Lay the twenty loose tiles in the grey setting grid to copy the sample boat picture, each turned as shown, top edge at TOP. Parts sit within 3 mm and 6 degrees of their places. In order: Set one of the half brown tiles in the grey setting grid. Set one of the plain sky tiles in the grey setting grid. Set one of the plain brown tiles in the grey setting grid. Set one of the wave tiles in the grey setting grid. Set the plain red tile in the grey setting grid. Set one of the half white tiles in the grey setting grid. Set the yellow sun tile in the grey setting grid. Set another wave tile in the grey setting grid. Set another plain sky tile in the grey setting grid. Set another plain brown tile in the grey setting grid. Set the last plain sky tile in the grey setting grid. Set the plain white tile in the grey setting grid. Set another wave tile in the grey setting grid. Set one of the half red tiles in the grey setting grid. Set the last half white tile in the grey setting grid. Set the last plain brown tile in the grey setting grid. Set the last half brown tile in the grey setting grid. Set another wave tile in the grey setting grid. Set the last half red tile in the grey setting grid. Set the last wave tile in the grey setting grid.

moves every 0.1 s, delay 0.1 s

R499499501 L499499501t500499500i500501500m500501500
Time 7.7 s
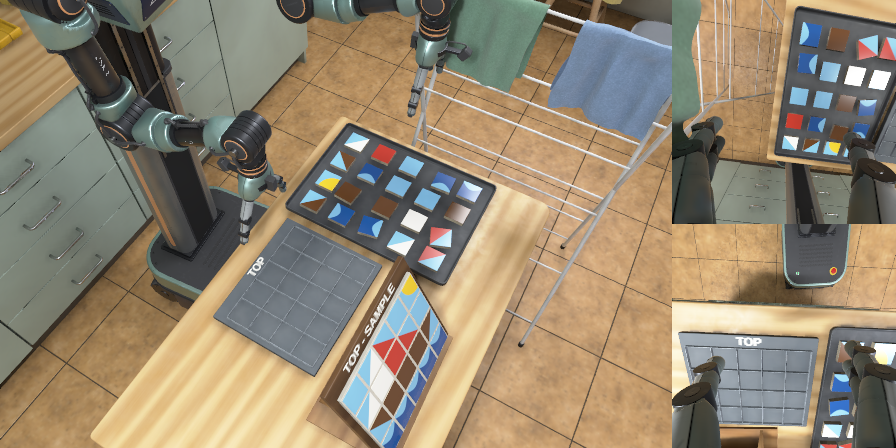C557 R460750416500600500543500590126t500425646i512574647m488574647e393716450 L549723479500600500457500410126t500575645i512426647m488426647e483690516

L496498497t500491500i500509500m500509500
L491496491t500488500i500512500m500512500
L486496481t500489500i500511500m500511500
L485497472t500492500i500511500m500511500
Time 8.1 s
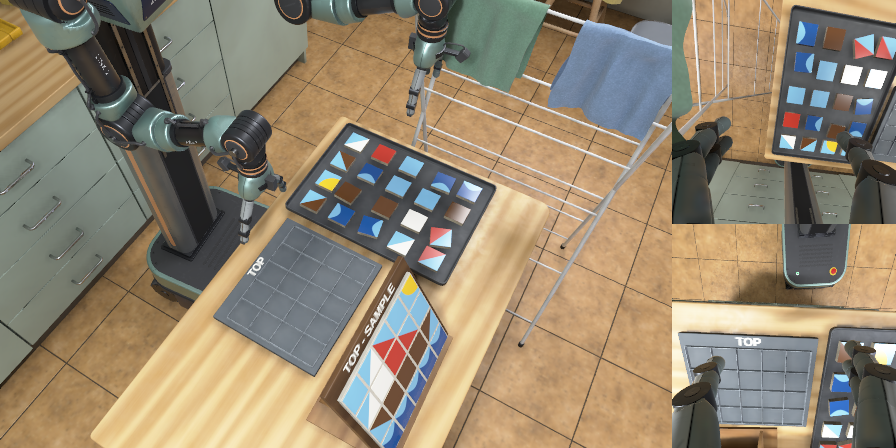C557 R460750416500600500543500590126t500425646i512574647m488574647e393716450 L547723477500600500458500409112t500565646i512436647m488436647e482690515

L494497468t500493500i500511500m500511500
L509498474t500494500i500511500m500511500
L519500482t500494500i500511500m500511500
L523502490t500494500i500511500m500511500
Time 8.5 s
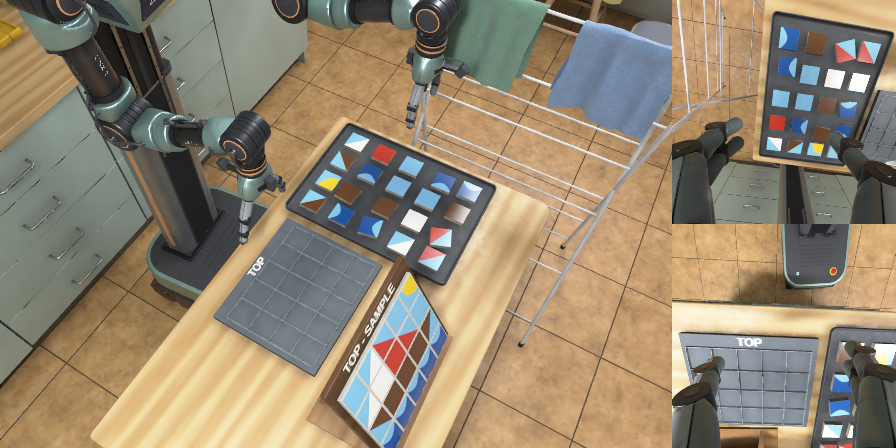C557 R460750416500600500543500590126t500425646i512574647m488574647e393716450 L547722464500600501457501410090t500557646i512449647m488449647e482685508

L520501496t500493500i500511500m500511500
R499499501 L514500499t500492500i500511500m500511500
L506500501t500491500i500505500m500505500
Lt500491500i500505500m500505500
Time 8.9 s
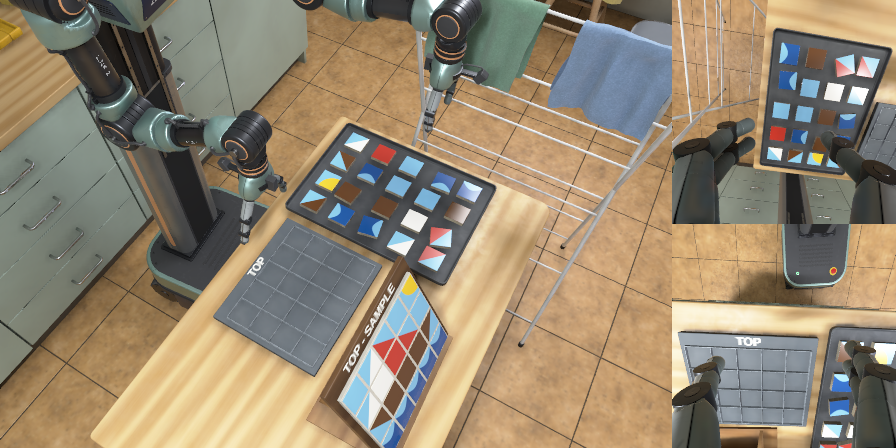C557 R460750416500600500543500590126t500425646i512574647m488574647e393716450 L554723462499600501458500409069t500548646i512462647m488462647e490676508

L499499501t500491500
Lt500502500
Lt500495499i500507499m500507499
L499499501i500501500m500501500
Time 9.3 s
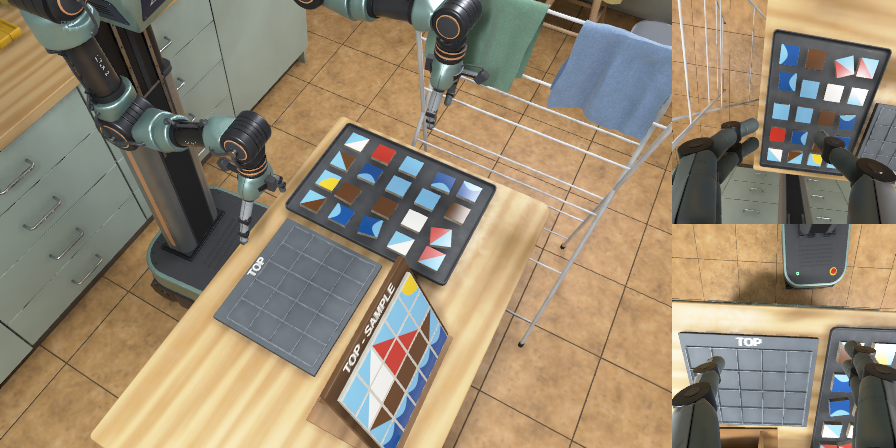C557 R460750416500600500543500590126t500425646i512574647m488574647e393716450 L555723462500600500457500410060t500542646i512465647m488465647e490676508

R499496501 L499496501t500492499i500504499m500504499
R499489501e502491499 L498489501t500497500i500497500m500497500e501490500
R499482501e501482499 L498481501e501481500
R499479501e501477499 L499479501e501476500
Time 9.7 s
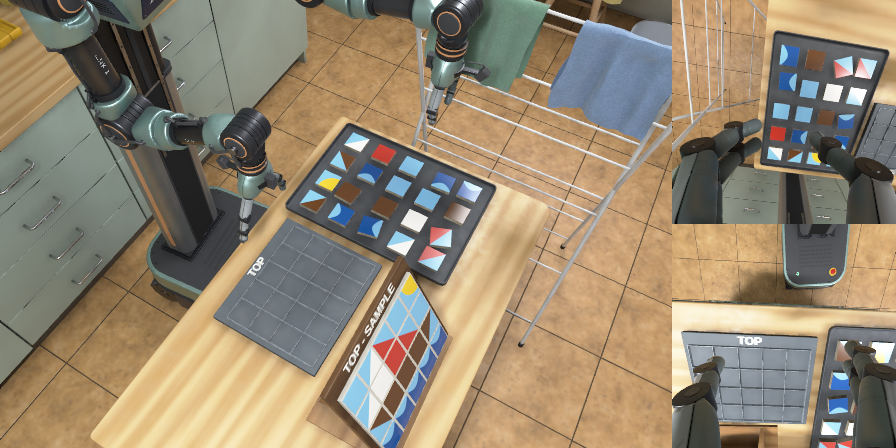C557 R460747416500600500543500591126t500425646i512574647m488574647e393715450 L555720462500600500457500409051t500535645i512467646m488467646e490675508

R499483501e501482499 L499483501e501480500
R499491501e501490499 L499491501e501489500
L499497501
hold
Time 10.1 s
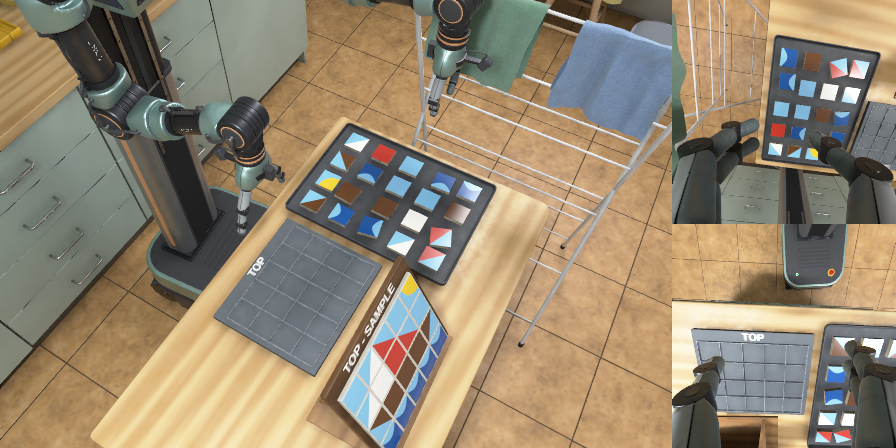C557 R460742416500600500543500590126t500425646i512574647m488574647e393708450 L555715462500600500457500410053t500536645i512465646m488465646e490667508

hold
hold
hold
B501498495
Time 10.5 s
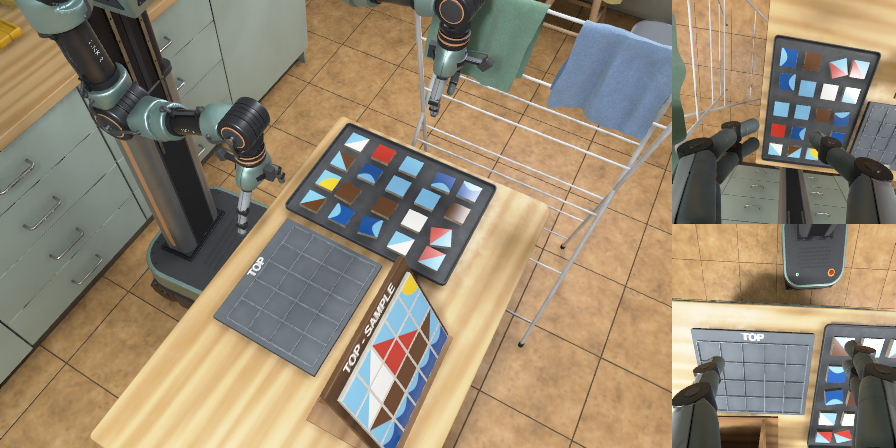C557 R460742416500600500543500590126t500425646i512574647m488574647e393708450 L555715462500600500457500409053t500536645i512465646m488465646e490667508

B502495486
B504491474
B506486461
B507482449
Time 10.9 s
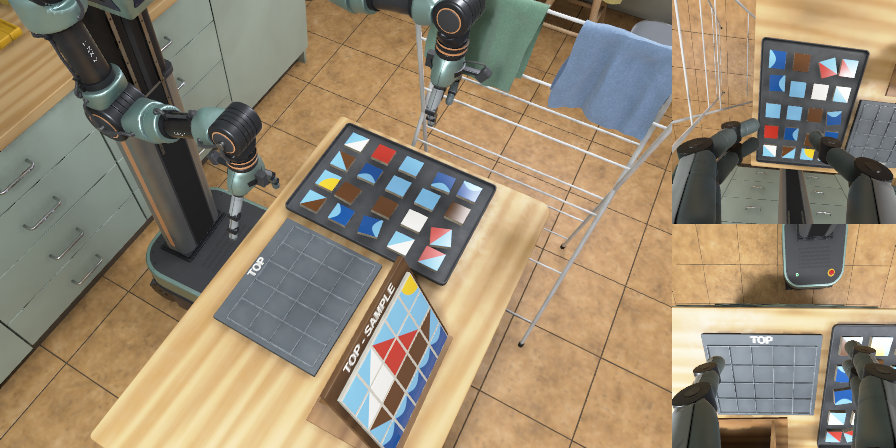C557 R456741411500600500547500588126t500425646i512574647m488574647e390708448 L552715452500600500453500412053t500536645i512465646m488465646e490667503

B508479441
B509476432
B510473426
R498499500 B510472423
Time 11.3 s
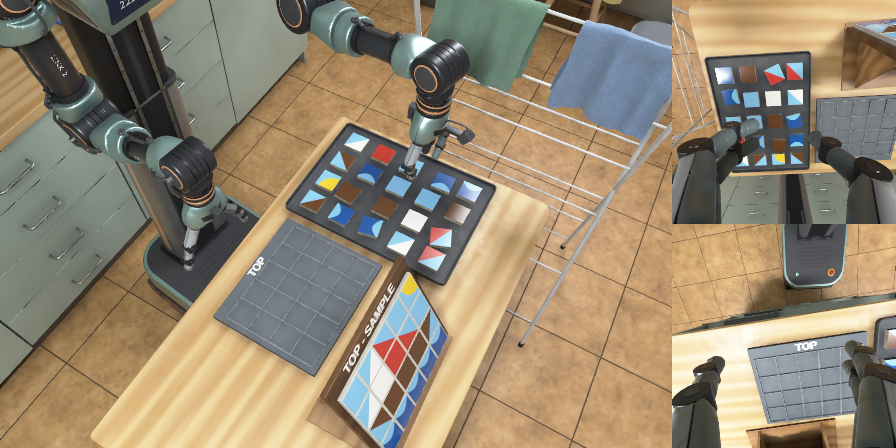C557 R436742391500600500562500578126t500425646i512574647m488574647e380708441 L539715415500600500438500422053t500536645i512465646m488465646e487667478

B510471420
B510471419
B510471419
B510473424
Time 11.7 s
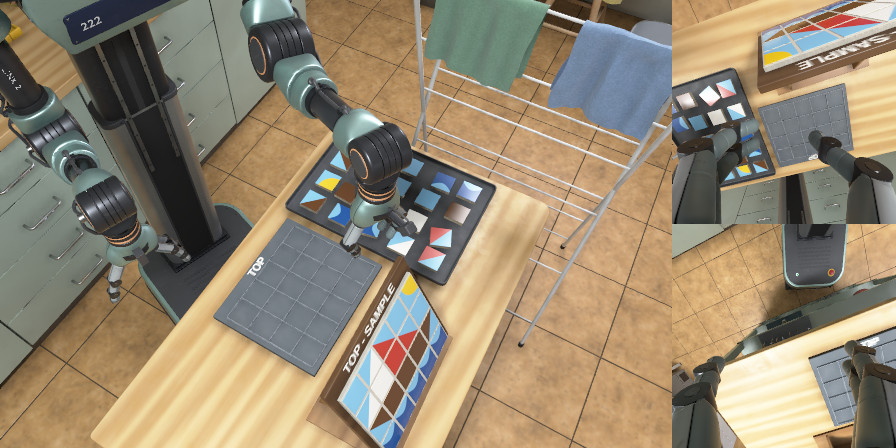C557 R406742372500600500579500562126t500425646i512574647m488574647e363708434 L511715372500600500421500438053t500536645i512465646m488465646e476668445

B509476430
B508478436
B507481447
B506484456
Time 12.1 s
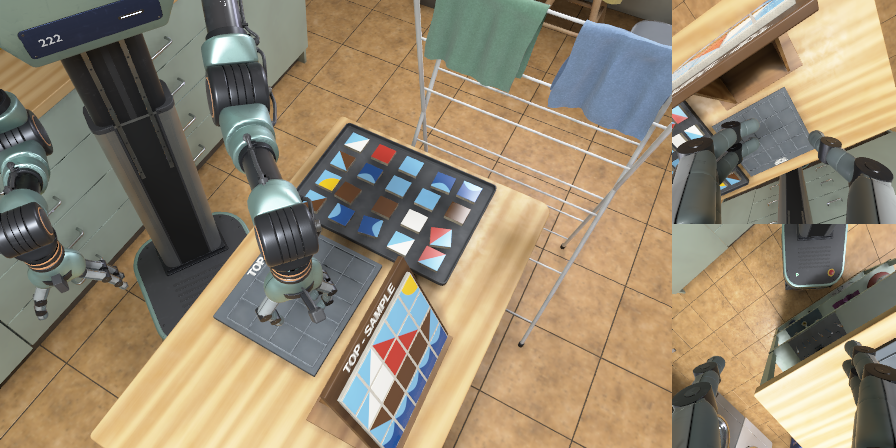C557 R378742362500600500589500545126t500425646i512574647m488574647e347708431 L481715341500600501411500455053t500536645i512465646m488465646e460668419

B505489467
B503494479
hold
hold
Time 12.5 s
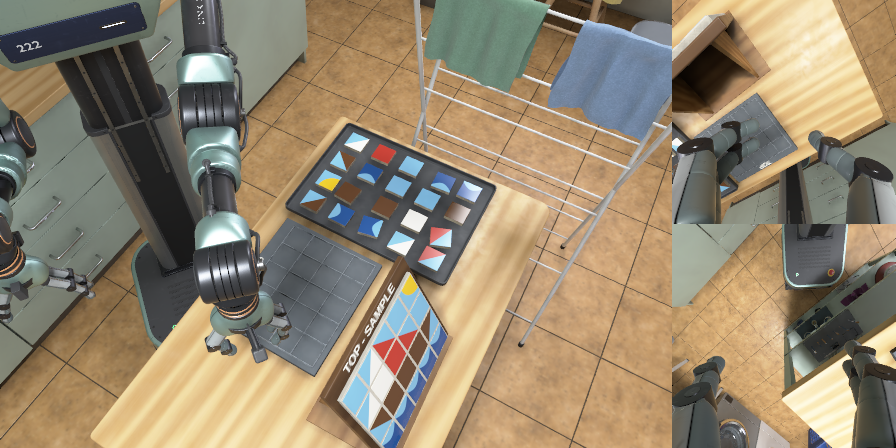C557 R365742360500600500593500538126t500425646i512574647m488574647e339708431 L466715330500600500407501463053t500536645i512465646m488465646e450668408

hold
hold
hold
hold
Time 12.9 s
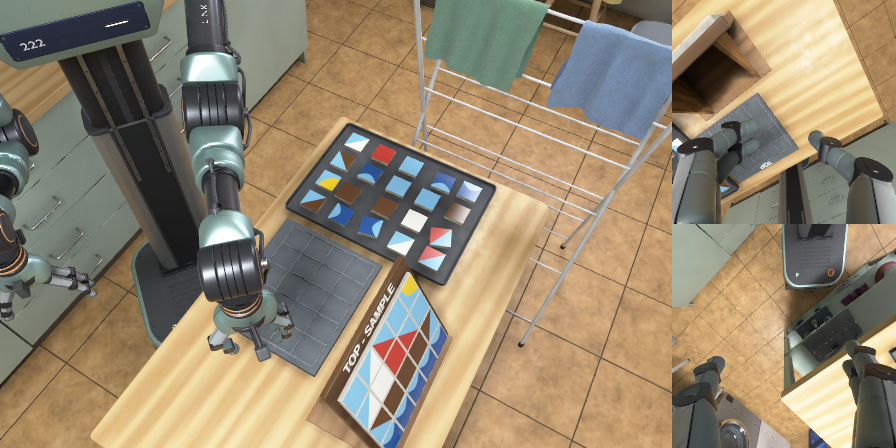C557 R366742361500600500593500538126t500425646i512574647m488574647e339708431 L467715331500600500407500462053t500536645i512465646m488465646e450668408

L501499504499503500500
L505500509498506499500
L510502515497510499500
L513503520495514499500
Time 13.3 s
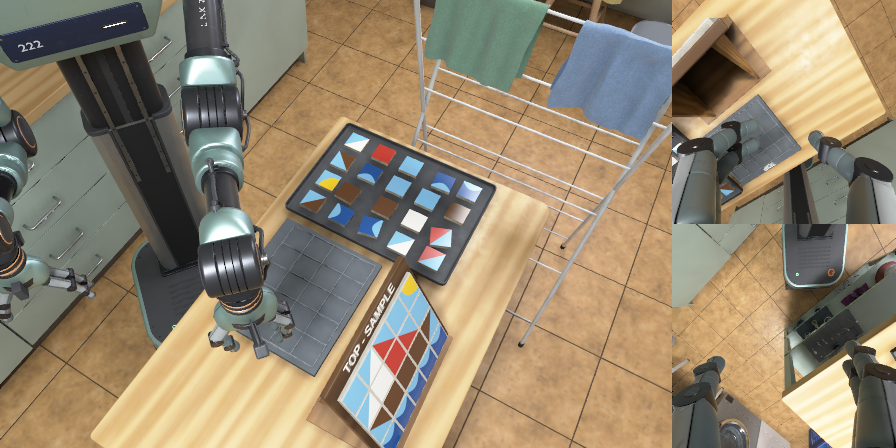C557 R366742360500600500593500538126t500425646i512574647m488574647e339708431 L468715332501600498405500468053t500536645i512465646m488465646e450670409

L517506527494520499500
L519508532493524499500
L521511537492528499500
L523512539492530500500
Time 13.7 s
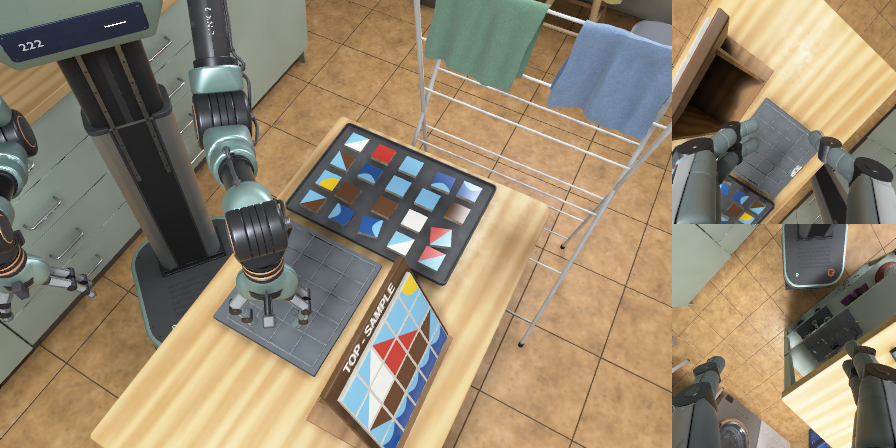C557 R366742360500600500593500538126t500425646i512574647m488574647e339708431 L475718343500599489400500497053t500536645i512465646m488465646e451683419

L523513541493532501500
L523513542494533502500
L522513543496533502500
L522514544497534502500
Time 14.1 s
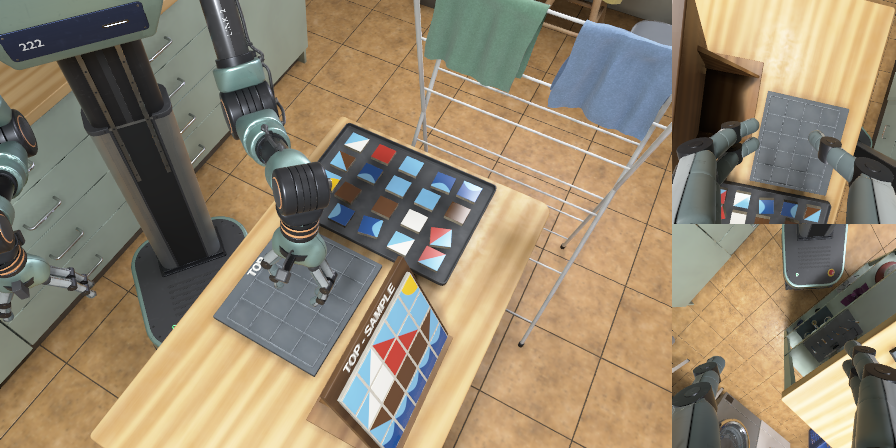C557 R366742360500600500593500538126t500425646i512574647m488574647e339708431 L484724359491598480409500542053t500536645i512465646m488465646e459695437

L520514543497534502500
L518514544498534502500
L516513543500533502500
L515513543500533501500
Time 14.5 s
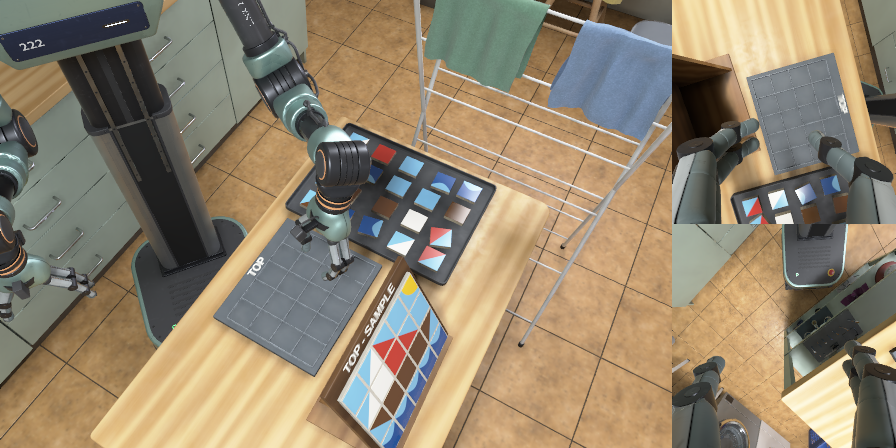C557 R366742360500600500593500538126t500425646i512574647m488574647e339708431 L492730377480597484440501580053t500536645i512465646m488465646e474699455

L514514543501533500500
L513514544501533498500
L511513543501532497500
L510514545500533496500
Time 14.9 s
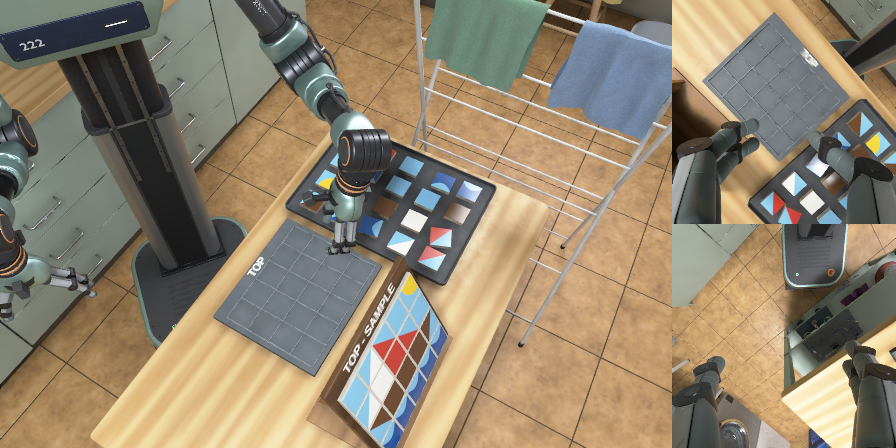C557 R366742360500600500593500538126t500425646i512574647m488574647e339708431 L498736395477597495482500598053t500536645i512465646m488465646e483697469

L508514546500533495500
L507514546500533494500
L506514547498534494500
L505514547497533493500
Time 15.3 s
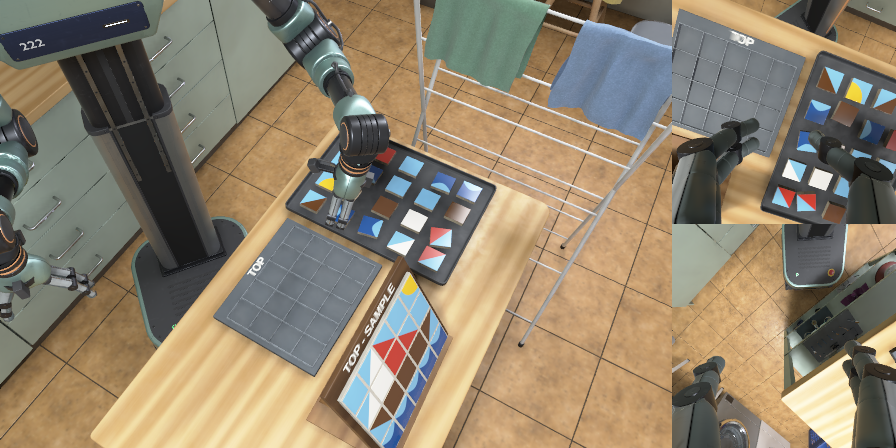C557 R366742360500600500593500538126t500425646i512574647m488574647e339708431 L502742414484599505529500596053t500536645i512465646m488465646e487695485

L504514546496531493500
L502513541496528493500
L501510533496522494500
L500508526496518496500
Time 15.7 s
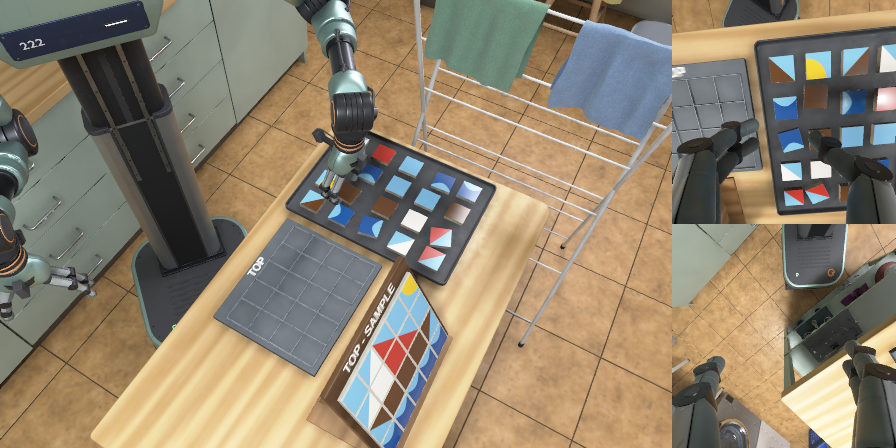C557 R366742361500600500593500538126t500425646i512574647m488574647e339708431 L504748432496600504567500575053t500536645i512465646m488465646e493684506

L500506517497512498500
L499504510498507499500
L499501505499504499500
L499499502
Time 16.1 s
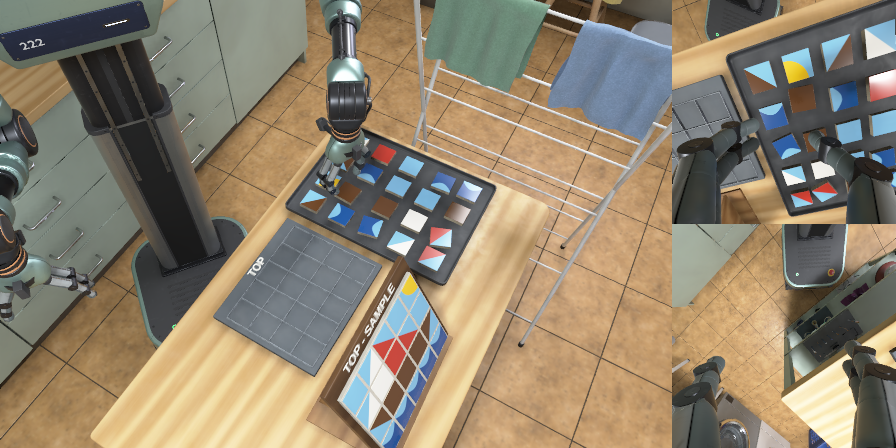C557 R366742360500600500593500538126t500425646i512574647m488574647e339708431 L505751438499600500578501563053t500536645i512465646m488465646e497674515

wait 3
L498499501
L498498502
hold
hold
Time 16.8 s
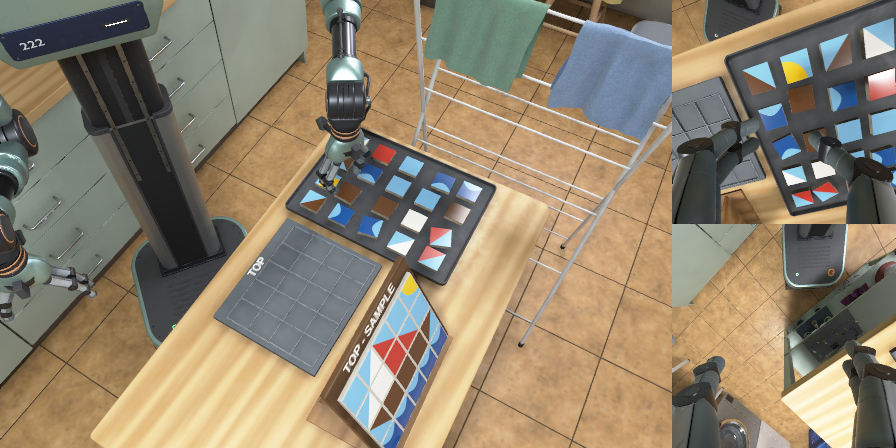C557 R366742360500600500593500538126t500425646i512574647m488574647e339708431 L504751439500600500578500563053t500536645i512465646m488465646e498673515

hold
L499499504500504500500
L498501509500509500500
L498504515500514500500
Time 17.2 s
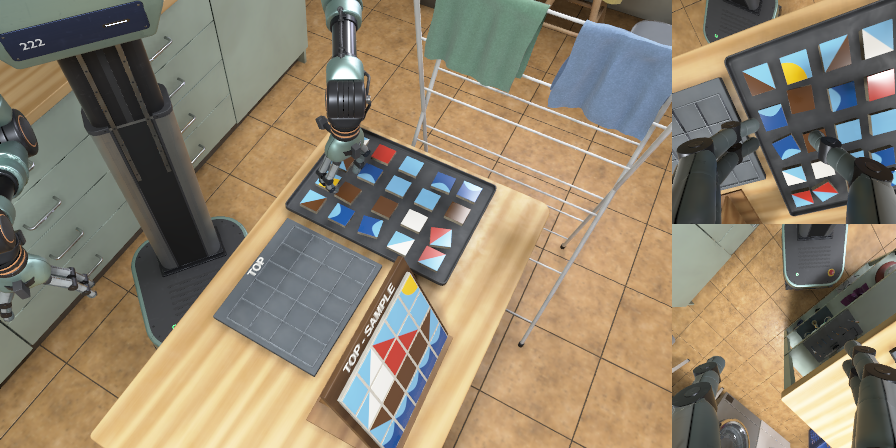C557 R366742360500600500593500538126t500425646i512574647m488574647e339708431 L504751439500600500579500561053t500536645i512465646m488465646e498672516

L498508519500519500500
L499512524500524500500
L499515528500528500500
L498517530500531500500
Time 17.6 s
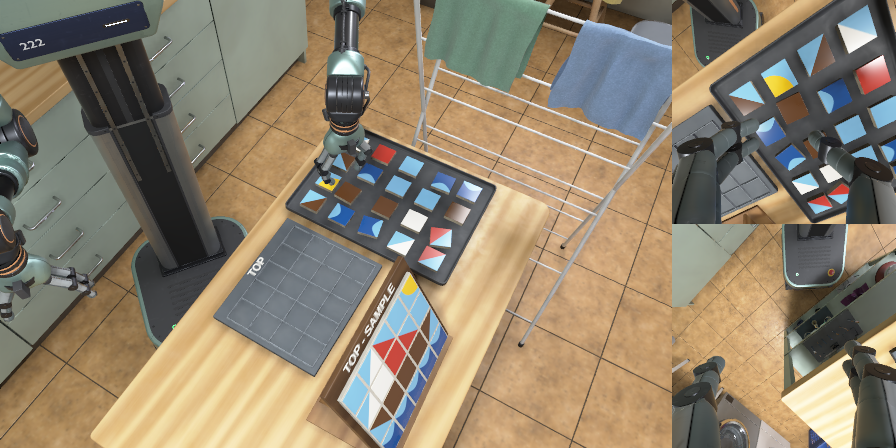C557 R366742360500600500593500538126t500425646i512574647m488574647e339708431 L504754446500600500592500539053t500536645i512465646m488465646e502664519

L498518531500532500500
L498519531500532500500
L498519531500531500500
L498518529500528500500
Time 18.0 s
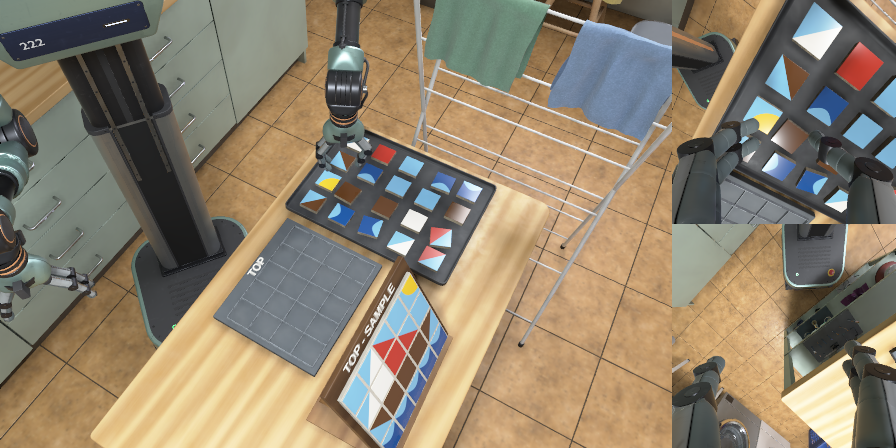C557 R366742360500600500593500538126t500425646i512574647m488574647e339708431 L504762459500600500600500495053t500536645i512465646m488465646e503656522

L498516525500525500500
L498514520500521500500
L499511516500516500500
L499508511500511500500
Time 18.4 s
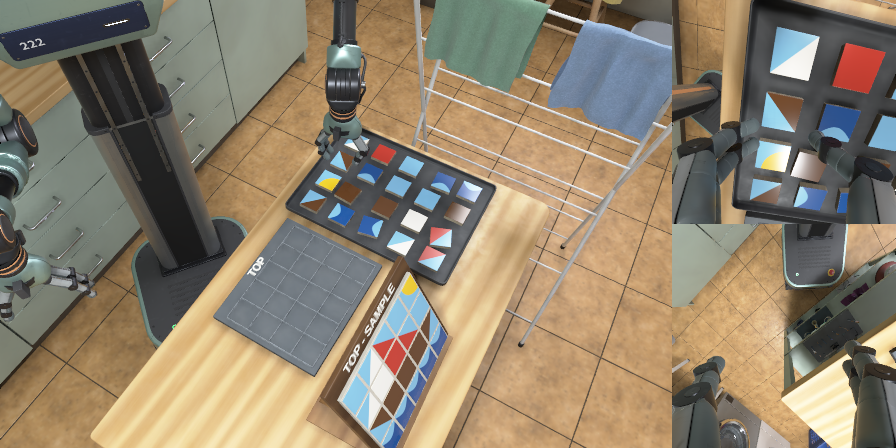C557 R366742360500600500593500538126t500425646i512574647m488574647e339708431 L504769469499600500591501459053t500536645i512465646m488465646e500656526

L499505507500507500500
L499502503
L498500501500501500500
hold
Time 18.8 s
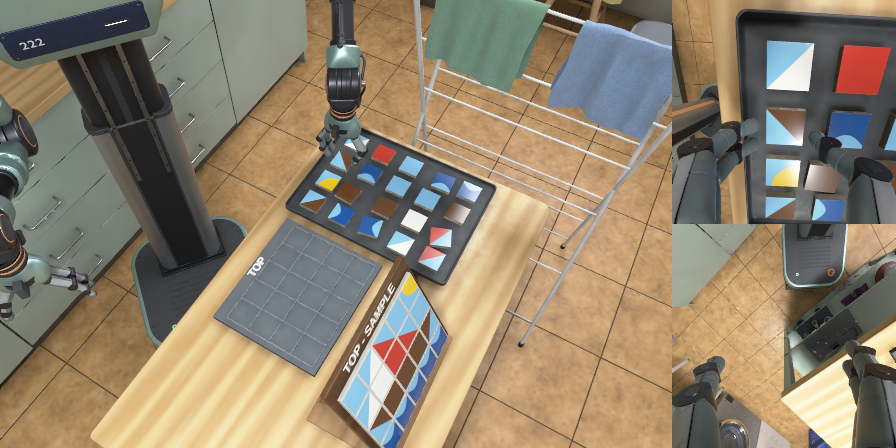C557 R366742360500600500593500538126t500425646i512574647m488574647e339708431 L504772472499600500586501449053t500536645i512465646m488465646e498658528

hold
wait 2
L500500501
L500502501
L500504501
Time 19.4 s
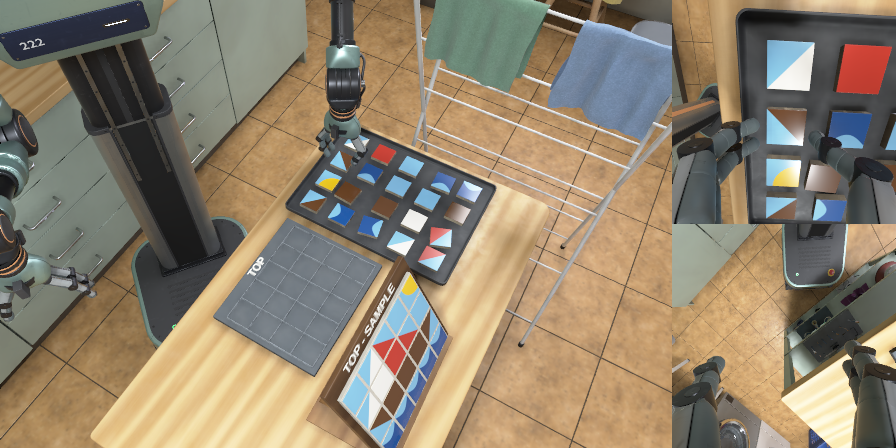C557 R366742360500600500593500538126t500425646i512574647m488574647e339708431 L504772472499600501586501449053t500536645i512465646m488465646e498658528

L500505501
L499505501
L499505500
L499504501
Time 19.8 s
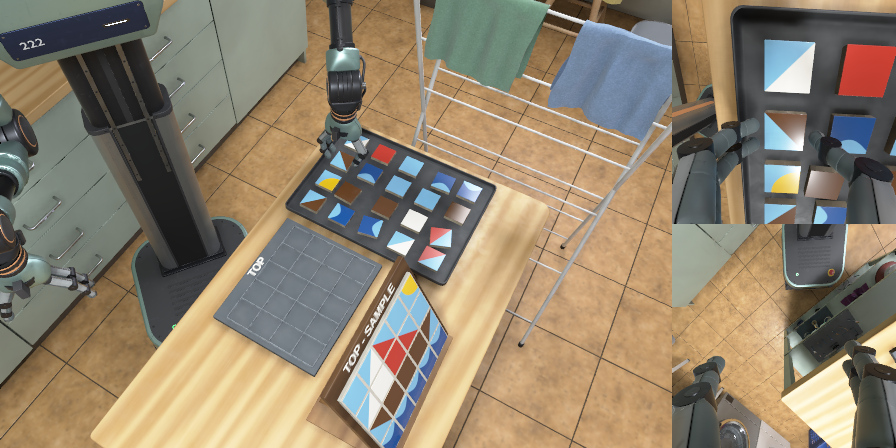C557 R366742360500600500593500538126t500425646i512574647m488574647e339708431 L504775473499600501586501449053t500536645i512465646m488465646e495661529

L499504501
L499504500
L499504500
L499499500t500501500
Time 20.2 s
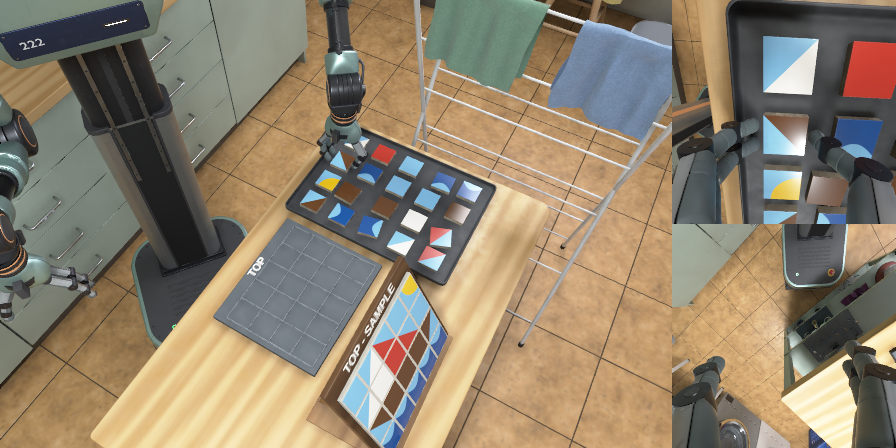C557 R366742360500600500593500538126t500425646i512574647m488574647e339708431 L504777473499600500586501449053t500535645i512465646m488465646e492665530

L499499501
hold
hold
hold
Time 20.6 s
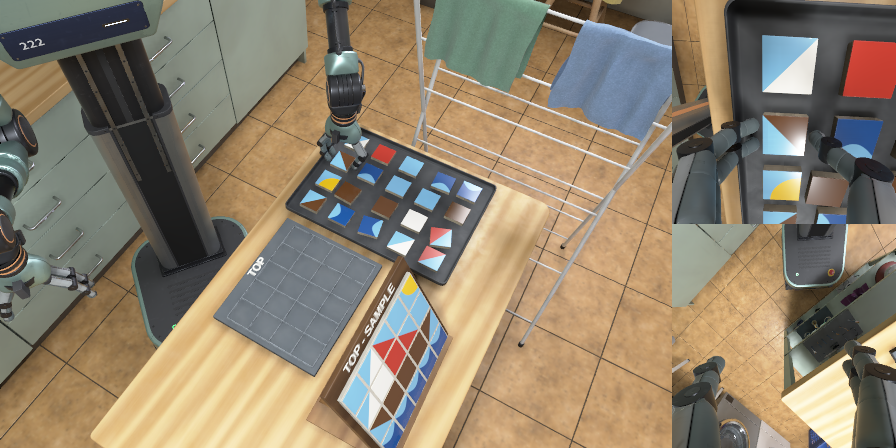C557 R366742360500600500593500538126t500425646i512574647m488574647e339708431 L504777473499600500586501449054t500536645i512465646m488465646e492665530

hold
hold
hold
L499501500
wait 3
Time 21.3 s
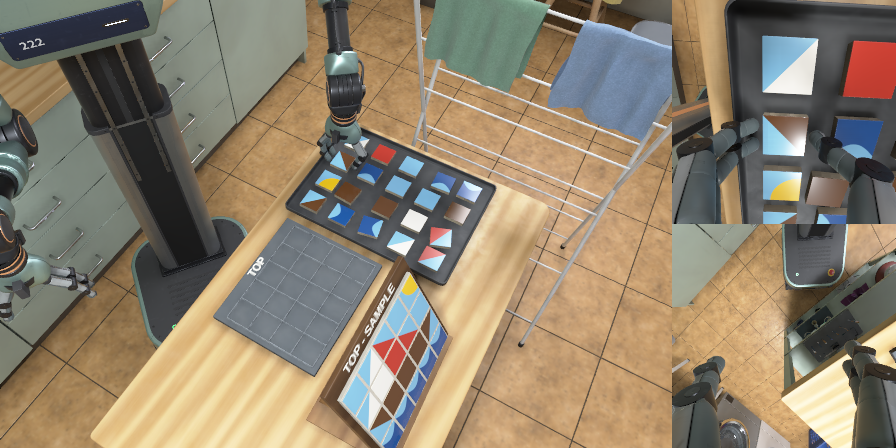C557 R366742360500600500593500538126t500425646i512574647m488574647e339708431 L504777473499600501586501449054t500536645i512465646m488465646e492665530

Lt500496500i500504500m500504500
Lt500488500i500512500m500512500
hold
Lt500498500i500502500m500501500
Lt500496499i500502499m500502499
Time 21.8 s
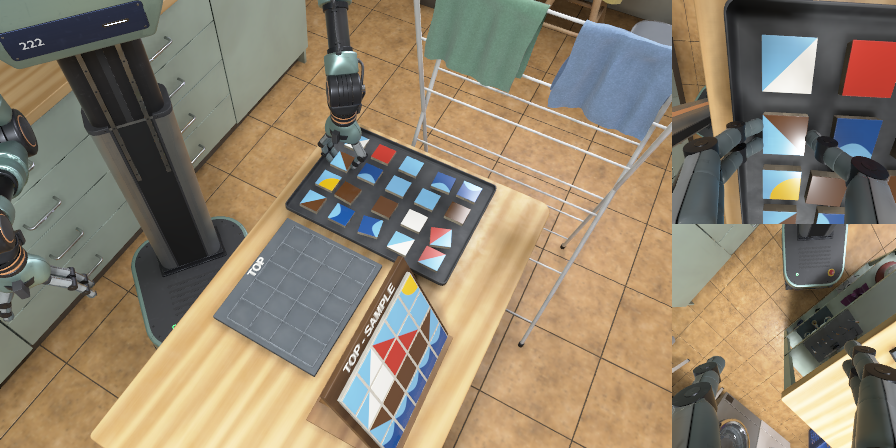C557 R366742360500600500593500538126t500425646i512574647m488574647e339708431 L504777472499600500586501449044t500532646i512470647m488471647e492665529

Lt500494498
L499501501t500492498i500505499m500505499
L499498501
L499495501t500493499
L499490501
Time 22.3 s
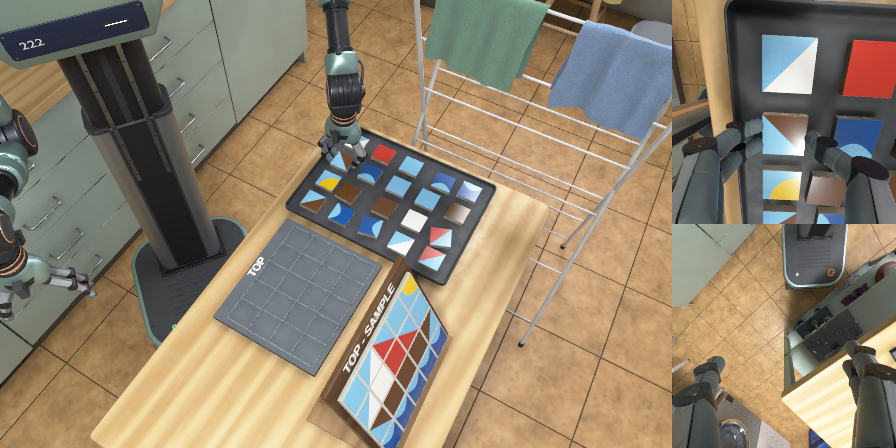C557 R366742360500600500593500538126t500425646i512574647m488574647e339708431 L504777473499600501586501449044t500531645i512470646m488470646e492665529

L499486499
L496486491500497500500
L493487481500493500500
L491489470500489500500
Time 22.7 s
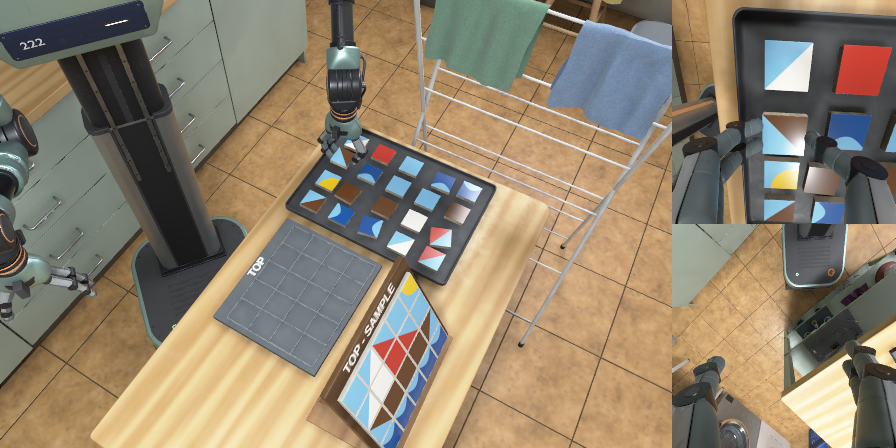C557 R366742360500600500593500538126t500425646i512574647m488574647e339708431 L504773471499600501587501450044t500531645i512470646m488470646e497659528

L488491461500485500500
L486493452500481500500
L484493445500478499500
L483493442500478499500
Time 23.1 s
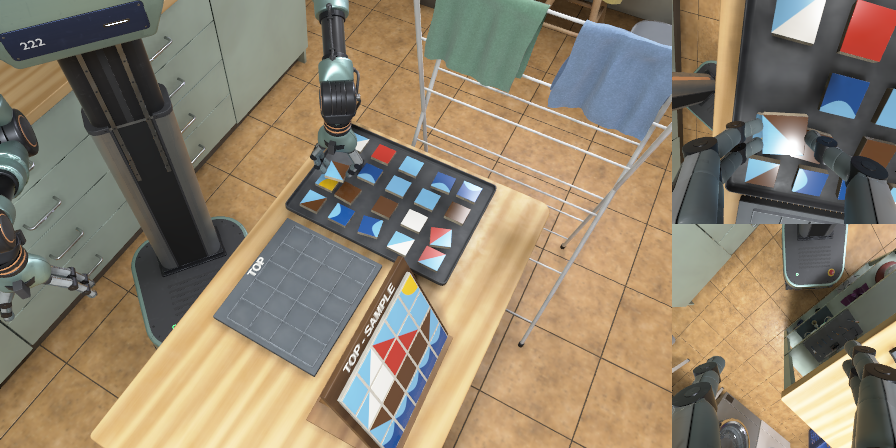C557 R366742360500600500593500538126t500425646i512574647m488574647e339708431 L500769456499600500595501469044t500531645i512470646m488470646e489673525

L483494440500477499500
L483496440500477500500
L483496439500476500500
L483497441500477500500
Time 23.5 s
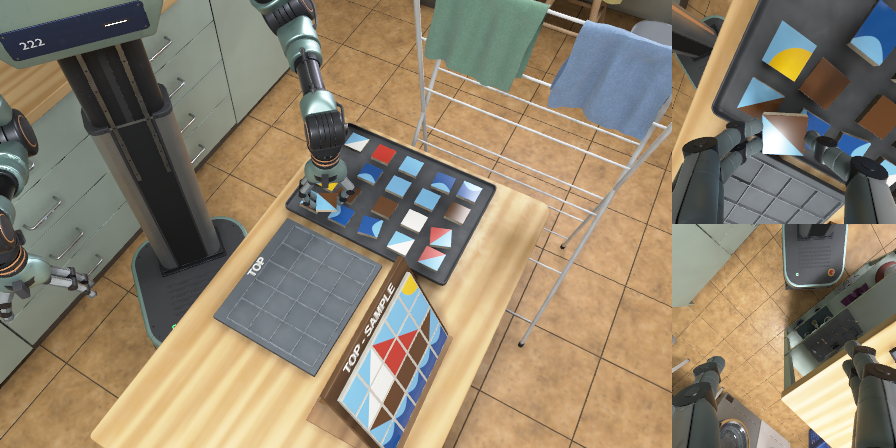C557 R366742360500600500593500538126t500425646i512574647m488574647e339708431 L493767431499600500600501501044t500531645i512470646m488470646e472697507

L483497441500477499500
L483497441500476499500
L483497440499476499500
L483499440499476500500
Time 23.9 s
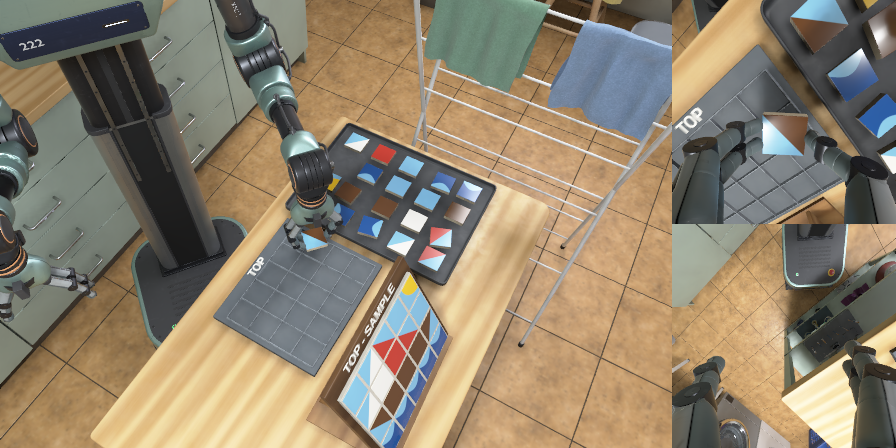C557 R366742360500600500593500538126t500425646i512574647m488574647e339708431 L487766406499600501594500535044t500531645i512470646m488470646e458707480

L483499440500477500500
L484499440500477500500
L484500444500478499500
L485501448499479499500
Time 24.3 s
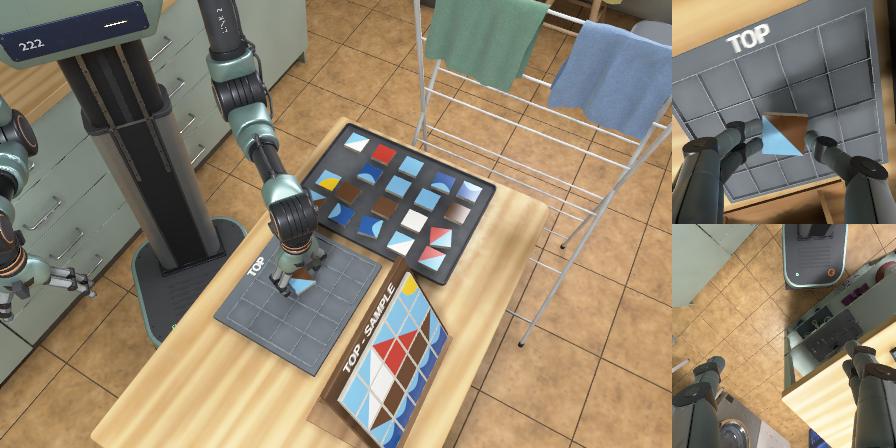C557 R366742360500600500593500538126t500425646i512574647m488574647e339708431 L480766381499600501577500564044t500531645i512470646m488470646e451705455

L487502455499482500500
L490502464499486500500
L492502473499489500500
L496503484499493500500
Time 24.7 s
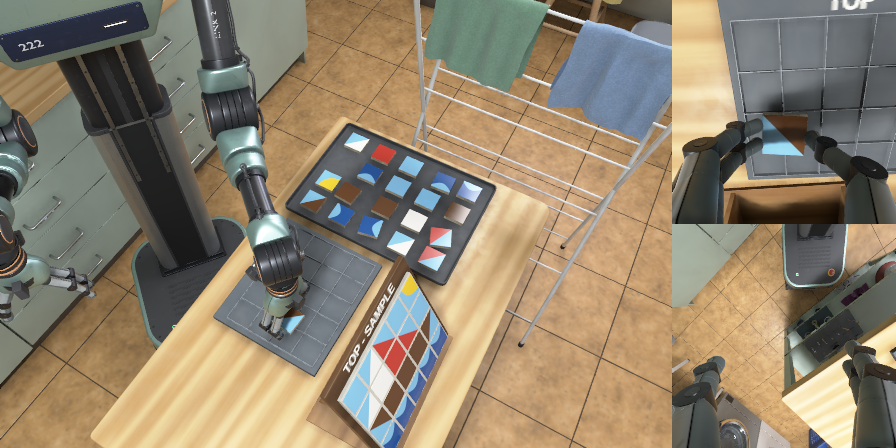C557 R366742360500600500593500538126t500425646i512574647m488574647e339708431 L475768361500600501558500582044t500531645i512470646m488470646e450696436

L497503491499496500500
L499502497
L499500500500499500500
hold
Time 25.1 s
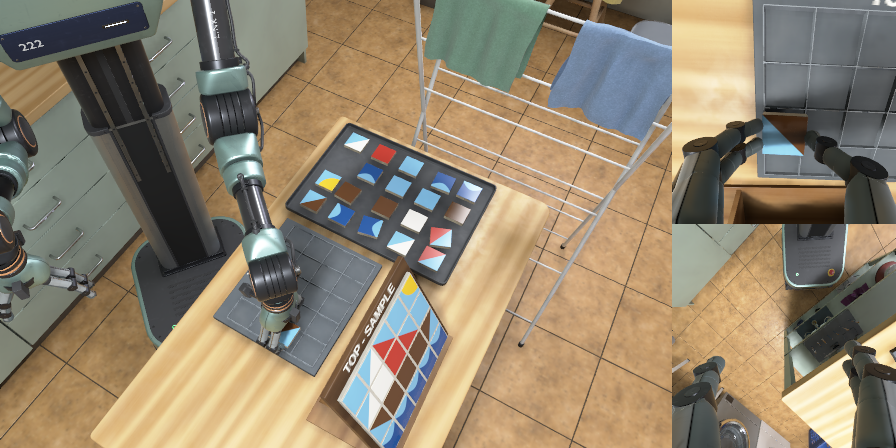C557 R366742360500600500593500538126t500425646i512574647m488574647e339708431 L473769356500600500552500586044t500531645i512470646m488470646e451693431

hold
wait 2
L501499501
hold
hold
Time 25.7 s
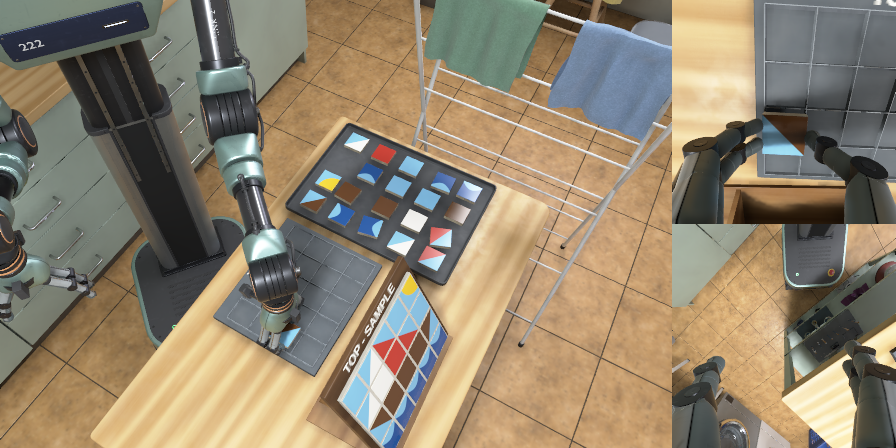C557 R366742360500600500593500538126t500425646i512574647m488574647e339708431 L474770356500600500551500586044t500531645i512470646m488470646e451693430

hold
L500503501
L500508502
L500510502
L500509501
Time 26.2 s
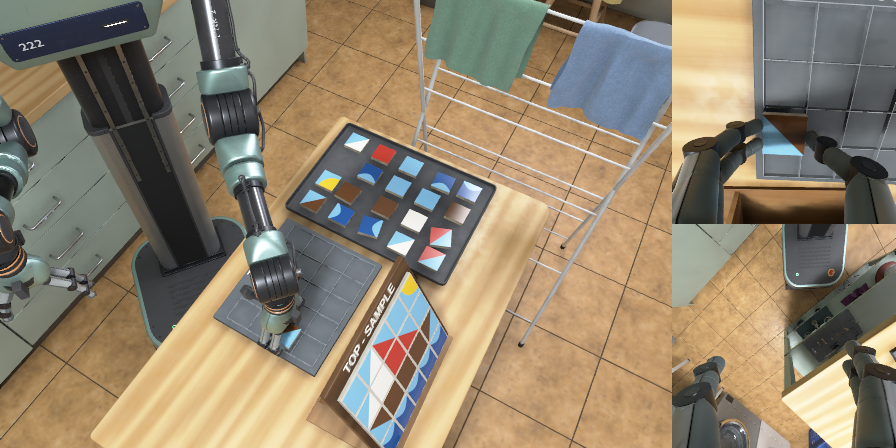C557 R366742360500600500593500538126t500425646i512574647m488574647e339708431 L474771356500600500551500586044t500531645i512470646m488470646e452692430

L500506501499500500500
L500503501
hold
hold
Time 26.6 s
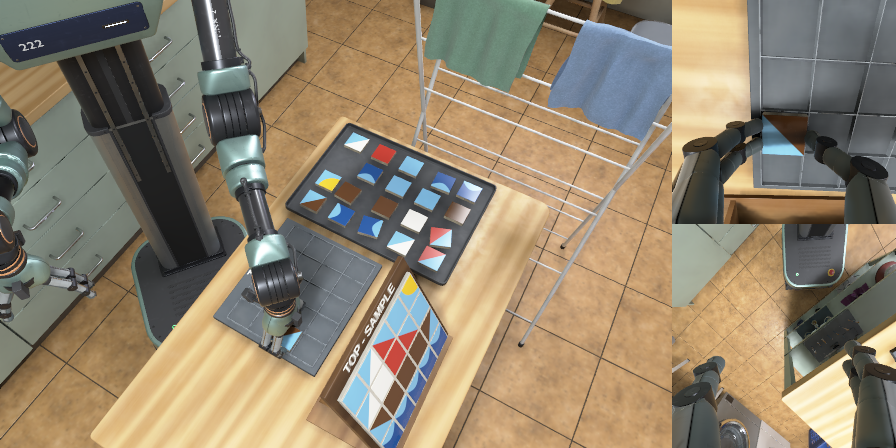C557 R366742360500600500593500538126t500425646i512574647m488574647e339708431 L474775356500600500551500586044t500531645i512470646m488470646e452692429

Lt500495499i500504499m500504499
L500500501t500498500i500501500m500501500
Lt500501500i500499500m500499500
Lt500502500i500498500m500498500
Lt500503500i500496500m500496500
Lt500503500
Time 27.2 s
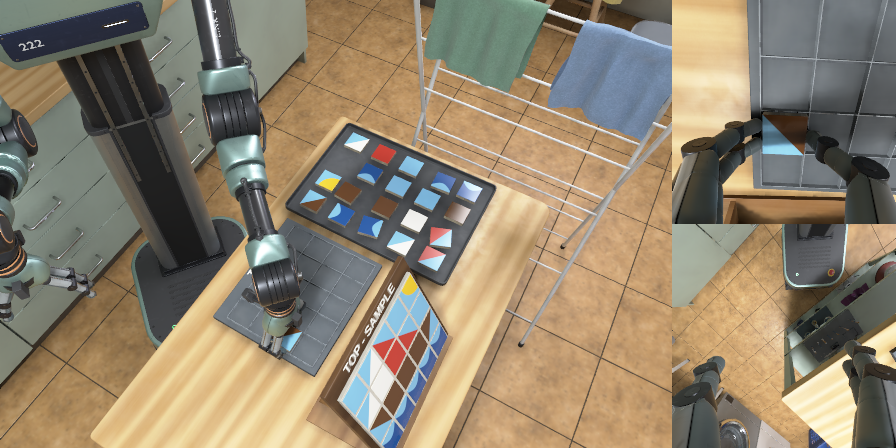C557 R366742360500600500593500538126t500425646i512574647m488574647e339708431 L474775356500600500551501586048t500533646i512468646m488468646e452692429

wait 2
L499498501
L499497501
L499495501
L500492501
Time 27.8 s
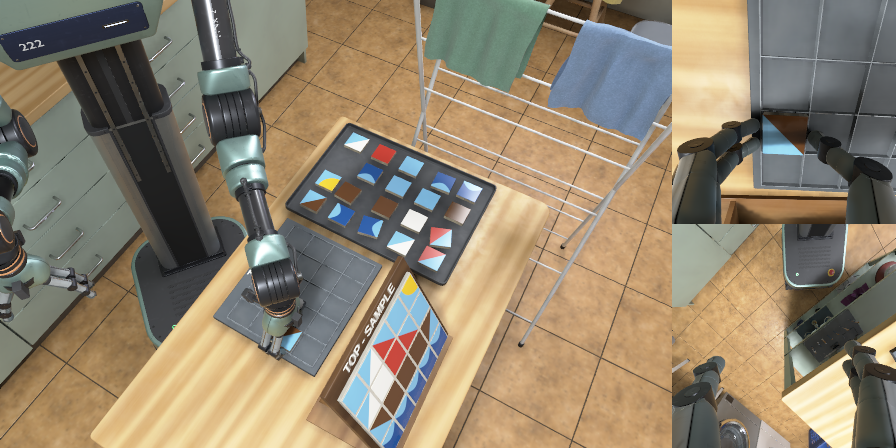C557 R366742360500600500593500538126t500425646i512574647m488574647e339708431 L474775356500600500551500586053t500535646i512466646m488466646e452692429

L500488503
L504487509500497500500
L509488516500493500500
L517491526500488500500
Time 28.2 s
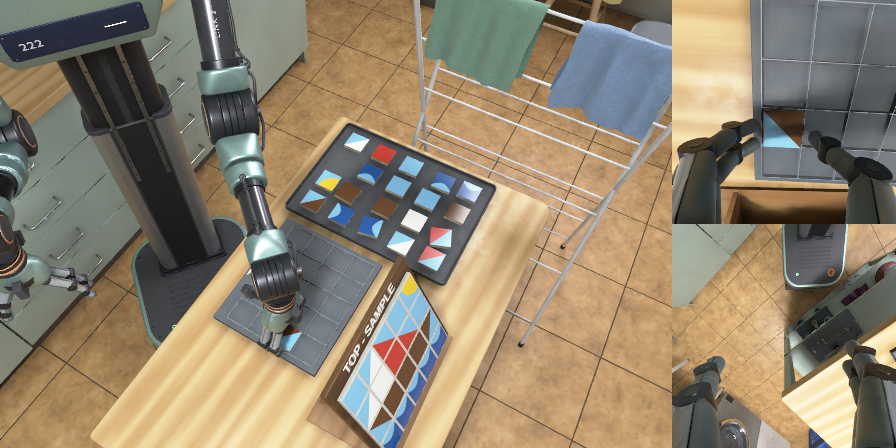C557 R366742360500600500593500538126t500425646i512574647m488574647e339708431 L474771357500600500550501587053t500535646i512466646m488466646e451694432

L524493536500484500500
L530494546501479500500
L535495553501476500500
L536496555500475500500
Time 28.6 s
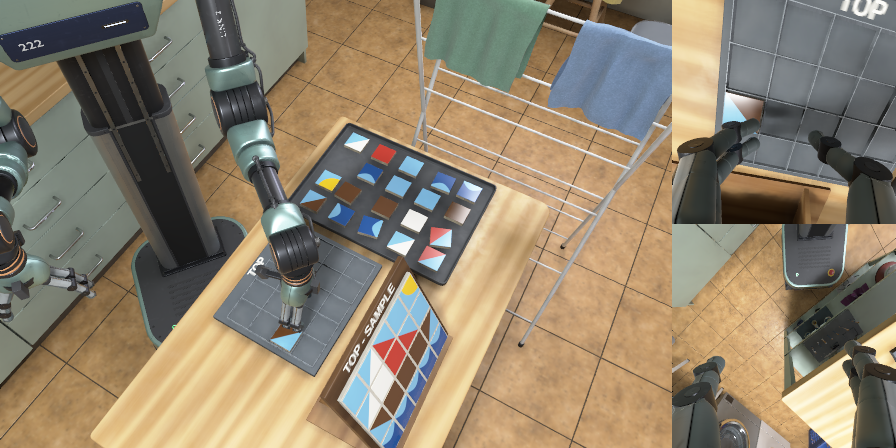C557 R366742360500600500593500538126t500425646i512574647m488574647e339708431 L484768371500600500530500596053t500535646i512466646m488466646e454701445

L537498557500474500500
L536498556500474500500
L535499555500475500500
L536499555500474500500
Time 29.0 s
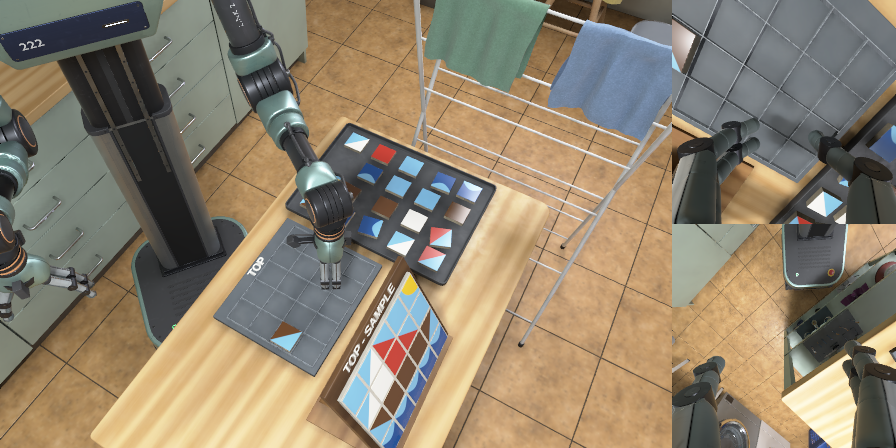C557 R366742360500600500593500538126t500425646i512574647m488574647e339708431 L498767393500600499494501600053t500535646i512466646m488466646e465704466

L535500554500475501500
L535501555501475501500
L535501554500475500500
L535501555500474500500
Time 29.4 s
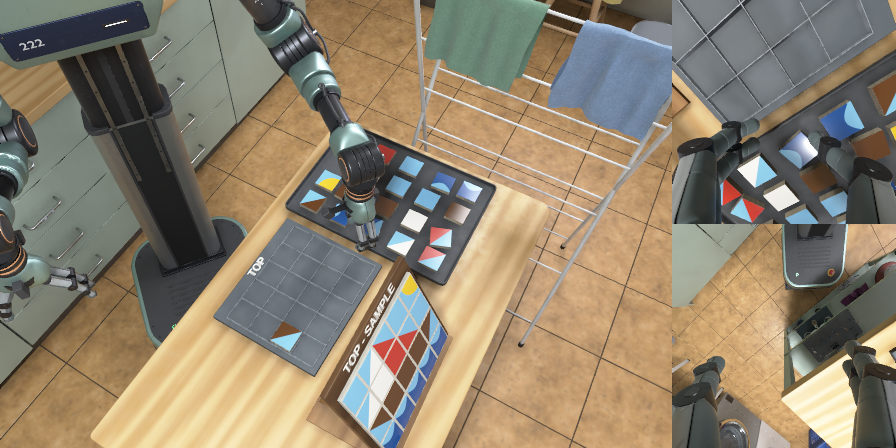C557 R366742360500600500593500538126t500425646i512574647m488574647e339708431 L513767416500600500459500591053t500535646i512466646m488466646e480698488

L534502554500475500500
L532503551500477500500
L530503547500478500500
L524504538500482500500
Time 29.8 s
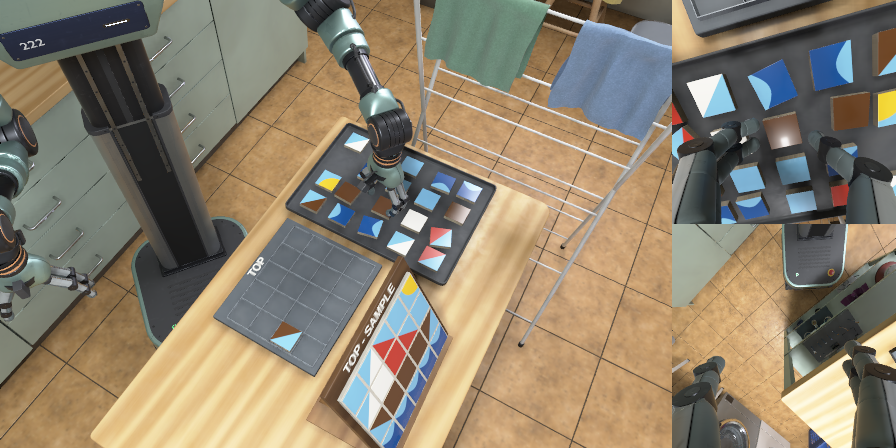C557 R366742360500600500593500538126t500425646i512574647m488574647e339708431 L528768438500600500429500571053t500535646i512466646m488466646e494684505

L519504531500486500500
L513505522500490500500
L508505514500493500500
L503503507
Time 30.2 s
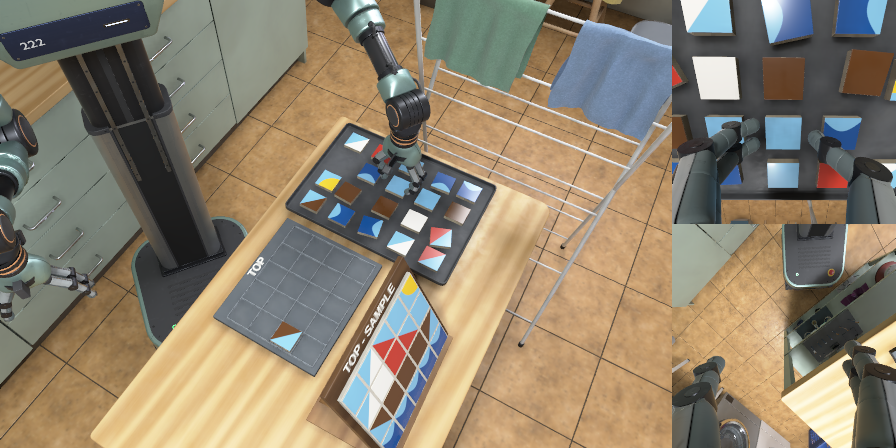C557 R366742360500600500593500538126t500425646i512574647m488574647e339708431 L537770451500600500416500554053t500535646i512466646m488466646e499675511

L500500503
hold
hold
hold
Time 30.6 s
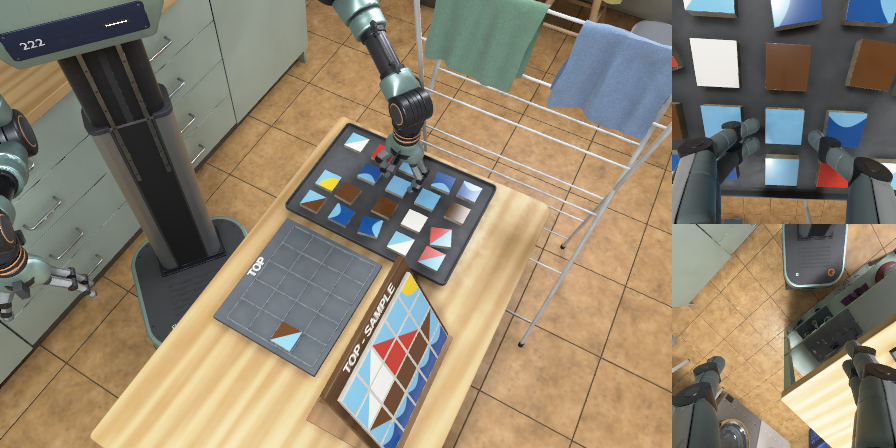C557 R366742360500600500593500538126t500425646i512574647m488574647e339708431 L538772453500600500414500551053t500535646i512466646m488466646e499675511

hold
L498498500
hold
L498499500
L498499500
hold
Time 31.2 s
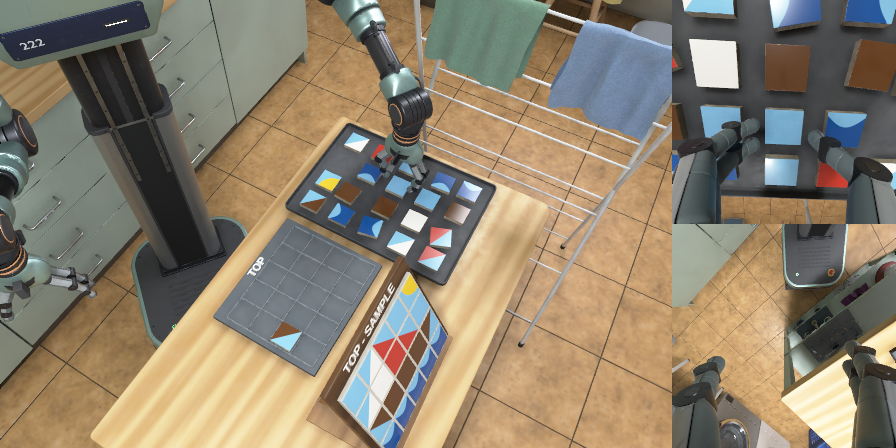C557 R366742360500600500593500538126t500425646i512574647m488574647e339708431 L538772453500600500414500551053t500535646i512466646m488466646e499675511

hold
L499503501
L500508500
L499511500
L499510500
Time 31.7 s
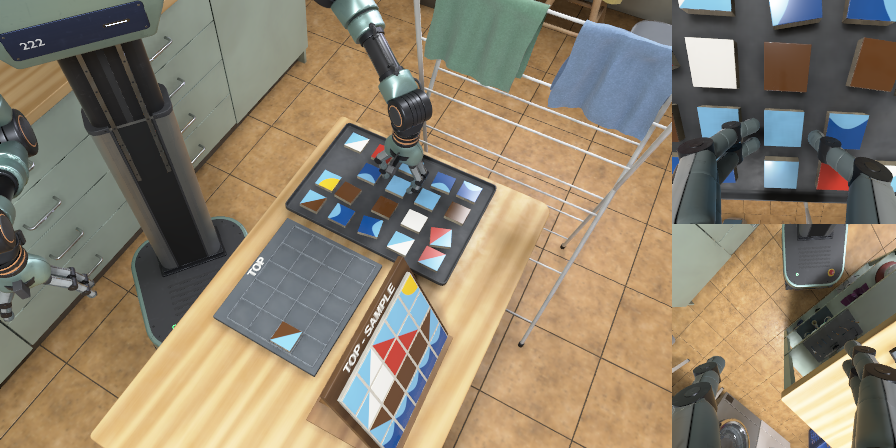C557 R366742360500600500593500538126t500425646i512574647m488574647e339708431 L538773453499600500414500551053t500535646i512466646m488466646e498677510

L499508501
L498505500
L498502500
hold
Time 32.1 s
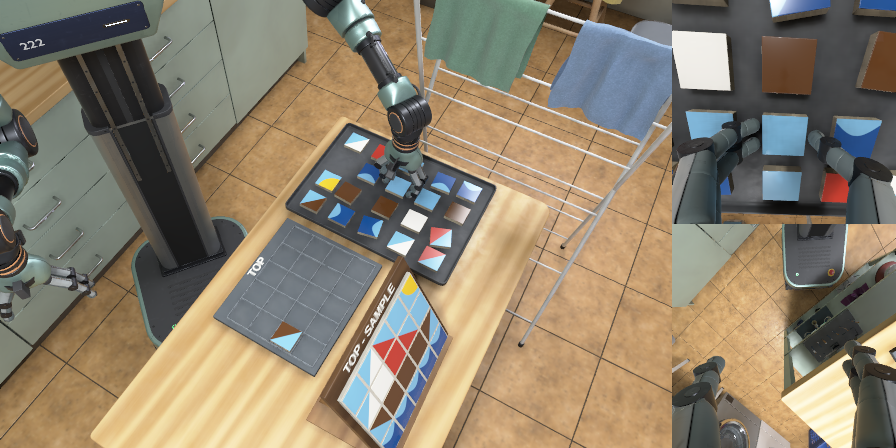C557 R366742360500600500593500538126t500425646i512574647m488574647e339708431 L538777453500600500414500551053t500535646i512466646m488466646e496680508

Lt500501500m500499501
Li500499501
Lt500496500i500504501m500503501
Lt500488500i500511500m500511500
Lt500496500i500502500m500503500
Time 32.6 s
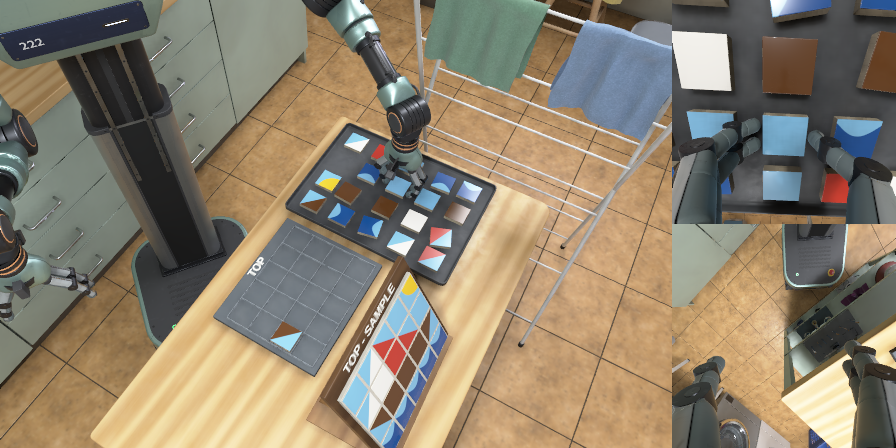C557 R366742360500600500593500538126t500425646i512574647m488574647e339708431 L538777452500600499414501551050t500534646i512467647m488467647e496680508

Lt500494499i500505499m500505499
Lm500504499
L498499501t500493498i500506499m500506499
L498496501
L499491501i500506499
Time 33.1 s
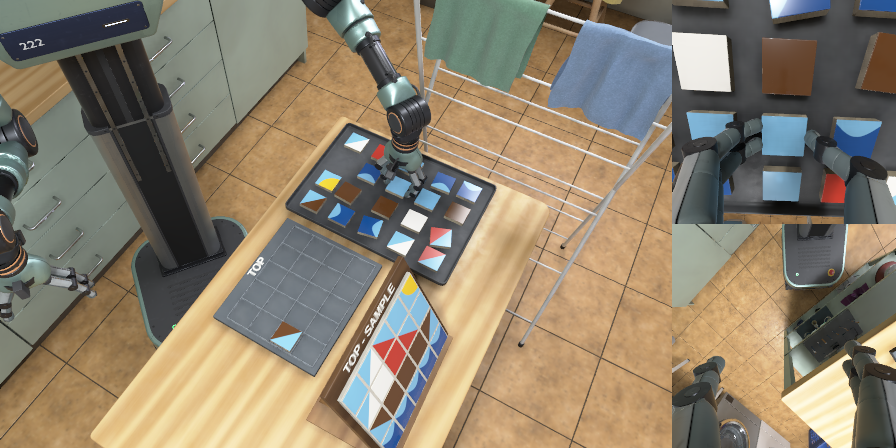C557 R366742360500600500593500538126t500425646i512574647m488574647e339708431 L538777452500600500414500551044t500531645i512469647m488469646e496680508

L498485500
L492483494
L483483487
L473485477
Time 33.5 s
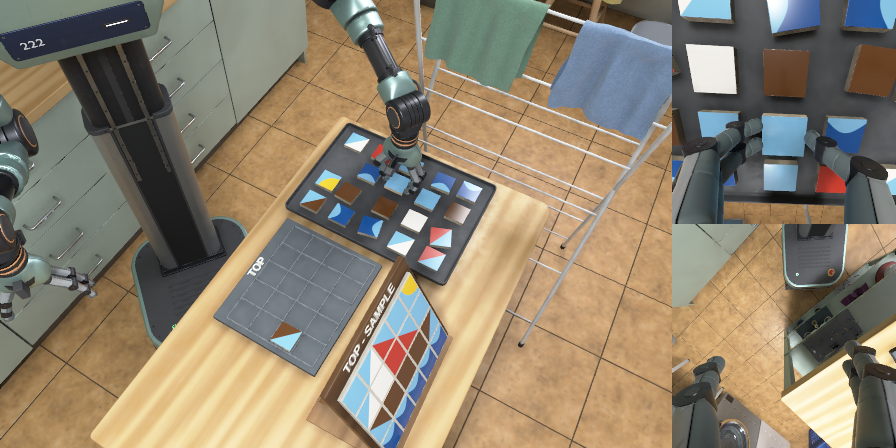C557 R366742360500600500593500538126t500425646i512574647m488574647e339708431 L536772451500600500414500551044t500531645i512469647m488470646e498677510

L464488469
L456490461
L451492456
L448494454
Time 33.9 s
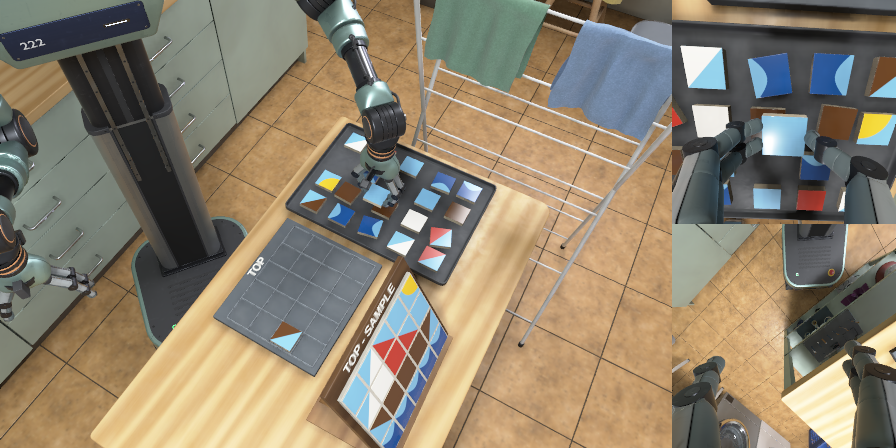C557 R366742360500600500593500538126t500425646i512574647m488574647e339708431 L521767437500600500414500551044t500531645i512470647m488470646e493683508

L449496455
L452498458
L456500462
L464502469
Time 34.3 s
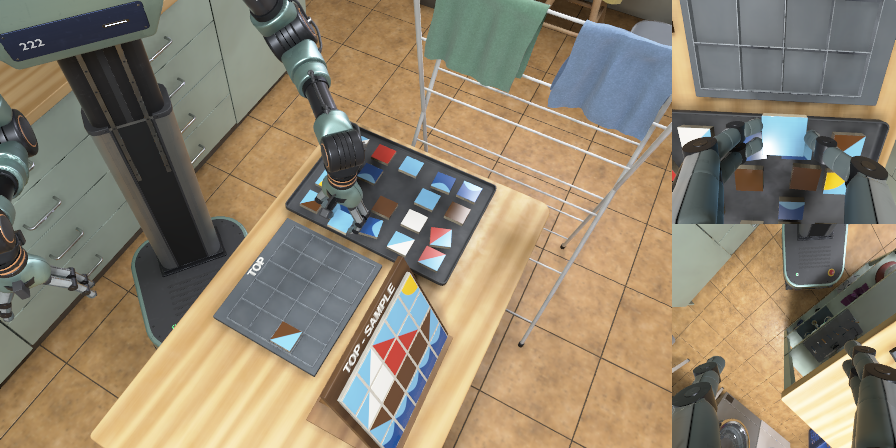C557 R366742360500600500593500538126t500425646i512574647m488574647e339708431 L501766419500600500414500551044t500531645i512470647m488470646e475699495

L471503475
L479505483
L487506490
L494504496
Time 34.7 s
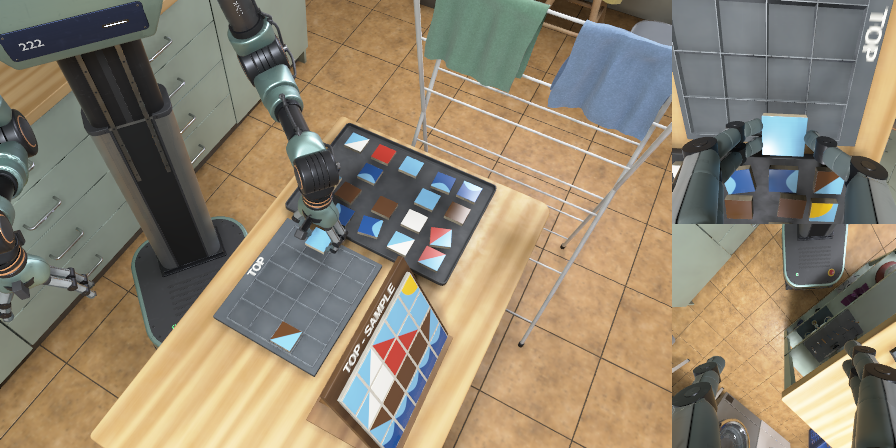C557 R366742360500600500593500538126t500425646i512574647m488574647e339708431 L490768409500600500414500551044t500531645i512470647m488470646e462706484

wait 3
L499499501
hold
L500500501
hold
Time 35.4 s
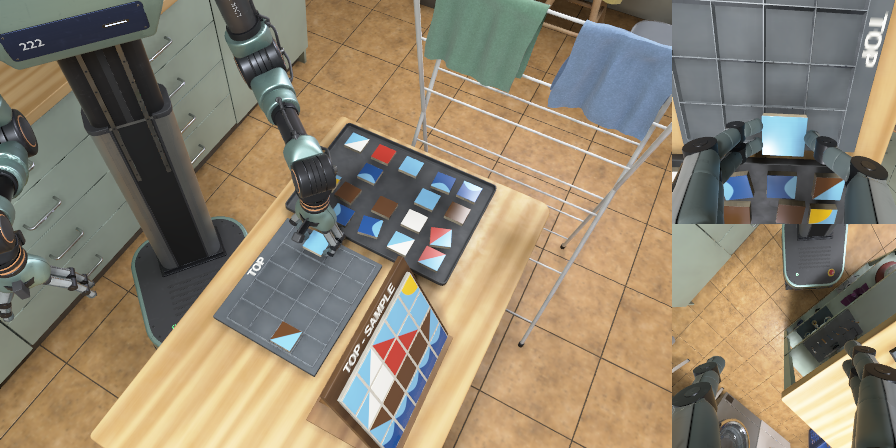C557 R366742360500600500593500538126t500425646i512574647m488574647e339708431 L489769408500600500414500551044t500531645i512470647m488470646e460706482

hold
hold
L499503501
L499508501499501499500
L499510501
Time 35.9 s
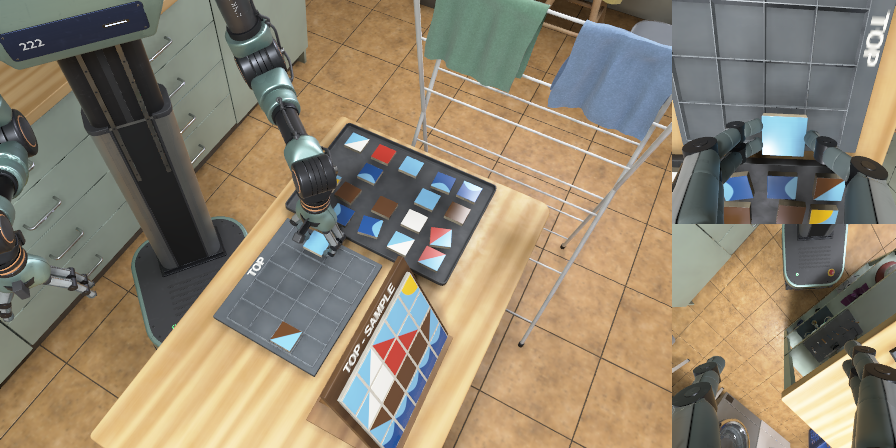C557 R366742360500600500593500538126t500425646i512574647m488574647e339708431 L489770408500600500414500551044t500531645i512470647m488470646e460706482

L499509501
L499507501
L500504501
hold
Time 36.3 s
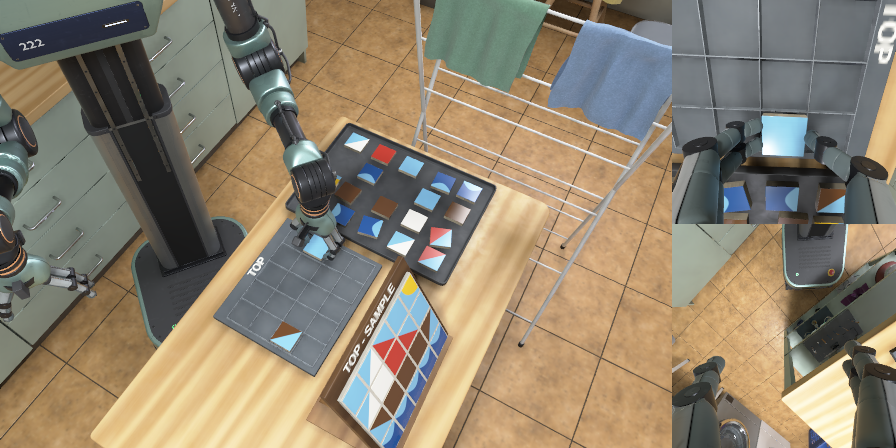C557 R366742360500600500593500538126t500425646i512574647m488574647e339708431 L489774408500600499415501552044t500531645i512470647m488470646e459707482

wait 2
Lt500497500i500503500m500503500
Lt500499500i500501500m500501500
Lt500501500i500498500m500498500
Lt500503500i500497500m500497500
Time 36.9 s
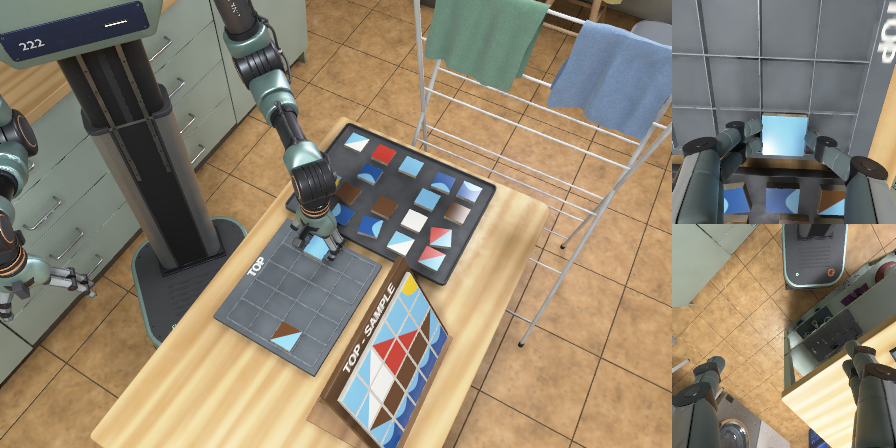C557 R366742360500600500593500538126t500425646i512574647m488574647e339708431 L489775408500600499415501552045t500531646i512469647m488469647e459707482

Lt500503500i500496500m500496500
Lt500503500
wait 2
Lt500501500
L499497500
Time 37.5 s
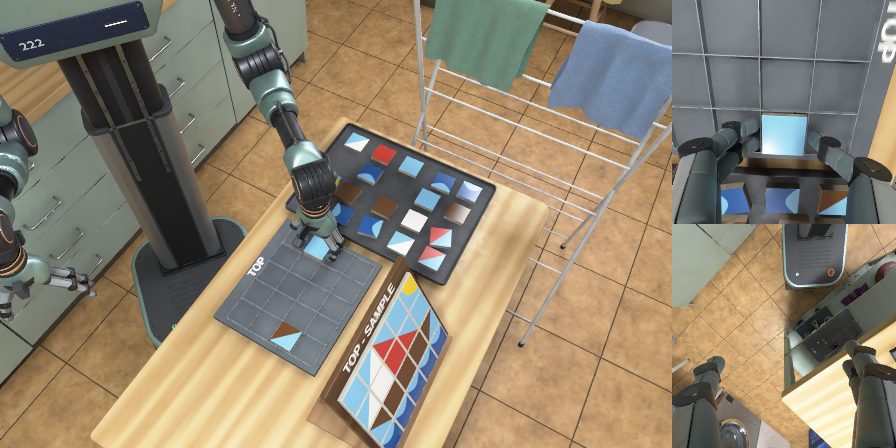C557 R366742360500600500593500538126t500425646i512574647m488574647e339708431 L489775409500600499415501552053t500535646i512465647m488465647e459707482

L499494500
L499489501
L503486504
L511484509
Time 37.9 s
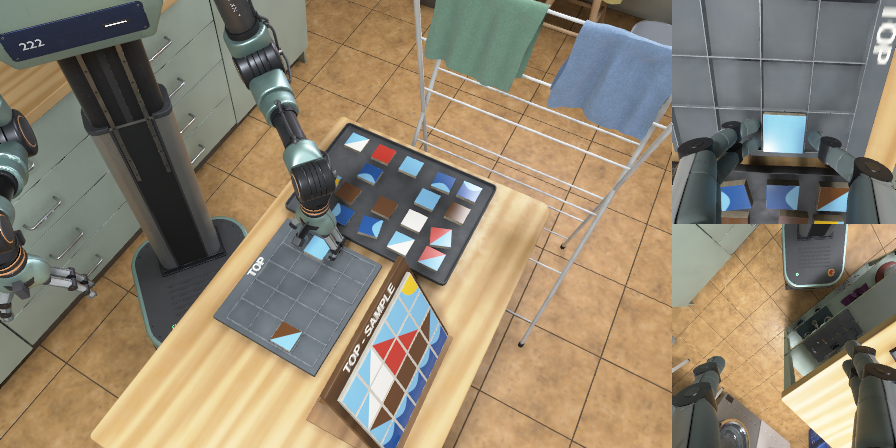C557 R366742360500600500593500538126t500425646i512574647m488574647e339708431 L489773408500600499415501552053t500536646i512465647m488465647e459707482

L521486517
L531490524
L540494530
L548497536501499501500
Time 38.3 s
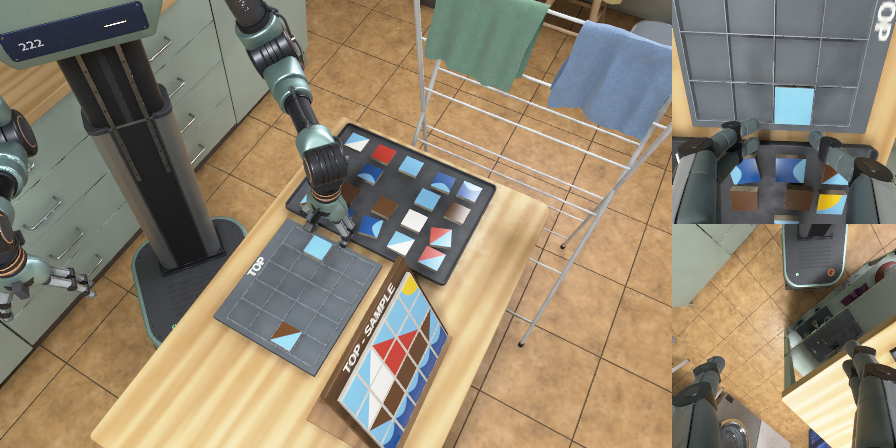C557 R366742360500600500593500538126t500425646i512574647m488574647e339708431 L497767414501600499415501552054t500536646i512465647m488465647e468703489

L549500537
L547502536
L539504530
L532505525
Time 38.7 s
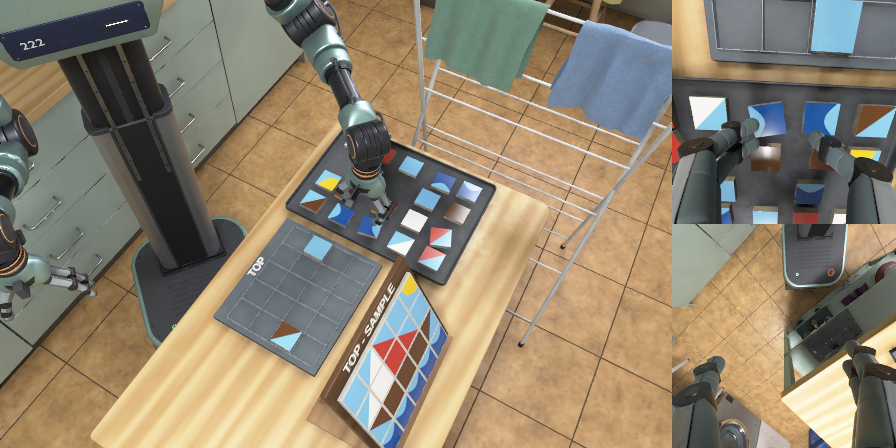C557 R366742360500600500593500538126t500425646i512574647m488574647e339708431 L517767429499600500414500551054t500536646i512465647m488465647e487691500

L524506519
L514507512
L506506507
hold
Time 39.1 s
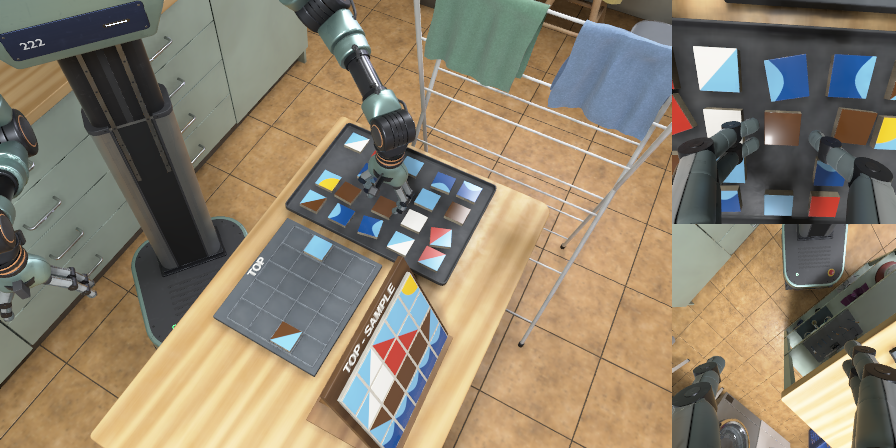C557 R366742360500600500593500538126t500425646i512574647m488574647e339708431 L528770437499600500414500551054t500536646i512465647m488465647e492686503

L499500501
hold
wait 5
L498503500
L498508500
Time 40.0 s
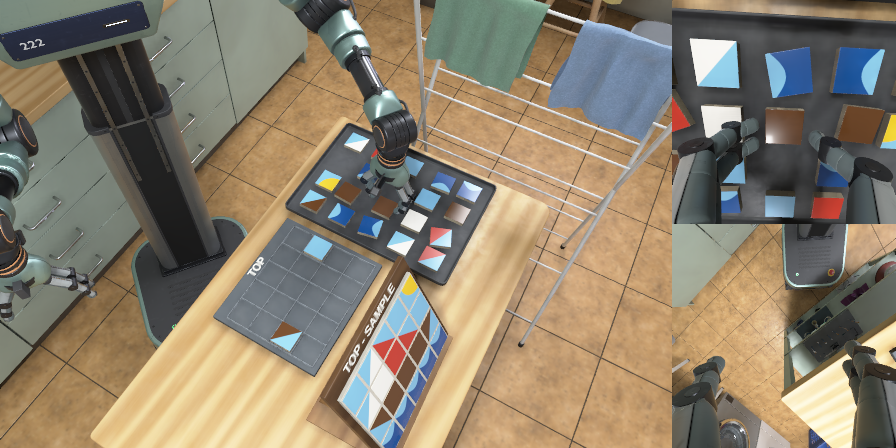C557 R366742360500600500593500538126t500425646i512574647m488574647e339708431 L529771438500600500414500551054t500536646i512465647m488465647e492686503

L498511500
L499511500
L499508500
L499505501
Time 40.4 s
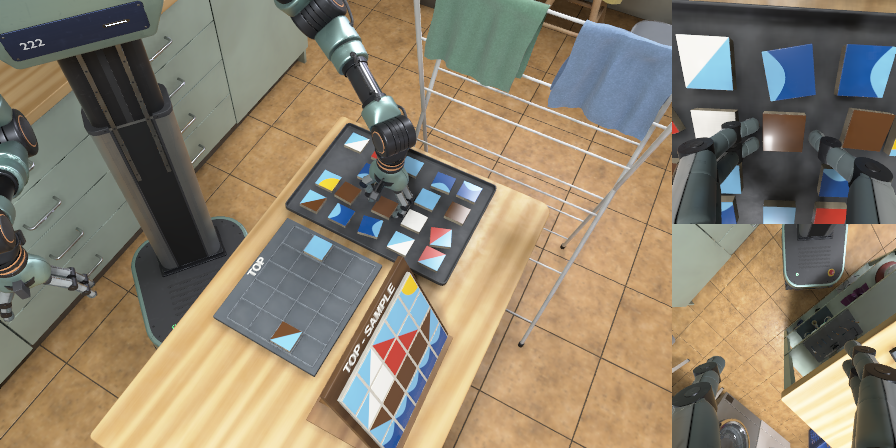C557 R366742360500600500593500538126t500425646i512574647m488574647e339708431 L529776437499600500414500551054t500536646i512465647m488465647e490689501

hold
L499501501
hold
hold
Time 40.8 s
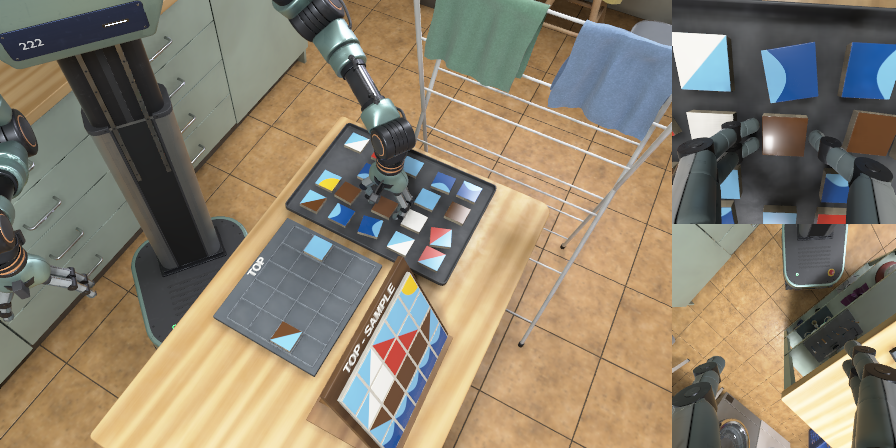C557 R366742360500600500593500538126t500425646i512574647m488574647e339708431 L529777437500600500414500551053t500536646i512465646m488466646e489689500

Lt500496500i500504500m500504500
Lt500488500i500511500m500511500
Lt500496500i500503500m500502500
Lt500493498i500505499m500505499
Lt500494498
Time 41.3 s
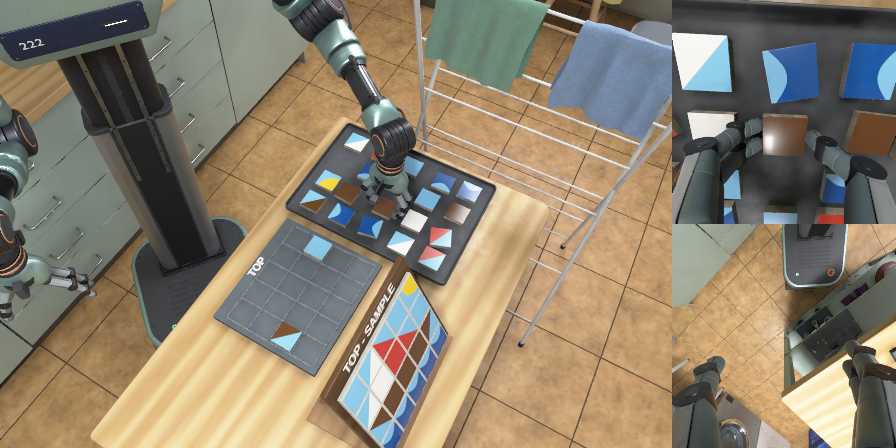C557 R366742360500600500593500538126t500425646i512574647m488574647e339708431 L529777437500600500414500551045t500531645i512470646m488470646e489689500

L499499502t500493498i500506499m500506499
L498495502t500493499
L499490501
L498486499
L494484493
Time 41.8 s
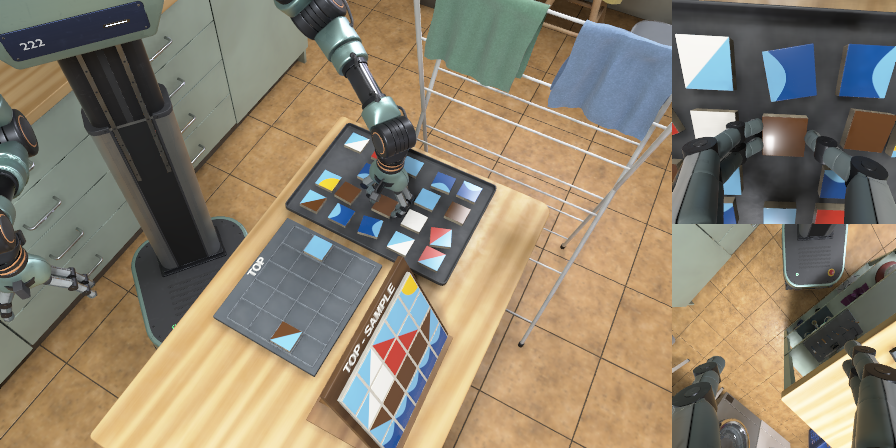C557 R366742360500600500593500538126t500425646i512574647m488574647e339708431 L529775437500600500414500551044t500531645i512470646m488470646e490689501

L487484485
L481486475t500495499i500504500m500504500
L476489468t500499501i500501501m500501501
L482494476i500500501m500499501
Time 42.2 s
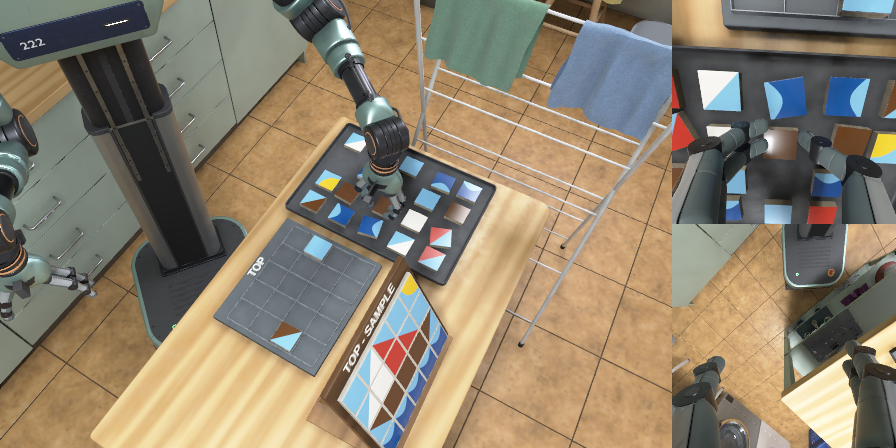C557 R366742361500600500593500538126t500425646i512574647m488574647e339708431 L523769430500600500414500551030t500523644i512476646m488476646e490690500

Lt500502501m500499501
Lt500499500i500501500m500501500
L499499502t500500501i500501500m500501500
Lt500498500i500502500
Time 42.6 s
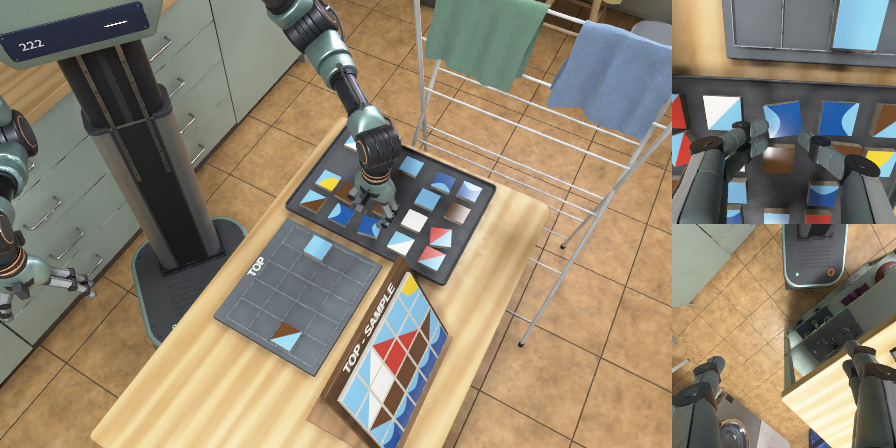C557 R366742360500600500593500538126t500425646i512574647m488574647e339708431 L520768425500600500414500551031t500524645i512476646m488476647e486693495

Lt500501500i500501500m500501500
hold
L499498500t500507500i500494500m500495500
L499497501t500512500i500488500m500489500
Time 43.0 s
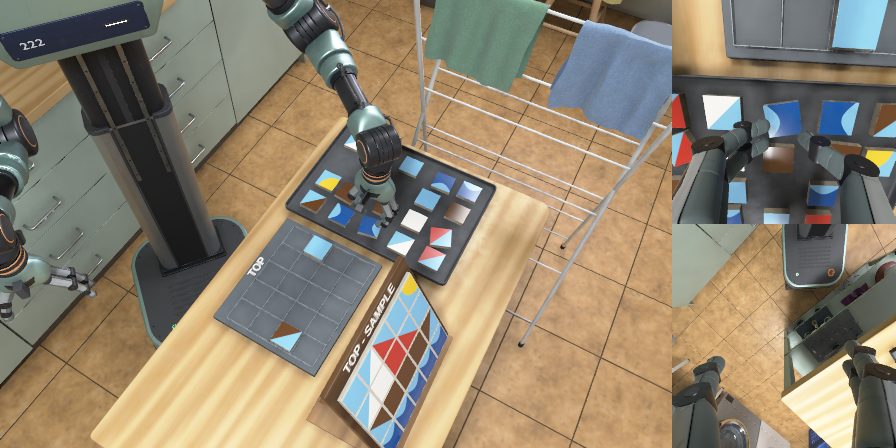C557 R366742360500600500593500538126t500425646i512574647m488574647e339708431 L520768425500600500414500551031t500524645i512477646m488476646e486693495

L499496501
L499496501m500493500
L499496501
hold
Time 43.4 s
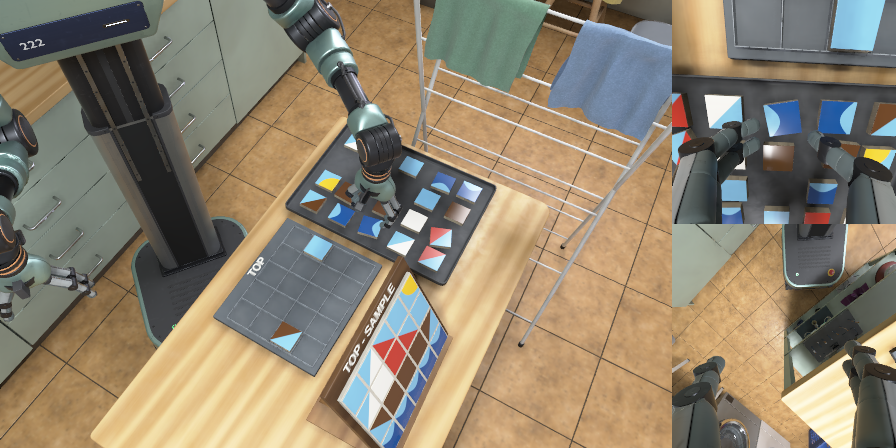C557 R366742360500600500593500538126t500425646i512574647m488574647e339708431 L520767425500600500414500551052t500535645i512466647m488466647e487693496

hold
L502495504
L505493508
L511496516
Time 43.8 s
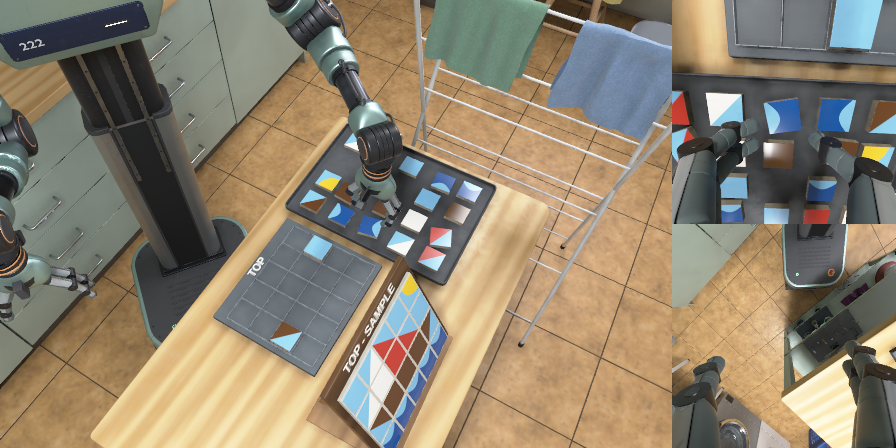C557 R366742360500600500593500538126t500425646i512574647m488574647e339708431 L521766426500600500414500551053t500536645i512465646m488465647e487692497

L515502522
L516508524
L514511520500500499500
L509511514
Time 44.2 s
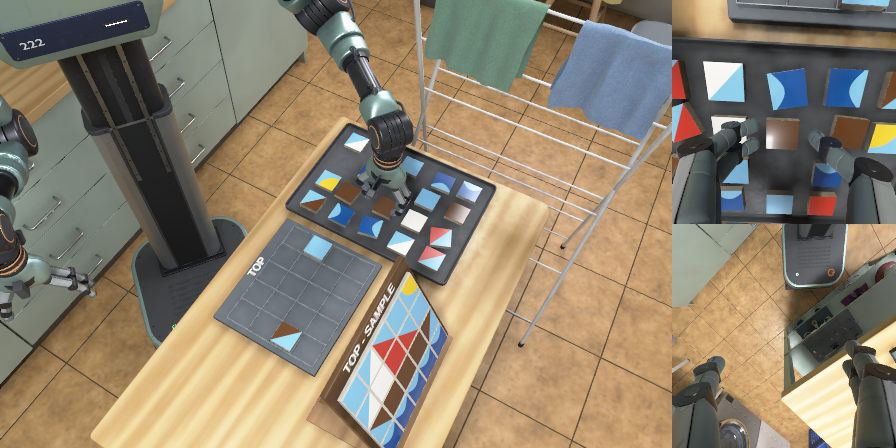C557 R366742360500600500593500538126t500425646i512574647m488574647e339708431 L527768435500600500414500551053t500536645i512465646m488465647e492687502

L504508508
L500504503
hold
hold
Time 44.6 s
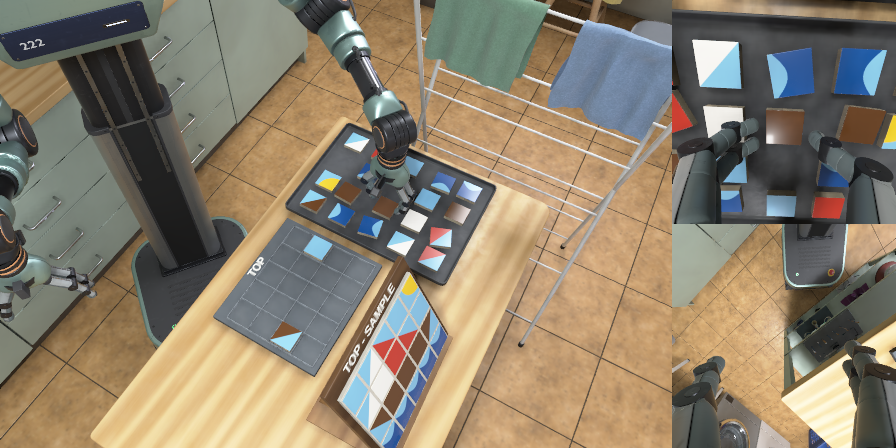C557 R366742360500600500593500538126t500425646i512574647m488574647e339708431 L529771437500600500414500551053t500536645i512465646m488465647e492686503

L499499501
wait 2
L498503501500499500500
L498508501
L498511500
L499511500
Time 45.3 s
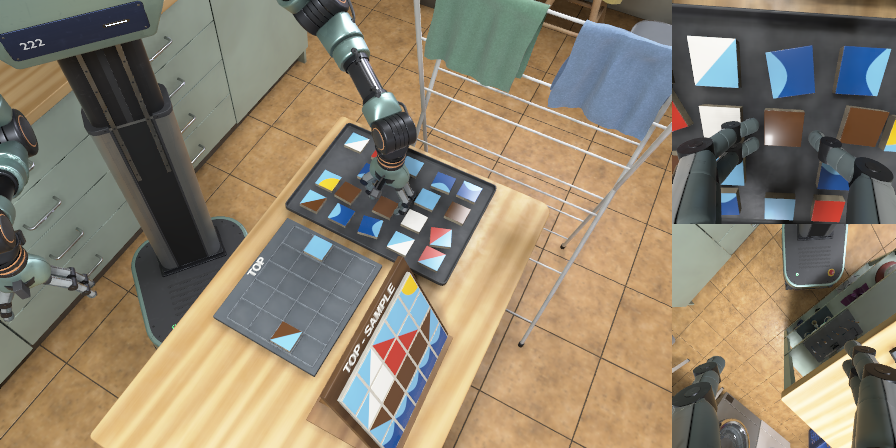C557 R366742360500600500593500538126t500425646i512574647m488574647e339708431 L529773437500600500414500551053t500536645i512465646m488465647e491687502

L499508500
L500505501
hold
L499501501
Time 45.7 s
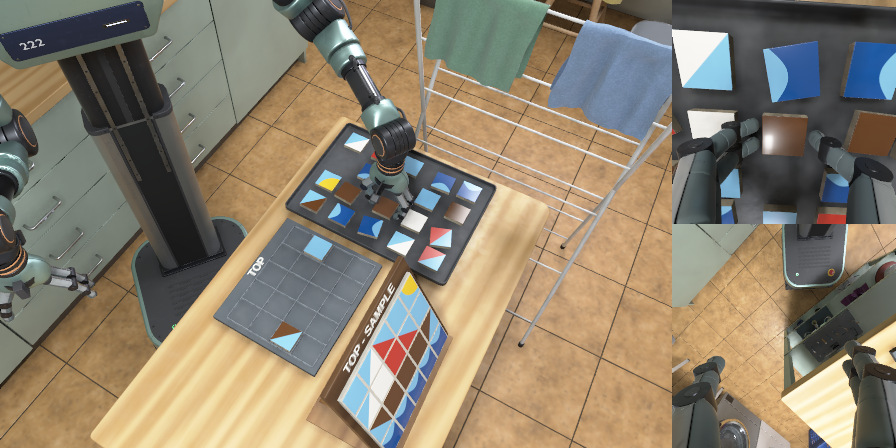C557 R366742360500600500593500538126t500425646i512574647m488574647e339708431 L529777437500600500414500551053t500536645i512466646m488466646e489689500

hold
hold
Lt500492500i500508500m500508500
Lt500498500i500501500m500501500
Lt500495500i500504500m500504500
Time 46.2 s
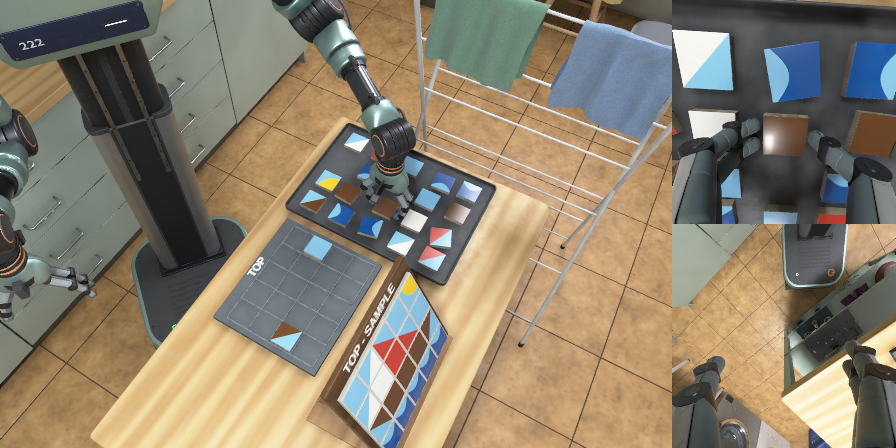C557 R366742360500600500593500538126t500425646i512574647m488574647e339708431 L529777437501600500414501551048t500533645i512468646m488468646e489690500

Lt500493498i500505499m500505499
L499500501t500493499
L499497501m500505499
L498493502
L499488501t500494499i500505499m500505499
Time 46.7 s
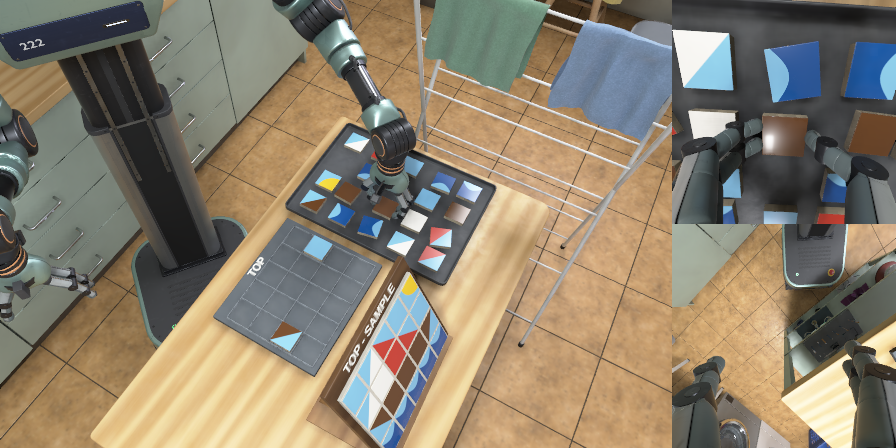C557 R366742360500600500593500538126t500425646i512574647m488574647e339708431 L529777437500600500414500551045t500531645i512470646m488470646e489690500

L496485497
L491483490
L484485480
L477487470
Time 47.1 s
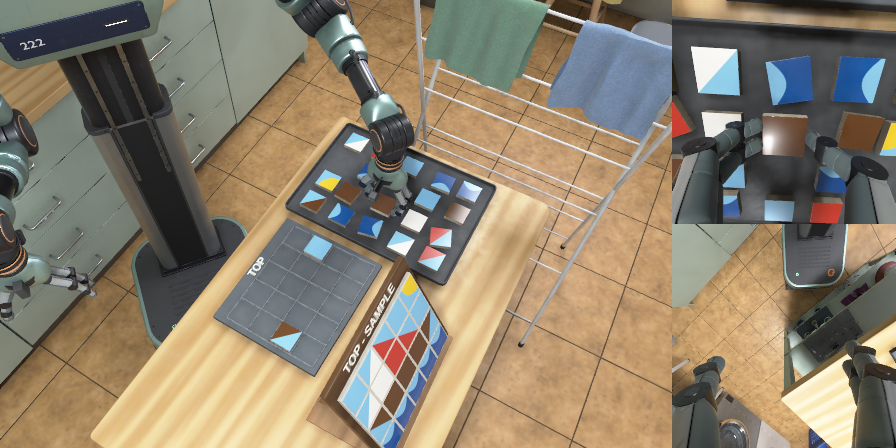C557 R366742361500600500593500538126t500425646i512574647m488574647e339708431 L527771435501600500414500551044t500531645i512470646m488470646e491688502

L471490461
L466491455
L464493452
L462494450
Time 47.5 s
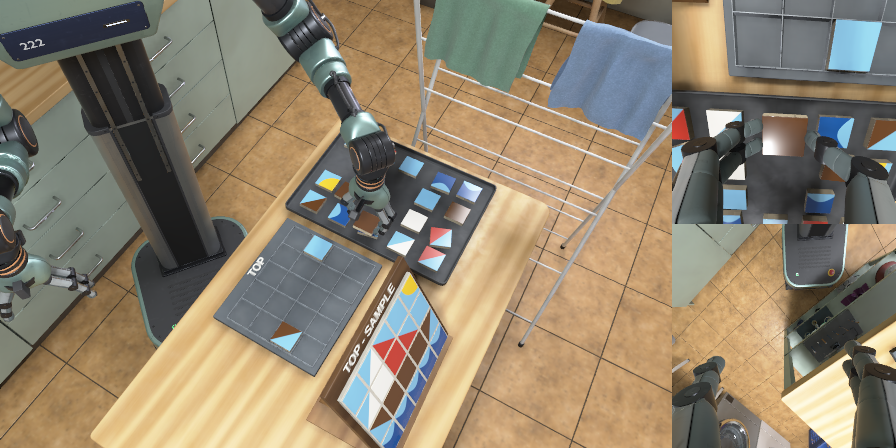C557 R366742360500600500593500538126t500425646i512574647m488574647e339708431 L515767418500600500414500551044t500531645i512470646m488470646e483696492

L462496449
L462497450
L465498453
L466500455
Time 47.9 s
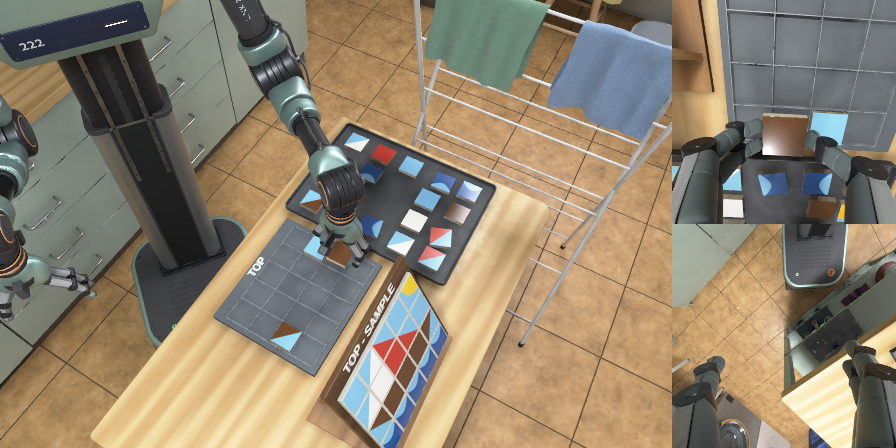C557 R366742360500600500593500538126t500425646i512574647m488574647e339708431 L500766397500600500414500550044t500531645i512470646m488470646e469704472

L471501461
L476503469
L483504479
L488505486
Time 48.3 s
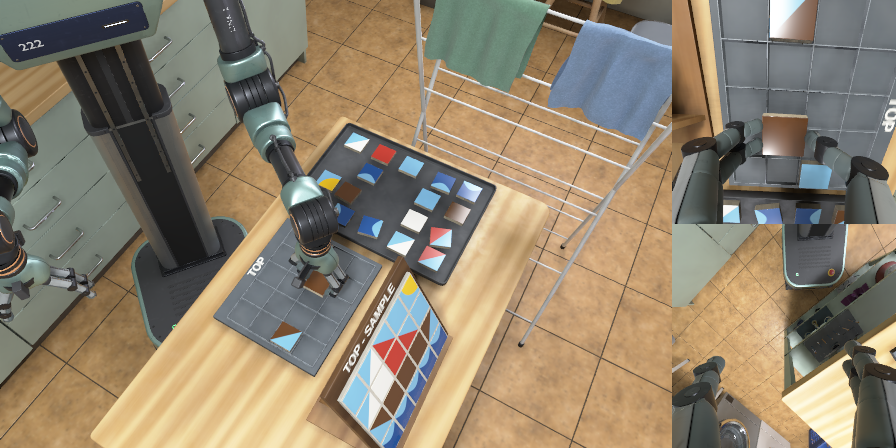C557 R366742360500600500593500538126t500425646i512574647m488574647e339708431 L489768382500600500414500551044t500531645i512470646m488470646e458704456

L494504492
hold
hold
hold
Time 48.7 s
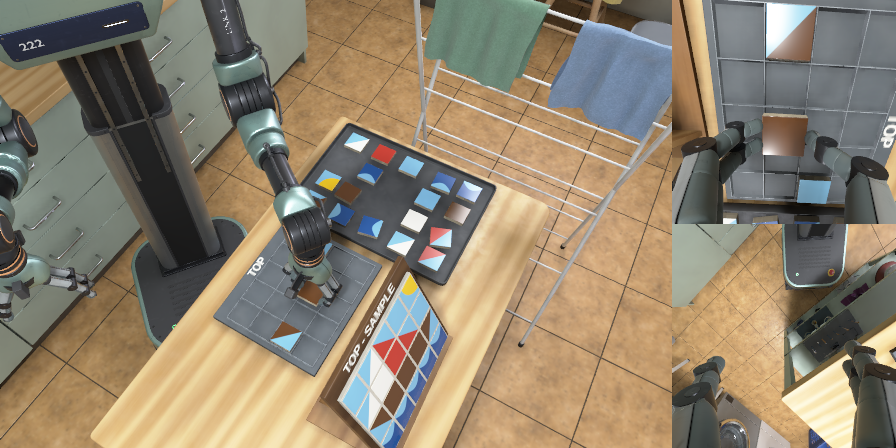C557 R366742360500600500593500538126t500425646i512574647m488574647e339708431 L487769379500600500414500551044t500531645i512470646m488470646e456703452

hold
L499499501500501500500
L500499502
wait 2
L500499501
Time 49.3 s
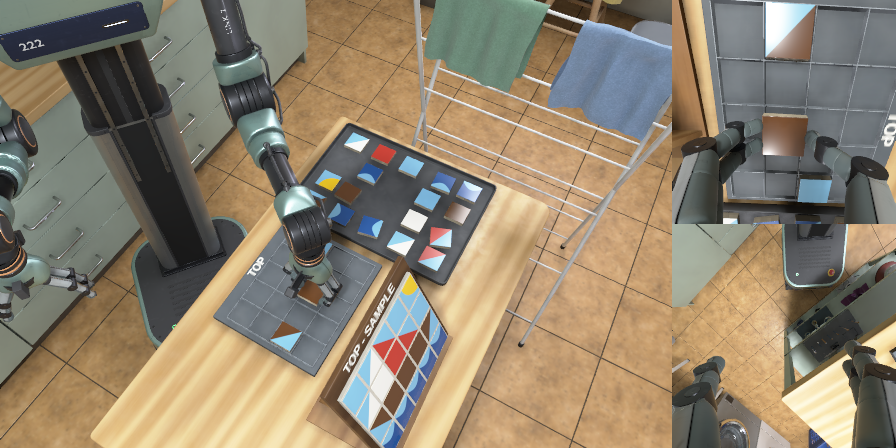C557 R366742360500600500593500538126t500425646i512574647m488574647e339708431 L487769379500600500414500551044t500531645i512470646m488470646e456703452

hold
L500500500
L499504500501500499500
L498508499
L498509500501500499500
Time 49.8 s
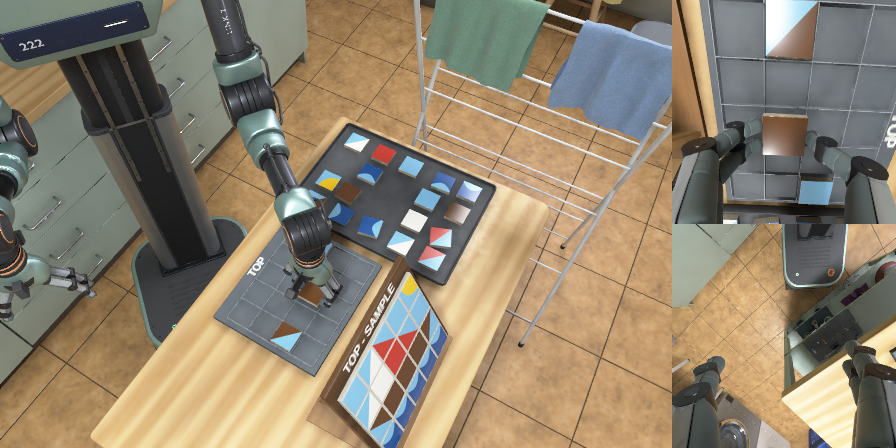C557 R366742360500600500593500538126t500425646i512574647m488574647e339708431 L487771379501600501414500551044t500531645i512470646m488470646e456703451

L500508500
L500506501
L500504501
hold
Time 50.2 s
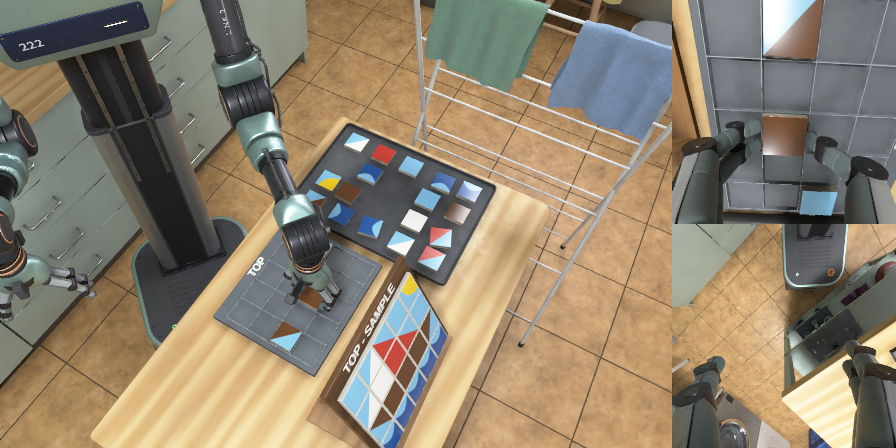C557 R366742360500600500593500538126t500425646i512574647m488574647e339708431 L487774378502600502414501551044t500531645i512470646m488470646e456702450

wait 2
Lt500497500i500502500m500503500
Lt500501500i500501500m500501500
Lt500501500i500498500m500498500
Lt500503500i500497500m500497500
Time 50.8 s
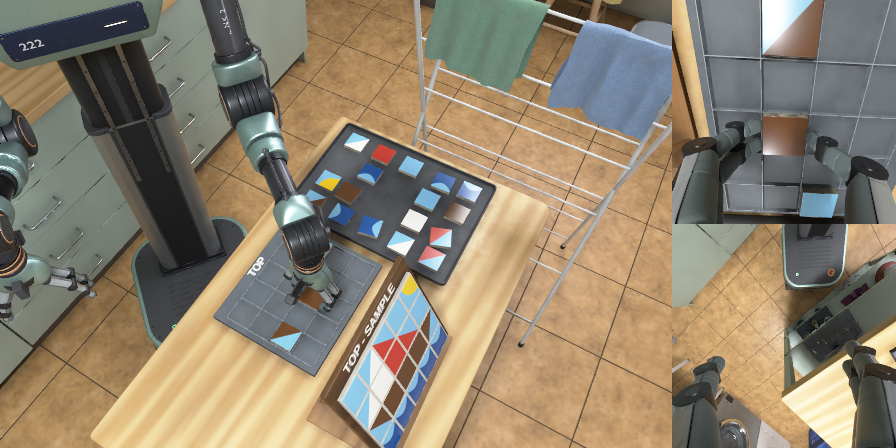C557 R366742360500600500593500538126t500425646i512574647m488574647e339708431 L487775378502600502414501551046t500532645i512469646m488469646e456702450

Li500497500m500497500
hold
Lt500502500i500498500m500498500
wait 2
L499497501
L499494501
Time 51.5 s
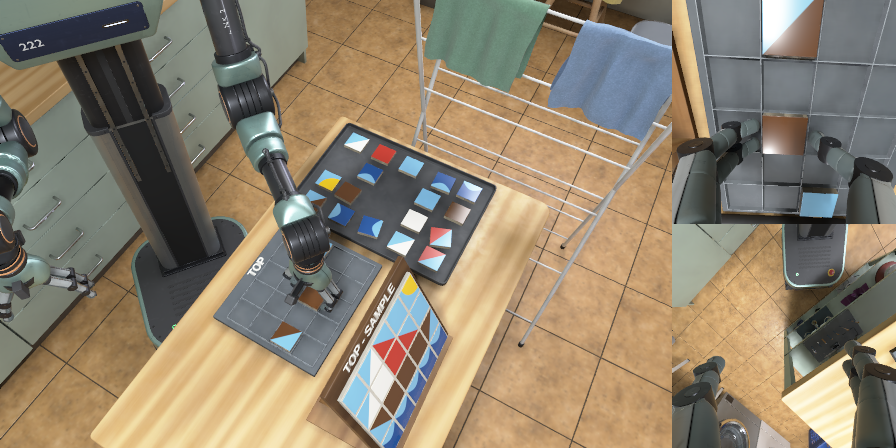C557 R366742360500600500593500538126t500425646i512574647m488574647e339708431 L487775378502600502414501551053t500536645i512466646m488466646e456702450

L499489501
L502487506
L505486515
L510489526
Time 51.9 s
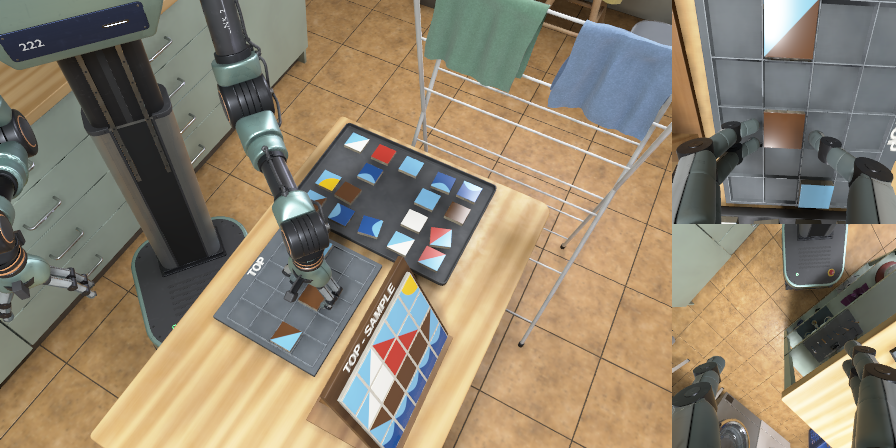C557 R366742360500600500593500538126t500425646i512574647m488574647e339708431 L487771379502600502414501551053t500536645i512466646m488466646e456703451

L515491538
L519493549500500501500
L522495557
L525496562
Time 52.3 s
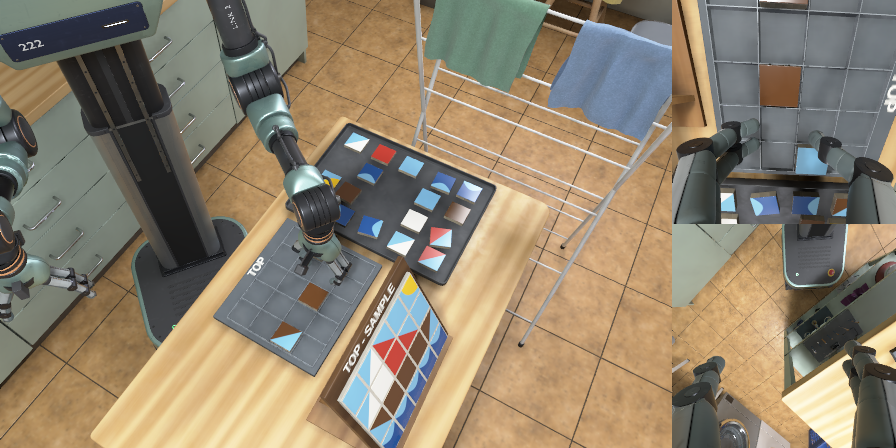C557 R366742360500600500593500538126t500425646i512574647m488574647e339708431 L493767393501600501414501551053t500536645i512466646m488466646e460706466

L525498563
L525499563499500500500
L525500562
L525501562
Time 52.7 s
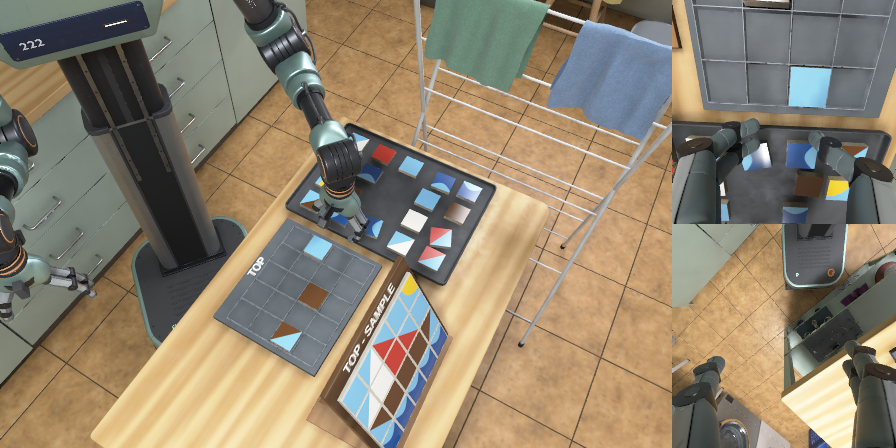C557 R366742360500600500593500538126t500425646i512574647m488574647e339708431 L503767419501600501414501551053t500536645i512466646m488466646e474701492

L524502562
L522502559500500501500
L520503553
L518504546
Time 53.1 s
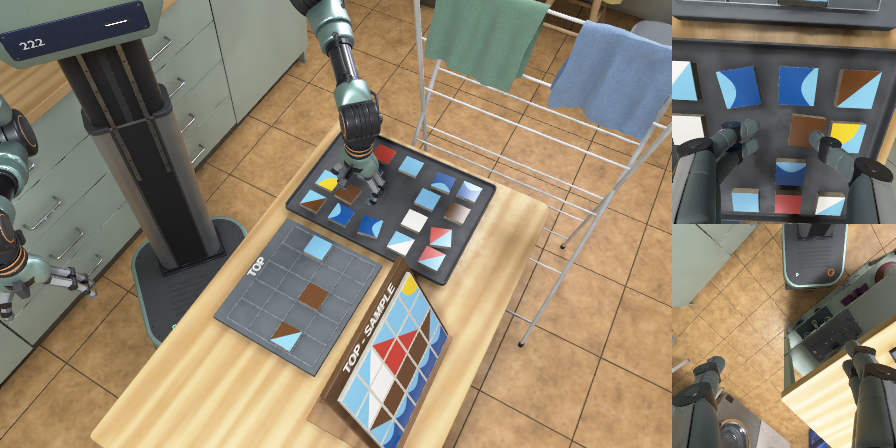C557 R366742360500600500593500538126t500425646i512574647m488574647e339708431 L514768444501600500414501552053t500536645i512466646m488466646e491681515

L515505538
L510505529
L506505520
L503504511
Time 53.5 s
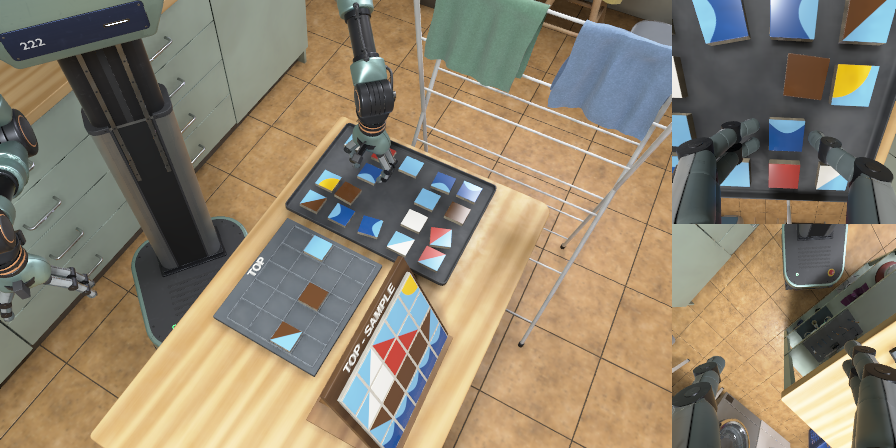C557 R366742360500600500593500538126t500425646i512574647m488574647e339708431 L520770460500600500414500551053t500536645i512466646m488466646e499665521

L501502505
hold
hold
hold
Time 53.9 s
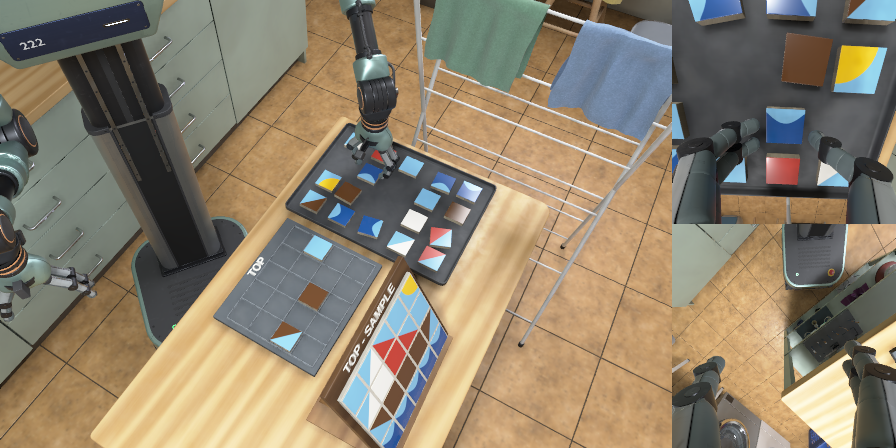C557 R366742360500600500593500538126t500425646i512574647m488574647e339708431 L522771463500600500414500552053t500536645i512466646m488466646e500664522

hold
L498498500
L497498499
hold
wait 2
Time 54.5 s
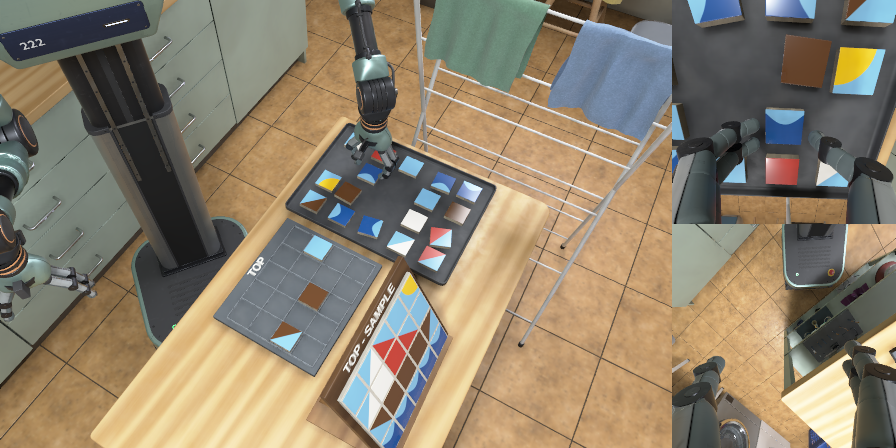C557 R366742360500600500593500538126t500425646i512574647m488574647e339708431 L521771463500600500414500552053t500536645i512466646m488466646e500664522

L499504501
L499509501
L498511500499499500500
L498510500
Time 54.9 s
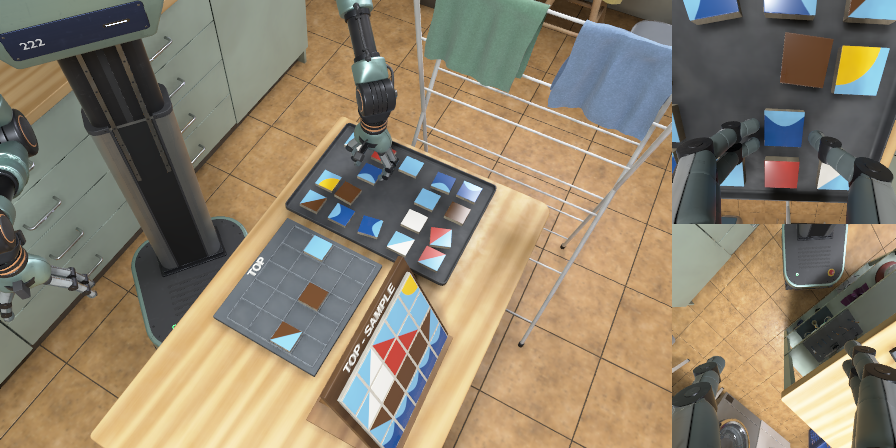C557 R366742360500600500593500538126t500425646i512574647m488574647e339708431 L521773463500600500414500551053t500536645i512466646m488466646e498667522

L498508500
L499505501
L499502501
hold
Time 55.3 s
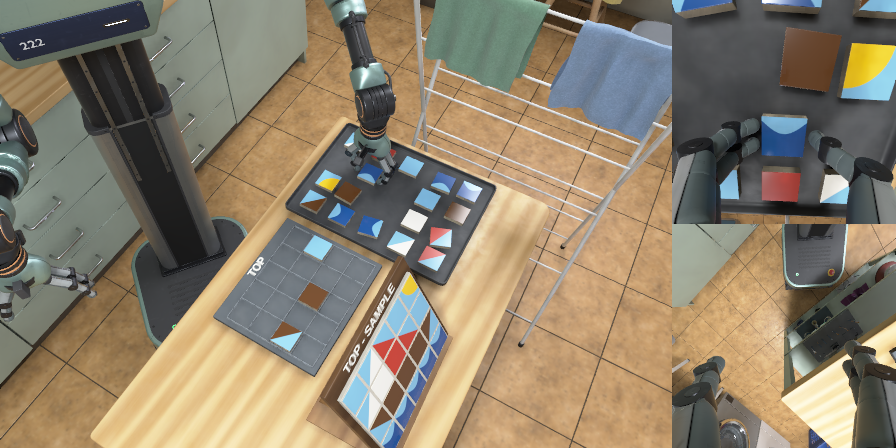C557 R366742360500600500593500538126t500425646i512574647m488574647e339708431 L521777462500600500414500551053t500536645i512466646m488466646e494672521

hold
Lt500496500i500504500m500504500
Lt500488500i500511500m500511500
Lt500497500i500502500m500502500
Lt500494499i500504500m500504500
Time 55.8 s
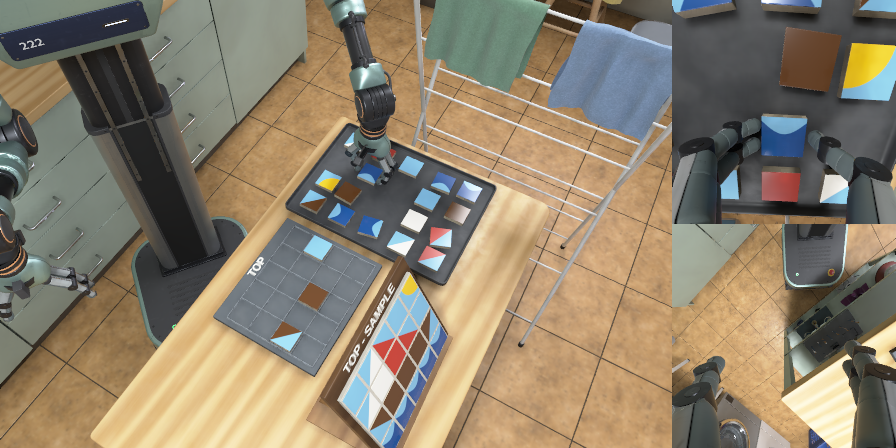C557 R366742360500600500593500538126t500425646i512574647m488574647e339708431 L521777462500600500414500551047t500533645i512469646m488468646e494672521

Lt500494498
L500499501t500493498i500505499m500505499
L500496501t500493499
L500490501
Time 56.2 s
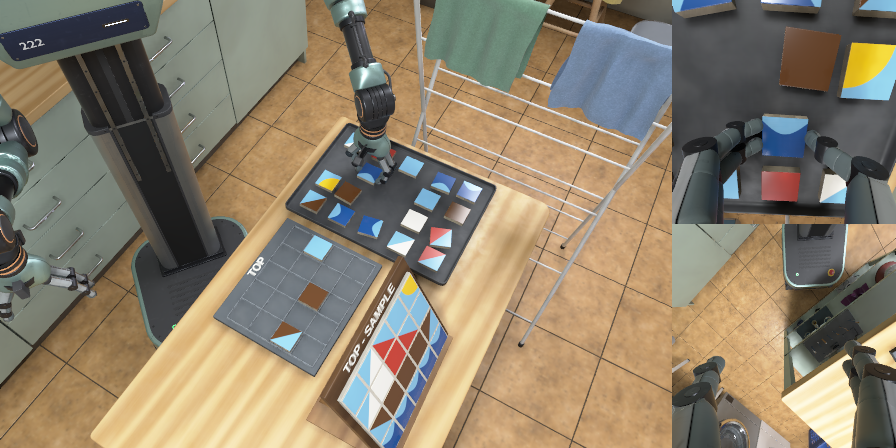C557 R366742360500600500593500538126t500425646i512574647m488574647e339708431 L521777463500600500414500551044t500531645i512470646m488470646e494671521

L499486499500501500500
L496485492500505500500
L494485483500510500500
L493487473500516500500
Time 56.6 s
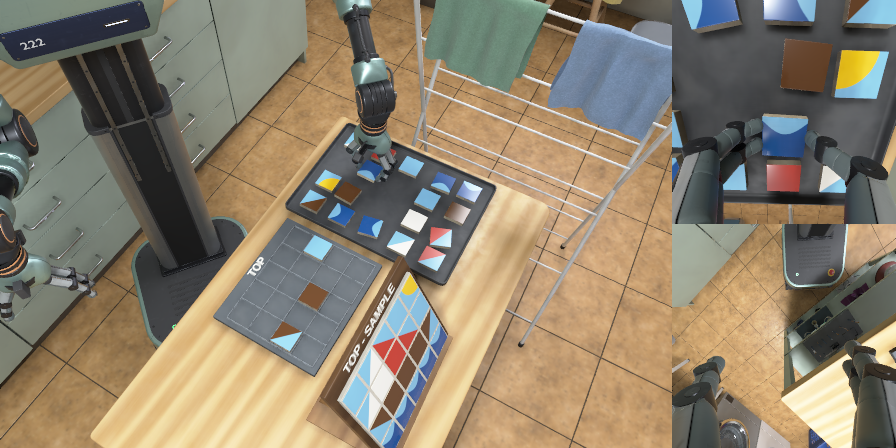C557 R366742360500600500593500538126t500425646i512574647m488574647e339708431 L520772460500600500416500555044t500531645i512470646m488470646e498667521

L492490465500520500500
L490491457500524500500
L489492453500527500500
L489494452500527499500
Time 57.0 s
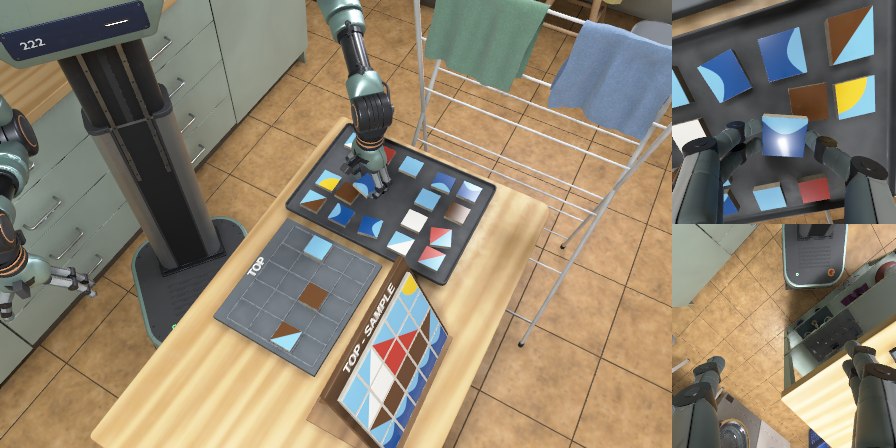C557 R366742360500600500593500538126t500425646i512574647m488574647e339708431 L517768445500600500437500577044t500531645i512470646m488470646e494677516

L489495451500528499500
L489495451500528500500
L489496451500528500500
L489497451500528500500
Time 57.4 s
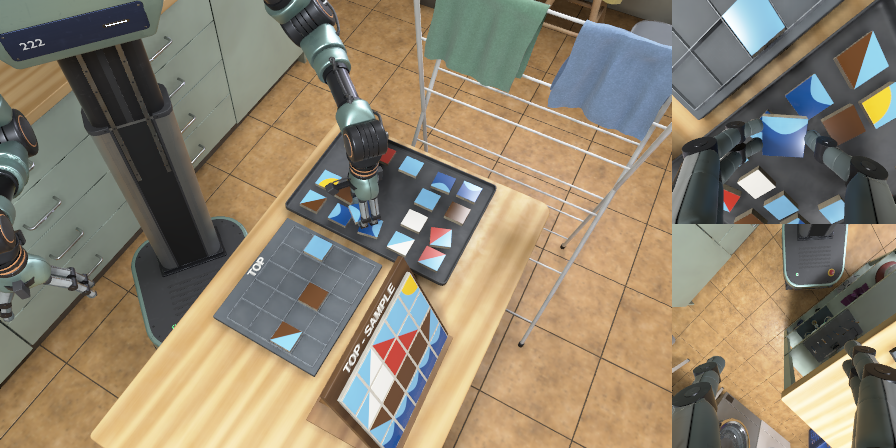C557 R366742360500600500593500538126t500425646i512574647m488574647e339708431 L514767425500600500471500596044t500531645i512470646m488470646e485693500

L489498451500529499500
L489498452500529499500
L489499452499528500500
L490500455499526500500
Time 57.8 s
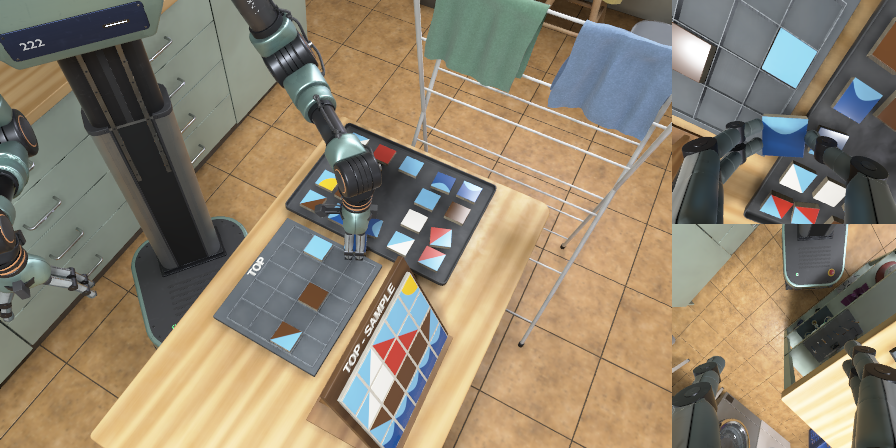C557 R366742360500600500593500538126t500425646i512574647m488574647e339708431 L509766404500600500512500599044t500531645i512470646m488470646e476701478

L491501459500524499500
L491502465500521499500
L493503473500517500500
L495504481499512500500
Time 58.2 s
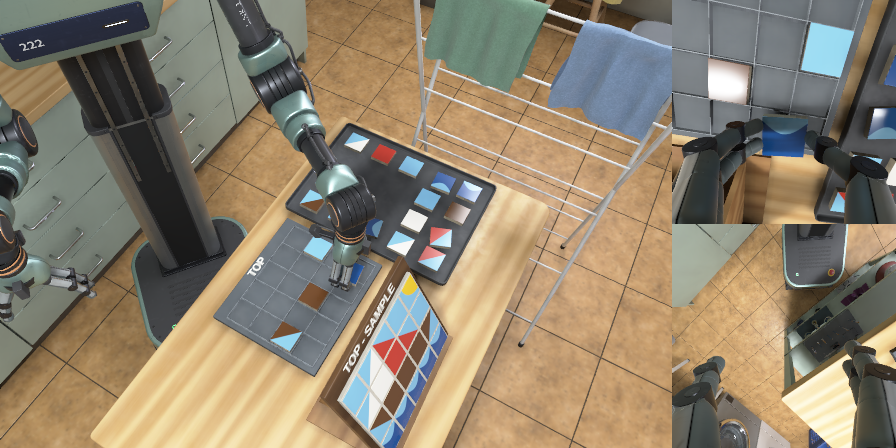C557 R366742360500600500593500538126t500425646i512574647m488574647e339708431 L506768388500600500543500590044t500531645i512470646m488470646e471701460

L497504489499506500500
L498503496500503500500
hold
hold
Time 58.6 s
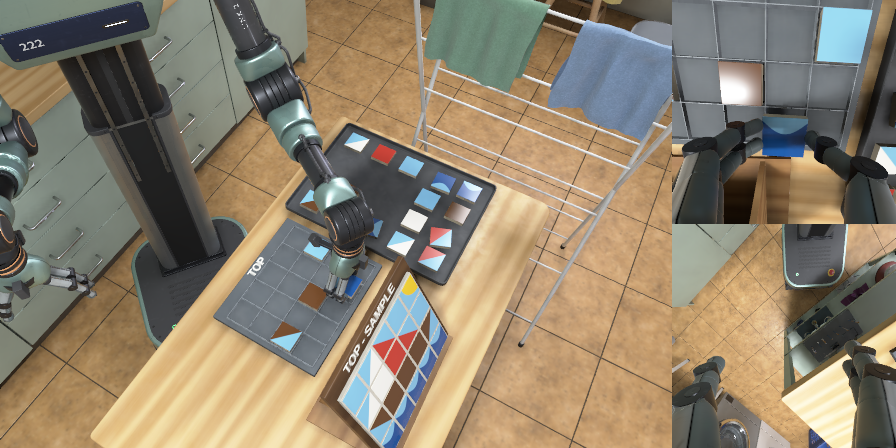C557 R366742360500600500593500538126t500425646i512574647m488574647e339708431 L505769383499600500551500586044t500531645i512470646m488470646e469700454

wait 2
L500498501
L501499501
hold
L500499501
hold
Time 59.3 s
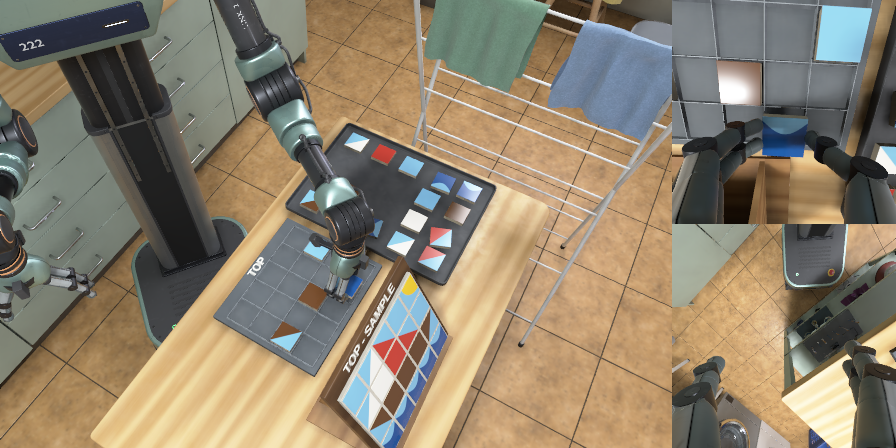C557 R366742360500600500593500538126t500425646i512574647m488574647e339708431 L506769383499600500551500586044t500531645i512470646m488470646e470700454

hold
L499504502500499499500
L498508502
L497510502
L498509501
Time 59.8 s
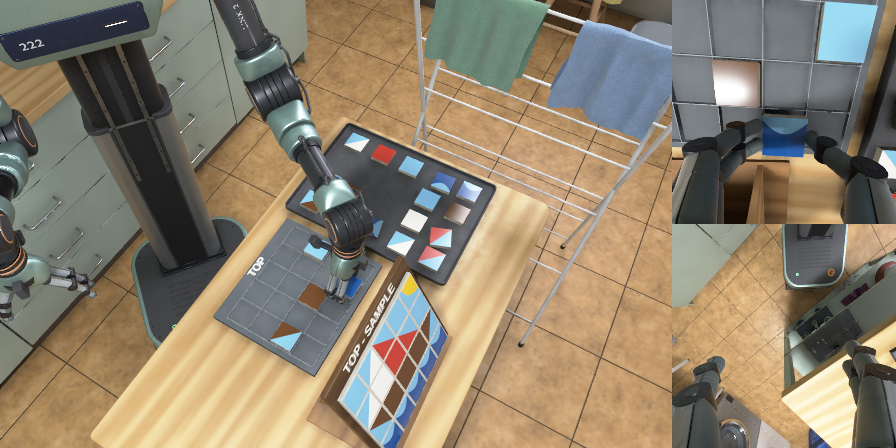C557 R366742360500600500593500538126t500425646i512574647m488574647e339708431 L505772384500600500550500586044t500531645i512470646m488470646e469700454

L499506500
L500503500
hold
hold
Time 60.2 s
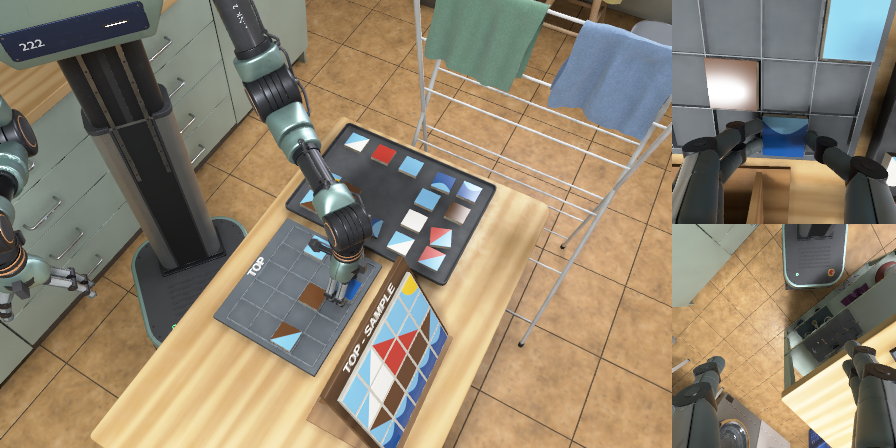C557 R366742360500600500593500538126t500425646i512574647m488574647e339708431 L505775384500600500550500586044t500531645i512470646m488470646e469700453

L499499501
hold
Lt500495499i500504499m500504499
Lt500498500i500501500m500501500
Lt500501500i500499500m500499500
Lt500502500i500498500m500498500
Lt500503500i500497500m500497500
Lt500503500i500497500m500497500
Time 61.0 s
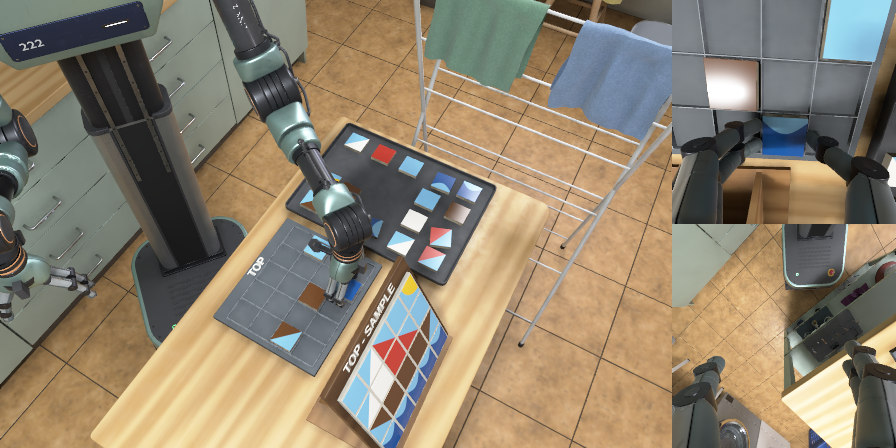C557 R366742360500600500593500538126t500425646i512574647m488574647e339708431 L505775384500600500550500586048t500533646i512468646m488468646e469700453

hold
Lt500502500
Li500499500
L500498501
L500496501
L499491501
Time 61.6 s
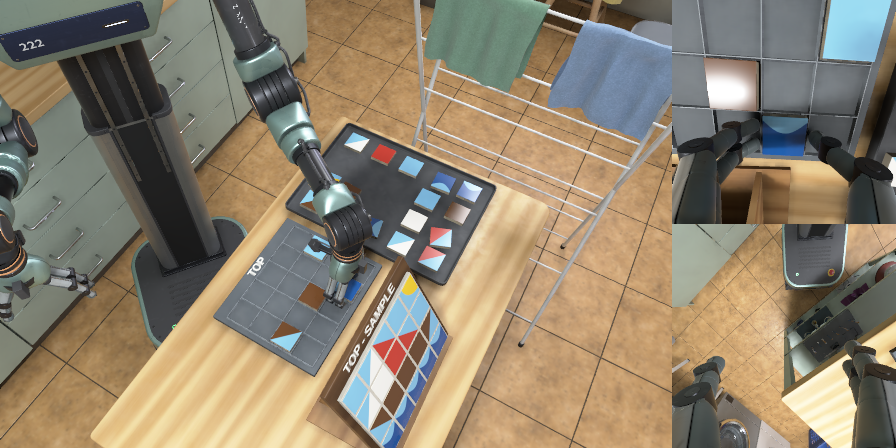C557 R366742360500600500593500538126t500425646i512574647m488574647e339708431 L505774384500600500550500586053t500536646i512466646m488466646e469700453

L499487503
L502486510501504501500
L505488520501509503500
L509490531502515505500
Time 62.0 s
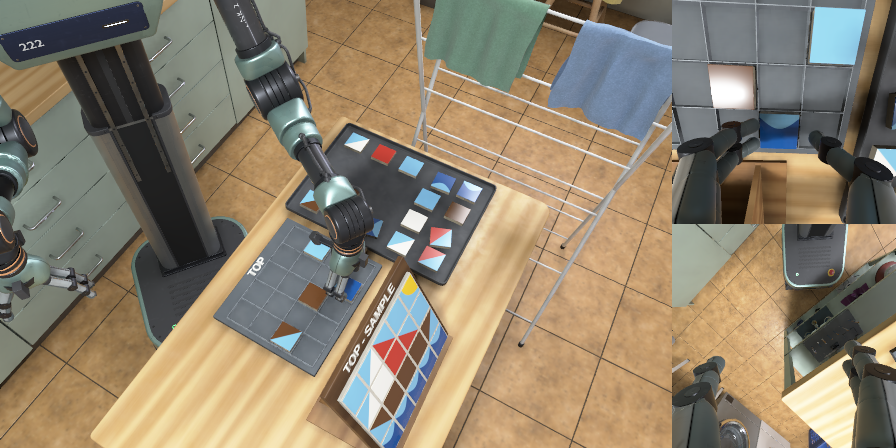C557 R366742360500600500593500538126t500425646i512574647m488574647e339708431 L506770386499600501554500584053t500536646i512466646m488466646e469701455

L511492541503519506500
L514493551504524507500
L515495555505526507500
L516496558507528507500
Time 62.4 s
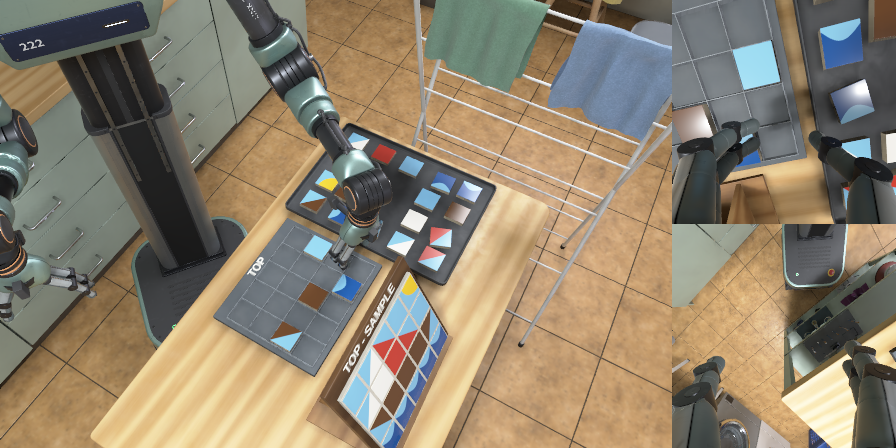C557 R366742360500600500593500538126t500425646i512574647m488574647e339708431 L511767404492599507576502565053t500536646i512466646m488466646e476700468

L516497559508529507500
L515498558508529506500
L515499558509528505500
L514499558509528504500
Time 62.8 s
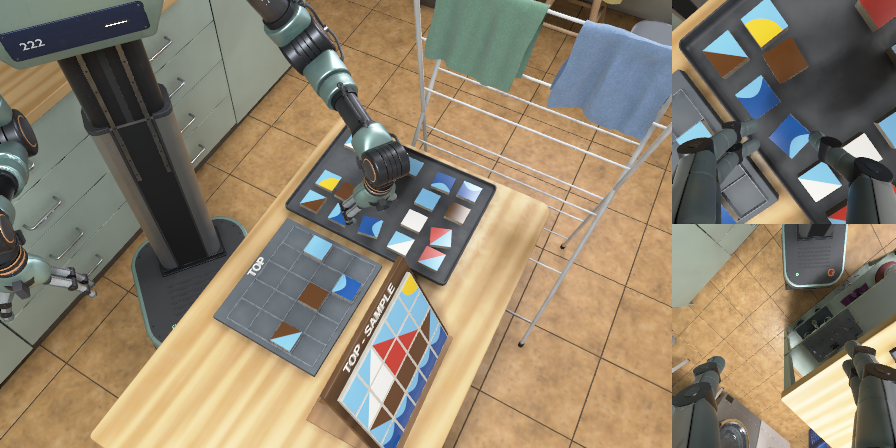C557 R366742360500600500593500538126t500425646i512574647m488574647e339708431 L517766428489597521595505530053t500536646i512466646m488466646e485696483

L514500559509529503500
L514501560510530502500
L515502559510530501500
L513503555509527500500
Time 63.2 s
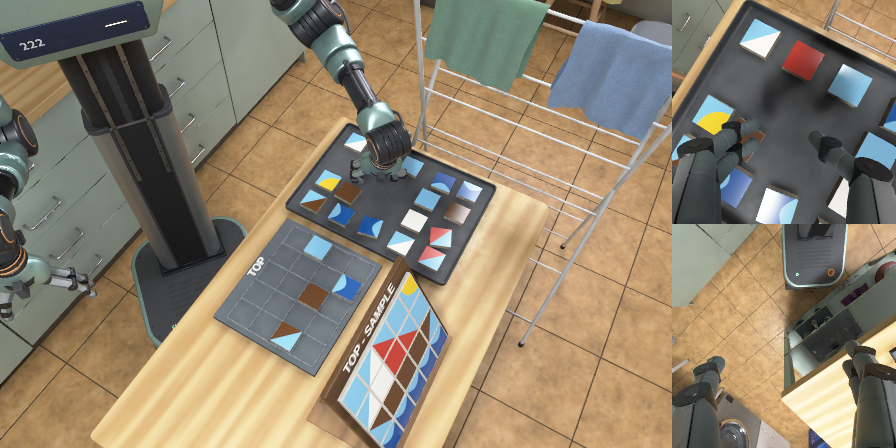C557 R366742360500600500593500538126t500425646i512574647m488574647e339708431 L524767453497593538599507489053t500536646i512466646m488466646e489691497

L511504550509525499500
L509504542507521499500
L507504534506517499500
L505505524504512499500
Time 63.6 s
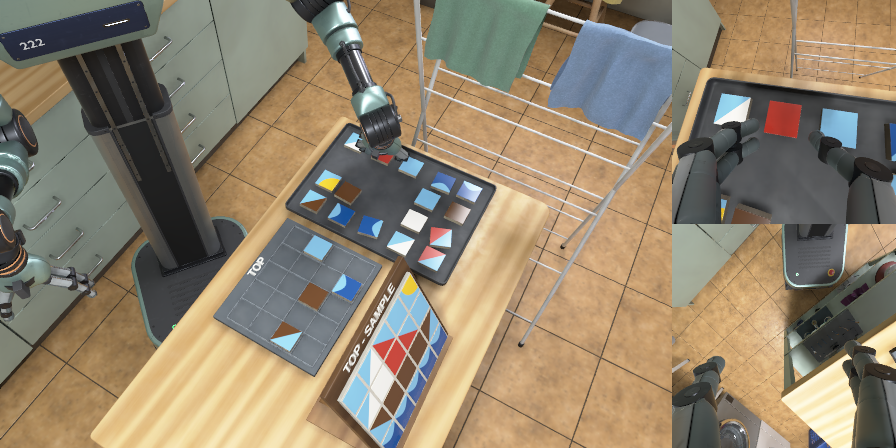C557 R366742360500600500593500538126t500425646i512574647m488574647e339708431 L529769473512588546590510458053t500536646i512466646m488466646e490685510

L502505515502508499500
L501503508501504499500
hold
hold
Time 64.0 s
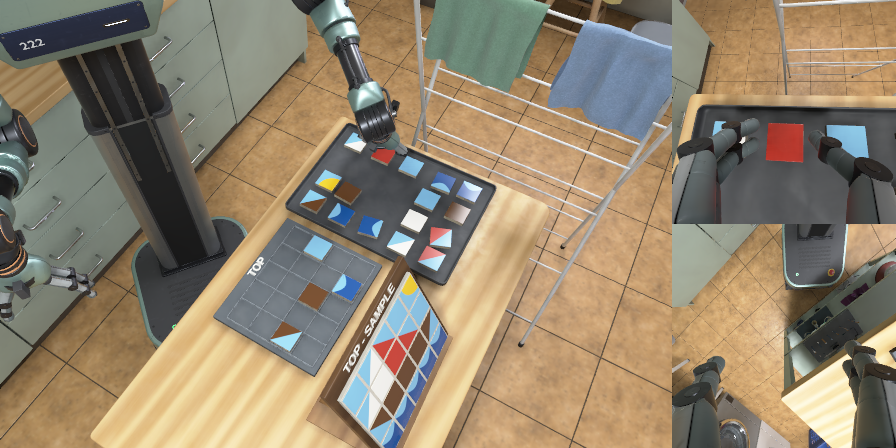C557 R366742360500600500593500538126t500425646i512574647m488574647e339708431 L531771478518586547585511449053t500536646i512466646m488466646e489683514

hold
hold
hold
L498499500
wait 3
L499503501
L499508501
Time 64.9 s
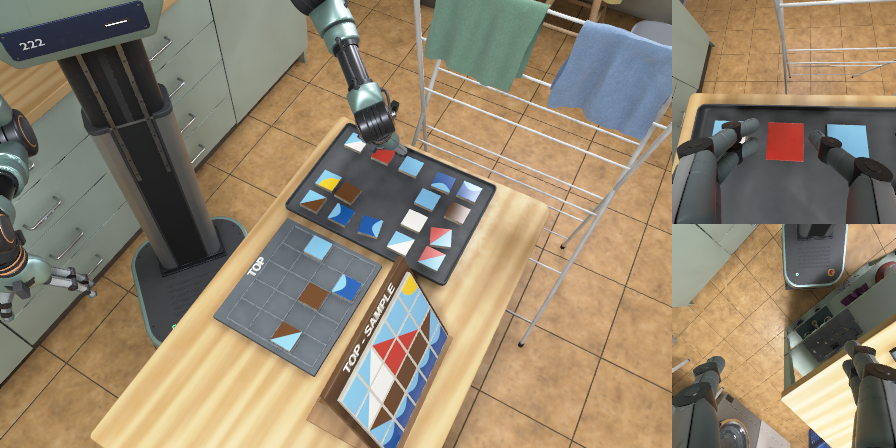C557 R366742360500600500593500538126t500425646i512574647m488574647e339708431 L531771478518586547585510449053t500536646i512466646m488466646e489683514

L498511500
L498511500
L499510501
L498509501
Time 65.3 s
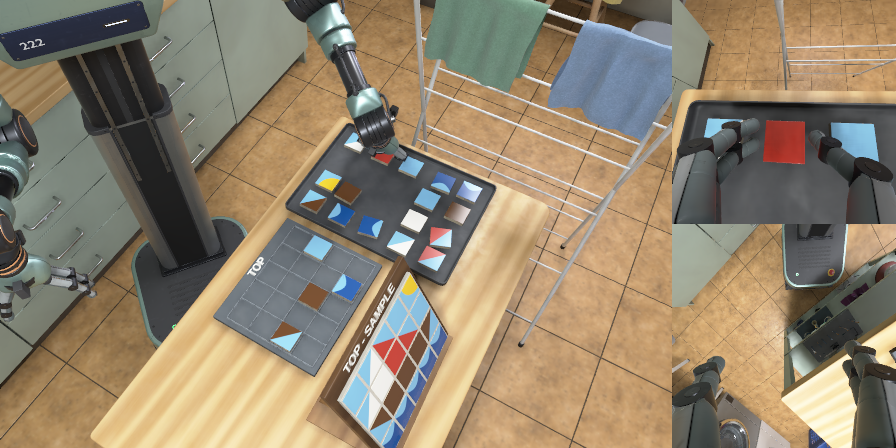C557 R366742360500600500593500538126t500425646i512574647m488574647e339708431 L531775478518586548585511449053t500536646i512466646m488466646e486687511

L498506501
hold
hold
Lt500502501
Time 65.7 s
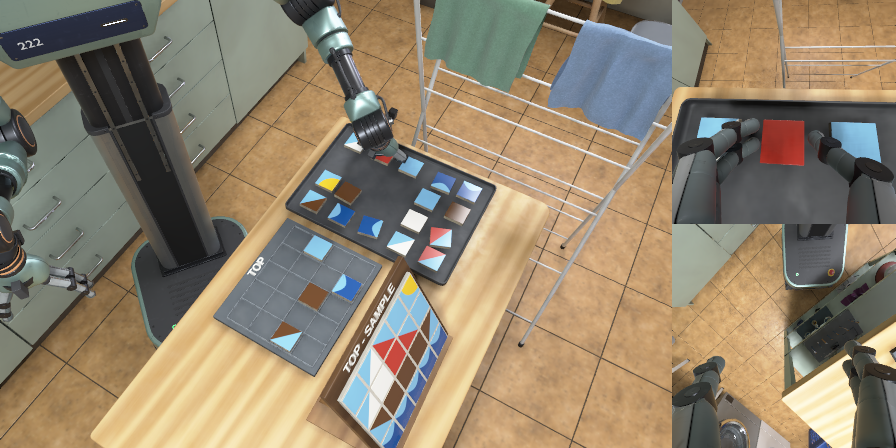C557 R366742360500600500593500538126t500425646i512574647m488574647e339708431 L531776478519586547586509449052t500535645i512466646m488466646e485688511

Lt500497501i500504501m500504501
Lt500490500i500511500m500512500
Lt500497500i500502500m500503500
Lt500492499i500504499m500506499
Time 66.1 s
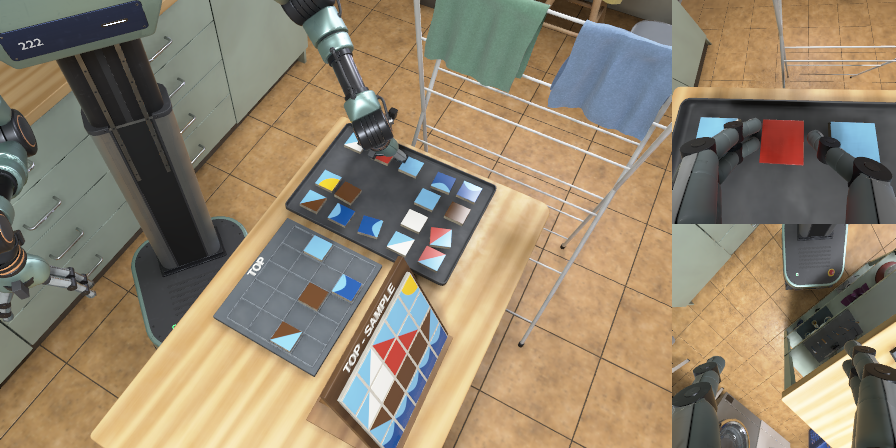C557 R366742360500600500593500538126t500425646i512574647m488574647e339708431 L531776478519586547586509449049t500534645i512469647m488466647e485688511

Lt500493499i500503499m500507499
L498501502
L498497502
L498491502i500502500m500508499
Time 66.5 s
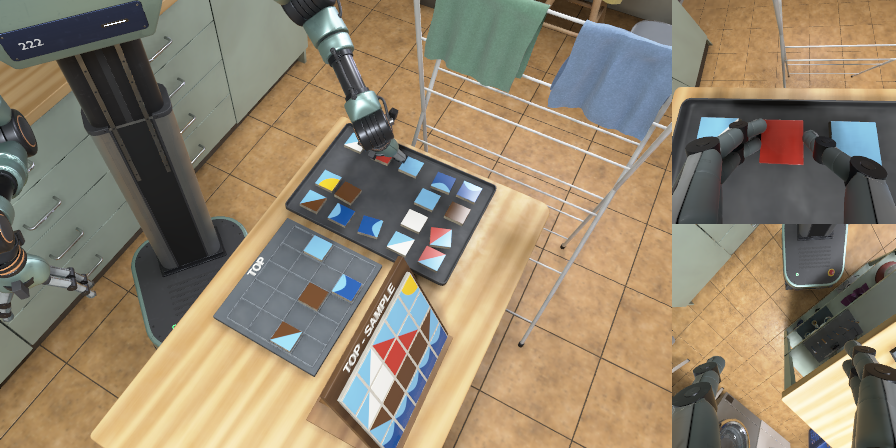C557 R366742360500600500593500538126t500425646i512574647m488574647e339708431 L531776478519586547585510449041t500529645i512474646m488468647e485688511

L498485500500499500500
L494483493498496501500
L489485484496491503500t500494499i500501500m500508499
L484488474493486504500
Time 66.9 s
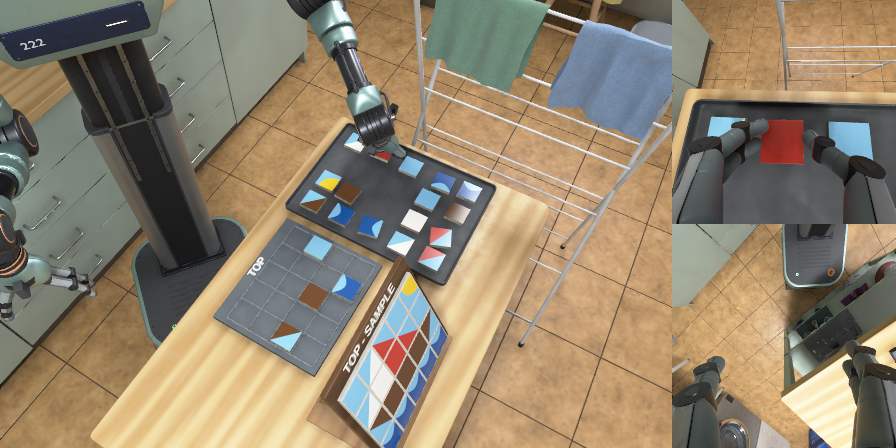C557 R366741360500600500593500538126t500425646i512574647m488574647e339708431 L530772477517587547587510451040t500529645i512476646m488468647e488684513

L479490465491482504500
L475491458490478503500
L470492452490474503500
L468493449491473502500
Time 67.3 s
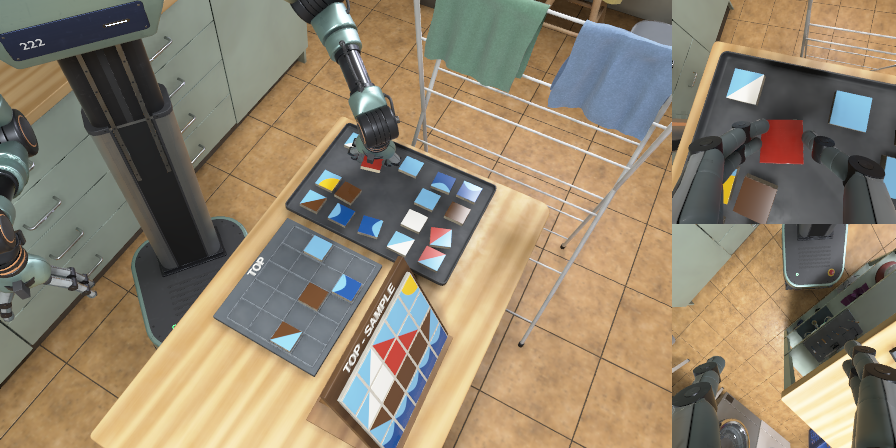C557 R366742360500600500593500538126t500425646i512574647m488574647e339708431 L522768463502592538595510472039t500528645i512476646m488468647e490686508

L468494449493474501500
L468495449495474500500
L468496449497474500500
L467497448499474500500
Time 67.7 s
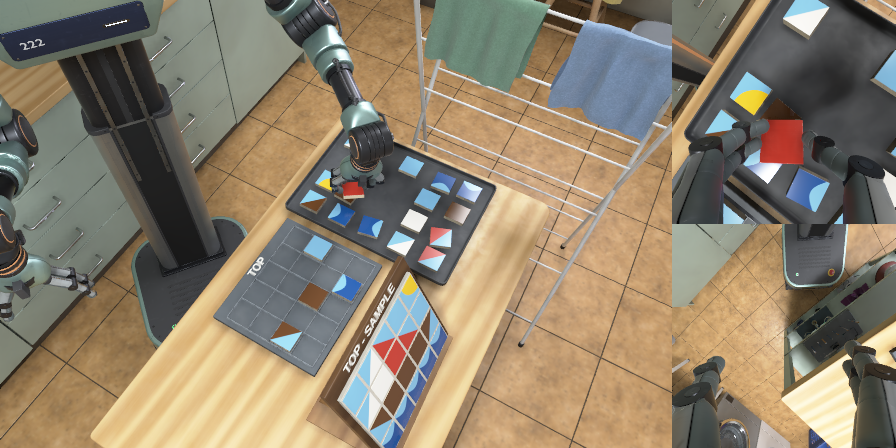C557 R366742360500600500593500538126t500425646i512574647m488574647e339708431 L509766442488596526599510508039t500528645i512476646m488468647e484694497

L469498449501474500500t500494499i500501500m500510499
L468498448502474501500
L468499448504475502500
L469500449506476504500
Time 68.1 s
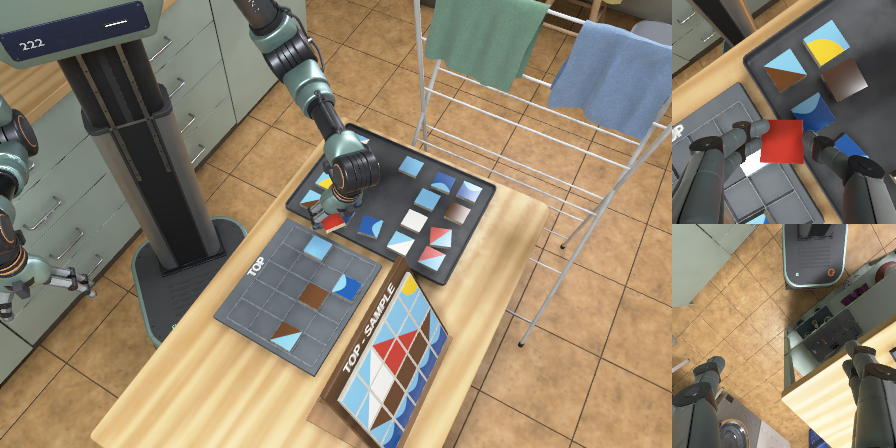C557 R366742360500600500593500538126t500425646i512574647m488574647e339708431 L496765419478595521589511545039t500528646i512477646m488468647e474702479

L469500450506476505500
L472501454507478506500
L475502459506480507500
L481502468505484507500
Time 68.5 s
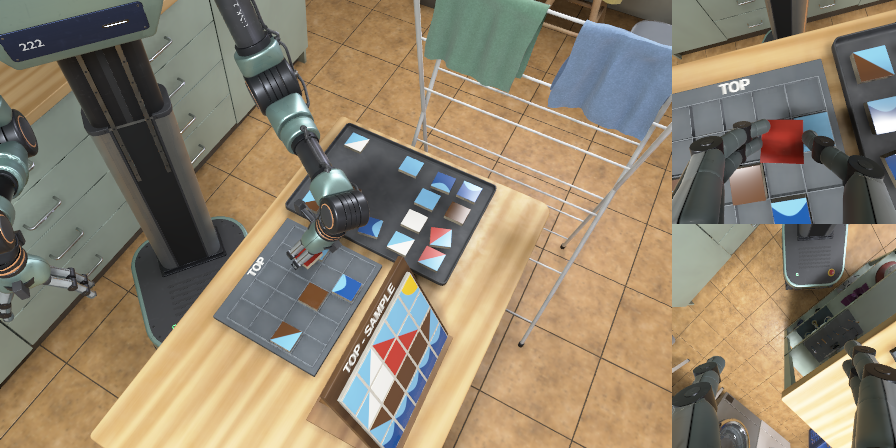C557 R366742360500600500593500538126t500425646i512574647m488574647e339708431 L483766398465591520568510573039t500528646i512477646m488469647e468702457

L485503475504488506500
L490504485502493504500
L494504491501495502500
L497502498i500499500m500508498
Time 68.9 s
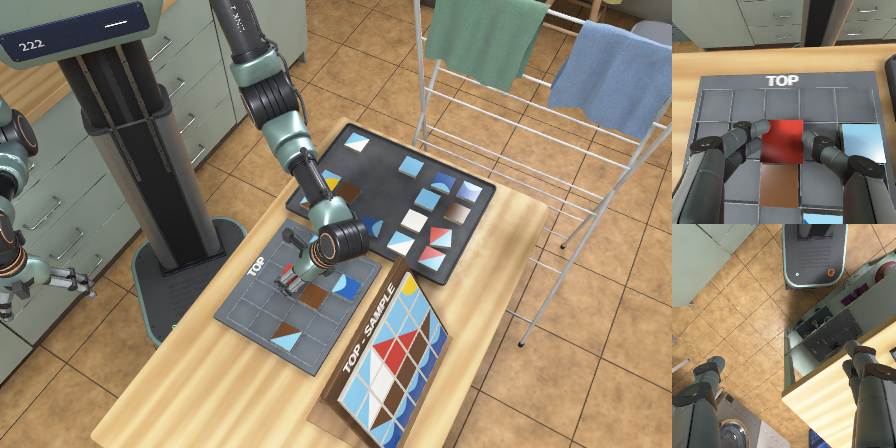C557 R366742360500600500593500538126t500425646i512574647m488574647e339708431 L476768387454587519553510584039t500528646i512477646m488469647e468697445

Lt500496499i500498500m500506498
Lt500497499
Lm500506499
hold
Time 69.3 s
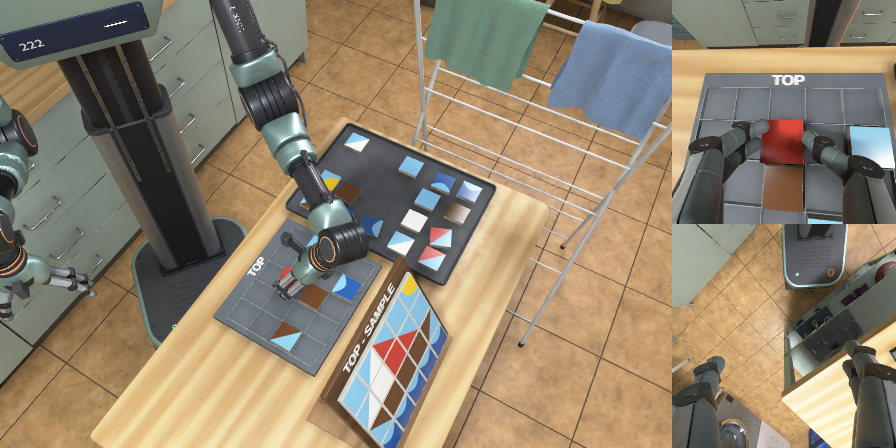C557 R366742360500600500593500538126t500425646i512574647m488574647e339708431 L475768386453586518551510586040t500529646i512476646m488468647e468697444

hold
L500499501t500495499m500507499
L501499501t500494499i500501500
Lm500508499
Lt500493499i500502500
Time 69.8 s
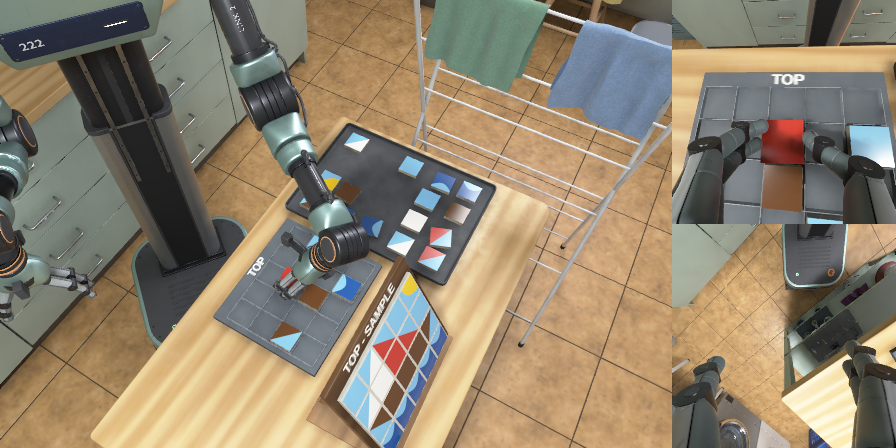C557 R366742360500600500593500538126t500425646i512574647m488574647e339708431 L476768386453586518551510586040t500529646i512475646m488469647e468697444

Lt500494499i500501500
L499499501t500497499i500499500m500507499
L500502501500501501500
L500507501501503501500
L501510501501503501500m500506499
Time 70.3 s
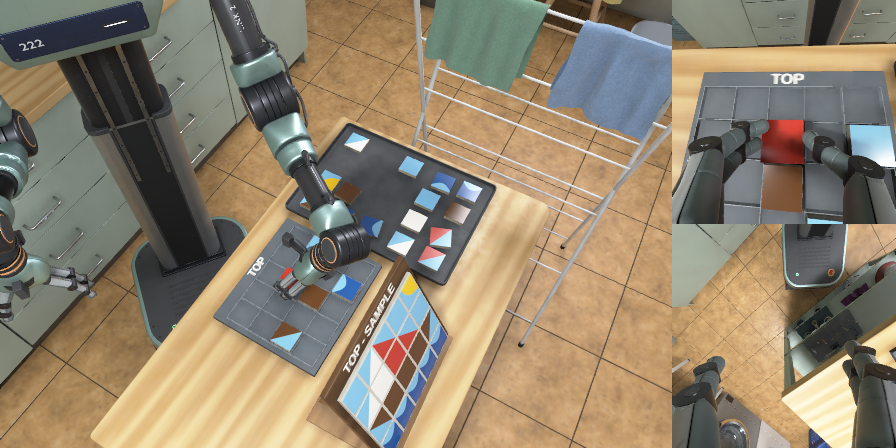C557 R366742360500600500593500538126t500425646i512574647m488574647e339708431 L476769386452586518552510585040t500529646i512476646m488469647e468696444

L499509501
L499507501
L499504501
L500502501t500494499m500507499
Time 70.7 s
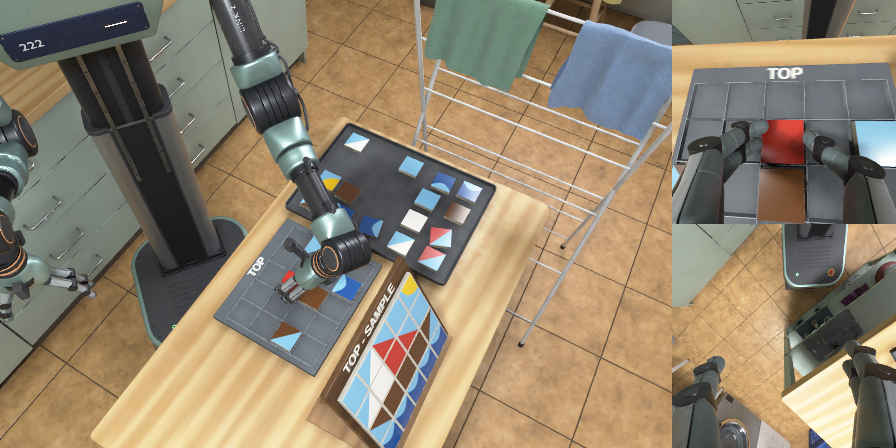C557 R366742360500600500593500538126t500425646i512574647m488574647e339708431 L476773386452585520553510584040t500529646i512475646m488469647e469694440

Li500501500
Lt500493498m500508498
Lt500496499i500500501m500506499
Li500499500
Lt500498500m500503500
Lt500499500i500500499m500501500
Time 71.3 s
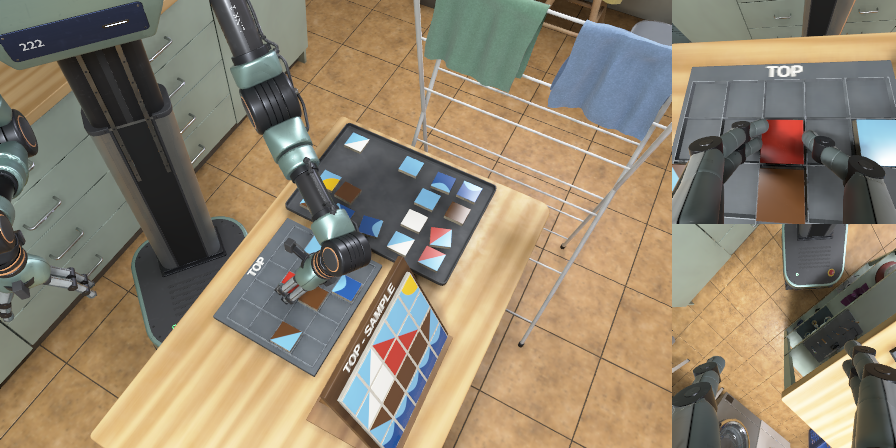C557 R366742360500600500593500538126t500425646i512574647m488574647e339708431 L476774386452585520553510584040t500529646i512475646m488468647e469694440

Lt500501500i500499500m500499500
Lt500503500i500497500m500497500
Lt500504500i500496500m500496500
Lt500506500i500492501m500495500
Li500493501m500498500
Li500494501m500501499
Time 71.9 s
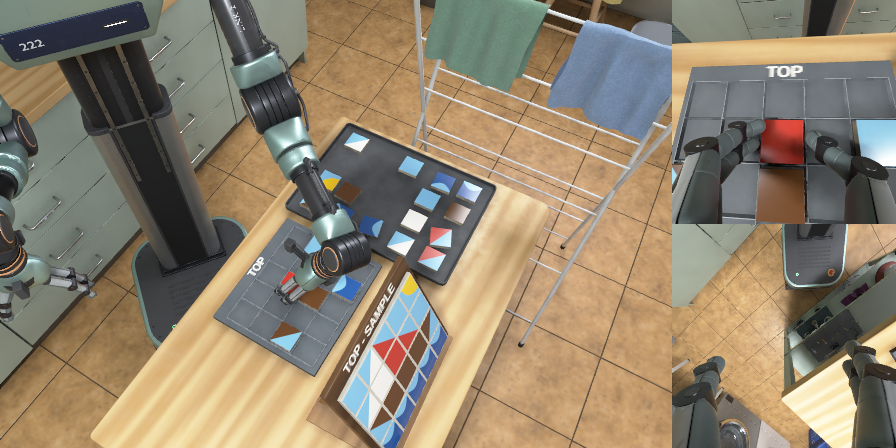C557 R366742360500600500593500538126t500425646i512574647m488574647e339708431 L476774386452585520553510584048t500533646i512471646m488464648e469694440

L499499501i500497500
hold
hold
L499497501
L499494501
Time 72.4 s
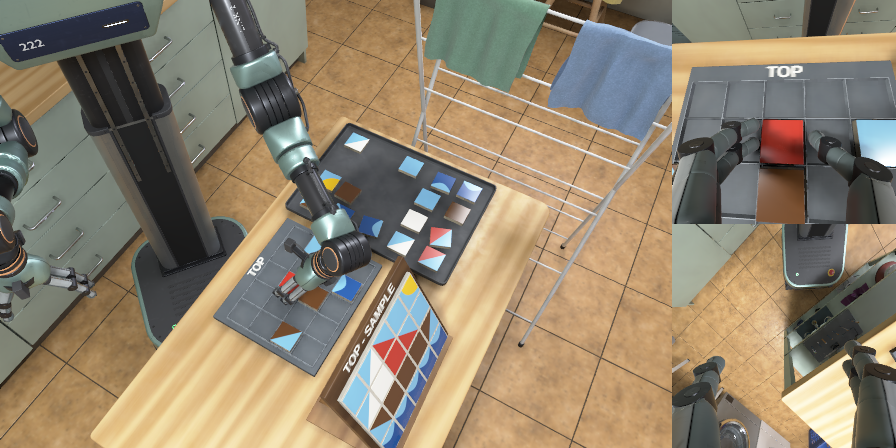C557 R366742360500600500593500538126t500425646i512574647m488574647e339708431 L476774386452585520553510584053t500536646i512466647m488465647e469694440

L499489501
L501487504499502499500
L502488510499504498500
L505490519498507496500
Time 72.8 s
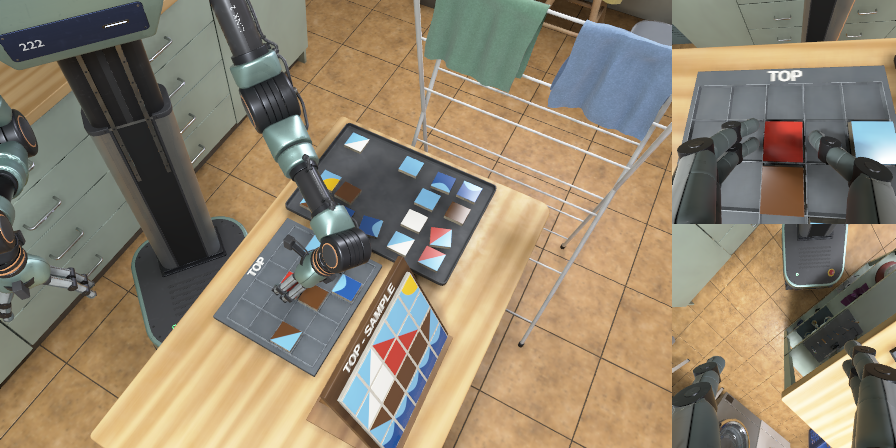C557 R366742360500600500593500538126t500425646i512574647m488574647e339708431 L476770386453586520554510583054t500536646i512465646m488465647e469695442

L509492527496510494500
L513493538494515493500
L516494548493519493500
L518495556492523494500
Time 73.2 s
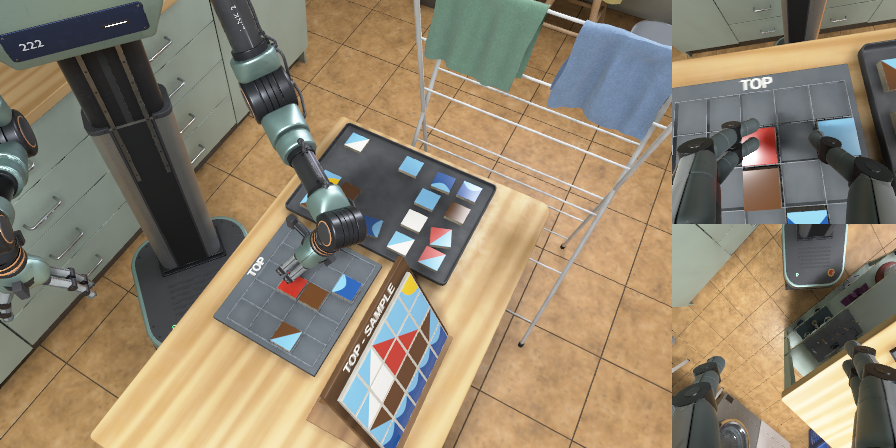C557 R366742360500600500593500538126t500425646i512574647m488574647e339708431 L480767397463590521566510574054t500536646i512465646m488465647e467701455

L520496559493524495500
L521497558494524496500
L521498558495525498500
L521499559497526499500
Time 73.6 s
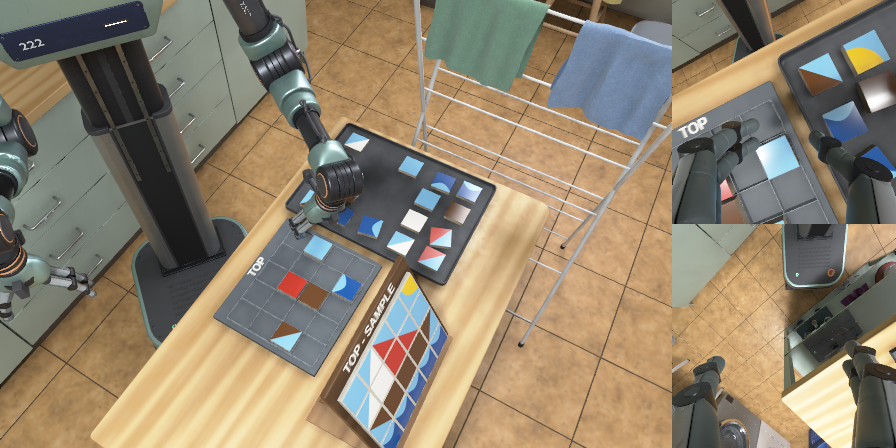C557 R366742360500600500593500538126t500425646i512574647m488574647e339708431 L489766421478595521588510547054t500536646i512465646m488465647e470704481

L521499560499526500500
L521500561501526500500
L520501560503526500500
L521502560506527500500
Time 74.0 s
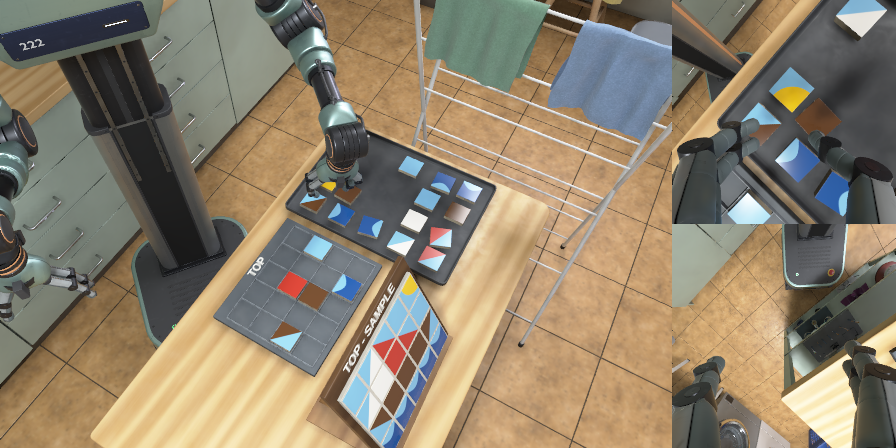C557 R366742360500600500593500538126t500425646i512574647m488574647e339708431 L498766445487596525599510511054t500536646i512465646m488465647e480694504

L521502559508527499500
L520503557509525498500
L517503553509523497500
L514504545509520497500
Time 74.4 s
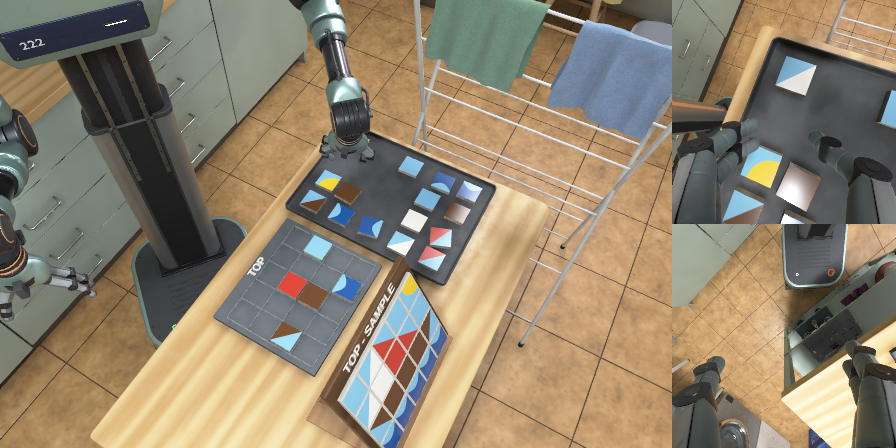C557 R366742360500600500593500538126t500425646i512574647m488574647e339708431 L507767470500593537596510475054t500536646i512465646m488465647e487682518

L511504537509517497500
L508505527507513497500
L505505519505509497500
L502504510502505498500
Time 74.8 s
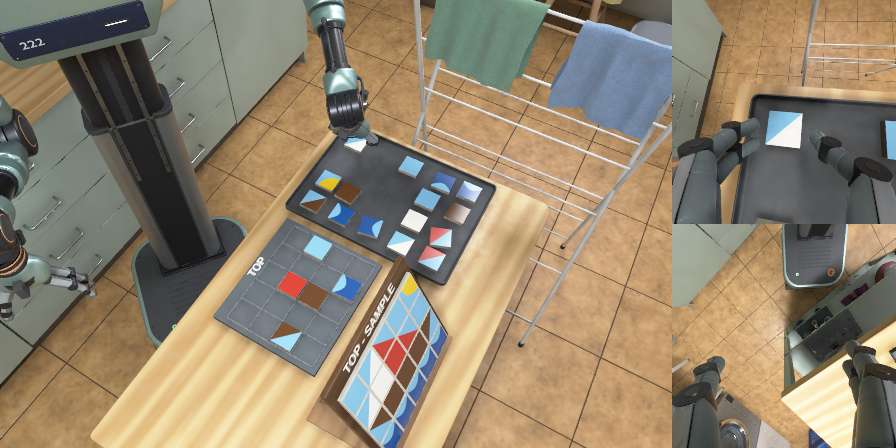C557 R366742360500600500593500538126t500425646i512574647m488574647e339708431 L513769486514588546587511452054t500536646i512465646m488465647e486677524

L500502504501502499500
hold
hold
hold
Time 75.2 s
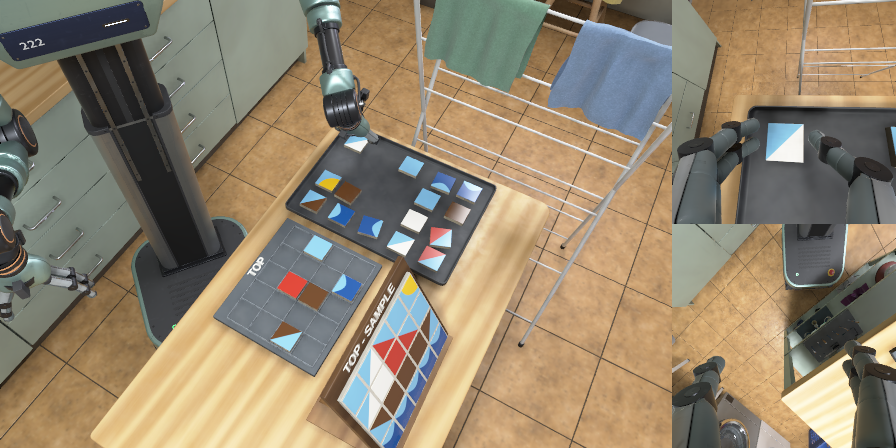C557 R366742360500600500593500538126t500425646i512574647m488574647e339708431 L514771488518586548585511449054t500536646i512465646m488465647e484678525

hold
hold
L498499500
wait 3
L499503500
L499508500
L499511500
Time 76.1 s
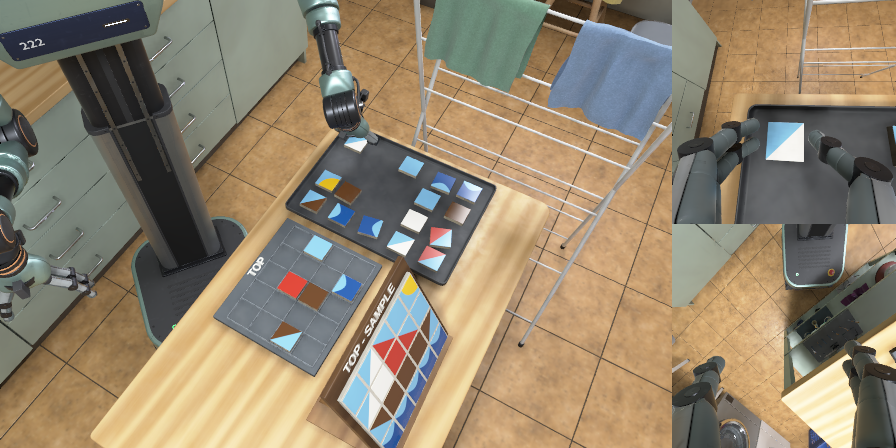C557 R366742360500600500593500538126t500425646i512574647m488574647e339708431 L514772488518586548585511449054t500536646i512465646m488465647e484679525

L499511500
L499511501
L498509501
L498506501
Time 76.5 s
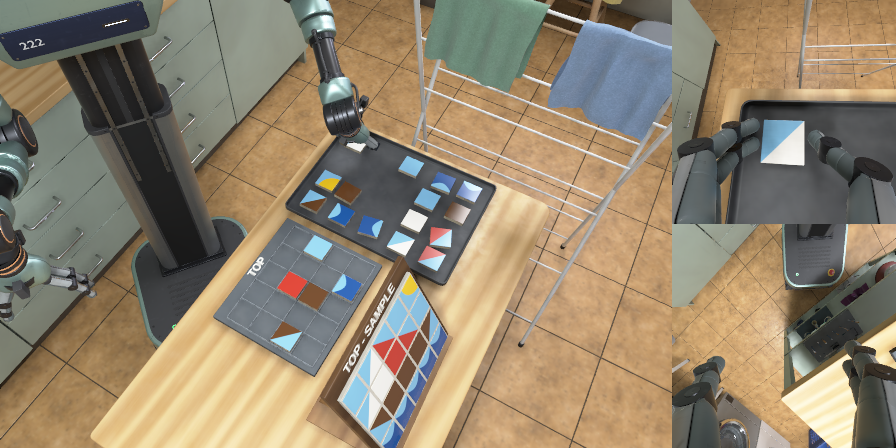C557 R366742360500600500593500538126t500425646i512574647m488574647e339708431 L514776488518586548585510449053t500535645i512465646m488465647e480683523

hold
hold
L498505501t500502501
Lt500497501i500504500m500504500
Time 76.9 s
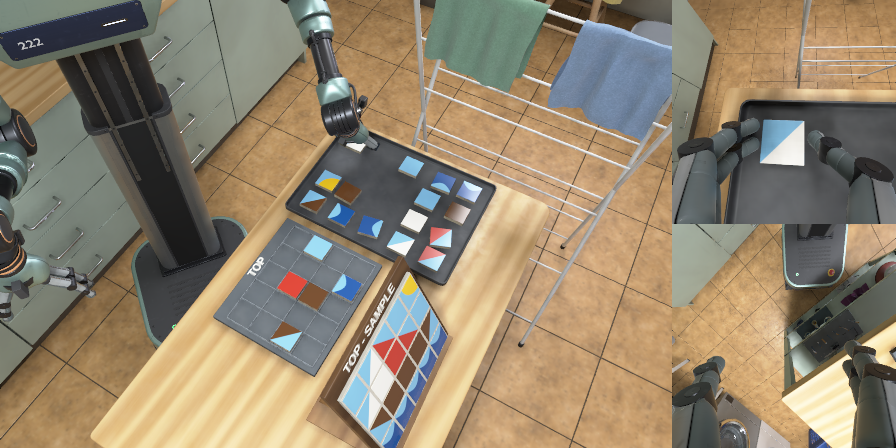C557 R366742360500600500593500538126t500425646i512574647m488574647e339708431 L514776488520586547586509449053t500535645i512465646m488465646e479683523

Lt500489501i500512500m500512500
Lt500497500i500502500m500503500
Lt500492498i500504499m500505499
Lt500492498i500503499m500506499
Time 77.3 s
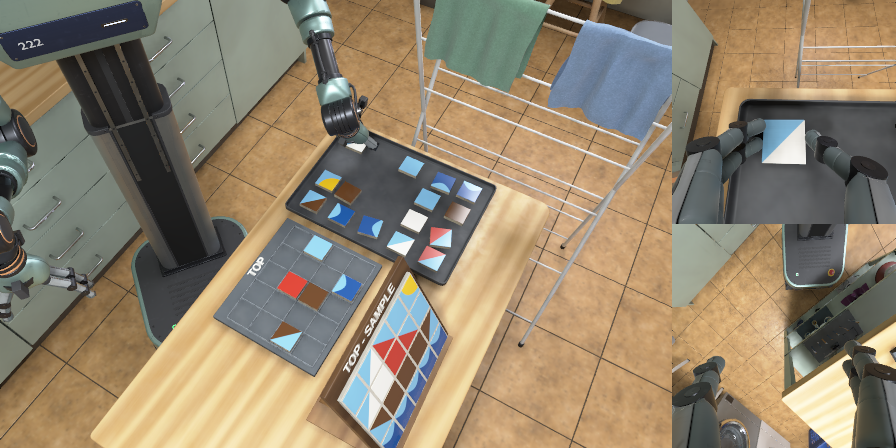C557 R366742360500600500593500538126t500425646i512574647m488574647e339708431 L514776488520586547585509449045t500532646i512471647m488469647e479683523

L497501502
L498496502m500505500
L499491502m500507500
L498485499500499500500
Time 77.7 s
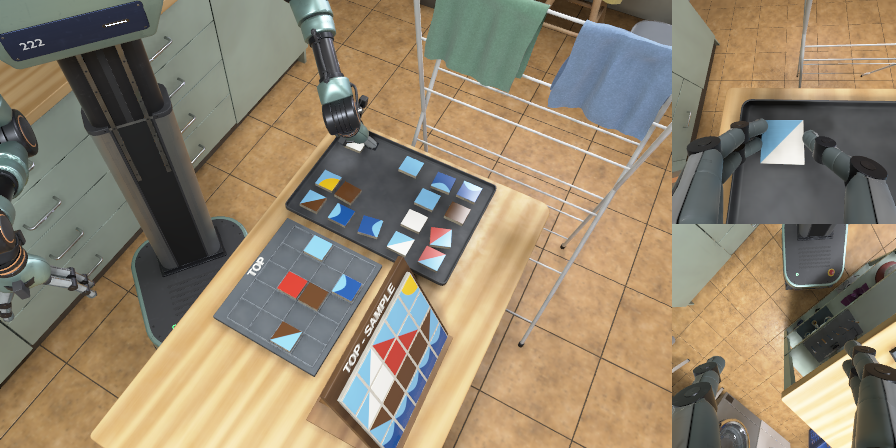C557 R366742360500600500593500538126t500425646i512574647m488574647e339708431 L514776488518586547585510449040t500529645i512475646m488468647e480683523

L494484492498496501500i500501500m500509498
L490486484496492502500
L485489473494487503500
L481491464492483504500
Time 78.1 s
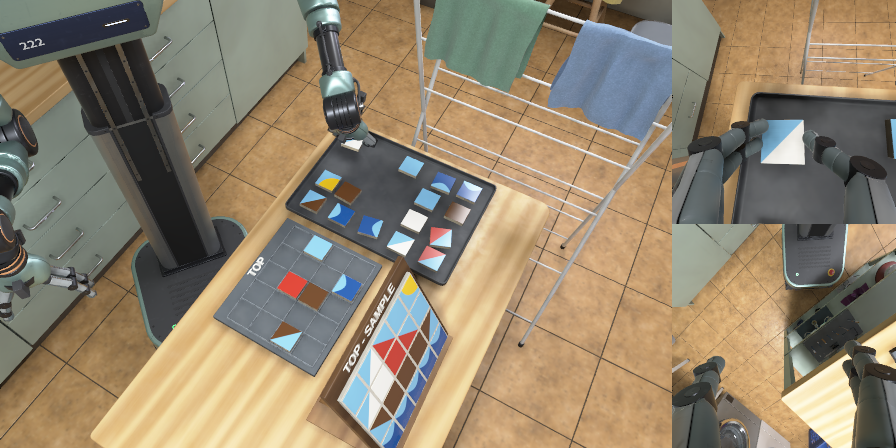C557 R366741360500600500593500538126t500425646i512574647m488574647e339708431 L511770483513588545589510455040t500529645i512476646m488469647e484679524

L477492456491480504500
L473492450491478503500
L471493448492477502500
L470494446492476501500
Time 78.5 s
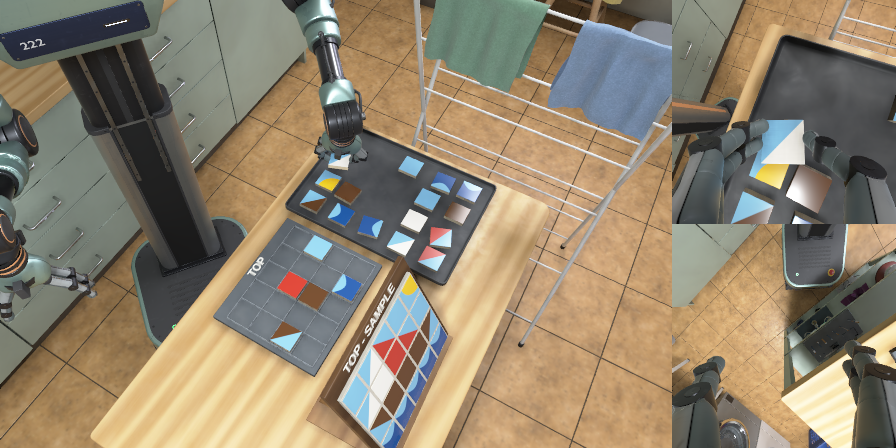C557 R366742360500600500593500538126t500425646i512574647m488574647e339708431 L501767464497593535598510481040t500529645i512476646m488469647e483685517

L470495446494476500500
L470496446495476500500
L470497446497476500500
L471498447499477500500
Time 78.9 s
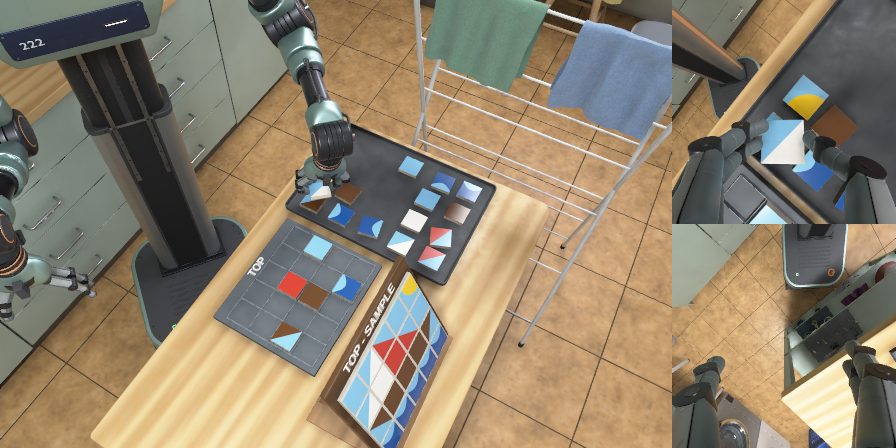C557 R366742360500600500593500538126t500425646i512574647m488574647e339708431 L489766442486596525598510515040t500529645i512476646m488469647e474697504

L470498445501477500500
L470498446502477501500
L470498446503477502500
L471499447504478503500
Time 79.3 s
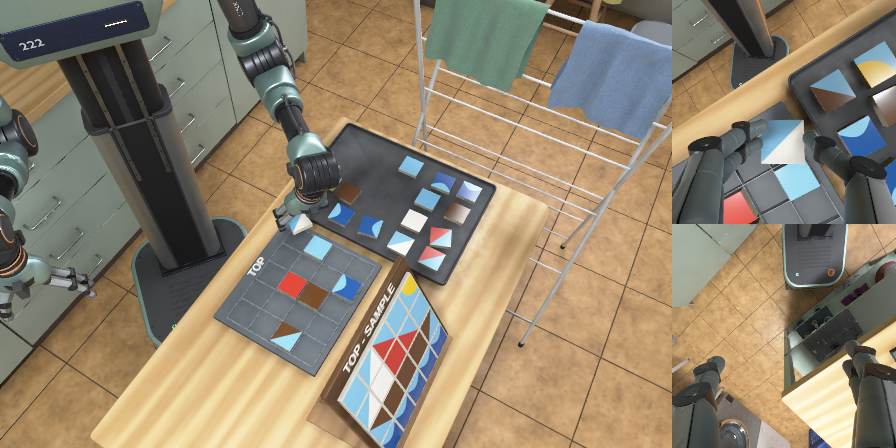C557 R366742360500600500593500538126t500425646i512574647m488574647e339708431 L477765419478595520588511547040t500529645i512476646m488469647e461706483

L472500447506478504500
L473501449506479505500
L475501452506480506500
L478502458505483507500
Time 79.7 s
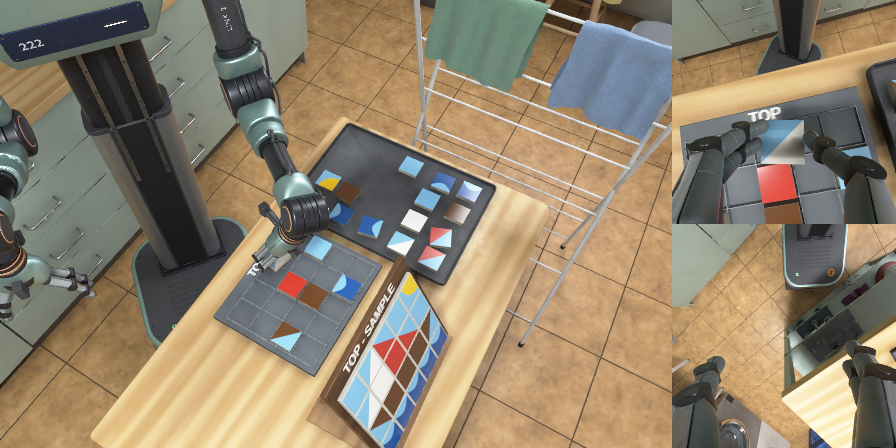C557 R366742360500600500593500538126t500425646i512574647m488574647e339708431 L465766396465592520569510572040t500529645i512476646m488469647e455706460

L482502467504486506500
L486503476503489505500
L491504484502493504500
L495504491501496503500
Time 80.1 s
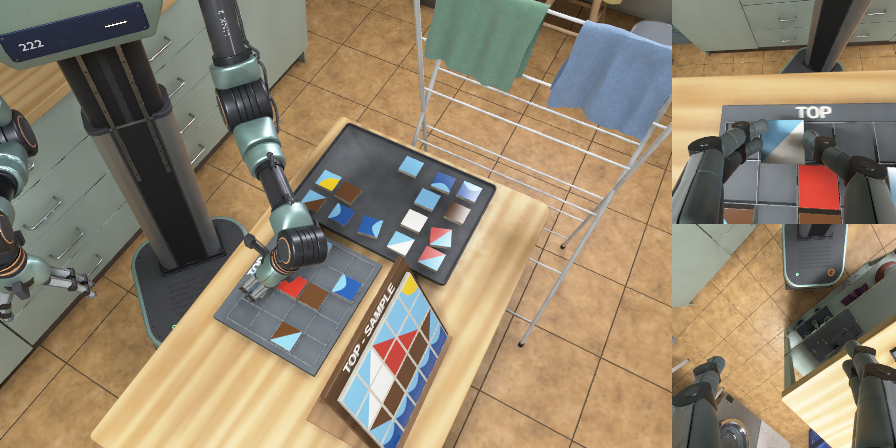C557 R366742360500600500593500538126t500425646i512574647m488574647e339708431 L458767383454587518553510584040t500529645i512476646m488469647e455701446

L498502496500498501500
L499500500
hold
hold
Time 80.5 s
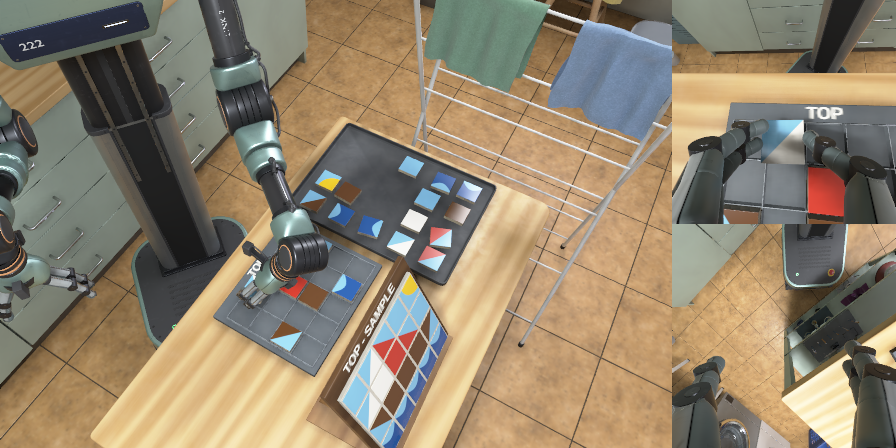C557 R366742360500600500593500538126t500425646i512574647m488574647e339708431 L457768381452586518551510586040t500529645i512476646m488469647e456699443

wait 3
L501499502
hold
L500499501
hold
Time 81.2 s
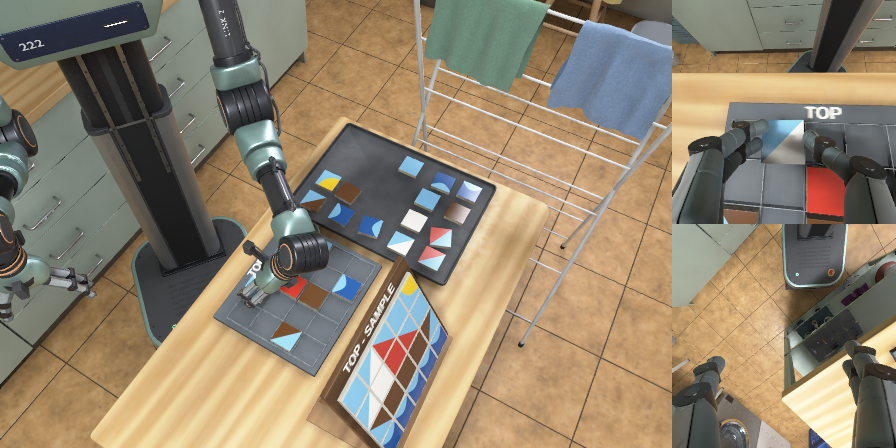C557 R366742360500600500593500538126t500425646i512574647m488574647e339708431 L458768382453586518551510586040t500529645i512476646m488469647e456700443

L499500501
L500504501500502500500
L501509502500504500500
L501510501
L500508501
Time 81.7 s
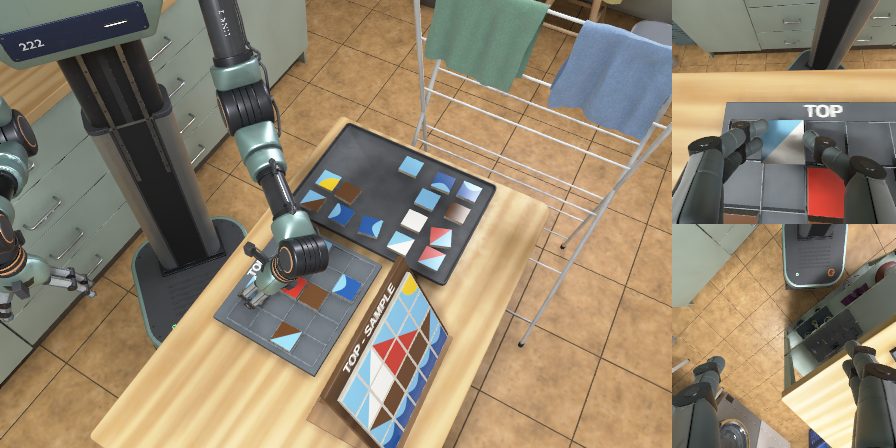C557 R366742360500600500593500538126t500425646i512574647m488574647e339708431 L458771382453586519553510584040t500529645i512476646m488469647e457699442

L499506501
L499504501
hold
L500499501
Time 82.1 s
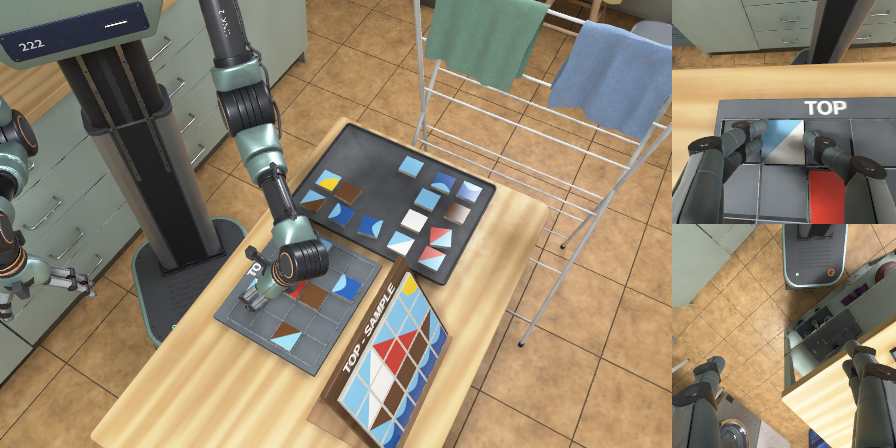C557 R366742360500600500593500538126t500425646i512574647m488574647e339708431 L458774382453586520554510584040t500529645i512476646m488469647e457698441

hold
hold
Lt500496500m500507499
Lt500499500m500502500
Lt500501500i500499500m500499500
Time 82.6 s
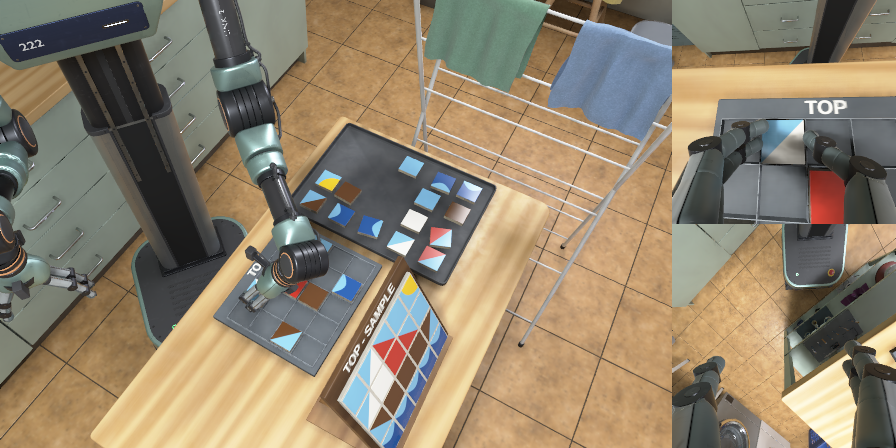C557 R366742360500600500593500538126t500425646i512574647m488574647e339708431 L458774382453586519554510584040t500530645i512476646m488469647e457698441

Lt500502500i500498500m500498500
Lt500503500i500496500m500497500
Lt500504500i500495500m500496500
Lt500504500i500492501
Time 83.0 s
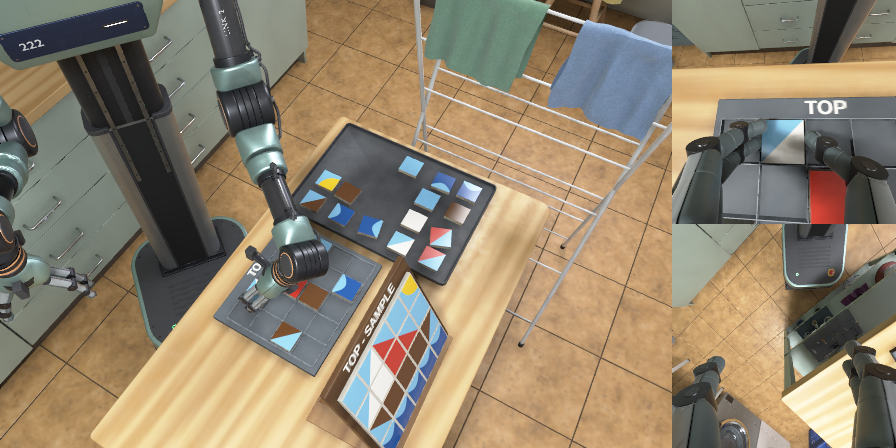C557 R366742360500600500593500538126t500425646i512574647m488574647e339708431 L458774382453586519554510584045t500532645i512473646m488467647e457698441

Lt500504500m500499500
Li500495501
Lt500503500
hold
L500498501
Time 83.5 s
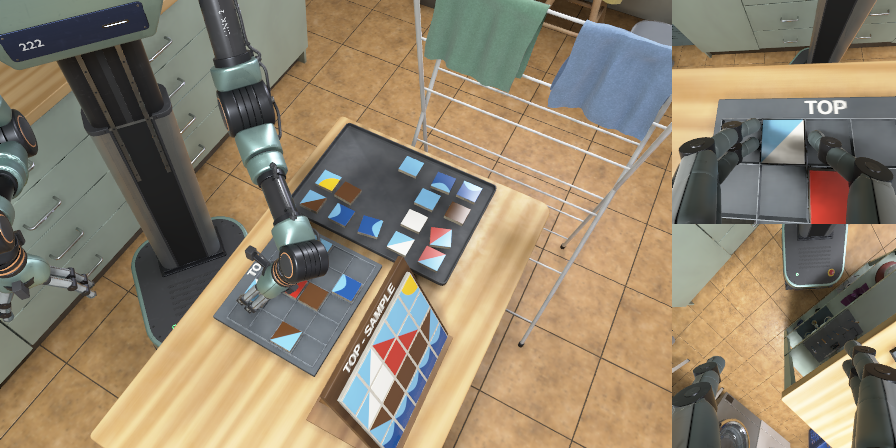C557 R366742360500600500593500538126t500425646i512574647m488574647e339708431 L458774382453586519554510584054t500536645i512466647m488465647e457698441

L500496501
L499492501
L500488503t500499500
L502487508500500499500
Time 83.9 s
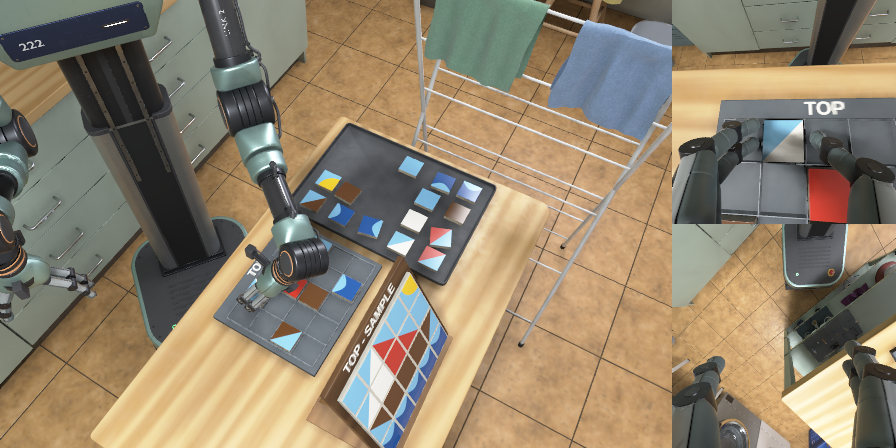C557 R366742360500600500593500538126t500425646i512574647m488574647e339708431 L458772382453586519554510584055t500537645i512466647m488465647e457698441

L506488514499500498500
L510490524498500496500
L515492534497499494500
L521494546497498492500
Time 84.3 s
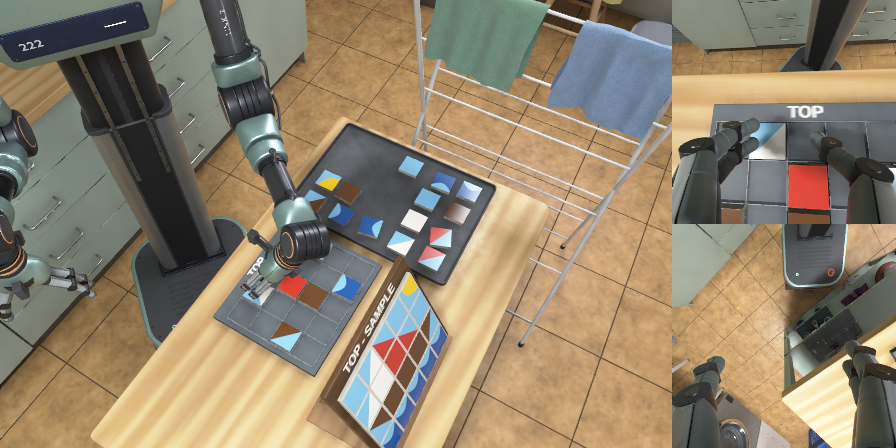C557 R366742360500600500593500538126t500425646i512574647m488574647e339708431 L461768388457589517554510584054t500536645i512466647m488465647e456702449

L525495553497498491500
L527497558496499490500
L527498558496499489500
L527499558496498489500
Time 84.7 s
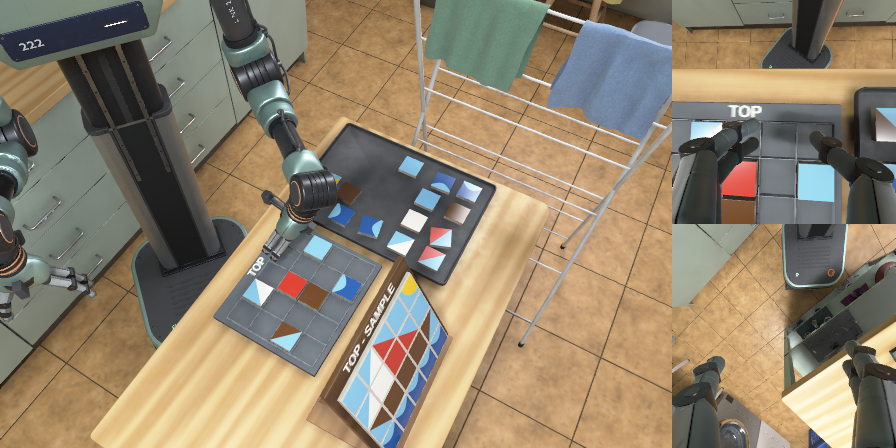C557 R366742360500600500593500538126t500425646i512574647m488574647e339708431 L472766410470595511553507584054t500536645i512466647m488465647e459707474

L527501558496498489500
L528502560496499489500
L528503560496499489500
L525504554496499490500
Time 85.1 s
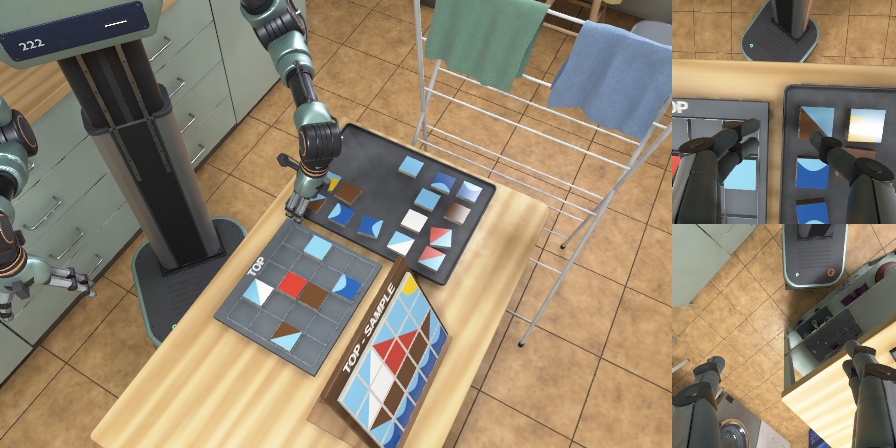C557 R366742360500600500593500538126t500425646i512574647m488574647e339708431 L484767434485599505552503585054t500536645i512466647m488465647e469700503

L522505548497499491500
L517505538497499493500
L513505531498500494500
L509505521499500496500
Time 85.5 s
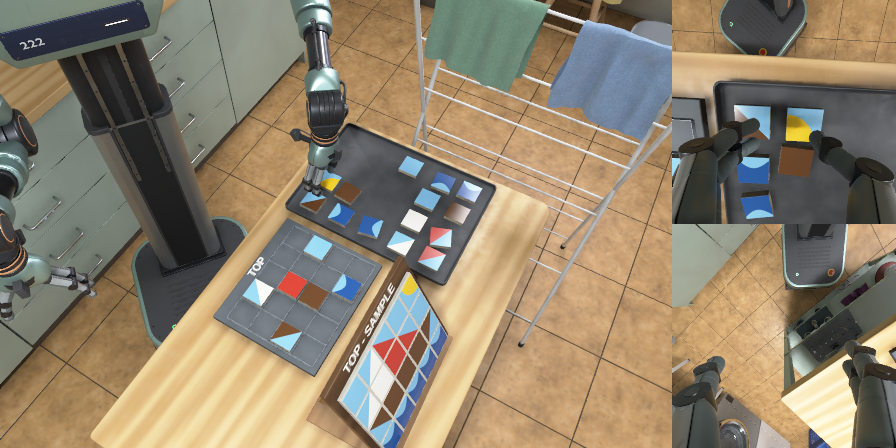C557 R366742360500600500593500538126t500425646i512574647m488574647e339708431 L493769453497600500551501586054t500536645i512466647m488465647e482681523

L505506513
L502504507499500499500
hold
L499499501500500499500
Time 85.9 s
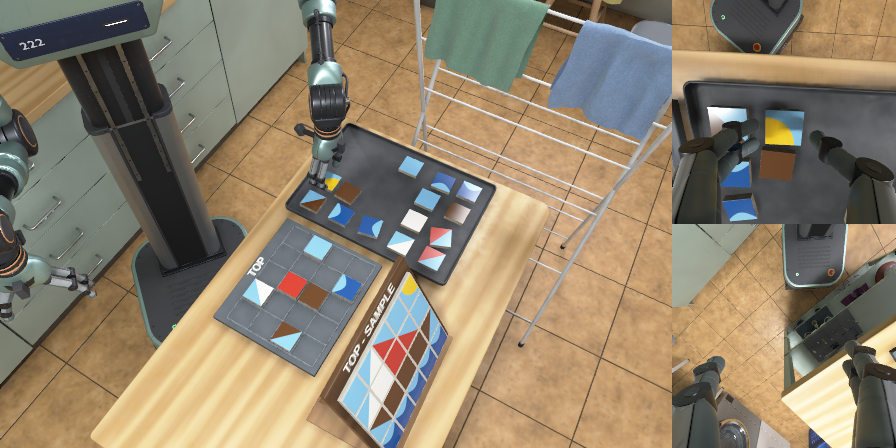C557 R366742360500600500593500538126t500425646i512574647m488574647e339708431 L495771457499600499551501586054t500536645i512466647m488465647e485676527

L499499500
hold
hold
L499504500
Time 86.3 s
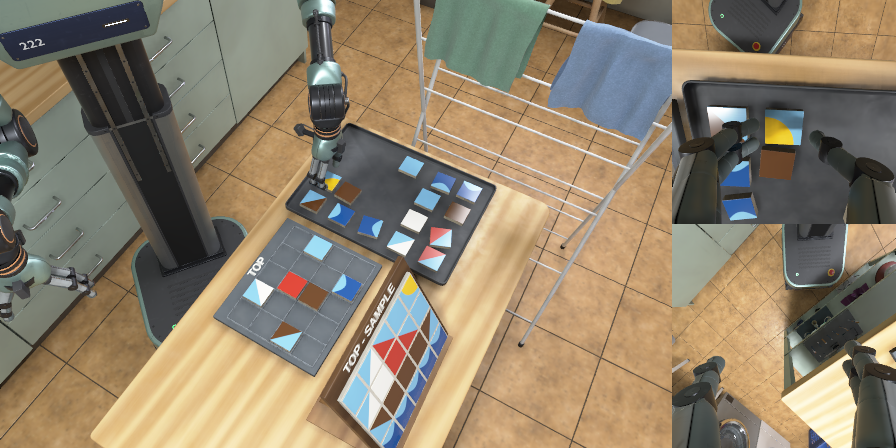C557 R366742360500600500593500538126t500425646i512574647m488574647e339708431 L495771457500600500551500586054t500536645i512466647m488465647e484676527

L499509500
L499511501
L499510501
L499508501
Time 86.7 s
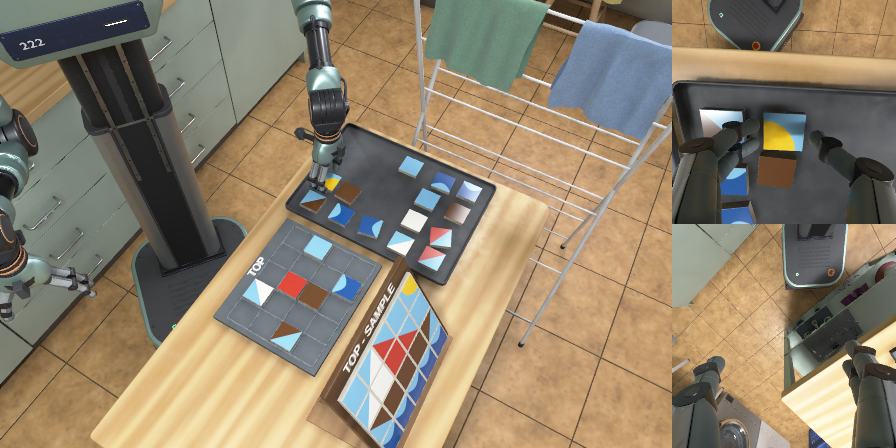C557 R366742360500600500593500538126t500425646i512574647m488574647e339708431 L495775457500600500551500586054t500536645i512466647m488465647e481679526

L499506500
hold
Li500499500
Li500498500
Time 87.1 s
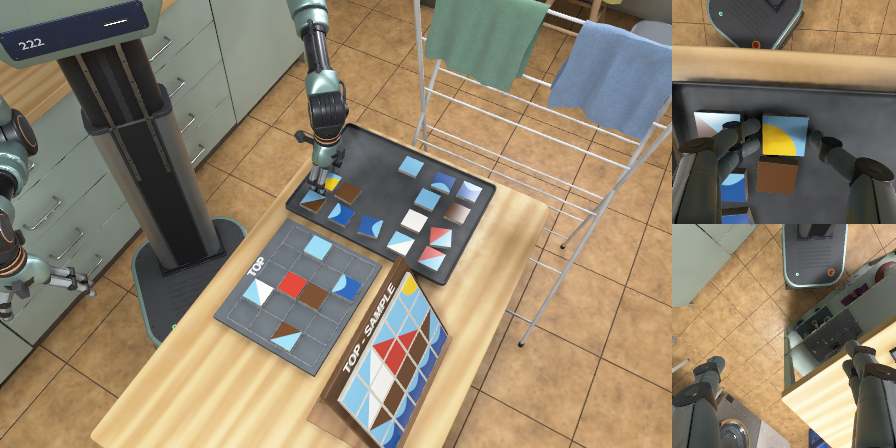C557 R366742360500600500593500538126t500425646i512574647m488574647e339708431 L495777457500600499551501586053t500536645i512466647m488466647e479681526

hold
Lt500496500i500504500m500504500
Lt500488500i500511500m500512500
hold
Lt500497500i500502500m500503500
Lt500495498i500503499m500502499
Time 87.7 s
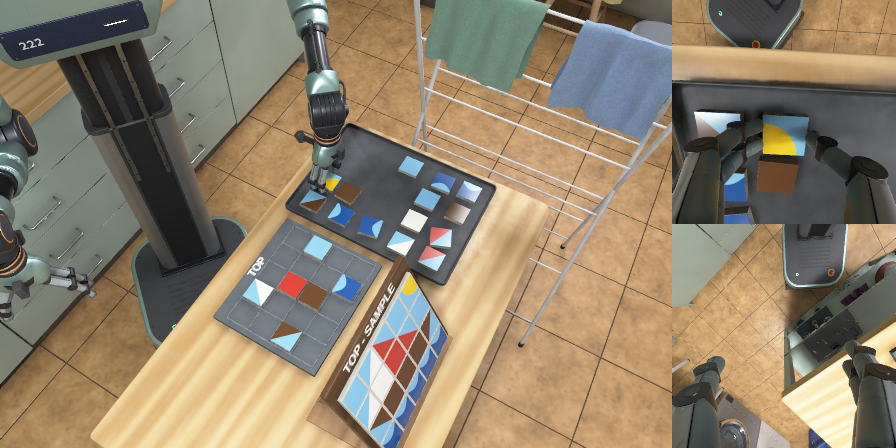C557 R366742360500600500593500538126t500425646i512574647m488574647e339708431 L495777457500600499551501586044t500532646i512471647m488471647e479681526

Lt500494498
Lt500492498i500506499m500506499
L499499502
L499496502
L500491501
L499486500500499500500
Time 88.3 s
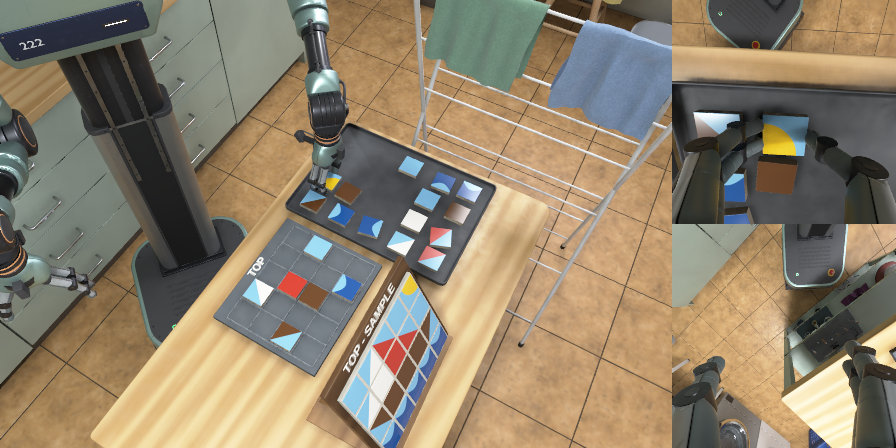C557 R366742360500600500593500538126t500425646i512574647m488574647e339708431 L495777457500600499551501586044t500531645i512470647m488470647e479681526

L498486497500494500500
L497488495500488500500
L495490491500481500500
L494491489500475500500
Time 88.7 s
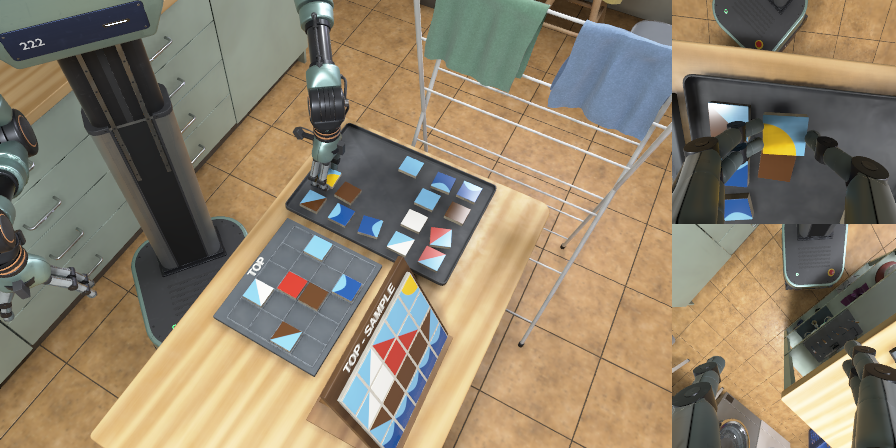C557 R366742360500600500593500538126t500425646i512574647m488574647e339708431 L495772456500600499544501590044t500531645i512470647m488470647e483677527

L493493486500470500500
L492493484500465500500
L492494483500463500500
L492495483500463500500
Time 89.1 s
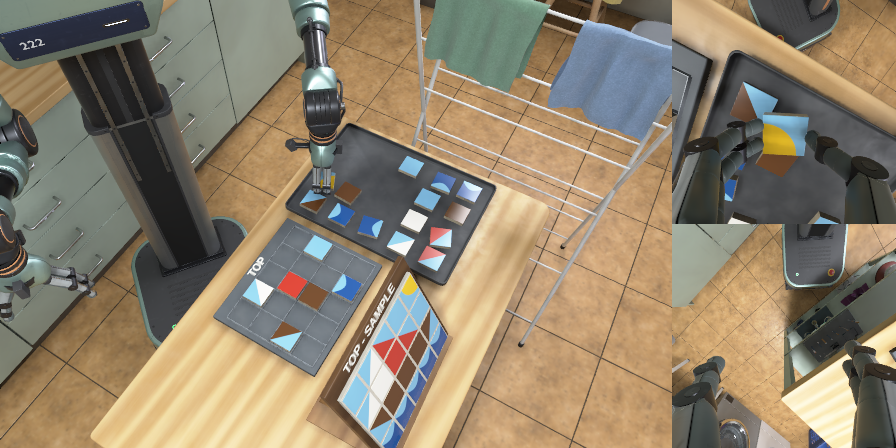C557 R366742360500600500593500538126t500425646i512574647m488574647e339708431 L493769451500600500504500600044t500531645i512470647m488470647e480682524

L492496483500463500500
L492496483500463500500
L491496484500462500500
L491496484500462500500
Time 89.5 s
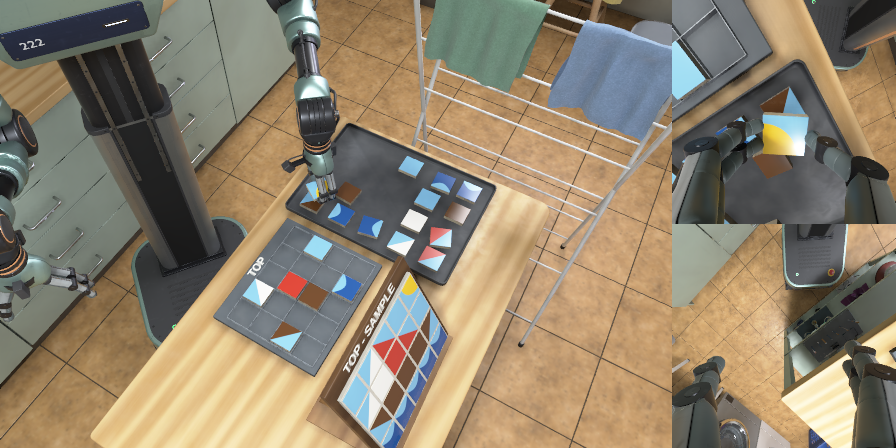C557 R366742360500600500593500538126t500425646i512574647m488574647e339708431 L490767443500600500453500588044t500531645i512470647m488470647e474689519

L492497483500462499500
L492498482500462499500
L492498483500463500500
L492498483500462500500
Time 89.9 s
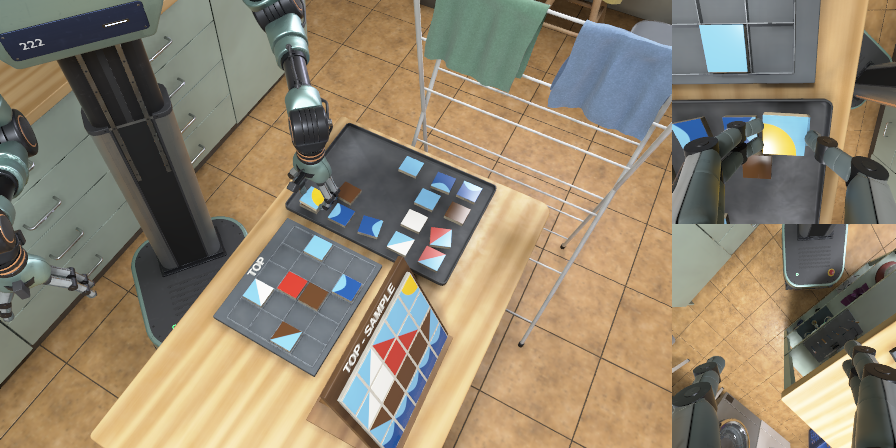C557 R366742360500600500593500538126t500425646i512574647m488574647e339708431 L487767436501600500414501551044t500531645i512470647m488470647e467696512

L492498484500462500500
L491499483500462500500
L492499483500463500500
L492499483500462500500
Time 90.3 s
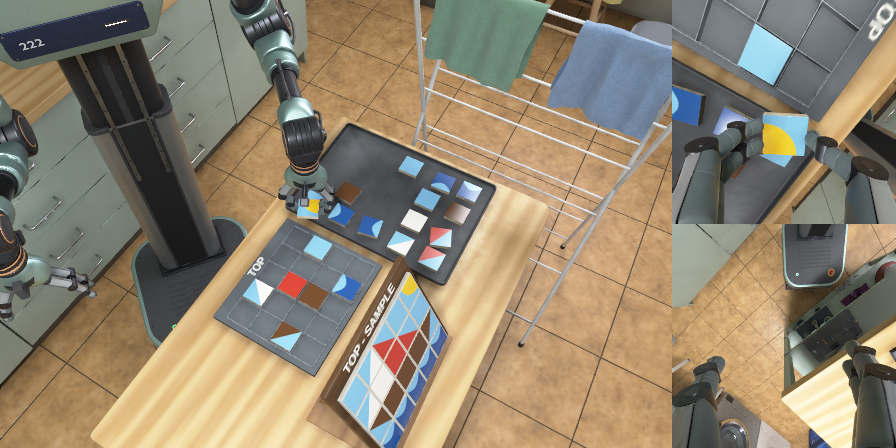C557 R366742360500600500593500538126t500425646i512574647m488574647e339708431 L484766429500600500400500499044t500531645i512470647m488470647e461702505

L492500483500462499500
L492501484500463499500
L493501485499465500500
L494501486499468500500
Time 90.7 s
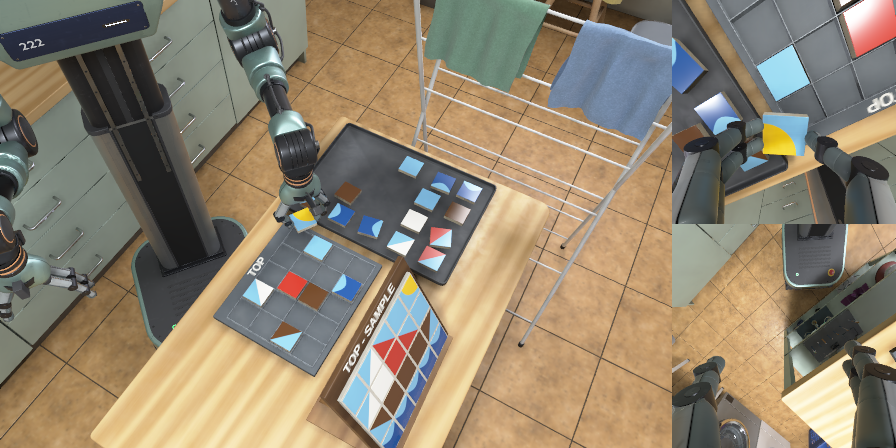C557 R366742360500600500593500538126t500425646i512574647m488574647e339708431 L481767422500600501415501448044t500531645i512470647m488470647e454705496

L495502488500474500500
L495503491500479500500
L496504494500485500500
L497504497500490500500
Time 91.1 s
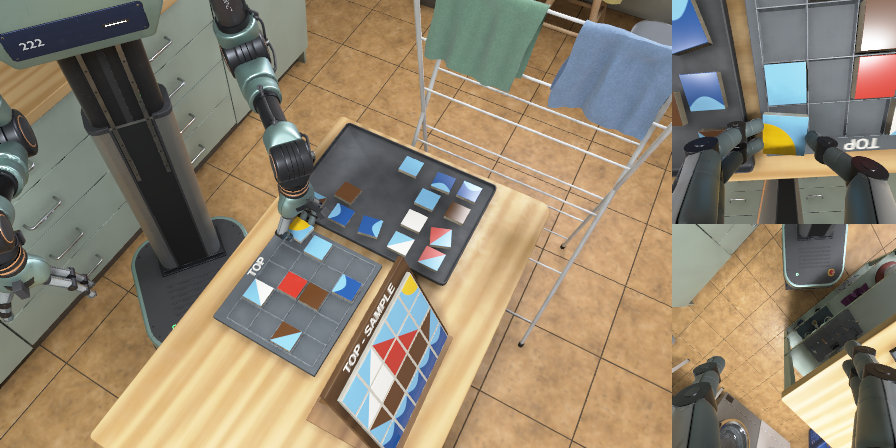C557 R366742360500600500593500538126t500425646i512574647m488574647e339708431 L479768416500600501441500419044t500531645i512470647m488470647e451707490

L499502499
hold
hold
L499504501500500500500
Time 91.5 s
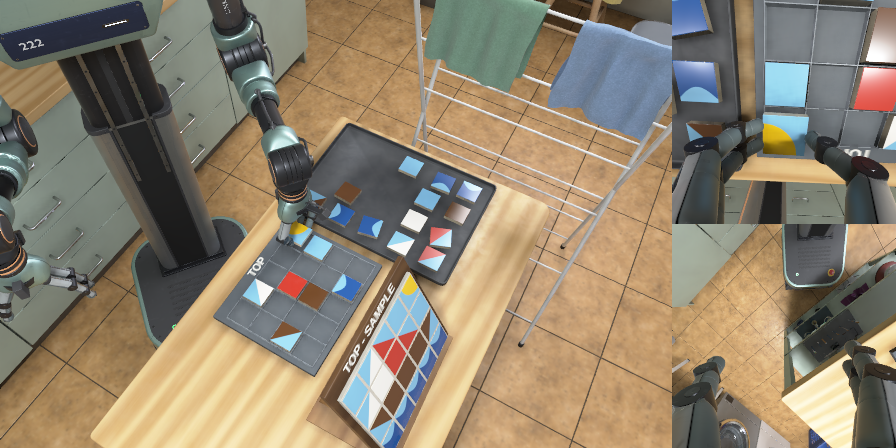C557 R366742360500600500593500538126t500425646i512574647m488574647e339708431 L478769415500600501449501414044t500531645i512470647m488470647e450707489

L499509501501499500500
L499511501
L499509501
L499506501
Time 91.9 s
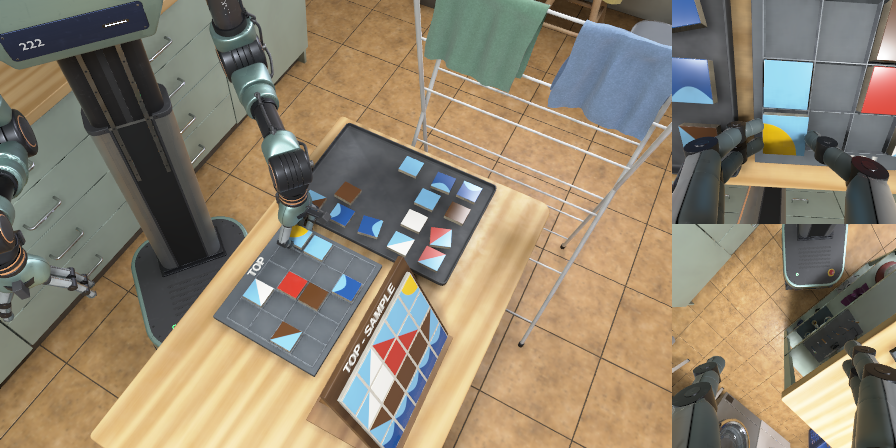C557 R366742360500600500593500538126t500425646i512574647m488574647e339708431 L478773415500600502449501414044t500531645i512470647m488470647e449707488

L500503501
L500501501
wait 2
Lt500496499i500503499m500503499
Lt500499500i500501500m500501500
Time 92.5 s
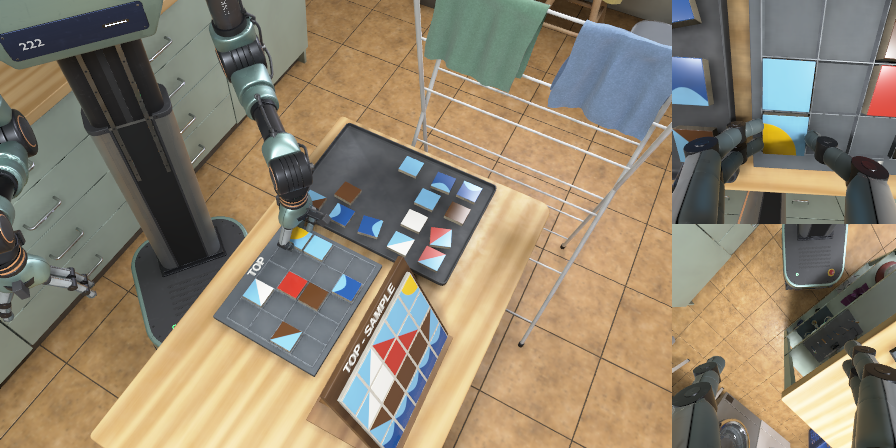C557 R366742360500600500593500538126t500425646i512574647m488574647e339708431 L478775415500600502449501414044t500532645i512470647m488470647e449707488

Lt500502500i500498500m500498500
Lt500503500i500497500m500497500
Lt500504500i500496500m500496500
Lt500503500
Lt500501500i500497500m500497500
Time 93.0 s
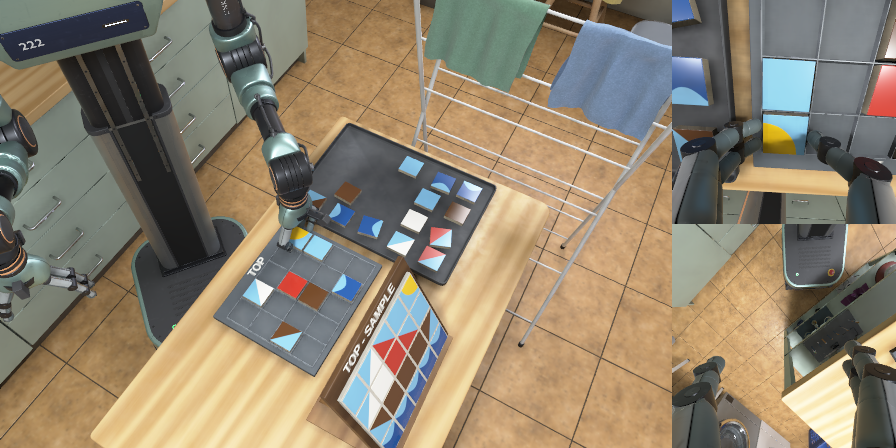C557 R366742360500600500593500538126t500425646i512574647m488574647e339708431 L478775415500600502449501414051t500535645i512467647m488467647e449707488

hold
Li500499500m500499500
L500497501
L500494501
L499490501
L503487501
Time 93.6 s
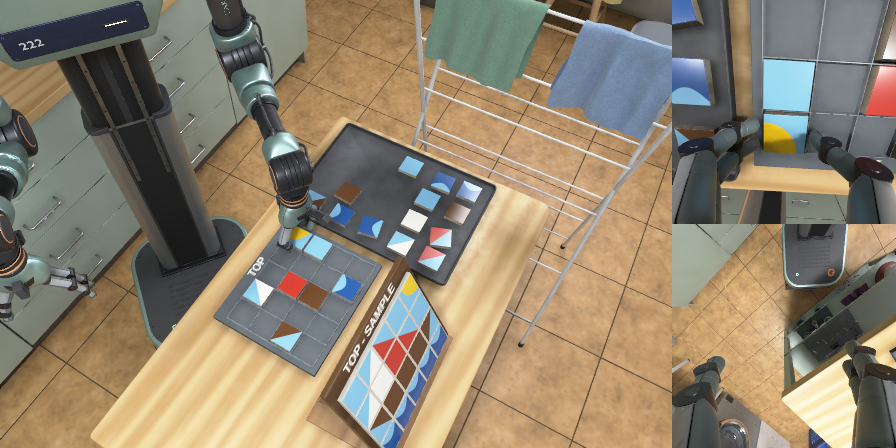C557 R366742360500600500593500538126t500425646i512574647m488574647e339708431 L478774415500600502449501414054t500536645i512465647m488465647e449707488

L511484503500499500500
L522485505500497500500
L533489507500495500500
L542494509499494500500
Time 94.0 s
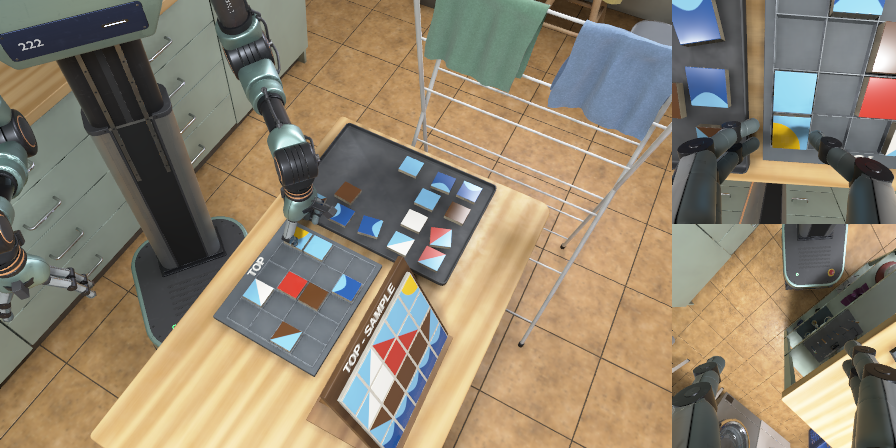C557 R366742360500600500593500538126t500425646i512574647m488574647e339708431 L483768416500600502451501413054t500536645i512465647m488465647e455706490

L551497511499494500500
L554499512499493500500
L551502511500493500500
L543504510500494500500
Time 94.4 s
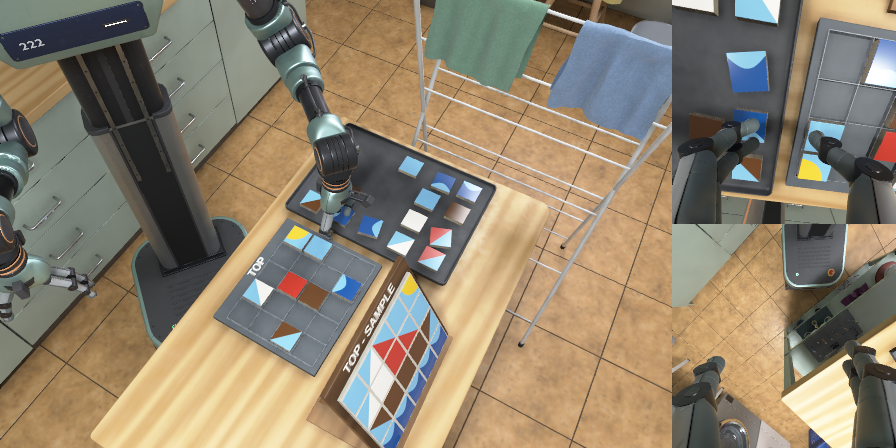C557 R366742360500600500593500538126t500425646i512574647m488574647e339708431 L503767420500600501459501409054t500536645i512465647m488465647e474700494

L534506507500495499500
L524507505499497499500
L514507504
L506505503500499500500
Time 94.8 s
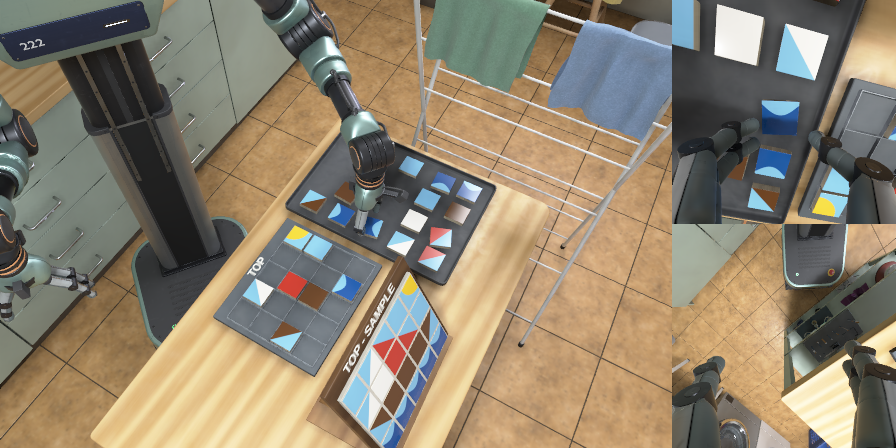C557 R366742360500600500593500538126t500425646i512574647m488574647e339708431 L518770423500600501466500406054t500536645i512465647m488465647e484695493

hold
hold
L499499501
hold
L499502501
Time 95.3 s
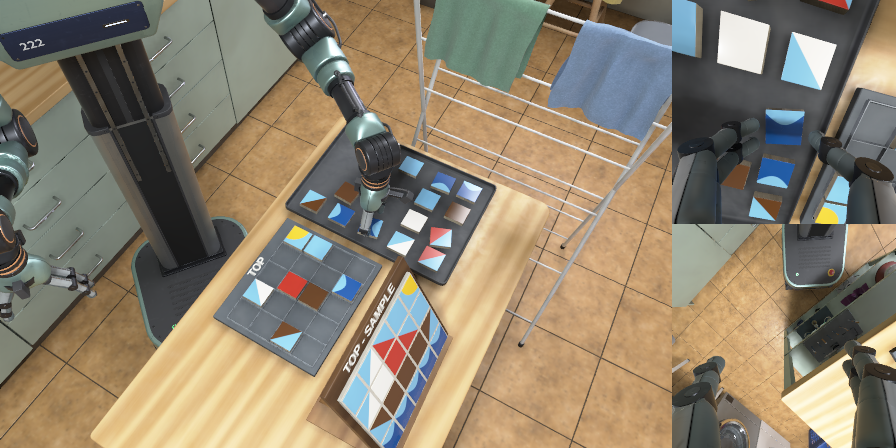C557 R366742360500600500593500538126t500425646i512574647m488574647e339708431 L520771424499600501467500406054t500536645i512465647m488465647e484695492

L499506501
L499509500
L499511500
L498509500
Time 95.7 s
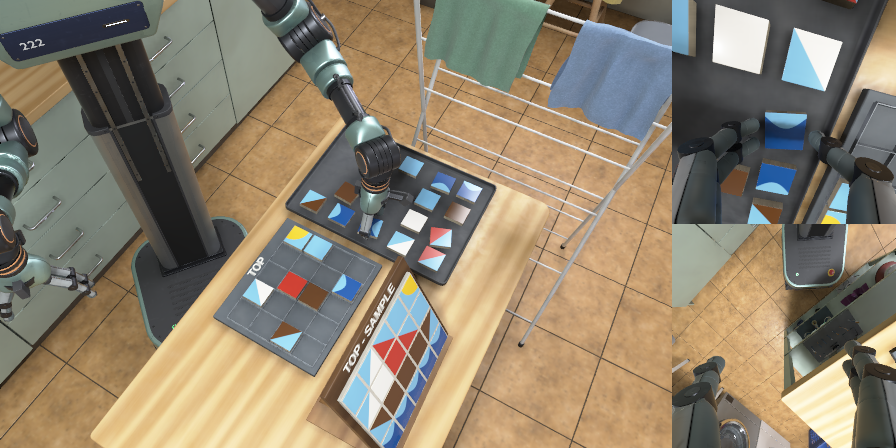C557 R366742360500600500593500538126t500425646i512574647m488574647e339708431 L520774424499600501467501406054t500536645i512465647m488465647e483696491

L499507500
hold
L499501501
hold
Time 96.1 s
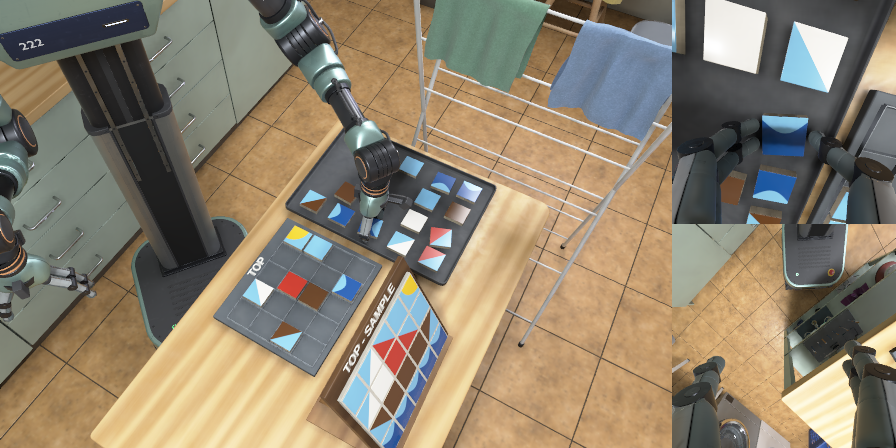C557 R366742360500600500593500538126t500425646i512574647m488574647e339708431 L520777424500600501467501406054t500536645i512465646m488465647e482697490

hold
Lt500492500i500508500m500508500
Lt500499500i500501500m500501500
Lt500495499i500504499m500504499
Lt500493499i500506499m500506499
L499500501
L499497501i500505500
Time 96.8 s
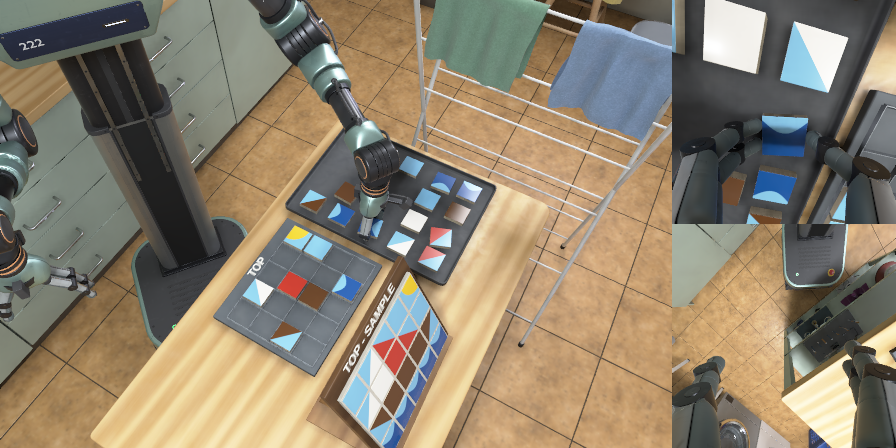C557 R366742360500600500593500538126t500425646i512574647m488574647e339708431 L520777424500600501467501406046t500532645i512469646m488469646e482697490

L499493501t500494499
L499488501t500493499
L497485500500504499500i500505499
L494486497499510500500
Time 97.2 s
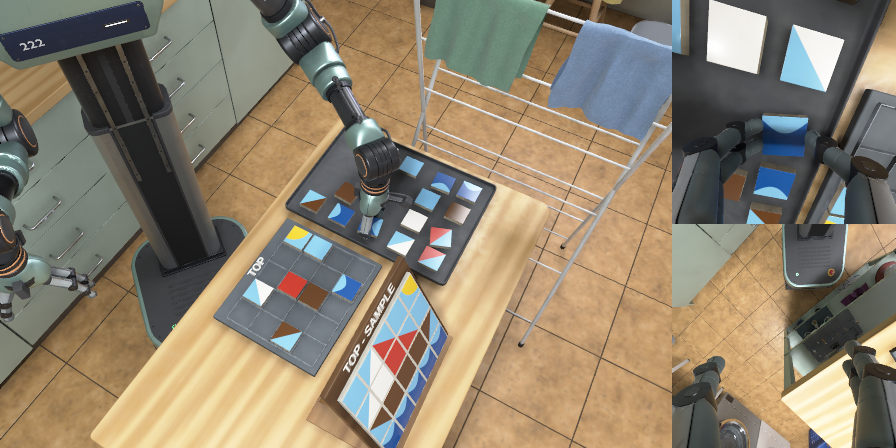C557 R366742360500600500593500538126t500425646i512574647m488574647e339708431 L520775424500600501467500406044t500531645i512470646m488470646e483696491

L489488493499517500500
L486491491499523501500
L484492488499529501500
L484493486499533501500
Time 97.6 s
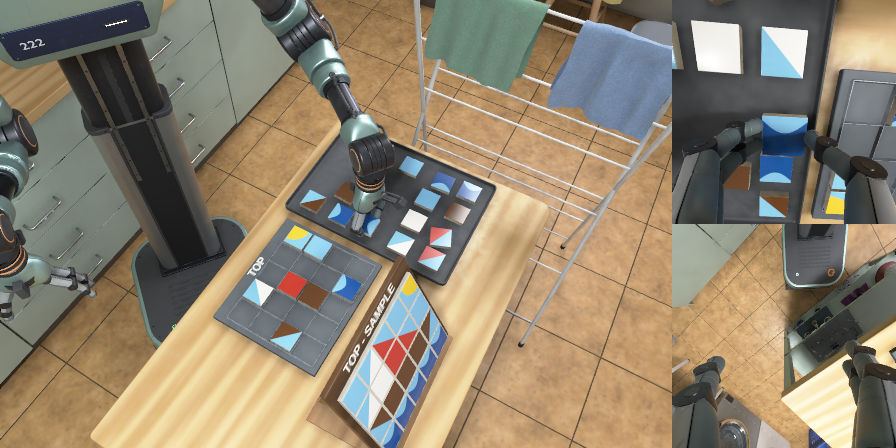C557 R366742360500600500593500538126t500425646i512574647m488574647e339708431 L516770421499600499447499415044t500531645i512470646m488470646e482697492

L483494484499535501500
L483494484499537502500
L484494484499537502500
L485495483499536502500
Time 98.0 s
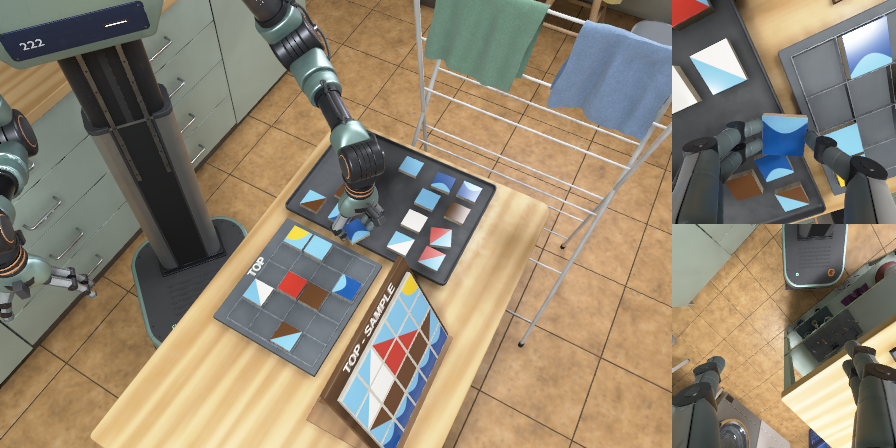C557 R366742360500600500593500538126t500425646i512574647m488574647e339708431 L510768415497600499413497451044t500531645i512470646m488470646e479699487

L487496482499536501500
L487497482500536501500
L488497483500536502500
L490496482500536502500
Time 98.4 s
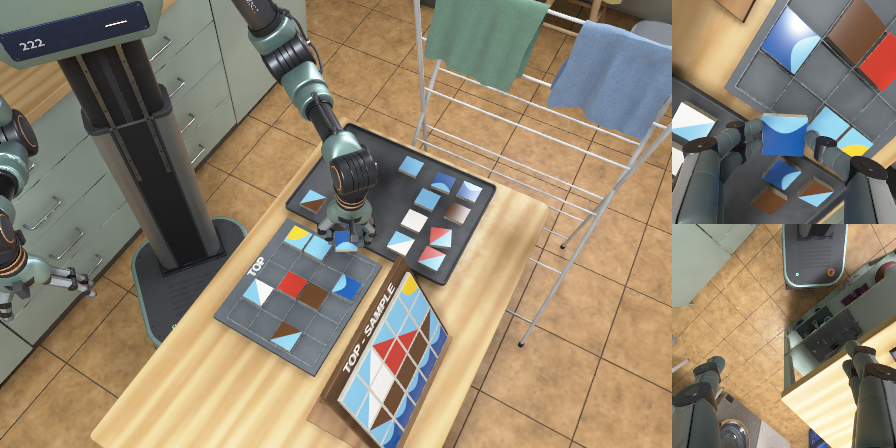C557 R366742360500600500593500538126t500425646i512574647m488574647e339708431 L504767407495600500400495501044t500531645i512470646m488470646e474702479

L491497482500536501500
L491497481500536501500
L491497481501536501500
L493497480501536501500
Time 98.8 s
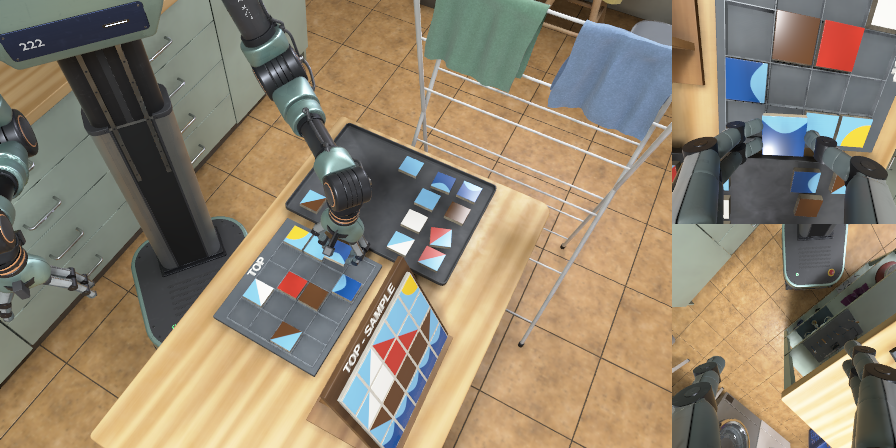C557 R366742360500600500593500538126t500425646i512574647m488574647e339708431 L501766400493600504413492549044t500531645i512470646m488470646e470703470

L494498480501536501500
L495498480501536501500
L496498479502536500500
L497499478502537500500
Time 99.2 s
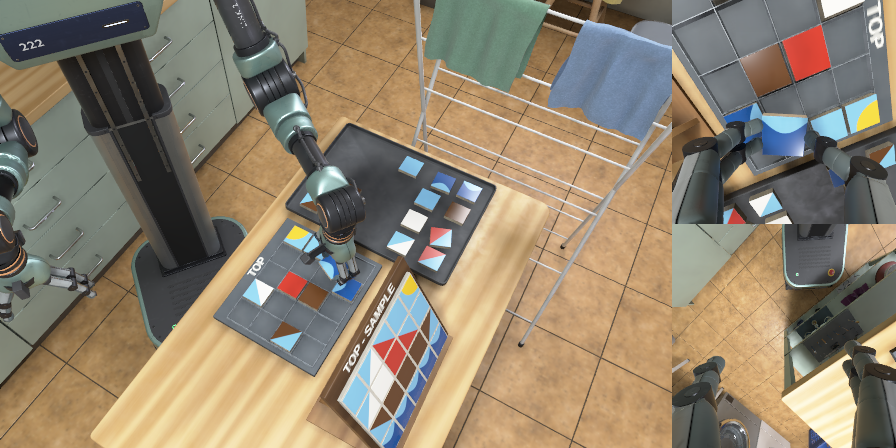C557 R366742360500600500593500538126t500425646i512574647m488574647e339708431 L498766391495599509449490586044t500531645i512470646m488470646e467702458

L497499478501536500500
L498500478501537500500
L499500479501536500500
L500501479502534500500
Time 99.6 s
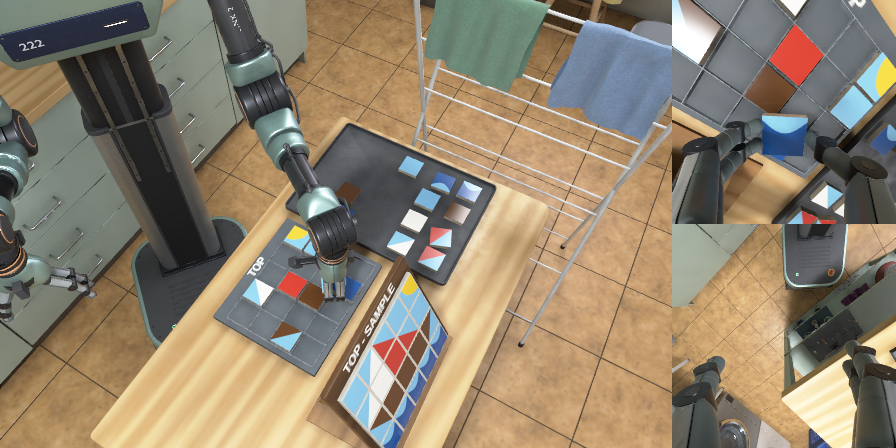C557 R366742360500600500593500538126t500425646i512574647m488574647e339708431 L498766382500599513498487599044t500531645i512470646m488470646e464699447

L501501482501529499500
L501502485501524499500
L500502489500518499500
L500503493500512500500
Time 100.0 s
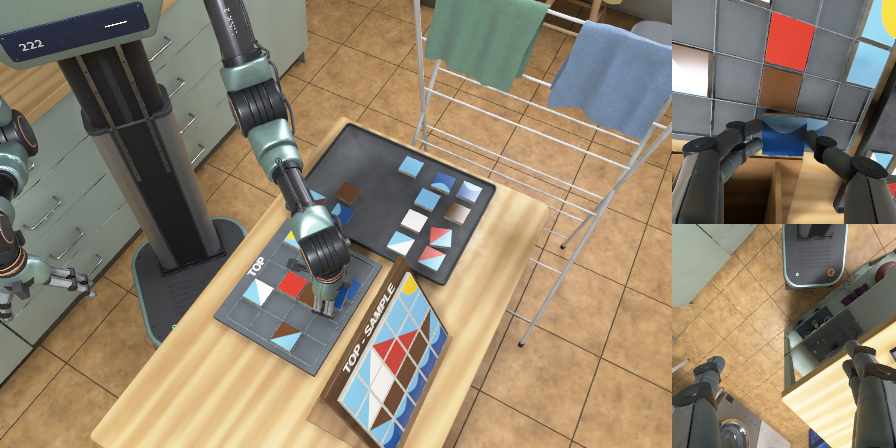C557 R366742360500600500593500538126t500425646i512574647m488574647e339708431 L498767374506599514540485591044t500531645i512470646m488470646e463695438

L500503497500507500500
L500501499500503500500
hold
hold
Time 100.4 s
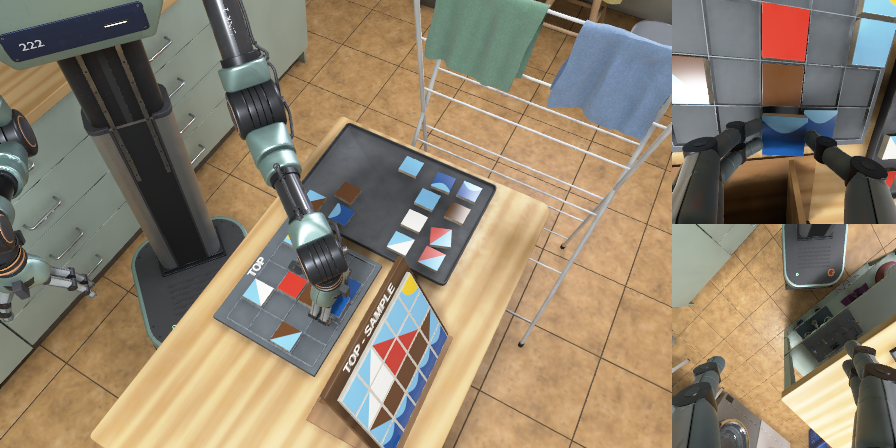C557 R366742360500600500593500538126t500425646i512574647m488574647e339708431 L498769372508599513551485585044t500531645i512470646m488470646e463694436

hold
L498504502
L498509502500500499500
L499510501
L500508500
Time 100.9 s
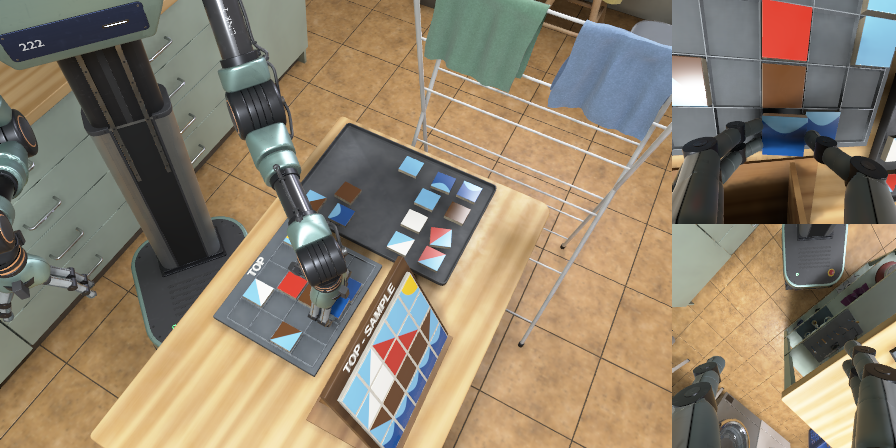C557 R366742360500600500593500538126t500425646i512574647m488574647e339708431 L498771372508599513550484585044t500531645i512470646m488470646e463694435

L500506501
L499504501
hold
hold
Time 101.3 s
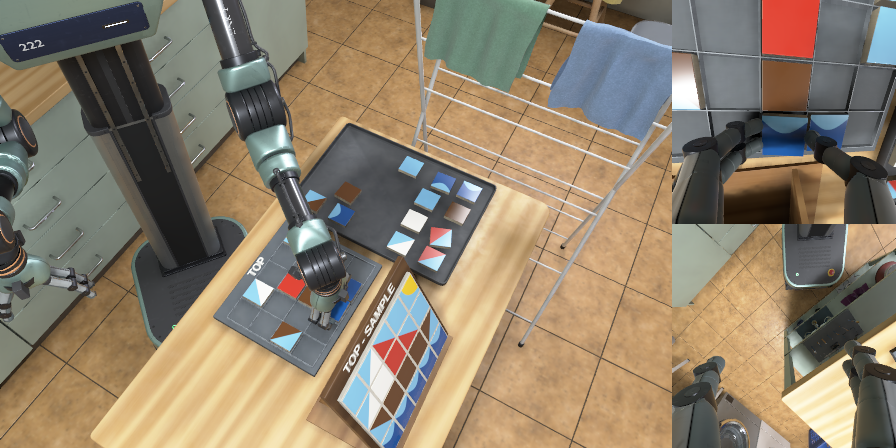C557 R366742360500600500593500538126t500425646i512574647m488574647e339708431 L498774371509599513550484585044t500531645i512470646m488470646e463693434

hold
Lt500497500i500502500m500502500
Lt500500499i500501500m500500501
Lt500501500i500498500m500498500
Lt500502500i500497500m500497500
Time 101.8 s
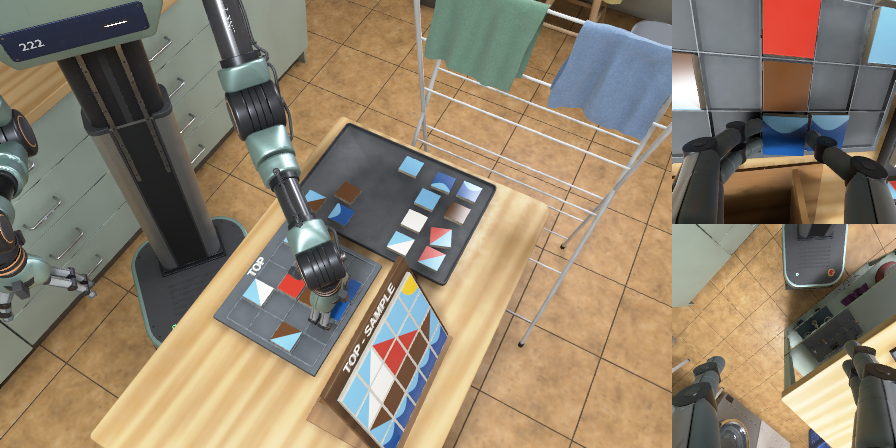C557 R366742360500600500593500538126t500425646i512574647m488574647e339708431 L498774371509599513550484585045t500532646i512470646m488470647e463693434

Lt500503500i500496500m500495500
hold
Li500496500m500496500
Li500496500m500496500
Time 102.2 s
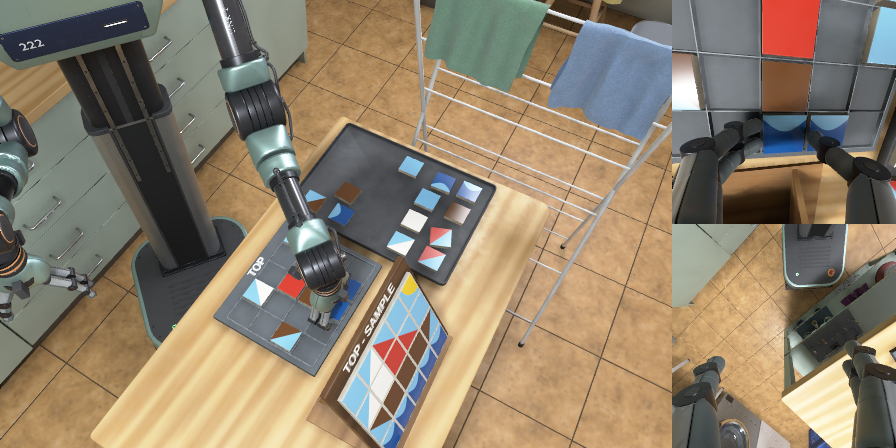C557 R366742360500600500593500538126t500425646i512574647m488574647e339708431 L498774372509599513550484585050t500535646i512468646m488468646e463693434

L499499501m500496500
L499498501i500496500m500496500
L500494501
L500489501i500499500m500499500
L501487505500498500500i500501500m500501500
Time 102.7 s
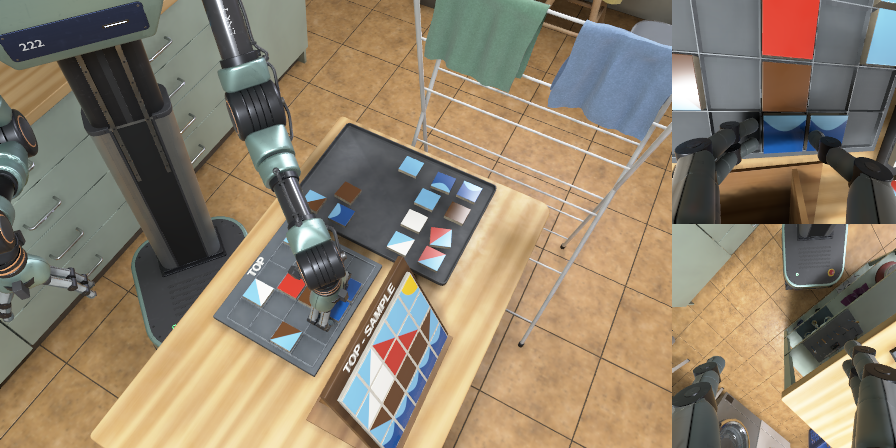C557 R366742360500600500593500538126t500425646i512574647m488574647e339708431 L498773372509599513550484585055t500536646i512464646m488464646e463693434

L503487512499495500500
L507489523499490500500
L512491533499484501500
L518493543498478501500
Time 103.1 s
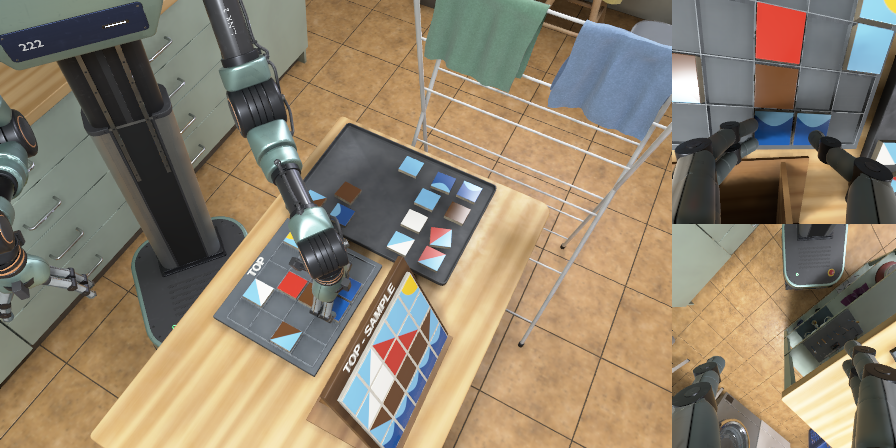C557 R366742360500600500593500538126t500425646i512574647m488574647e339708431 L499768376508599513544485588054t500536645i512464646m488464646e463697440

L523495549497474501500
L526497552497472501500
L528498552498472501500
L530498551498472500500
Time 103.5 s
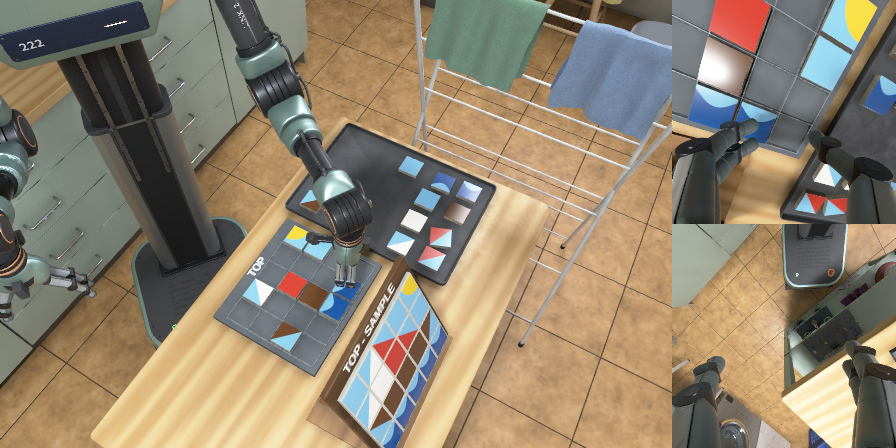C557 R366742360500600500593500538126t500425646i512574647m488574647e339708431 L508766395502599511511489599054t500536645i512464646m488464646e471701460

L532499548497472500500
L534500546497471500500
L538501546497470499500
L540501543497471499500
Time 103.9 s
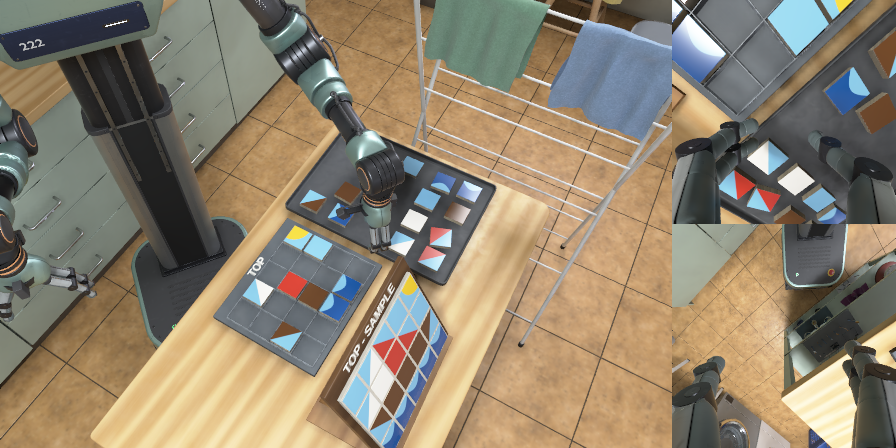C557 R366742360500600500593500538126t500425646i512574647m488574647e339708431 L522766415498600507471493595054t500536645i512464646m488464646e484697480

L543502542497470499500
L542503538497472498500
L541504535498474498500
L536504528498478498500
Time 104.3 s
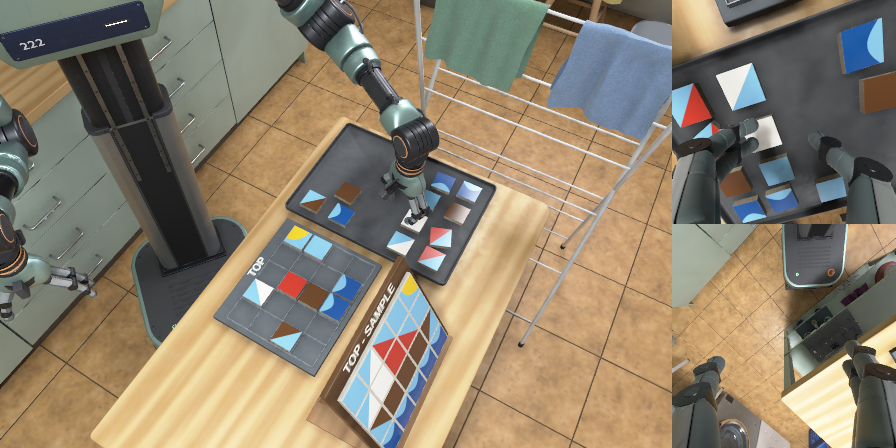C557 R366742360500600500593500538126t500425646i512574647m488574647e339708431 L539768432498600502434497575054t500536645i512464646m488464646e495687493

L531504522499481498500
L522505515499487499500
L514505510500492499500
L507504506500495499500
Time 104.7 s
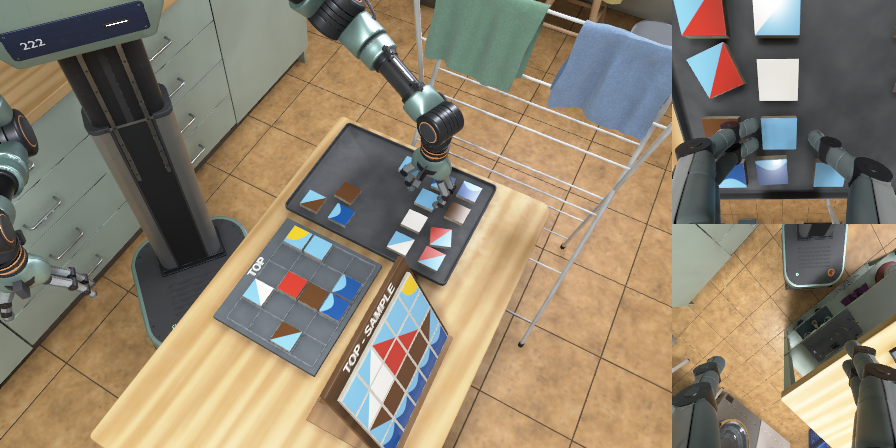C557 R366742360500600500593500538126t500425646i512574647m488574647e339708431 L553770441500600500416500555054t500536645i512464646m488464646e500683493

hold
hold
hold
hold
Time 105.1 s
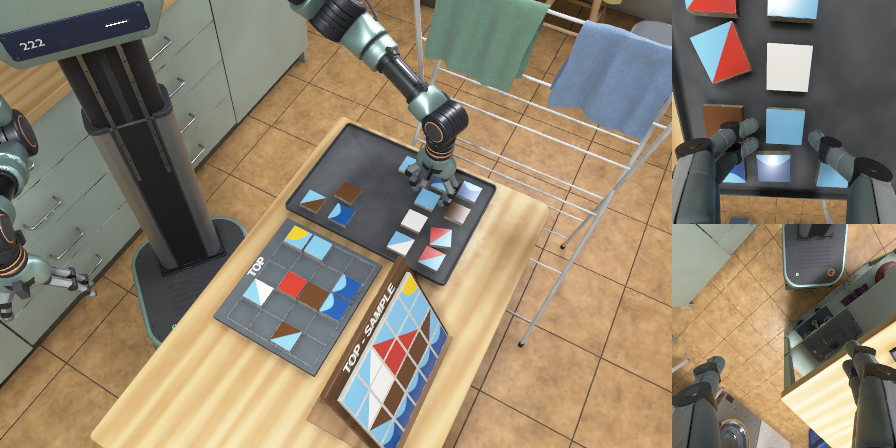C557 R366742360500600500593500538126t500425646i512574647m488574647e339708431 L555771443500600500414500551054t500536645i512464646m488464646e500683492

hold
hold
L498498500
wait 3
L499504501
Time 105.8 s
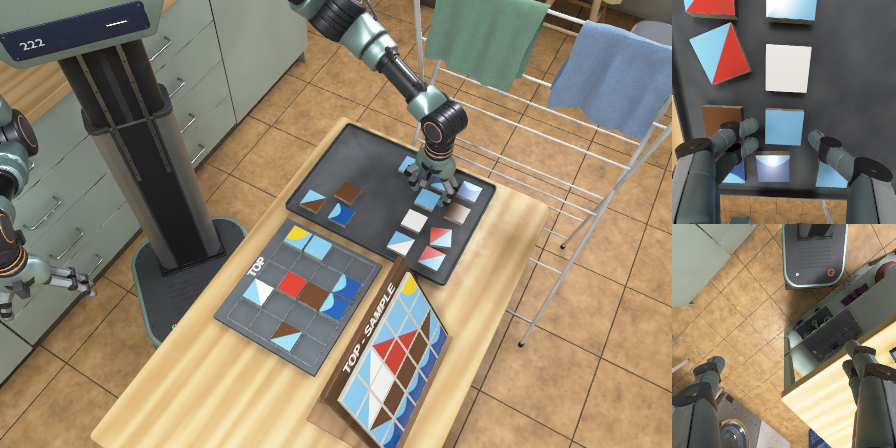C557 R366742360500600500593500538126t500425646i512574647m488574647e339708431 L554771443500600500414500551054t500536645i512464646m488464646e500683493

L499509501
L499511500
L499509500
L498508500
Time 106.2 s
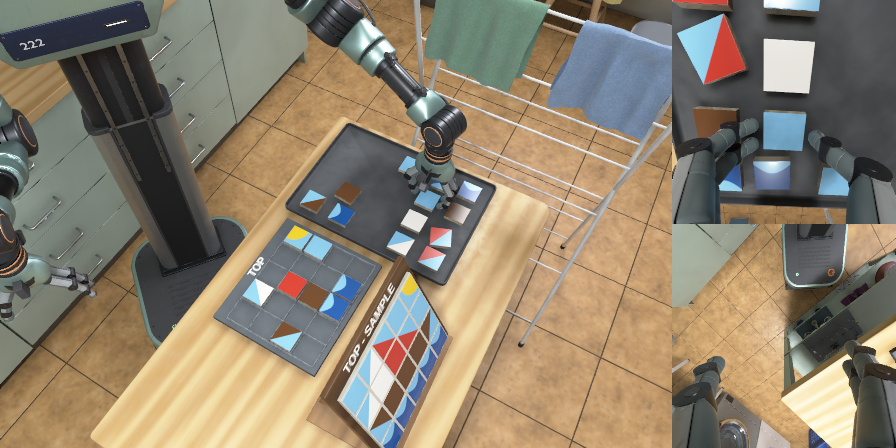C557 R366742360500600500593500538126t500425646i512574647m488574647e339708431 L555775443500600500414500551054t500536645i512464646m488464646e499684490

L498505501
L499502501
Li500500501
Lm500501501
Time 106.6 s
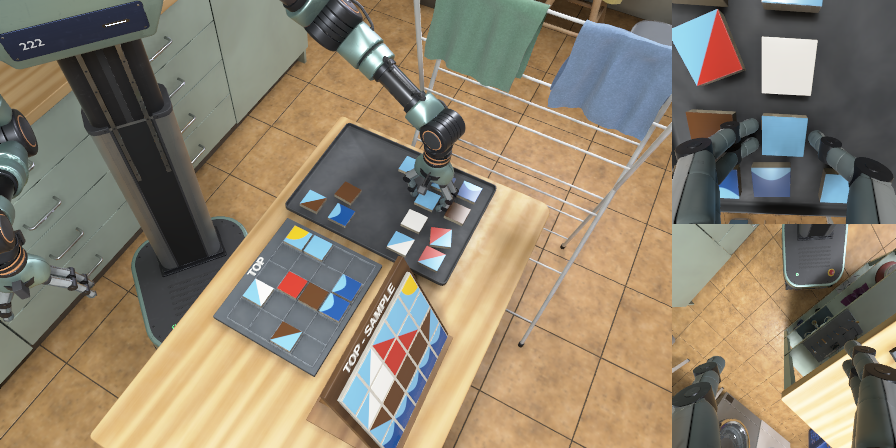C557 R366742360500600500593500538126t500425646i512574647m488574647e339708431 L554777443500600500414500551054t500536645i512465646m488465646e498685488

Lt500501500
Lt500496500i500504500m500504500
Lt500488500i500512500m500512500
Lt500497500i500502500m500502500
Lt500494499i500505499m500505499
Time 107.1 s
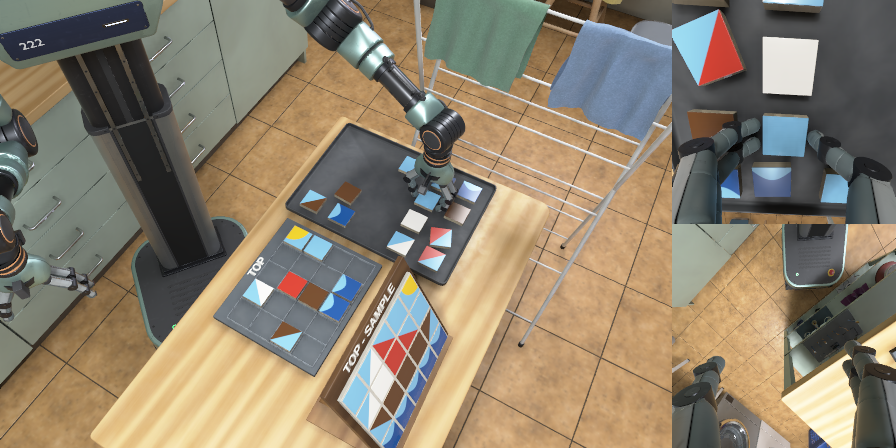C557 R366742360500600500593500538126t500425646i512574647m488574647e339708431 L555777443501600500414501551048t500533646i512468647m488468647e498685488

Lt500494498i500504499m500504499
L499498501t500493498i500505499m500506499
L499495501t500493499
L499490501
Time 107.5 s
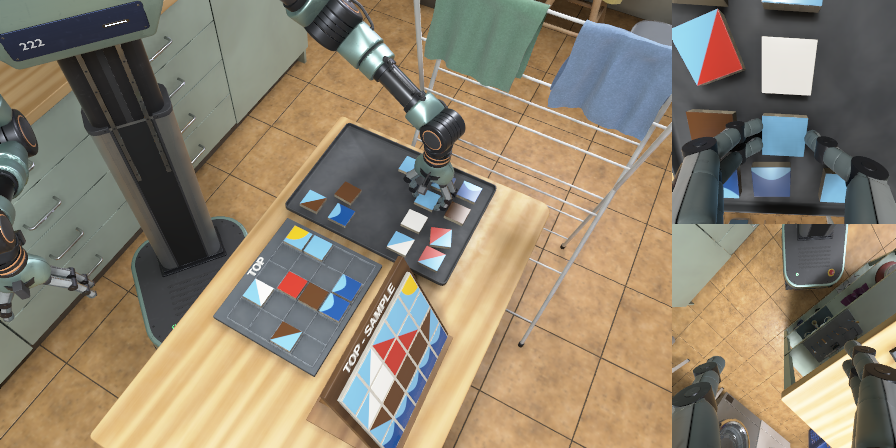C557 R366742360500600500593500538126t500425646i512574647m488574647e339708431 L554777443500600500414500551044t500531645i512470646m488470646e498685489

L497486500
L490484497
L481485492
L470487487
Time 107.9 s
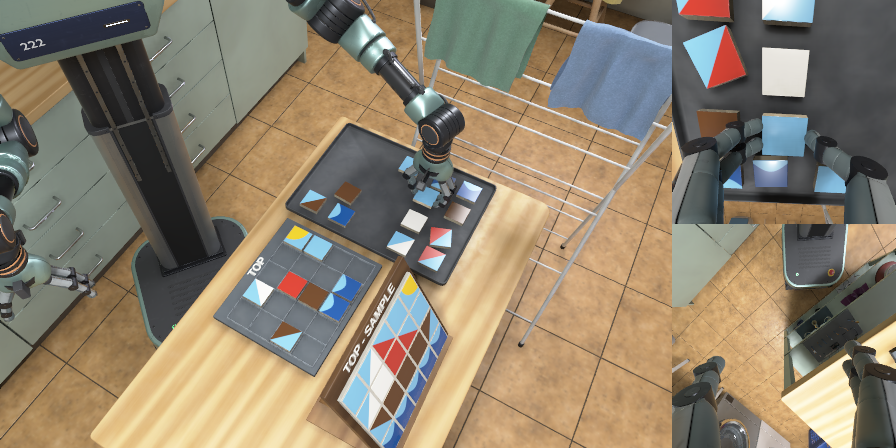C557 R366742360500600500593500538126t500425646i512574647m488574647e339708431 L552772442500600500414500551044t500531645i512470646m488470646e499684492

L460489482
L448491477
L442492474
L438494473
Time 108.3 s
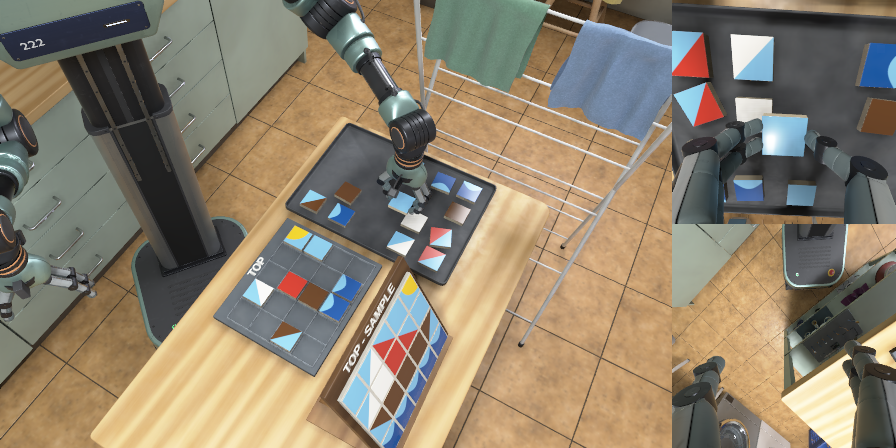C557 R366742360500600500593500538126t500425646i512574647m488574647e339708431 L535768433501600500414501551044t500531645i512470646m488470646e495685498

L436495471
L437496472
L437496471
L437497472
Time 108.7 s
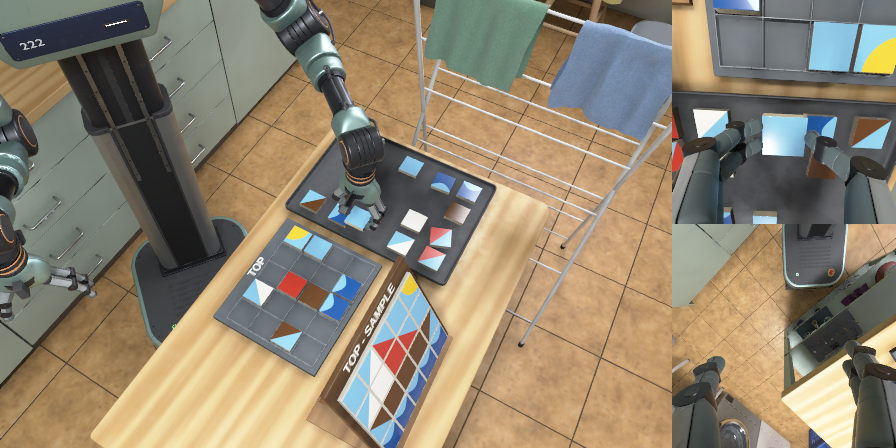C557 R366742360500600500593500538126t500425646i512574647m488574647e339708431 L509766422501600500414501551044t500531645i512470646m488470646e482696496

L438499472
L443500474
L447501476
L456502480
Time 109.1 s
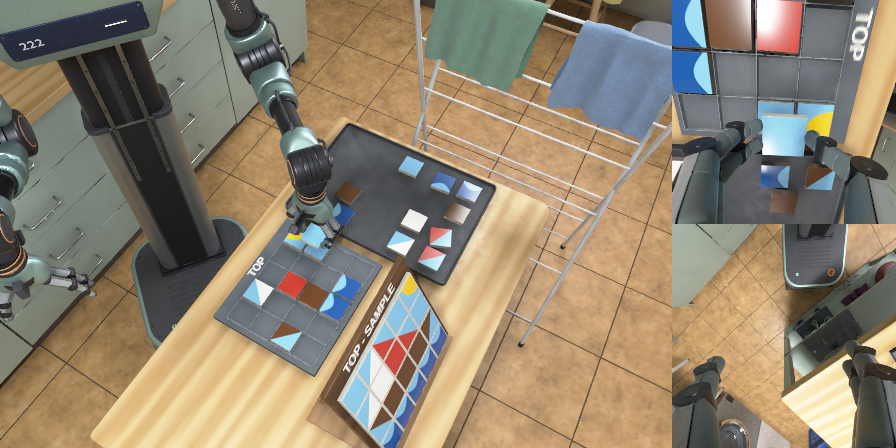C557 R366742360500600500593500538126t500425646i512574647m488574647e339708431 L485766410501600500414500551044t500531645i512470646m488470646e459706486

L465504485
L476505490
L485505494
L492503498
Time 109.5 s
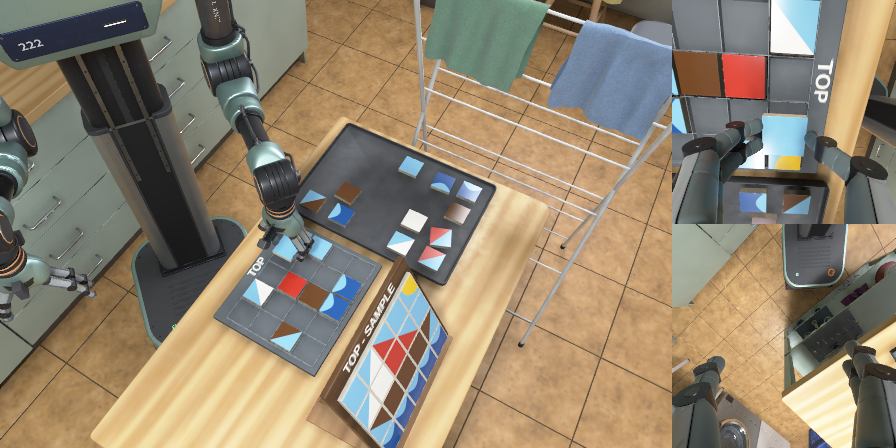C557 R366742360500600500593500538126t500425646i512574647m488574647e339708431 L472768404501600500414500551044t500531645i512470646m488470646e443708478

L497501500
hold
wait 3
L501499501
L501500501
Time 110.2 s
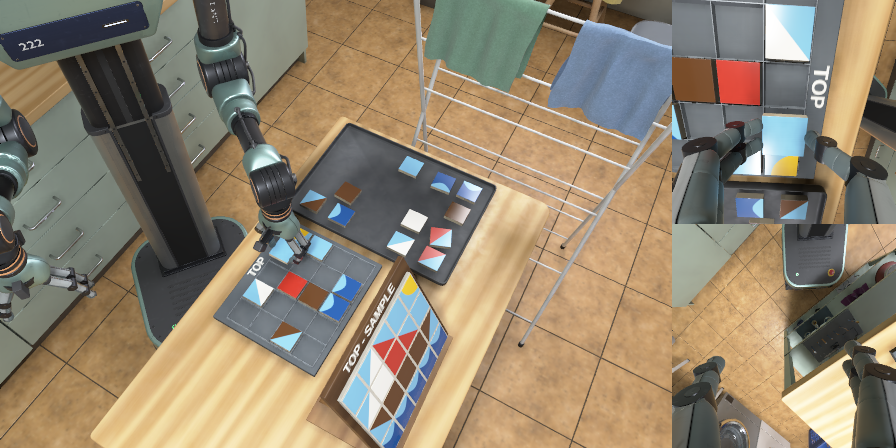C557 R366742360500600500593500538126t500425646i512574647m488574647e339708431 L471769404500600500414500551044t500531645i512470646m488470646e441708477

hold
hold
hold
L500504501
L499509501
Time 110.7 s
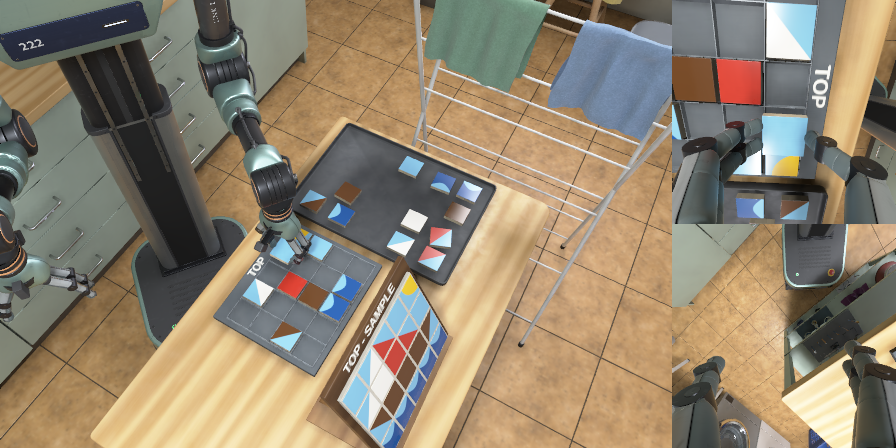C557 R366742360500600500593500538126t500425646i512574647m488574647e339708431 L471769404500600500414500551044t500531645i512470646m488470646e441708477

L499510501
L499509501
L500506501
L500504501
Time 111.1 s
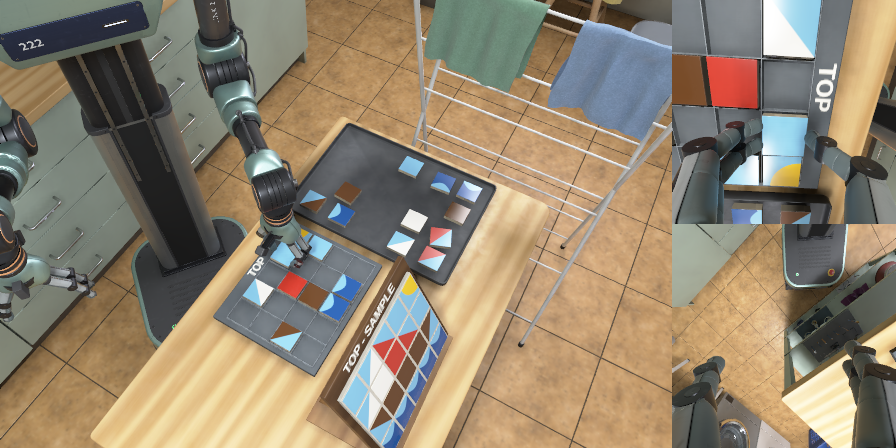C557 R366742360500600500593500538126t500425646i512574647m488574647e339708431 L471774404500600500414500551044t500531645i512470646m488470646e441708477

hold
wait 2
Lt500497500i500503500m500503500
Lt500501500i500501500m500501500
Lt500501500i500498500m500498500
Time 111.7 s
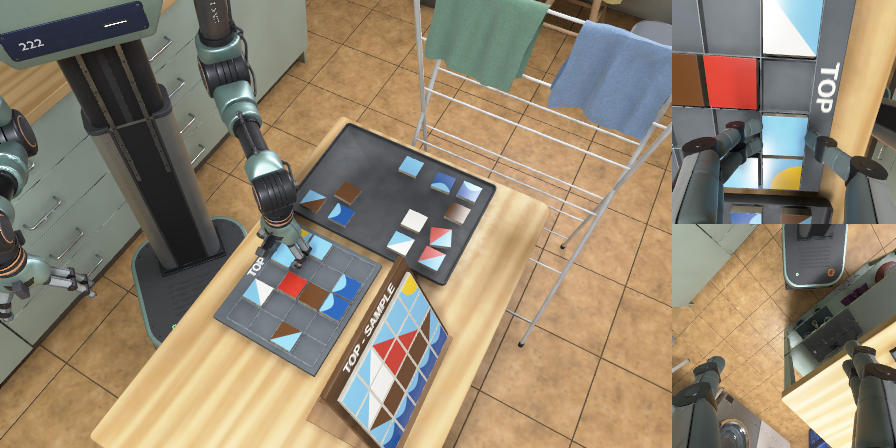C557 R366742360500600500593500538126t500425646i512574647m488574647e339708431 L471775404500600500414500551045t500532646i512470646m488470647e441708477

Lt500502500i500497500m500497500
Lt500503500i500496500m500496500
hold
hold
hold
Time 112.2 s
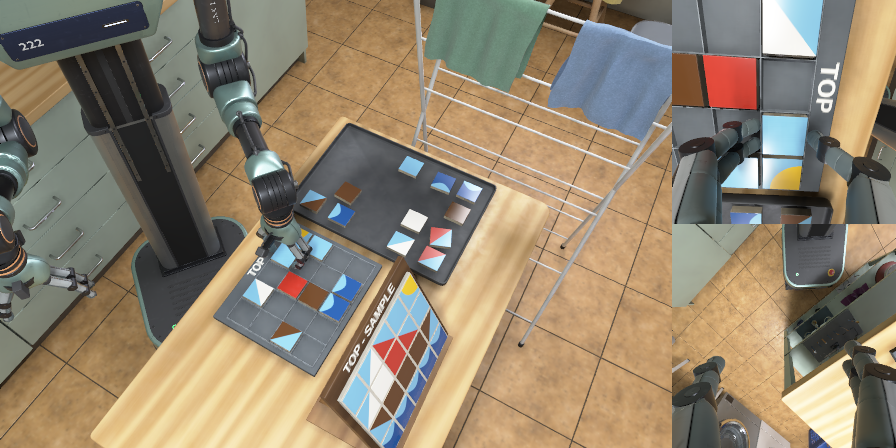C557 R366742360500600500593500538126t500425646i512574647m488574647e339708431 L471775404500600500414500551052t500535646i512466646m488466647e441708477

hold
L500497501
L500494501
L499490501
L502487505500501499500
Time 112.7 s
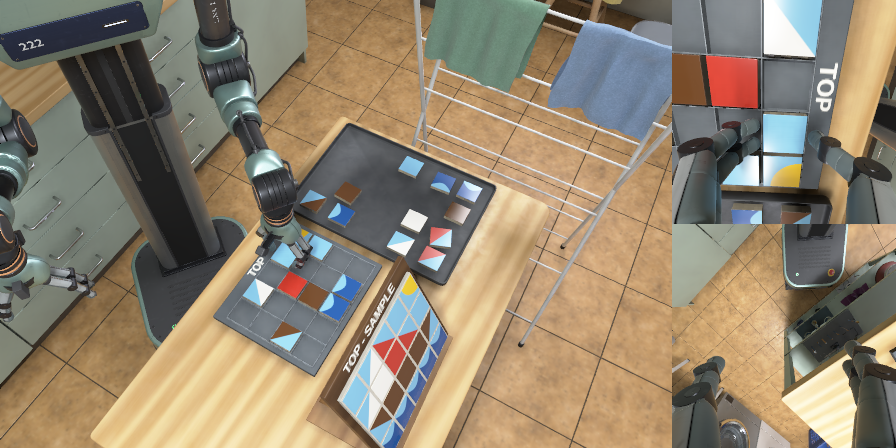C557 R366742360500600500593500538126t500425646i512574647m488574647e339708431 L471773404500600500414500551053t500536646i512466646m488466646e441708477

L507485511
L516487520500501500500
L523490529
L530493537500502500500
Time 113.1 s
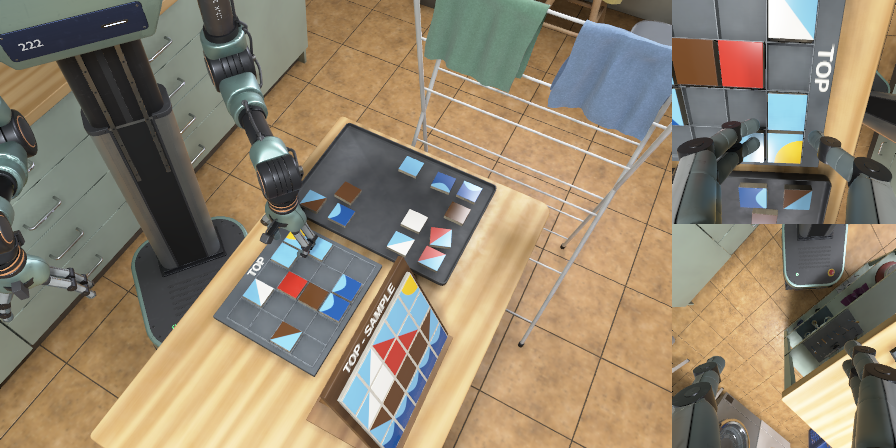C557 R366742360500600500593500538126t500425646i512574647m488574647e339708431 L476768409501600500415501552053t500536646i512466646m488466646e444708482

L534496544500503500500
L537498547
L537499547500502501500
L535501545500502501500
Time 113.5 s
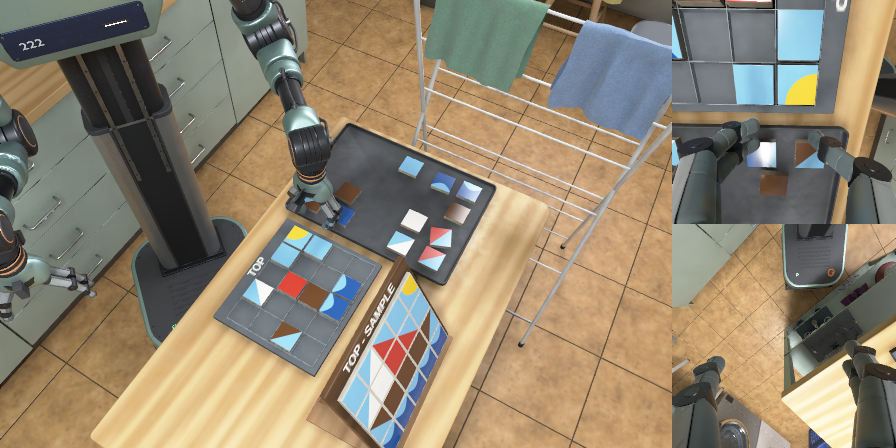C557 R366742360500600500593500538126t500425646i512574647m488574647e339708431 L490767427501600500416501554053t500536646i512466646m488466646e463703500

L532503541500502500500
L527505535500502500500
L522506529
L517506523500501500500
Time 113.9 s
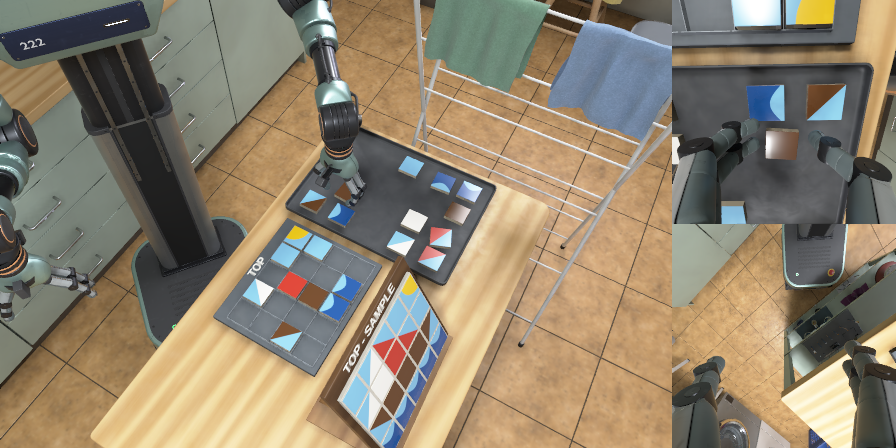C557 R366742360500600500593500538126t500425646i512574647m488574647e339708431 L503769443500600500418500557053t500536646i512466646m488466646e482687515

L510506515
L505506509
hold
hold
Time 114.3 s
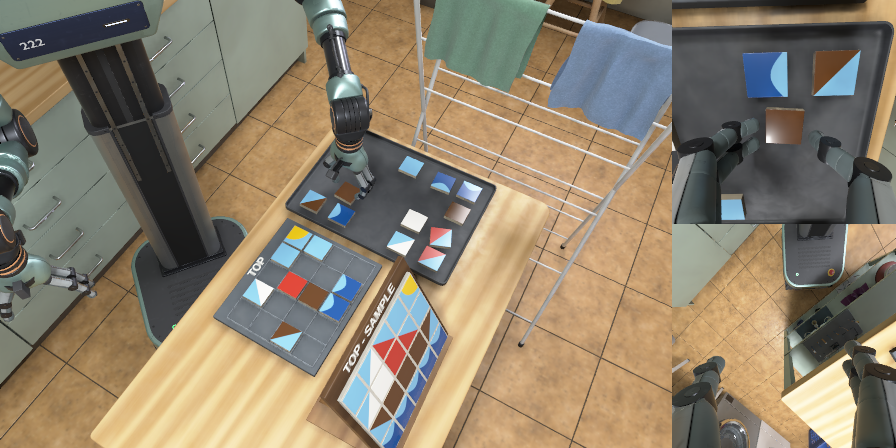C557 R366742360500600500593500538126t500425646i512574647m488574647e339708431 L507771448500600500418500558053t500536646i512466646m488466646e487681519

hold
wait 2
L498499500
hold
hold
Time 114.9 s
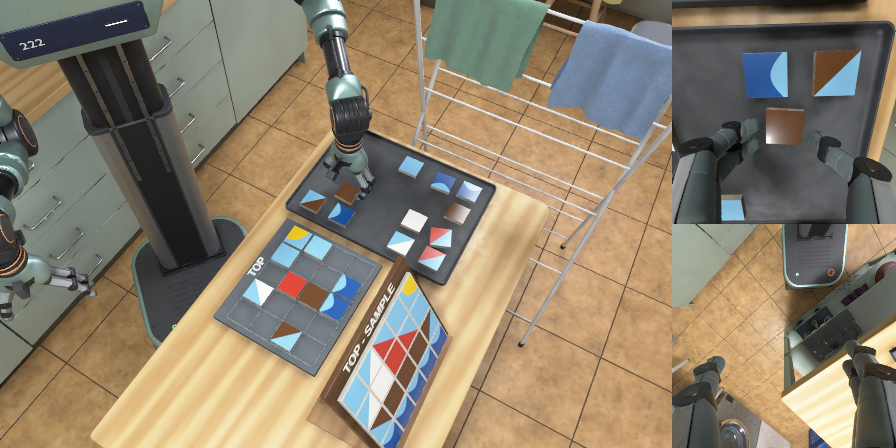C557 R366742360500600500593500538126t500425646i512574647m488574647e339708431 L507771448500600500418500558053t500536646i512466646m488466646e487681518

hold
L499503501
L499508501
L499511501
L498511501
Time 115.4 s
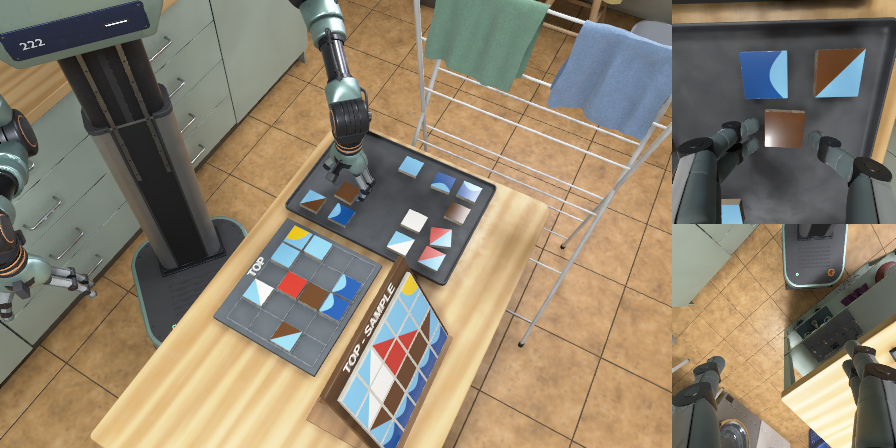C557 R366742360500600500593500538126t500425646i512574647m488574647e339708431 L507774448500600500418500558053t500536646i512466646m488466646e485683518

L498508501
L499505500
hold
L499501501
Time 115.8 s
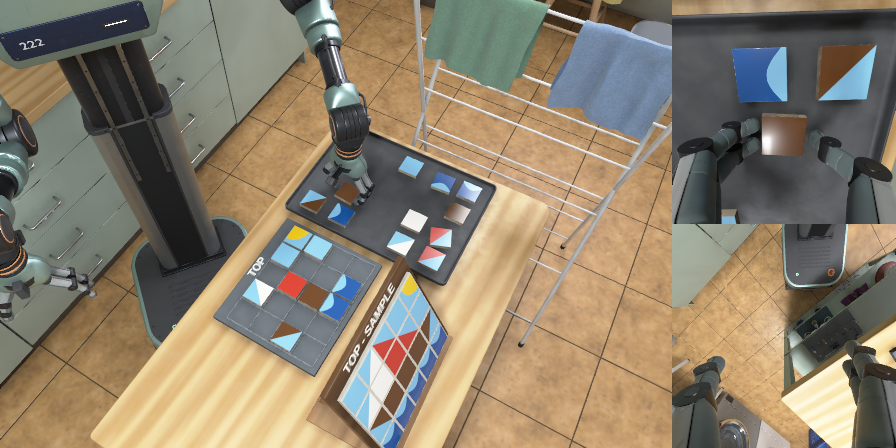C557 R366742360500600500593500538126t500425646i512574647m488574647e339708431 L507777448500600500418500558053t500536646i512466646m488466646e483686517

Lm500499500
hold
Lt500496500i500504501m500504501
Lt500488500i500511501m500511501
Lt500496499i500502500m500502500
Lt500494499i500505499m500505499
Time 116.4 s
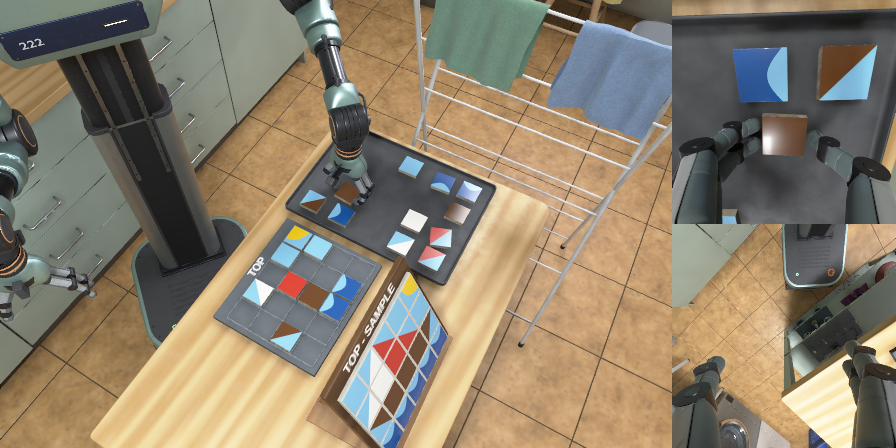C557 R366742360500600500593500538126t500425646i512574647m488574647e339708431 L507777448501600500418501558047t500532646i512468647m488468647e483686517

Lt500494498m500505498
L499499502t500493499i500506499m500506499
L499496501
L499490501
L499486499
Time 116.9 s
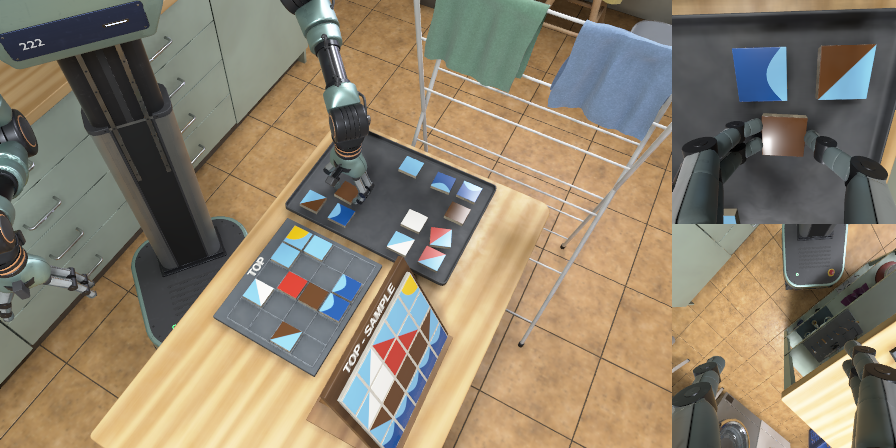C557 R366742360500600500593500538126t500425646i512574647m488574647e339708431 L507777448500600500418500558044t500531645i512469646m488470646e483685517

L496484492500499500500
L492485482
L489487470
L486490461500499500500
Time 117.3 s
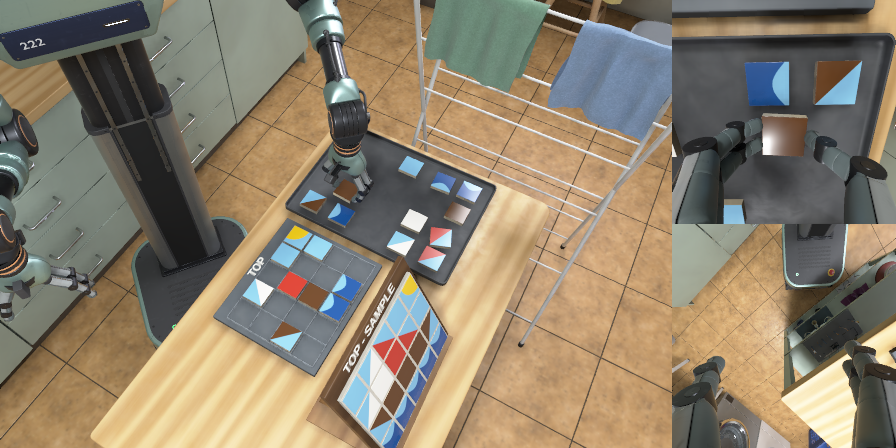C557 R366742360500600500593500538126t500425646i512574647m488574647e339708431 L506771445500600500418500557044t500531646i512470646m488470646e485685516

L482491451
L480492444500499500500
L479493440500498500500
L479495441
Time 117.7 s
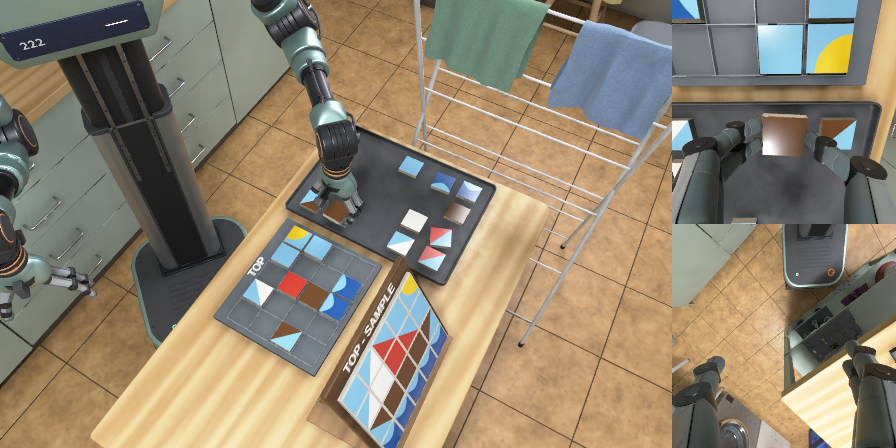C557 R366742360500600500593500538126t500425646i512574647m488574647e339708431 L499768425500600500417500556044t500531646i512470646m488470646e474699500

L479496442500498499500
L479497442
L479497440
L480498443500499500500
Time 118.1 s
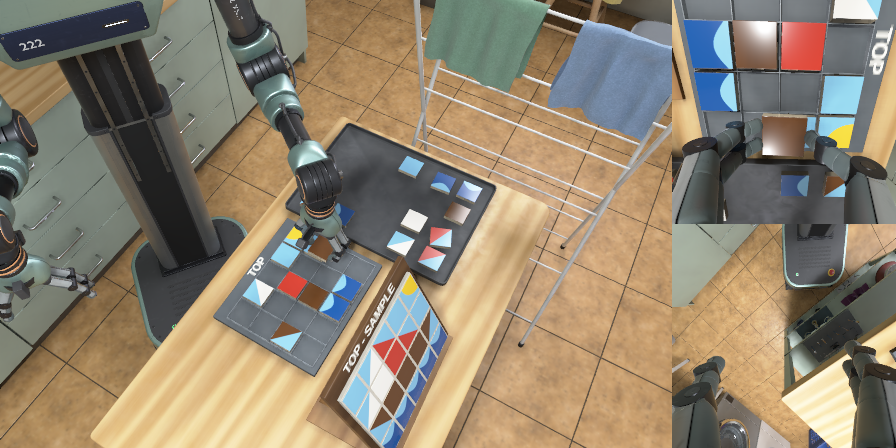C557 R366742360500600500593500538126t500425646i512574647m488574647e339708431 L491766400500600500415500553044t500531646i512470646m488470646e460706474

L482500447499498500500
L484501452
L487502462
L489503471500499500500
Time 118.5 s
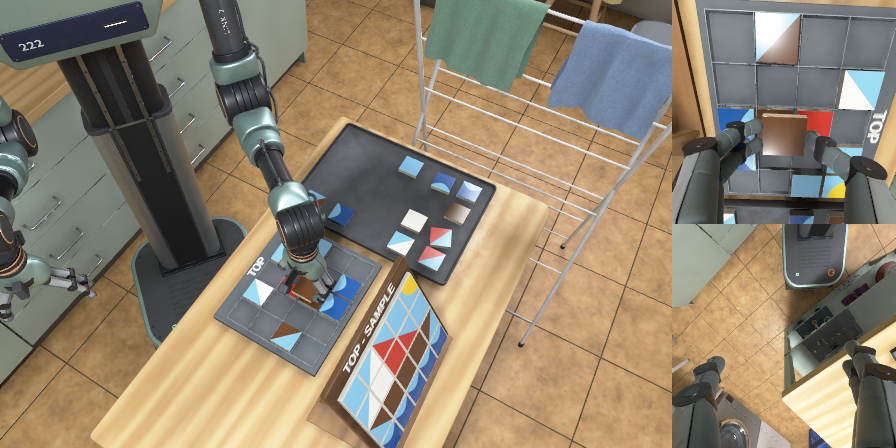C557 R366742360500600500593500538126t500425646i512574647m488574647e339708431 L484767377500600500415500552044t500531646i512470646m488470646e454703451

L493504481
L495504488
L498503496
hold
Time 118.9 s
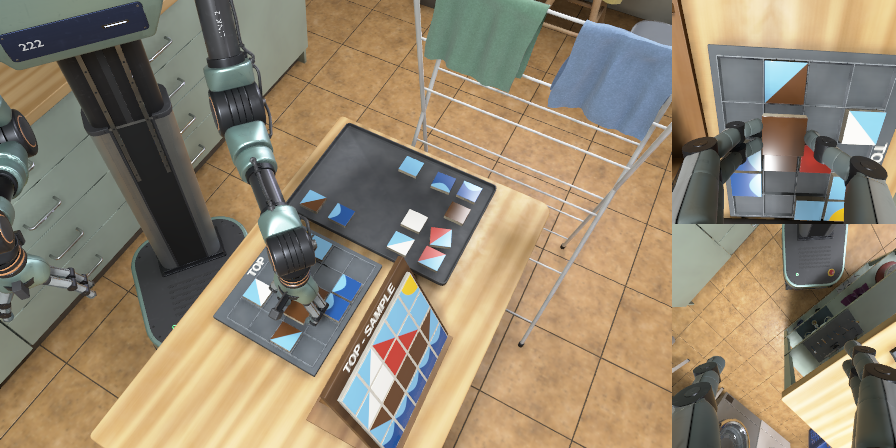C557 R366742360500600500593500538126t500425646i512574647m488574647e339708431 L480769368500600501414500551044t500531646i512470646m488470646e453699441

hold
L500498502499500500500
hold
L499499501
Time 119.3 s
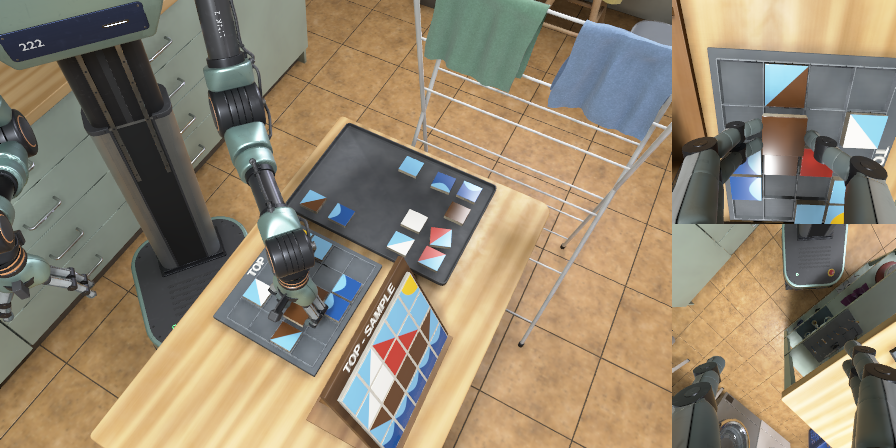C557 R366742360500600500593500538126t500425646i512574647m488574647e339708431 L480769367500600500414500551044t500531646i512470646m488470646e453699441

hold
hold
L500504500502501499500
L499509500503502499500
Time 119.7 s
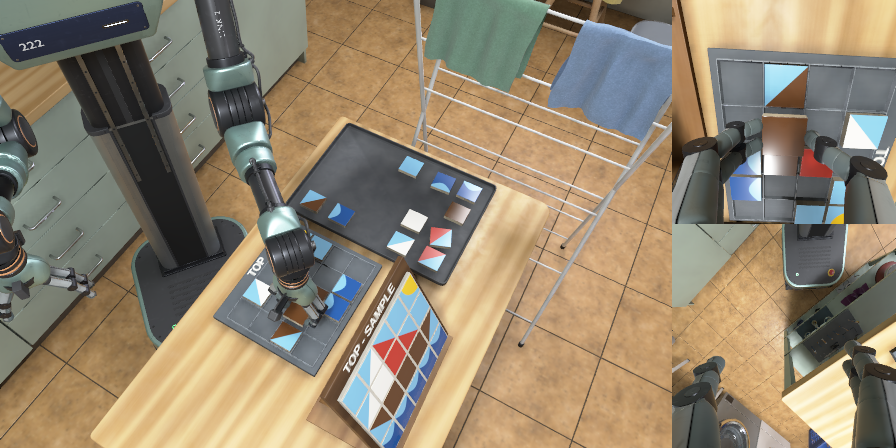C557 R366742360500600500593500538126t500425646i512574647m488574647e339708431 L480769367500600500414500551044t500531646i512470646m488470646e452699442

L499510500
L500509500
L500506501
L500503501
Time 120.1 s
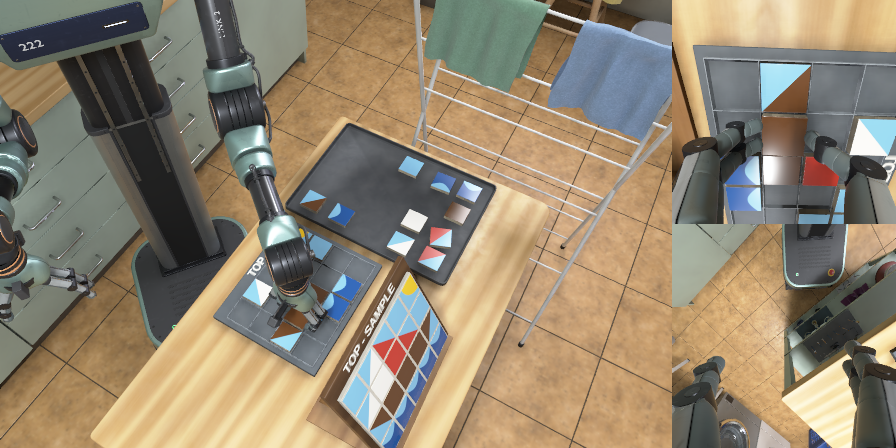C557 R366742360500600500593500538126t500425646i512574647m488574647e339708431 L480774367501600503415499553044t500531646i512470646m488470646e453698439

hold
L499500501
hold
hold
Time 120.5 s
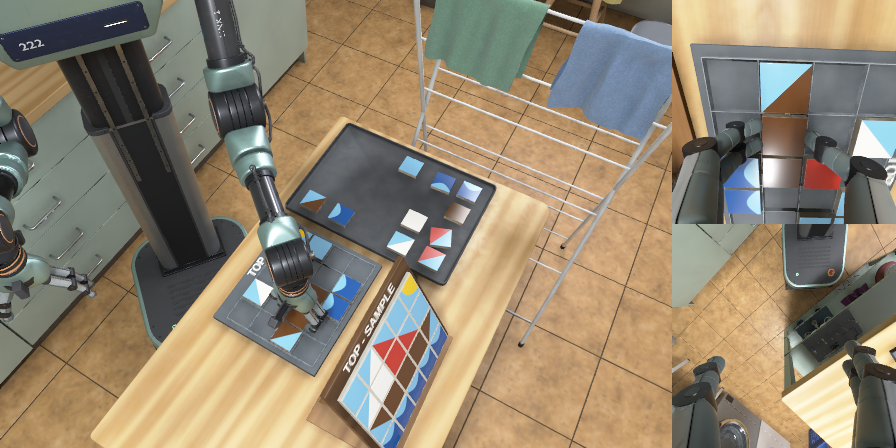C557 R366742360500600500593500538126t500425646i512574647m488574647e339708431 L480774367501600502415500553044t500531646i512470646m488470646e453698439

Lt500495499i500504500m500504500
Lt500498500i500501500m500501500
Lt500501500i500499500m500499500
Lt500502500i500498500m500498500
Lt500503500i500497500m500497500
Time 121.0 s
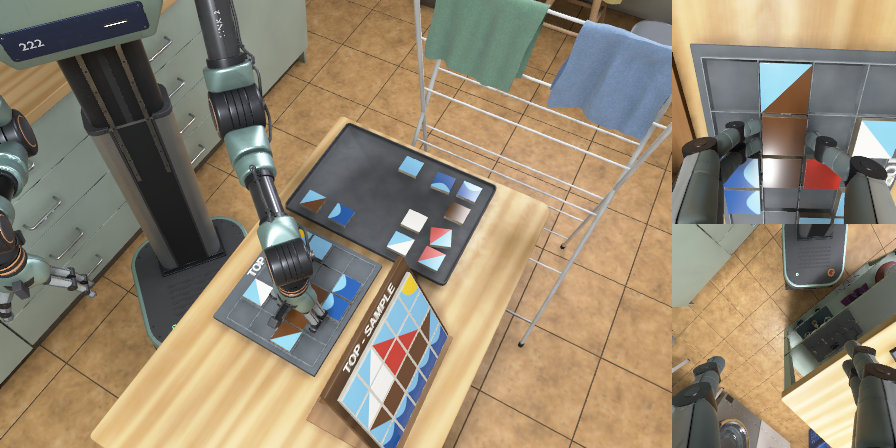C557 R366742360500600500593500538126t500425646i512574647m488574647e339708431 L480774367501600502415500553046t500532646i512469647m488469647e453698439

Lt500503500i500496500m500496500
hold
Lt500502500m500499500
Li500498500
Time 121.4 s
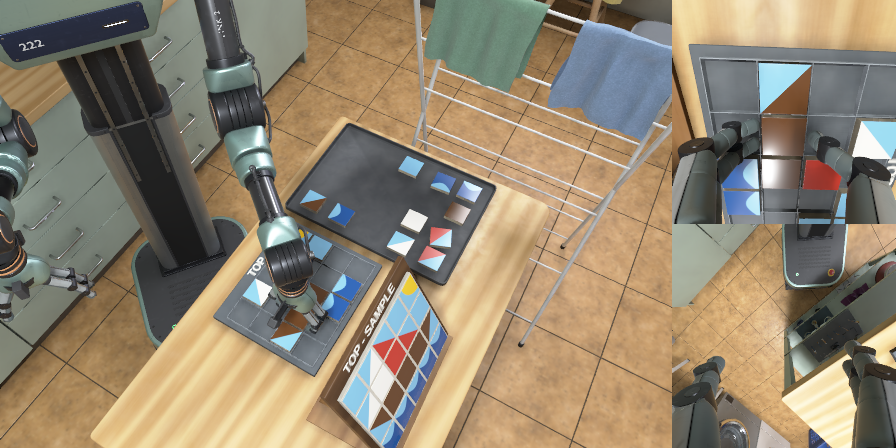C557 R366742360500600500593500538126t500425646i512574647m488574647e339708431 L480775367501600503415500553053t500535646i512465646m488465647e453698439

L500497501i500499500
L500495501i500501500
L500492502i500501500
L501489503
L505487509
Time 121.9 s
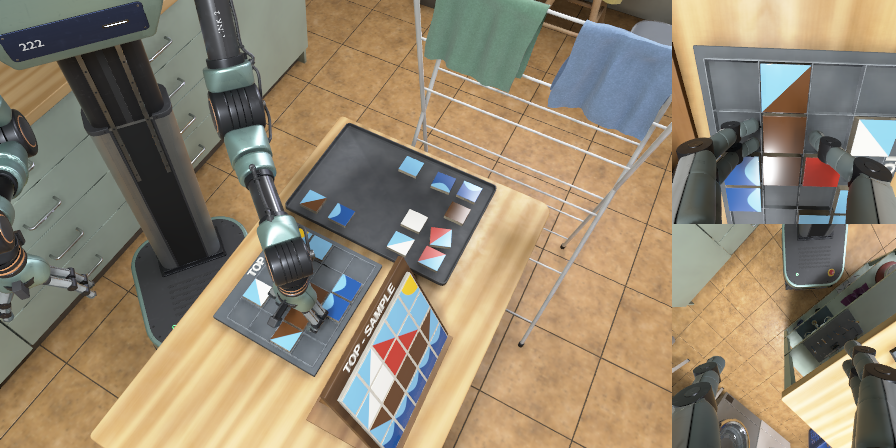C557 R366742360500600500593500538126t500425646i512574647m488574647e339708431 L480773367501600502415500553054t500536646i512465646m488465647e453698439

L511488518
L519490530
L525493539
L532494549
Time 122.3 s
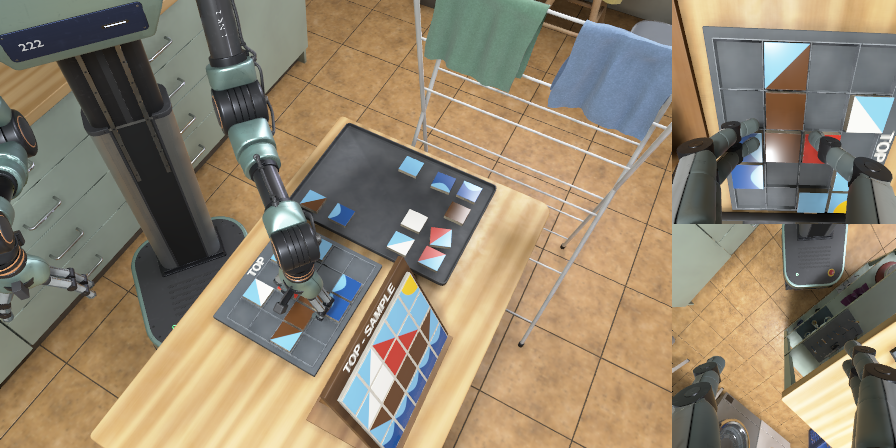C557 R366742360500600500593500538126t500425646i512574647m488574647e339708431 L484768373501600502415500553054t500536646i512465647m488465647e454701446

L536495555500499500500
L537497558
L536498557
L537498557499500500500
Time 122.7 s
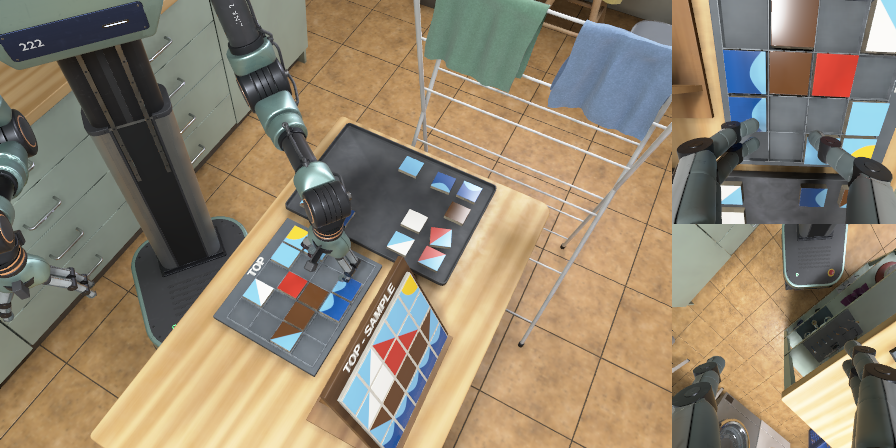C557 R366742360500600500593500538126t500425646i512574647m488574647e339708431 L498767395501600502415500552054t500536646i512465647m488465647e465705466

L537498556
L537499556
L537500557
L536501556
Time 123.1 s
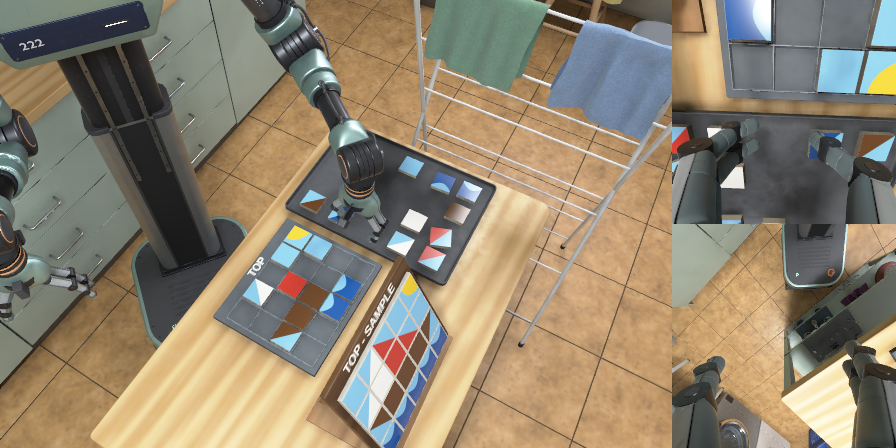C557 R366742360500600500593500538126t500425646i512574647m488574647e339708431 L514766418501600501415501552054t500536646i512465647m488465647e481698490

L537501557500499501500
L536501556
L536502557499500500500
L533502553499500500500
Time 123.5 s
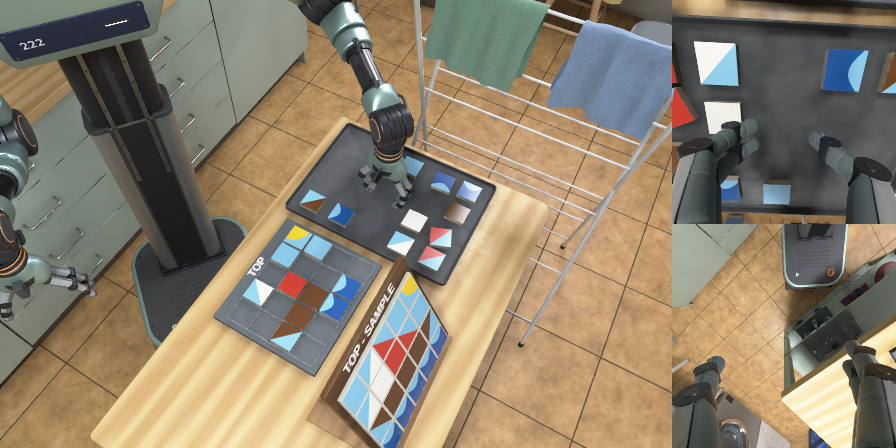C557 R366742360500600500593500538126t500425646i512574647m488574647e339708431 L530767442500600501414500551054t500536646i512465647m488465647e495681507

L529503547
L525503539
L520504532
L513505522
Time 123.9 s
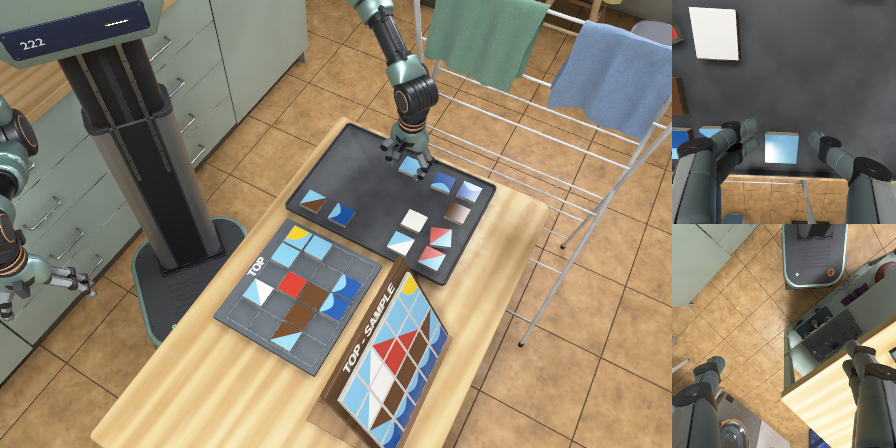C557 R366742360500600500593500538126t500425646i512574647m488574647e339708431 L543769461500600500414500551054t500536646i512465647m488465647e503666515

L507505515
L503503507
hold
hold
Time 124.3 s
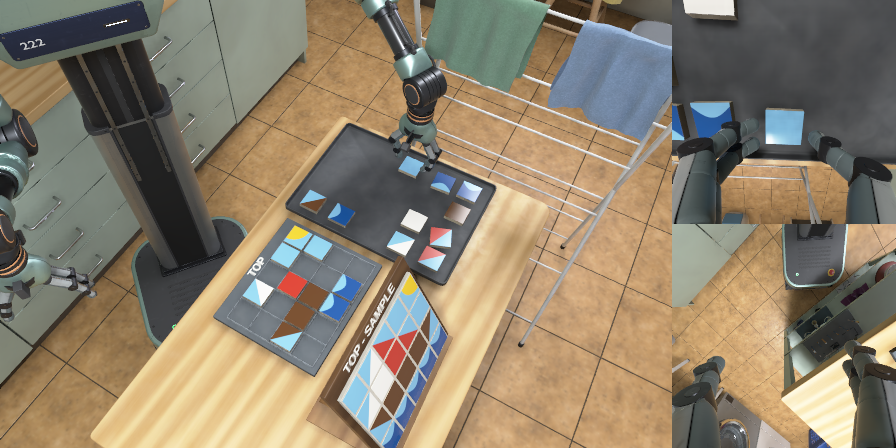C557 R366742360500600500593500538126t500425646i512574647m488574647e339708431 L547771468500600500414500552054t500536646i512465647m488465647e503665515

hold
L498503501
L498508501
L499511501
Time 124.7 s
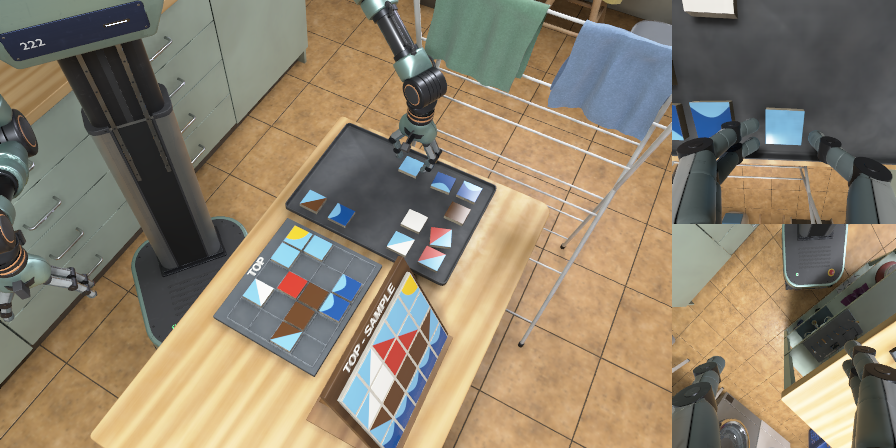C557 R366742360500600500593500538126t500425646i512574647m488574647e339708431 L547772468500600500414500551054t500536646i512465647m488465647e503666515

L499510500
L499508500
L498505500
L498502500
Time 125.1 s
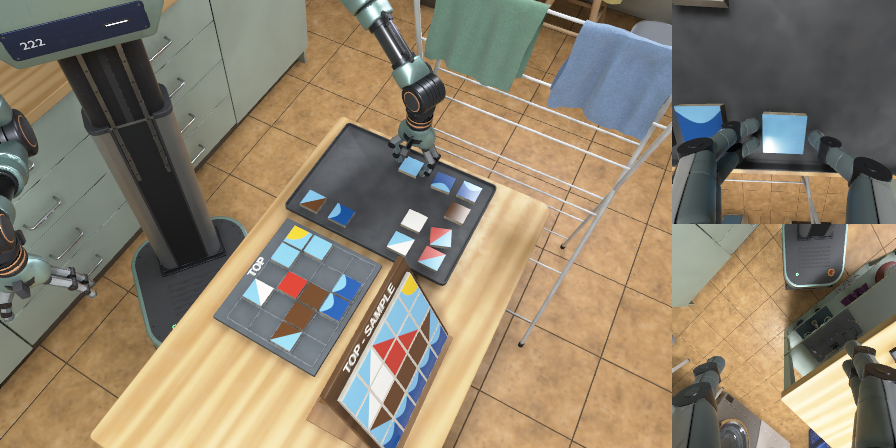C557 R366742360500600500593500538126t500425646i512574647m488574647e339708431 L547777468500600500414500551054t500536646i512465647m488465647e500672513

L498501501m500499500
hold
hold
Lt500496500i500504500m500504500
Lt500489500i500512500m500512500
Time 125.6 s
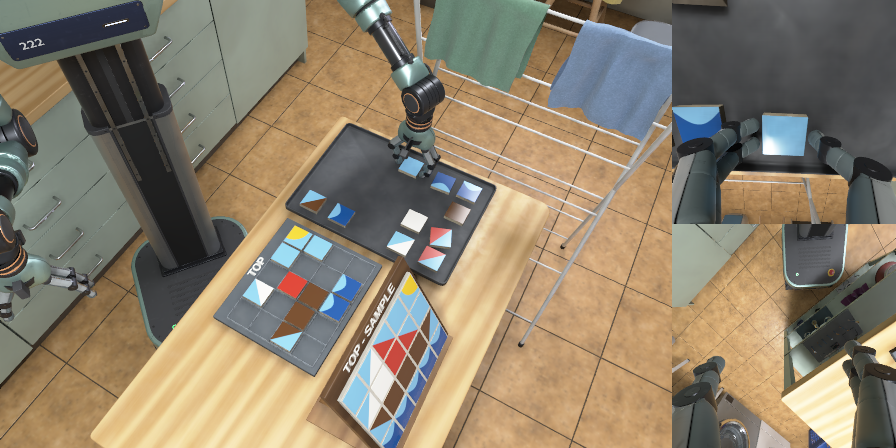C557 R366742360500600500593500538126t500425646i512574647m488574647e339708431 L547777468500600500414500552053t500536646i512465646m488465646e500672513

Lt500497499i500502500m500502500
Lt500493498i500504499m500504499
Lt500493498i500503499m500503499
L499498501t500492499i500504500m500504500
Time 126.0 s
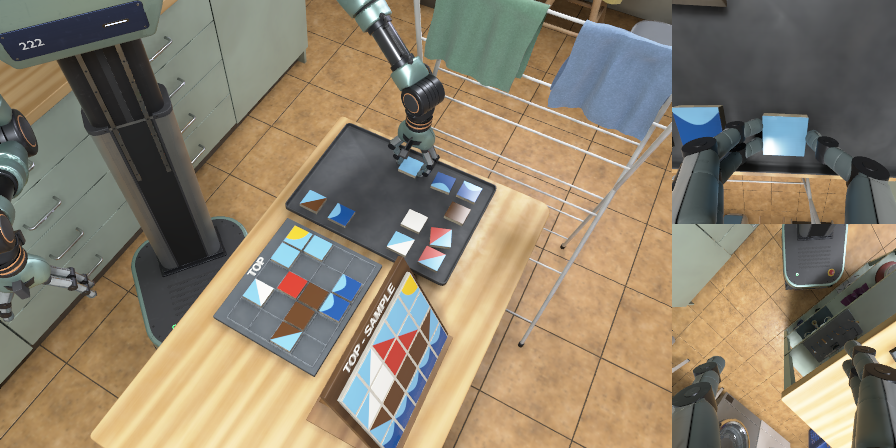C557 R366742360500600500593500538126t500425646i512574647m488574647e339708431 L547777468500600500414500552045t500532645i512470646m488470646e500673513

L499495501t500493499i500504500m500504500
L500490501t500494499m500505499
L498486499i500506499m500506499
L492483493500499500500
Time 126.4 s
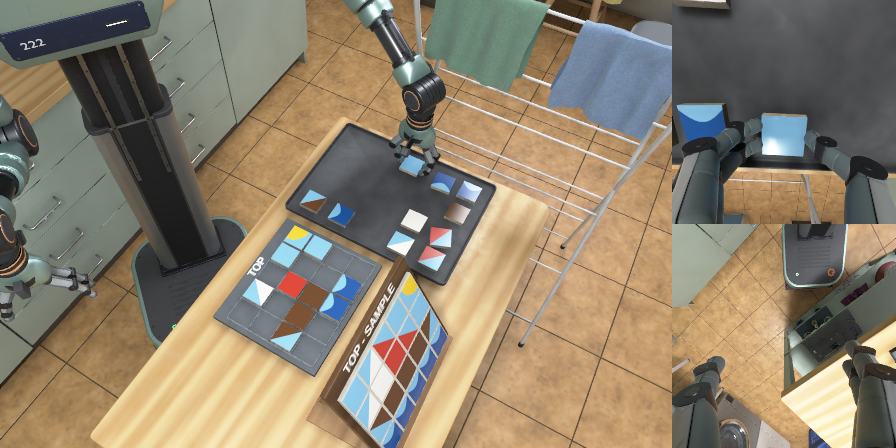C557 R366742360500600500593500538126t500425646i512574647m488574647e339708431 L547775468500600500414500551044t500531645i512469647m488469647e501671514

L486482484499498500500
L479482473500497500500
L474482464500496500500
L466482453500495500500
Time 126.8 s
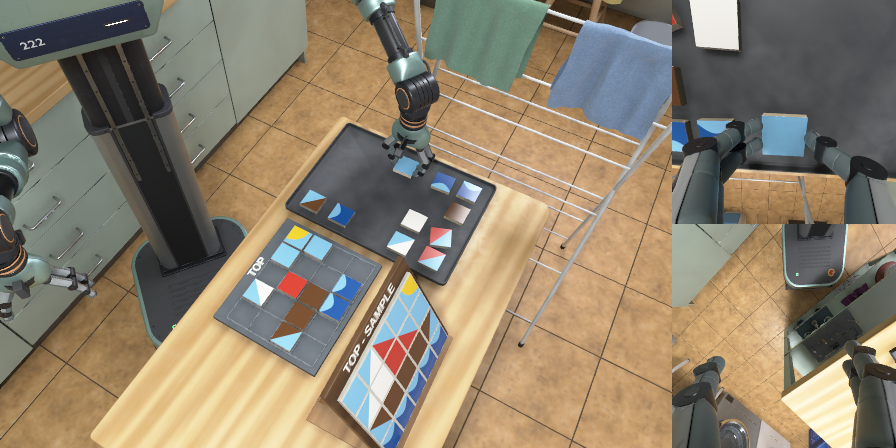C557 R366742360500600500593500538126t500425646i512574647m488574647e339708431 L541768460500600500413500549044t500531645i512469647m488470647e503665515

L462482448500495500500
L460483445500494500500
L460483445500494500500
L458484444500494500500
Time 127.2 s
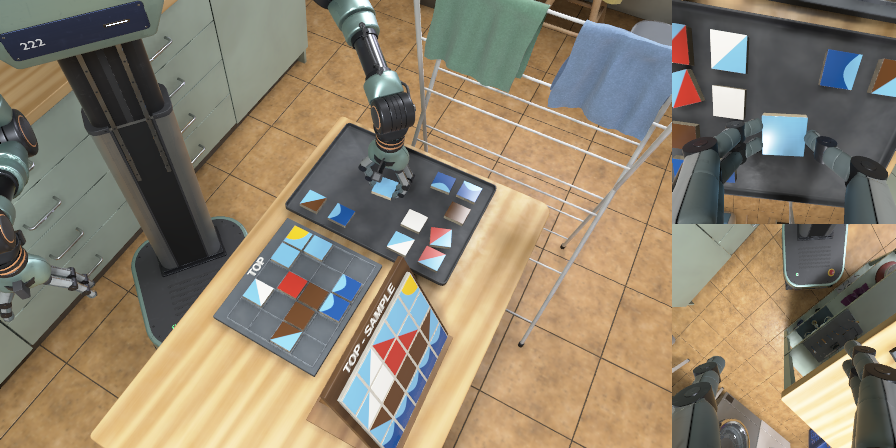C557 R366742360500600500593500538126t500425646i512574647m488574647e339708431 L526761438501600500409500541044t500531645i512469647m488470647e498676510

L459486445500494500500
L459488444500494500500
L459488444500494500500
L461489447500495500500
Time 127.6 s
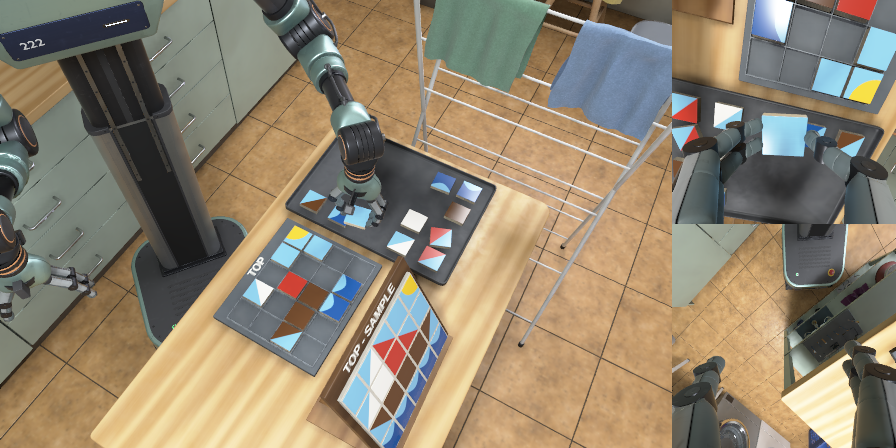C557 R366742360500600500593500538126t500425646i512574647m488574647e339708431 L509756414500600500406500533044t500531645i512469647m488470647e484696492

L466492454500496500500
L471495462500496500500
L476497469499497500500
L483500478499498500500
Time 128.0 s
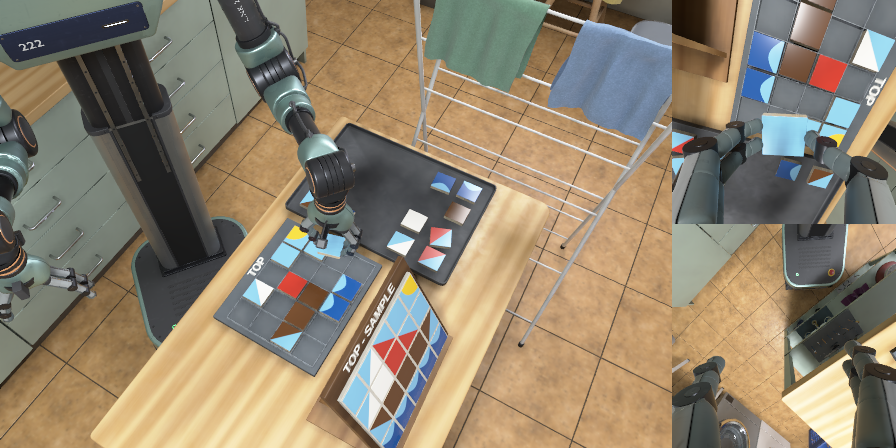C557 R366742360500600500593500538126t500425646i512574647m488574647e339708431 L496753396500600501404500527044t500531645i512470647m488470647e468704471

L490502487
L495502494500499500500
hold
hold
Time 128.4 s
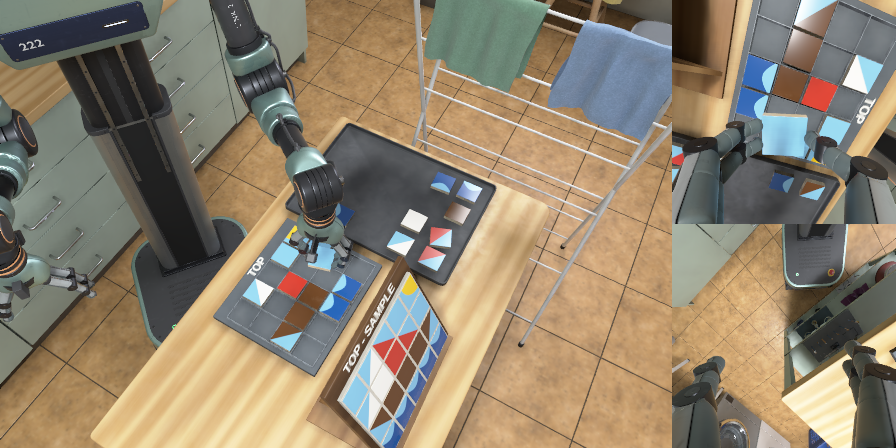C557 R366742360500600500593500538126t500425646i512574647m488574647e339708431 L492754390500600500403500526044t500531645i512470647m488470647e462705464

hold
L499499501
hold
L499500502
L500500502
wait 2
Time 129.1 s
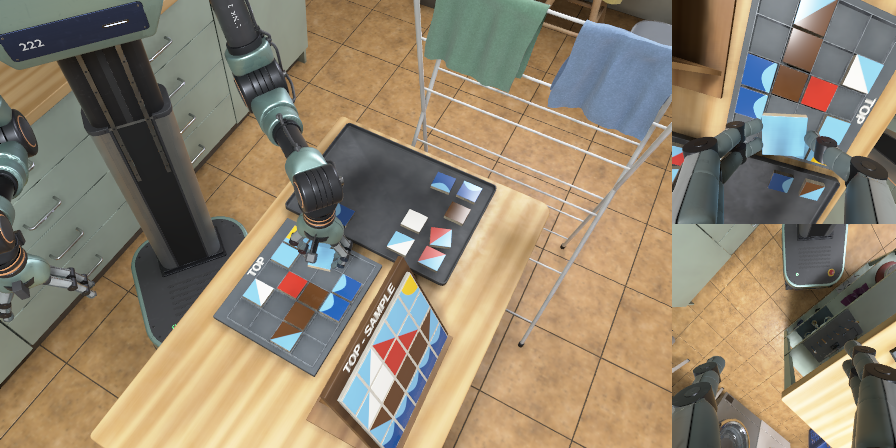C557 R366742360500600500593500538126t500425646i512574647m488574647e339708431 L492755391500600500403500526044t500531645i512470647m488470647e462705464

hold
B499501496
B495505482
B489511464
B484517448
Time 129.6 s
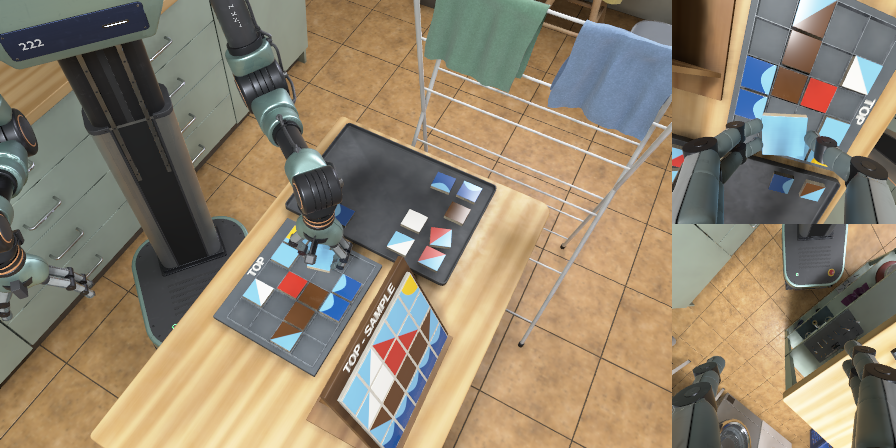C557 R364742361500600500593500536126t500425646i512574647m488574647e339708433 L491755389500600500404500527044t500531645i512470647m488470647e462705463

B482520440
B481521437
B482519440
B486515452
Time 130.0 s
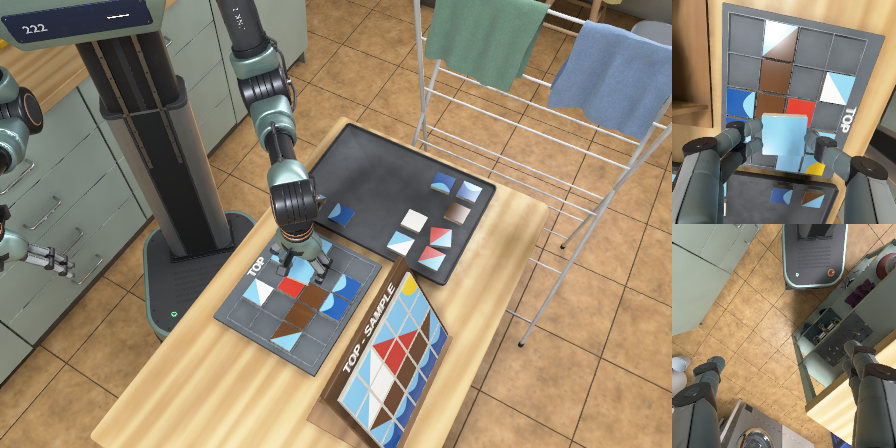C557 R351741376500600500598500520126t500425646i512574647m488574647e338708450 L481754382500600500410500543044t500531645i512470647m488470647e465705460

B491509469
hold
hold
hold
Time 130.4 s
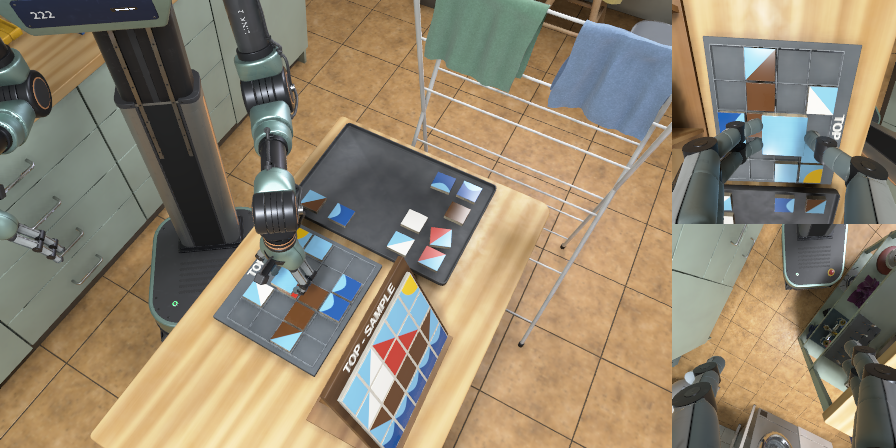C557 R345741384500600500599500510126t500425646i512574647m488574647e338708459 L475755378500600500414500551044t500531645i512470647m488470647e465705456

L499498501
hold
hold
hold
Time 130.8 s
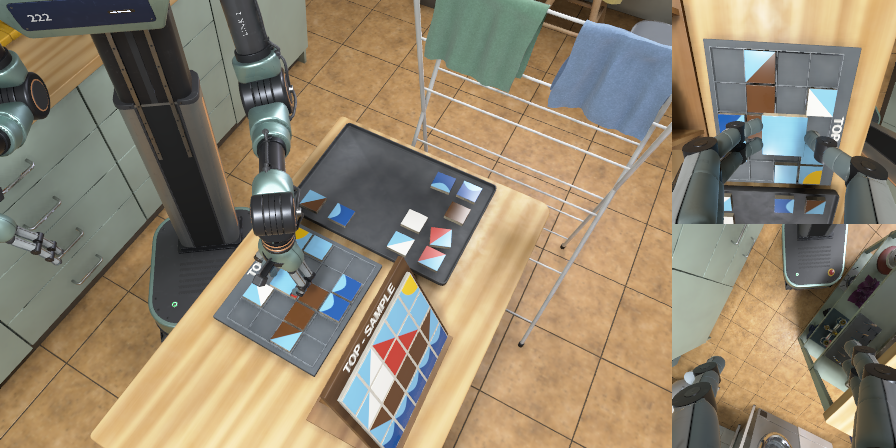C557 R344742383500600500599500511126t500425646i512574647m488574647e338708459 L474754378500600500414500551044t500531645i512470647m488470647e465705457

hold
hold
R499501501 L499500501
R499506501e500506499 L499505501e500506499
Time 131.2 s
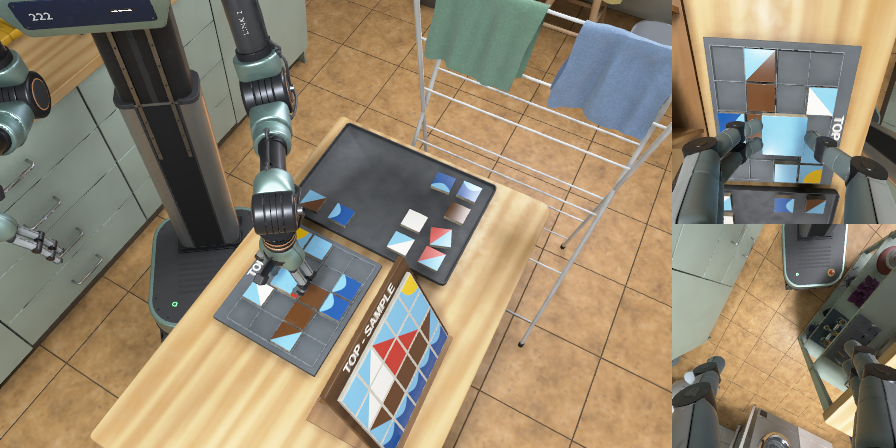C557 R345742384500600500599500511126t500425646i512574647m488574647e338708459 L475754378500600500414500551044t500531645i512470647m488470647e465705457

R500513502e500514499 L500513502e500514499
R500517501e500520498 L500518502e500520499
R500515501e500518499 L500515501e500518499
R500509500e500510499 L500508500e500510499
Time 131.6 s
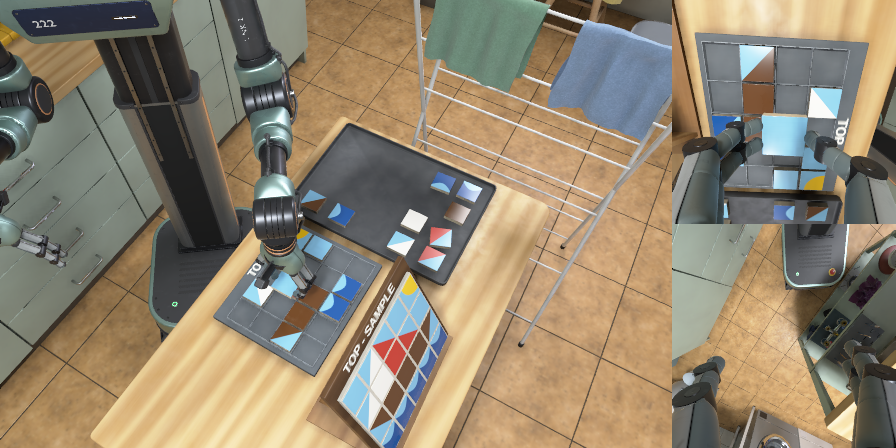C557 R345747384500600500599500511126t500425646i512574647m488574647e338713459 L475760378500600500414500551044t500531645i512470647m488470647e465710457

R499503501
hold
hold
hold
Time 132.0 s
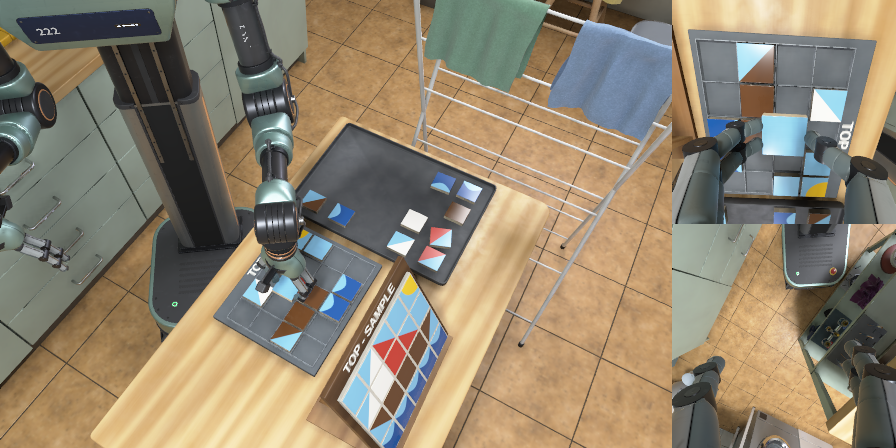C557 R345749384500600500599500511126t500425646i512574647m488574647e338715459 L475762378500600500414500551044t500531645i512470647m488470647e466712457

L493501499499499501500
L486503497498497502500
L479504494497496502500
L473504490496497502500
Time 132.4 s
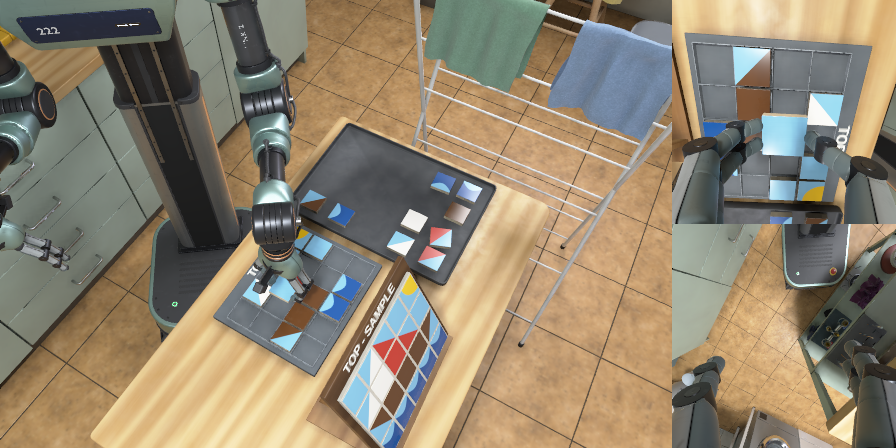C557 R345749384500600500599500511126t500425646i512574647m488574647e338715459 L472763377499600499413499550044t500531645i512470647m488470647e464712457

L468505487499501501500
R500499501 L465507486502504500500
L467509488503504499500
L472510492502502497500
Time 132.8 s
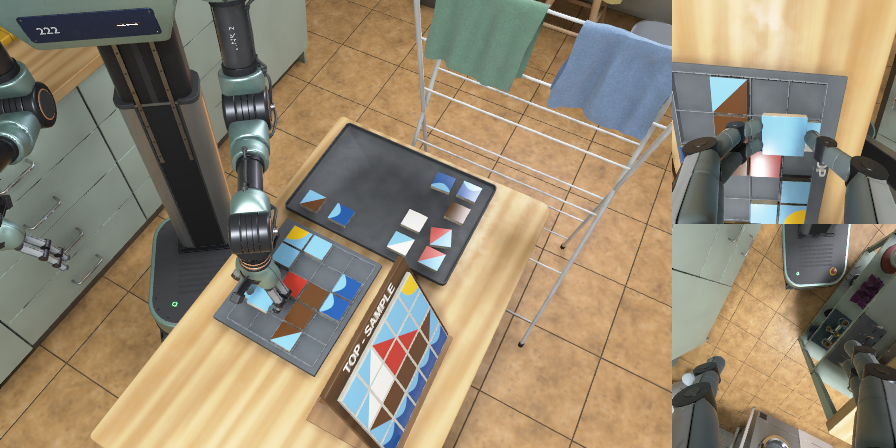C557 R345749384500600500599500511126t500425646i512574647m488574647e338715459 L460765372497600498413499550044t500531645i512470647m488470647e453712453

L481507497
L487505499500500498500
L494502500
hold
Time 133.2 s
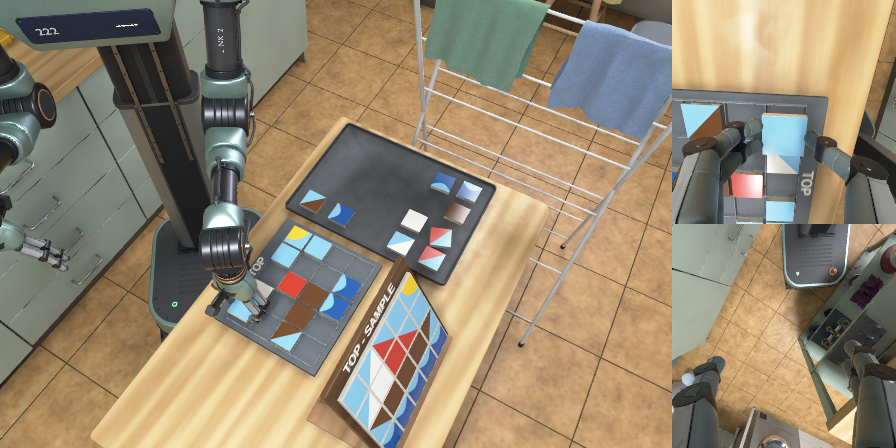C557 R344749384500600500599500511126t500425646i512574647m488574647e338715459 L451769370500600500414500551044t500531645i512470647m488470647e444711449

hold
hold
hold
L501505502
L501510502499500500500
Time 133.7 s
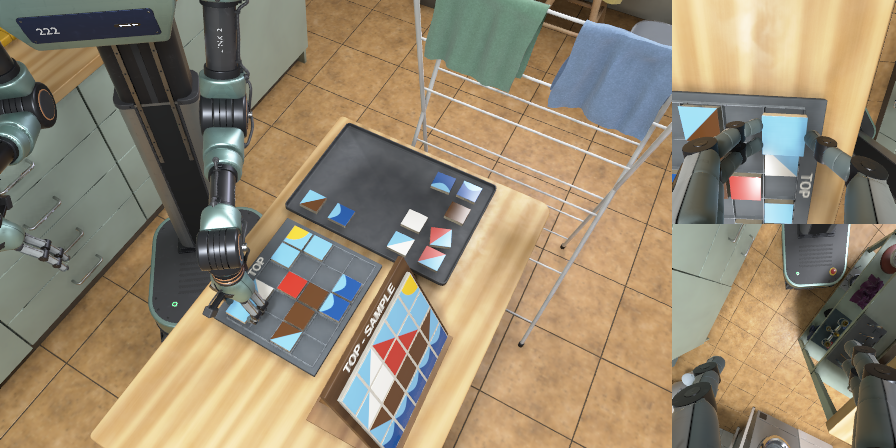C557 R345749384500600500599500511126t500425646i512574647m488574647e338715459 L451769369501600500414501551044t500531645i512470647m488470647e444711449

L501511502
L500508501
L500506501
L500504501
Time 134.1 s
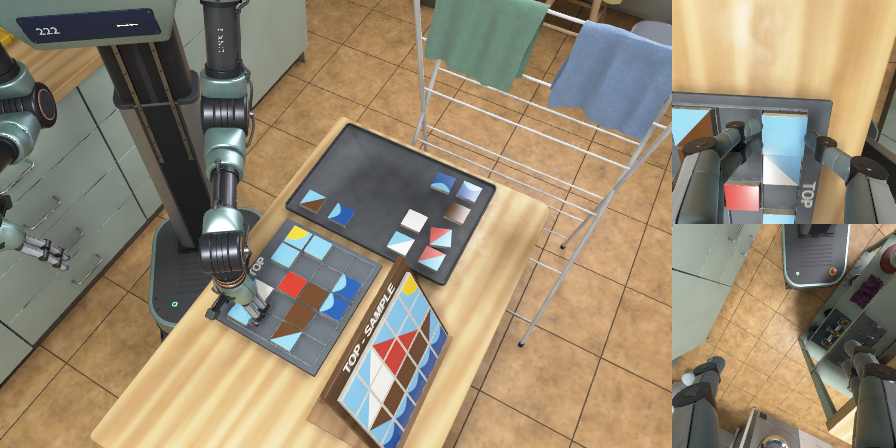C557 R345749384500600500599500511126t500425646i512574647m488574647e338715459 L451774370501600499414501551044t500531645i512470647m488470647e444711450

hold
hold
L500500501t500496499i500504499m500504499
Lt500499500i500501500m500501500
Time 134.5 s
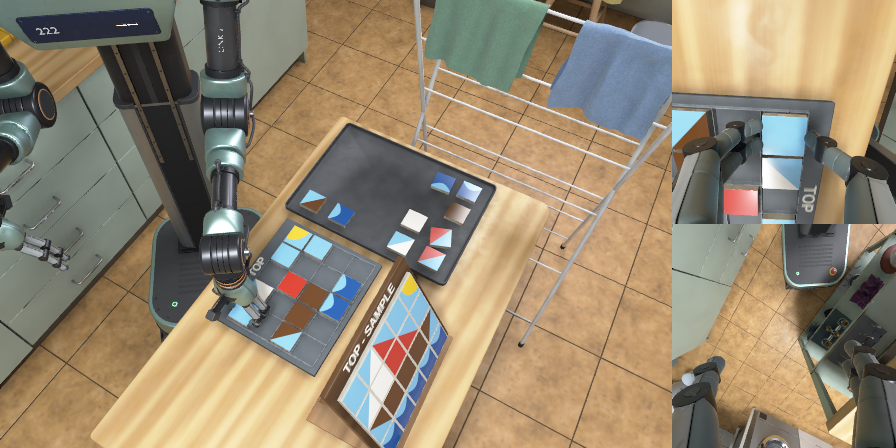C557 R345749384500600500599500511126t500425646i512574647m488574647e338715459 L451775370501600499414501551044t500531645i512470646m488470646e444711450

Lt500501500i500499500m500499500
Lt500502500i500497500m500497500
Lt500503500i500496500m500496500
hold
Lt500502500
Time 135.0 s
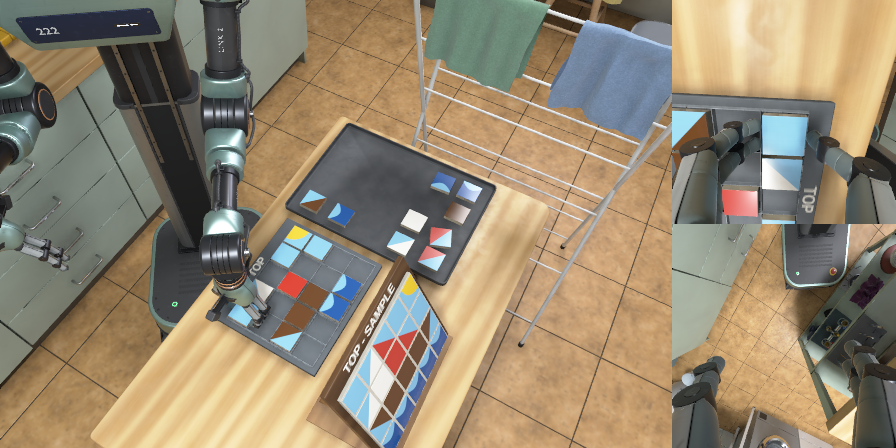C557 R345749384500600500599500511126t500425646i512574647m488574647e338715459 L451775370501600499414501551050t500534645i512467646m488467646e444711450

hold
Lm500499500
L500498501
L500496501
L500491501t500501500
L501488501499501500500
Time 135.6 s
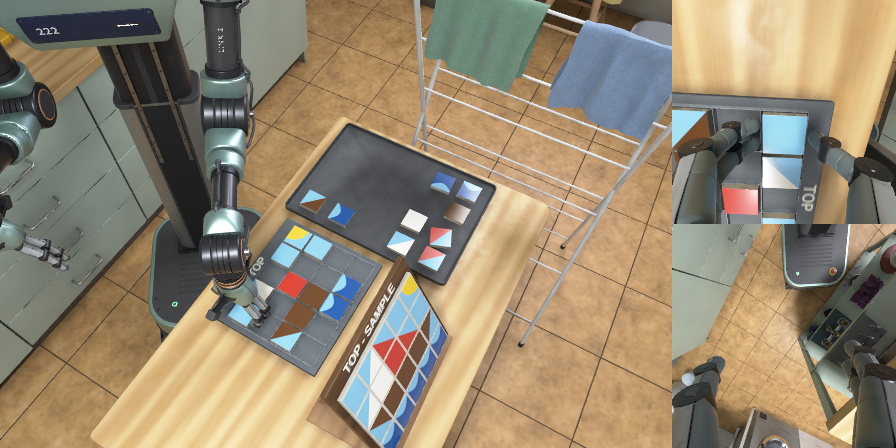C557 R345749384500600500599500511126t500425646i512574647m488574647e338715459 L451774370501600499414501551053t500535645i512466646m488466646e444711450

L506488505497503502500
L513489510494506504500
L521492514491509506500
L527494517489512508500
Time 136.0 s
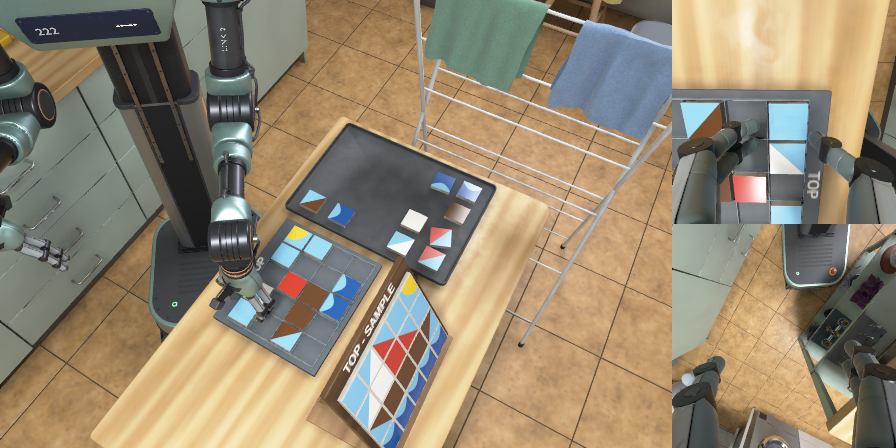C557 R344749384500600500599500511126t500425646i512574647m488574647e338715459 L454769372497600493417501556053t500536645i512466646m488465646e447713454

L532495520488514510500
L535496522488516511500
L536497523489517511500
L537497523491517511500
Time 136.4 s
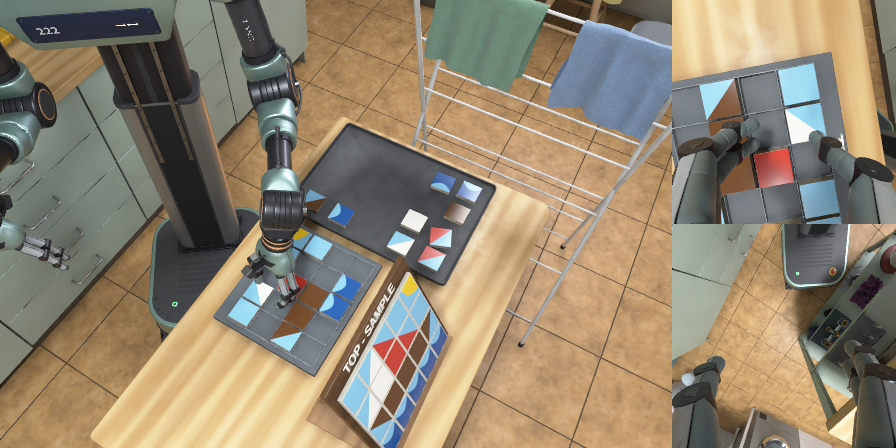C557 R345749384500600500599500511126t500425646i512574647m488574647e338715459 L467768380481596480431501572053t500536645i512466646m488465646e467714469

L538497523493518511500
L540498525494519510500
L542499526495520509500
L545498527497521507500
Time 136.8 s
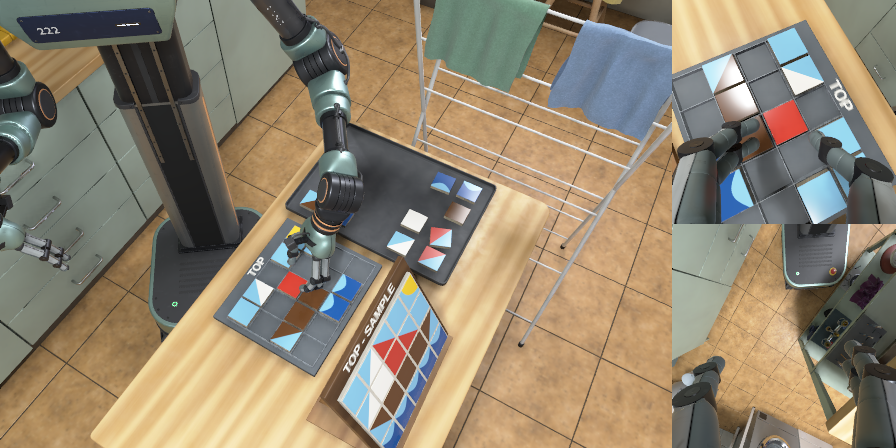C557 R345749384500600500599500511126t500425646i512574647m488574647e338715459 L483767389462590478452501588053t500536645i512466646m488465646e492704479

L545498527498521505500
L545498527499522502500
L544500528500522499500
L546500529501523496500
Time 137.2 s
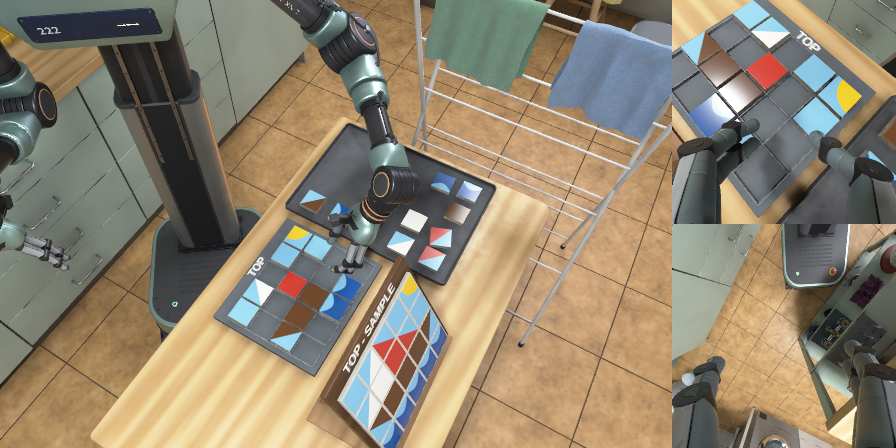C557 R345749384500600500599500511126t500425646i512574647m488574647e338715459 L502767401452587490481501598053t500536645i512466646m488465646e506693480

L546500529501524492500
L547500530500524488500
L547501530498524484500
L545502531496523482500
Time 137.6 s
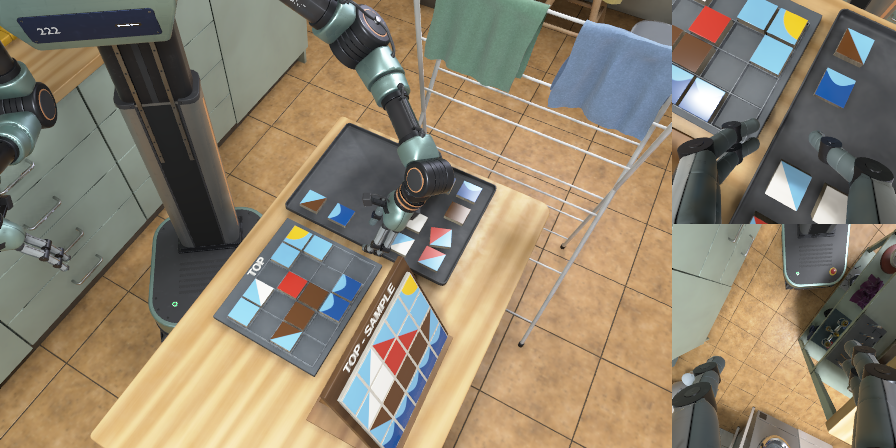C557 R345749384500600500599500511126t500425646i512574647m488574647e338715459 L522768413462592505514501599053t500536645i512466646m488465646e512688478

L541502529495521481500
L535503525494518483500
L528503520494515485500
L520503514494511488500
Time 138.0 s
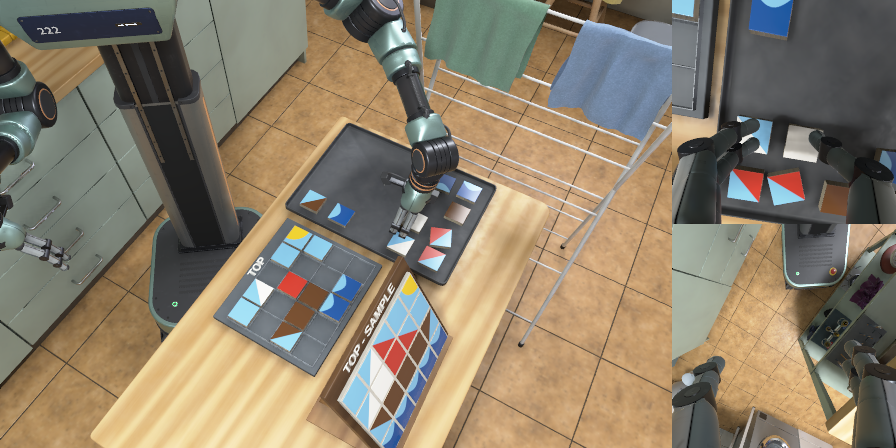C557 R345749384500600500599500511126t500425646i512574647m488574647e338715459 L540769424488599505542501591053t500536645i512466646m488465646e518678486

L513504509495507491500
L508504506497504494500
L503502504499502497500
hold
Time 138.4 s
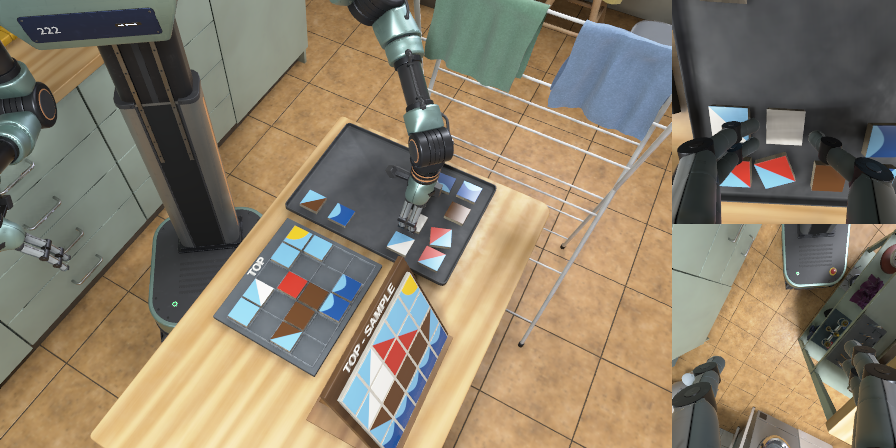C557 R345749384500600500599500511126t500425646i512574647m488574647e338715459 L546772427499600500551500586053t500536645i512466646m488465646e520673491

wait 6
L499503501
L498507501
L498510501
L499510501
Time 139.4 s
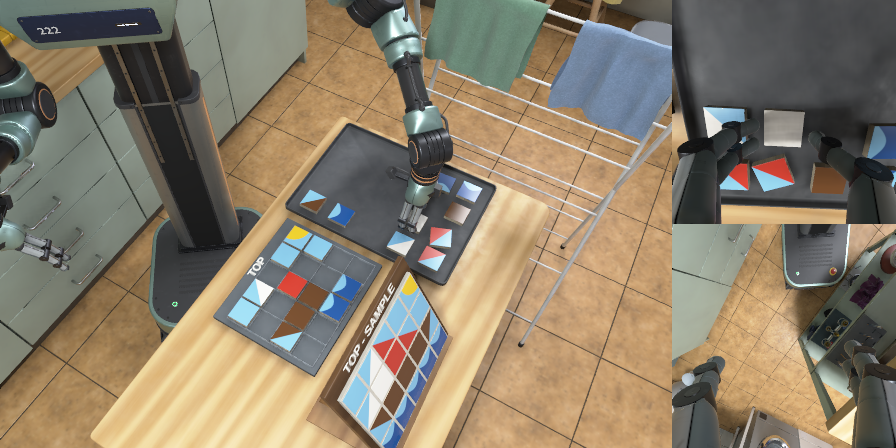C557 R345749384500600500599500511126t500425646i512574647m488574647e338715459 L546773427500600500551500586053t500536645i512466646m488465646e519675491

L499509501
L499506501
hold
hold
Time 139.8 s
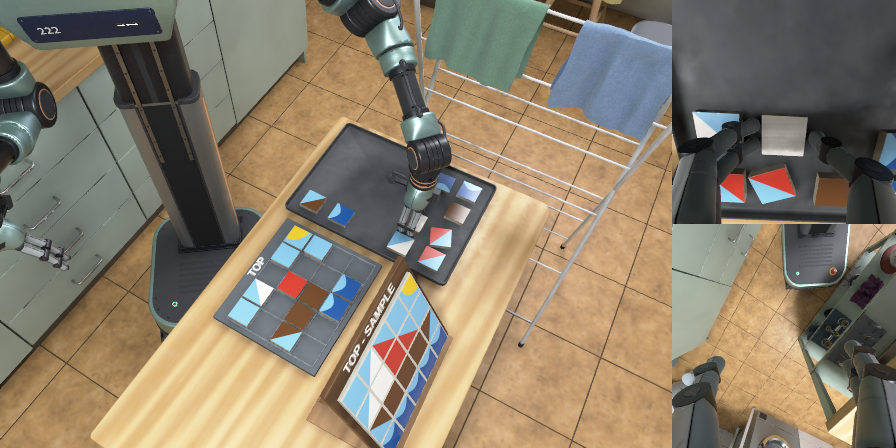C557 R345749384500600500599500511126t500425646i512574647m488574647e338715459 L546777427500600500551500586053t500536645i512466646m488466646e517679490

Li500499500
Li500498501m500499501
Lt500496500i500503500m500503500
Lt500488500i500511500m500511500
L499501501t500491500i500507500m500507500
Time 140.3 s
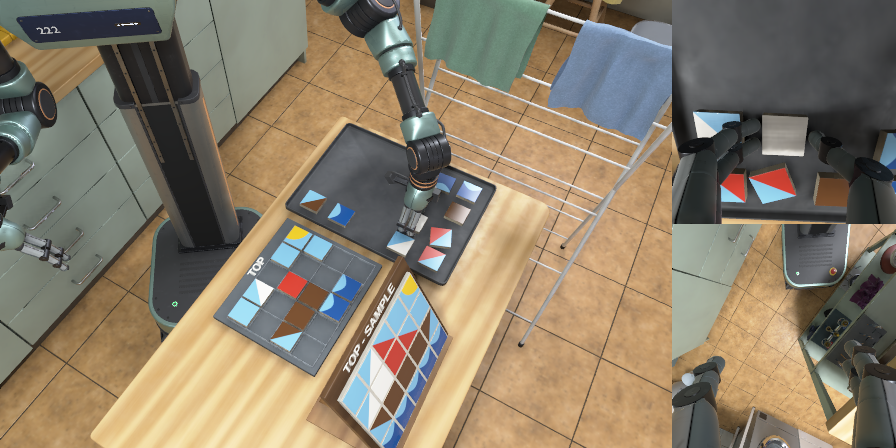C557 R345749384500600500599500511126t500425646i512574647m488574647e338715459 L546777427500600500551500586051t500535645i512467646m488467646e516679490

Lt500497500i500502500m500502500
Lt500495498i500503499m500503499
hold
Lt500492498i500505499m500505499
L499498501
L499495501
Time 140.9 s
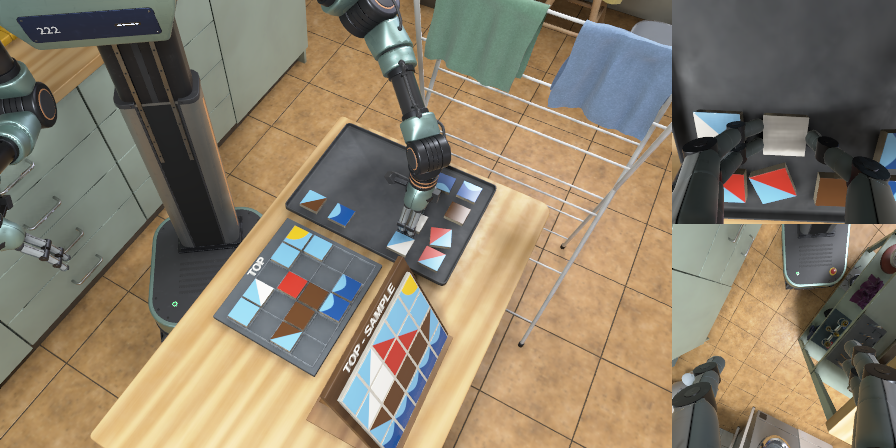C557 R345749384500600500599500511126t500425646i512574647m488574647e338715459 L545777427500600500551500586044t500532645i512471646m488471646e516679490

L500490501
L498486500
L490484496
L480484488
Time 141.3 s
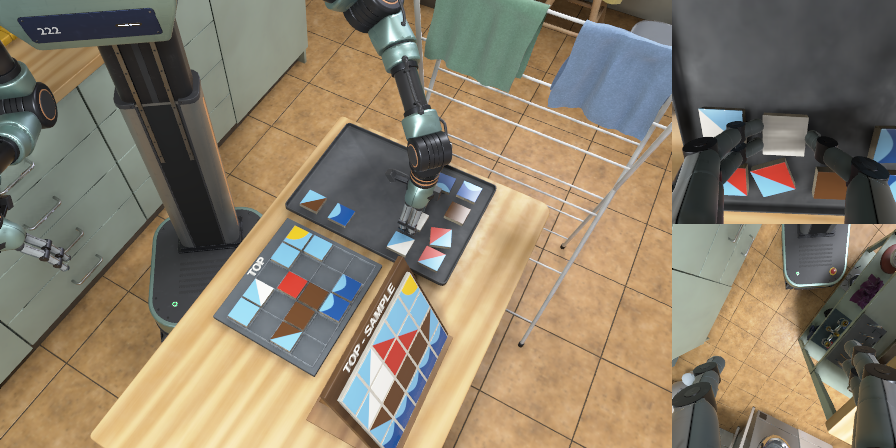C557 R345749384500600500599500511126t500425646i512574647m488574647e338715459 L546774427500600500551500586044t500531645i512470646m488470646e518676491

L469486480502500499500
L461489474
L453491468502500499500
L447492464503500498500
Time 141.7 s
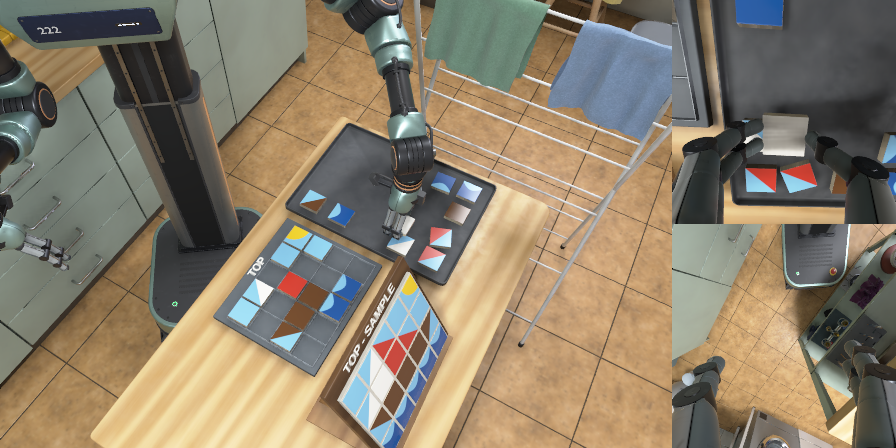C557 R345749384500600500599500511126t500425646i512574647m488574647e338715459 L534769420501600502551498586044t500531645i512470646m488470646e517679490

L444493462503500498500
L444493462503500498500
L443495462503500498500
L442496461
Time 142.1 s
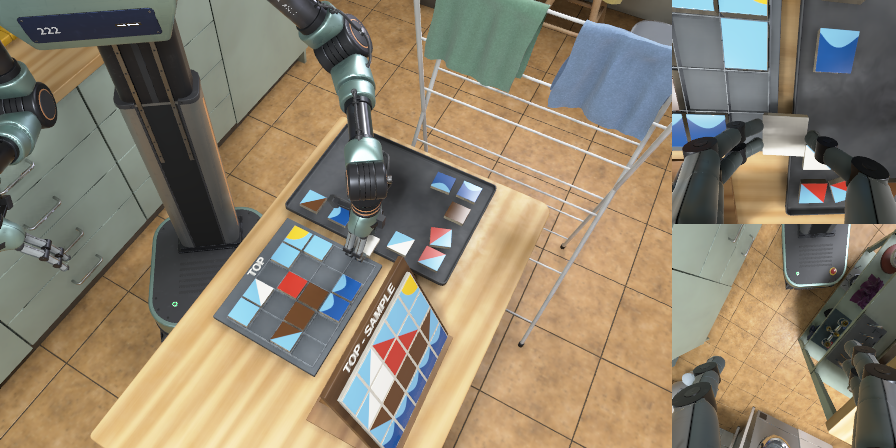C557 R345749384500600500599500511126t500425646i512574647m488574647e338715459 L513766404503600506551494586044t500531645i512470646m488470646e501698479

L443497462502500498500
L445498463503500498500
L448499465503500498500
L451501468502500498500
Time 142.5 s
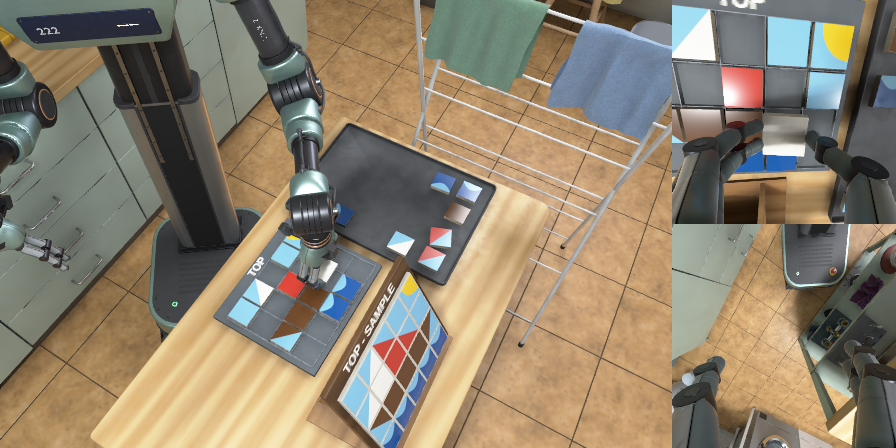C557 R345749384500600500599500511126t500425646i512574647m488574647e339715459 L490766388505599509551489586044t500531645i512470646m488470646e476710462

L459502474502500499500
L468503479501500499500
L478504485501500499500
L487505492
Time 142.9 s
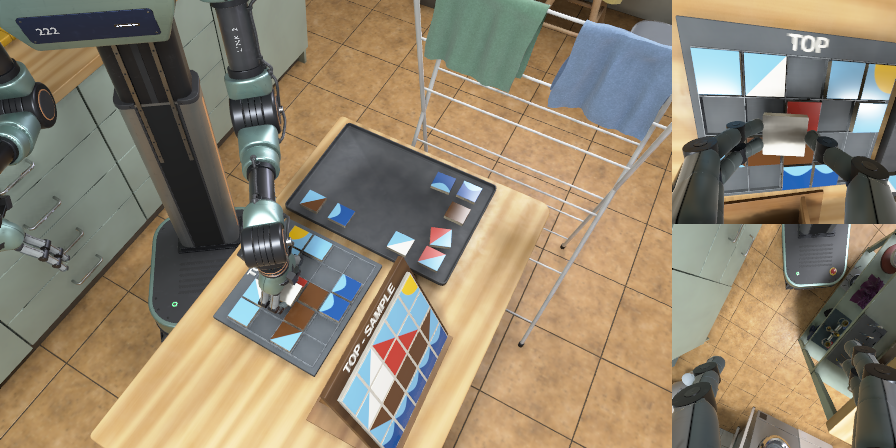C557 R345749384500600500599500511126t500425646i512574647m488574647e339715459 L472767376507599513550485585044t500531645i512470646m488470646e458711448

L494503497
hold
hold
hold
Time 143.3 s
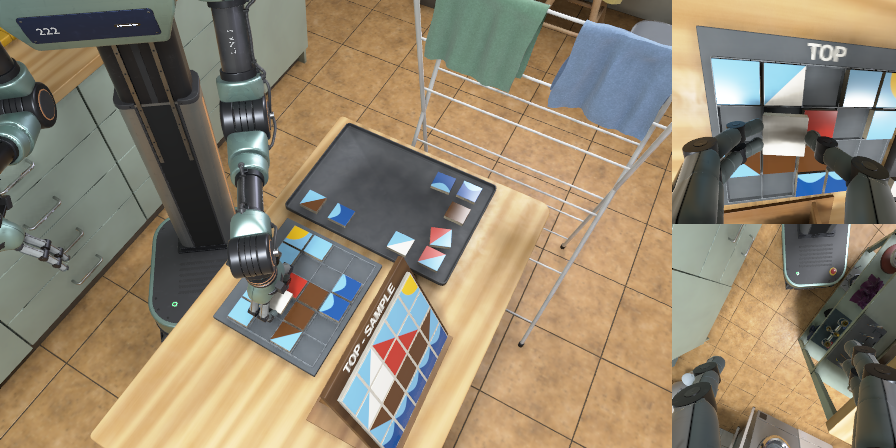C557 R345749384500600500599500511126t500425646i512574647m488574647e338715459 L469768374508599513550485585044t500531645i512470646m488470646e455710445

L500499501
hold
hold
L501499501
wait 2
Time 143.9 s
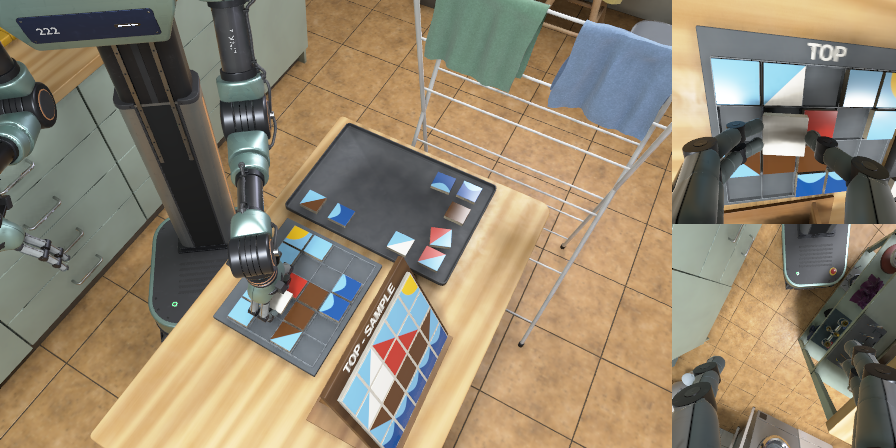C557 R345749384500600500599500511126t500425646i512574647m488574647e338715459 L469768374508599513550485585044t500531645i512470646m488470646e455710445

L500499501
hold
L500502501
L499507500
L499510500
L499510500
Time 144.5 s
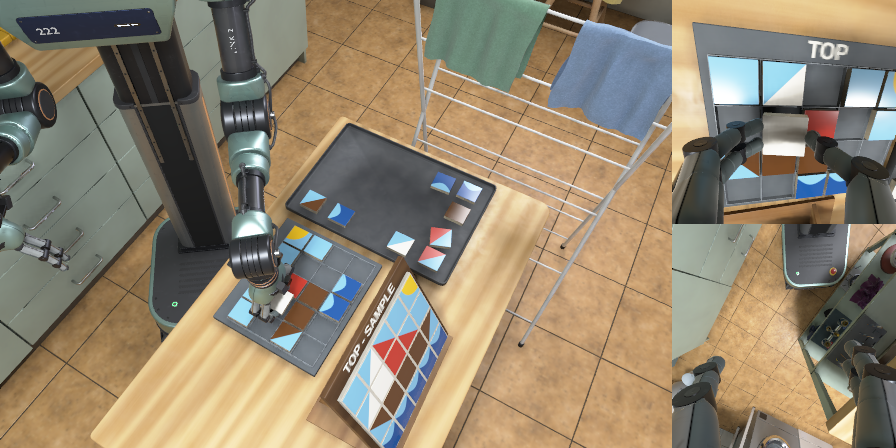C557 R345749384500600500599500511126t500425646i512574647m488574647e338715459 L469770374508599513550485585044t500531645i512470646m488470646e455710445

L499507501
L499505501
hold
L500500501
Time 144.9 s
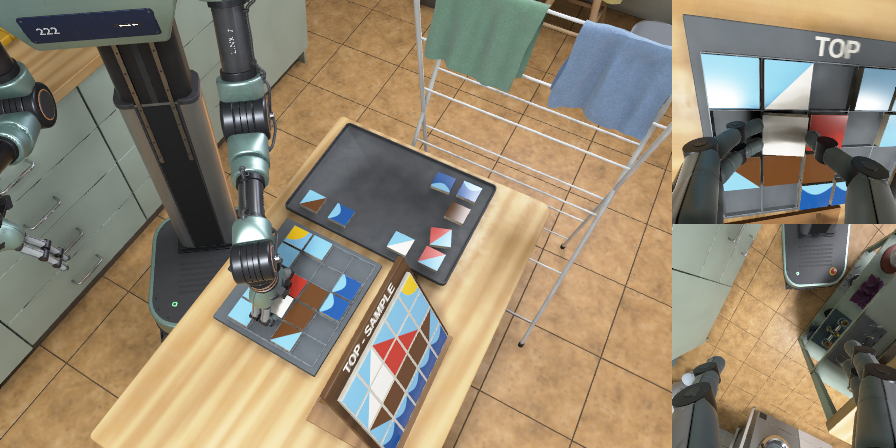C557 R345749384500600500599500511126t500425646i512574647m488574647e338715459 L469774374508599513550485585044t500531645i512470646m488470646e455710445

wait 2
Lt500495500i500504500m500504500
Lt500498500i500501500m500501500
Lt500501500i500499500m500499500
Lt500502500i500498500m500498500
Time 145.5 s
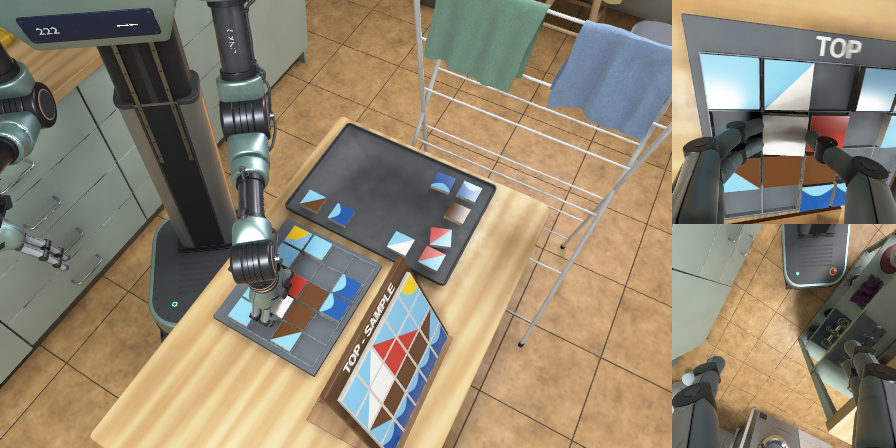C557 R345749384500600500599500511126t500425646i512574647m488574647e338715459 L469774374508599513550485585045t500532646i512470646m488470646e455710445

Lt500503500i500496500m500496500
hold
hold
Li500497500m500497500
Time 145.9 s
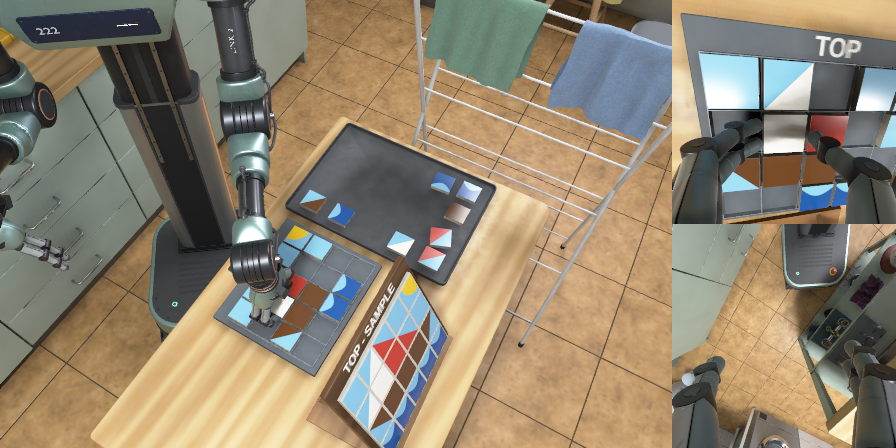C557 R345749384500600500599500511126t500425646i512574647m488574647e338715459 L469774374508599513550485585051t500535646i512468646m488467646e455710445

Li500497500m500497500
L500498501i500497500m500497500
L500496501i500497500m500497500
L500492501
L501489502m500500501
L510490508499500500500t500501500i500500501
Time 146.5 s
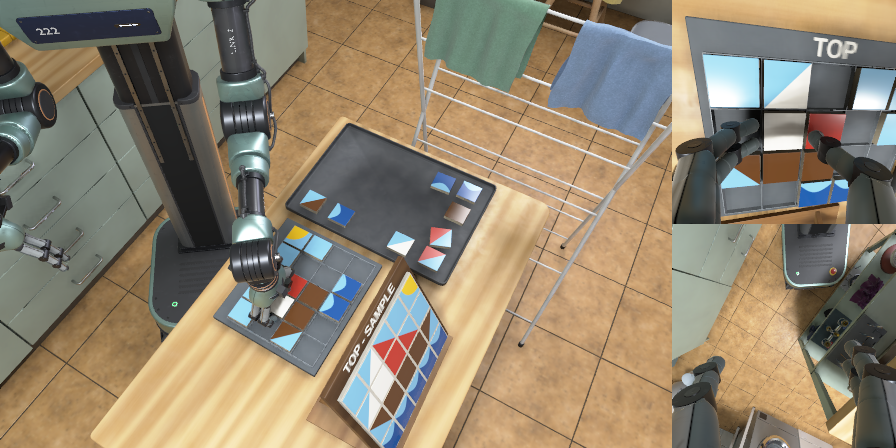C557 R345749384500600500599500511126t500425646i512574647m488574647e338715459 L469772374508599513550485585053t500535646i512465646m488465646e455710445

L521493515
L532496523499500501500
L541497528499500501500
L550498534498500501500
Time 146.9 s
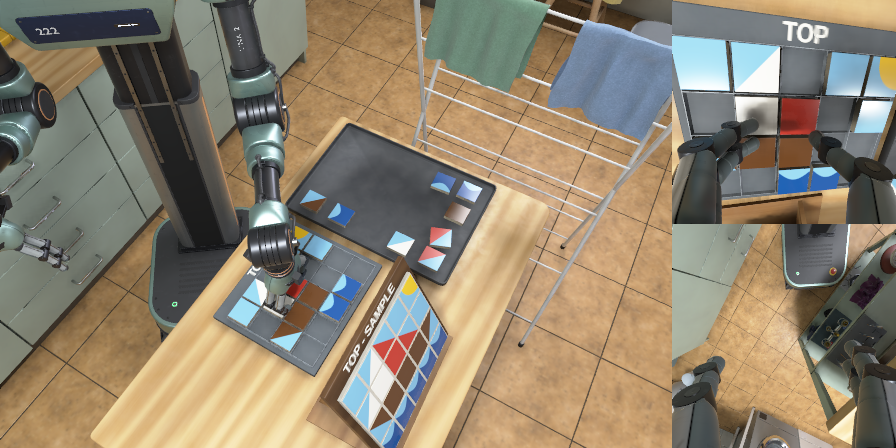C557 R344749384500600500599500511126t500425646i512574647m488574647e338715459 L478769380507599512551486585054t500536646i512465647m488465647e462711451

L553498536498500501500
L556499538498500502500
L556499538
L557499539498500501500
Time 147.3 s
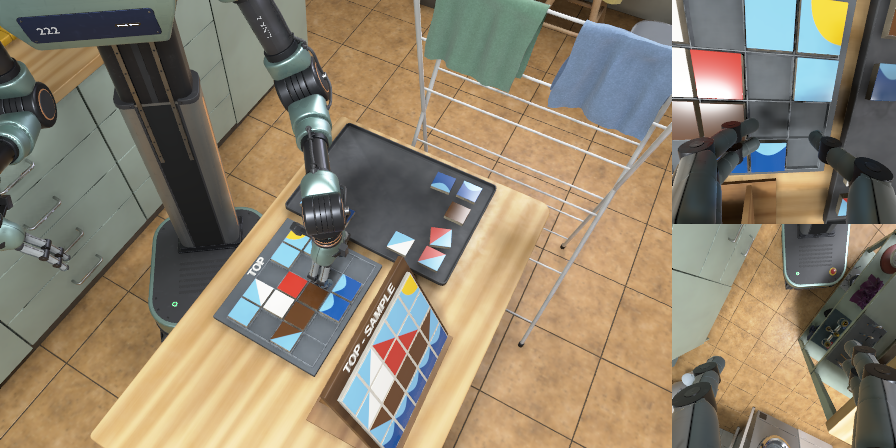C557 R345749384500600500599500511126t500425646i512574647m488574647e338715459 L501769395505599509551490585054t500536646i512465647m488465647e483709466

L557499539498500501500
L557499539498500501500
L555499538498500501500
L556500539498500501500
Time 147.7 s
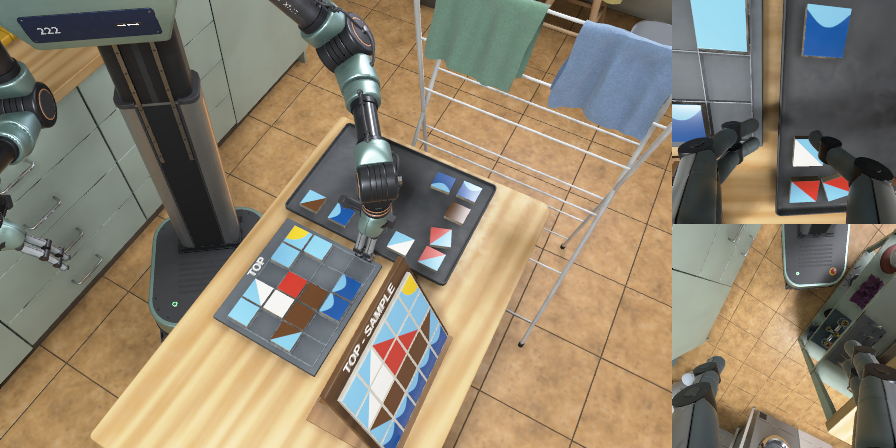C557 R345749384500600500599500511126t500425646i512574647m488574647e338715459 L524769410504600507551492586054t500536646i512465647m488465647e505695481

L556500539498500502500
L556499539498500502500
L556499538498500501500
L556500538498500500500
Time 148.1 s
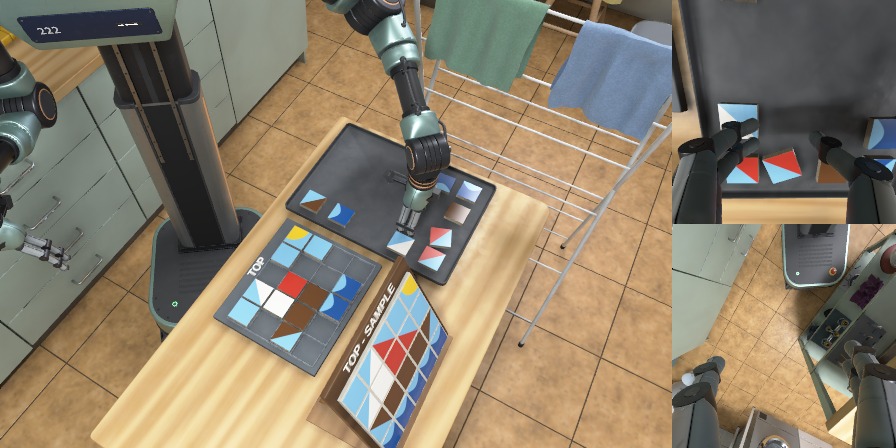C557 R345749384500600500599500511126t500425646i512574647m488574647e338715459 L548770426501600504551496586054t500536646i512465647m488465647e519676489

L554501538498500501500
L549500535498500501500
L543500531
L535501524499500500500
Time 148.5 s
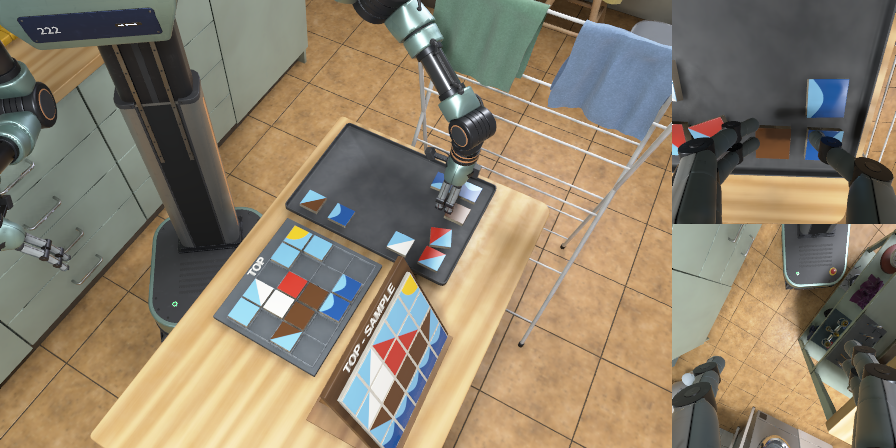C557 R345749384500600500599500511126t500425646i512574647m488574647e338715459 L570770441500600501551499586054t500536646i512465647m488465647e522669489

L526501519499500500500
L517501513
L509501509
hold
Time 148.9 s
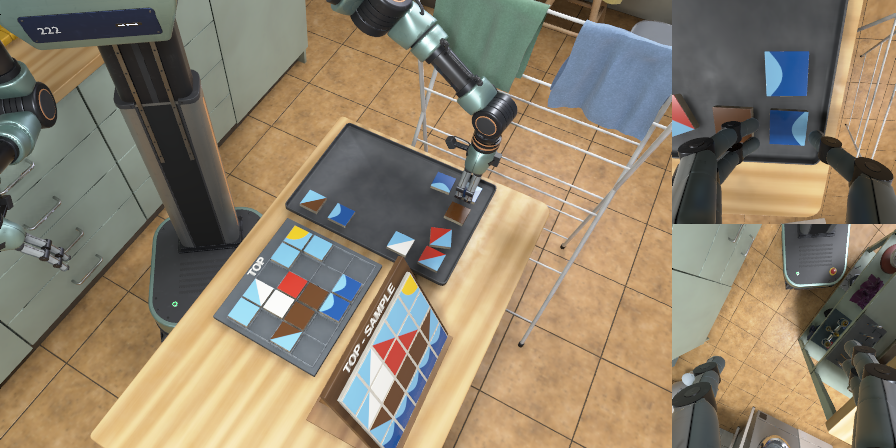C557 R345749384500600500599500511126t500425646i512574647m488574647e338715459 L580771447499600500551501586054t500536646i512465647m488465647e521673484

hold
L499499501
hold
hold
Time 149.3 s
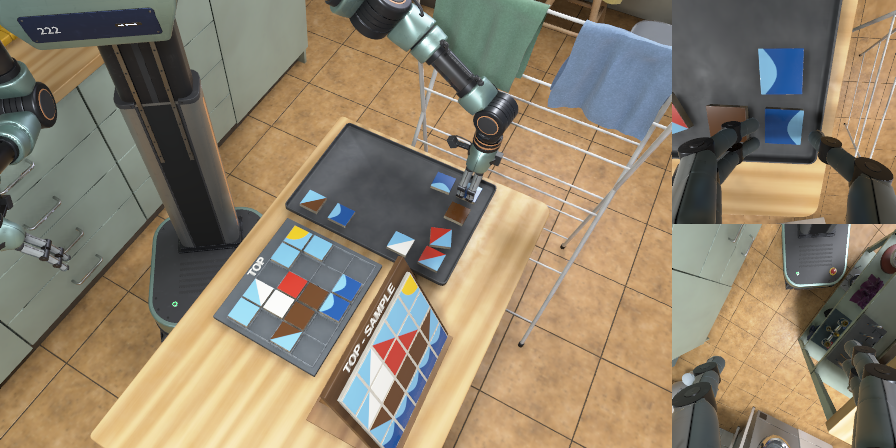C557 R345749384500600500599500511126t500425646i512574647m488574647e338715459 L581772448500600500551500586054t500536646i512465647m488465647e521674483

hold
hold
L498498501
L497497501
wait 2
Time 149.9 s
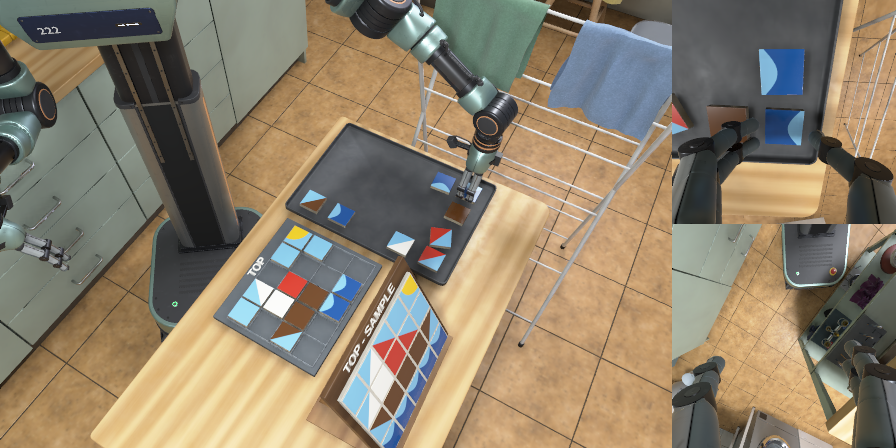C557 R345749384500600500599500511126t500425646i512574647m488574647e338715459 L580771448500600500551500586054t500536646i512465647m488465647e521673484

hold
L499503500
L499508500
L498511500
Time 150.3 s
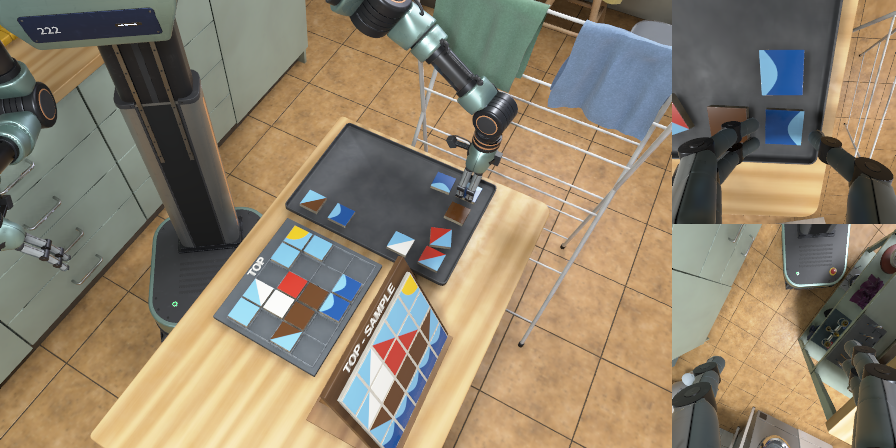C557 R345749384500600500599500511126t500425646i512574647m488574647e338715459 L581772448500600500551500586054t500536646i512465647m488465647e521674483

L498510501
L498508501
L498505501
L499502501
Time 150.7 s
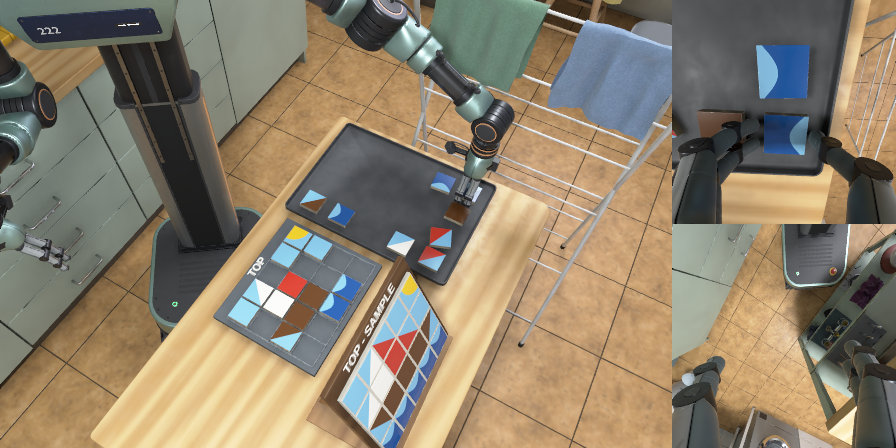C557 R345749384500600500599500511126t500425646i512574647m488574647e338715459 L580777448499600500551500586054t500536646i512465647m488465647e519678479

hold
L499501501500500500500m500499500
hold
hold
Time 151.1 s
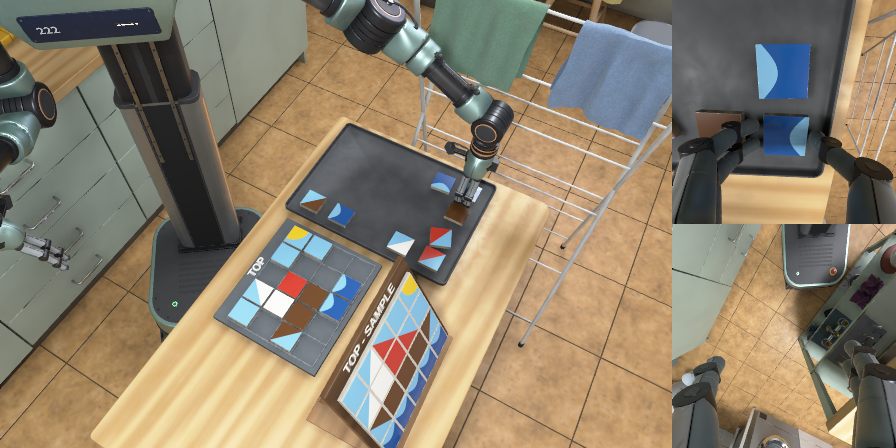C557 R345749384500600500599500511126t500425646i512574647m488574647e338715459 L580777448500600500551501586054t500536646i512465647m488465647e518679478

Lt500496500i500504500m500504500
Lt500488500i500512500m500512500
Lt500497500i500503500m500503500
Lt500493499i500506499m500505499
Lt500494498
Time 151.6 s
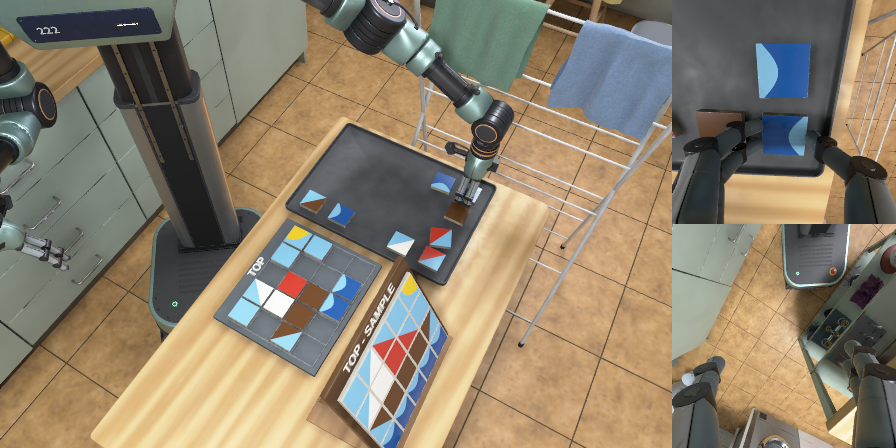C557 R345749384500600500599500511126t500425646i512574647m488574647e338715459 L580777448500600500551500586045t500532646i512469647m488470647e518679478

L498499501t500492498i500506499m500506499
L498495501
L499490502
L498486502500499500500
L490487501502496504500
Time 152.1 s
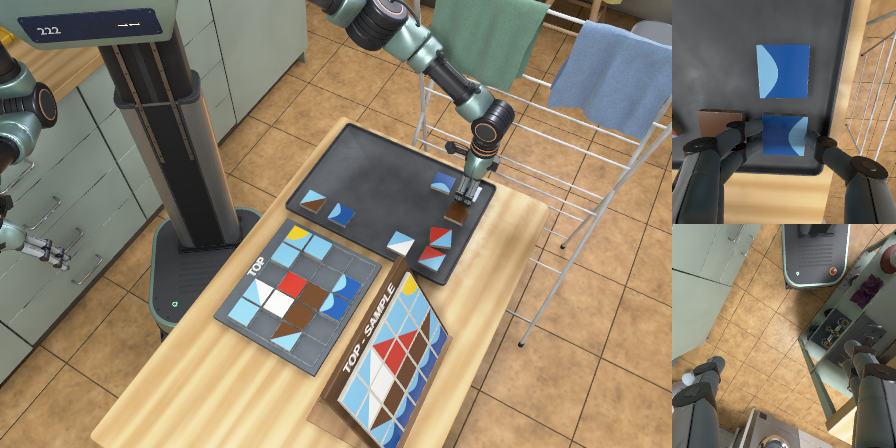C557 R345749384500600500599500511126t500425646i512574647m488574647e338715459 L580776448500600500551500586044t500531645i512470647m488470647e519677480

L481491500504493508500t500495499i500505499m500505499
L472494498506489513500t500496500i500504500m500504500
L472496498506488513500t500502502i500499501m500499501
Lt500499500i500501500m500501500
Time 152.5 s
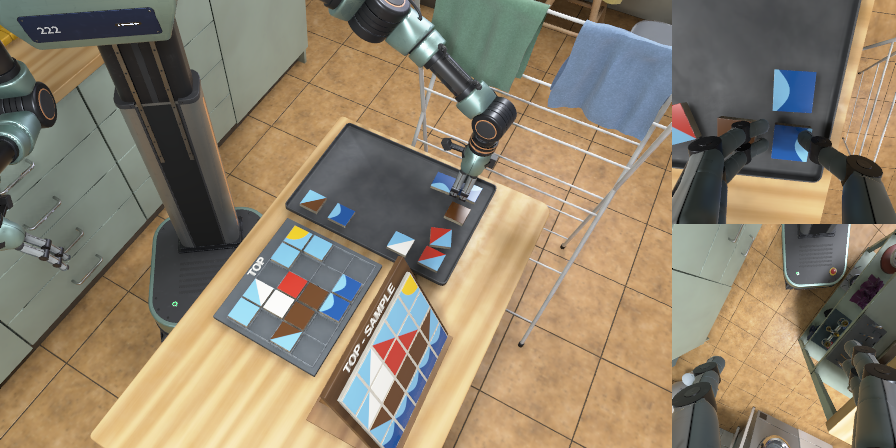C557 R345749384500600500599500511126t500425646i512574647m488574647e338715459 L574772448489599504543501590029t500523644i512476646m488477646e520675481

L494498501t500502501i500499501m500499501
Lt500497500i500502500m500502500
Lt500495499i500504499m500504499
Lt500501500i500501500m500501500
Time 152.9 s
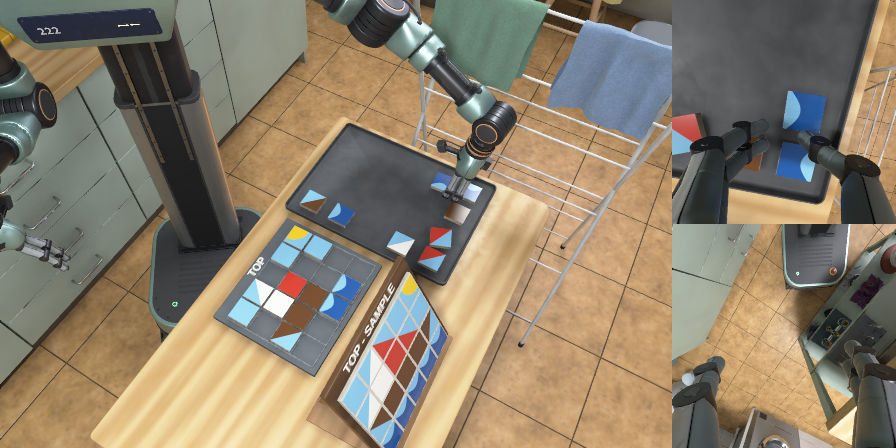C557 R345749384500600500599500511126t500425646i512574647m488574647e338715459 L570772447483598506537500593030t500523645i512476647m488476646e520676480

Lt500504501i500498501m500498501
L499495501t500513501i500489501m500488501
L499491501t500513500i500488500m500487500
L499487501t500510500i500490500
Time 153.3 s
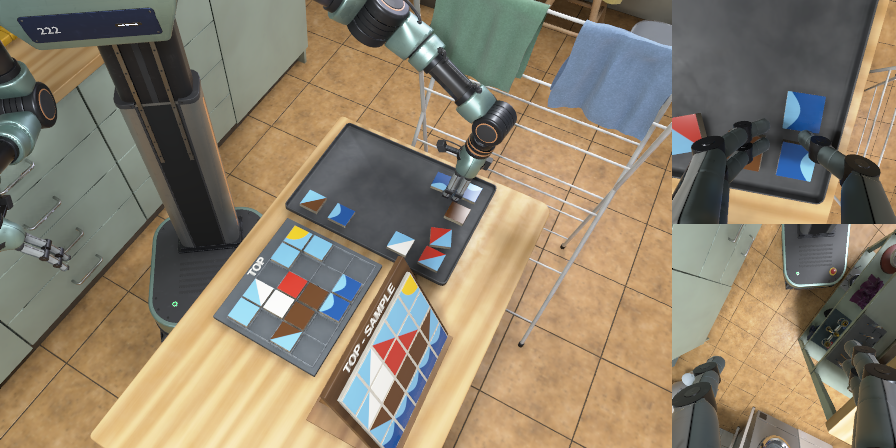C557 R345749384500600500599500511126t500425646i512574647m488574647e338715459 L569771447482598506537501593034t500526645i512475647m488475647e520676481

L498487501
L499490502
L499495501
hold
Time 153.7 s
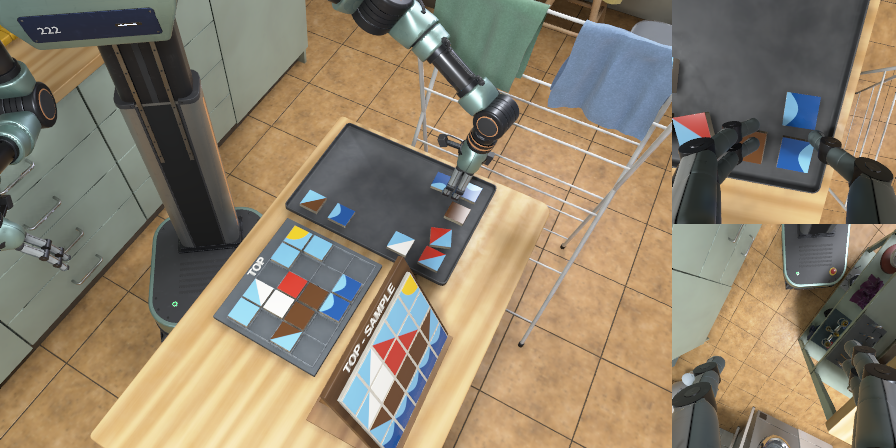C557 R345749384500600500599500511126t500425646i512574647m488574647e338715459 L570767447483598507537500593053t500536645i512466647m488465646e522671484

hold
L502496502499501498500
L506494502499503496500
L512496503497506494500
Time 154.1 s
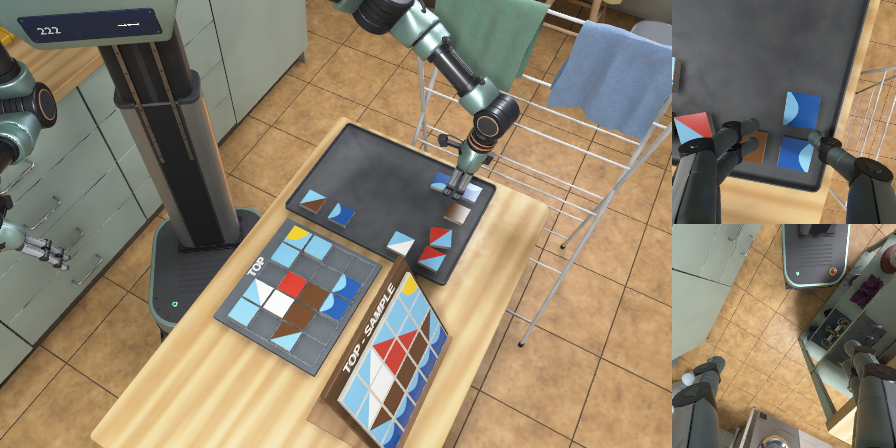C557 R345749384500600500599500511126t500425646i512574647m488574647e338715459 L570767447483598506538501593054t500536645i512465647m488465646e522671484

L516502503496508492500
L518508503496508491500
L516511502496507492500
L511510501497504494500
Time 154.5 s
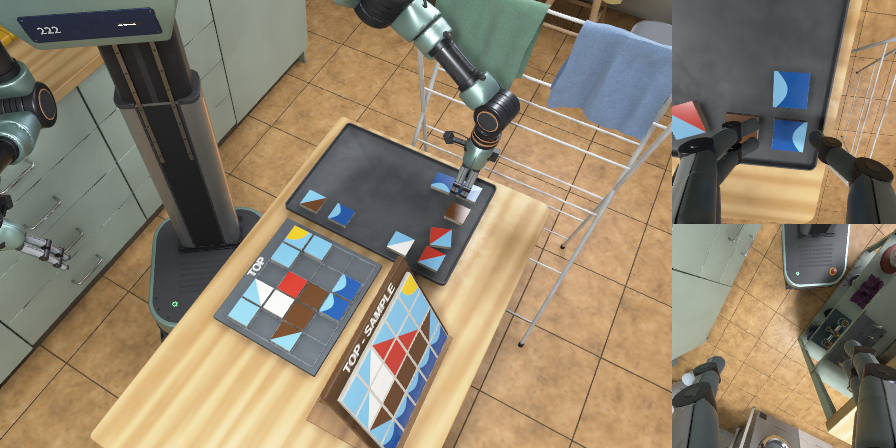C557 R345749384500600500599500511126t500425646i512574647m488574647e338715459 L577768448494600503547500588054t500536645i512465647m488465646e523670485

L506507501498502496500
L501503501
hold
hold
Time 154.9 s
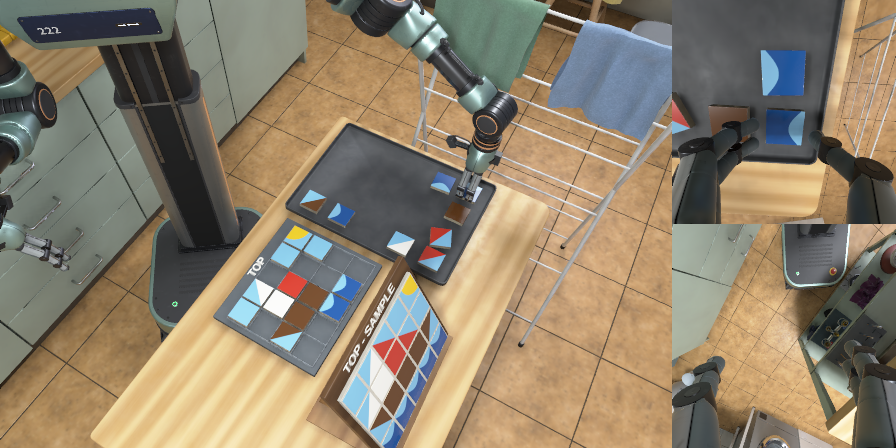C557 R345749384500600500599500511126t500425646i512574647m488574647e338715459 L580771448500600500550500586054t500536645i512465647m488465646e521673484

L499499501
hold
L499501501
L499505501500501500500
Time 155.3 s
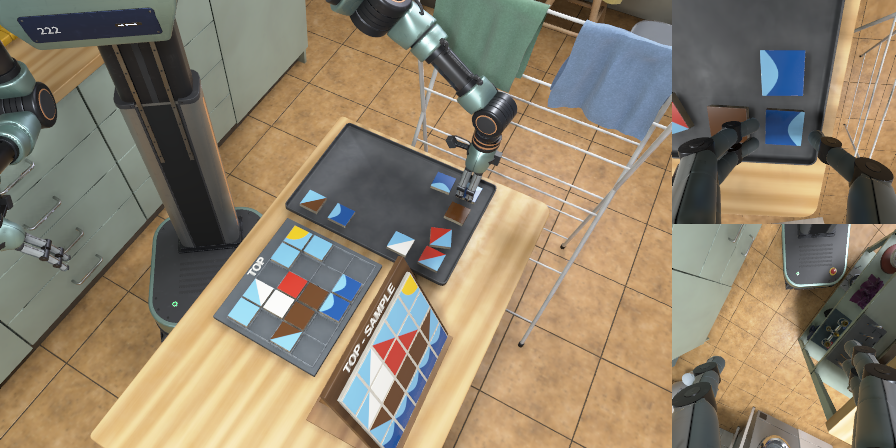C557 R345749384500600500599500511126t500425646i512574647m488574647e338715459 L580772448500600500550500586054t500536645i512465647m488465646e521673484

L499509500
L498511500
L498510500
L498507501
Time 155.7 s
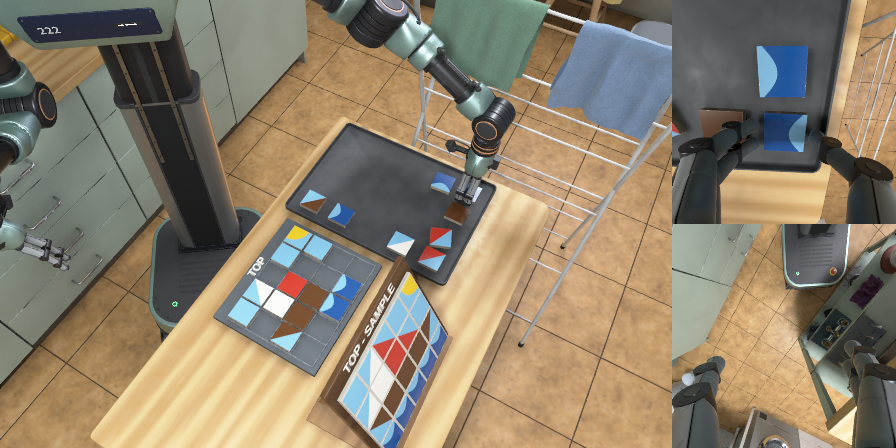C557 R345749384500600500599500511126t500425646i512574647m488574647e338715459 L580776448500600500551500586054t500536645i512465647m488465646e519677481

L499503501
hold
hold
hold
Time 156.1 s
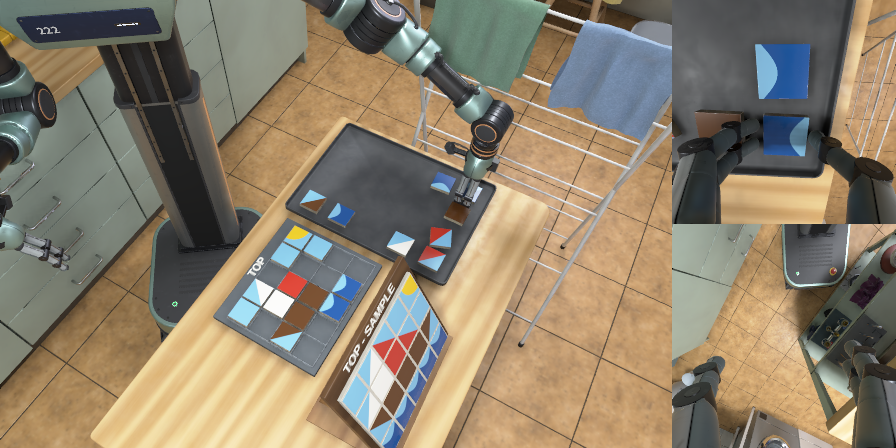C557 R345749384500600500599500511126t500425646i512574647m488574647e338715459 L580777448500600500551501586054t500536645i512465647m488465646e518678478

Lt500492500i500508500m500508500
Lt500488500i500512500m500512500
Lt500495500i500504500m500504500
Lt500497499i500502499m500501499
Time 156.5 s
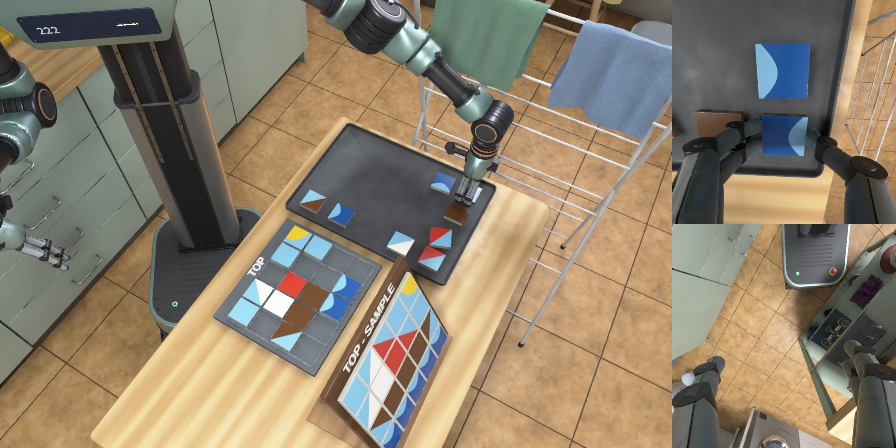C557 R345749384500600500599500511126t500425646i512574647m488574647e338715459 L580777448500600500551500586044t500531646i512470647m488470647e518678478

Lt500494498i500503499m500503499
hold
L498500501t500493499i500505500m500506500
L499497501
L499493502
L499488502
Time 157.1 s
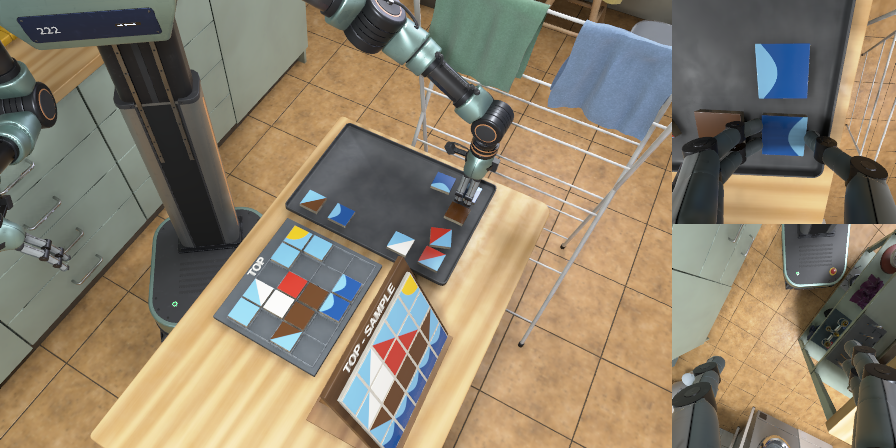C557 R345749384500600500599500511126t500425646i512574647m488574647e338715459 L580777448500600500551500586044t500531645i512469647m488469647e519678479

L494486501501498502500
L486489500503495506500
L476492499505490510500
L469494498507486514500
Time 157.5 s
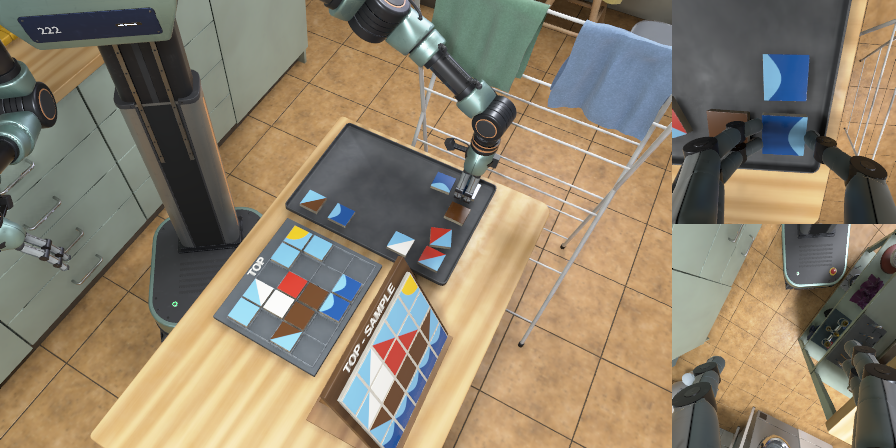C557 R345749384500600500599500511126t500425646i512574647m488574647e338715459 L578773448496600502548500588044t500531645i512469647m488470647e520675482

L461495496507483518500
L454496494506479520500
L449496492504476519500
L449495489503474517500
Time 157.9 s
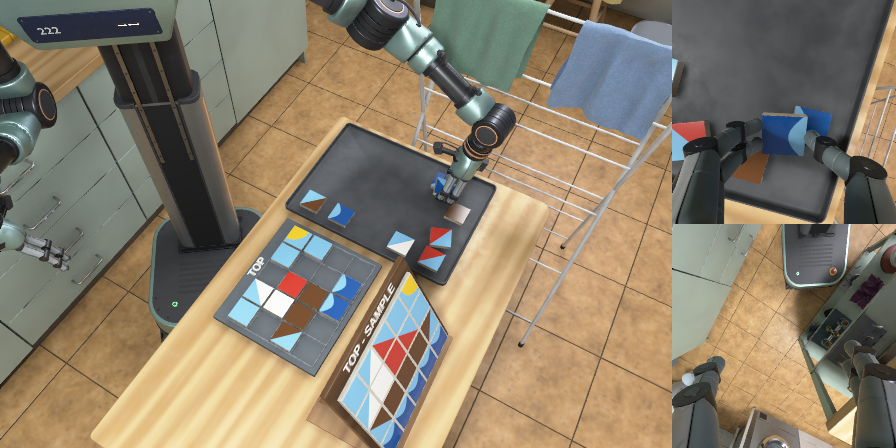C557 R345749384500600500599500511126t500425646i512574647m488574647e338715459 L563771446472596507526501597044t500531645i512469647m488470647e519677479

L451495485501474514500
L454496480499474510500
L456496476499473506500
L459496473499474502500
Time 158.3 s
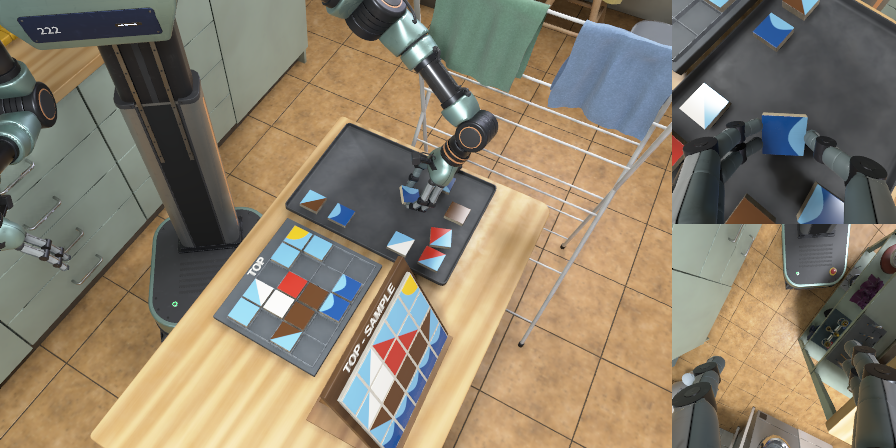C557 R345749384500600500599500511126t500425646i512574647m488574647e338715459 L543770439453588495489500599044t500531646i512469647m488470647e519676487

L463496471500475498500
L468497472501478496500
L472497472502480494500
L478497474503483493500
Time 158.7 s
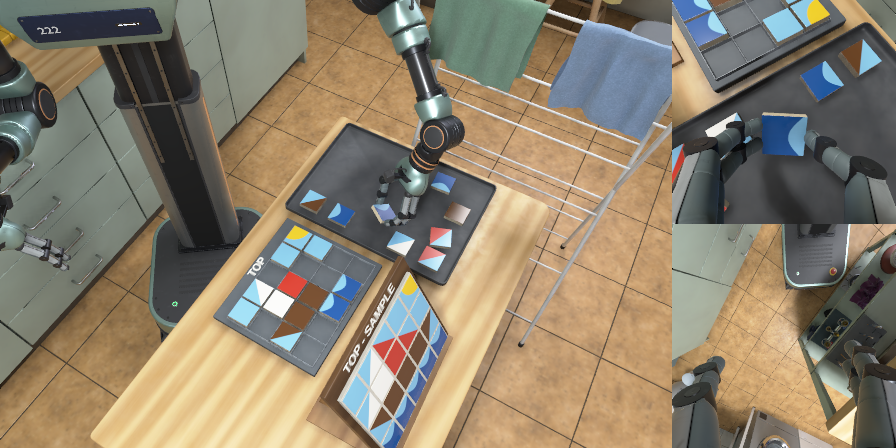C557 R345749384500600500599500511126t500425646i512574647m488574647e338715459 L527769427459589480456500590044t500531646i512469647m488470647e521668494

L480497474505484493500
L482497473506485493500
L484498472507485491500
L485498470508485490500
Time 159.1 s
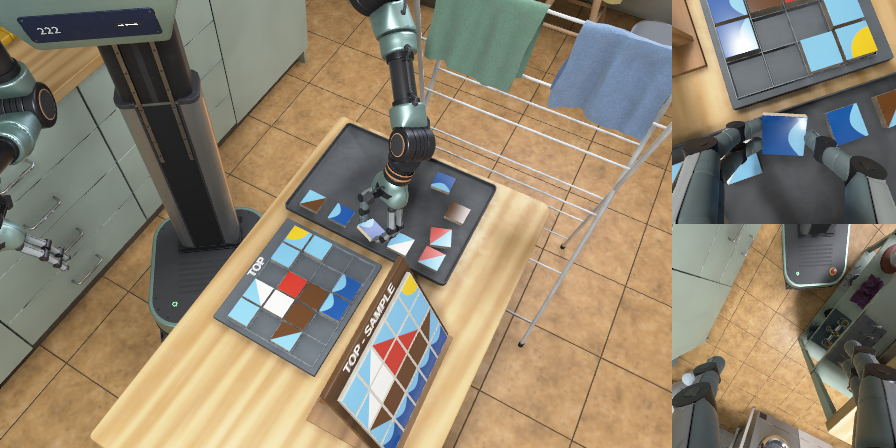C557 R345749384500600500599500511126t500425646i512574647m488574647e338715459 L520769416473594478437499577044t500531646i512469647m488470647e520672494

L486498469510485490500
L488498470511485490500
L489499472511487491500
L492499478510490492500
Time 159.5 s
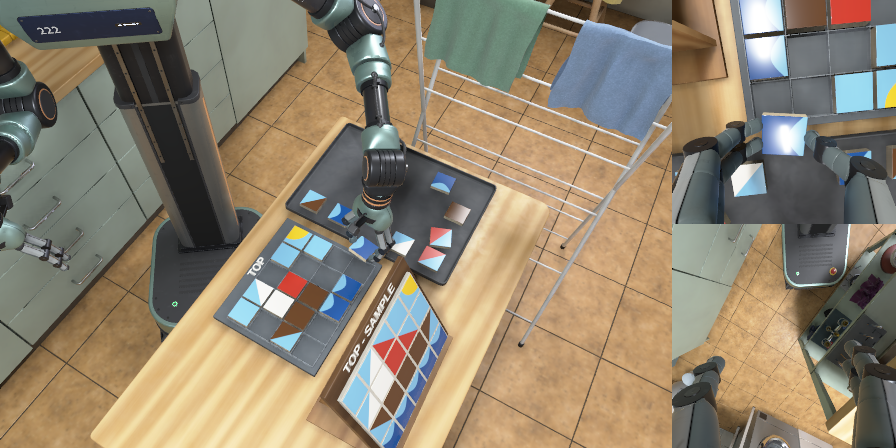C557 R345749384500600500599500511126t500425646i512574647m488574647e338715459 L515769403490599488421500562044t500531646i512469647m488470647e509690486

L494500483508492494500
L495500489505495496500
L496500494503497497500
hold
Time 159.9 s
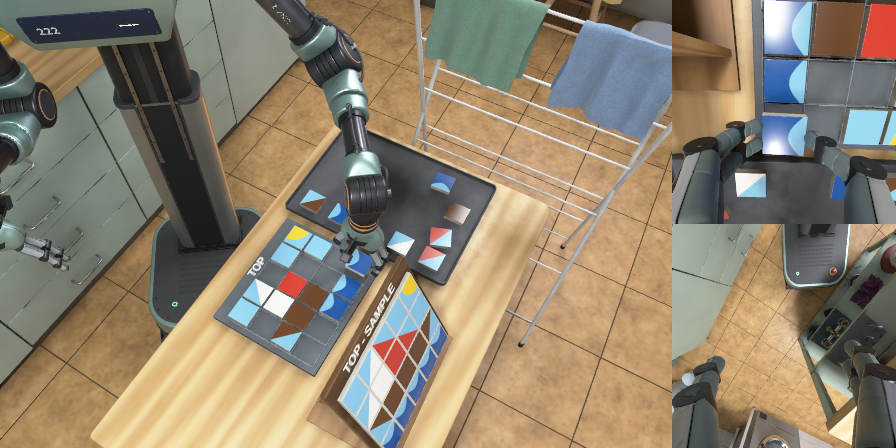C557 R345749384500600500599500511126t500425646i512574647m488574647e338715459 L512769395499600498415500552044t500531646i512469647m488470647e498700474

hold
hold
hold
hold
L499503500501500499500
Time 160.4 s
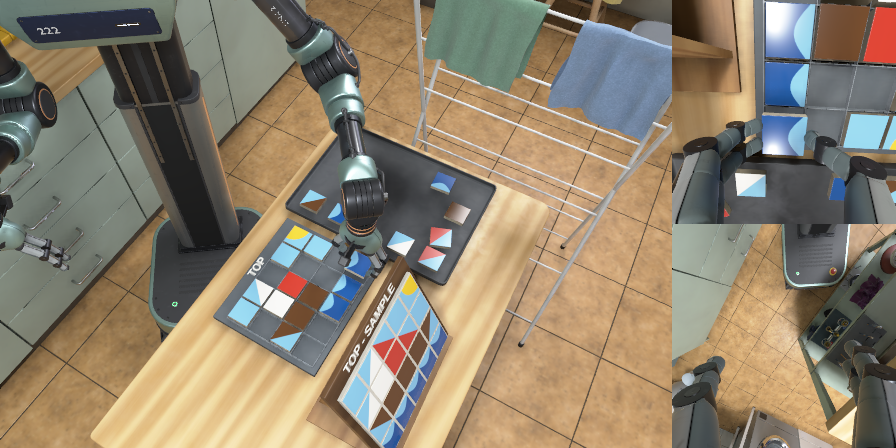C557 R345749384500600500599500511126t500425646i512574647m488574647e338715459 L512769395501600500414501551044t500531646i512469647m488470647e497701473

L499508500501501498500
L498510500
L499508501
L499505501
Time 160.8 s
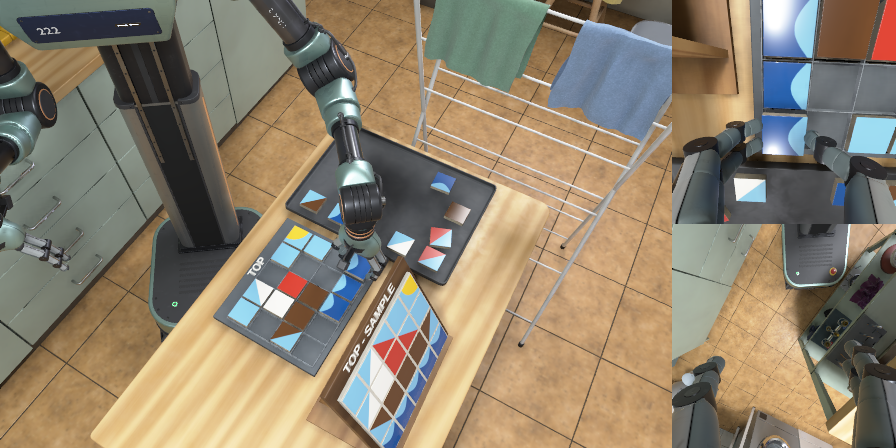C557 R345749384500600500599500511126t500425646i512574647m488574647e338715459 L512772395502600501415501552044t500531646i512469647m488470647e495703472

L499503501
hold
hold
hold
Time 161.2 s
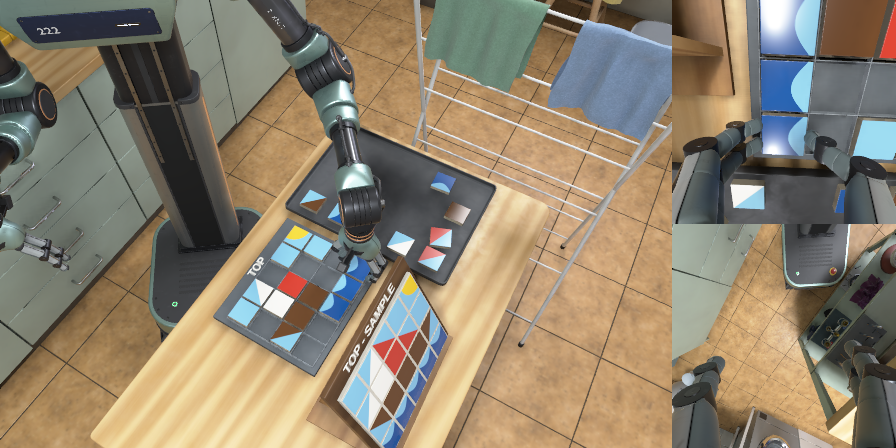C557 R345749384500600500599500511126t500425646i512574647m488574647e338715459 L512774395502600501415502552044t500531646i512469647m488470647e494703471

L500499501t500497499i500503499m500503499
Lt500499500i500501500m500501500
Lt500502500i500498500m500498500
Lt500503500i500497500m500497500
Lt500504500i500496500m500496500
Lm500496500
Lm500498500
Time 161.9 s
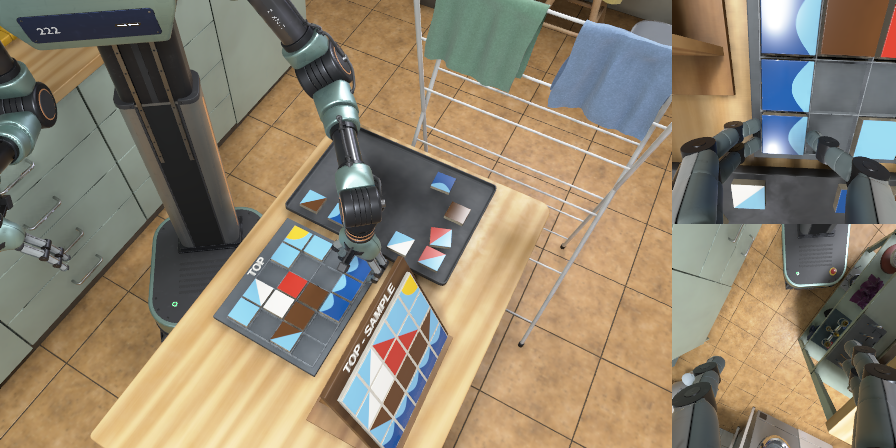C557 R345749384500600500599500511126t500425646i512574647m488574647e338715459 L512774395502600501415502552050t500534646i512467647m488467647e494703471

hold
L499498501
L499497501
L499494501
L499489501
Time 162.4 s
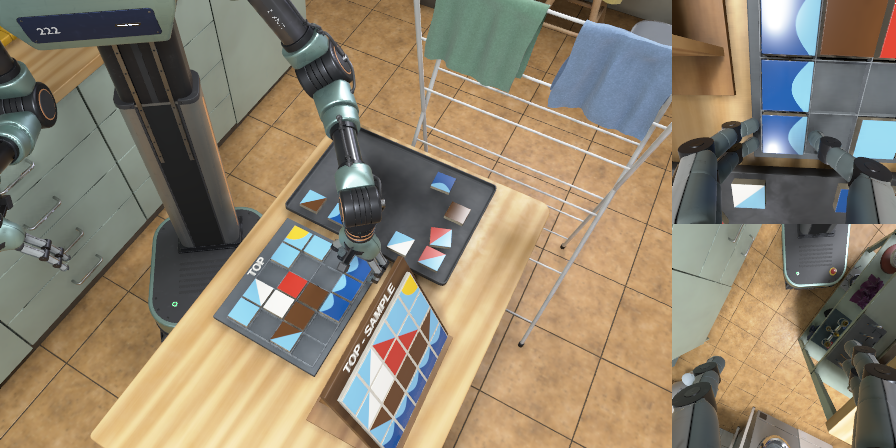C557 R345749384500600500599500511126t500425646i512574647m488574647e338715459 L512774395502600501415502552054t500536646i512465647m488465647e494703471

L500488507
L502491518
L506495532
L509496543
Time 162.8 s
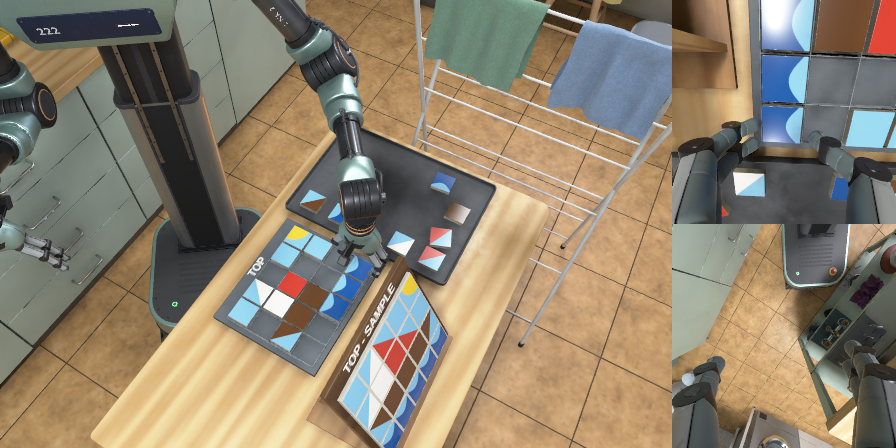C557 R345749384500600500599500511126t500425646i512574647m488574647e338715459 L513770398502600501415502552054t500536646i512465647m488465647e497701475

L514497552
L521498558
L532498551500499501500
L545498534500499502500
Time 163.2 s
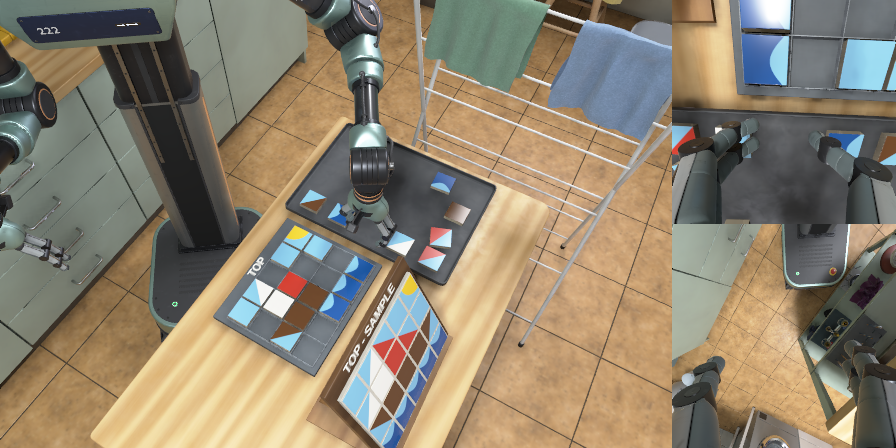C557 R345749384500600500599500511126t500425646i512574647m488574647e338715459 L519770418503600500415502552054t500536646i512465647m488465647e511685492

L552499506
L551500480
L542501464
L533501460500500500500
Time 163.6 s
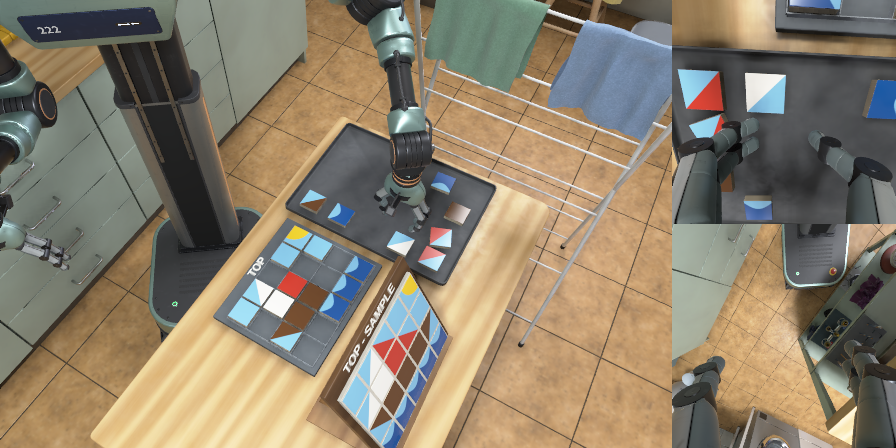C557 R345749384500600500599500511126t500425646i512574647m488574647e338715459 L539770422501600500414500551054t500536646i512465647m488465647e519676490

L525501462
L519501468
L513501476
L508501484
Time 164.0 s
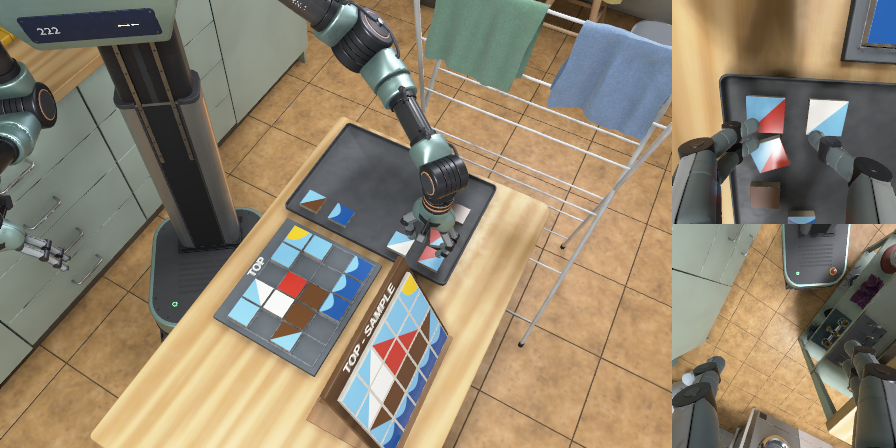C557 R345749384500600500599500511126t500425646i512574647m488574647e338715459 L551771407500600500414499551054t500536646i512465647m488465647e512687472

L503500491
hold
hold
hold
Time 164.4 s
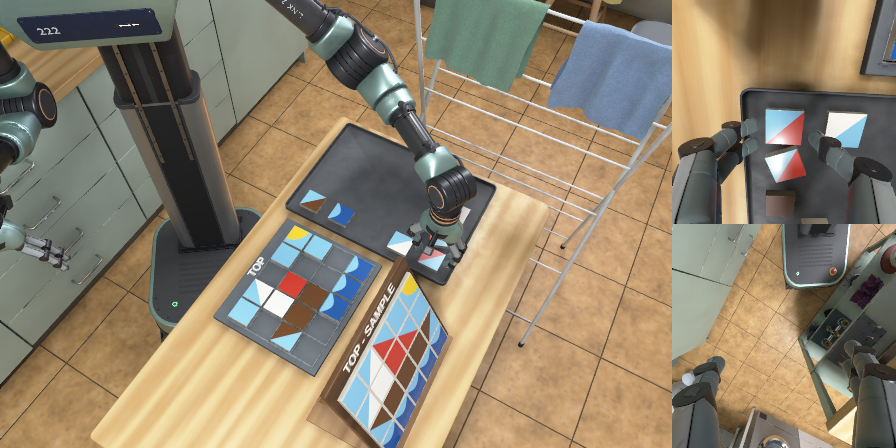C557 R345749384500600500599500511126t500425646i512574647m488574647e338715459 L553771402500600500414500551054t500536646i512465647m488465647e510689465

L499503501
L499508501
L499511500
L499510500
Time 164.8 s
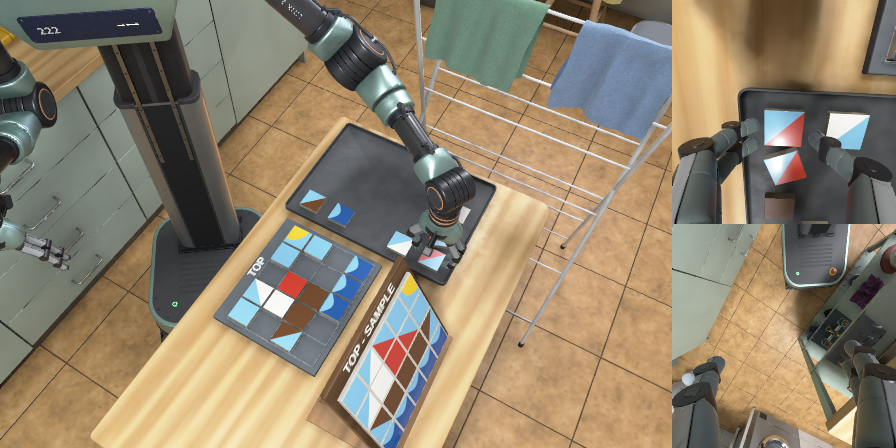C557 R345749384500600500599500511126t500425646i512574647m488574647e338715459 L553773402500600500414500551054t500536646i512465647m488465647e509689464

L498508501
L499505501
L499502501
hold
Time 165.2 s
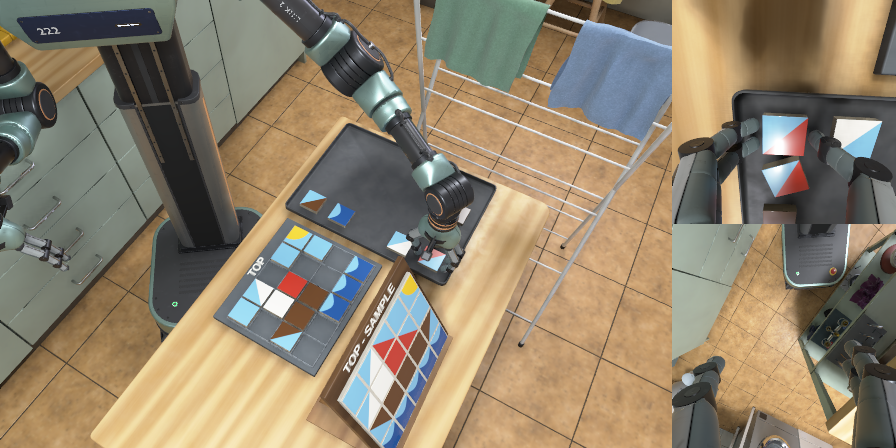C557 R345749384500600500599500511126t500425646i512574647m488574647e338715459 L553777402501600500414500551053t500536646i512466647m488465647e508690461

Li500499500m500499500
hold
Lt500496500i500504500m500504500
Lt500488500i500511500m500511500
Lt500496500i500503500m500503500
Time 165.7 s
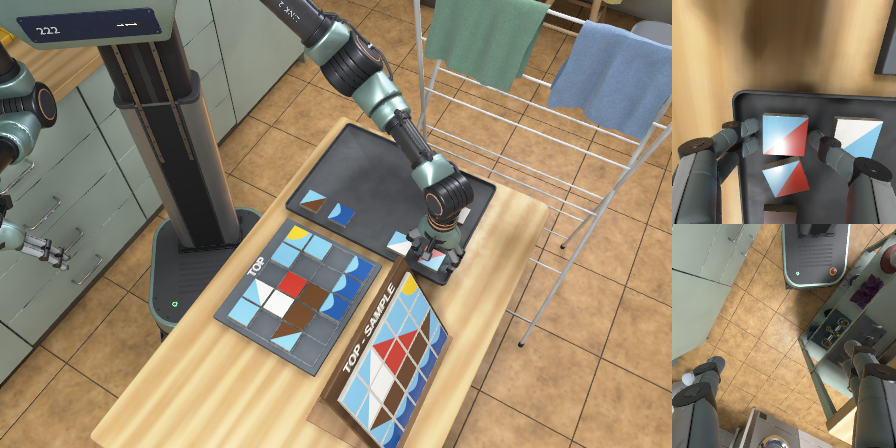C557 R345749384500600500599500511126t500425646i512574647m488574647e338715459 L553777402501600500414501551051t500535646i512467647m488467647e508690461

Lt500493498i500505499m500505499
hold
L499499502t500492498i500506499m500506499
L498495502
L499490501
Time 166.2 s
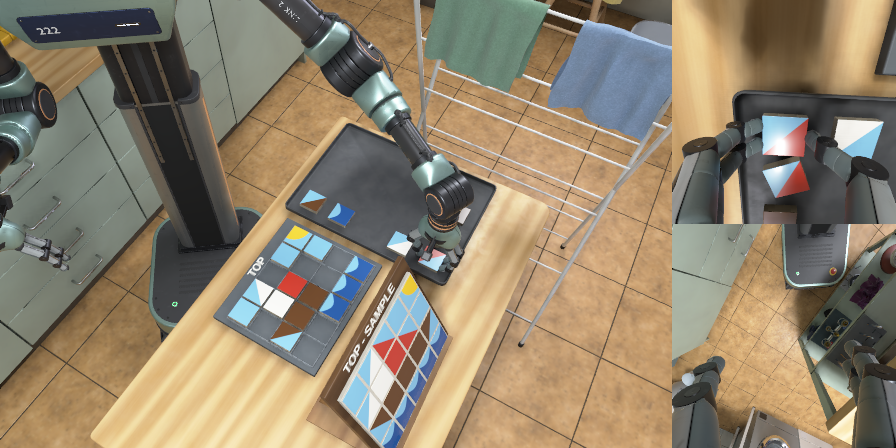C557 R345749384500600500599500511126t500425646i512574647m488574647e338715459 L553777402501600500414501551044t500531645i512470646m488470646e508690461

L498485501499501500500
L494485503499506500500
L489487506500512500500
L483489507500520499500
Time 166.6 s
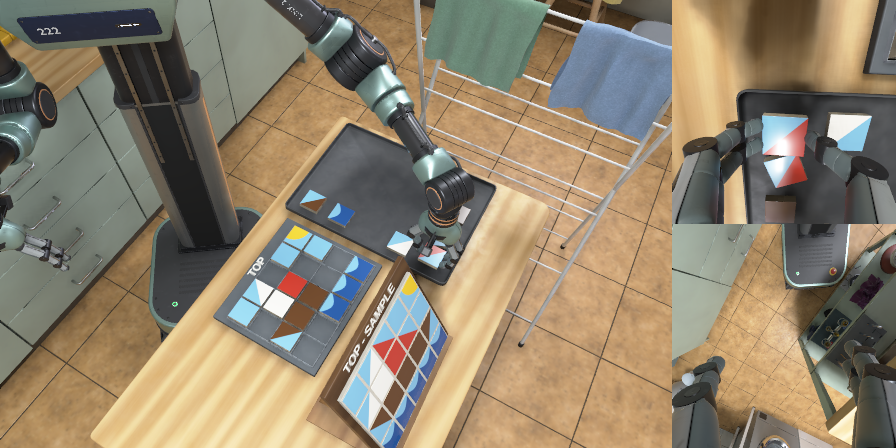C557 R345749384500600500599500511126t500425646i512574647m488574647e338715459 L553773402501600500416501554044t500531645i512470646m488470647e510689466

L477490508499527499500
L471492510498534499500
L469492510498538500500
L467493509498540500500
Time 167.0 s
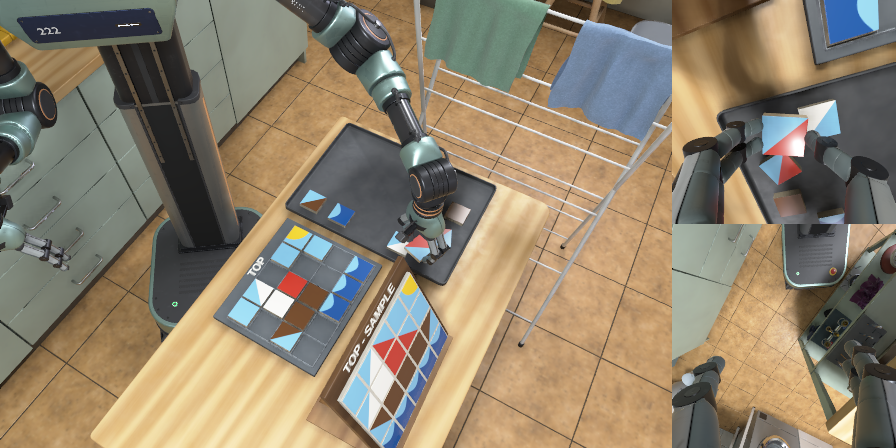C557 R345749384500600500599500511126t500425646i512574647m488574647e338715459 L544769405502600498440503580044t500531645i512470646m488470647e512688476

L468494507498539500500
L468495505498540500500
L469495504499539500500
L469496503498539500500
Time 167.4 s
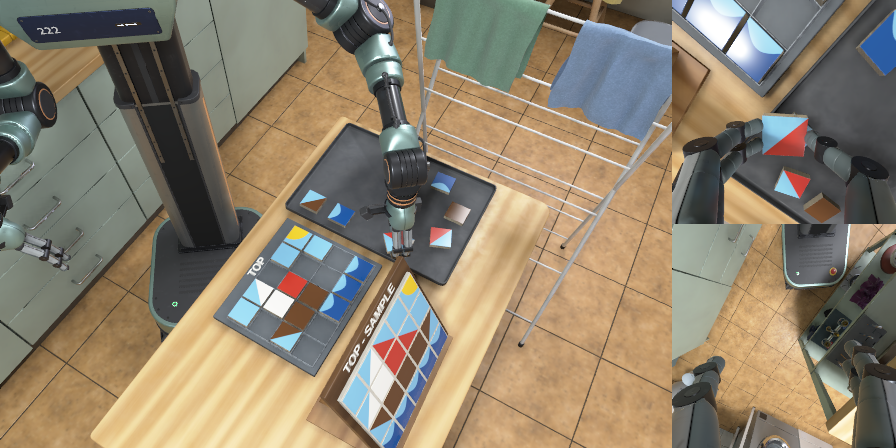C557 R345749384500600500599500511126t500425646i512574647m488574647e338715459 L531767408501600494493506600044t500531645i512470646m488470647e513685485

L469497502498538501500
L470497500498538501500
L470497499499538501500
L471497498499537501500
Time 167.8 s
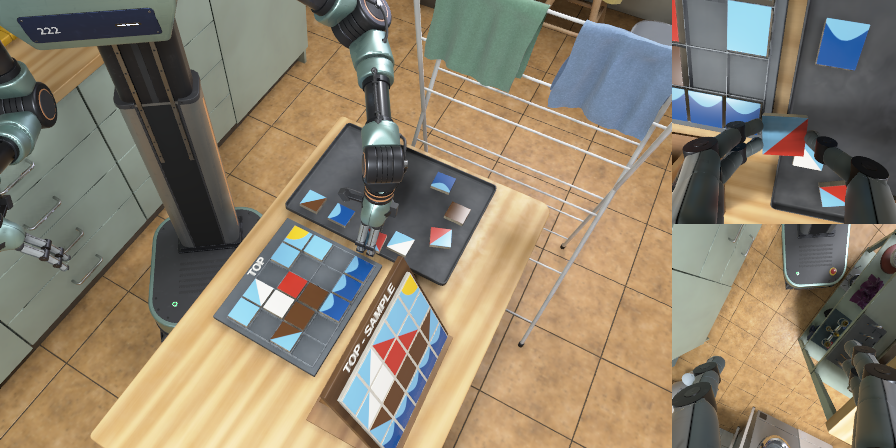C557 R345749384500600500599500511126t500425646i512574647m488574647e338715459 L518766408497600493547508588044t500531645i512470646m488470647e512685489

L471497496499536502500
L472498495499536502500
L471498494499536502500
L472498492499536502500
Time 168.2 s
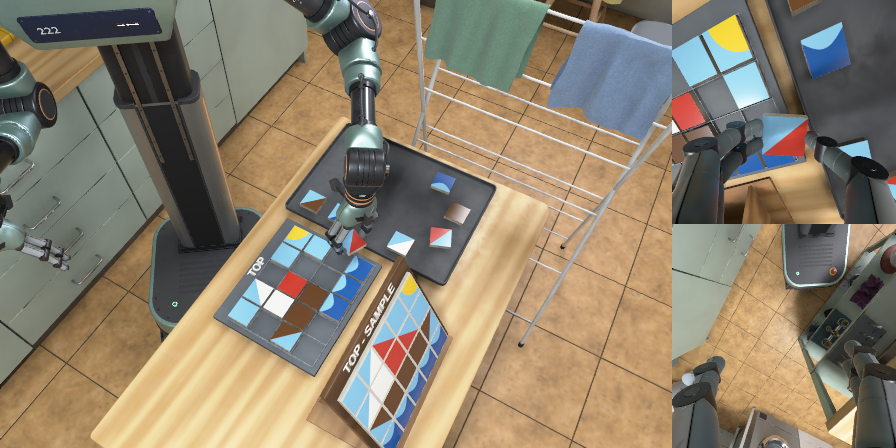C557 R345749384500600500599500511126t500425646i512574647m488574647e338715459 L507766407491599495585511552044t500531645i512470646m488470647e507691488

L472499491499536502500
L473500490500535501500
L473500490500535501500
L475500489500532502500
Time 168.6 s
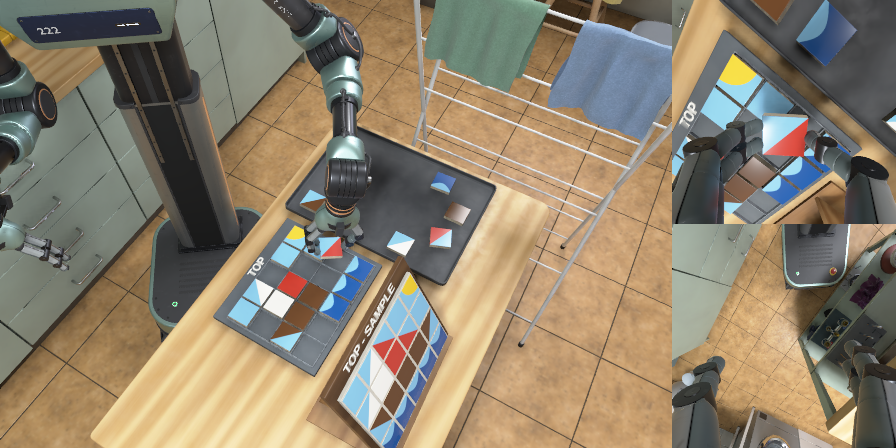C557 R345749384500600500599500511126t500425646i512574647m488574647e338715459 L495766403487599500599513503044t500531645i512470646m488470647e498700482

L477501490500529502500
L480502491500525501500
L485502493500520500500
L490503495500514500500
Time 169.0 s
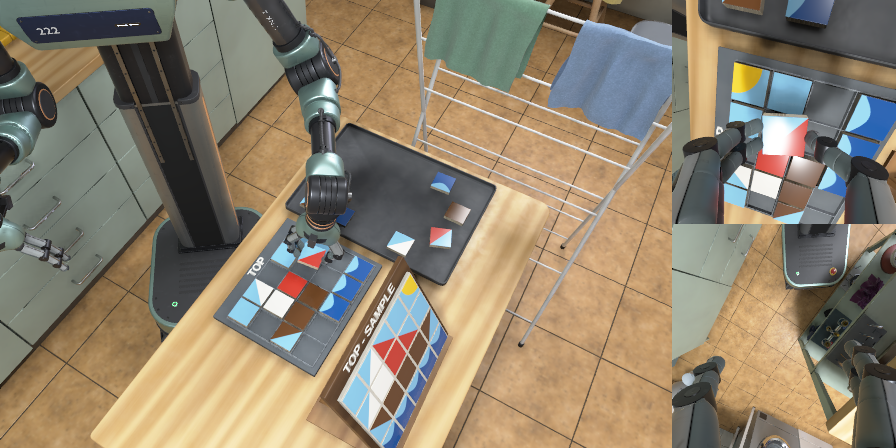C557 R345749384500600500599500511126t500425646i512574647m488574647e338715459 L486767398485599506591516463044t500531645i512470646m488470647e487707475

L493504497500509500500
L496502499500504500500
hold
hold
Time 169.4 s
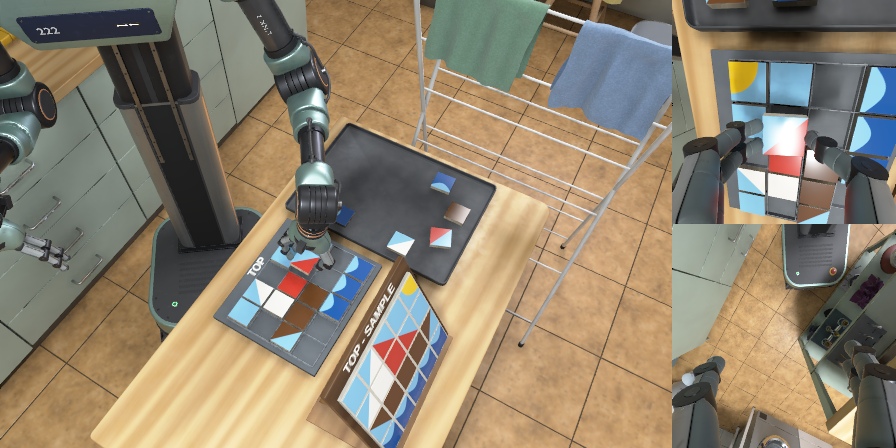C557 R345749384500600500599500511126t500425646i512574647m488574647e338715459 L483768397486599508585516450044t500531645i512470646m488470647e482709471

hold
hold
hold
L501500502
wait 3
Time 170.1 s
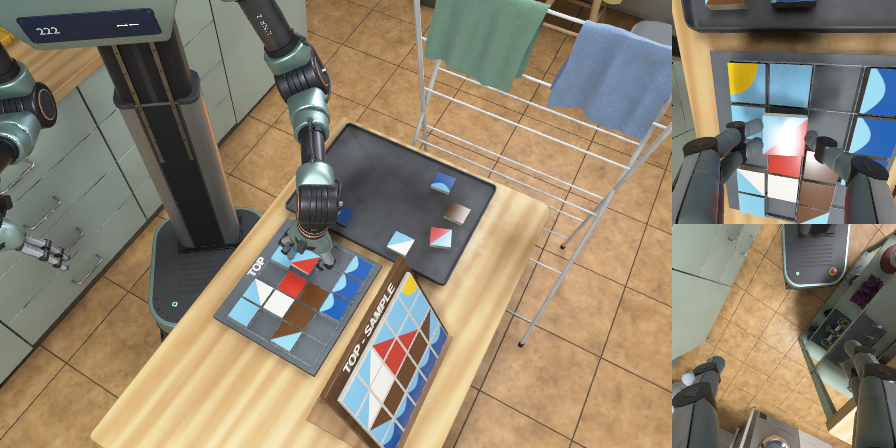C557 R345749384500600500599500511126t500425646i512574647m488574647e338715459 L483768397486599508585516450044t500531645i512470646m488470647e482709472

L500504501500501501500
L500508501
L500510501500501501500
L500509501
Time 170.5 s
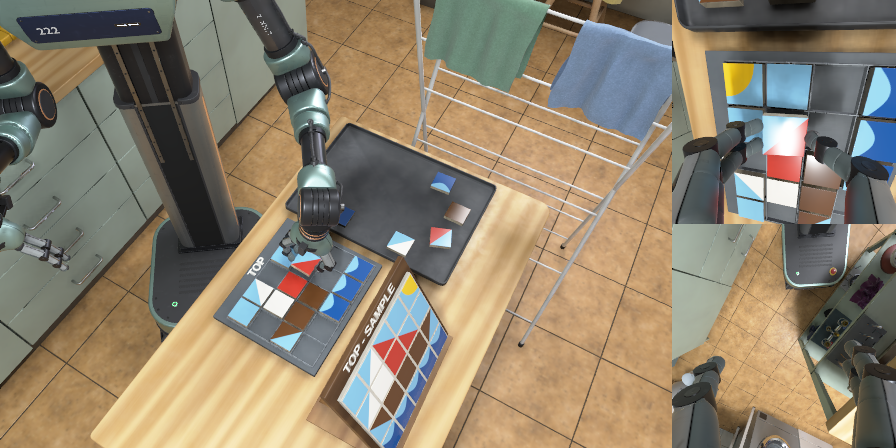C557 R345749384500600500599500511126t500425646i512574647m488574647e338715459 L484771397485599508584517449044t500531645i512470646m488470647e482709471

L500506500
L499503501
L499501501
hold
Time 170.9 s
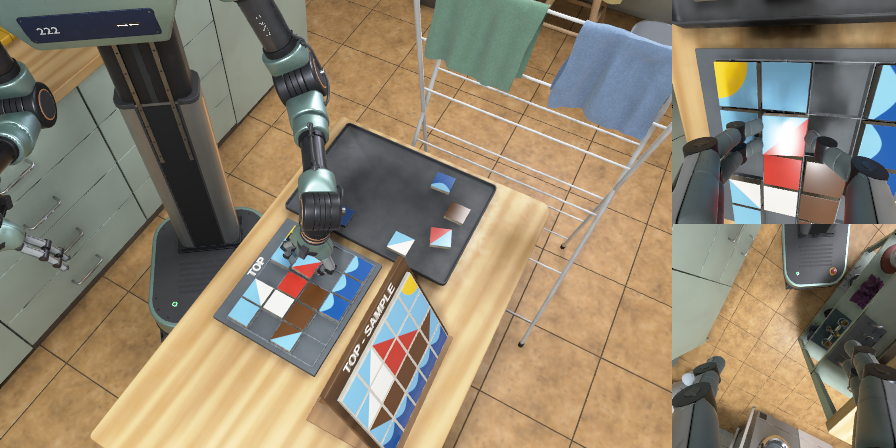C557 R345749384500600500599500511126t500425646i512574647m488574647e338715459 L484774397485598508584517449044t500531645i512470646m488470647e481709471

hold
Lt500497500i500503500m500503500
Lt500500501i500501500m500501500
Lt500502500i500499500m500499500
Lt500503500i500497500m500497500
Lt500504500i500496500m500496500
Lt500504500
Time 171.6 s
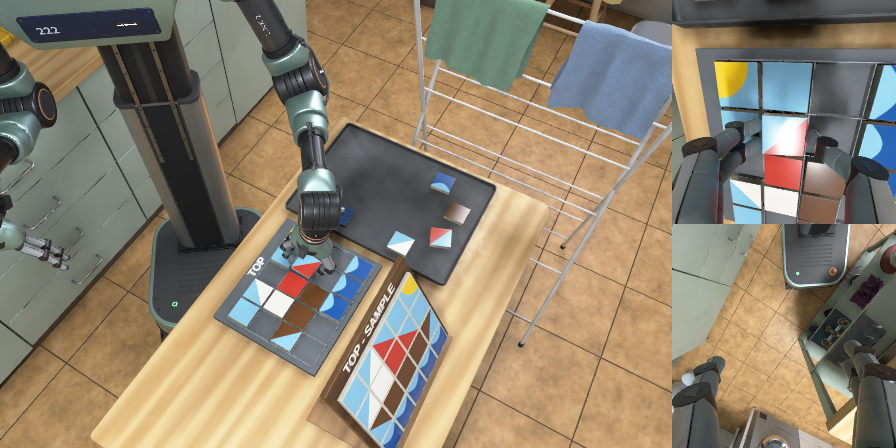C557 R345749384500600500599500511126t500425646i512574647m488574647e338715459 L483774397485599508584517448047t500532645i512468647m488468647e481710471

hold
Lt500505500
hold
Lt500505501
L500499501t500505501
L500497501t500505501
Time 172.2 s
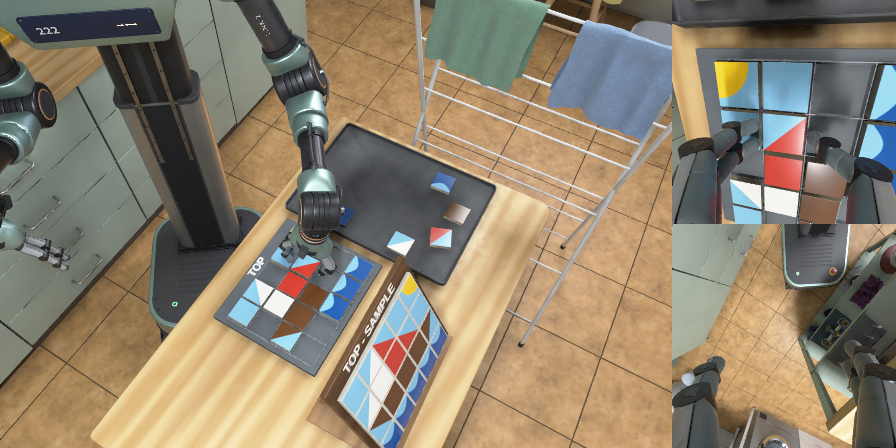C557 R345749384500600500599500511126t500425646i512574647m488574647e338715459 L483774397485599508584517449052t500534645i512465647m488465647e481710471

L500494501t500505501
L500490501t500502500
L504487502t500498500
L511485504499500499500
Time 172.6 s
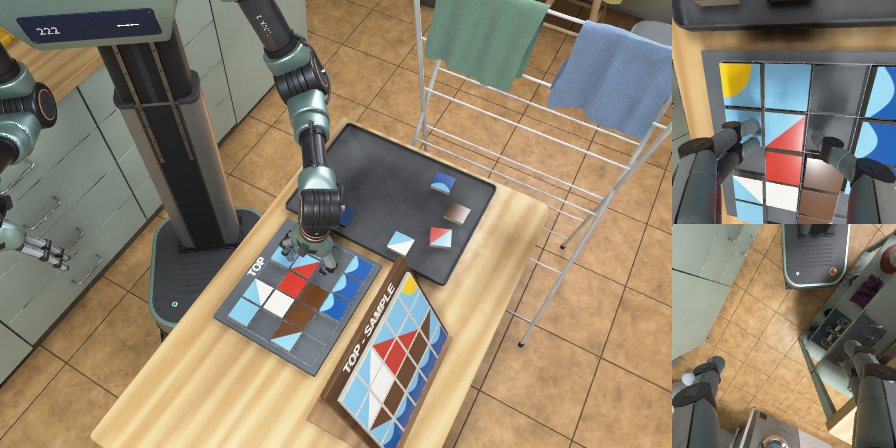C557 R345749384500600500599500511126t500425646i512574647m488574647e338715459 L484771397485599508584517449056t500539646i512465647m488465647e482709471

L522487507499500498500
L532490510499499498500
L541494513498499497500
L550496516498500496500
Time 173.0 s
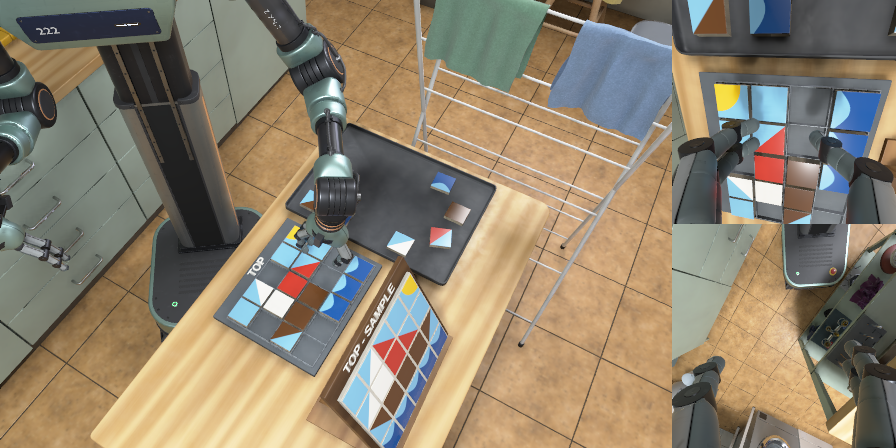C557 R345749384500600500599500511126t500425646i512574647m488574647e338715459 L494766400488599507585514449054t500537646i512465647m488465647e491705474

L554498517497500496500
L555500517497500495500
L553503517497499495500
L548504515498499496500
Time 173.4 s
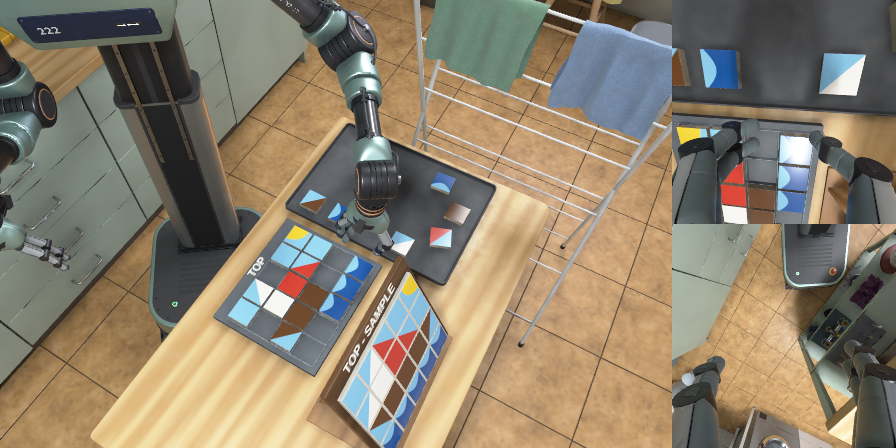C557 R345749384500600500599500511126t500425646i512574647m488574647e338715459 L517767407494600503585507449054t500536646i512465647m488465647e506694481

L541505513498500496500
L534506511498500497500
L524506508499500498500
L515507506499500498500
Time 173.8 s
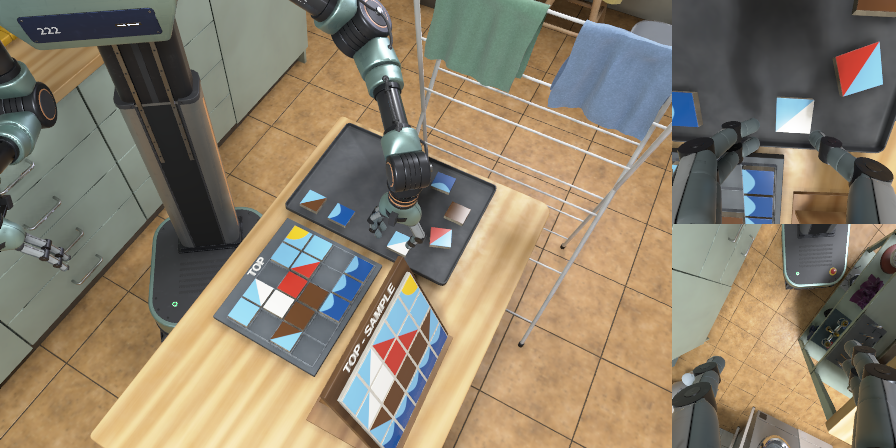C557 R345749384500600500599500511126t500425646i512574647m488574647e338715459 L534769411498600501586502449054t500536646i512465647m488465647e512686483

L507505503
hold
hold
L499499501
hold
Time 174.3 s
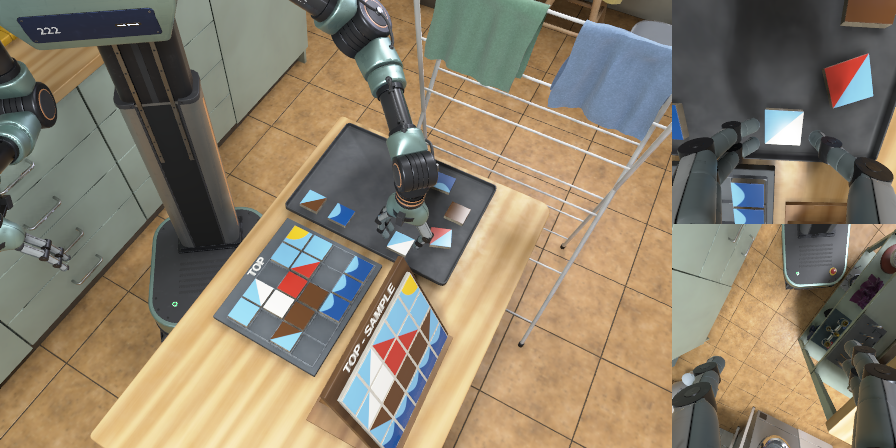C557 R345749384500600500599500511126t500425646i512574647m488574647e338715459 L537771412499600500586501449054t500536646i512465647m488465647e513686483

L499501501
L499506501
L499509500
L498511500
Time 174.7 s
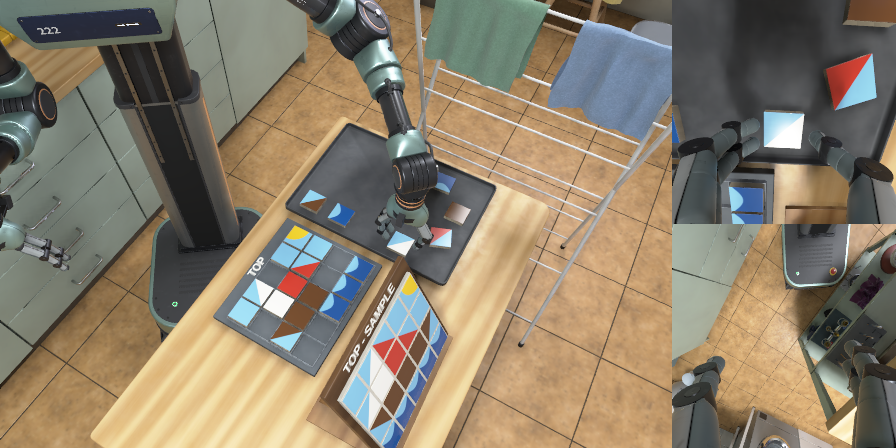C557 R345749384500600500599500511126t500425646i512574647m488574647e338715459 L537773412499600500586501449054t500536646i512465647m488465647e512687483

L499509501
L499507502
L499503501
hold
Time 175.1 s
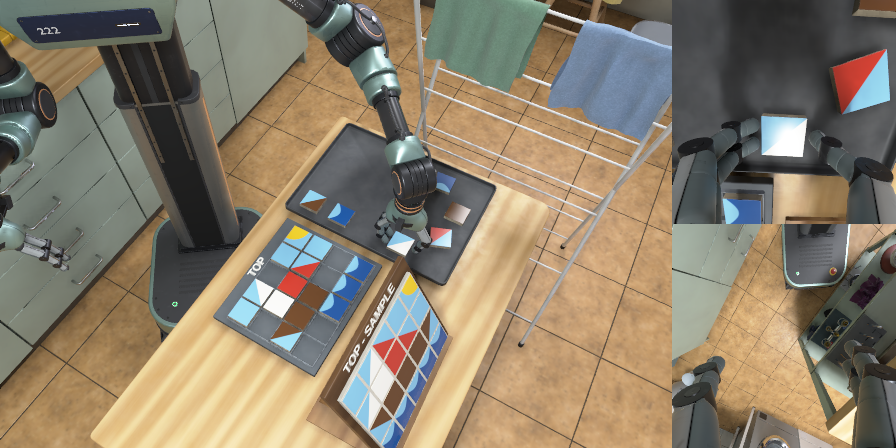C557 R345749384500600500599500511126t500425646i512574647m488574647e338715459 L537777412499600500586501449054t500536646i512465647m488465647e509690481

hold
hold
Lt500491500i500508500m500508500
Lt500498500i500501500m500501500
Lt500495499i500504499m500504499
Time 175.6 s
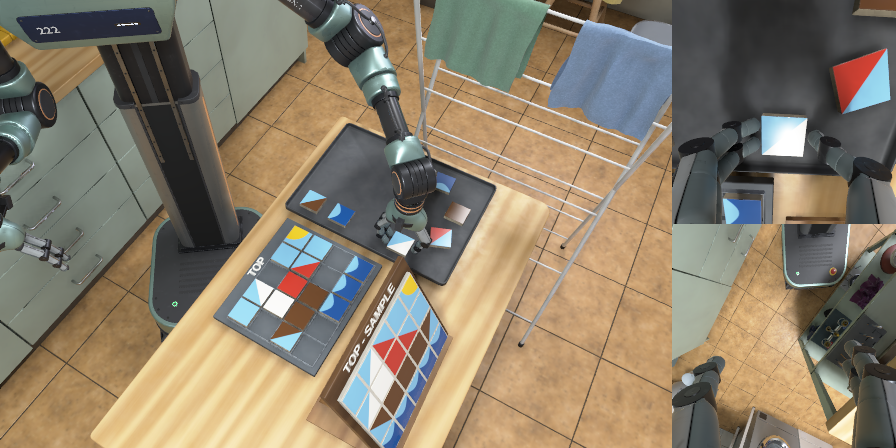C557 R345749384500600500599500511126t500425646i512574647m488574647e338715459 L537777412499600500586501449049t500533646i512468647m488468647e509690481

Lt500493498i500506499m500506499
L499500501
L499497501
L500493501
L500488501
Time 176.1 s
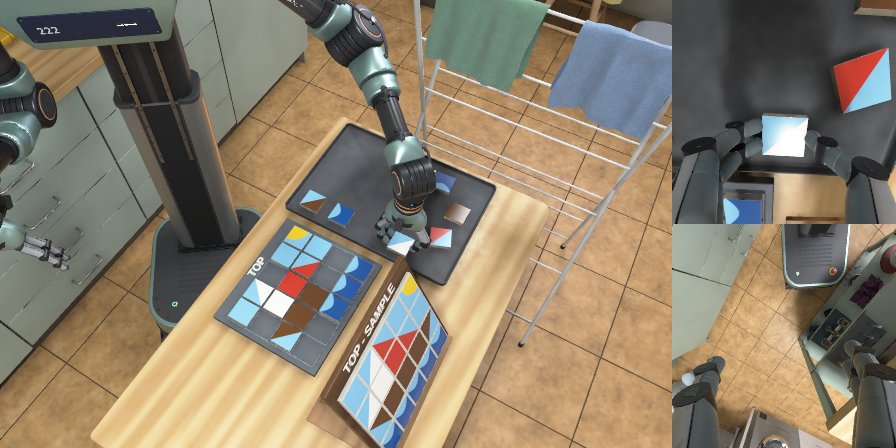C557 R345749384500600500599500511126t500425646i512574647m488574647e338715459 L537777412499600500586501449044t500531645i512470646m488470646e509690481

L495485499500498500500
L489485495500494499500
L481486489499489499500
L473489484499485499500
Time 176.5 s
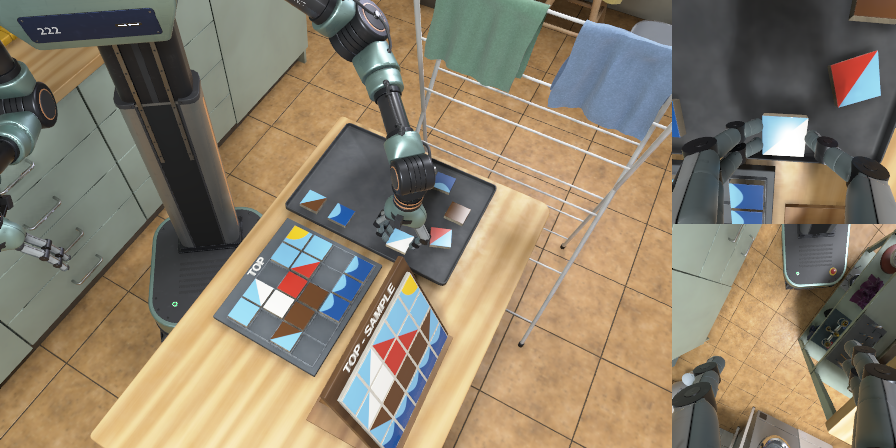C557 R345749384500600500599500511126t500425646i512574647m488574647e338715459 L535772411500600500588500452044t500531645i512470646m488470646e511688483

L465490478499480498500
L459492474500476498500
L454492471500473497500
L451493469500471497500
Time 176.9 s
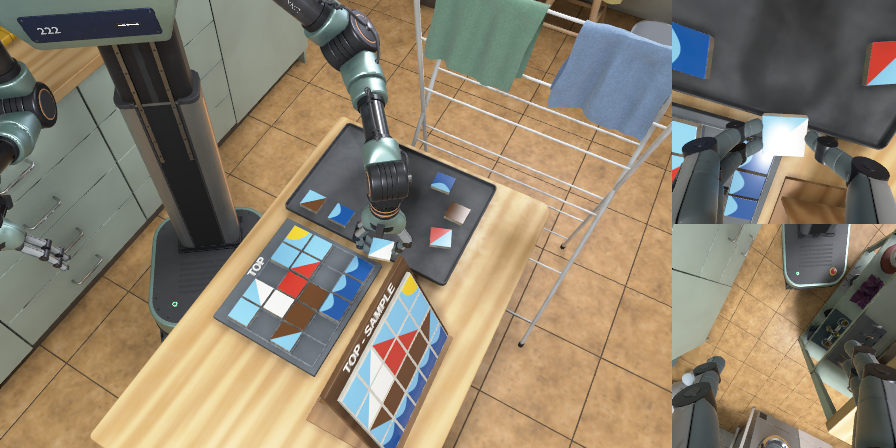C557 R345749384500600500599500511126t500425646i512574647m488574647e338715459 L522768403502600499597497477044t500531645i512470646m488470646e505694480

L449493468500470497500
L450495468500471497500
L450496468501471497500
L450497469501471497500
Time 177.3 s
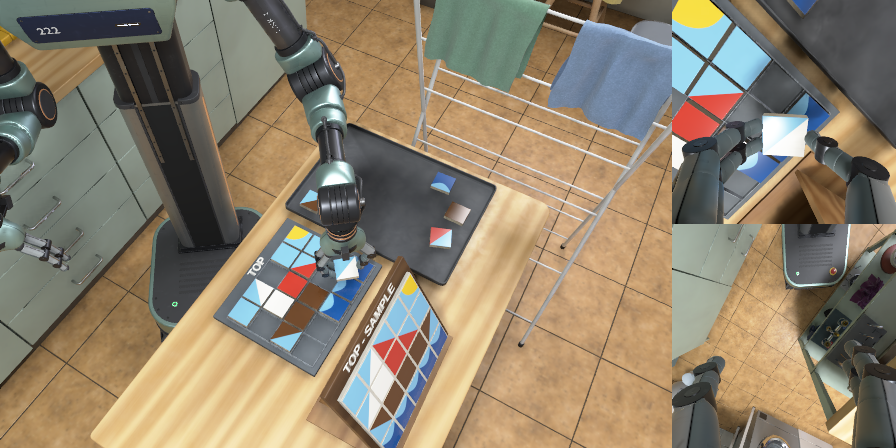C557 R345749384500600500599500511126t500425646i512574647m488574647e339715459 L502766389507600501598493519044t500531645i512470646m488470646e487707467

L450497468501470497500
L451498469501470497500
L453499469501472498500
L456501472502474498500
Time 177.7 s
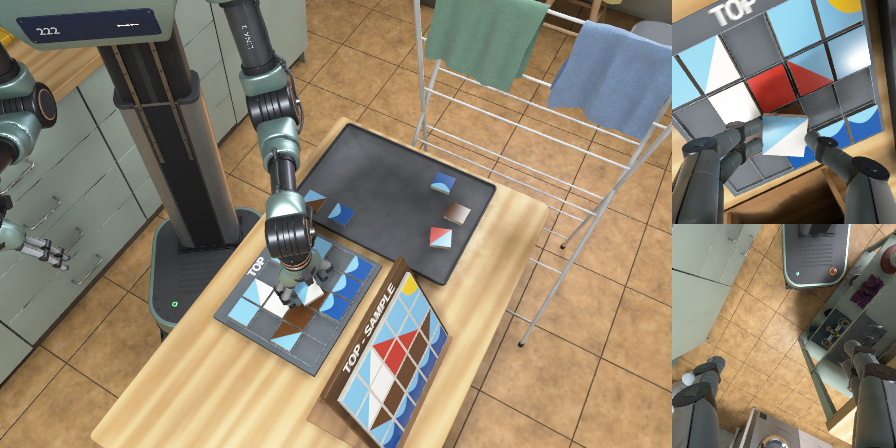C557 R345749384500600500599500511126t500425646i512574647m488574647e339715459 L482766376509599507581489558044t500531645i512470646m488470646e466710451

L463502476502478498500
L471502482501482499500
L478503487500487499500
L486504492500491500500
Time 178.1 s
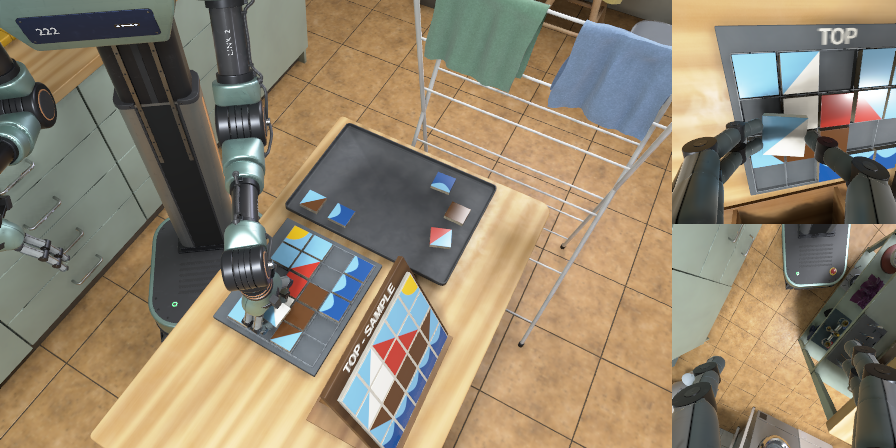C557 R345749384500600500599500511126t500425646i512574647m488574647e339715459 L466767365509599512558485580044t500531645i512470646m488470646e453706438

L492504496500495500500
hold
hold
hold
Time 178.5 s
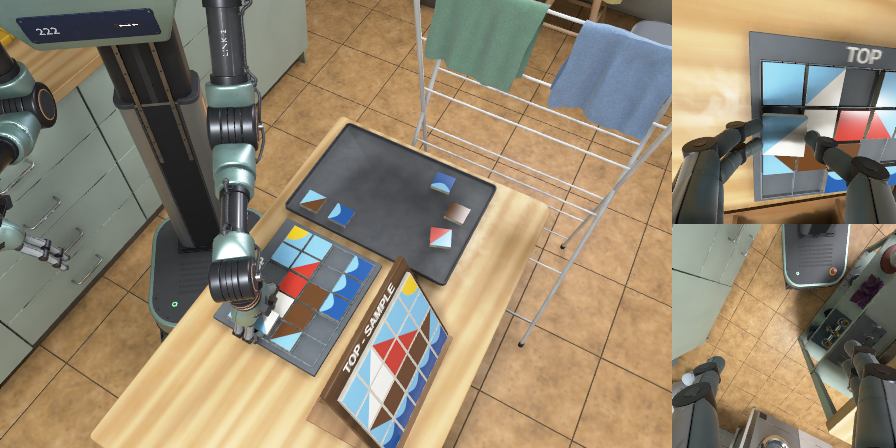C557 R345749384500600500599500511126t500425646i512574647m488574647e338715459 L462768362508599513550484585044t500531645i512470646m488470646e451704434

hold
L500504501499500500500
L499509501498501500500
L499511502
L500508501
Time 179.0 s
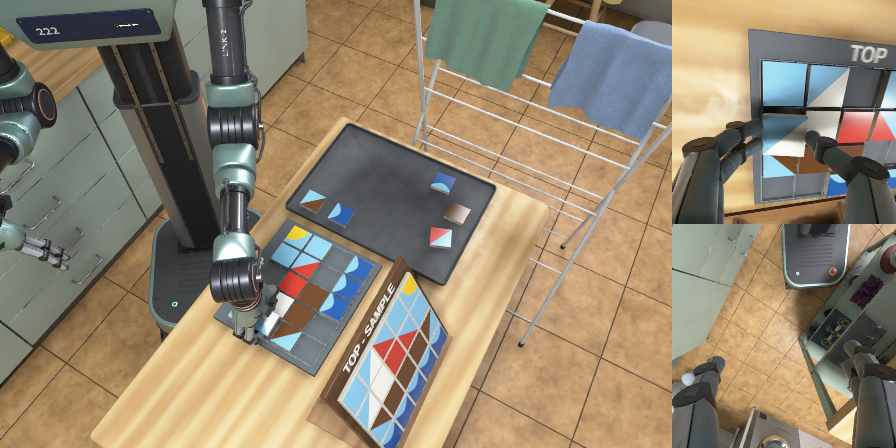C557 R345749384500600500599500511126t500425646i512574647m488574647e338715459 L462771363508599512551485585044t500531645i512470646m488470646e451705435

L500506501
L500503501
L500501501
hold
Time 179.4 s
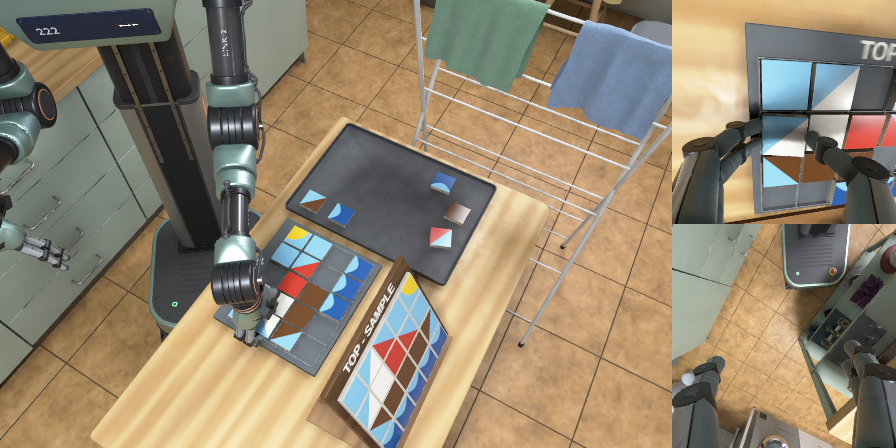C557 R345749384500600500599500511126t500425646i512574647m488574647e338715459 L462774363508599512551486585044t500531645i512470646m488470646e451705435

L500500501
hold
Lt500496500
Lt500499500i500501500m500501500
Lt500501500i500499500m500499500
Lt500502500i500497500m500497500
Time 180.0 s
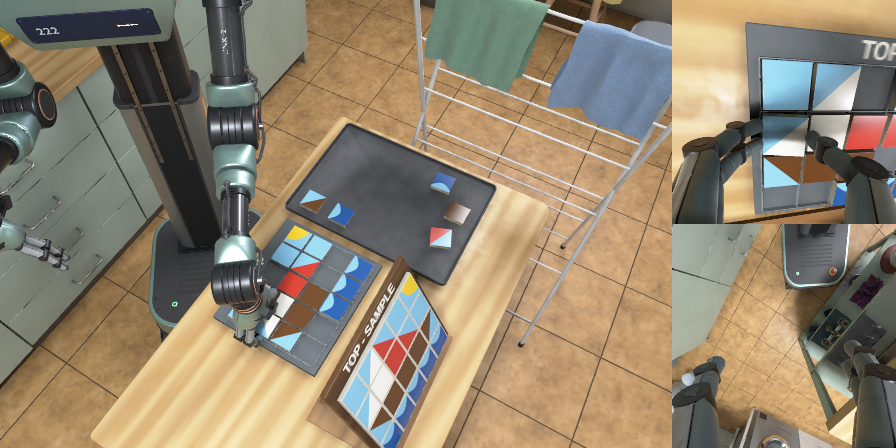C557 R345749384500600500599500511126t500425646i512574647m488574647e338715459 L462774362508599511551486585045t500532645i512470646m488470646e451705435

Lt500503500i500496500m500496500
Li500497500m500497500
hold
Li500498500
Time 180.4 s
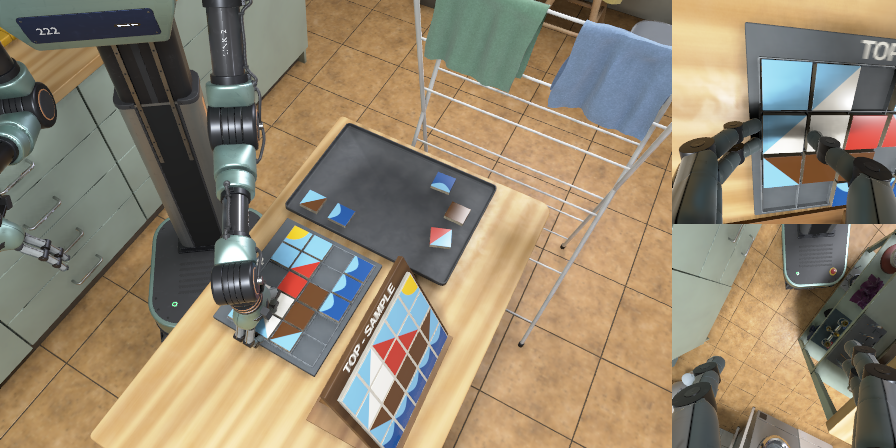C557 R345749384500600500599500511126t500425646i512574647m488574647e338715459 L462774363508599512551486585050t500535645i512467646m488467646e451705435

Li500498500m500498500
L500498501i500497500m500497500
L500496501
L500491501
L501488502i500500501
L508487507t500501500m500500501
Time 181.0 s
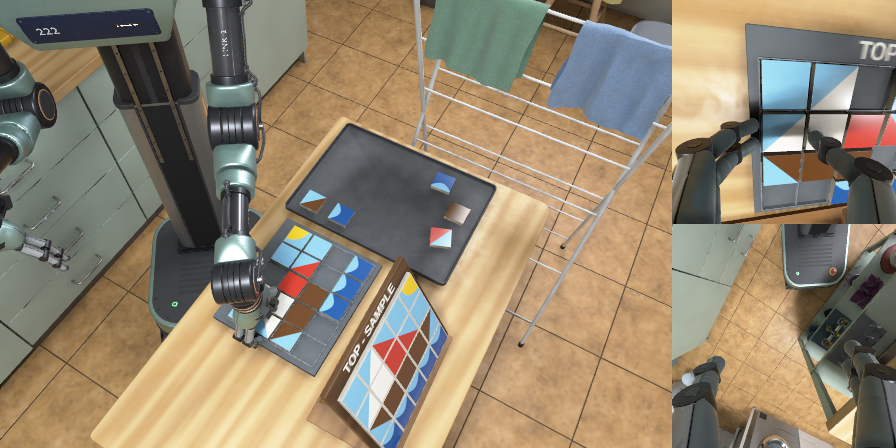C557 R345749384500600500599500511126t500425646i512574647m488574647e338715459 L462772363508599511551486585053t500535645i512465646m488465646e451705435

L518488512499500501500
L530491520m500501500
L538493525499500501500
L547495531499500501500
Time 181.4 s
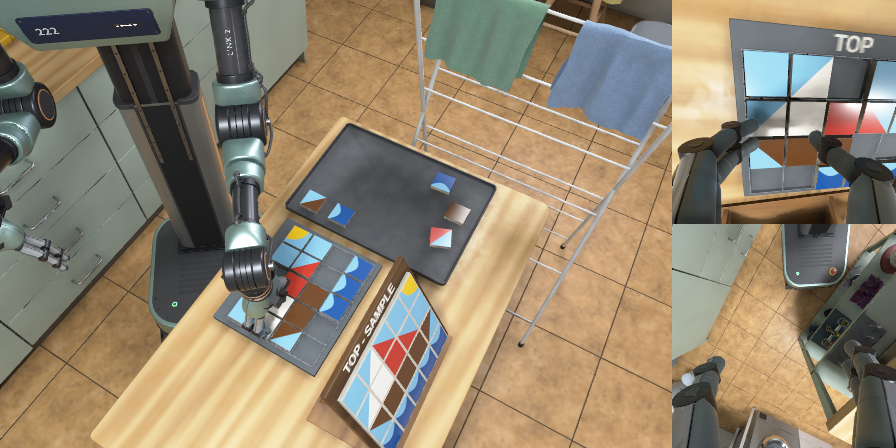C557 R344749384500600500599500511126t500425646i512574647m488574647e338715459 L469768367507599510552487585054t500536645i512465647m488465647e456707440

L553495535498500501500
L556497537498500501500
L555497537
L554498536499499501500
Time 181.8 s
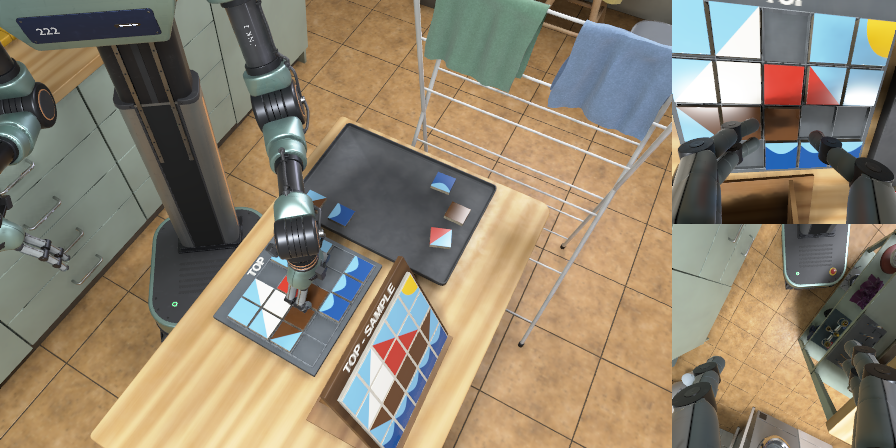C557 R345749384500600500599500511126t500425646i512574647m488574647e338715459 L490766380506600508552490585053t500536645i512465647m488465646e474709455

L555499536498499502500
L555499536
L553499536499500501500
L553500536498500501500
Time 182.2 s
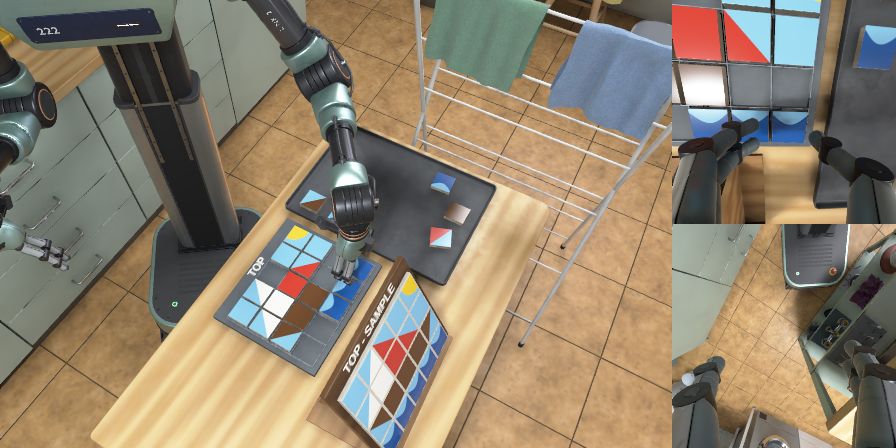C557 R345749384500600500599500511126t500425646i512574647m488574647e338715459 L513766395504600506551493586054t500536645i512465647m488465646e496702470

L554501536498500501500
L556501537498500501500
L554501536498500501500
L553501536498500501500
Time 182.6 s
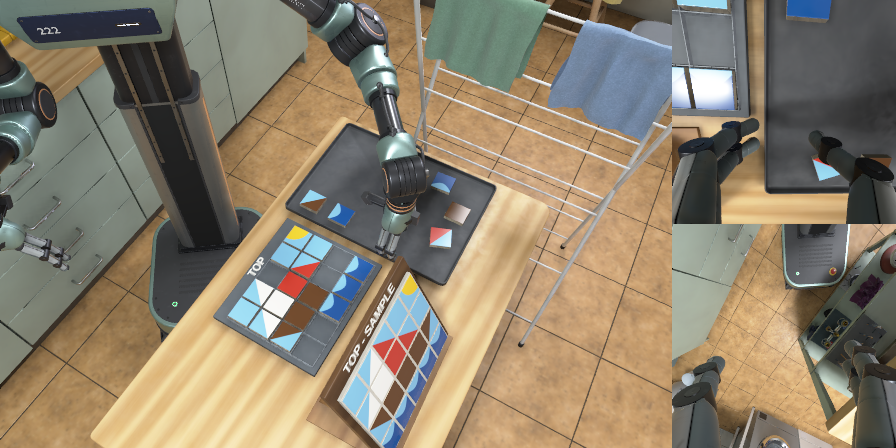C557 R345749384500600500599500511126t500425646i512574647m488574647e338715459 L536767410502600504551496586054t500536645i512465647m488465646e512687481

L554502536
L550503534499500501500
L545503531498500501500
L536504525
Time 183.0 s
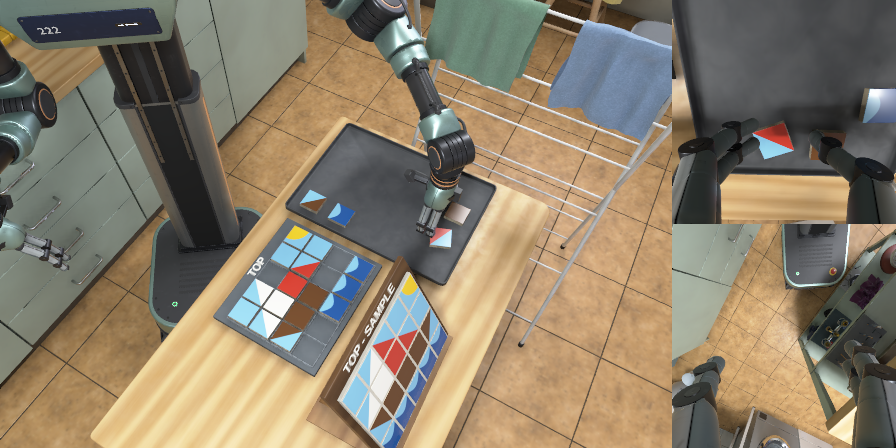C557 R345749384500600500599500511126t500425646i512574647m488574647e338715459 L558768424501600502551498586054t500536645i512465647m488465646e520676485

L528504519
L517505513
L509504508
L504502504
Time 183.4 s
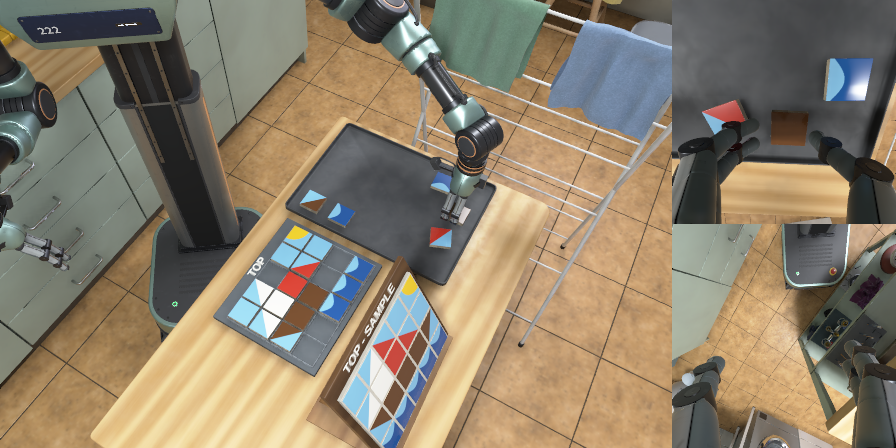C557 R345749384500600500599500511126t500425646i512574647m488574647e338715459 L570771432500600500551500586054t500536645i512465647m488465646e520676482

hold
hold
hold
L499499501499500500500
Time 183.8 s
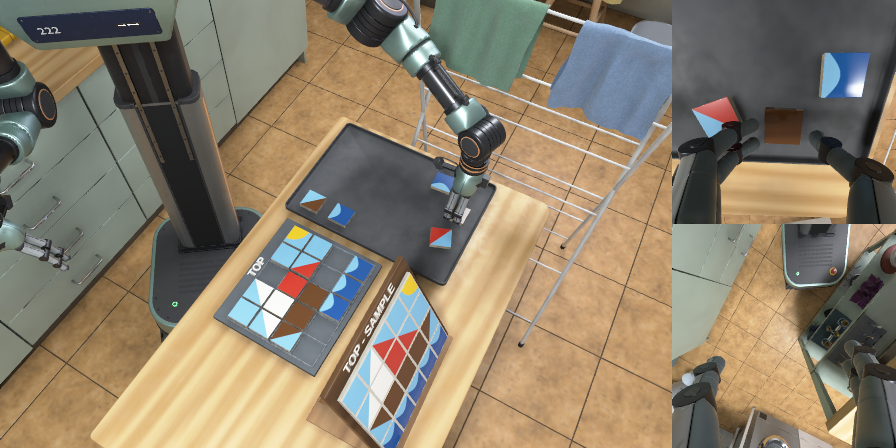C557 R345749384500600500599500511126t500425646i512574647m488574647e338715459 L572771433500600500551500586054t500536645i512465647m488465646e519677481

hold
L499503501
L498508501
L498511501
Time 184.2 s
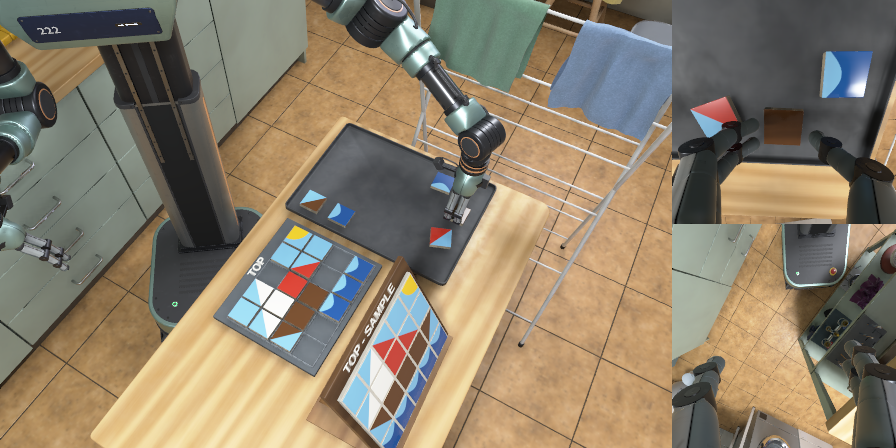C557 R345749384500600500599500511126t500425646i512574647m488574647e338715459 L572773433500600499551501586054t500536645i512465647m488465646e519677481

L499510500
L499507500
L499505501
hold
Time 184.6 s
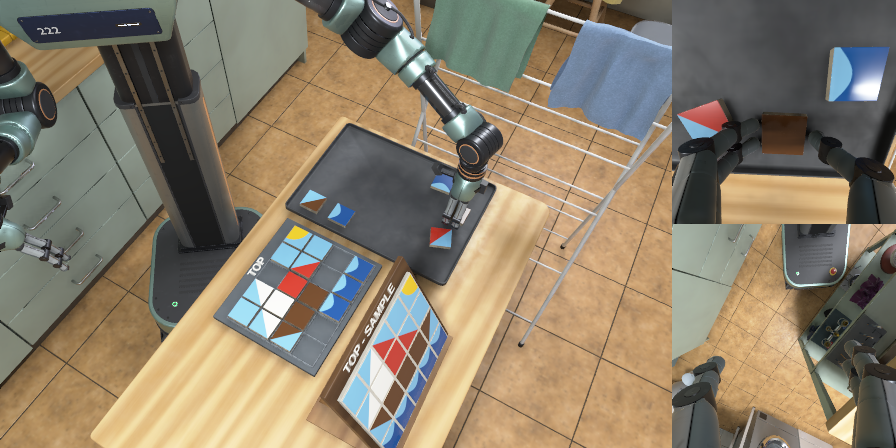C557 R345749384500600500599500511126t500425646i512574647m488574647e338715459 L572777433500600499551501586053t500536645i512465647m488465646e517681478

Li500499500
L499501502501500500500
hold
hold
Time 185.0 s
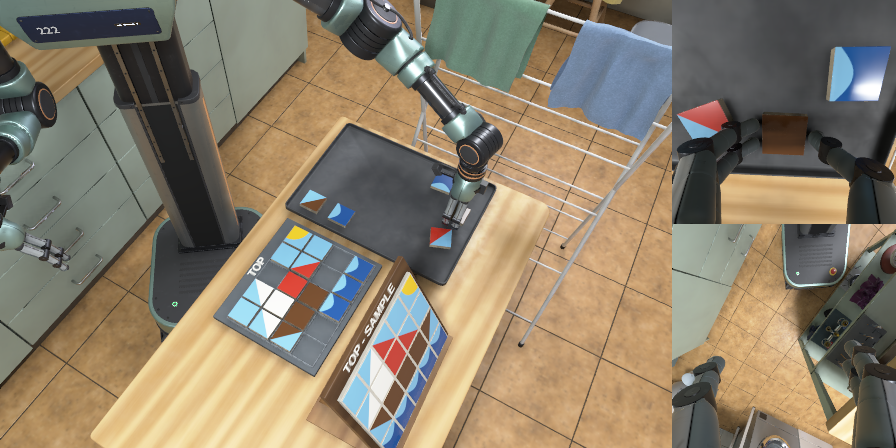C557 R345749384500600500599500511126t500425646i512574647m488574647e338715459 L572777433500600499551501586053t500536645i512465646m488465646e517681477

Lt500496500i500504500m500504500
Lt500488500i500512500m500512500
Lt500497500i500502500m500502500
Lt500494499i500505499m500504499
Lm500503499
L498499501t500493499i500505500m500505500
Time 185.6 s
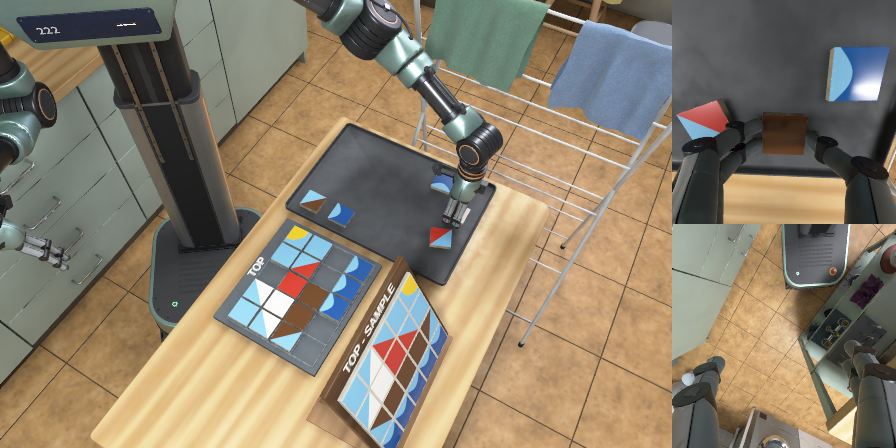C557 R345749384500600500599500511126t500425646i512574647m488574647e338715459 L572777433500600500551500586045t500532645i512469646m488469646e517681477

L498496501i500505500m500505500
L499490501
L499486501
L492484497499500500500
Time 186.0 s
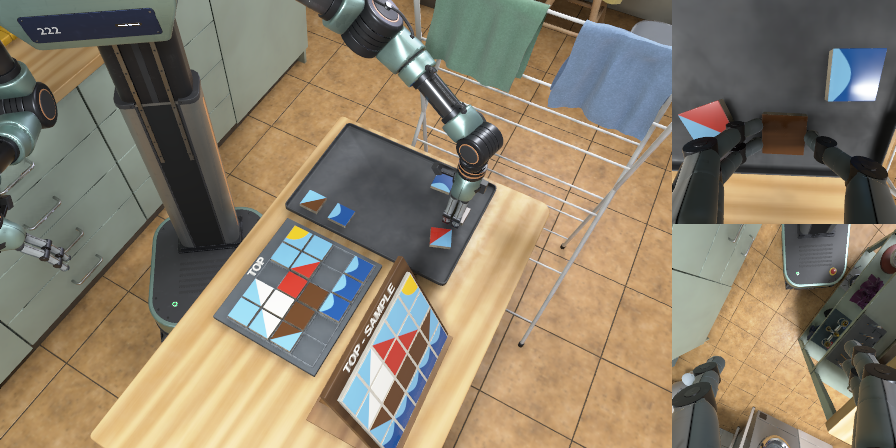C557 R345749384500600500599500511126t500425646i512574647m488574647e338715459 L572776433500600500551500586044t500531645i512469647m488470647e517680478

L484485493
L473487487499500501500
L463489482498500502500
L454490477497500502500
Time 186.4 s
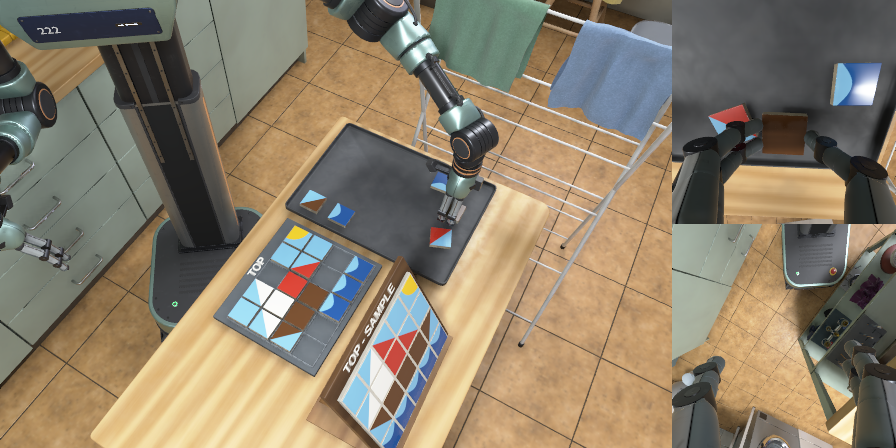C557 R345749384500600500599500511126t500425646i512574647m488574647e338715459 L566770430500600499551501586044t500531645i512469647m488470647e520675484

L447491473497500502500
L443492470497500502500
L442493470497500502500
L441494470497500502500
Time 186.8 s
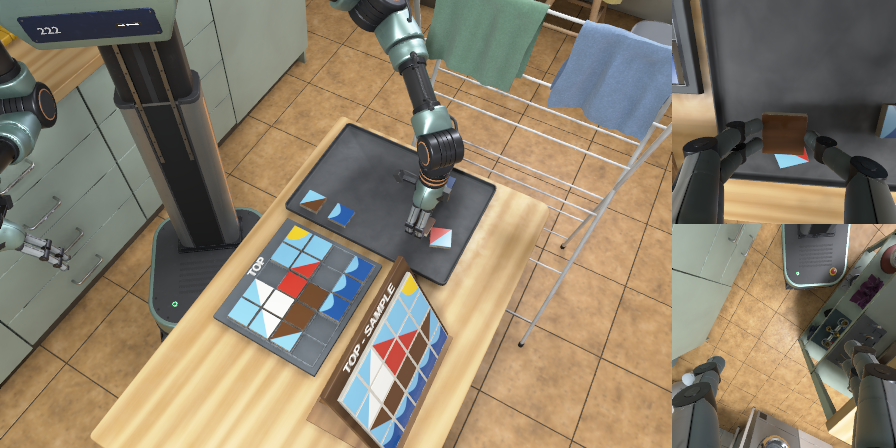C557 R345749384500600500599500511126t500425646i512574647m488574647e338715459 L545767418497600495551505586044t500531645i512469647m488470647e520674488

L442495470497500502500
L441497469497500502500
L442498469497500502500
L444499471497500502500
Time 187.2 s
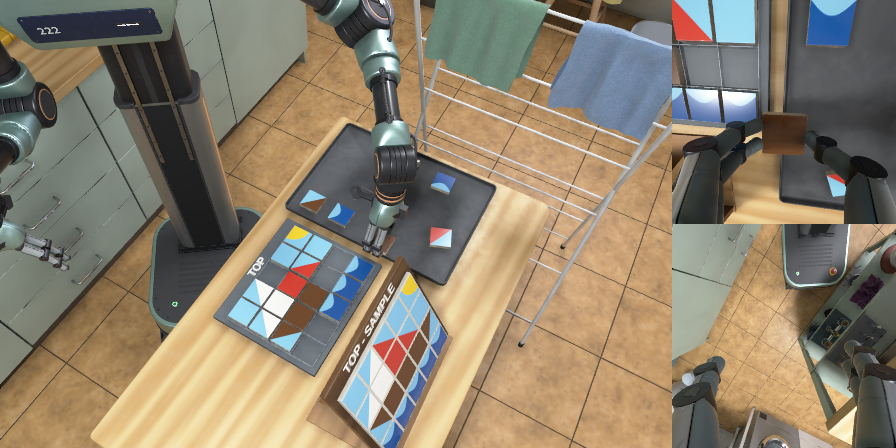C557 R345749384500600500599500511126t500425646i512574647m488574647e338715459 L522766406495599491551510585044t500531645i512469647m488470647e512686486

L450500475497500502500
L459502479
L468503484498500501500
L478504489
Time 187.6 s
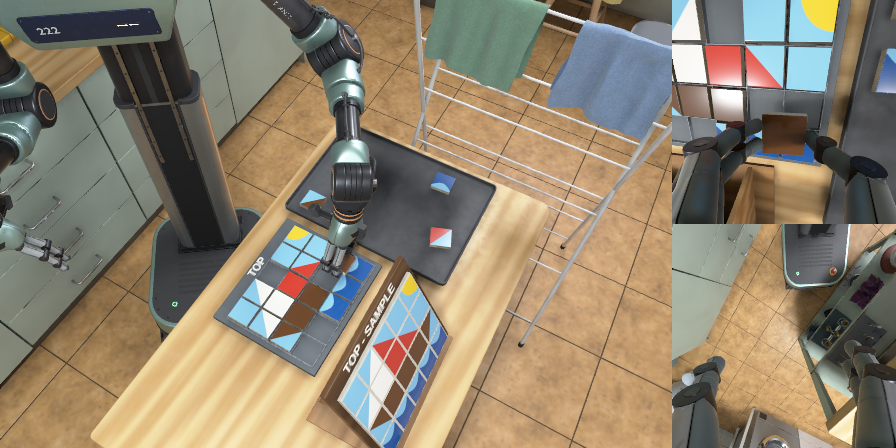C557 R345749384500600500599500511126t500425646i512574647m488574647e338715459 L501766394493599488551514585044t500531645i512469647m488470647e498700480

L486505494
L492503498
hold
L500499501
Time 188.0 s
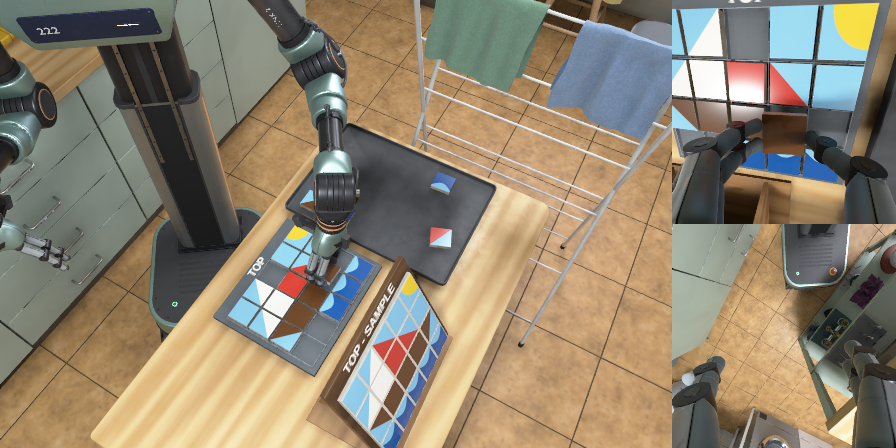C557 R345749384500600500599500511126t500425646i512574647m488574647e338715459 L494768391492599487551516585044t500531645i512469647m488470647e491705478

hold
L500500501499500500500
L500504501498500499500
L500508501497501499500
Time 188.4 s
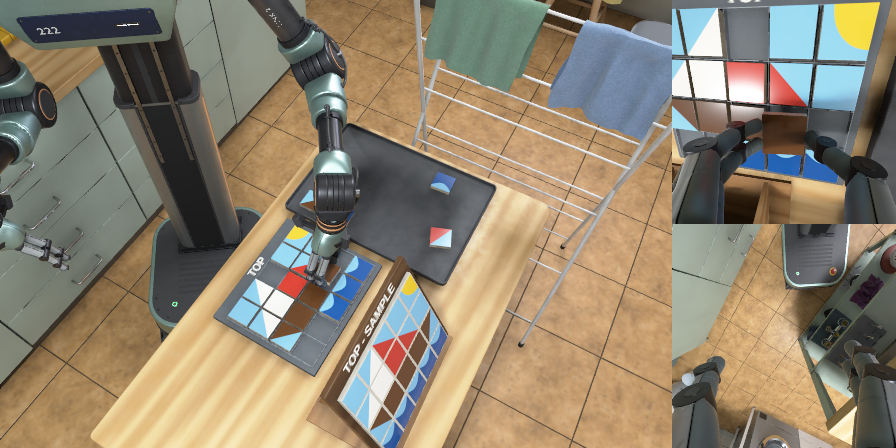C557 R345749384500600500599500511126t500425646i512574647m488574647e338715459 L494769391492599486551516585044t500531645i512469647m488470647e491705478

L500510502
L500509501
L499506501
L499503500
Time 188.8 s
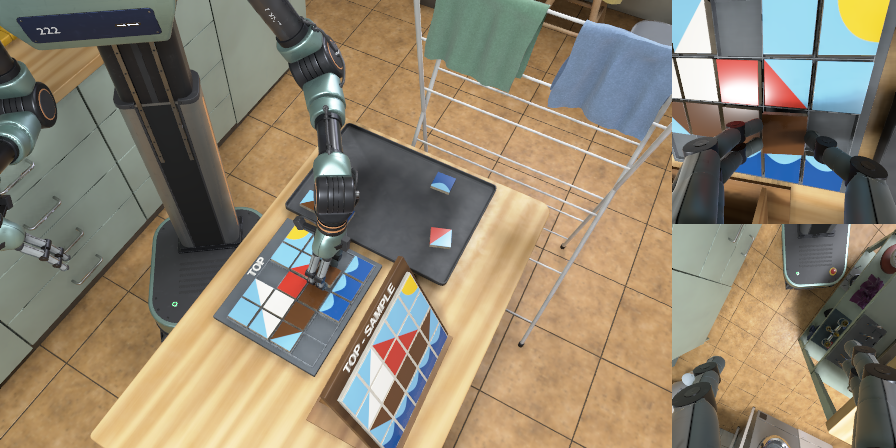C557 R345749384500600500599500511126t500425646i512574647m488574647e338715459 L495773391493598484551518584044t500531645i512469647m488470647e490706479

hold
hold
hold
Lt500496499i500504499m500504499
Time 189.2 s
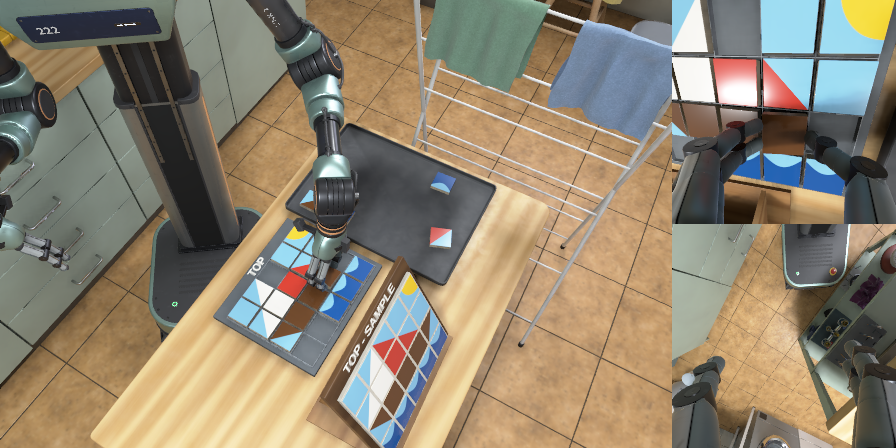C557 R345749384500600500599500511126t500425646i512574647m488574647e338715459 L495773391493598484551517584044t500531645i512469647m488470647e489706479

Lt500499500i500501500m500501500
Lt500501500i500499500m500499500
Lt500502500i500498500m500498500
Lt500504500i500497500m500497500
Lt500504500i500497500m500497500
Lt500505500
hold
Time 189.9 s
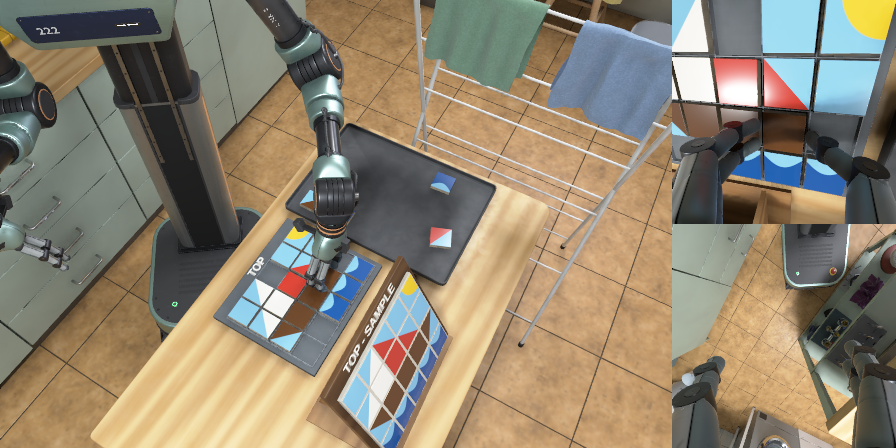C557 R345749384500600500599500511126t500425646i512574647m488574647e338715459 L495774391493598484551518584049t500532645i512466647m488466647e489706478

Lt500505501
Lt500505501
Lt500505501
L500499502t500506501
L500497502
L500492501
L500488501
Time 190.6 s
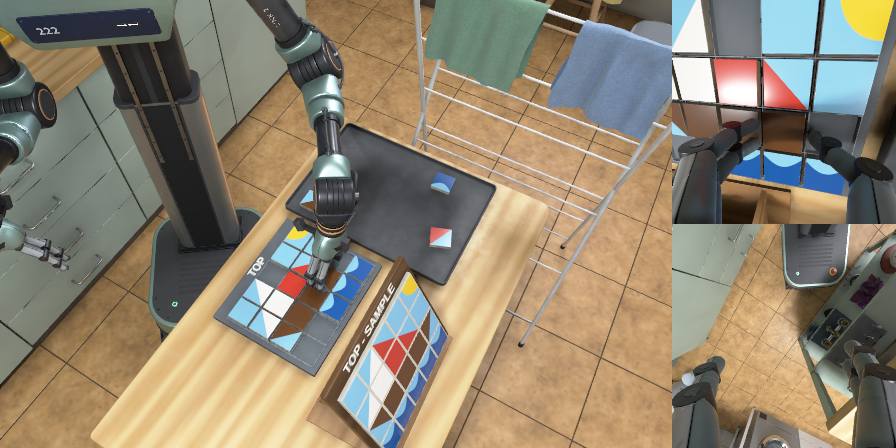C557 R345749384500600500599500511126t500425646i512574647m488574647e338715459 L495773391493598484551517584055t500537646i512465647m488465647e489706479

L500485508500500499500t500498500
L502485517502500499500
L505488528503500499500
L507491538504500498500
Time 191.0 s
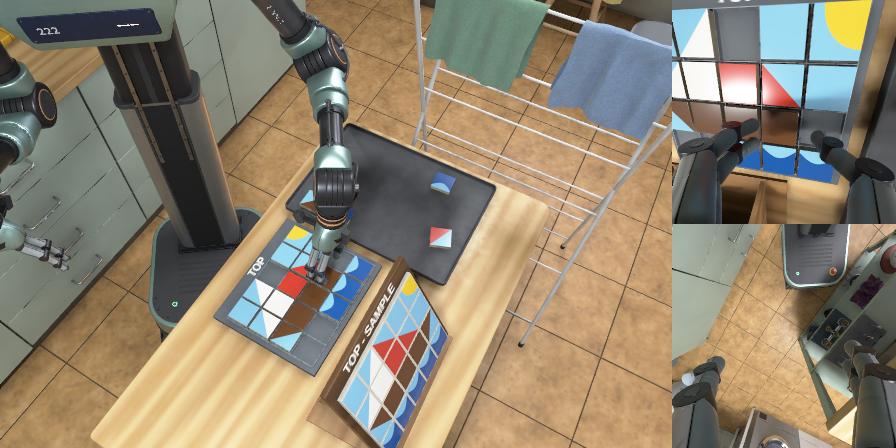C557 R345749384500600500599500511126t500425646i512574647m488574647e338715459 L495768394494599485552516584055t500538646i512465647m488465647e493703482

L509496548505499498500t500499500
L510499552506499498500
L510502552506500498500
L508504547505500498500
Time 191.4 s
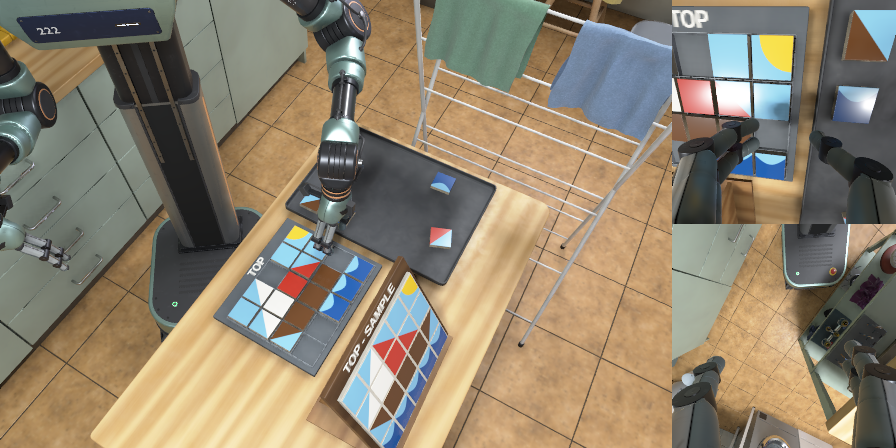C557 R345749384500600500599500511126t500425646i512574647m488574647e338715459 L499766412497600492551509586054t500537646i512465647m488465647e505691495

L507506540505500498500
L505507531504500499500
L503508521503500499500
L501507512
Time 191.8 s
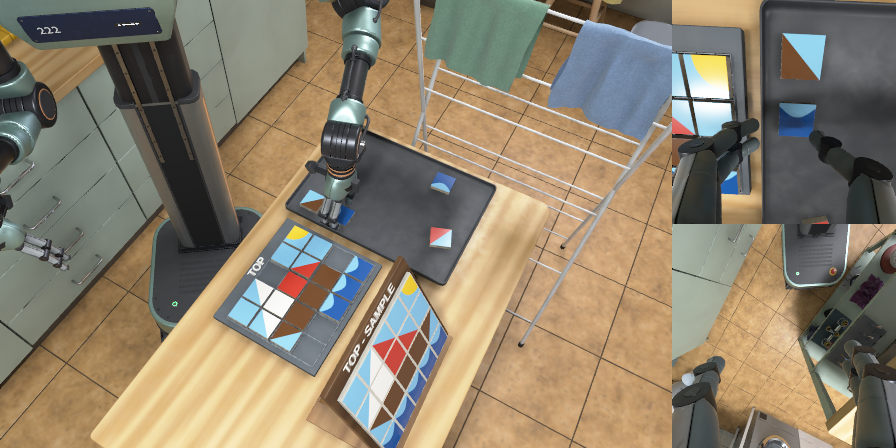C557 R345749384500600500599500511126t500425646i512574647m488574647e338715459 L502769429499600498551502586054t500536646i512465647m488465647e513678502

L500505506
hold
hold
hold
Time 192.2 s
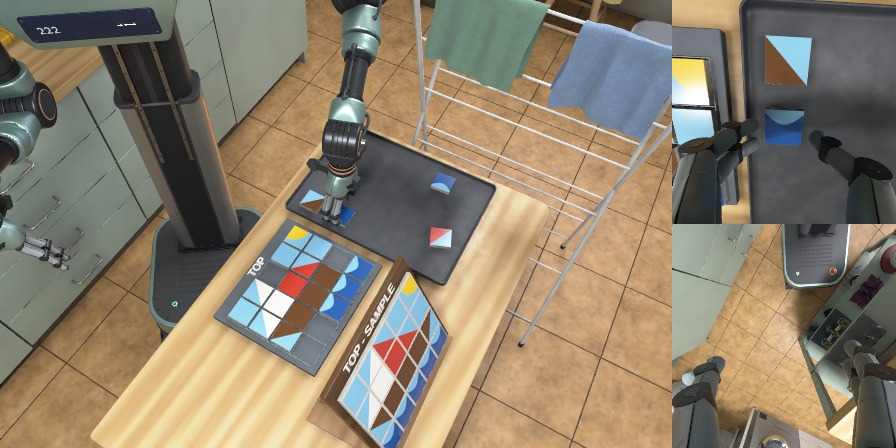C557 R345749384500600500599500511126t500425646i512574647m488574647e338715459 L503771432500600500551500586054t500536646i512465647m488465647e512678504

L499503501
L499508501
L499511501
L499511500
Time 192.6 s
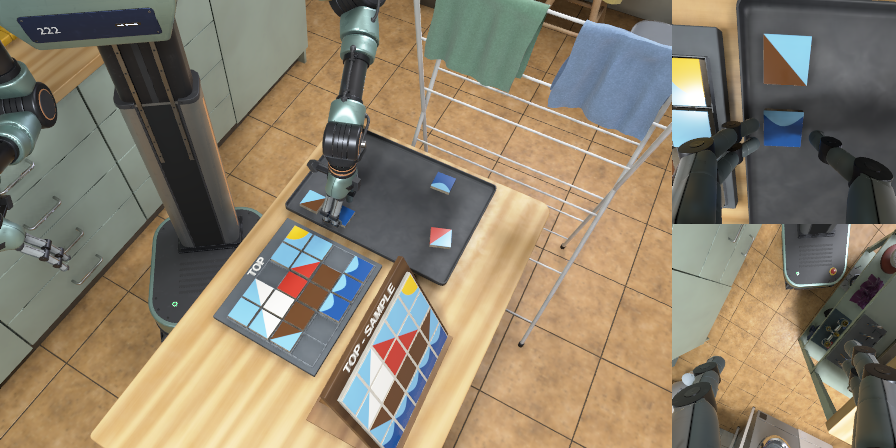C557 R345749384500600500599500511126t500425646i512574647m488574647e338715459 L503773432500600500551500586054t500536646i512465647m488465647e511681504

L499509500
L499505501
L499502501
hold
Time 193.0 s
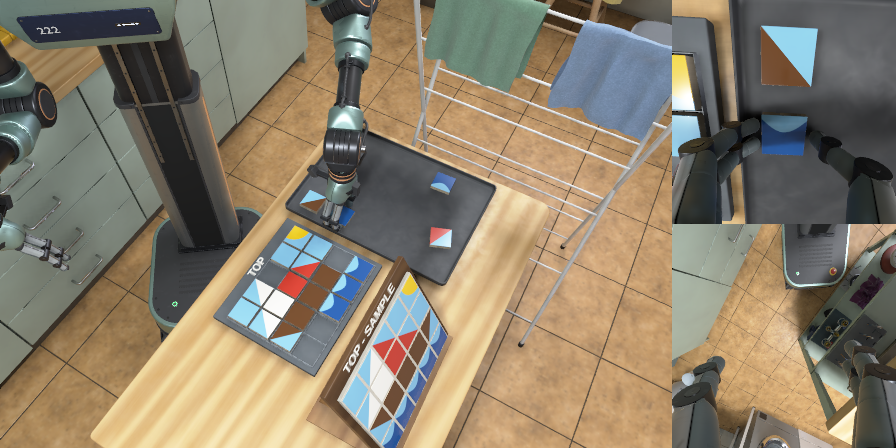C557 R345749384500600500599500511126t500425646i512574647m488574647e338715459 L503777432500600500551501586054t500536646i512466647m488466647e507685504

Li500499500m500499500
hold
Lt500495500i500504500m500504500
Lt500488500i500511500m500511500
Lt500496500i500503500m500503500
Lt500492498i500505499m500505499
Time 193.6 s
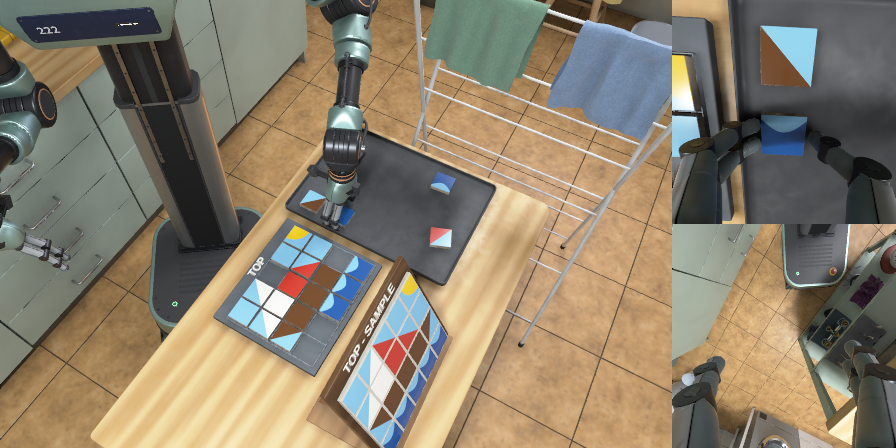C557 R345749384500600500599500511126t500425646i512574647m488574647e338715459 L503777432500600500551500586048t500534646i512468647m488469647e507685504

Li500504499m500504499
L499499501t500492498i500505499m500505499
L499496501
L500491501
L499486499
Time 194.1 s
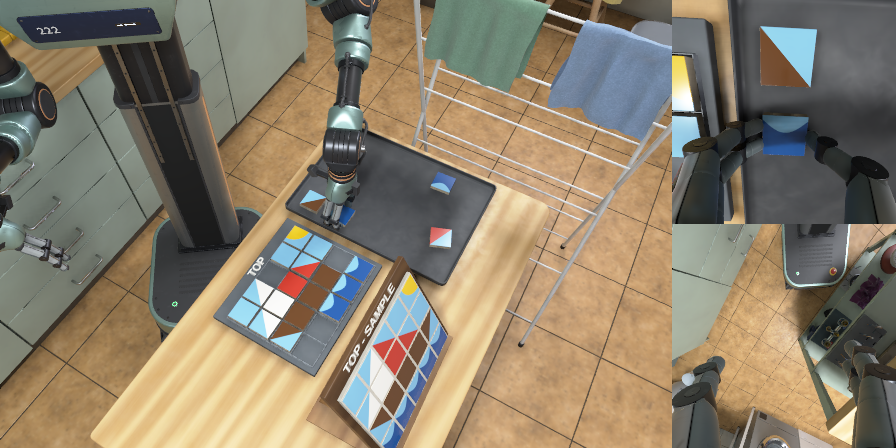C557 R345749384500600500599500511126t500425646i512574647m488574647e338715459 L503777432500600500551500586044t500531645i512470646m488470646e507685504

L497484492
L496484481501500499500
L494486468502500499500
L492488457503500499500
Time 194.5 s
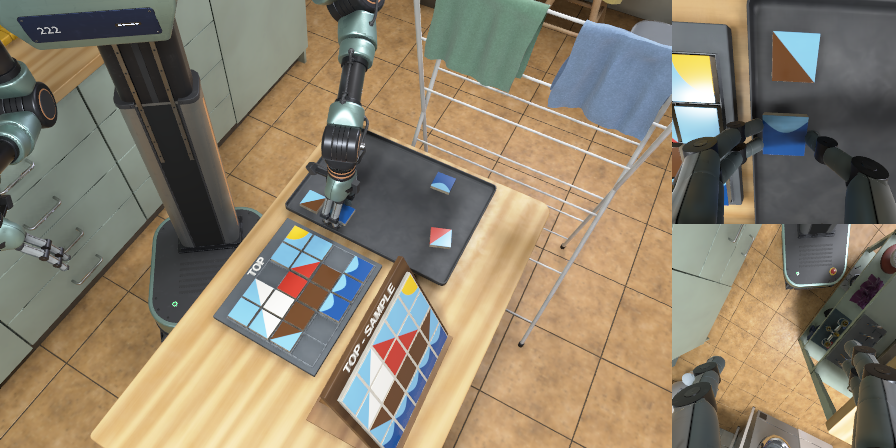C557 R345749384500600500599500511126t500425646i512574647m488574647e338715459 L503771429500600500551500586044t500531645i512470646m488470646e509683502

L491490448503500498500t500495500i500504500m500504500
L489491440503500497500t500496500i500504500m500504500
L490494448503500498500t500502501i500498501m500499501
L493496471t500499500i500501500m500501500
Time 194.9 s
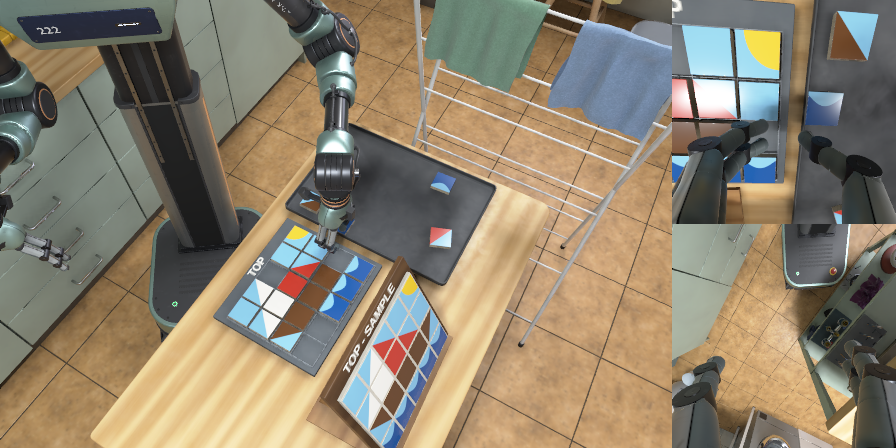C557 R345749384500600500599500511126t500425646i512574647m488574647e339715459 L500767408502600504551495586030t500523644i512476646m488476646e495702485

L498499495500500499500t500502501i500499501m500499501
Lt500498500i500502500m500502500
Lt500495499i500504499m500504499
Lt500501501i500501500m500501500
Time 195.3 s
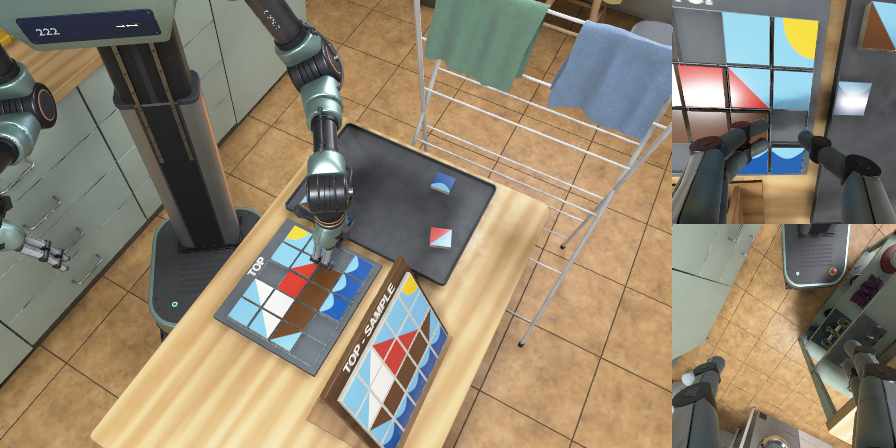C557 R345749384500600500599500511126t500425646i512574647m488574647e338715459 L498767401503600506551493586031t500524645i512476646m488476646e489706477

Lt500502501
Lt500505501i500497501m500497501
Lt500511500i500489500m500489500
L499498502t500512500i500488500m500488500
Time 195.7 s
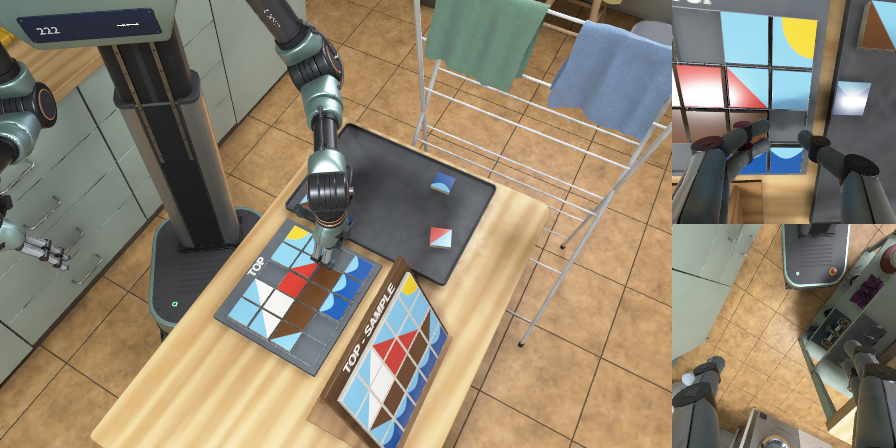C557 R345749384500600500599500511126t500425646i512574647m488574647e338715459 L498767400503600506551493586030t500524645i512477646m488477646e489706477

L500497502i500491500
hold
hold
hold
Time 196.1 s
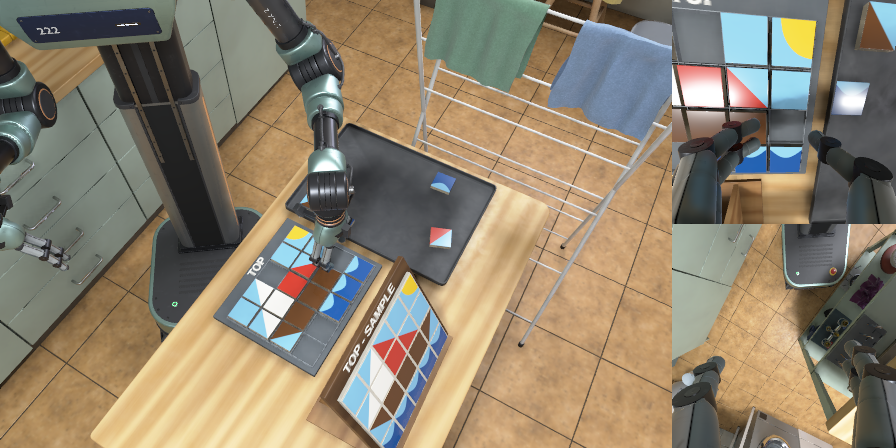C557 R345749384500600500599500511126t500425646i512574647m488574647e338715459 L498766401503600506551494586053t500536645i512466647m488466646e490706477

hold
hold
L499496502500496501500
L500494504500492501500
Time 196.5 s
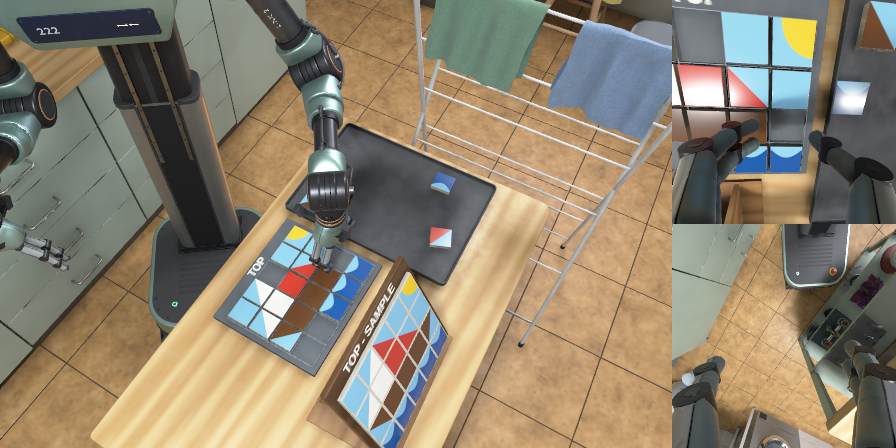C557 R345749384500600500599500511126t500425646i512574647m488574647e338715459 L498766401503600506551494586054t500536645i512465647m488465646e490706477

L501493505500486502500
L501495506500481503500
L501496507500476504500
L502497509500472505500
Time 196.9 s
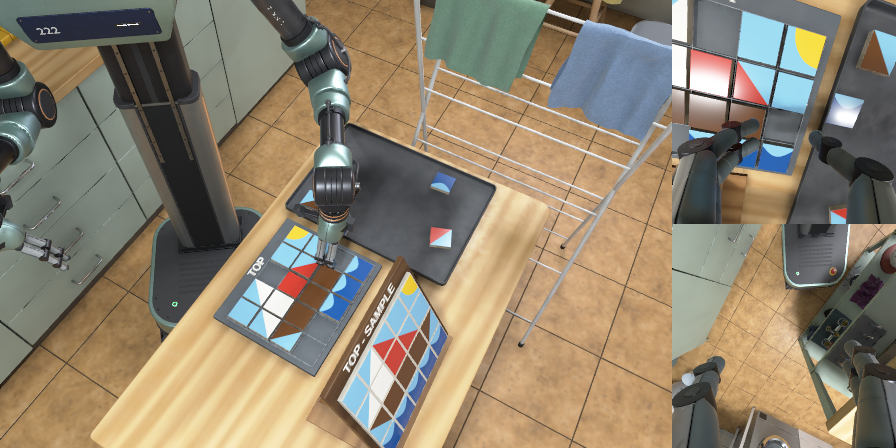C557 R345749384500600500599500511126t500425646i512574647m488574647e338715459 L499764402499600506531495595054t500536645i512465647m488465646e493703478

L502497510499468506500
L502498511498467506500
L501499512497466506500
L501499511497466505500
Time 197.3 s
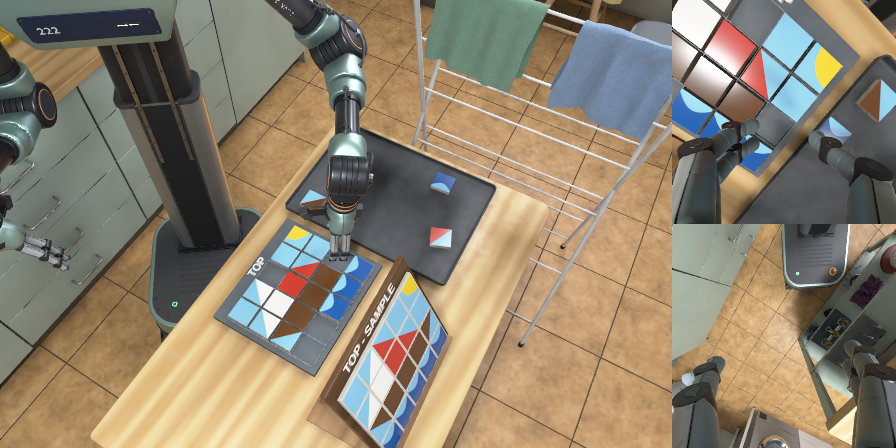C557 R345749384500600500599500511126t500425646i512574647m488574647e338715459 L499764406489599501487497599054t500536645i512465647m488465646e501697483

L501499511497466505500
L501499511496467504500
L501500511495468504500
L501500510495468503500
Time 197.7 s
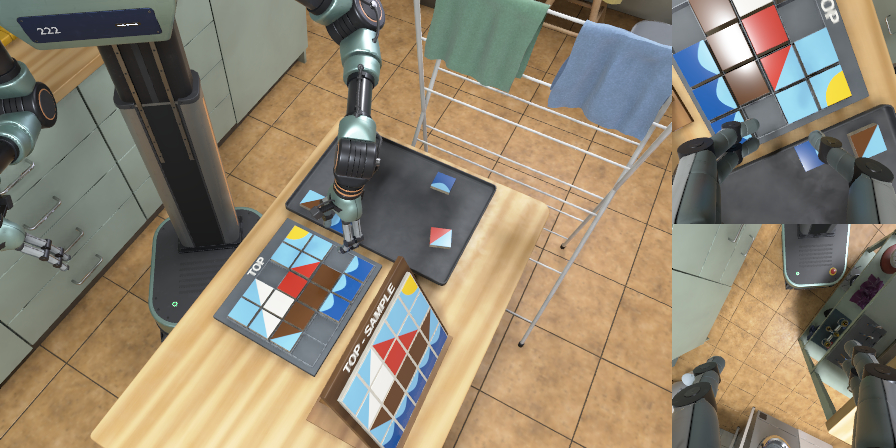C557 R345749384500600500599500511126t500425646i512574647m488574647e338715459 L500764410485598490442500581054t500536645i512465647m488465646e510687492

L500500510495470503500
L500500510495470502500
L500501510495472501500
L500501509495473501500
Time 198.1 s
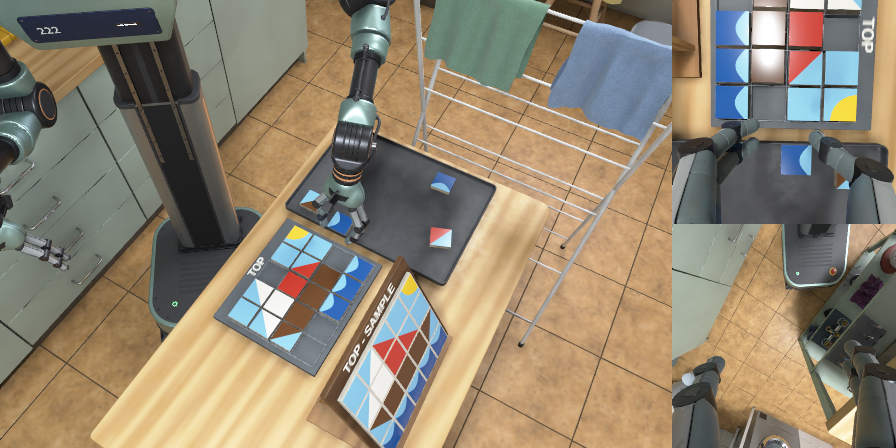C557 R345749384500600500599500511126t500425646i512574647m488574647e338715459 L501764414489597477413502549054t500536645i512465647m488465646e516676499

L499501509495473500500
L499501509495473500500
L499501509495472499500
L500501509495471499500
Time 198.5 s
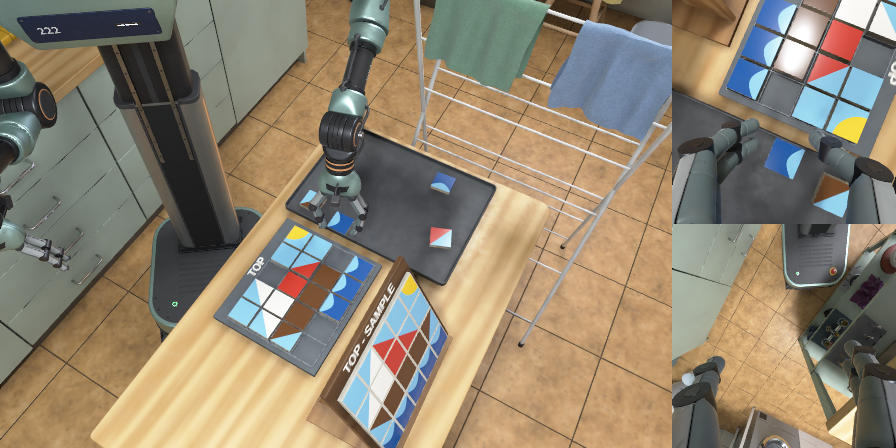C557 R345749384500600500599500511126t500425646i512574647m488574647e338715459 L501765417499595467401504513054t500536645i512465647m488465646e517671503

L499501510495469498500
L499502510495467497500
L499503510495465496500
L499504510495464495500
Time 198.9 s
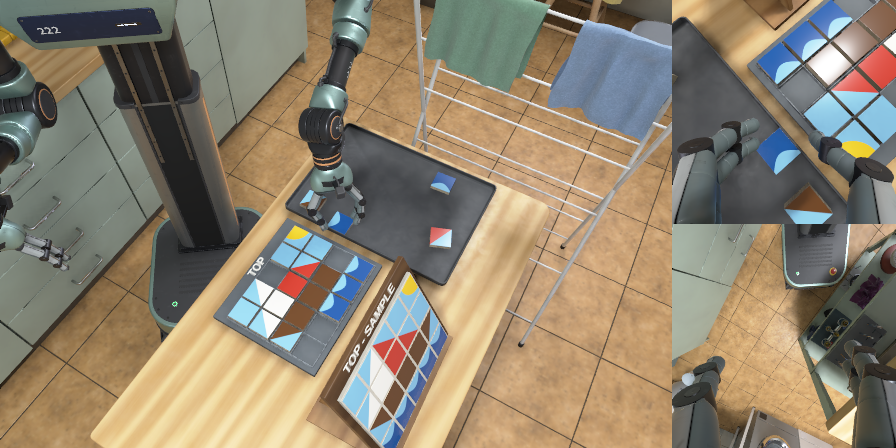C557 R345749384500600500599500511126t500425646i512574647m488574647e338715459 L502766420518592465405506468054t500536645i512465647m488465646e510677510

L499504510496465495500
L499504509497468495500
L500504507498473495500
L500505506499478496500
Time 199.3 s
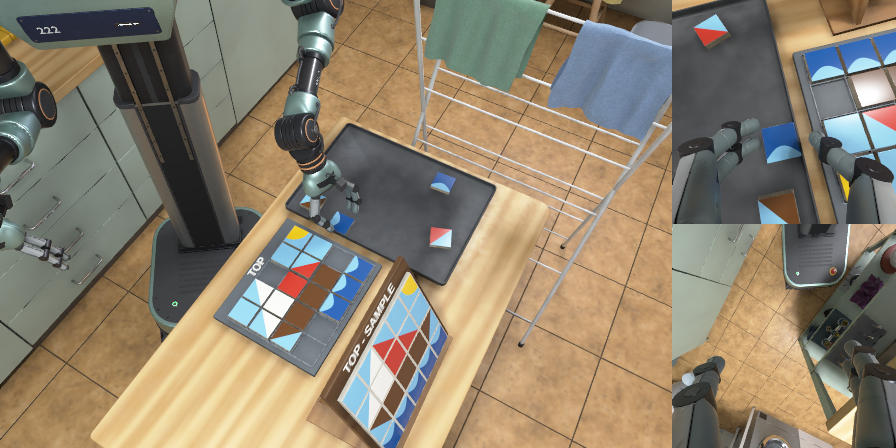C557 R345749384500600500599500511126t500425646i512574647m488574647e338715459 L502768424539588474432509427054t500536645i512465647m488465646e490693515

L500505504499484497500
L499505503499490498500
hold
hold
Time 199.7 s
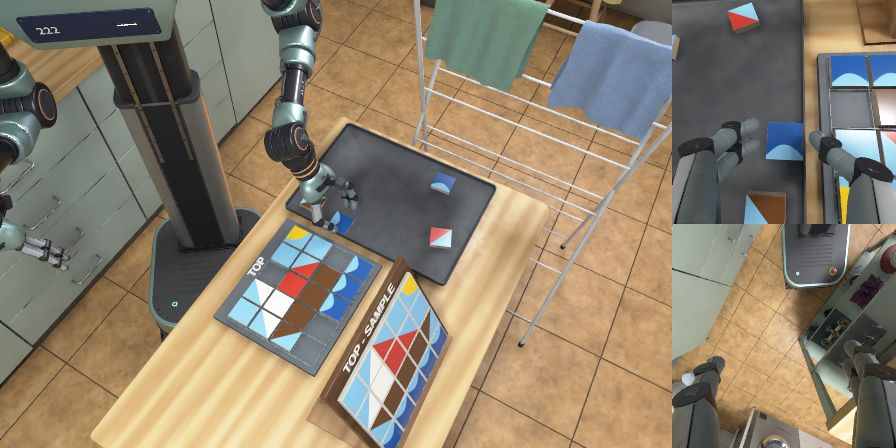C557 R345749384500600500599500511126t500425646i512574647m488574647e338715459 L502770426547586482448510415054t500536645i512465647m488465646e479700514

L500499501500500500500
hold
L500500501
L500504501
L500509501
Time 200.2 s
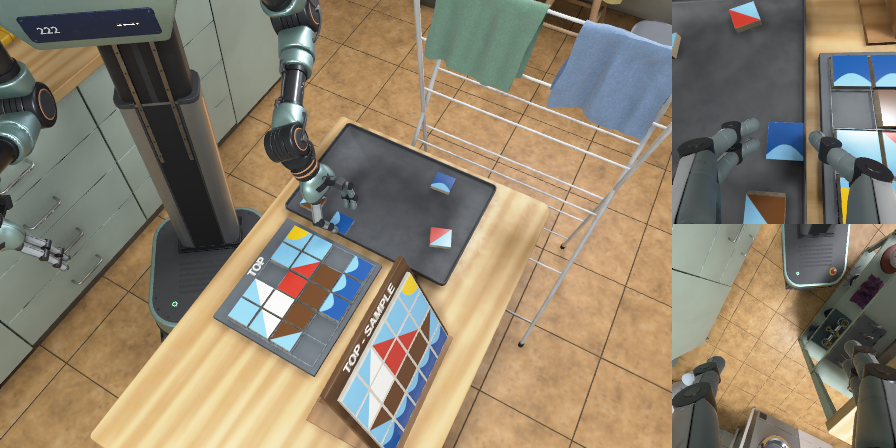C557 R345749384500600500599500511126t500425646i512574647m488574647e338715459 L503771426547586482449510415054t500536645i512465647m488465646e478700514

L500511501
L499511501
L499510501
L499509501
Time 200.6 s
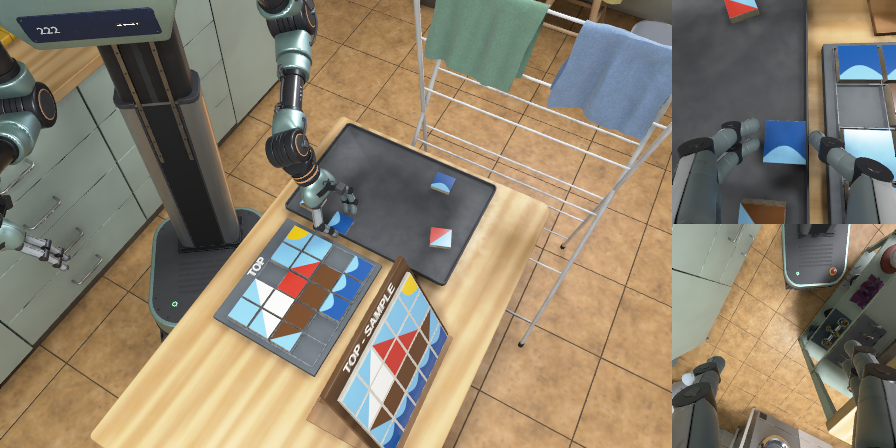C557 R345749384500600500599500511126t500425646i512574647m488574647e338715459 L503776426547586482449510415054t500536645i512465647m488465646e476702513

L500505501
hold
Lm500501501
hold
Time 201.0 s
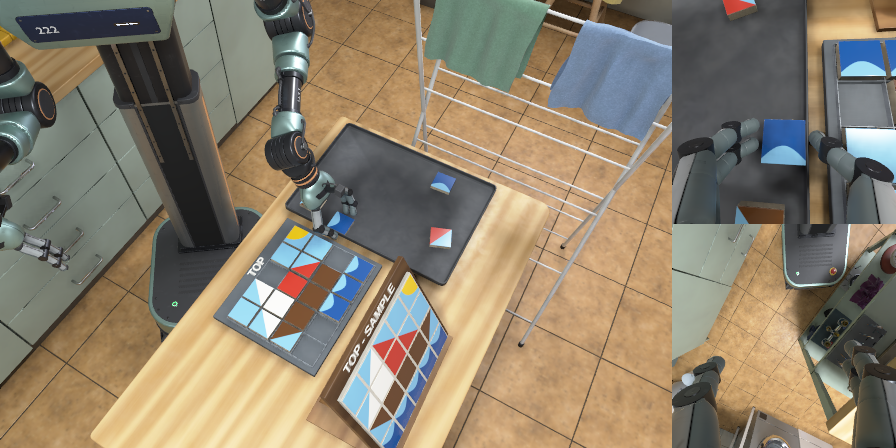C557 R344749384500600500599500511126t500425646i512574647m488574647e338715459 L503777426547586482448511415054t500536645i512465647m488465646e475703512

hold
R500499501 L500504501500499500500
L500504501501499499500m500501502
L500504501501500500500
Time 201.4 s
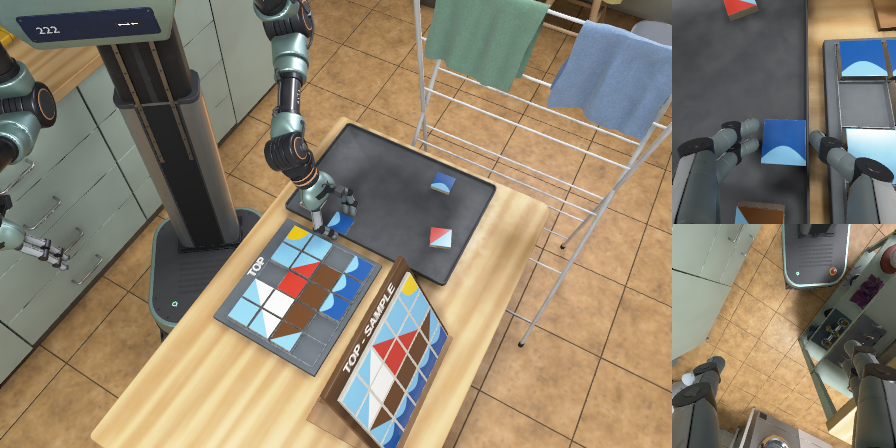C557 R344749384500600500599500511126t500425646i512574647m488574647e338715459 L503777426548586483449512415054t500536645i512465647m488465646e474703512

L500504502
hold
hold
L501505502500500500500
L501505502501500500500
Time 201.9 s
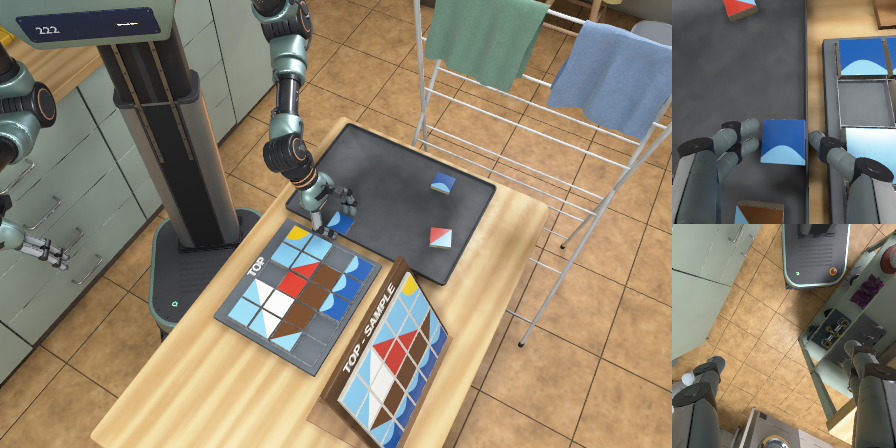C557 R344749384500600500599500511126t500425646i512574647m488574647e338715459 L502777426549586484449513415054t500536645i512465647m488464647e473704511

L501505502501500500500m500502501
hold
Lm500502500
Lt500501501
hold
L501505502502500500500
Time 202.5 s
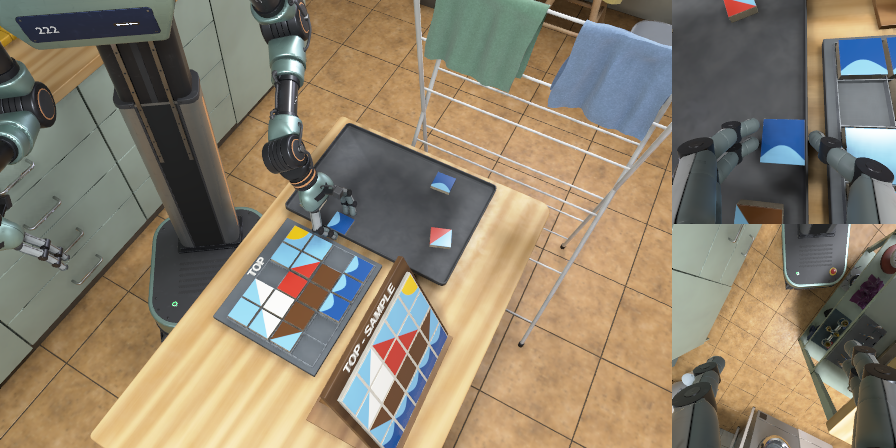C557 R344749384500600500599500511126t500425646i512574647m488574647e338715459 L502777426549586484449514415054t500536645i512465647m488464647e472704511

L501505502503500499500m500503500
hold
Lt500502501m500501500
Lm500499500
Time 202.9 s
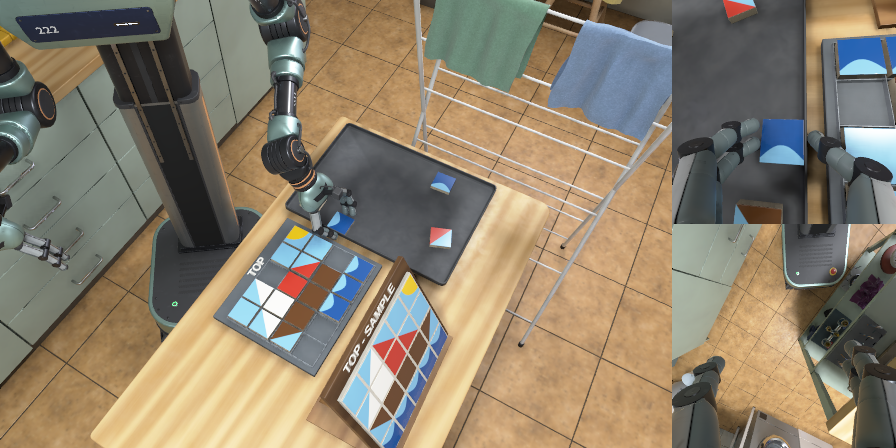C557 R344749384500600500599500511126t500425646i512574647m488574647e338715459 L502776425550586485449515415052t500535645i512465647m488466647e472705510

Lt500503501
Lt500497500i500504500m500505499
Lt500490500i500512500m500511499
Lt500497500i500502500m500503500
Lt500494499i500502499m500505499
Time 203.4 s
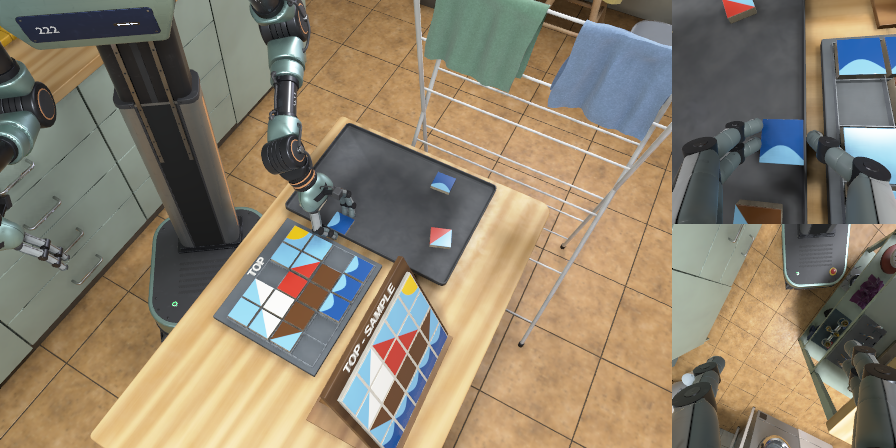C557 R344749384500600500599500511126t500425646i512574647m488574647e338715459 L502777425550586485449515415046t500532646i512472647m488468647e472704510

hold
L502501504t500492499i500503499m500508499
L502497504t500493499
L501491503
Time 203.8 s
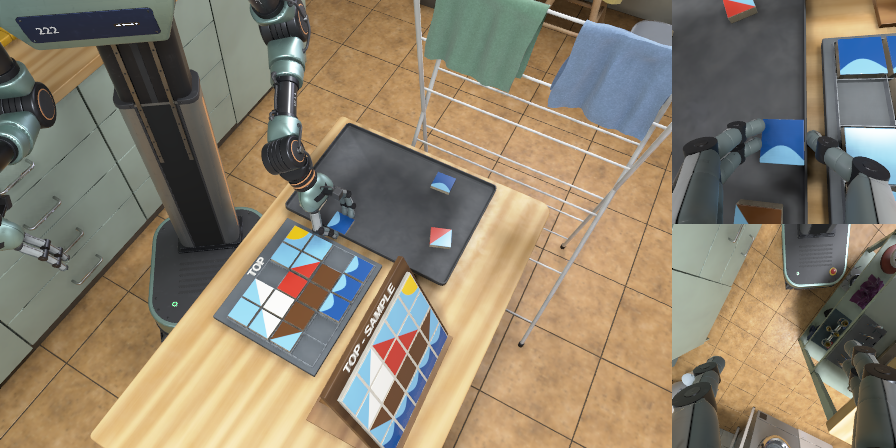C557 R344749384500600500599500511126t500425646i512574647m488574647e338715459 L502776426549586486449515415045t500532645i512472646m488468647e472705510

L500485500t500493499
L498483493
L498489492t500494499i500502500m500508499
Lt500496499i500503500m500507499
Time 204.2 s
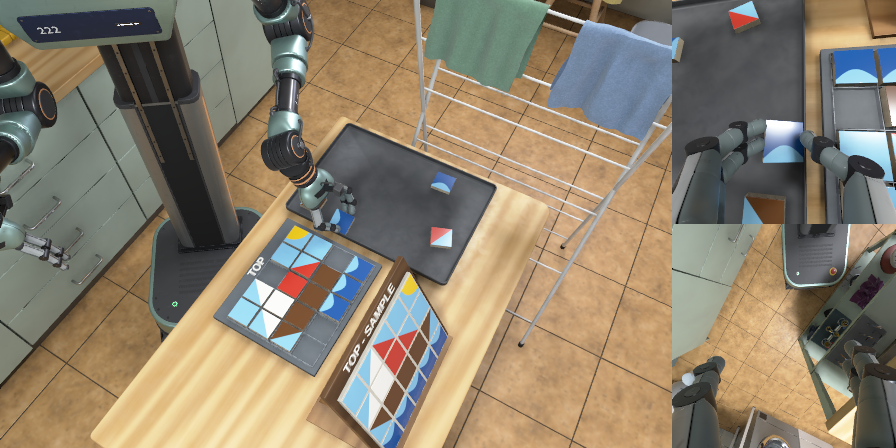C557 R345749384500600500599500511126t500425646i512574647m488574647e338715459 L503771424550586486449516415036t500526644i512473646m488472647e474704510

Lt500496500i500504500m500506499
Lt500497500m500506499
L500499501t500497500i500503500m500506499
Lt500497500i500503500m500506499
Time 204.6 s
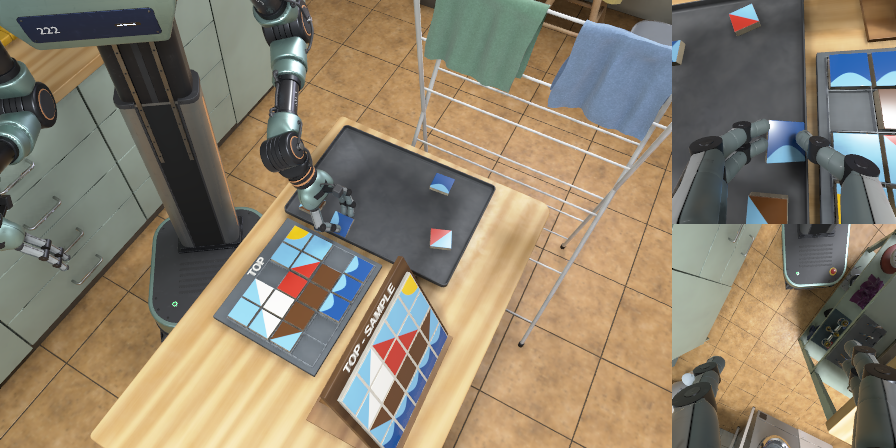C557 R345749384500600500599500511126t500425646i512574647m488574647e338715459 L503771424550586487449516416028t500521644i512477645m488475646e473705509

L499496501t500501500i500500501m500503499
L499493500t500508501i500493501m500496500
L499490500t500515502i500488501m500490501
L499490501t500514501i500488500m500488500
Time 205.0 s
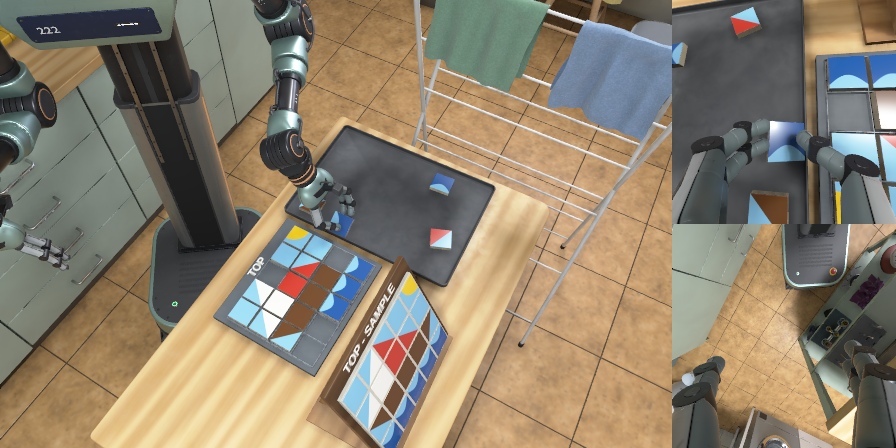C557 R345749384500600500599500511126t500425646i512574647m488574647e338715459 L502769424550586486449516416032t500524645i512475646m488475646e474704510

L500493501i500492500m500492500
L500496501m500496500
hold
hold
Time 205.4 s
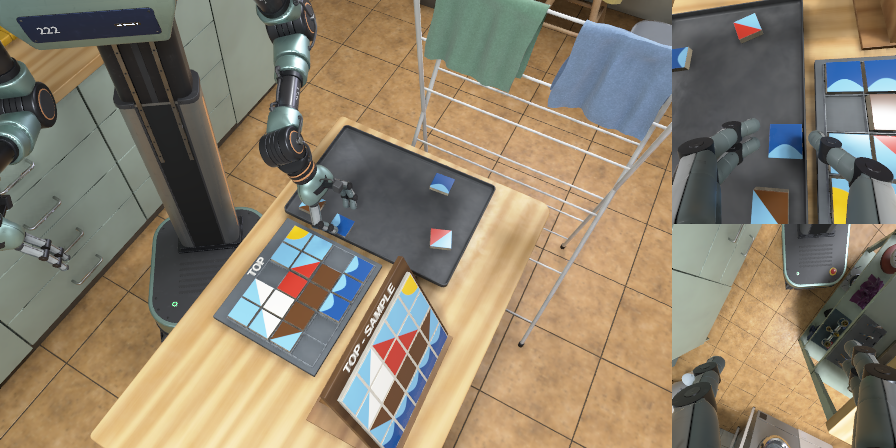C557 R345749384500600500599500511126t500425646i512574647m488574647e338715459 L502767424550586486449516416053t500536645i512466646m488466646e476703510

L498496503500504501500
L496493505501508503500
L495492507502514505500
L493494509503520507500
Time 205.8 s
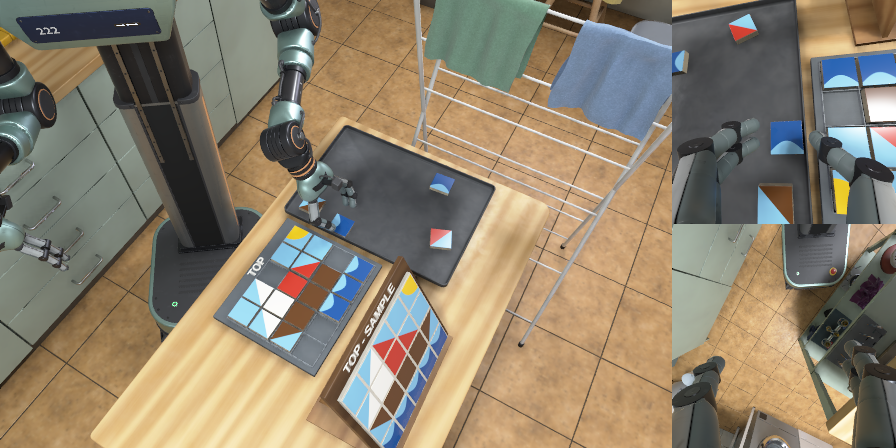C557 R345749384500600500599500511126t500425646i512574647m488574647e338715459 L501765425546587484442516420054t500536645i512465646m488465647e478701512

L491497512504526508500
L489499513506530509500
L488500514508534510500
L487501514510536510500
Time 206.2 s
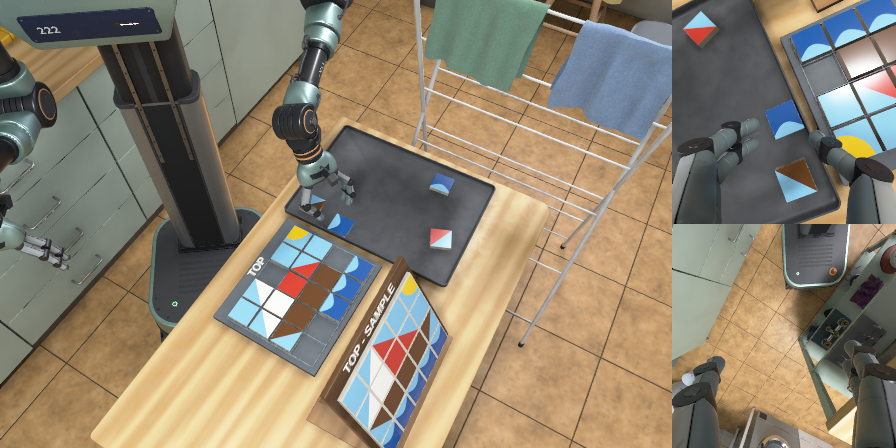C557 R345749384500600500599500511126t500425646i512574647m488574647e338715459 L497765429528593476415512449054t500536645i512465646m488465647e495688517

L487502513511535508500
L487503512511534506500
L487504512511533505500
L488505511510530503500
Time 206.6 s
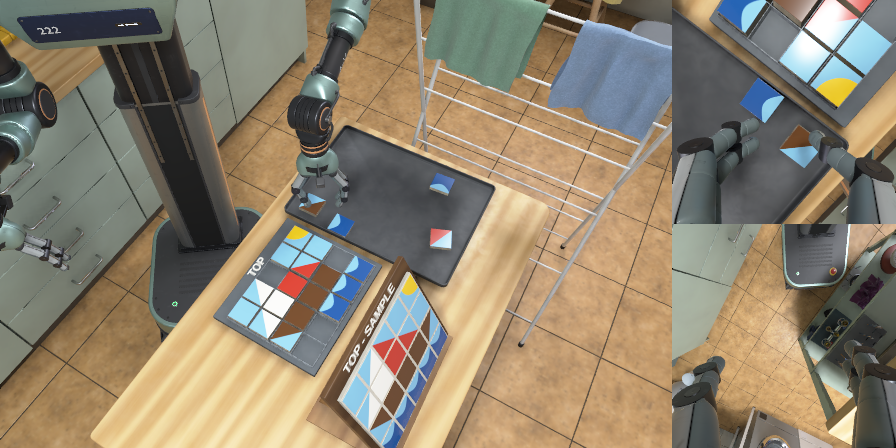C557 R345749384500600500599500511126t500425646i512574647m488574647e338715459 L492766434507598482400507498054t500536645i512465646m488465647e511674512

L489505510510528502500
R499499501 L490505509509525501500
L491505507507521500500
L492506506506517499500
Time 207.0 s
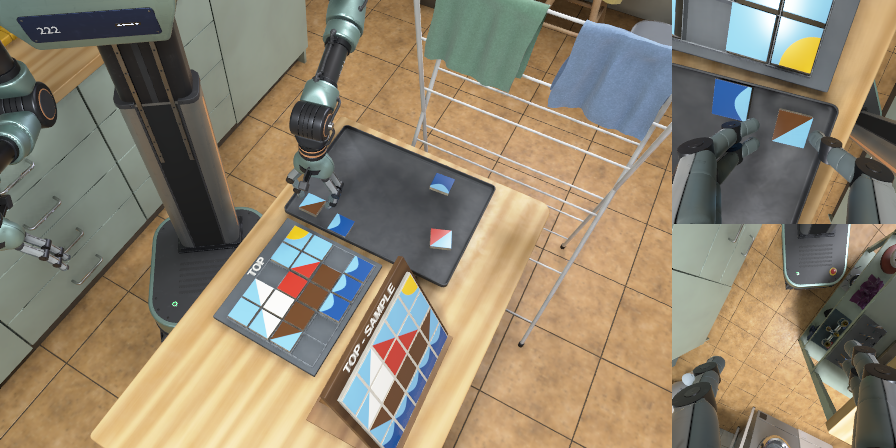C557 R345749384500600500599500511126t500425646i512574647m488574647e338715459 L487769438500600494407502536054t500536645i512465646m488465647e508678512

L495506505504511499500
L497505503503507500500
hold
L499500501
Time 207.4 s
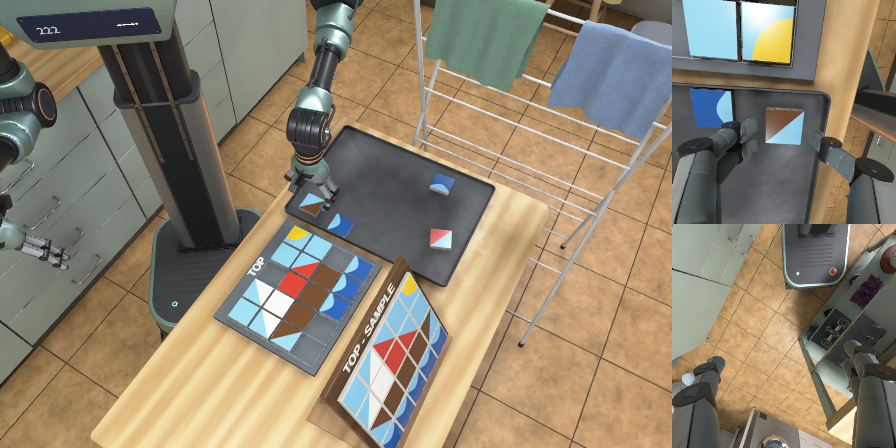C557 R345749384500600500599500511126t500425646i512574647m488574647e338715459 L486771440500600500413500549054t500536645i512465646m488465647e501685513

hold
hold
L499504501
L499509501
L500512500
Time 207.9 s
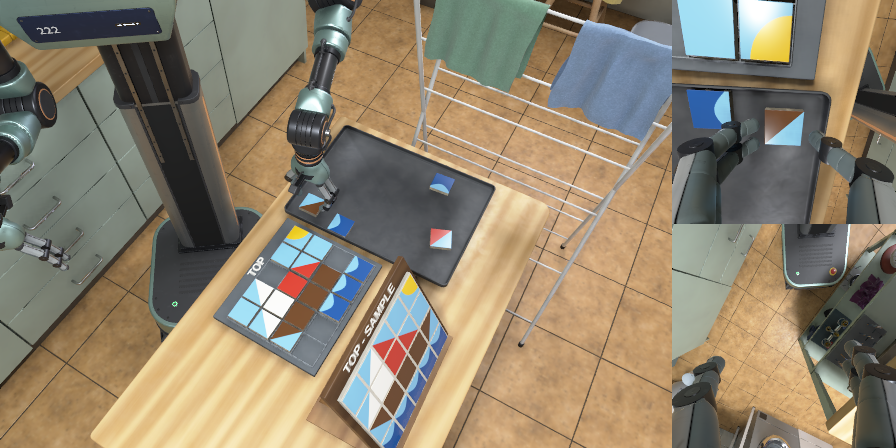C557 R345749384500600500599500511126t500425646i512574647m488574647e338715459 L486773440500600500413500549054t500536645i512465646m488465647e500686513

L500511500
L499509501
L499505501
L500502501
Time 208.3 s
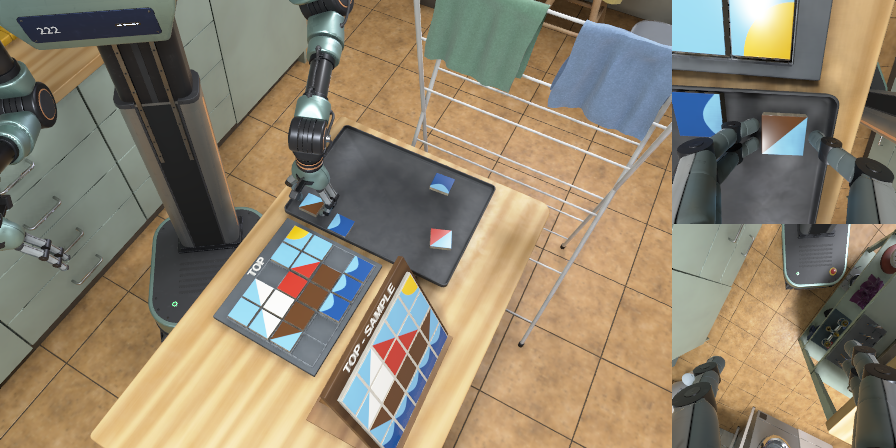C557 R345749384500600500599500511126t500425646i512574647m488574647e338715459 L486777440500600500413500549054t500536645i512466646m488465646e495690514

hold
hold
L499501501500499500500t500496500i500504500m500504500
Lt500488500i500511500m500511500
Lt500494500i500504500m500504500
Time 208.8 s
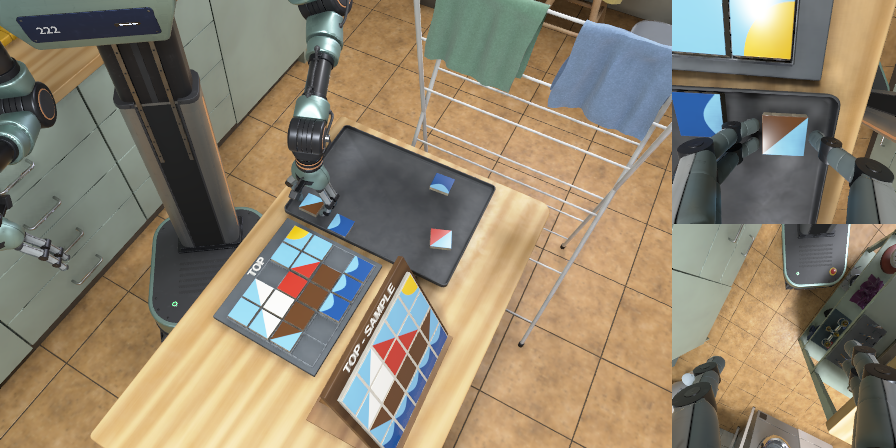C557 R345749384500600500599500511126t500425646i512574647m488574647e338715459 L486777440500600500413501549053t500536645i512466646m488466646e494691514

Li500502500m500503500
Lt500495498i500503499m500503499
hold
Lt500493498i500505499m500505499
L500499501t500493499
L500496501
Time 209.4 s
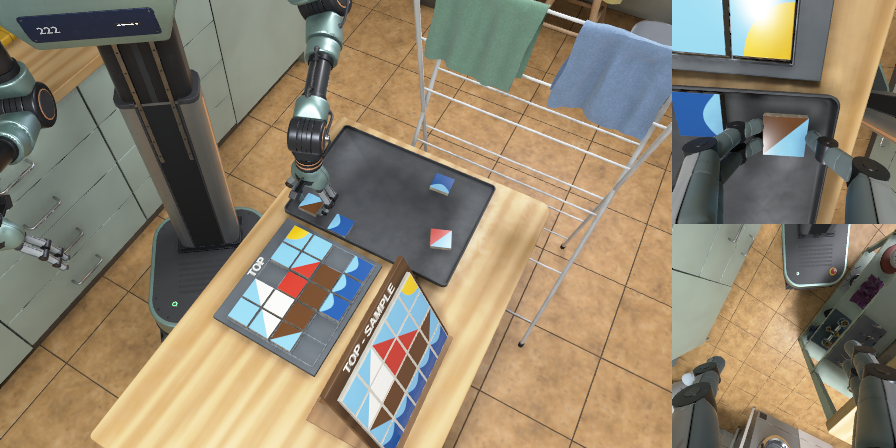C557 R345749384500600500599500511126t500425646i512574647m488574647e338715459 L486777440500600500413500549044t500532645i512470646m488470646e494691514

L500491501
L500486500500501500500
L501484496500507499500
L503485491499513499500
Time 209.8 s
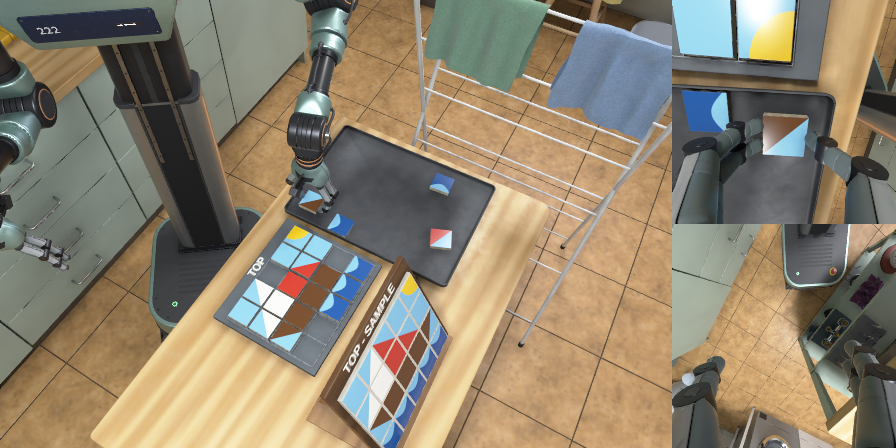C557 R345749384500600500599500511126t500425646i512574647m488574647e338715459 L486773440500600500413500550044t500531645i512470646m488470646e497688514

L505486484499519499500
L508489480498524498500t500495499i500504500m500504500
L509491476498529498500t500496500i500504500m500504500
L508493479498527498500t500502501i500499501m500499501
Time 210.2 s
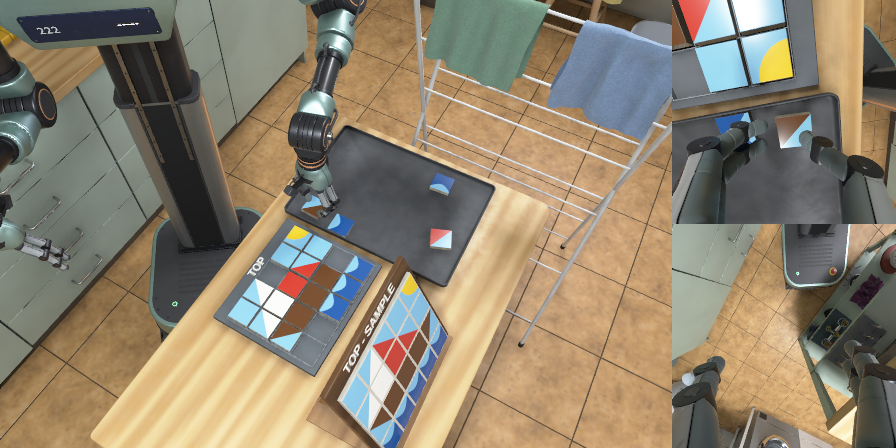C557 R345749384500600500599500511126t500425646i512574647m488574647e338715459 L489768433502600497432503573032t500524644i512475646m488475646e501687510

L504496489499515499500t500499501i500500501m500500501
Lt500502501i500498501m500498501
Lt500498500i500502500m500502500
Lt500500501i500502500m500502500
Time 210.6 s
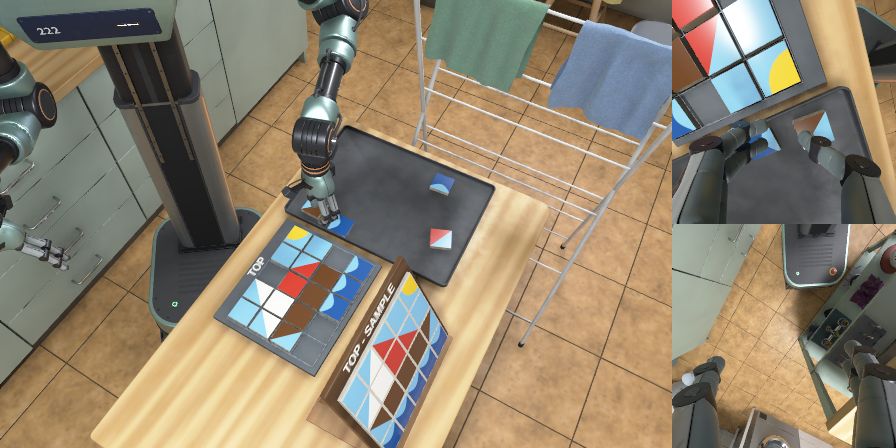C557 R345749384500600500599500511126t500425646i512574647m488574647e338715459 L491767428503600496447505585033t500524645i512475647m488475647e502689506

L499499501500500500500t500501500i500500501m500501500
L499498500t500507500i500494500m500495500
Lt500511500i500490500m500490500
L499498501t500510500i500490499m500490500
L499498501m500493500
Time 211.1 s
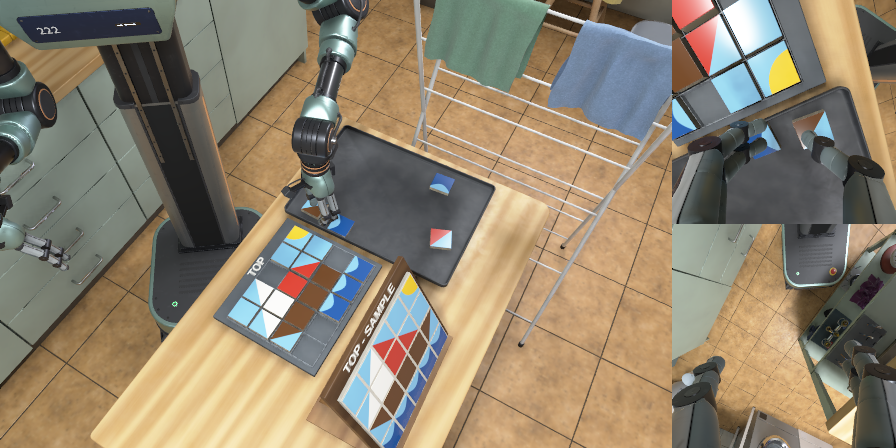C557 R345749384500600500599500511126t500425646i512574647m488574647e338715459 L491767428502600496447505585041t500530645i512471647m488472647e502689506

Li500497500
hold
hold
L499497503500498500500
L498494505500495500500
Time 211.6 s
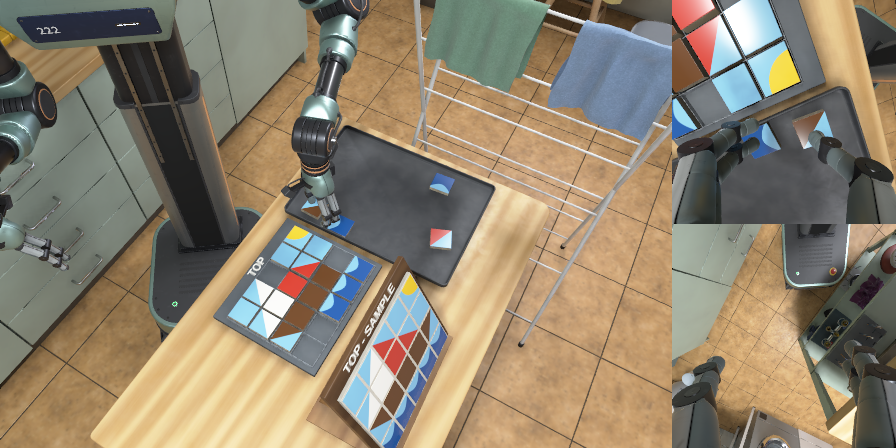C557 R345749384500600500599500511126t500425646i512574647m488574647e338715459 L490767428502600496447505585053t500536645i512465647m488465647e503688506

L497495509501491500500
L496499512501486501500
L494504515501482501500
L494506516501480501500
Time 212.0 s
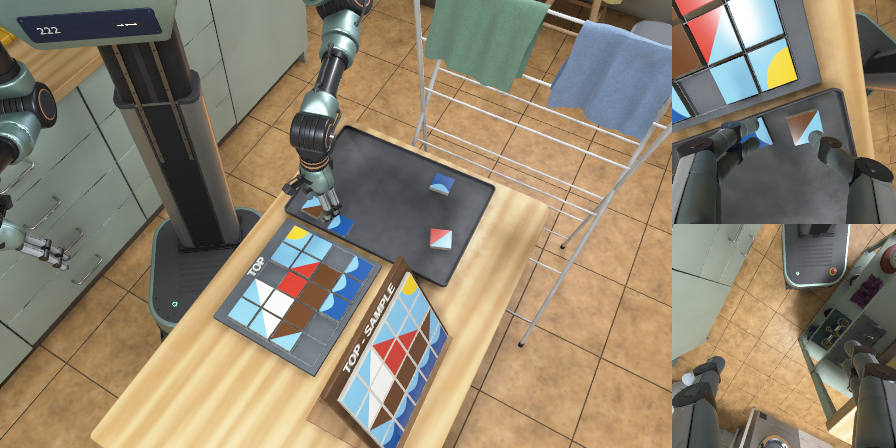C557 R345749384500600500599500511126t500425646i512574647m488574647e338715459 L490766431502600497437503578053t500536645i512465647m488465647e505686507

L494508516501482501500
L495509513501484501500
L496509509501489501500
L498507506500493501500
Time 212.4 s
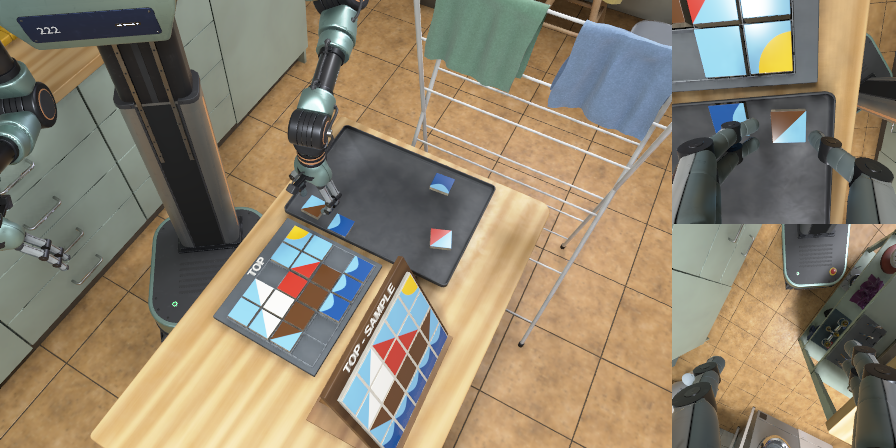C557 R345749384500600500599500511126t500425646i512574647m488574647e338715459 L488769437501600499419501559053t500536645i512465647m488465647e502686511

L499504503
hold
hold
L499499501
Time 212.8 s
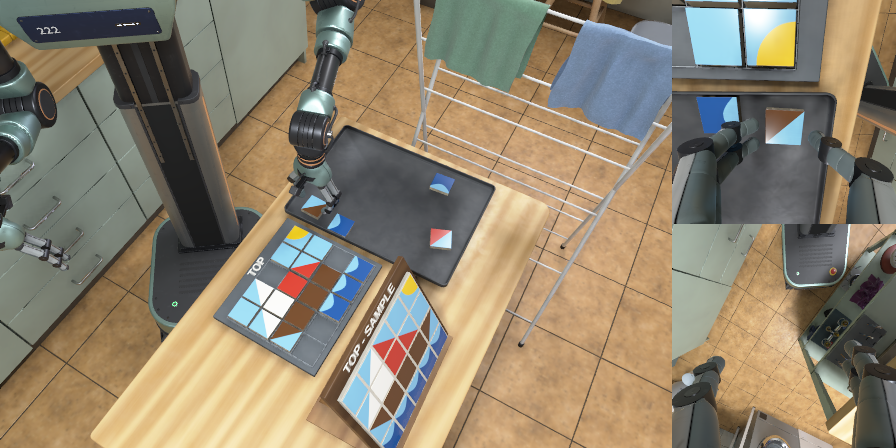C557 R345749384500600500599500511126t500425646i512574647m488574647e338715459 L487771438500600500416501554053t500536645i512465647m488465647e501686512

L499500501
L499504501
L499508501
L499510501
L500511500
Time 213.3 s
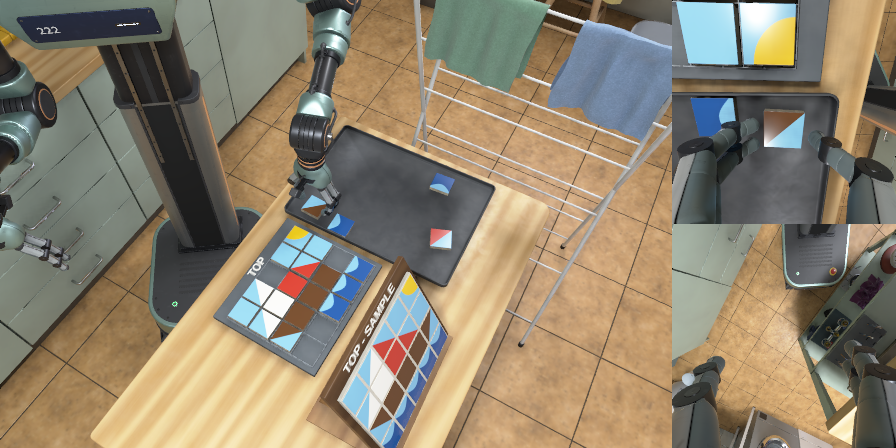C557 R345749384500600500599500511126t500425646i512574647m488574647e338715459 L487774438500600500416500554053t500536645i512465647m488465647e499688512

L499509500
L499506501
hold
hold
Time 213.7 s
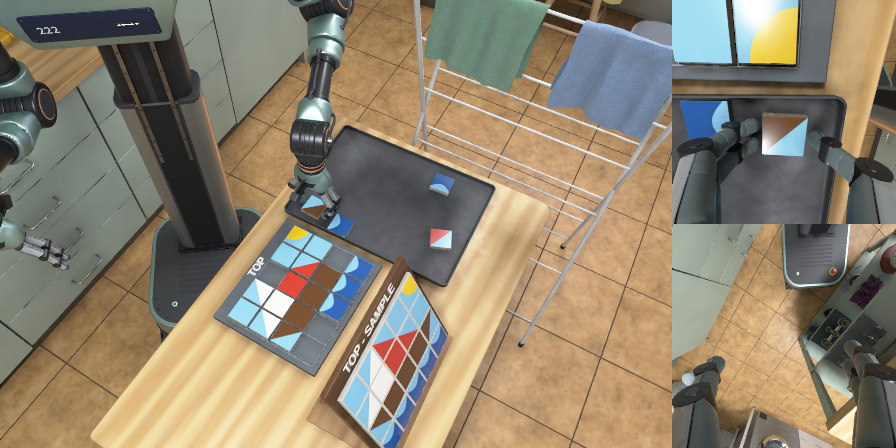C557 R345749384500600500599500511126t500425646i512574647m488574647e338715459 L487777438501600499416501554053t500536645i512465646m488465646e495691512

hold
Lt500496500i500504500m500504500
Lt500489500i500512500m500512500
Lt500497500i500502500m500502500
Lt500494499i500505499m500504499
Lt500494499m500503499
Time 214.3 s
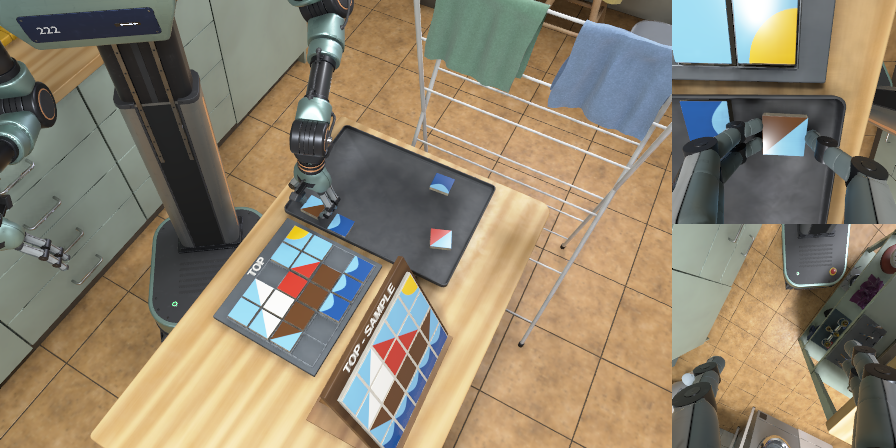C557 R345749384500600500599500511126t500425646i512574647m488574647e338715459 L487777438500600499416501554045t500532646i512470647m488470647e495691513

L500499501t500493499i500505499m500505499
L500496501
L500491501m500506500
L500486500
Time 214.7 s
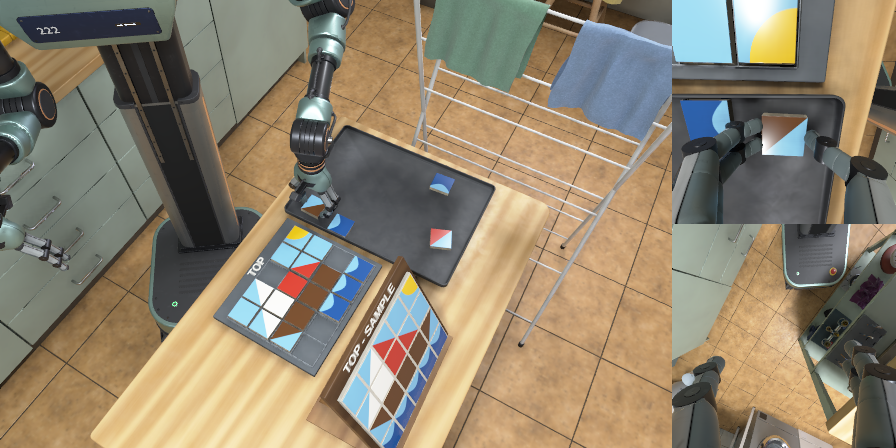C557 R345749384500600500599500511126t500425646i512574647m488574647e338715459 L487776438500600500416500554044t500531645i512469646m488469646e496691513

L501484496500505499500
L503484491500512499500
L505486485499519499500
L506489482498524498500
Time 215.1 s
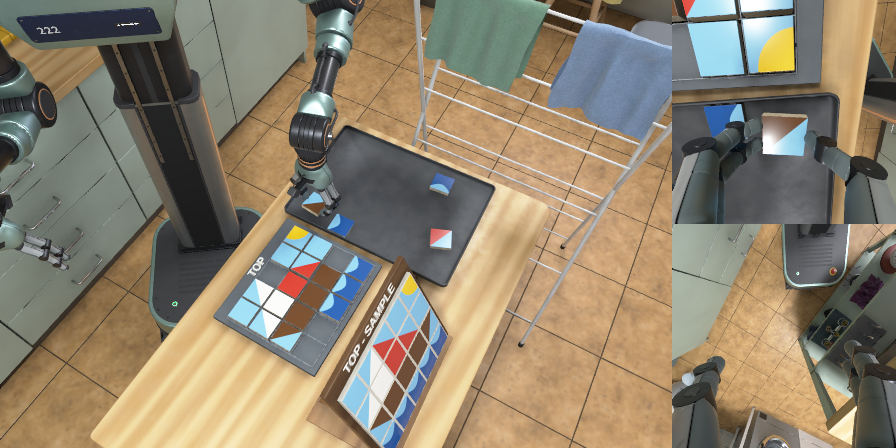C557 R345749384500600500599500511126t500425646i512574647m488574647e338715459 L488770436501600499422502563044t500531645i512469646m488470647e500687511

L508491478498529498500
L509492475497532498500
L510493474497533498500
L510495474496533498500
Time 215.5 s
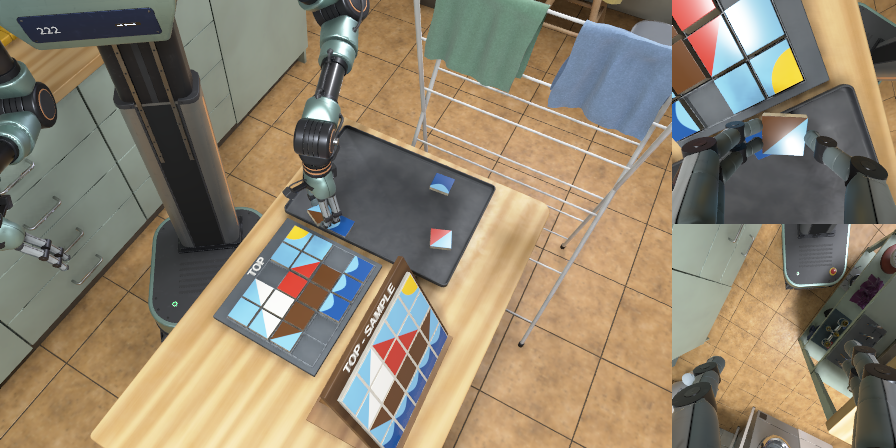C557 R345749384500600500599500511126t500425646i512574647m488574647e338715459 L492767426503600495454506589044t500531645i512469646m488470647e503689505

L509496474496533499500
L509496475496532500500
L509497476497531500500
L509498477497531500500
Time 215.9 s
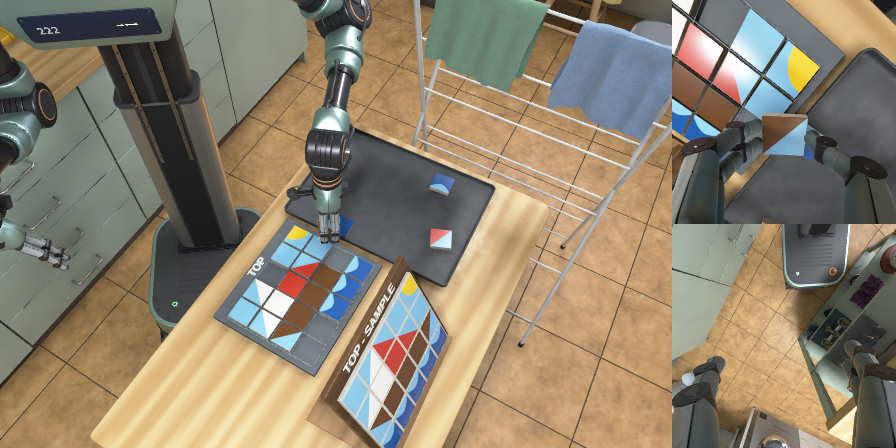C557 R345749384500600500599500511126t500425646i512574647m488574647e338715459 L496766415500599489499511599044t500531645i512469646m488470647e504691499

L508500478497529500500
L507501480497526500500
L506502485497520500500
L505503488498516500500
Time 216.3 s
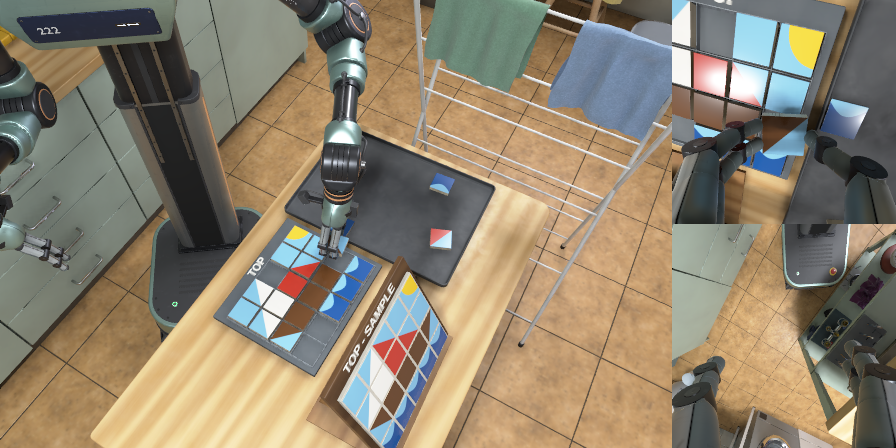C557 R345749384500600500599500511126t500425646i512574647m488574647e338715459 L500766405494599487537514592044t500531645i512469646m488470647e503694492

L503504492499511500500
L501504495499507500500
L500502499499504500500
hold
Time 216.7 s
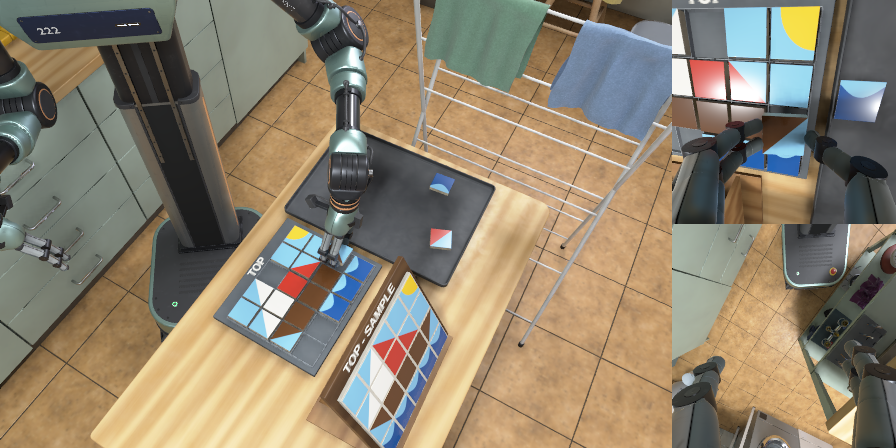C557 R345749384500600500599500511126t500425646i512574647m488574647e338715459 L501768402492599486550516585044t500531645i512469646m488470647e502696489

L499499501500500500500
hold
hold
L499503502499499498500
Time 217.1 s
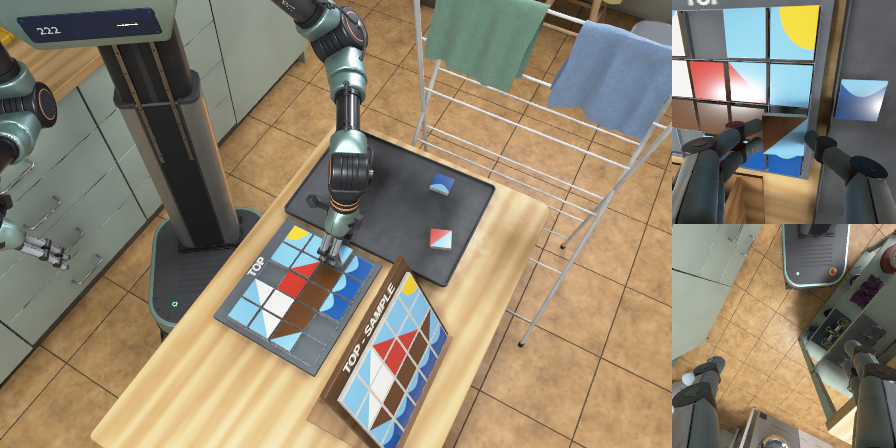C557 R345749384500600500599500511126t500425646i512574647m488574647e338715459 L501768402492599486551516585044t500531645i512469646m488470647e502696488

L499508502499499496500
L499510502499499497500
L499509501
L499506501
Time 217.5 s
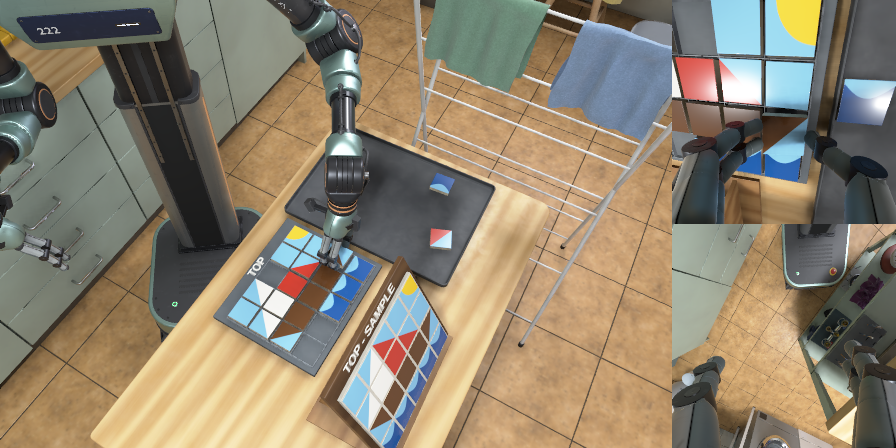C557 R345749384500600500599500511126t500425646i512574647m488574647e338715459 L501772402496599485550515585044t500531645i512469646m488470647e499698489

L499503500
hold
L499500501
hold
hold
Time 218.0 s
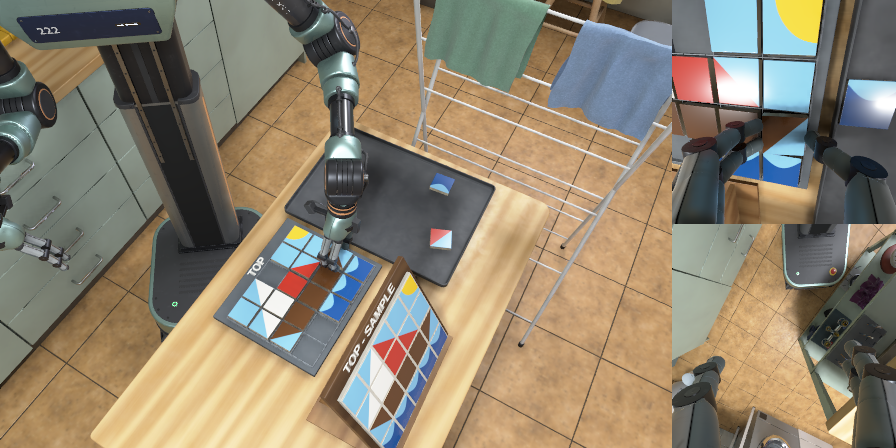C557 R345749384500600500599500511126t500425646i512574647m488574647e338715459 L501774402496599485550515585044t500531645i512470646m488470647e498699489

Lt500497499i500502500m500503499
Lt500501500i500501500m500501500
Lt500502500i500498500m500498500
Lt500503500i500497500m500497500
Lt500504500i500495500m500495500
hold
Li500496500
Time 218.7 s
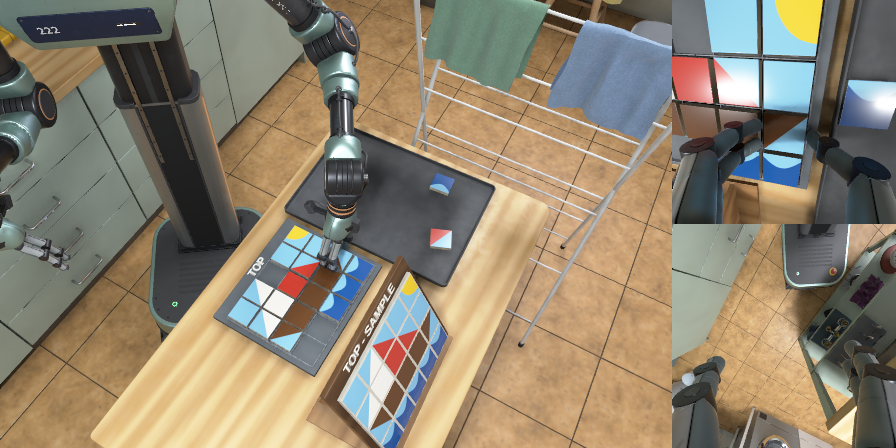C557 R345749384500600500599500511126t500425646i512574647m488574647e338715459 L501774402495599485550516585049t500533645i512467646m488467647e498699489

Lt500504500i500499500
L500499502
L500497502t500504501i500501500
L500494501
L499489500t500500501
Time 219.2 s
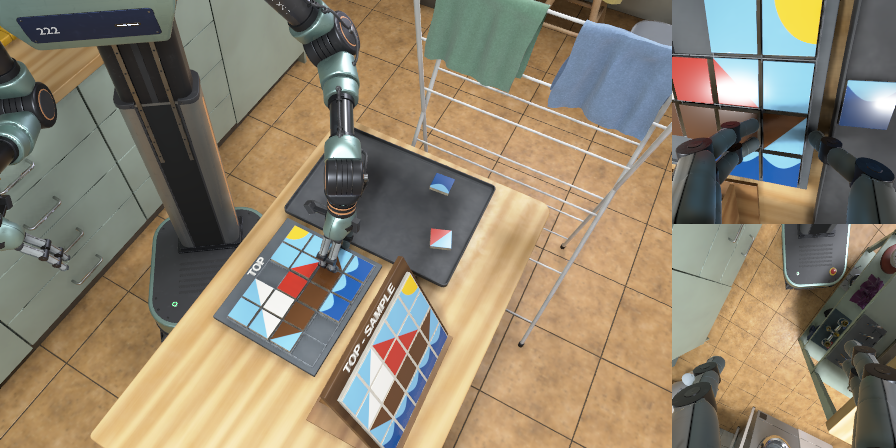C557 R345749384500600500599500511126t500425646i512574647m488574647e338715459 L501773403496599485550515585054t500537645i512465646m488465647e498699489

L499486505501500500500t500499500
L499485513502500499500i500500501
L501488525505500498500
L502493537507499498500t500499500
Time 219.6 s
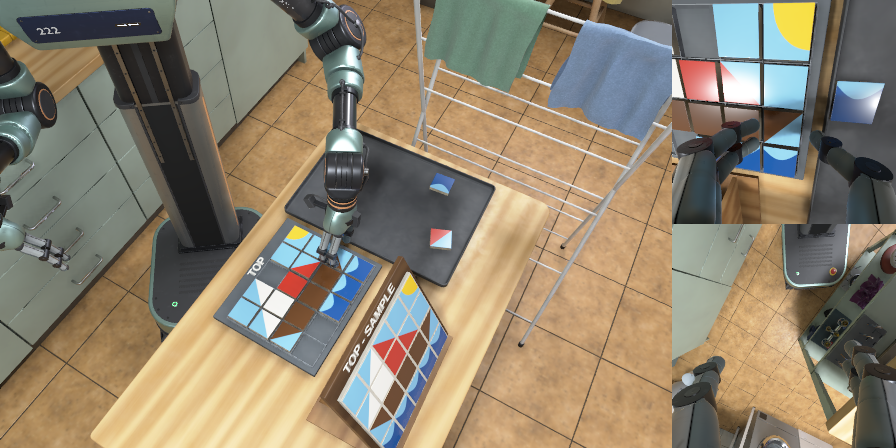C557 R345749384500600500599500511126t500425646i512574647m488574647e338715459 L501769404496599486550514585054t500537646i512466646m488465647e502696491

L502499541508499498500
L502505537507500498500
L501508528505500499500
L500509518504500500500
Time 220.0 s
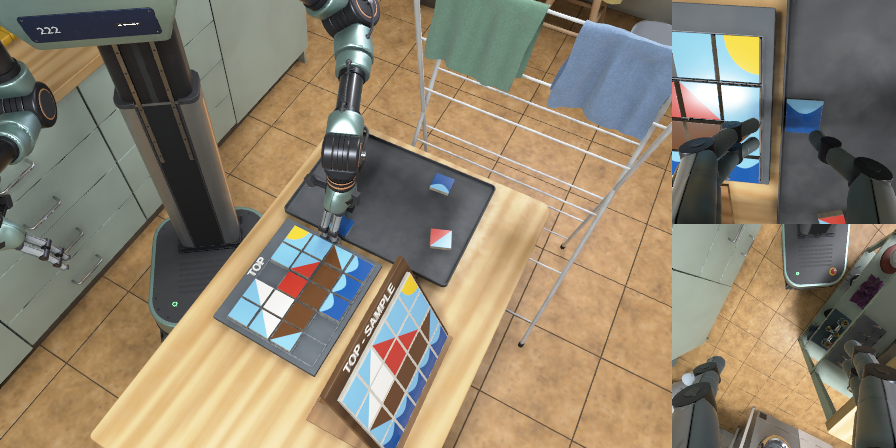C557 R345749384500600500599500511126t500425646i512574647m488574647e338715459 L502768420499600496550504587054t500536646i512465647m488465647e508687498

L500506509
L499503504
L499500502500500499500
hold
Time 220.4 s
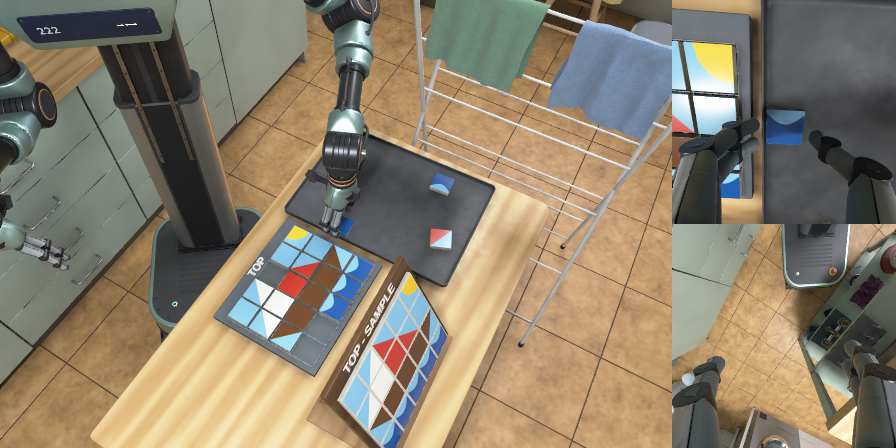C557 R345749384500600500599500511126t500425646i512574647m488574647e338715459 L503771425499600500550501587054t500536646i512465647m488465647e507687500

hold
hold
L500504501
L500509501
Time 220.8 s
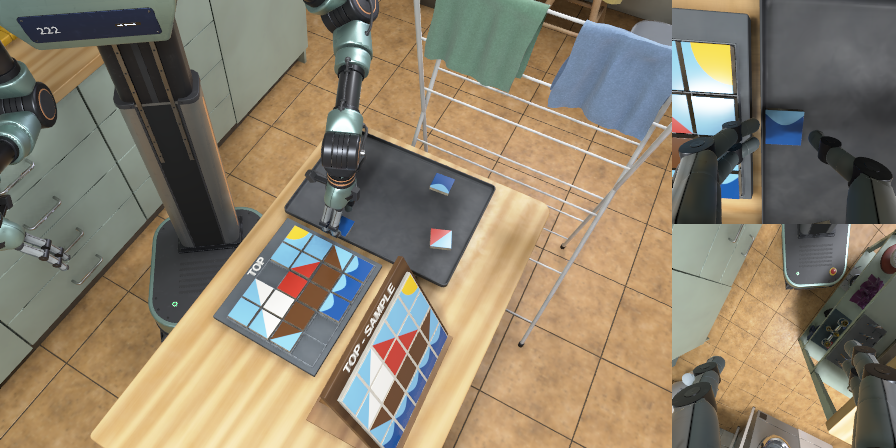C557 R345749384500600500599500511126t500425646i512574647m488574647e338715459 L503771425500600500550500587054t500536646i512465647m488465647e507687500

L500511501
L499510501
L499508502
L499506502
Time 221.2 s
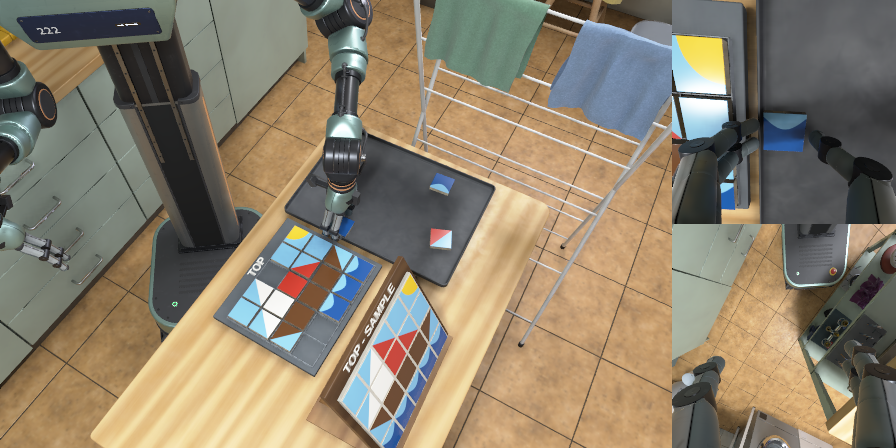C557 R345749384500600500599500511126t500425646i512574647m488574647e338715459 L503776424500600499550501587054t500536646i512465647m488464647e504691500

L500503501m500501500
hold
Li500500499
hold
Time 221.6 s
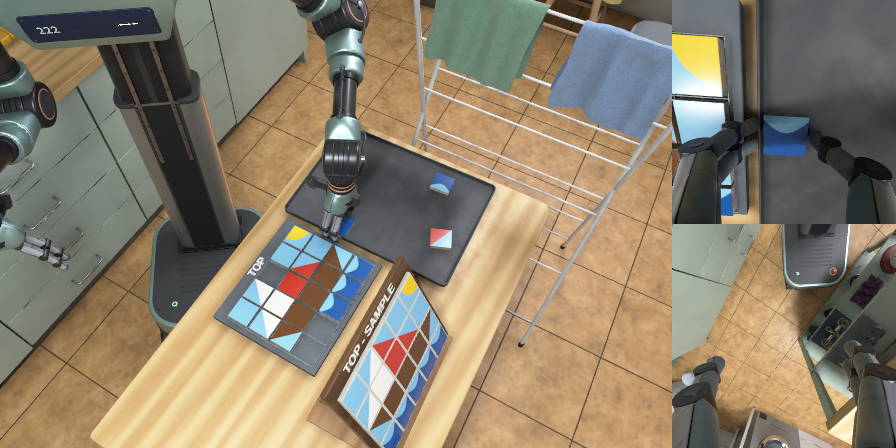C557 R345749384500600500599500511126t500425646i512574647m488574647e338715459 L503777425500600499550501587054t500536646i512465646m488465647e502692500

Lt500496500
Lt500488500
Lt500496499i500502500m500503499
Lt500495499i500505500m500506499
L500501501i500506500
L500498501t500495499i500507500m500507499
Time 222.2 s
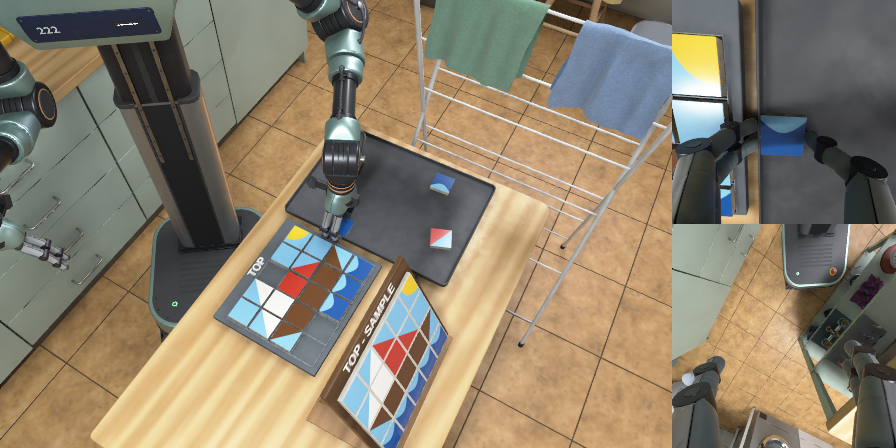C557 R345749384500600500599500511126t500425646i512574647m488574647e338715459 L503777425500600500550500587049t500531645i512465646m488465646e502692500

L500495502
L500490502t500494499
L499486500
L497485493500500500500i500506499m500506500
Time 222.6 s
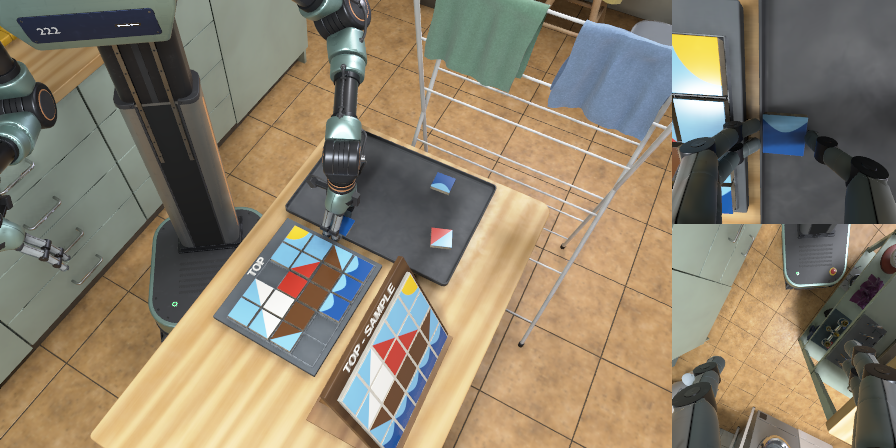C557 R345749384500600500599500511126t500425646i512574647m488574647e338715459 L503775425500600500550500587047t500531645i512467647m488467646e504690500

L497489491t500495499i500505499m500505500
Lt500495499i500504499m500505500
Li500503500m500503500
Lt500496500i500502500m500502500
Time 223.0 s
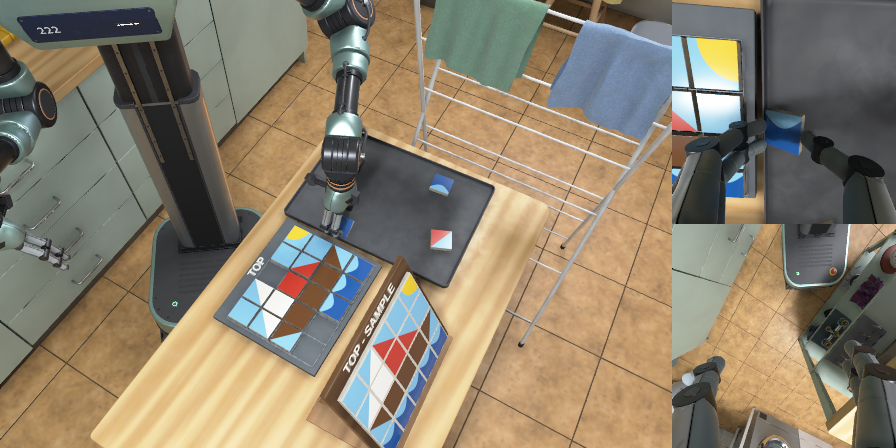C557 R345749384500600500599500511126t500425646i512574647m488574647e338715459 L502771423500600500550500587035t500526644i512474646m488474646e505689499

Li500502500m500502500
L499499501t500496500i500502500m500502500
Li500502500m500502500
L499498500
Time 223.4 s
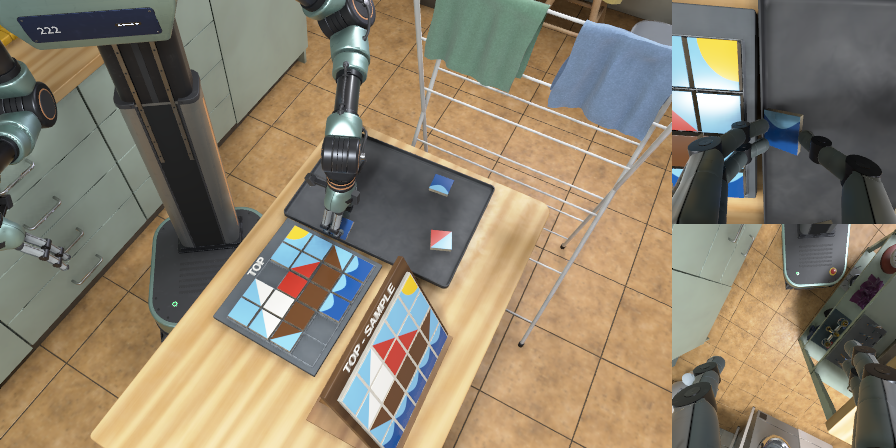C557 R345749384500600500599500511126t500425646i512574647m488574647e338715459 L503771423500600500550500587031t500524645i512476646m488477646e505689499

L499494501t500502500i500497500m500497500
L499490501t500509501i500491501m500491501
L499488501t500513501i500488501m500488501
L499489501
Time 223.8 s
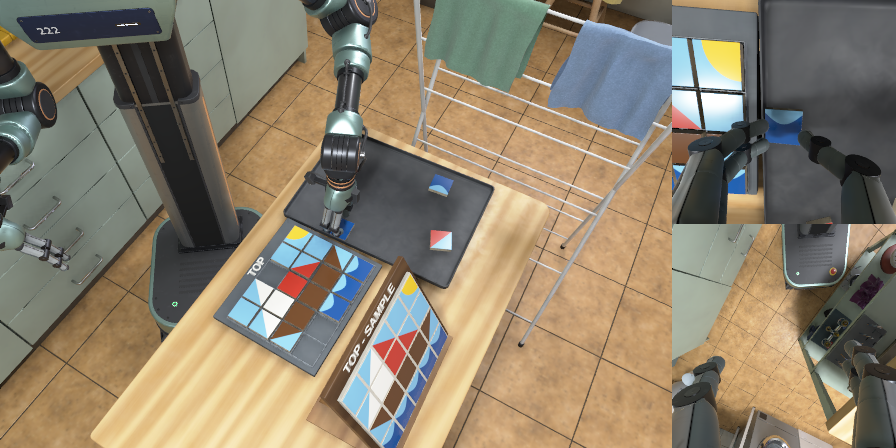C557 R345749384500600500599500511126t500425646i512574647m488574647e338715459 L502770423500600500550500587034t500525645i512474646m488475646e507688499

L499493502
hold
hold
hold
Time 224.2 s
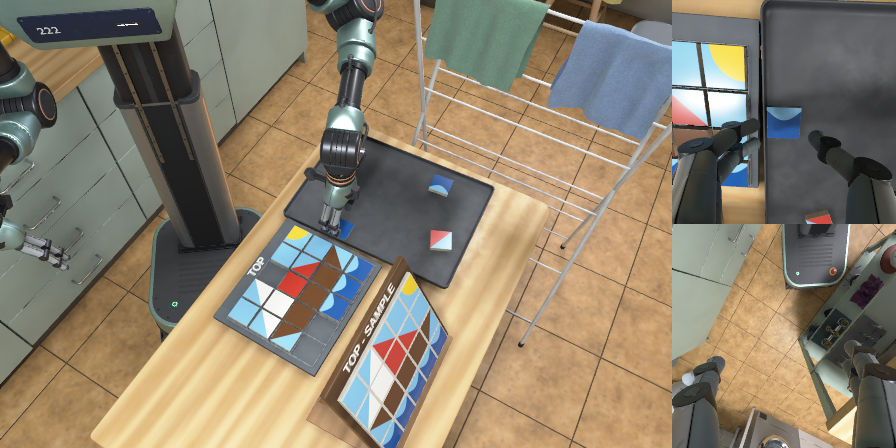C557 R345749384500600500599500511126t500425646i512574647m488574647e338715459 L502767423500600500550500587053t500536646i512465646m488466647e509685499

L503502506
L506506511500499500500
L508510515500498500500
L507513514
L504512509
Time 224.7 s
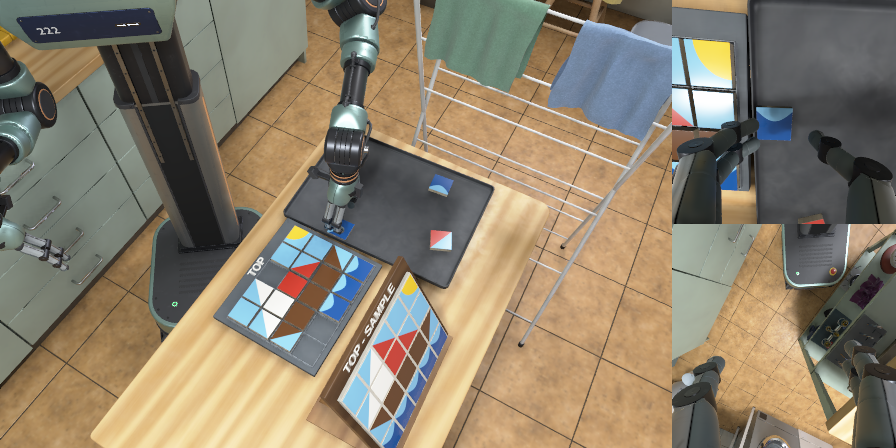C557 R345749384500600500599500511126t500425646i512574647m488574647e338715459 L505770426500600500548500588053t500536646i512465646m488466647e511682500

L500509504
L499506501
L499503500
L500501502
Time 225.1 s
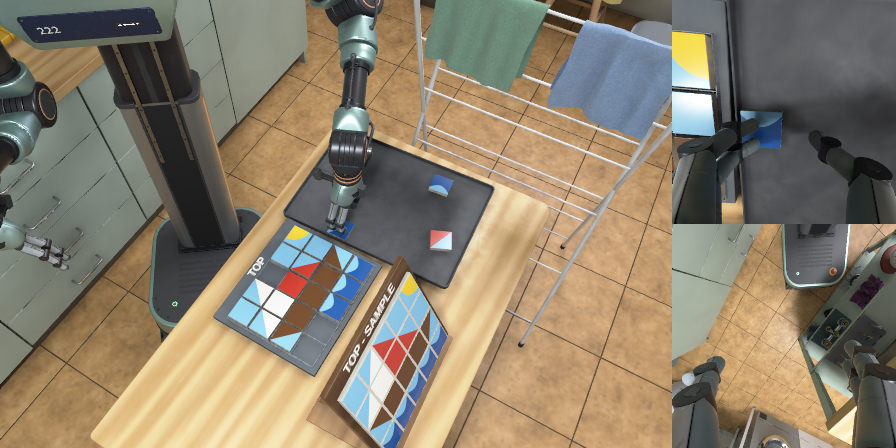C557 R345749384500600500599500511126t500425646i512574647m488574647e338715459 L506774428500600500548500588053t500536646i512465646m488466647e509684501

L500500503m500499500
L501500506
L503500508
L504500510
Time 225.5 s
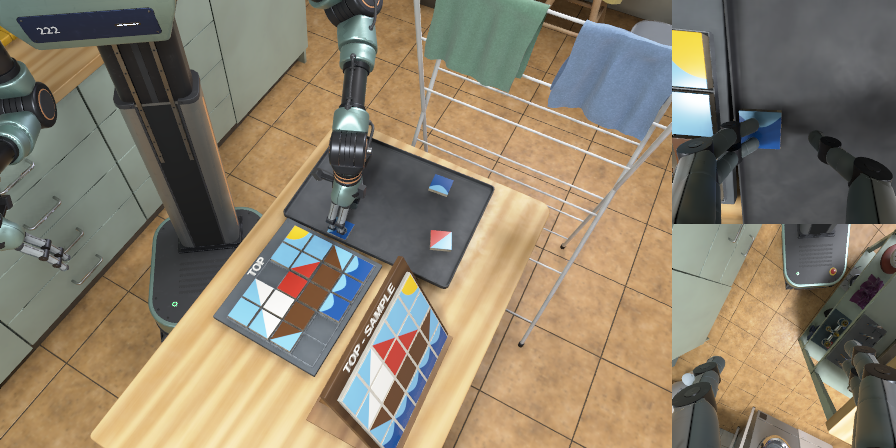C557 R345749384500600500599500511126t500425646i512574647m488574647e338715459 L506774429500600500548501588054t500536646i512465646m488464647e509684502

L505500511
L505500512
L505500511i500501500
L504500509m500502500
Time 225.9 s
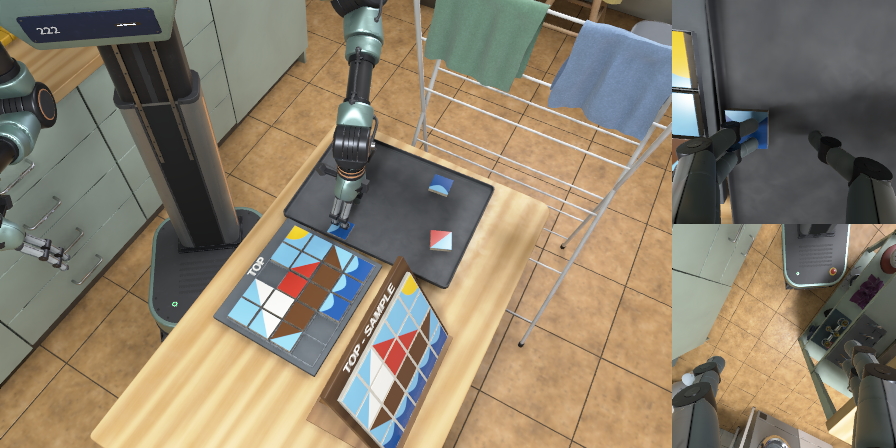C557 R345749384500600500599500511126t500425646i512574647m488574647e338715459 L508774433500600499548501588055t500536646i512464646m488464647e513678503

L503500508
L502498505
L500495502m500503500
L496493495m500502500
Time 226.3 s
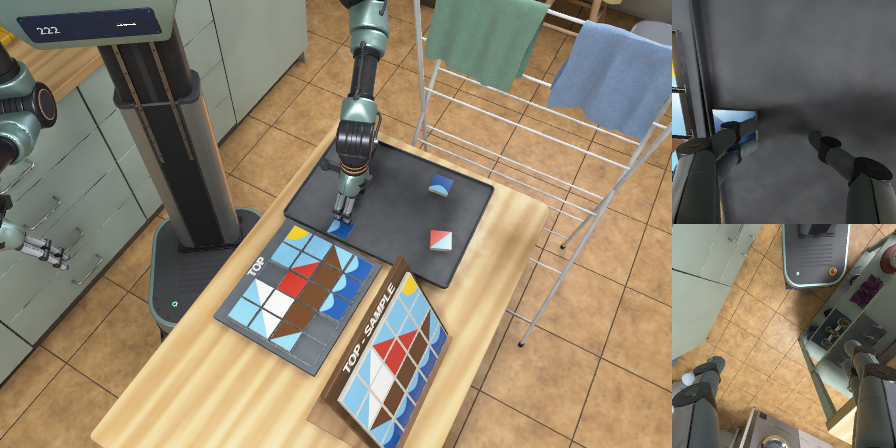C557 R345749384500600500599500511126t500425646i512574647m488574647e338715459 L510774435500600500548500588054t500536646i512465646m488464647e515674503

L492492489m500500501
L490493486m500499500
L491494487
L494496493
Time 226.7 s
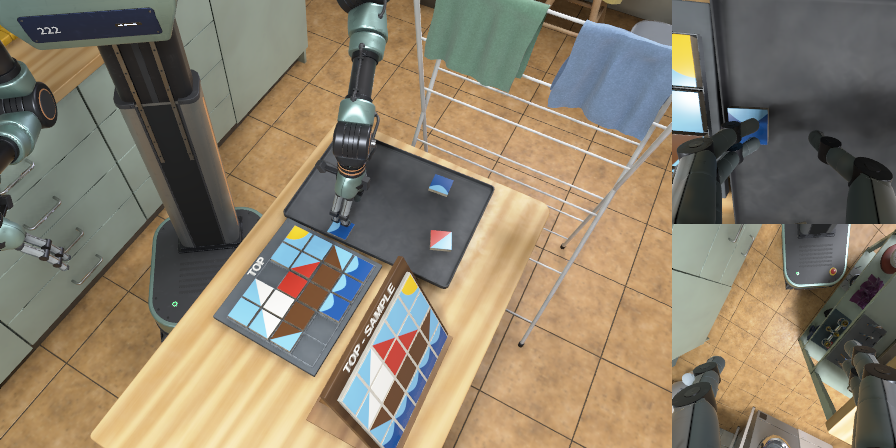C557 R345749384500600500599500511126t500425646i512574647m488574647e338715459 L508772431500600500548500588053t500536646i512465646m488465647e514677502

hold
hold
hold
L499497500500496500500
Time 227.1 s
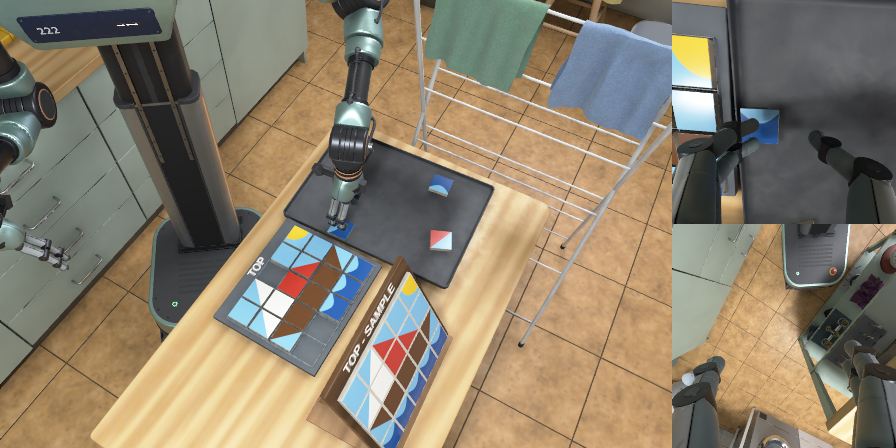C557 R345749384500600500599500511126t500425646i512574647m488574647e338715459 L506771429500600500548500588054t500536646i512465646m488465647e513679501

L499495499500492500500
L498494498499486500500
L497495498500482500500
L497496498500476500500
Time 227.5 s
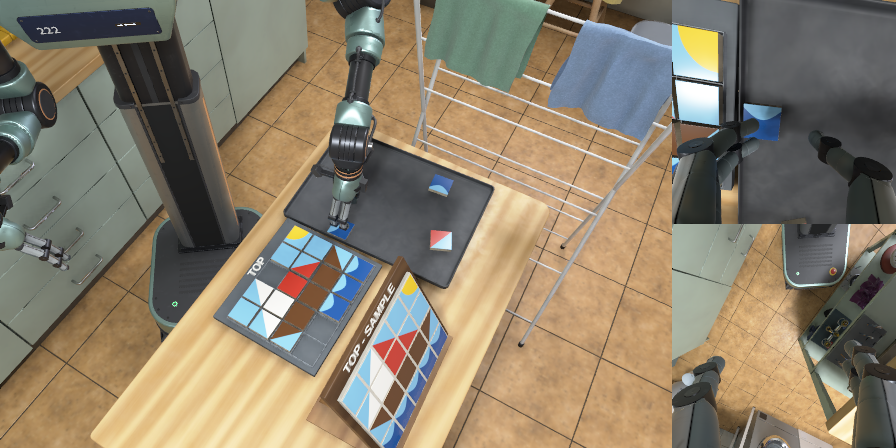C557 R345749384500600500599500511126t500425646i512574647m488574647e338715459 L506770429500600500538500592054t500536646i512465646m488465647e514678501

L497497497500471500500
L496498497500468500500
L496498496500466500500
L496498496500466500500
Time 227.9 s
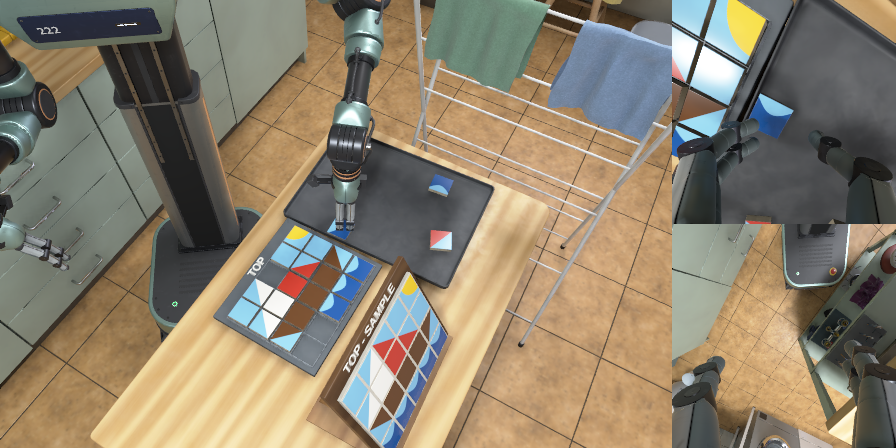C557 R345749384500600500599500511126t500425646i512574647m488574647e338715459 L505769427500600500501500600054t500536646i512465646m488465647e513680500

L497499495500465499500
L496500496500466499500
L496500496500466500500
L496501496499467500500
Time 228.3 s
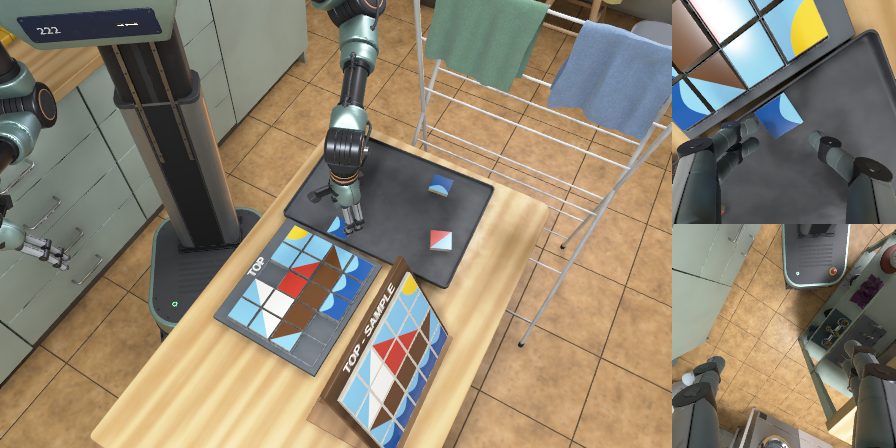C557 R345749384500600500599500511126t500425646i512574647m488574647e338715459 L504769425500600500453500588054t500536646i512465646m488465647e510684500

L497502496500470500500
L497502497500475500500
L497501498500480500500
L498502499500486500500
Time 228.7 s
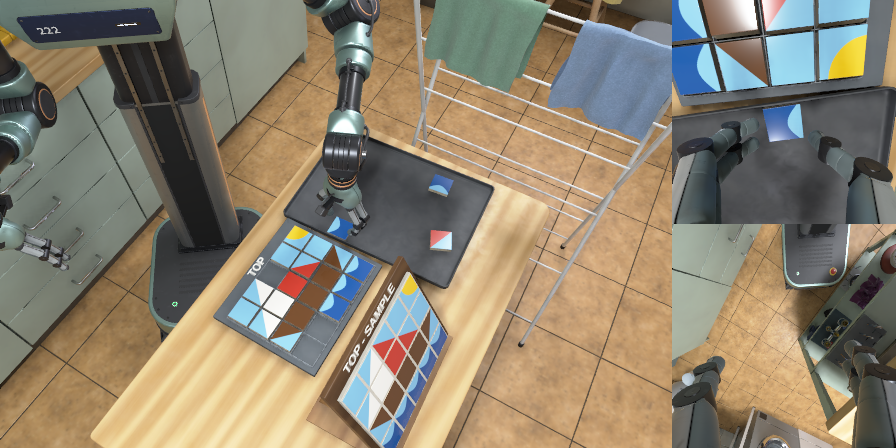C557 R345749384500600500599500511126t500425646i512574647m488574647e338715459 L503770423500600500421500561054t500536646i512465646m488465647e507687499

L498503500500491500500
L499502500500495499500
hold
hold
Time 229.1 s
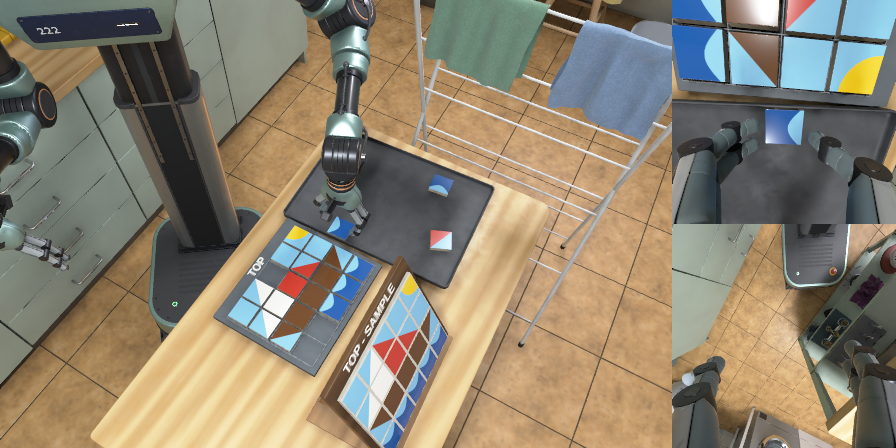C557 R345749384500600500599500511126t500425646i512574647m488574647e338715459 L503771423500600500412500548054t500536646i512465646m488465647e505690498

hold
L499503501
L499508502
L499511502499499500500
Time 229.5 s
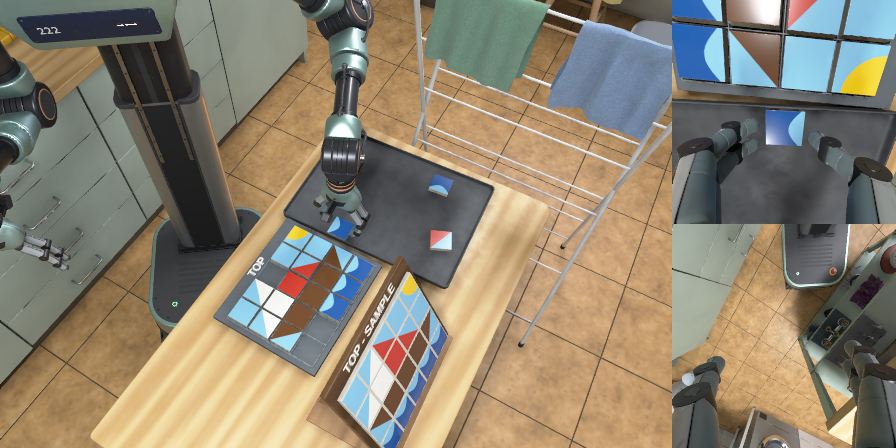C557 R345749384500600500599500511126t500425646i512574647m488574647e338715459 L503773423501600500412500548054t500536646i512465646m488465647e505690498

L499511501
L499509501500500500500
L499506501
hold
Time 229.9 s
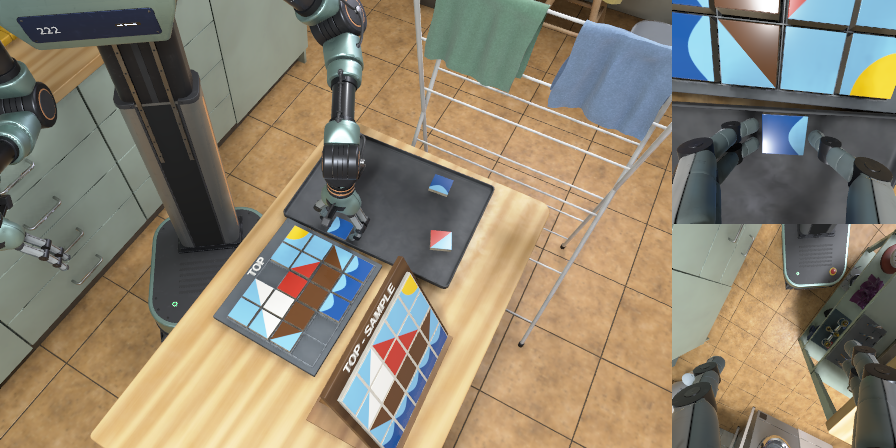C557 R345749384500600500599500511126t500425646i512574647m488574647e338715459 L503777423500600500412500547054t500536646i512465646m488465646e501693498

hold
hold
Lt500492500i500508500m500508500
Lt500489500i500512500m500512500
Lt500492500i500508500m500508500
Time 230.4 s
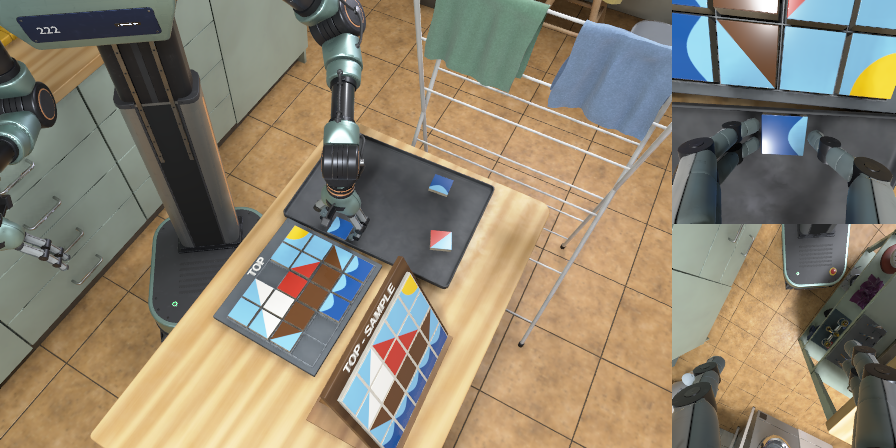C557 R345749384500600500599500511126t500425646i512574647m488574647e338715459 L502777423500600500412500547049t500533646i512468646m488467647e501694498

Lt500497499i500501500m500501500
Lt500493498i500503499m500503499
hold
Lt500492498i500505499m500504499
Lm500505499
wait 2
L500499501
L501498501
L502497504
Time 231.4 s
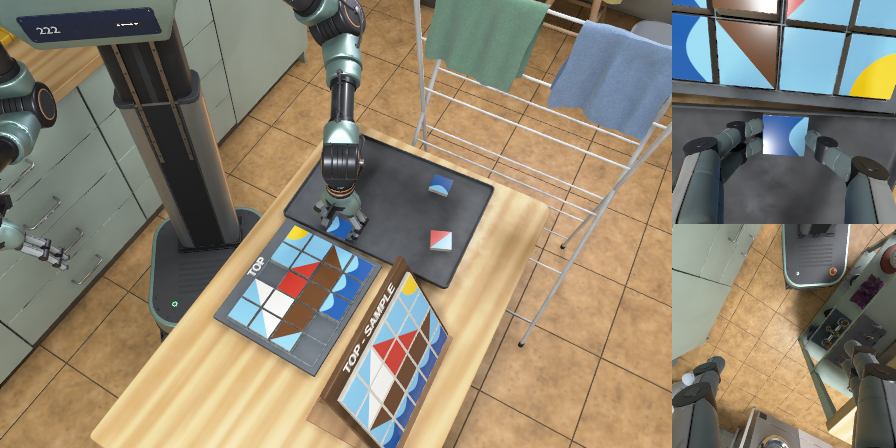C557 R345749384500600500599500511126t500425646i512574647m488574647e338715459 L502777423501600500412501547044t500531645i512470646m488470646e501694498

L504496509
L506497515
L508498518
L507499517
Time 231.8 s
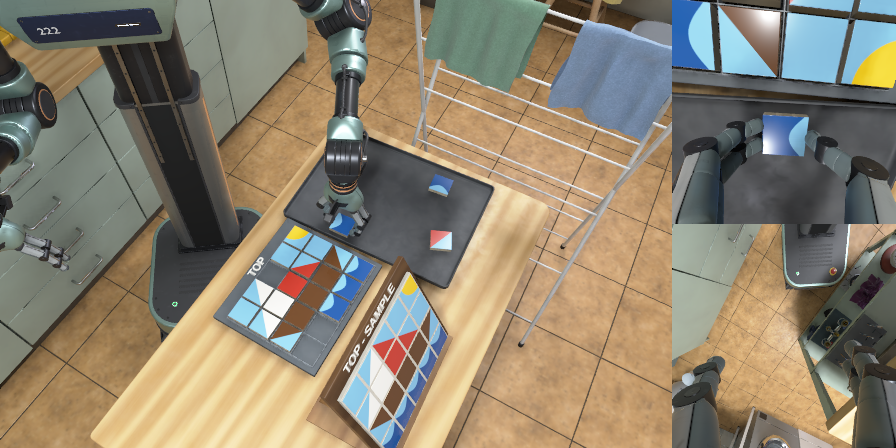C557 R345749384500600500599500511126t500425646i512574647m488574647e338715459 L504776426501600500412500547044t500531645i512470646m488470646e504690500

L506500513
L503500508
L501500503
L499500501
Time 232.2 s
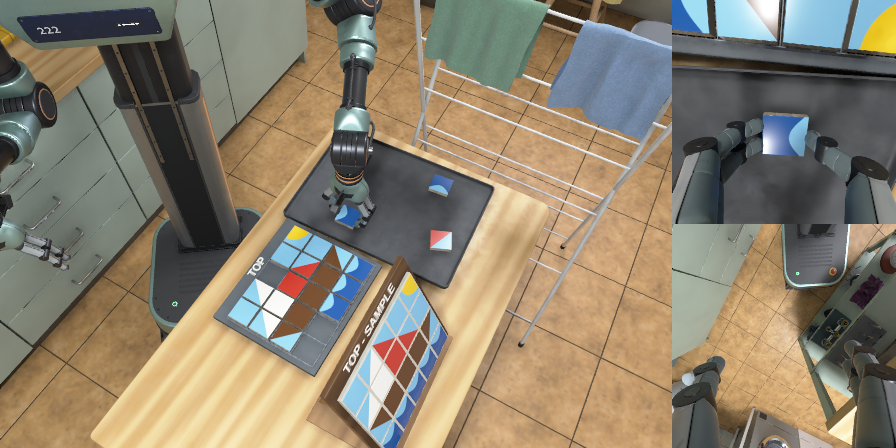C557 R345749384500600500599500511126t500425646i512574647m488574647e338715459 L507777431500600500412500547044t500531645i512470646m488470646e509684503

hold
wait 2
Lt500496500i500502500m500502500
Lt500499500i500500501m500501500
Lt500502500i500498500m500499500
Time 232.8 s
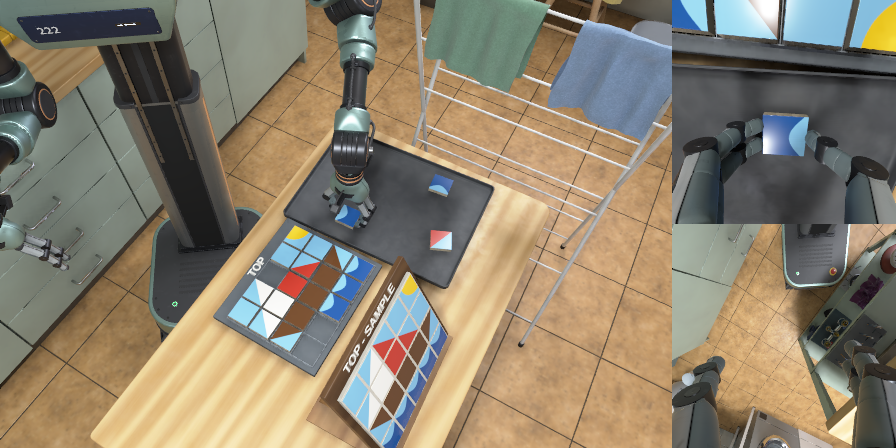C557 R345749384500600500599500511126t500425646i512574647m488574647e338715459 L507777431500600500412500547045t500532645i512470646m488470646e508684503

Lt500503500i500497500m500497500
Lt500503500i500496500m500496500
Li500497500
hold
Li500498500
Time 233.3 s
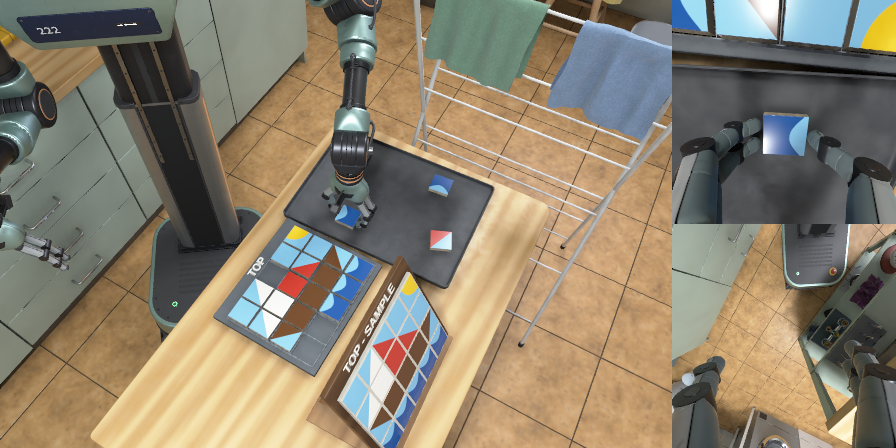C557 R345749384500600500599500511126t500425646i512574647m488574647e338715459 L507777431500600500412500547052t500535646i512467647m488466646e508684503

L499498501
L499497501
L499494501
L499490501
L499488501500503500500
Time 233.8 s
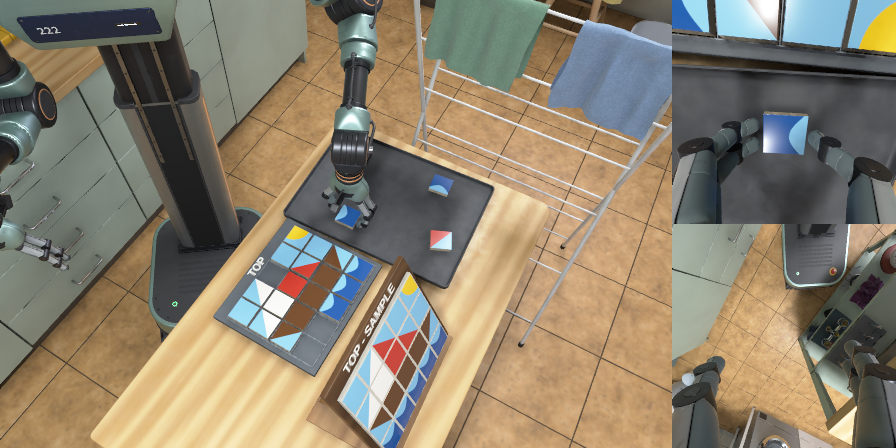C557 R345749384500600500599500511126t500425646i512574647m488574647e338715459 L507776431500600500412500547053t500535646i512466647m488466646e509683503

L499490501500509500500
L499493501500515500500m500499500
L500495501500520500500
L499496501500525500500
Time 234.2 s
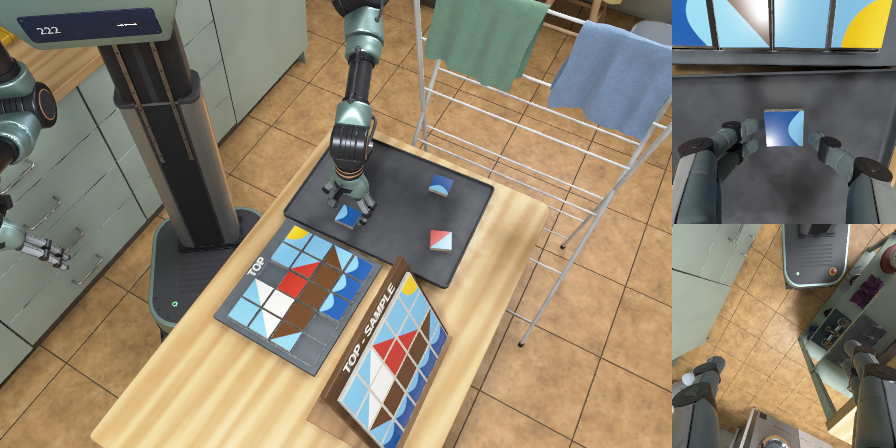C557 R345749384500600500599500511126t500425646i512574647m488574647e338715459 L507772431500600500418500557053t500535646i512465647m488466646e513678502

L499496501500529500500
L499496501500532500500
L499497500500533500500
L499497500500533500500
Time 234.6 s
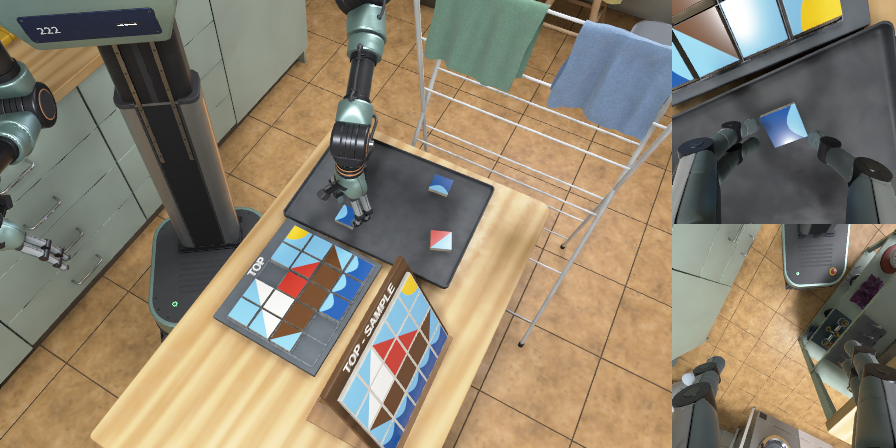C557 R345749384500600500599500511126t500425646i512574647m488574647e338715459 L507771431500600500447500585053t500535646i512465647m488465646e514677502

L499498501500532500500
L499498501500532500500
L499498501500532500500
L499498501499531500500
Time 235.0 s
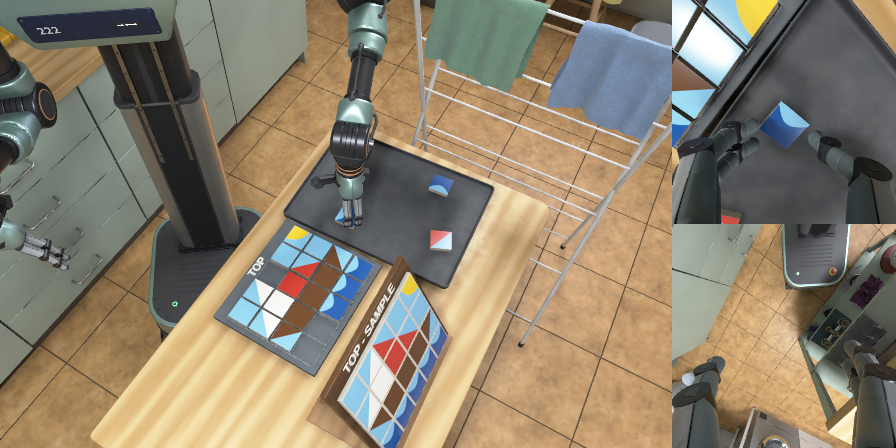C557 R345749384500600500599500511126t500425646i512574647m488574647e338715459 L507771431500600500491500600053t500535646i512465647m488465646e515676502

L499499501500529500500
L499500501500524500500
L499500501500521500500
L499500501500516500500
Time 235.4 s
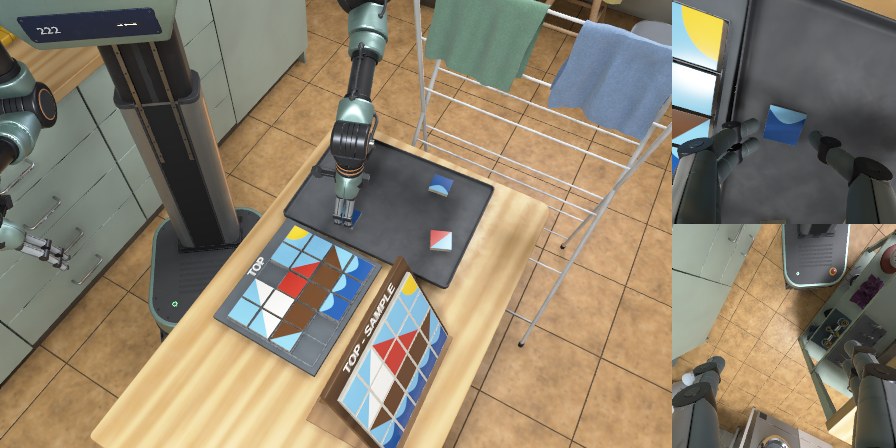C557 R345749384500600500599500511126t500425646i512574647m488574647e338715459 L507771431500600500531500595053t500535646i512465647m488465646e515676502

L499501501500510500500
L499501501500505500500
hold
hold
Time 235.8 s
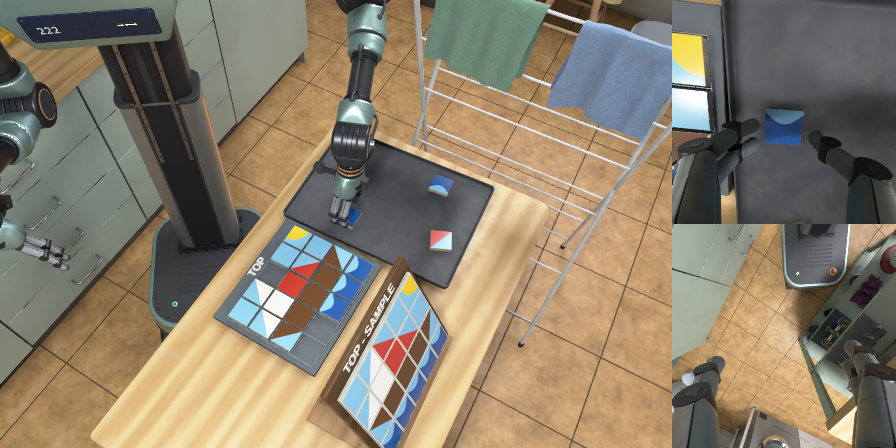C557 R345749384500600500599500511126t500425646i512574647m488574647e338715459 L507771431499600500547500588053t500535646i512465647m488465646e514677502

L499504501499501500500
L499508501
L499511501499501500500
L499510501
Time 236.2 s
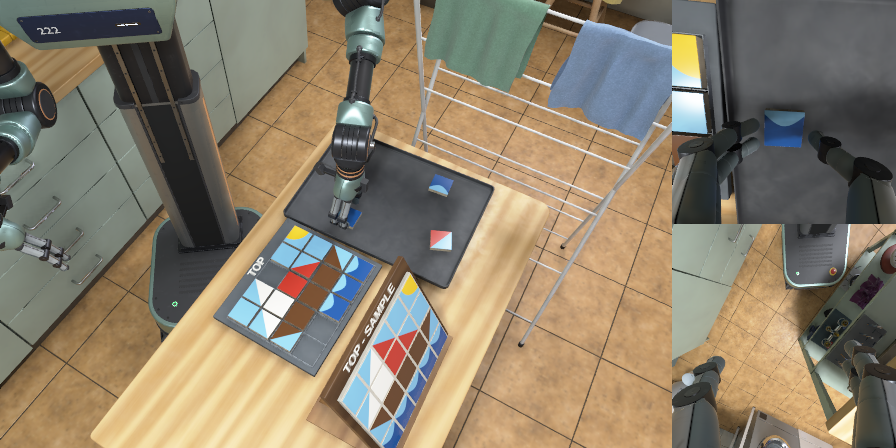C557 R345749384500600500599500511126t500425646i512574647m488574647e338715459 L507773431499600499548501588053t500535646i512465647m488465646e513679502

L499509501
L499506501
L498503501
L499502501
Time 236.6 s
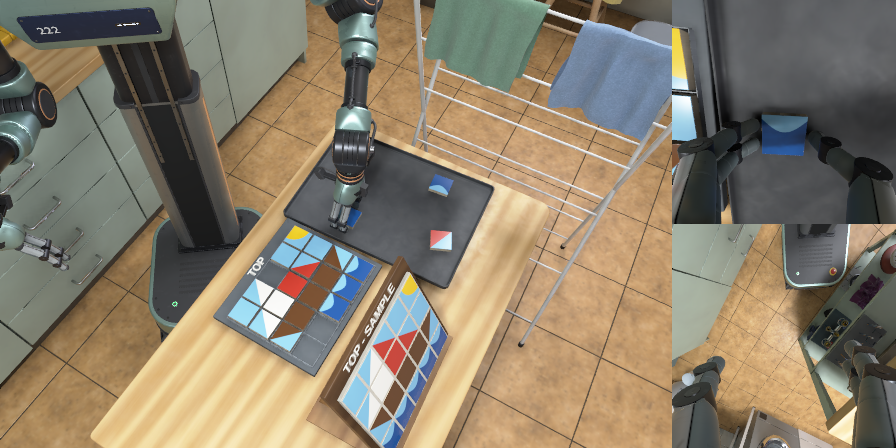C557 R345749384500600500599500511126t500425646i512574647m488574647e338715459 L507777431499600499548501588053t500536645i512465647m488465646e509683503

hold
hold
Lt500492500i500508500m500508500
Lt500499500i500501500m500501500
Lt500495500i500503500m500503500
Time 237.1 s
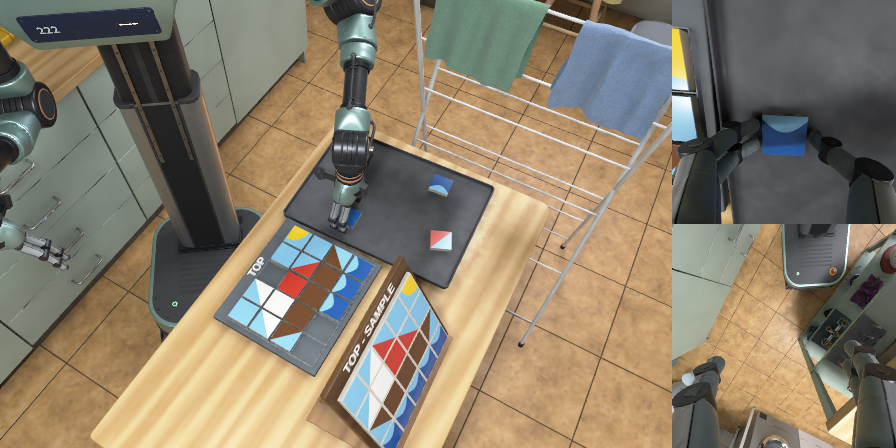C557 R345749384500600500599500511126t500425646i512574647m488574647e338715459 L507777431500600499548501587053t500536645i512466646m488466646e509684503

Lt500492499i500505499m500504499
hold
Lm500504500
L499500501t500493499i500504500m500504500
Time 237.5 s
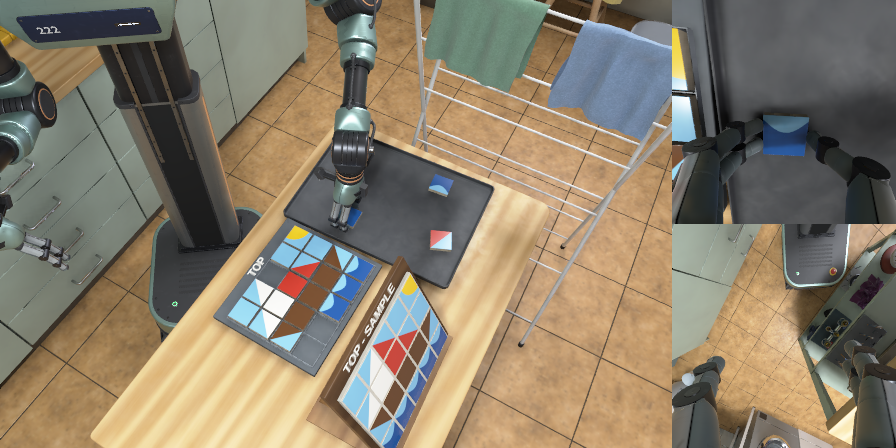C557 R345749384500600500599500511126t500425646i512574647m488574647e338715459 L507777431500600499548501588045t500533645i512470646m488470646e509684503

L499498501
L499494501t500493499i500505499
L499488500m500505499
L498485495500500500500
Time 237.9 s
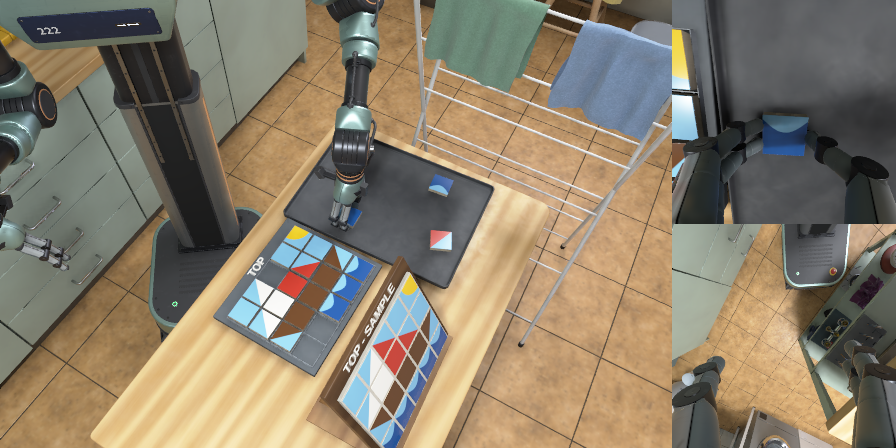C557 R345749384500600500599500511126t500425646i512574647m488574647e338715459 L507776431500600499548501588044t500531645i512470646m488470647e510682503

L496484487
L493485476501500499500
L491487465502501499500
L489490454503501498500
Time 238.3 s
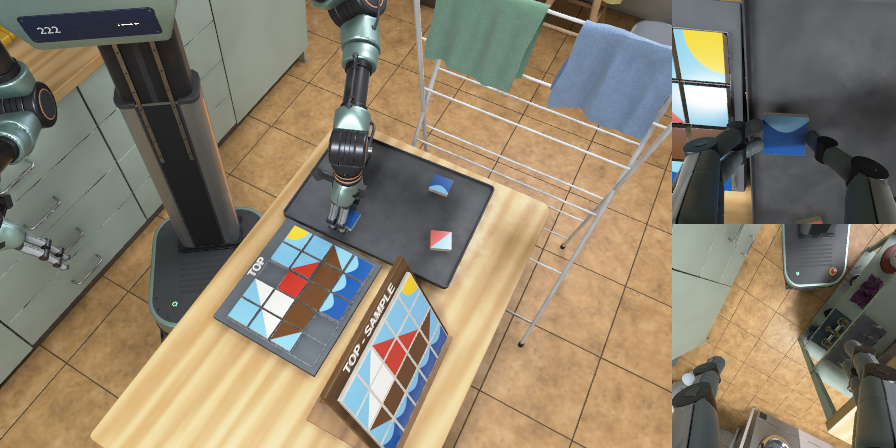C557 R345749384500600500599500511126t500425646i512574647m488574647e338715459 L506770424500600500548500588044t500532645i512470646m488470646e511683500

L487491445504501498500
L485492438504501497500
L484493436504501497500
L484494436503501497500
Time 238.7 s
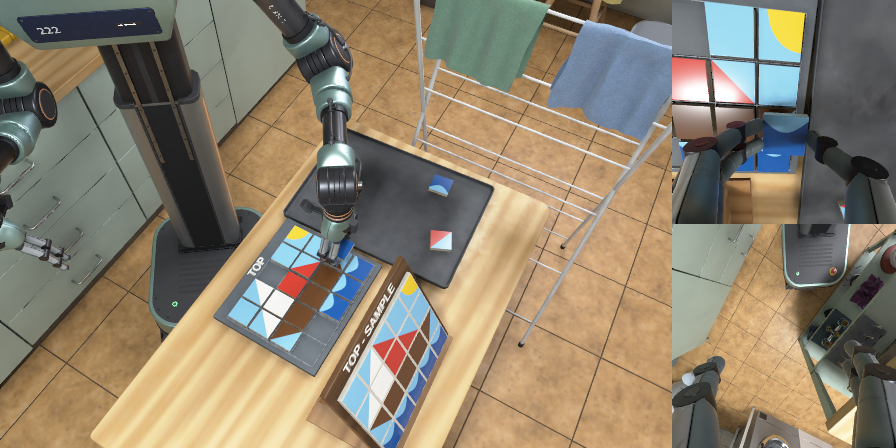C557 R345749384500600500599500511126t500425646i512574647m488574647e339715459 L501767400503600505550494587044t500532645i512470646m488470646e494703480

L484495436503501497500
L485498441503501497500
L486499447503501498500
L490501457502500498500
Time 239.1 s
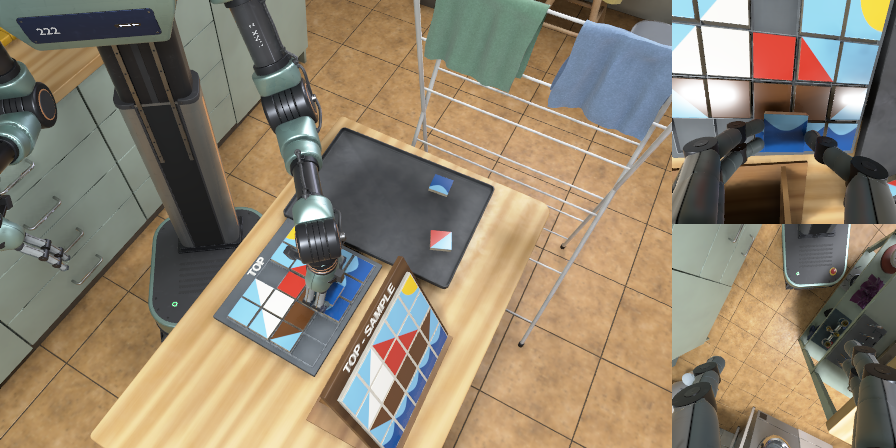C557 R345749384500600500599500511126t500425646i512574647m488574647e338715459 L495766375506599511550488585039t500528645i512473646m488472646e477707450

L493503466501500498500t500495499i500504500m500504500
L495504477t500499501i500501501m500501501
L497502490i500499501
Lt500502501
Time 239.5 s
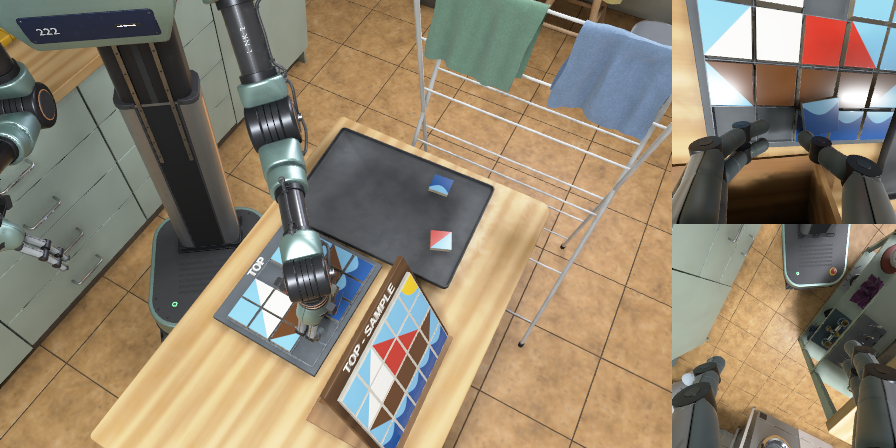C557 R345749384500600500599500511126t500425646i512574647m488574647e338715459 L492767361507599513550485585031t500524645i512476646m488476646e471700432

Lt500499500i500501500m500501500
L500499501500500500500t500503500i500498500m500498500
L500496503500499500500t500511500i500490500m500490500
L501492506499498501500
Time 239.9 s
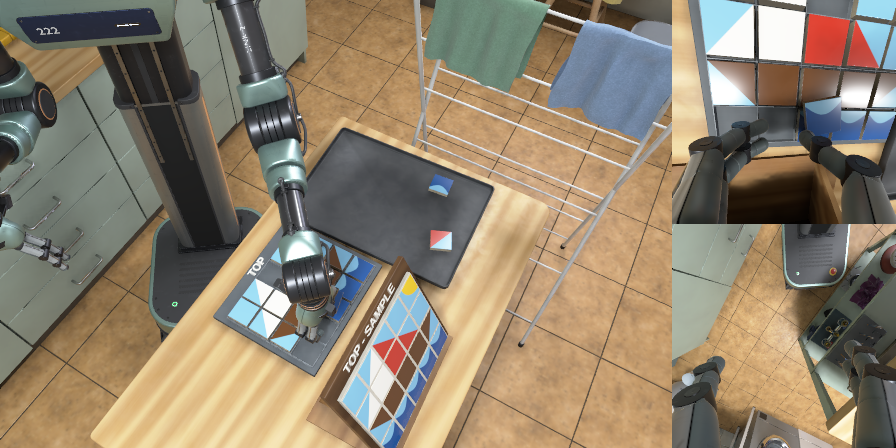C557 R345749384500600500599500511126t500425646i512574647m488574647e338715459 L492767362507599513550485585034t500526645i512474646m488475647e470700431

L504490514496495502500m500492500
L506492522494493503500
L508496527493491503500
L508500528493490503500
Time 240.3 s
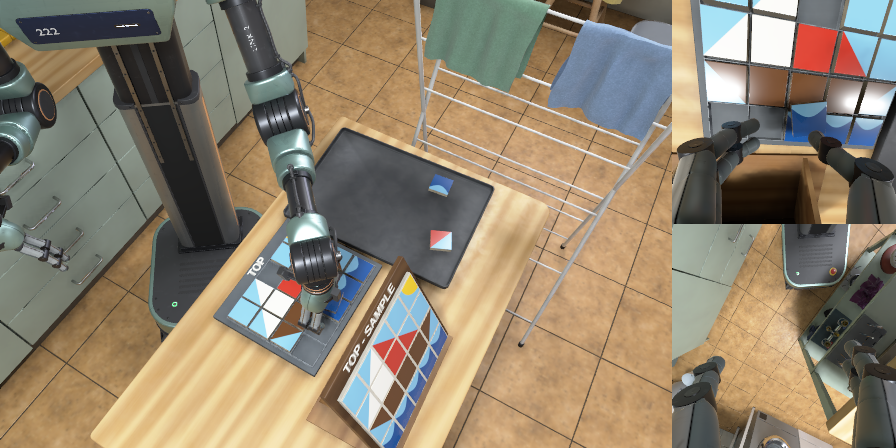C557 R345749384500600500599500511126t500425646i512574647m488574647e338715459 L493764367504600507544492589053t500535645i512466646m488465647e474703439

L506504523494492503500
L503506515496495502500
L501505508498497501500
hold
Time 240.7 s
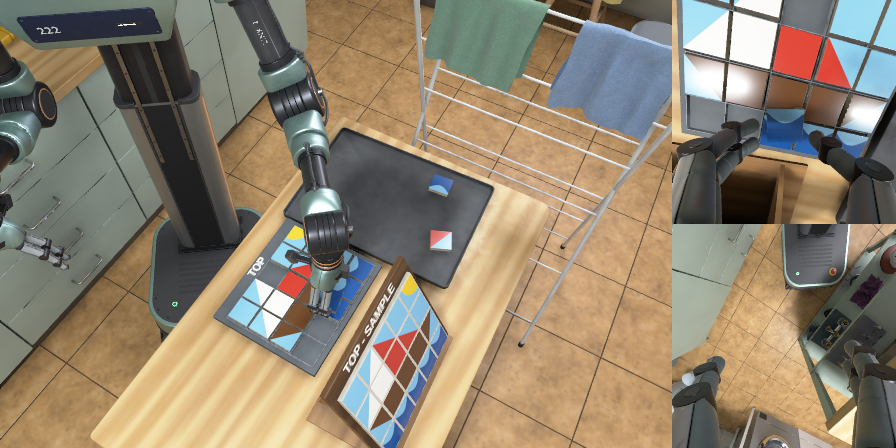C557 R345749384500600500599500511126t500425646i512574647m488574647e338715459 L496766375500600500535500594053t500536645i512465646m488465647e480707453

hold
hold
L499504501
L499509501
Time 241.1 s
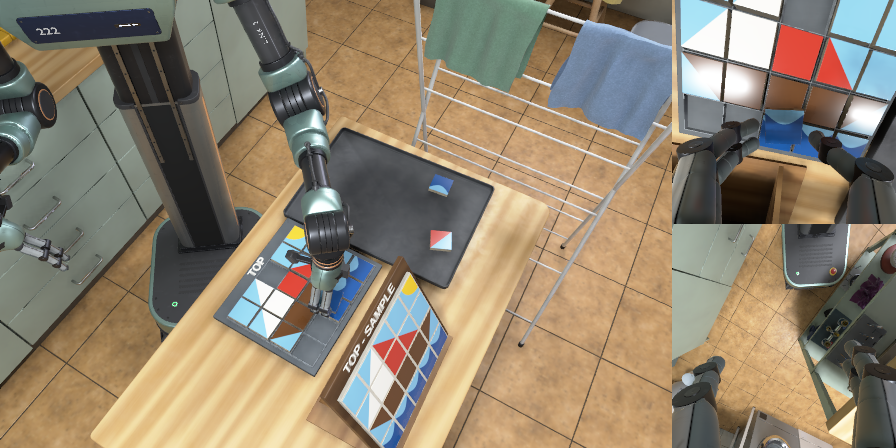C557 R345749384500600500599500511126t500425646i512574647m488574647e338715459 L496767376500600500534500594053t500536645i512465646m488465647e481707454

L499512501
L499511501
L499508501
L500505501
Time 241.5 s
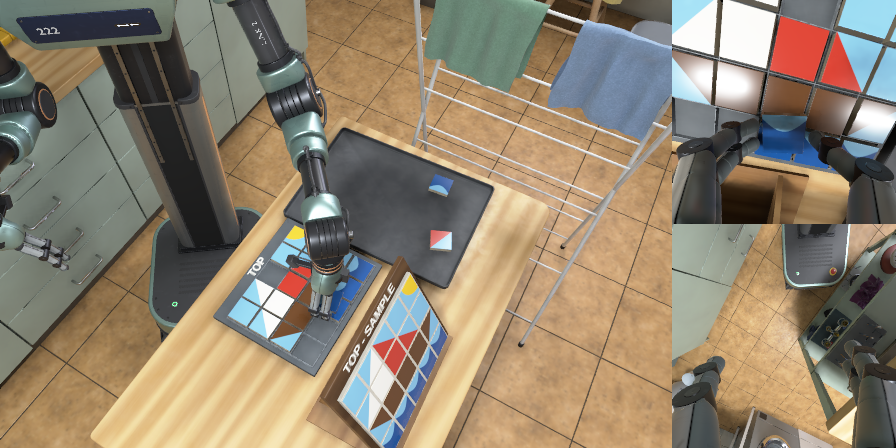C557 R345749384500600500599500511126t500425646i512574647m488574647e338715459 L496772376500600500534500594053t500536645i512465646m488465647e479707454

L500502501
hold
Lt500501501
hold
Lt500497501i500504501m500504500
Lt500488500i500512500m500512500
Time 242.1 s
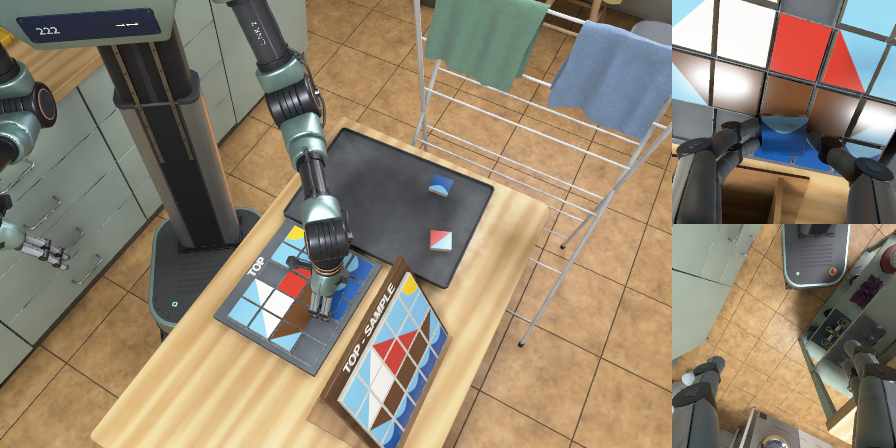C557 R345749384500600500599500511126t500425646i512574647m488574647e338715459 L496772376500600500534500594053t500536645i512465646m488465647e479707453

Lt500497500i500502500m500502500
Lt500494499i500502499m500504499
Li500502499
Lt500493499i500506499m500507499
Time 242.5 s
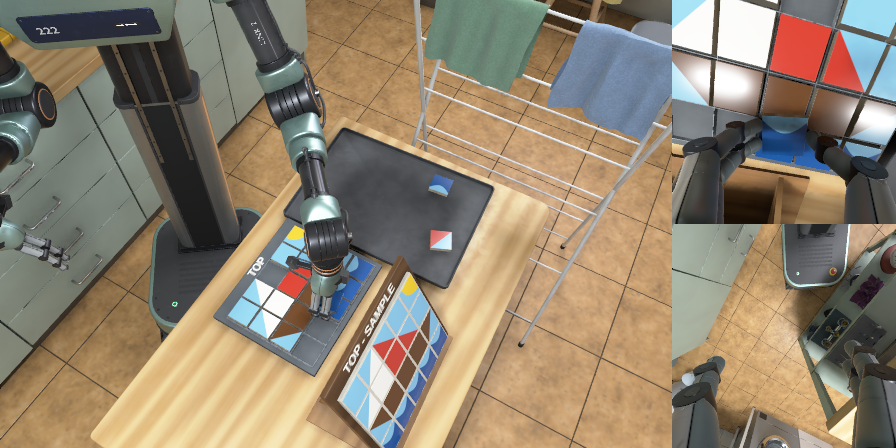C557 R345749384500600500599500511126t500425646i512574647m488574647e338715459 L496772375500600500534500594047t500532646i512469647m488468647e479707453

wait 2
Lt500494499
hold
L500499502
L500497502
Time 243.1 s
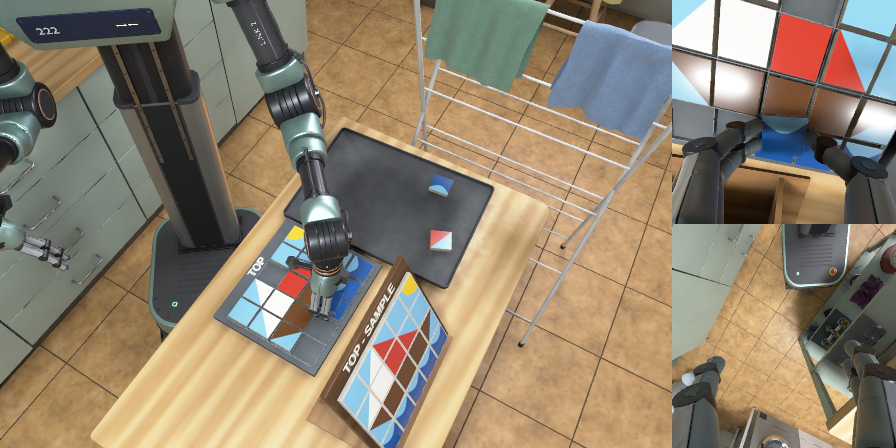C557 R345749384500600500599500511126t500425646i512574647m488574647e338715459 L496772375500600500534500594045t500531645i512470646m488469647e479707453

L500494502
L500492501
L499492499501500500500
L498493494502502499500
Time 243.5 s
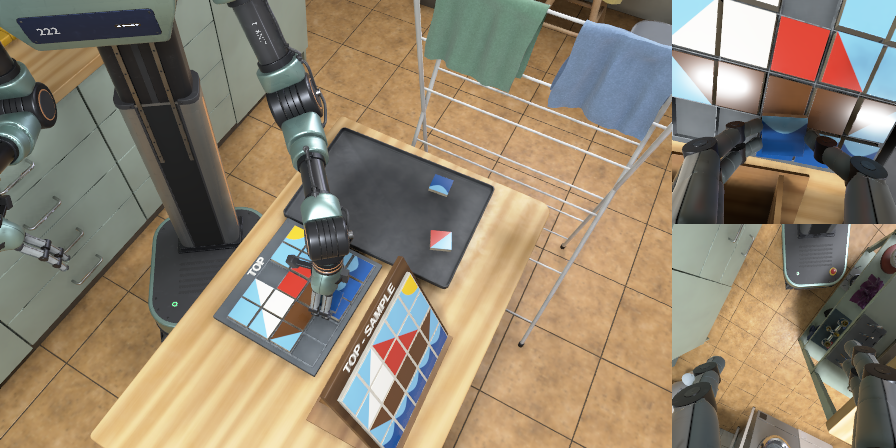C557 R345749384500600500599500511126t500425646i512574647m488574647e338715459 L496771375500600500534500594044t500531645i512470646m488469647e479707454

L496494488503504499500
L494495483504506498500
L493496480505507497500
L493496479505508497500
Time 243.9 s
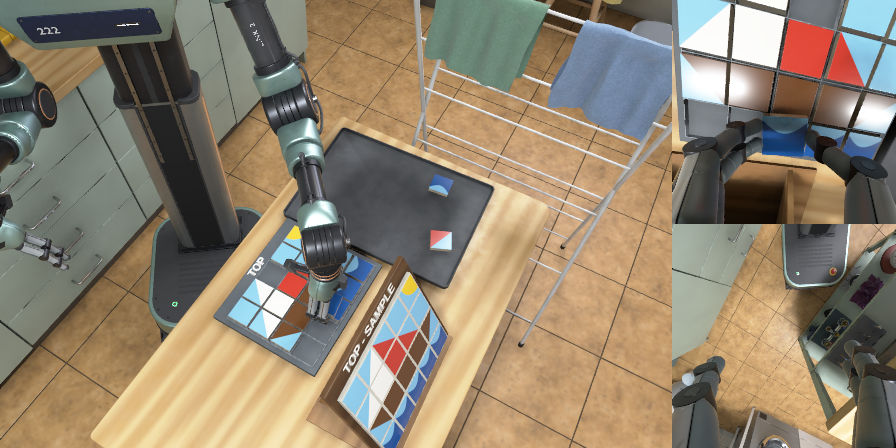C557 R345749384500600500599500511126t500425646i512574647m488574647e338715459 L495769371501600504539496592044t500531646i512470646m488470647e477706447

L493497480505507497500
L494498483505507497500
L495499487504505498500
L497498492502503499500
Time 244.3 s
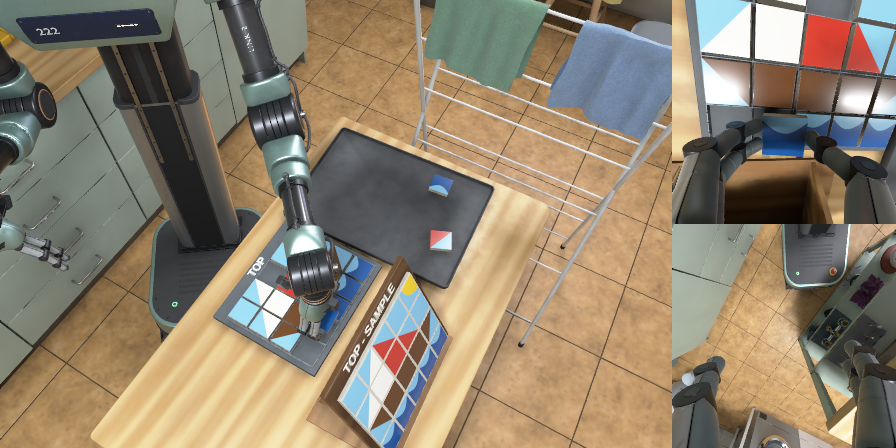C557 R345749384500600500599500511126t500425646i512574647m488574647e338715459 L492768363506599511548487587044t500531646i512470646m488470647e471701434

L498499497501502499500
hold
hold
hold
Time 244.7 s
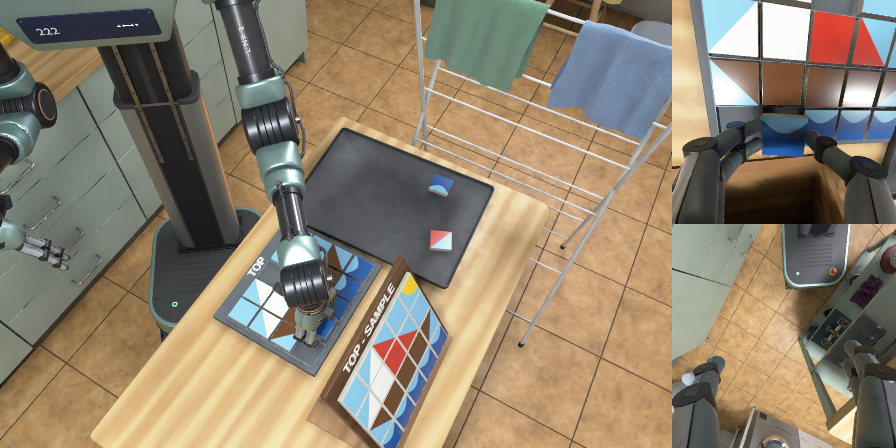C557 R345749384500600500599500511126t500425646i512574647m488574647e338715459 L492768360508599514551484585044t500531646i512470646m488470647e470699430

L499504501499499500500
L499508501
L499510501
L500508500
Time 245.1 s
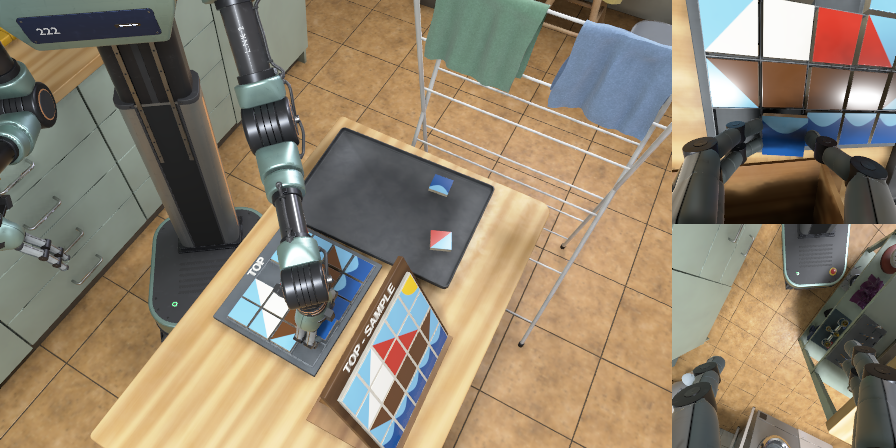C557 R345749384500600500599500511126t500425646i512574647m488574647e338715459 L491771360508599513550485585044t500531646i512470646m488470647e469699430

L499506501
L499503501
hold
hold
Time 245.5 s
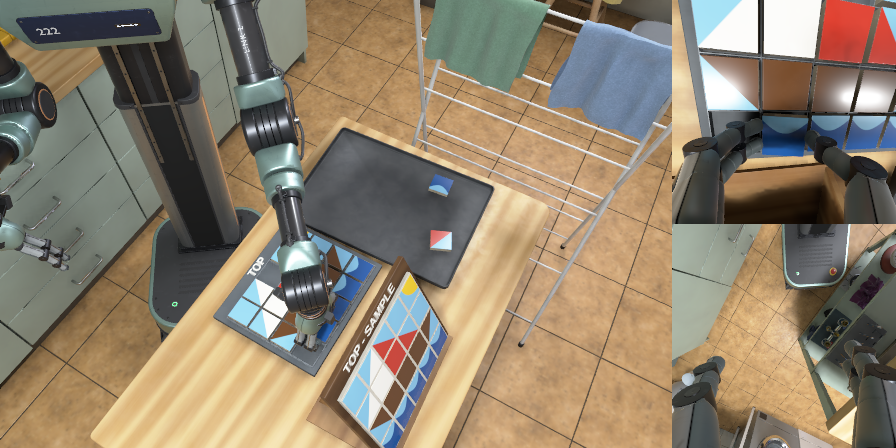C557 R345749384500600500599500511126t500425646i512574647m488574647e338715459 L491774360508599513550485585044t500531646i512470646m488470647e469698429

Lt500495499i500504499m500503499
Lt500498500i500501500m500501500
Lt500501500i500499500m500499500
Lt500502500i500498500m500498500
Lt500503500i500497500m500496500
Lt500503500i500496500m500496500
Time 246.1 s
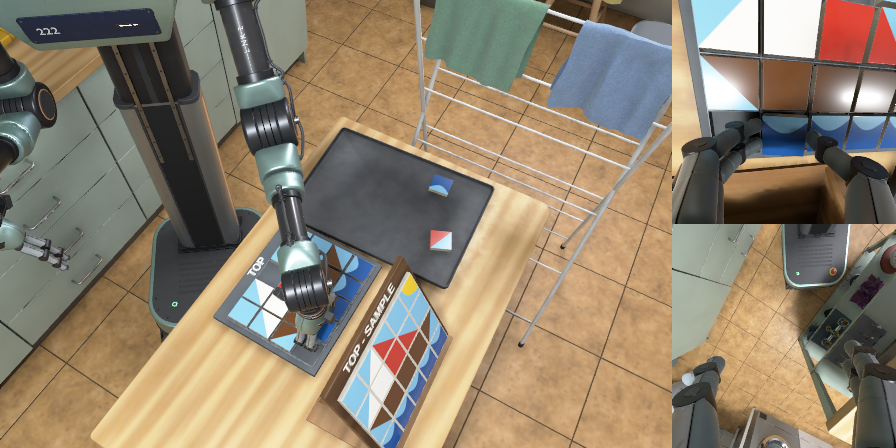C557 R345749384500600500599500511126t500425646i512574647m488574647e338715459 L491774360508599513550485585047t500533646i512469647m488469647e469698429

Lt500503500i500497500m500496500
hold
Lm500497500
L500498501m500497500
L500496501
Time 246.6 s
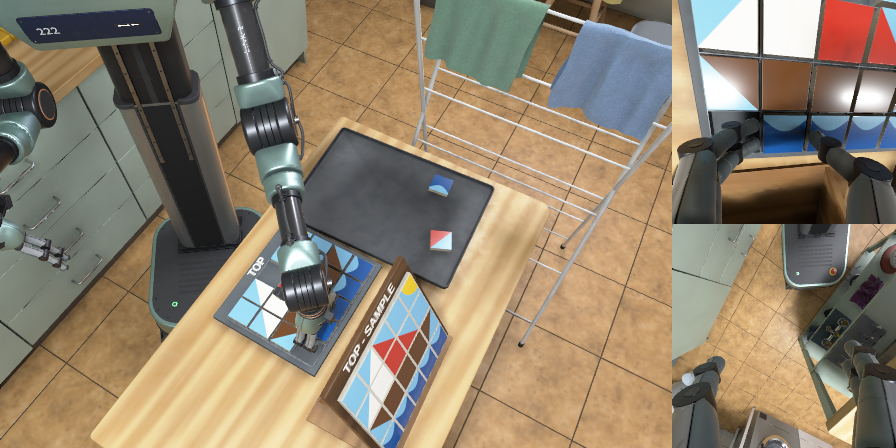C557 R345749384500600500599500511126t500425646i512574647m488574647e338715459 L491774360508599513550485585053t500536646i512465646m488465647e469698429

L499492501m500499500
L499488503500499500500m500501500
L499487509500497500500
L500489518500494500500
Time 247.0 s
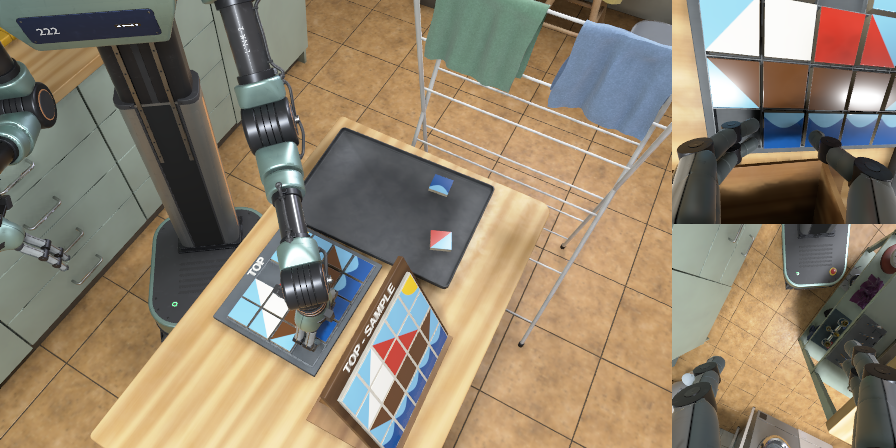C557 R345749384500600500599500511126t500425646i512574647m488574647e338715459 L491770361508599513549485586054t500536646i512465646m488464647e469699430

L501492529499489500500
L501493539499484500500
L503495549499479501500
L507495555498475501500
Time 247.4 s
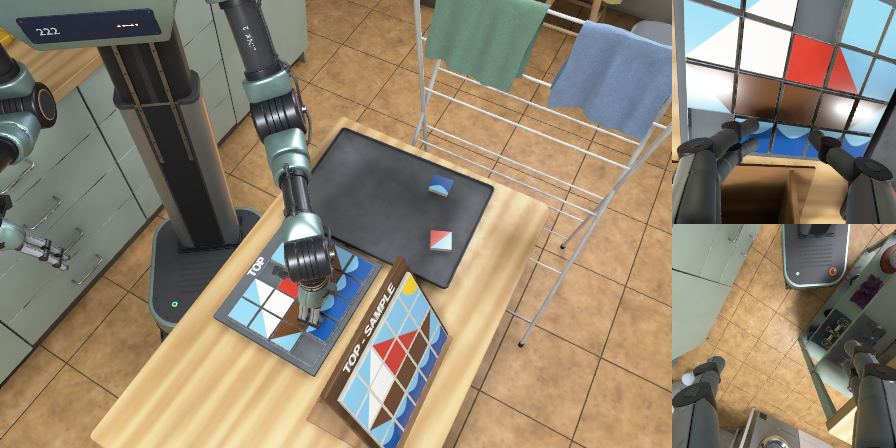C557 R345749384500600500599500511126t500425646i512574647m488574647e338715459 L492767373506599512533486593054t500536646i512465646m488465647e472705442

L511496556498473501500
L514497553498472501500
L518499549498471500500
L522499545498470500500
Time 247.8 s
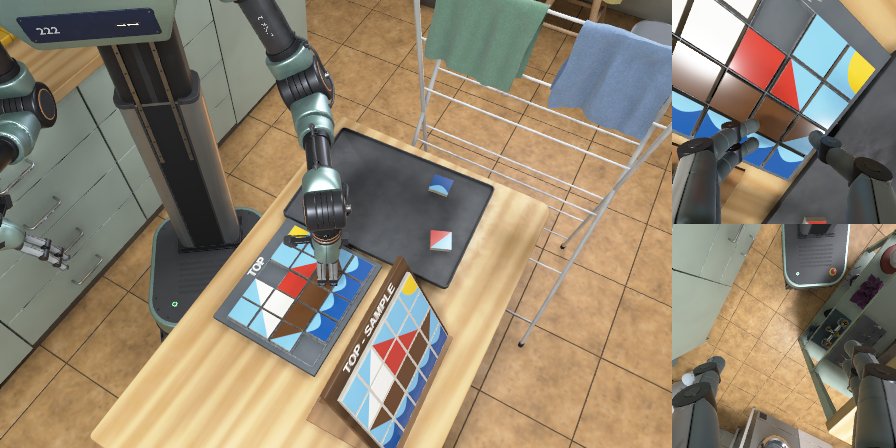C557 R345749384500600500599500511126t500425646i512574647m488574647e338715459 L496766395500600510496490599054t500536646i512465646m488465647e484708466

L528499541498469500500
L533499536498469500500
L538500531498468500500
L543501526498467499500
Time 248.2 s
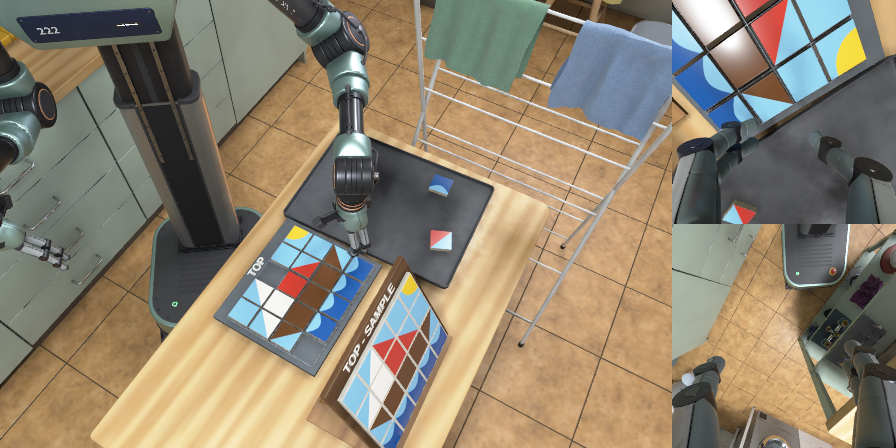C557 R345749384500600500599500511126t500425646i512574647m488574647e338715459 L509766411498600506453493588054t500536646i512465646m488465647e502696484

L549501519498467499500
L554501512498467498500
L557502505498468498500
L558503500499470498500
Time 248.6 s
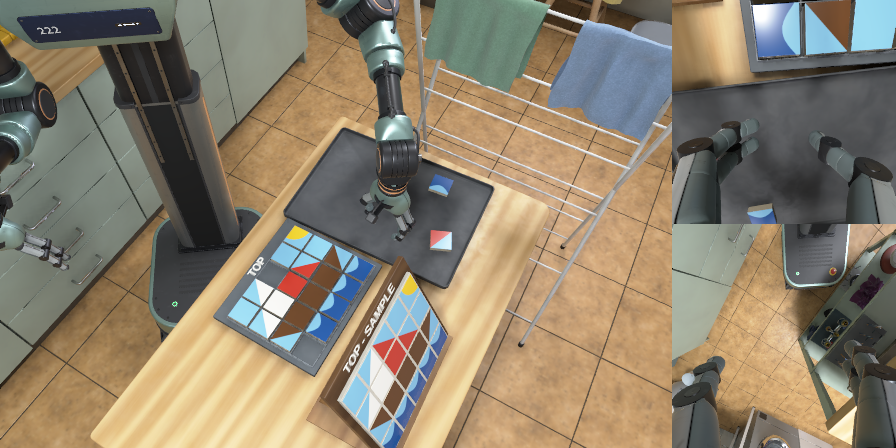C557 R345749384500600500599500511126t500425646i512574647m488574647e338715459 L530767418497600502418496557054t500536646i512465646m488465647e516680490

L555503496499473498500
L548504494499478497500
L539505493499482497500
L528504494500488498500
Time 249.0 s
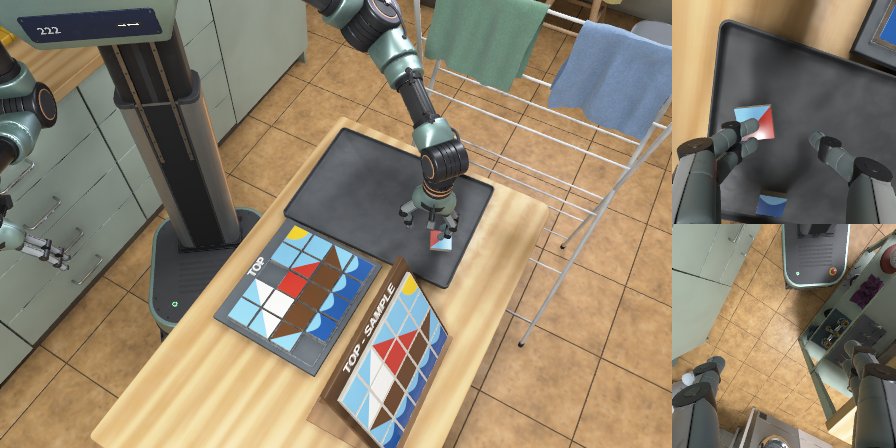C557 R345749384500600500599500511126t500425646i512574647m488574647e338715459 L553769416499600500403499523054t500536646i512465646m488465647e517681482

L518504496500492499500
L510504498500496499500
L504502500500498499500
hold
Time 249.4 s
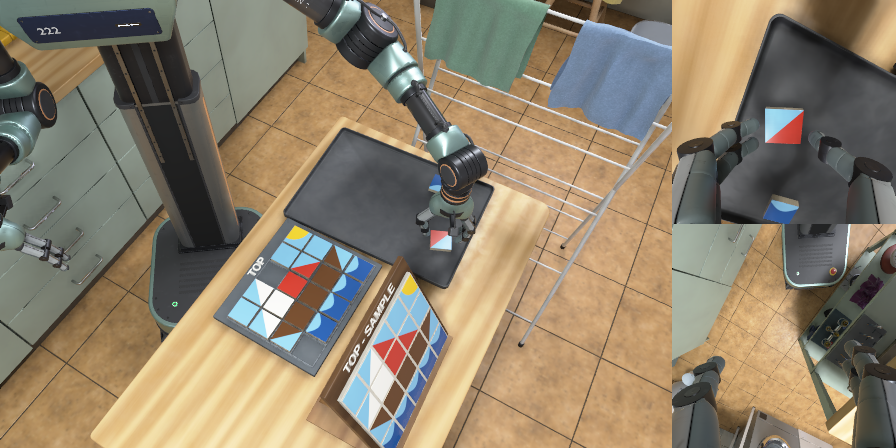C557 R345749384500600500599500511126t500425646i512574647m488574647e338715459 L560771414500600500401500513054t500536646i512465646m488465647e515684474

hold
hold
hold
L498499500
L498498500
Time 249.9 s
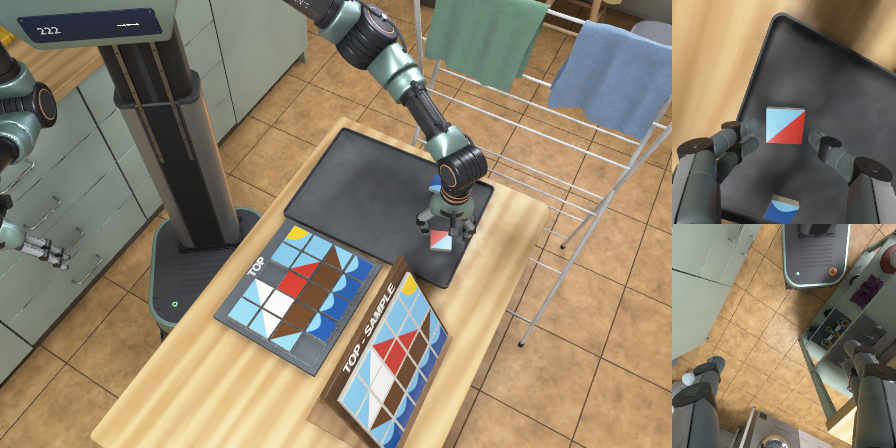C557 R345749384500600500599500511126t500425646i512574647m488574647e338715459 L560771414500600500401500512054t500536646i512465646m488465647e515684473

L498498500
hold
hold
L499503501
L499508501
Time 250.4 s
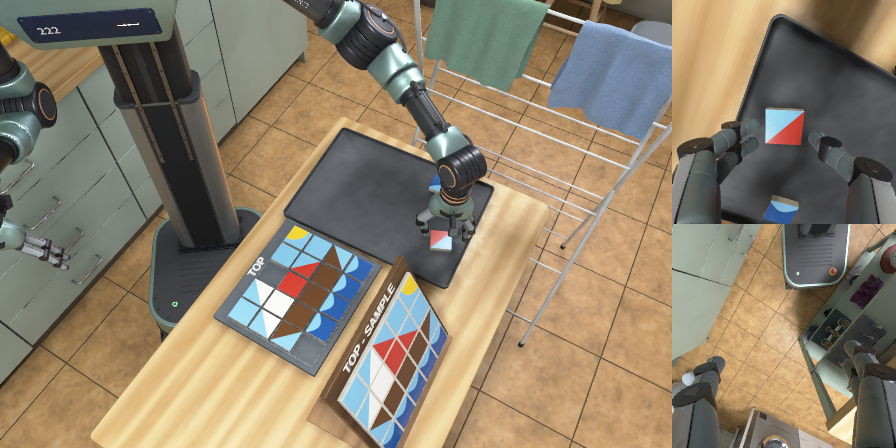C557 R345749384500600500599500511126t500425646i512574647m488574647e338715459 L560771414500600500401500512054t500536646i512465646m488465647e515684473

L499511501
L499510501
L498508501
L499505501
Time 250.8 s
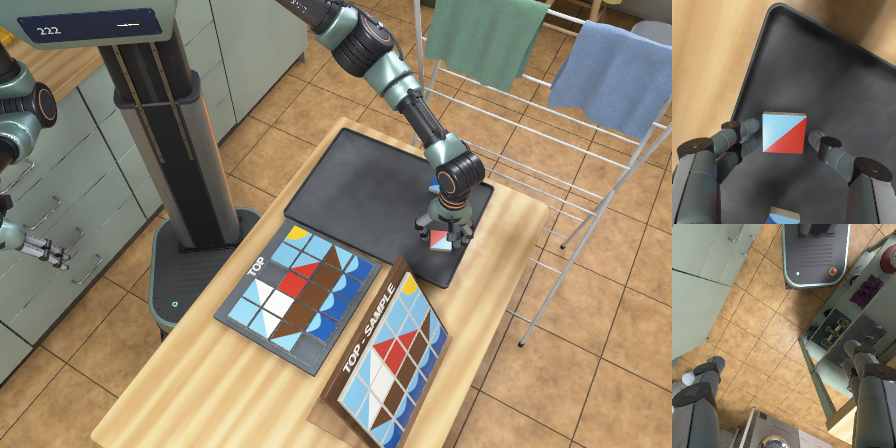C557 R345749384500600500599500511126t500425646i512574647m488574647e338715459 L560776414500600500401500512054t500536646i512465646m488465647e513687471

L499502501
hold
hold
hold
Lt500491500i500508500m500508500
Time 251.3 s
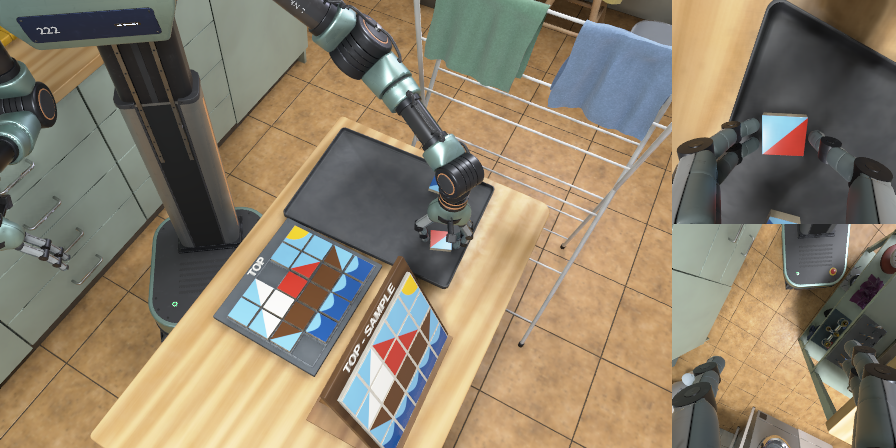C557 R345749384500600500599500511126t500425646i512574647m488574647e338715459 L560777414500600500401500512054t500536646i512465646m488465646e512687470

Lt500488500i500512500m500512500
Lt500498500i500501500m500501500
Lt500497499i500501500m500501500
Lt500494498i500503499m500503499
hold
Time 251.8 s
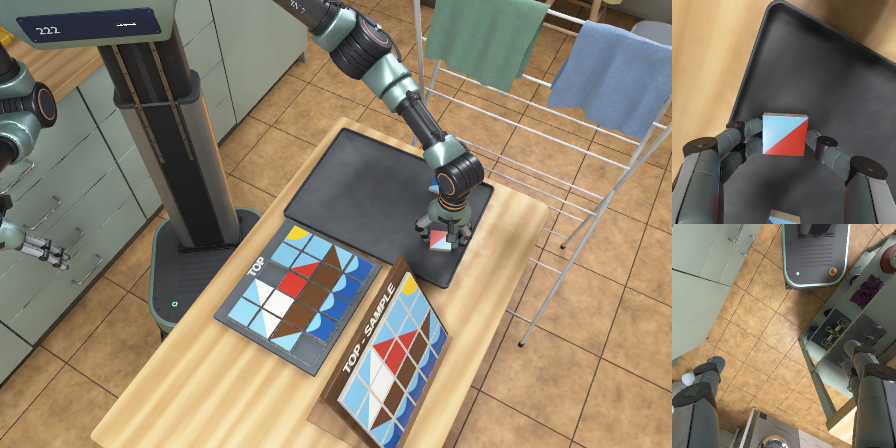C557 R345749384500600500599500511126t500425646i512574647m488574647e338715459 L560777414500600500401500512046t500532646i512469646m488469647e512687470

Lt500493498i500505499m500505499
hold
L498500501
L498497501
L499493501
L499487501
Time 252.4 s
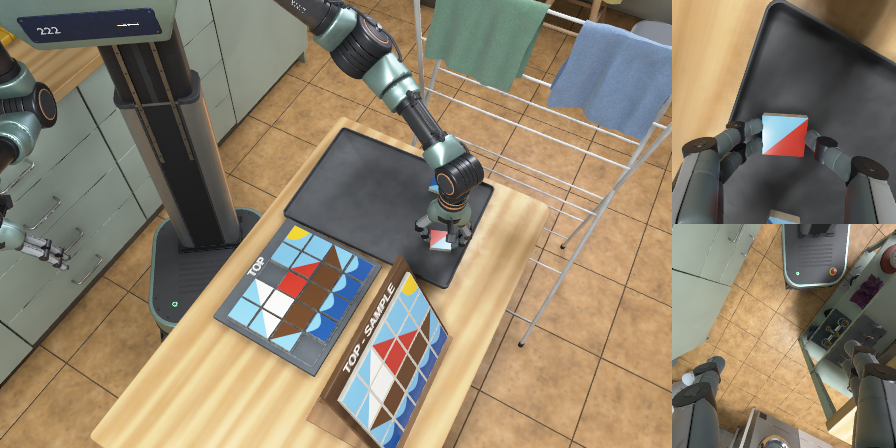C557 R345749384500600500599500511126t500425646i512574647m488574647e338715459 L559777414500600500401500512044t500531645i512470646m488470646e512687470

L497485501500502500500
L493487501500506500500
L487490499500512501500
L482491497500518501500
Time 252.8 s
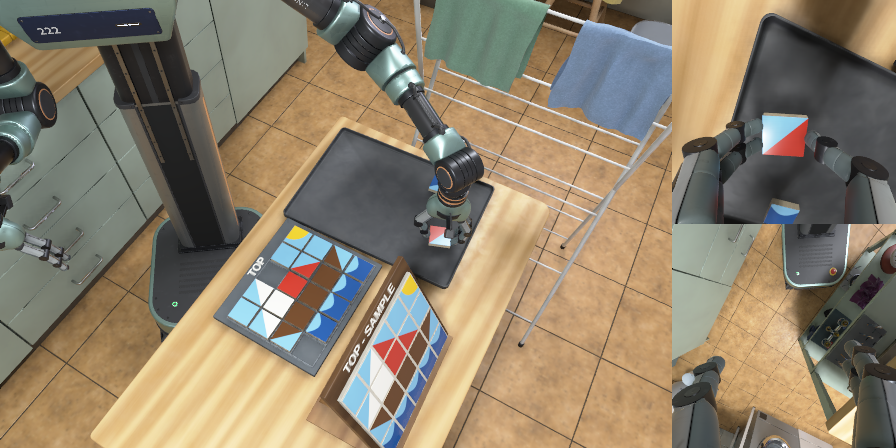C557 R345749384500600500599500511126t500425646i512574647m488574647e338715459 L558772414500600500402500518044t500531645i512470646m488470646e514685474

L477492495500524501500
L473493495500528501500
L471493494501530501500
L470494495501531502500
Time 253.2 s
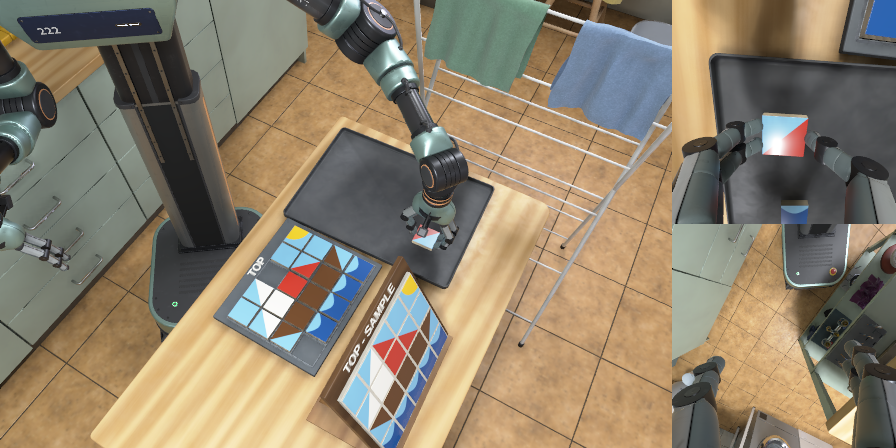C557 R345749384500600500599500511126t500425646i512574647m488574647e338715459 L549769412499600501414499551044t500531645i512470646m488470646e514684478

L469495494501531502500
L471496495501530501500
L470496494501530501500
L471496494501530501500
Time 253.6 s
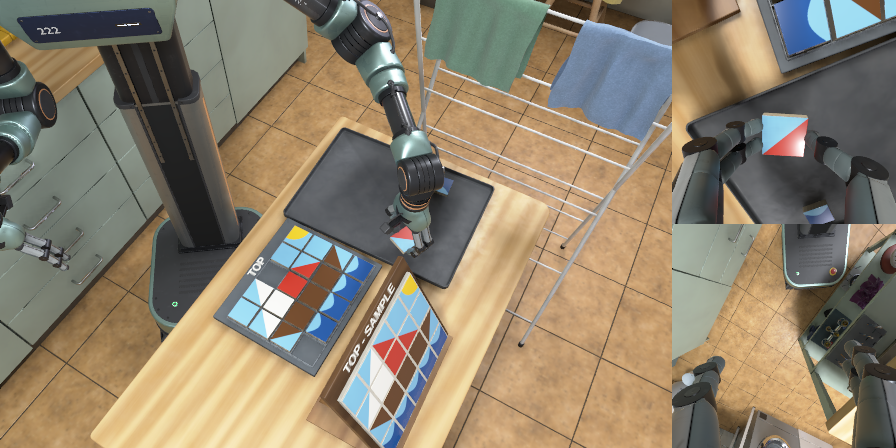C557 R345749384500600500599500511126t500425646i512574647m488574647e338715459 L537768409499600503444497583044t500531645i512470646m488470646e512687479

L470496494501531501500
L471496494501530501500
L471496494501529500500
L471496494501530500500
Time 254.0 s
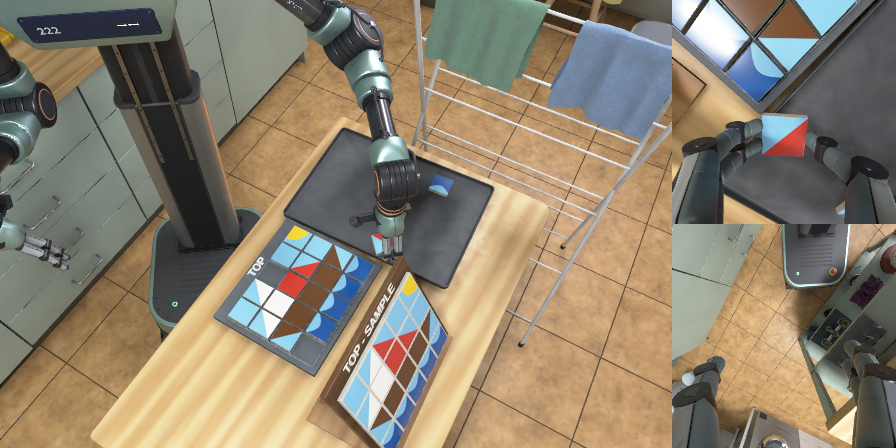C557 R345749384500600500599500511126t500425646i512574647m488574647e338715459 L525767406499600505485495599044t500531645i512470646m488470646e508691479

L471497495502530500500
L471497495502530500500
L471498495501529500500
L472498494501529500500
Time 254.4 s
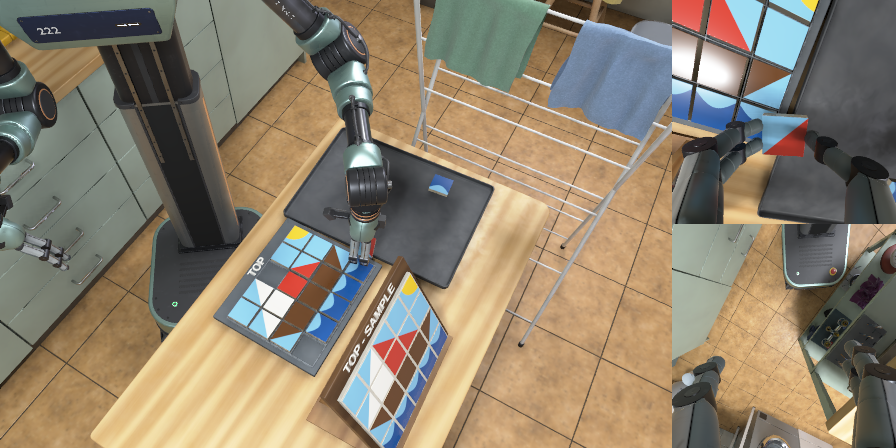C557 R345749384500600500599500511126t500425646i512574647m488574647e338715459 L513766404502600507528493596044t500531645i512470646m488470646e502697478

L472498494501529499500
L471497494501529499500
L472498496501528499500
L473498496501528499500
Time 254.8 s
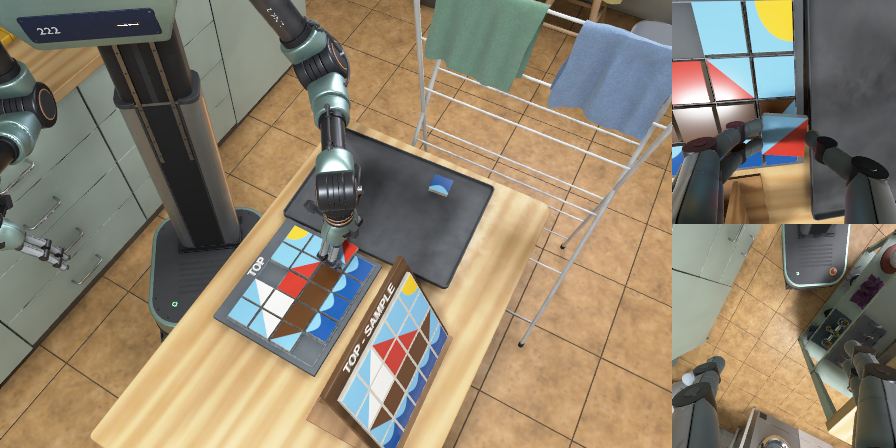C557 R345749384500600500599500511126t500425646i512574647m488574647e338715459 L502766401506600507564491576044t500531645i512470646m488470646e492704476

L473499495501528499500
L472499495501528499500
L473499495500527499500
L474499496500527499500
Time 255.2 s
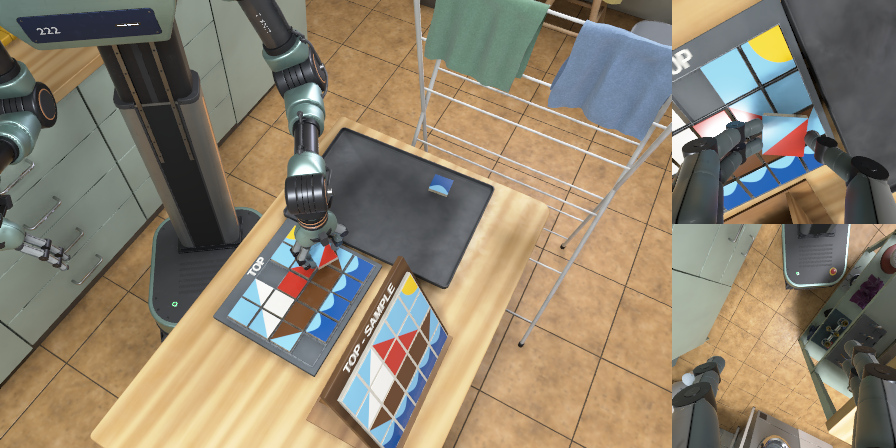C557 R345749384500600500599500511126t500425646i512574647m488574647e338715459 L491765399510599505588489545044t500531645i512470646m488470646e481710475

L473499496500528499500
L474499496500527499500
L474500496500527498500
L475500495500527498500
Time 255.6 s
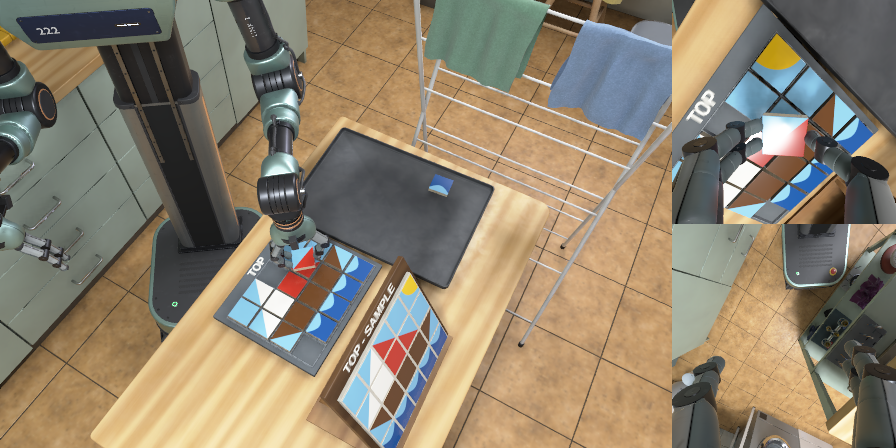C557 R345749384500600500599500511126t500425646i512574647m488574647e338715459 L480766396512599501599488508044t500531645i512470646m488470646e469714475

L474500495500527499500
L475501496500527499500
L476502496499525499500
L480503497499522499500
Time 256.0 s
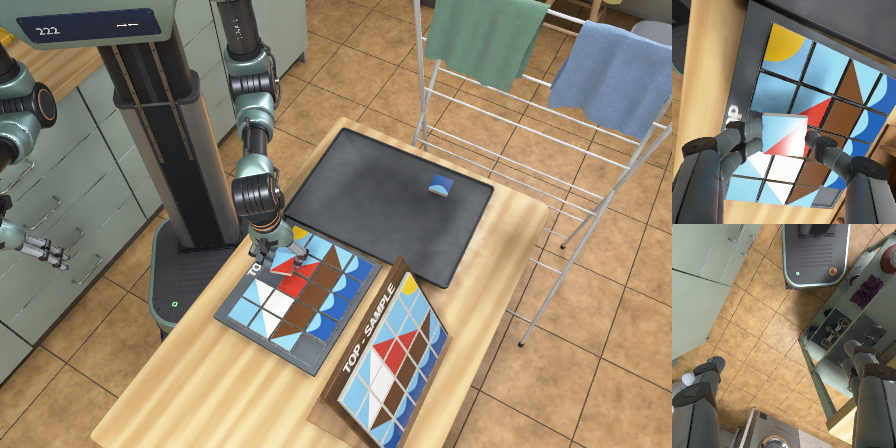C557 R345749384500600500599500511126t500425646i512574647m488574647e338715459 L470766394513599496594486470044t500531645i512470646m488470646e456716475

L485503498499516499500
L489503499500511500500
L494503500500507500500
L497501500
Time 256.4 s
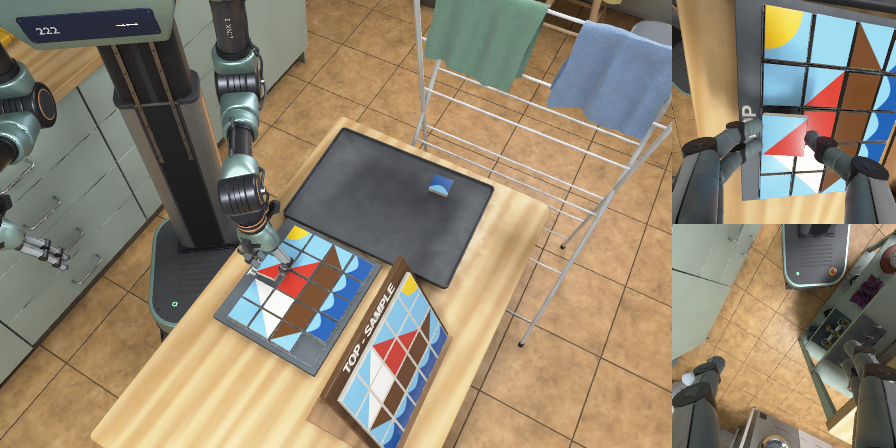C557 R345749384500600500599500511126t500425646i512574647m488574647e338715459 L464768393513599492586485451044t500531645i512470646m488470646e448716476

hold
hold
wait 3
L501500501
hold
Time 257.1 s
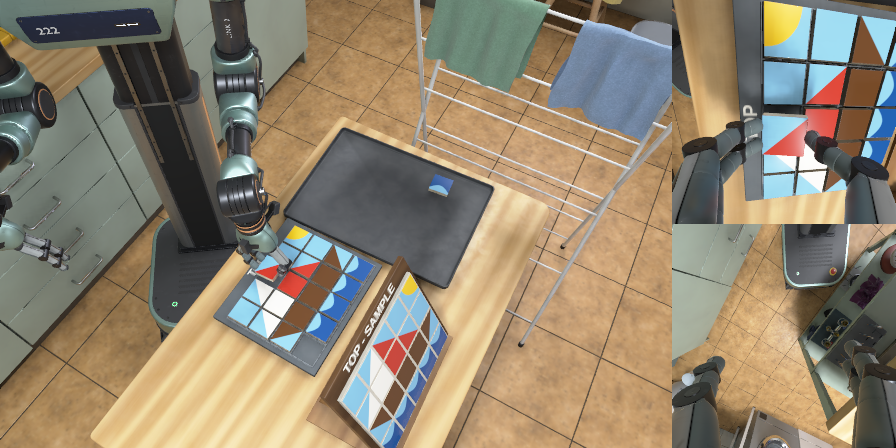C557 R345749384500600500599500511126t500425646i512574647m488574647e338715459 L464768393513599492585485449044t500531645i512470646m488470646e447716476

L501500501
hold
hold
L500504502
L500509503500500501500
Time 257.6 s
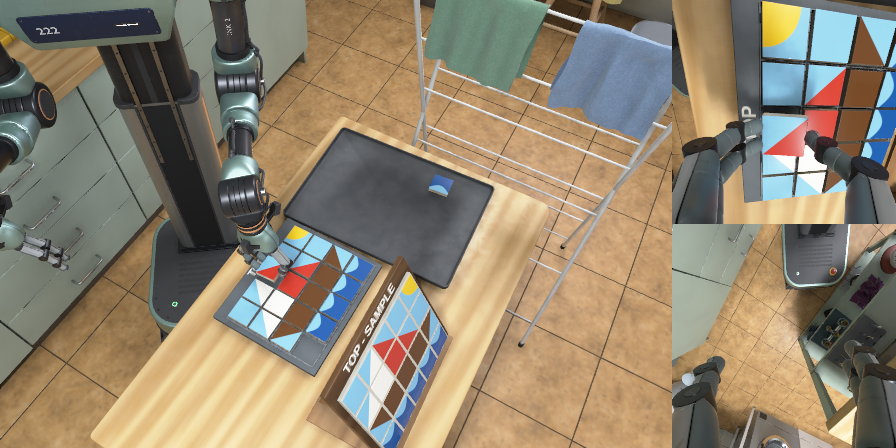C557 R345749384500600500599500511126t500425646i512574647m488574647e338715459 L464768393513599492585485449044t500531645i512470646m488470646e448716476

L500511502
L500508501
L500506501
L499504501
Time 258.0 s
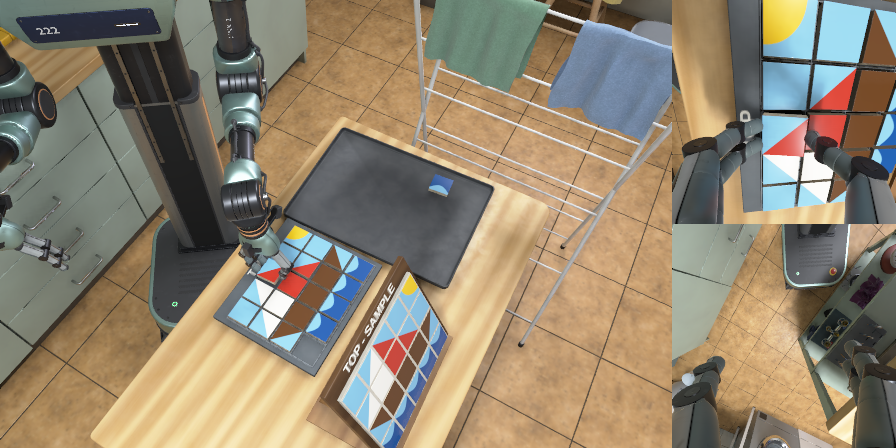C557 R345749384500600500599500511126t500425646i512574647m488574647e338715459 L464773393512599492585486449044t500531645i512470646m488470646e448716477

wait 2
L500499501
hold
Lt500496499m500504499
Lt500499500i500501500m500501500
Lt500501500i500499500m500499500
Lt500502500i500498500m500498500
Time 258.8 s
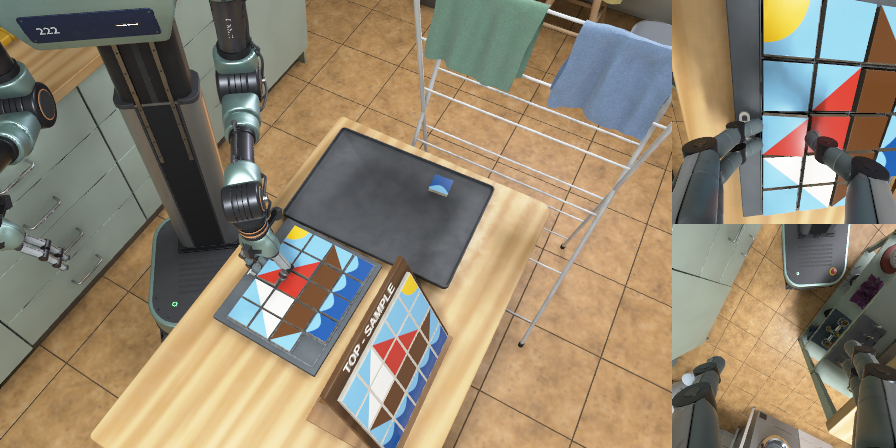C557 R345749384500600500599500511126t500425646i512574647m488574647e338715459 L464774393512599492585486449045t500532645i512470646m488470646e448716477

Lt500503500i500496500m500496500
Li500497500m500497500
Lt500502500
Li500498500
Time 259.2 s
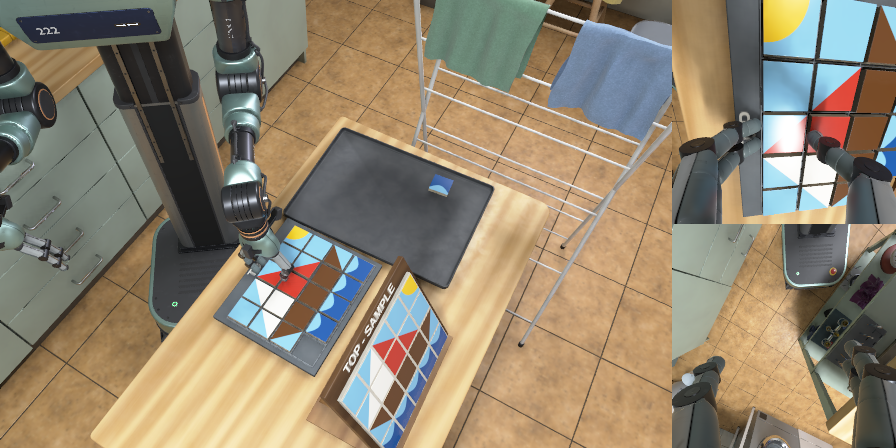C557 R345749384500600500599500511126t500425646i512574647m488574647e338715459 L464774393512599492585486449051t500535645i512467646m488466646e448716477

hold
L500498501
L500496501
L500492501
L501488502m500499500
L509487506501499500500t500501500
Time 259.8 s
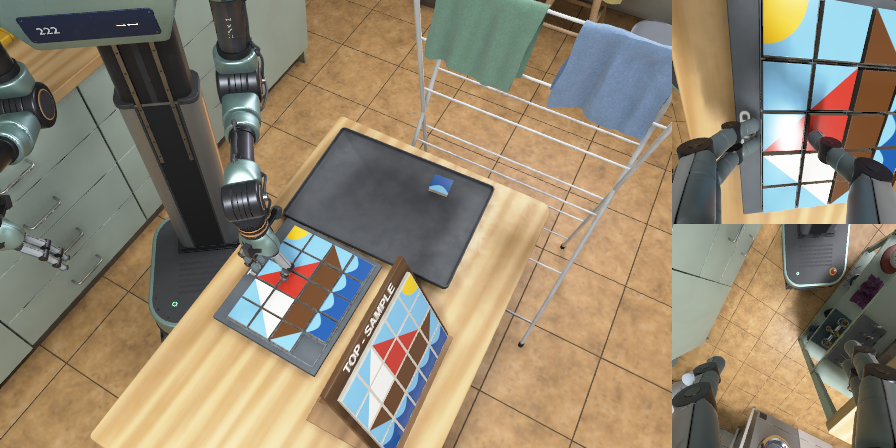C557 R345749384500600500599500511126t500425646i512574647m488574647e338715459 L464772393512599492585486449053t500535645i512465646m488466646e448716477

L519488512503499500500
L530490519505498500500
L539493524507498500500
L547495528508498499500
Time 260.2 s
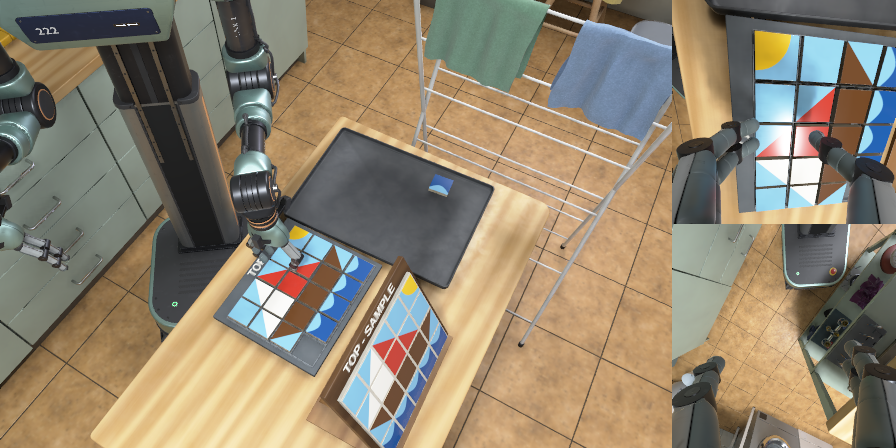C557 R344749384500600500599500511126t500425646i512574647m488574647e338715459 L471768397512599496586487450054t500536645i512465646m488465646e457715479

L553495531509498499500
L555496533509498499500
L556497534509498500500
L555499534510498500500
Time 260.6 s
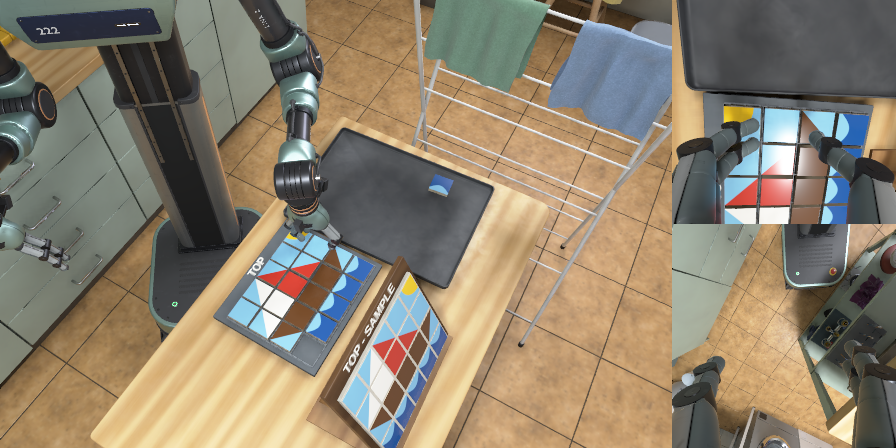C557 R345749384500600500599500511126t500425646i512574647m488574647e338715459 L492766410513599508587492451054t500536645i512465646m488465646e482709484

L556498534510498499500
L556499535509498499500
L556499535509498499500
L557501535510498500500
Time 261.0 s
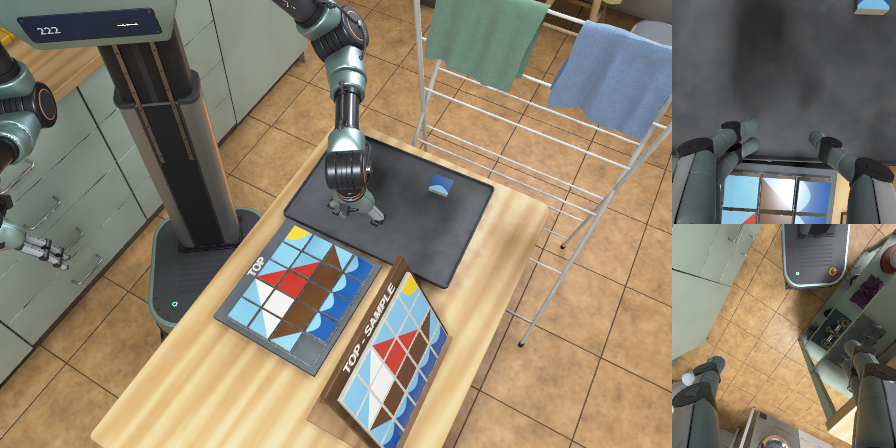C557 R345749384500600500599500511126t500425646i512574647m488574647e338715459 L515766424514597522588498453054t500536645i512465646m488465646e504694489

L555501534510499500500
L556501534510499499500
L555502534509499499500
L550503531508499499500
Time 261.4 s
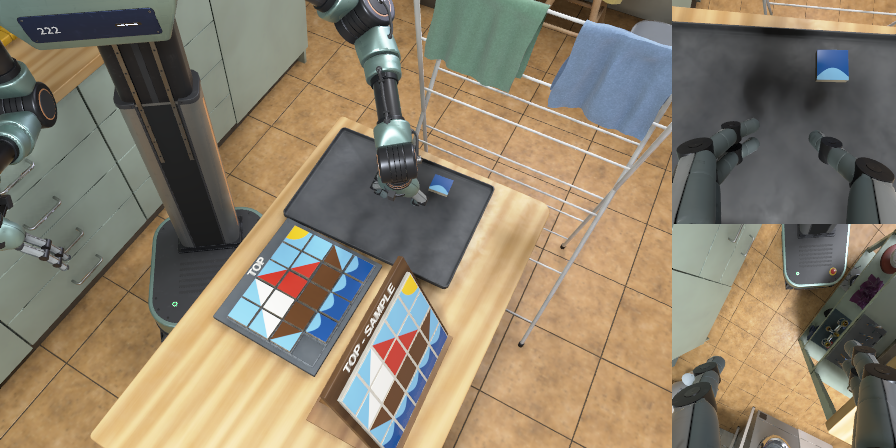C557 R345749384500600500599500511126t500425646i512574647m488574647e338715459 L539767439513592536589505456054t500536645i512465646m488465646e515682489

L545504528507500499500
L536504523506500499500
L527504518505500499500
L518505512504500499500
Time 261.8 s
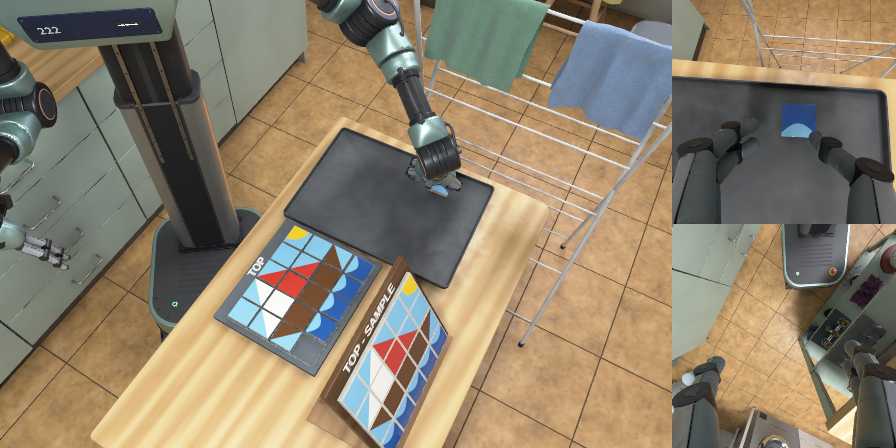C557 R345749384500600500599500511126t500425646i512574647m488574647e338715459 L559768450513588546590509457054t500536645i512465646m488465646e516681485

L511505507
L504503504
hold
hold
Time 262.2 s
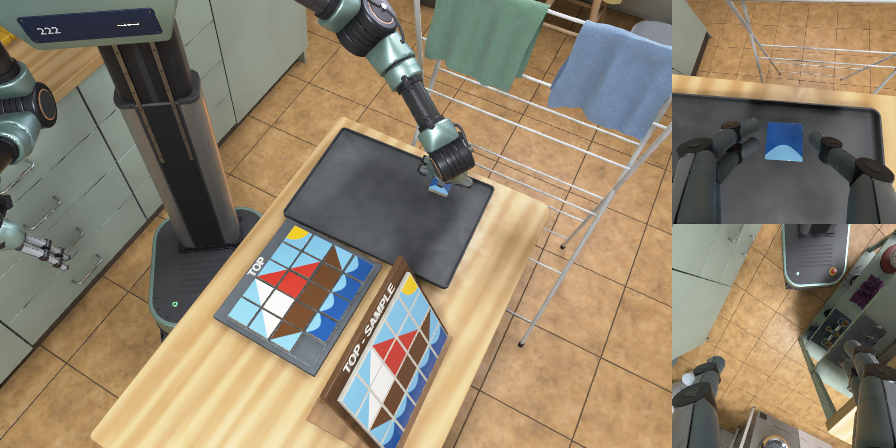C557 R345749384500600500599500511126t500425646i512574647m488574647e338715459 L565771454513586549590510458054t500536645i512465646m488465646e515683482

hold
hold
L499498500
L498498500
hold
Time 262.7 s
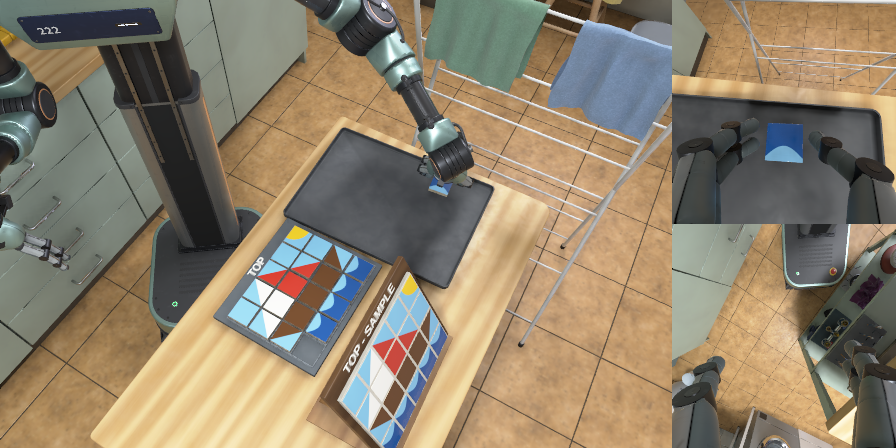C557 R345749384500600500599500511126t500425646i512574647m488574647e338715459 L565771454513586549590510458054t500536645i512465646m488465646e515683482

L498498501
hold
hold
L499504501
L499508501
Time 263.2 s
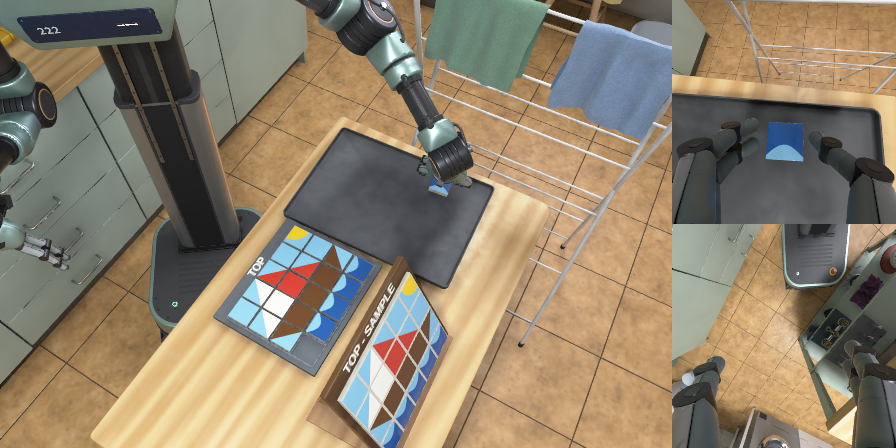C557 R345749384500600500599500511126t500425646i512574647m488574647e338715459 L564770454513586549590510458054t500536645i512465646m488465646e515683483

L499511501
L499511501500501500500
L498510500
L498509501
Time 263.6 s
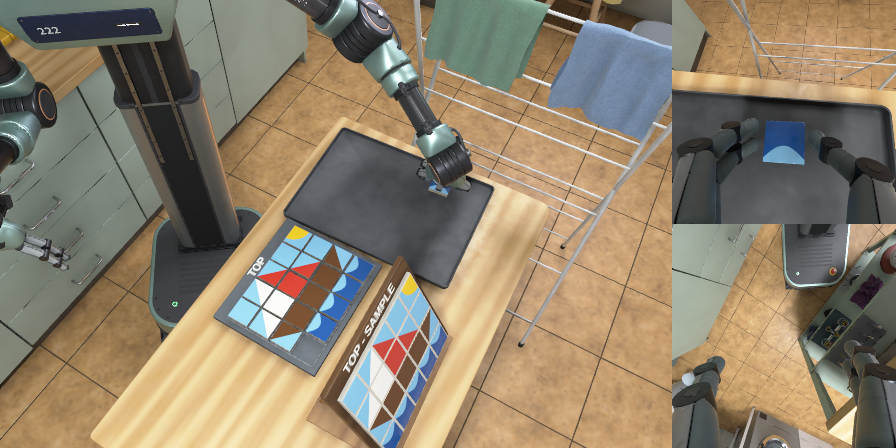C557 R345749384500600500599500511126t500425646i512574647m488574647e338715459 L564775454513586549590510458054t500536645i512465646m488465646e513686480

L498505501
Lt500501501
Lt500501501
hold
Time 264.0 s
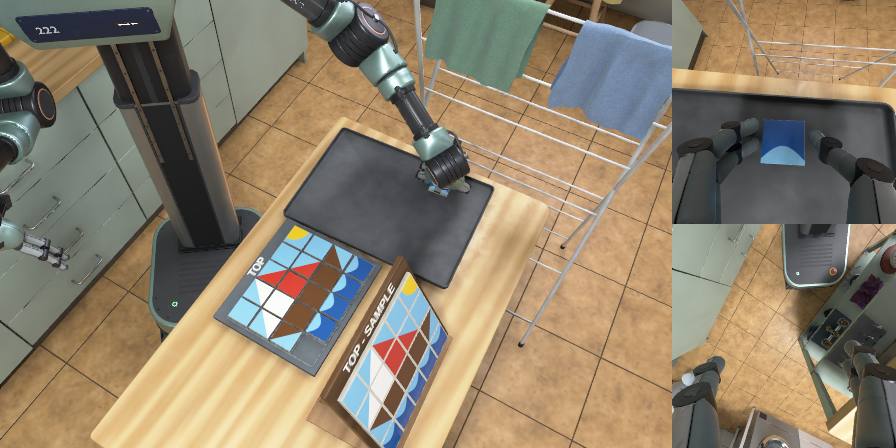C557 R344749384500600500599500511126t500425646i512574647m488574647e338715459 L564776454515586549590509457053t500535645i512465646m488465646e512688479

Lt500497501i500504500m500504500
Lt500489501i500512500m500512500
hold
L497505502t500496500i500501500m500502500
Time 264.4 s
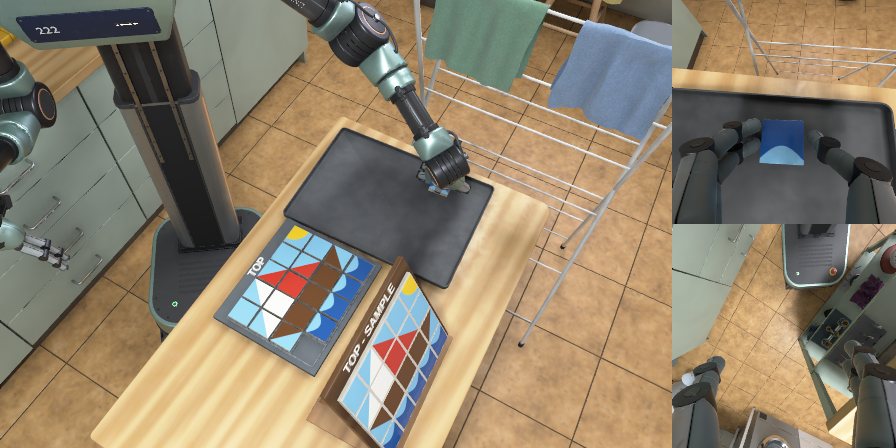C557 R345749384500600500599500511126t500425646i512574647m488574647e338715459 L565776453515586548590508457048t500534645i512469646m488468646e512688479

Lt500495498i500500499m500503499
Lt500495498m500504499
Lt500492498i500503499m500507499
Lt500492499m500506500
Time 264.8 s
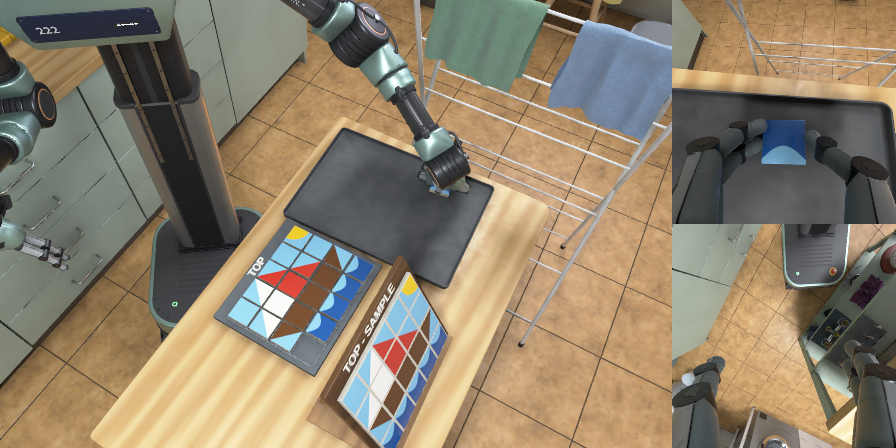C557 R345749384500600500599500511126t500425646i512574647m488574647e338715459 L565776453515586549590509457042t500531645i512474645m488470646e512688479

L497504502i500502500
L497501502
L497496502
L498491503
L499485502500499500500i500501500m500510498
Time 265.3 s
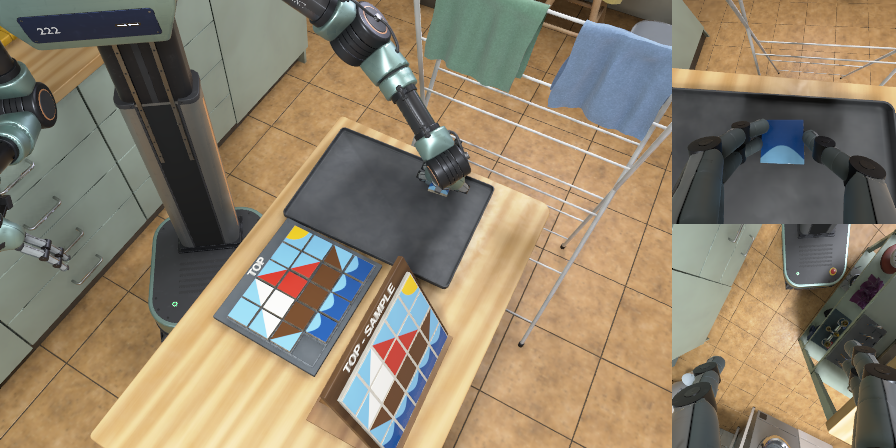C557 R345749384500600500599500511126t500425646i512574647m488574647e338715459 L564776453514586549590510457039t500529645i512476645m488468647e512687479

L496483499500496500500
L493483496500492500500
L488484491501486501500
L484486487500480501500
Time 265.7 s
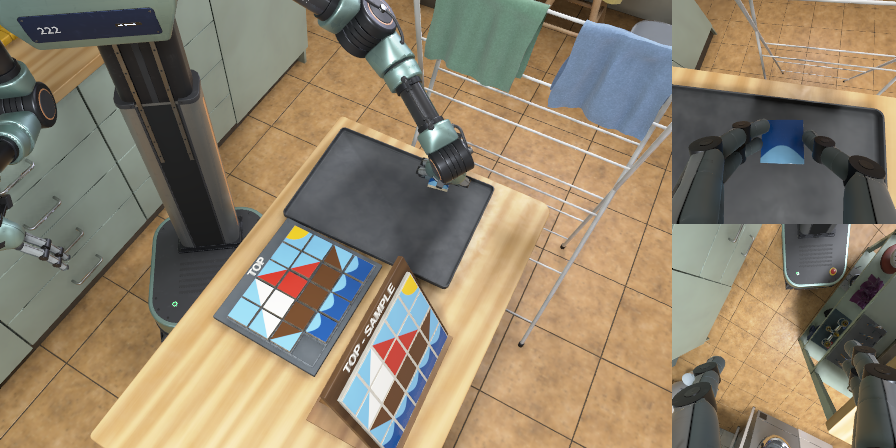C557 R345749384500600500599500511126t500425646i512574647m488574647e338715459 L563769453510586550593510464039t500529645i512477645m488469647e515684481

L480489483500474501500
L478489482500470501500
L477491481500469501500
L477492481500469501500
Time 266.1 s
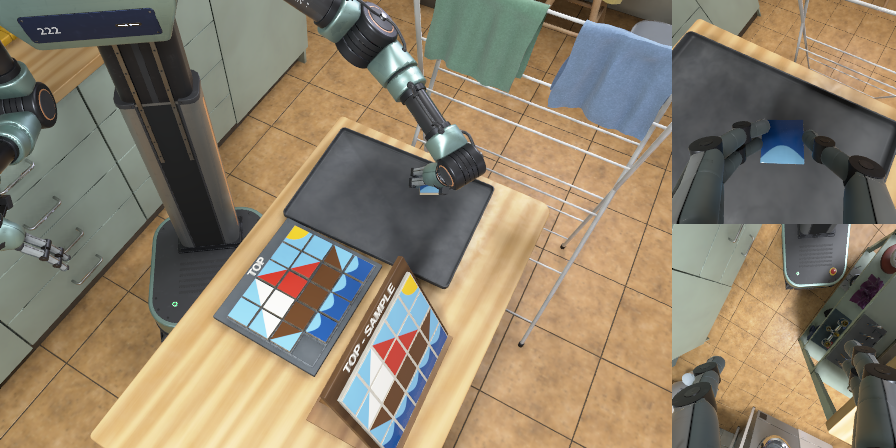C557 R345749384500600500599500511126t500425646i512574647m488574647e338715459 L554765445489586550599512501039t500529645i512477645m488469647e514684475

L477493481500470502500
L478493481500470501500
L479494482499470501500
L480495482499471501500
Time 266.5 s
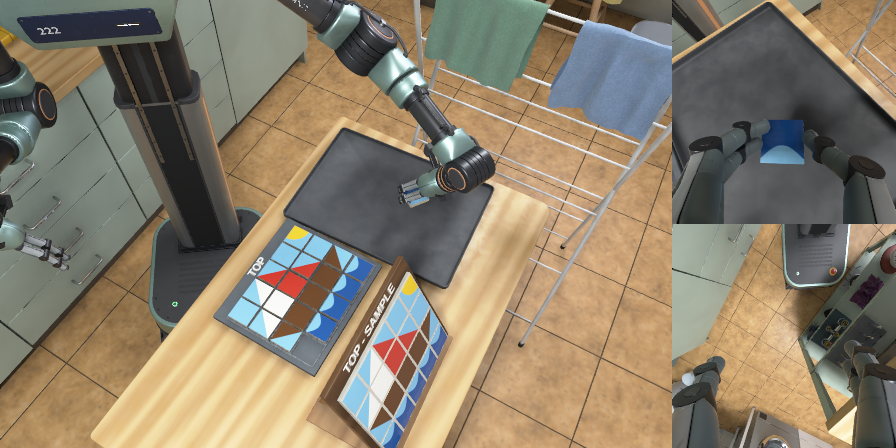C557 R345749384500600500599500511126t500425646i512574647m488574647e338715459 L545763436468586540589513543039t500529645i512477645m488469647e514684469

L480495483499471501500
L480495482499471501500
L481496483499472501500
L480496482499472501500
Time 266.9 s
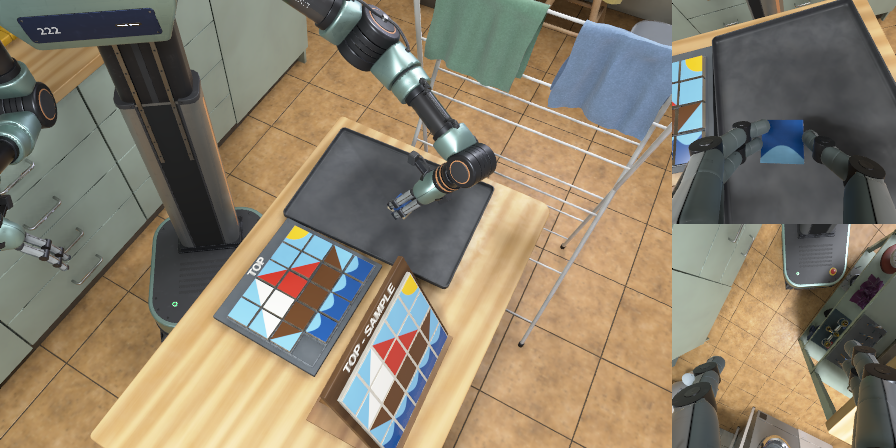C557 R345749384500600500599500511126t500425646i512574647m488574647e338715459 L537761428454586523564515575039t500529645i512477645m488469647e515683471

L481496482499472500500
L481496482499472500500
L481497482499472501500
L481497482498473501500
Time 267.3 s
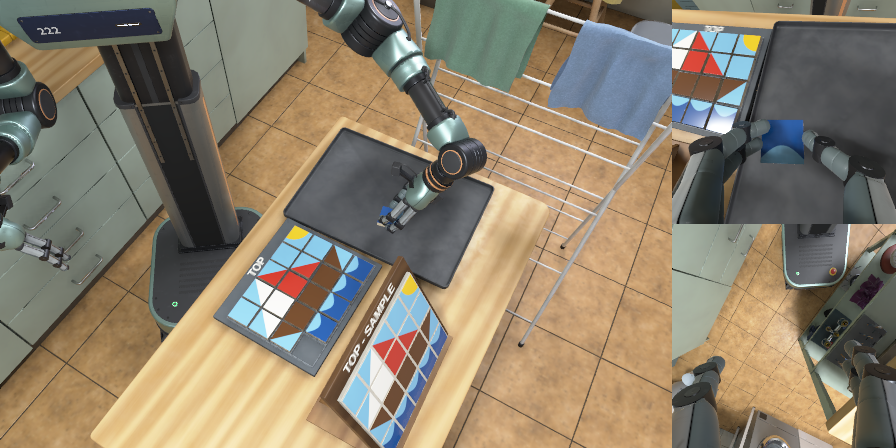C557 R345749384500600500599500511126t500425646i512574647m488574647e338715459 L529760420449586502530515594039t500529645i512477645m488469647e517680479

L482497482498473500500
L481497482499472500500
L482498482499473500500
L482498481498473500500
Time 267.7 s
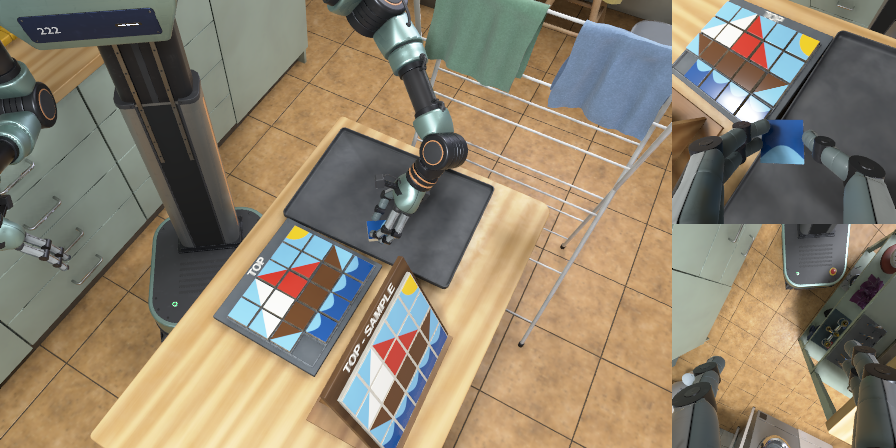C557 R345749384500600500599500511126t500425646i512574647m488574647e338715459 L522760411452586481491517598039t500529645i512477645m488469647e519675486

L483498482498474500500
L484498483499475500500
L485498484499477500500
L486498484499478500500
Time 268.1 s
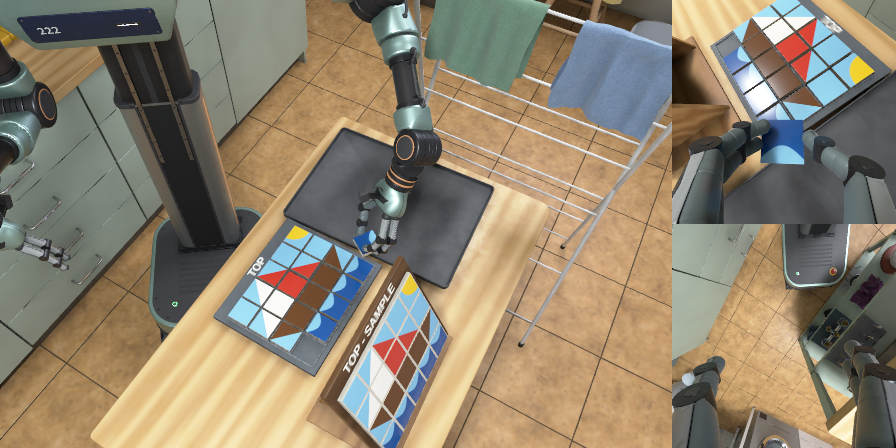C557 R345749384500600500599500511126t500425646i512574647m488574647e338715459 L515760403462585464457518588039t500529645i512477645m488469647e521671491

L486499485499480500500
L487499486499481499500
L488499487500481499500
L488498487500482500500
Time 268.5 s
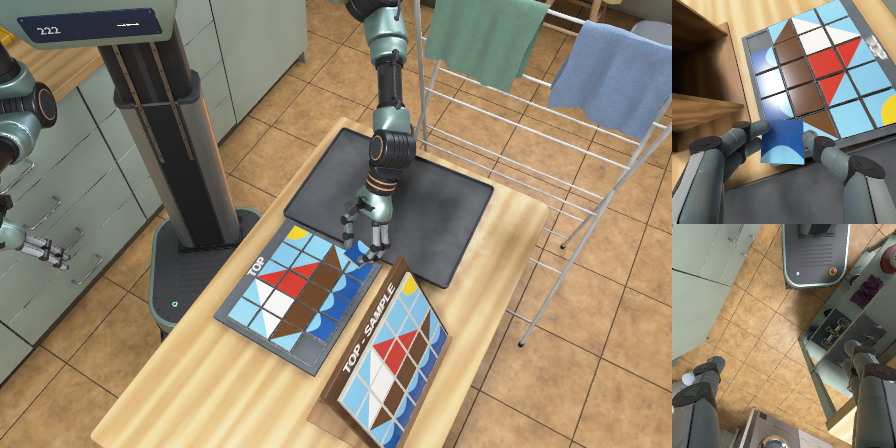C557 R345749384500600500599500511126t500425646i512574647m488574647e338715459 L511760396475585454434520573039t500529645i512477645m488469647e519673494

L487498486499481500500
L488499485499481499500
L487499484499480499500
L487499483500479499500
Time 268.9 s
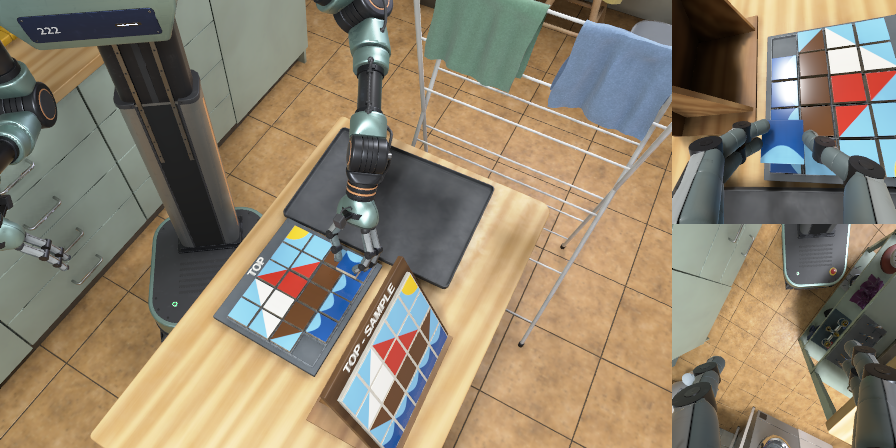C557 R345749384500600500599500511126t500425646i512574647m488574647e338715459 L506760390488585448417520552039t500529645i512477645m488469647e513682495

L486499482500477499500
L486499481500476499500
L486500480499476499500
L486500479499475498500
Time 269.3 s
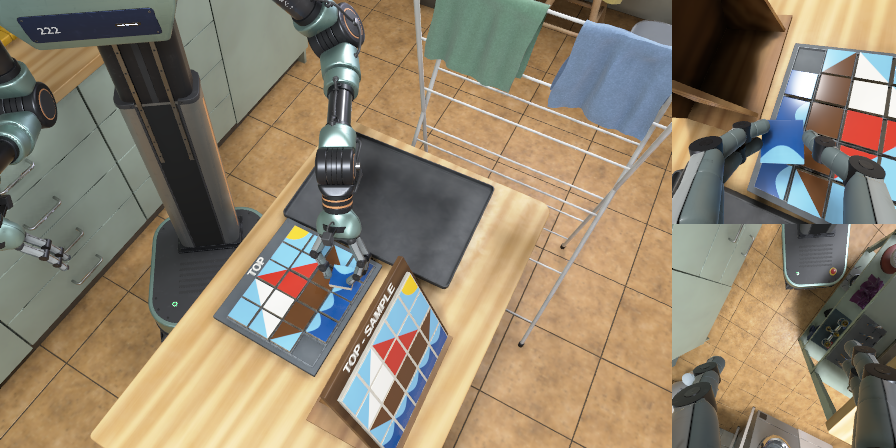C557 R345749384500600500599500511126t500425646i512574647m488574647e338715459 L501760382506585447405521523039t500529645i512477645m488469647e500697492

L485500478500474498500
L485500478500474499500
L485501476500473499500
L486502476500472499500
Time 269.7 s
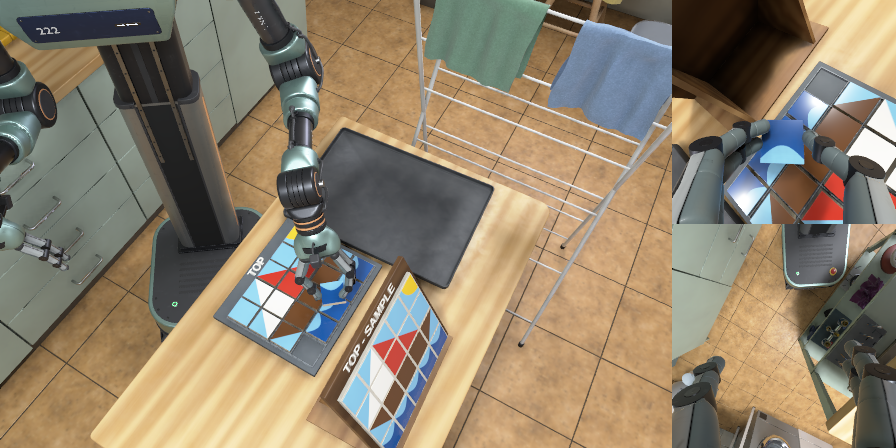C557 R345749384500600500599500511126t500425646i512574647m488574647e338715459 L496761372526584453403522487039t500529645i512477645m488469647e479710481

L486502475501472498500
L486502474501472498500
L485502473501472499500
L486503474500472499500
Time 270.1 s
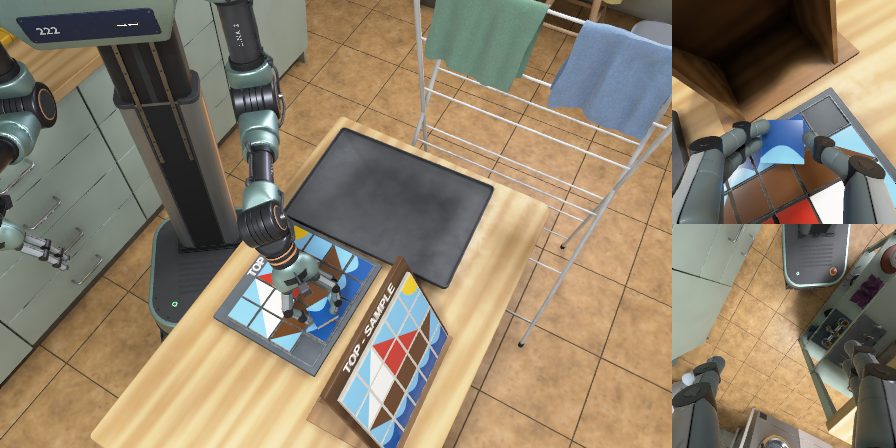C557 R345749384500600500599500511126t500425646i512574647m488574647e338715459 L491762362543584468416524451039t500529645i512477645m488469647e459714462

L488505475500473499500
L489506477501475499500
L492506481501480499500
L494505486500485499500
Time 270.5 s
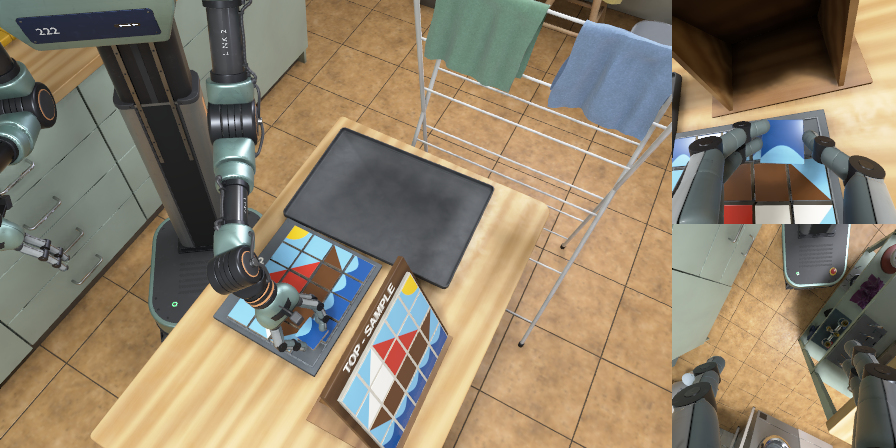C557 R345749384500600500599500511126t500425646i512574647m488574647e338715459 L486765352553584487441526424039t500529645i512477645m488469647e450708441

L496506493500491500500
L498504497499495500500
L499502500
hold
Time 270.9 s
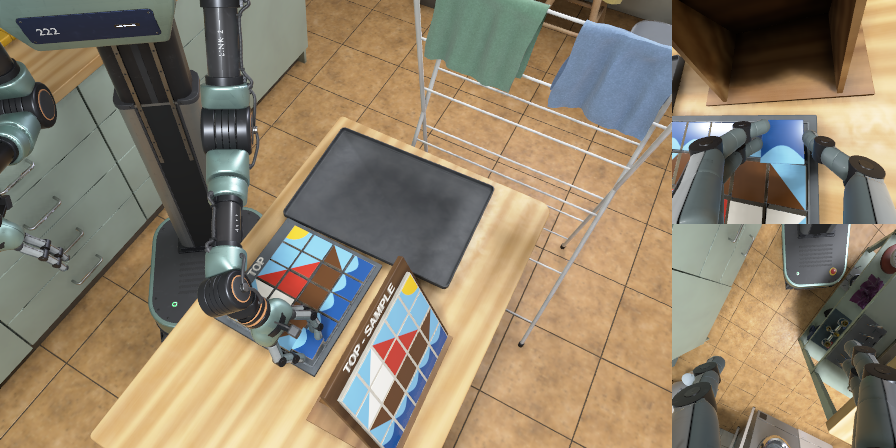C557 R345749384500600500599500511126t500425646i512574647m488574647e338715459 L485767348555583494451526417039t500529645i512477645m488469647e449702430

L500499501500500501500
hold
hold
L500499501
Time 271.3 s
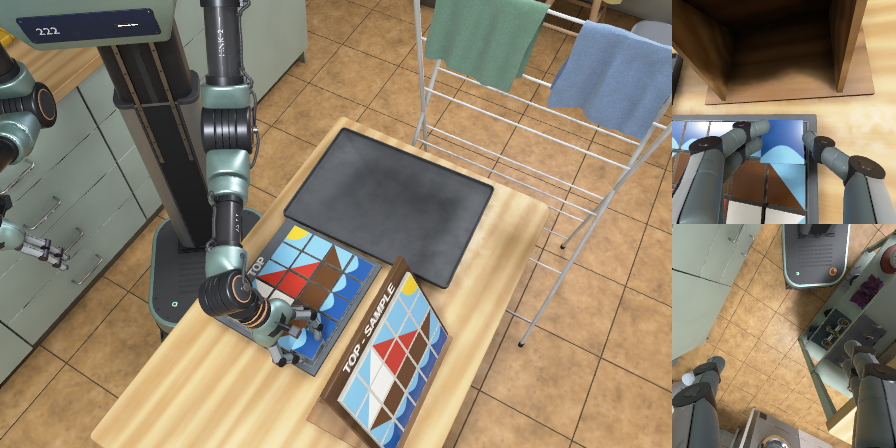C557 R345749384500600500599500511126t500425646i512574647m488574647e338715459 L485767348554584494451525417039t500529645i512477645m488469647e449702430

hold
hold
L501499501
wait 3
L499504501500502500500
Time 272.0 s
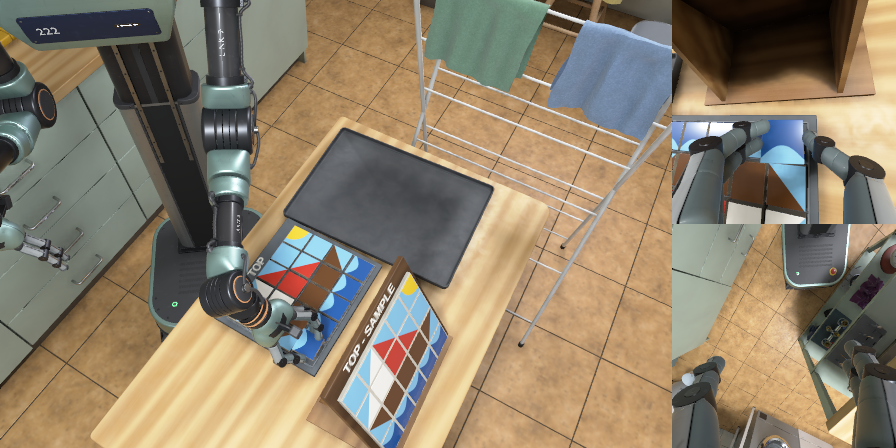C557 R345749384500600500599500511126t500425646i512574647m488574647e338715459 L485768348554584494450525417039t500529645i512477645m488469647e449702430

L498509500500503499500
L498511501500503499500
L499509500
L500506501
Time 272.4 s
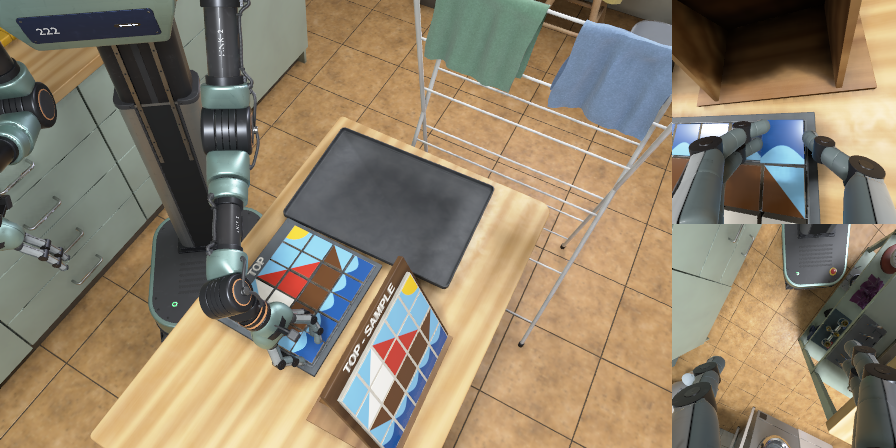C557 R345749384500600500599500511126t500425646i512574647m488574647e338715459 L485771348554583492448526419039t500529645i512477645m488469647e449702430

L500503501
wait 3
L500500501
Lt500497500m500505499
Lt500501500m500501500
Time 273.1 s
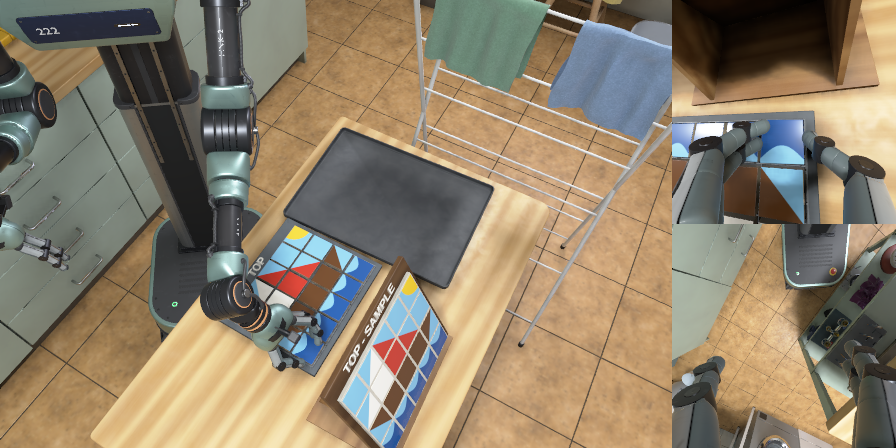C557 R345749384500600500599500511126t500425646i512574647m488574647e338715459 L485773348554583492448526419039t500529645i512477645m488469647e449701429

Lt500502500i500498500m500499500
Lt500503500i500497500m500498500
Lt500505500i500495500m500497500
Lt500508501i500492501m500496500
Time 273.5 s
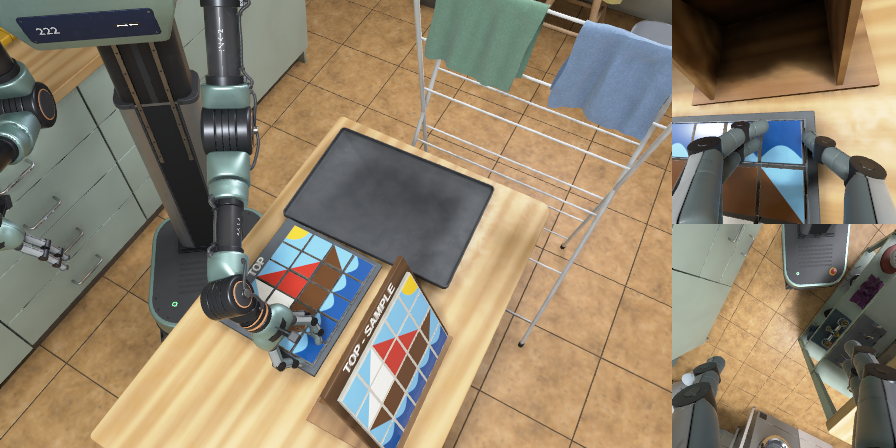C557 R345749384500600500599500511126t500425646i512574647m488574647e338715459 L485773348554584492448526419041t500529645i512475645m488467647e449701429

Lt500509501i500492501m500499500
Lt500510501
Lt500510500i500496500
Li500498500
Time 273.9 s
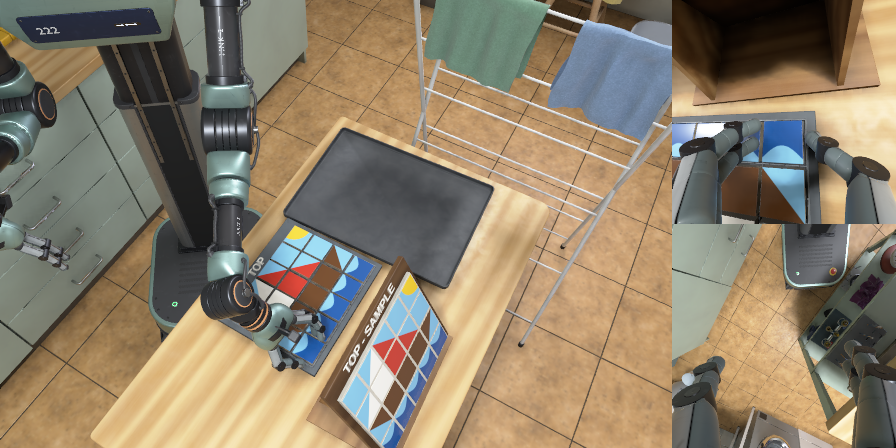C557 R345749384500600500599500511126t500425646i512574647m488574647e338715459 L485773348554583492448526419049t500532645i512467646m488465647e449701429

Lt500509500m500500499
Lt500509501
L499500501
L499499501t500508502
L499495501t500505501
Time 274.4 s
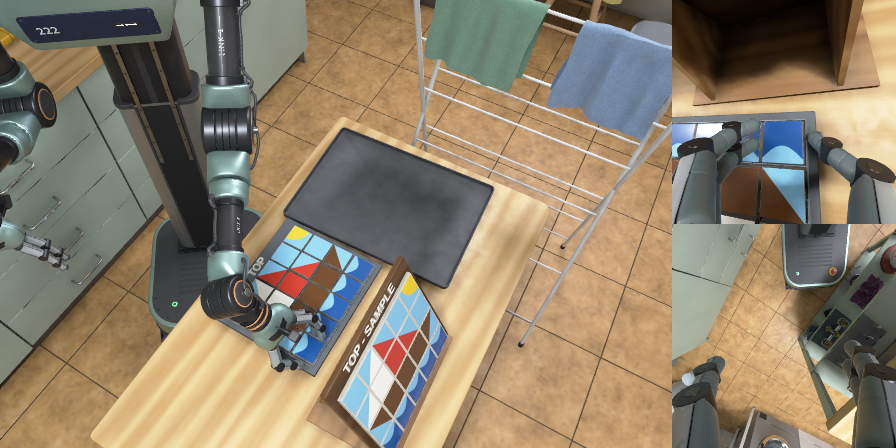C557 R345749384500600500599500511126t500425646i512574647m488574647e338715459 L485773348554583491448526419055t500537645i512466646m488465646e449701429

L500489500t500496500
L499484502500500501500t500494499
L498481503499499503500
L495477504498499506500t500497500
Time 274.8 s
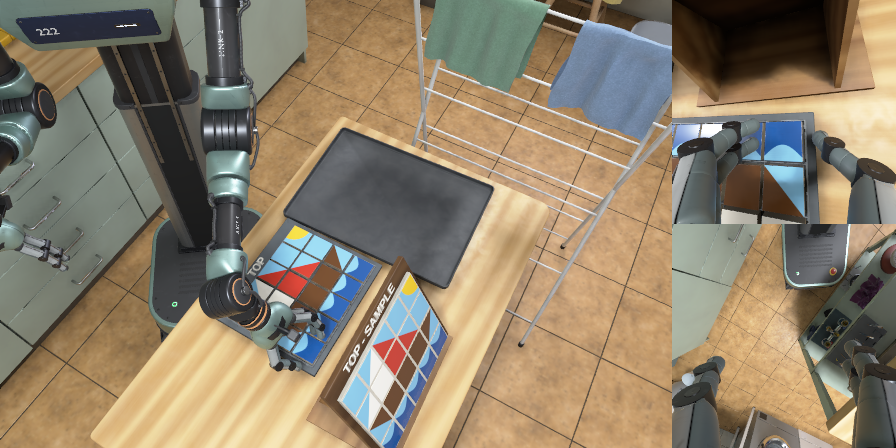C557 R344749384500600500599500511126t500425646i512574647m488574647e338715459 L484770348554584492448526419056t500539646i512466646m488465646e449702431

L493472505498498509500
L491466506498498512500
L489463507497498515500
L489465507497499515500
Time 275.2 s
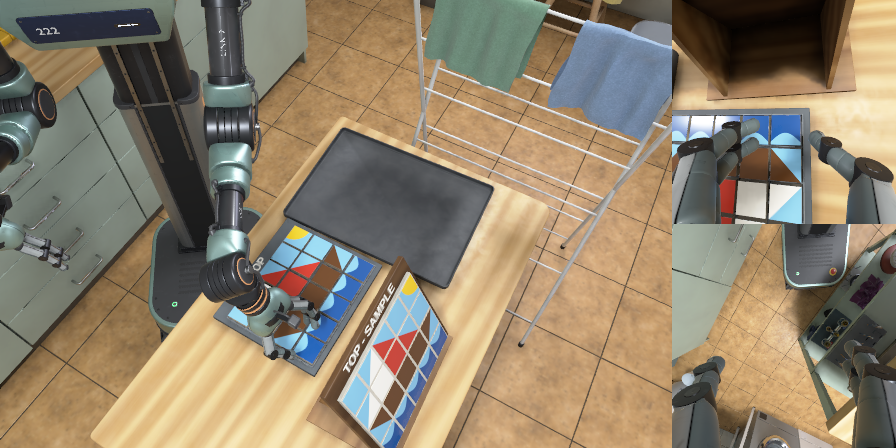C557 R345749384500600500599500511126t500425646i512574647m488574647e338715459 L481759349544589490447517417054t500536645i512466646m488465646e450705435

L490471507498499513500
L492479506498499511500
L494487504499500508500
L496494503499500505500
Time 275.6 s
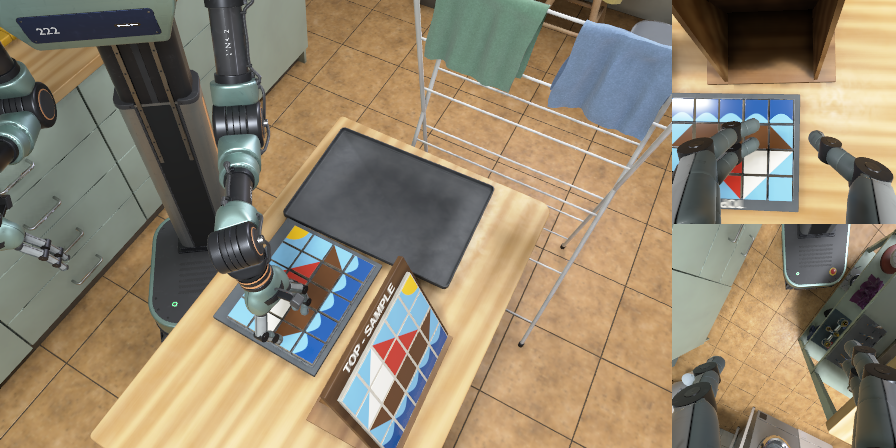C557 R345749384500600500599500511126t500425646i512574647m488574647e338715459 L477747352526596487446503416053t500536645i512466646m488465646e453706437

hold
hold
L500499501
hold
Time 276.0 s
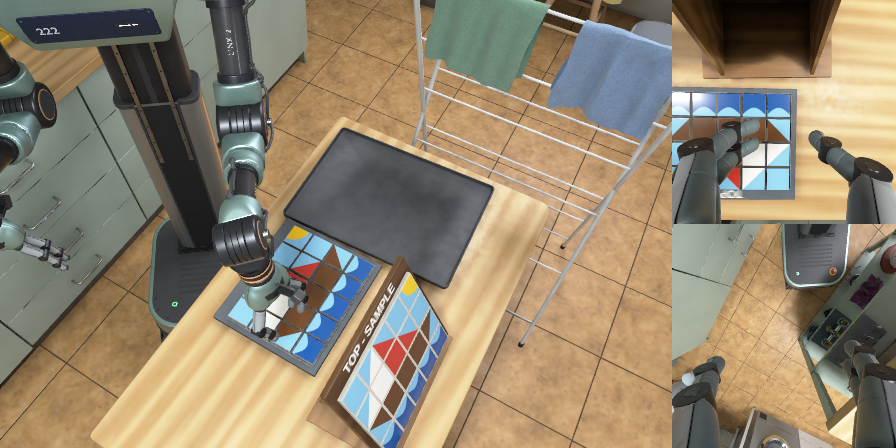C557 R345749384500600500599500511126t500425646i512574647m488574647e338715459 L476746352522597486446500416053t500536645i512466646m488465646e455706438

hold
hold
hold
hold
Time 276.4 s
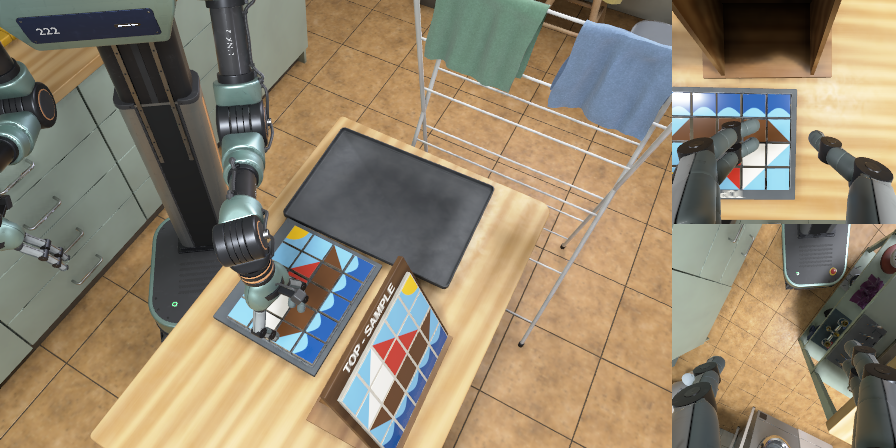C557 R345749384500600500599500511126t500425646i512574647m488574647e338715459 L476746352522597486446500416053t500536645i512466646m488465646e455706438

hold
hold
hold
hold
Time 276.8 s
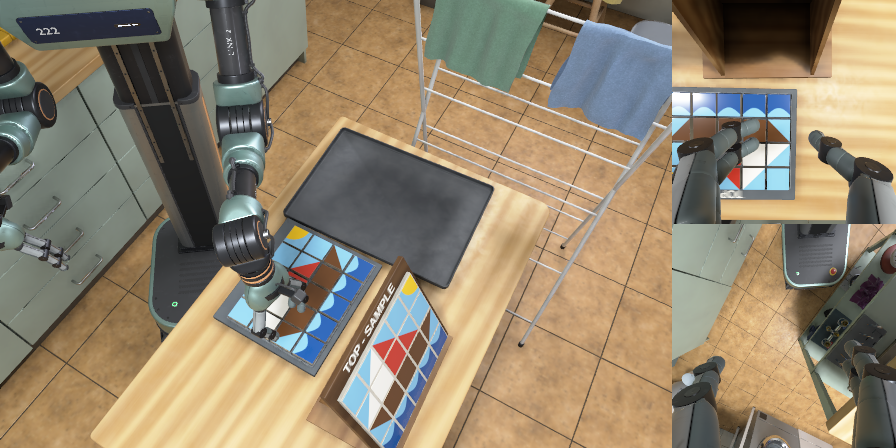C557 R345749384500600500599500511126t500425646i512574647m488574647e338715459 L476746352522597486446500416053t500536645i512466646m488465646e455706438

done
